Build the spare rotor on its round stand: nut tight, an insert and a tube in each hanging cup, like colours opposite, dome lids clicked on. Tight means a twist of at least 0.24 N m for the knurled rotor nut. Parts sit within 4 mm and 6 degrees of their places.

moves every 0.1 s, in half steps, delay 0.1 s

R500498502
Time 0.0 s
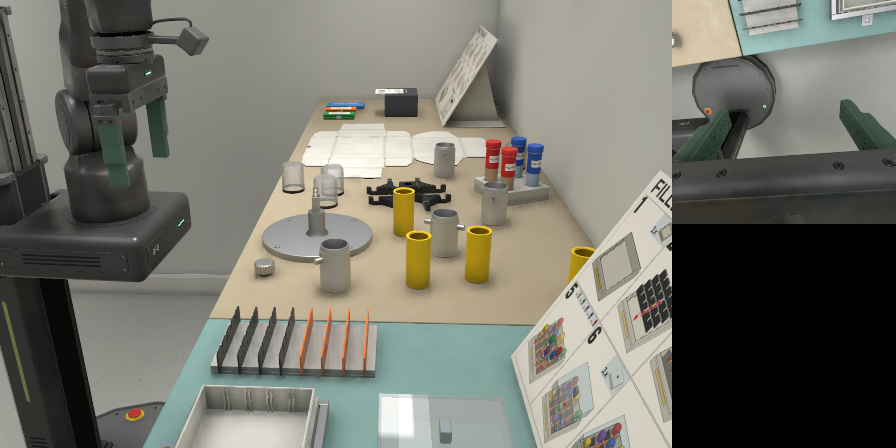C522 R437559442500600500487500401110e403460519

R509496517
R522494539500500500460
R536498564500498500460
R549508583500498500460
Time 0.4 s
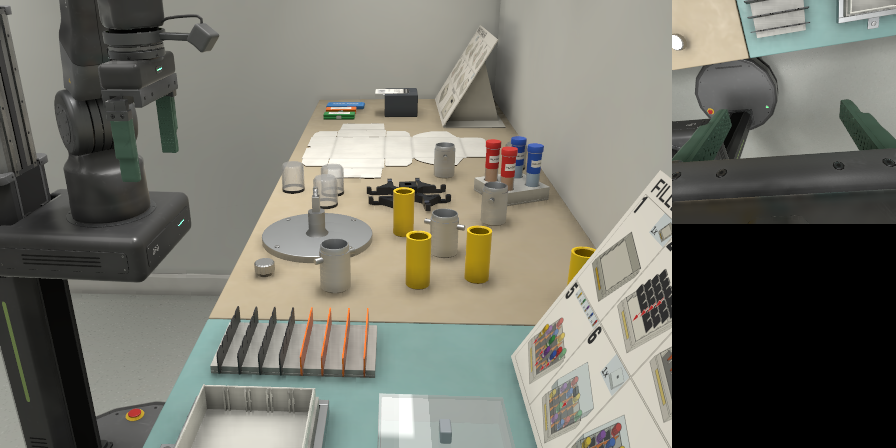C522 R441558448500600500487500401110e403460521

R556518594500498500460
R556522596500496500479
R556524596
R556526594500498498500
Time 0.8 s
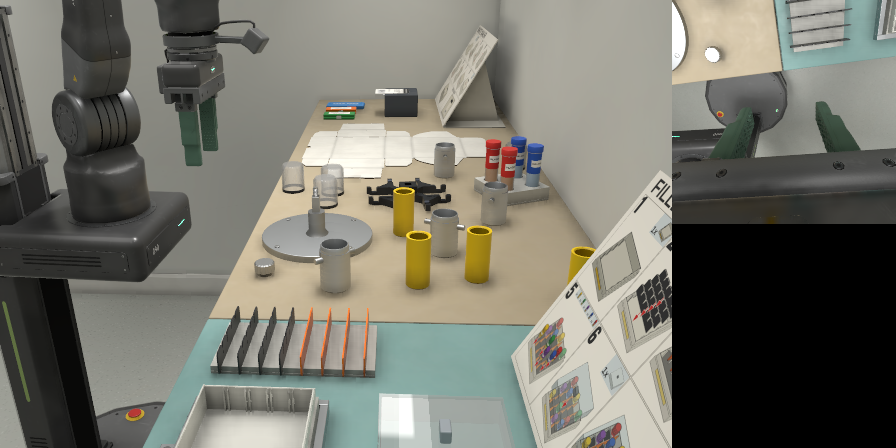C522 R453562467499600500490500401059e402458529

R556526594
R556526594502498498500
R556526594502496498500
R556528594
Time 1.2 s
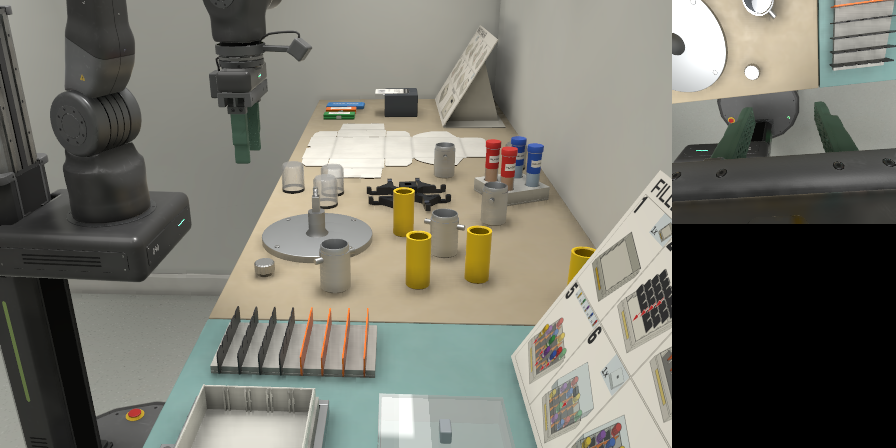C522 R465568487500600500491500400059e403458534

R556528596500498500500
R556526596500496500500
R558526594
R556528592502498498500
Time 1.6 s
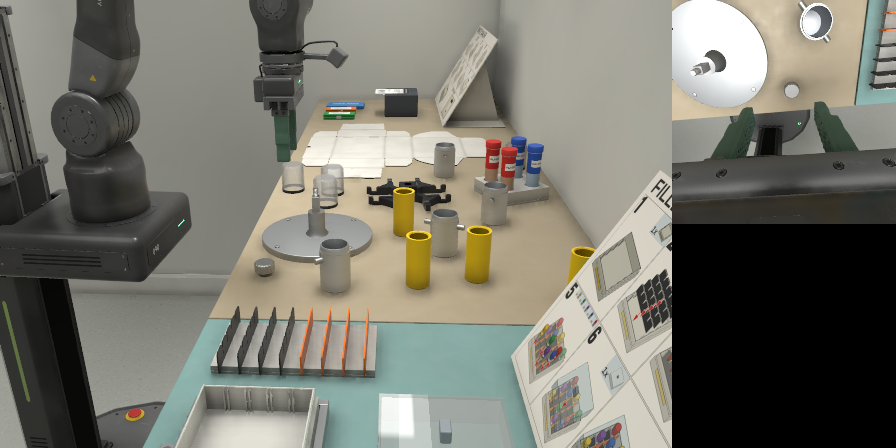C522 R478574508499600499493499400059e409459537

R556526592502498498500
R556526594
R558528594502498500500
R558526594502496500500
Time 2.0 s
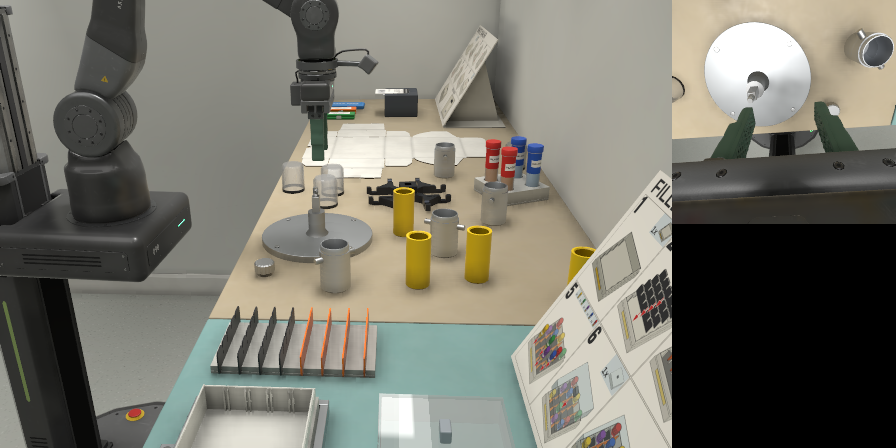C522 R490580528500600500495500400059e419461542

R556526594
R556526594500498498500
R556526592500496498500
R556526592
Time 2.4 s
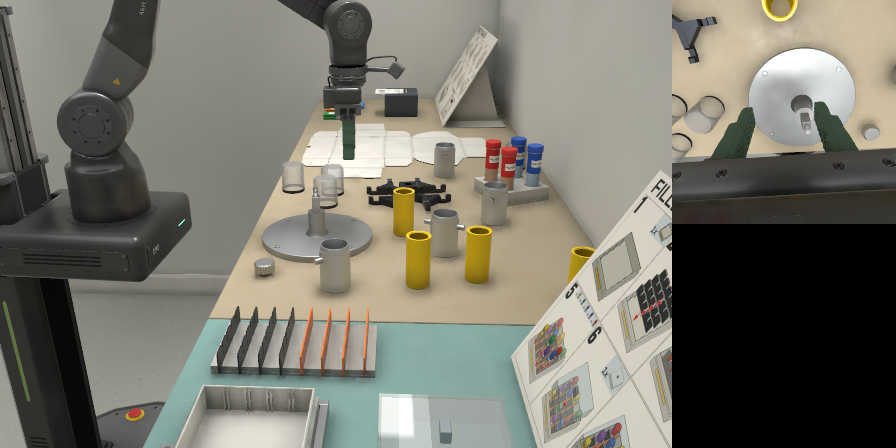C522 R503586548500600499497499400059e431466550

R554526592
R554528592502498498500
R554528592502496498500
R554528590
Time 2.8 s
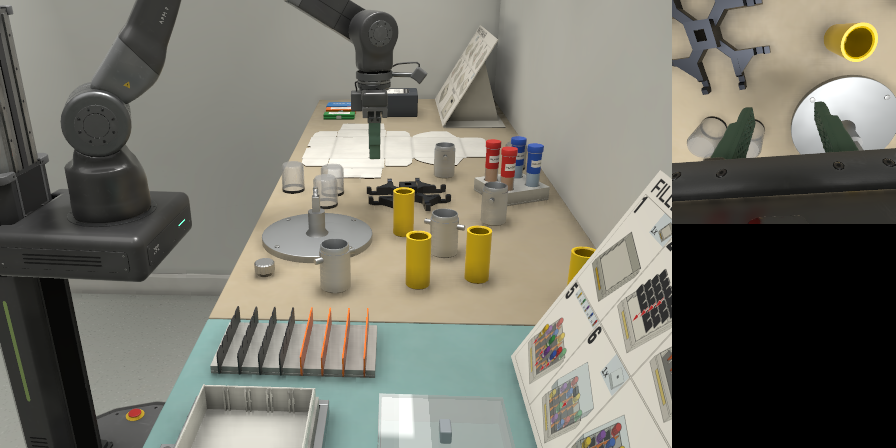C522 R515592568500600500499500400059e442474560

R554528590500498500500
R552532588500498500500
R541532573
R529530550502498498500
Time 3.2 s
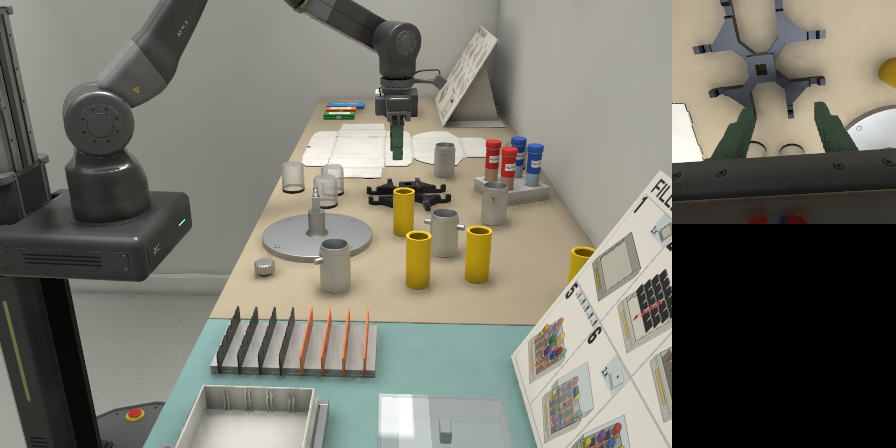C522 R527599588499600499501499400059e453484571

R516520525
R505508508
hold
hold
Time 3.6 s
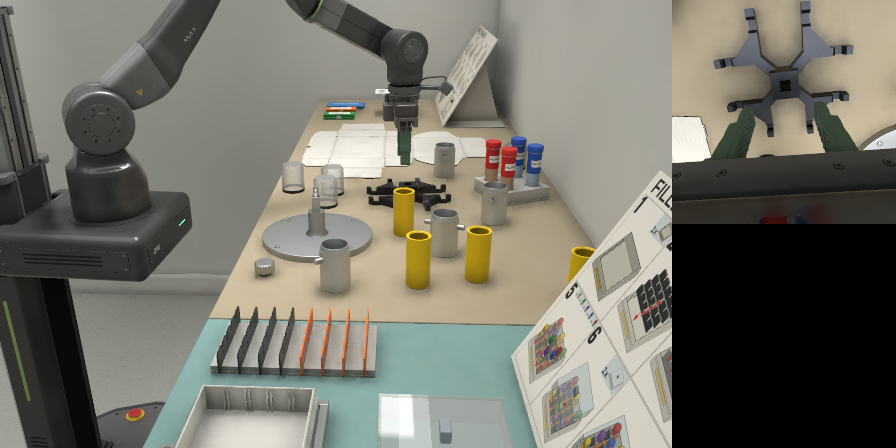C522 R531603593500600500501500400059e457490576

hold
hold
hold
R496496496
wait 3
R506522498500498500500
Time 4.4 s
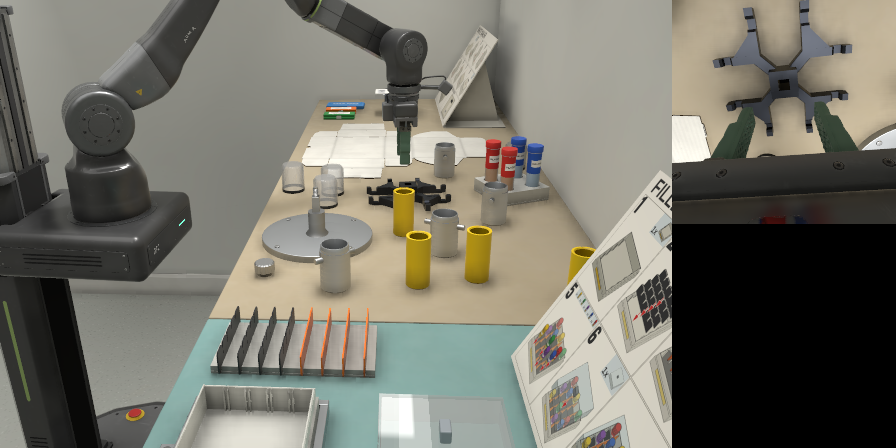C522 R530602592500600500501500400059e457489576

R512546497
R512558497500498502500
R506556498500498500500
R500550498
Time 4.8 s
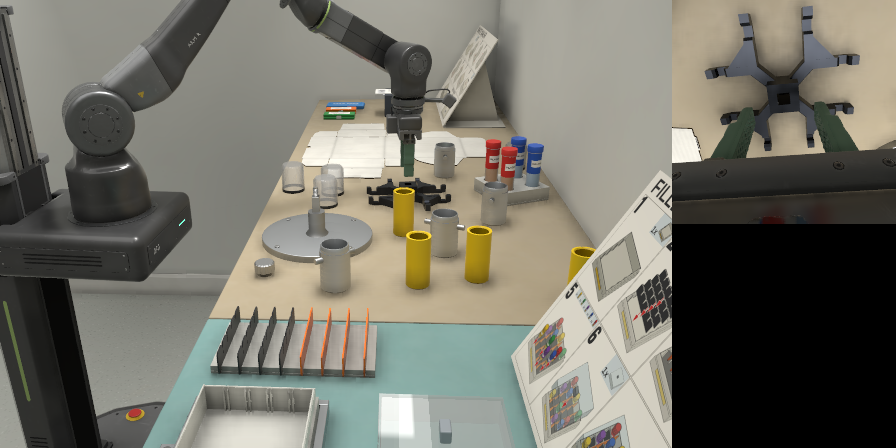C522 R533611592499600500502500400059e462495577

R498542498
R498524498
hold
hold
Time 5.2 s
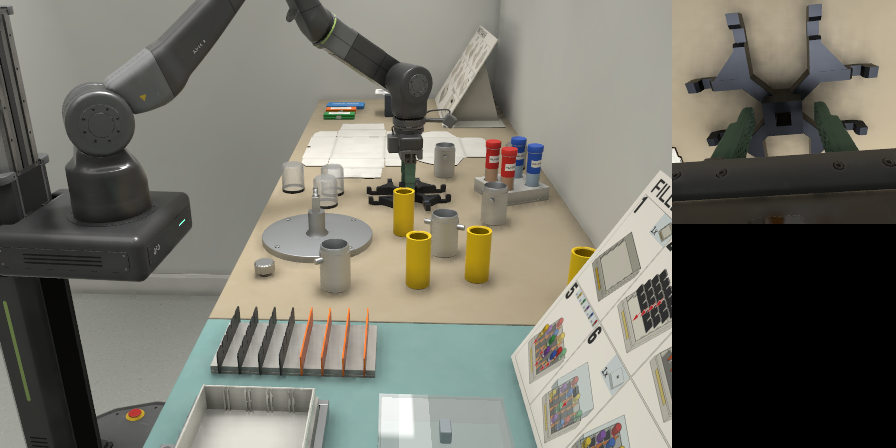C522 R533620592500600500503500400059e465500579

R498498498500500500469
R498498498
hold
hold
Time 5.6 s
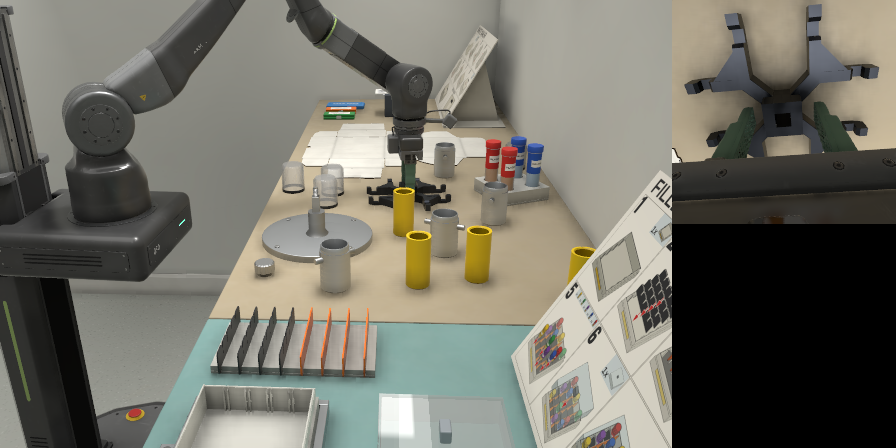C522 R533620592500600500503500400047e465500579

hold
hold
R498498500500500500492
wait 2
R496472498
R494442496
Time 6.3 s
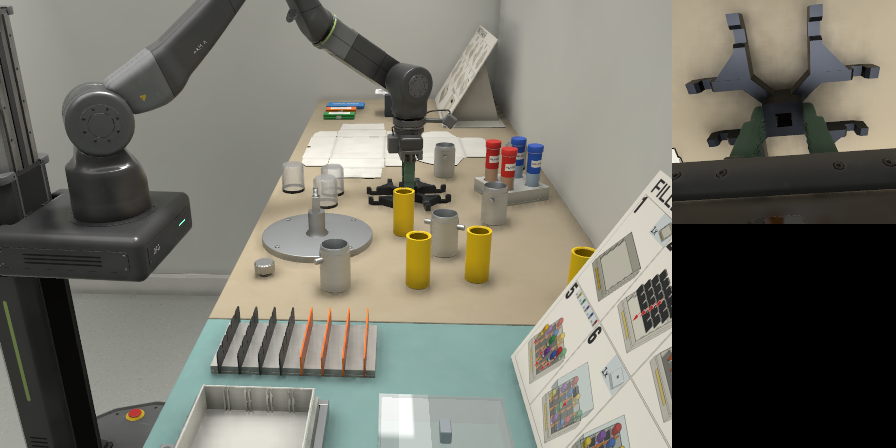C522 R533620592499600500503500400036e465500579

R487414485
R474402470
R461406455500502500500
R450422443500504500500
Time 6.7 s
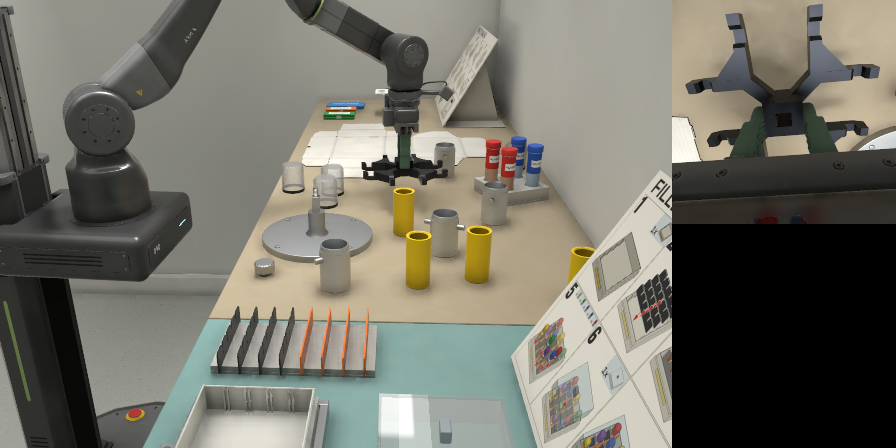C522 R529602588500600500503500400036e458490574

R440440432500504500500
R435452426500504500500
R431464421500504500500
R431474421500504500500
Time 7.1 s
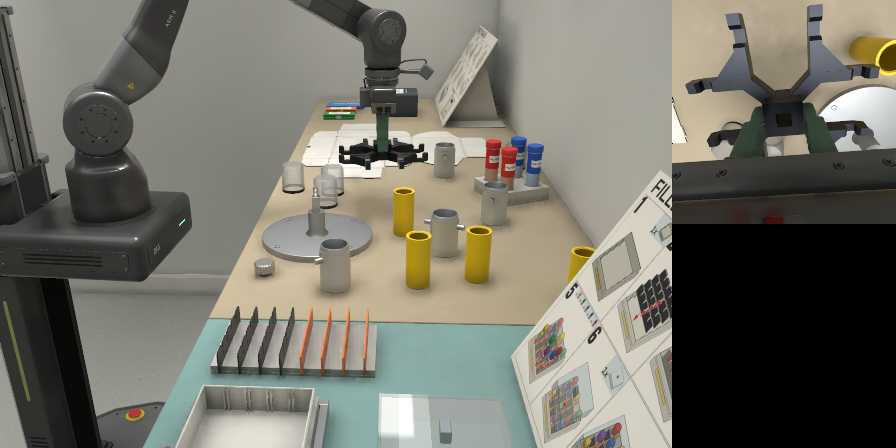C522 R516590573500600500500500400036e445476565

R429480419500504500500
R429484419500506500500
R427486419
R429486419500504502500
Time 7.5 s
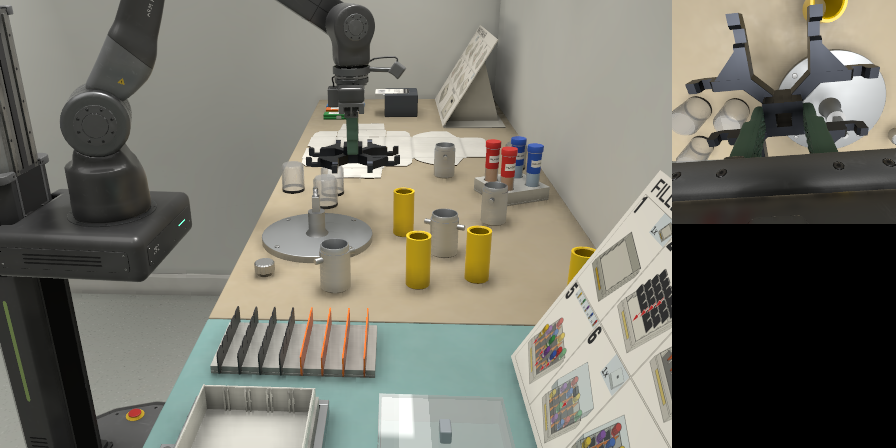C522 R501587556500600500496500400036e433468555

R429490419500504502500
R435498426498504500500
R453512449498504500500
R476522472
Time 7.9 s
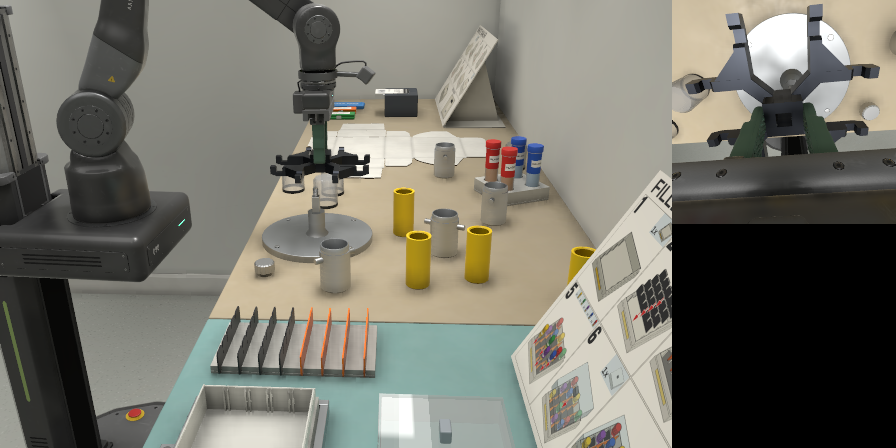C522 R487586540500600500493500400036e422463548

R491518489
hold
hold
hold
hold
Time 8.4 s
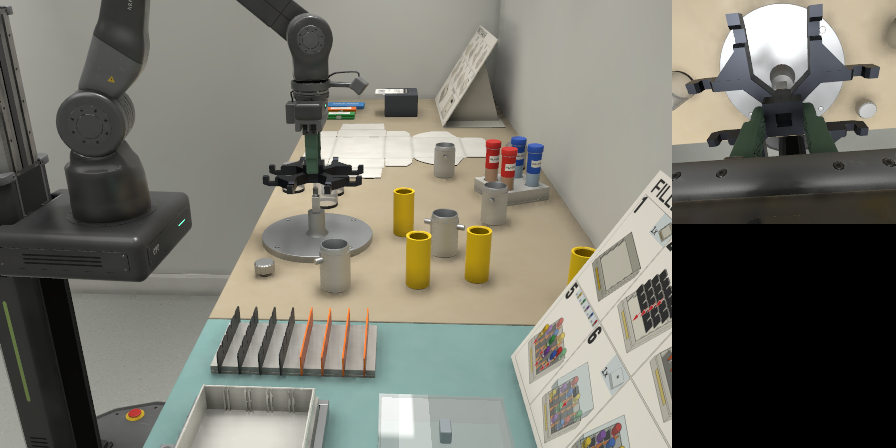C522 R485590538500600500493500400036e423463547

hold
R498498502
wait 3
R500504500
R500510500
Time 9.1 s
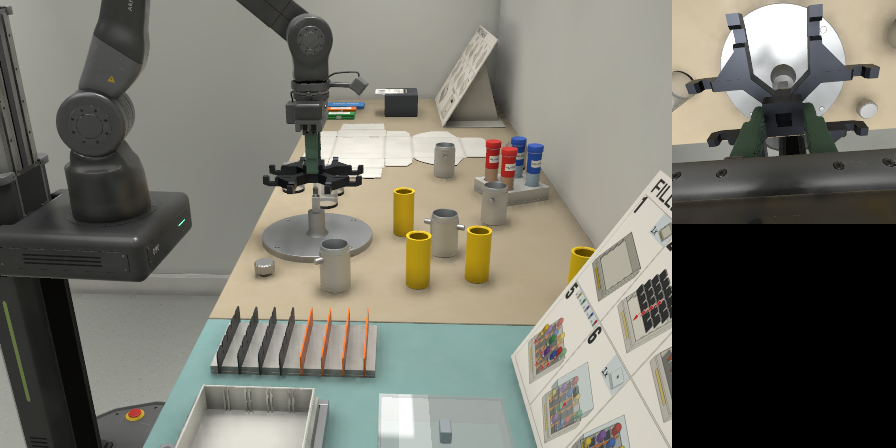C522 R485590538500600500493500400036e423463547

R500512502
R498512502
R498512500
R498512498
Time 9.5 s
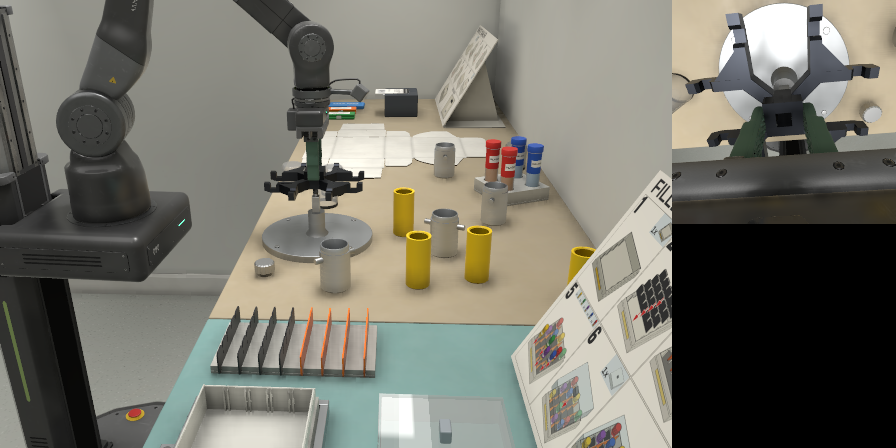C522 R485594539500600500493500400036e426464547

R498512498
R498510500
R498510500
R498512500
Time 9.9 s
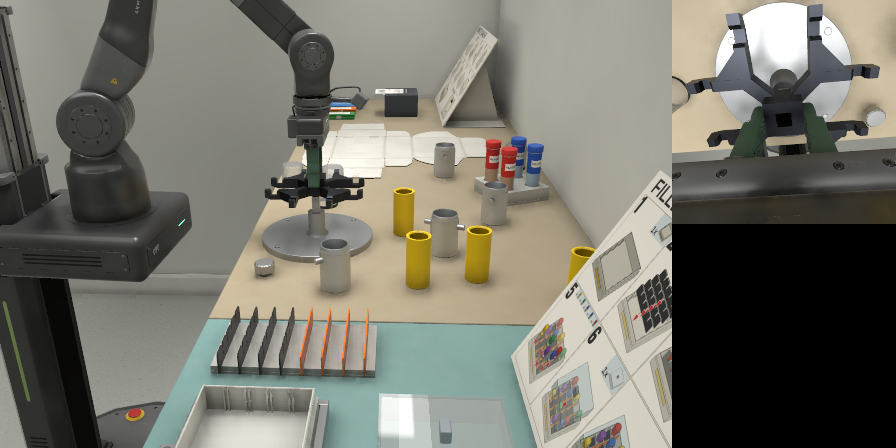C522 R485597538500600500493500400036e429465548

R498516500
R498518500
R498520500
R498520500
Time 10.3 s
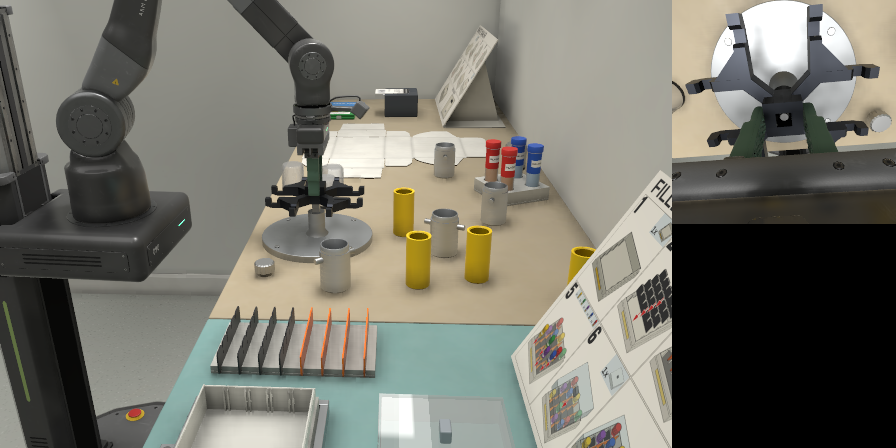C522 R485601538500600500493500400036e432467548

R498518500
R498514500
R498508500
hold
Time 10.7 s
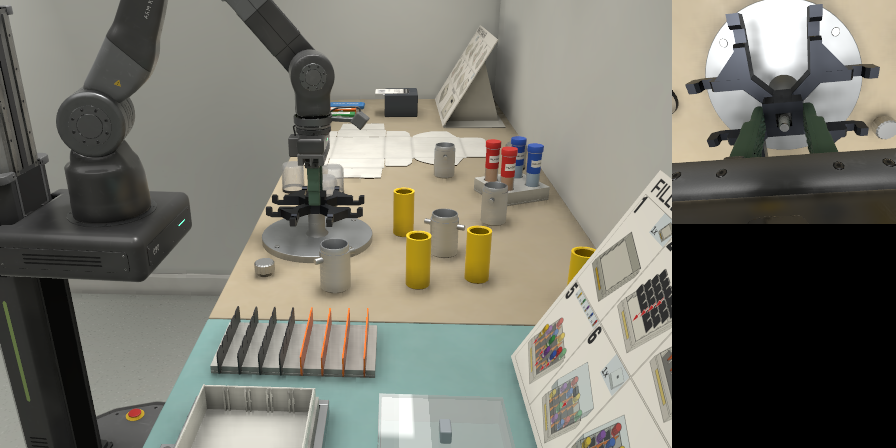C522 R485605538500600500493500400036e436469549

hold
R498500500500500500513
hold
hold
hold
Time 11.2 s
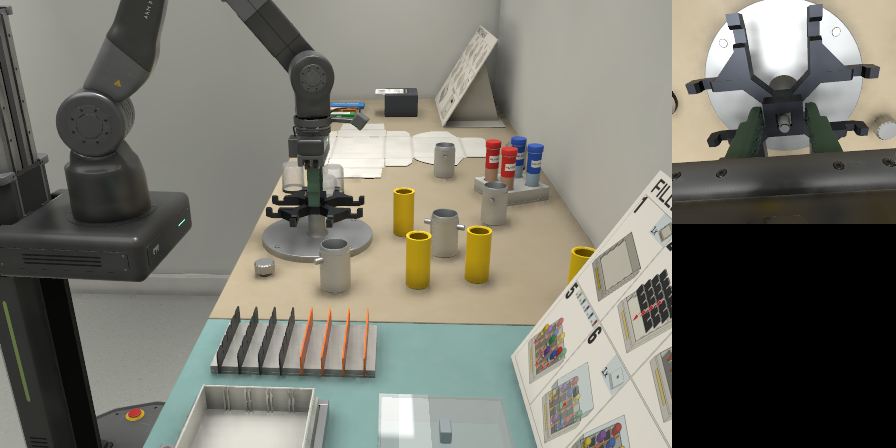C522 R485606538500600500493500400049e437469549

hold
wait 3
R498472498
R494448494500496500509
R484442475500486498500
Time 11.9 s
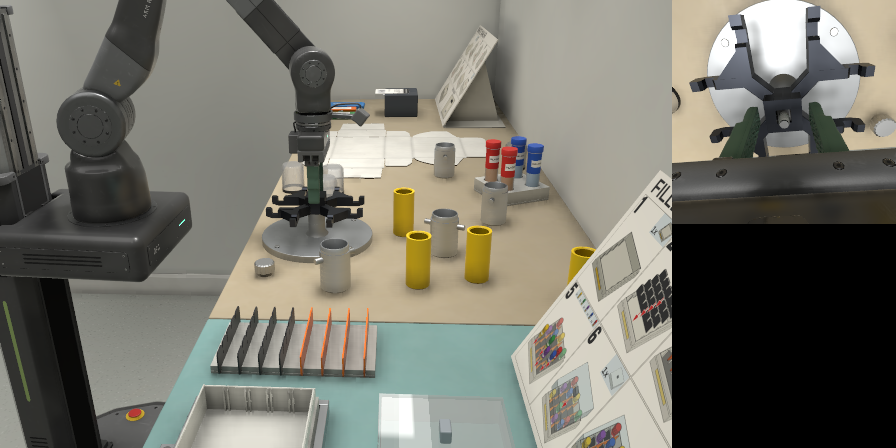C522 R485602538500600500493500400049e435468548

R473454456500474500500
R466476442500468500500
R462498437500466500500
R462512437500464500500
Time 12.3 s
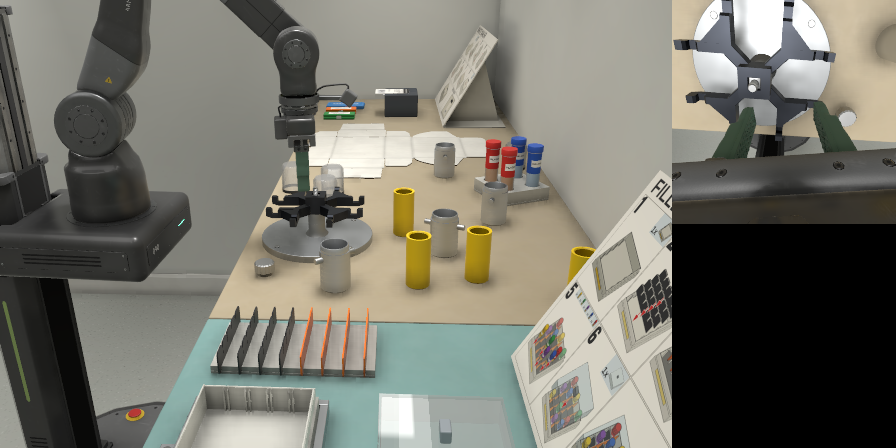C522 R479594528500600500513500401058e424463544

R462518437500464500500
R464522438498464500500
R464524438498464500500
R462526437500464500500
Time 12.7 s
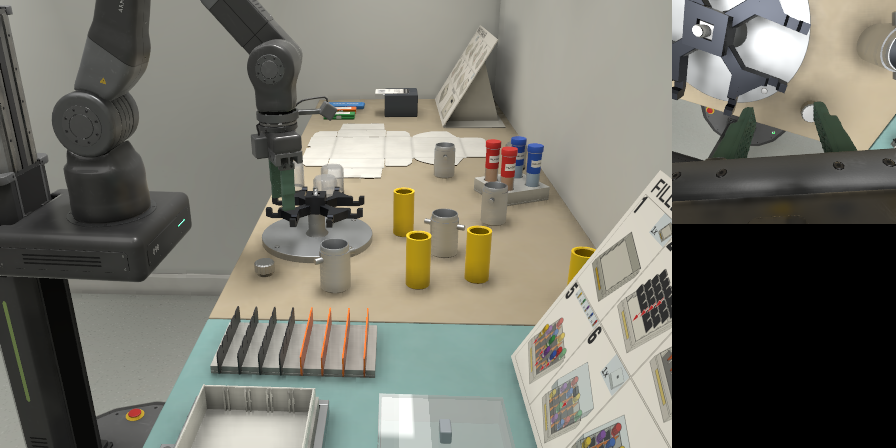C522 R471599515500600500539500408058e424463538

R464528440500466500500
R471532452498472500500
R480530469498482500500
R489518485498490500500
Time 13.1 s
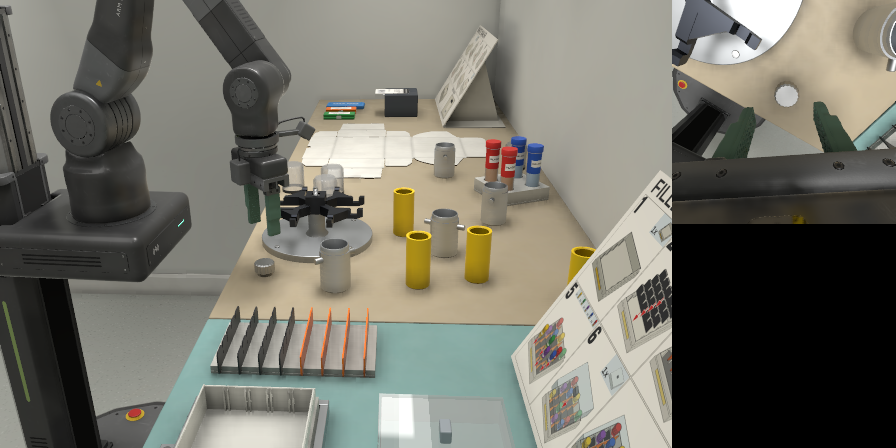C522 R464605503500600501559500419058e428465531

hold
hold
hold
R500522502
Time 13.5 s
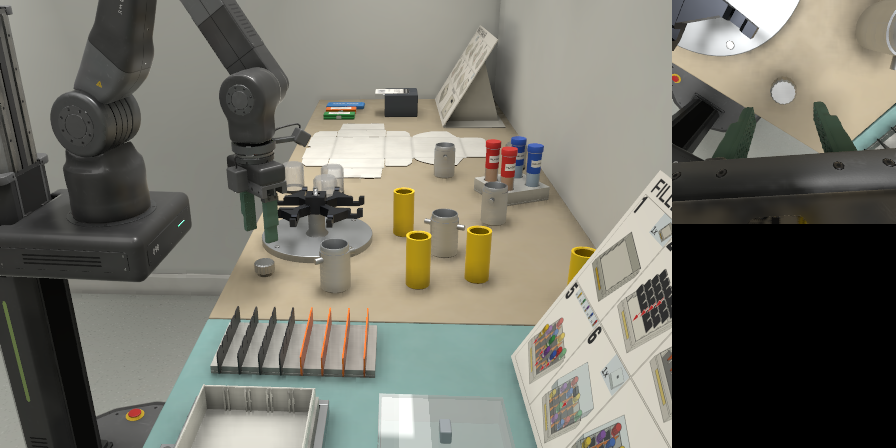C522 R463607502500600500561500421058e430466529

R502544502
R502556502500502502500
R500556502
R500550502
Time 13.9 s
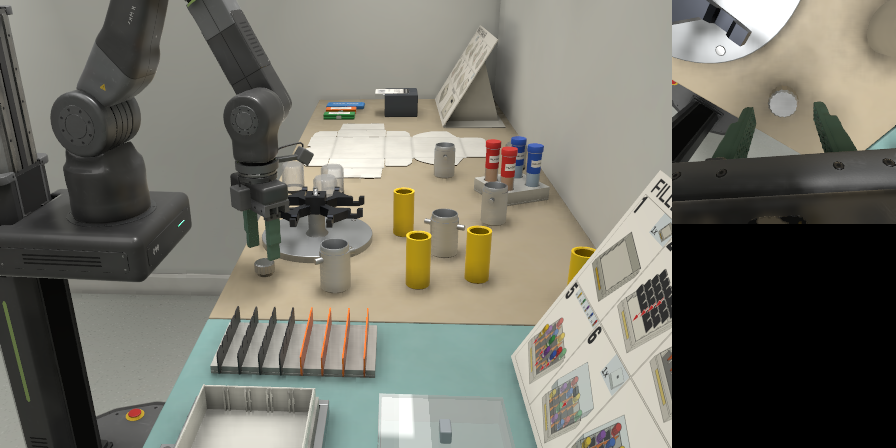C522 R464616502499600500560500420058e438471527

R500540502
R498522502
hold
hold
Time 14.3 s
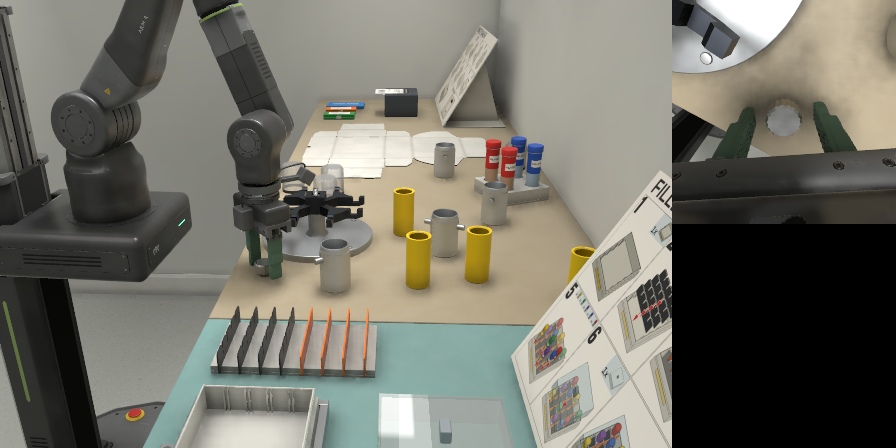C522 R464624502499600500560500420058e447477525

R498498500500500500466
hold
hold
hold
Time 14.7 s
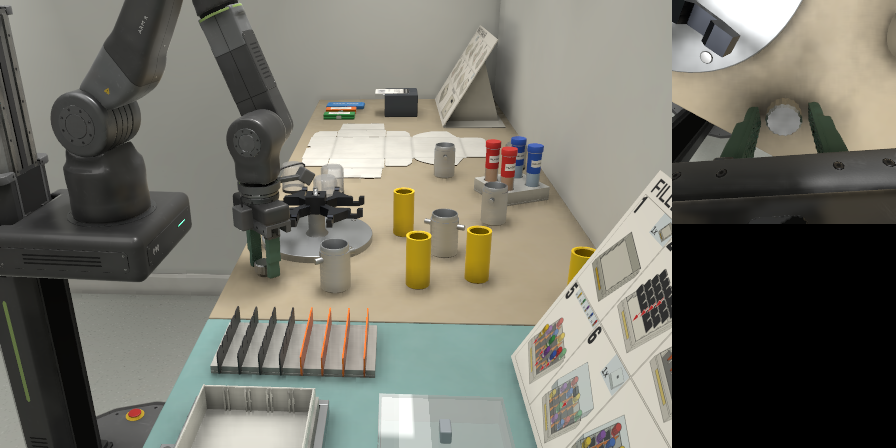C522 R464623502499600500560500420037e447477525

hold
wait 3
R500472502
R502442506500498500500
R507416516500490500500
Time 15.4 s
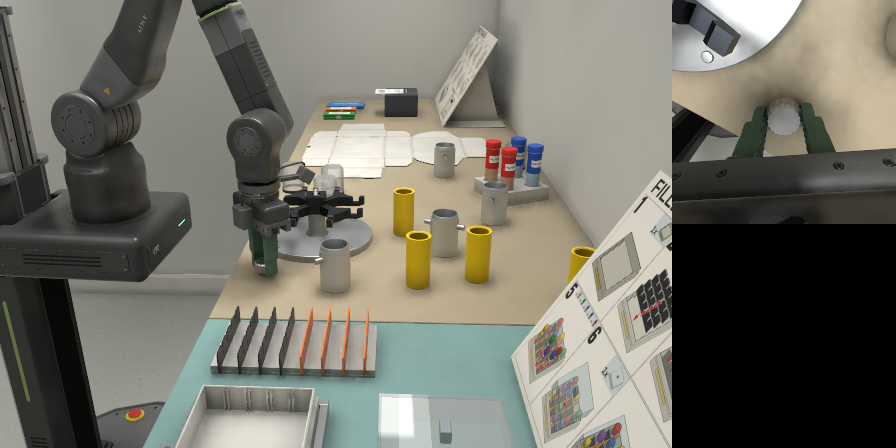C522 R464621502499600500560500420033e445475525

R516404531500484500500
R527410548500474500500
R534426560502468500500
R538446567502464500500
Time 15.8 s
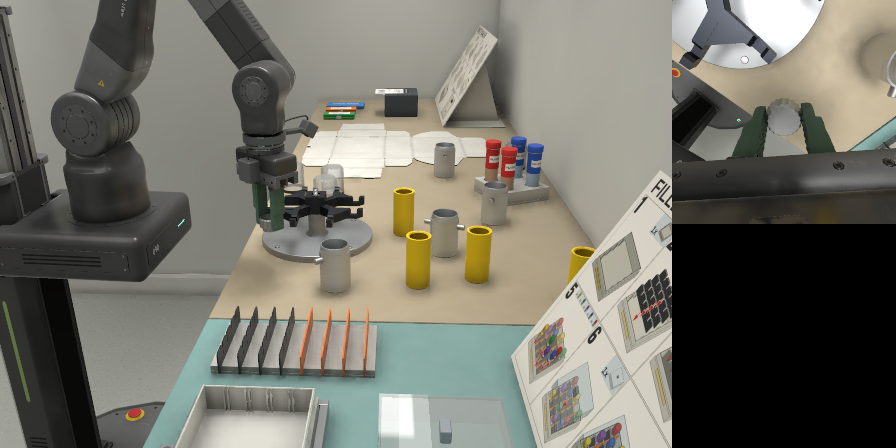C522 R468603509500600499570500428033e427465534

R540460571500462500500
R540468571500462498500
R540474571502464498500
R540478569502464500500
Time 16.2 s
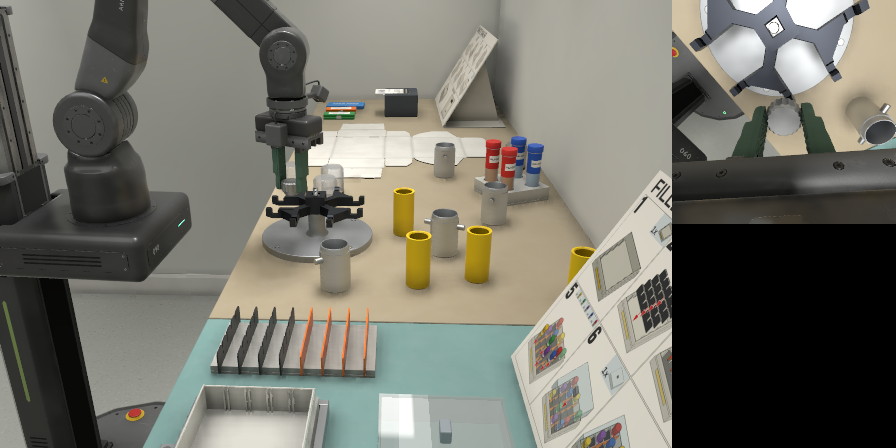C522 R476593524500600499587500450033e421462542

R538486565500464500500
R527506548500474500500
R516522529502486500500
R505518510502494500500
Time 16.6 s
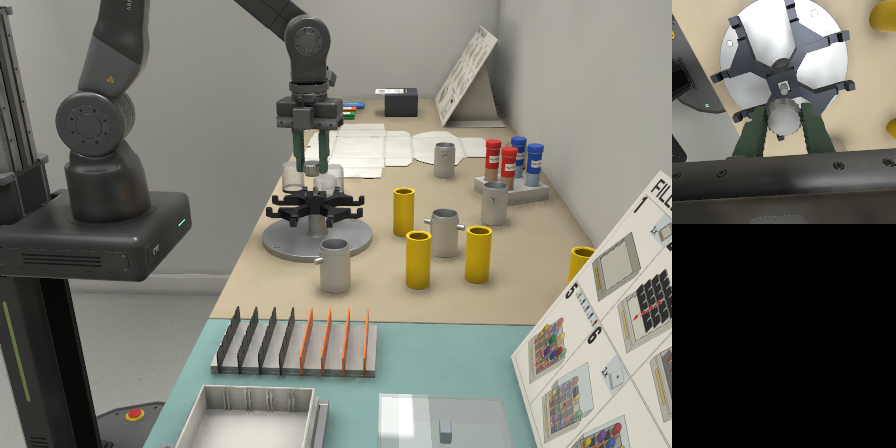C522 R484591537499600499596500473033e424463547

R500506502
hold
hold
R498504500500500498500
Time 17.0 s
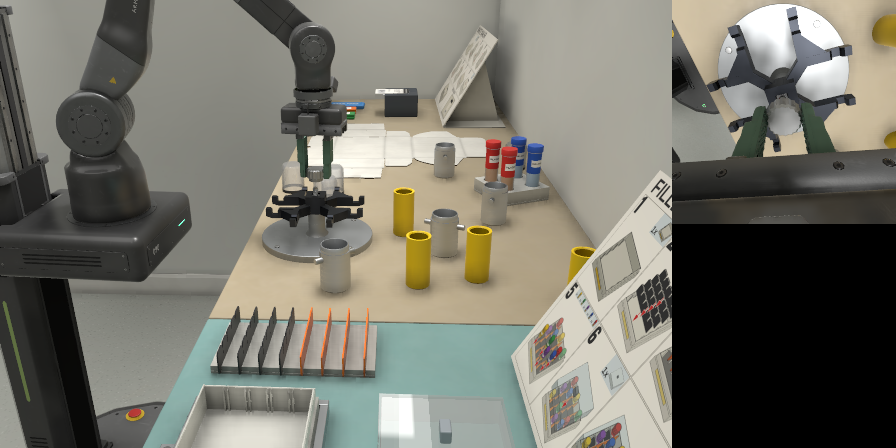C522 R485593538499600500597501476033e427464547

R496510500
R496512500
R496512500498500500500
R498512500
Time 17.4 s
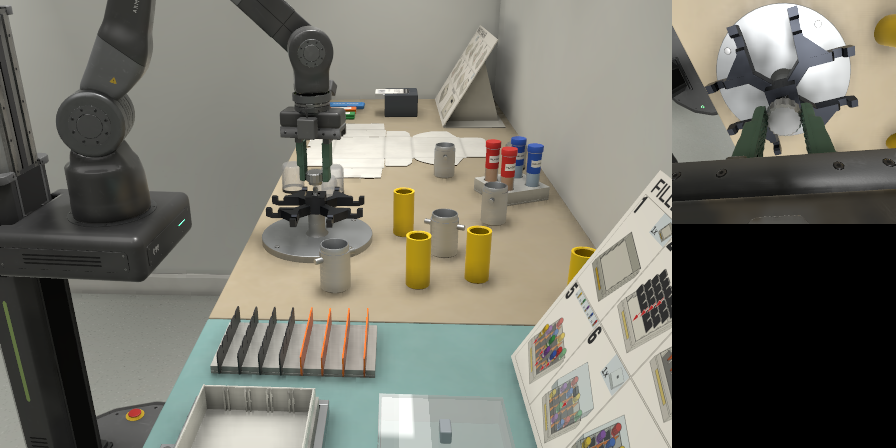C522 R485595538500600500597500476033e428465547

R498512500
R498510498
R498508498
hold
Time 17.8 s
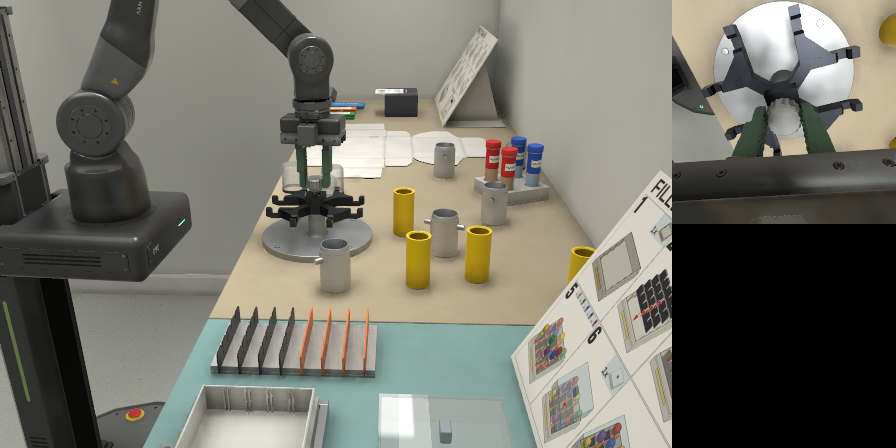C522 R485598538500600499597500476033e430466548

R498500500
hold
hold
R498500500500546500500
R498500500500592498500
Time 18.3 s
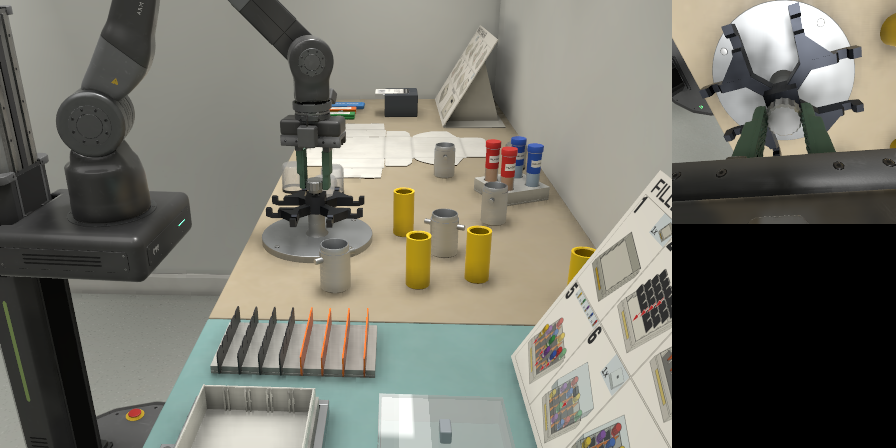C522 R485599538500600499597500476033e431466548

R498500500500608498500
R498500500500608498500
R498500500500610498500
R498500500500610498500
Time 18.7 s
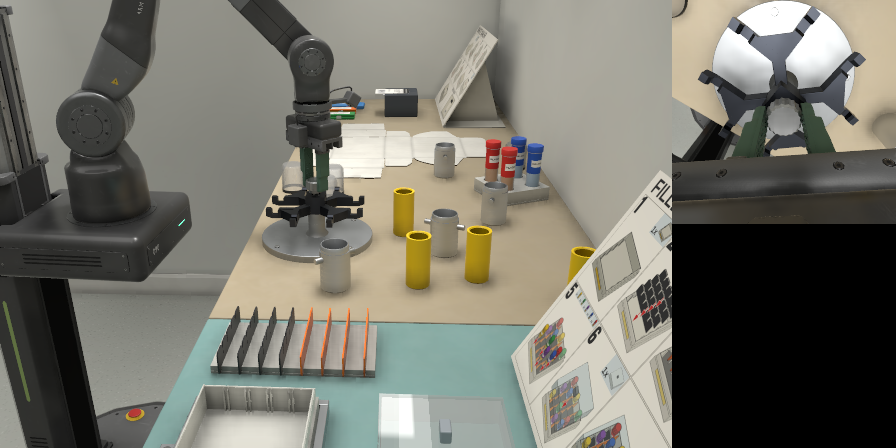C522 R485599538500600499555500417033e431466548

R498500500500610498500
R498500500500608498500
R498500500500608498500
R498500500500610500500
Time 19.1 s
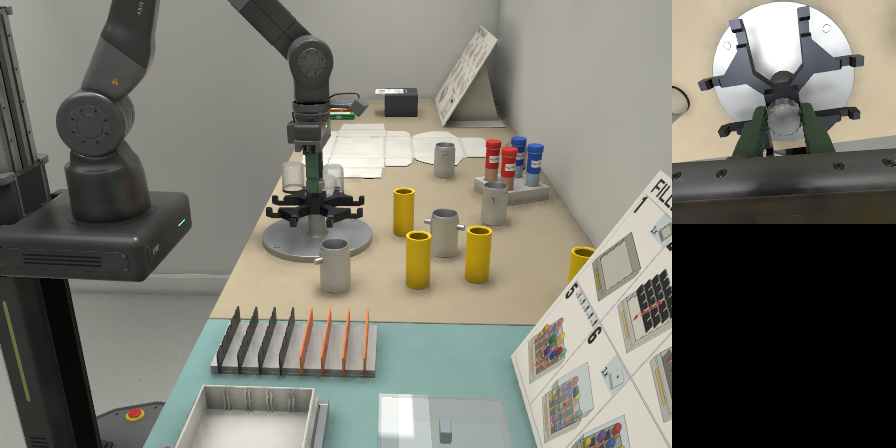C522 R485599538500600499476500403033e431466548

R498500500500610500500
R498500500500610498500
R498500500500610498500
R498500500502610498500
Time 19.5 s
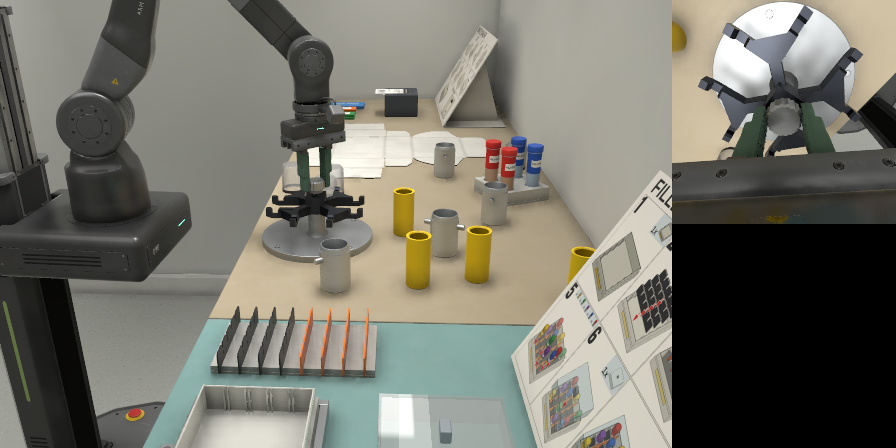C522 R485599538500600499413500451033e431466548

R498500500502608498500
R498500500502608498500
R498500500500610498500
R498500500500610498500
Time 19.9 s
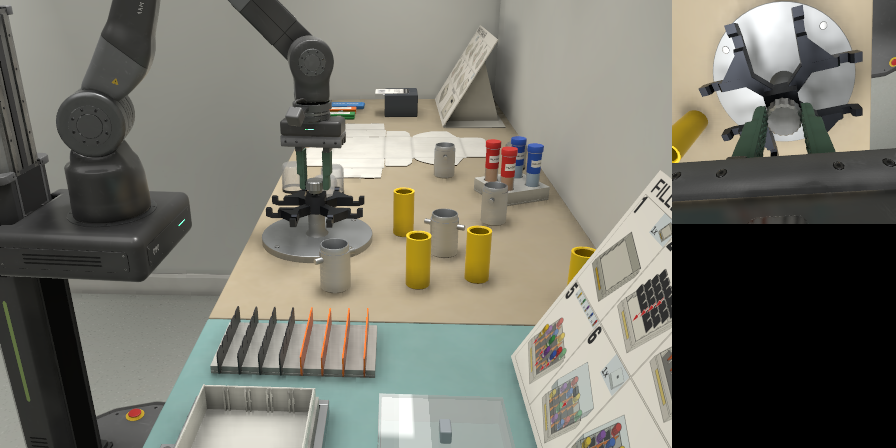C522 R485599538500600499405500530033e431466548

R498500500500610498500
R498500500500602498500
R498500500500564498500
hold
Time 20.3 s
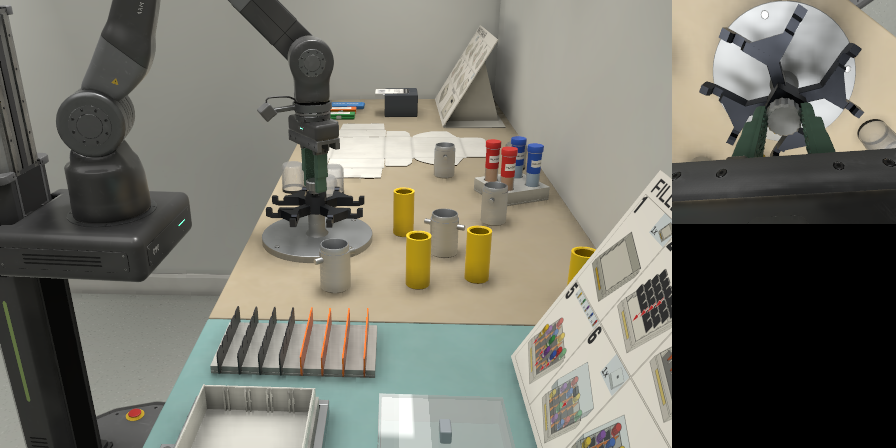C522 R485599538500600500456500590033e431466548

hold
hold
R498500500500500500510
hold
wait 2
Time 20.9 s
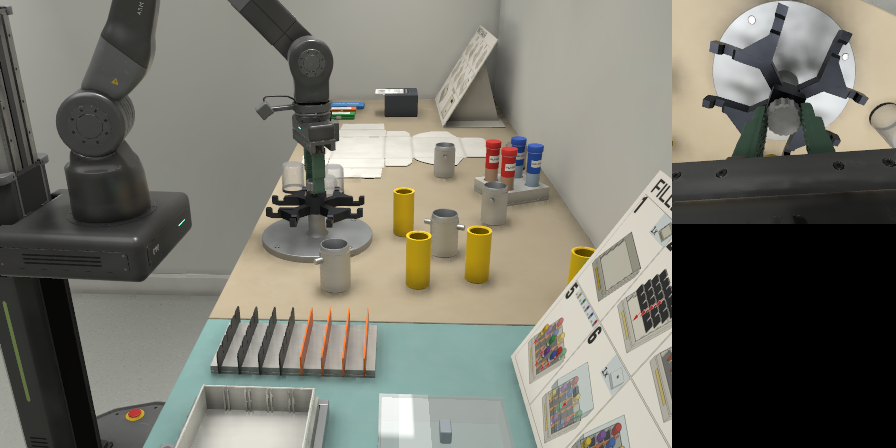C522 R485599538500600500465500594033e431466548

hold
hold
R500498500498476500500
R500498500498432500500
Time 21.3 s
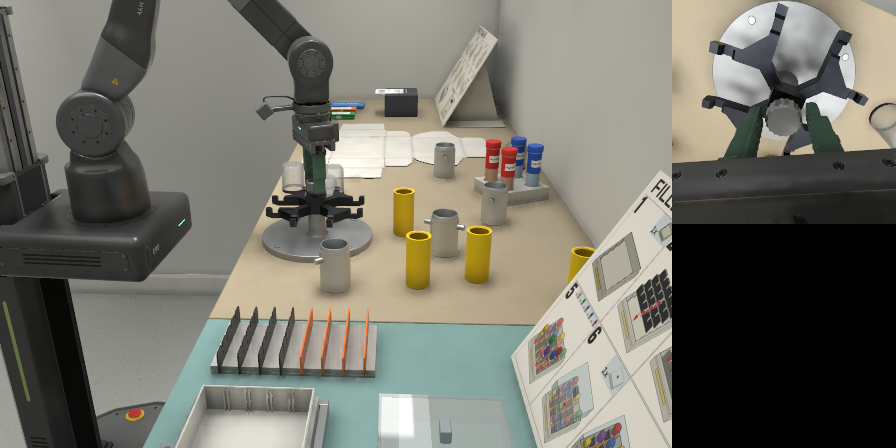C522 R485599538500600500463500593043e431466548

R498500500500402500500
R498500500500394500500
R498498500500392500500
R498498500500392500500
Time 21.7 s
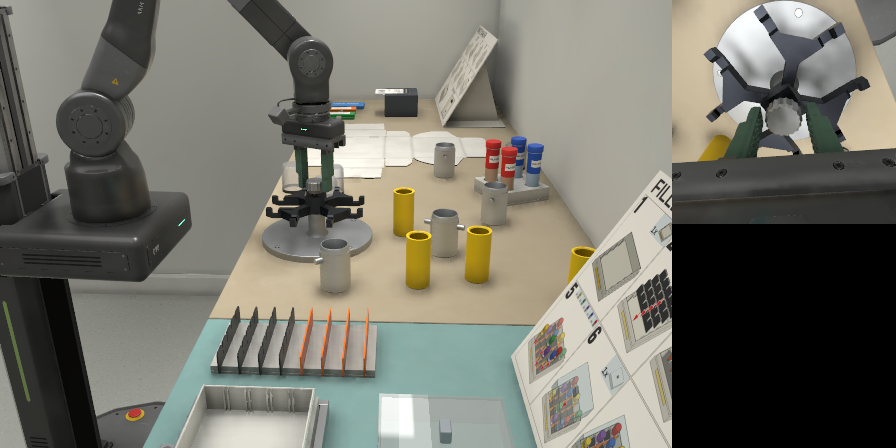C522 R485599539500600499411501546043e431466548

R498500498500392500500
R498500498500390502500
R498498500500390502500
R500498500500392500500
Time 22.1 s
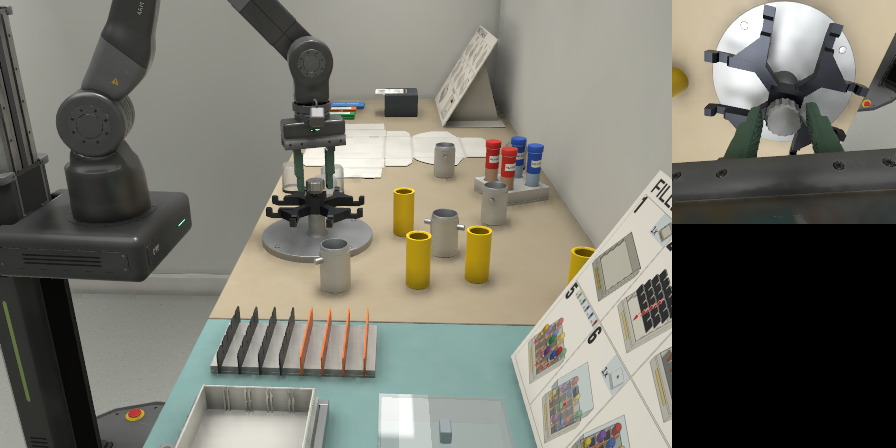C522 R485599538500600500406500466043e431466548

R500500500500392500500
R498500500500392500500
R498498500500392500500
R498498500498392500500
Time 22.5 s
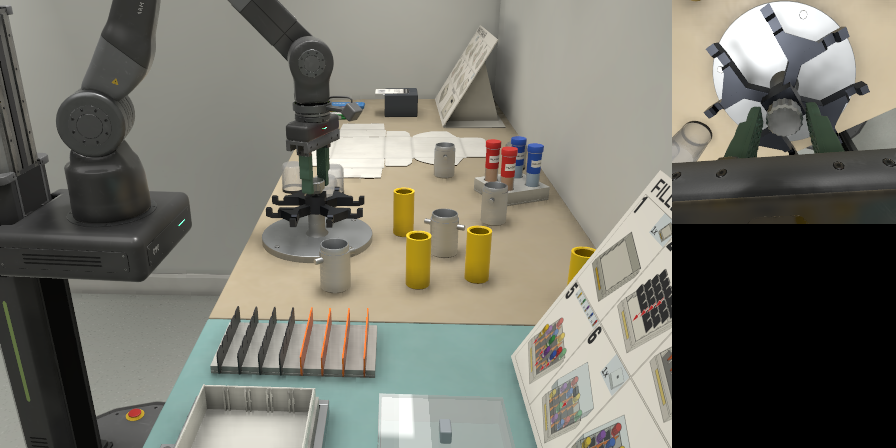C522 R485599538500600500460500408043e431466548

R498500500498392500500
R498500500500392500500
R498498500500392500500
R498498500500390500500
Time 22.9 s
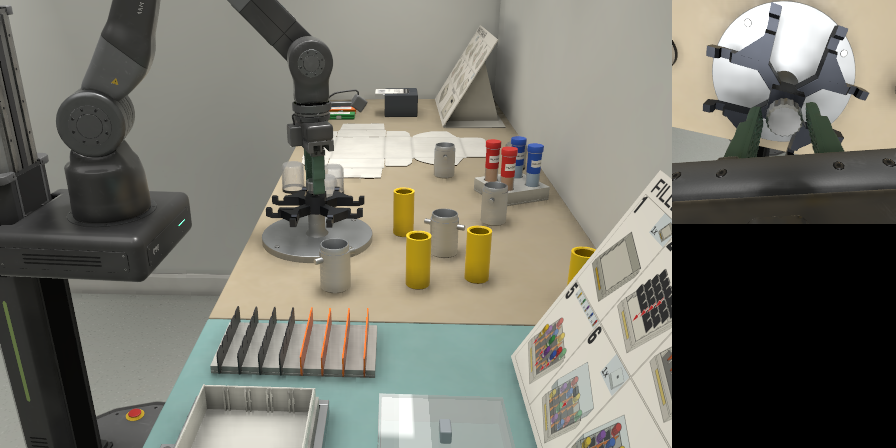C522 R485599538500600500539500408043e431466548

R498500500498390502500
R498500498498392500500
R500498500500392500500
R498498500500392500500
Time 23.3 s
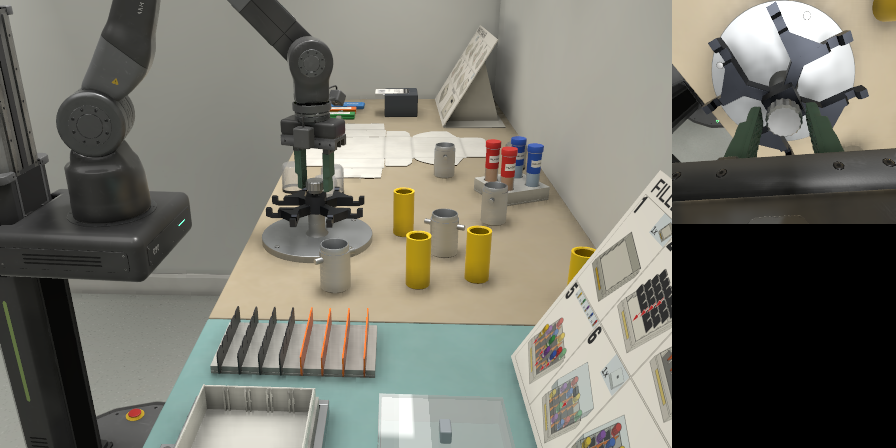C522 R485599538500600499594499466043e431466548

R498500500500392500500
R498500500500392500500
R498498500498392500500
R498498500498392500500
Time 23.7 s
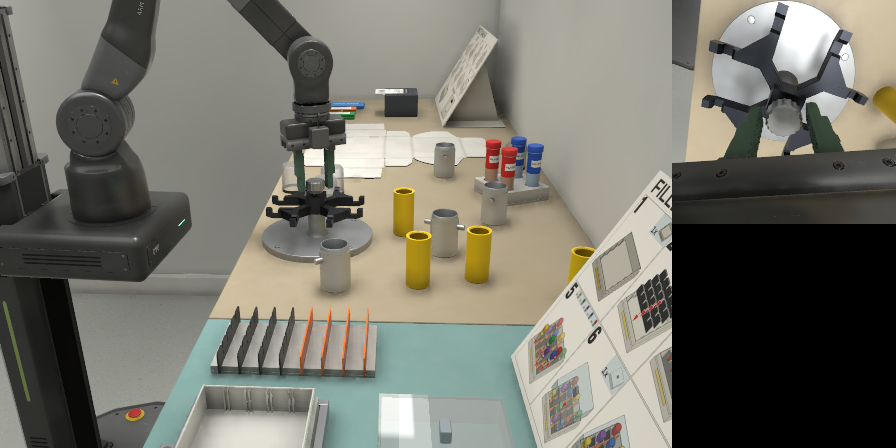C522 R485599538500600500589500545043e431466548

R498498500500392500500
R500500498500392502500
R500500498500416500500
R498500500500458500500
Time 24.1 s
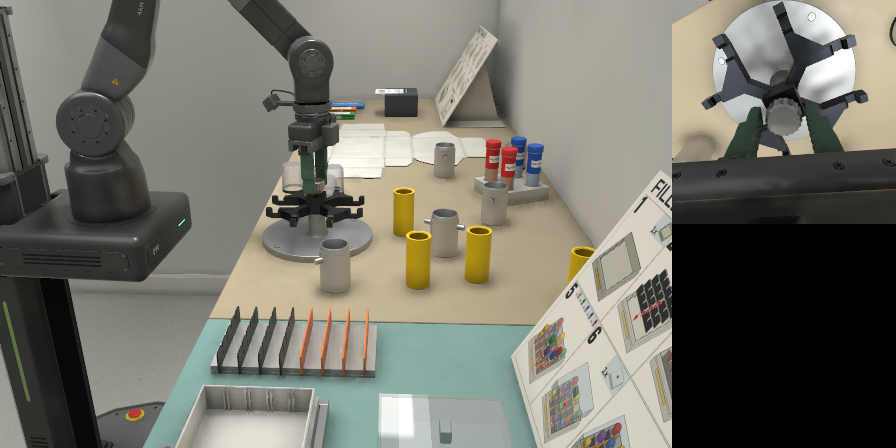C522 R485599538500600499531501595043e431466548

hold
hold
R498498500500500500481
hold
hold
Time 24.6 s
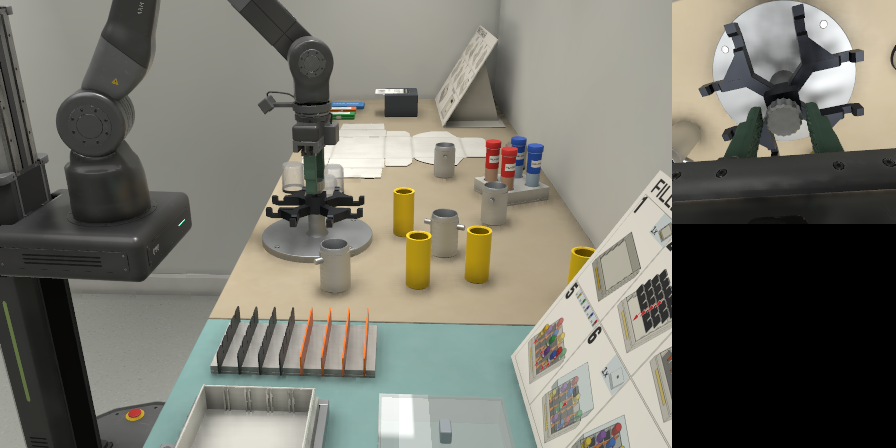C522 R485599538500600499521501598043e431466548

hold
hold
hold
R500500500500526500500
R500500500500568500500
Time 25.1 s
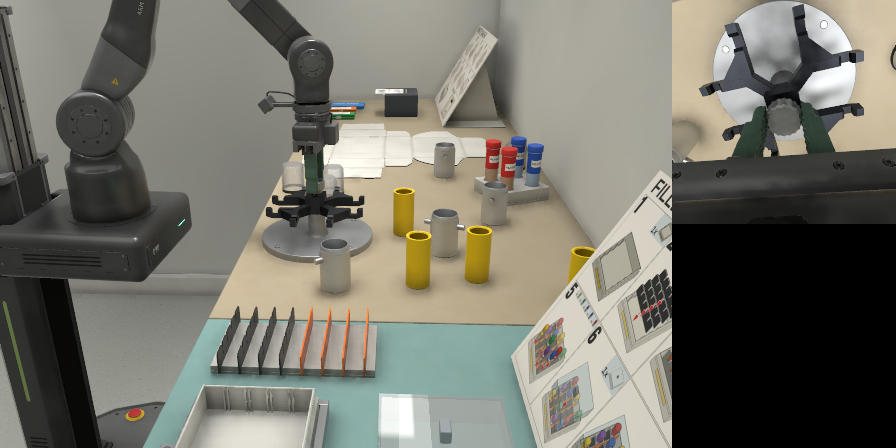C522 R485599538500600499521501598033e431466548

R500500500500598498500
R500500500500608498500
R500500500500608498500
R500500500500608498500
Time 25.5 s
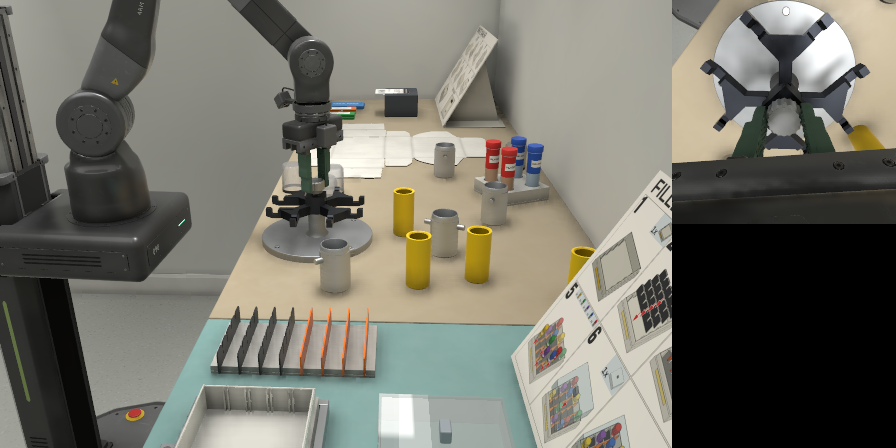C522 R485599538500600499575501566033e431466548

R498500500500610498500
R498500500500610498500
R498500500500608498500
R498500500500608498500
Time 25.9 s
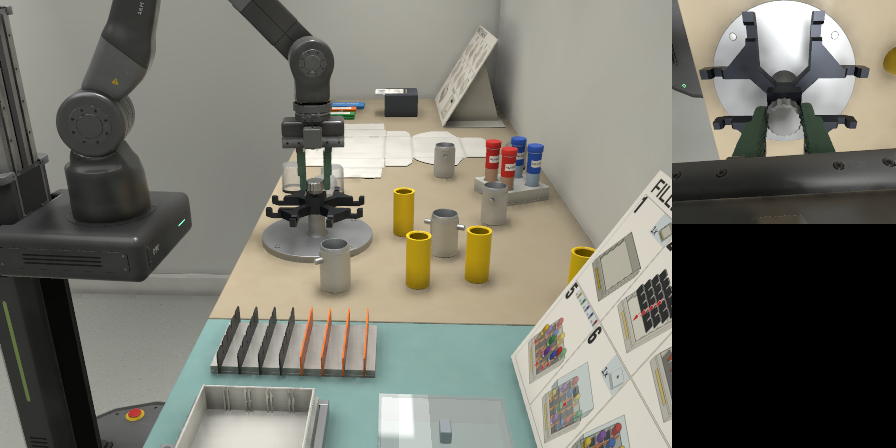C522 R485599538499600500600501490033e431466548

R498500500500610498500
R498500500500610498500
R498500500498608498500
R498500500498608498500
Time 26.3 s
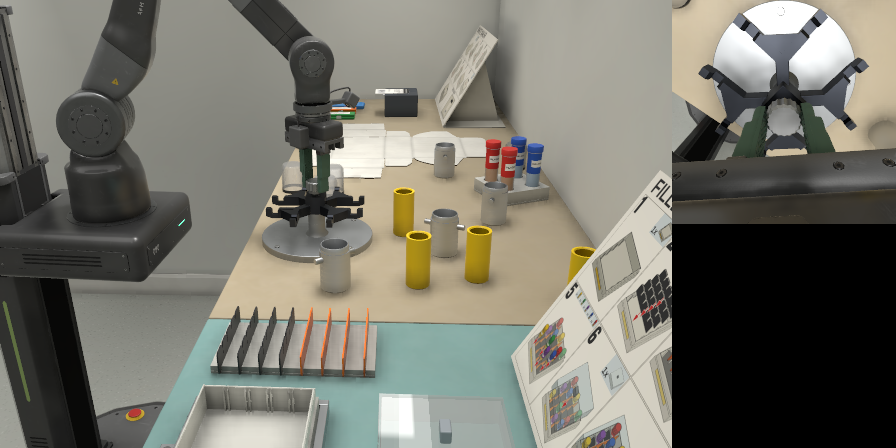C522 R485599538499600500561500421033e431466548

R498500500498608498500
R498500500498610498500
R498500500498610498500
R498500500498608498500
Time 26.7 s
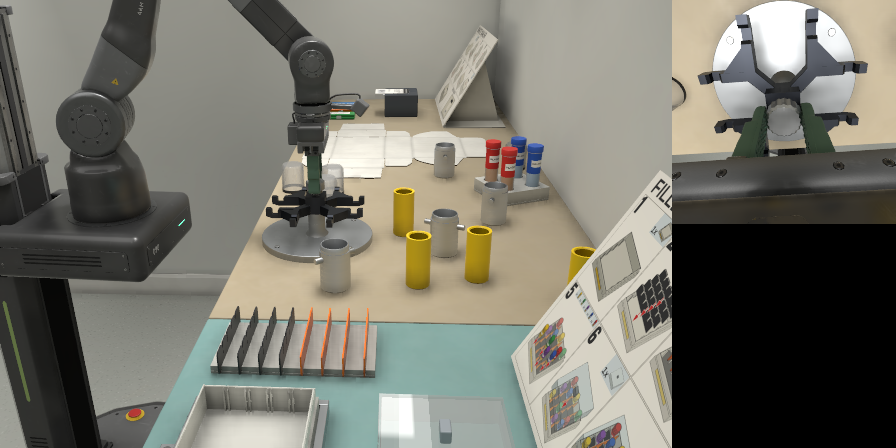C522 R485599538500600500484500401033e431466548

R498500500500608500500
R498500500500608500500
R498500500500610500500
R498500500500610500500
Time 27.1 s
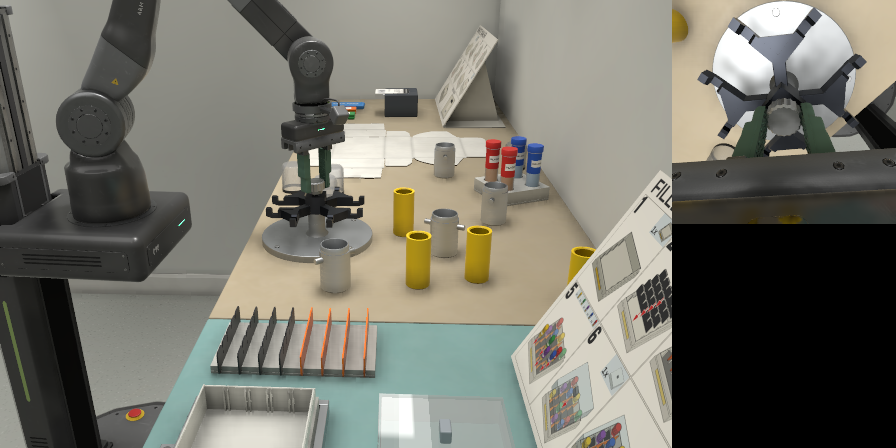C522 R485600538500600500417500444033e431466548

R498500500500608500500
R498500500500608500500
R498500500500610498500
R498500500500610498500
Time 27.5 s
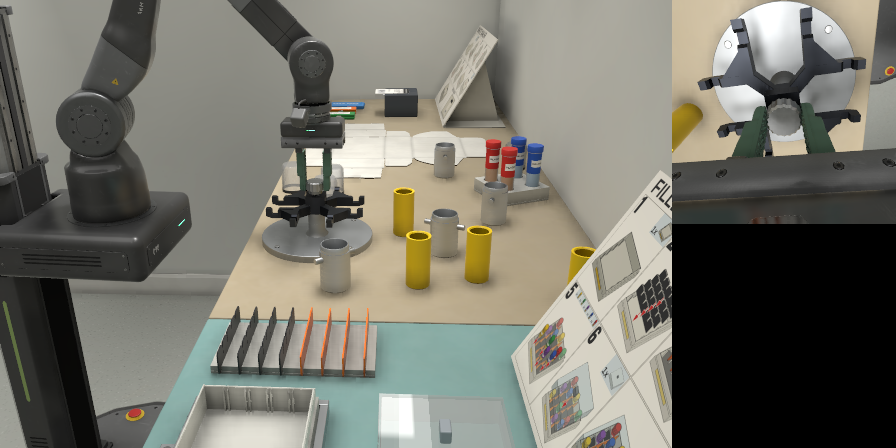C522 R485600538500600500402500522033e431466548

R498500500500608498500
R500500500500608498500
R500500500500586498500
R500500500500542498500
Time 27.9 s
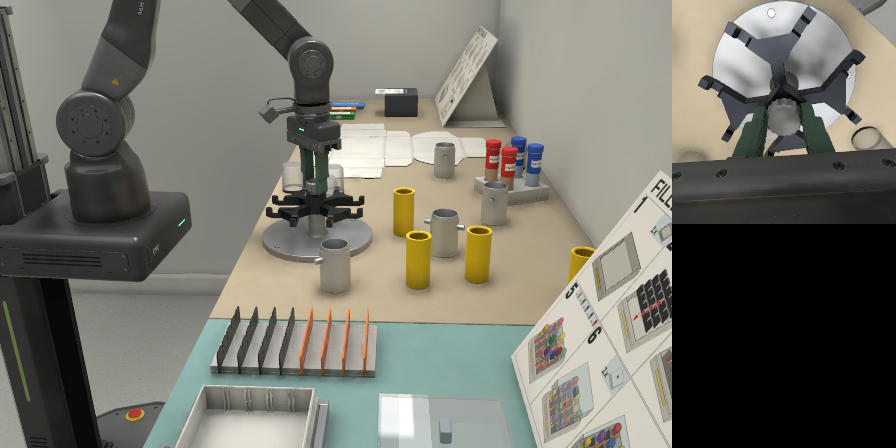C522 R485600538500600500449500586033e431466548

hold
hold
R500500500500500498510
hold
hold
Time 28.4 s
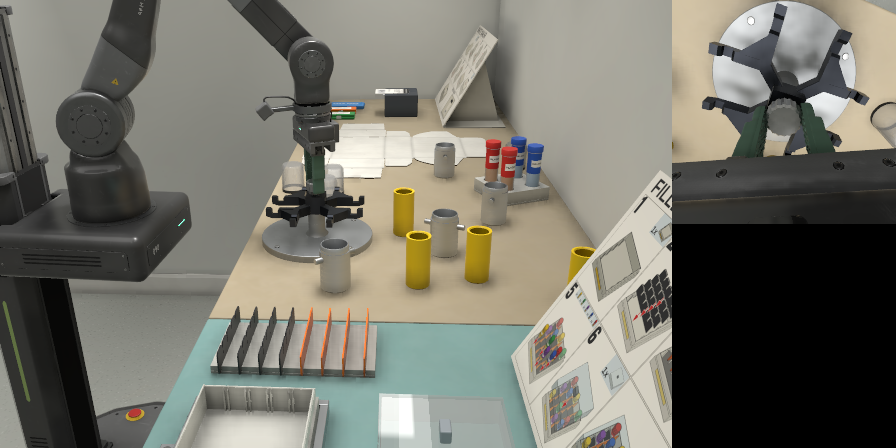C522 R485600538500600500466500594033e431466548

hold
R498498500500492500500
R498498500500454500500
R498498500500414500500
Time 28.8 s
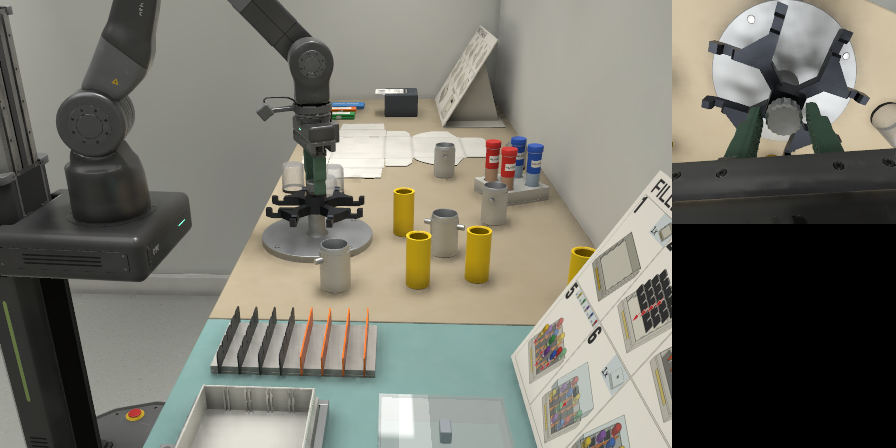C522 R485600538500600500464500593043e431466548

R498500500500396500500
R498500500500392500500
R498500500498392500500
R498498500498392500500
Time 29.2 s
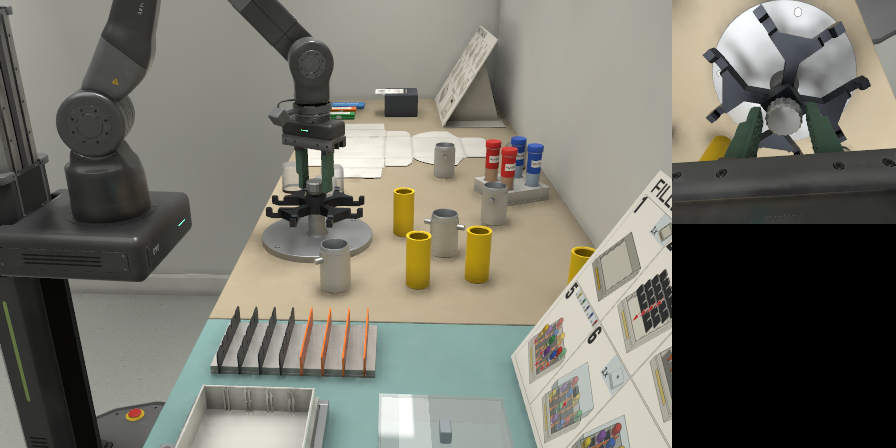C522 R485600538500600500412500547043e431466548

R498498500500392500500
R498498498500392500500
R498500498500390500500
R498500500500390502500
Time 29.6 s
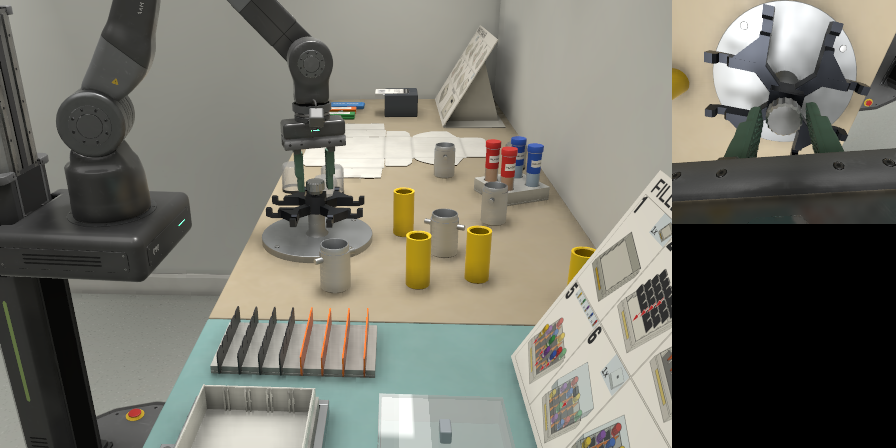C522 R485600538501600499405500468043e431466548

R498500500500392502500
R498498500500392500500
R498498500500392500500
R498498500498392500500
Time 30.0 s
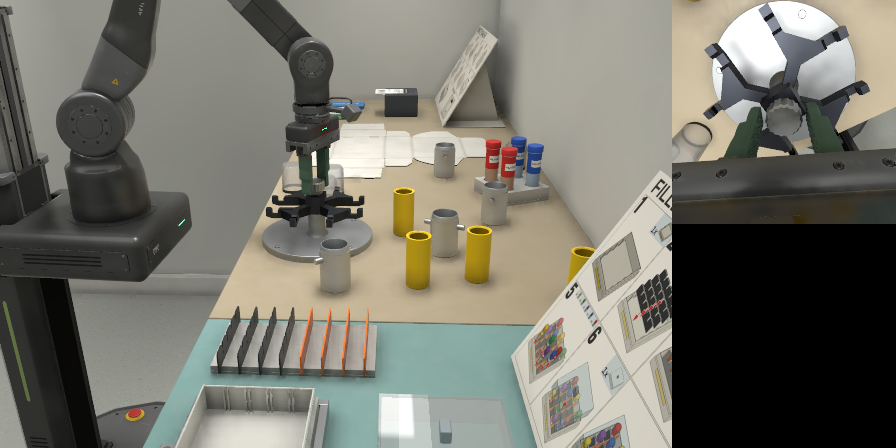C522 R485600538500600500459500409043e431466548

R500500500498392500500
R498500500500392500500
R498500500500392500500
R498498500500390500500
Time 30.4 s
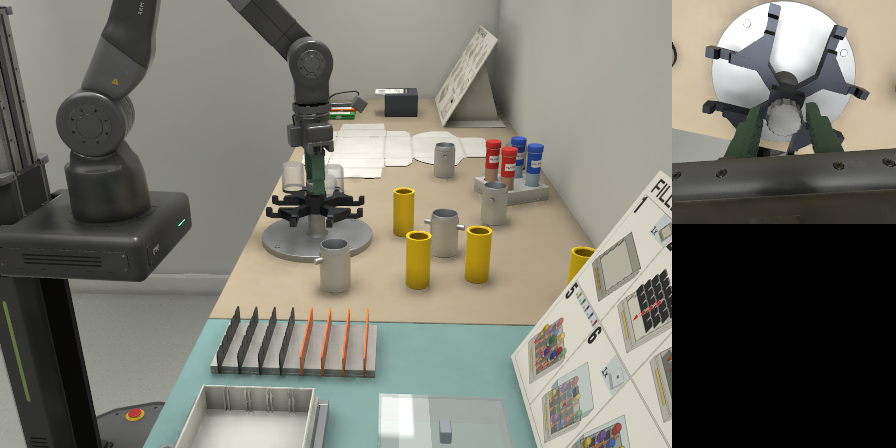C522 R485600538500600500538500408043e431466548

R498498500498390500500
R498498500498392500500
R498500500500392502500
R500500498500392502500
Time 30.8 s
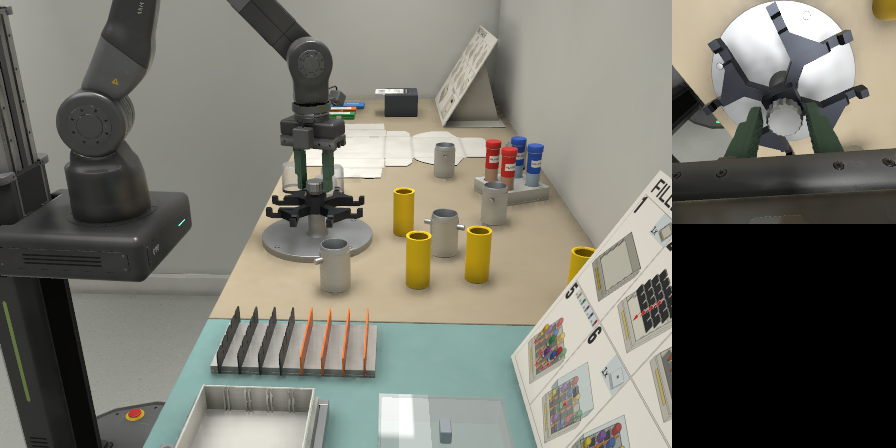C522 R485600539500600499594499465043e431466548

R500500498500392500500
R498498500500392500500
R498498500500392500500
R498498500500392500500
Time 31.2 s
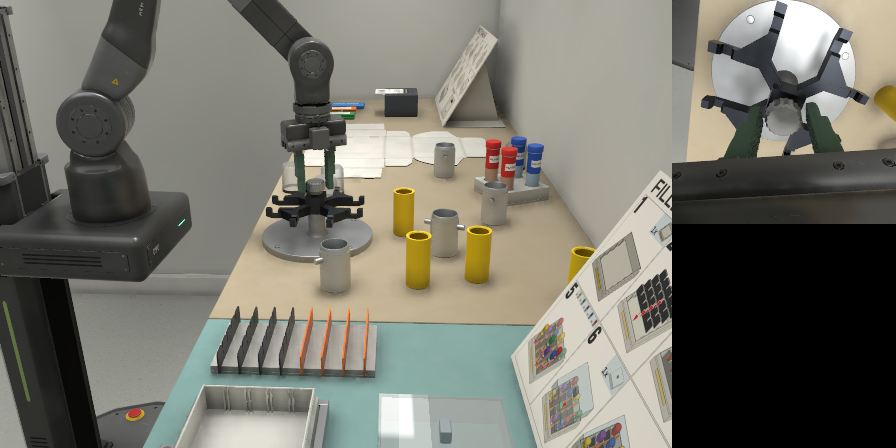C522 R485600538500600500590500544043e431466548

R498500500500392500500
R498500500500398500500
R498500500500436500500
R498498500
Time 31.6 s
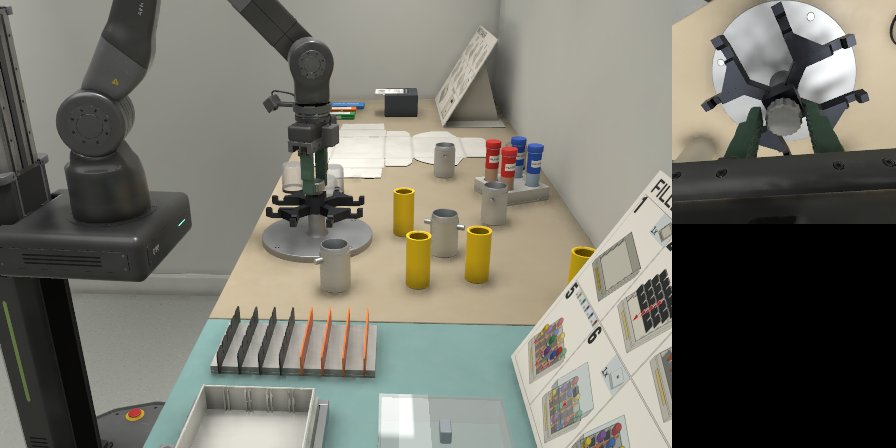C522 R485600538500600500532500595043e431466548

R498498500500496500500
R498498500500500500481
hold
hold
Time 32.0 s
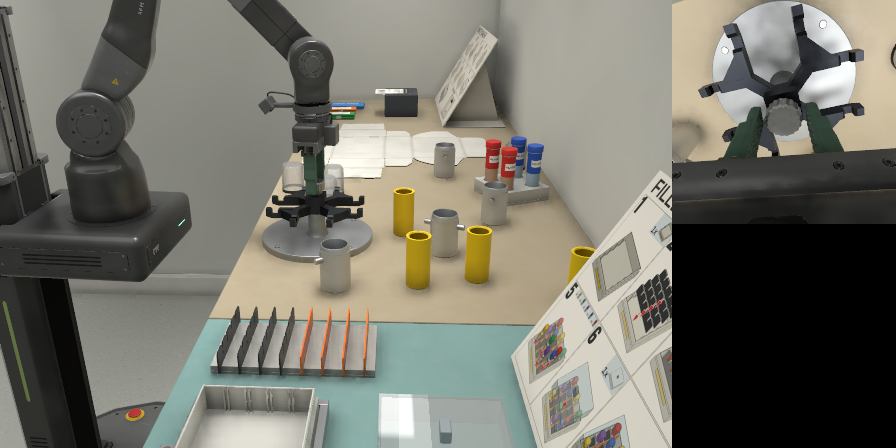C522 R485600538500600500522500598043e431466548

hold
hold
hold
R500500500500508498500
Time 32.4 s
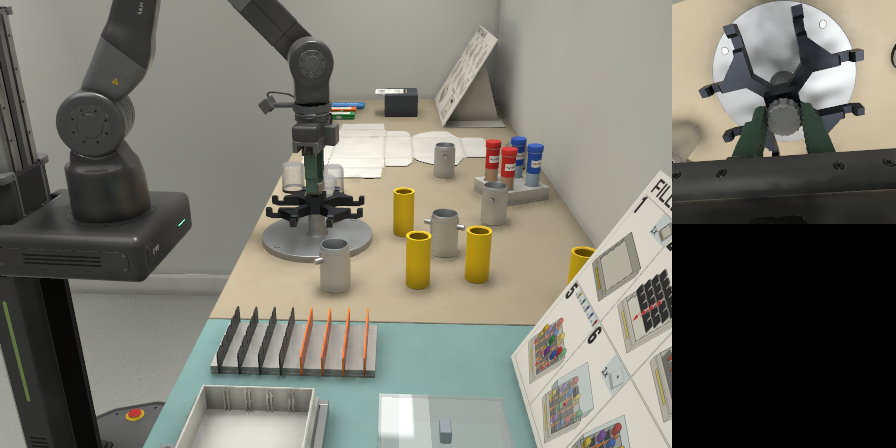C522 R485600538500600500522500598033e431466548

R500500500500544498500
R500500500500586500500
R500500500500604500500
R500500500500608498500
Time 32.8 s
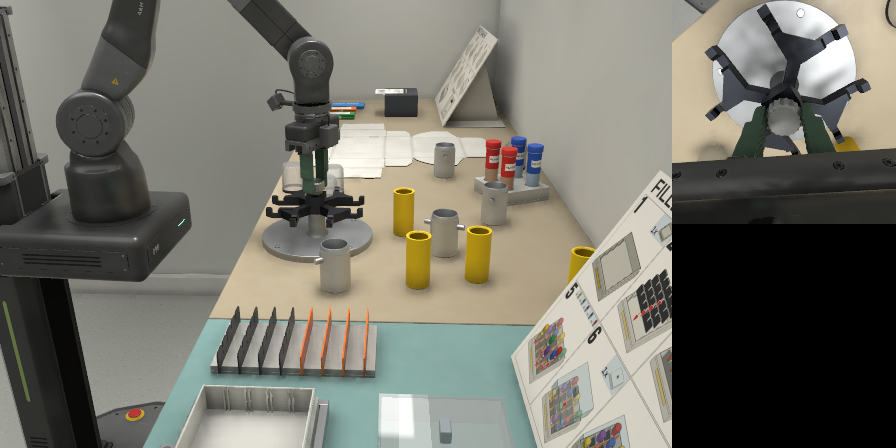C522 R485600538500600499561501579033e431466548

R500500500500608498500
R498500500500608498500
R498500500500608498500
R498500500500608498500
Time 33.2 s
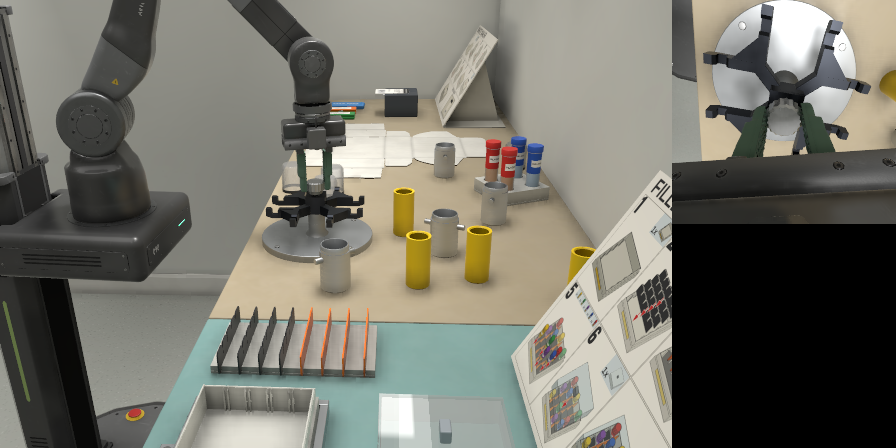C522 R485600538500600499599500511033e431466548

R498500500500610498500
R498500500500610498500
R498500500500608498500
R498500500500608498500
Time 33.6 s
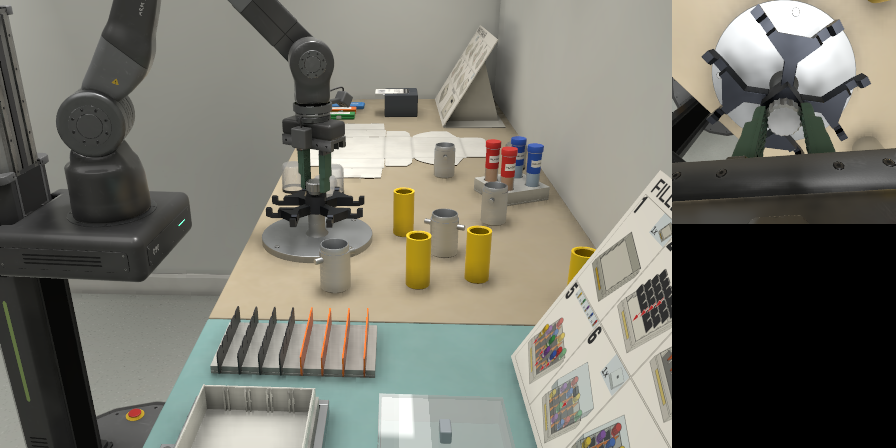C522 R485600538500600500576500435033e431466548

R498500500500608498500
R498500500500608498500
R498500500500608500500
R498500500500610500500
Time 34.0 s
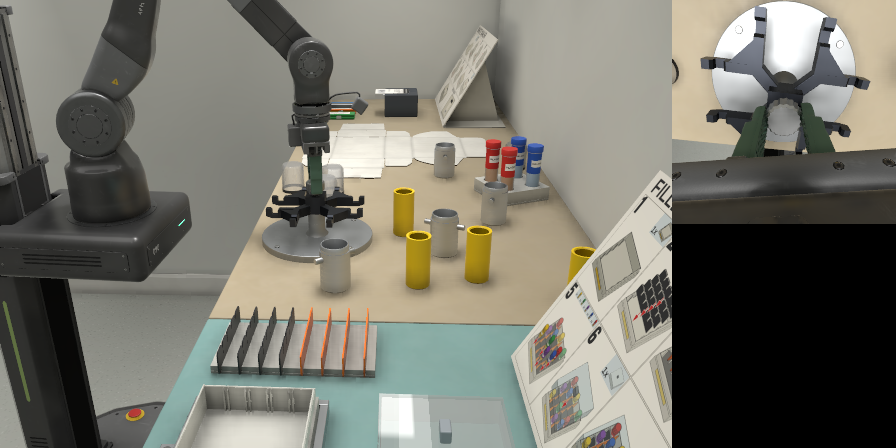C522 R485600538500600500505500400033e431466548

R498500500500610500500
R498500500500608500500
R498500500500608498500
R498500500500608498500
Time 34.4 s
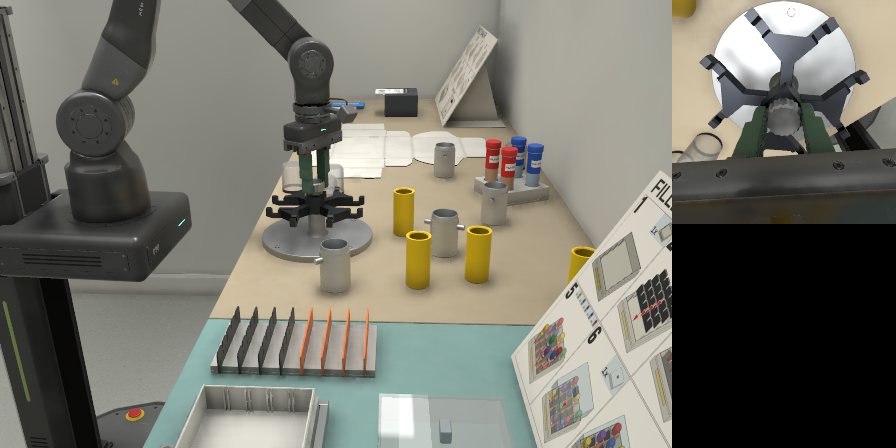C522 R485600538500600499430500428033e431466548

R498500500500608498500
R498500500500608498500
R498500500500610498500
R498500500500610498500
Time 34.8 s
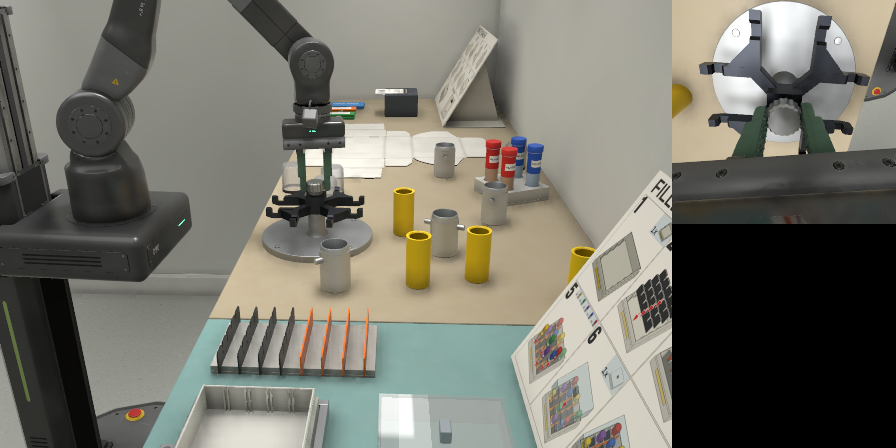C522 R485600538500600500400500501033e431466548

R498500500500608498500
R500500500500608498500
R500500500500608498500
R500500500500600498500
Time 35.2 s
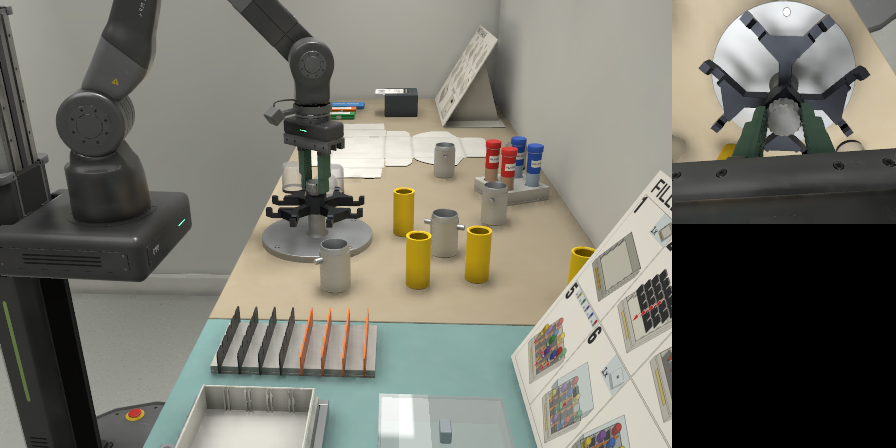C522 R485600538499600500433500574033e432466548

R500500500498564498500
hold
R500500500498504498500
hold
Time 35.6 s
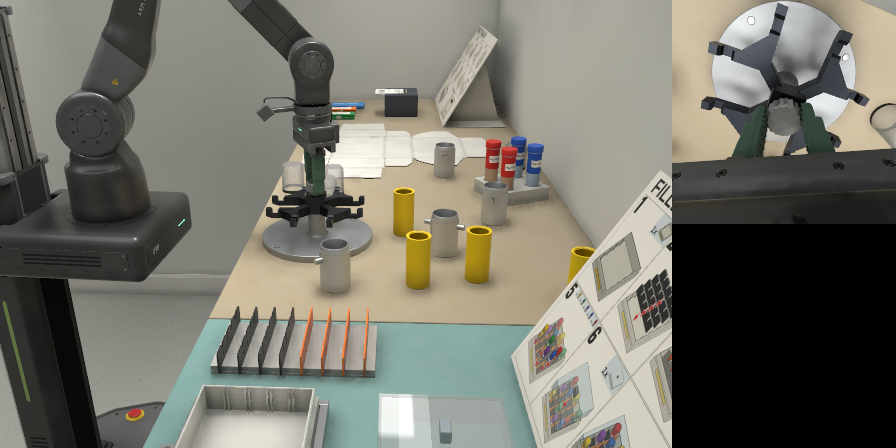C522 R485600538499600500465500594033e432466548

hold
R500500500498500498510
hold
hold
R498500500
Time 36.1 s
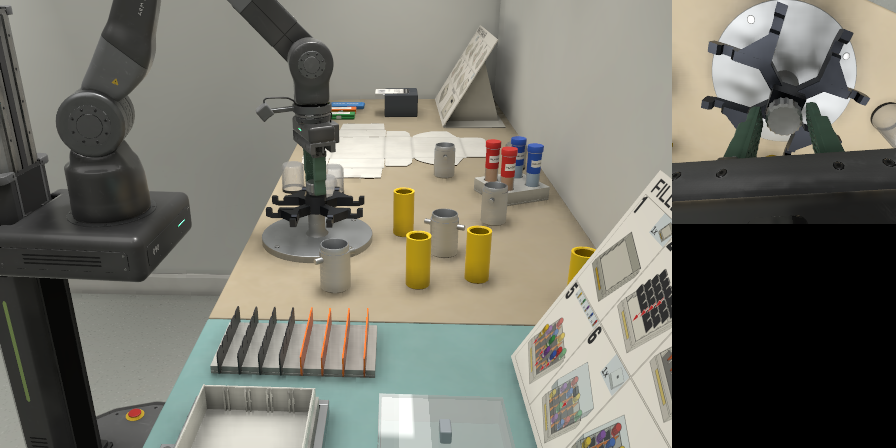C522 R485600538500600500466500594043e431466548

R498498500500492500500
R498498500500454500500
R498500498500414500500
R498500498500396500500
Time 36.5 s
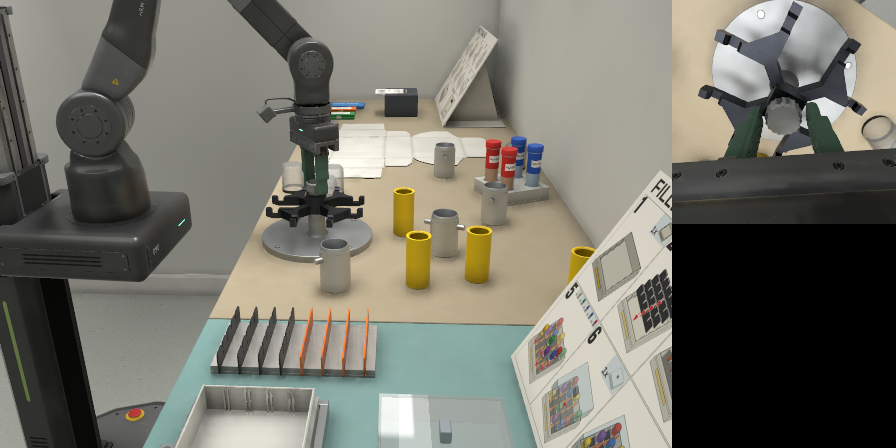C522 R485600539500600500445501583043e431466548

R498498500500392500500
R498498500500392500500
R498500500498392500500
R498500500498392500500
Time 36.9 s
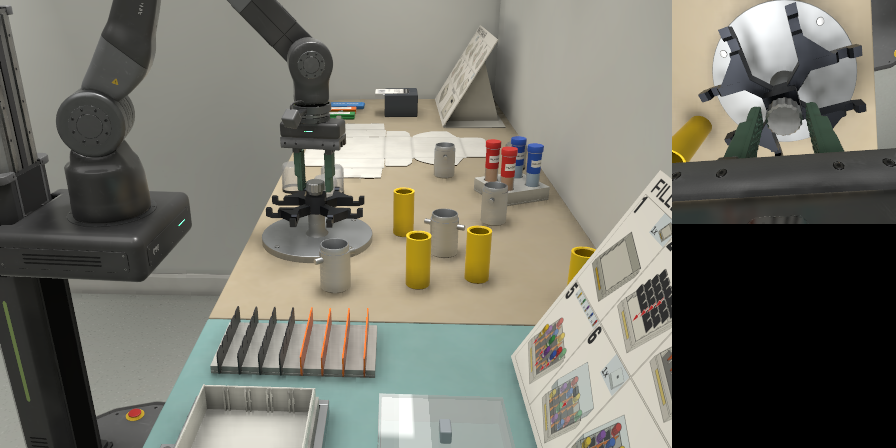C522 R485600538500600500402501517043e431466548

R498498500500390502500
R498498500500390502500
R498500500500392500500
R498500500500392500500
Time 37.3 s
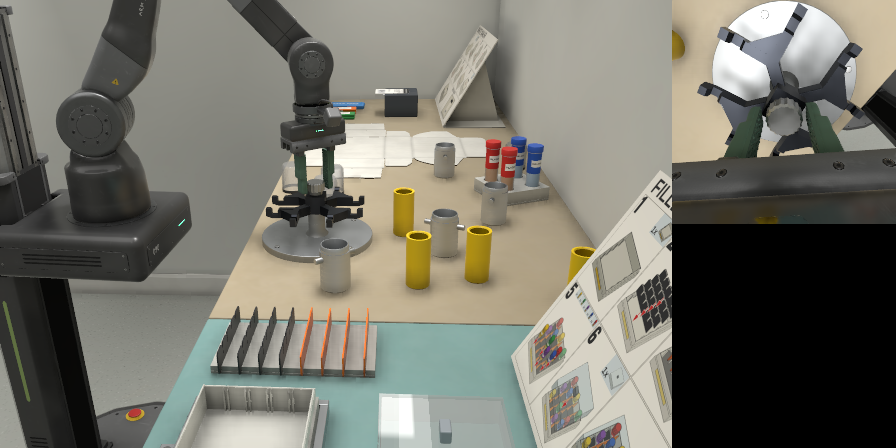C522 R485600538500600500420500440043e431466548

R498498500500392500500
R498498500498392500500
R498500500498392500500
R500500500500392502500
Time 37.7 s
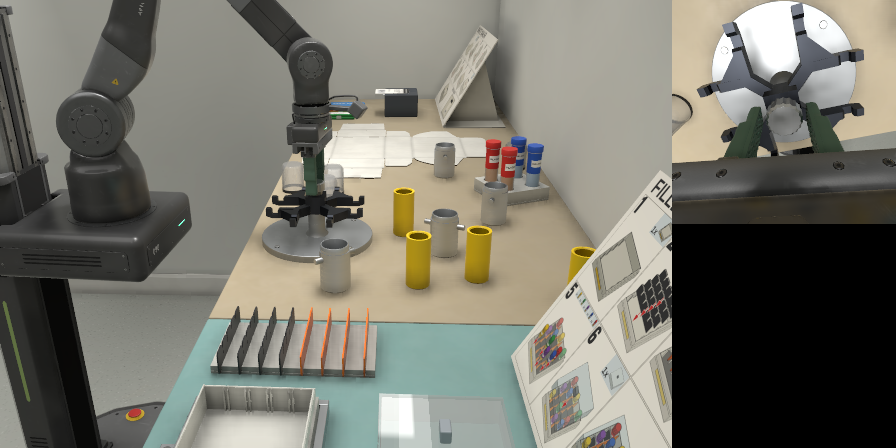C522 R485600539500600499489499401043e431466548

R500498498500392502500
R498498498500392500500
R498500500500390500500
R498500500500390500500
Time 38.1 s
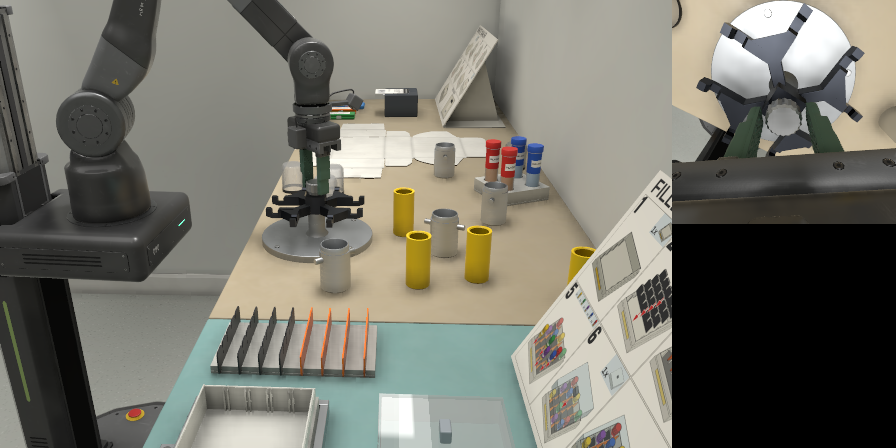C522 R485600538500600500565500424043e431466548

R498498500500392500500
R498498500500392500500
R498500500498392500500
R498500500498392500500
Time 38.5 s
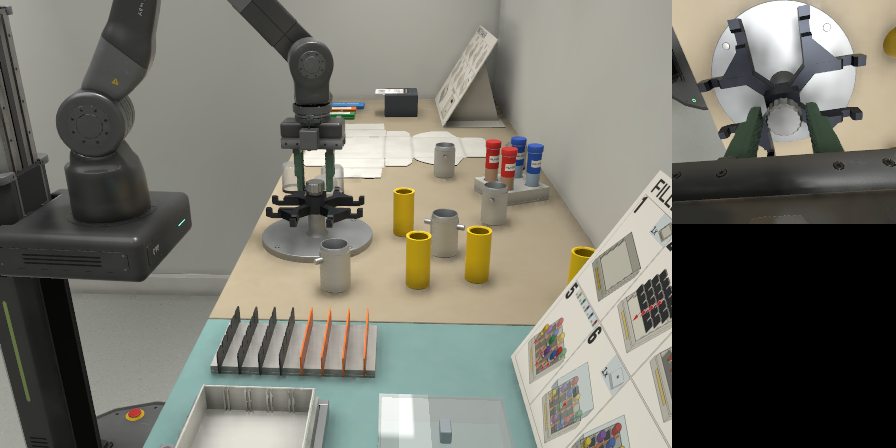C522 R485600538500600500600500495043e431466548

R498498500500392500500
R498498500500392500500
R498500500500392500500
R498500500500390500500
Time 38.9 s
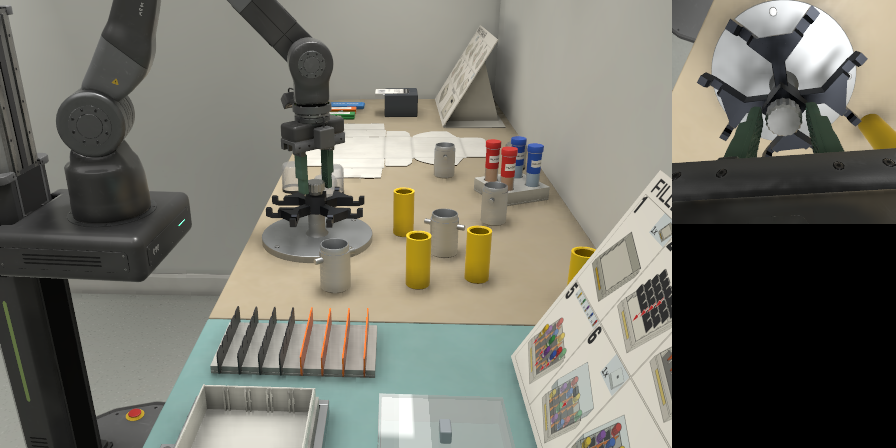C522 R485600538500600499572500569043e431466548

R500498498500398500500
R500498500500438500500
R498500500500478500500
hold
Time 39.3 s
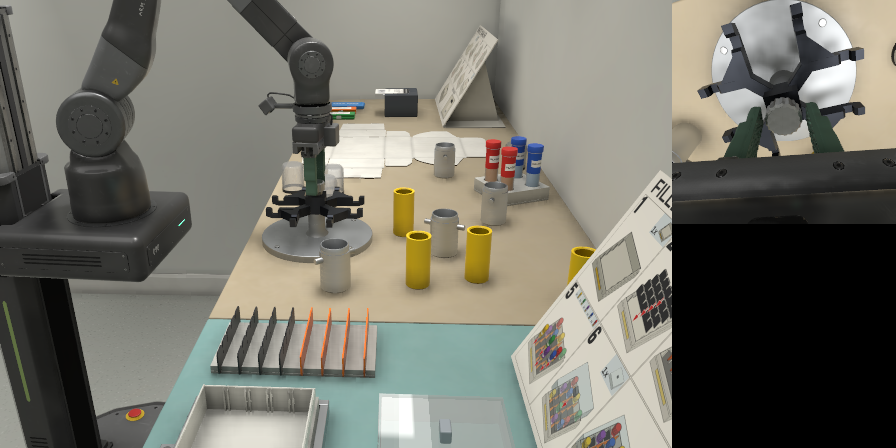C522 R485600538500600500522500598043e431466548

R498498500500500500481
R498498500
hold
hold
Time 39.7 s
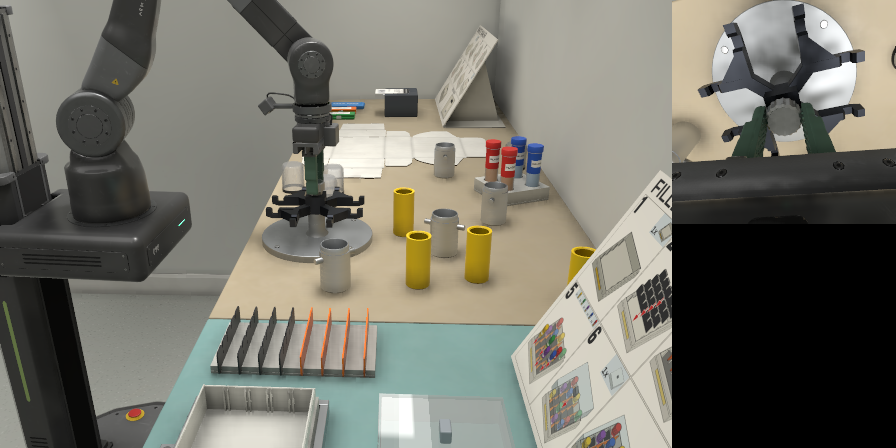C522 R485600538500600500521500598033e431466548

R498500500500508500500
R498500500500546500500
R498500500500586500500
R498500500500604498500
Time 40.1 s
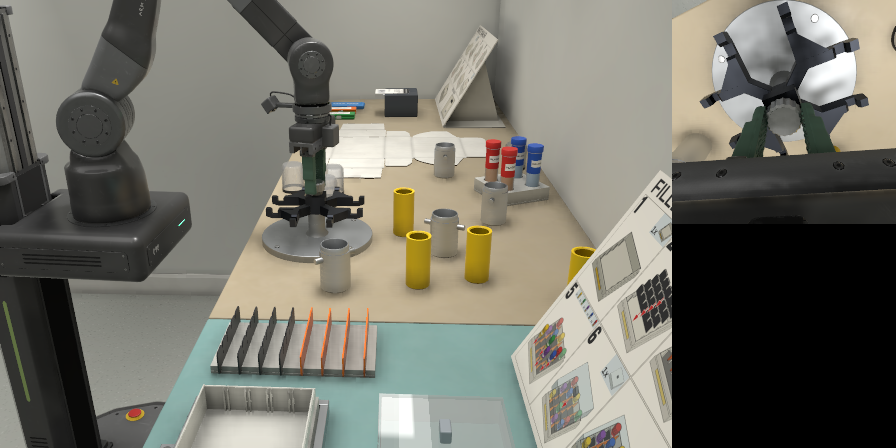C522 R485600538500600500543500590033e431466548

R498500500500608498500
R498500500500610500500
R498500500502610498500
R498500500500608498500
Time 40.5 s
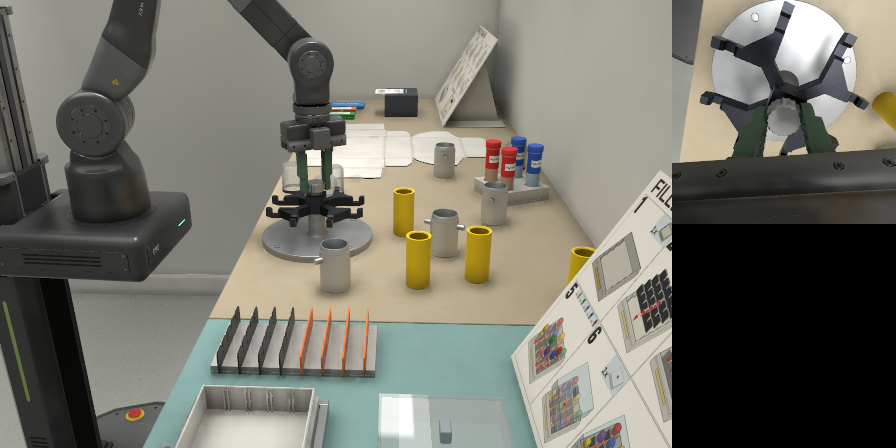C522 R485600538500600499595500531033e432466548

R498500500500608498500
R498500500500608498500
R498500500500608498500
R498500500500610498500
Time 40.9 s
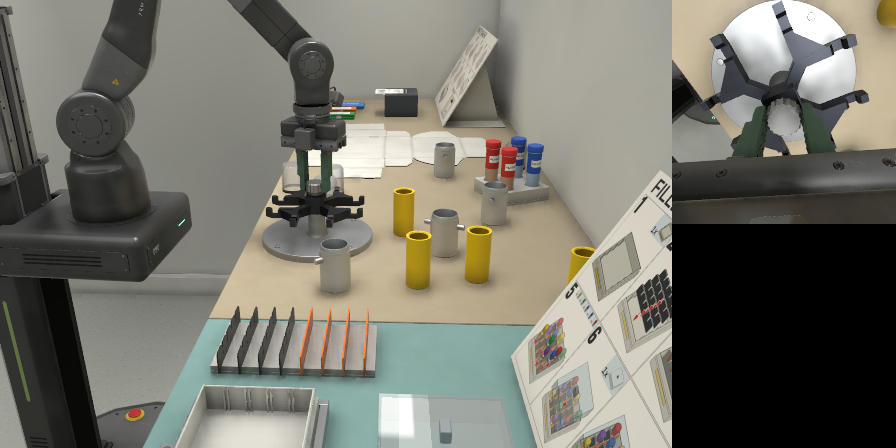C522 R485600538500600499588500452033e432466548

R498500500500610498500
R498500500500608498500
R498500500500608498500
R498500500500608500500
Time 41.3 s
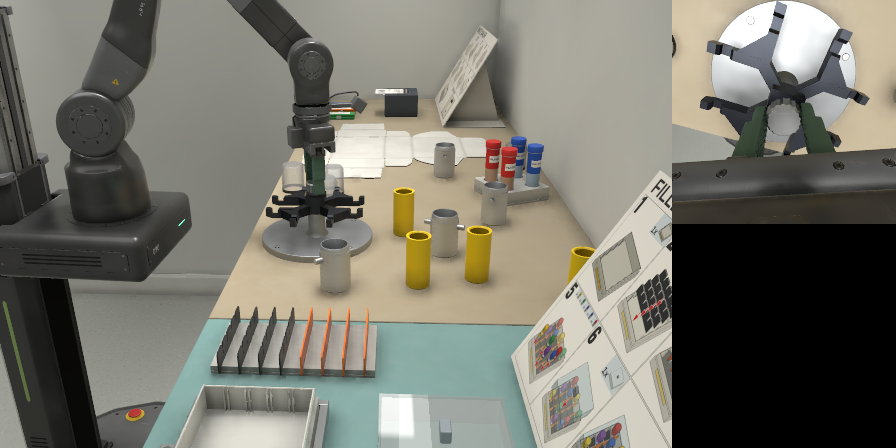C522 R485600538500600500525500403033e432466548

R498500500500608500500
R498500500500610500500
R498500500500610498500
R498500500500608498500
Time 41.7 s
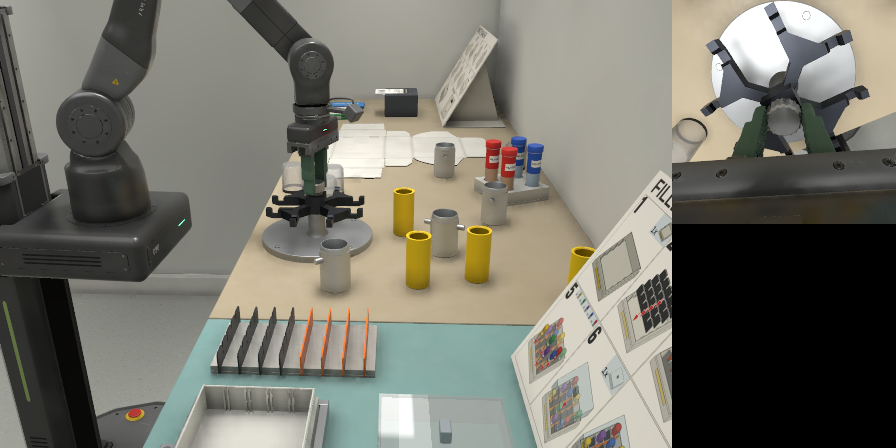C522 R485600538500600499446499416033e432466548

R498500500502608498500
R498500500502610498500
R498500500500610498500
R498500500500608498500
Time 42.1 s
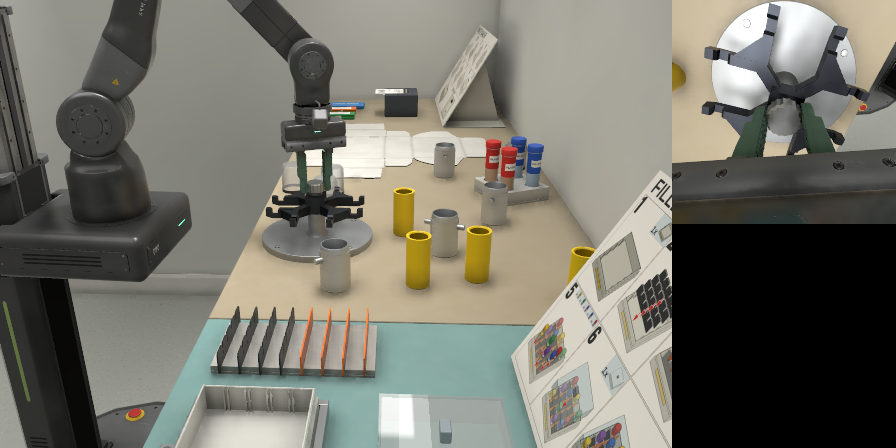C522 R485600538500600499402500482033e432466548

R498500500500608498500
R498500500500608498500
R498500500500608498500
R498500500500610498500
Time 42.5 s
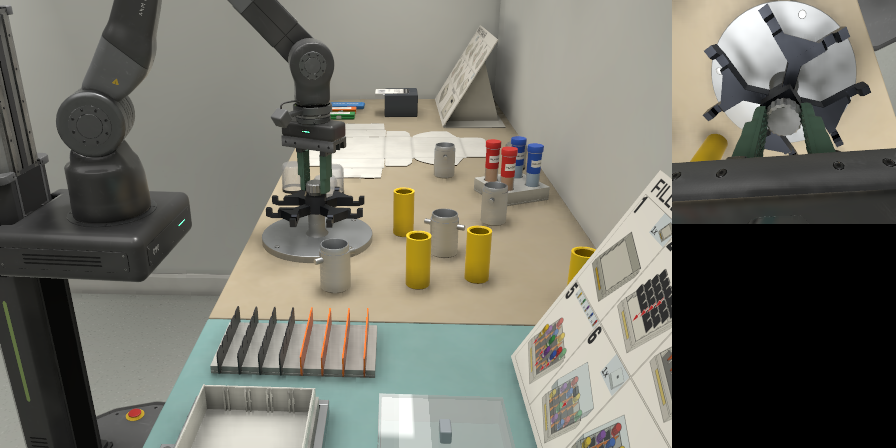C522 R485600538499600500419500559033e432466548

R498500500500602498500
R498500500500564498500
hold
hold
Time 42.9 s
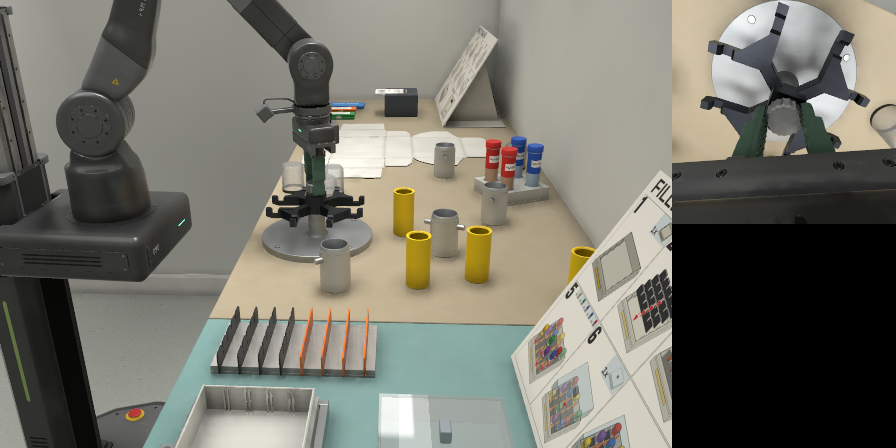C522 R485600538500600500466500594033e432466548

hold
R498500500500500500510
hold
hold
hold
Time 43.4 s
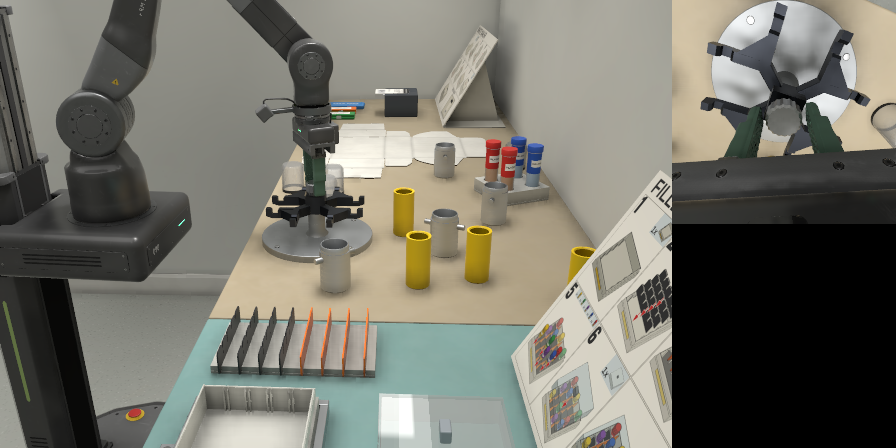C522 R485600538500600500466500594043e432466548

R500498500498476500500
R500498500498432500500
R498498500500402500500
R498500500500394500500
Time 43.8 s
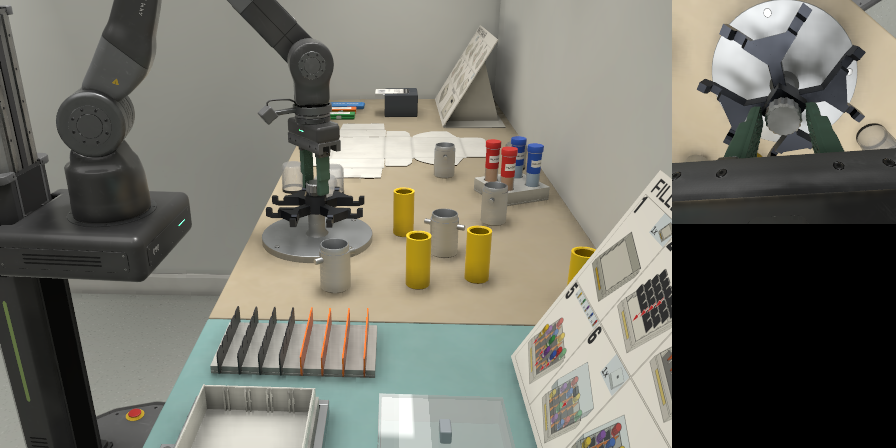C522 R485600539500600499437501578043e432466548

R498500500500392500500
R498498500500390502500
R498498498500392502500
R500500498500392500500
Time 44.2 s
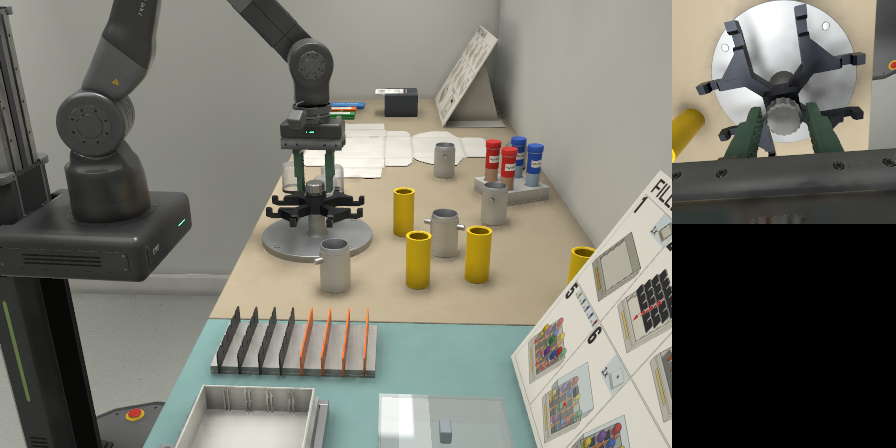C522 R485600538500600499400500507043e432466548

R498500500500392500500
R498498500500392500500
R498498500500390500500
R498500500500390500500
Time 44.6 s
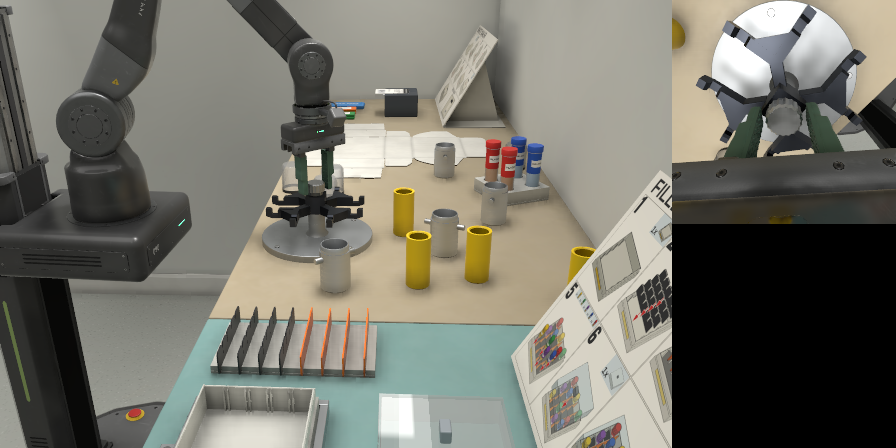C522 R485600538500600500426500433043e432466548

R498500500500392500500
R498498500498392500500
R498498500498392500500
R498500500500392500500
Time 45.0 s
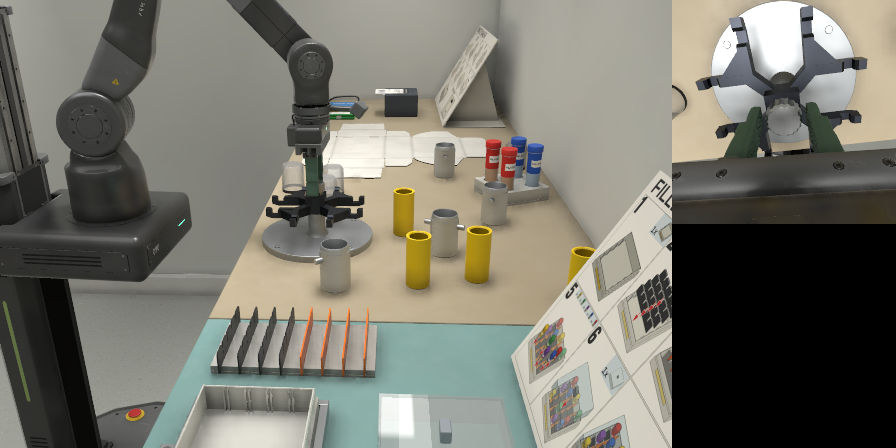C522 R485600538500600499499499400043e432466548

R500500500500392502500
R500498500500392502500
R498498500500392500500
R498500498500392500500
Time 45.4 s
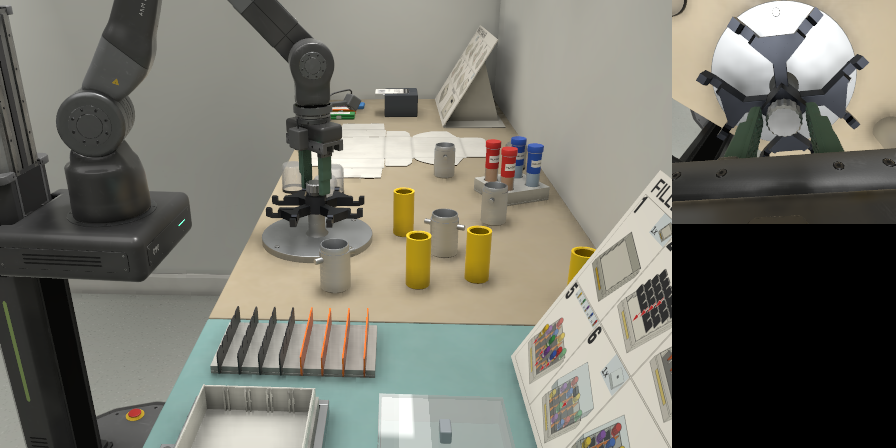C522 R485600539500600500572500430043e432467548

R498500500498390500500
R498498500500390500500
R498498500500392500500
R498500500500392500500
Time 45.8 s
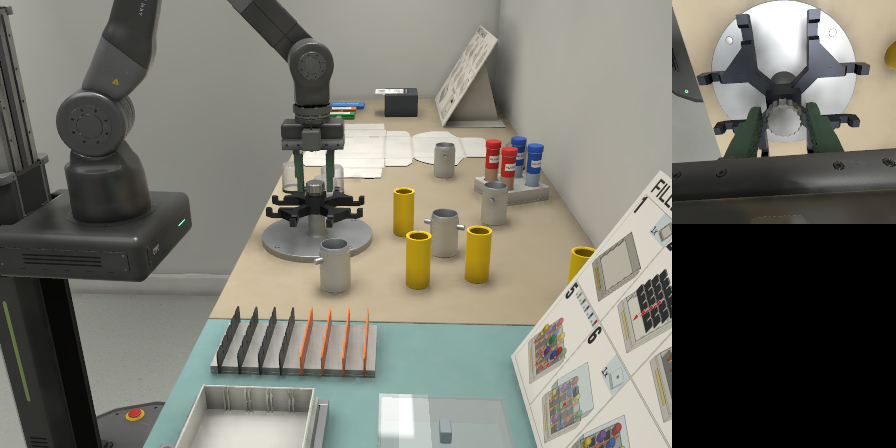C522 R485600538500600500600500505043e432466548

R498500500500392500500
R498498500500392500500
R498498500500392500500
R498498500500392500500
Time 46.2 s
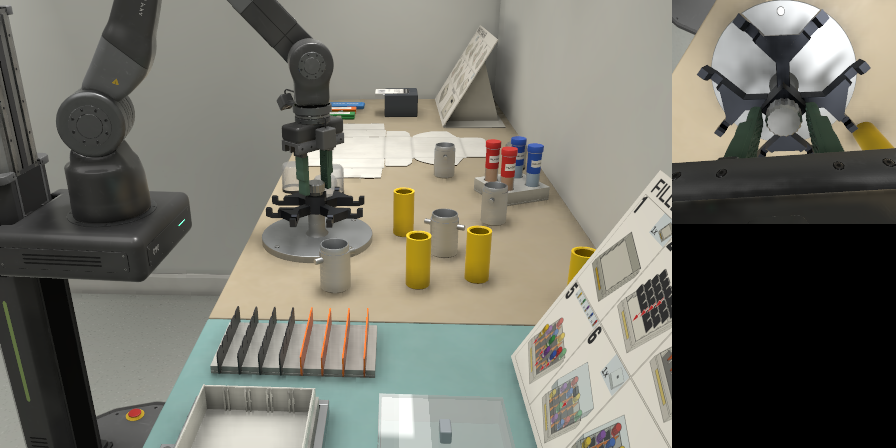C522 R485600538500600500565500576043e432466548

R500500500500416500500
R500500500500458500500
hold
hold
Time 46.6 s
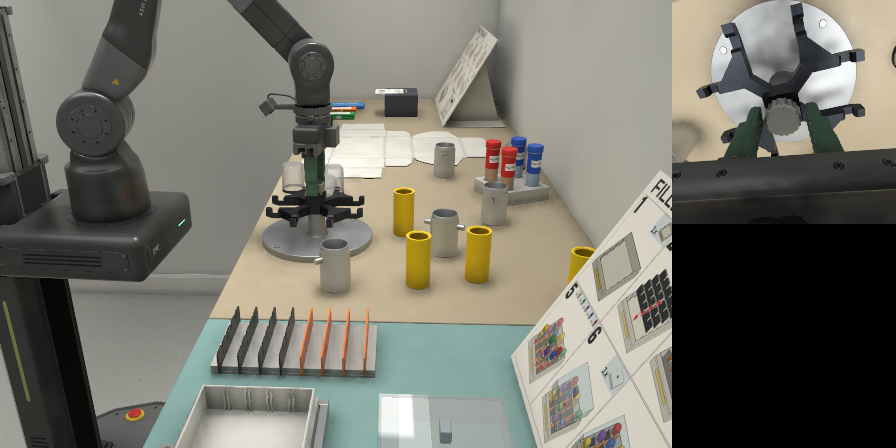C522 R485600539500600500521500598043e432467548

R498498498500502500481
hold
hold
hold
hold
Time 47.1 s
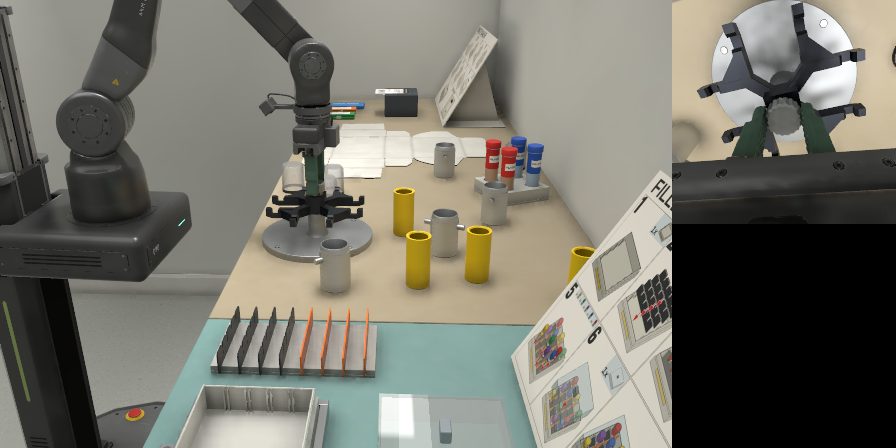C522 R485600538500600500522500598033e432467548

hold
R498500500500522498500
R498500500500562498500
R498500500500590500500
R498500500500600500500
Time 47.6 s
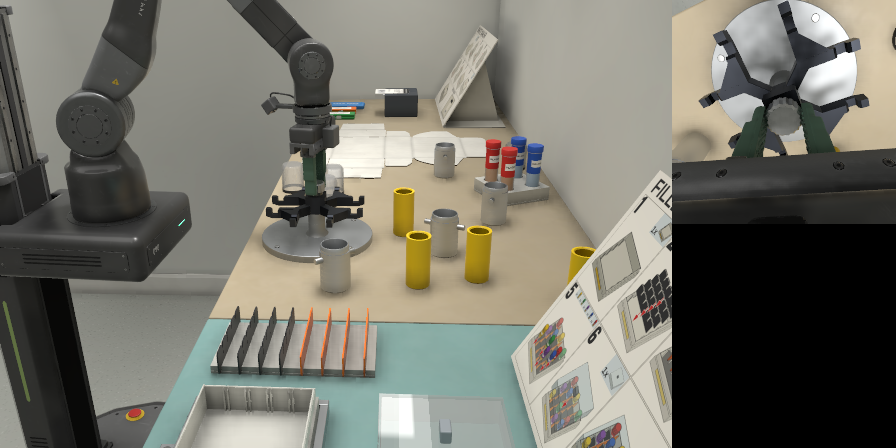C522 R485600538500600499542500591033e432466548

R498500500500600498500
R498500502500600498500
R498500502502600498500
R498500502502600498500
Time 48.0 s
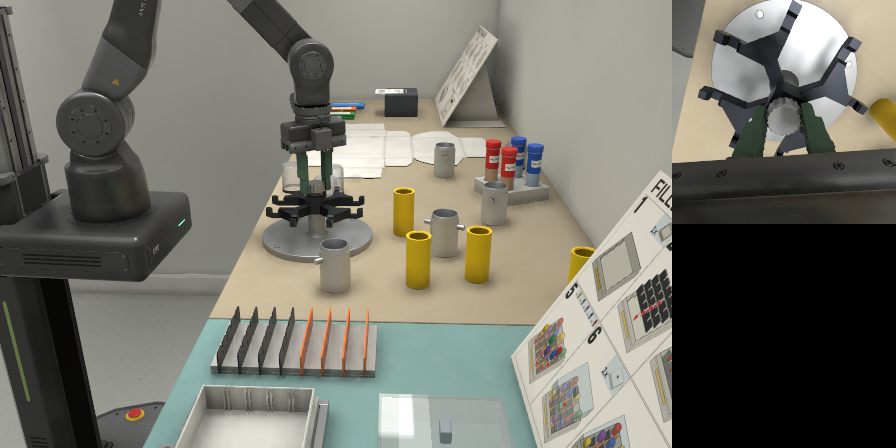C522 R485600538500600499593501538033e432466548

R498500502500600498500
R498500500500600498500
R500500500500602498500
R500500500500602498500
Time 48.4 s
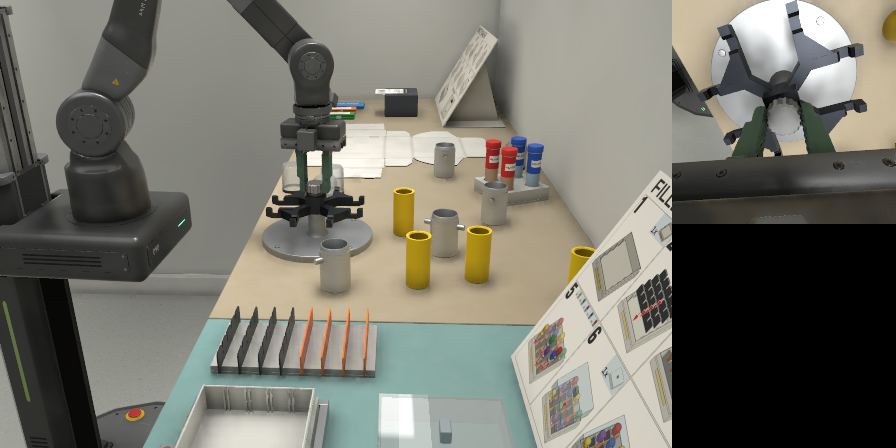C522 R485600538500600499593500464033e432467548

R500500502500600498500
R500500502500600498500
R500500500500600498500
R500500500500600498500
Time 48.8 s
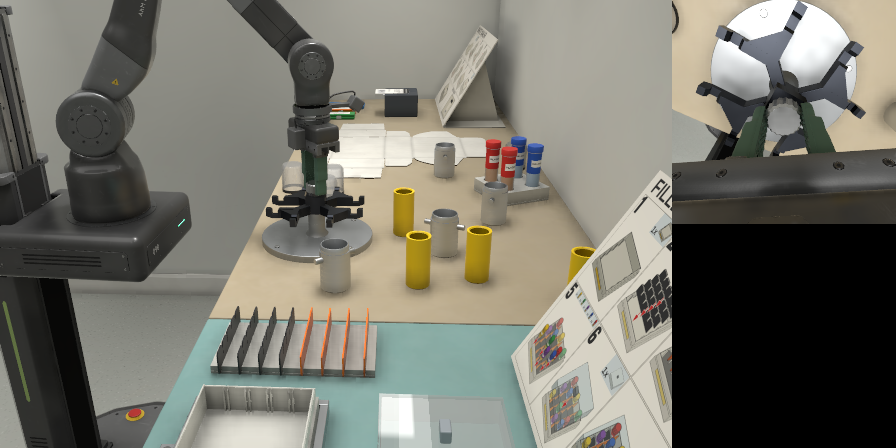C522 R485600538500600500543500410033e432467548

R500500500500600498500
R500500500500600498500
R500500500500578498500
R500500500500538500500
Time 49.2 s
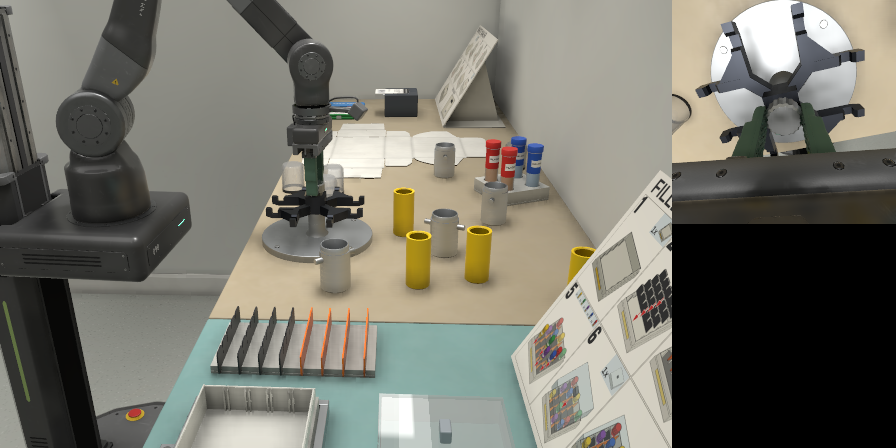C522 R485601538500600500470500405033e432467548

R500500500500510500500
hold
hold
R500500500500506500500
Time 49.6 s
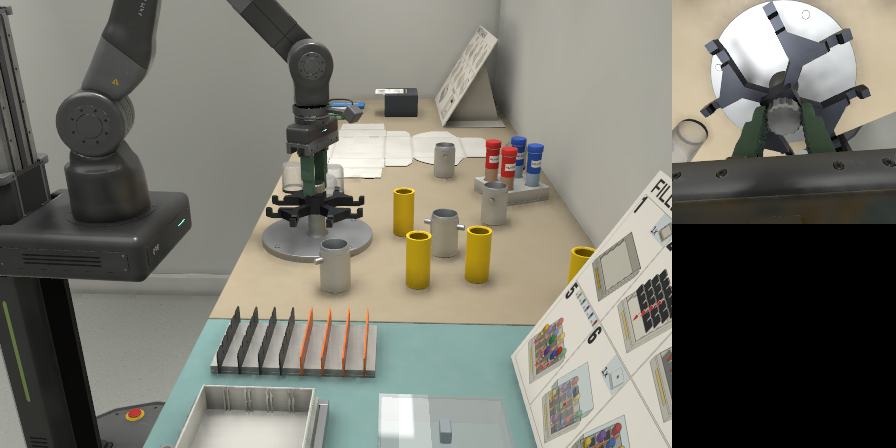C522 R485601538500600500454500411033e432467548

R500500500500514500500
R500500500500518500500
R500500500500518500500
R500500500500518500500
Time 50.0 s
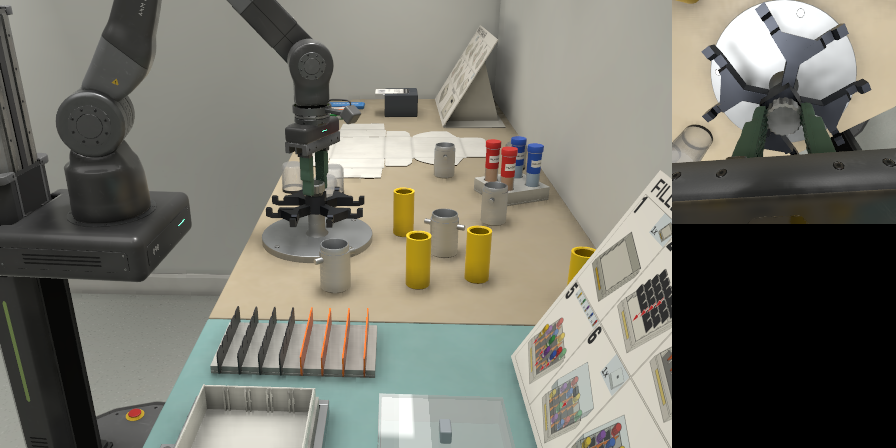C522 R485601538500600500446500416033e432467548

R500500500500518500500
R500500500500518500500
R500500500500516500500
R500500500500516500500
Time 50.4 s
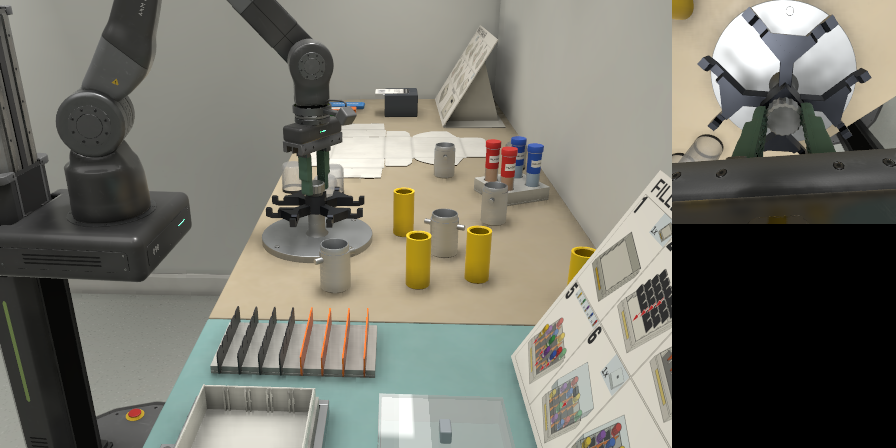C522 R485601538500600500435500424033e432467548

R500500500500518500500
R500500500500518500500
R500500500500518500500
R500500500500518498500
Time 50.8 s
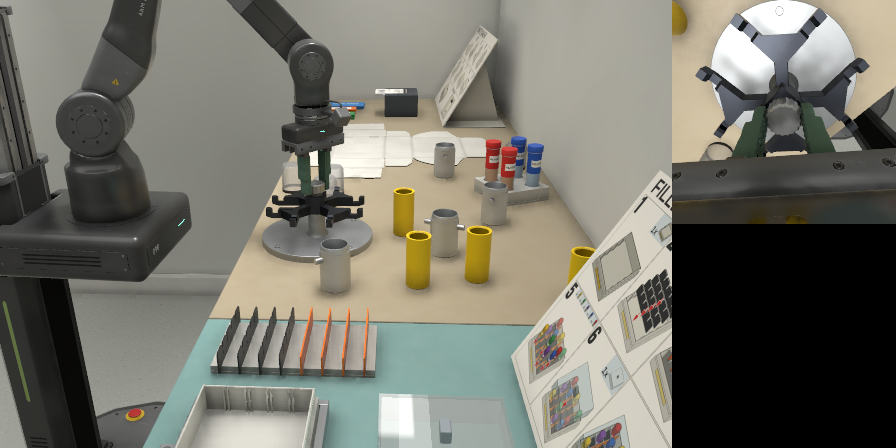C522 R485601538500600500426500433033e432467548

R500500500500518498500
R500500500500518500500
R500500500500518500500
R500500500500520500500
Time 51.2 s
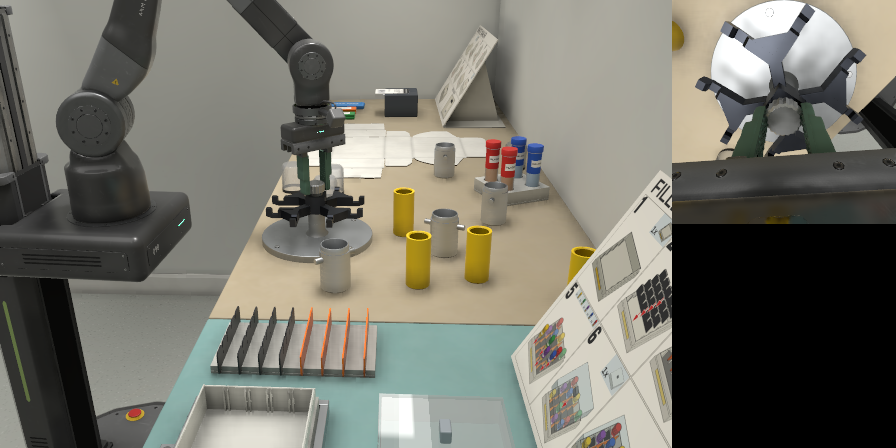C522 R485601538500600499418500443033e432467548

R500500500500520500500
R498500500500496500500
hold
hold
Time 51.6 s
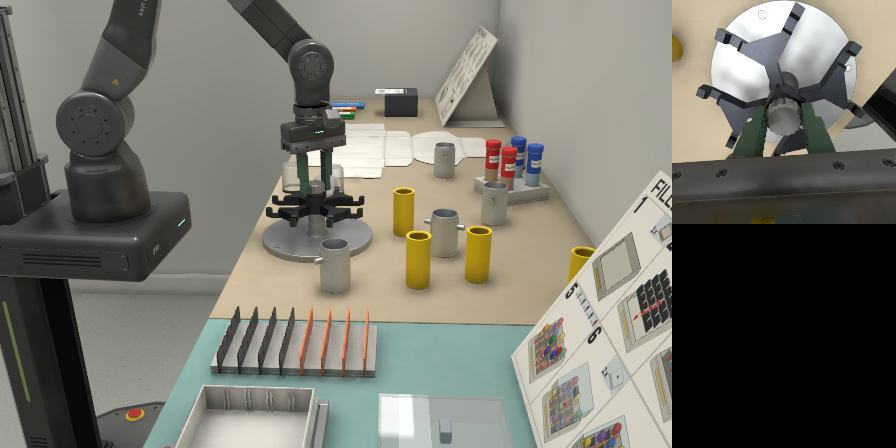C522 R485601538500600499414499448033e432467548

hold
hold
R500500500500504500500
R500500500500508500500
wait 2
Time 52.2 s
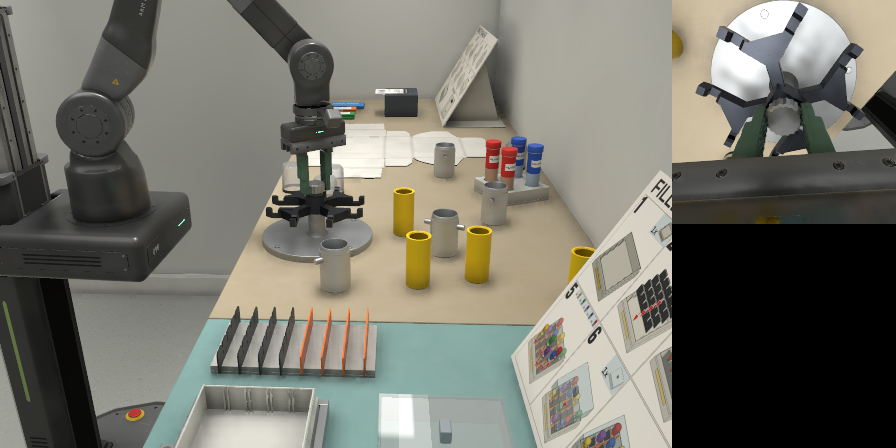C522 R485601538500600499415499448033e432467548

R498500500500506500513
hold
hold
hold
hold
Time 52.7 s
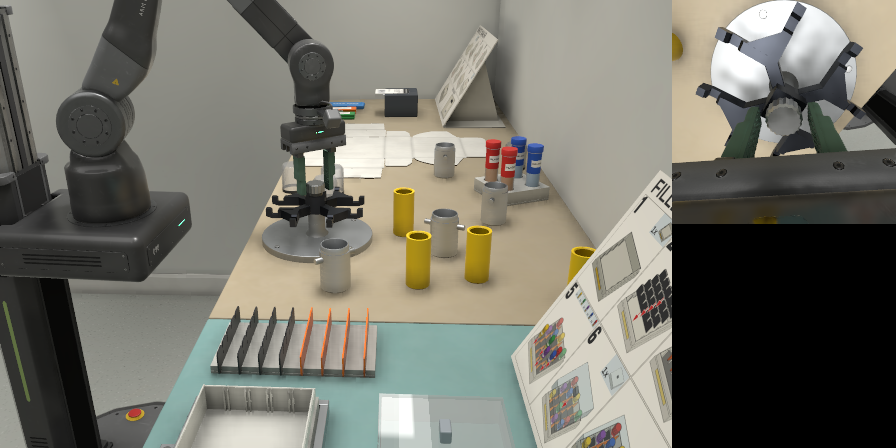C522 R485601538500600499414499449046e432467548

hold
hold
hold
R500474498500498500500
R500452494500494500500
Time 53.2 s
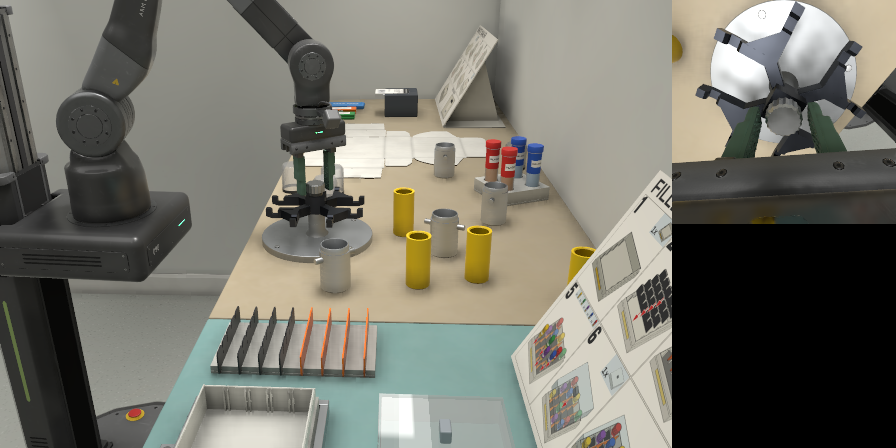C522 R485601538500600499413499450046e432467548

R499456480500484500500
R502474468500470500528
R506486462500464500500
R507490460500464500500
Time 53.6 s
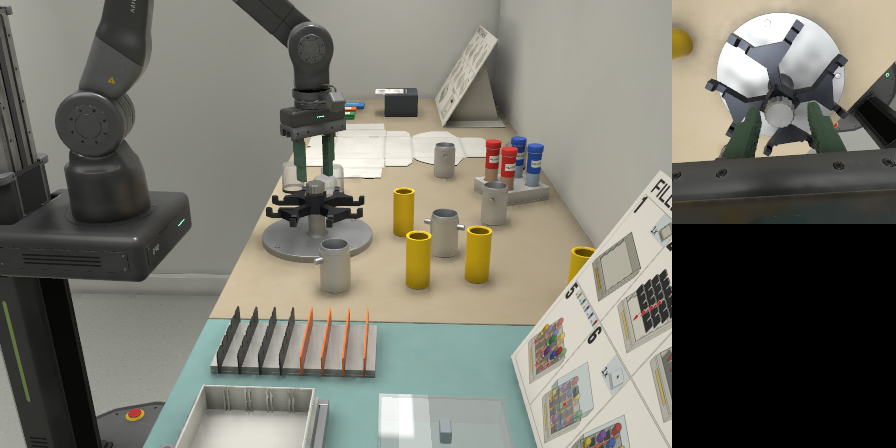C522 R485593535500600499420499440046e426464546

R507492460500464500500
R505494460500464500500
R505494460500464500500
R507494460498464500500
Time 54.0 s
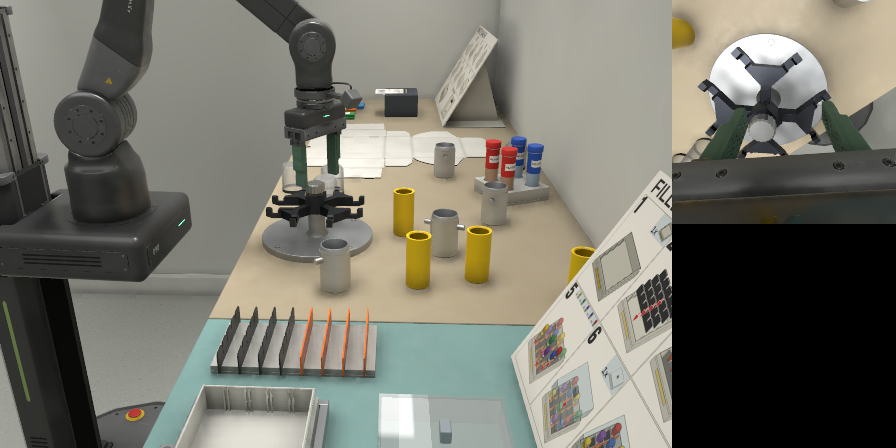C522 R487591526500600500440500420074e427464542

R507494460498464500500
R504496462500464500500
R505496460500464500500
R507496460500462500500
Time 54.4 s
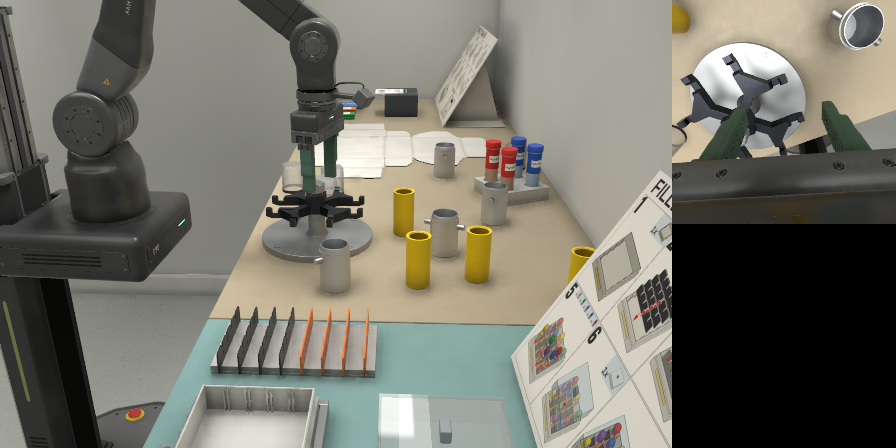C522 R488590517500600500464500407074e428465539

R504496462500462500500
R504498462498464500500
R504498462498464500500
R505498460500464500500
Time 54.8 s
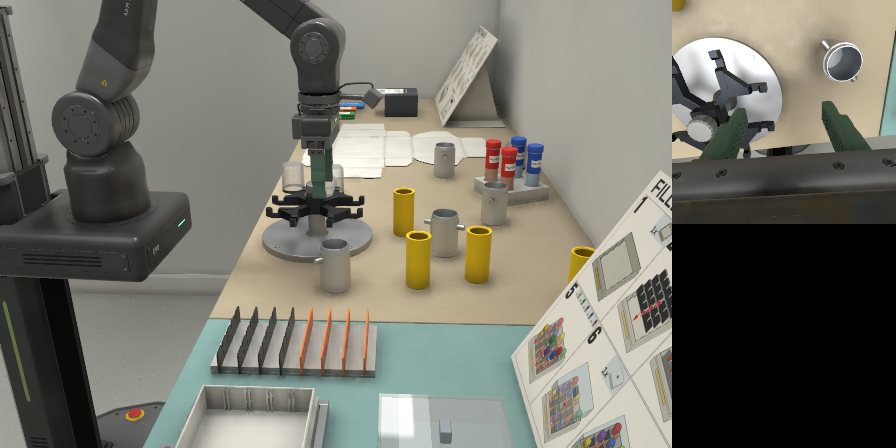C522 R490590509500600500491500400074e430466535

R507498460500464498500
R506500462500464500500
R504502462500464500500
R504504462500464500500
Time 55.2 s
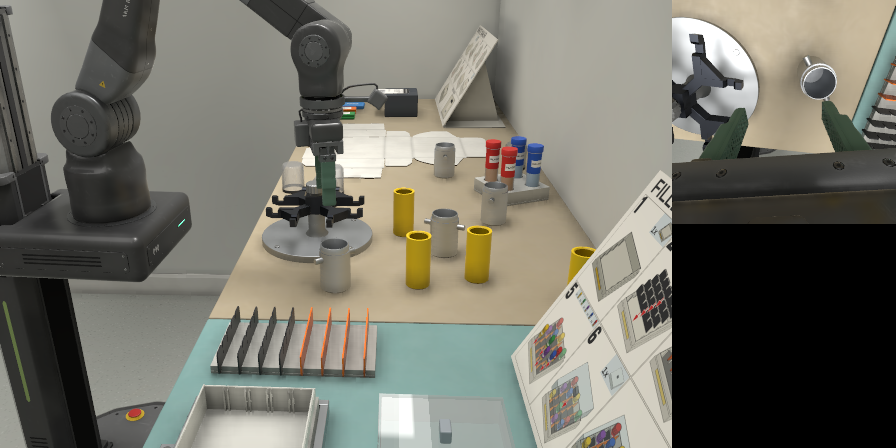C522 R491589500500600500519500402074e432467531

R504508462498464500500
R506514462498466500500
R504522470500470500500
R501526478500478500500
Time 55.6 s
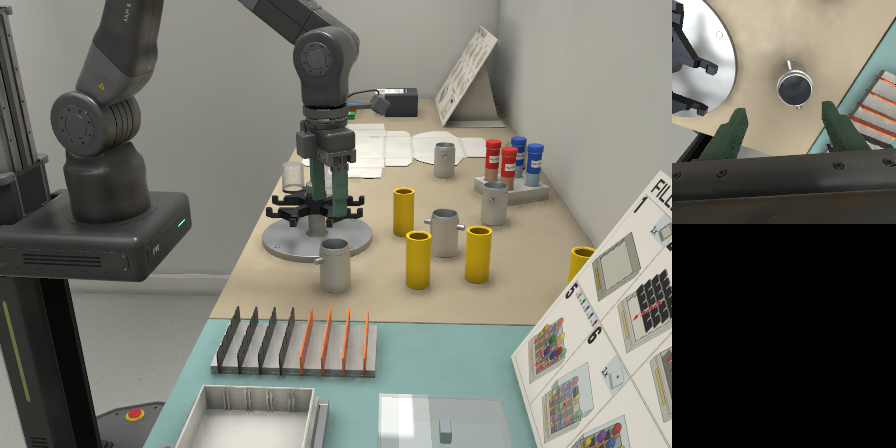C522 R493592492500600500544500410074e435469527

R501518488500488500500
hold
hold
hold
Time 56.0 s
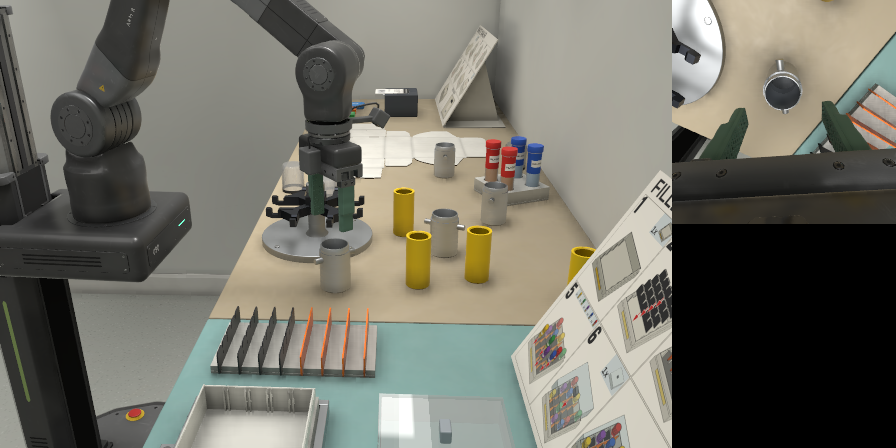C522 R494596488500600500554500416074e439471524

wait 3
R498498502
hold
hold
R500518504
R502538506500498498500
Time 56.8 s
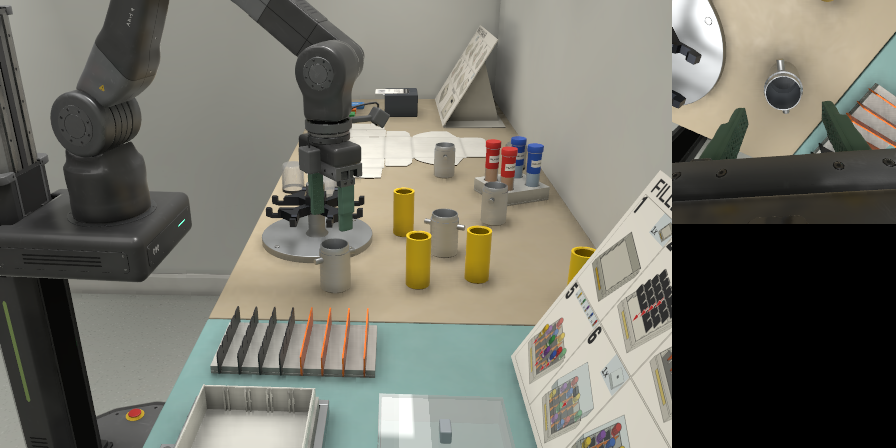C522 R494596489500600500554500416074e439471524

R504548506
R502548504500498500500
R500548502
R498546502
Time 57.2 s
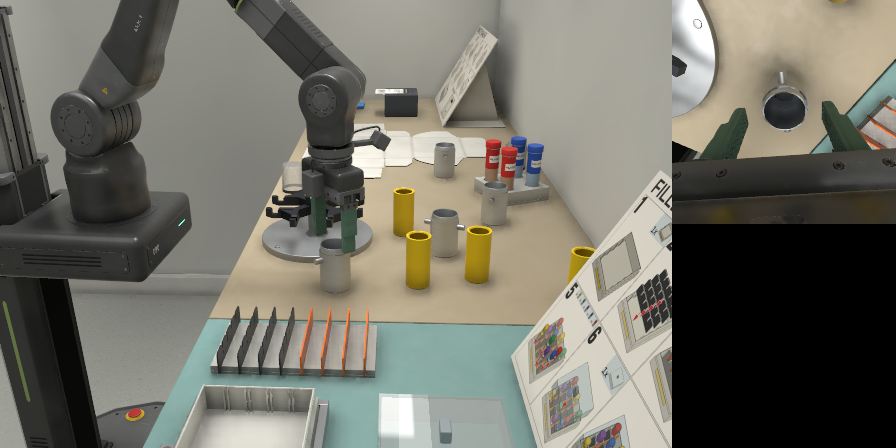C522 R494606489500600500555500416074e445475523

R498540502
R498532500
R498518500
hold
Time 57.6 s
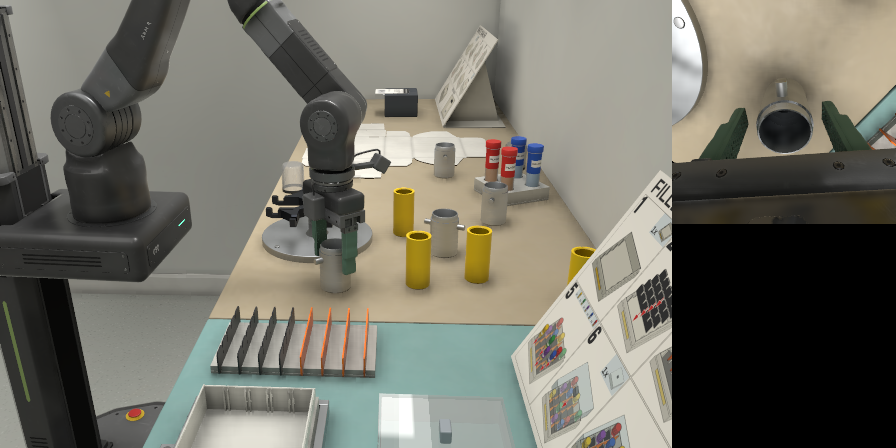C522 R494615489500600500555500416074e451480521

hold
R500498502498500500469
hold
hold
hold
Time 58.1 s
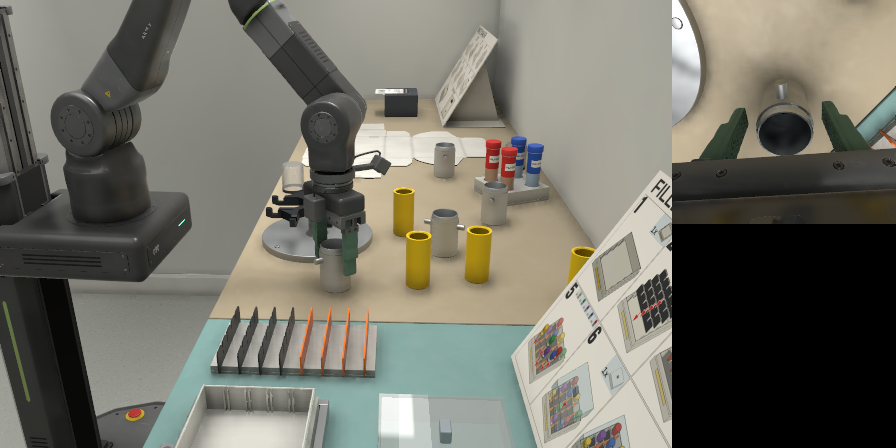C522 R495615490500600500555500416066e451480521

hold
hold
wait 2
R496472502
R496444506500502498500
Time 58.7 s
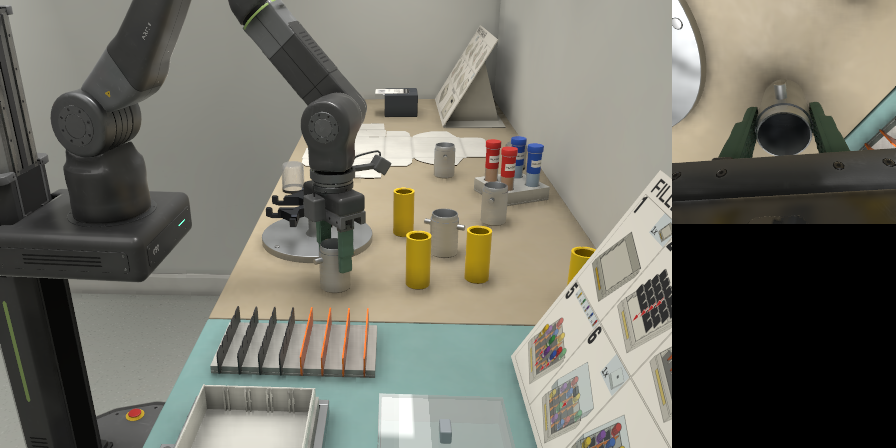C522 R494615490500600500555500416050e451480521

R491418519500512498500
R486410537500522500500
R483420549500528500500
R480438557500534500500
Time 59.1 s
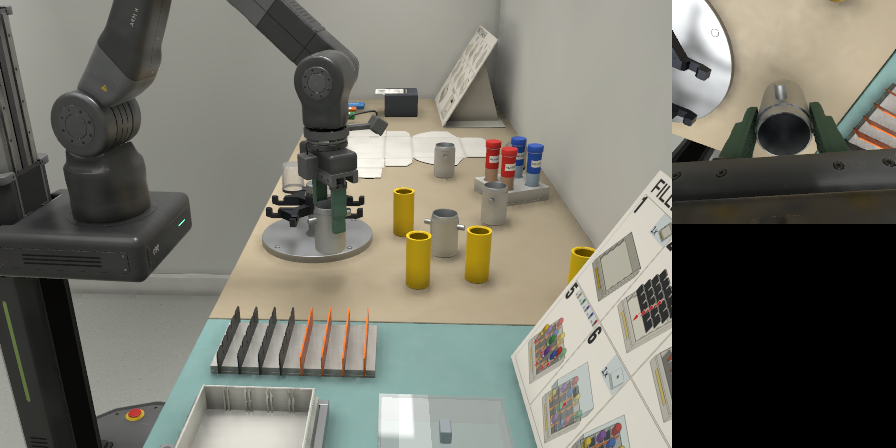C522 R492597495501600499545499411050e440472526

R478452559502536500500
R476460561502536500500
R478466559502536500500
R478468559500536500500
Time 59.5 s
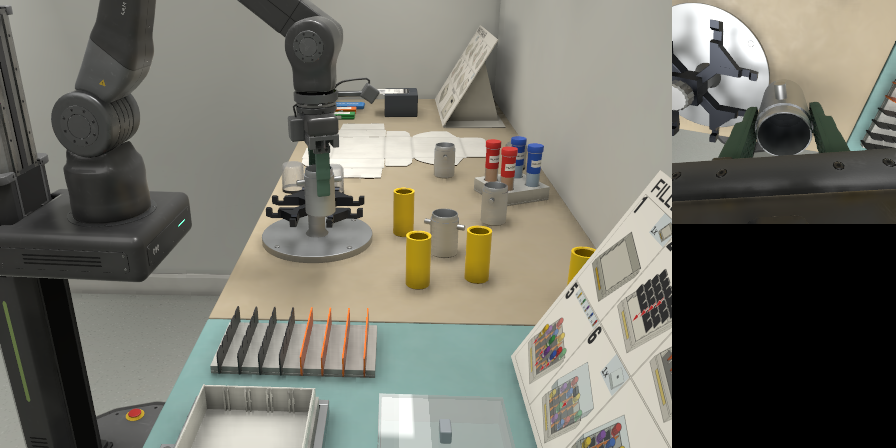C522 R488588508501600500519499402050e428465534

R478474559500536500500
R478486557502534500500
R486512535502522500500
R495532514
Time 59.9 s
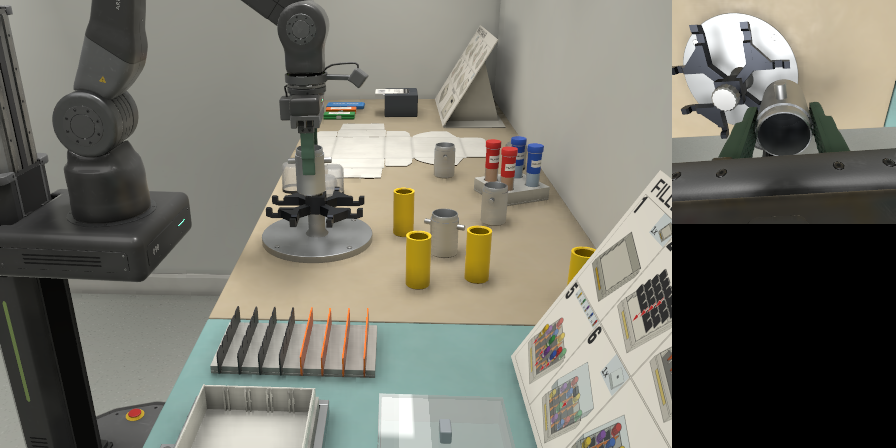C522 R484584520501600500494500400050e420462540

R500526502500502500500
hold
hold
R498498500
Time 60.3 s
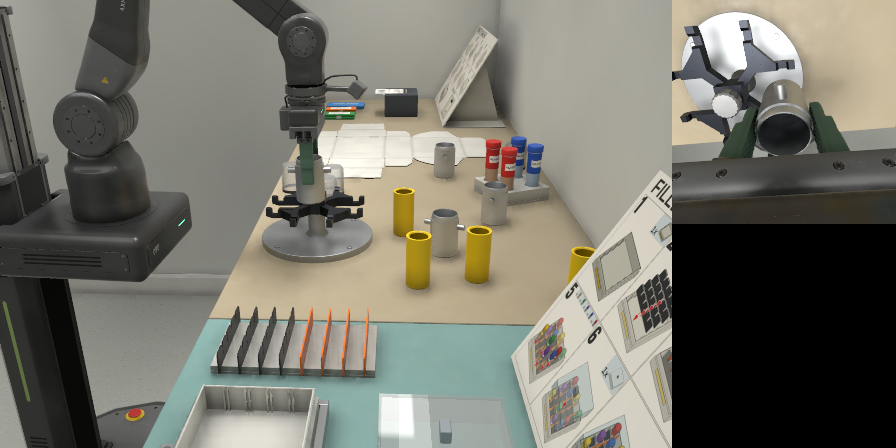C522 R484588521500600500492500400050e423463540

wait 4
R498500500
hold
hold
hold
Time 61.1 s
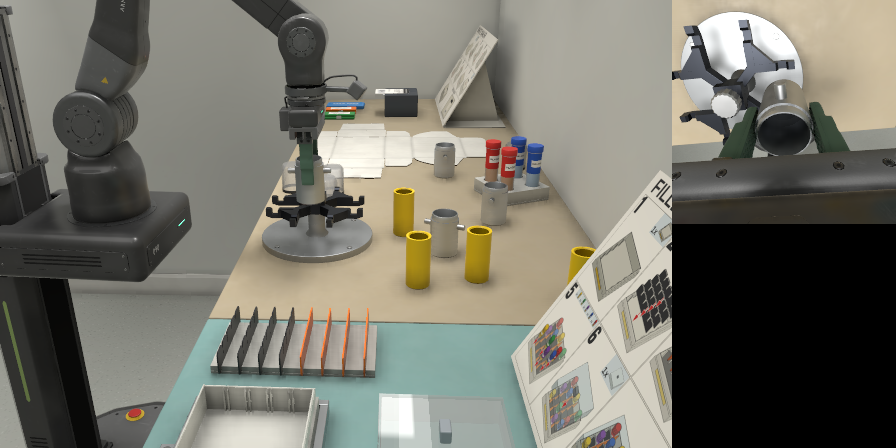C522 R484589520500600500492500400050e423463540

R500504500
R500512500
R498520498500500502500
R498526498
R498532500
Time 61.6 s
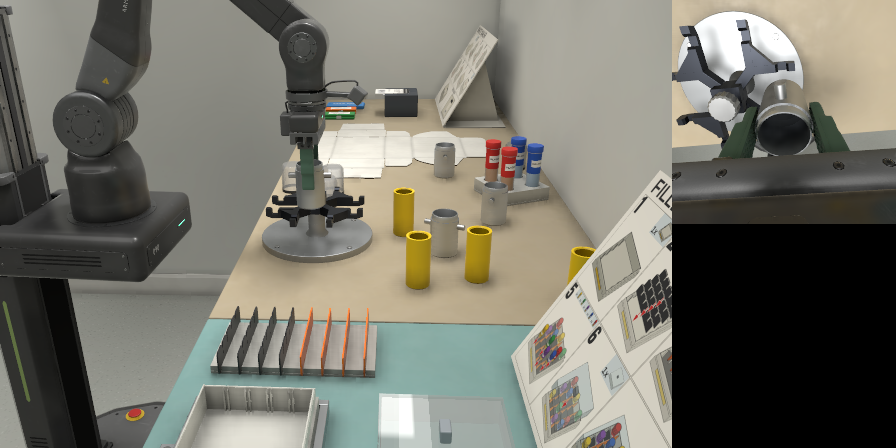C522 R484591520500600500492500400050e425464540

R498536502
R498540500
R500542500
R498540500
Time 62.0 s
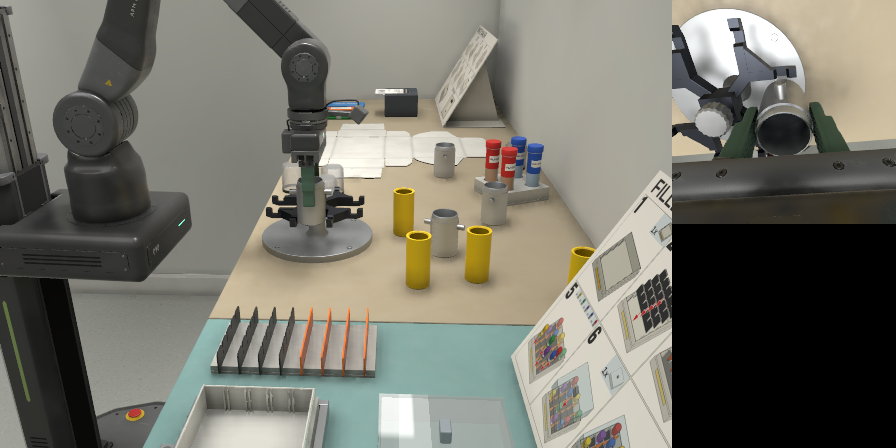C522 R484600520499600500492500400050e432467540

R498534500
R498526500
R498520500
R498514500
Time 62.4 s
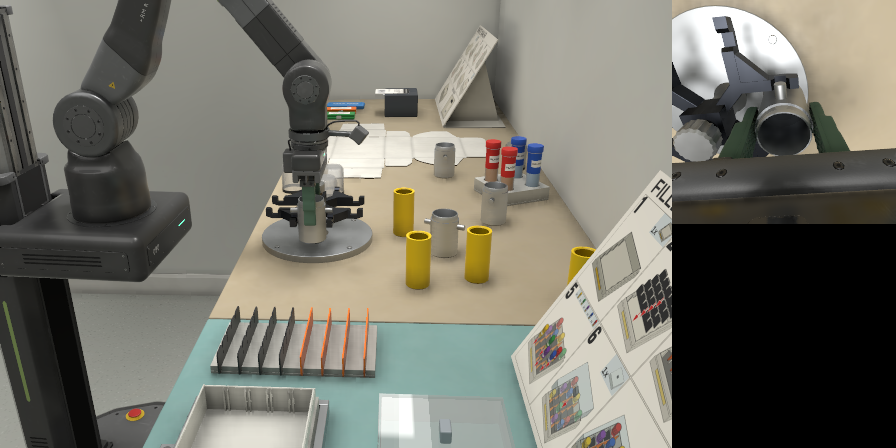C522 R484608520499600500492500400050e439470539

R498512500
R498510500
R498508502
hold
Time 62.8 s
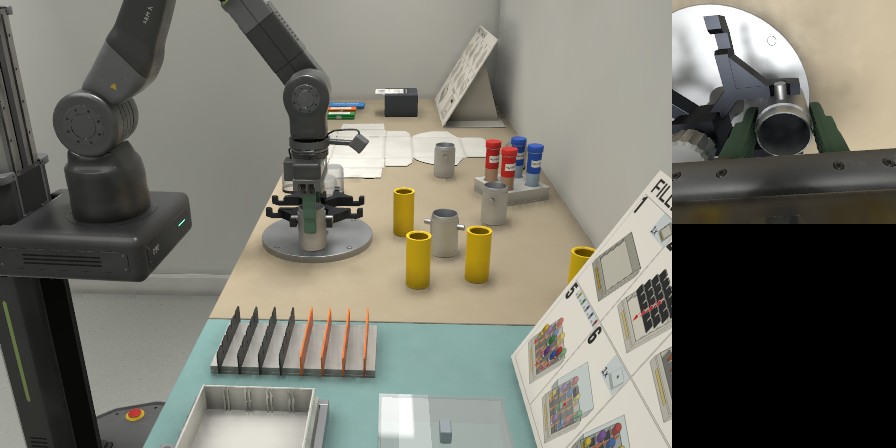C522 R484611520499600500492500400050e442472539

hold
hold
R498498500
R498498500500500500513
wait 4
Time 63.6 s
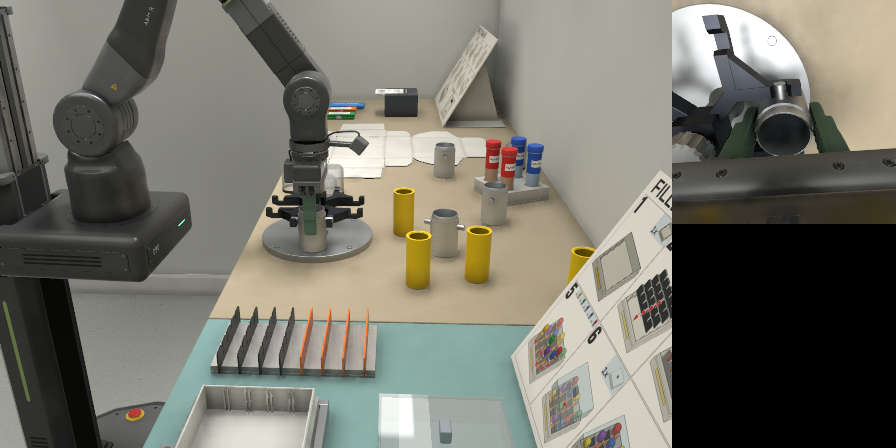C522 R484611520499600500492500400055e443472539

hold
R498500500
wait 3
R498474500
R498448500
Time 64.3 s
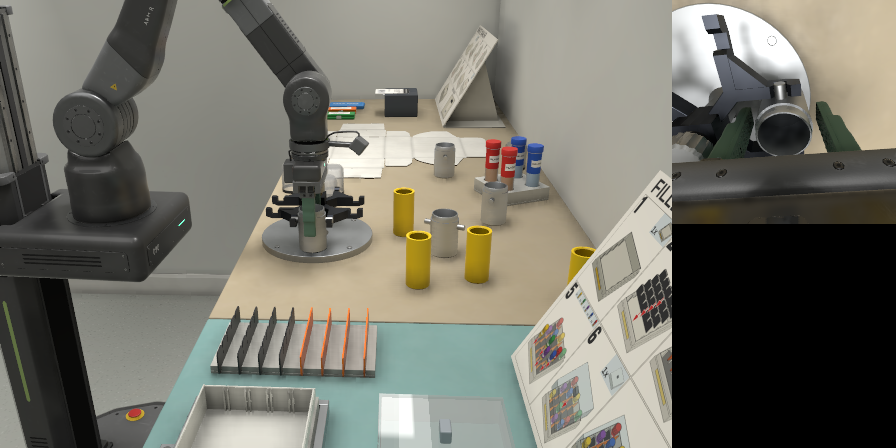C522 R484611520499600500492500400063e443472539

R498430500
R500422500
R504410500500502500500
R510402501
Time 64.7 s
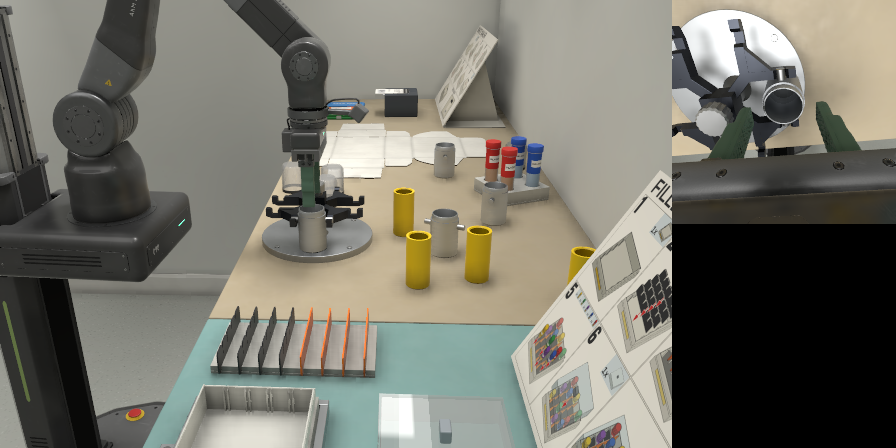C522 R484595520500600500492500400063e431466540

R524402502500504500500
R538410500500508500511
R562434500500514500500
R582464501500518500500
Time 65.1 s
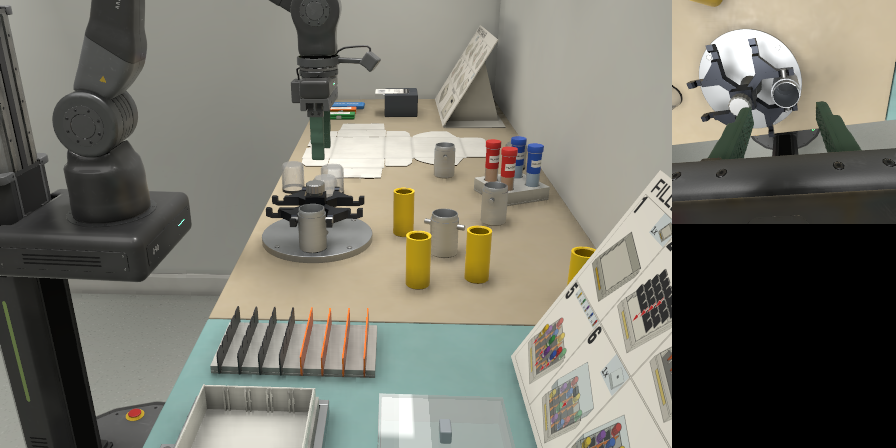C522 R491575520500600500487500401063e419461541

R592502502500520500500
R594530500500520500500
R590544500500520500500
R588548502500520498500
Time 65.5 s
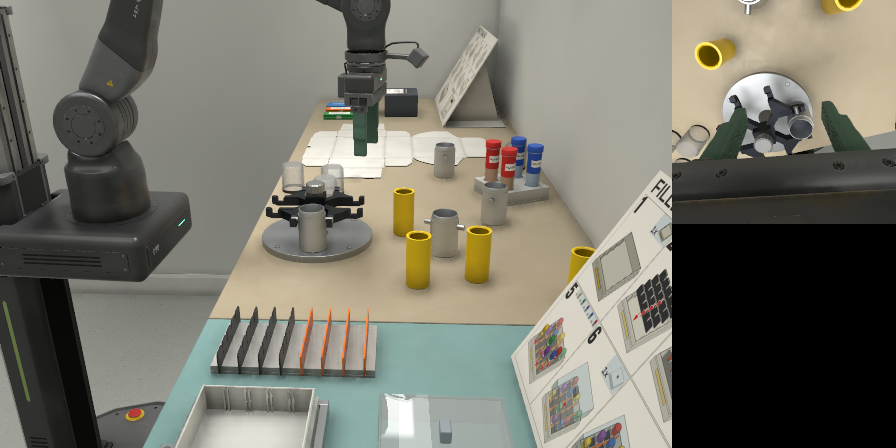C522 R511577520499600500472499404074e433467540

R586550502500520498500
R586552502500518498500
R584550501500518498500
R578546501500518498500
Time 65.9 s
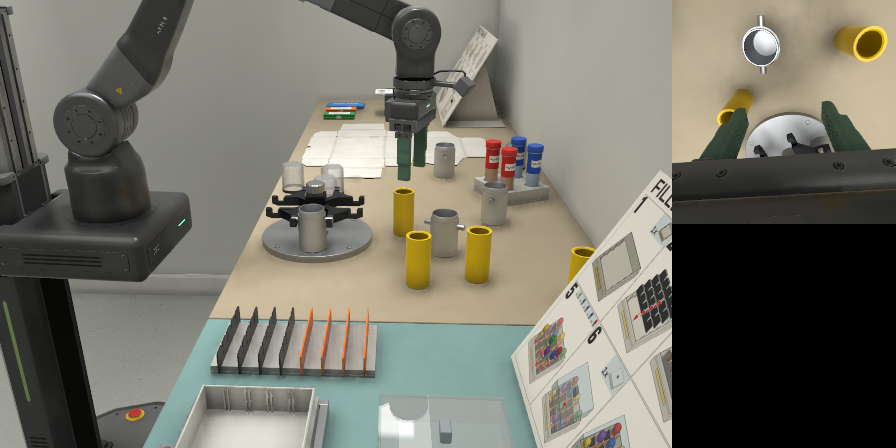C522 R530588520499600500459499409074e452479540

R562536500500514498500
R544526501500510498500
R522512501
hold
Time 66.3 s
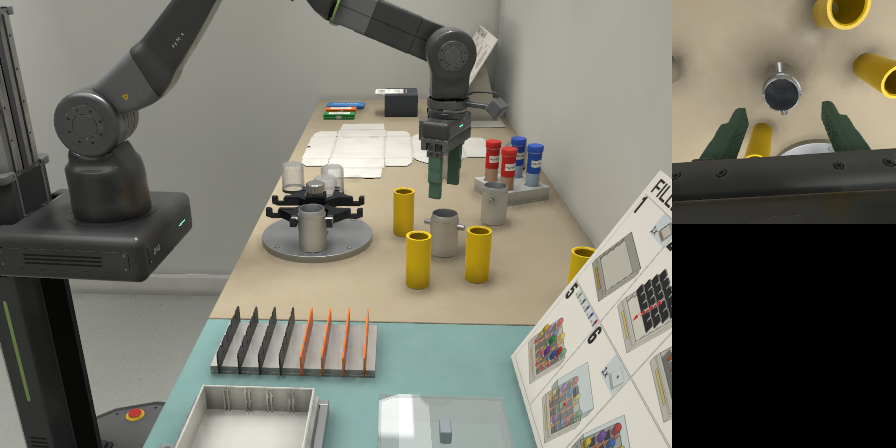C522 R543595520499600500450500413074e464490539

hold
hold
hold
R498518500
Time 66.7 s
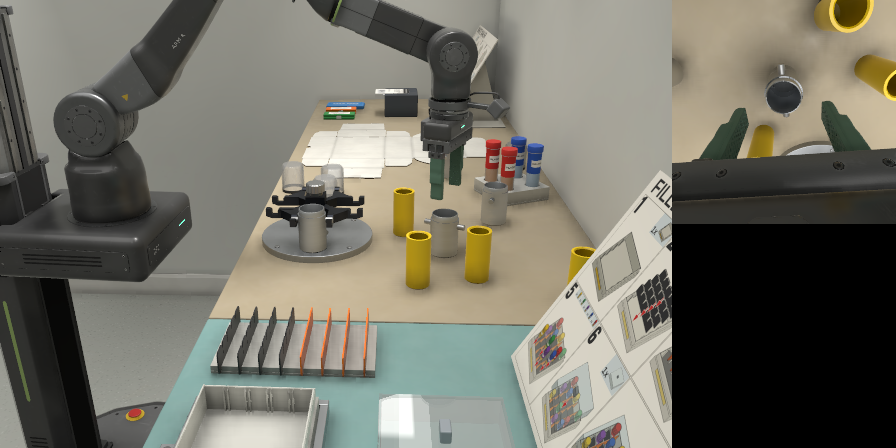C522 R543595520500600500450500413074e465490539

R498538500500498500500
R498548500
R498548500500498500500
R496548500
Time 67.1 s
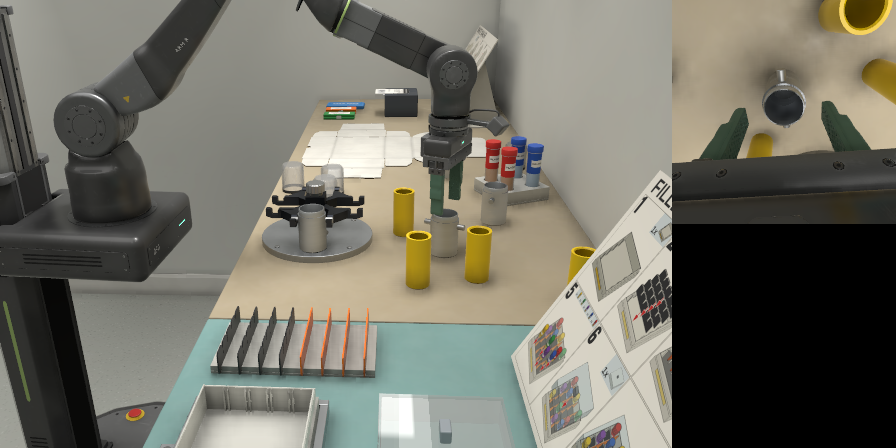C522 R543604520500600500451500413074e468493539

R498544500
R498540500
R498532500
R498518500
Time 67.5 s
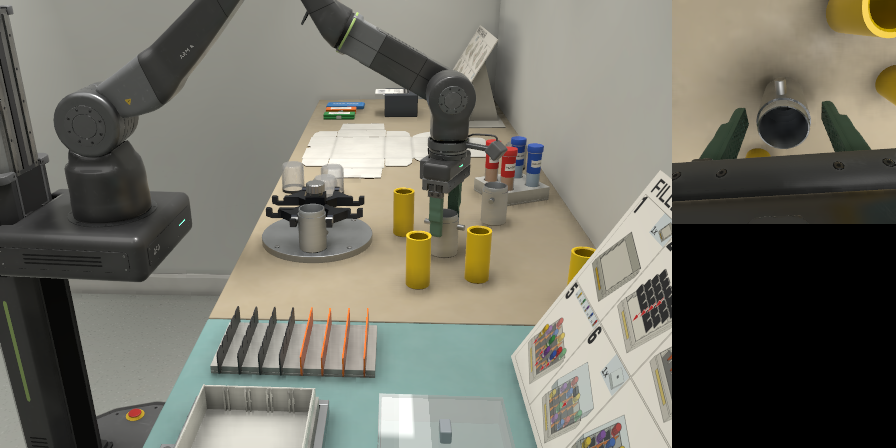C522 R543613520499600500451500413074e472498539

hold
hold
R498498500500500498470
hold
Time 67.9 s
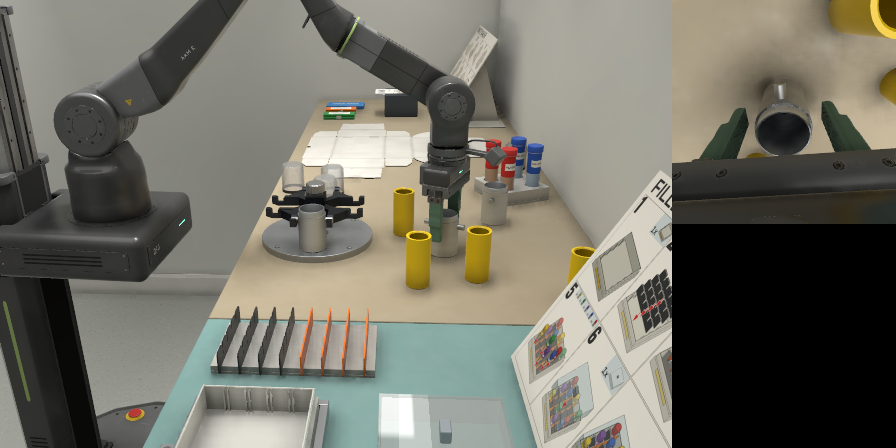C522 R543615520500600500451500413074e473499539

hold
hold
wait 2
R498498502500500500493
R498498502500500500504
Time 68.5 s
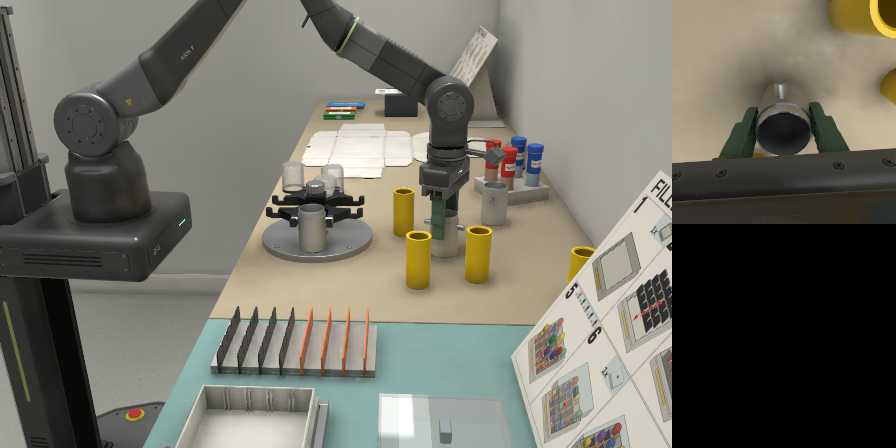C522 R543615520500600500451500413050e472499539

R498498500
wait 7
R498496500
hold
hold
hold
R496472502
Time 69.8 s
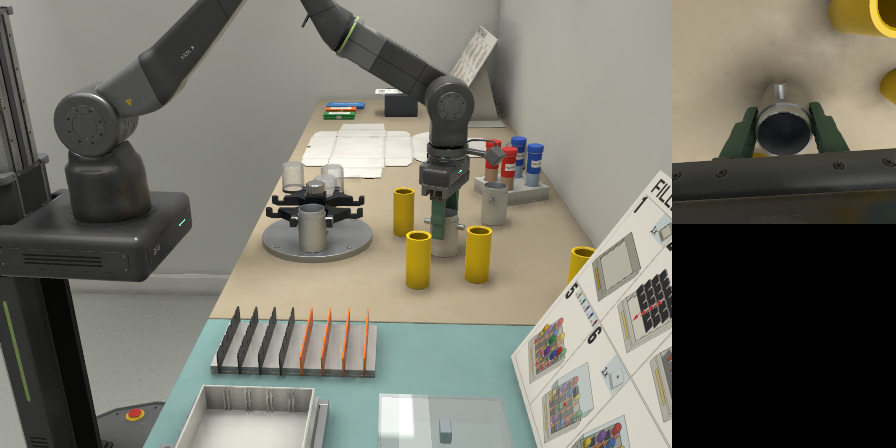C522 R543615520500600500451500413050e472499539

R494444504
R483418509500496500500
R471408516500494500500
R454410527500490500500
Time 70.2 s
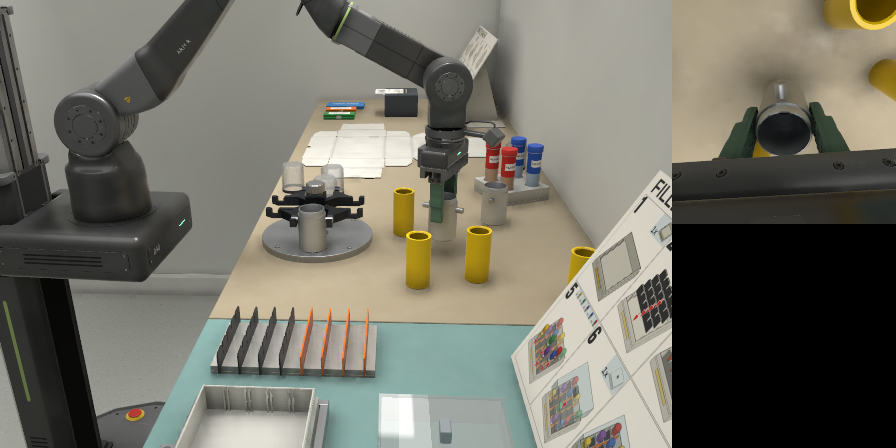C522 R542605521500600500452500412050e467493540

R440422536500488500500
R427436545500484500500
R421450549500482502500
R414462553502482502500
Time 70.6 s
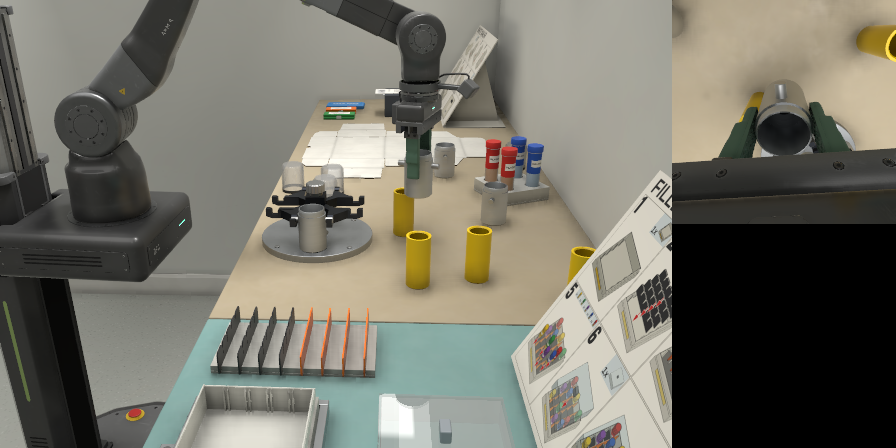C522 R530588529501600500461500408050e452479544

R412472554502482500500
R410478554500480500500
R410482554500480502500
R410488556500482502500
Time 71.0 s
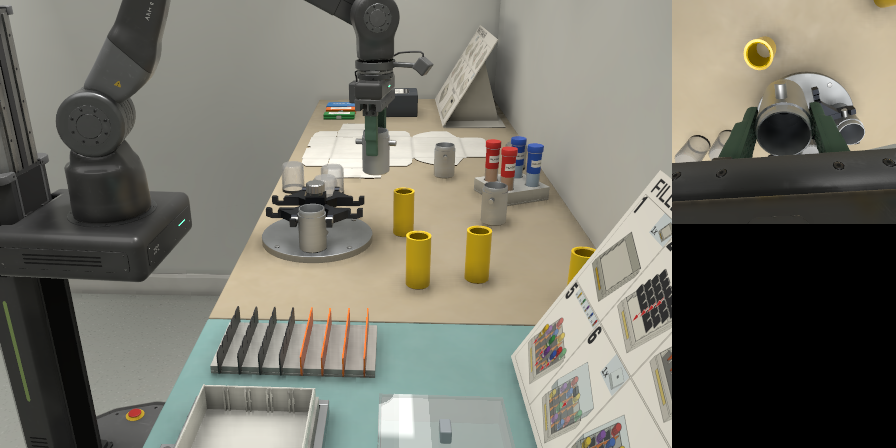C522 R511581541501600500474500403050e436468548

R410494556500482500500
R414506553500482500500
R425520545502482500500
R454536527
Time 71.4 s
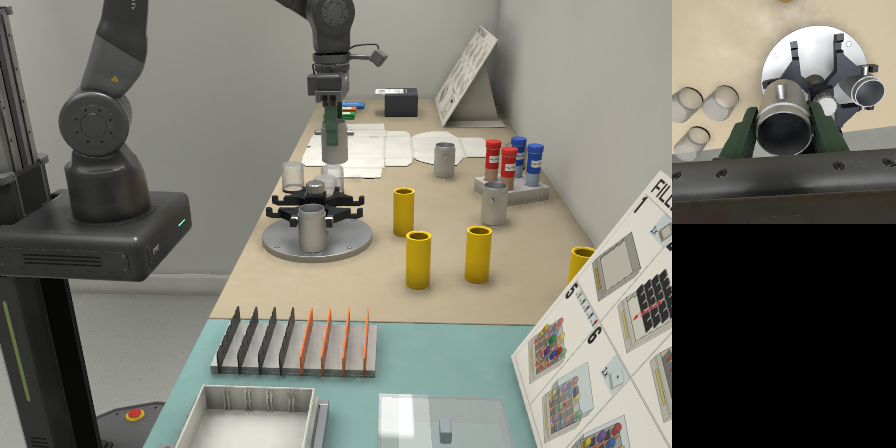C522 R492581553501600499488500401050e421462551

R483540509
R498526502
R500508500
hold
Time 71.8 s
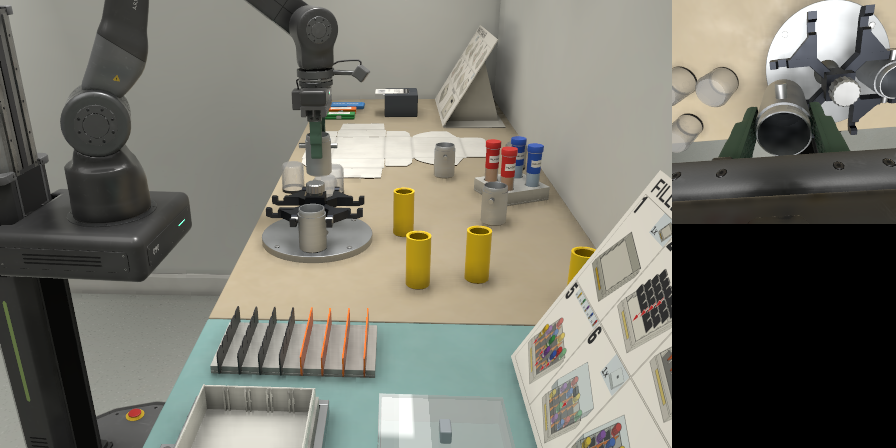C522 R486588557500600500492500400050e422463553

hold
R498506498498498500500
R498514498
R498522498
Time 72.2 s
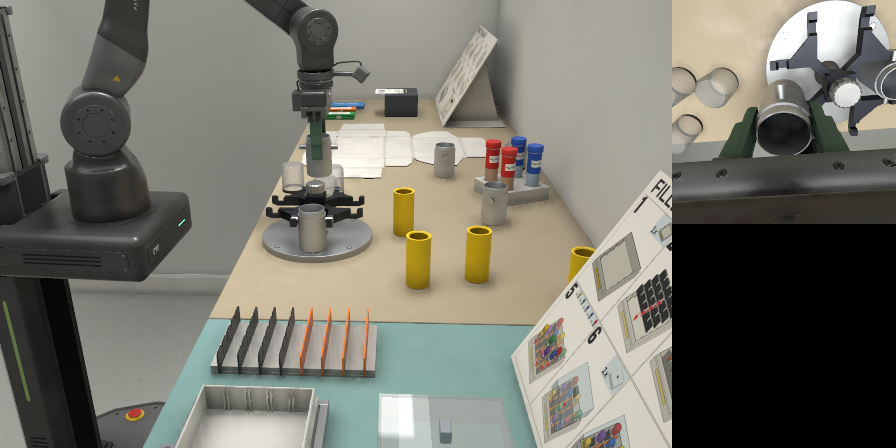C522 R486589557500600500493500400050e422463554

R498526498
R498532498
R498536500
R498540500
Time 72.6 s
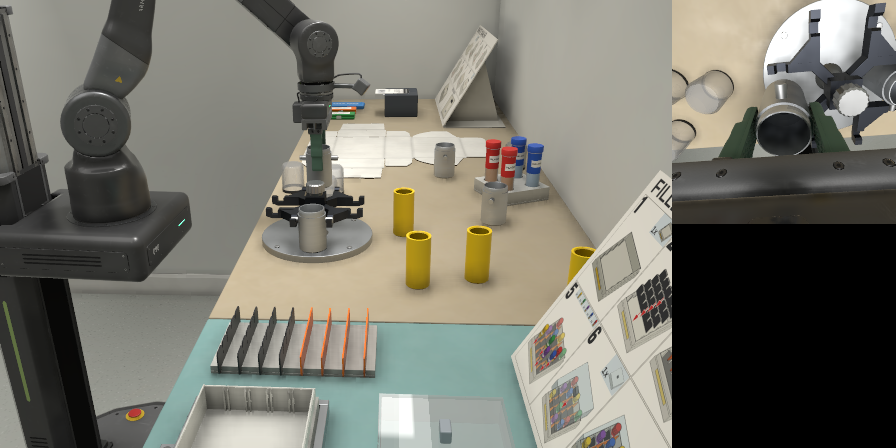C522 R486595557500600499493499400050e427465555

R500542500
R498540498
R498534498
R498526500
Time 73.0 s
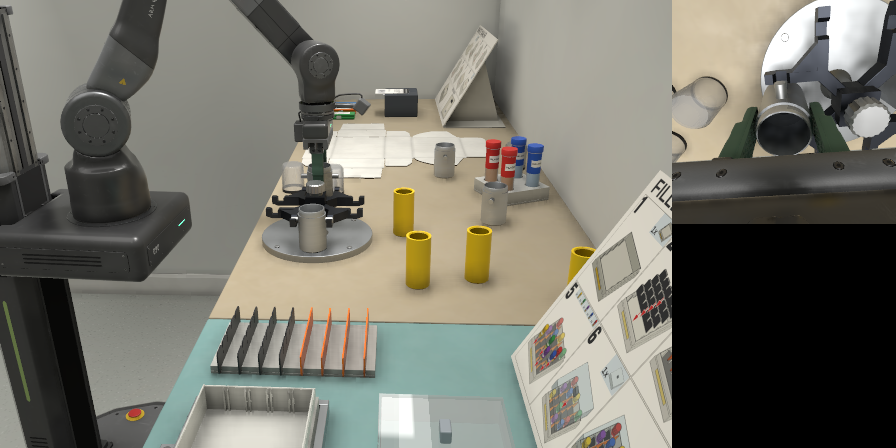C522 R486604557500600499493499400050e435469557

R498520500
R498514500
R498512498
R498510498
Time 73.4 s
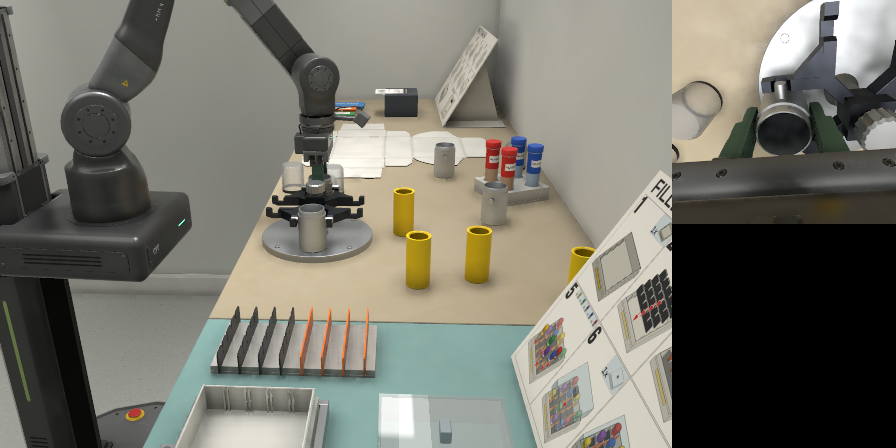C522 R486609557500600499493499400050e439471559

R498508500
hold
hold
R498498498
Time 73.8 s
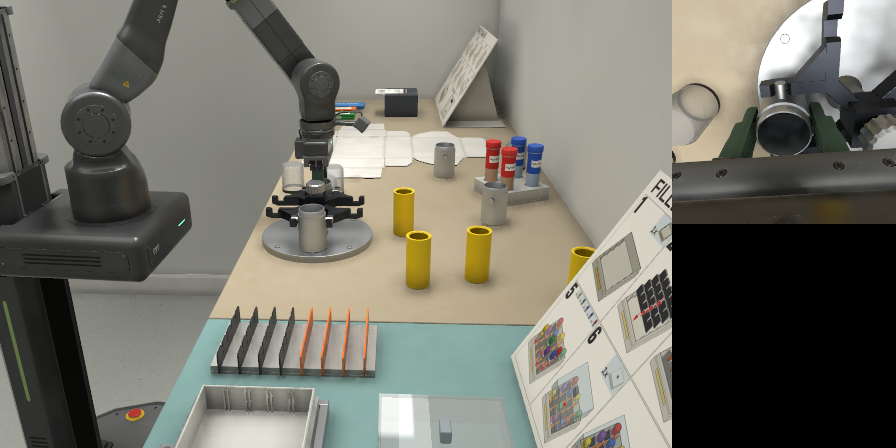C522 R486612557500600499493499400050e440472559

hold
hold
hold
R498498500500500500513
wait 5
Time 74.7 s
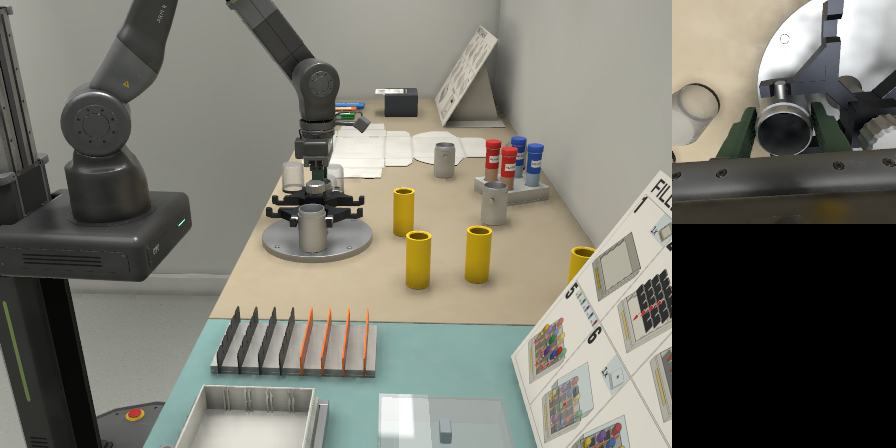C522 R486612557500600499493499400063e441472559

hold
hold
hold
R498474498
R500448500
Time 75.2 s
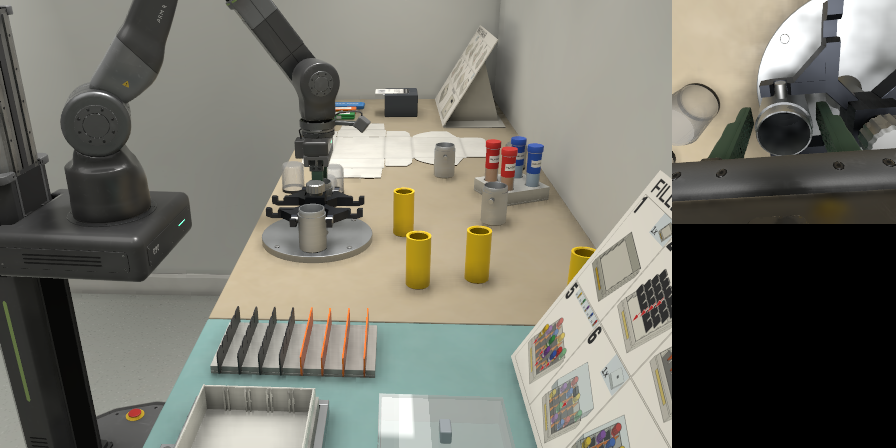C522 R486611557500600499493499400063e440472559

R504436502500494498500
R510440505500486500511
R517456509500476500500
R525474514500468500500
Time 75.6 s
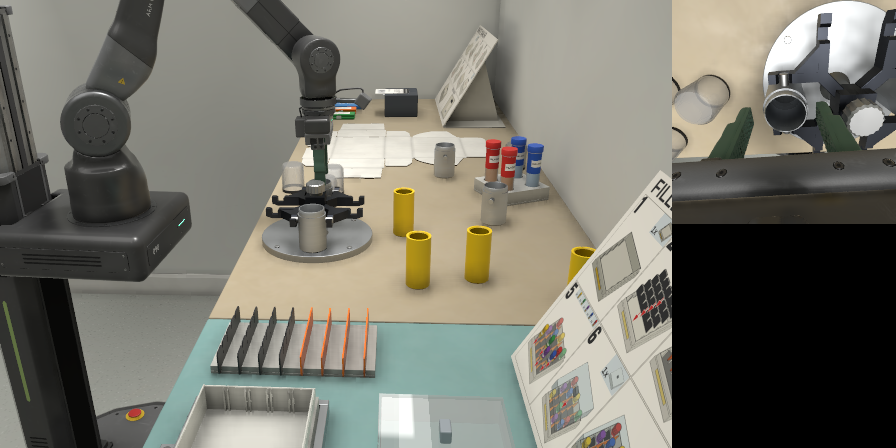C522 R488599557500600499498499400063e431467557

R529484516500466500500
R531488516500464500500
R529490516500464500500
R527492516500464500500
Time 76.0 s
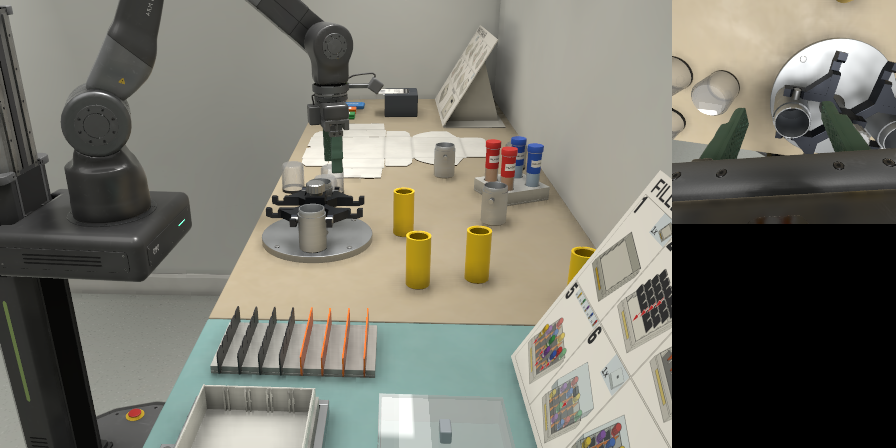C522 R494595560501600500523500403074e432467557

R527492514500466500500
R525492512500470500500
R514494507500482500500
R502498502
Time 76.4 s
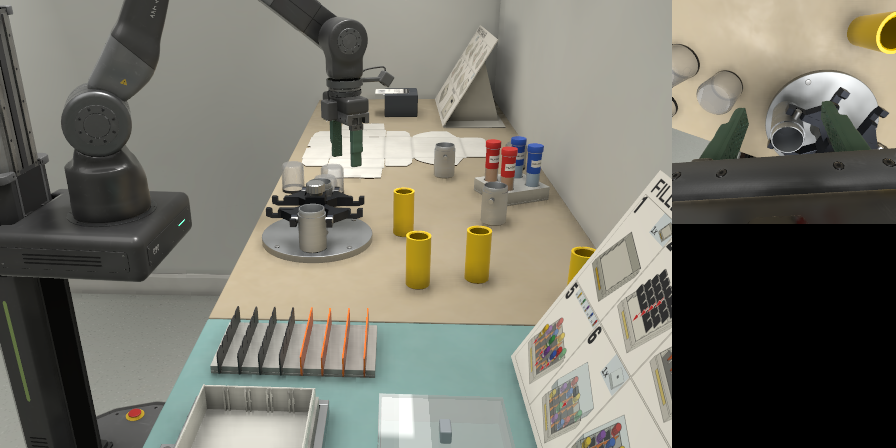C522 R500594564500600500547500412074e435469559

hold
hold
B501503500
B505511500
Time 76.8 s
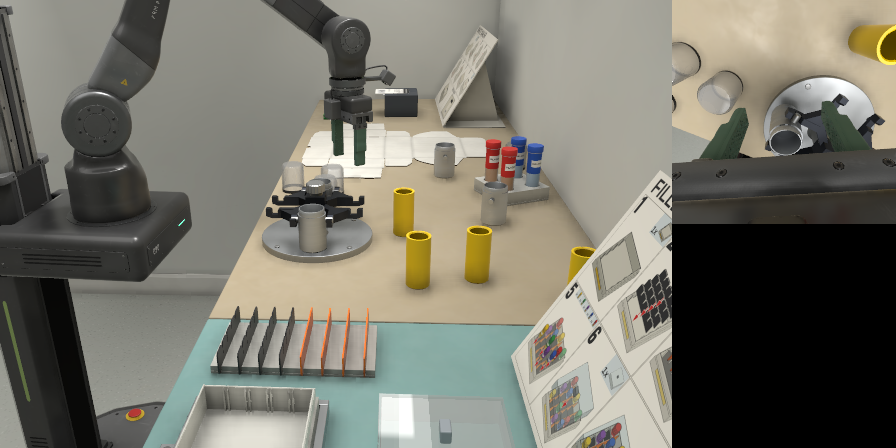C522 R501593564500600500549500413074e435469559

B510523500
B516535500
R502502504500500500500 B520545500
B523552500
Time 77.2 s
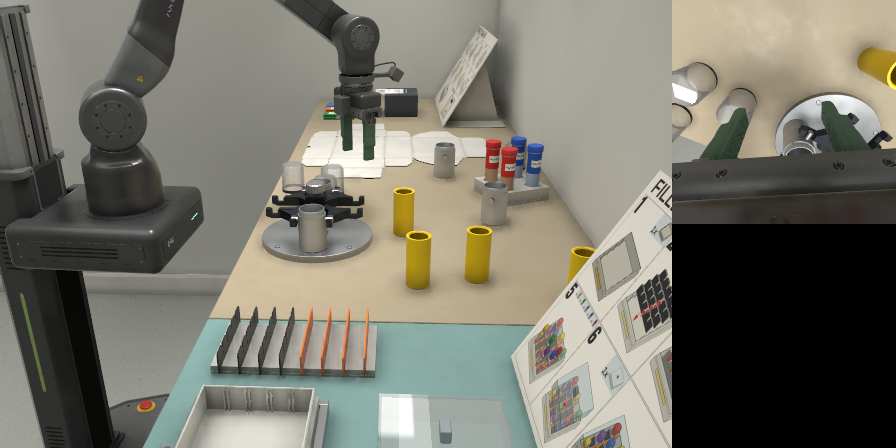C522 R507593574500600500549500413074e440469567

R500500502 B525556500
B525557500
B525556499
B523552499
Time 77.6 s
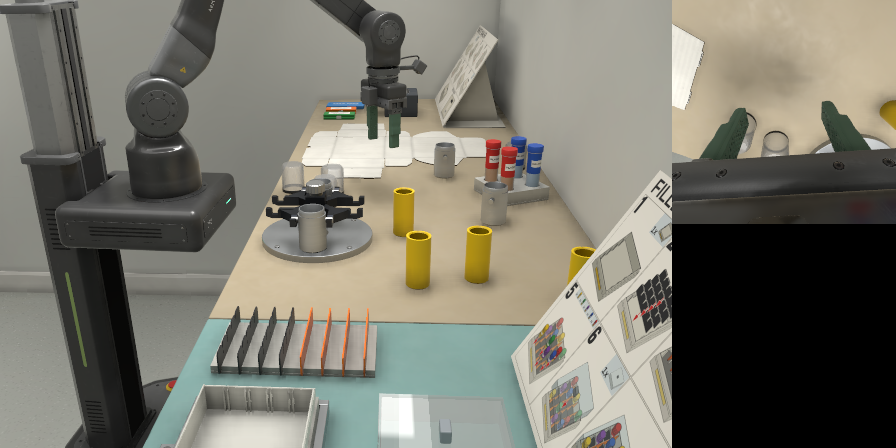C522 R521594598500600500549500413074e454469589

B520545500
B516536500
B511526500
B506514500
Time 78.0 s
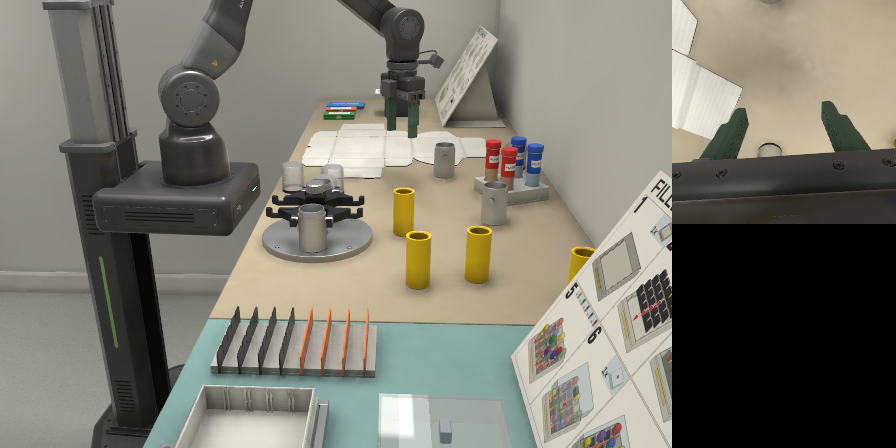C522 R532594615500600500549500413074e465469608

hold
hold
hold
hold
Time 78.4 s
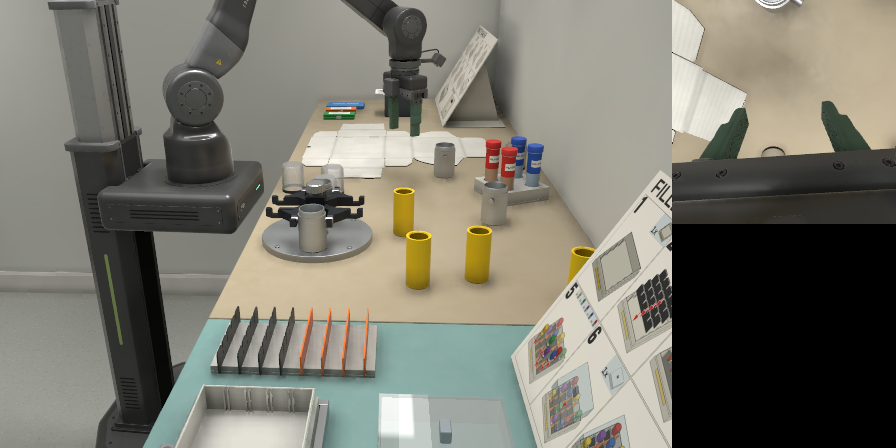C522 R533593616500600500549500413074e467469611

hold
hold
hold
R512498507500484500500
R527496516500470500500
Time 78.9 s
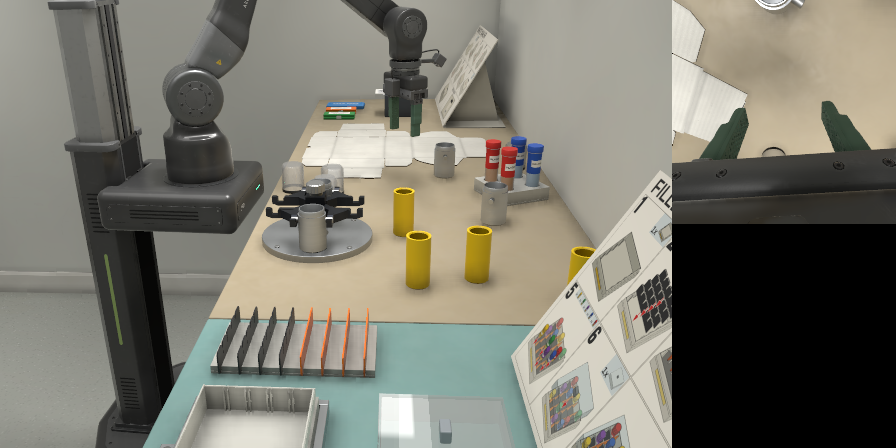C522 R533594616500600500549500413074e467469611

R535496520500464500500
R535496522500462500500
R533496522500462500500
R533496520500462498500
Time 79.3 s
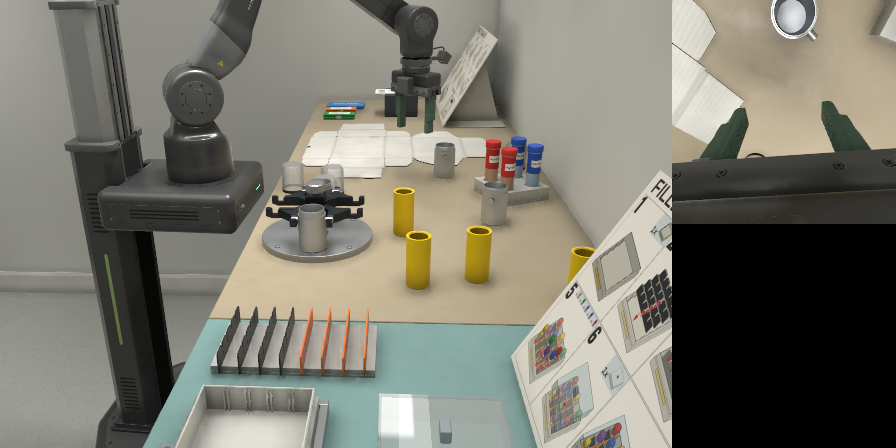C522 R540593621500600500570500428074e472472614

R533496518500464498500
R535496520500464500500
R535496520500462500500
R533498520500462500500
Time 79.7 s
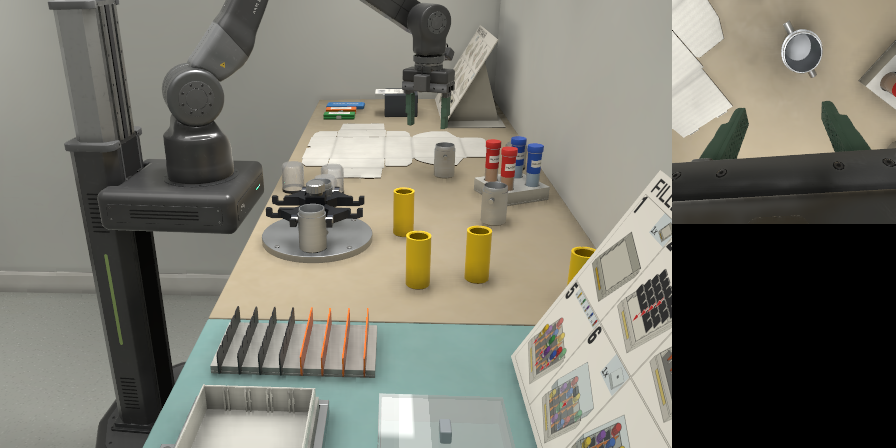C522 R548592625500600500587500450074e476476616

R533500520500464500500
R533504520500464498500
R529512516502468498500
R521516513502474500500
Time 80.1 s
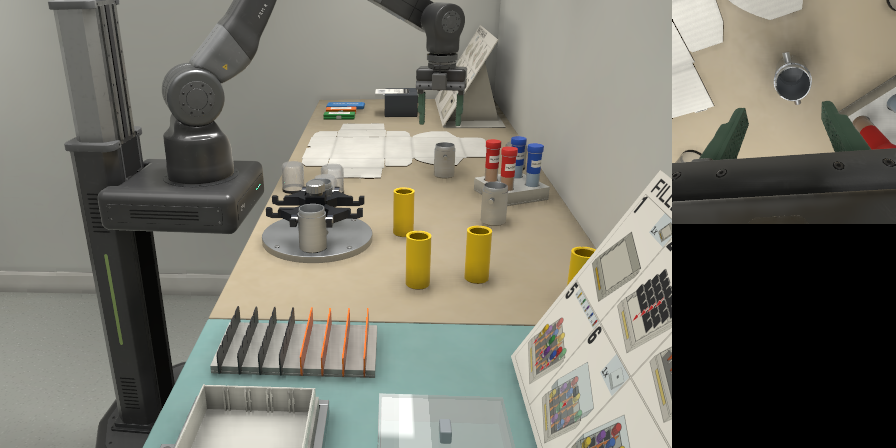C522 R556593630500600500597500477074e481480619

R512510507500486500500
hold
hold
hold
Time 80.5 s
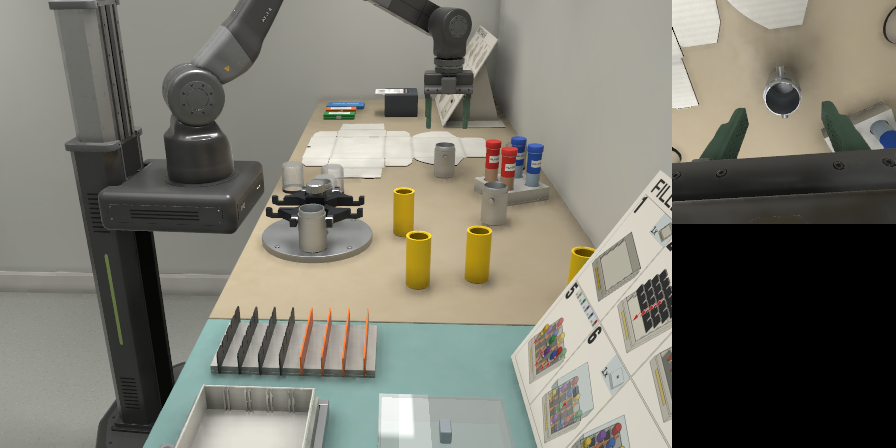C522 R559595632500600500599500489074e485483620

hold
hold
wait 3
R496518496500498500500
R496538494
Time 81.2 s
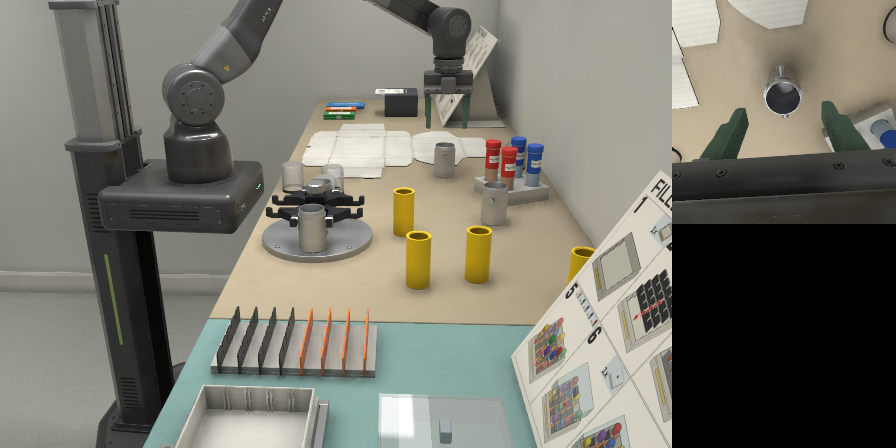C522 R559596632500600500599500489074e484483620

R496550496500498500500
R496550498
R496548498
R498544498
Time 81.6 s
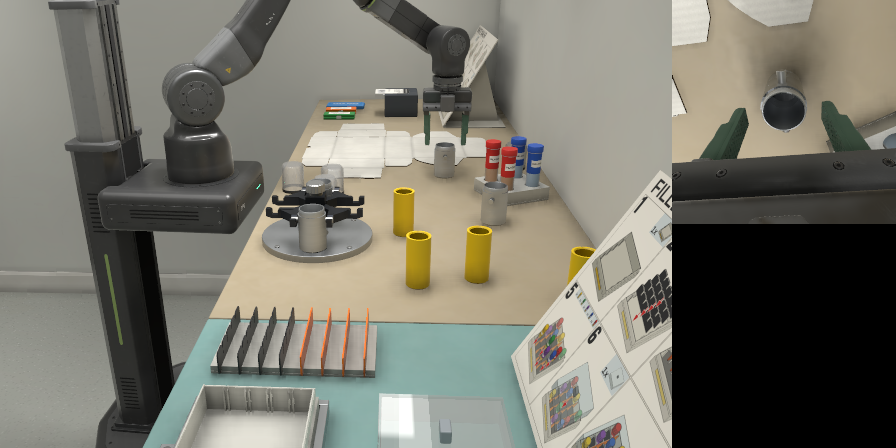C522 R559607631500600500600500490074e489487622

R498540498
R498532500
R498518500
R498504498
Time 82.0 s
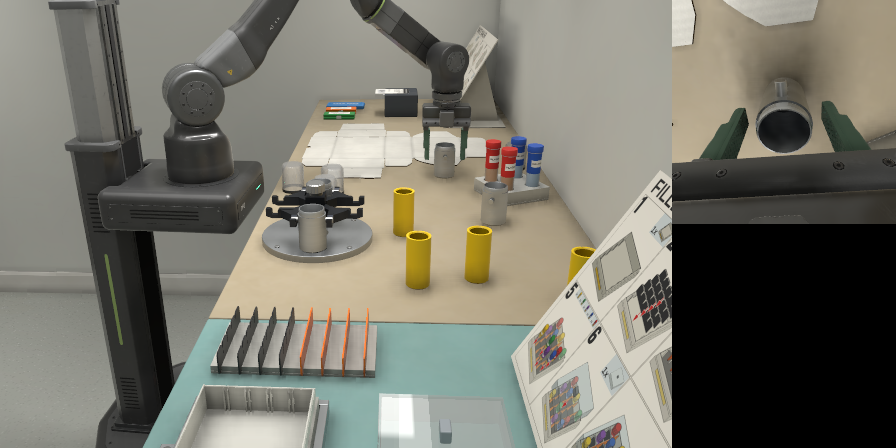C522 R559615631500600500600500490074e493491623

hold
R498496498500500500470
hold
hold
hold
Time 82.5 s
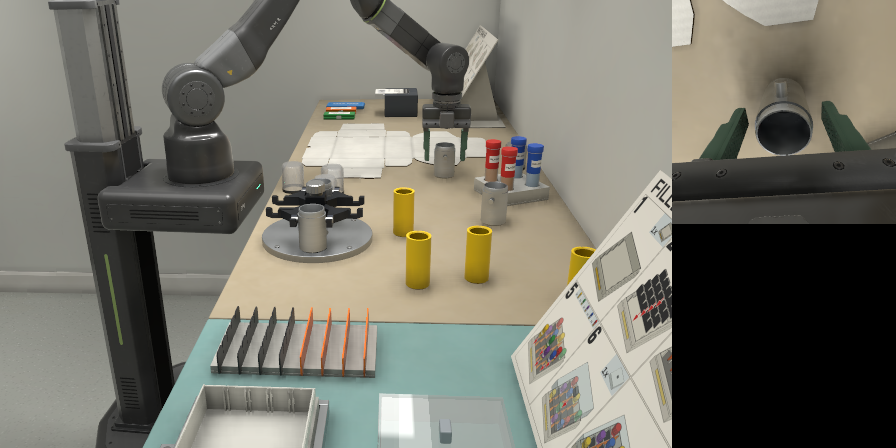C522 R559615631500600500600500490074e493491623

hold
hold
hold
R498498498500500500493
R498498498500500500504
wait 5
R496472498
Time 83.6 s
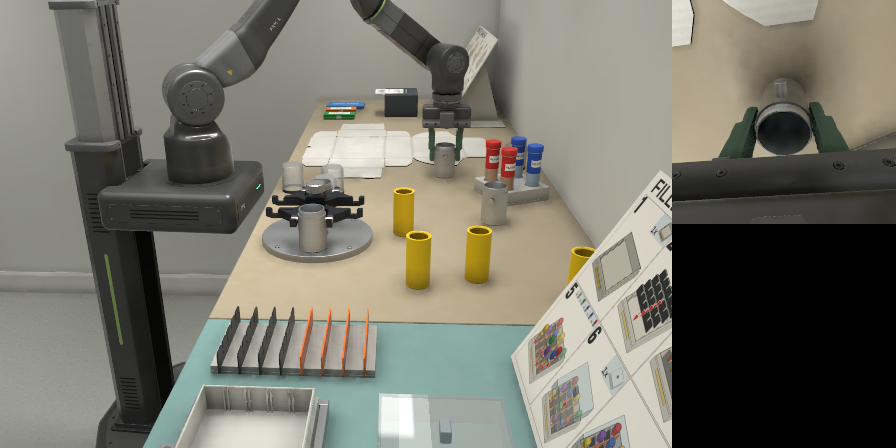C522 R559615631500600500600500490050e493491623

R494442494
R487416481
R478406465
R467412446
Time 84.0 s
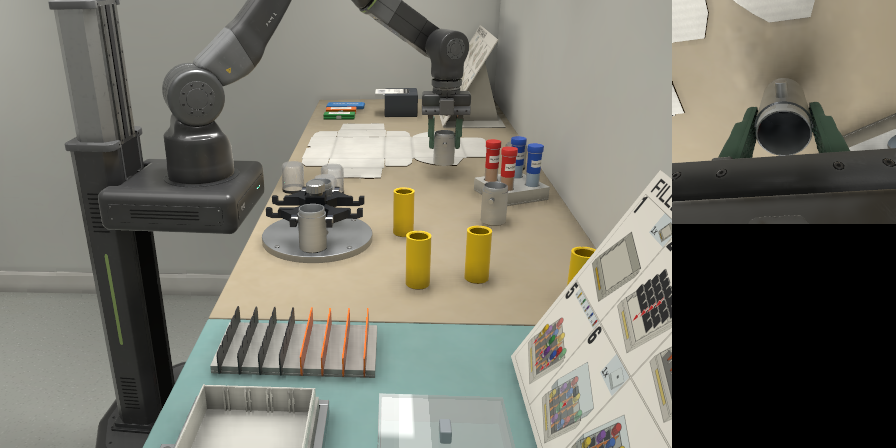C522 R558605629500600500600500490050e488485621

R458428429
R453448417500498500500
R450462409
R446476406
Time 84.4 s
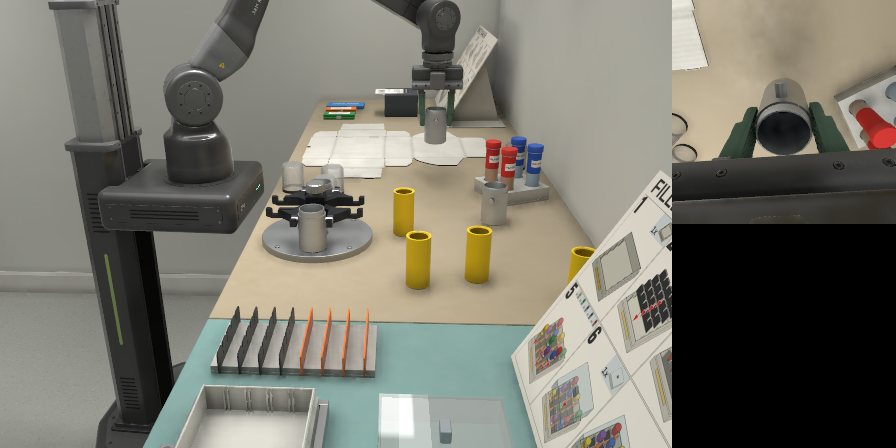C522 R550589615500600500600500491050e476474611

R444484406
R444488404
R444490404500498500500
R444490404
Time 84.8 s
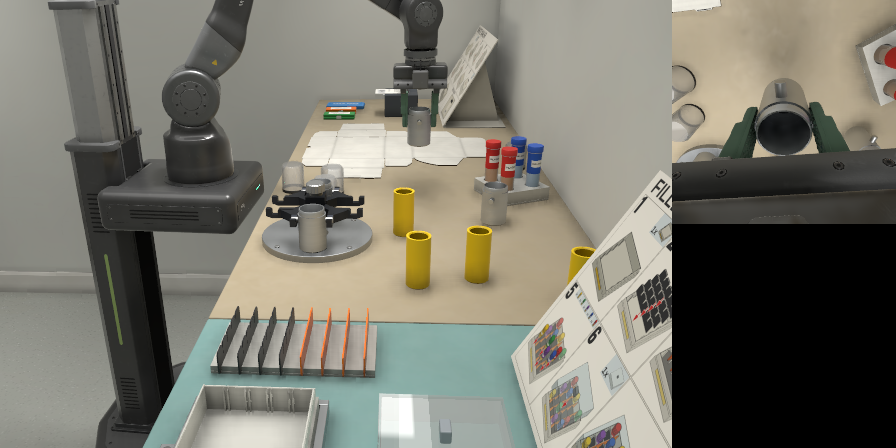C522 R538585595500600500600500491050e466468601

R444490406
R444490406
R444490404498498502500
R444492404
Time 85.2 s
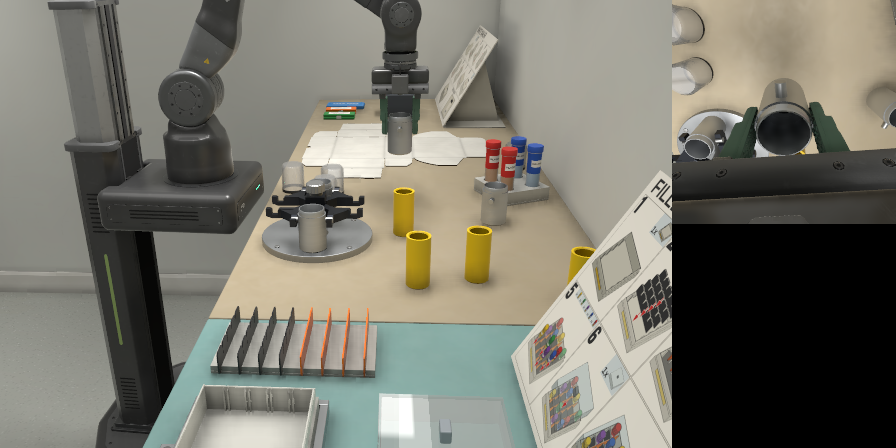C522 R526584574501600501600500492050e458464593

R446492406
R446494406
R446496404498498500500
R446502406
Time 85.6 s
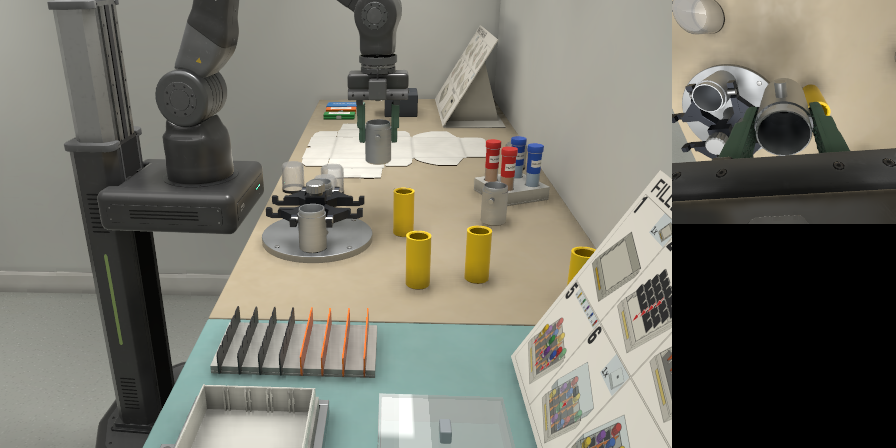C522 R514582554500600501600500493050e452462586

R449508415
R467524446
R487536477
R498528496
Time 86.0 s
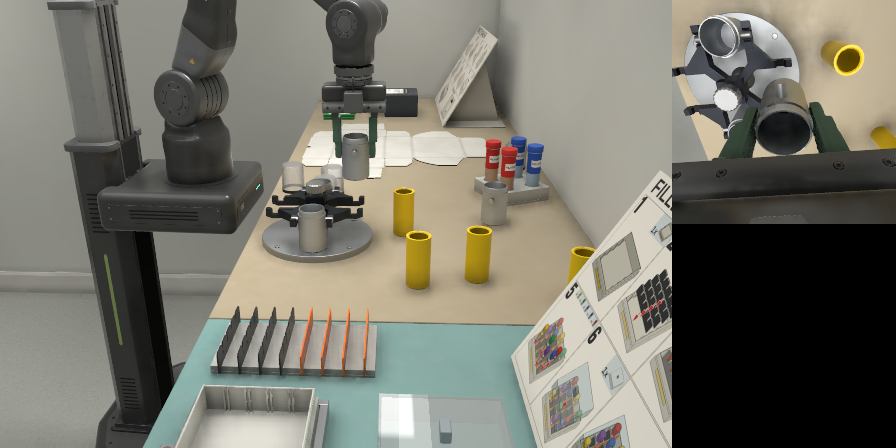C522 R504585537500600500600500494050e451463579

hold
hold
hold
hold
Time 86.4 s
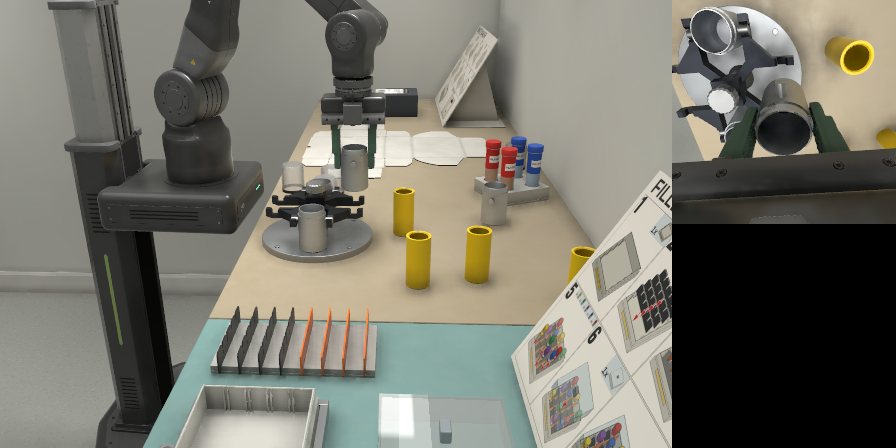C522 R503589536500600500600500494050e454464578

hold
R500498504
hold
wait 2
R498506502
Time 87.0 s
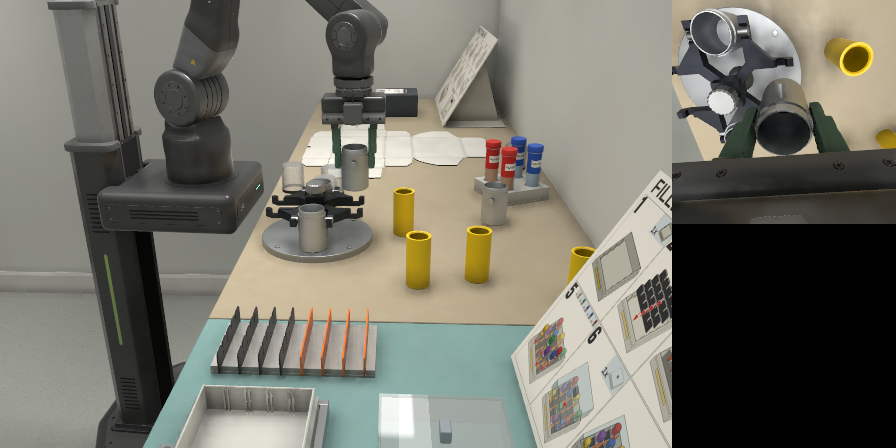C522 R504589537500600500600500494050e454464578

R498514504
R498520504
R498526504
R498532504
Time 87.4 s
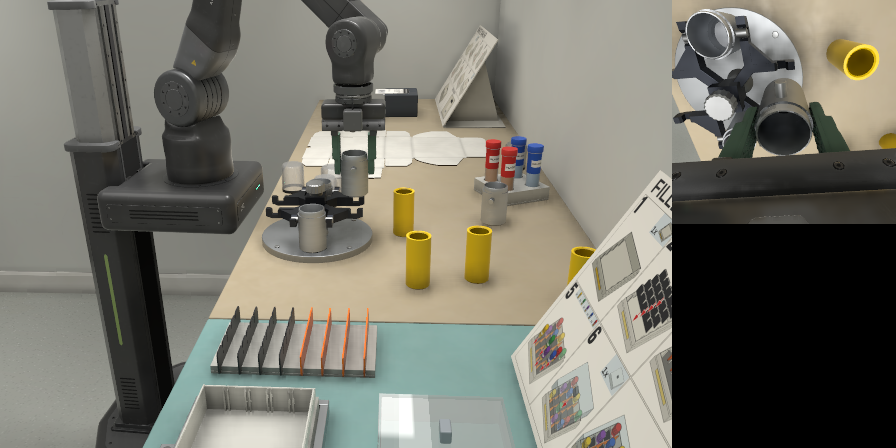C522 R503592537500600500600500494050e456464577

R498536502
R498540502
R498542502
R498538502
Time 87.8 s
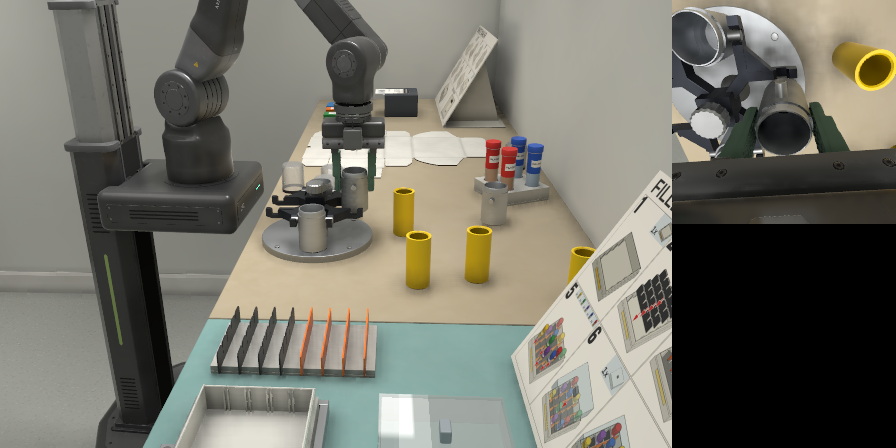C522 R503601537500600500600500494050e462467575

R498534500
R498526500
R498520502
R498516502
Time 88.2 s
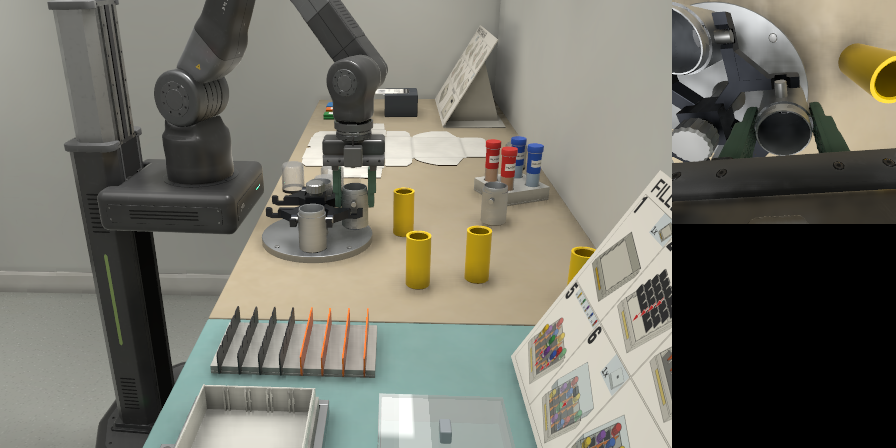C522 R503608537500600500600500494050e468471572

R500514502
R498510500
R498506502
R498502502
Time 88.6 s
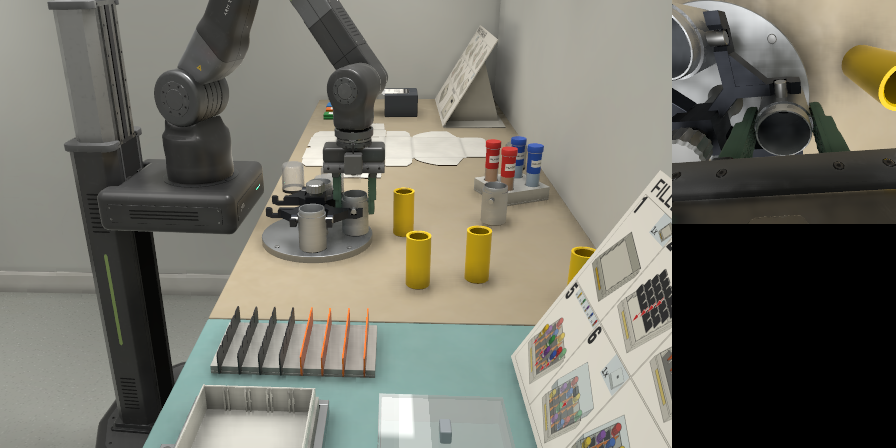C522 R503611537500600500600500494050e470473571

hold
hold
R498500500500500500513
hold
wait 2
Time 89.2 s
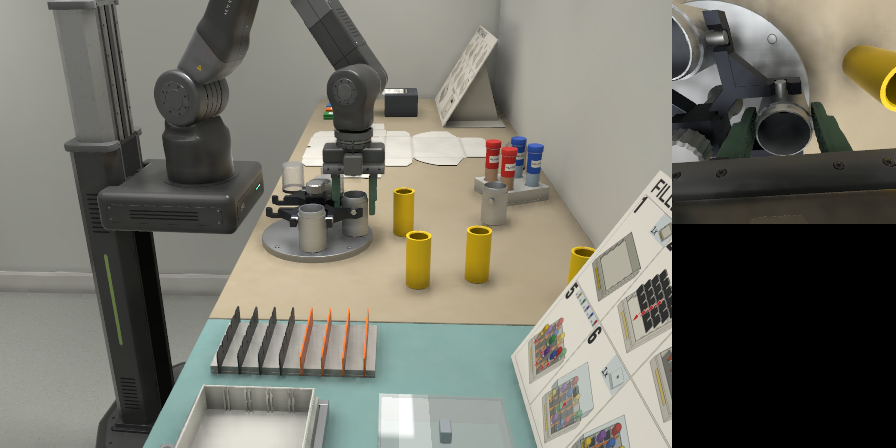C522 R503612537500600500600500494062e471473571

hold
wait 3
R498474502
R500450502
R508434504500502500500
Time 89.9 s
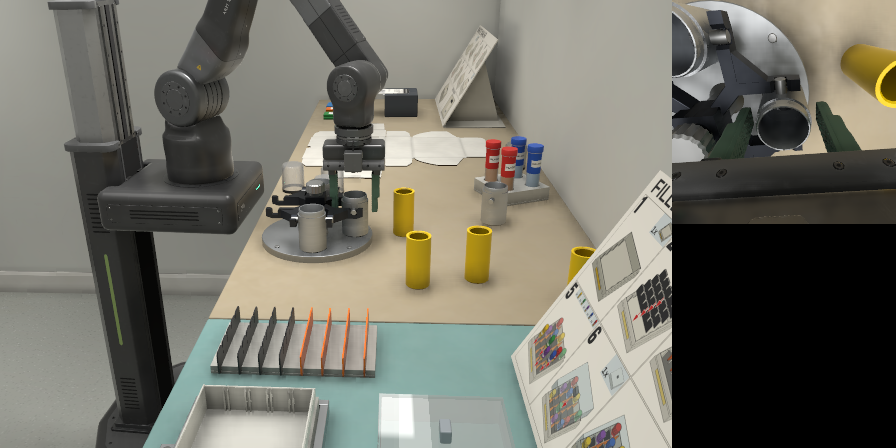C522 R503608537500600500600500494063e469472571

R522432507500504500511
R551446515500508500500
R579464525500512500500
R594478530500514500500
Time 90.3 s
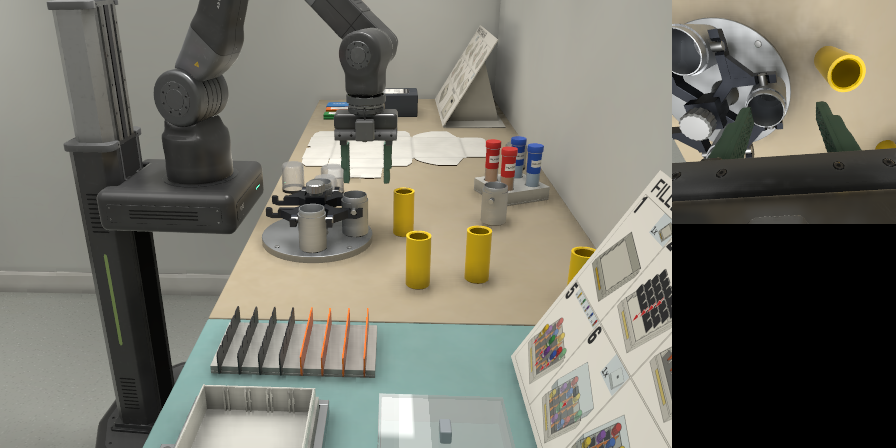C522 R511596539500600500599500489063e462467576

R596486528500514500500
R596490528500514500500
R594494530502514498500
R594496530502514498500
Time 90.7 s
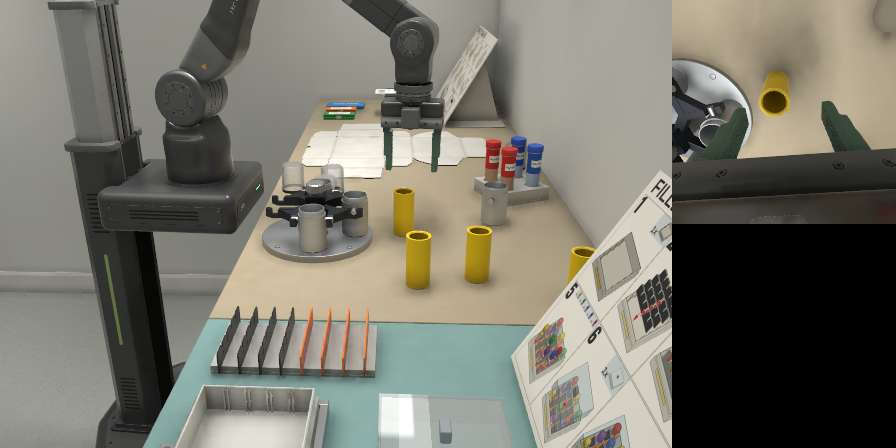C522 R533593545499600500598501479074e472472579

R596496528500514500500
R596498528500514500500
R594500528500516498500
R592502528500514498500
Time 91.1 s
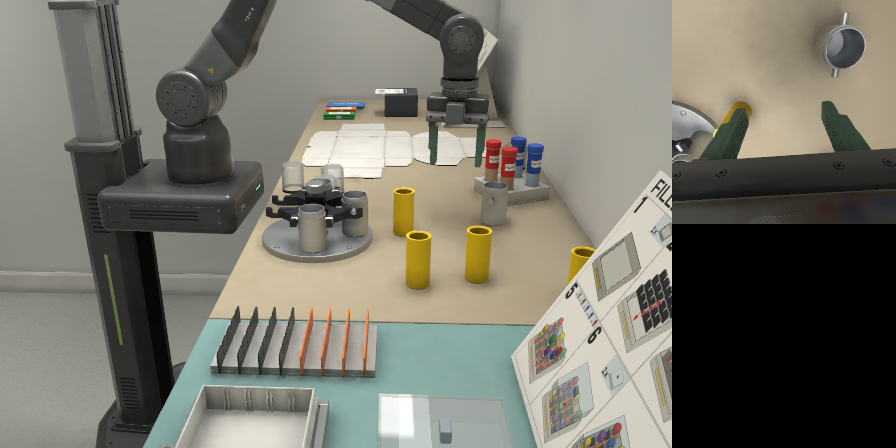C522 R554593551499600500595501468074e484479581

R586506527500512498500
R567512520500510498500
R543514513500508500500
R520508505
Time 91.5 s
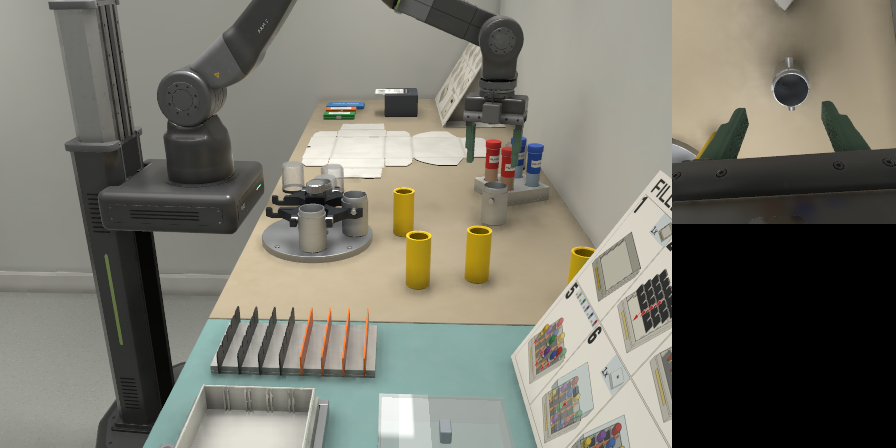C522 R571595556500600500592500460074e495489583

R504502502
hold
hold
hold
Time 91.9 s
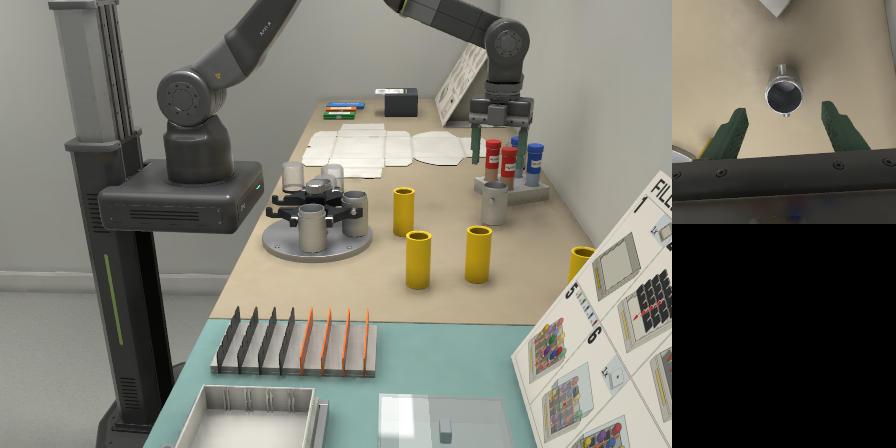C522 R573596556499600500591501459074e497491584

hold
hold
R496498500
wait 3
R498518500
R500538500
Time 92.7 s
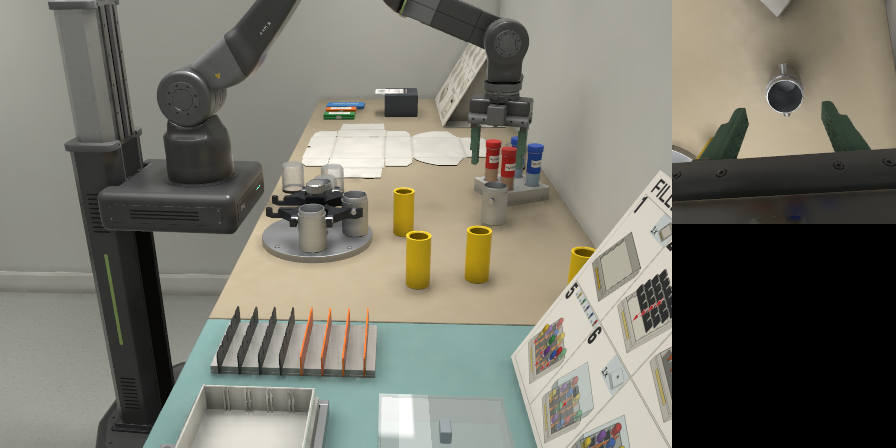C522 R573596556500600500591500459074e497491584

R500548500
R498550500
R498548502500500498500
R498544502
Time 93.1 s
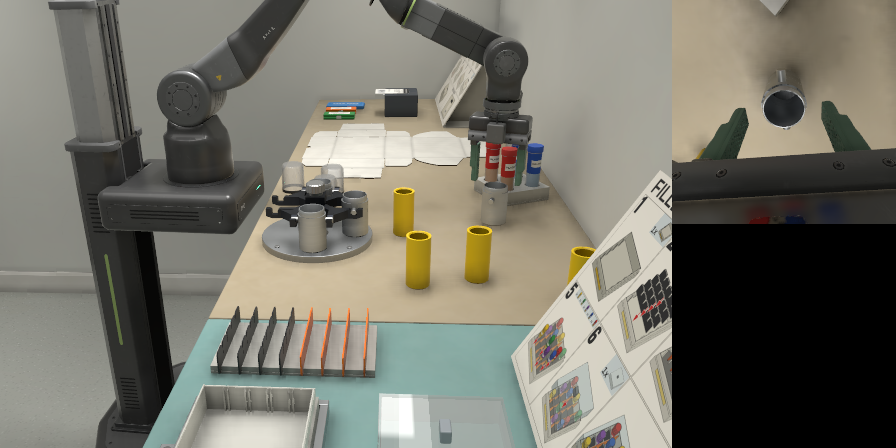C522 R573605556499600500591501459074e501495583

R498538500
R500532500
R498518500
hold
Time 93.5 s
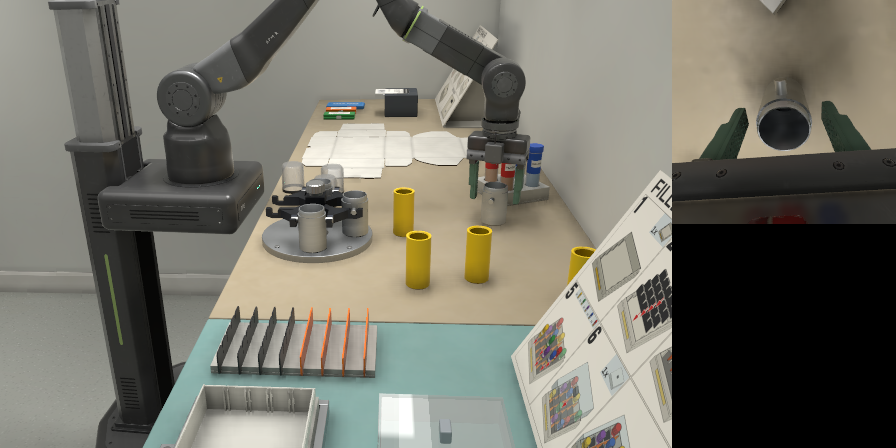C522 R573614556500600500591500459074e504499582

R498498500
R498498500500500500470
hold
hold
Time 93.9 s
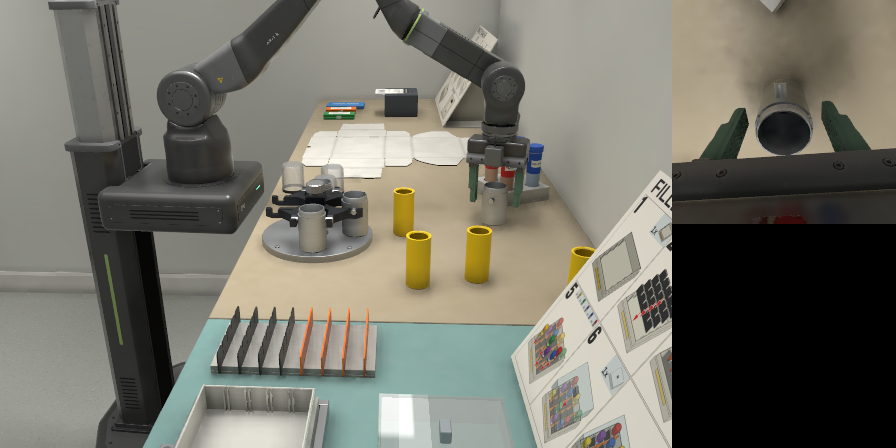C522 R573615556500600500591500459074e504500582

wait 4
R498498502500500500493
R498498502500500500504
hold
hold
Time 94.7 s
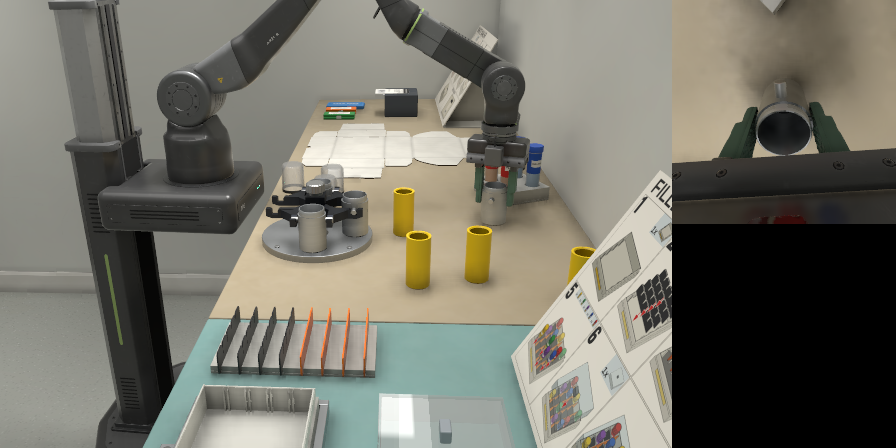C522 R573615556500600500591500459050e504499582

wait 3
R498472500
R494442500
R478414497500498498500
R460406493500496500500
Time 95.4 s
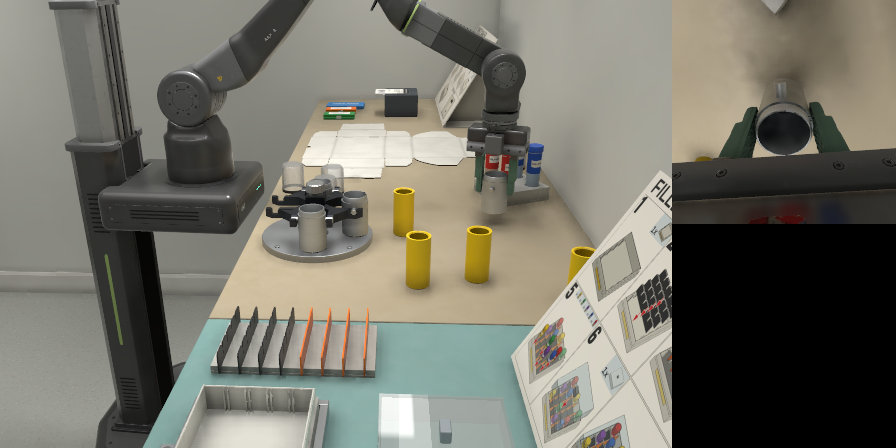C522 R572607556500600500591500459050e502496583

R439412490500494500500
R421428487500492500500
R407444486500492500500
R401458486500490502500
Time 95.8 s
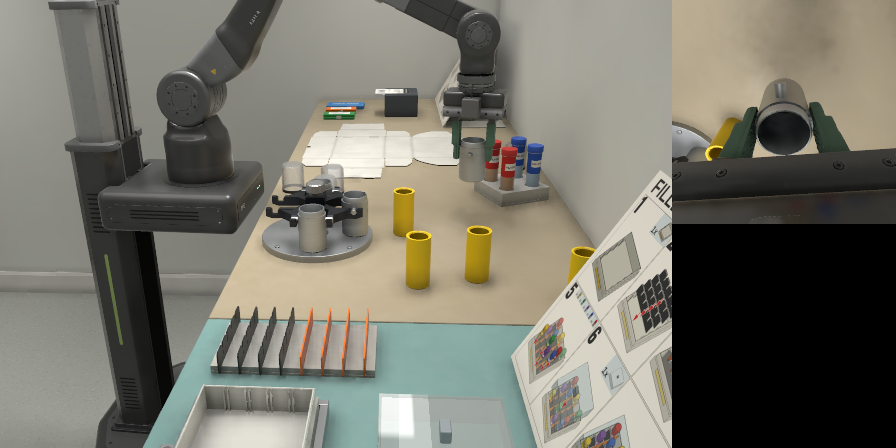C522 R558590554501600500593499464050e487482583

R395470483500490502500
R393478481500490500500
R393484483500490500500
R391486483500490502500
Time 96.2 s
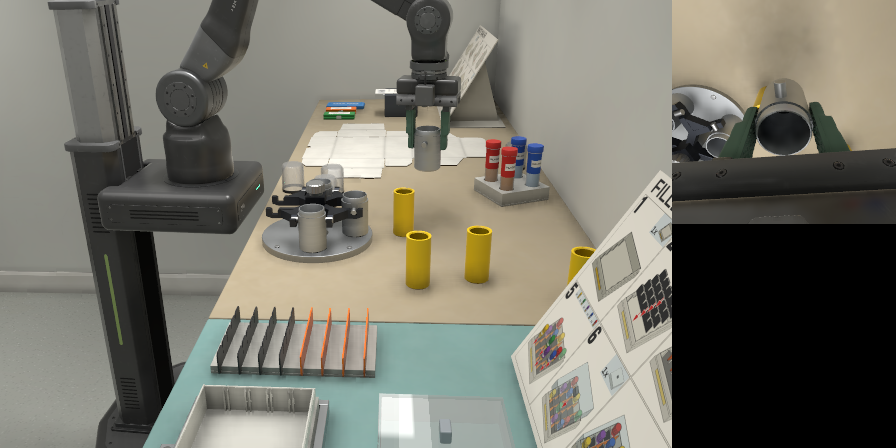C522 R535584550501600500596499471050e470470583

R391488483500490502500
R393488483500490500500
R391488483500490500500
R391486483498490500500
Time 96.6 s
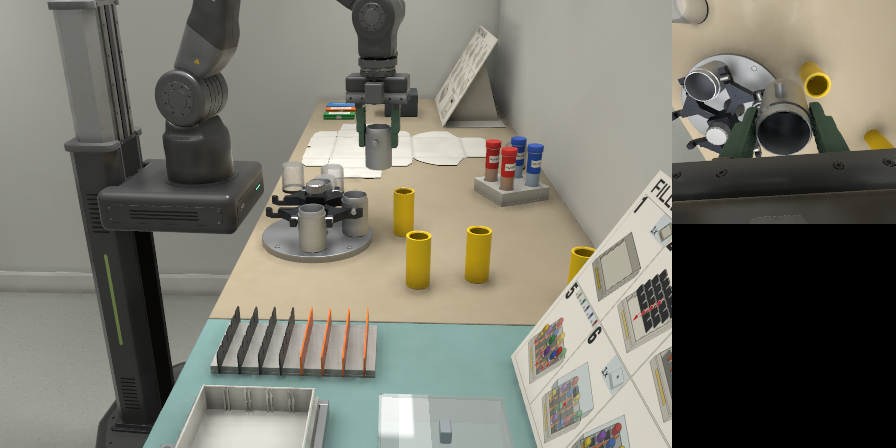C522 R512582547501600501598499478050e454463583

R391486483498490502500
R393490483500490502500
R393494483500490502500
R393498483500490500500
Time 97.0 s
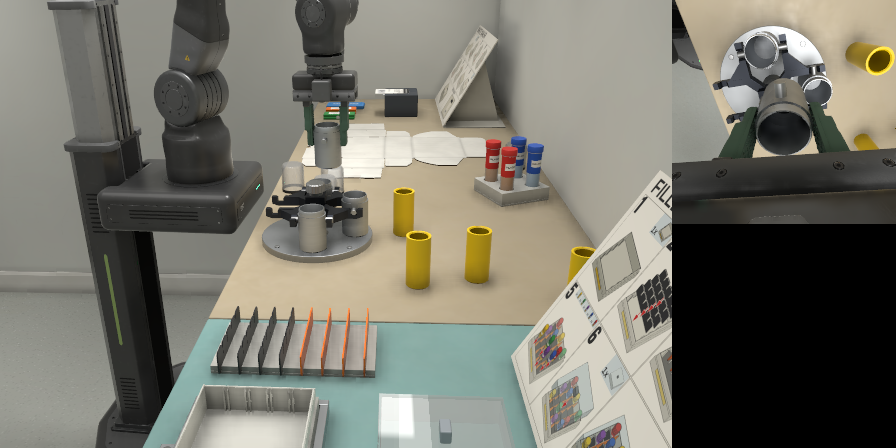C522 R488580543501600501599499486050e438458586

R397512483500490500500
R409526486500492502500
R444538490
R480542497498498502500
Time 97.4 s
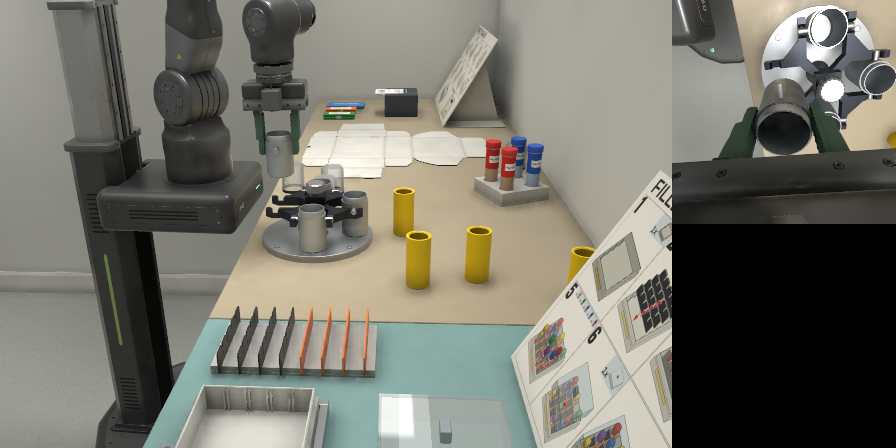C522 R468583540501600501600499492050e427457589

R498528500
R502510500
hold
hold
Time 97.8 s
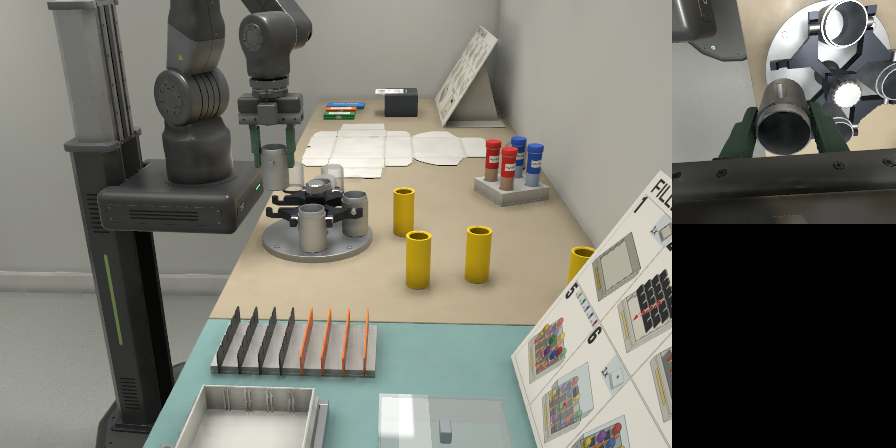C522 R467589540500600500600500493050e431458586

hold
hold
hold
R502500502
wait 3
R500504500
R500510500
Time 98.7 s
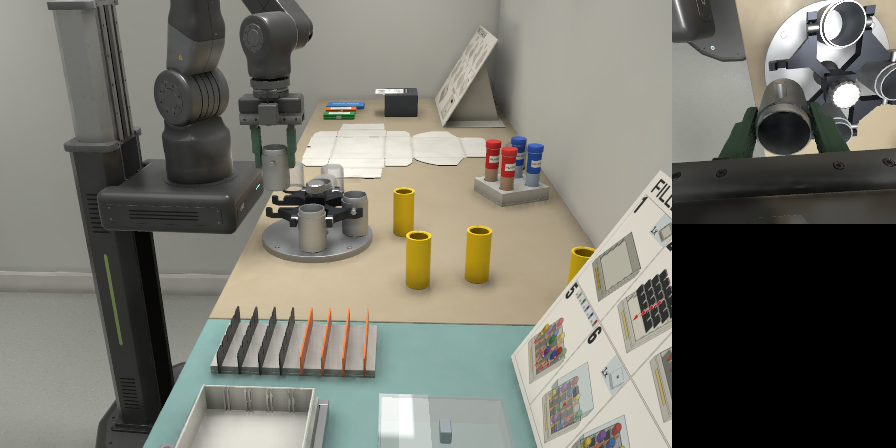C522 R467589540500600500600500493050e432458585

R500518500
R500526500
R500534502
R500538502
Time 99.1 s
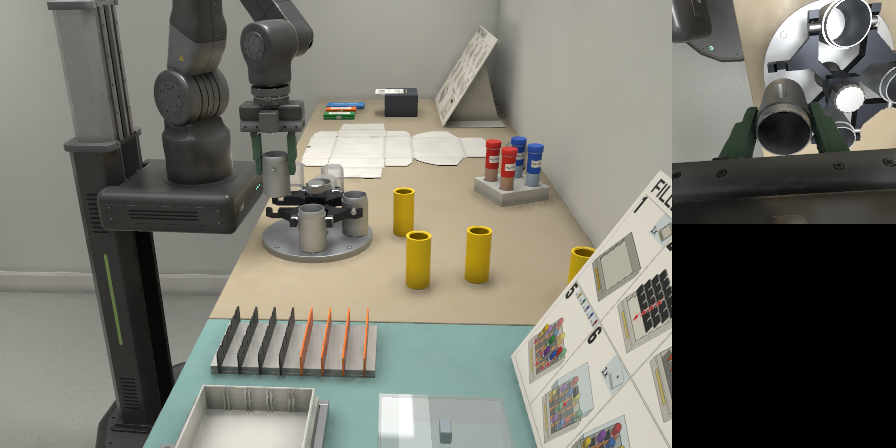C522 R467593540500600500600500493050e436458583

R500540502
R500542500
R500540500
R498534502
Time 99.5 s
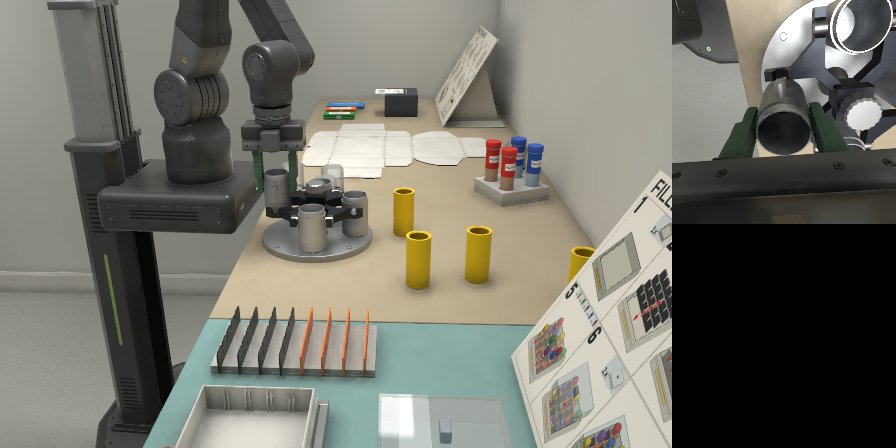C522 R467602540500600500600500493050e445461576

R498526502
R498520502
R500516500
R500514500
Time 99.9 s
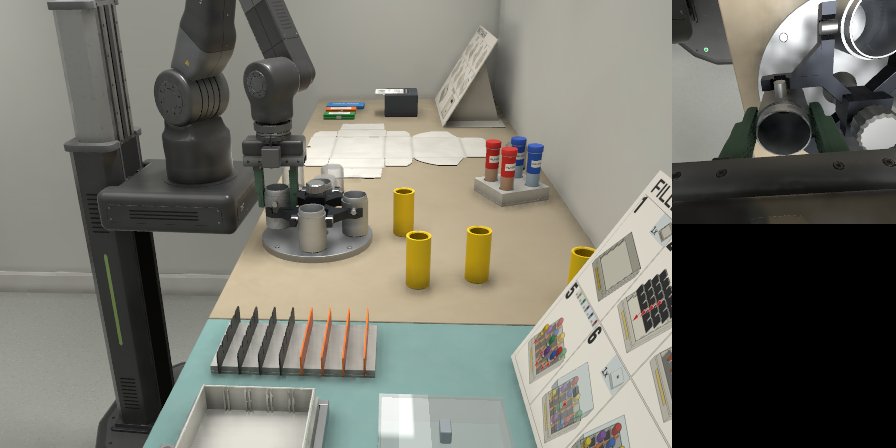C522 R467609540500600500600500493050e451464571

R500510502
R500506502
R500502502
hold
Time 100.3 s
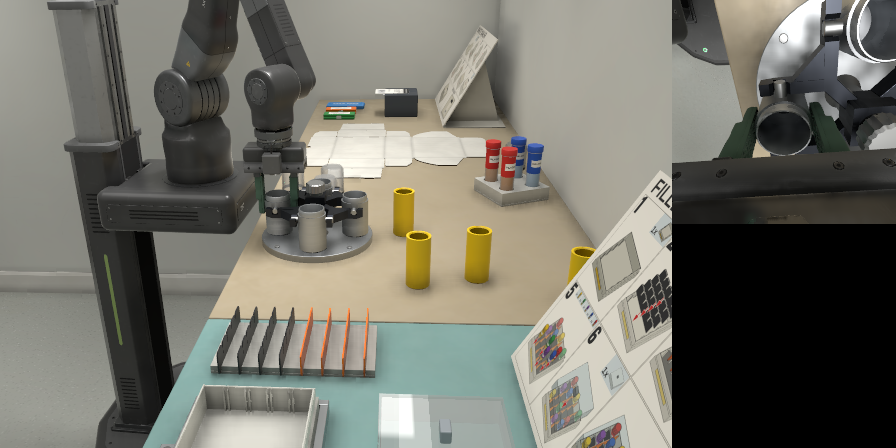C522 R467611540500600500600500493050e454466569

hold
R500500500500500500513
hold
hold
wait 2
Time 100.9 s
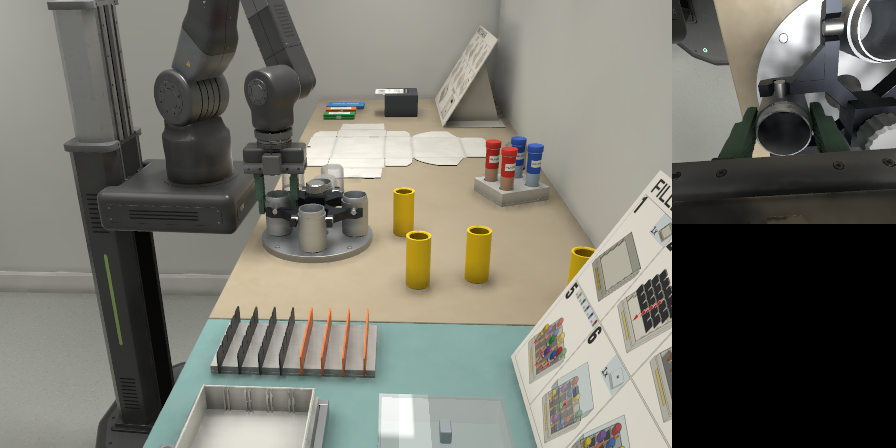C522 R467611540500600500600500492060e455466569

hold
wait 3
R498472502
R498444502
R498422502
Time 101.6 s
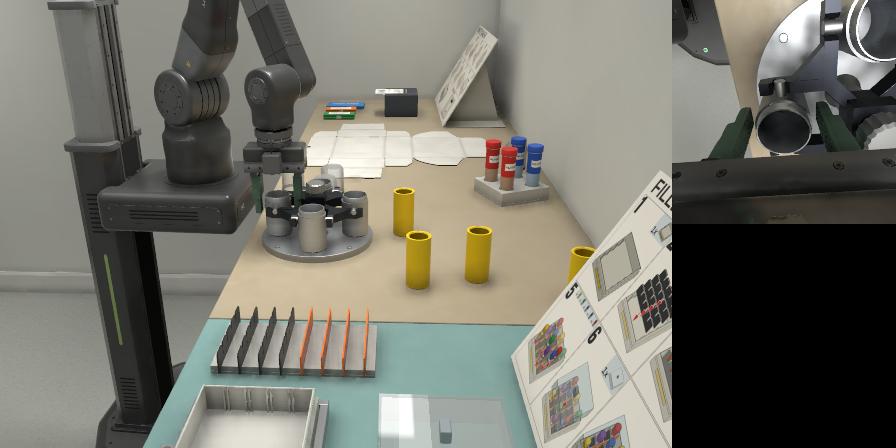C522 R467609540500600500600500493063e452465571

R502412498
R513404491500506500500
R525406482500514500500
R544438465500524500500
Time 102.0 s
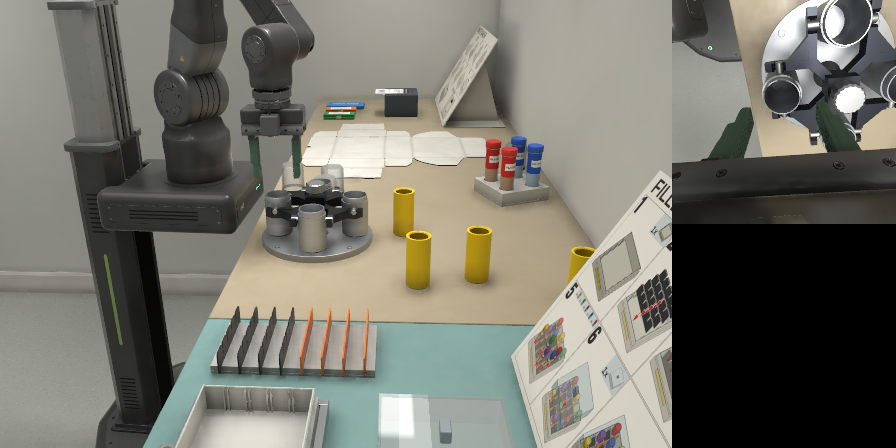C522 R468591539500600500600500491063e435458583

R563476450500532500500
R574500443502536500500
R576508443502538500500
R574510443500538500500
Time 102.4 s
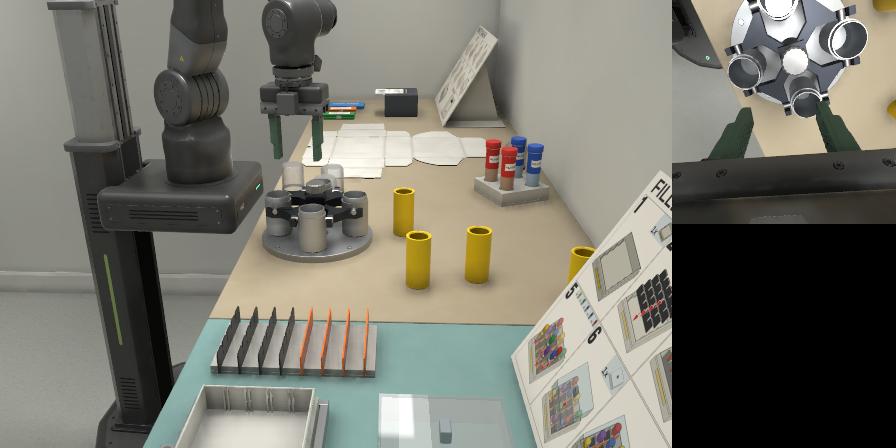C522 R480583529500600500595500469063e438459580

R572510442498538500500
R572510442498538500500
R572510444500536500500
R572508444500536498500
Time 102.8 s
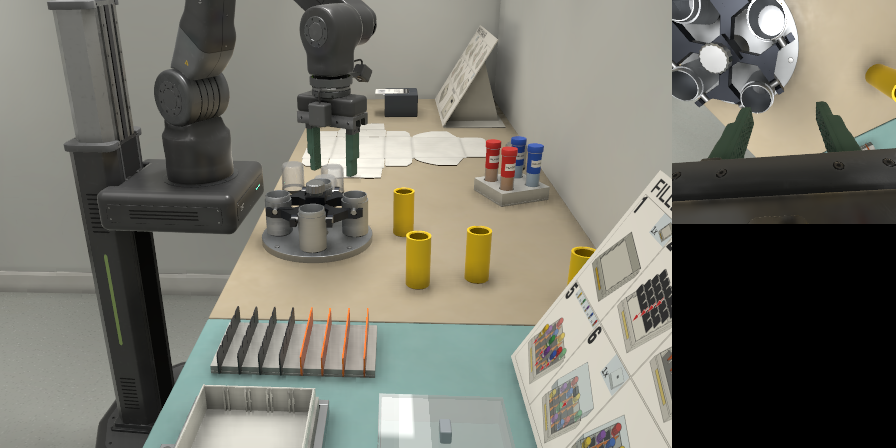C522 R496585516500600500582500443063e452465570

R572508444500538498500
R570508444500538500500
R570510444498538500500
R572510444498536500500
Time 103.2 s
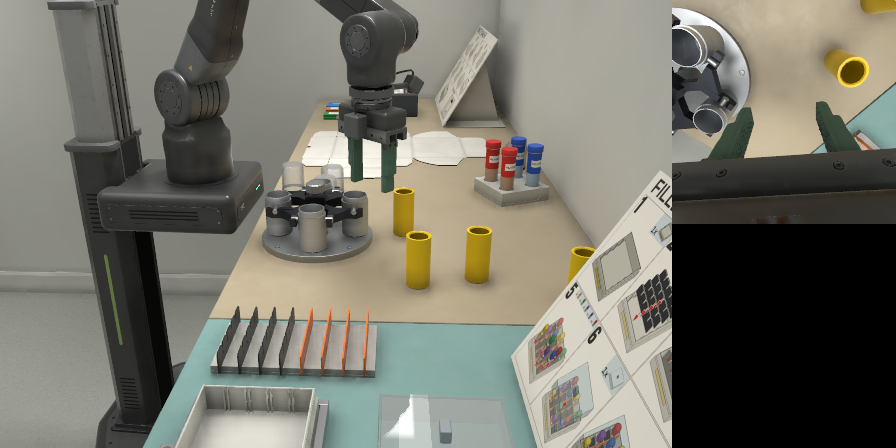C522 R512587503500600501563501422063e464473560

R567512448500534498500
R551520459500528498500
R532526474498518498500
R515516491498508500500
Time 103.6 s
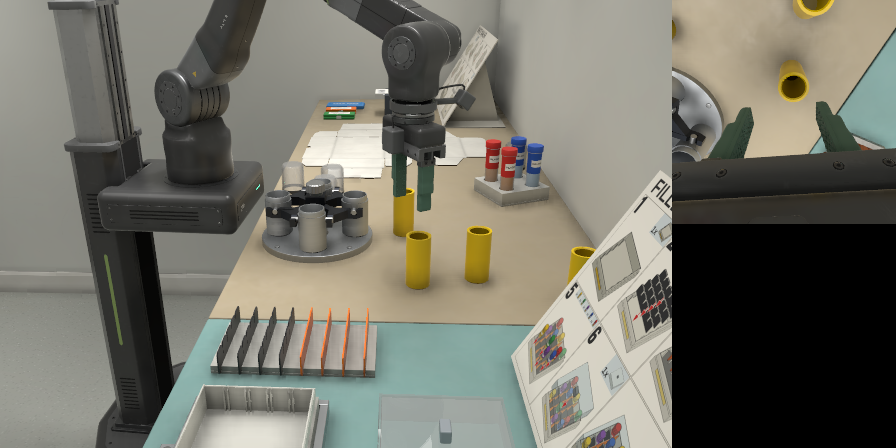C522 R526591492500600501542501409063e475483551

R502504500
hold
R498498502
R500500502
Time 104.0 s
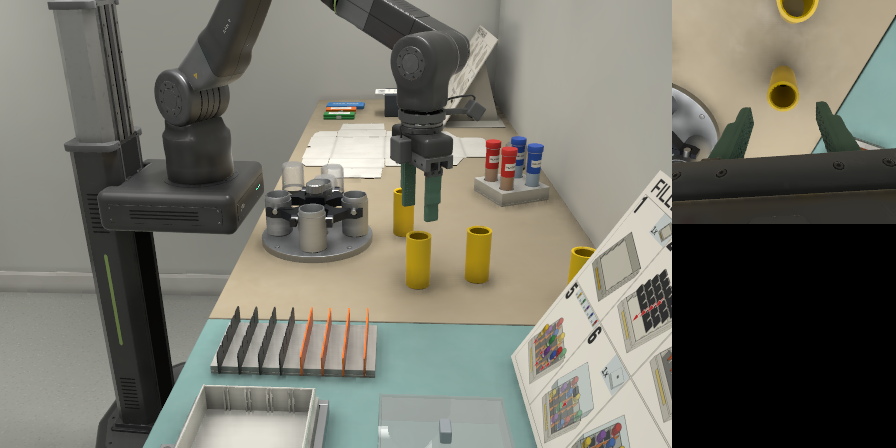C522 R528593490500600500538500408063e477485550

R500514502
R498530504
R498542504
R498544504
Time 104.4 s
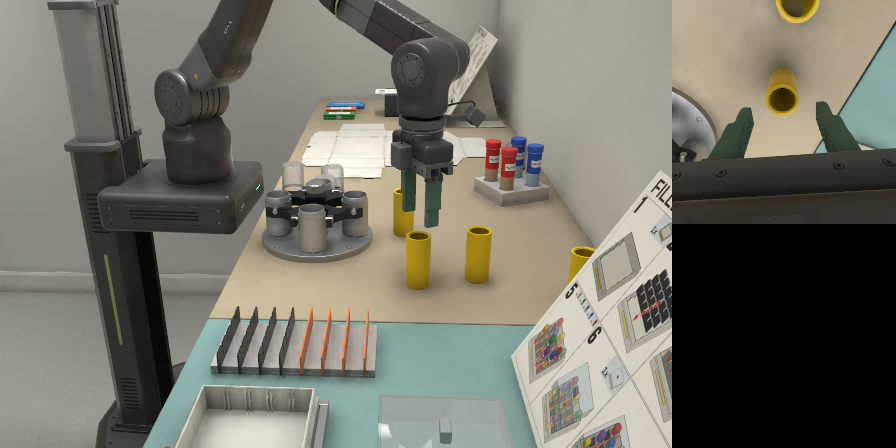C522 R528597490500600500538500408063e478487549

R500540504
R500530502
R498514502
hold
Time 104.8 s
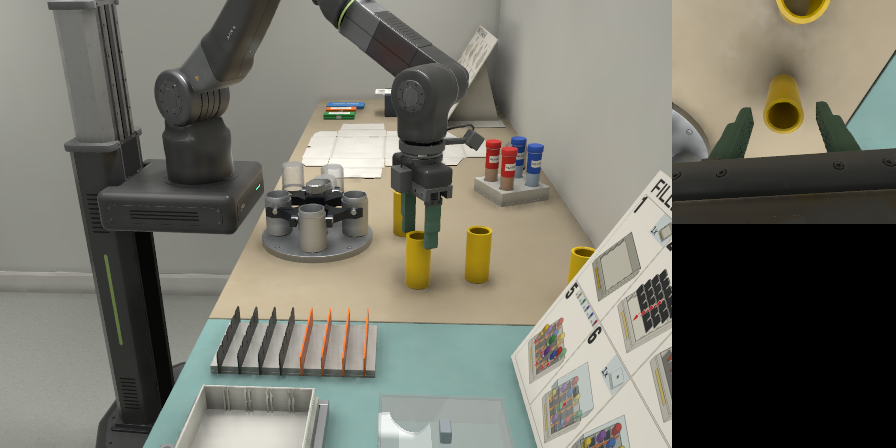C522 R529605490500600500538500408063e481490547

R498498502
R498498502500500498472
hold
hold
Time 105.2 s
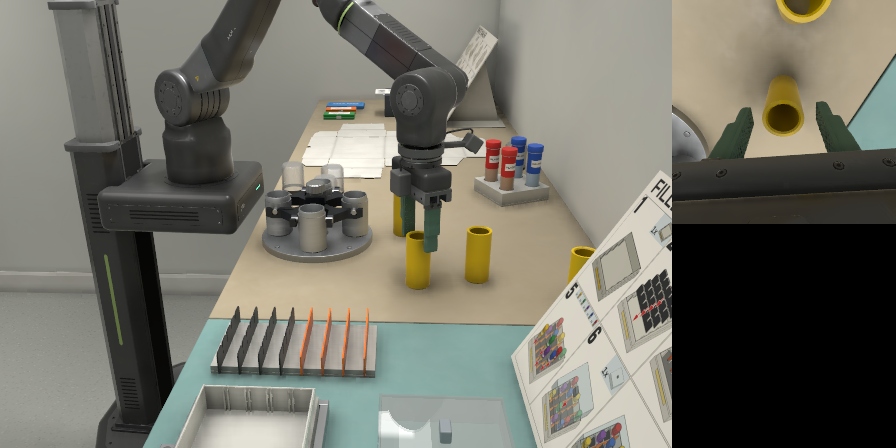C522 R528606490501600500538500408063e481491547

hold
hold
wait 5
R498498504
hold
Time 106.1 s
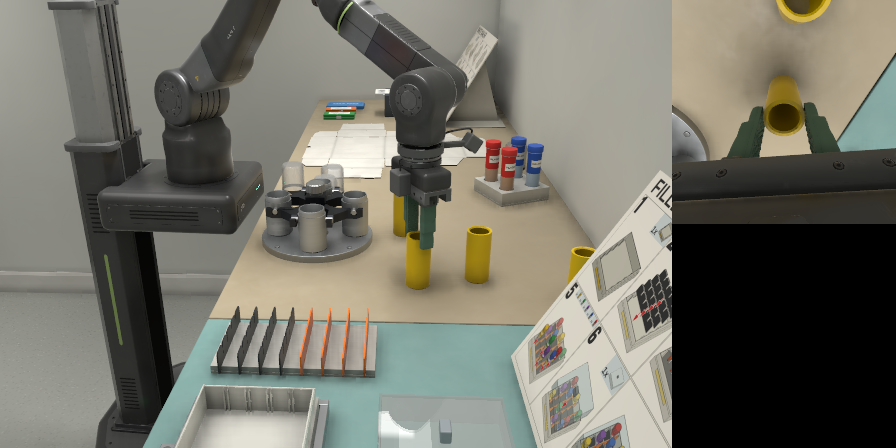C522 R528606490501600500538500408039e481490547

R498496504
hold
hold
R498474502
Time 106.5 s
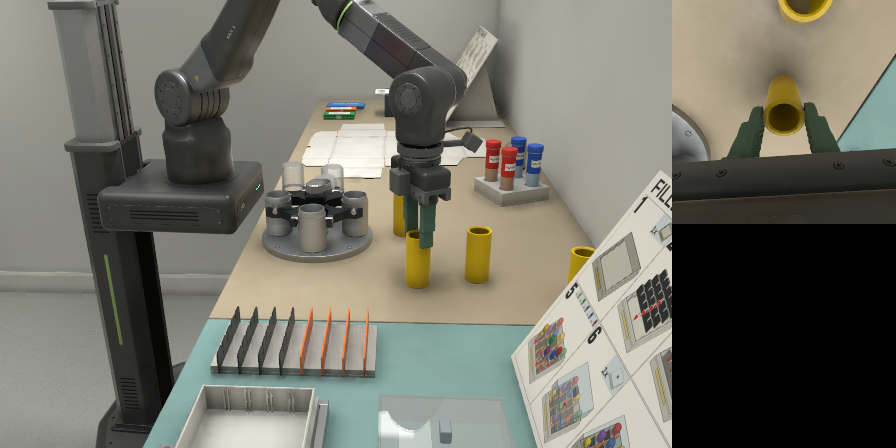C522 R528606491501600500538500408039e481490547

R496448504
R491424513
R487412523
R480412539
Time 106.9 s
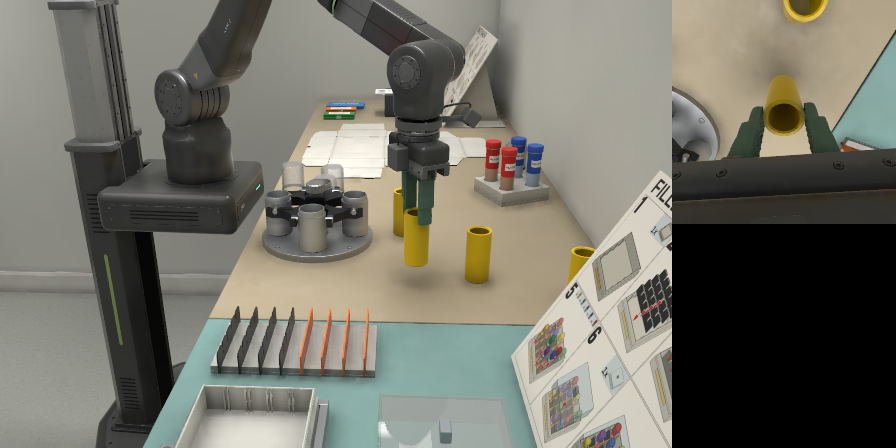C522 R527594492501600500538500408039e477485550

R471422554
R462438568
R457452577
R455466583
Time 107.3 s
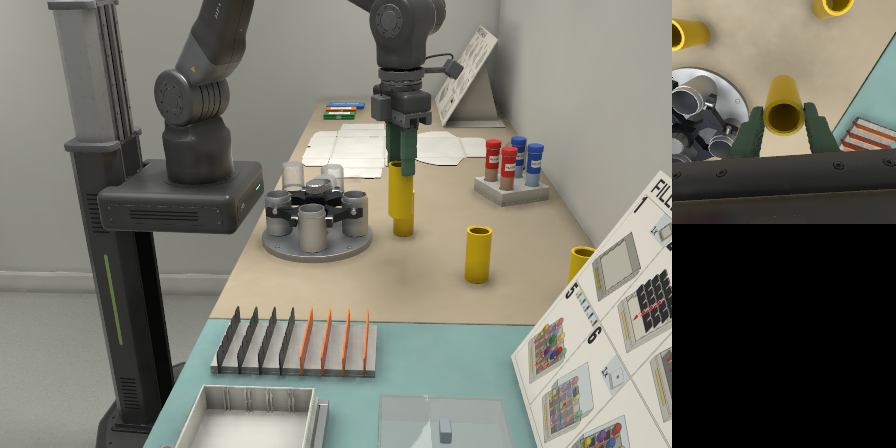C522 R521579504501600500538499408039e467474561

R452478587
R452486589
R450488589
R452494587
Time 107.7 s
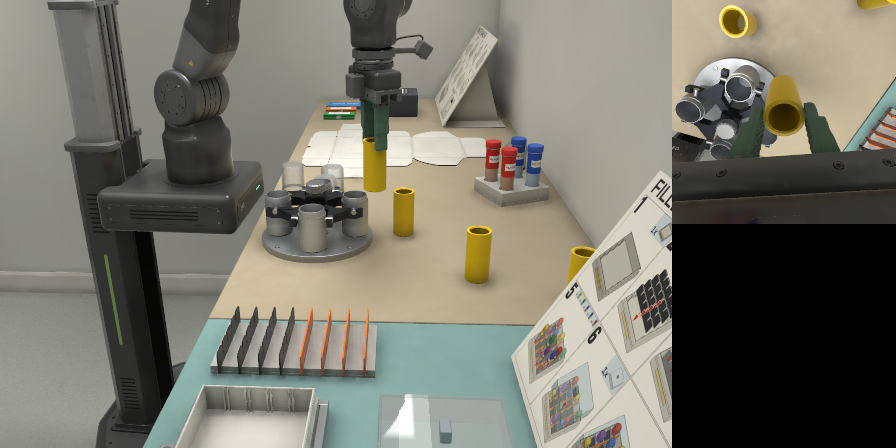C522 R511574523501600500538499408039e455465573

R457502579
R471516554
R484526527
R496520508
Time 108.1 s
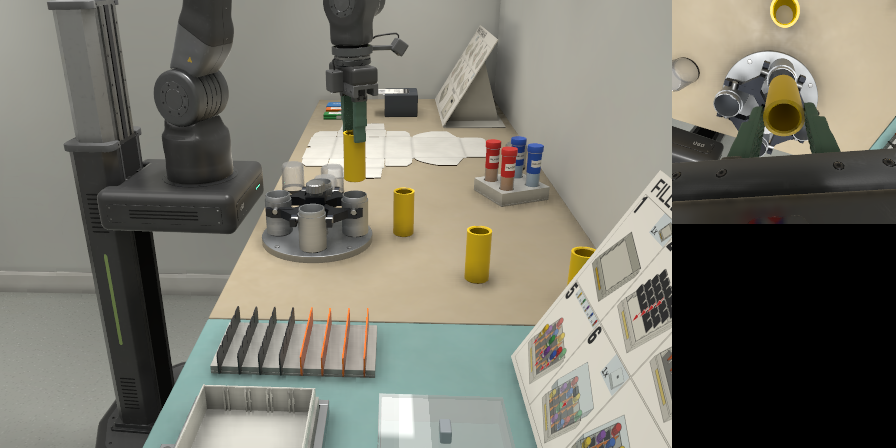C522 R503576537501600500538499408039e445461582

hold
hold
R498498502
R498500502
R498506500
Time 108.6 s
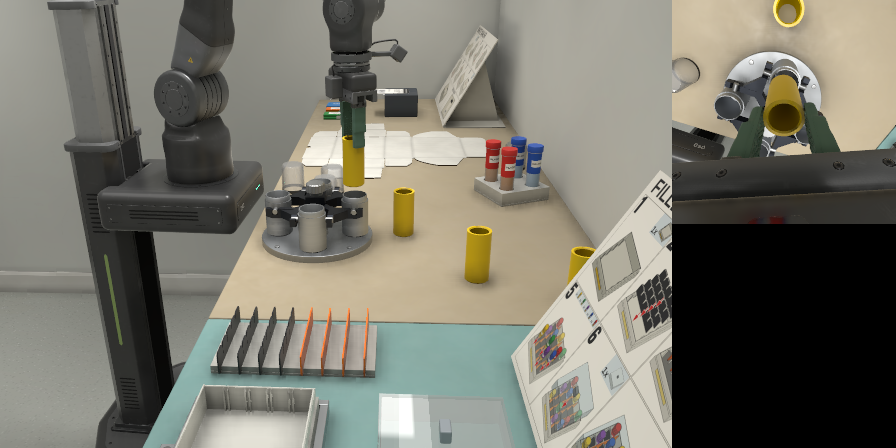C522 R503578538501600500538500408039e446461582

R500514498498500500500
R500516500
R500516500
R498516500
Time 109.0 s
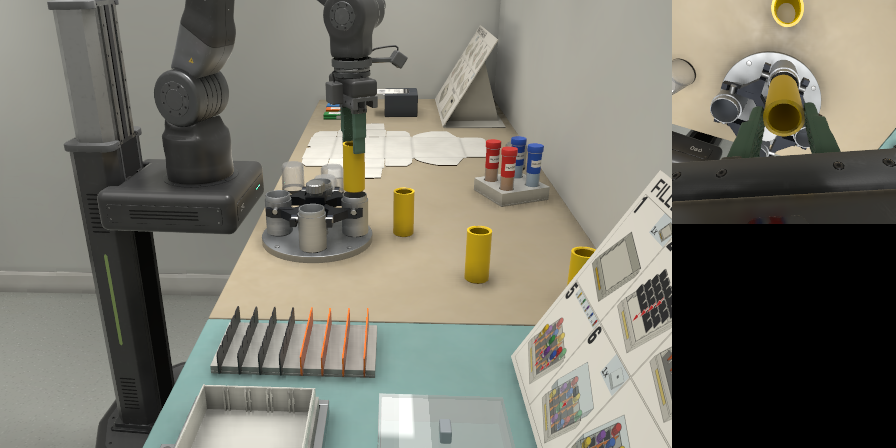C522 R503581538501600499538499408039e448461581

R498518500
R500520502
R498526502
R498534502
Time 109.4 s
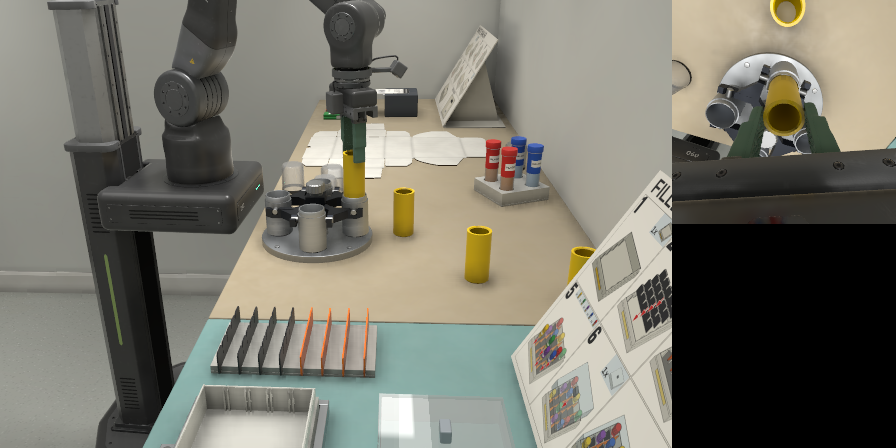C522 R503586537501600499538499408039e451462580

R498540500
R498542500
R498542502
R498536502
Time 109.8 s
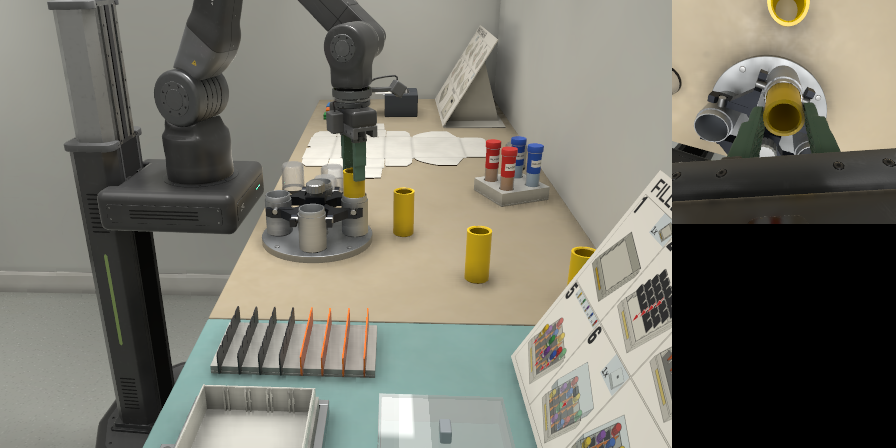C522 R503595537501600499538499408039e457465577

R498530502
R498520502
R500514502
hold
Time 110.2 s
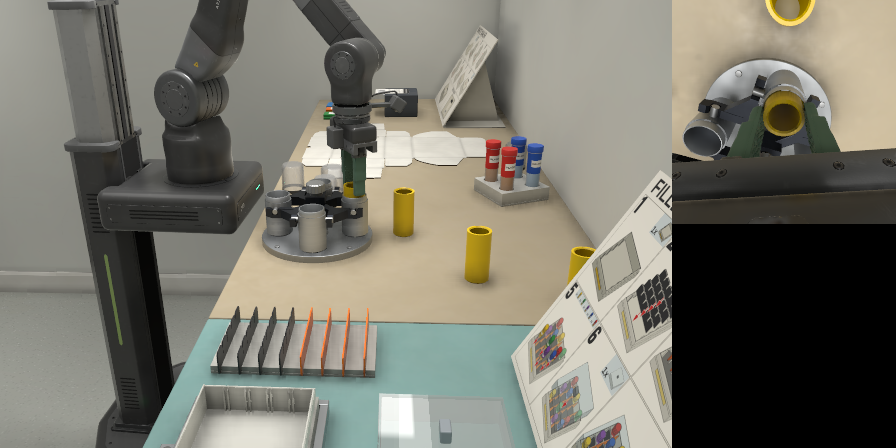C522 R503601537501600499538499408039e462467575

R498502500
hold
hold
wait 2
R498498502498500498514
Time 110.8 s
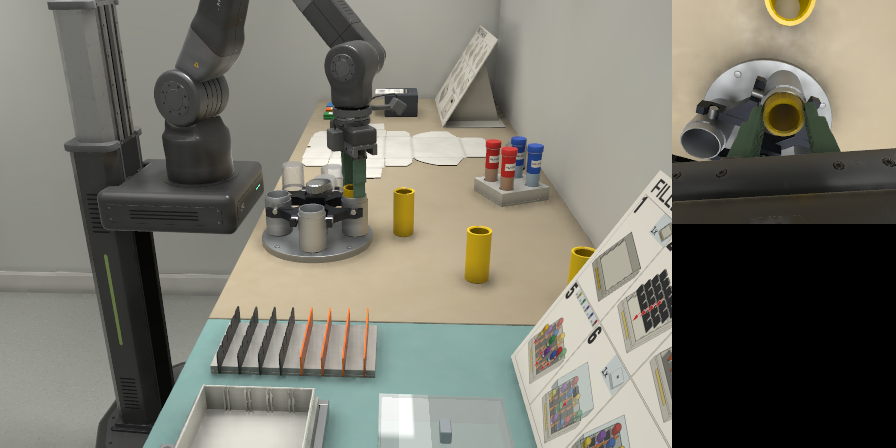C522 R503601537501600499538499408039e463468574

hold
R498498502500500500500
hold
hold
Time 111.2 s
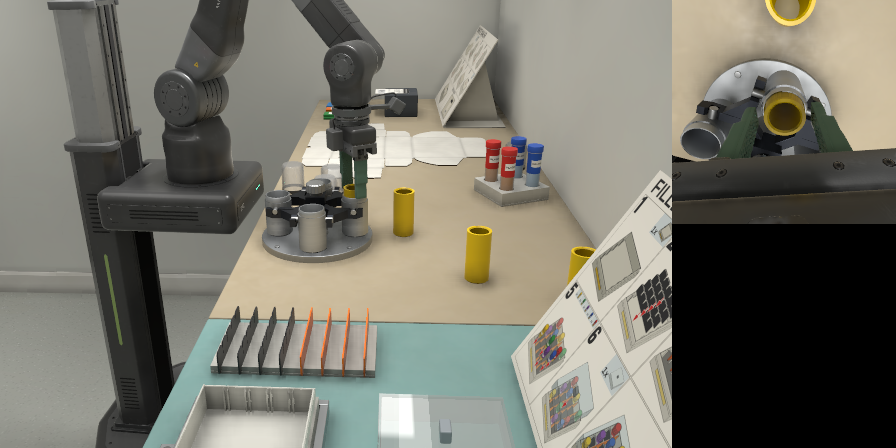C522 R503601537501600499538498408053e462468575

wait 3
R504476502500504500500
R512452505500508500511
R529452510500518500500
R547468515500530500500
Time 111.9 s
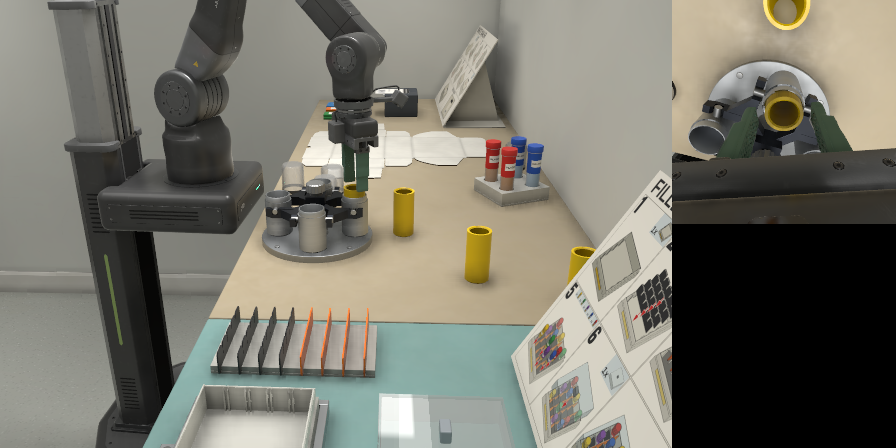C522 R504596538501600499536499407053e459466576

R557480516500536500500
R555486516500536500500
R555492516502536500500
R553496515502536500500
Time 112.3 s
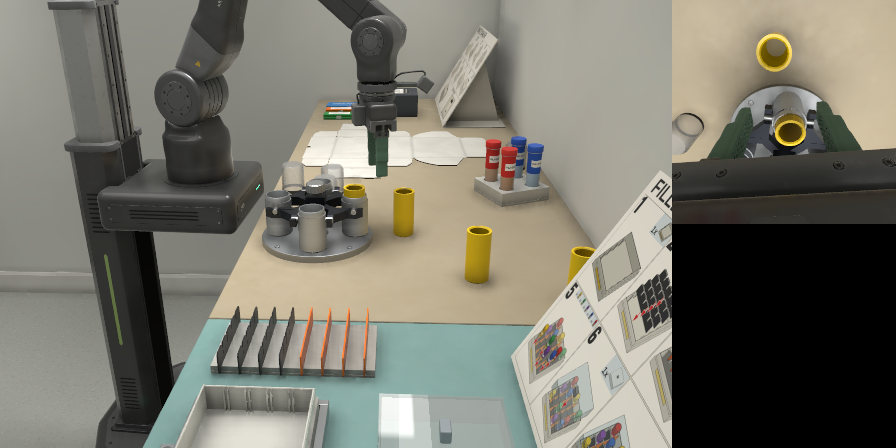C522 R516591541500600499511499401064e462467579

R545506515502530500500
R533514512502522500500
R518510507500512500500
hold
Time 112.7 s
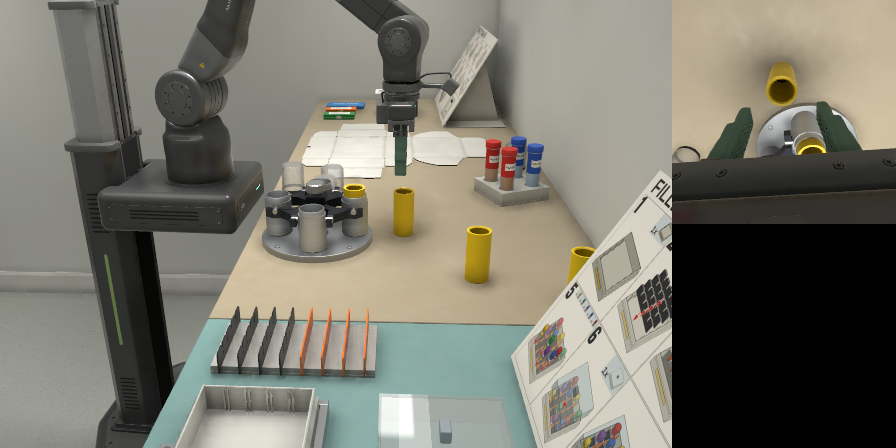C522 R526593543499600500489500401064e469470579

hold
hold
R498500500
hold
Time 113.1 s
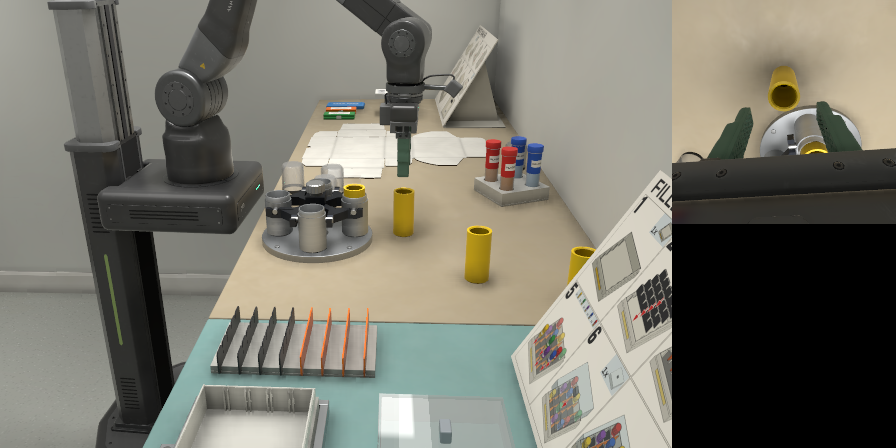C522 R527593544500600500487500401064e469470579

R498500500
R498500498
hold
hold
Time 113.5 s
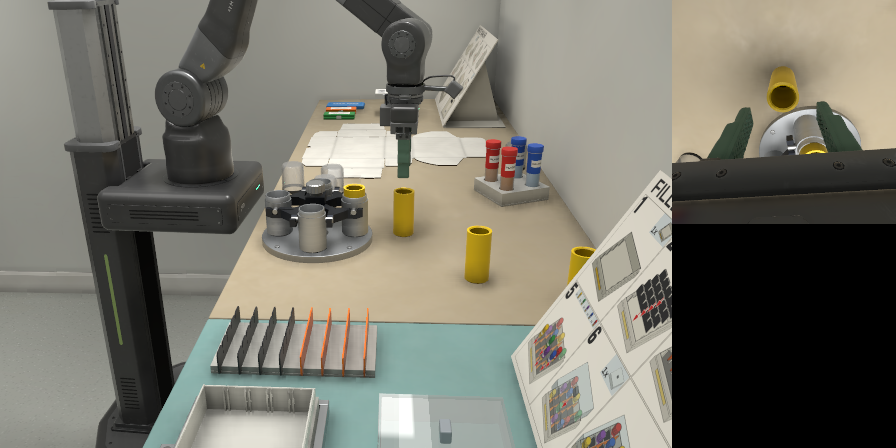C522 R527593543500600500487500401064e470471579

hold
R498514502500502500500
R498532504
R498544504
R498544502
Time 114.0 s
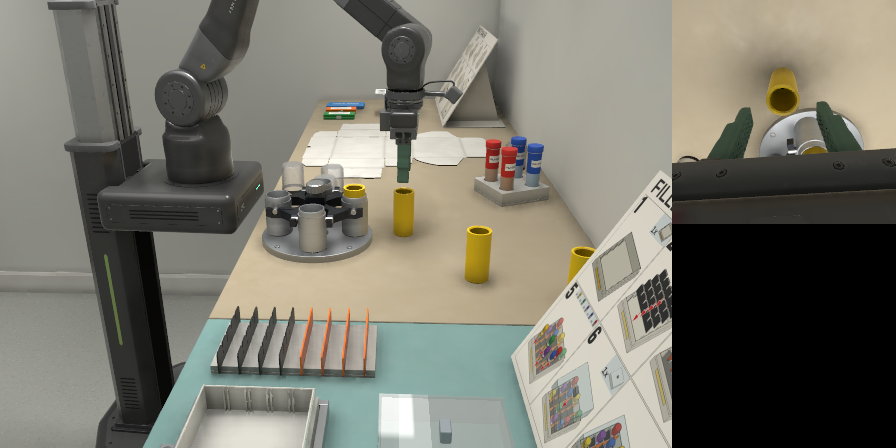C522 R527597543499600500486500401064e472472578

R498538502
R498528502500500498500
R498514502
R498504502
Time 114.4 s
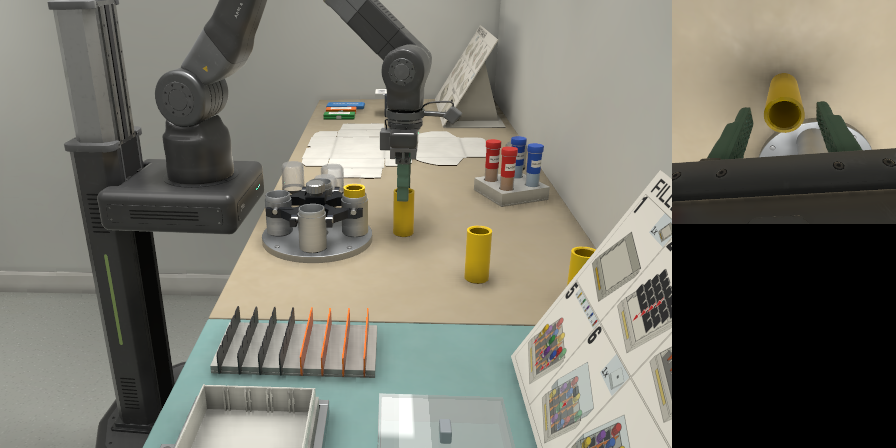C522 R527605544500600500486500401064e477475576

hold
R498498500500500500471
hold
hold
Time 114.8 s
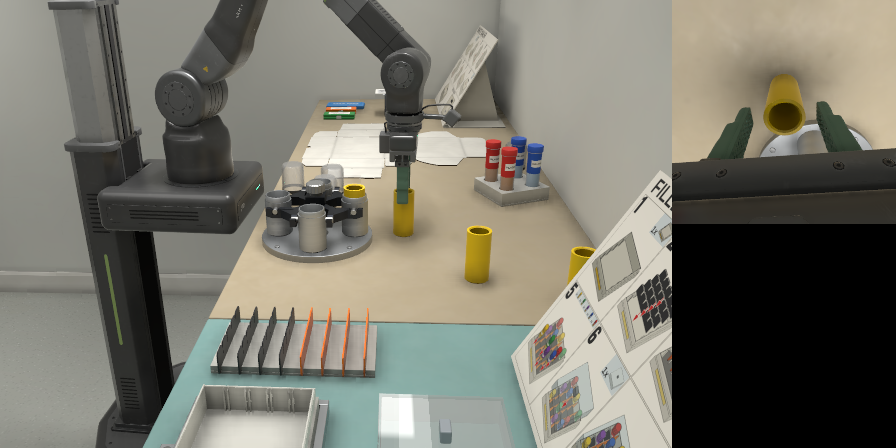C522 R527606544500600500486500401064e477476576

hold
hold
hold
hold
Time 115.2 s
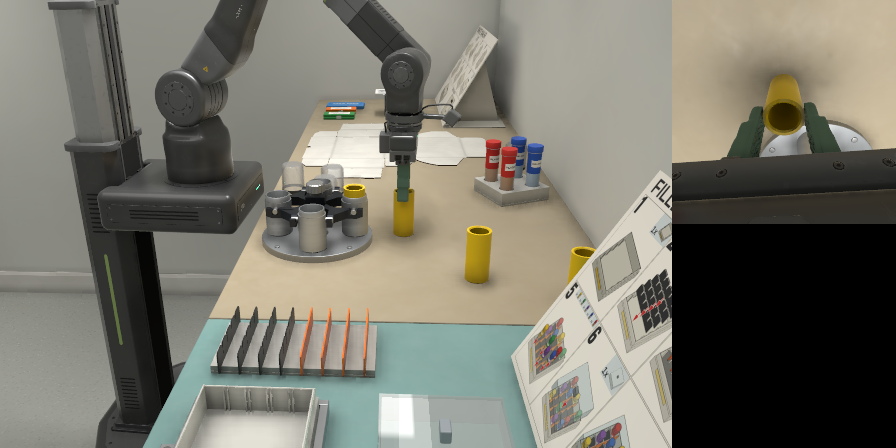C522 R527606544500600500486500401039e477476576

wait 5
R500498502
hold
R498498502
hold
hold
R498474502
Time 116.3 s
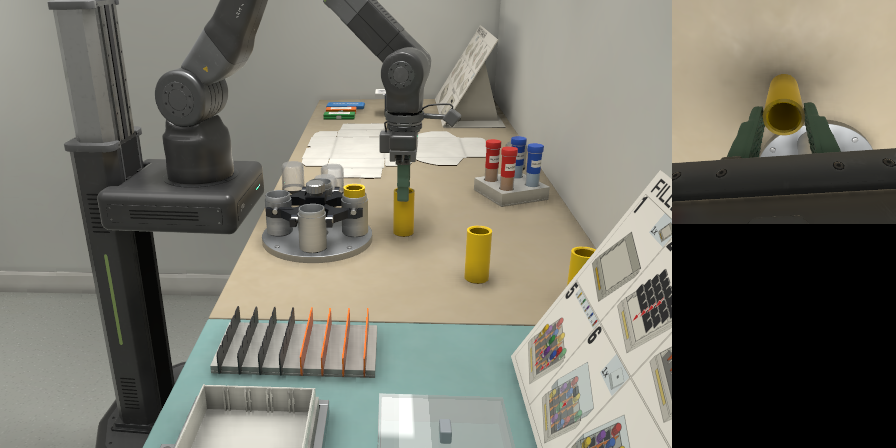C522 R527606544500600500486500401039e477476576

R496446502
R488422503
R478410507
R461408514
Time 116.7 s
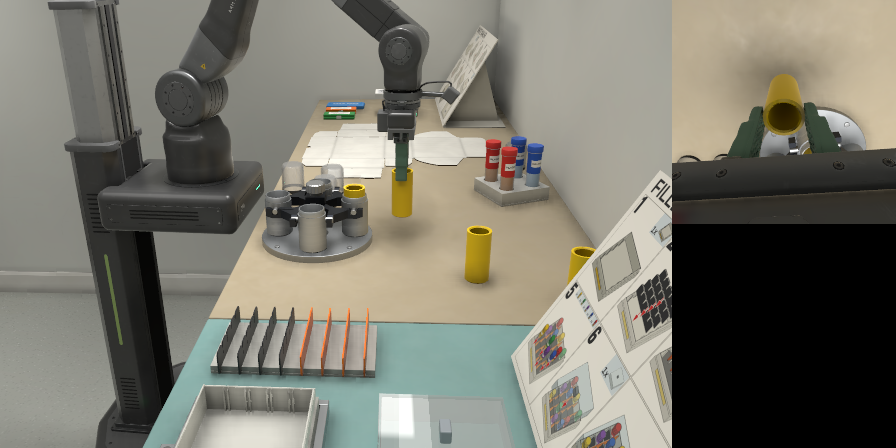C522 R525593544500600500486500401039e470471579

R445418519
R426436523
R414454527
R408470530
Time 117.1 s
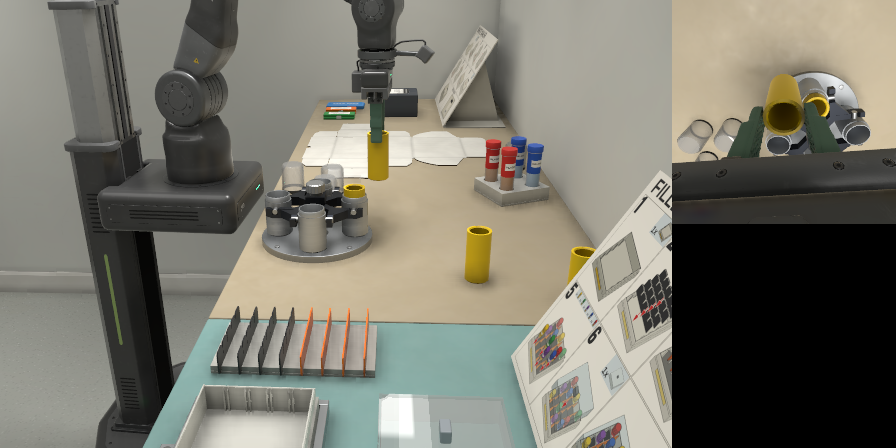C522 R512577548500600500486500401039e452462584

R406482530
R406492530
R412500529
R441516520
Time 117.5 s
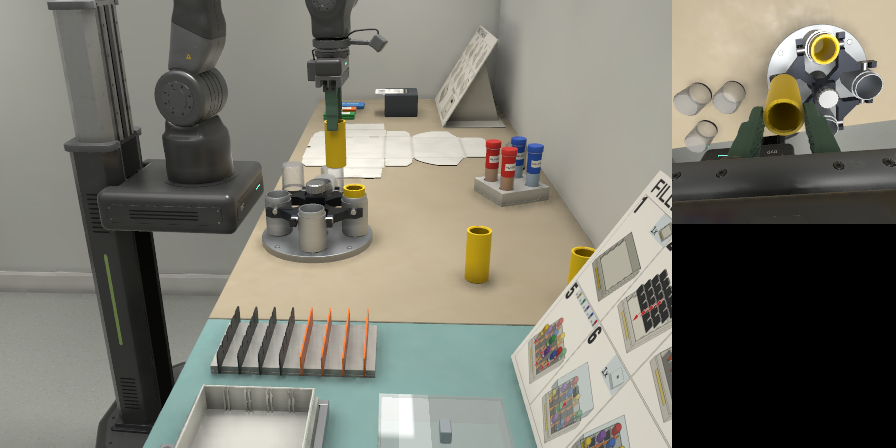C522 R492574555501600500486500401039e432457591

R471526510
R492520503
R498508500
hold
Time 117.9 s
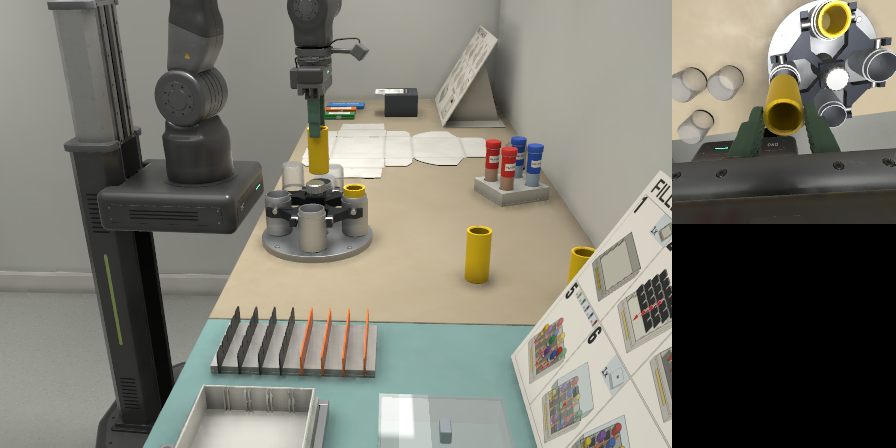C522 R486578557500600500486500401039e427457592

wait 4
R502500500
hold
hold
hold
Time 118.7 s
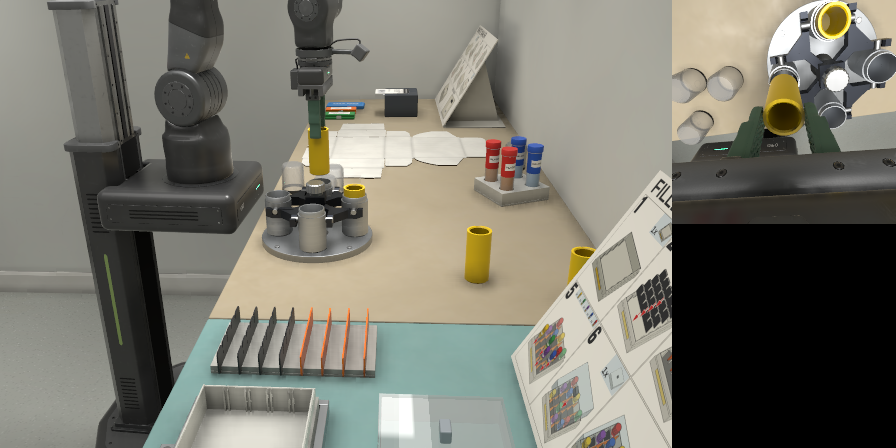C522 R486578557500600500486500401039e428457592

R498506500
R498512500
R498516500
R500516500
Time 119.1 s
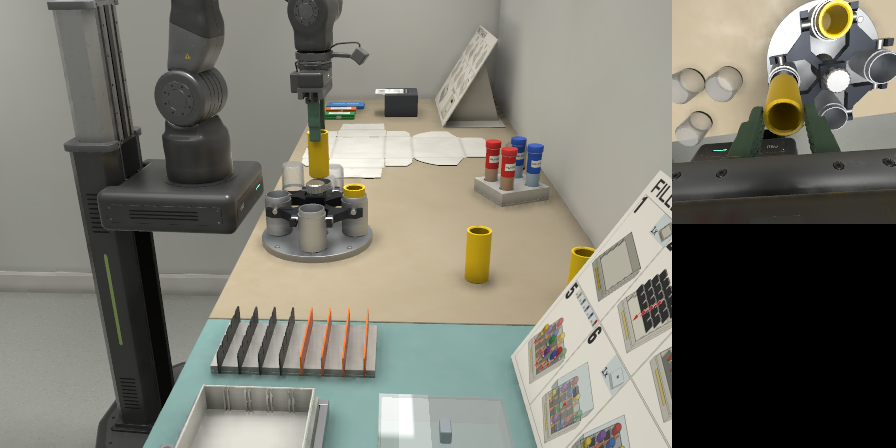C522 R486580557500600500486500401039e429457592

R500516500
R500516502
R500522502
R498528500
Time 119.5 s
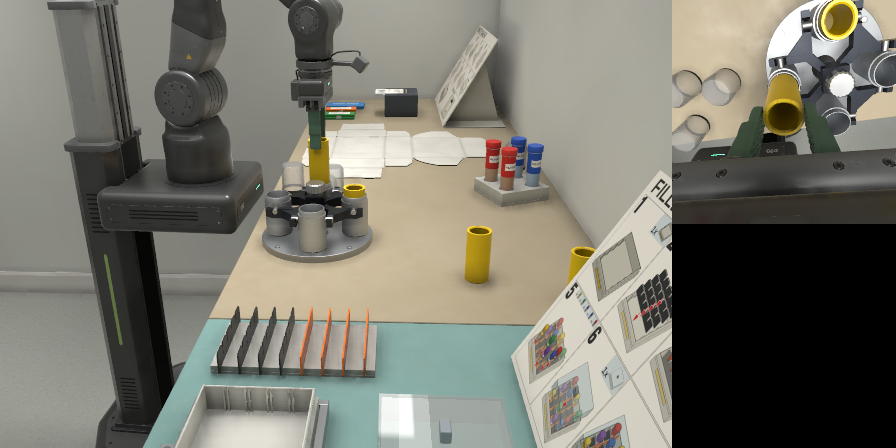C522 R486584557500600500486500401039e432457591

R500534500
R500540500
R500542500
R498542500
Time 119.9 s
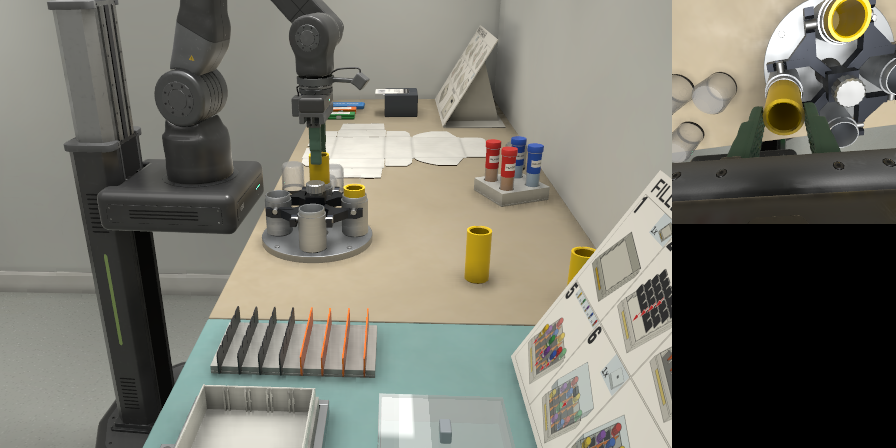C522 R486592557500600500486500401039e440459588

R500536502
R500530502
R498522500
R498514500
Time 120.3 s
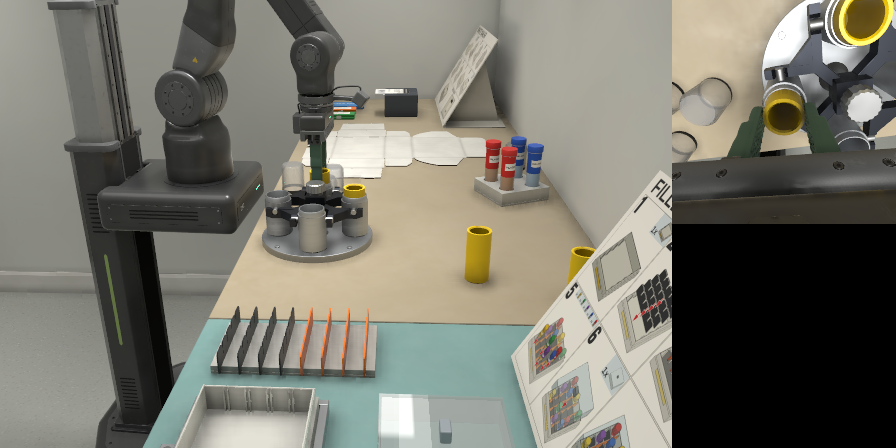C522 R486600557500600500486500401039e449461586

R500506500
R500502502
hold
hold
R498500500500500500514
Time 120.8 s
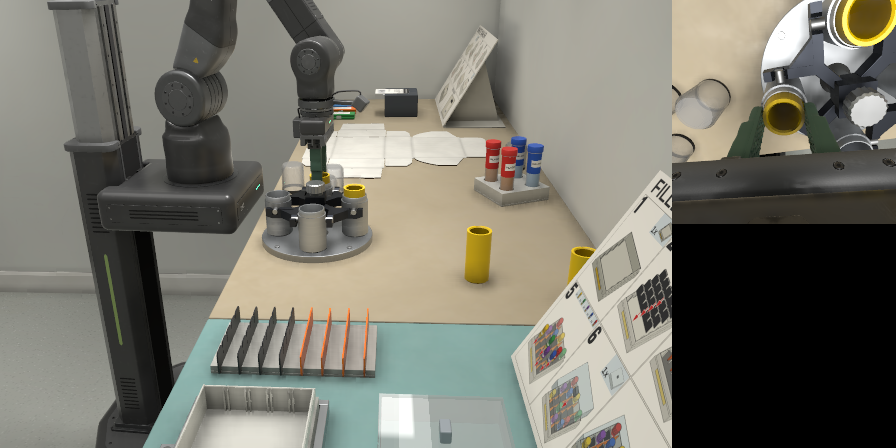C522 R486601557500600500486500401039e451462585

hold
hold
hold
hold
hold
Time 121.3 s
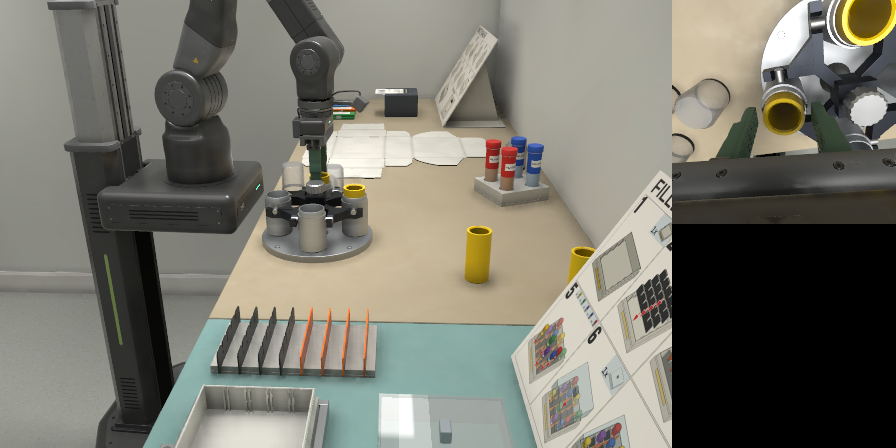C522 R486602557500600500486500401053e451462585

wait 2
R502474500
R506448494500500500511
R526440476500502500500
R549448455500506500500
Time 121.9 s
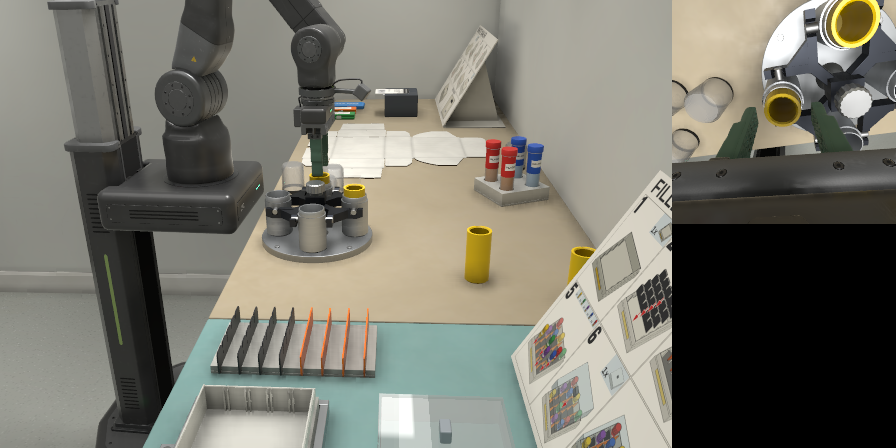C522 R487594556500600500486500401055e445460586

R566464440500508500500
R572480432500508500500
R575490431500508500500
R575496431500508500500
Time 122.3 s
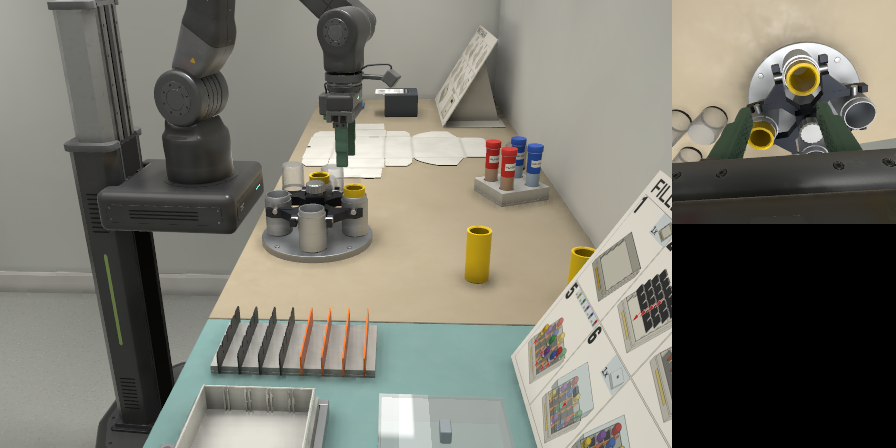C522 R502587542500600500481500402064e449462582

R574500433500508500500
R574502433500508500500
R575504431498508500500
R575504431498508498500
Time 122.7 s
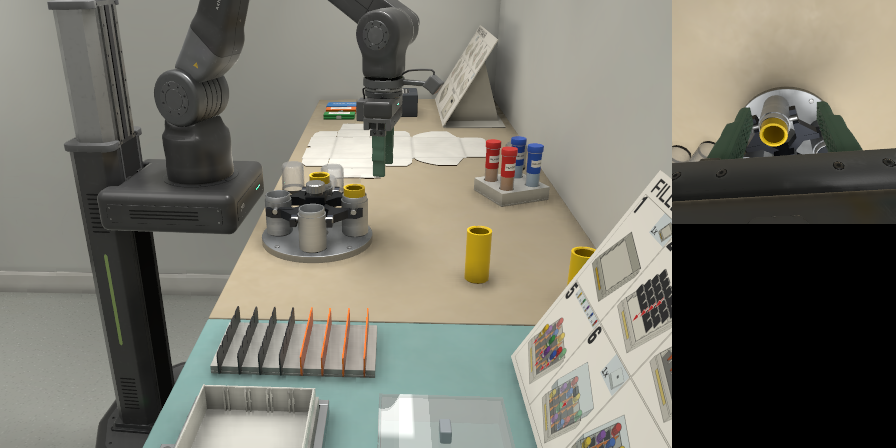C522 R518588527499600501475501403064e463468573

R572502432500510498500
R572502432500510500500
R572504432498508500500
R572506434498508498500
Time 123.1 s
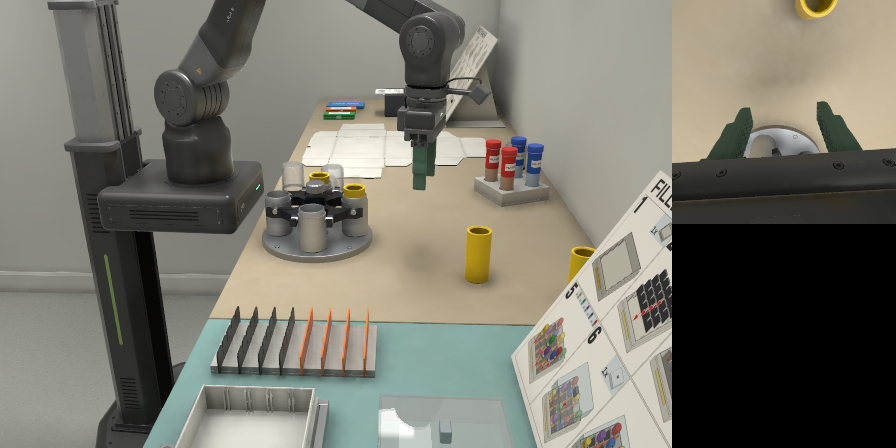C522 R535589511499600501468500405064e475478563

R572508436500508498500
R568512438500508500500
R551516451
R532516470498504498500
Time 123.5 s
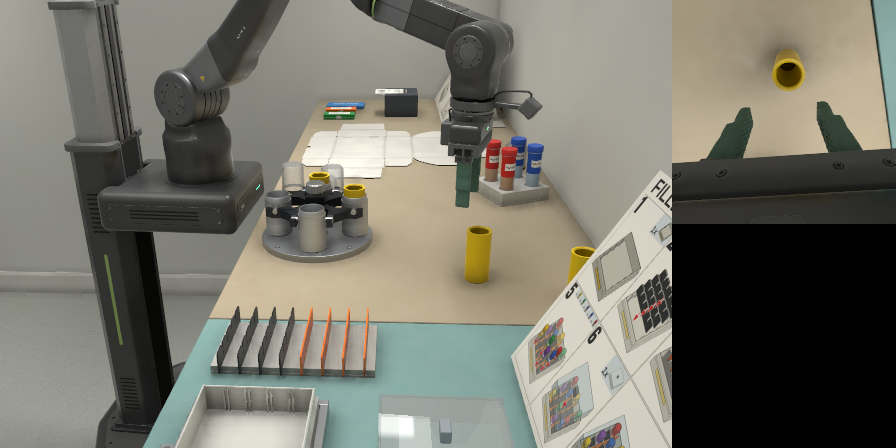C522 R550591497499600501463500407064e487491554

R515508489
hold
R498498502
hold
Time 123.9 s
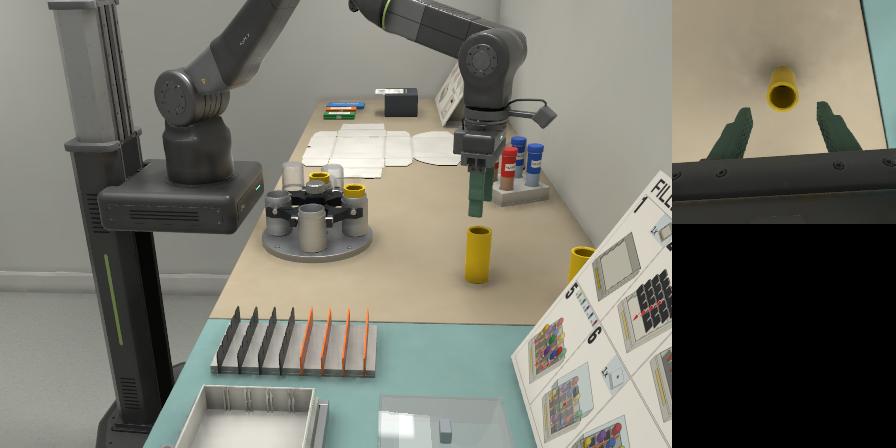C522 R553593494500600500461500408064e490496551

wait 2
R498496504
hold
R498496504
hold
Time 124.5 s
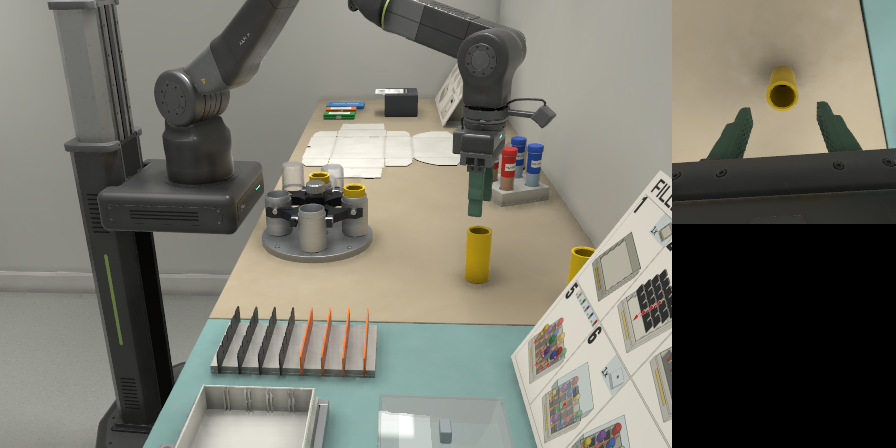C522 R553593494500600500461500408064e490496551

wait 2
R500514504
R500532504
R502544504
R500544502
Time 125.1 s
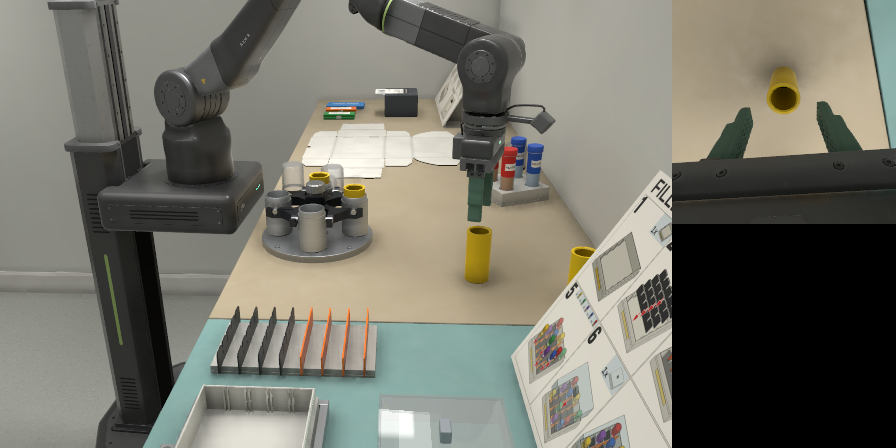C522 R553597495500600500461500408064e491497551

R500540502
R498530502
R498516504
hold
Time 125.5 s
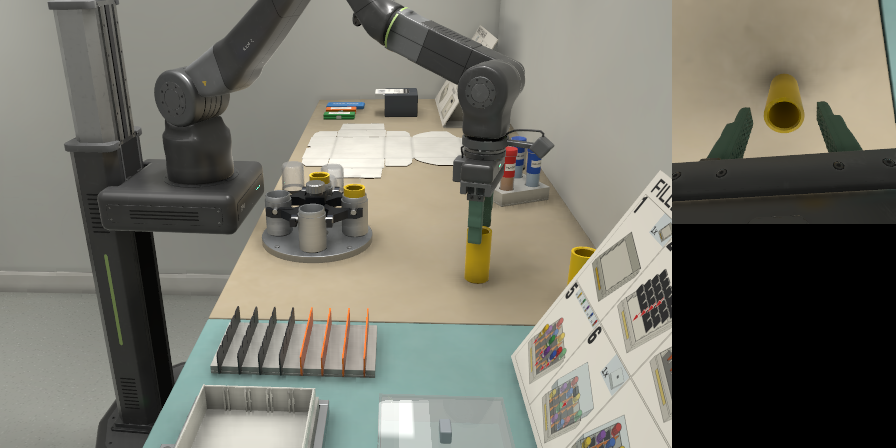C522 R553605495500600500461500408064e494501550

hold
R498496502500500500471
hold
hold
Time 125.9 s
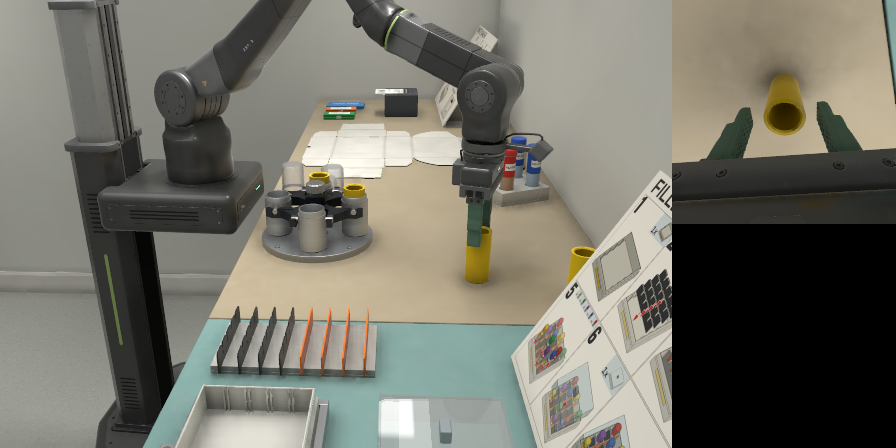C522 R553606495500600500461500408064e494501550

hold
hold
hold
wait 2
R498472502
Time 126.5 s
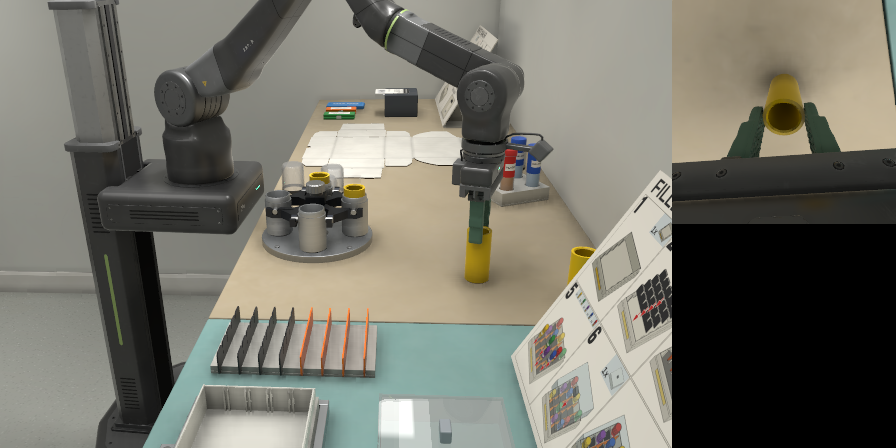C522 R553606495500600500461500408039e494501549

R494442504
R479416509
R463408514
R443412520
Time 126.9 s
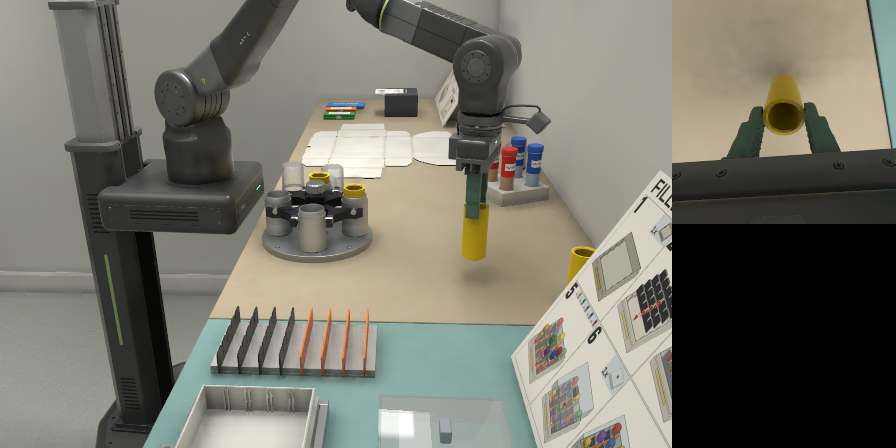C522 R550593496500600500461500408039e490495552

R426428529
R414444533
R406458536
R399472538
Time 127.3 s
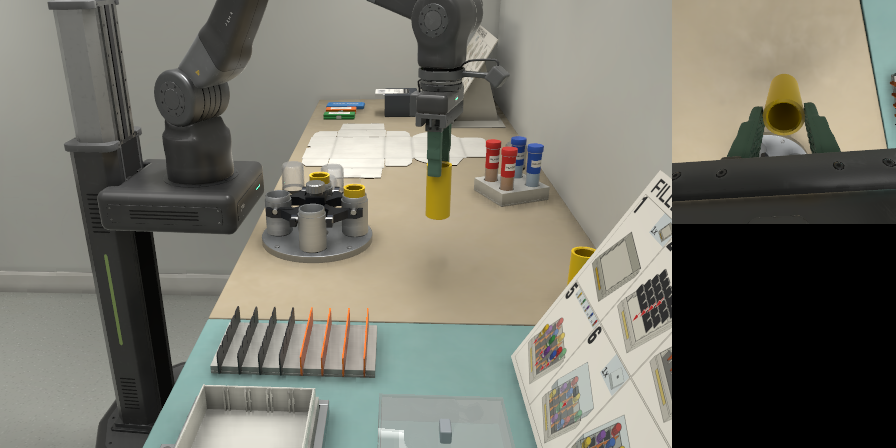C522 R534579502500600500461500408039e476480558

R397480538
R397486538
R397488538
R397490540
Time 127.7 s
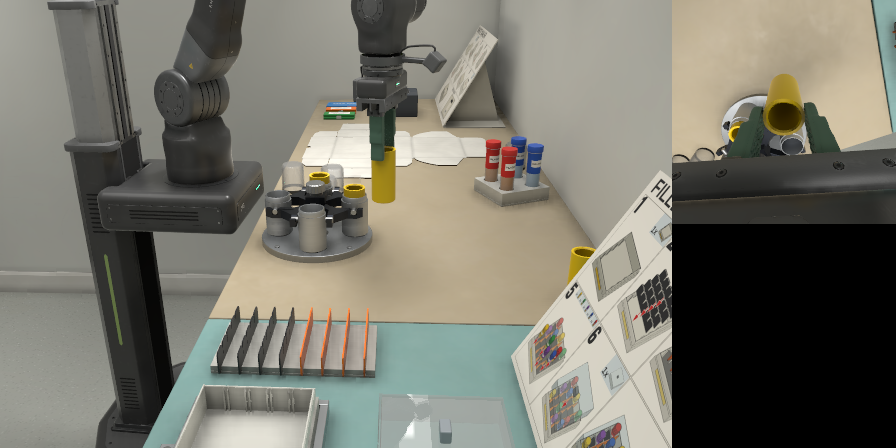C522 R512575510500600500461500408039e460469566

R397492538
R399498538
R408504536
R434516524
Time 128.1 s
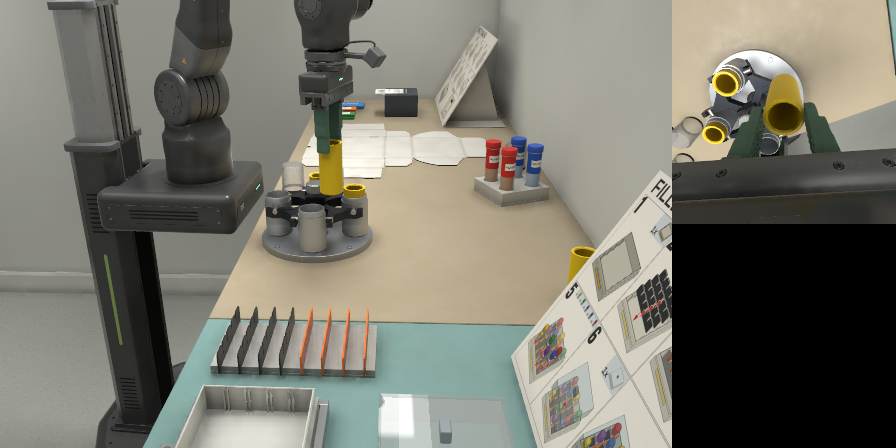C522 R490574518500600500461500408039e445461575

R465526514
R488520505
hold
hold
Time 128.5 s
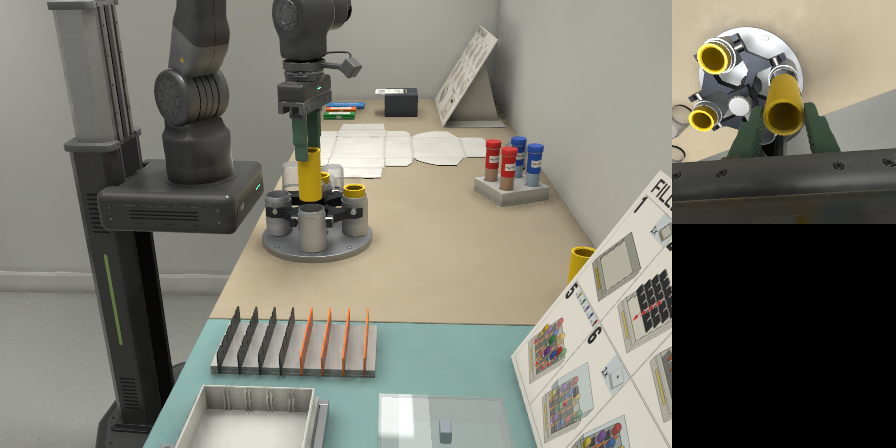C522 R484578521500600500461500408039e441460577

hold
hold
hold
R500500500
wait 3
R500506504
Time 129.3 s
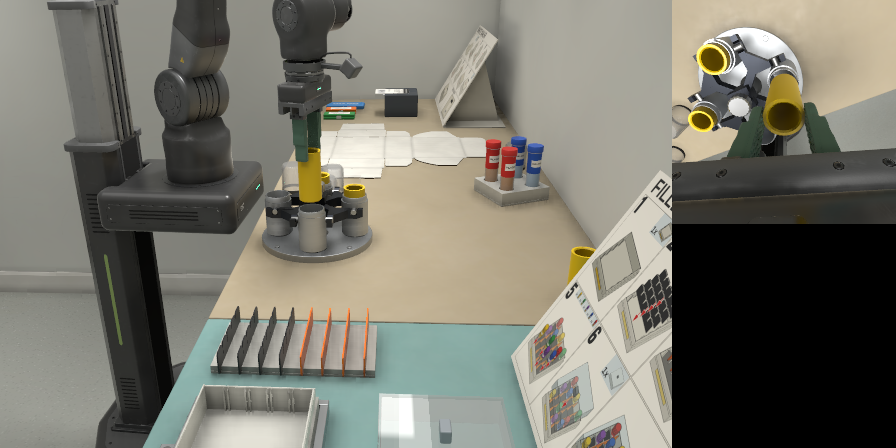C522 R484579520500600500461500408039e441460577

R500512504
R500514504
R500514502
R500516502
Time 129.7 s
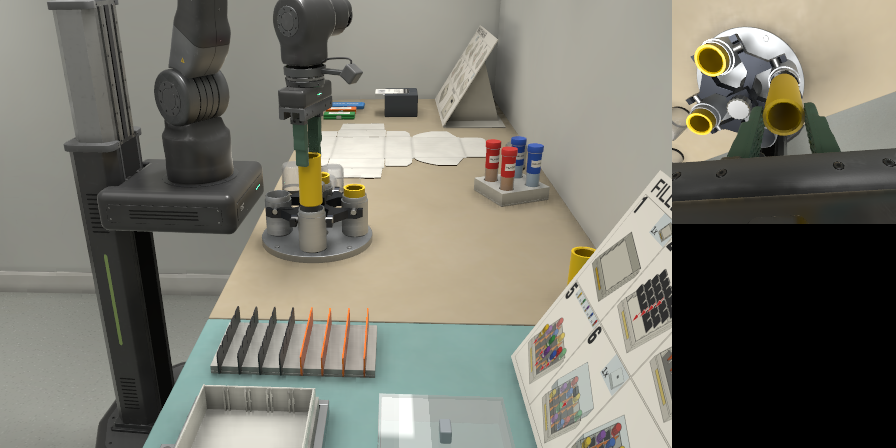C522 R484581521500600500461500408039e442461576

R500518502
R500522502
R498526502
R498534500
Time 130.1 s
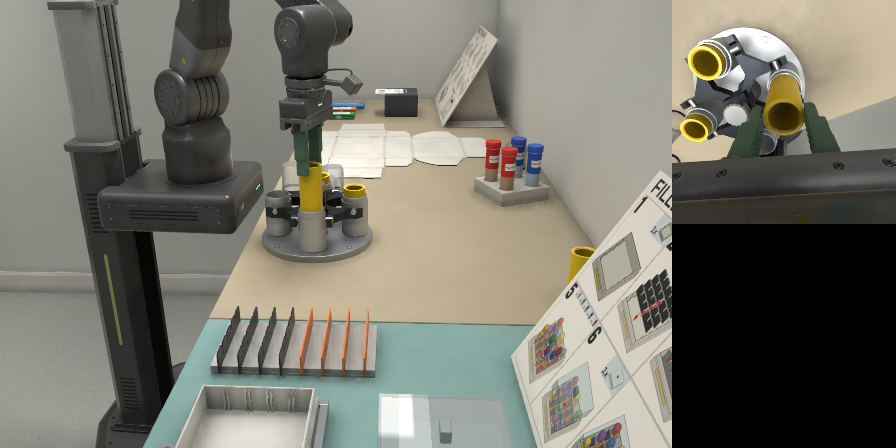C522 R484586521500600500461500408039e444462574

R498540500
R500542502
R500540502
R500536502
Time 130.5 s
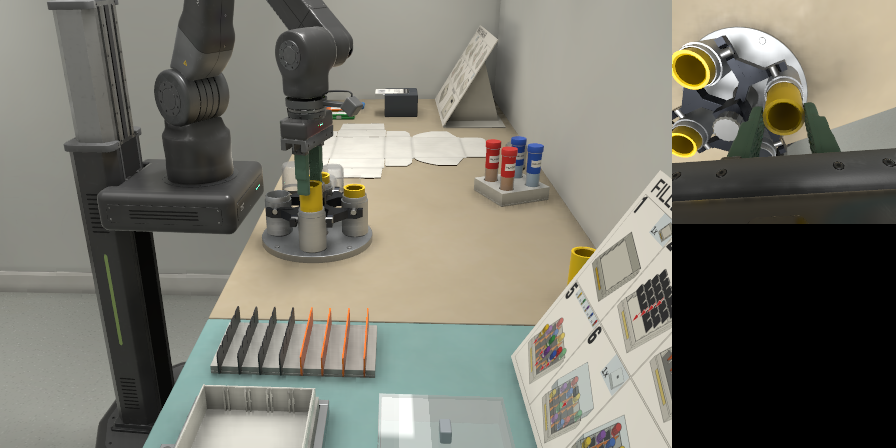C522 R484595521500600500461500408039e450464569

R498530502
R498522502
R500514502
R500506502
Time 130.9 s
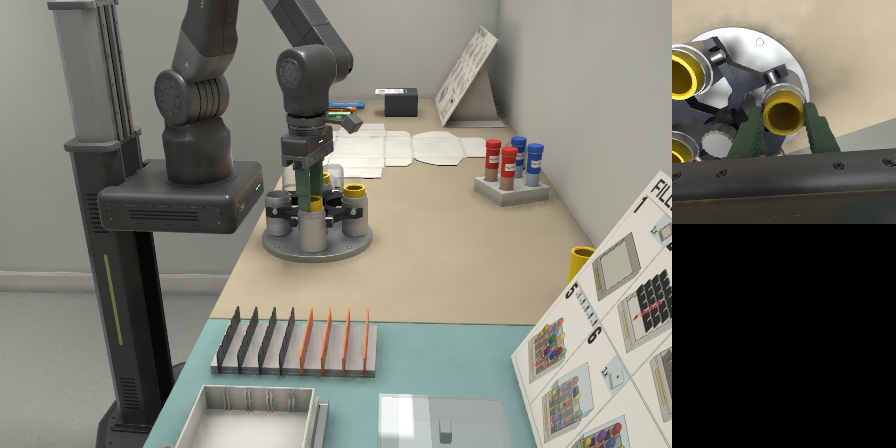C522 R484601521500600500461500408039e454467566

hold
hold
R498500502500500500514
hold
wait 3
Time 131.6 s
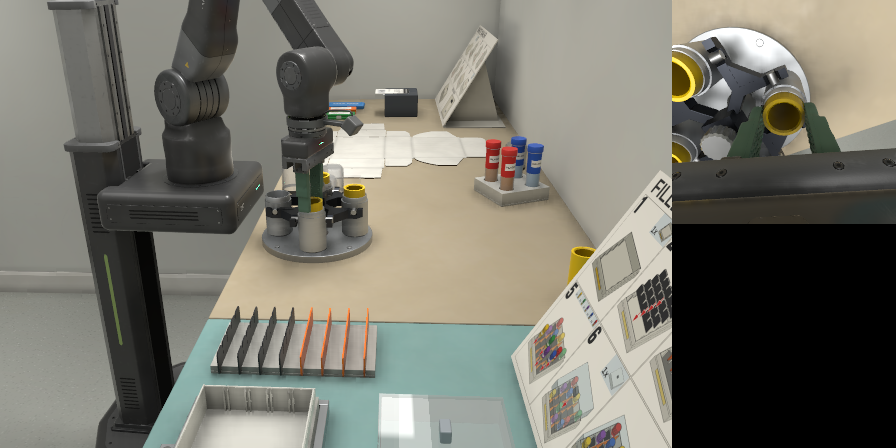C522 R484602521500600500461500408045e455467565

hold
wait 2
R508476497
R523456491498500498511
R553458479496504494500
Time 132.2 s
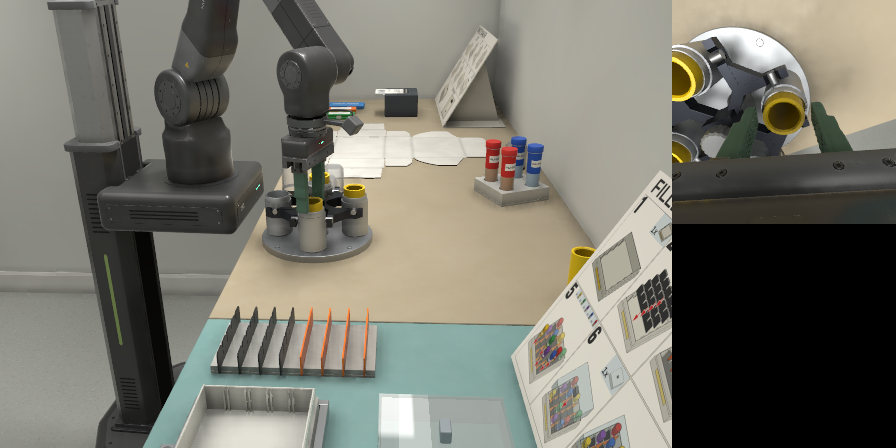C522 R484600520500600500461500408053e454467566

R582474465497506492500
R599486456497506490500
R601490456497506490500
R601490456495508490500
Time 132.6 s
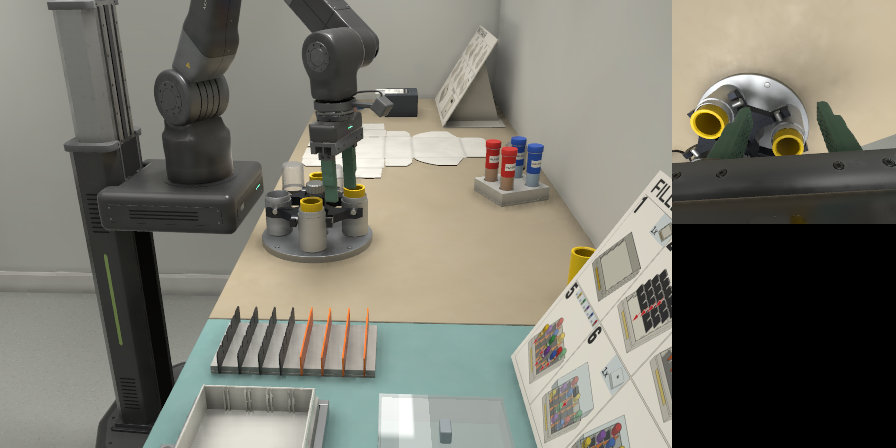C522 R500593513505600498458500409064e458468565

R601492456495508490500
R601494456495506490500
R599494456495506490500
R599494456495508490500
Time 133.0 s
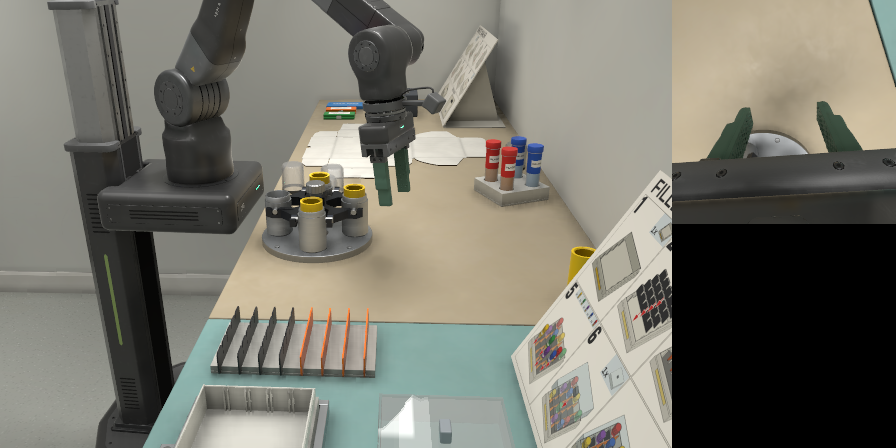C522 R523592503512599494453500412064e468475560

R599492456493508488500
R599492456493508490500
R599492456493506490500
R599494456493506490500
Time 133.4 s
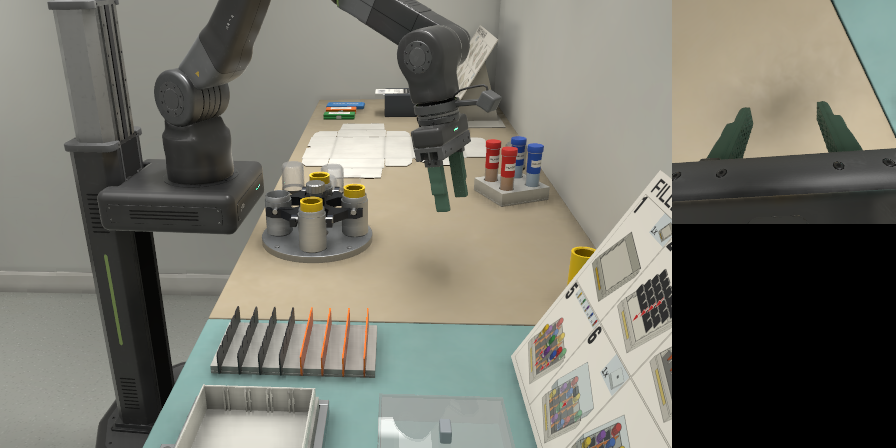C522 R545591493518598489448500414064e479484555

R599494456495508490500
R599494456495508490500
R599496456493506490500
R597498458493506490500
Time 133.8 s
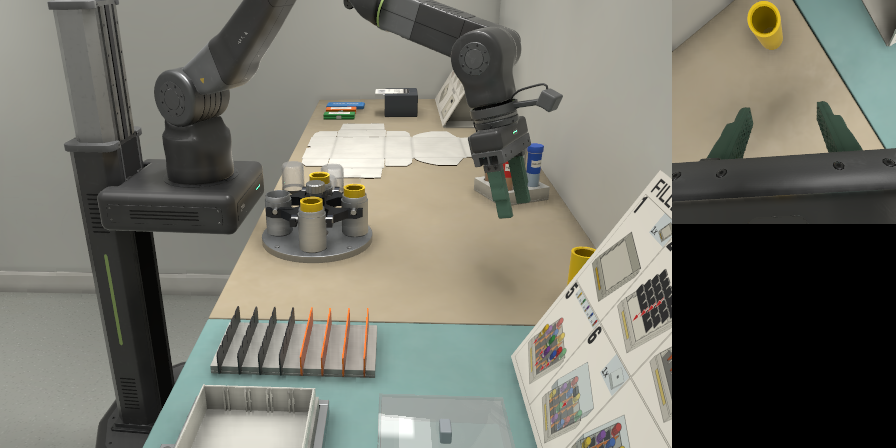C522 R567590482524596484444500417064e490497550

R591502460493506490500
R570508468495506492500
R547512479496504496500
R523506491496502496500
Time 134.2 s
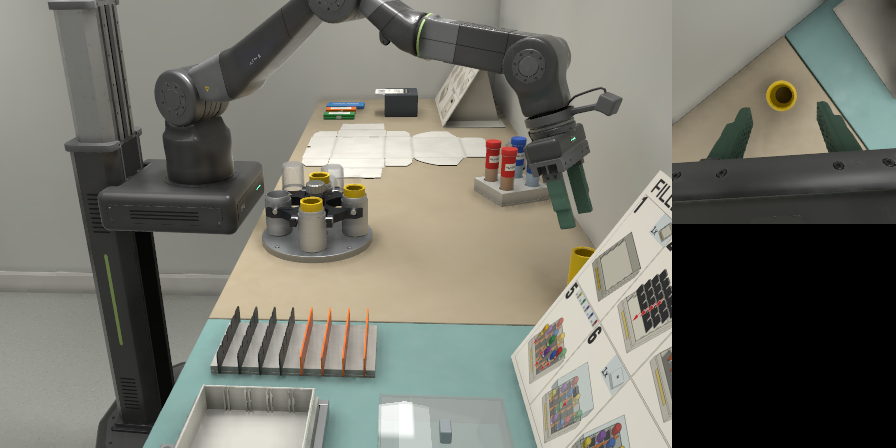C522 R586591473529593478440500420064e501514546

hold
hold
hold
R498516500
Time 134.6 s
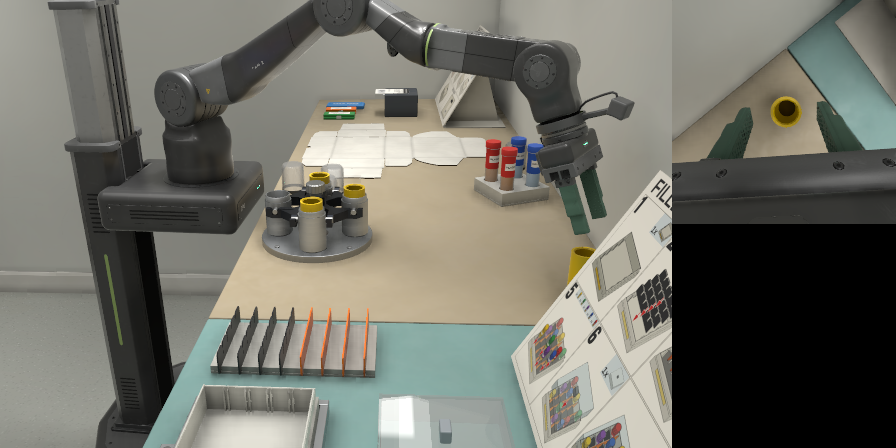C522 R589592472530592477439500421064e503518545

R498532500
R498544502
R498544502500500500500
R498538504
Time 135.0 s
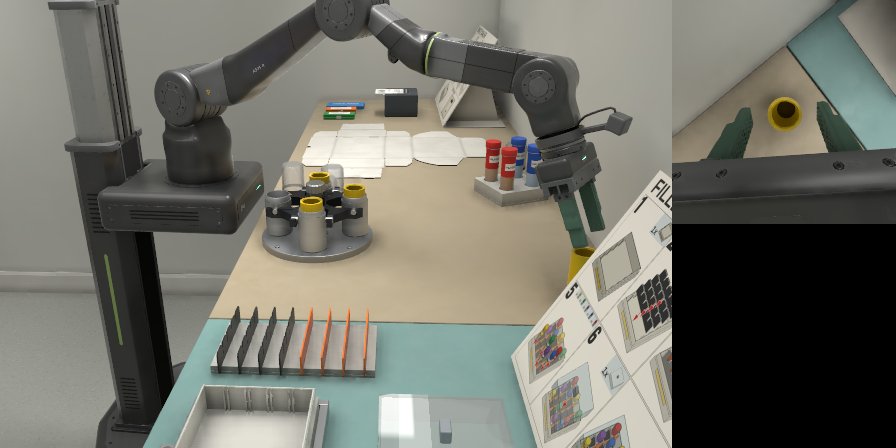C522 R589599472530592477439500421064e504520544

R496530504
R498514502
hold
hold
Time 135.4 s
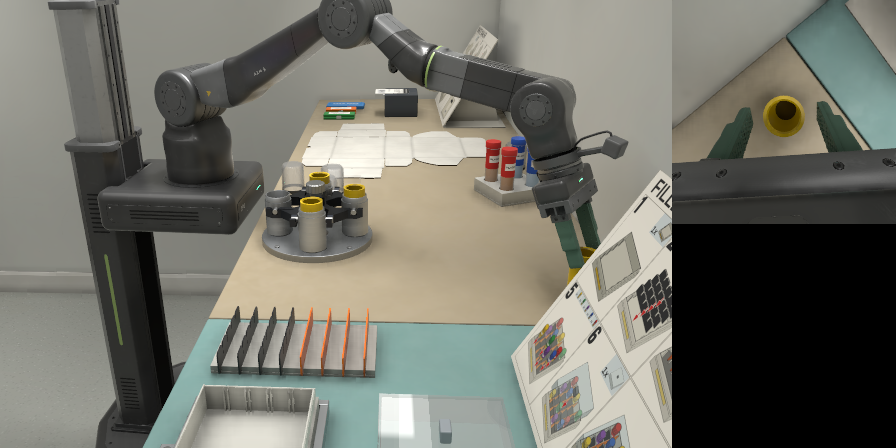C522 R589606472530592477439500421064e505523544

R498496504500500500471
hold
R498498502
hold
hold
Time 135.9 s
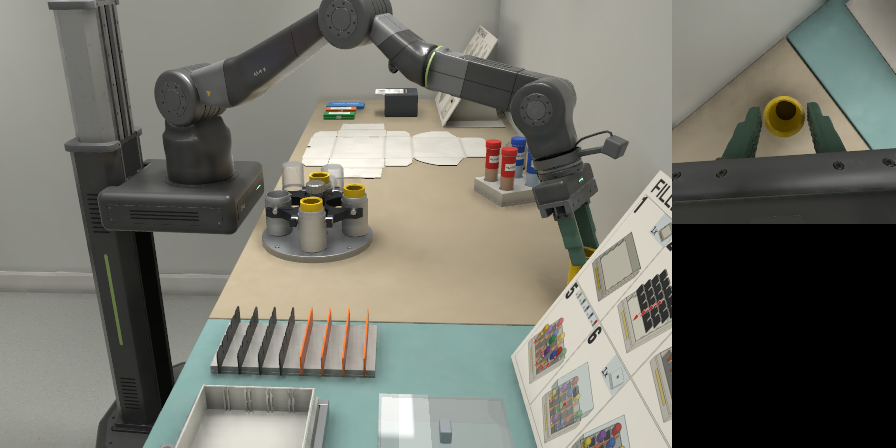C522 R589605472530593477439500421039e505523544

hold
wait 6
R496468504
R492438505
R477410515
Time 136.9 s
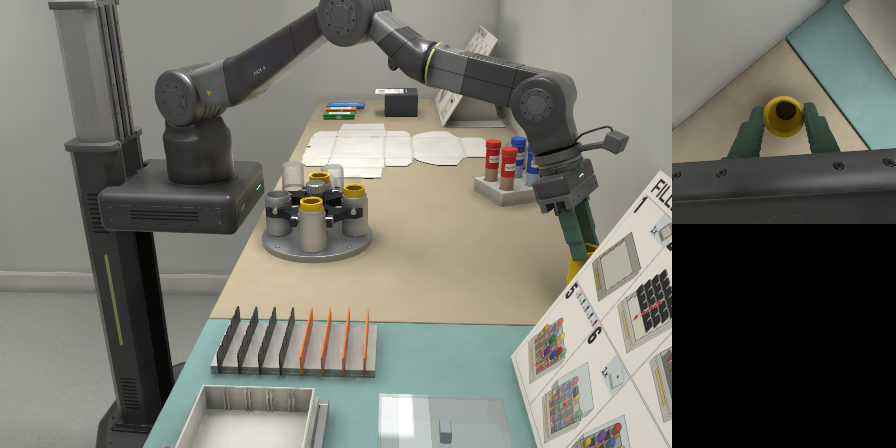C522 R588601472530593477439500421039e504522544

R460406524
R442410534
R425428541
R413448549
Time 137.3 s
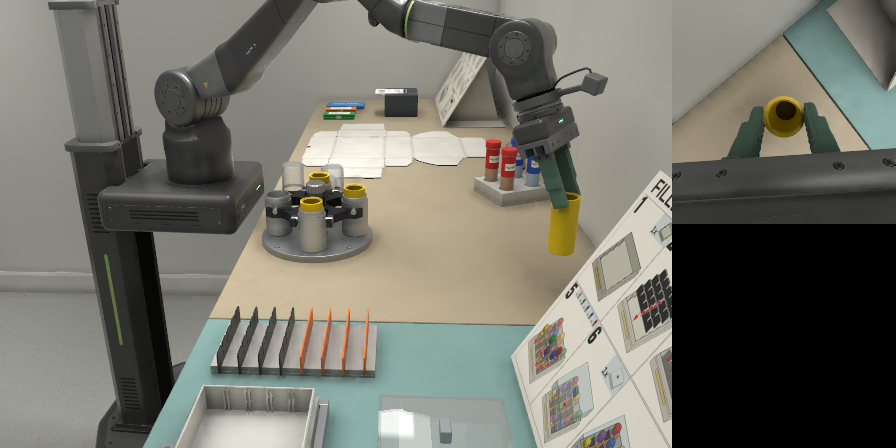C522 R579583477530592477439500421039e496504549

R407462552
R402476554
R400484556
R400488556
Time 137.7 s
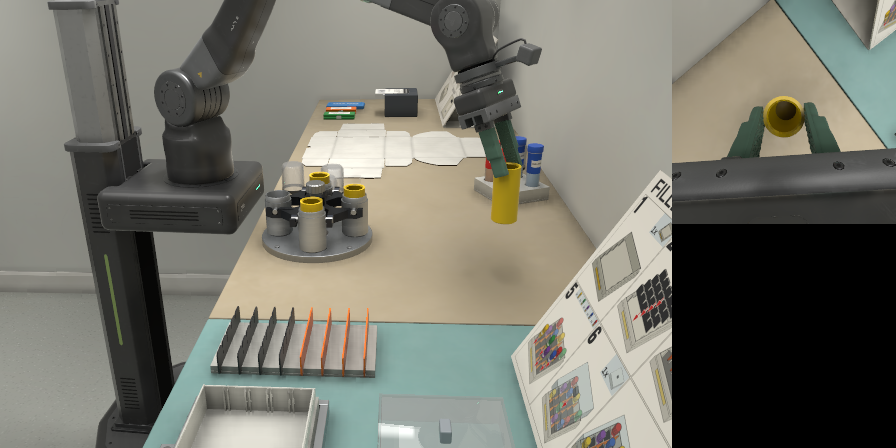C522 R559576488531592477439500421039e481484558

R400488556
R400490556
R400490556
R400490556
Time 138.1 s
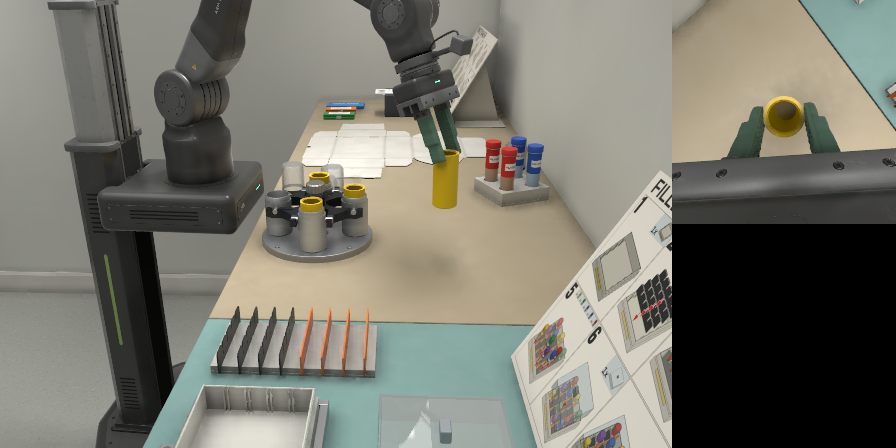C522 R537574501531592477439500421039e465471567

R400490556
R400490556
R400490556
R400490556
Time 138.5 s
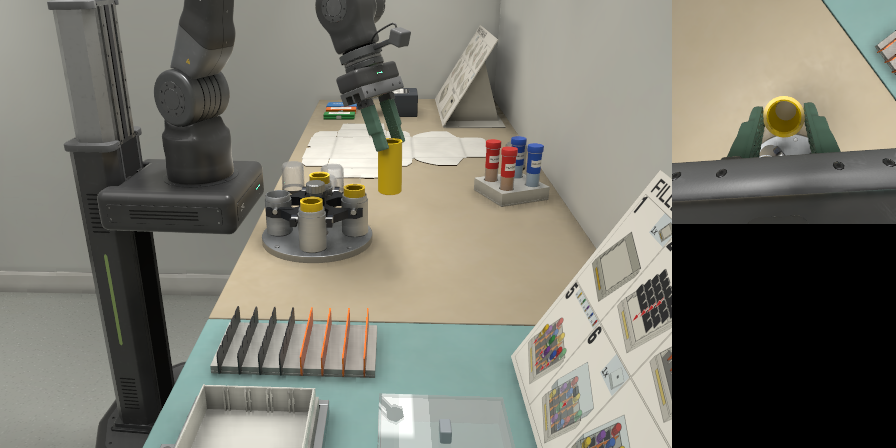C522 R516572513531592477439500421039e448462577

R400490554
R400492554
R402492554
R402494556
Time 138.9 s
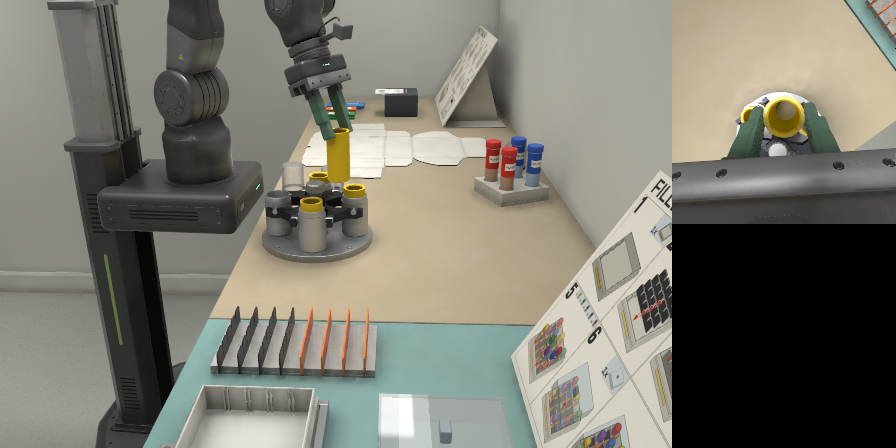C522 R494570525531592477439500421039e429457588

R402500556
R405510552
R413520549
R442534532
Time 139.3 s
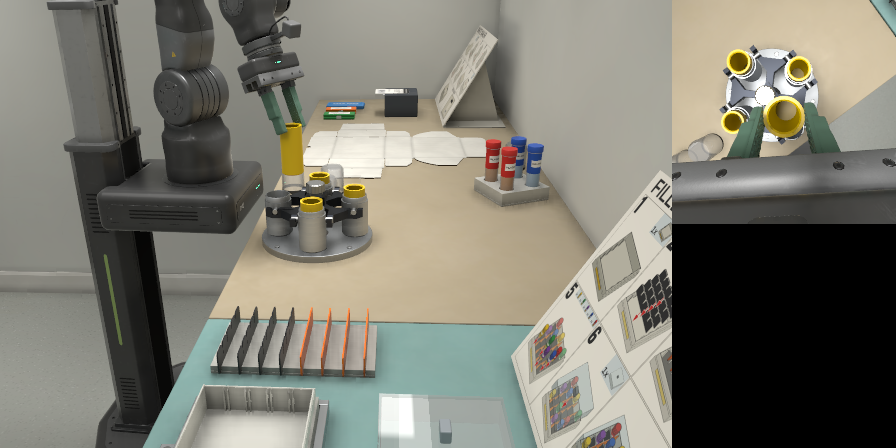C522 R473571536531592477439500421039e410457601

R473540514
R494528504
hold
hold
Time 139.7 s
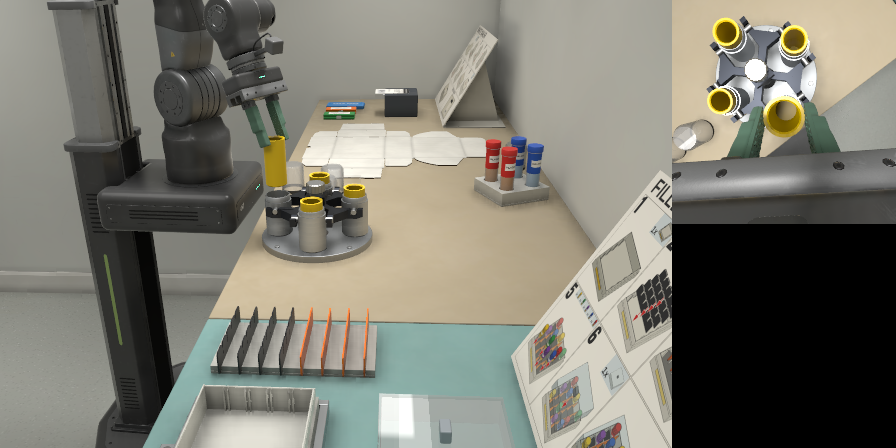C522 R467578540530592477439500421039e408457602

hold
R500500500
R500502500
R502508500
R502514498
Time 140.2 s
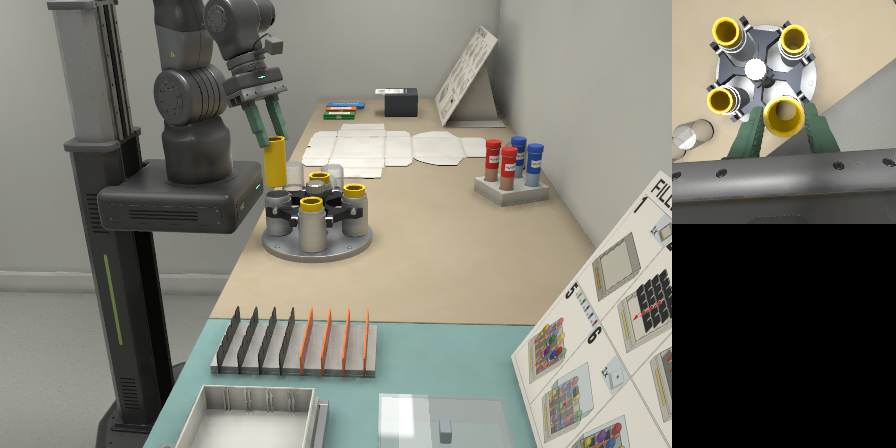C522 R467578540530592477439500421039e408457602

R502516498
R500516500
R500516500
R500518500
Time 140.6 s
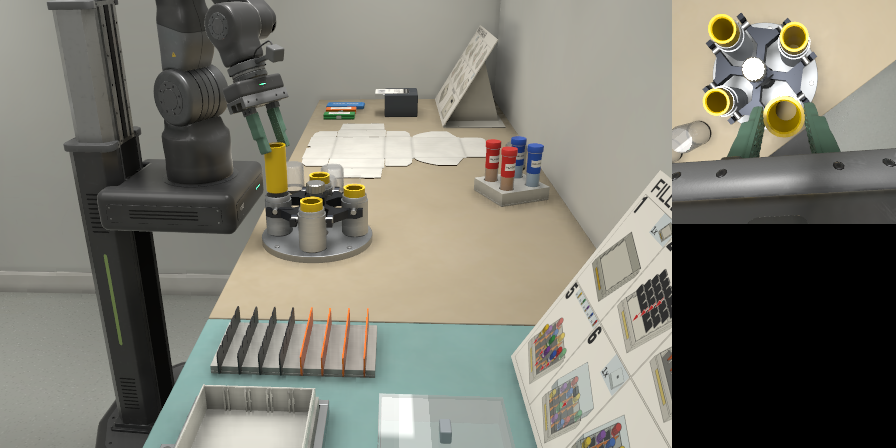C522 R468581539530592477439500421039e412457600

R502524500
R502528500
R500536502
R500540502
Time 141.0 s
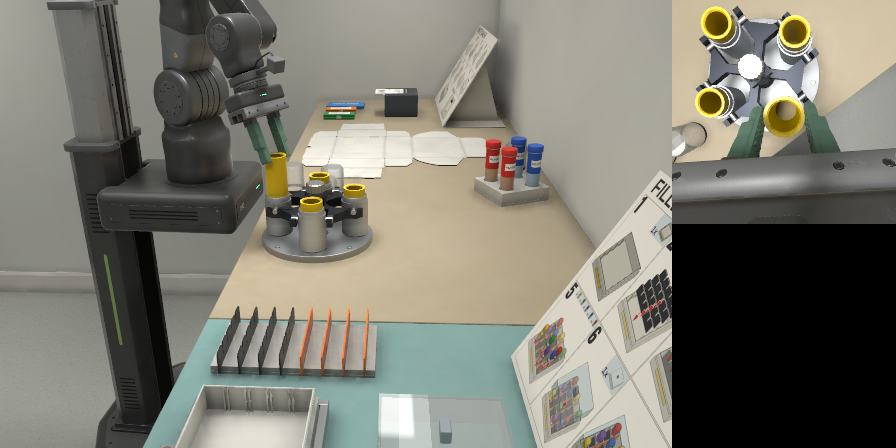C522 R468586539530592477439500421039e418456595

R500542500
R500542498
R500536500
R500522504
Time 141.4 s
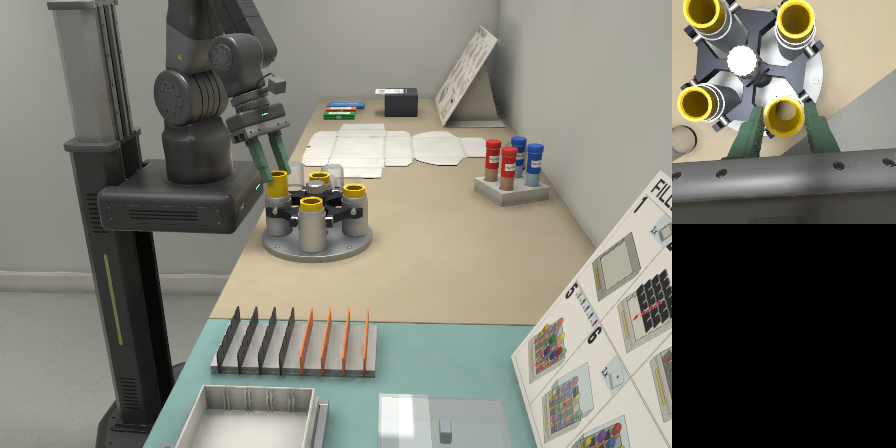C522 R468595539530593477439500421039e431457586

R500508504500500500500
hold
hold
hold
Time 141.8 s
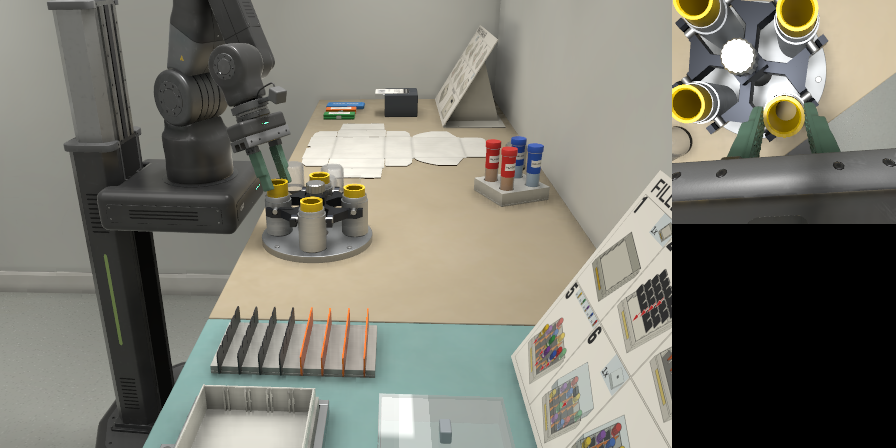C522 R468598540530593477439500420039e435458583

hold
R502500502
R502500502500500500500
R502500502
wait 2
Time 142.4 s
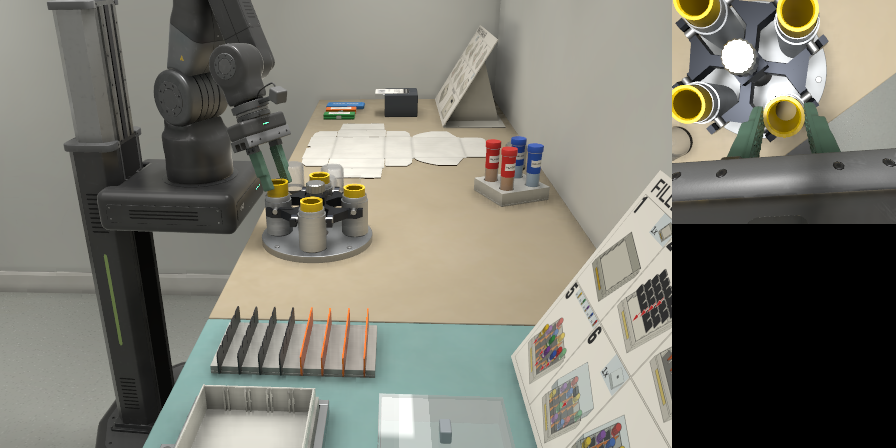C522 R468598540530593477439500420039e435458583

R502480500
R502460500
R500450504
R500450504
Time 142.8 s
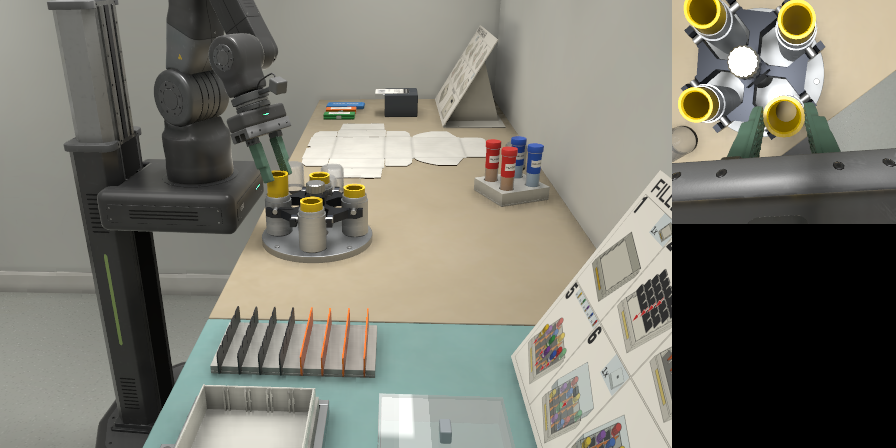C522 R468593539530593477439500421039e429457588

R500450502
R500452500
R502454500
R500460500
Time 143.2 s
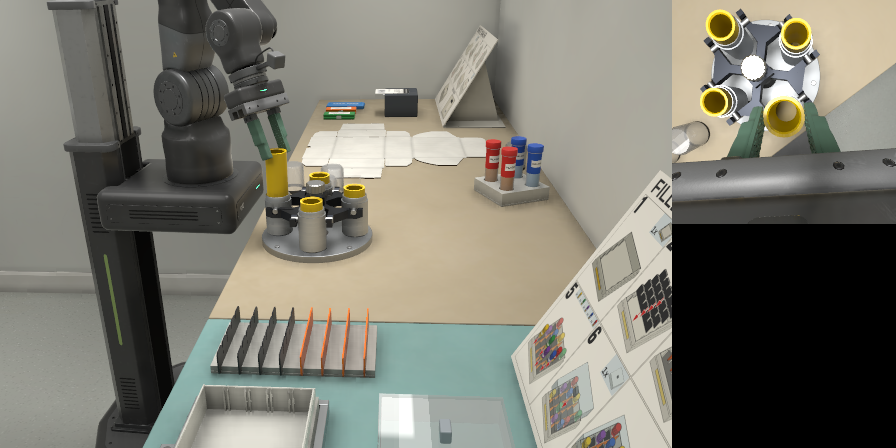C522 R468582540530593477439500420039e415456598

R500476500
hold
hold
hold
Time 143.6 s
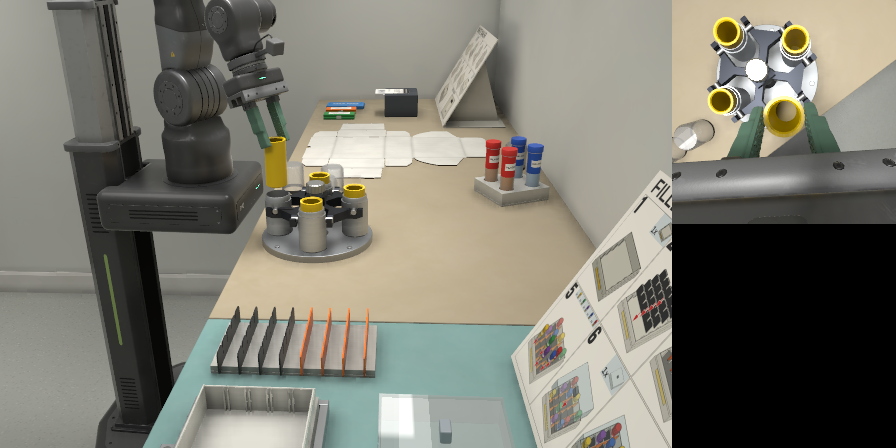C522 R468578540530593477439500420039e409457602

hold
hold
R500506502498500500500
R500512502496500498500
R500514502
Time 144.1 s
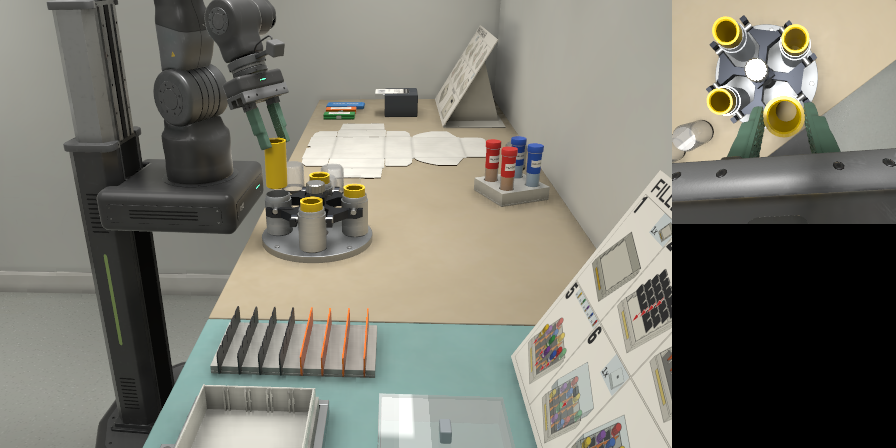C522 R468579540531592476439500420039e409457601

R500514500498500498500
R500516500
R500518500
R500522500
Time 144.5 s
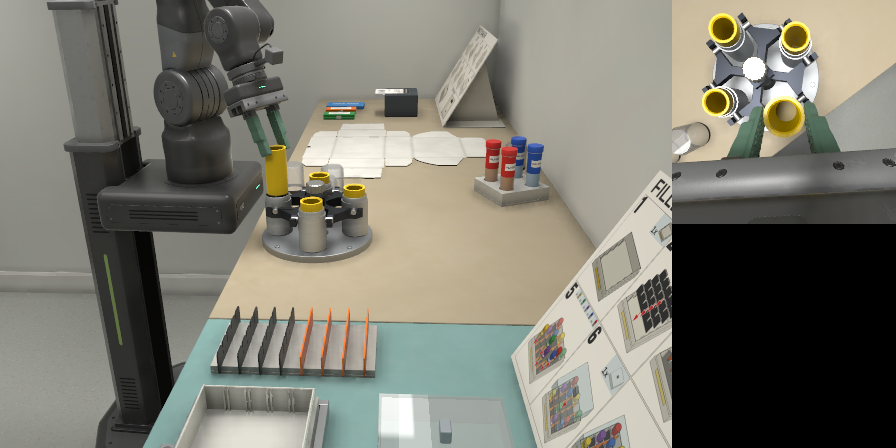C522 R468583540532592475439500420039e412457599

R500528500
R500536500
R500540500
R500542498
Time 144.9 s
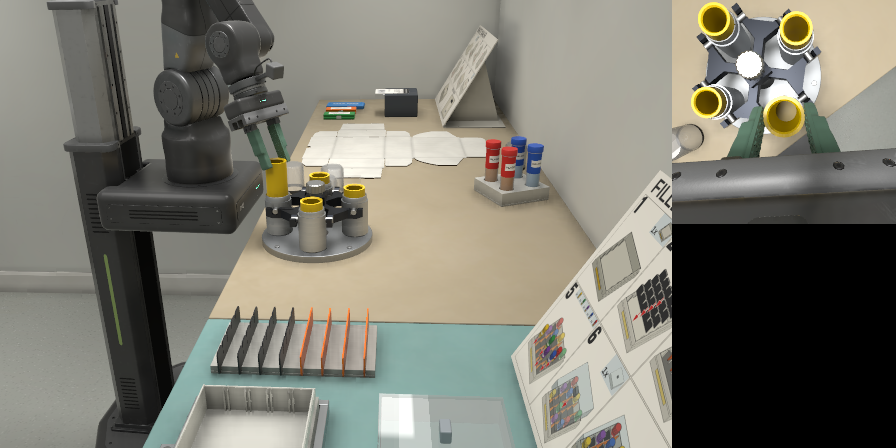C522 R468589540532592475439500420039e420456594

R500540500
R502524502
R500508504500500500500
hold
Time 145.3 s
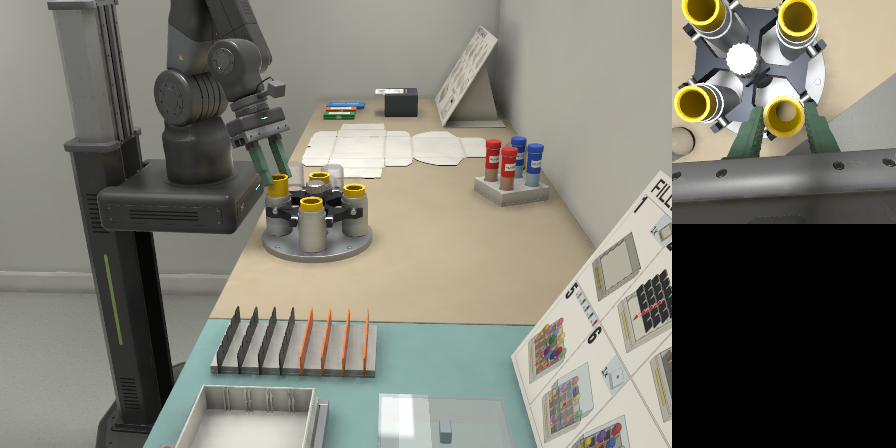C522 R468596540532592476440500420039e432458586

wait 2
R500500502500500500500
hold
R500504502
R500506502e502506498
R502506500e498508502
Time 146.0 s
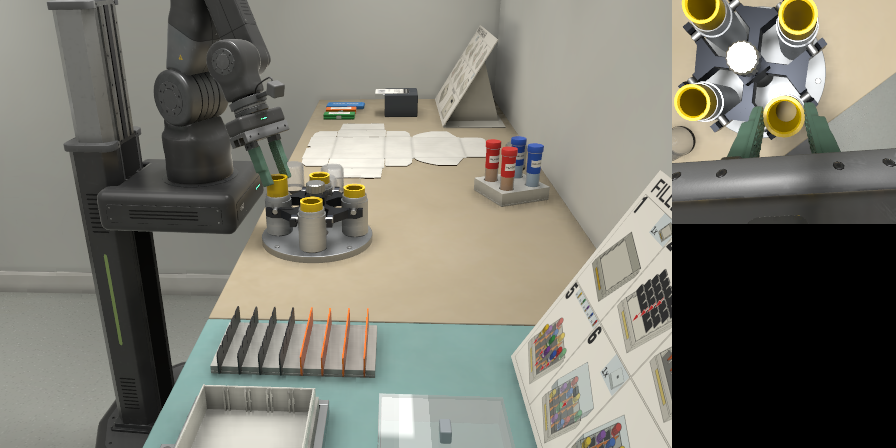C522 R468596540532592476440500420039e432458585

R500506500e496510504
R500508502e500508502
R500508502e500510500
R500508500e500510500
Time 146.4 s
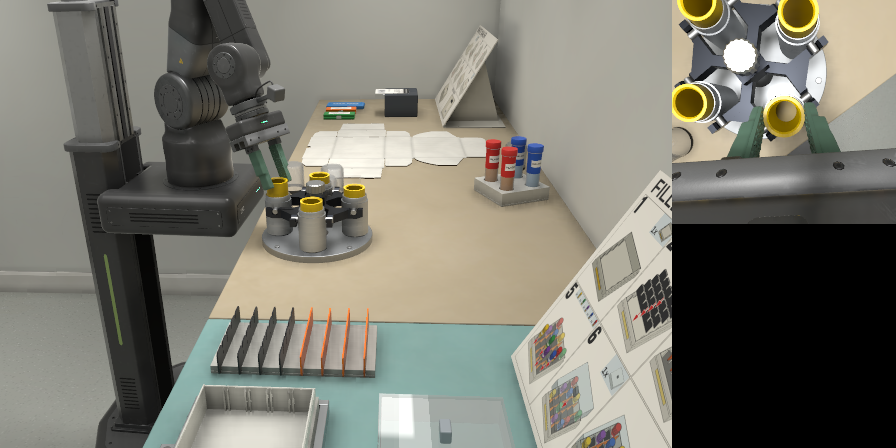C522 R468598540532592476440500420039e432460585

R500508500e500510500
R502508502e500508500
R500506502e500508500
R500506500e500506500
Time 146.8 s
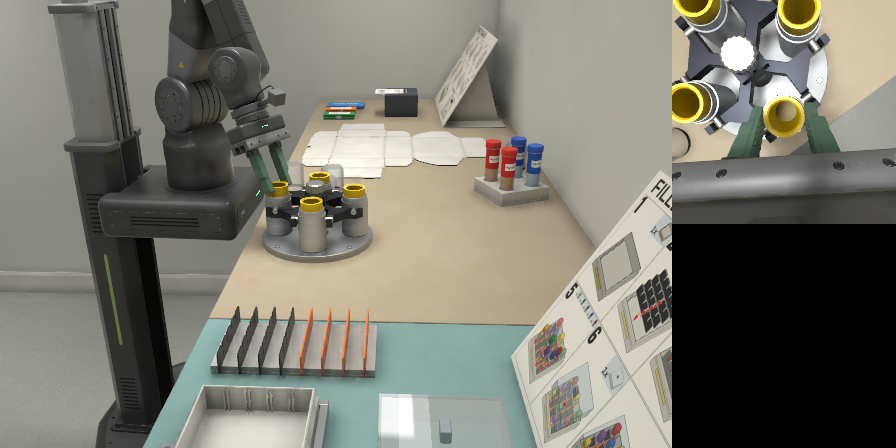C522 R468600540532592476440500420039e432462585

R500504500e500504500
Re500502502
hold
hold
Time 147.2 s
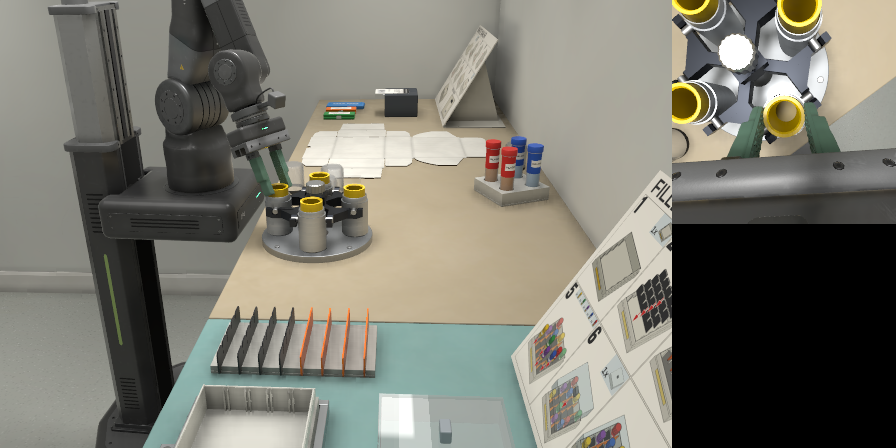C522 R468601540532592476440500420039e432462585

R500500502500500500514
hold
hold
R500500500
hold
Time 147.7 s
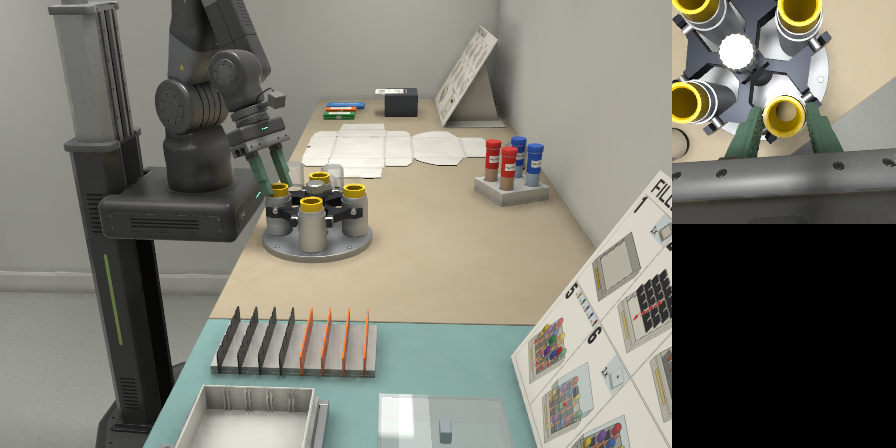C522 R468601540532592476440500420053e432462585

hold
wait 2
R502478500
R508456504500500500505
R533448522502498502500
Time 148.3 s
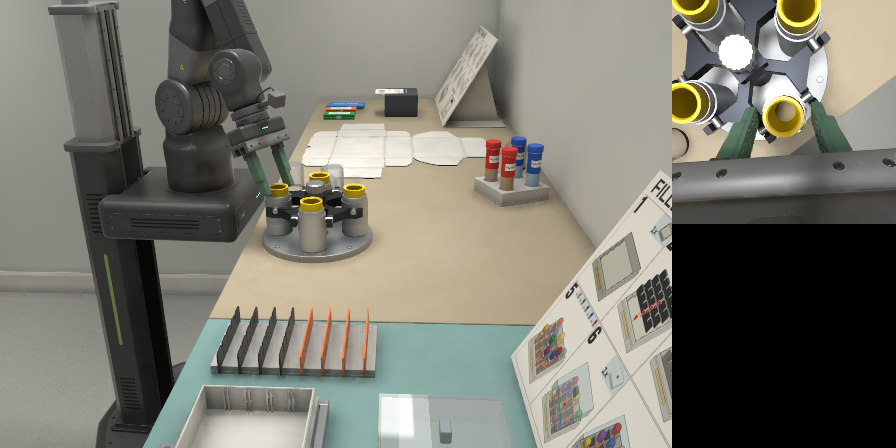C522 R468599540532592476439500420053e429462587

R564456538506496506500
R583468545505494508500
R591480548505494508500
R593488550506494506500
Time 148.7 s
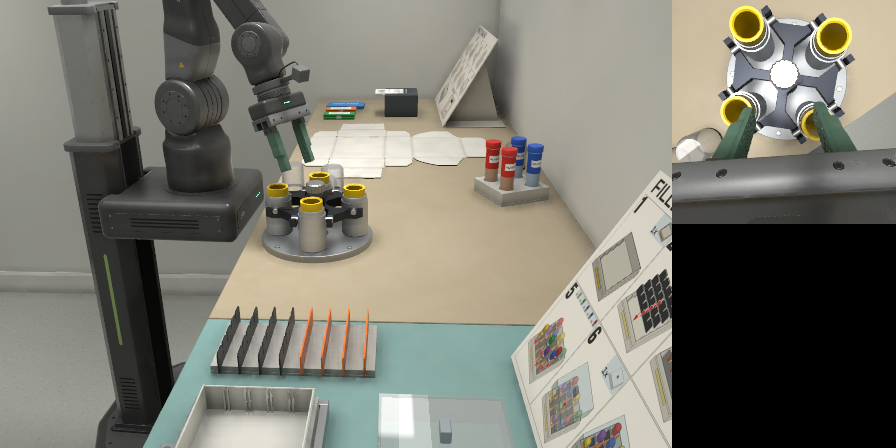C522 R479590546529593479442500419058e421461594

R593492552508494506500
R593492552508494506500
R593494552505494508500
R591494552505492508500
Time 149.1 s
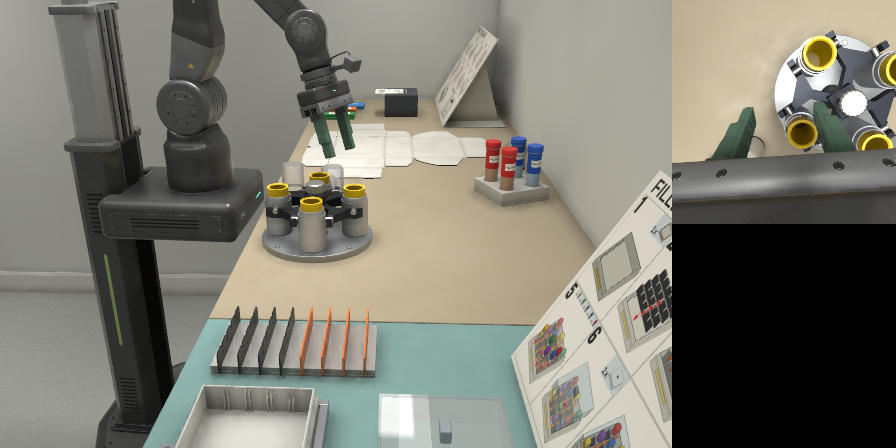C522 R500587557524596484445500417058e431462593

R591494550506492506500
R591494550506494506500
R589494550505494508500
R589494550505494508500
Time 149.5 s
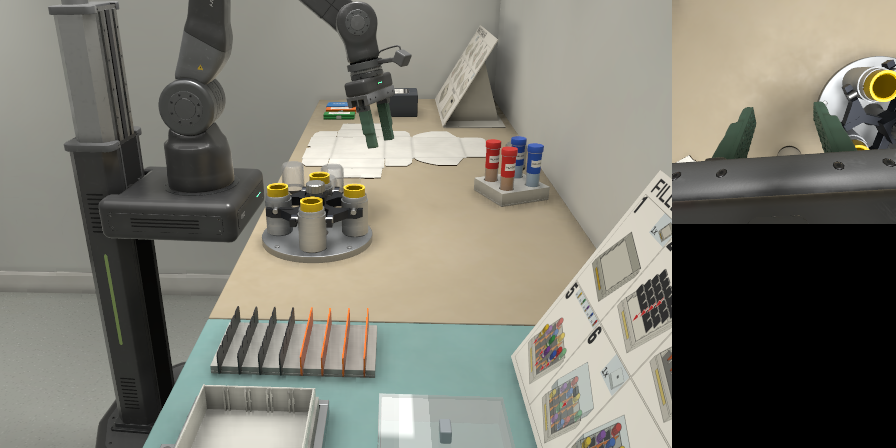C522 R520586568519598488449500414058e445464594

R589494550506494506500
R589492550506494506500
R589492548505494508500
R589494548505494508500
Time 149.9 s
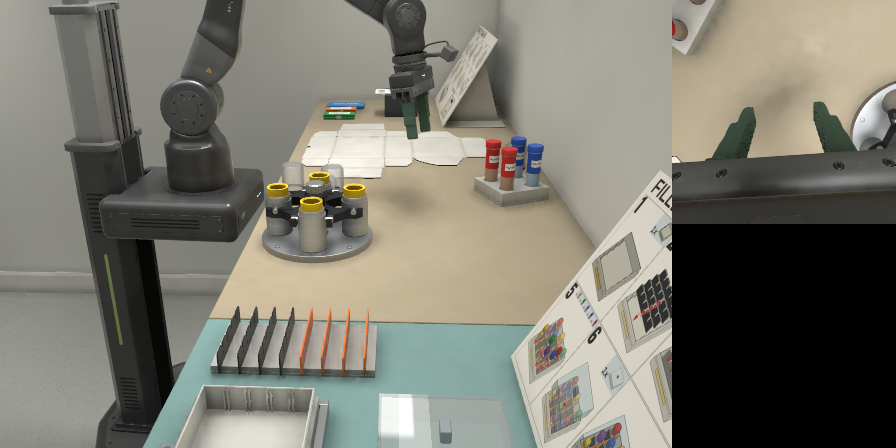C522 R540585578513599493453500412058e461470596

R589494548505494508500
R587494550504494506500
R587494550504494506500
R585496547503494508500
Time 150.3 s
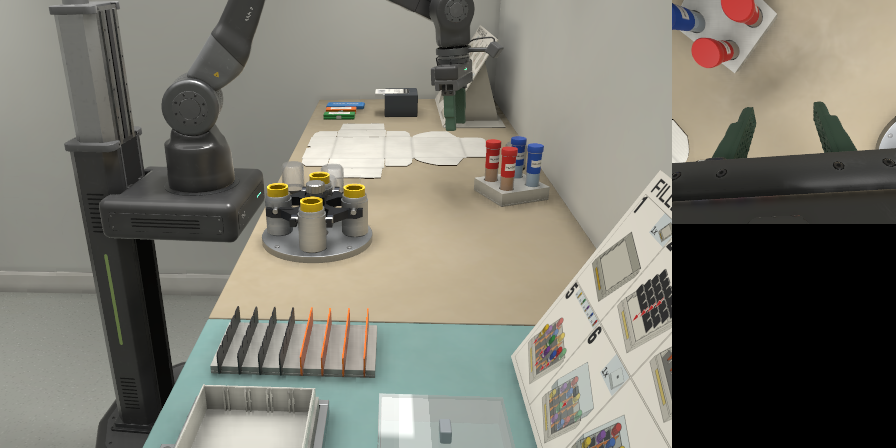C522 R560584589507600497457500410058e477478600

R583502545503494508500
R568508536504494506500
R545512525
R521508511502500500500
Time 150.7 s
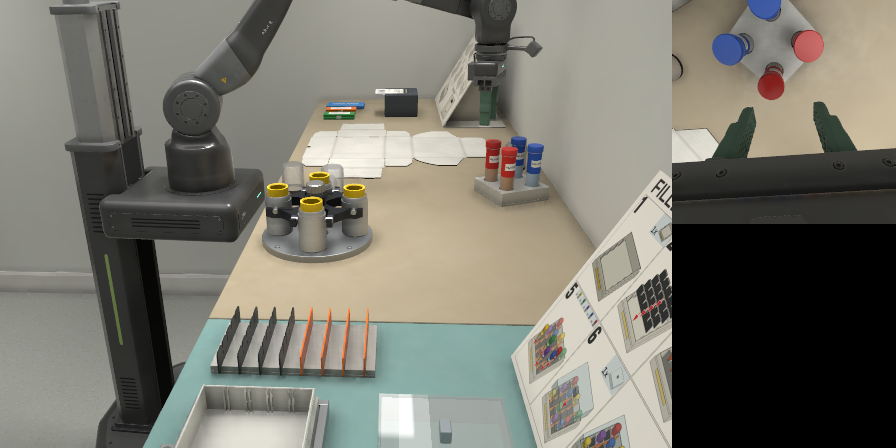C522 R578584599500600499461499408058e492490604

R506502504
hold
hold
hold
hold
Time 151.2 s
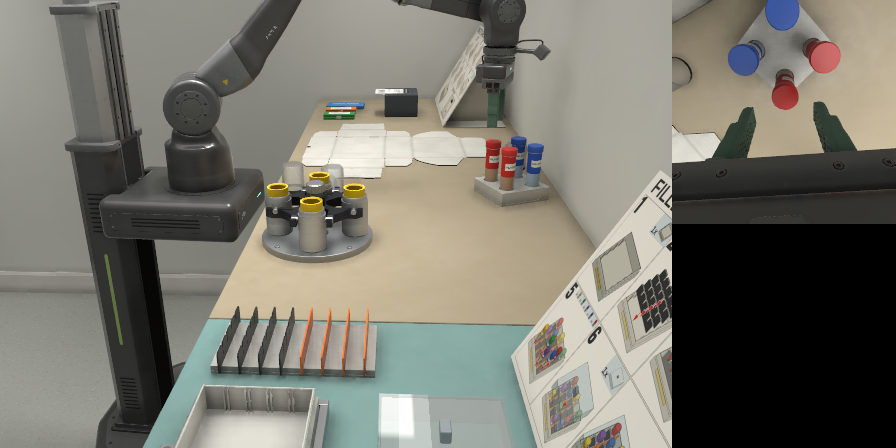C522 R581586600500600500461500408058e495493605

R496498496
R496496496
hold
hold
hold
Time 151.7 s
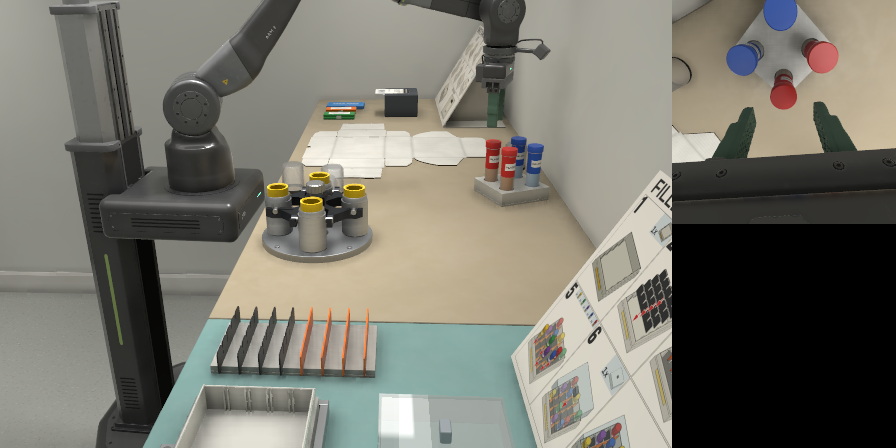C522 R581585600500600500461500408058e494493605

R496522500500498500500
R496546500
R498558500
R498554500
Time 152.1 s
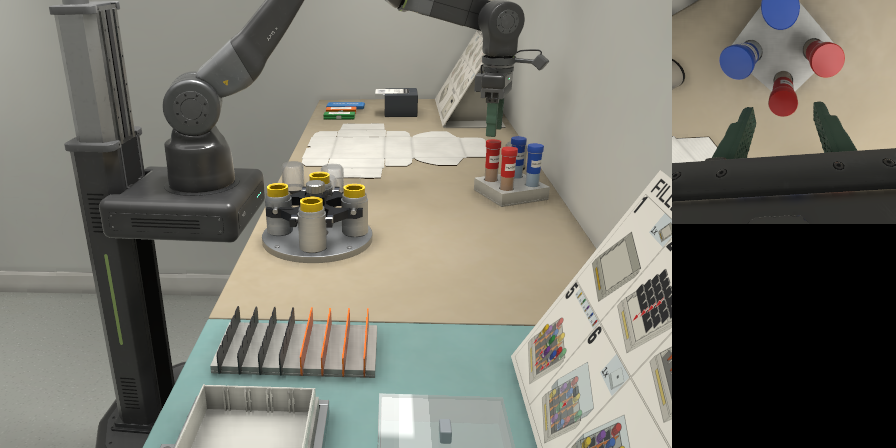C522 R580592600500600500462500407058e496494605

R498550500
R498538500
R498522500
hold
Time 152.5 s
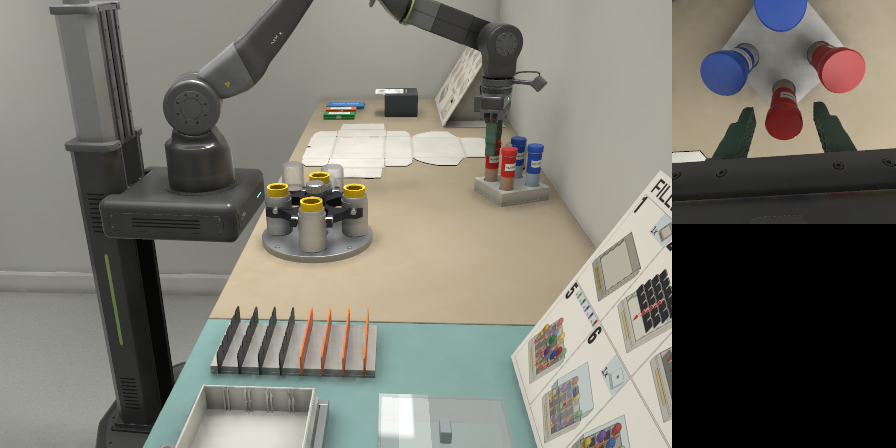C522 R580602600500600500462500407058e499498606

hold
R496496498500500500471
hold
hold
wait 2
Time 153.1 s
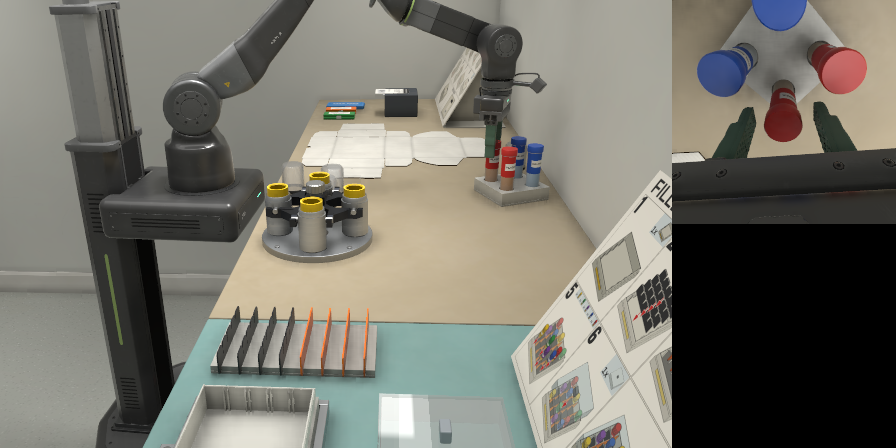C522 R580602600500600500462500407058e499498606

hold
hold
hold
R498476500
R498452500
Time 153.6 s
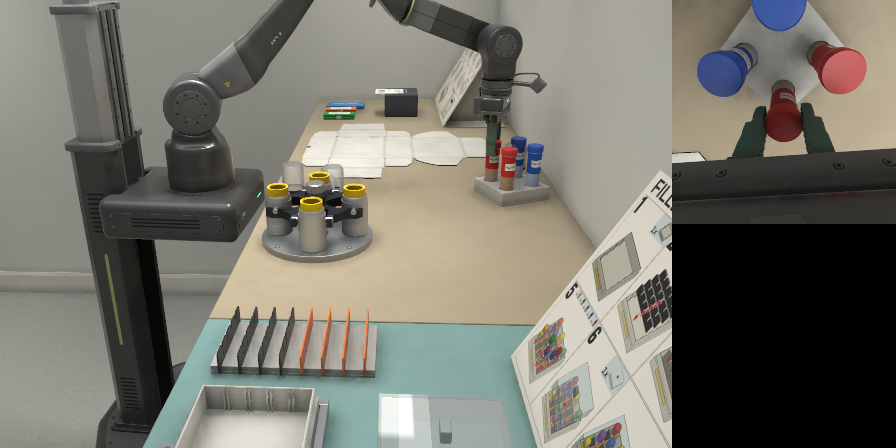C522 R580602600500600500462500407033e499498606

R496434498
R490426493
R475418478
R456418463
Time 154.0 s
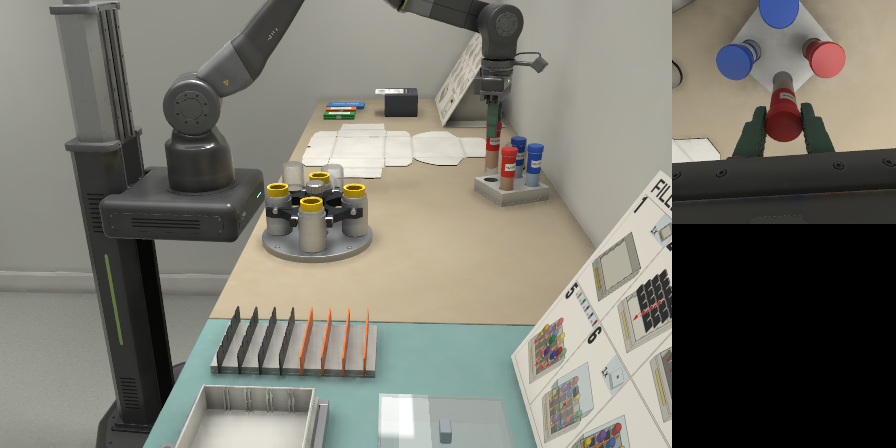C522 R580590599500600500462500407033e495493605

R439430450
R428446441
R422462435
R420472435
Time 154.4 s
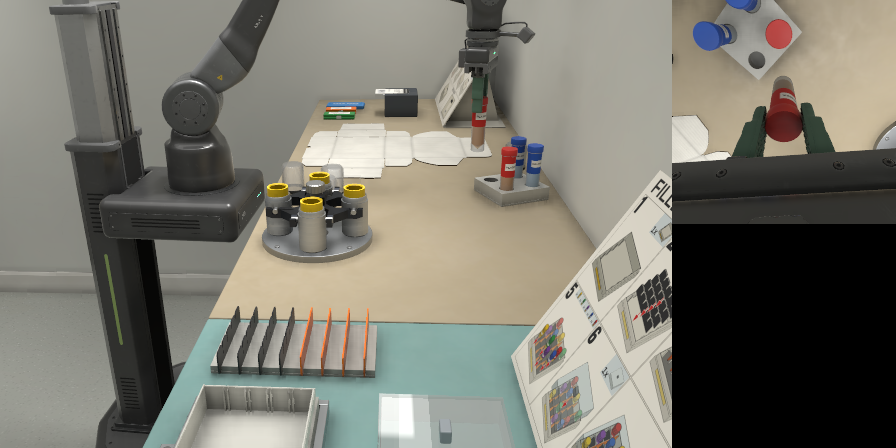C522 R568575590500600500462500407033e482482600

R418482433
R416486433
R416488433
R416488433
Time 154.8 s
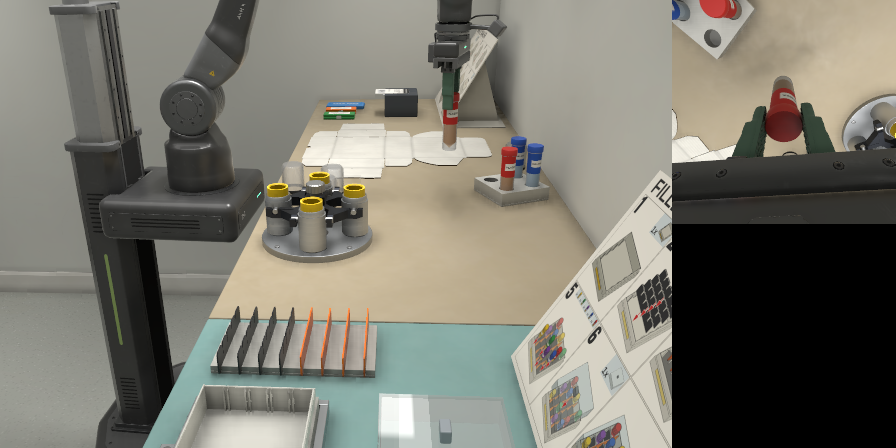C522 R550571575500600500462500407033e468473594

R416488431
R416486433
R418488433
R416490433
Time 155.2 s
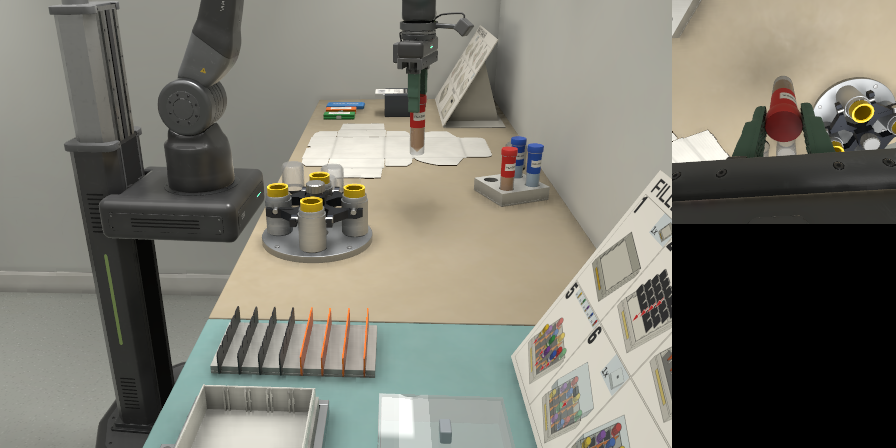C522 R532568560500600500462500407033e454467589

R416490433
R416492433
R418500435
R426508439
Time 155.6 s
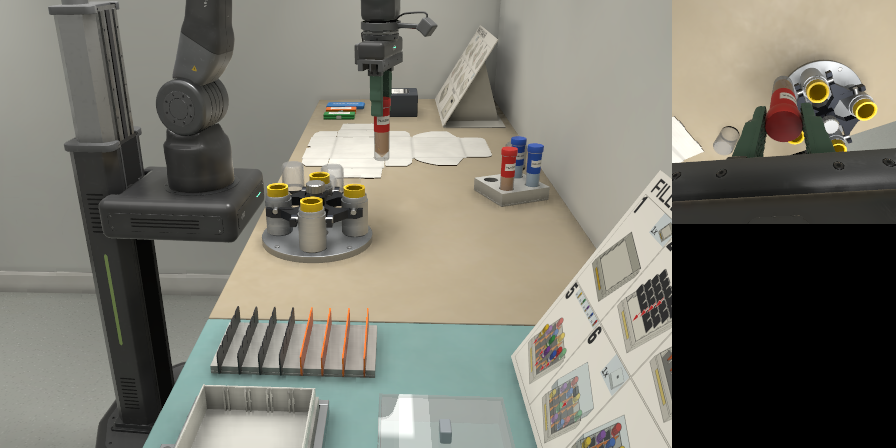C522 R514566546500600500462500407033e443464587

R454524461
R481536485
R496526498
R500508502
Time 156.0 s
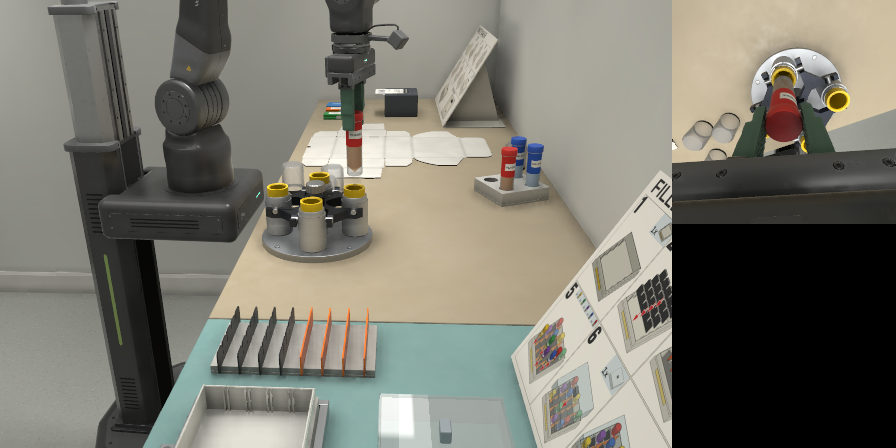C522 R503571537500600500462500407033e441464585

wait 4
R500498502
hold
R500500502
R500500502
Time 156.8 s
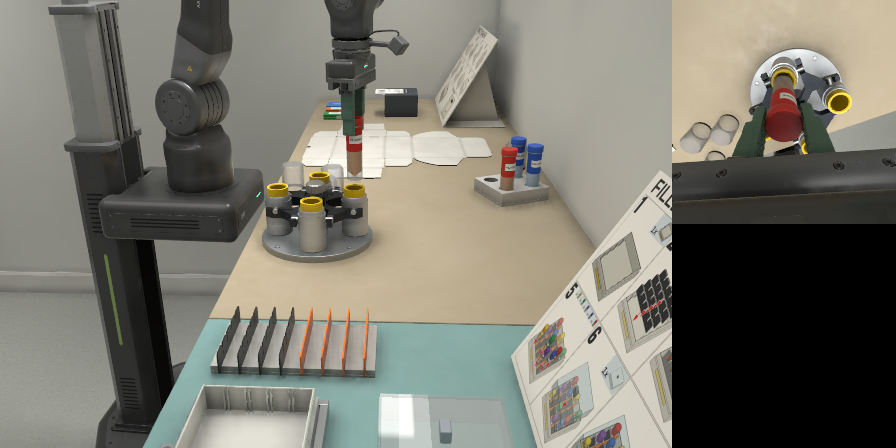C522 R503573537500600500462500407033e441464584

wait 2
R498504502
R498510502
R498514500498500500500
R498514500
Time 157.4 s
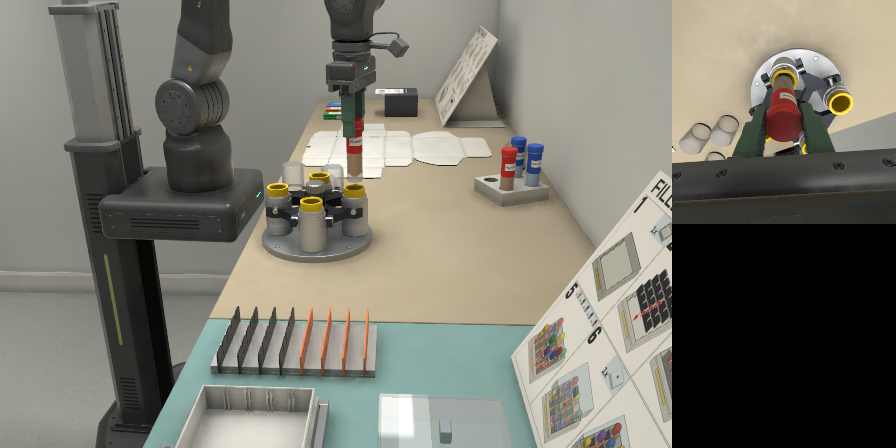C522 R503574537500600500462500407033e442464584

R498514502
R498516502
R500522500
R500528500
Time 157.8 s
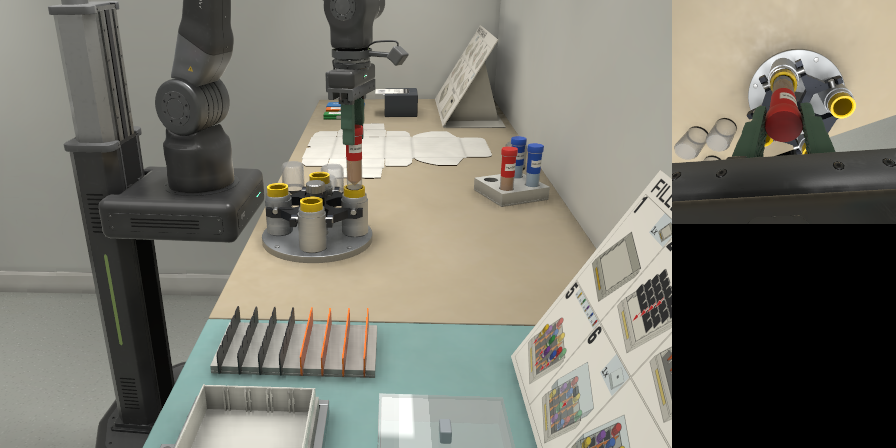C522 R503577537500600499462499407033e443465583

R498534500
R498540502
R498544502
R498546502
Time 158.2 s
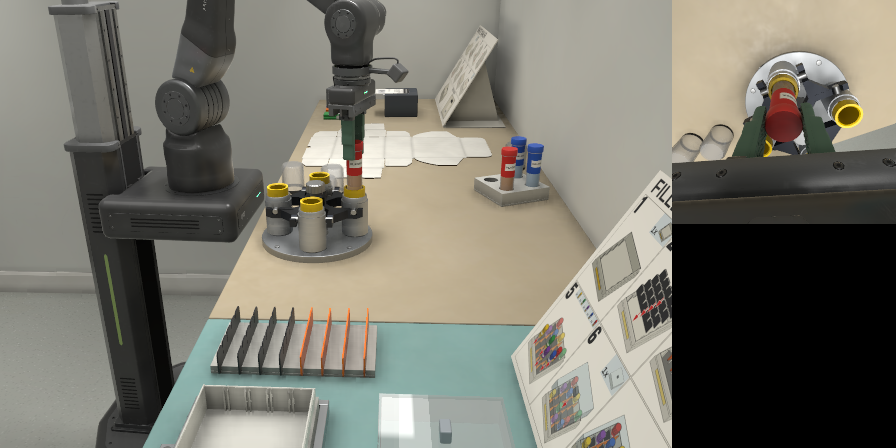C522 R503585537500600499462499407033e448466581

R500544500
R500538500
R498528502
R498518502
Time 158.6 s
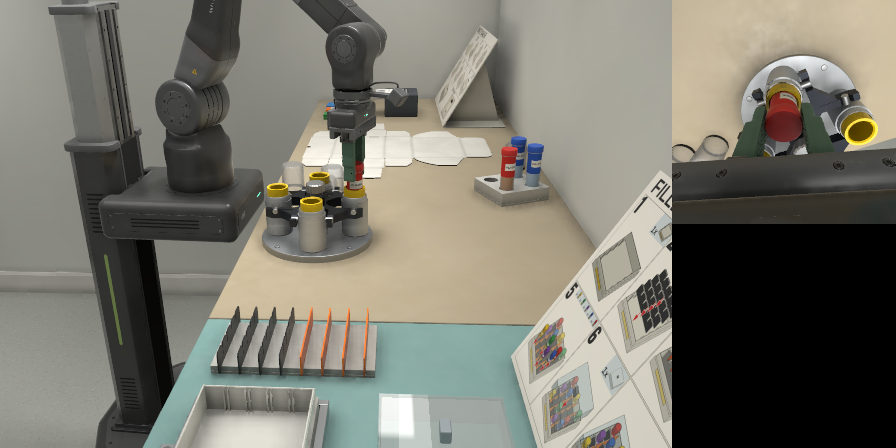C522 R503595537500600499462499407033e454469578

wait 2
R498500502
hold
R498500502500500500514
hold
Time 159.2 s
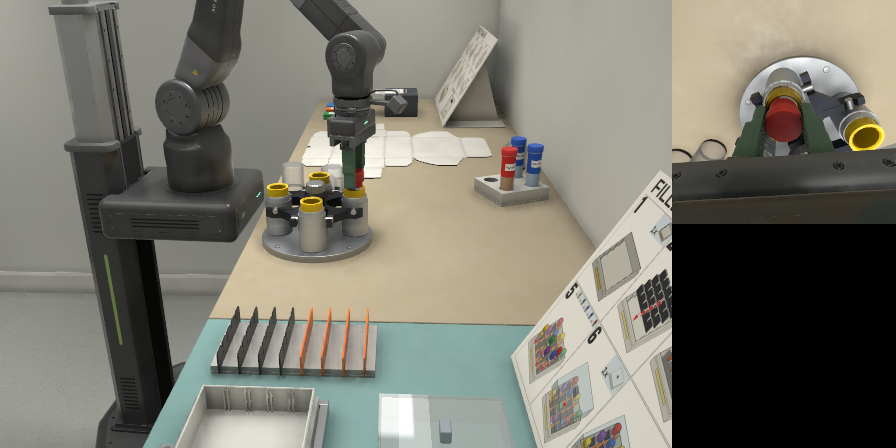C522 R503597537500600499462499407033e456469578

hold
hold
hold
hold
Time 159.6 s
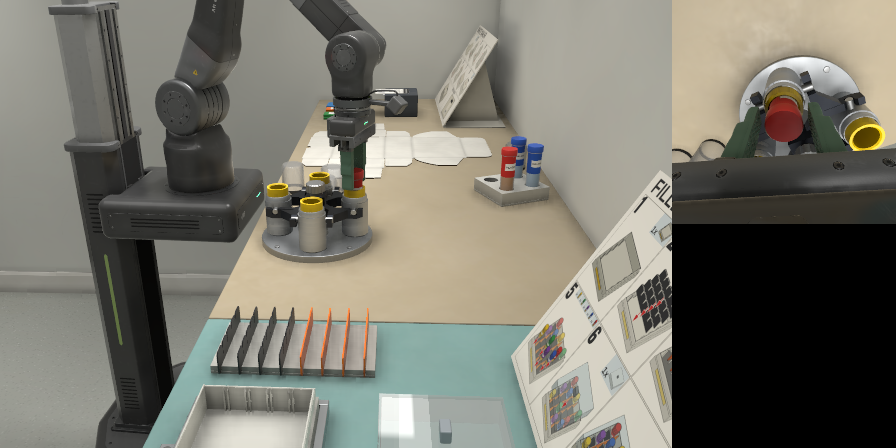C522 R503597538500600499462499407047e456469578

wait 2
R500472500
R504446502
R523436515500500500500
R546442531500500500511
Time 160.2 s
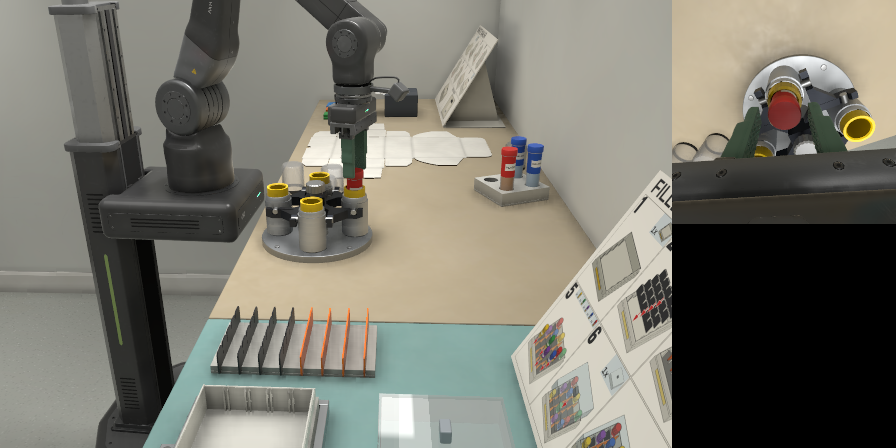C522 R504590538500600499462499408047e453468579

R571458545
R587476552
R593488556
R593494556
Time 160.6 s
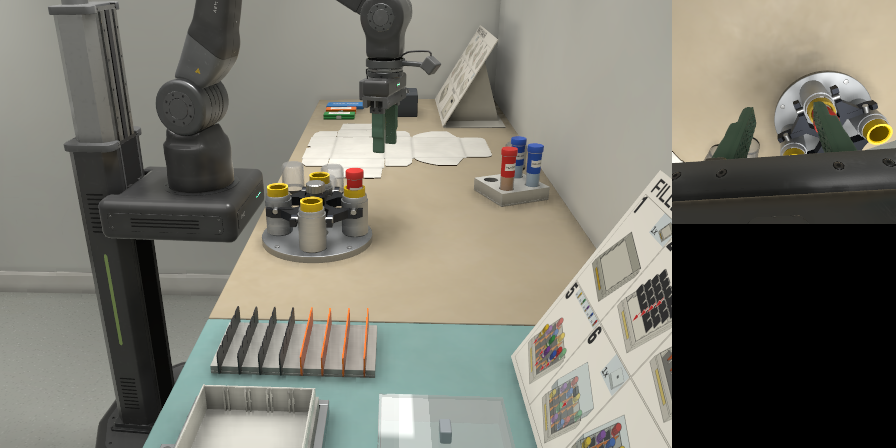C522 R520582547499600499462499408058e454468584

R593496556
R595498556
R593500556
R593500556
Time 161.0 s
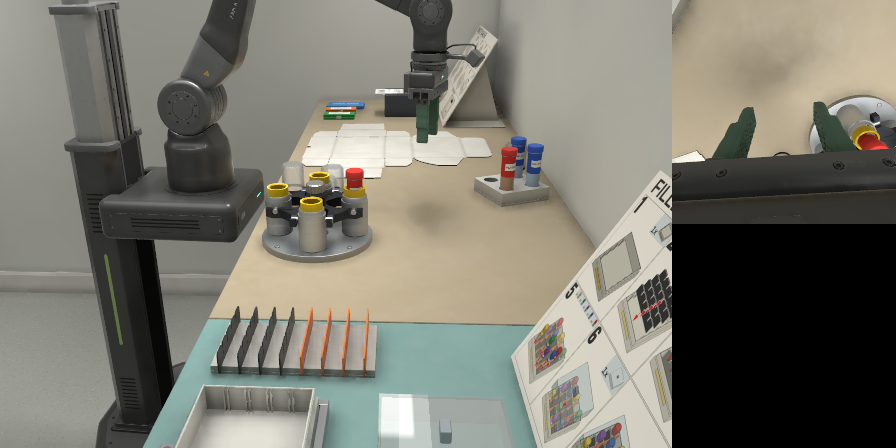C522 R541582559499600499462499407058e467473587

R593498556
R591498556
R591500556502500498500
R593502556
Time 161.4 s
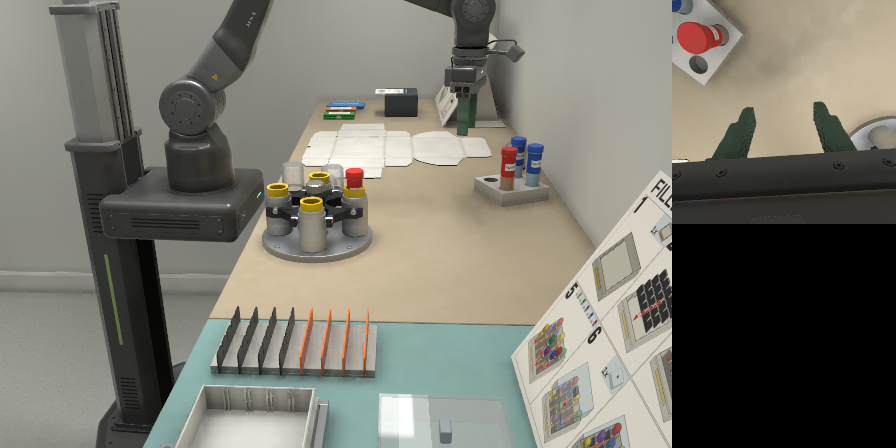C522 R562582571499600499462499408058e480480591

R591504554
R585508551
R566512540
R542516527
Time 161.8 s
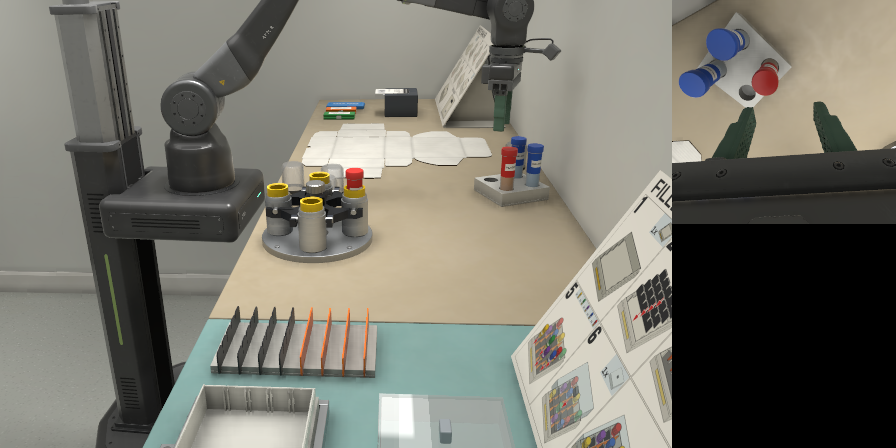C522 R582583583499600499462499408058e494492596

R519510513
hold
hold
R498498498
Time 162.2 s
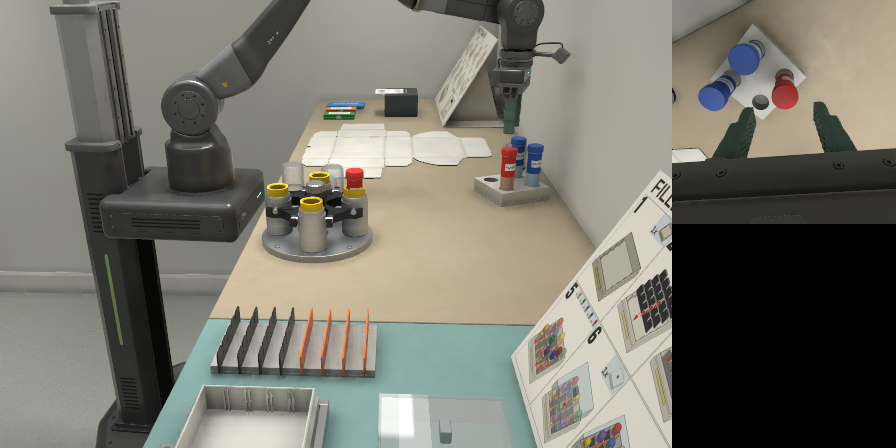C522 R586585585500600500462500407058e499497598

R498502498
R498522498
R498544498
R498556498
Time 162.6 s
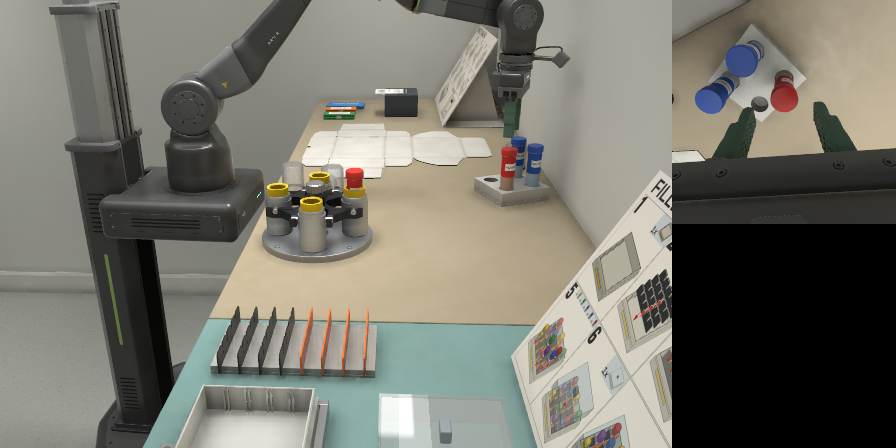C522 R586589585500600500462500407058e499497598

R496554500
R496548500
R498540500502500500500
R500522500
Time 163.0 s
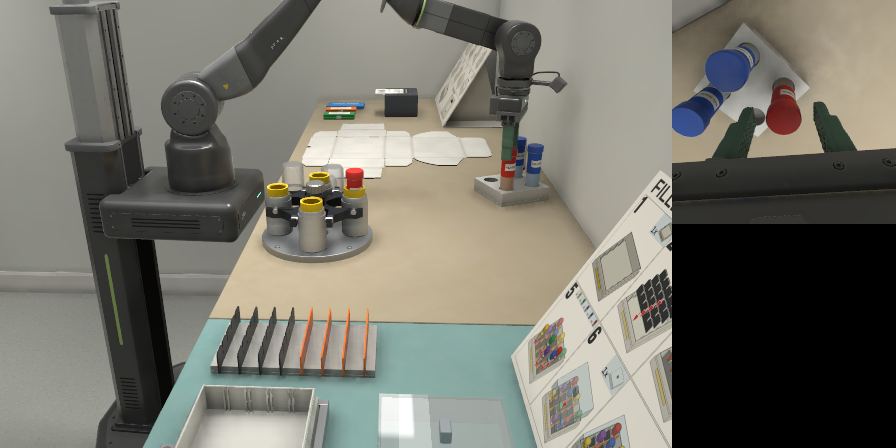C522 R586600585500600500462500407058e503501598

hold
hold
R496498500500500498471
hold
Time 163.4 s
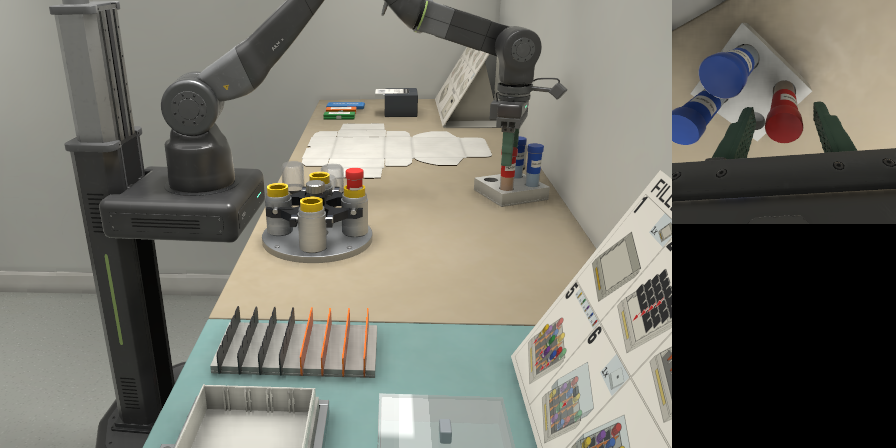C522 R586602585500600501462500408058e504502598

R498498500500500500500
hold
hold
hold
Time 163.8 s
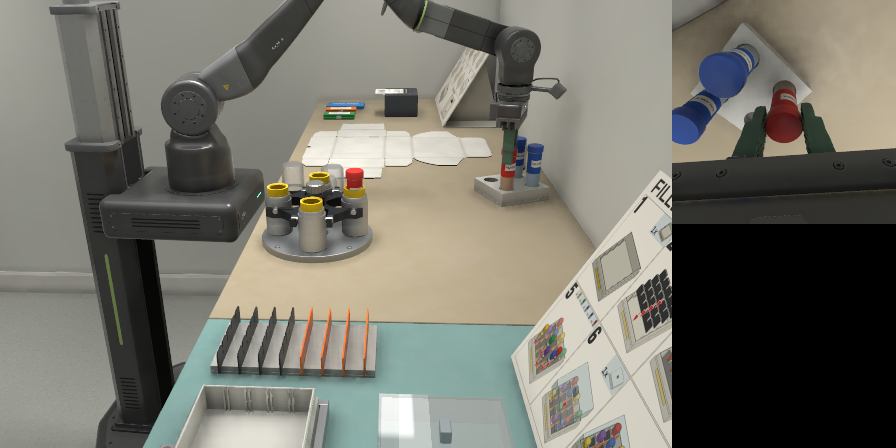C522 R586602585500600501462501408033e504502598

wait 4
R496498498
hold
hold
hold
R498474500
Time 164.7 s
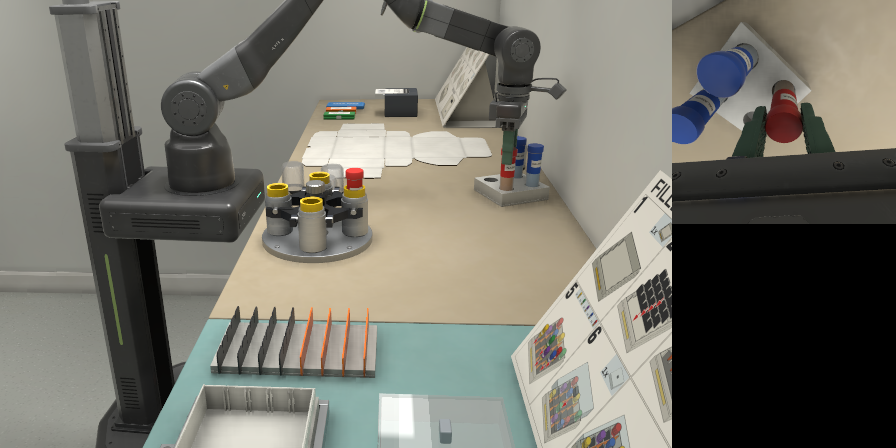C522 R586602585500600501462501408033e503502598

R498450500
R494430498
R486422495
R465418486
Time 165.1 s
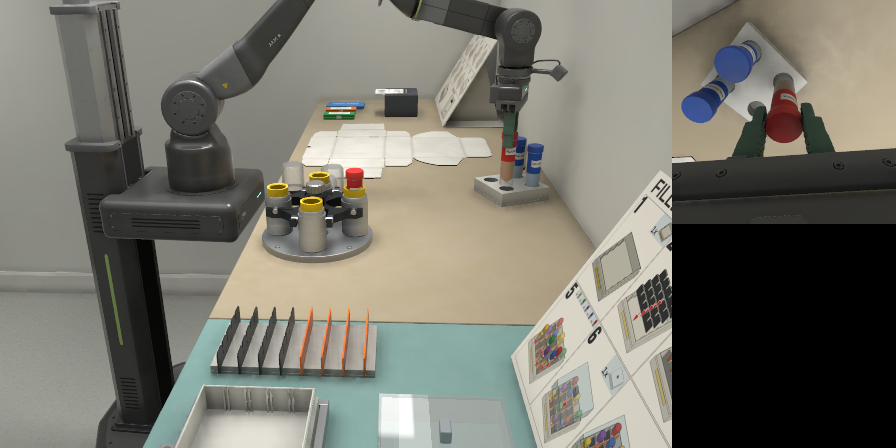C522 R585591584500600501462501407033e501499598

R441420476
R422432469
R410450466
R402466464
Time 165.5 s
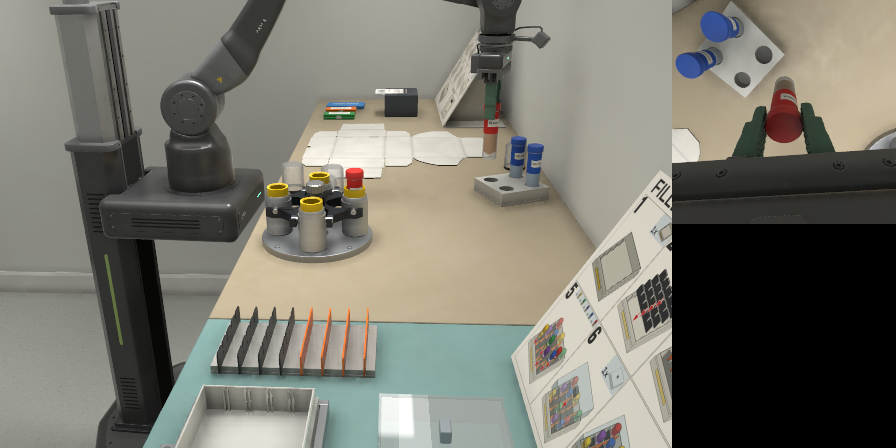C522 R572576579501600501462501407033e488486595

R400476462
R398482462
R396488459
R396490459
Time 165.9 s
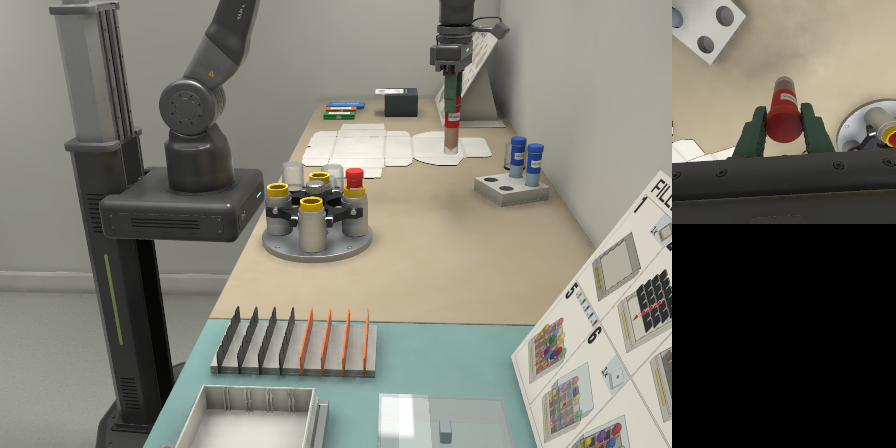C522 R550571571501600501462501407033e470474592

R396490461
R398490462
R396490461
R396490461
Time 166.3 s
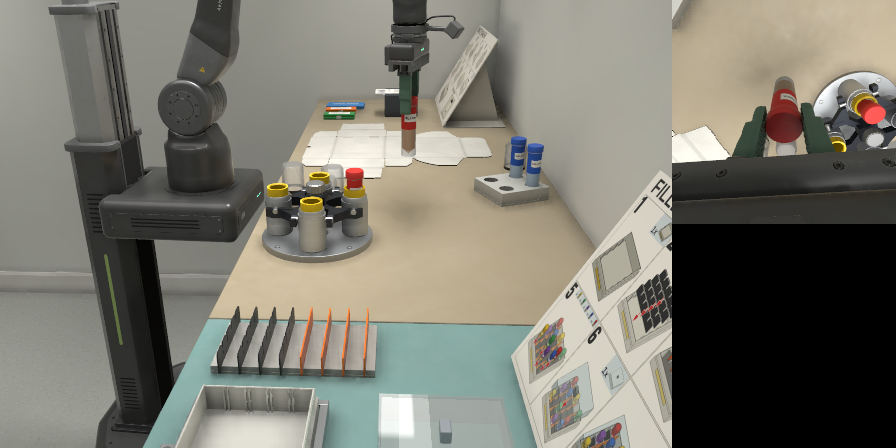C522 R528570563501600501462501407033e453467590

R396490461
R398490462
R398492462
R398492462
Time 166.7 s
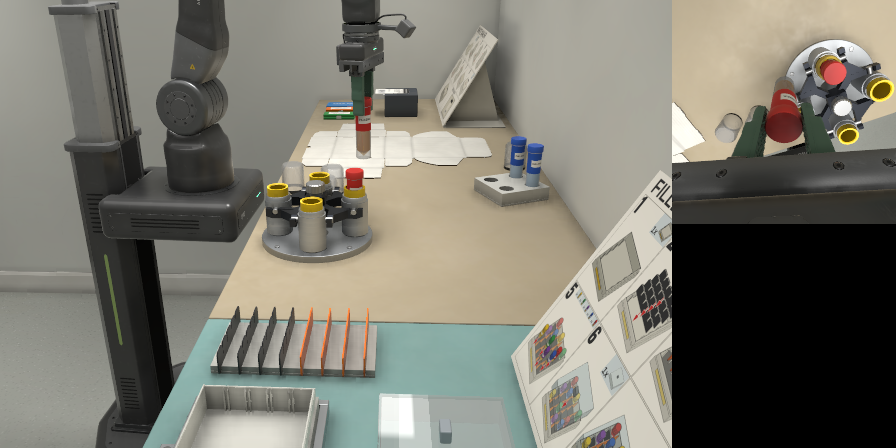C522 R505568554501600501462501407033e436463590

R398492460
R398492460
R398494460
R400500462
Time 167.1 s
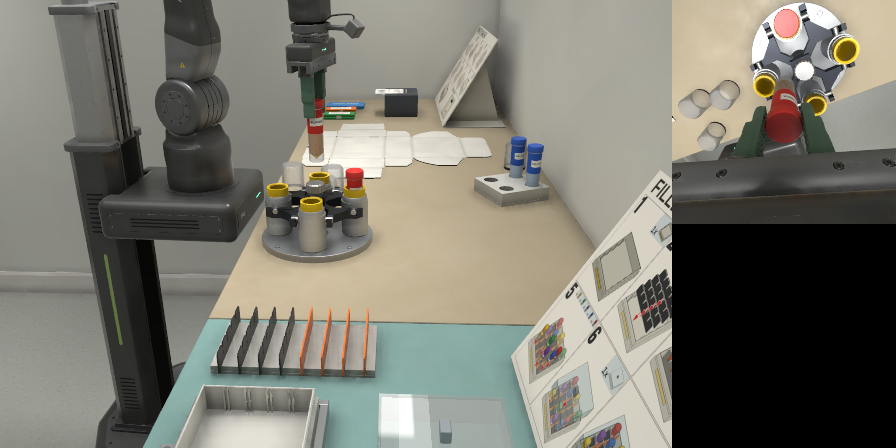C522 R483566546501600501462501408033e421461594

R408510464
R441526476
R477536491
R496526498
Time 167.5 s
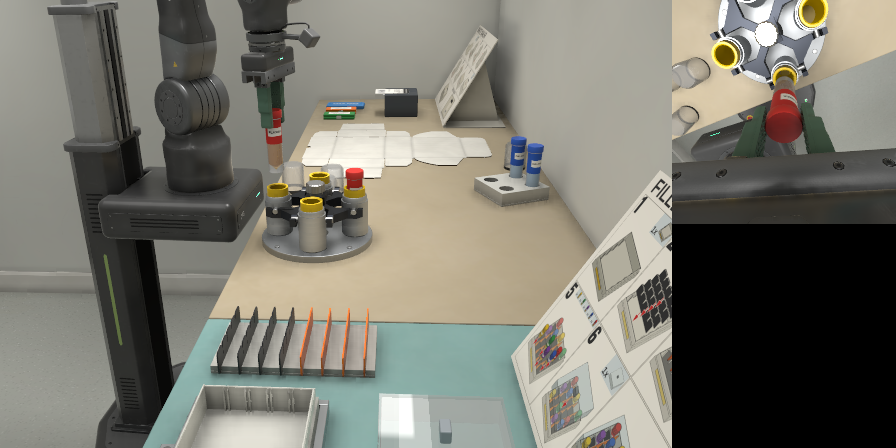C522 R467570540501600501462501408033e414461598

hold
R500500500
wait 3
R502500500
R504500502
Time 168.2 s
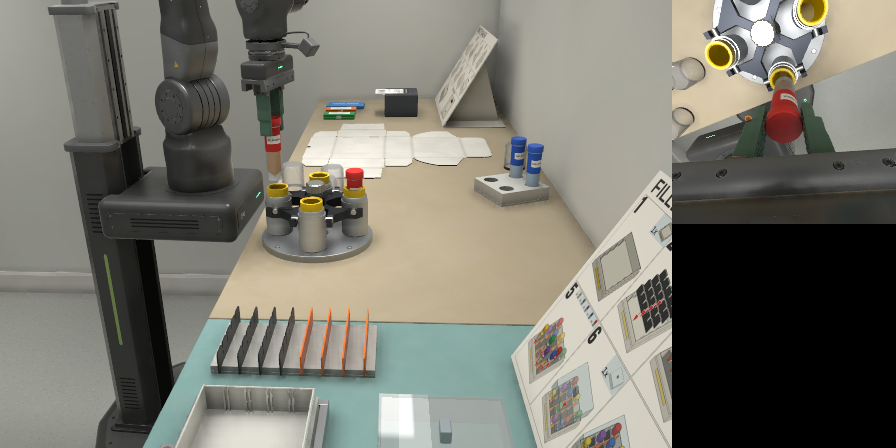C522 R466573540500600501462501408033e416461597

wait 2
R500500500
hold
R500502500
R502508502
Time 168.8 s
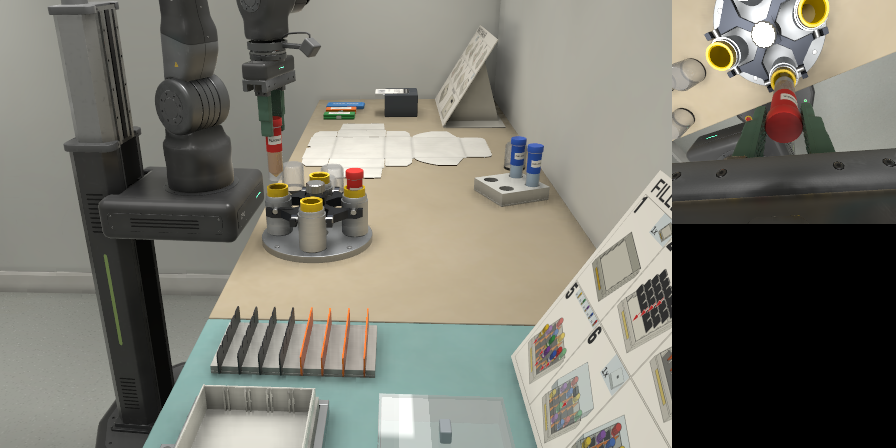C522 R467573540500600501462501408033e417461596

R502512502
R502514502
R500516502
R500516502
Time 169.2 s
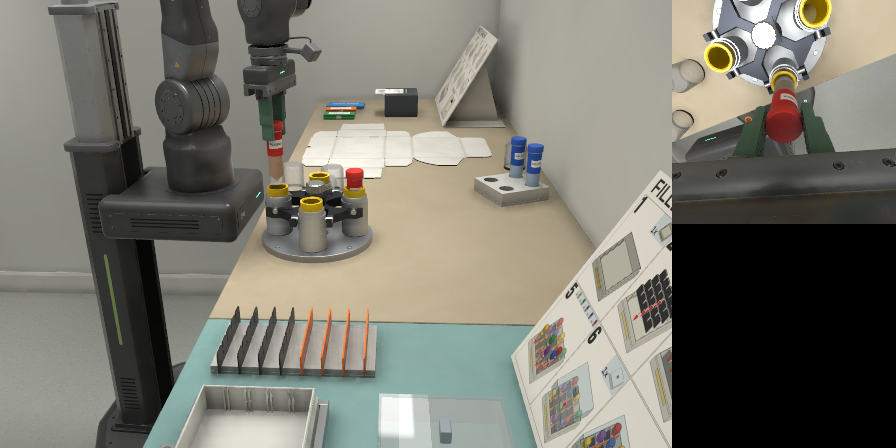C522 R467575540500600501462501407033e418461595

R500520500
R500526500
R500532500
R500536502
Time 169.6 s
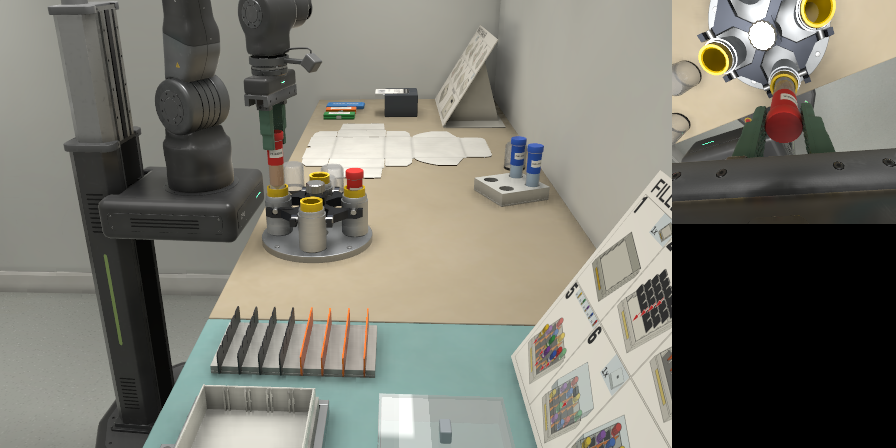C522 R467580540500600501462501408033e421461593

R500542502
R500546500
R500544500
R500542500
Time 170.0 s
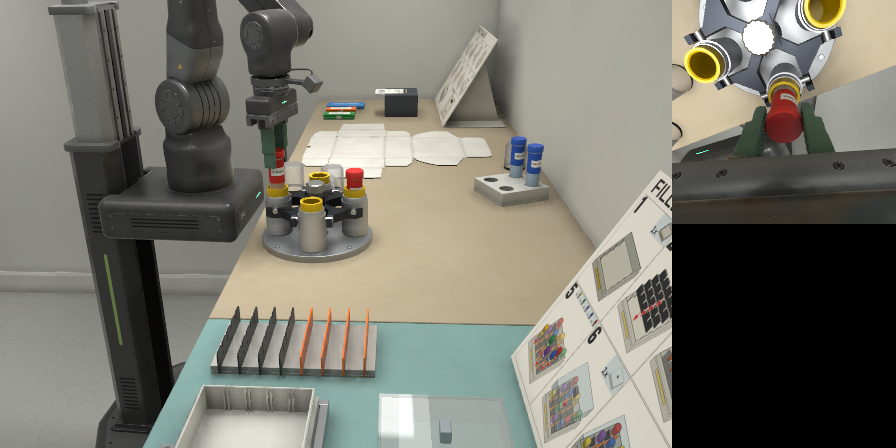C522 R467589540500600501462501408033e428462588

R500534502
R500524502
R500512500
hold
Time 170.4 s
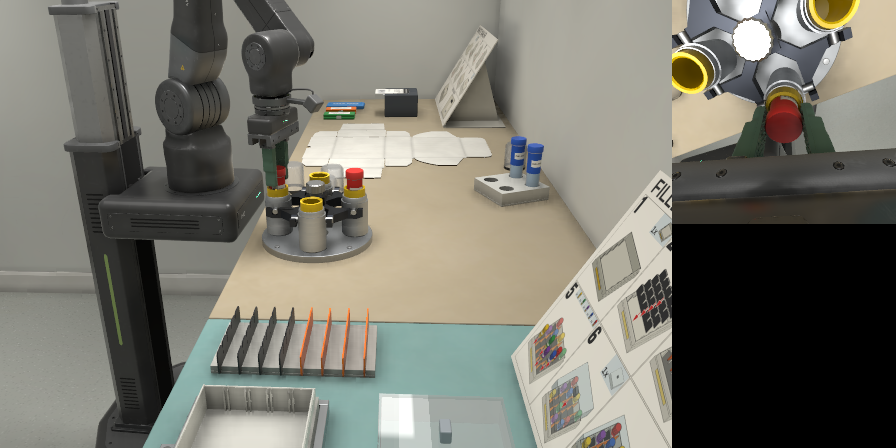C522 R467597540500600501462501408033e435463583

hold
R500502502500500500514
hold
hold
hold
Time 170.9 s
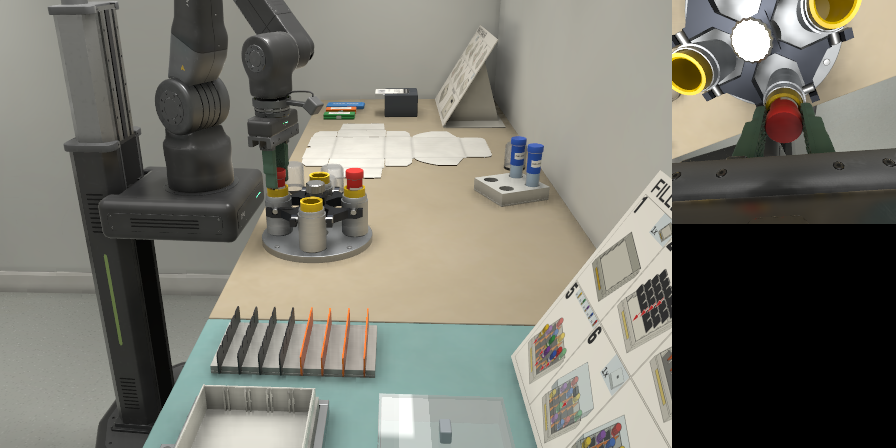C522 R467597540500600501462501408038e435463583

hold
hold
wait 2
R500472500
R504446502
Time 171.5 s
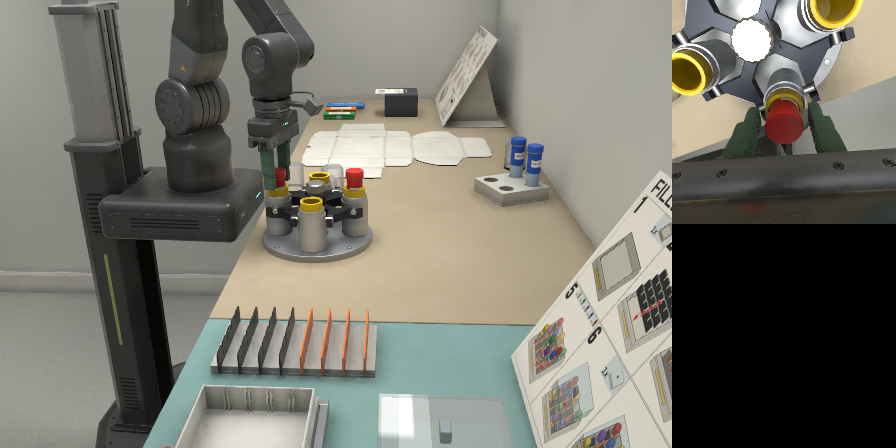C522 R467597540500600501462501408047e436463583

R523438513
R550444527500500500511
R576460541
R591476548
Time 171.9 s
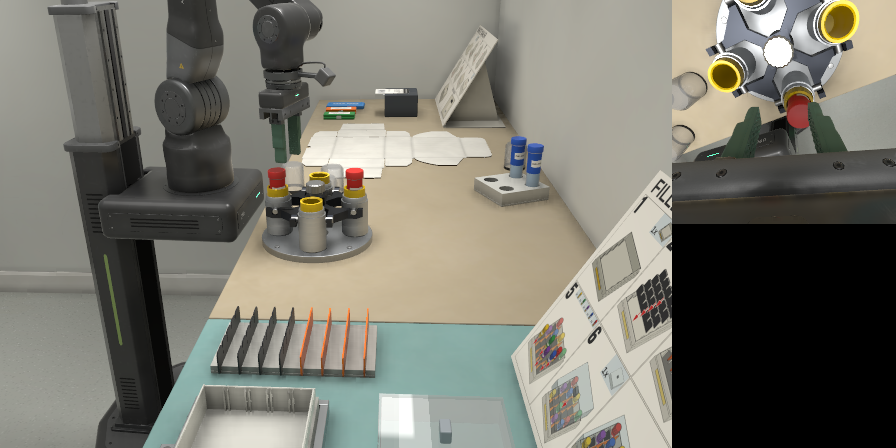C522 R475584544500600500462501408047e427462590

R597488550
R599494550
R599498552
R599500552
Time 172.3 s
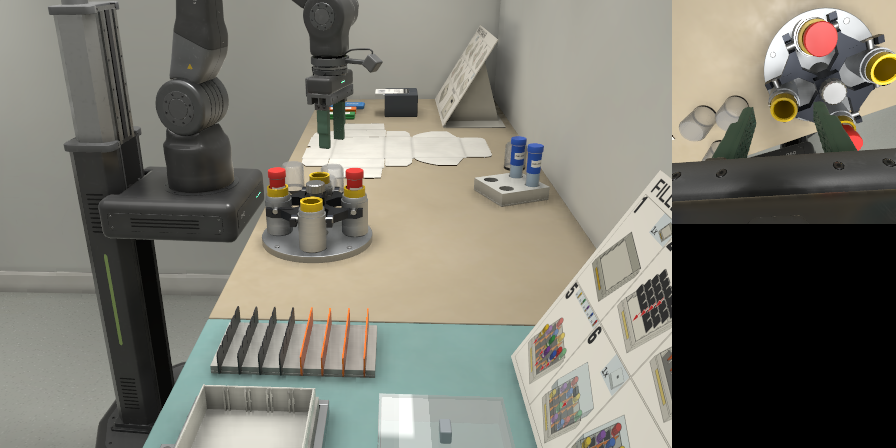C522 R496582555500600500462500407058e434462590

R599502552
R597502552
R597500550
R597500550
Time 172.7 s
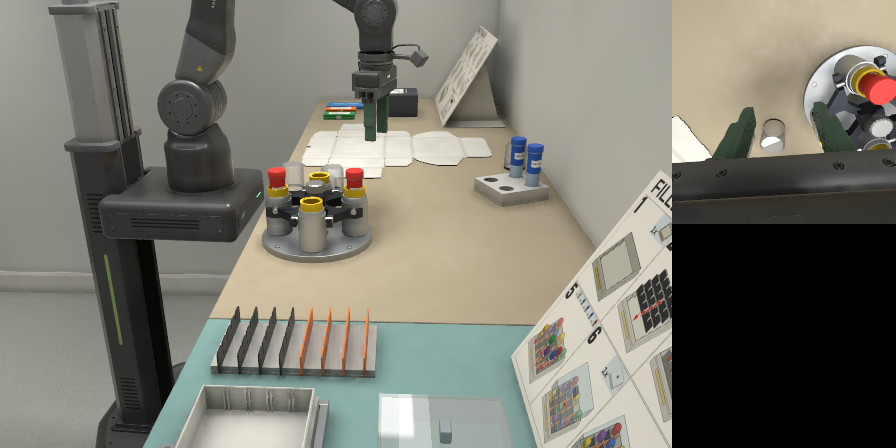C522 R517582566500600500462500408058e448465591

R597500550
R597500550
R597500550
R595500550
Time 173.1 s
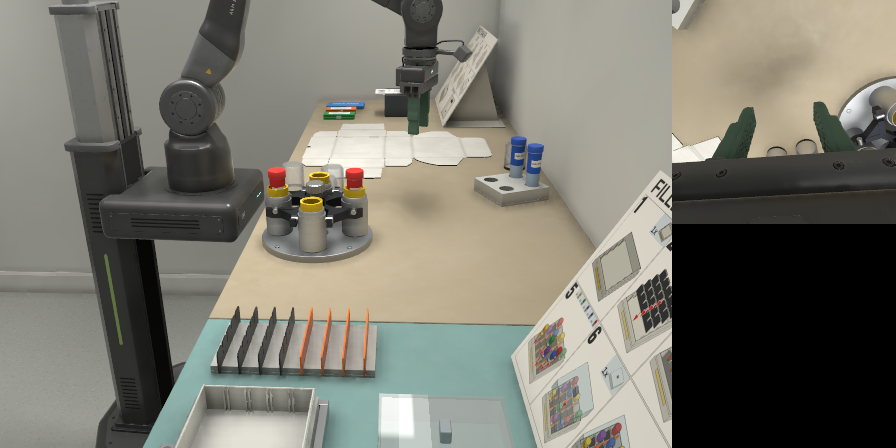C522 R539582576500600500462500408058e462470593

R595500550
R595498550
R595498550
R595500550
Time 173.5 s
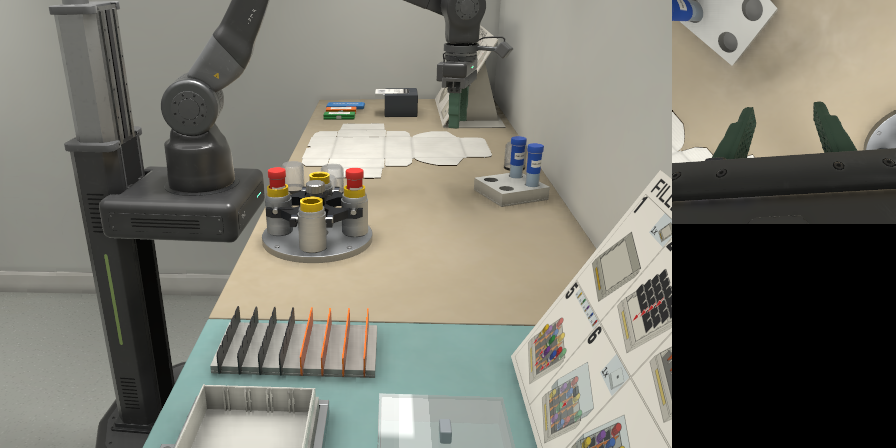C522 R561582587500600500462500408058e478479598

R595500550
R595502550
R593504548
R587508546498500500500
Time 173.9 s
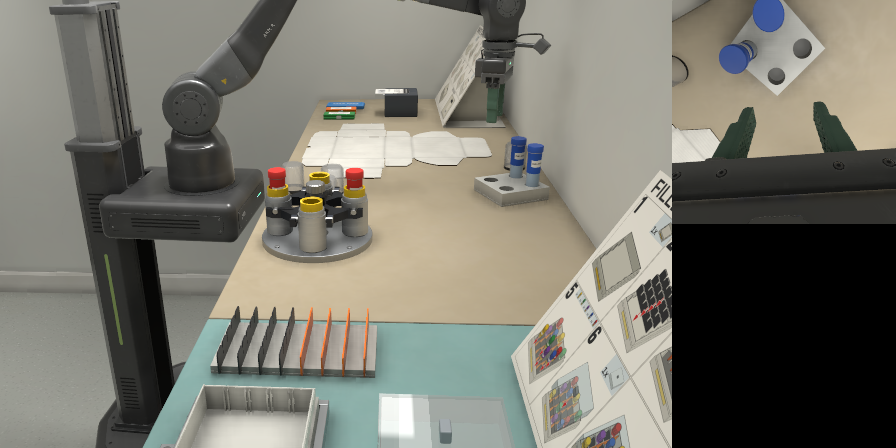C522 R582582598500600500462500408058e493491603

R568514536
R547516523
R521508509
hold
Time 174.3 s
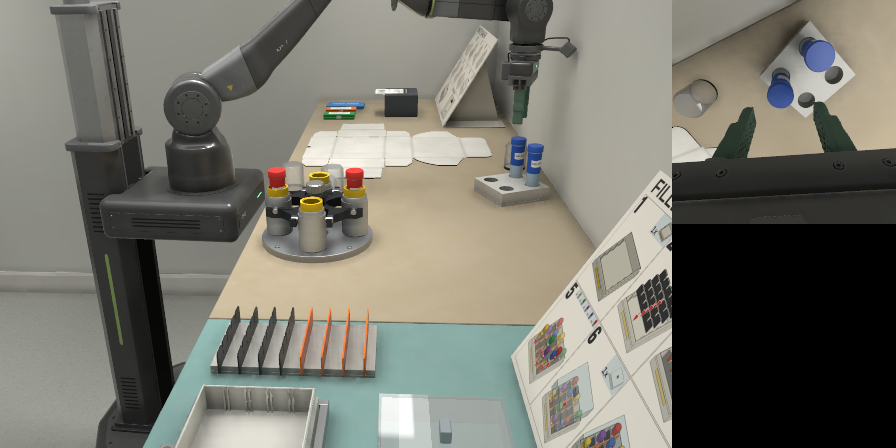C522 R596586605499600499462499408058e505505608

hold
hold
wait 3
R496498498
hold
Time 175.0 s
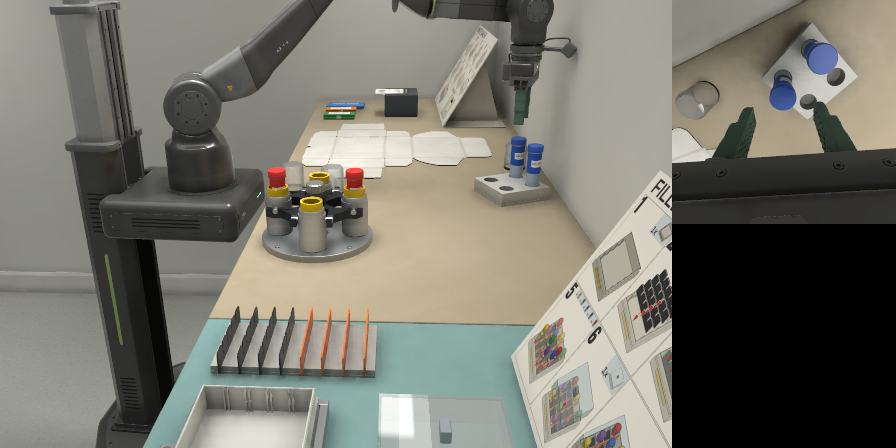C522 R596586605500600500462499408058e505506608

R496498498
hold
hold
R498520500
R498544502
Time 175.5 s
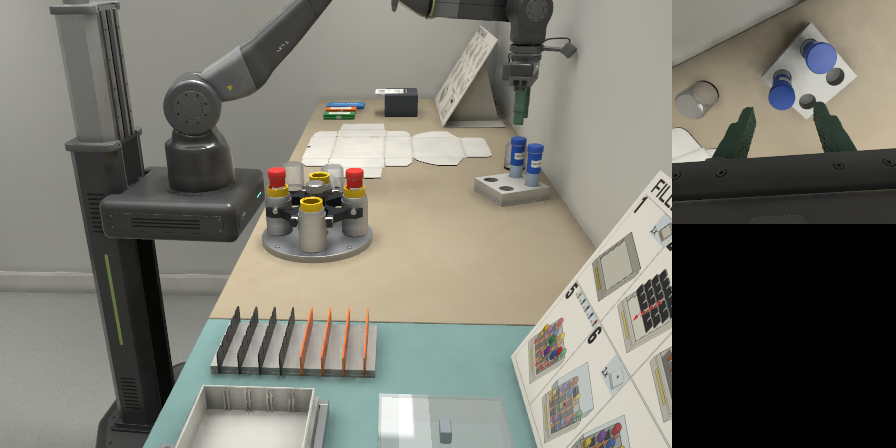C522 R596586605500600500462499408058e505506608

R498556504
R498554502
R498548500502500498500
R498538500
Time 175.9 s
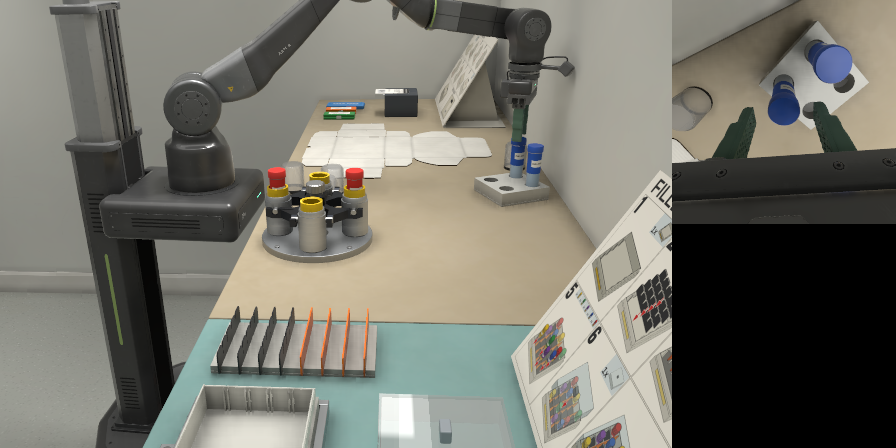C522 R596597605499600500462499408058e507509608

R496520498
R498506500
hold
R498498500500500500471
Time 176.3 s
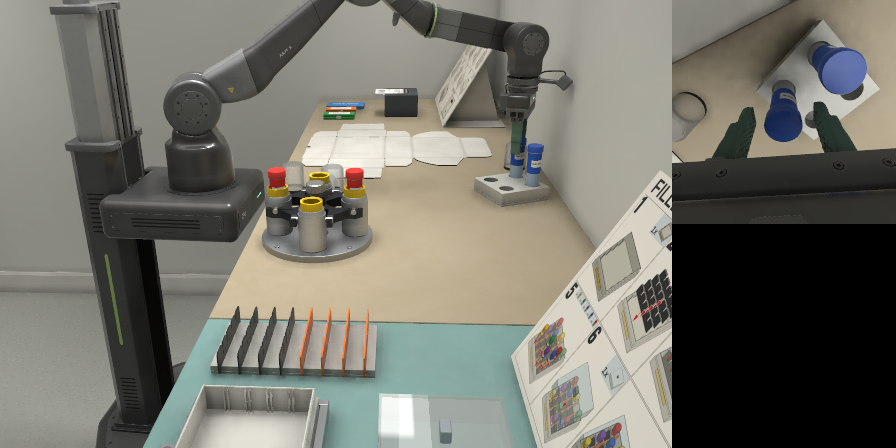C522 R596602605500600500462500408058e508510608

hold
hold
hold
hold
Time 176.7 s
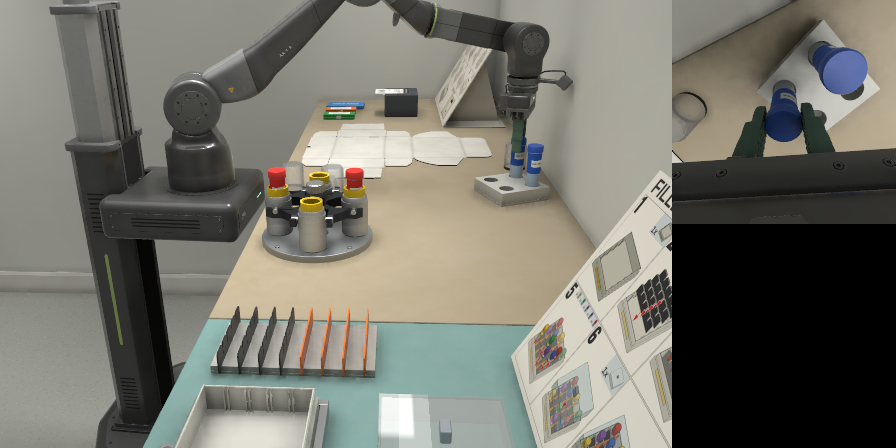C522 R596602605500600500462500408033e509511608

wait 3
R498474498
R496448498
R492428496
R484420493
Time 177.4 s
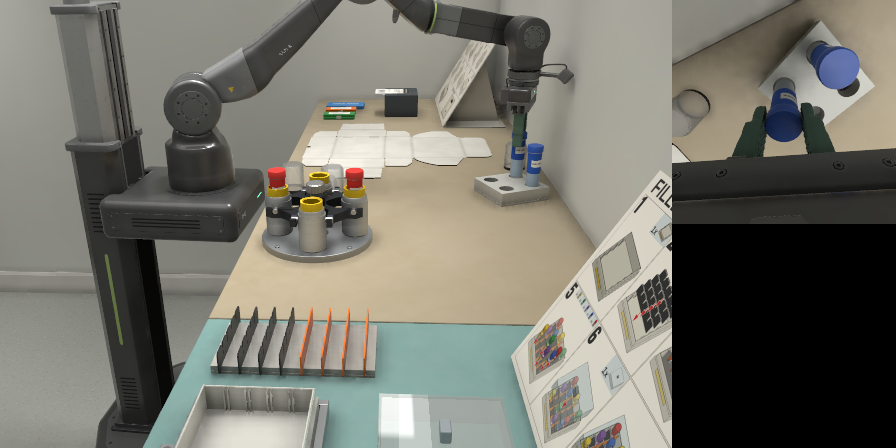C522 R596597605500600500462500408033e507509608

R463416484
R440418472
R418432463
R407450456
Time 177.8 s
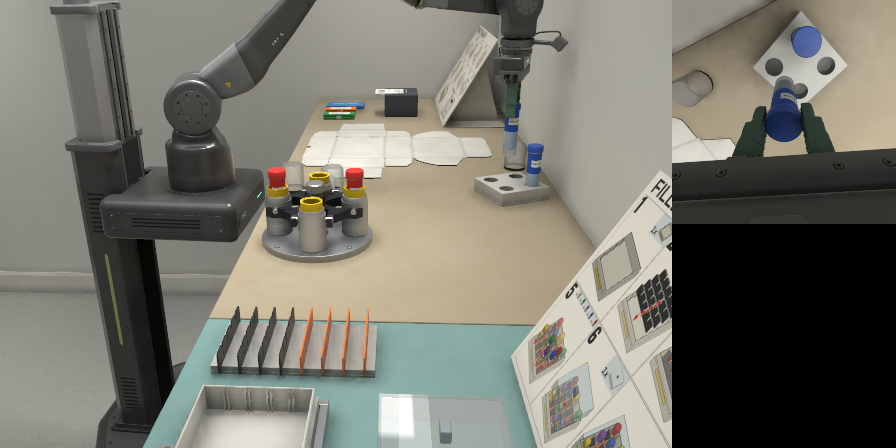C522 R588580602501600500462501407033e498497606

R401466454
R399476454
R397484453
R395488453
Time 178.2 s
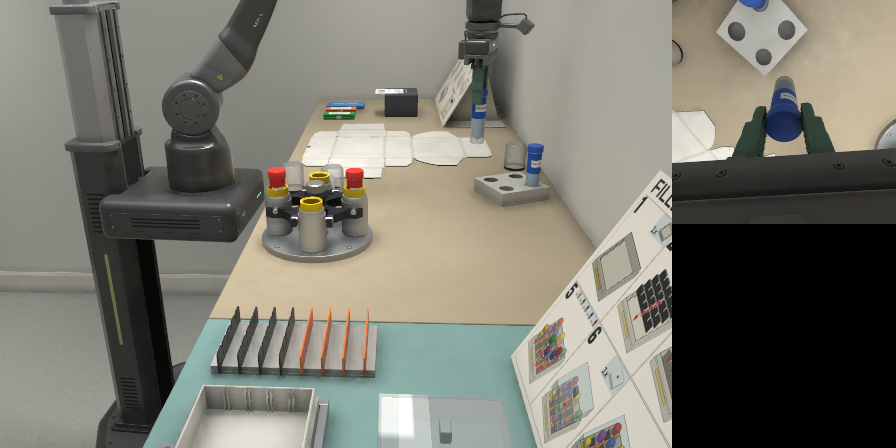C522 R567572593501600501462501408033e480481601

R395490453
R397490453
R397490453
R397490453
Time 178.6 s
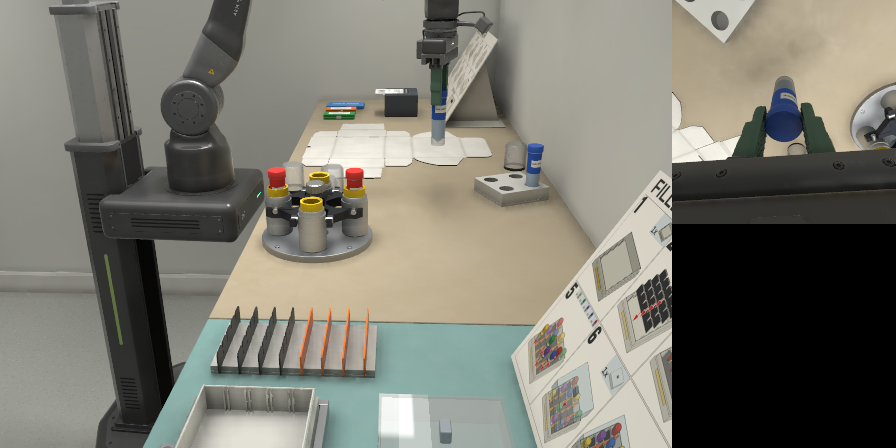C522 R545570583501600501462501408033e462470596

R397488453
R397488453
R397490453
R397490453
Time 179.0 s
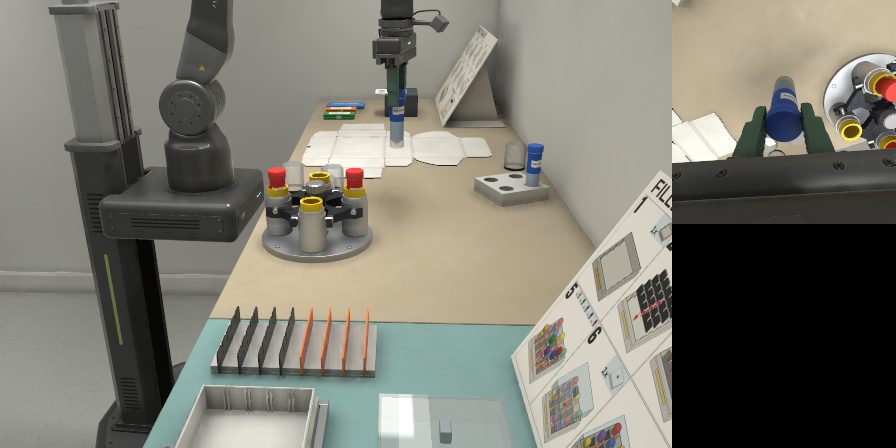C522 R522568573501600501462501407033e444464593

R397492453
R397494453
R399500456
R406508458
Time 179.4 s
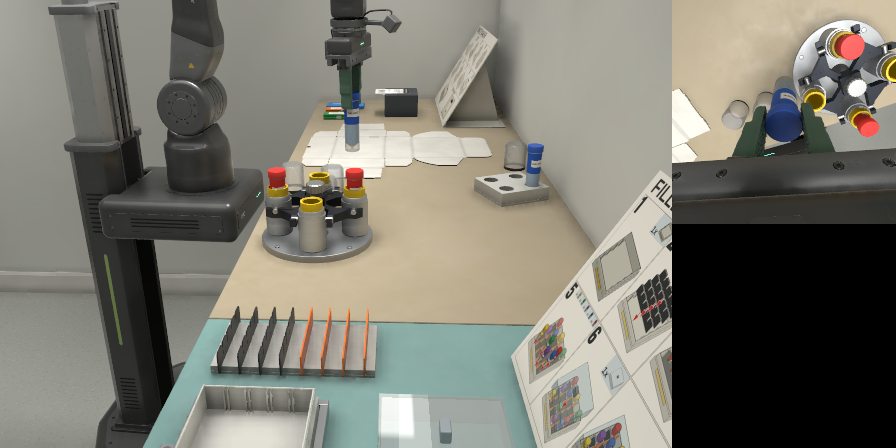C522 R500566563501600501462501408033e426461593

R440524472
R475536488
R496528496
R500510498
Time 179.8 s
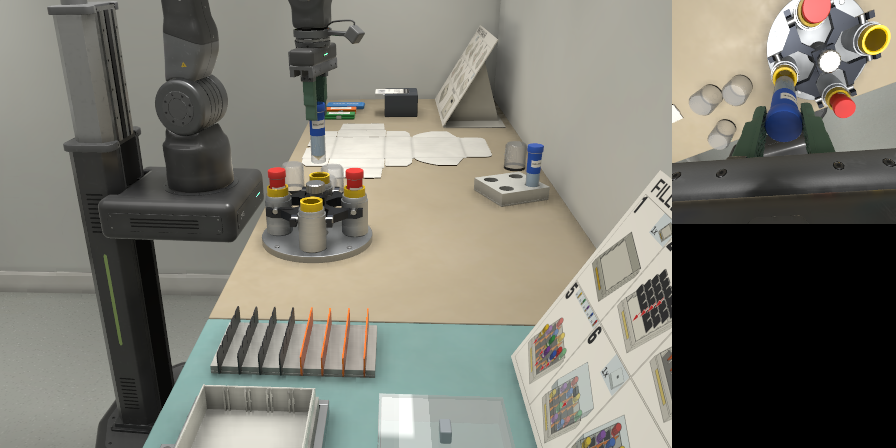C522 R486571557500600501462501408033e419461595

hold
hold
hold
hold
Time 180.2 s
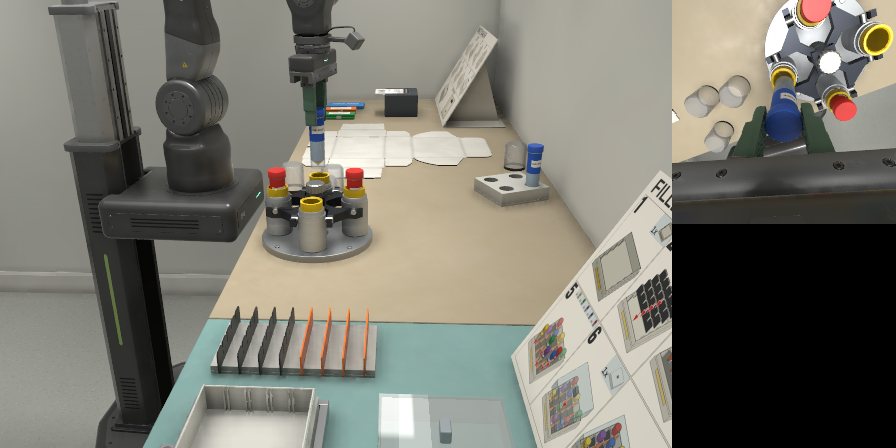C522 R486573557500600501462501408033e420461594

R502500502
hold
R502500502
hold
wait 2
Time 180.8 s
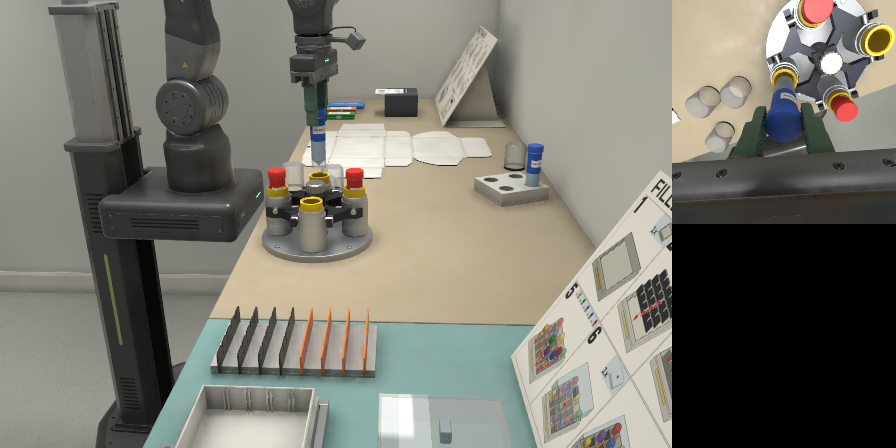C522 R486573557500600501462501408033e420461594

R500504500
R500510500
R500514500
R500514500
R500516500
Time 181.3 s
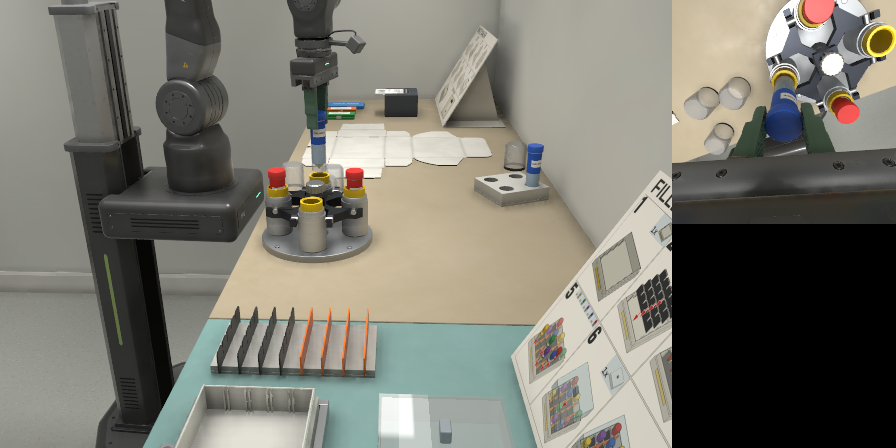C522 R486575557500600501462501408033e422461594

R500518500
R500522500
R498526500
R500534500
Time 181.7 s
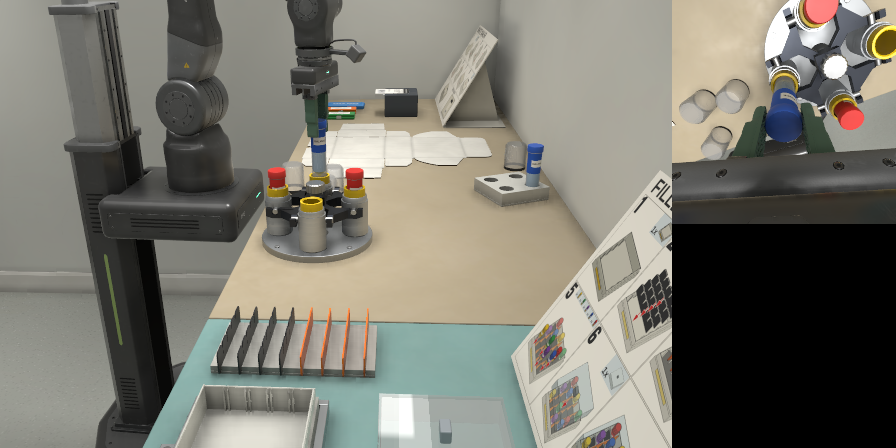C522 R486579557500600501462501408033e425461593

R500540500
R500544502
R500546502
R500544500
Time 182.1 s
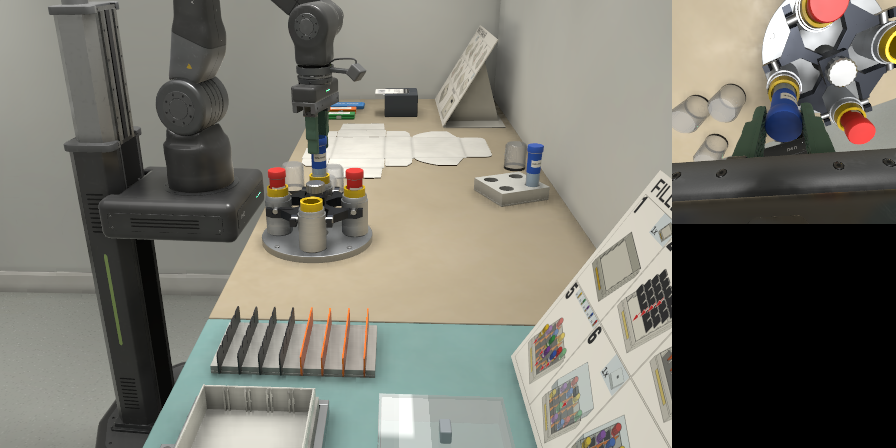C522 R486587557500600501462501408033e432462591

R498540500
R500528500
R500518500
R498508500
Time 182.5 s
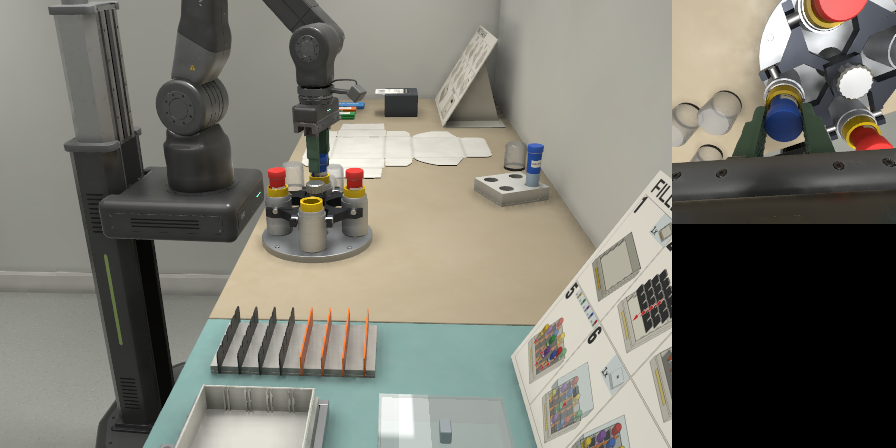C522 R486596557500600501462501408033e440463588

hold
hold
hold
R500500502
hold
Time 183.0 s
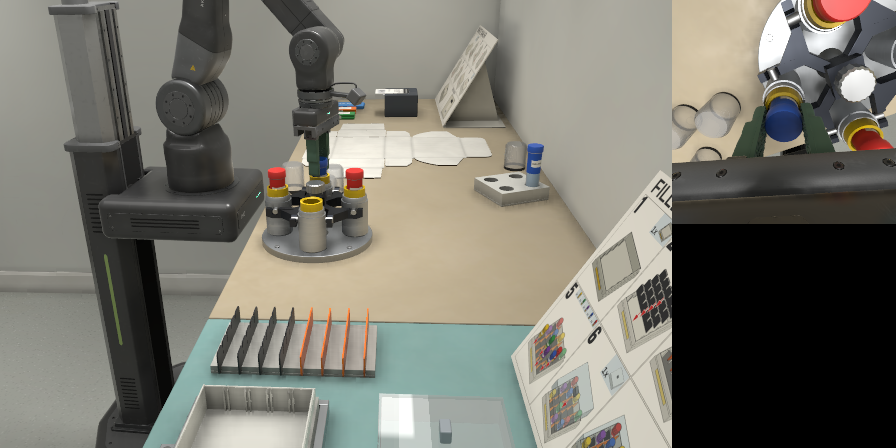C522 R486597557500600501462501408033e441464588

R500500500500500500514
hold
hold
hold
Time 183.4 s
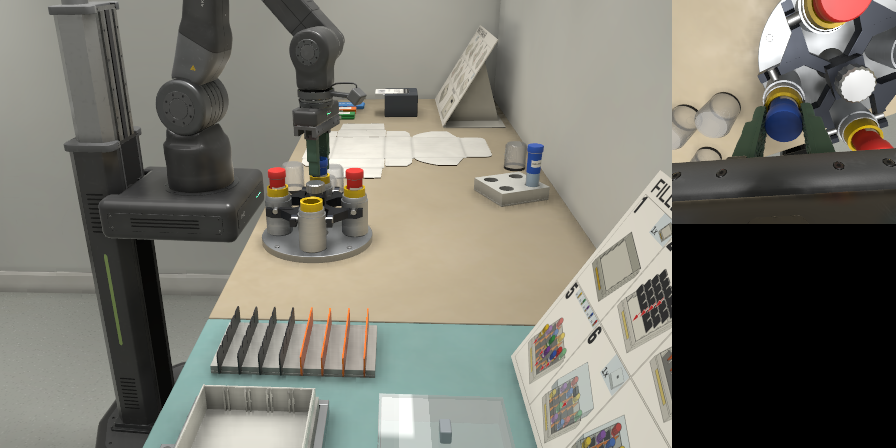C522 R486597557500600501462501408038e441464588

hold
R498500502
hold
hold
hold
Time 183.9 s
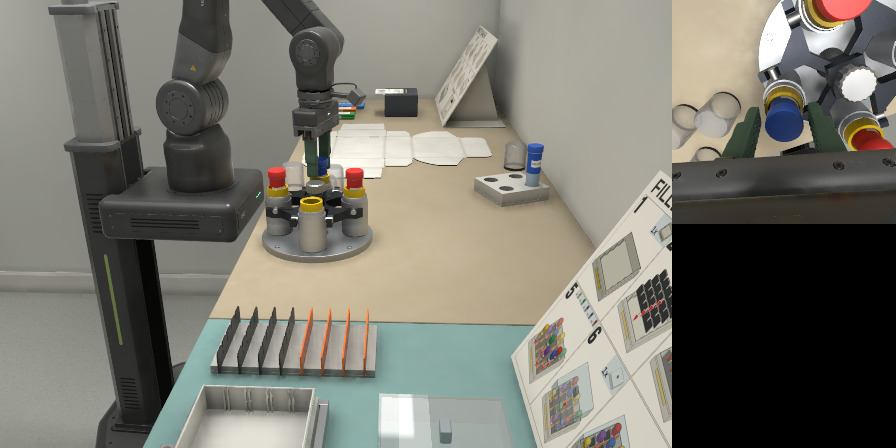C522 R486597557500600501462501408047e441464588

R500472500
R504446502
R525438510500498498500
R555444517500496498511
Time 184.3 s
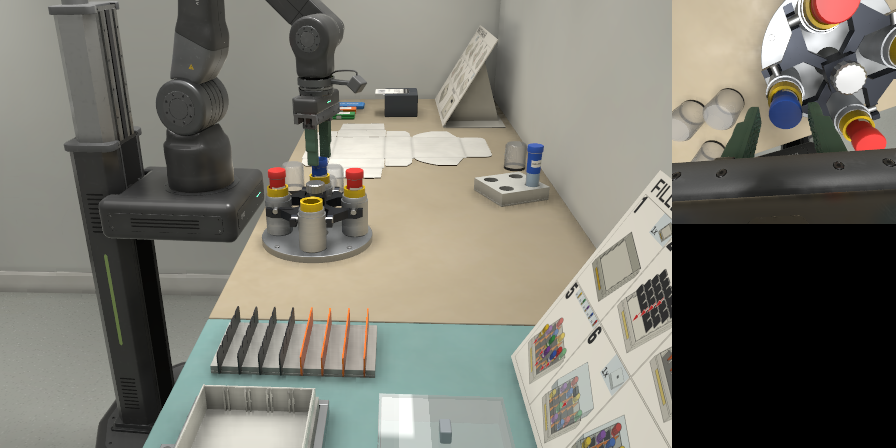C522 R487590557501600500462501407047e436463590

R581460523498494498500
R596476528498494498500
R604488533500494498500
R606494533500494496500
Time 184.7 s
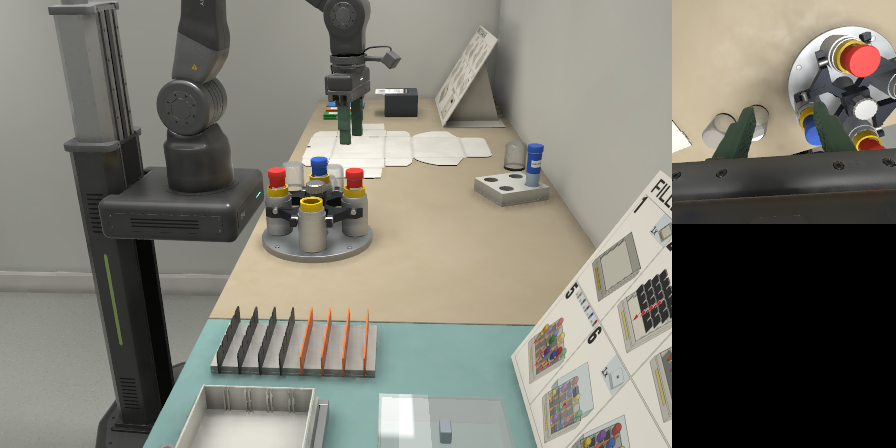C522 R505582562502600499466500406058e438463591

R604498531500492496500
R604500531498492496500
R604500531498494496500
R604498533500494496500
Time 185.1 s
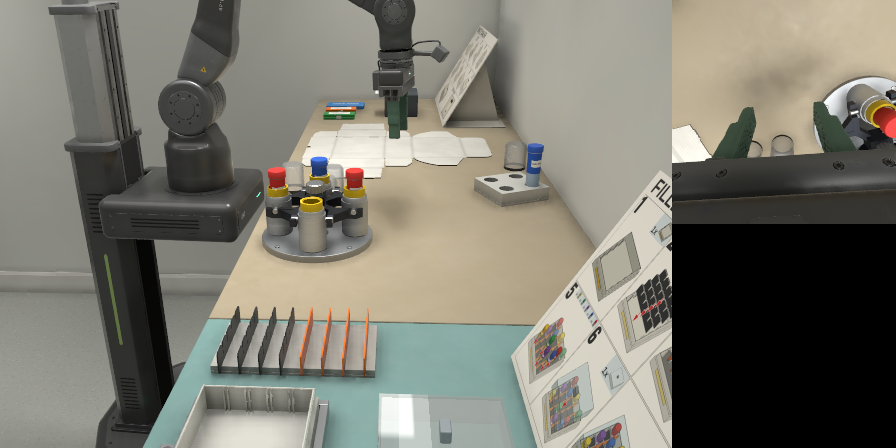C522 R529582569504600499471500404058e454467592

R604498531500492494500
R604500531498492494500
R602498532498494496500
R602498532500494496500
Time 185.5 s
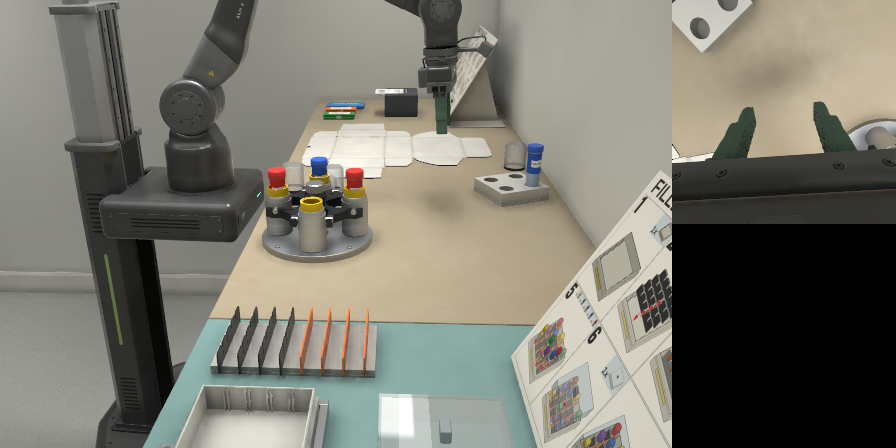C522 R552582576507600498476500403058e469474594

R602498531500494496500
R602500531498494496500
R604500531498492494500
R604502531500492494500
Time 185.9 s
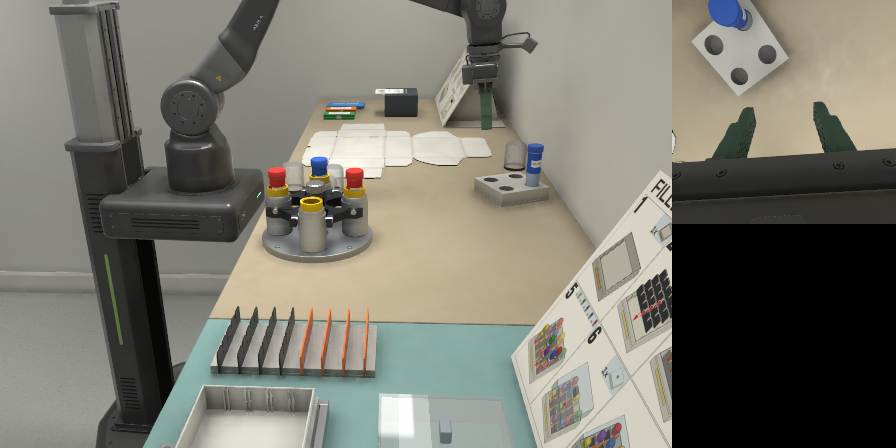C522 R575582582509600498481499402058e485483597

R600504530500494496500
R594508528500494496500
R573512523500494496500
R549516515
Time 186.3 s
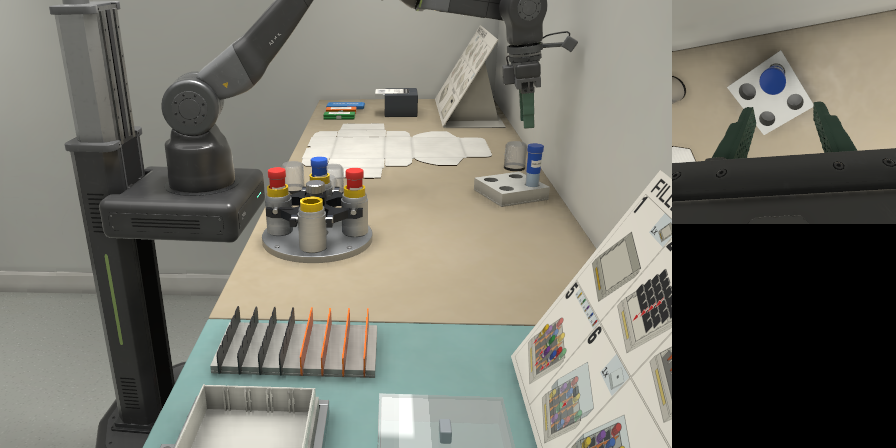C522 R597584588511599498486500401058e500498600

R524510507
hold
hold
hold
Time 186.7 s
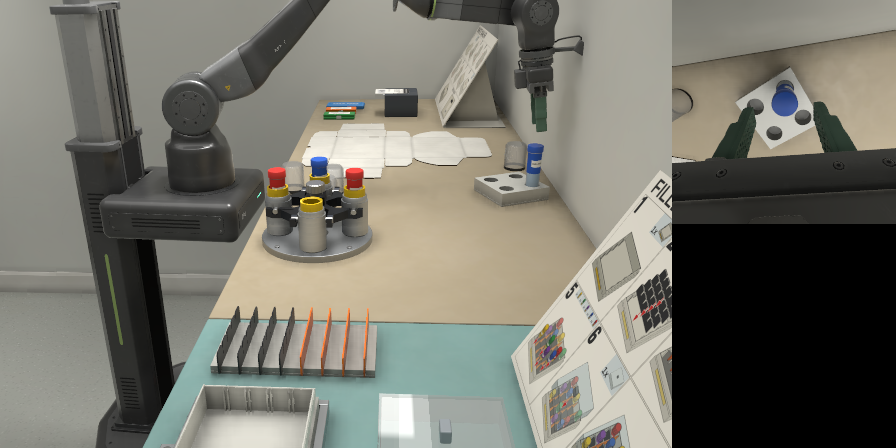C522 R602586590512599498487500401058e505504601

R498498498
hold
R496496498
hold
R496496498
hold
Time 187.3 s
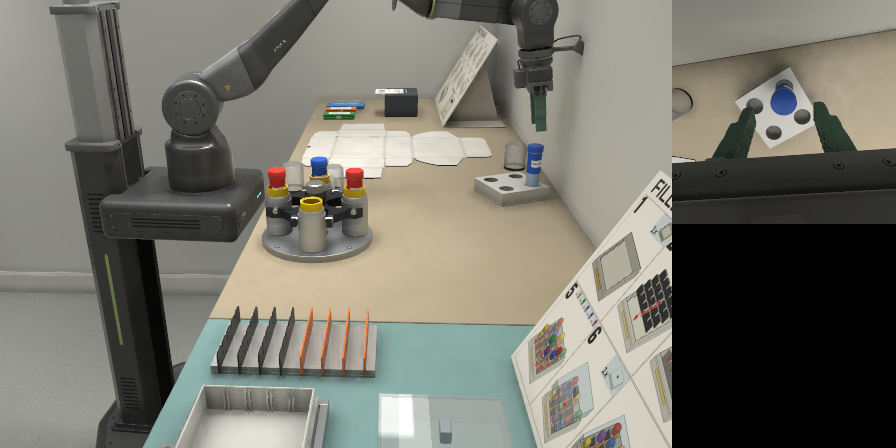C522 R601585590512599498487500401058e505504601

hold
hold
R498522500
R498546502498498498500
R498558502
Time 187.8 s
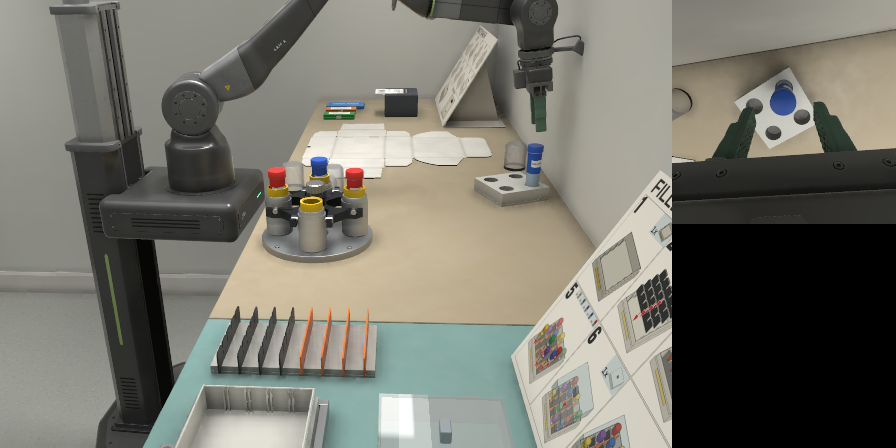C522 R601587590513599498487500401058e505504601

R498554502
R498550500
R498540500
R496522500
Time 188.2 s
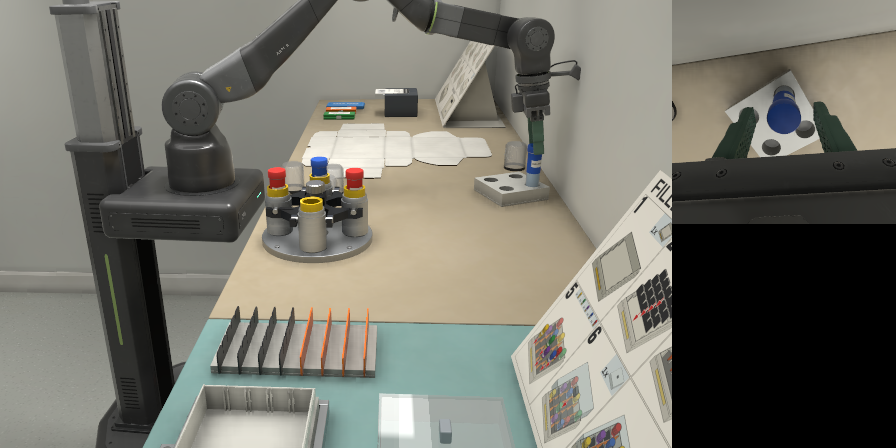C522 R602599590513599498487499401058e508508601

hold
hold
R498498500500500500471
hold
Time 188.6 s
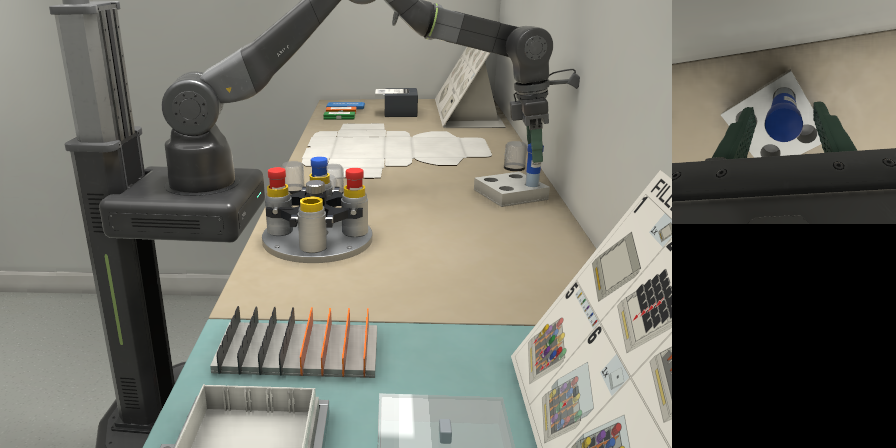C522 R601602590513599498487499401058e508509601

hold
hold
hold
hold
hold
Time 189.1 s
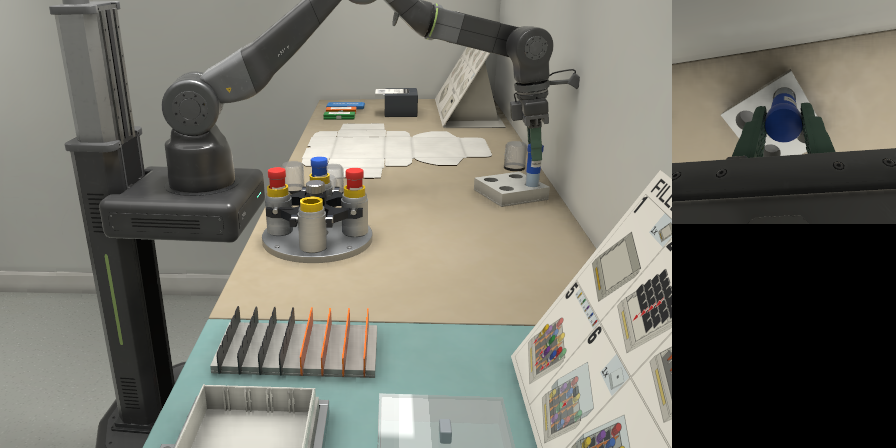C522 R601602590513599498487499401033e508509601

hold
R498474498
R498450498
R492432498
R484428493
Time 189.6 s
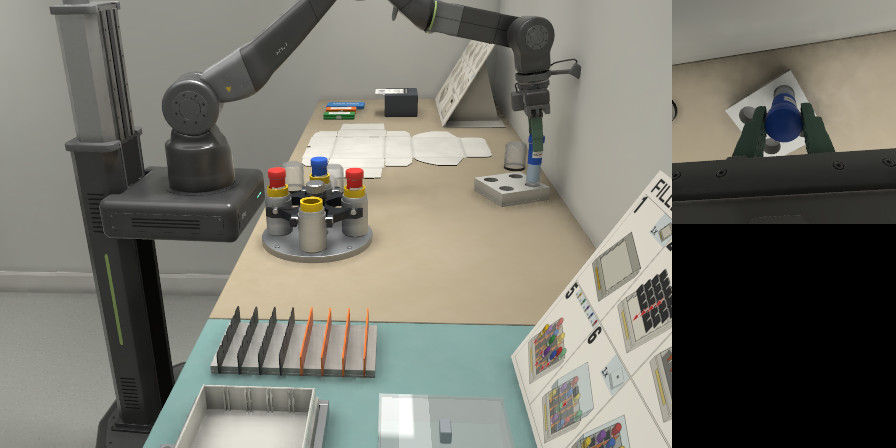C522 R601596590513599498487499401033e507507601

R465422478
R442426464
R423438455
R415452451
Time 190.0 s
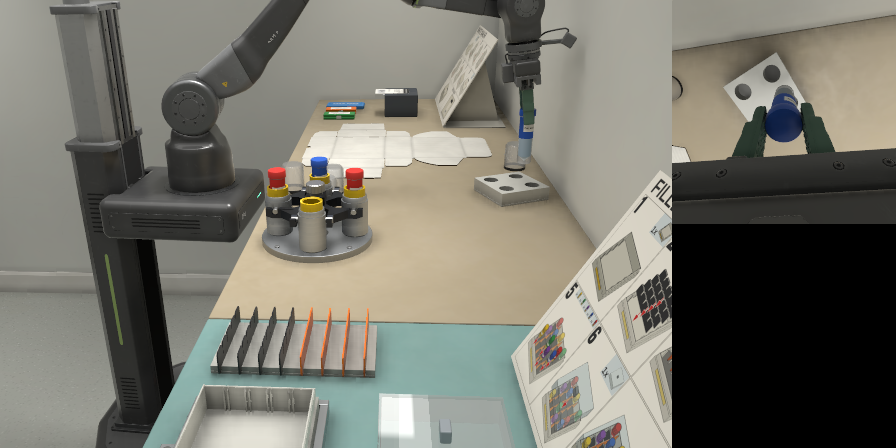C522 R592580585513599498487499401033e498496599

R411462446
R411464446
R411462446
R411462448
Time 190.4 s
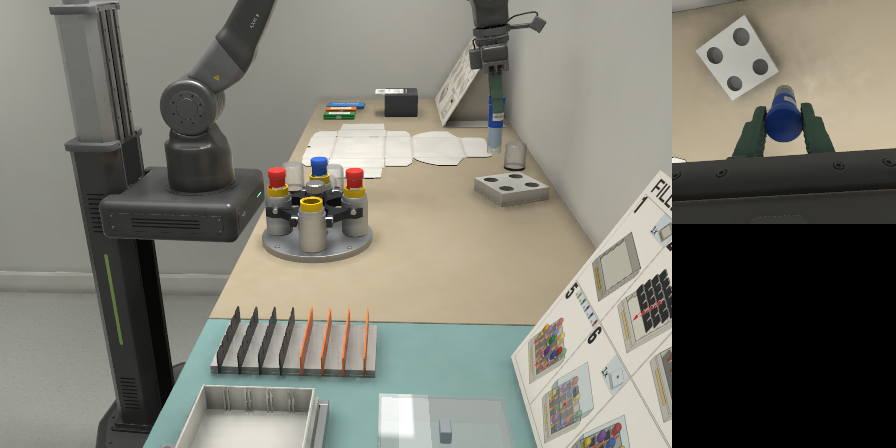C522 R573572573513599498487500401033e482482594

R411464446
R411464446
R411462448
R411462448
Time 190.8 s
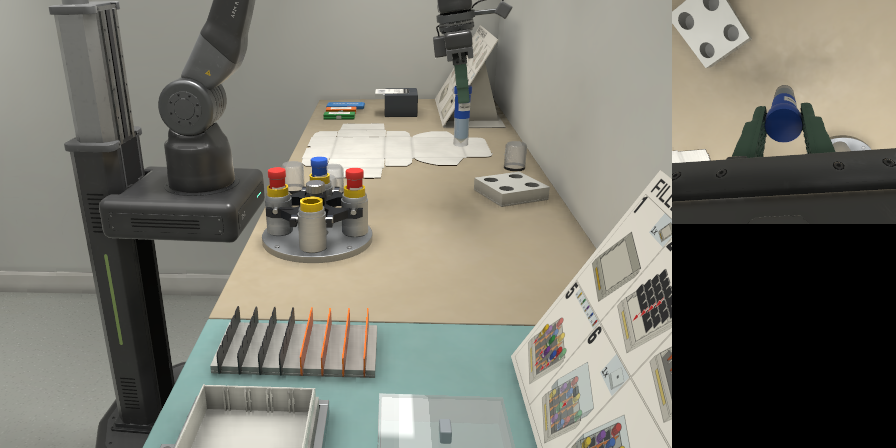C522 R554564562513599498487500401033e466472590

R411464448
R411464448
R411464446
R411462446
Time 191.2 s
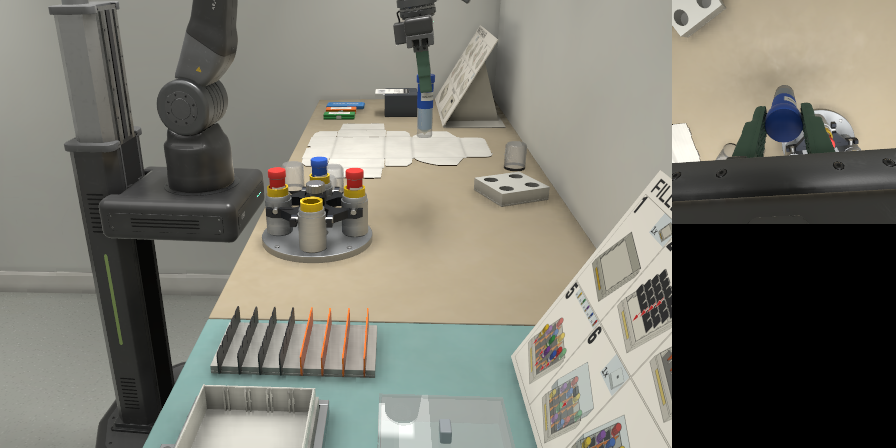C522 R535556551513599498487500401033e450466588

R411462448
R411464448
R411464448
R413464448
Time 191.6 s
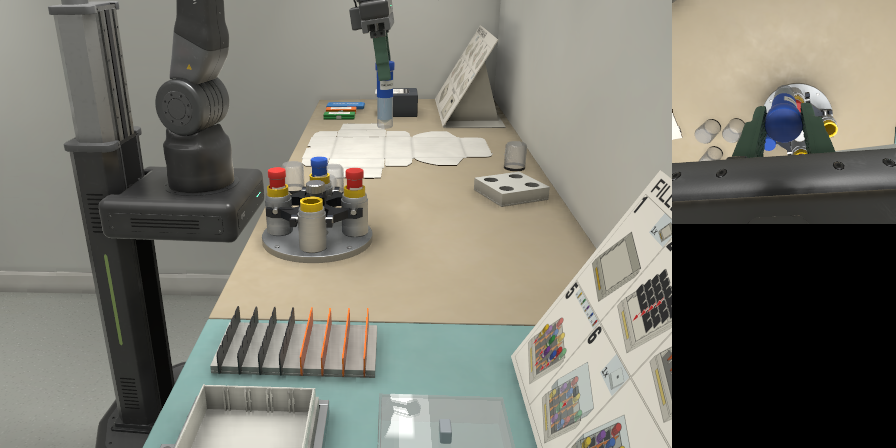C522 R515548539513599498487500401033e435463588

R413464448
R413470448
R413492448
R421522453
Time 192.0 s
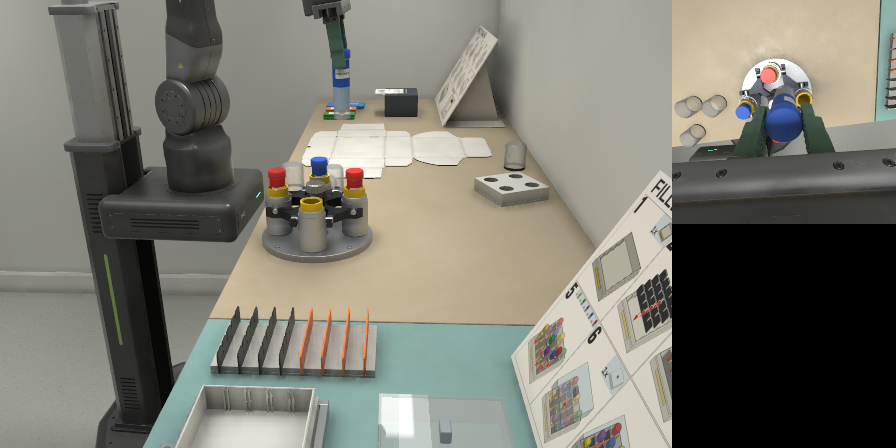C522 R496542528514599498487500401033e425461591

R442560464
R463588476
R481602487
R492600494
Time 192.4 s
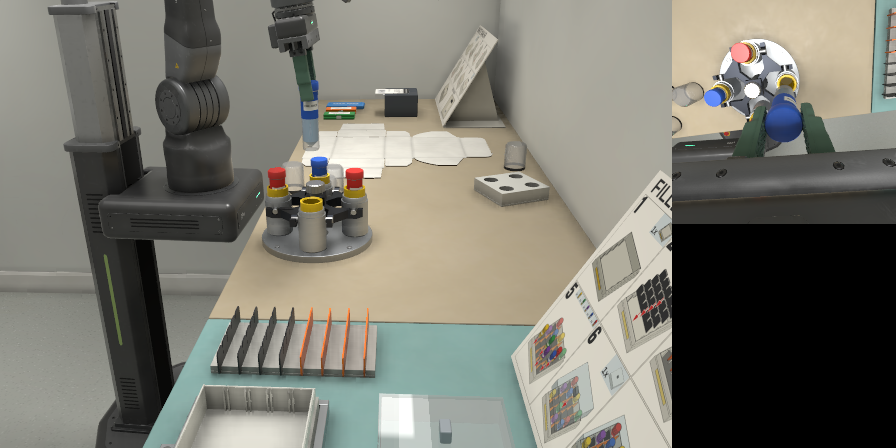C522 R485556521513599498487500401033e424461590

R496580498
R498556500
R500528502
hold
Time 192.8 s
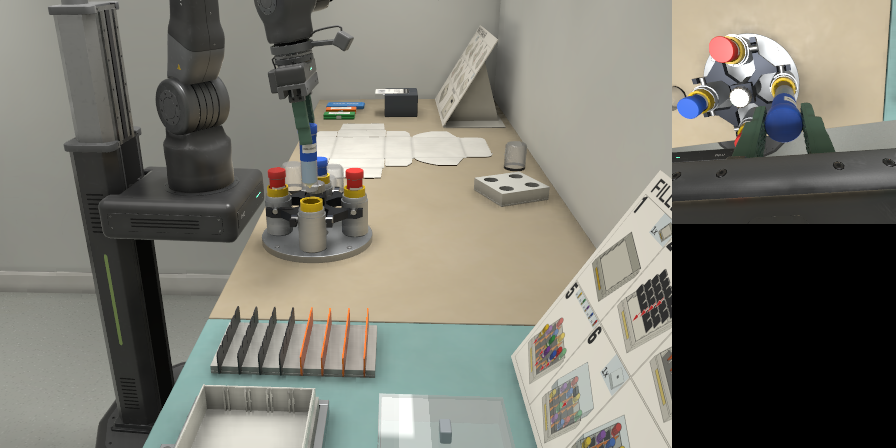C522 R484572520513599498487500401033e431462584

hold
hold
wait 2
R502500504
hold
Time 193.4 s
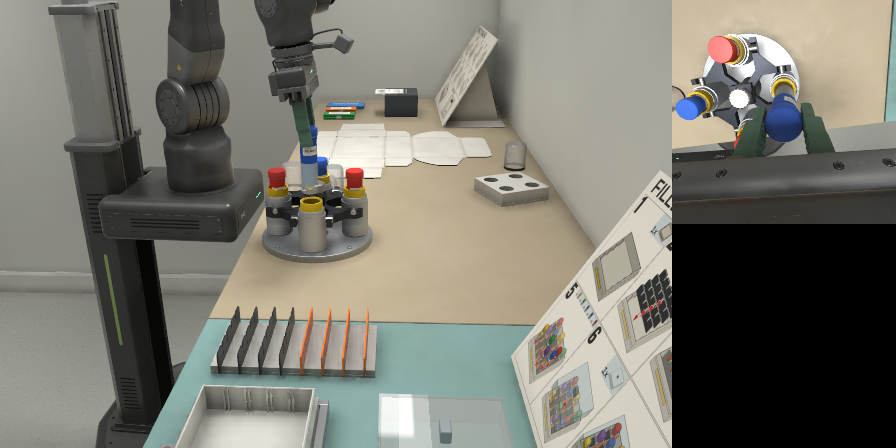C522 R484572520513599498487500401033e431462584

hold
hold
R498504502
R500510502
R500514500
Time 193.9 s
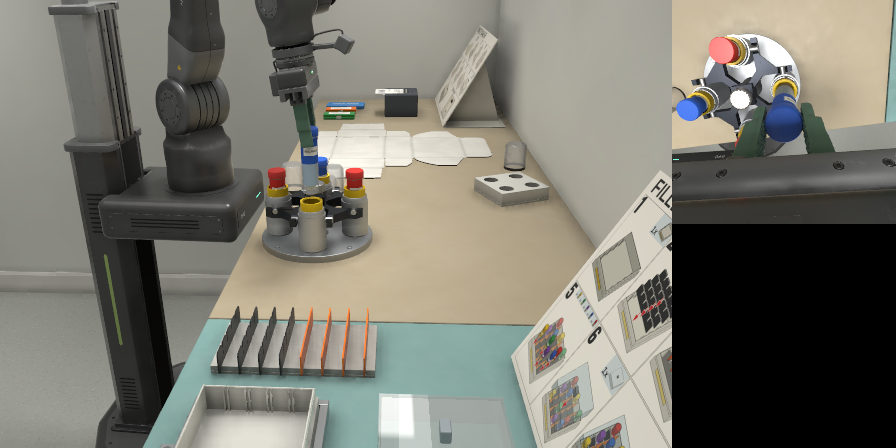C522 R484573521513599498487500401033e431462584

R500514500
R498516502
R498518502
R500522502
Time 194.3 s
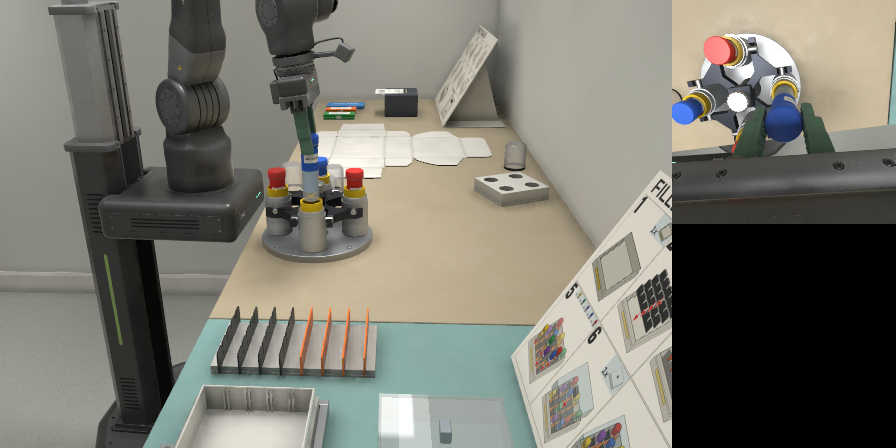C522 R484576521513599498487500401033e433463582

R500526500
R500534502
R500540502
R500544502
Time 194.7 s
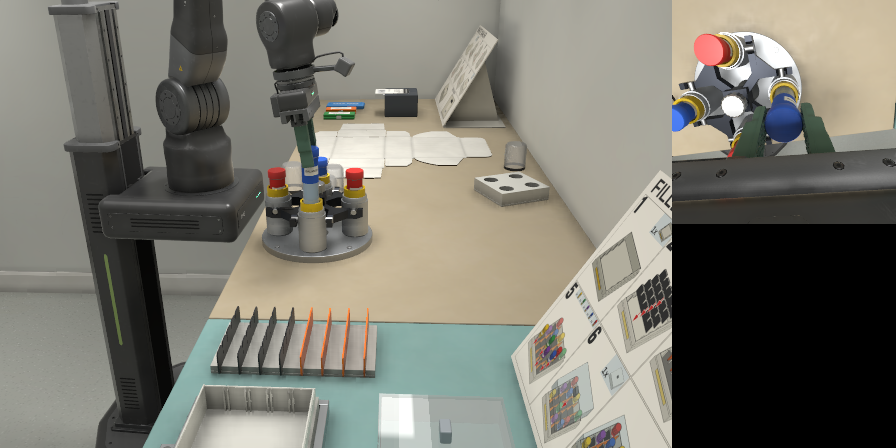C522 R484583521513599498487500401033e436464579

R500544500
R500544502
R500540502
R498528502
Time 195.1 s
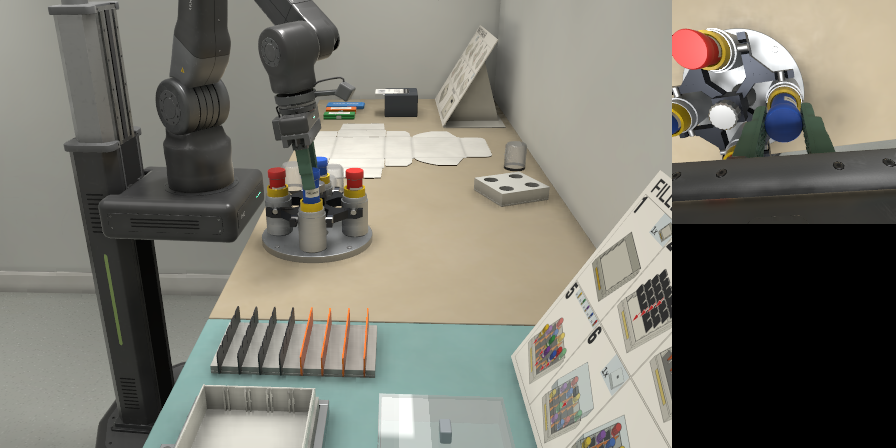C522 R485593521513599498487500401033e442466574

R498518502
hold
R500502502
hold
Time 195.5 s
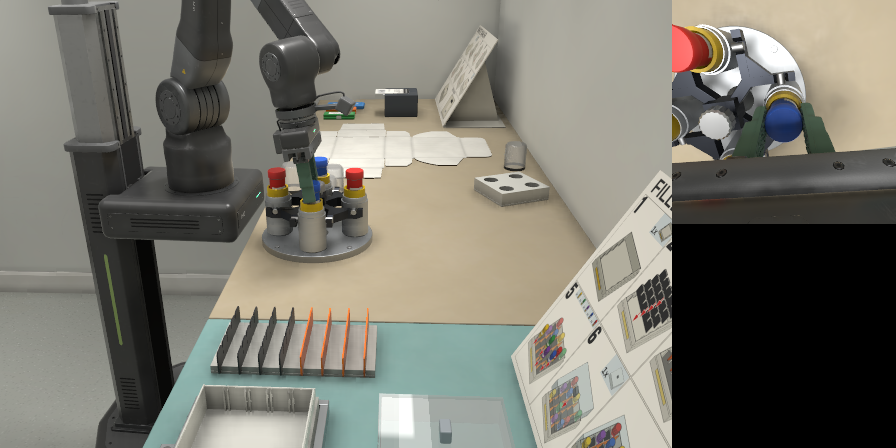C522 R484597521513599498487500401033e445467571

hold
R500500502500500500514
hold
hold
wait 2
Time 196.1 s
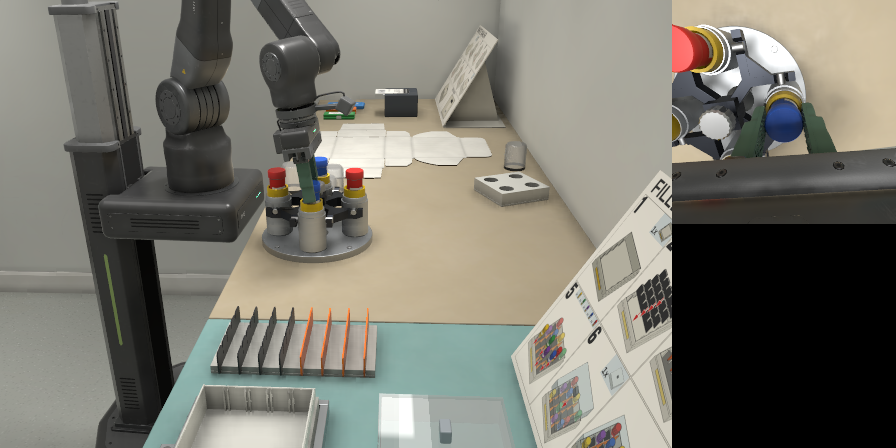C522 R485597521513599498487499401045e445467571

hold
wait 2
R498476500
R498450504
R499434518500496500500
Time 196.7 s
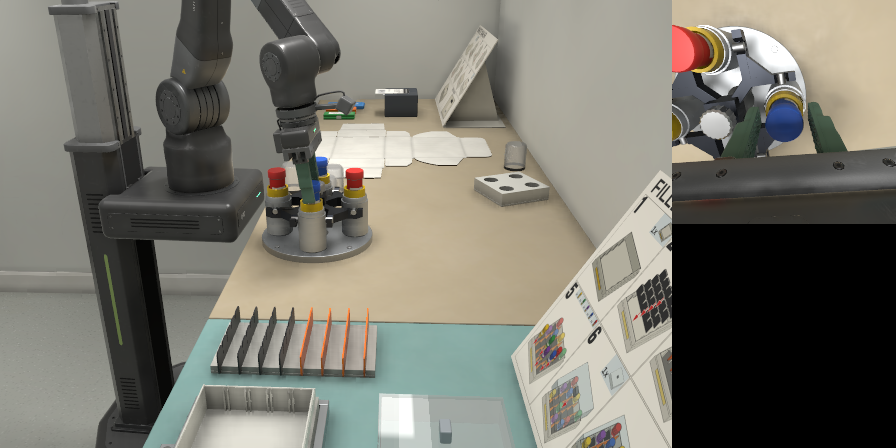C522 R485596520513599498487500401047e444467572

R502432536500488502529
R502446562500478504500
R505468586500470504500
R504486598500468506500
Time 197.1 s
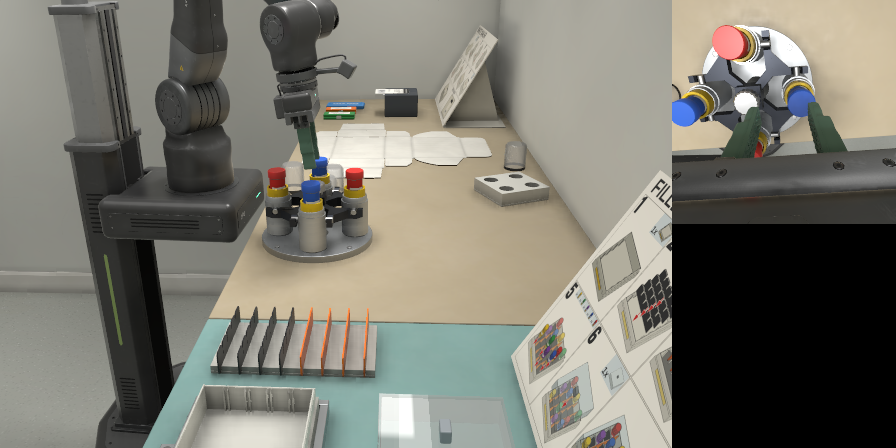C522 R485582528512599499496499400047e434463583

R504496598500466506500
R504502598500466506500
R504508598500466506500
R504512598500466506500
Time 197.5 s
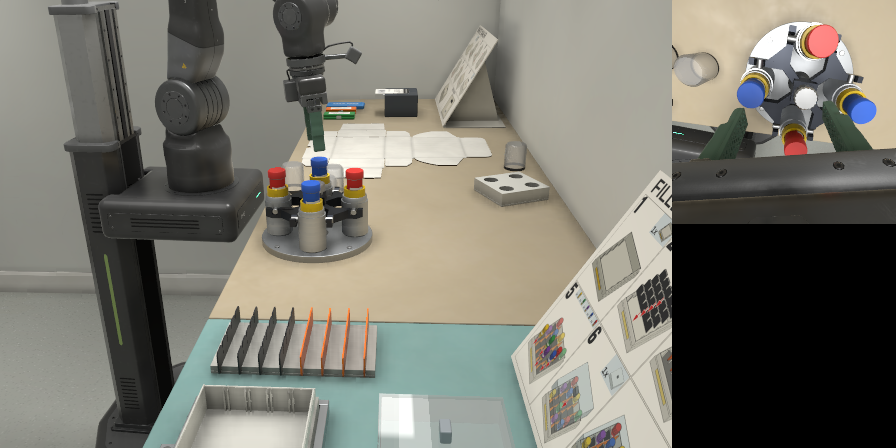C522 R486581549507600500521498402076e426461592

R504516596500466506500
R506526597500466504500
R506534595500468504500
R503548582500472504500
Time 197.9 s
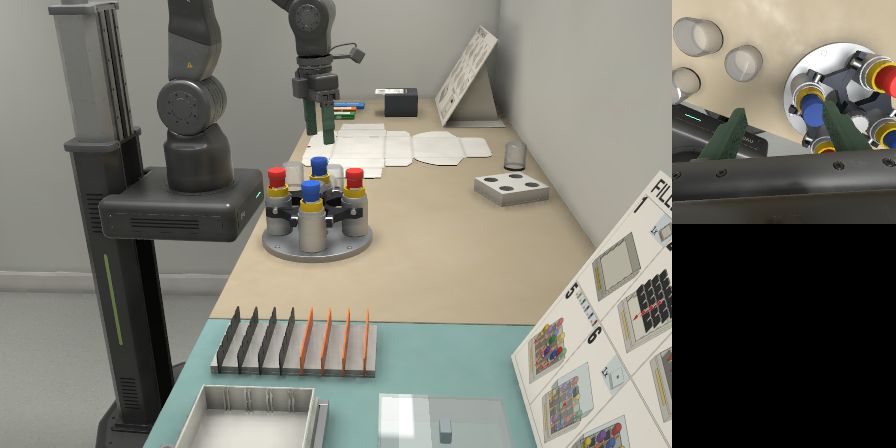C522 R487584570503600500546499411076e424461594

R502560566500476504500
R503558542502486502500
R503548520502494500500
R500526506
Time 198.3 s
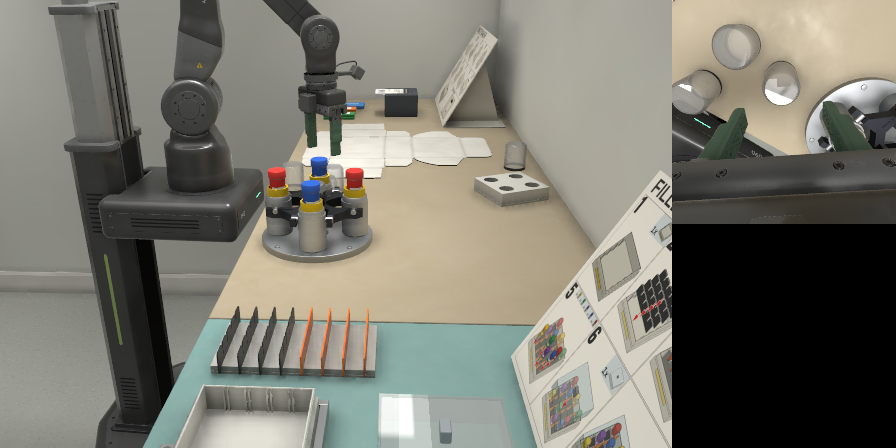C522 R488596584500600499560499420076e434462596

hold
R498500500
hold
hold
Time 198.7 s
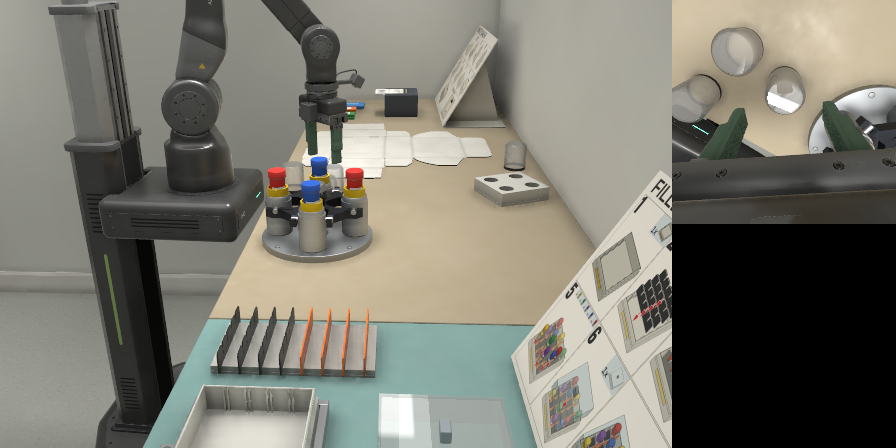C522 R488599585500600500561500420076e438463597

hold
hold
R500500498
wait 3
R498520500
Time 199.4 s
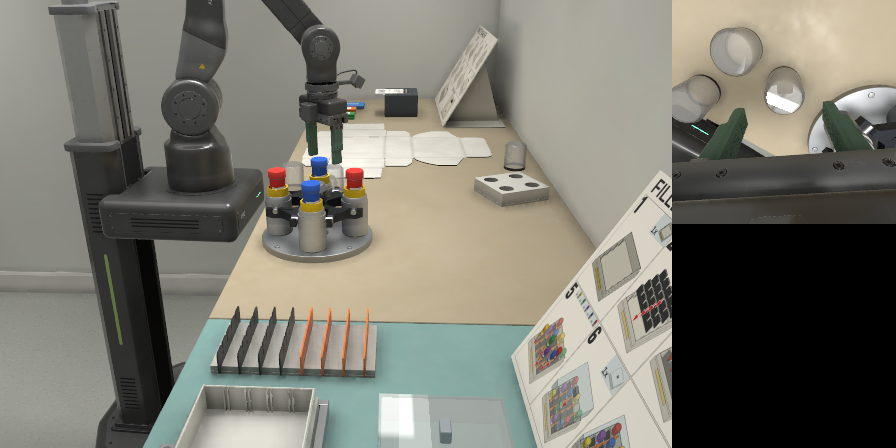C522 R488599585500600500561500420076e438463597

R498540500
R500550498
R500552498
R500550500
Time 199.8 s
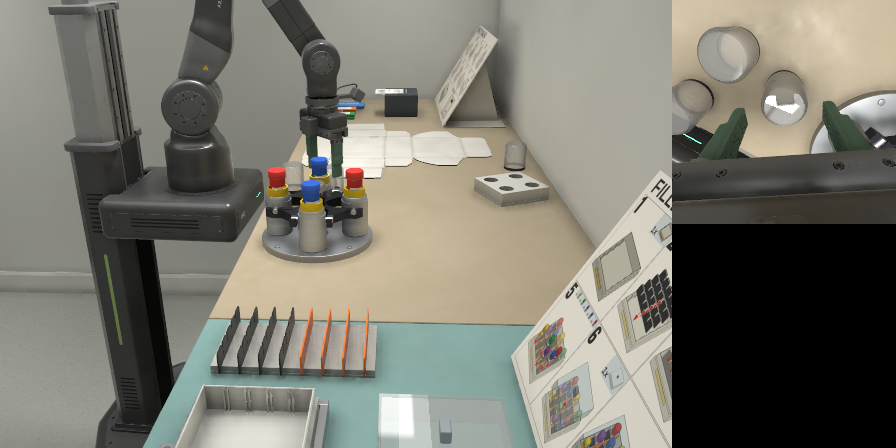C522 R488608585500600500561500420076e448465597

R500546500500498502500
R498540500
R498534500500500500500
R498520500
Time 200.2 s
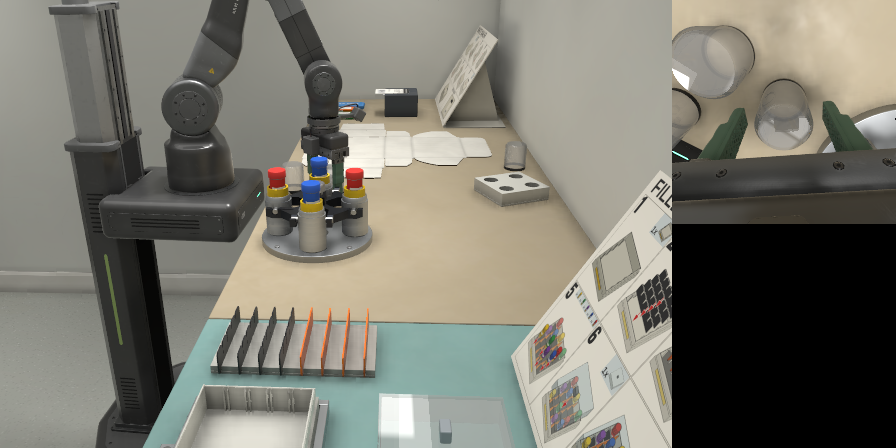C522 R488617585499600500561500421076e462470599

hold
hold
R498498500500500500468
hold
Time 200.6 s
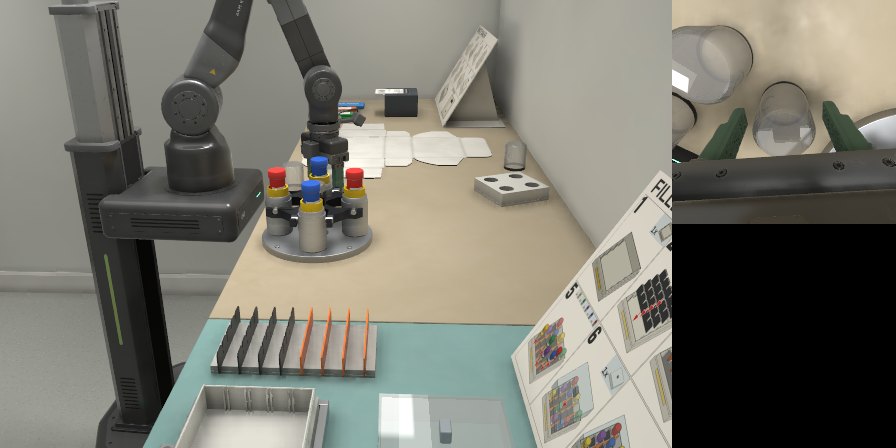C522 R488619585499600500561500421076e466472599

hold
hold
hold
hold
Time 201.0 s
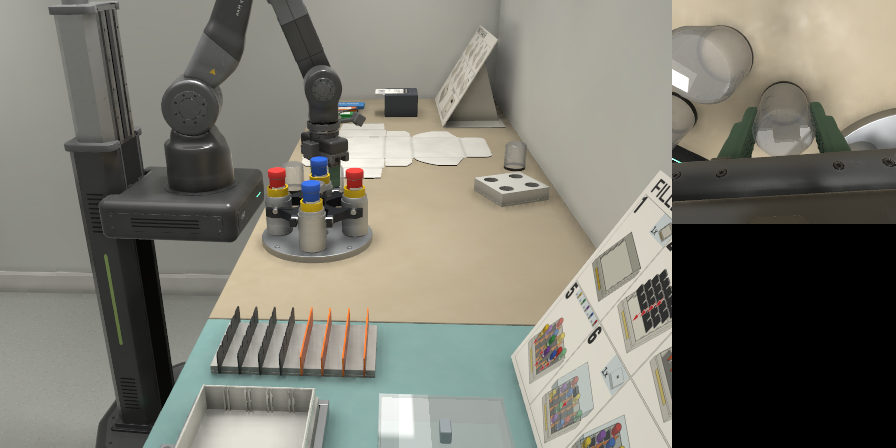C522 R488619585499600500561500421051e466472599

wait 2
R500470500500500500504
R500438498
R497412492500504498500
R497398484500506500500
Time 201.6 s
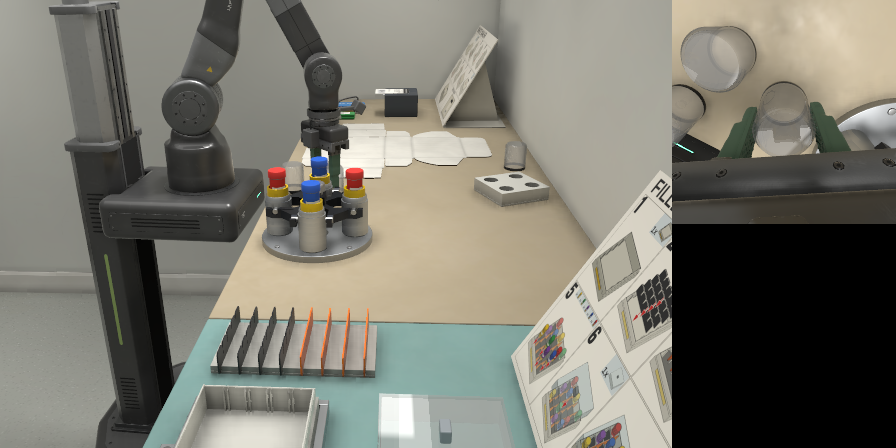C522 R488610584499600500561500421051e457468598

R498392472500508500500
R499396458500514500500
R498408442500520502500
R497420426500524502500
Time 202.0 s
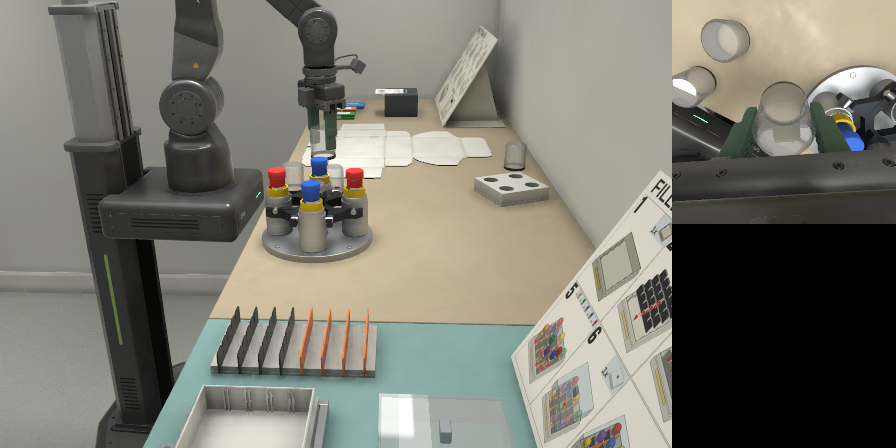C522 R487588577500600500554500416051e429462595

R496438410498528500500
R494456397498532500500
R495474389498536502500
R497488386498538502500
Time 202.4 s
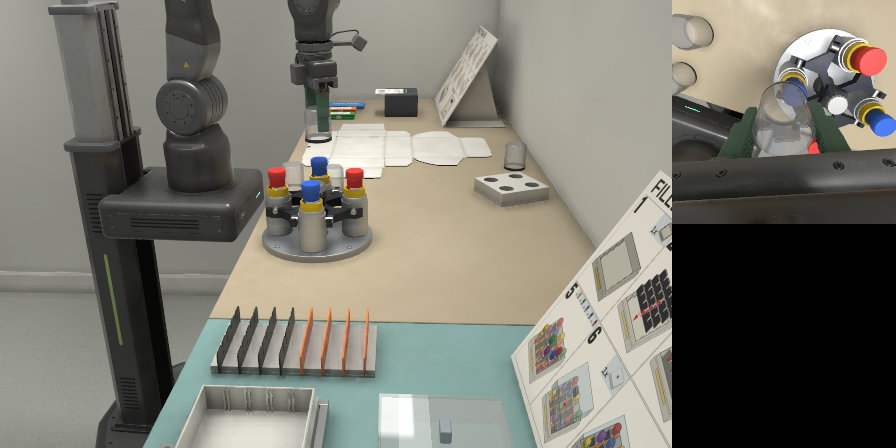C522 R486575557500600501534500406051e421461594

R495496385498538502500
R493498385498536500500
R495504385498536500500
R495514395500534500500
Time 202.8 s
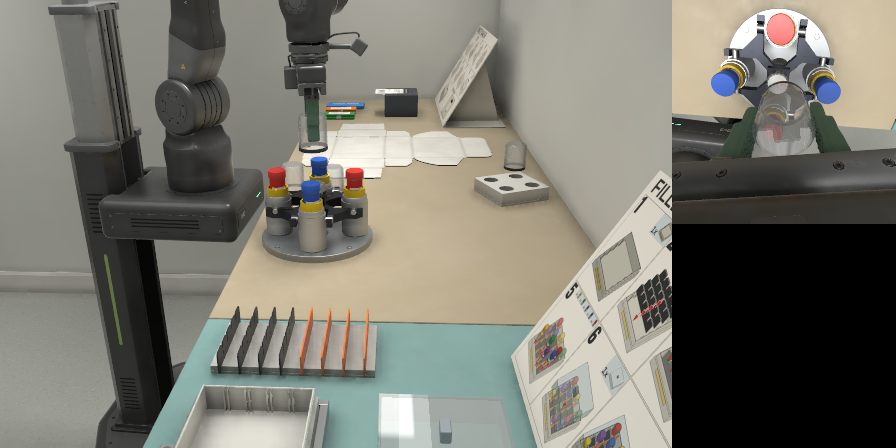C522 R485574533500600500507500400051e430462588

R496530432500522500500
R498542470498510500500
R498530494
R500510500
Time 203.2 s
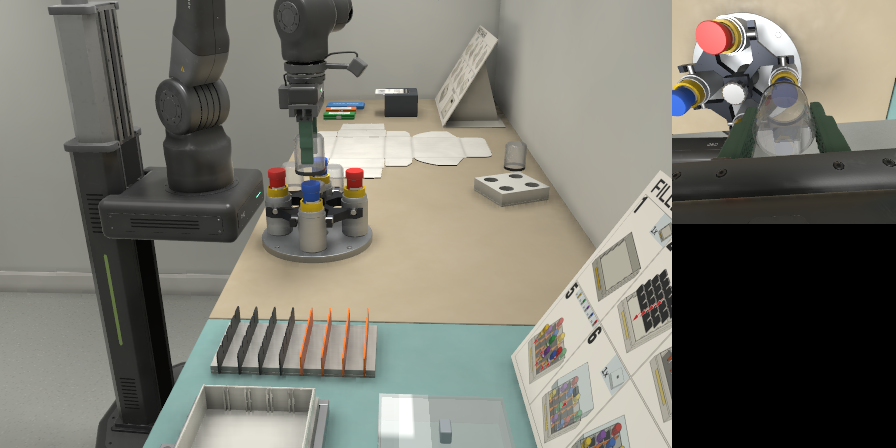C522 R484580521500600500493500400051e439464579

hold
hold
R500508500500500502500
R498516500
R498524502
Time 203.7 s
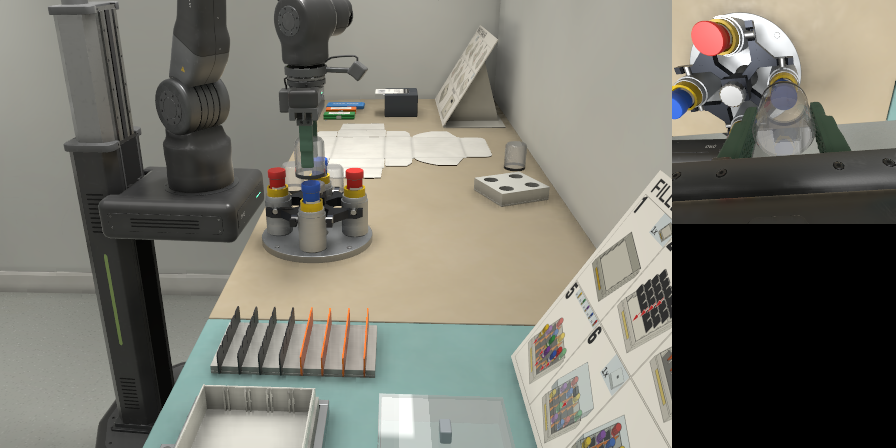C522 R484581520499600500493500400051e440465578

R498528502
R500534502
R500536502
R500534502
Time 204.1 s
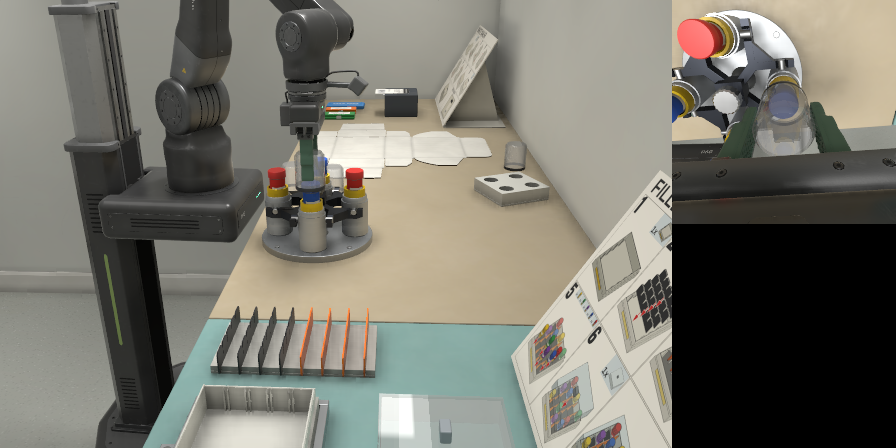C522 R484588521499600500493500400051e444466575

R498530502
R498524502
R498520500
R500516500
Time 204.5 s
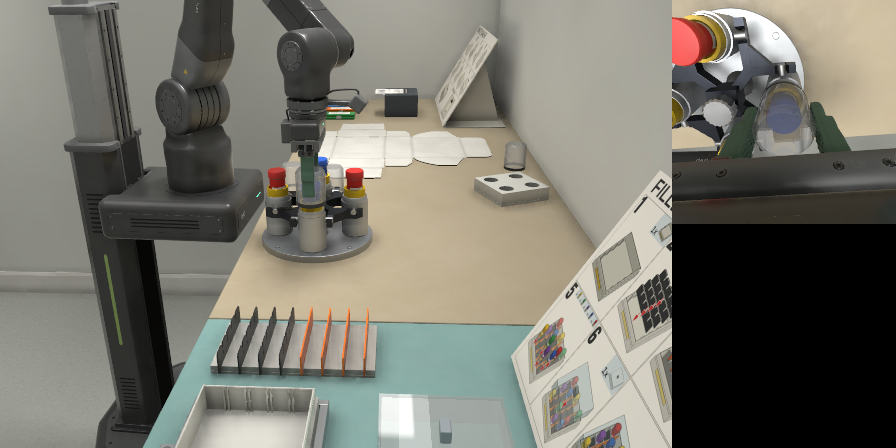C522 R484595521499600500493500400051e448468571

R500512502
R500510502
R498510502
R498510502
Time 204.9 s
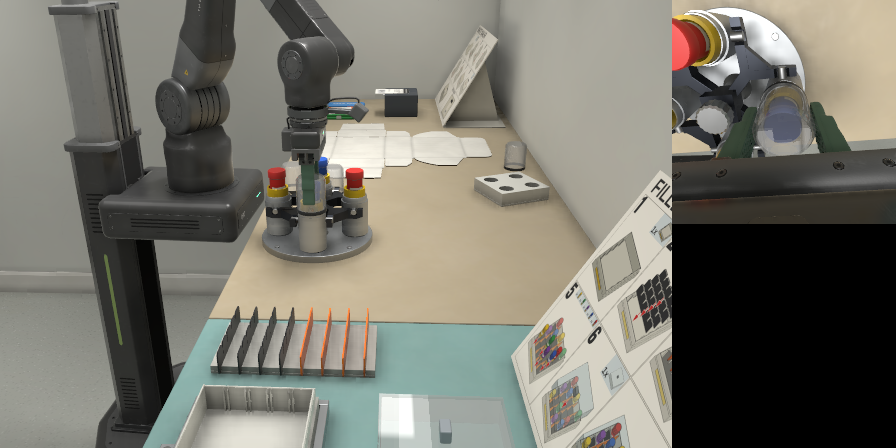C522 R484598520499600500493500400051e450469570

R498510502
R498516502
R498520502
hold
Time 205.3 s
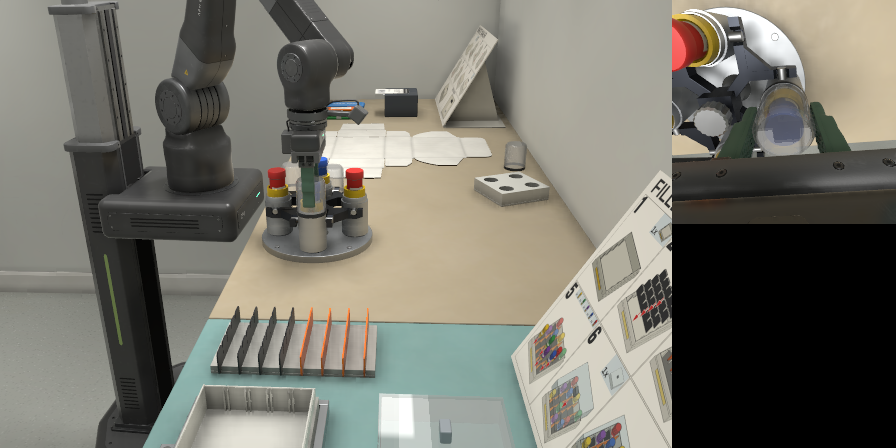C522 R484599520499600500493500400051e450469569

hold
R498510502
R498502502502500502514
hold
hold
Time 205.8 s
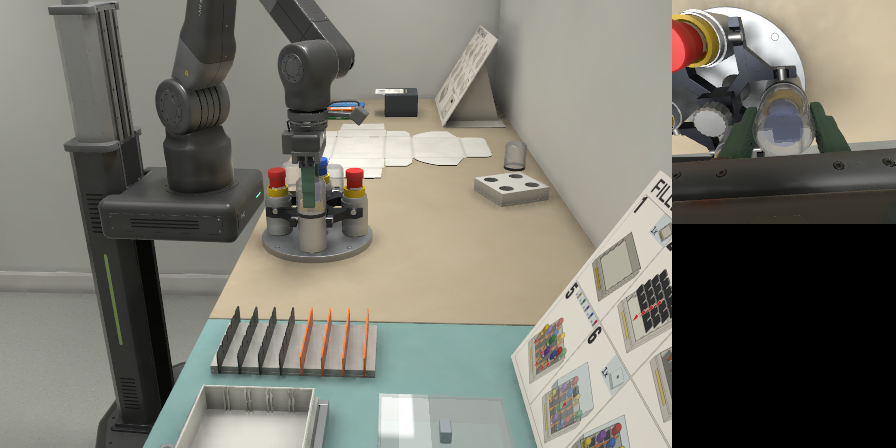C522 R484599520499600500493500400051e450469569

hold
R500498502
hold
hold
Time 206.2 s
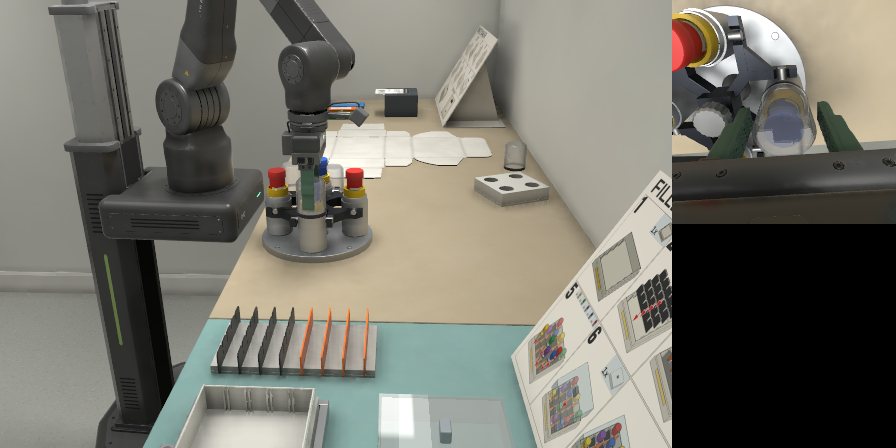C522 R484599520499600500493500400065e451469569

hold
hold
hold
R498498502
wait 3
R500474502
R502446504
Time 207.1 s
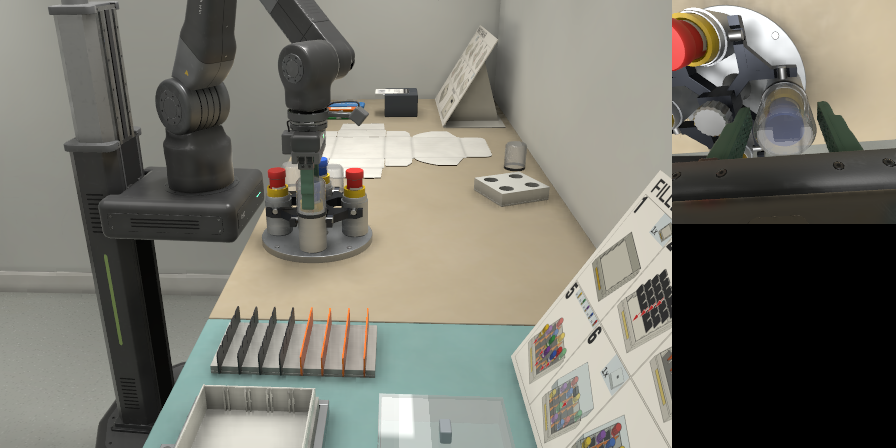C522 R484598521498600500493500400065e450469569

R507432512
R519432523500500498511
R543452547500498498500
R564474568500498498500
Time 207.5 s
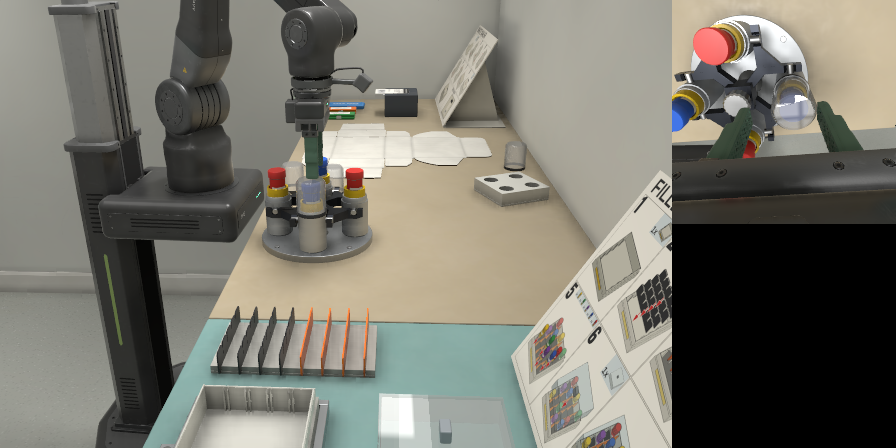C522 R487584524500600500494500400065e443465576

R575492579500496498500
R575500581500496498500
R575506579500496496500
R575508579
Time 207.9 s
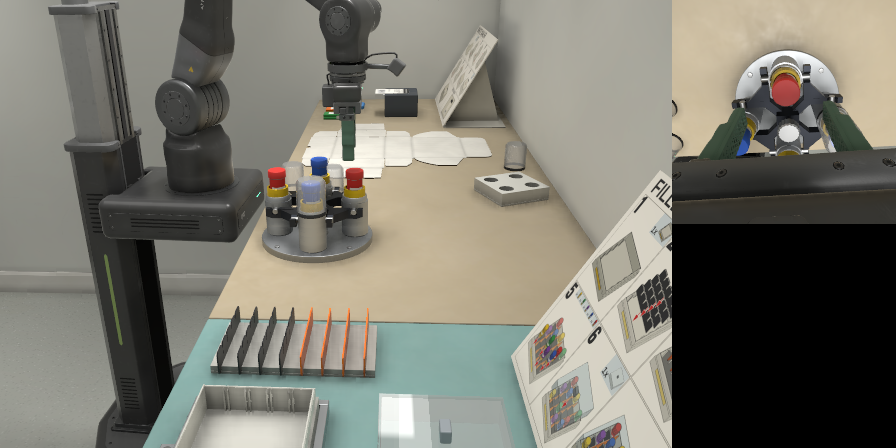C522 R503583540500600499496499400076e445465583

R575510579502496496500
R575510581
R575510579500496496500
R575510579500496496500
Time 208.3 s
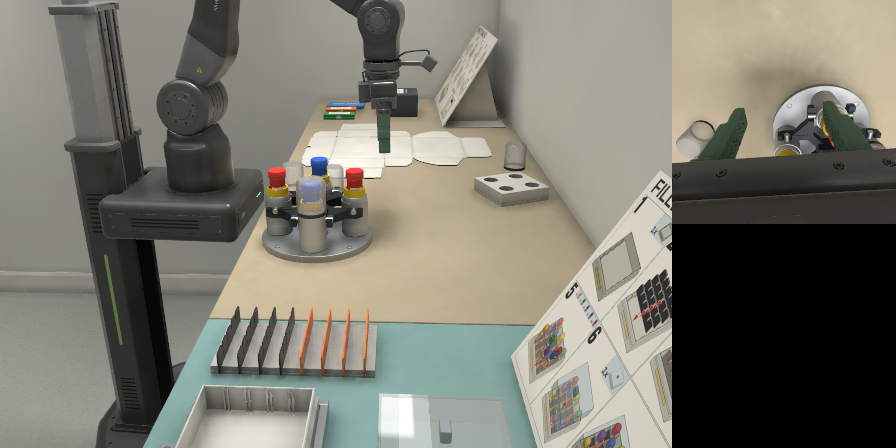C522 R520585557502600500499500400076e452467587

R575510579500496496500
R575510579502496496500
R575510579502496496500
R573510579
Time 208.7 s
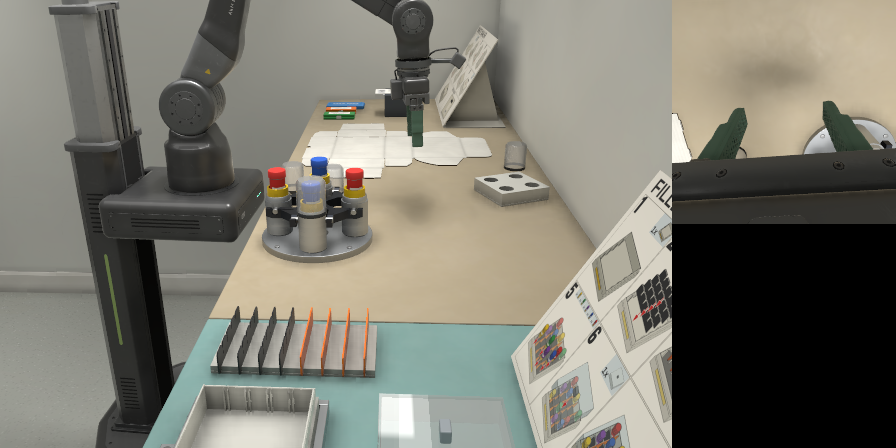C522 R537587574504600500502500400076e462470592

R573508579500498496500
R573508577500496496500
R573508577500496496500
R573508577502496496500
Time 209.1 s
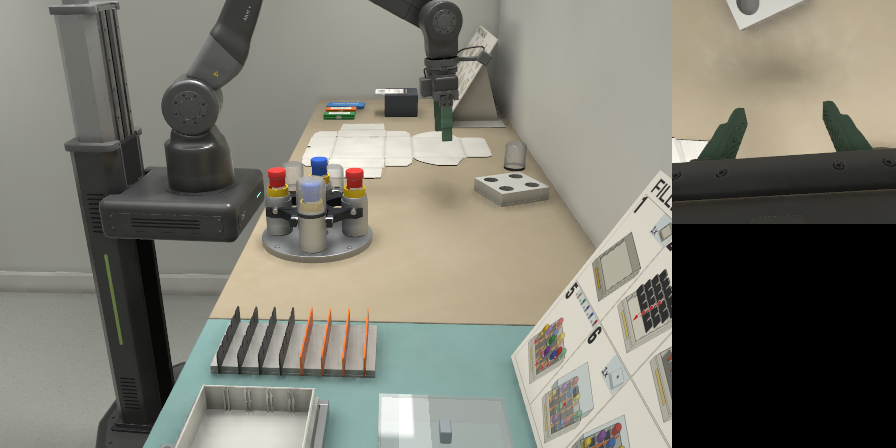C522 R553589591506600500504499400076e473476599

R571508577502496496500
R571508577500496496500
R573508577500496496500
R573508577
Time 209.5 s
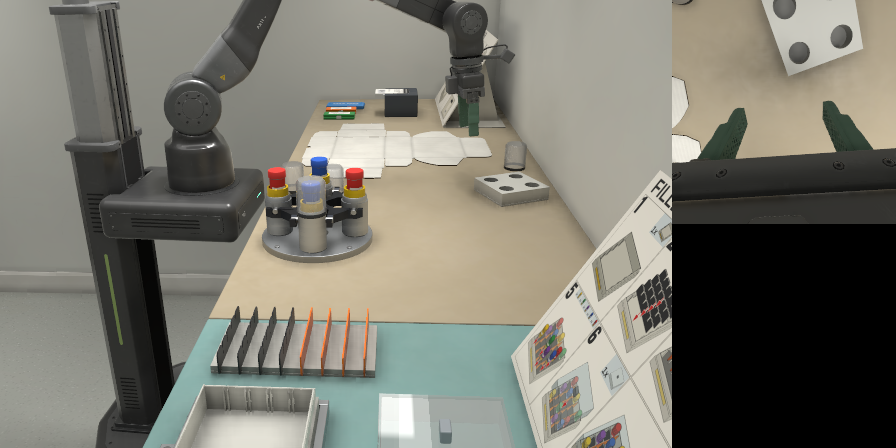C522 R570591608508600500507500400076e484484607

R573508577502496496500
R573510577
R571510577500496496500
R571512575500496496500
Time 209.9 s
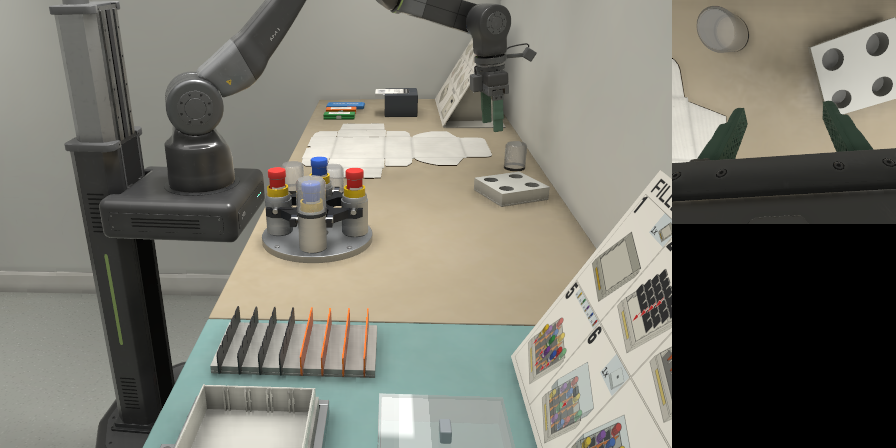C522 R587593625510600501509500400076e495495616

R569514575500496496500
R566516570
R551518553502498498500
R534520534
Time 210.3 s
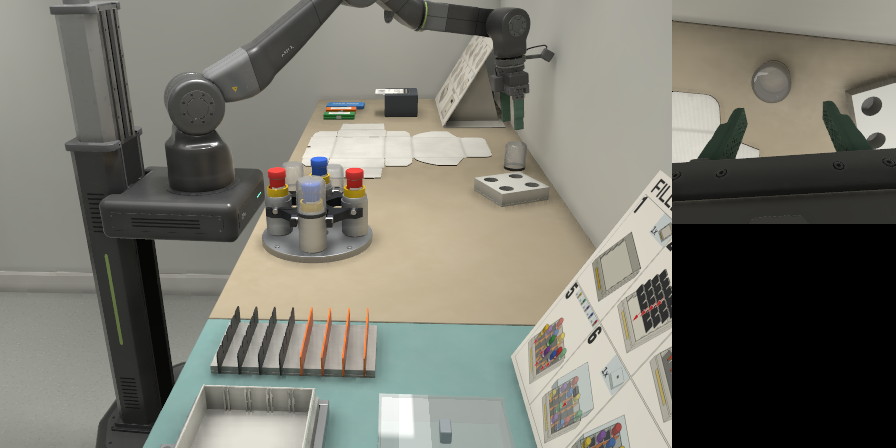C522 R602597641511599501512499401076e505512625

R515510515502498498500
R504502504
R498496498500500498500
hold
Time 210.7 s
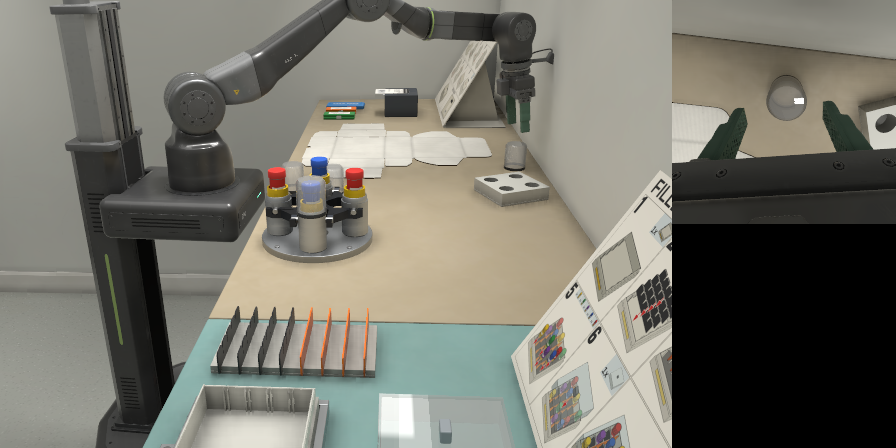C522 R605599644512599502513500401076e509520628

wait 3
R498498496
R496496494
hold
hold
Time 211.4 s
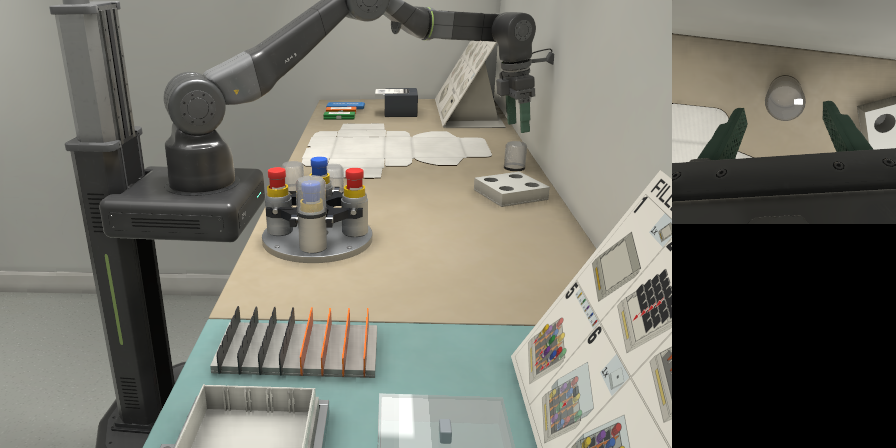C522 R605599644512599501513500401076e509519628

hold
R498518500
R498538500
R498550498500498498500
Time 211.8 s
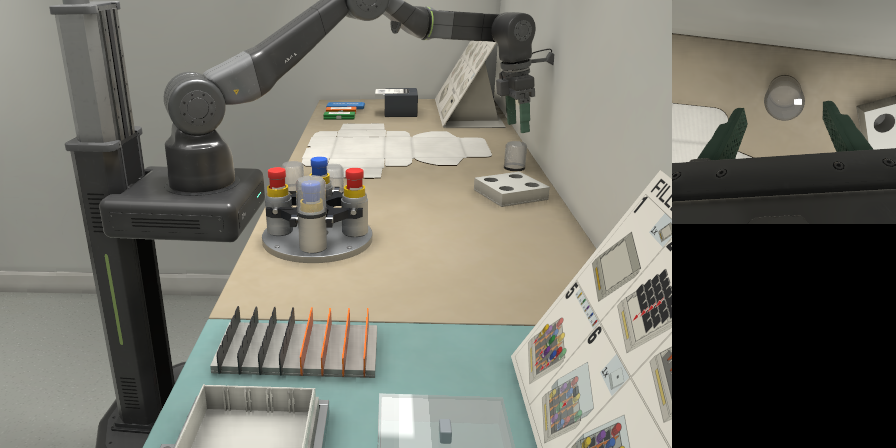C522 R605601643512599501513500401076e509520628

R498548498
R498546498
R498544500
R498540500
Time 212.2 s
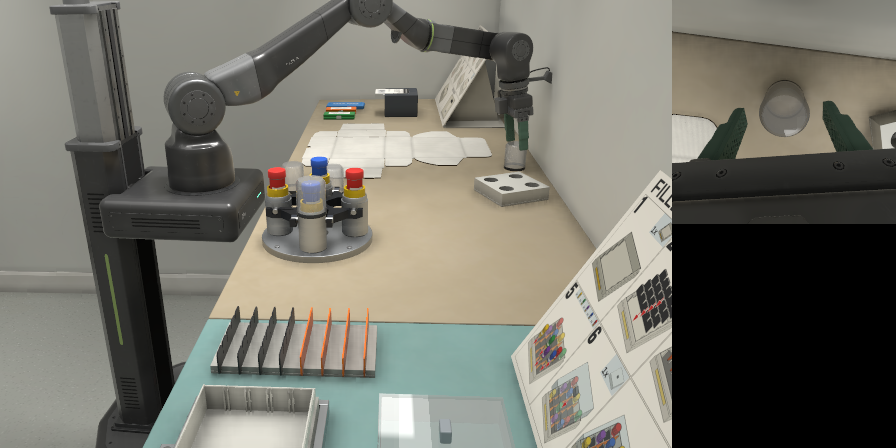C522 R605612643513599501514500401076e511523628

R498530498
R498518498
hold
hold
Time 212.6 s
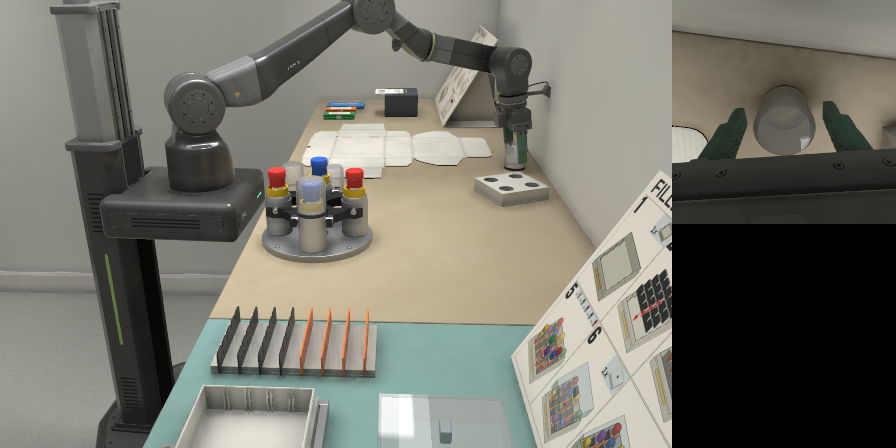C522 R605619644513599501513500401076e512527629

R496496498500500500468
hold
hold
hold
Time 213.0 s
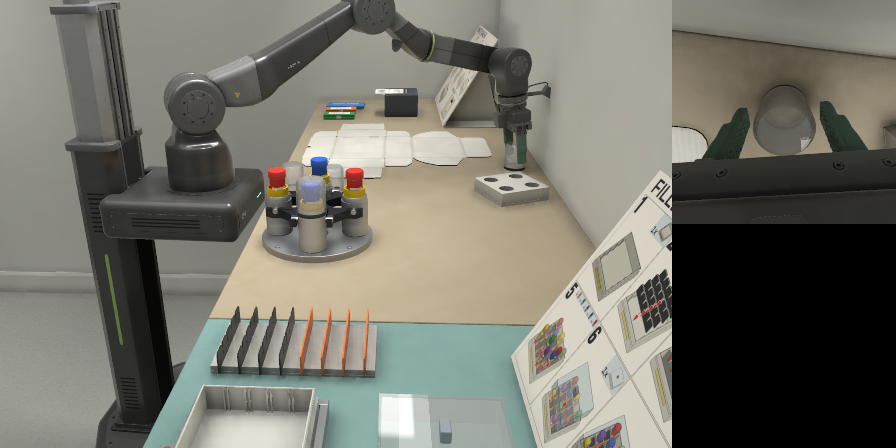C522 R605619643513599501513500401059e512527629

hold
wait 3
R494470496
R487440489502502500500
R467420476
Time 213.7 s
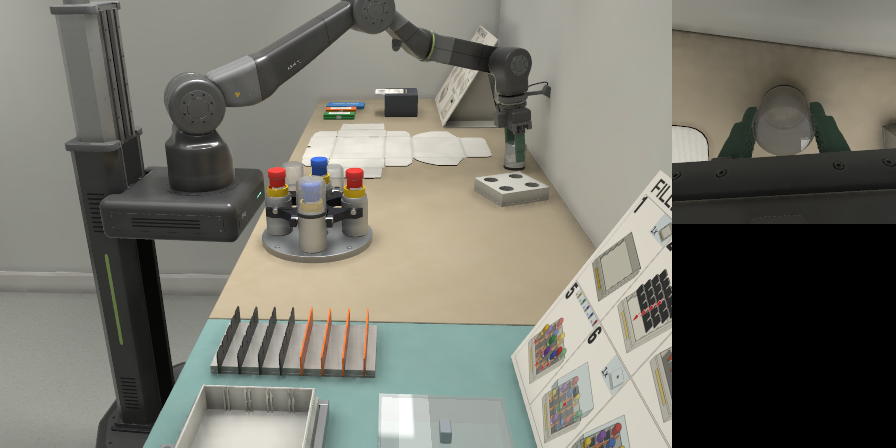C522 R605617643513599501513500401051e511525629

R450416463500502500500
R437416454
R429424447500504500500
R425432445
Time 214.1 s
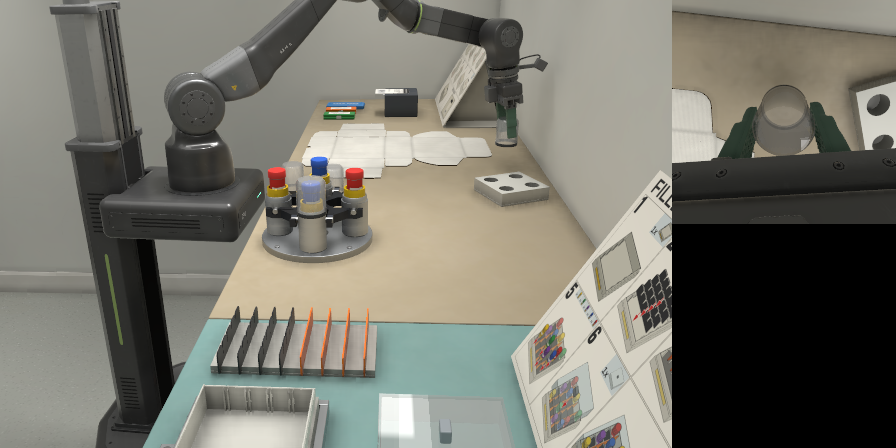C522 R595600636513599502512500401051e502507623

R423436443500504502500
R424436441500504502500
R424438441500504500500
R422438441498504500500
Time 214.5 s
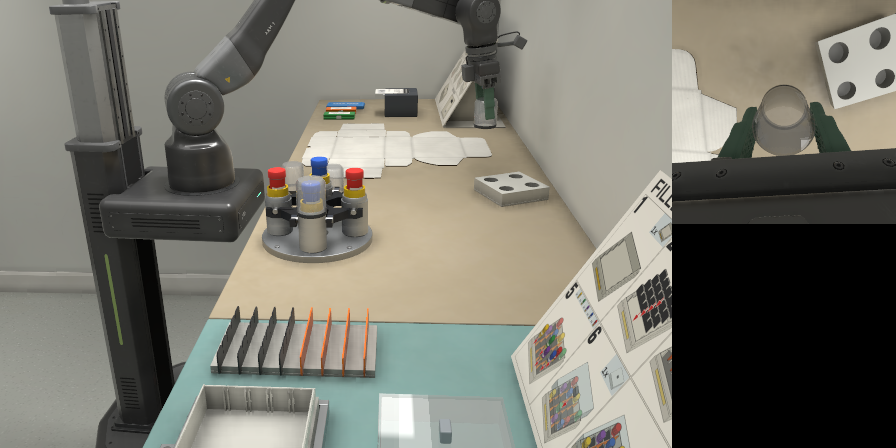C522 R579586625513599502509501400051e487488615

R422438441498504502500
R421440443500504502500
R423440443500504502500
R422438441500504500500
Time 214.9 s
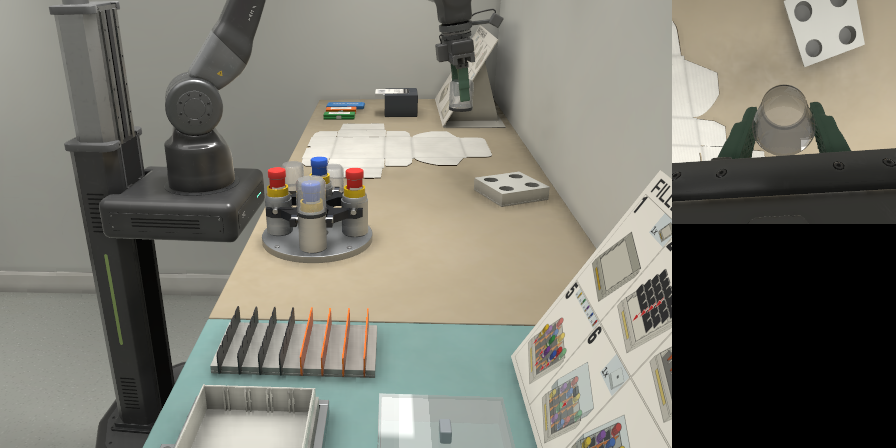C522 R562573612513599501506500400051e470475608

R422438441500504500500
R421440443500504502500
R423440443498504502500
R423440443498504500500
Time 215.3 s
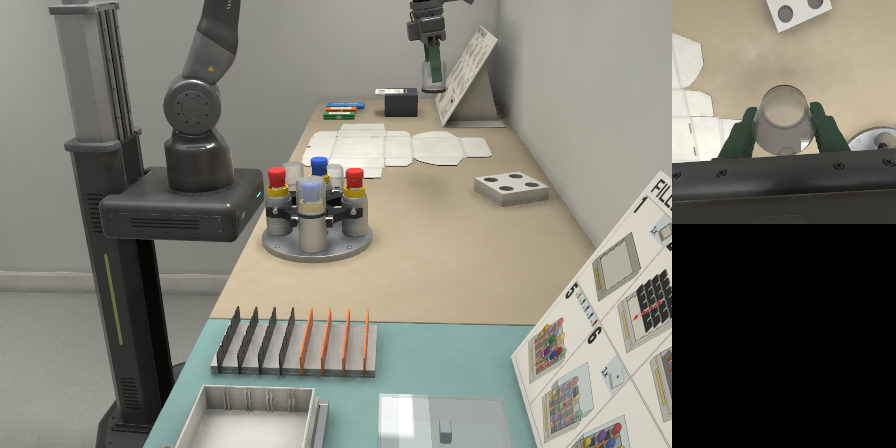C522 R545560600513599501503501400051e452466601

R422438441500504500500
R422438441500504502500
R423440443
R423440443500504500500
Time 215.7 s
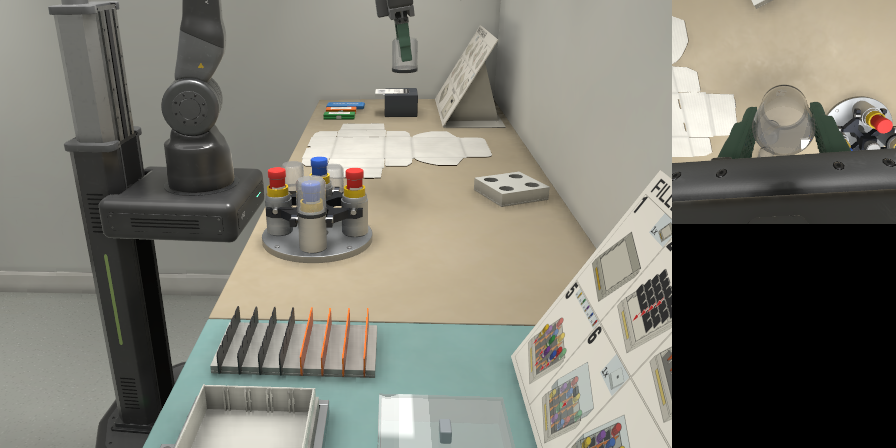C522 R529547587513599501500500400051e432462596

R423440443500504500500
R423440443498504502500
R424446441498504502500
R420466439500504502500
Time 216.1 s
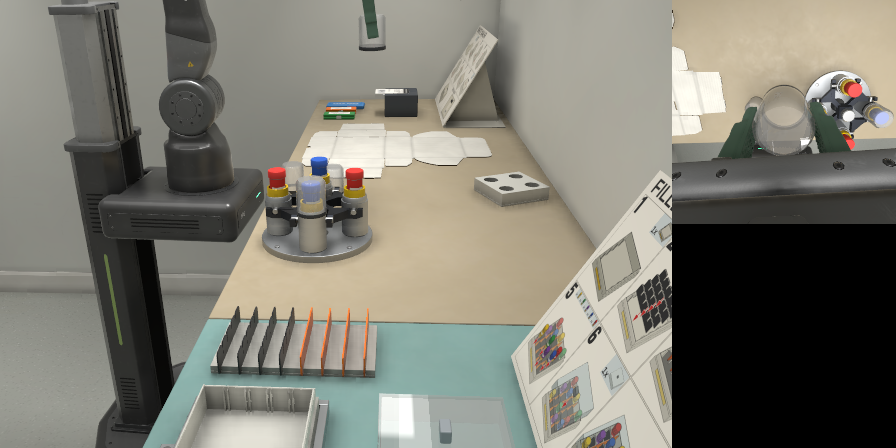C522 R512534575514599500498500400051e415461595

R416494439500504500500
R427534445498504500500
R443570454498504502500
R462594468
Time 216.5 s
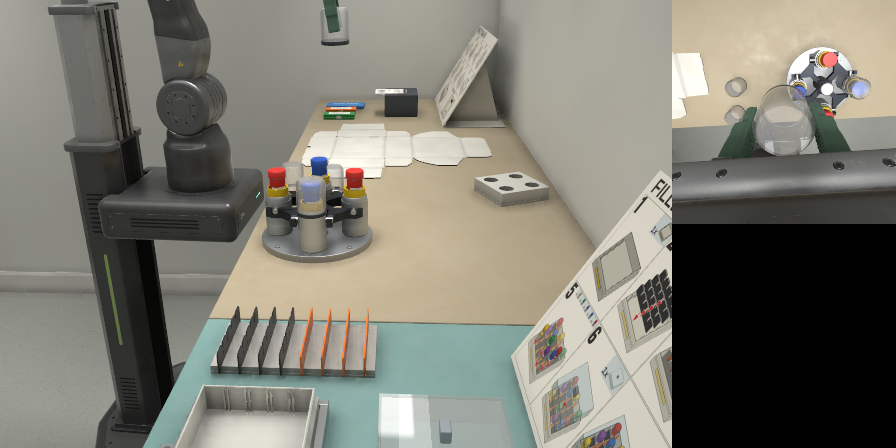C522 R494533563514599500495500400051e402463599

R473604478
R483608487
R489610491
R494610496500502500500
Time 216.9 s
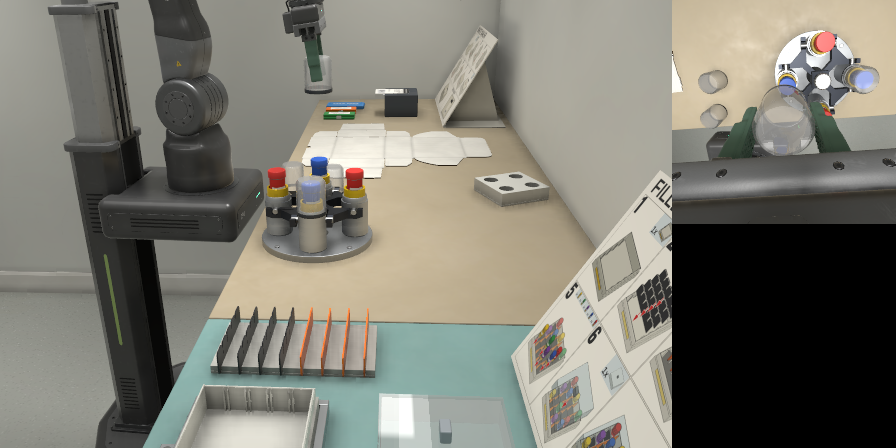C522 R487555557513599499494500400051e405462599

R498604498
R498584500
R498558500
R500528500
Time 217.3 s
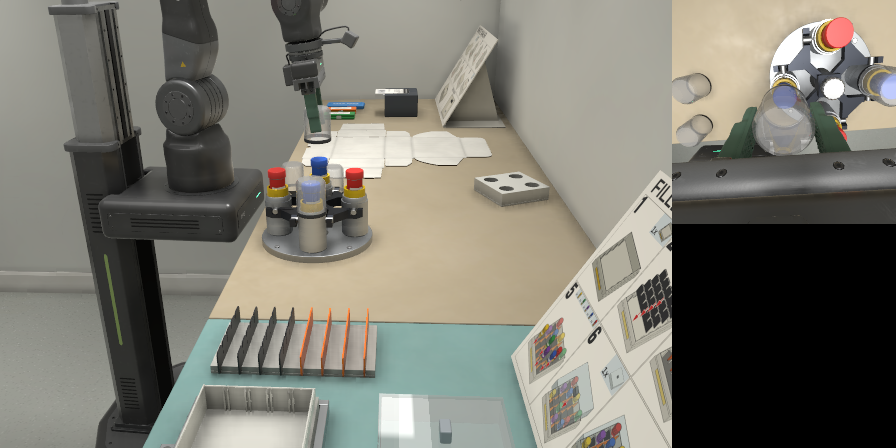C522 R486577557513599499493500400051e417461595

R500508500
hold
hold
hold
hold
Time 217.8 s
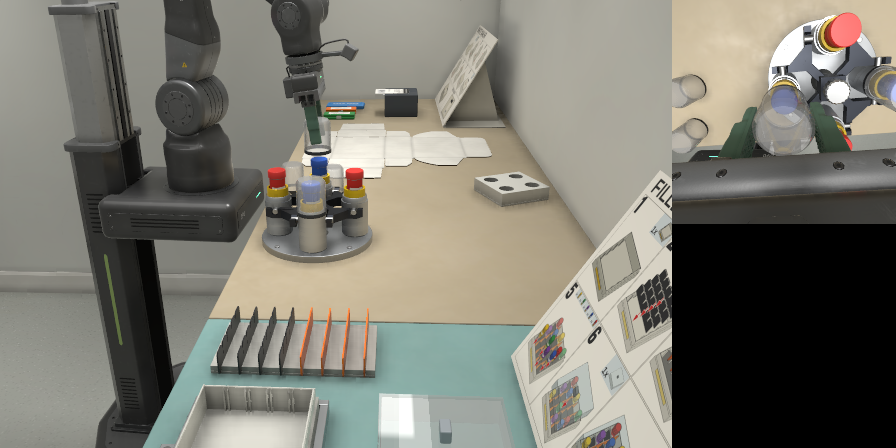C522 R486581557513599499493500400051e420461594

R502500502
hold
R502500502
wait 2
R500506500
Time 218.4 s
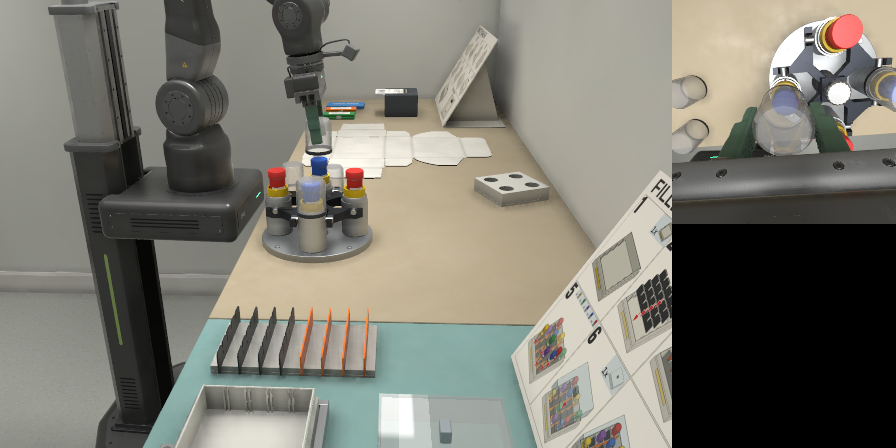C522 R487581557513599499493500400051e421461594

R500512500
R498520500
R498528500
R500534500
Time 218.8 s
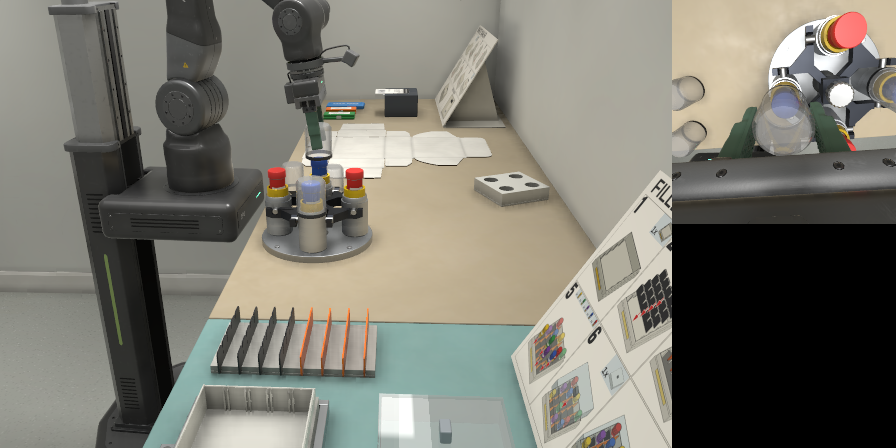C522 R487584557513599499493500400051e423461593

R500538500
R500536500
R500532500
R500524500
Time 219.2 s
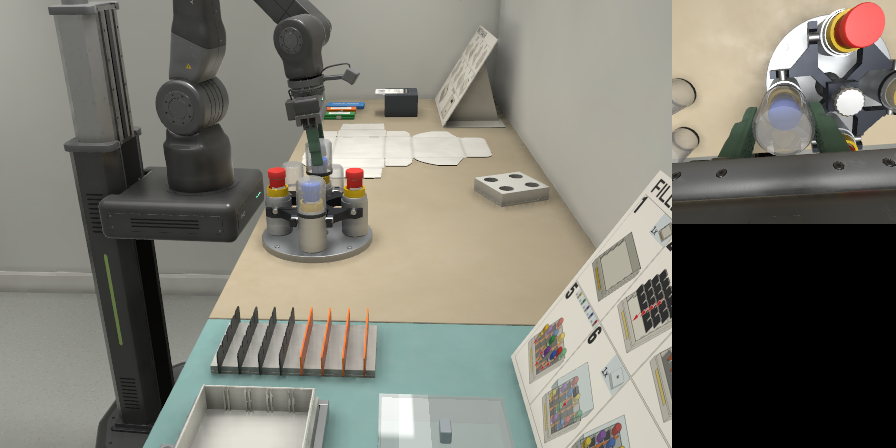C522 R487592557513599499493500400051e431462591

R500518500
R498516502
R498514502
R500512500
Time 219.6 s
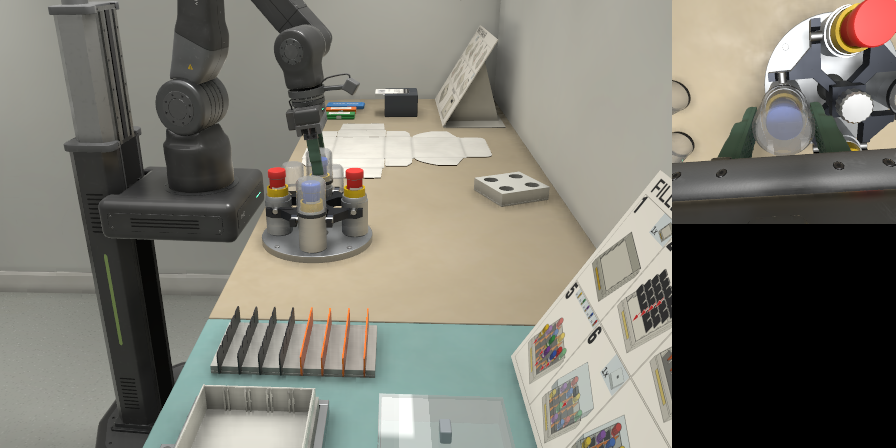C522 R487597557513599499493500400051e436463589

R500510500
R500510500
R500510502
R500516502
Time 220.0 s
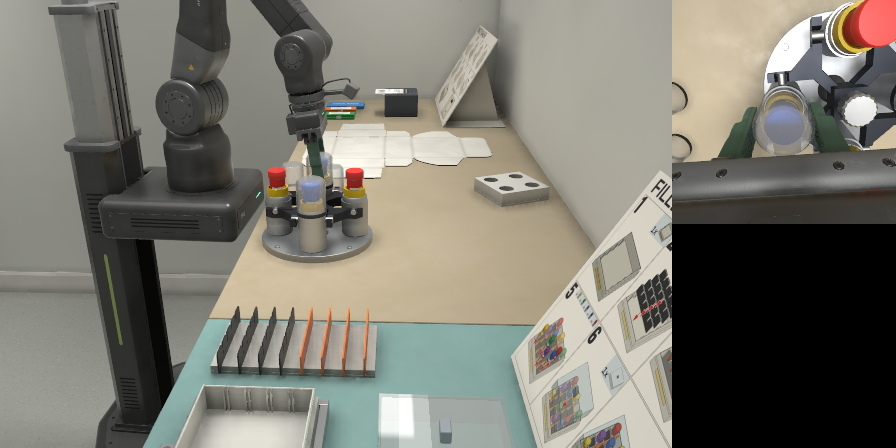C522 R487598557513599499493500400051e438463588

R500520500
R500518500
hold
hold
R500510500
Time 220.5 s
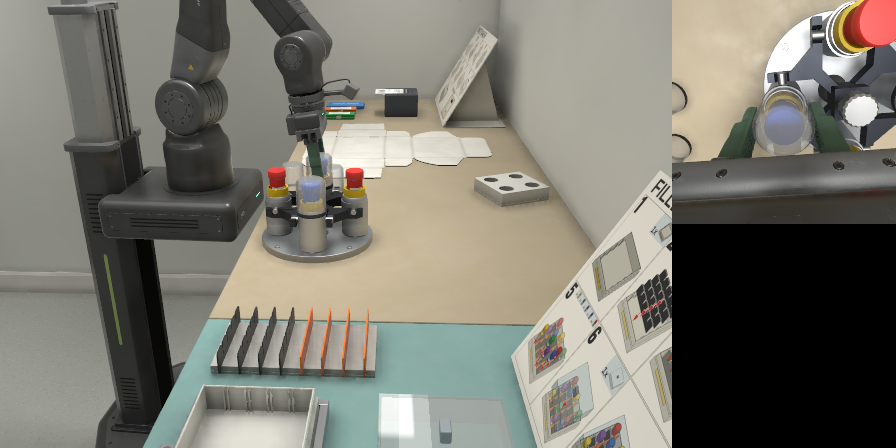C522 R487598557513599499493500400051e439463588

R500502500500500500514
hold
hold
R500500500
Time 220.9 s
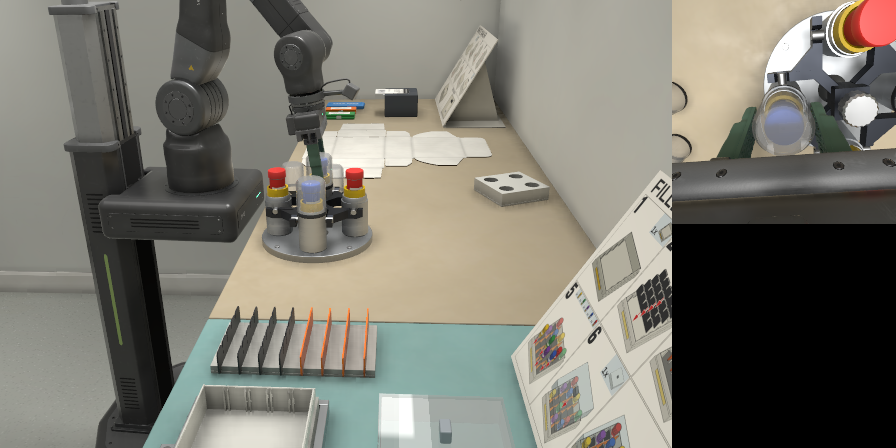C522 R487599557513599499493500400063e438463588

hold
R500498502
hold
hold
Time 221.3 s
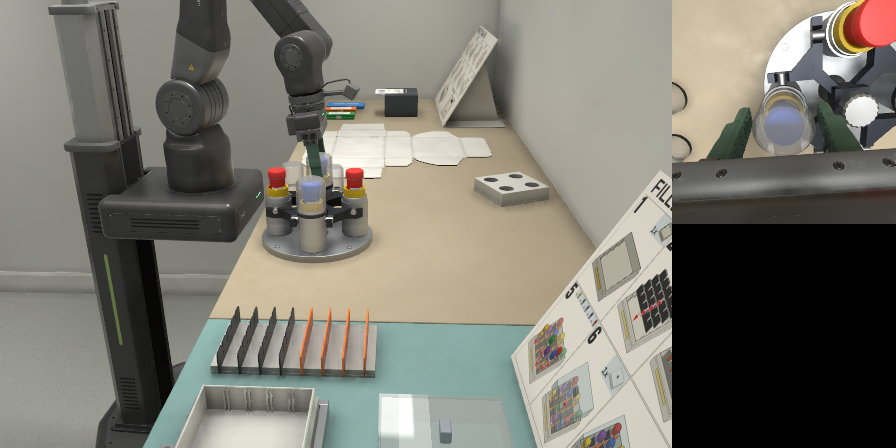C522 R487599557513599499493500400065e438463588

hold
R500474500
R500446502
R499430512500504500500
R500432528500510502511
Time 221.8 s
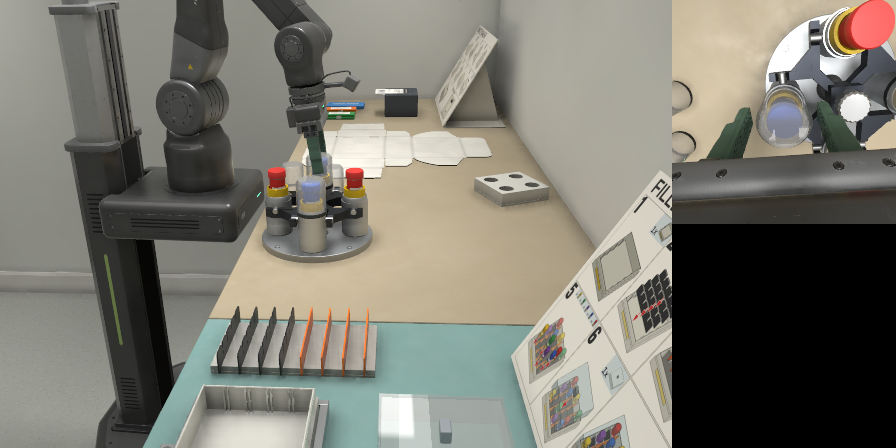C522 R487593557513599499493500400065e432462590

R504454558500520506500
R506482589501530508500
R510502601503536508500
R510512603503536508500
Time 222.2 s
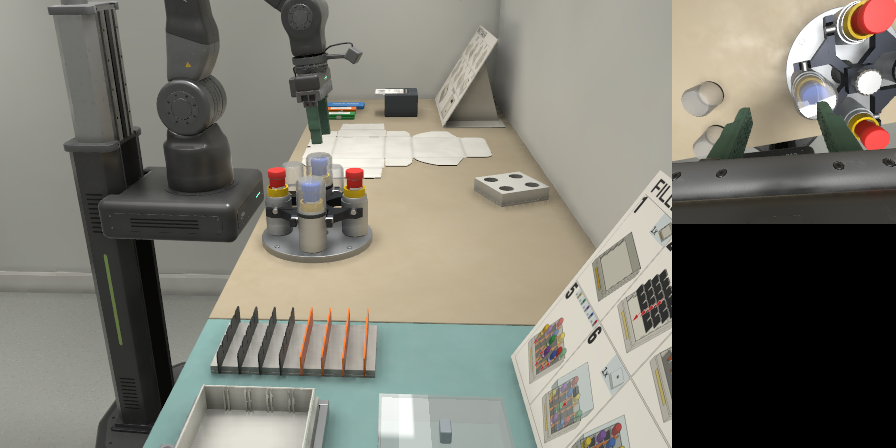C522 R488583569509600497478499402065e420461595

R510522603506536506500
R508528603506536506500
R508542597506534506500
R509554585506530506500
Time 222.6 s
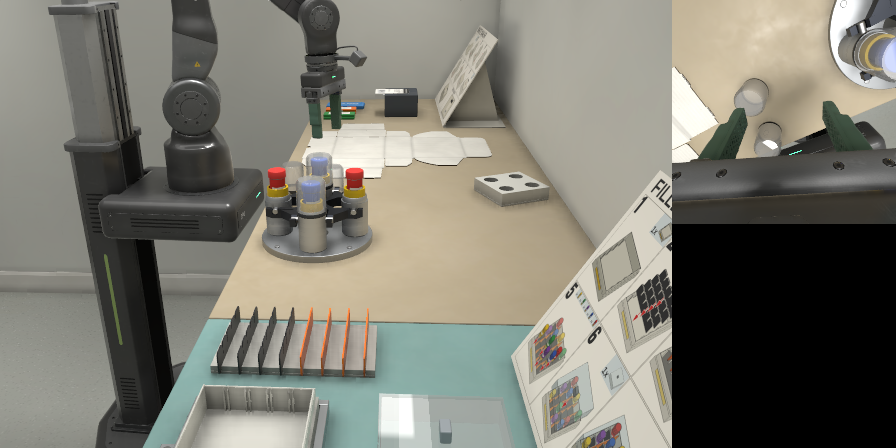C522 R490587591503600498453499412076e424461596

R506558557506520504500
R502550528504510500500
R499530510502504500500
hold
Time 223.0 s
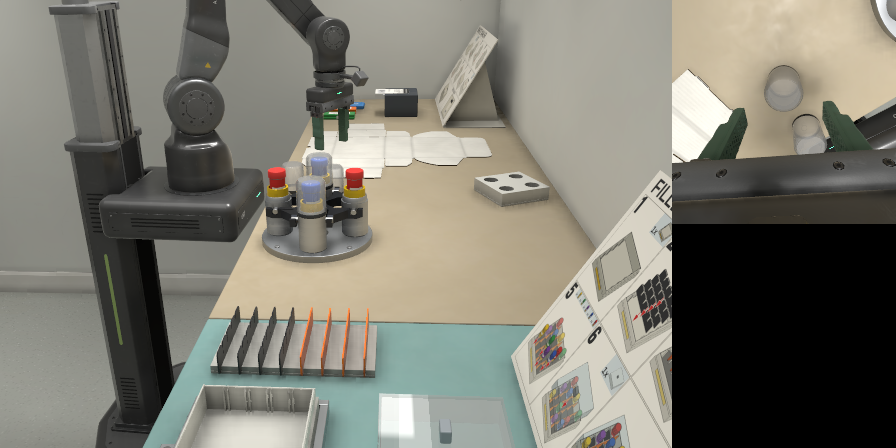C522 R491598604500600500440500420076e438463602

hold
hold
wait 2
R498502498
hold
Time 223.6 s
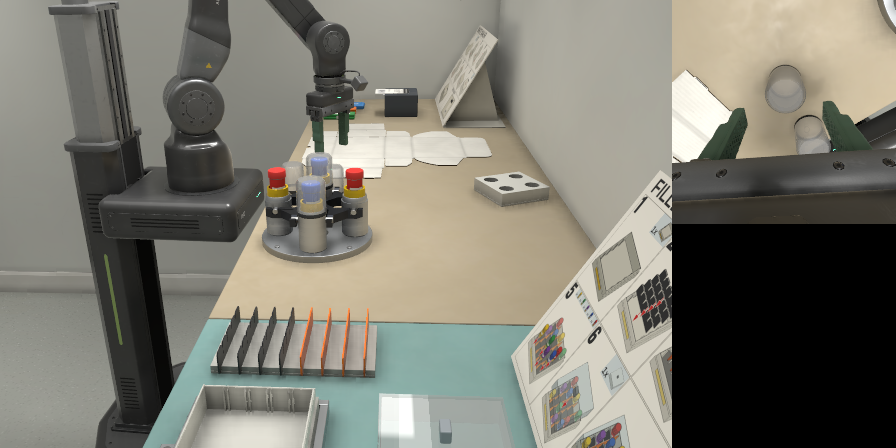C522 R491599604500600500439500421076e440463603

hold
hold
R500518500
R500540498
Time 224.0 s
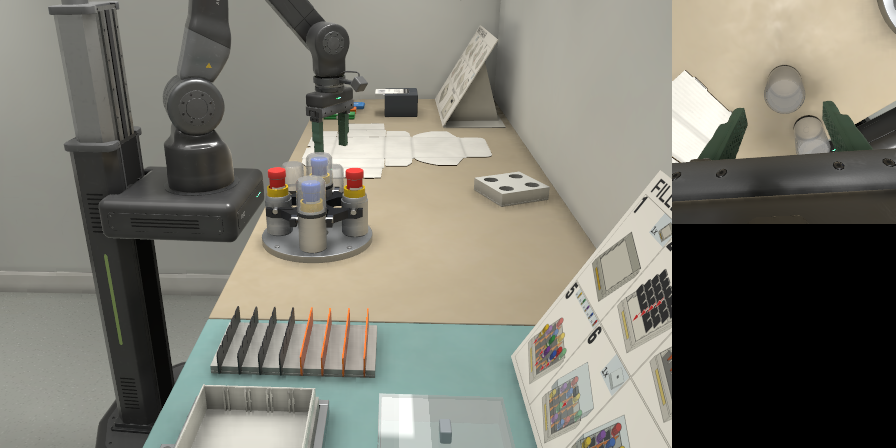C522 R491600604500600500439500421076e440464603

R500550498
R500550498
R498548500
R498546500
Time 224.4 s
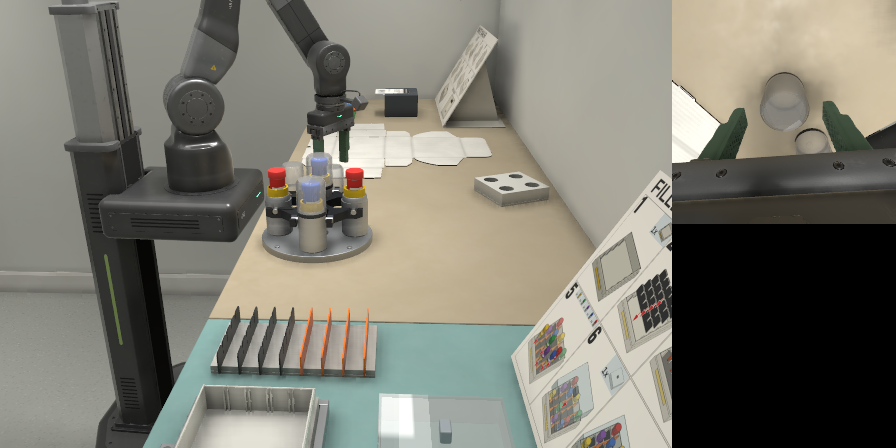C522 R491610603500600500439500421076e452467607

R500542500
R500534500
R498518500
hold
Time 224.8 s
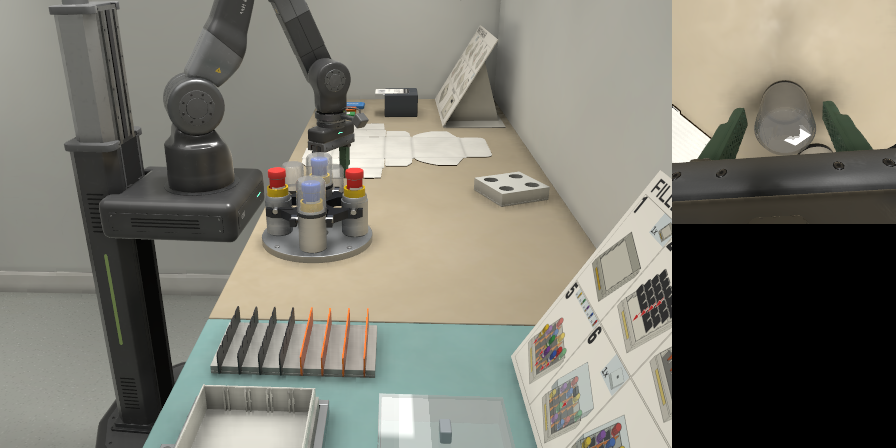C522 R491619604500600500439500421076e463472611

hold
R498500498500500500468
R500500498
hold
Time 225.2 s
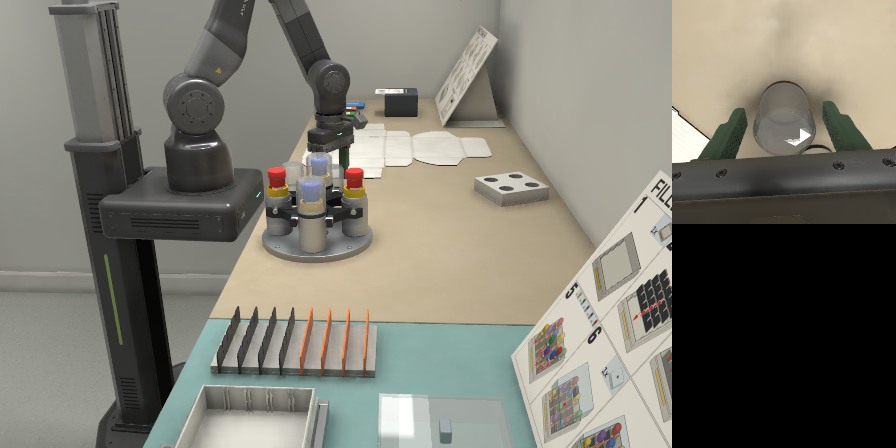C522 R491619603500600500439500421076e464472611

hold
hold
hold
hold
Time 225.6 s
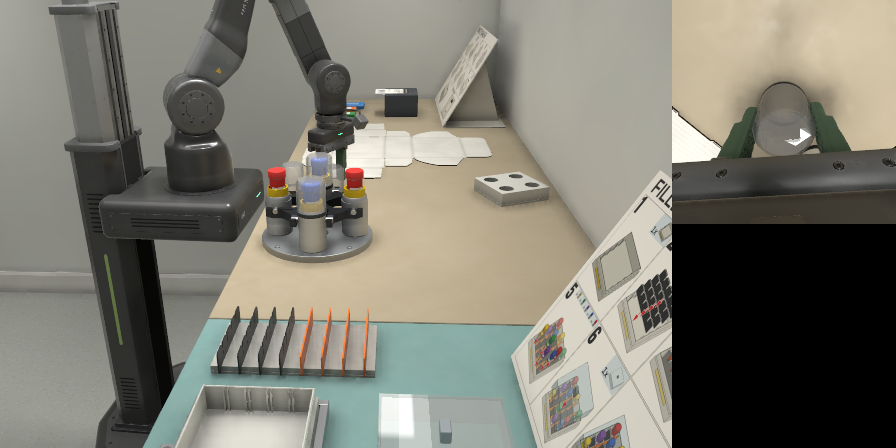C522 R491619603500600500439500421051e464472611

hold
R498472500
R496440496500502500500
R493414488500506498500
R491402479500510500500
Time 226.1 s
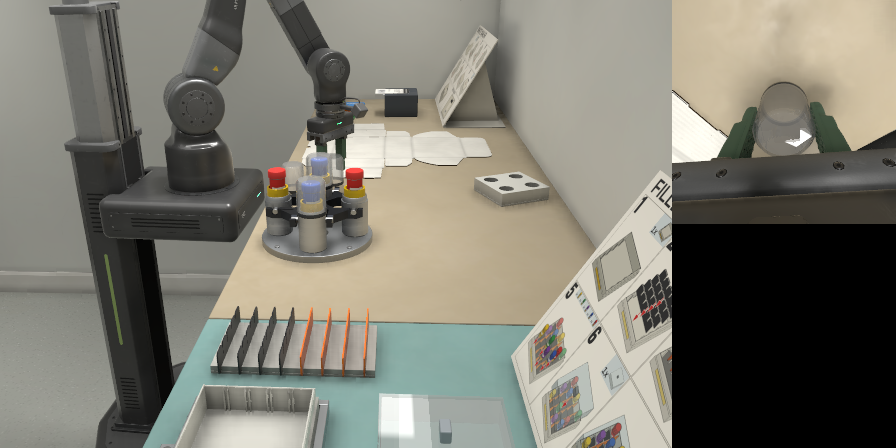C522 R491611603500600500438500421051e456469608

R486400465500516500500
R481408449500522500500
R476420434500528500500
R471434424500534502500
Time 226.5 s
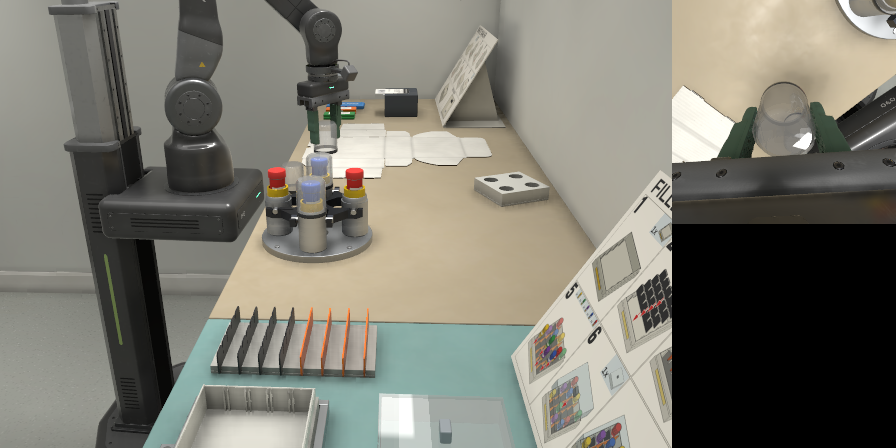C522 R488590594501600501428501430051e429462598

R469450418498536502500
R469464416498538502500
R471474416498538500500
R471482414498538500500
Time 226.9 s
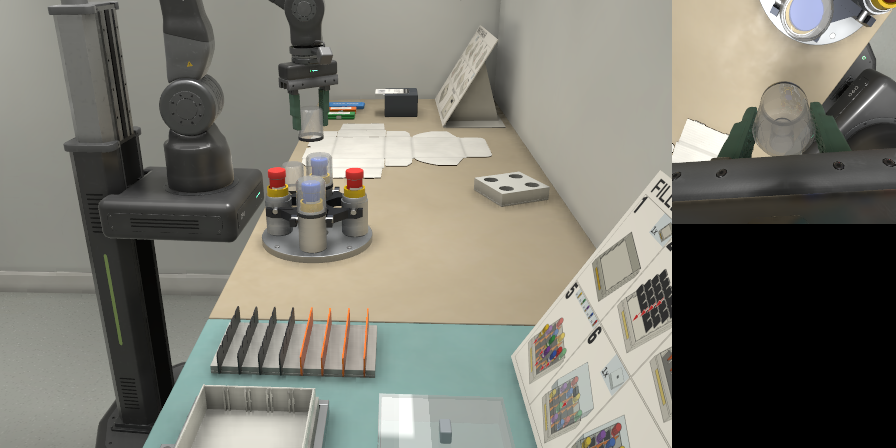C522 R481580577500600501412501452051e413461595

R469486414498538502500
R469488416498538502500
R469488416498536500500
R469492414500536500500
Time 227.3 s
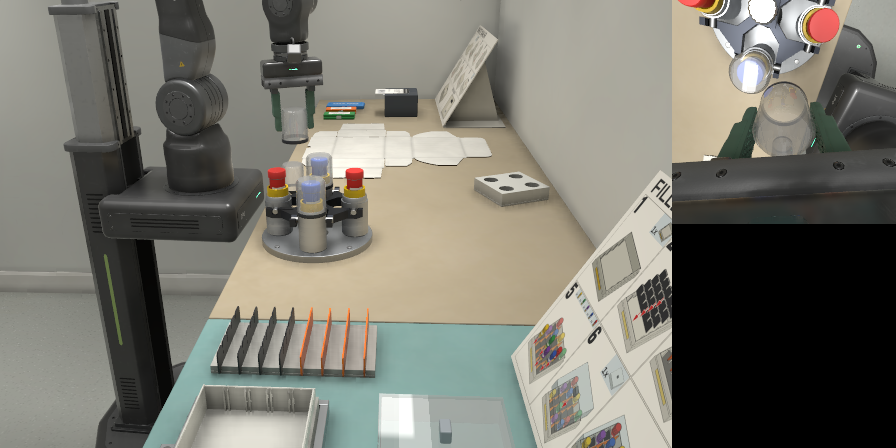C522 R474576559501600500402501479051e411461597

R469498414500538502500
R473504420498536502500
R481522447498524502500
R492538475
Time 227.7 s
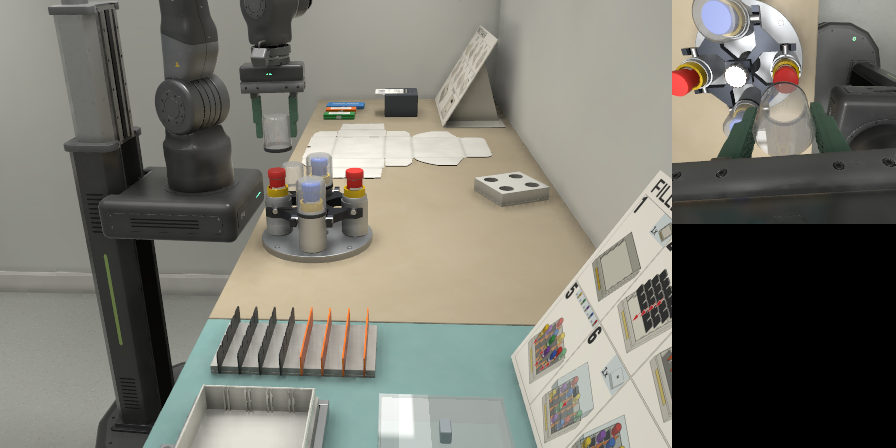C522 R468576542501600501400501505051e416461596

R498530494
hold
R500502502500502500500
R500500500
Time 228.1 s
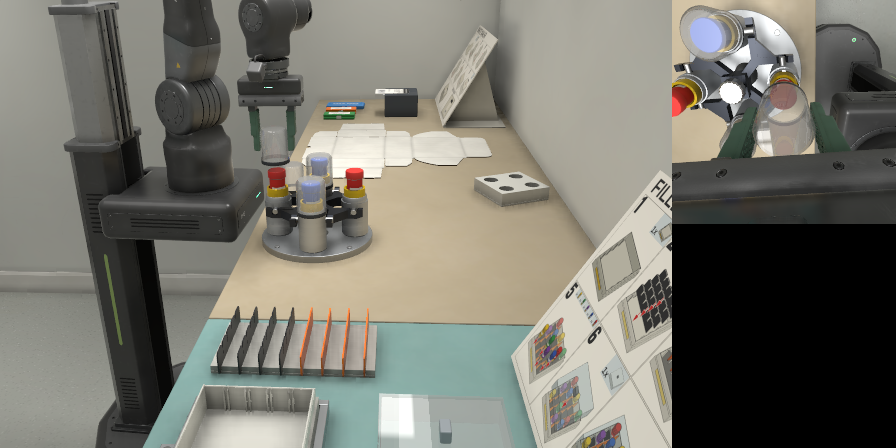C522 R467581540500600500400500507051e421461593

R500500500
hold
R500506500
R500514500
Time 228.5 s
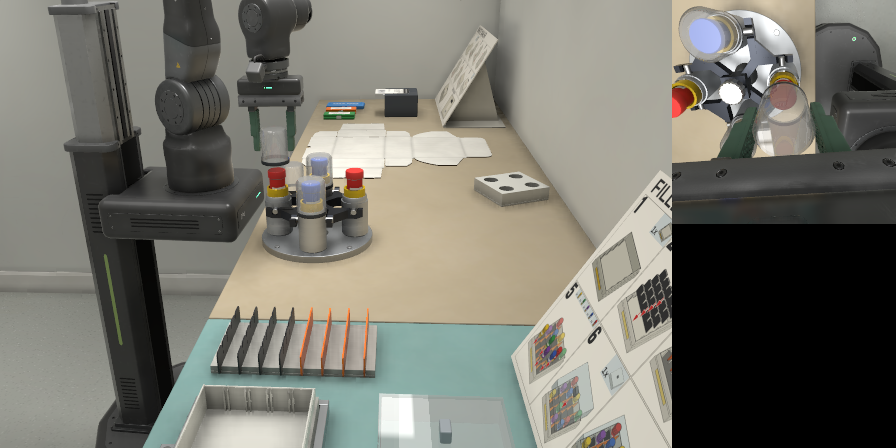C522 R467581540500600500400500507051e421461593

R500522500
R500528500
R500534500
R500536500
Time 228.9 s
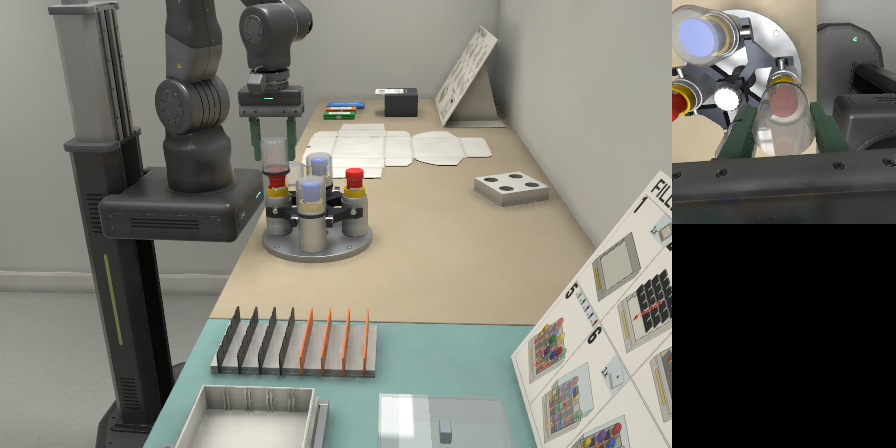C522 R467586540500600500400500507051e425461590

R500534502
R502532500
R500526500
R500520502
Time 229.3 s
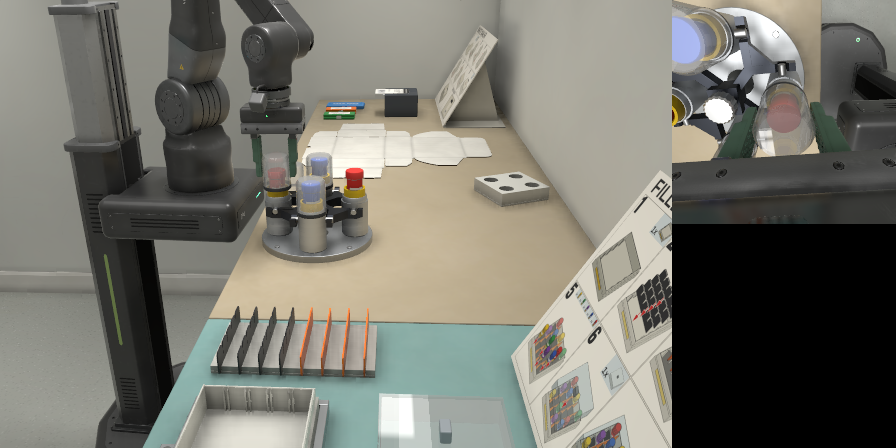C522 R467594540500600500400500507051e431462586

R500514502
R500512500
R500512500
R500512502
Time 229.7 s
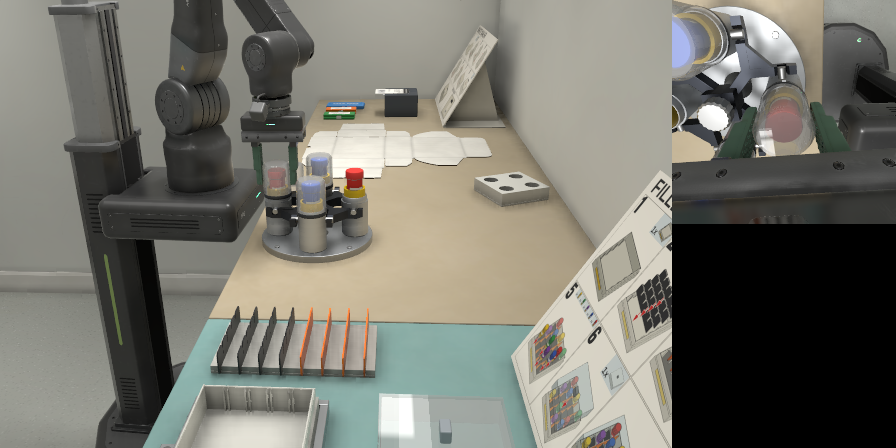C522 R467597540500600500400500507051e435463583

R500510502
R498510502
R500514500
R500518500500500500500
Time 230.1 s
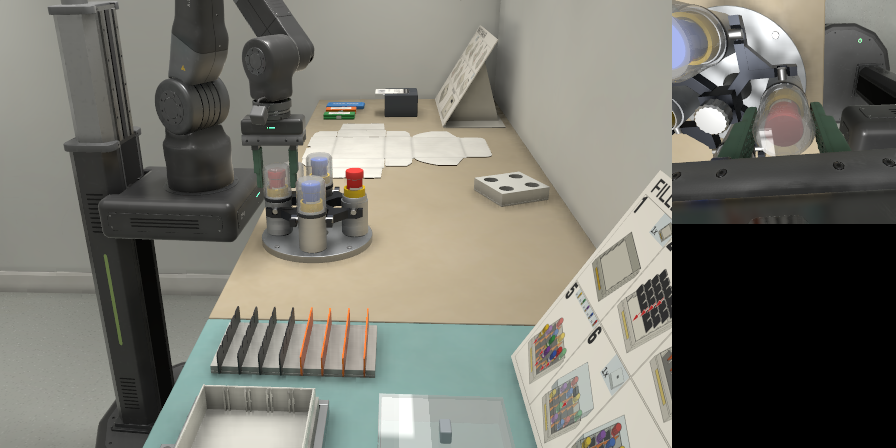C522 R467598540500600500400500507051e437463582

R500518500
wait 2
R500508500
R500502500500500500514
R500500502
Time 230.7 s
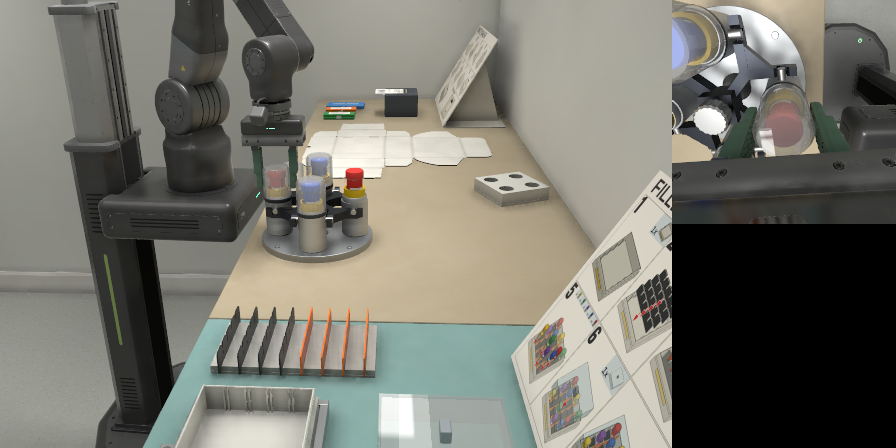C522 R467599540500600500400500507051e437463582

hold
hold
hold
hold
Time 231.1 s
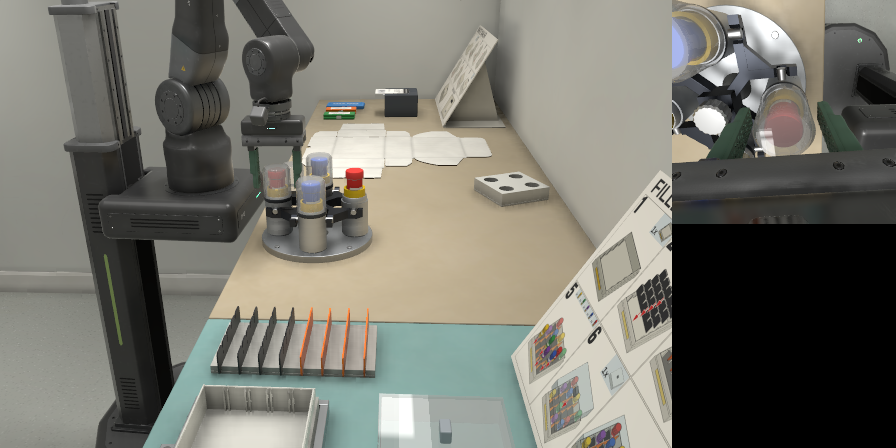C522 R467599540500600500400500507065e436463582

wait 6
R500474502
R500448502
R499432508
R499430518500500500511
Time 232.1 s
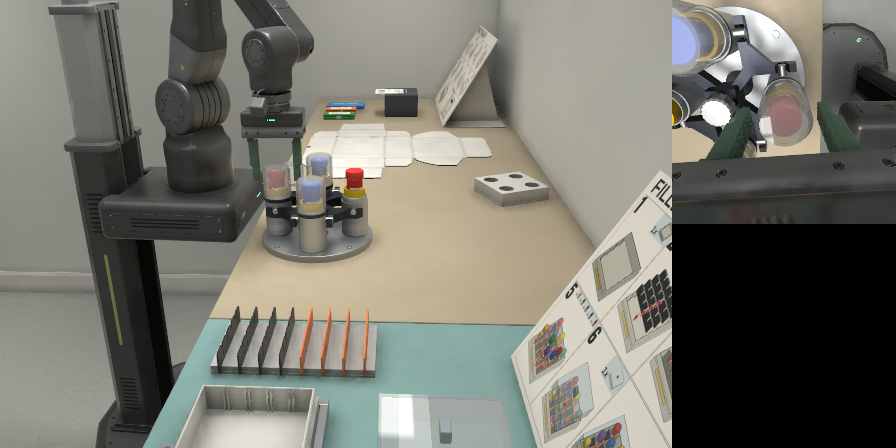C522 R467593540500600500400500507065e431462586

R499446550
R501470582
R502494600
R501510604
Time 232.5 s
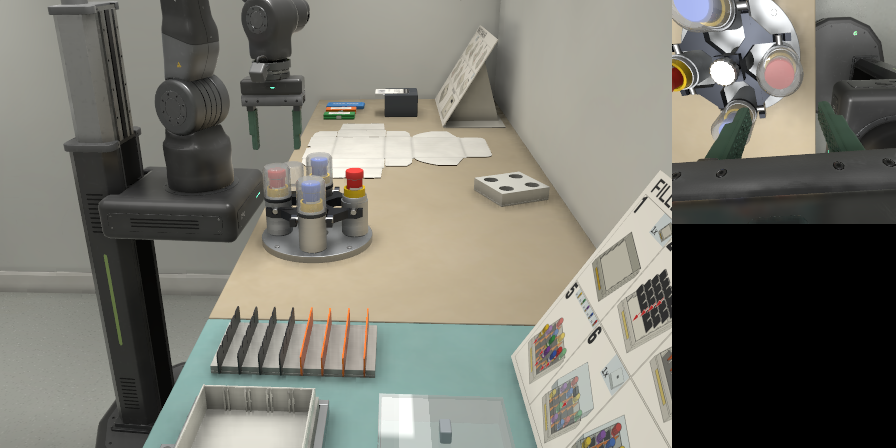C522 R467582551500600500400500507076e416461596

R501520604
R502524602
R502526602
R502528602
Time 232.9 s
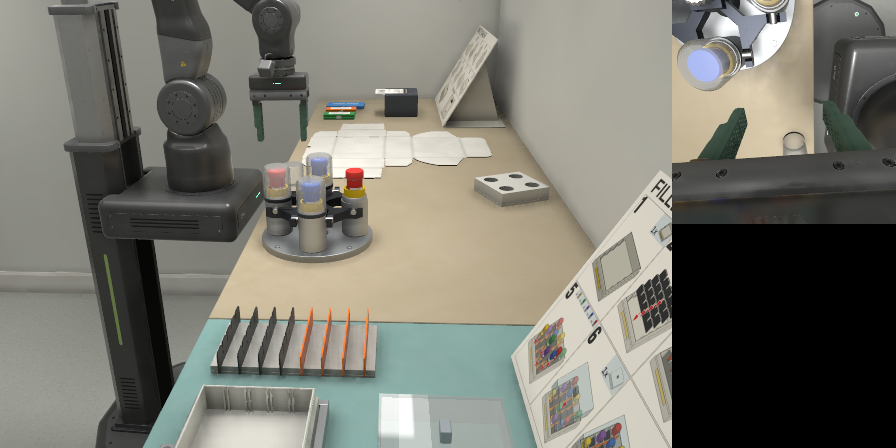C522 R468585573500600499400500507076e406462596

R500530602
R502532600
R502534598
R500536592
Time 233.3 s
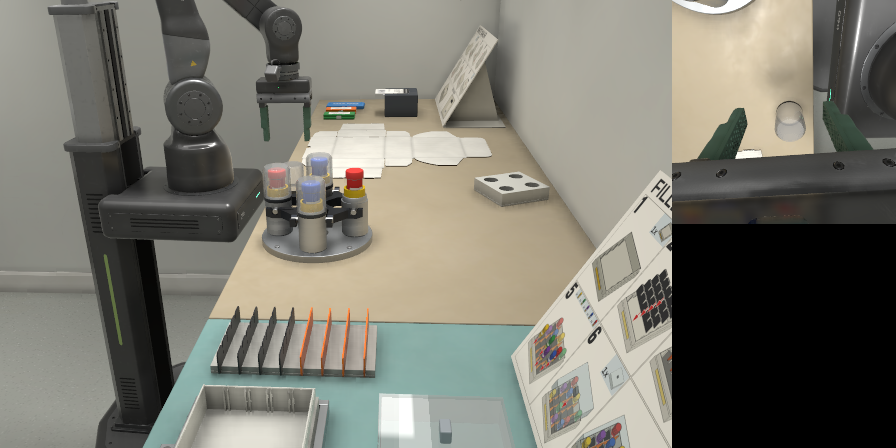C522 R468591594500600499400500507076e409462591

R502534570
R501530546
R501518522
R500506506
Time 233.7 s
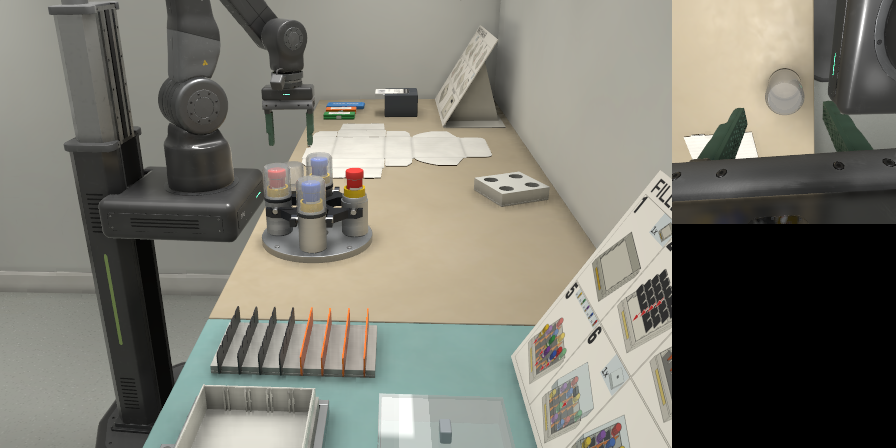C522 R468598610500600499400500507076e421461597

hold
hold
hold
hold
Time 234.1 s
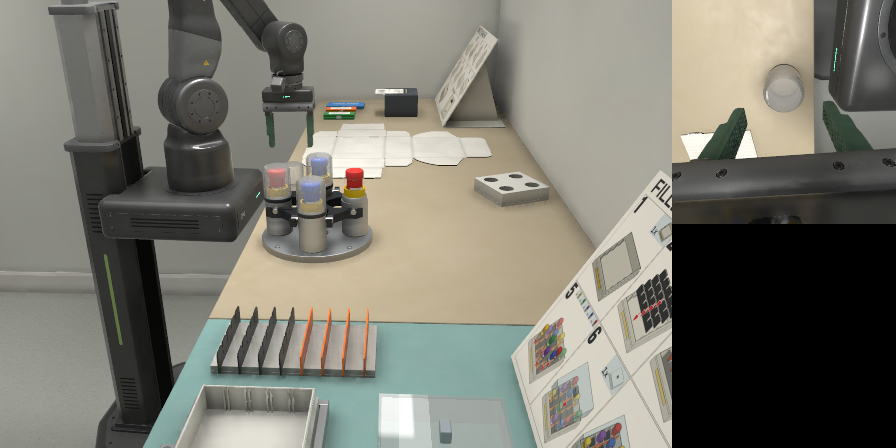C522 R468599611500600500400500507076e422461597

hold
R500502498
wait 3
R500518498
R500540498
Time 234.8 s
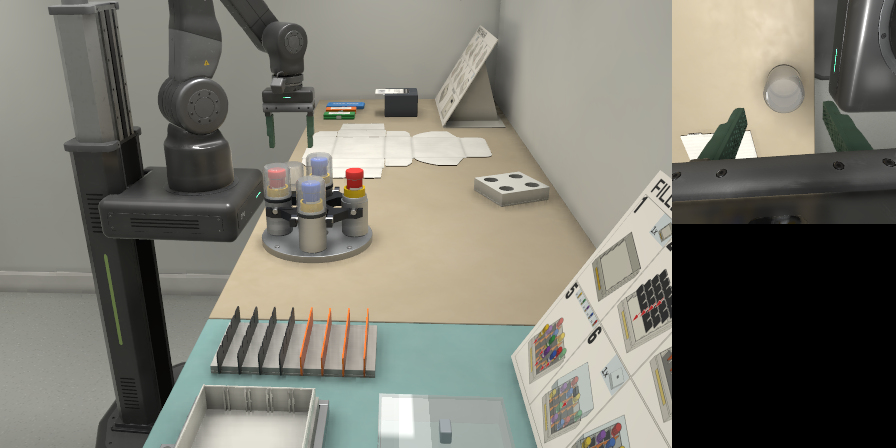C522 R468599610500600500400500507076e422461598

R502550498
R502552498
R500550498
R500546500
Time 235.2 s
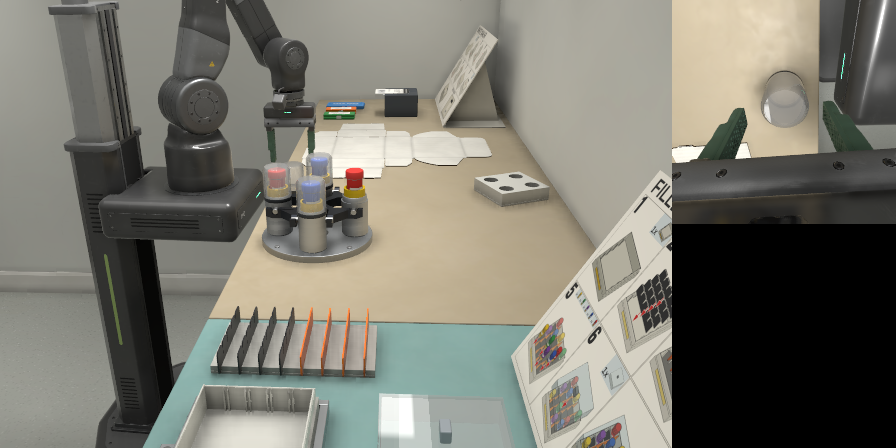C522 R468609610500600500400500507076e437463608

R500540500
R498534500
R498520498
hold
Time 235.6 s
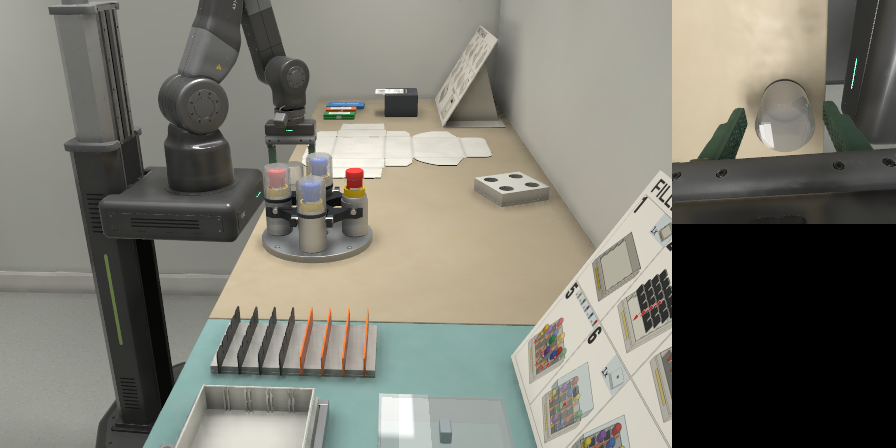C522 R468618610500600500400500507076e452469618

hold
R500498500500500500468
hold
R500500500
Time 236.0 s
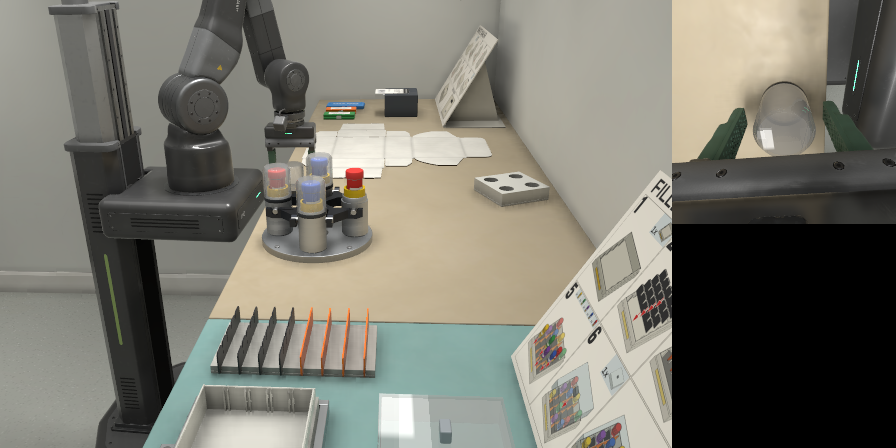C522 R468619610500600500400500507076e453470619

hold
hold
hold
hold
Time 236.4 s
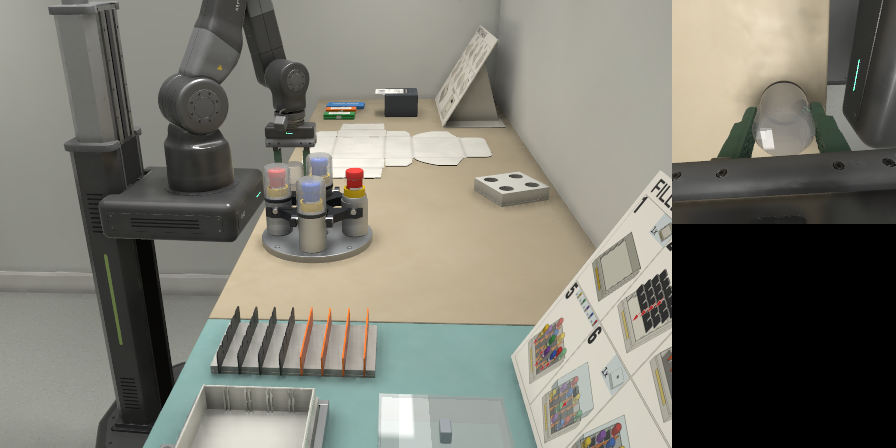C522 R468619610500600500400500507051e453470619

hold
R500470498
R502440494
R505416480
R514404467
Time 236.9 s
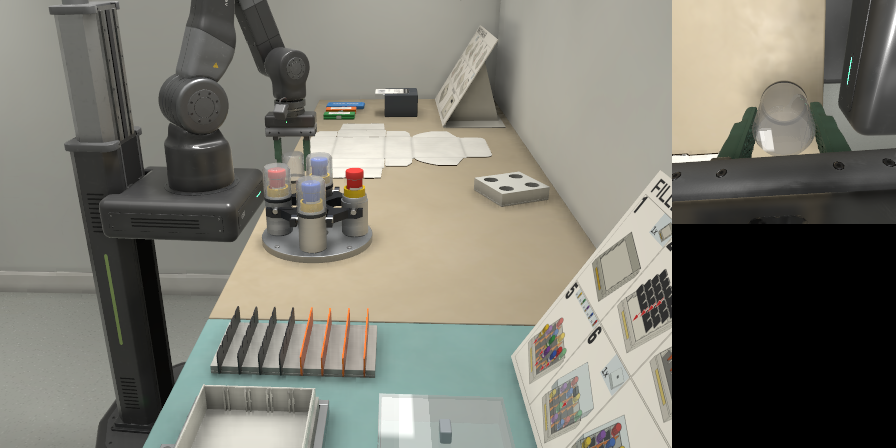C522 R469610609500600500400500507051e443465612

R523404451
R532414436
R539428424
R543438417
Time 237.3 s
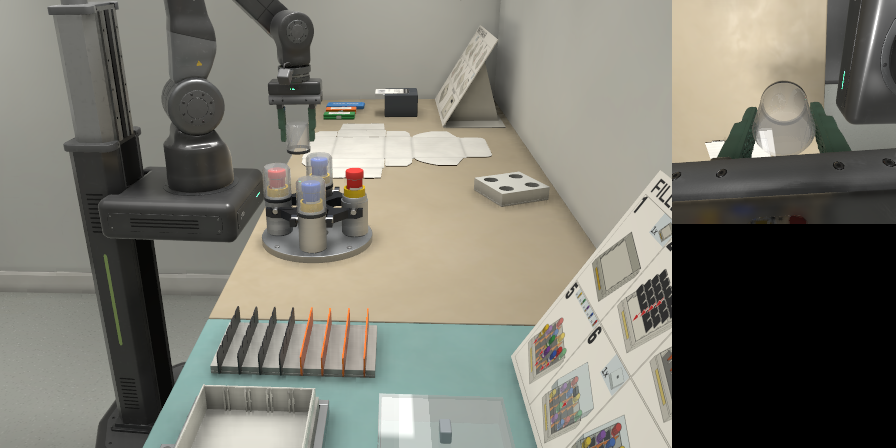C522 R474591598500600501400500507051e417461594

R546450411
R548458405
R548462403
R548464401
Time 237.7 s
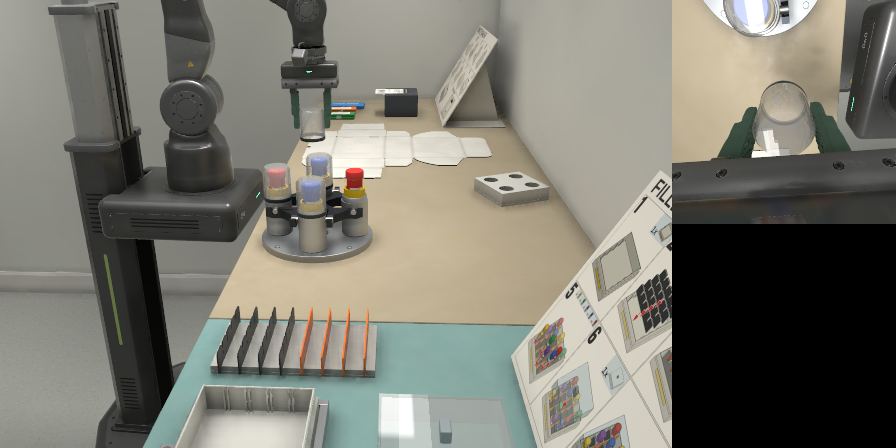C522 R484580578500600501400500507051e414461595

R548468401
R550470401
R550476401
R550484401
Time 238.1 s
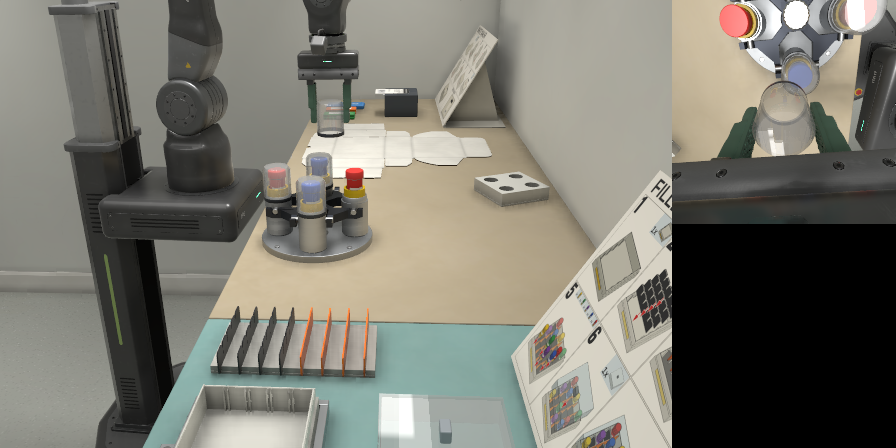C522 R494572557500600501400500507051e425461593

R548506405
R541528416
R525544449
R509550483
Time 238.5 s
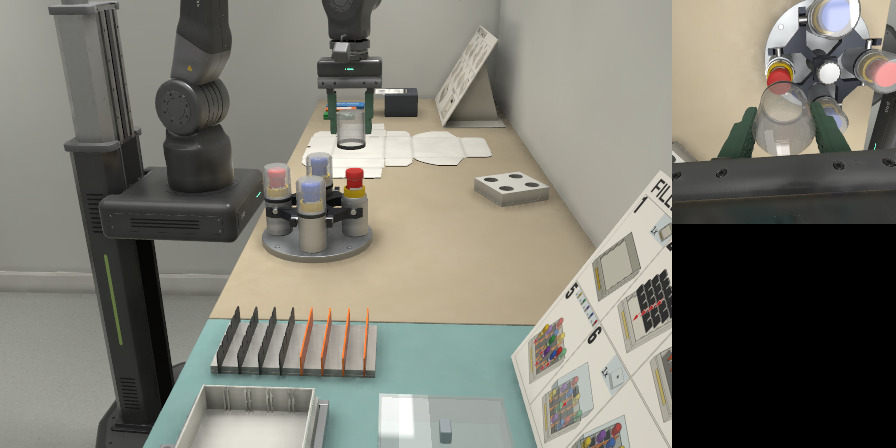C522 R503575538500600501400500507051e440464585

R500532500
R498510502
hold
hold
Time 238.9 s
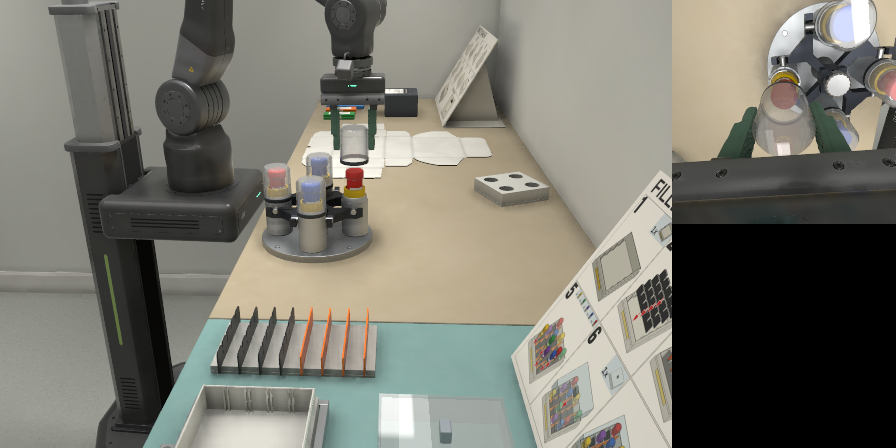C522 R503580537500600500400500507051e445465582

hold
hold
R498500502
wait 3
R500506502
R500514502
R498522502
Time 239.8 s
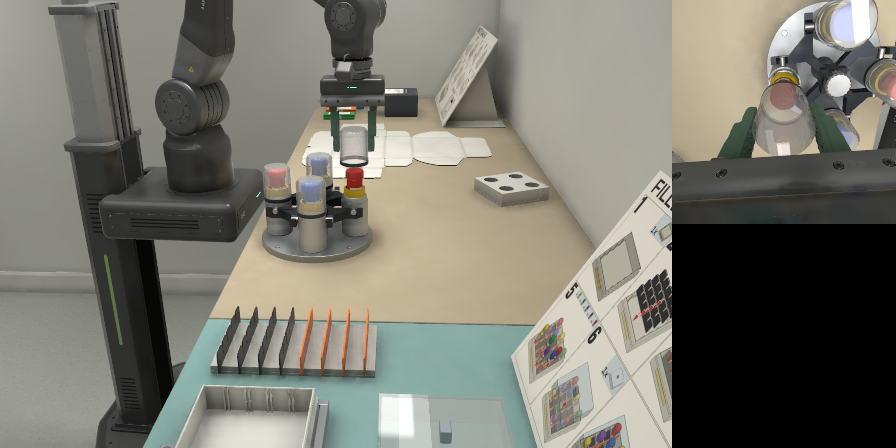C522 R503581538500600500400500507051e446465582

R498528502
R500532502
R500536502
R498534502
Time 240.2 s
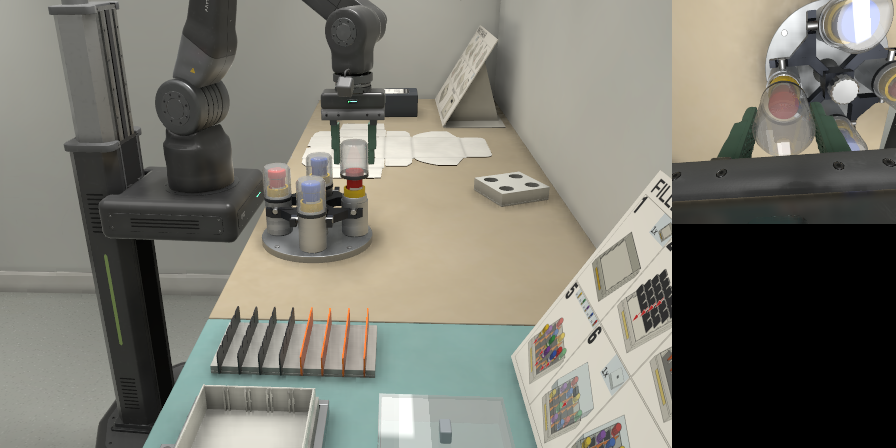C522 R503588538500600500400500507051e449467581

R498530500
R498526500
R498520502
R500514502
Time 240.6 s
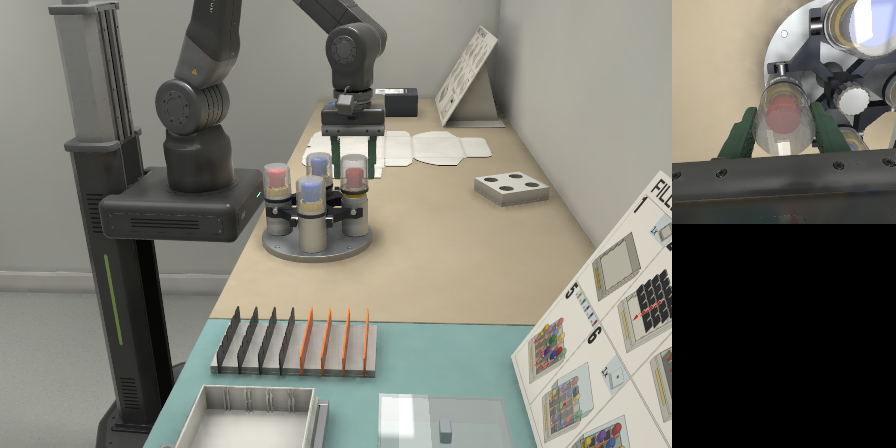C522 R503595538500600500400500507051e454468578

R500512502
R498512500
R498510500
R498510502
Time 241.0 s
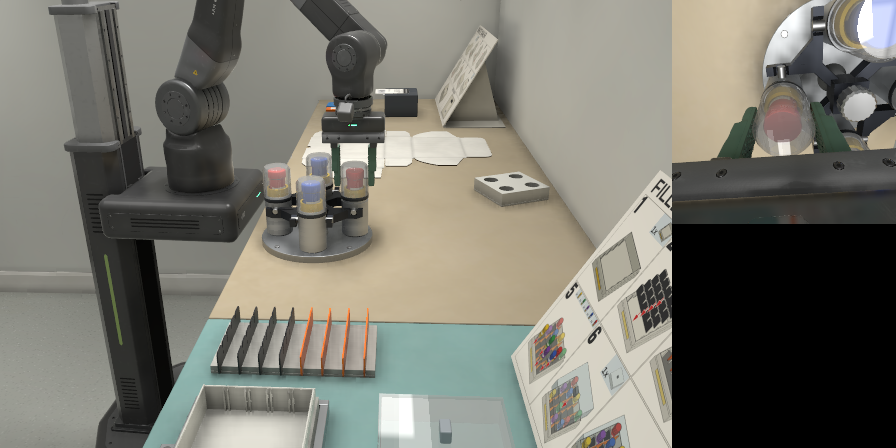C522 R503598538500600500400500507051e456469577

R500510502
R498512502
R498516502
hold
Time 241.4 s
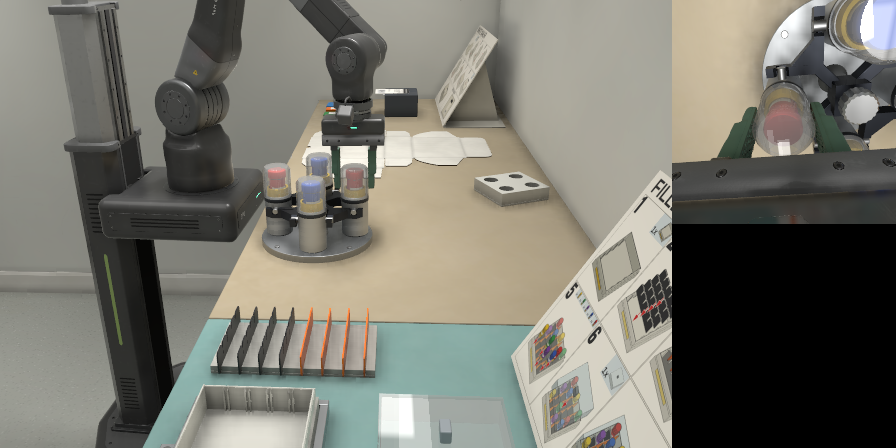C522 R503599538500600500400500507051e457470577

R500516502500500500500
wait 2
R500508502
R500500502500500500514
R498498502
hold
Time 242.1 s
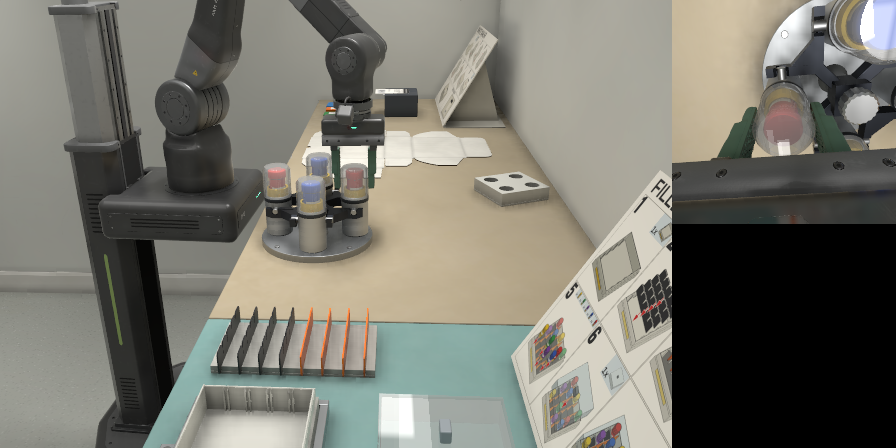C522 R503599538500600500400500507051e457470577

hold
hold
hold
R500476500
R500452500
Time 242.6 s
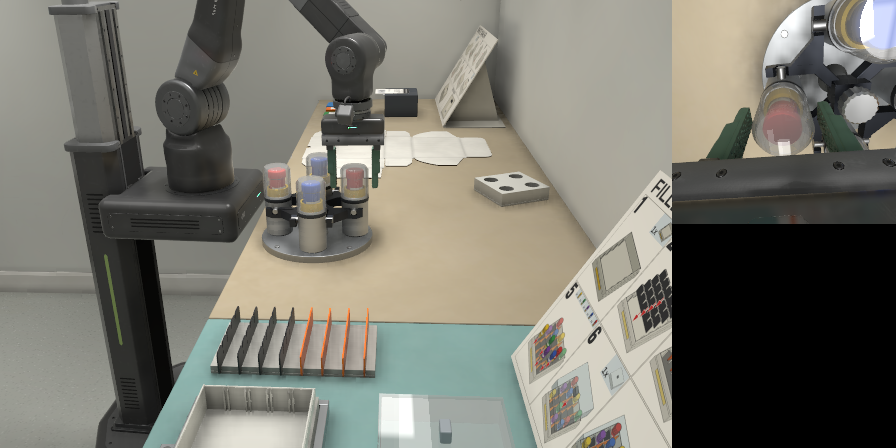C522 R503598538500600500400500507065e457470577

R498432502
R498424502500500500540
R496416504500500500540
R494414504500500500540
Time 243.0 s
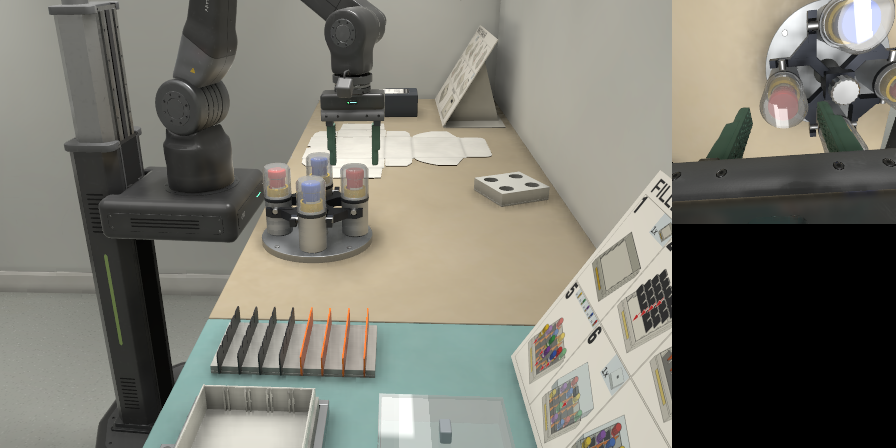C522 R503585538500600500400500507065e448466581

R492412505500500500540
R492416507500500500535
R492432507
R494452506500500502500
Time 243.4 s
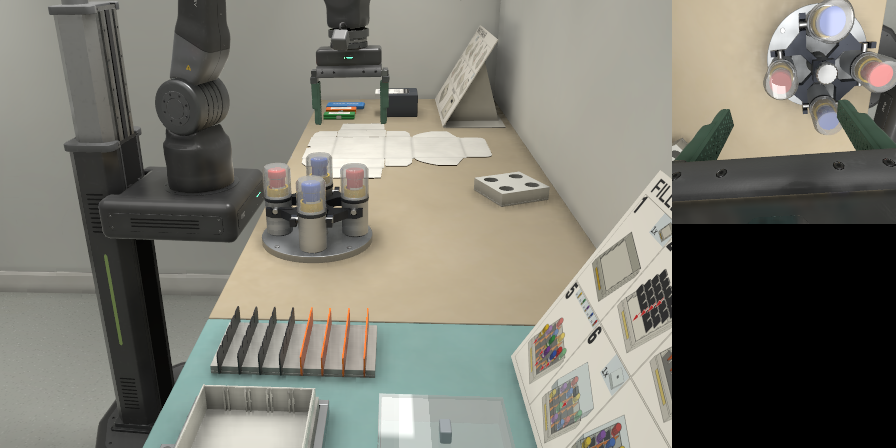C522 R502566539501600500400501507105e436463587

R496474502
hold
hold
hold
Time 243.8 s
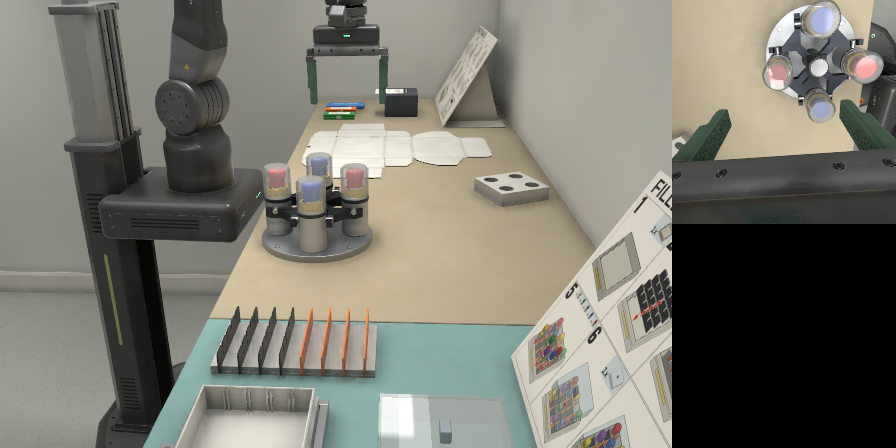C522 R501560539500600500400500507110e433462588

R500500502
hold
hold
hold
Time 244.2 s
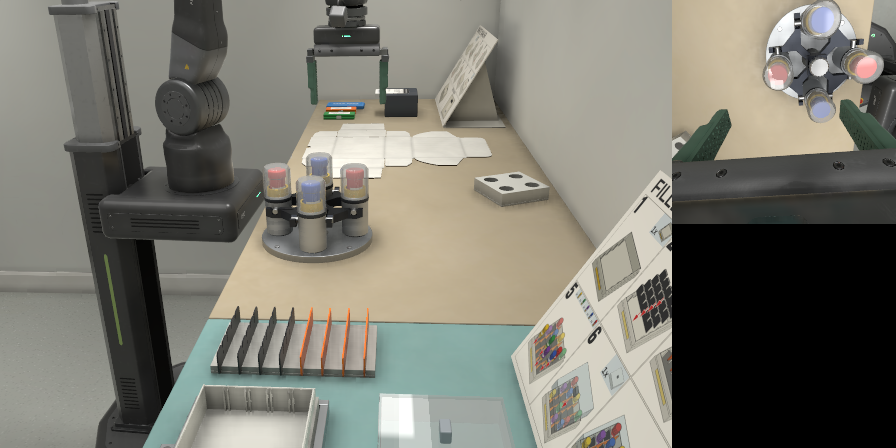C522 R501560539500600500400500507110e433462588

hold
hold
hold
hold
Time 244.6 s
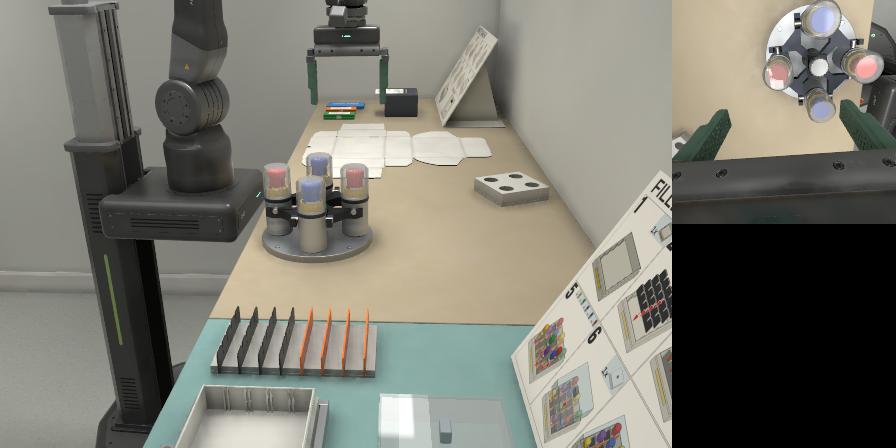C522 R501560539500600500400500507110e433462588

done
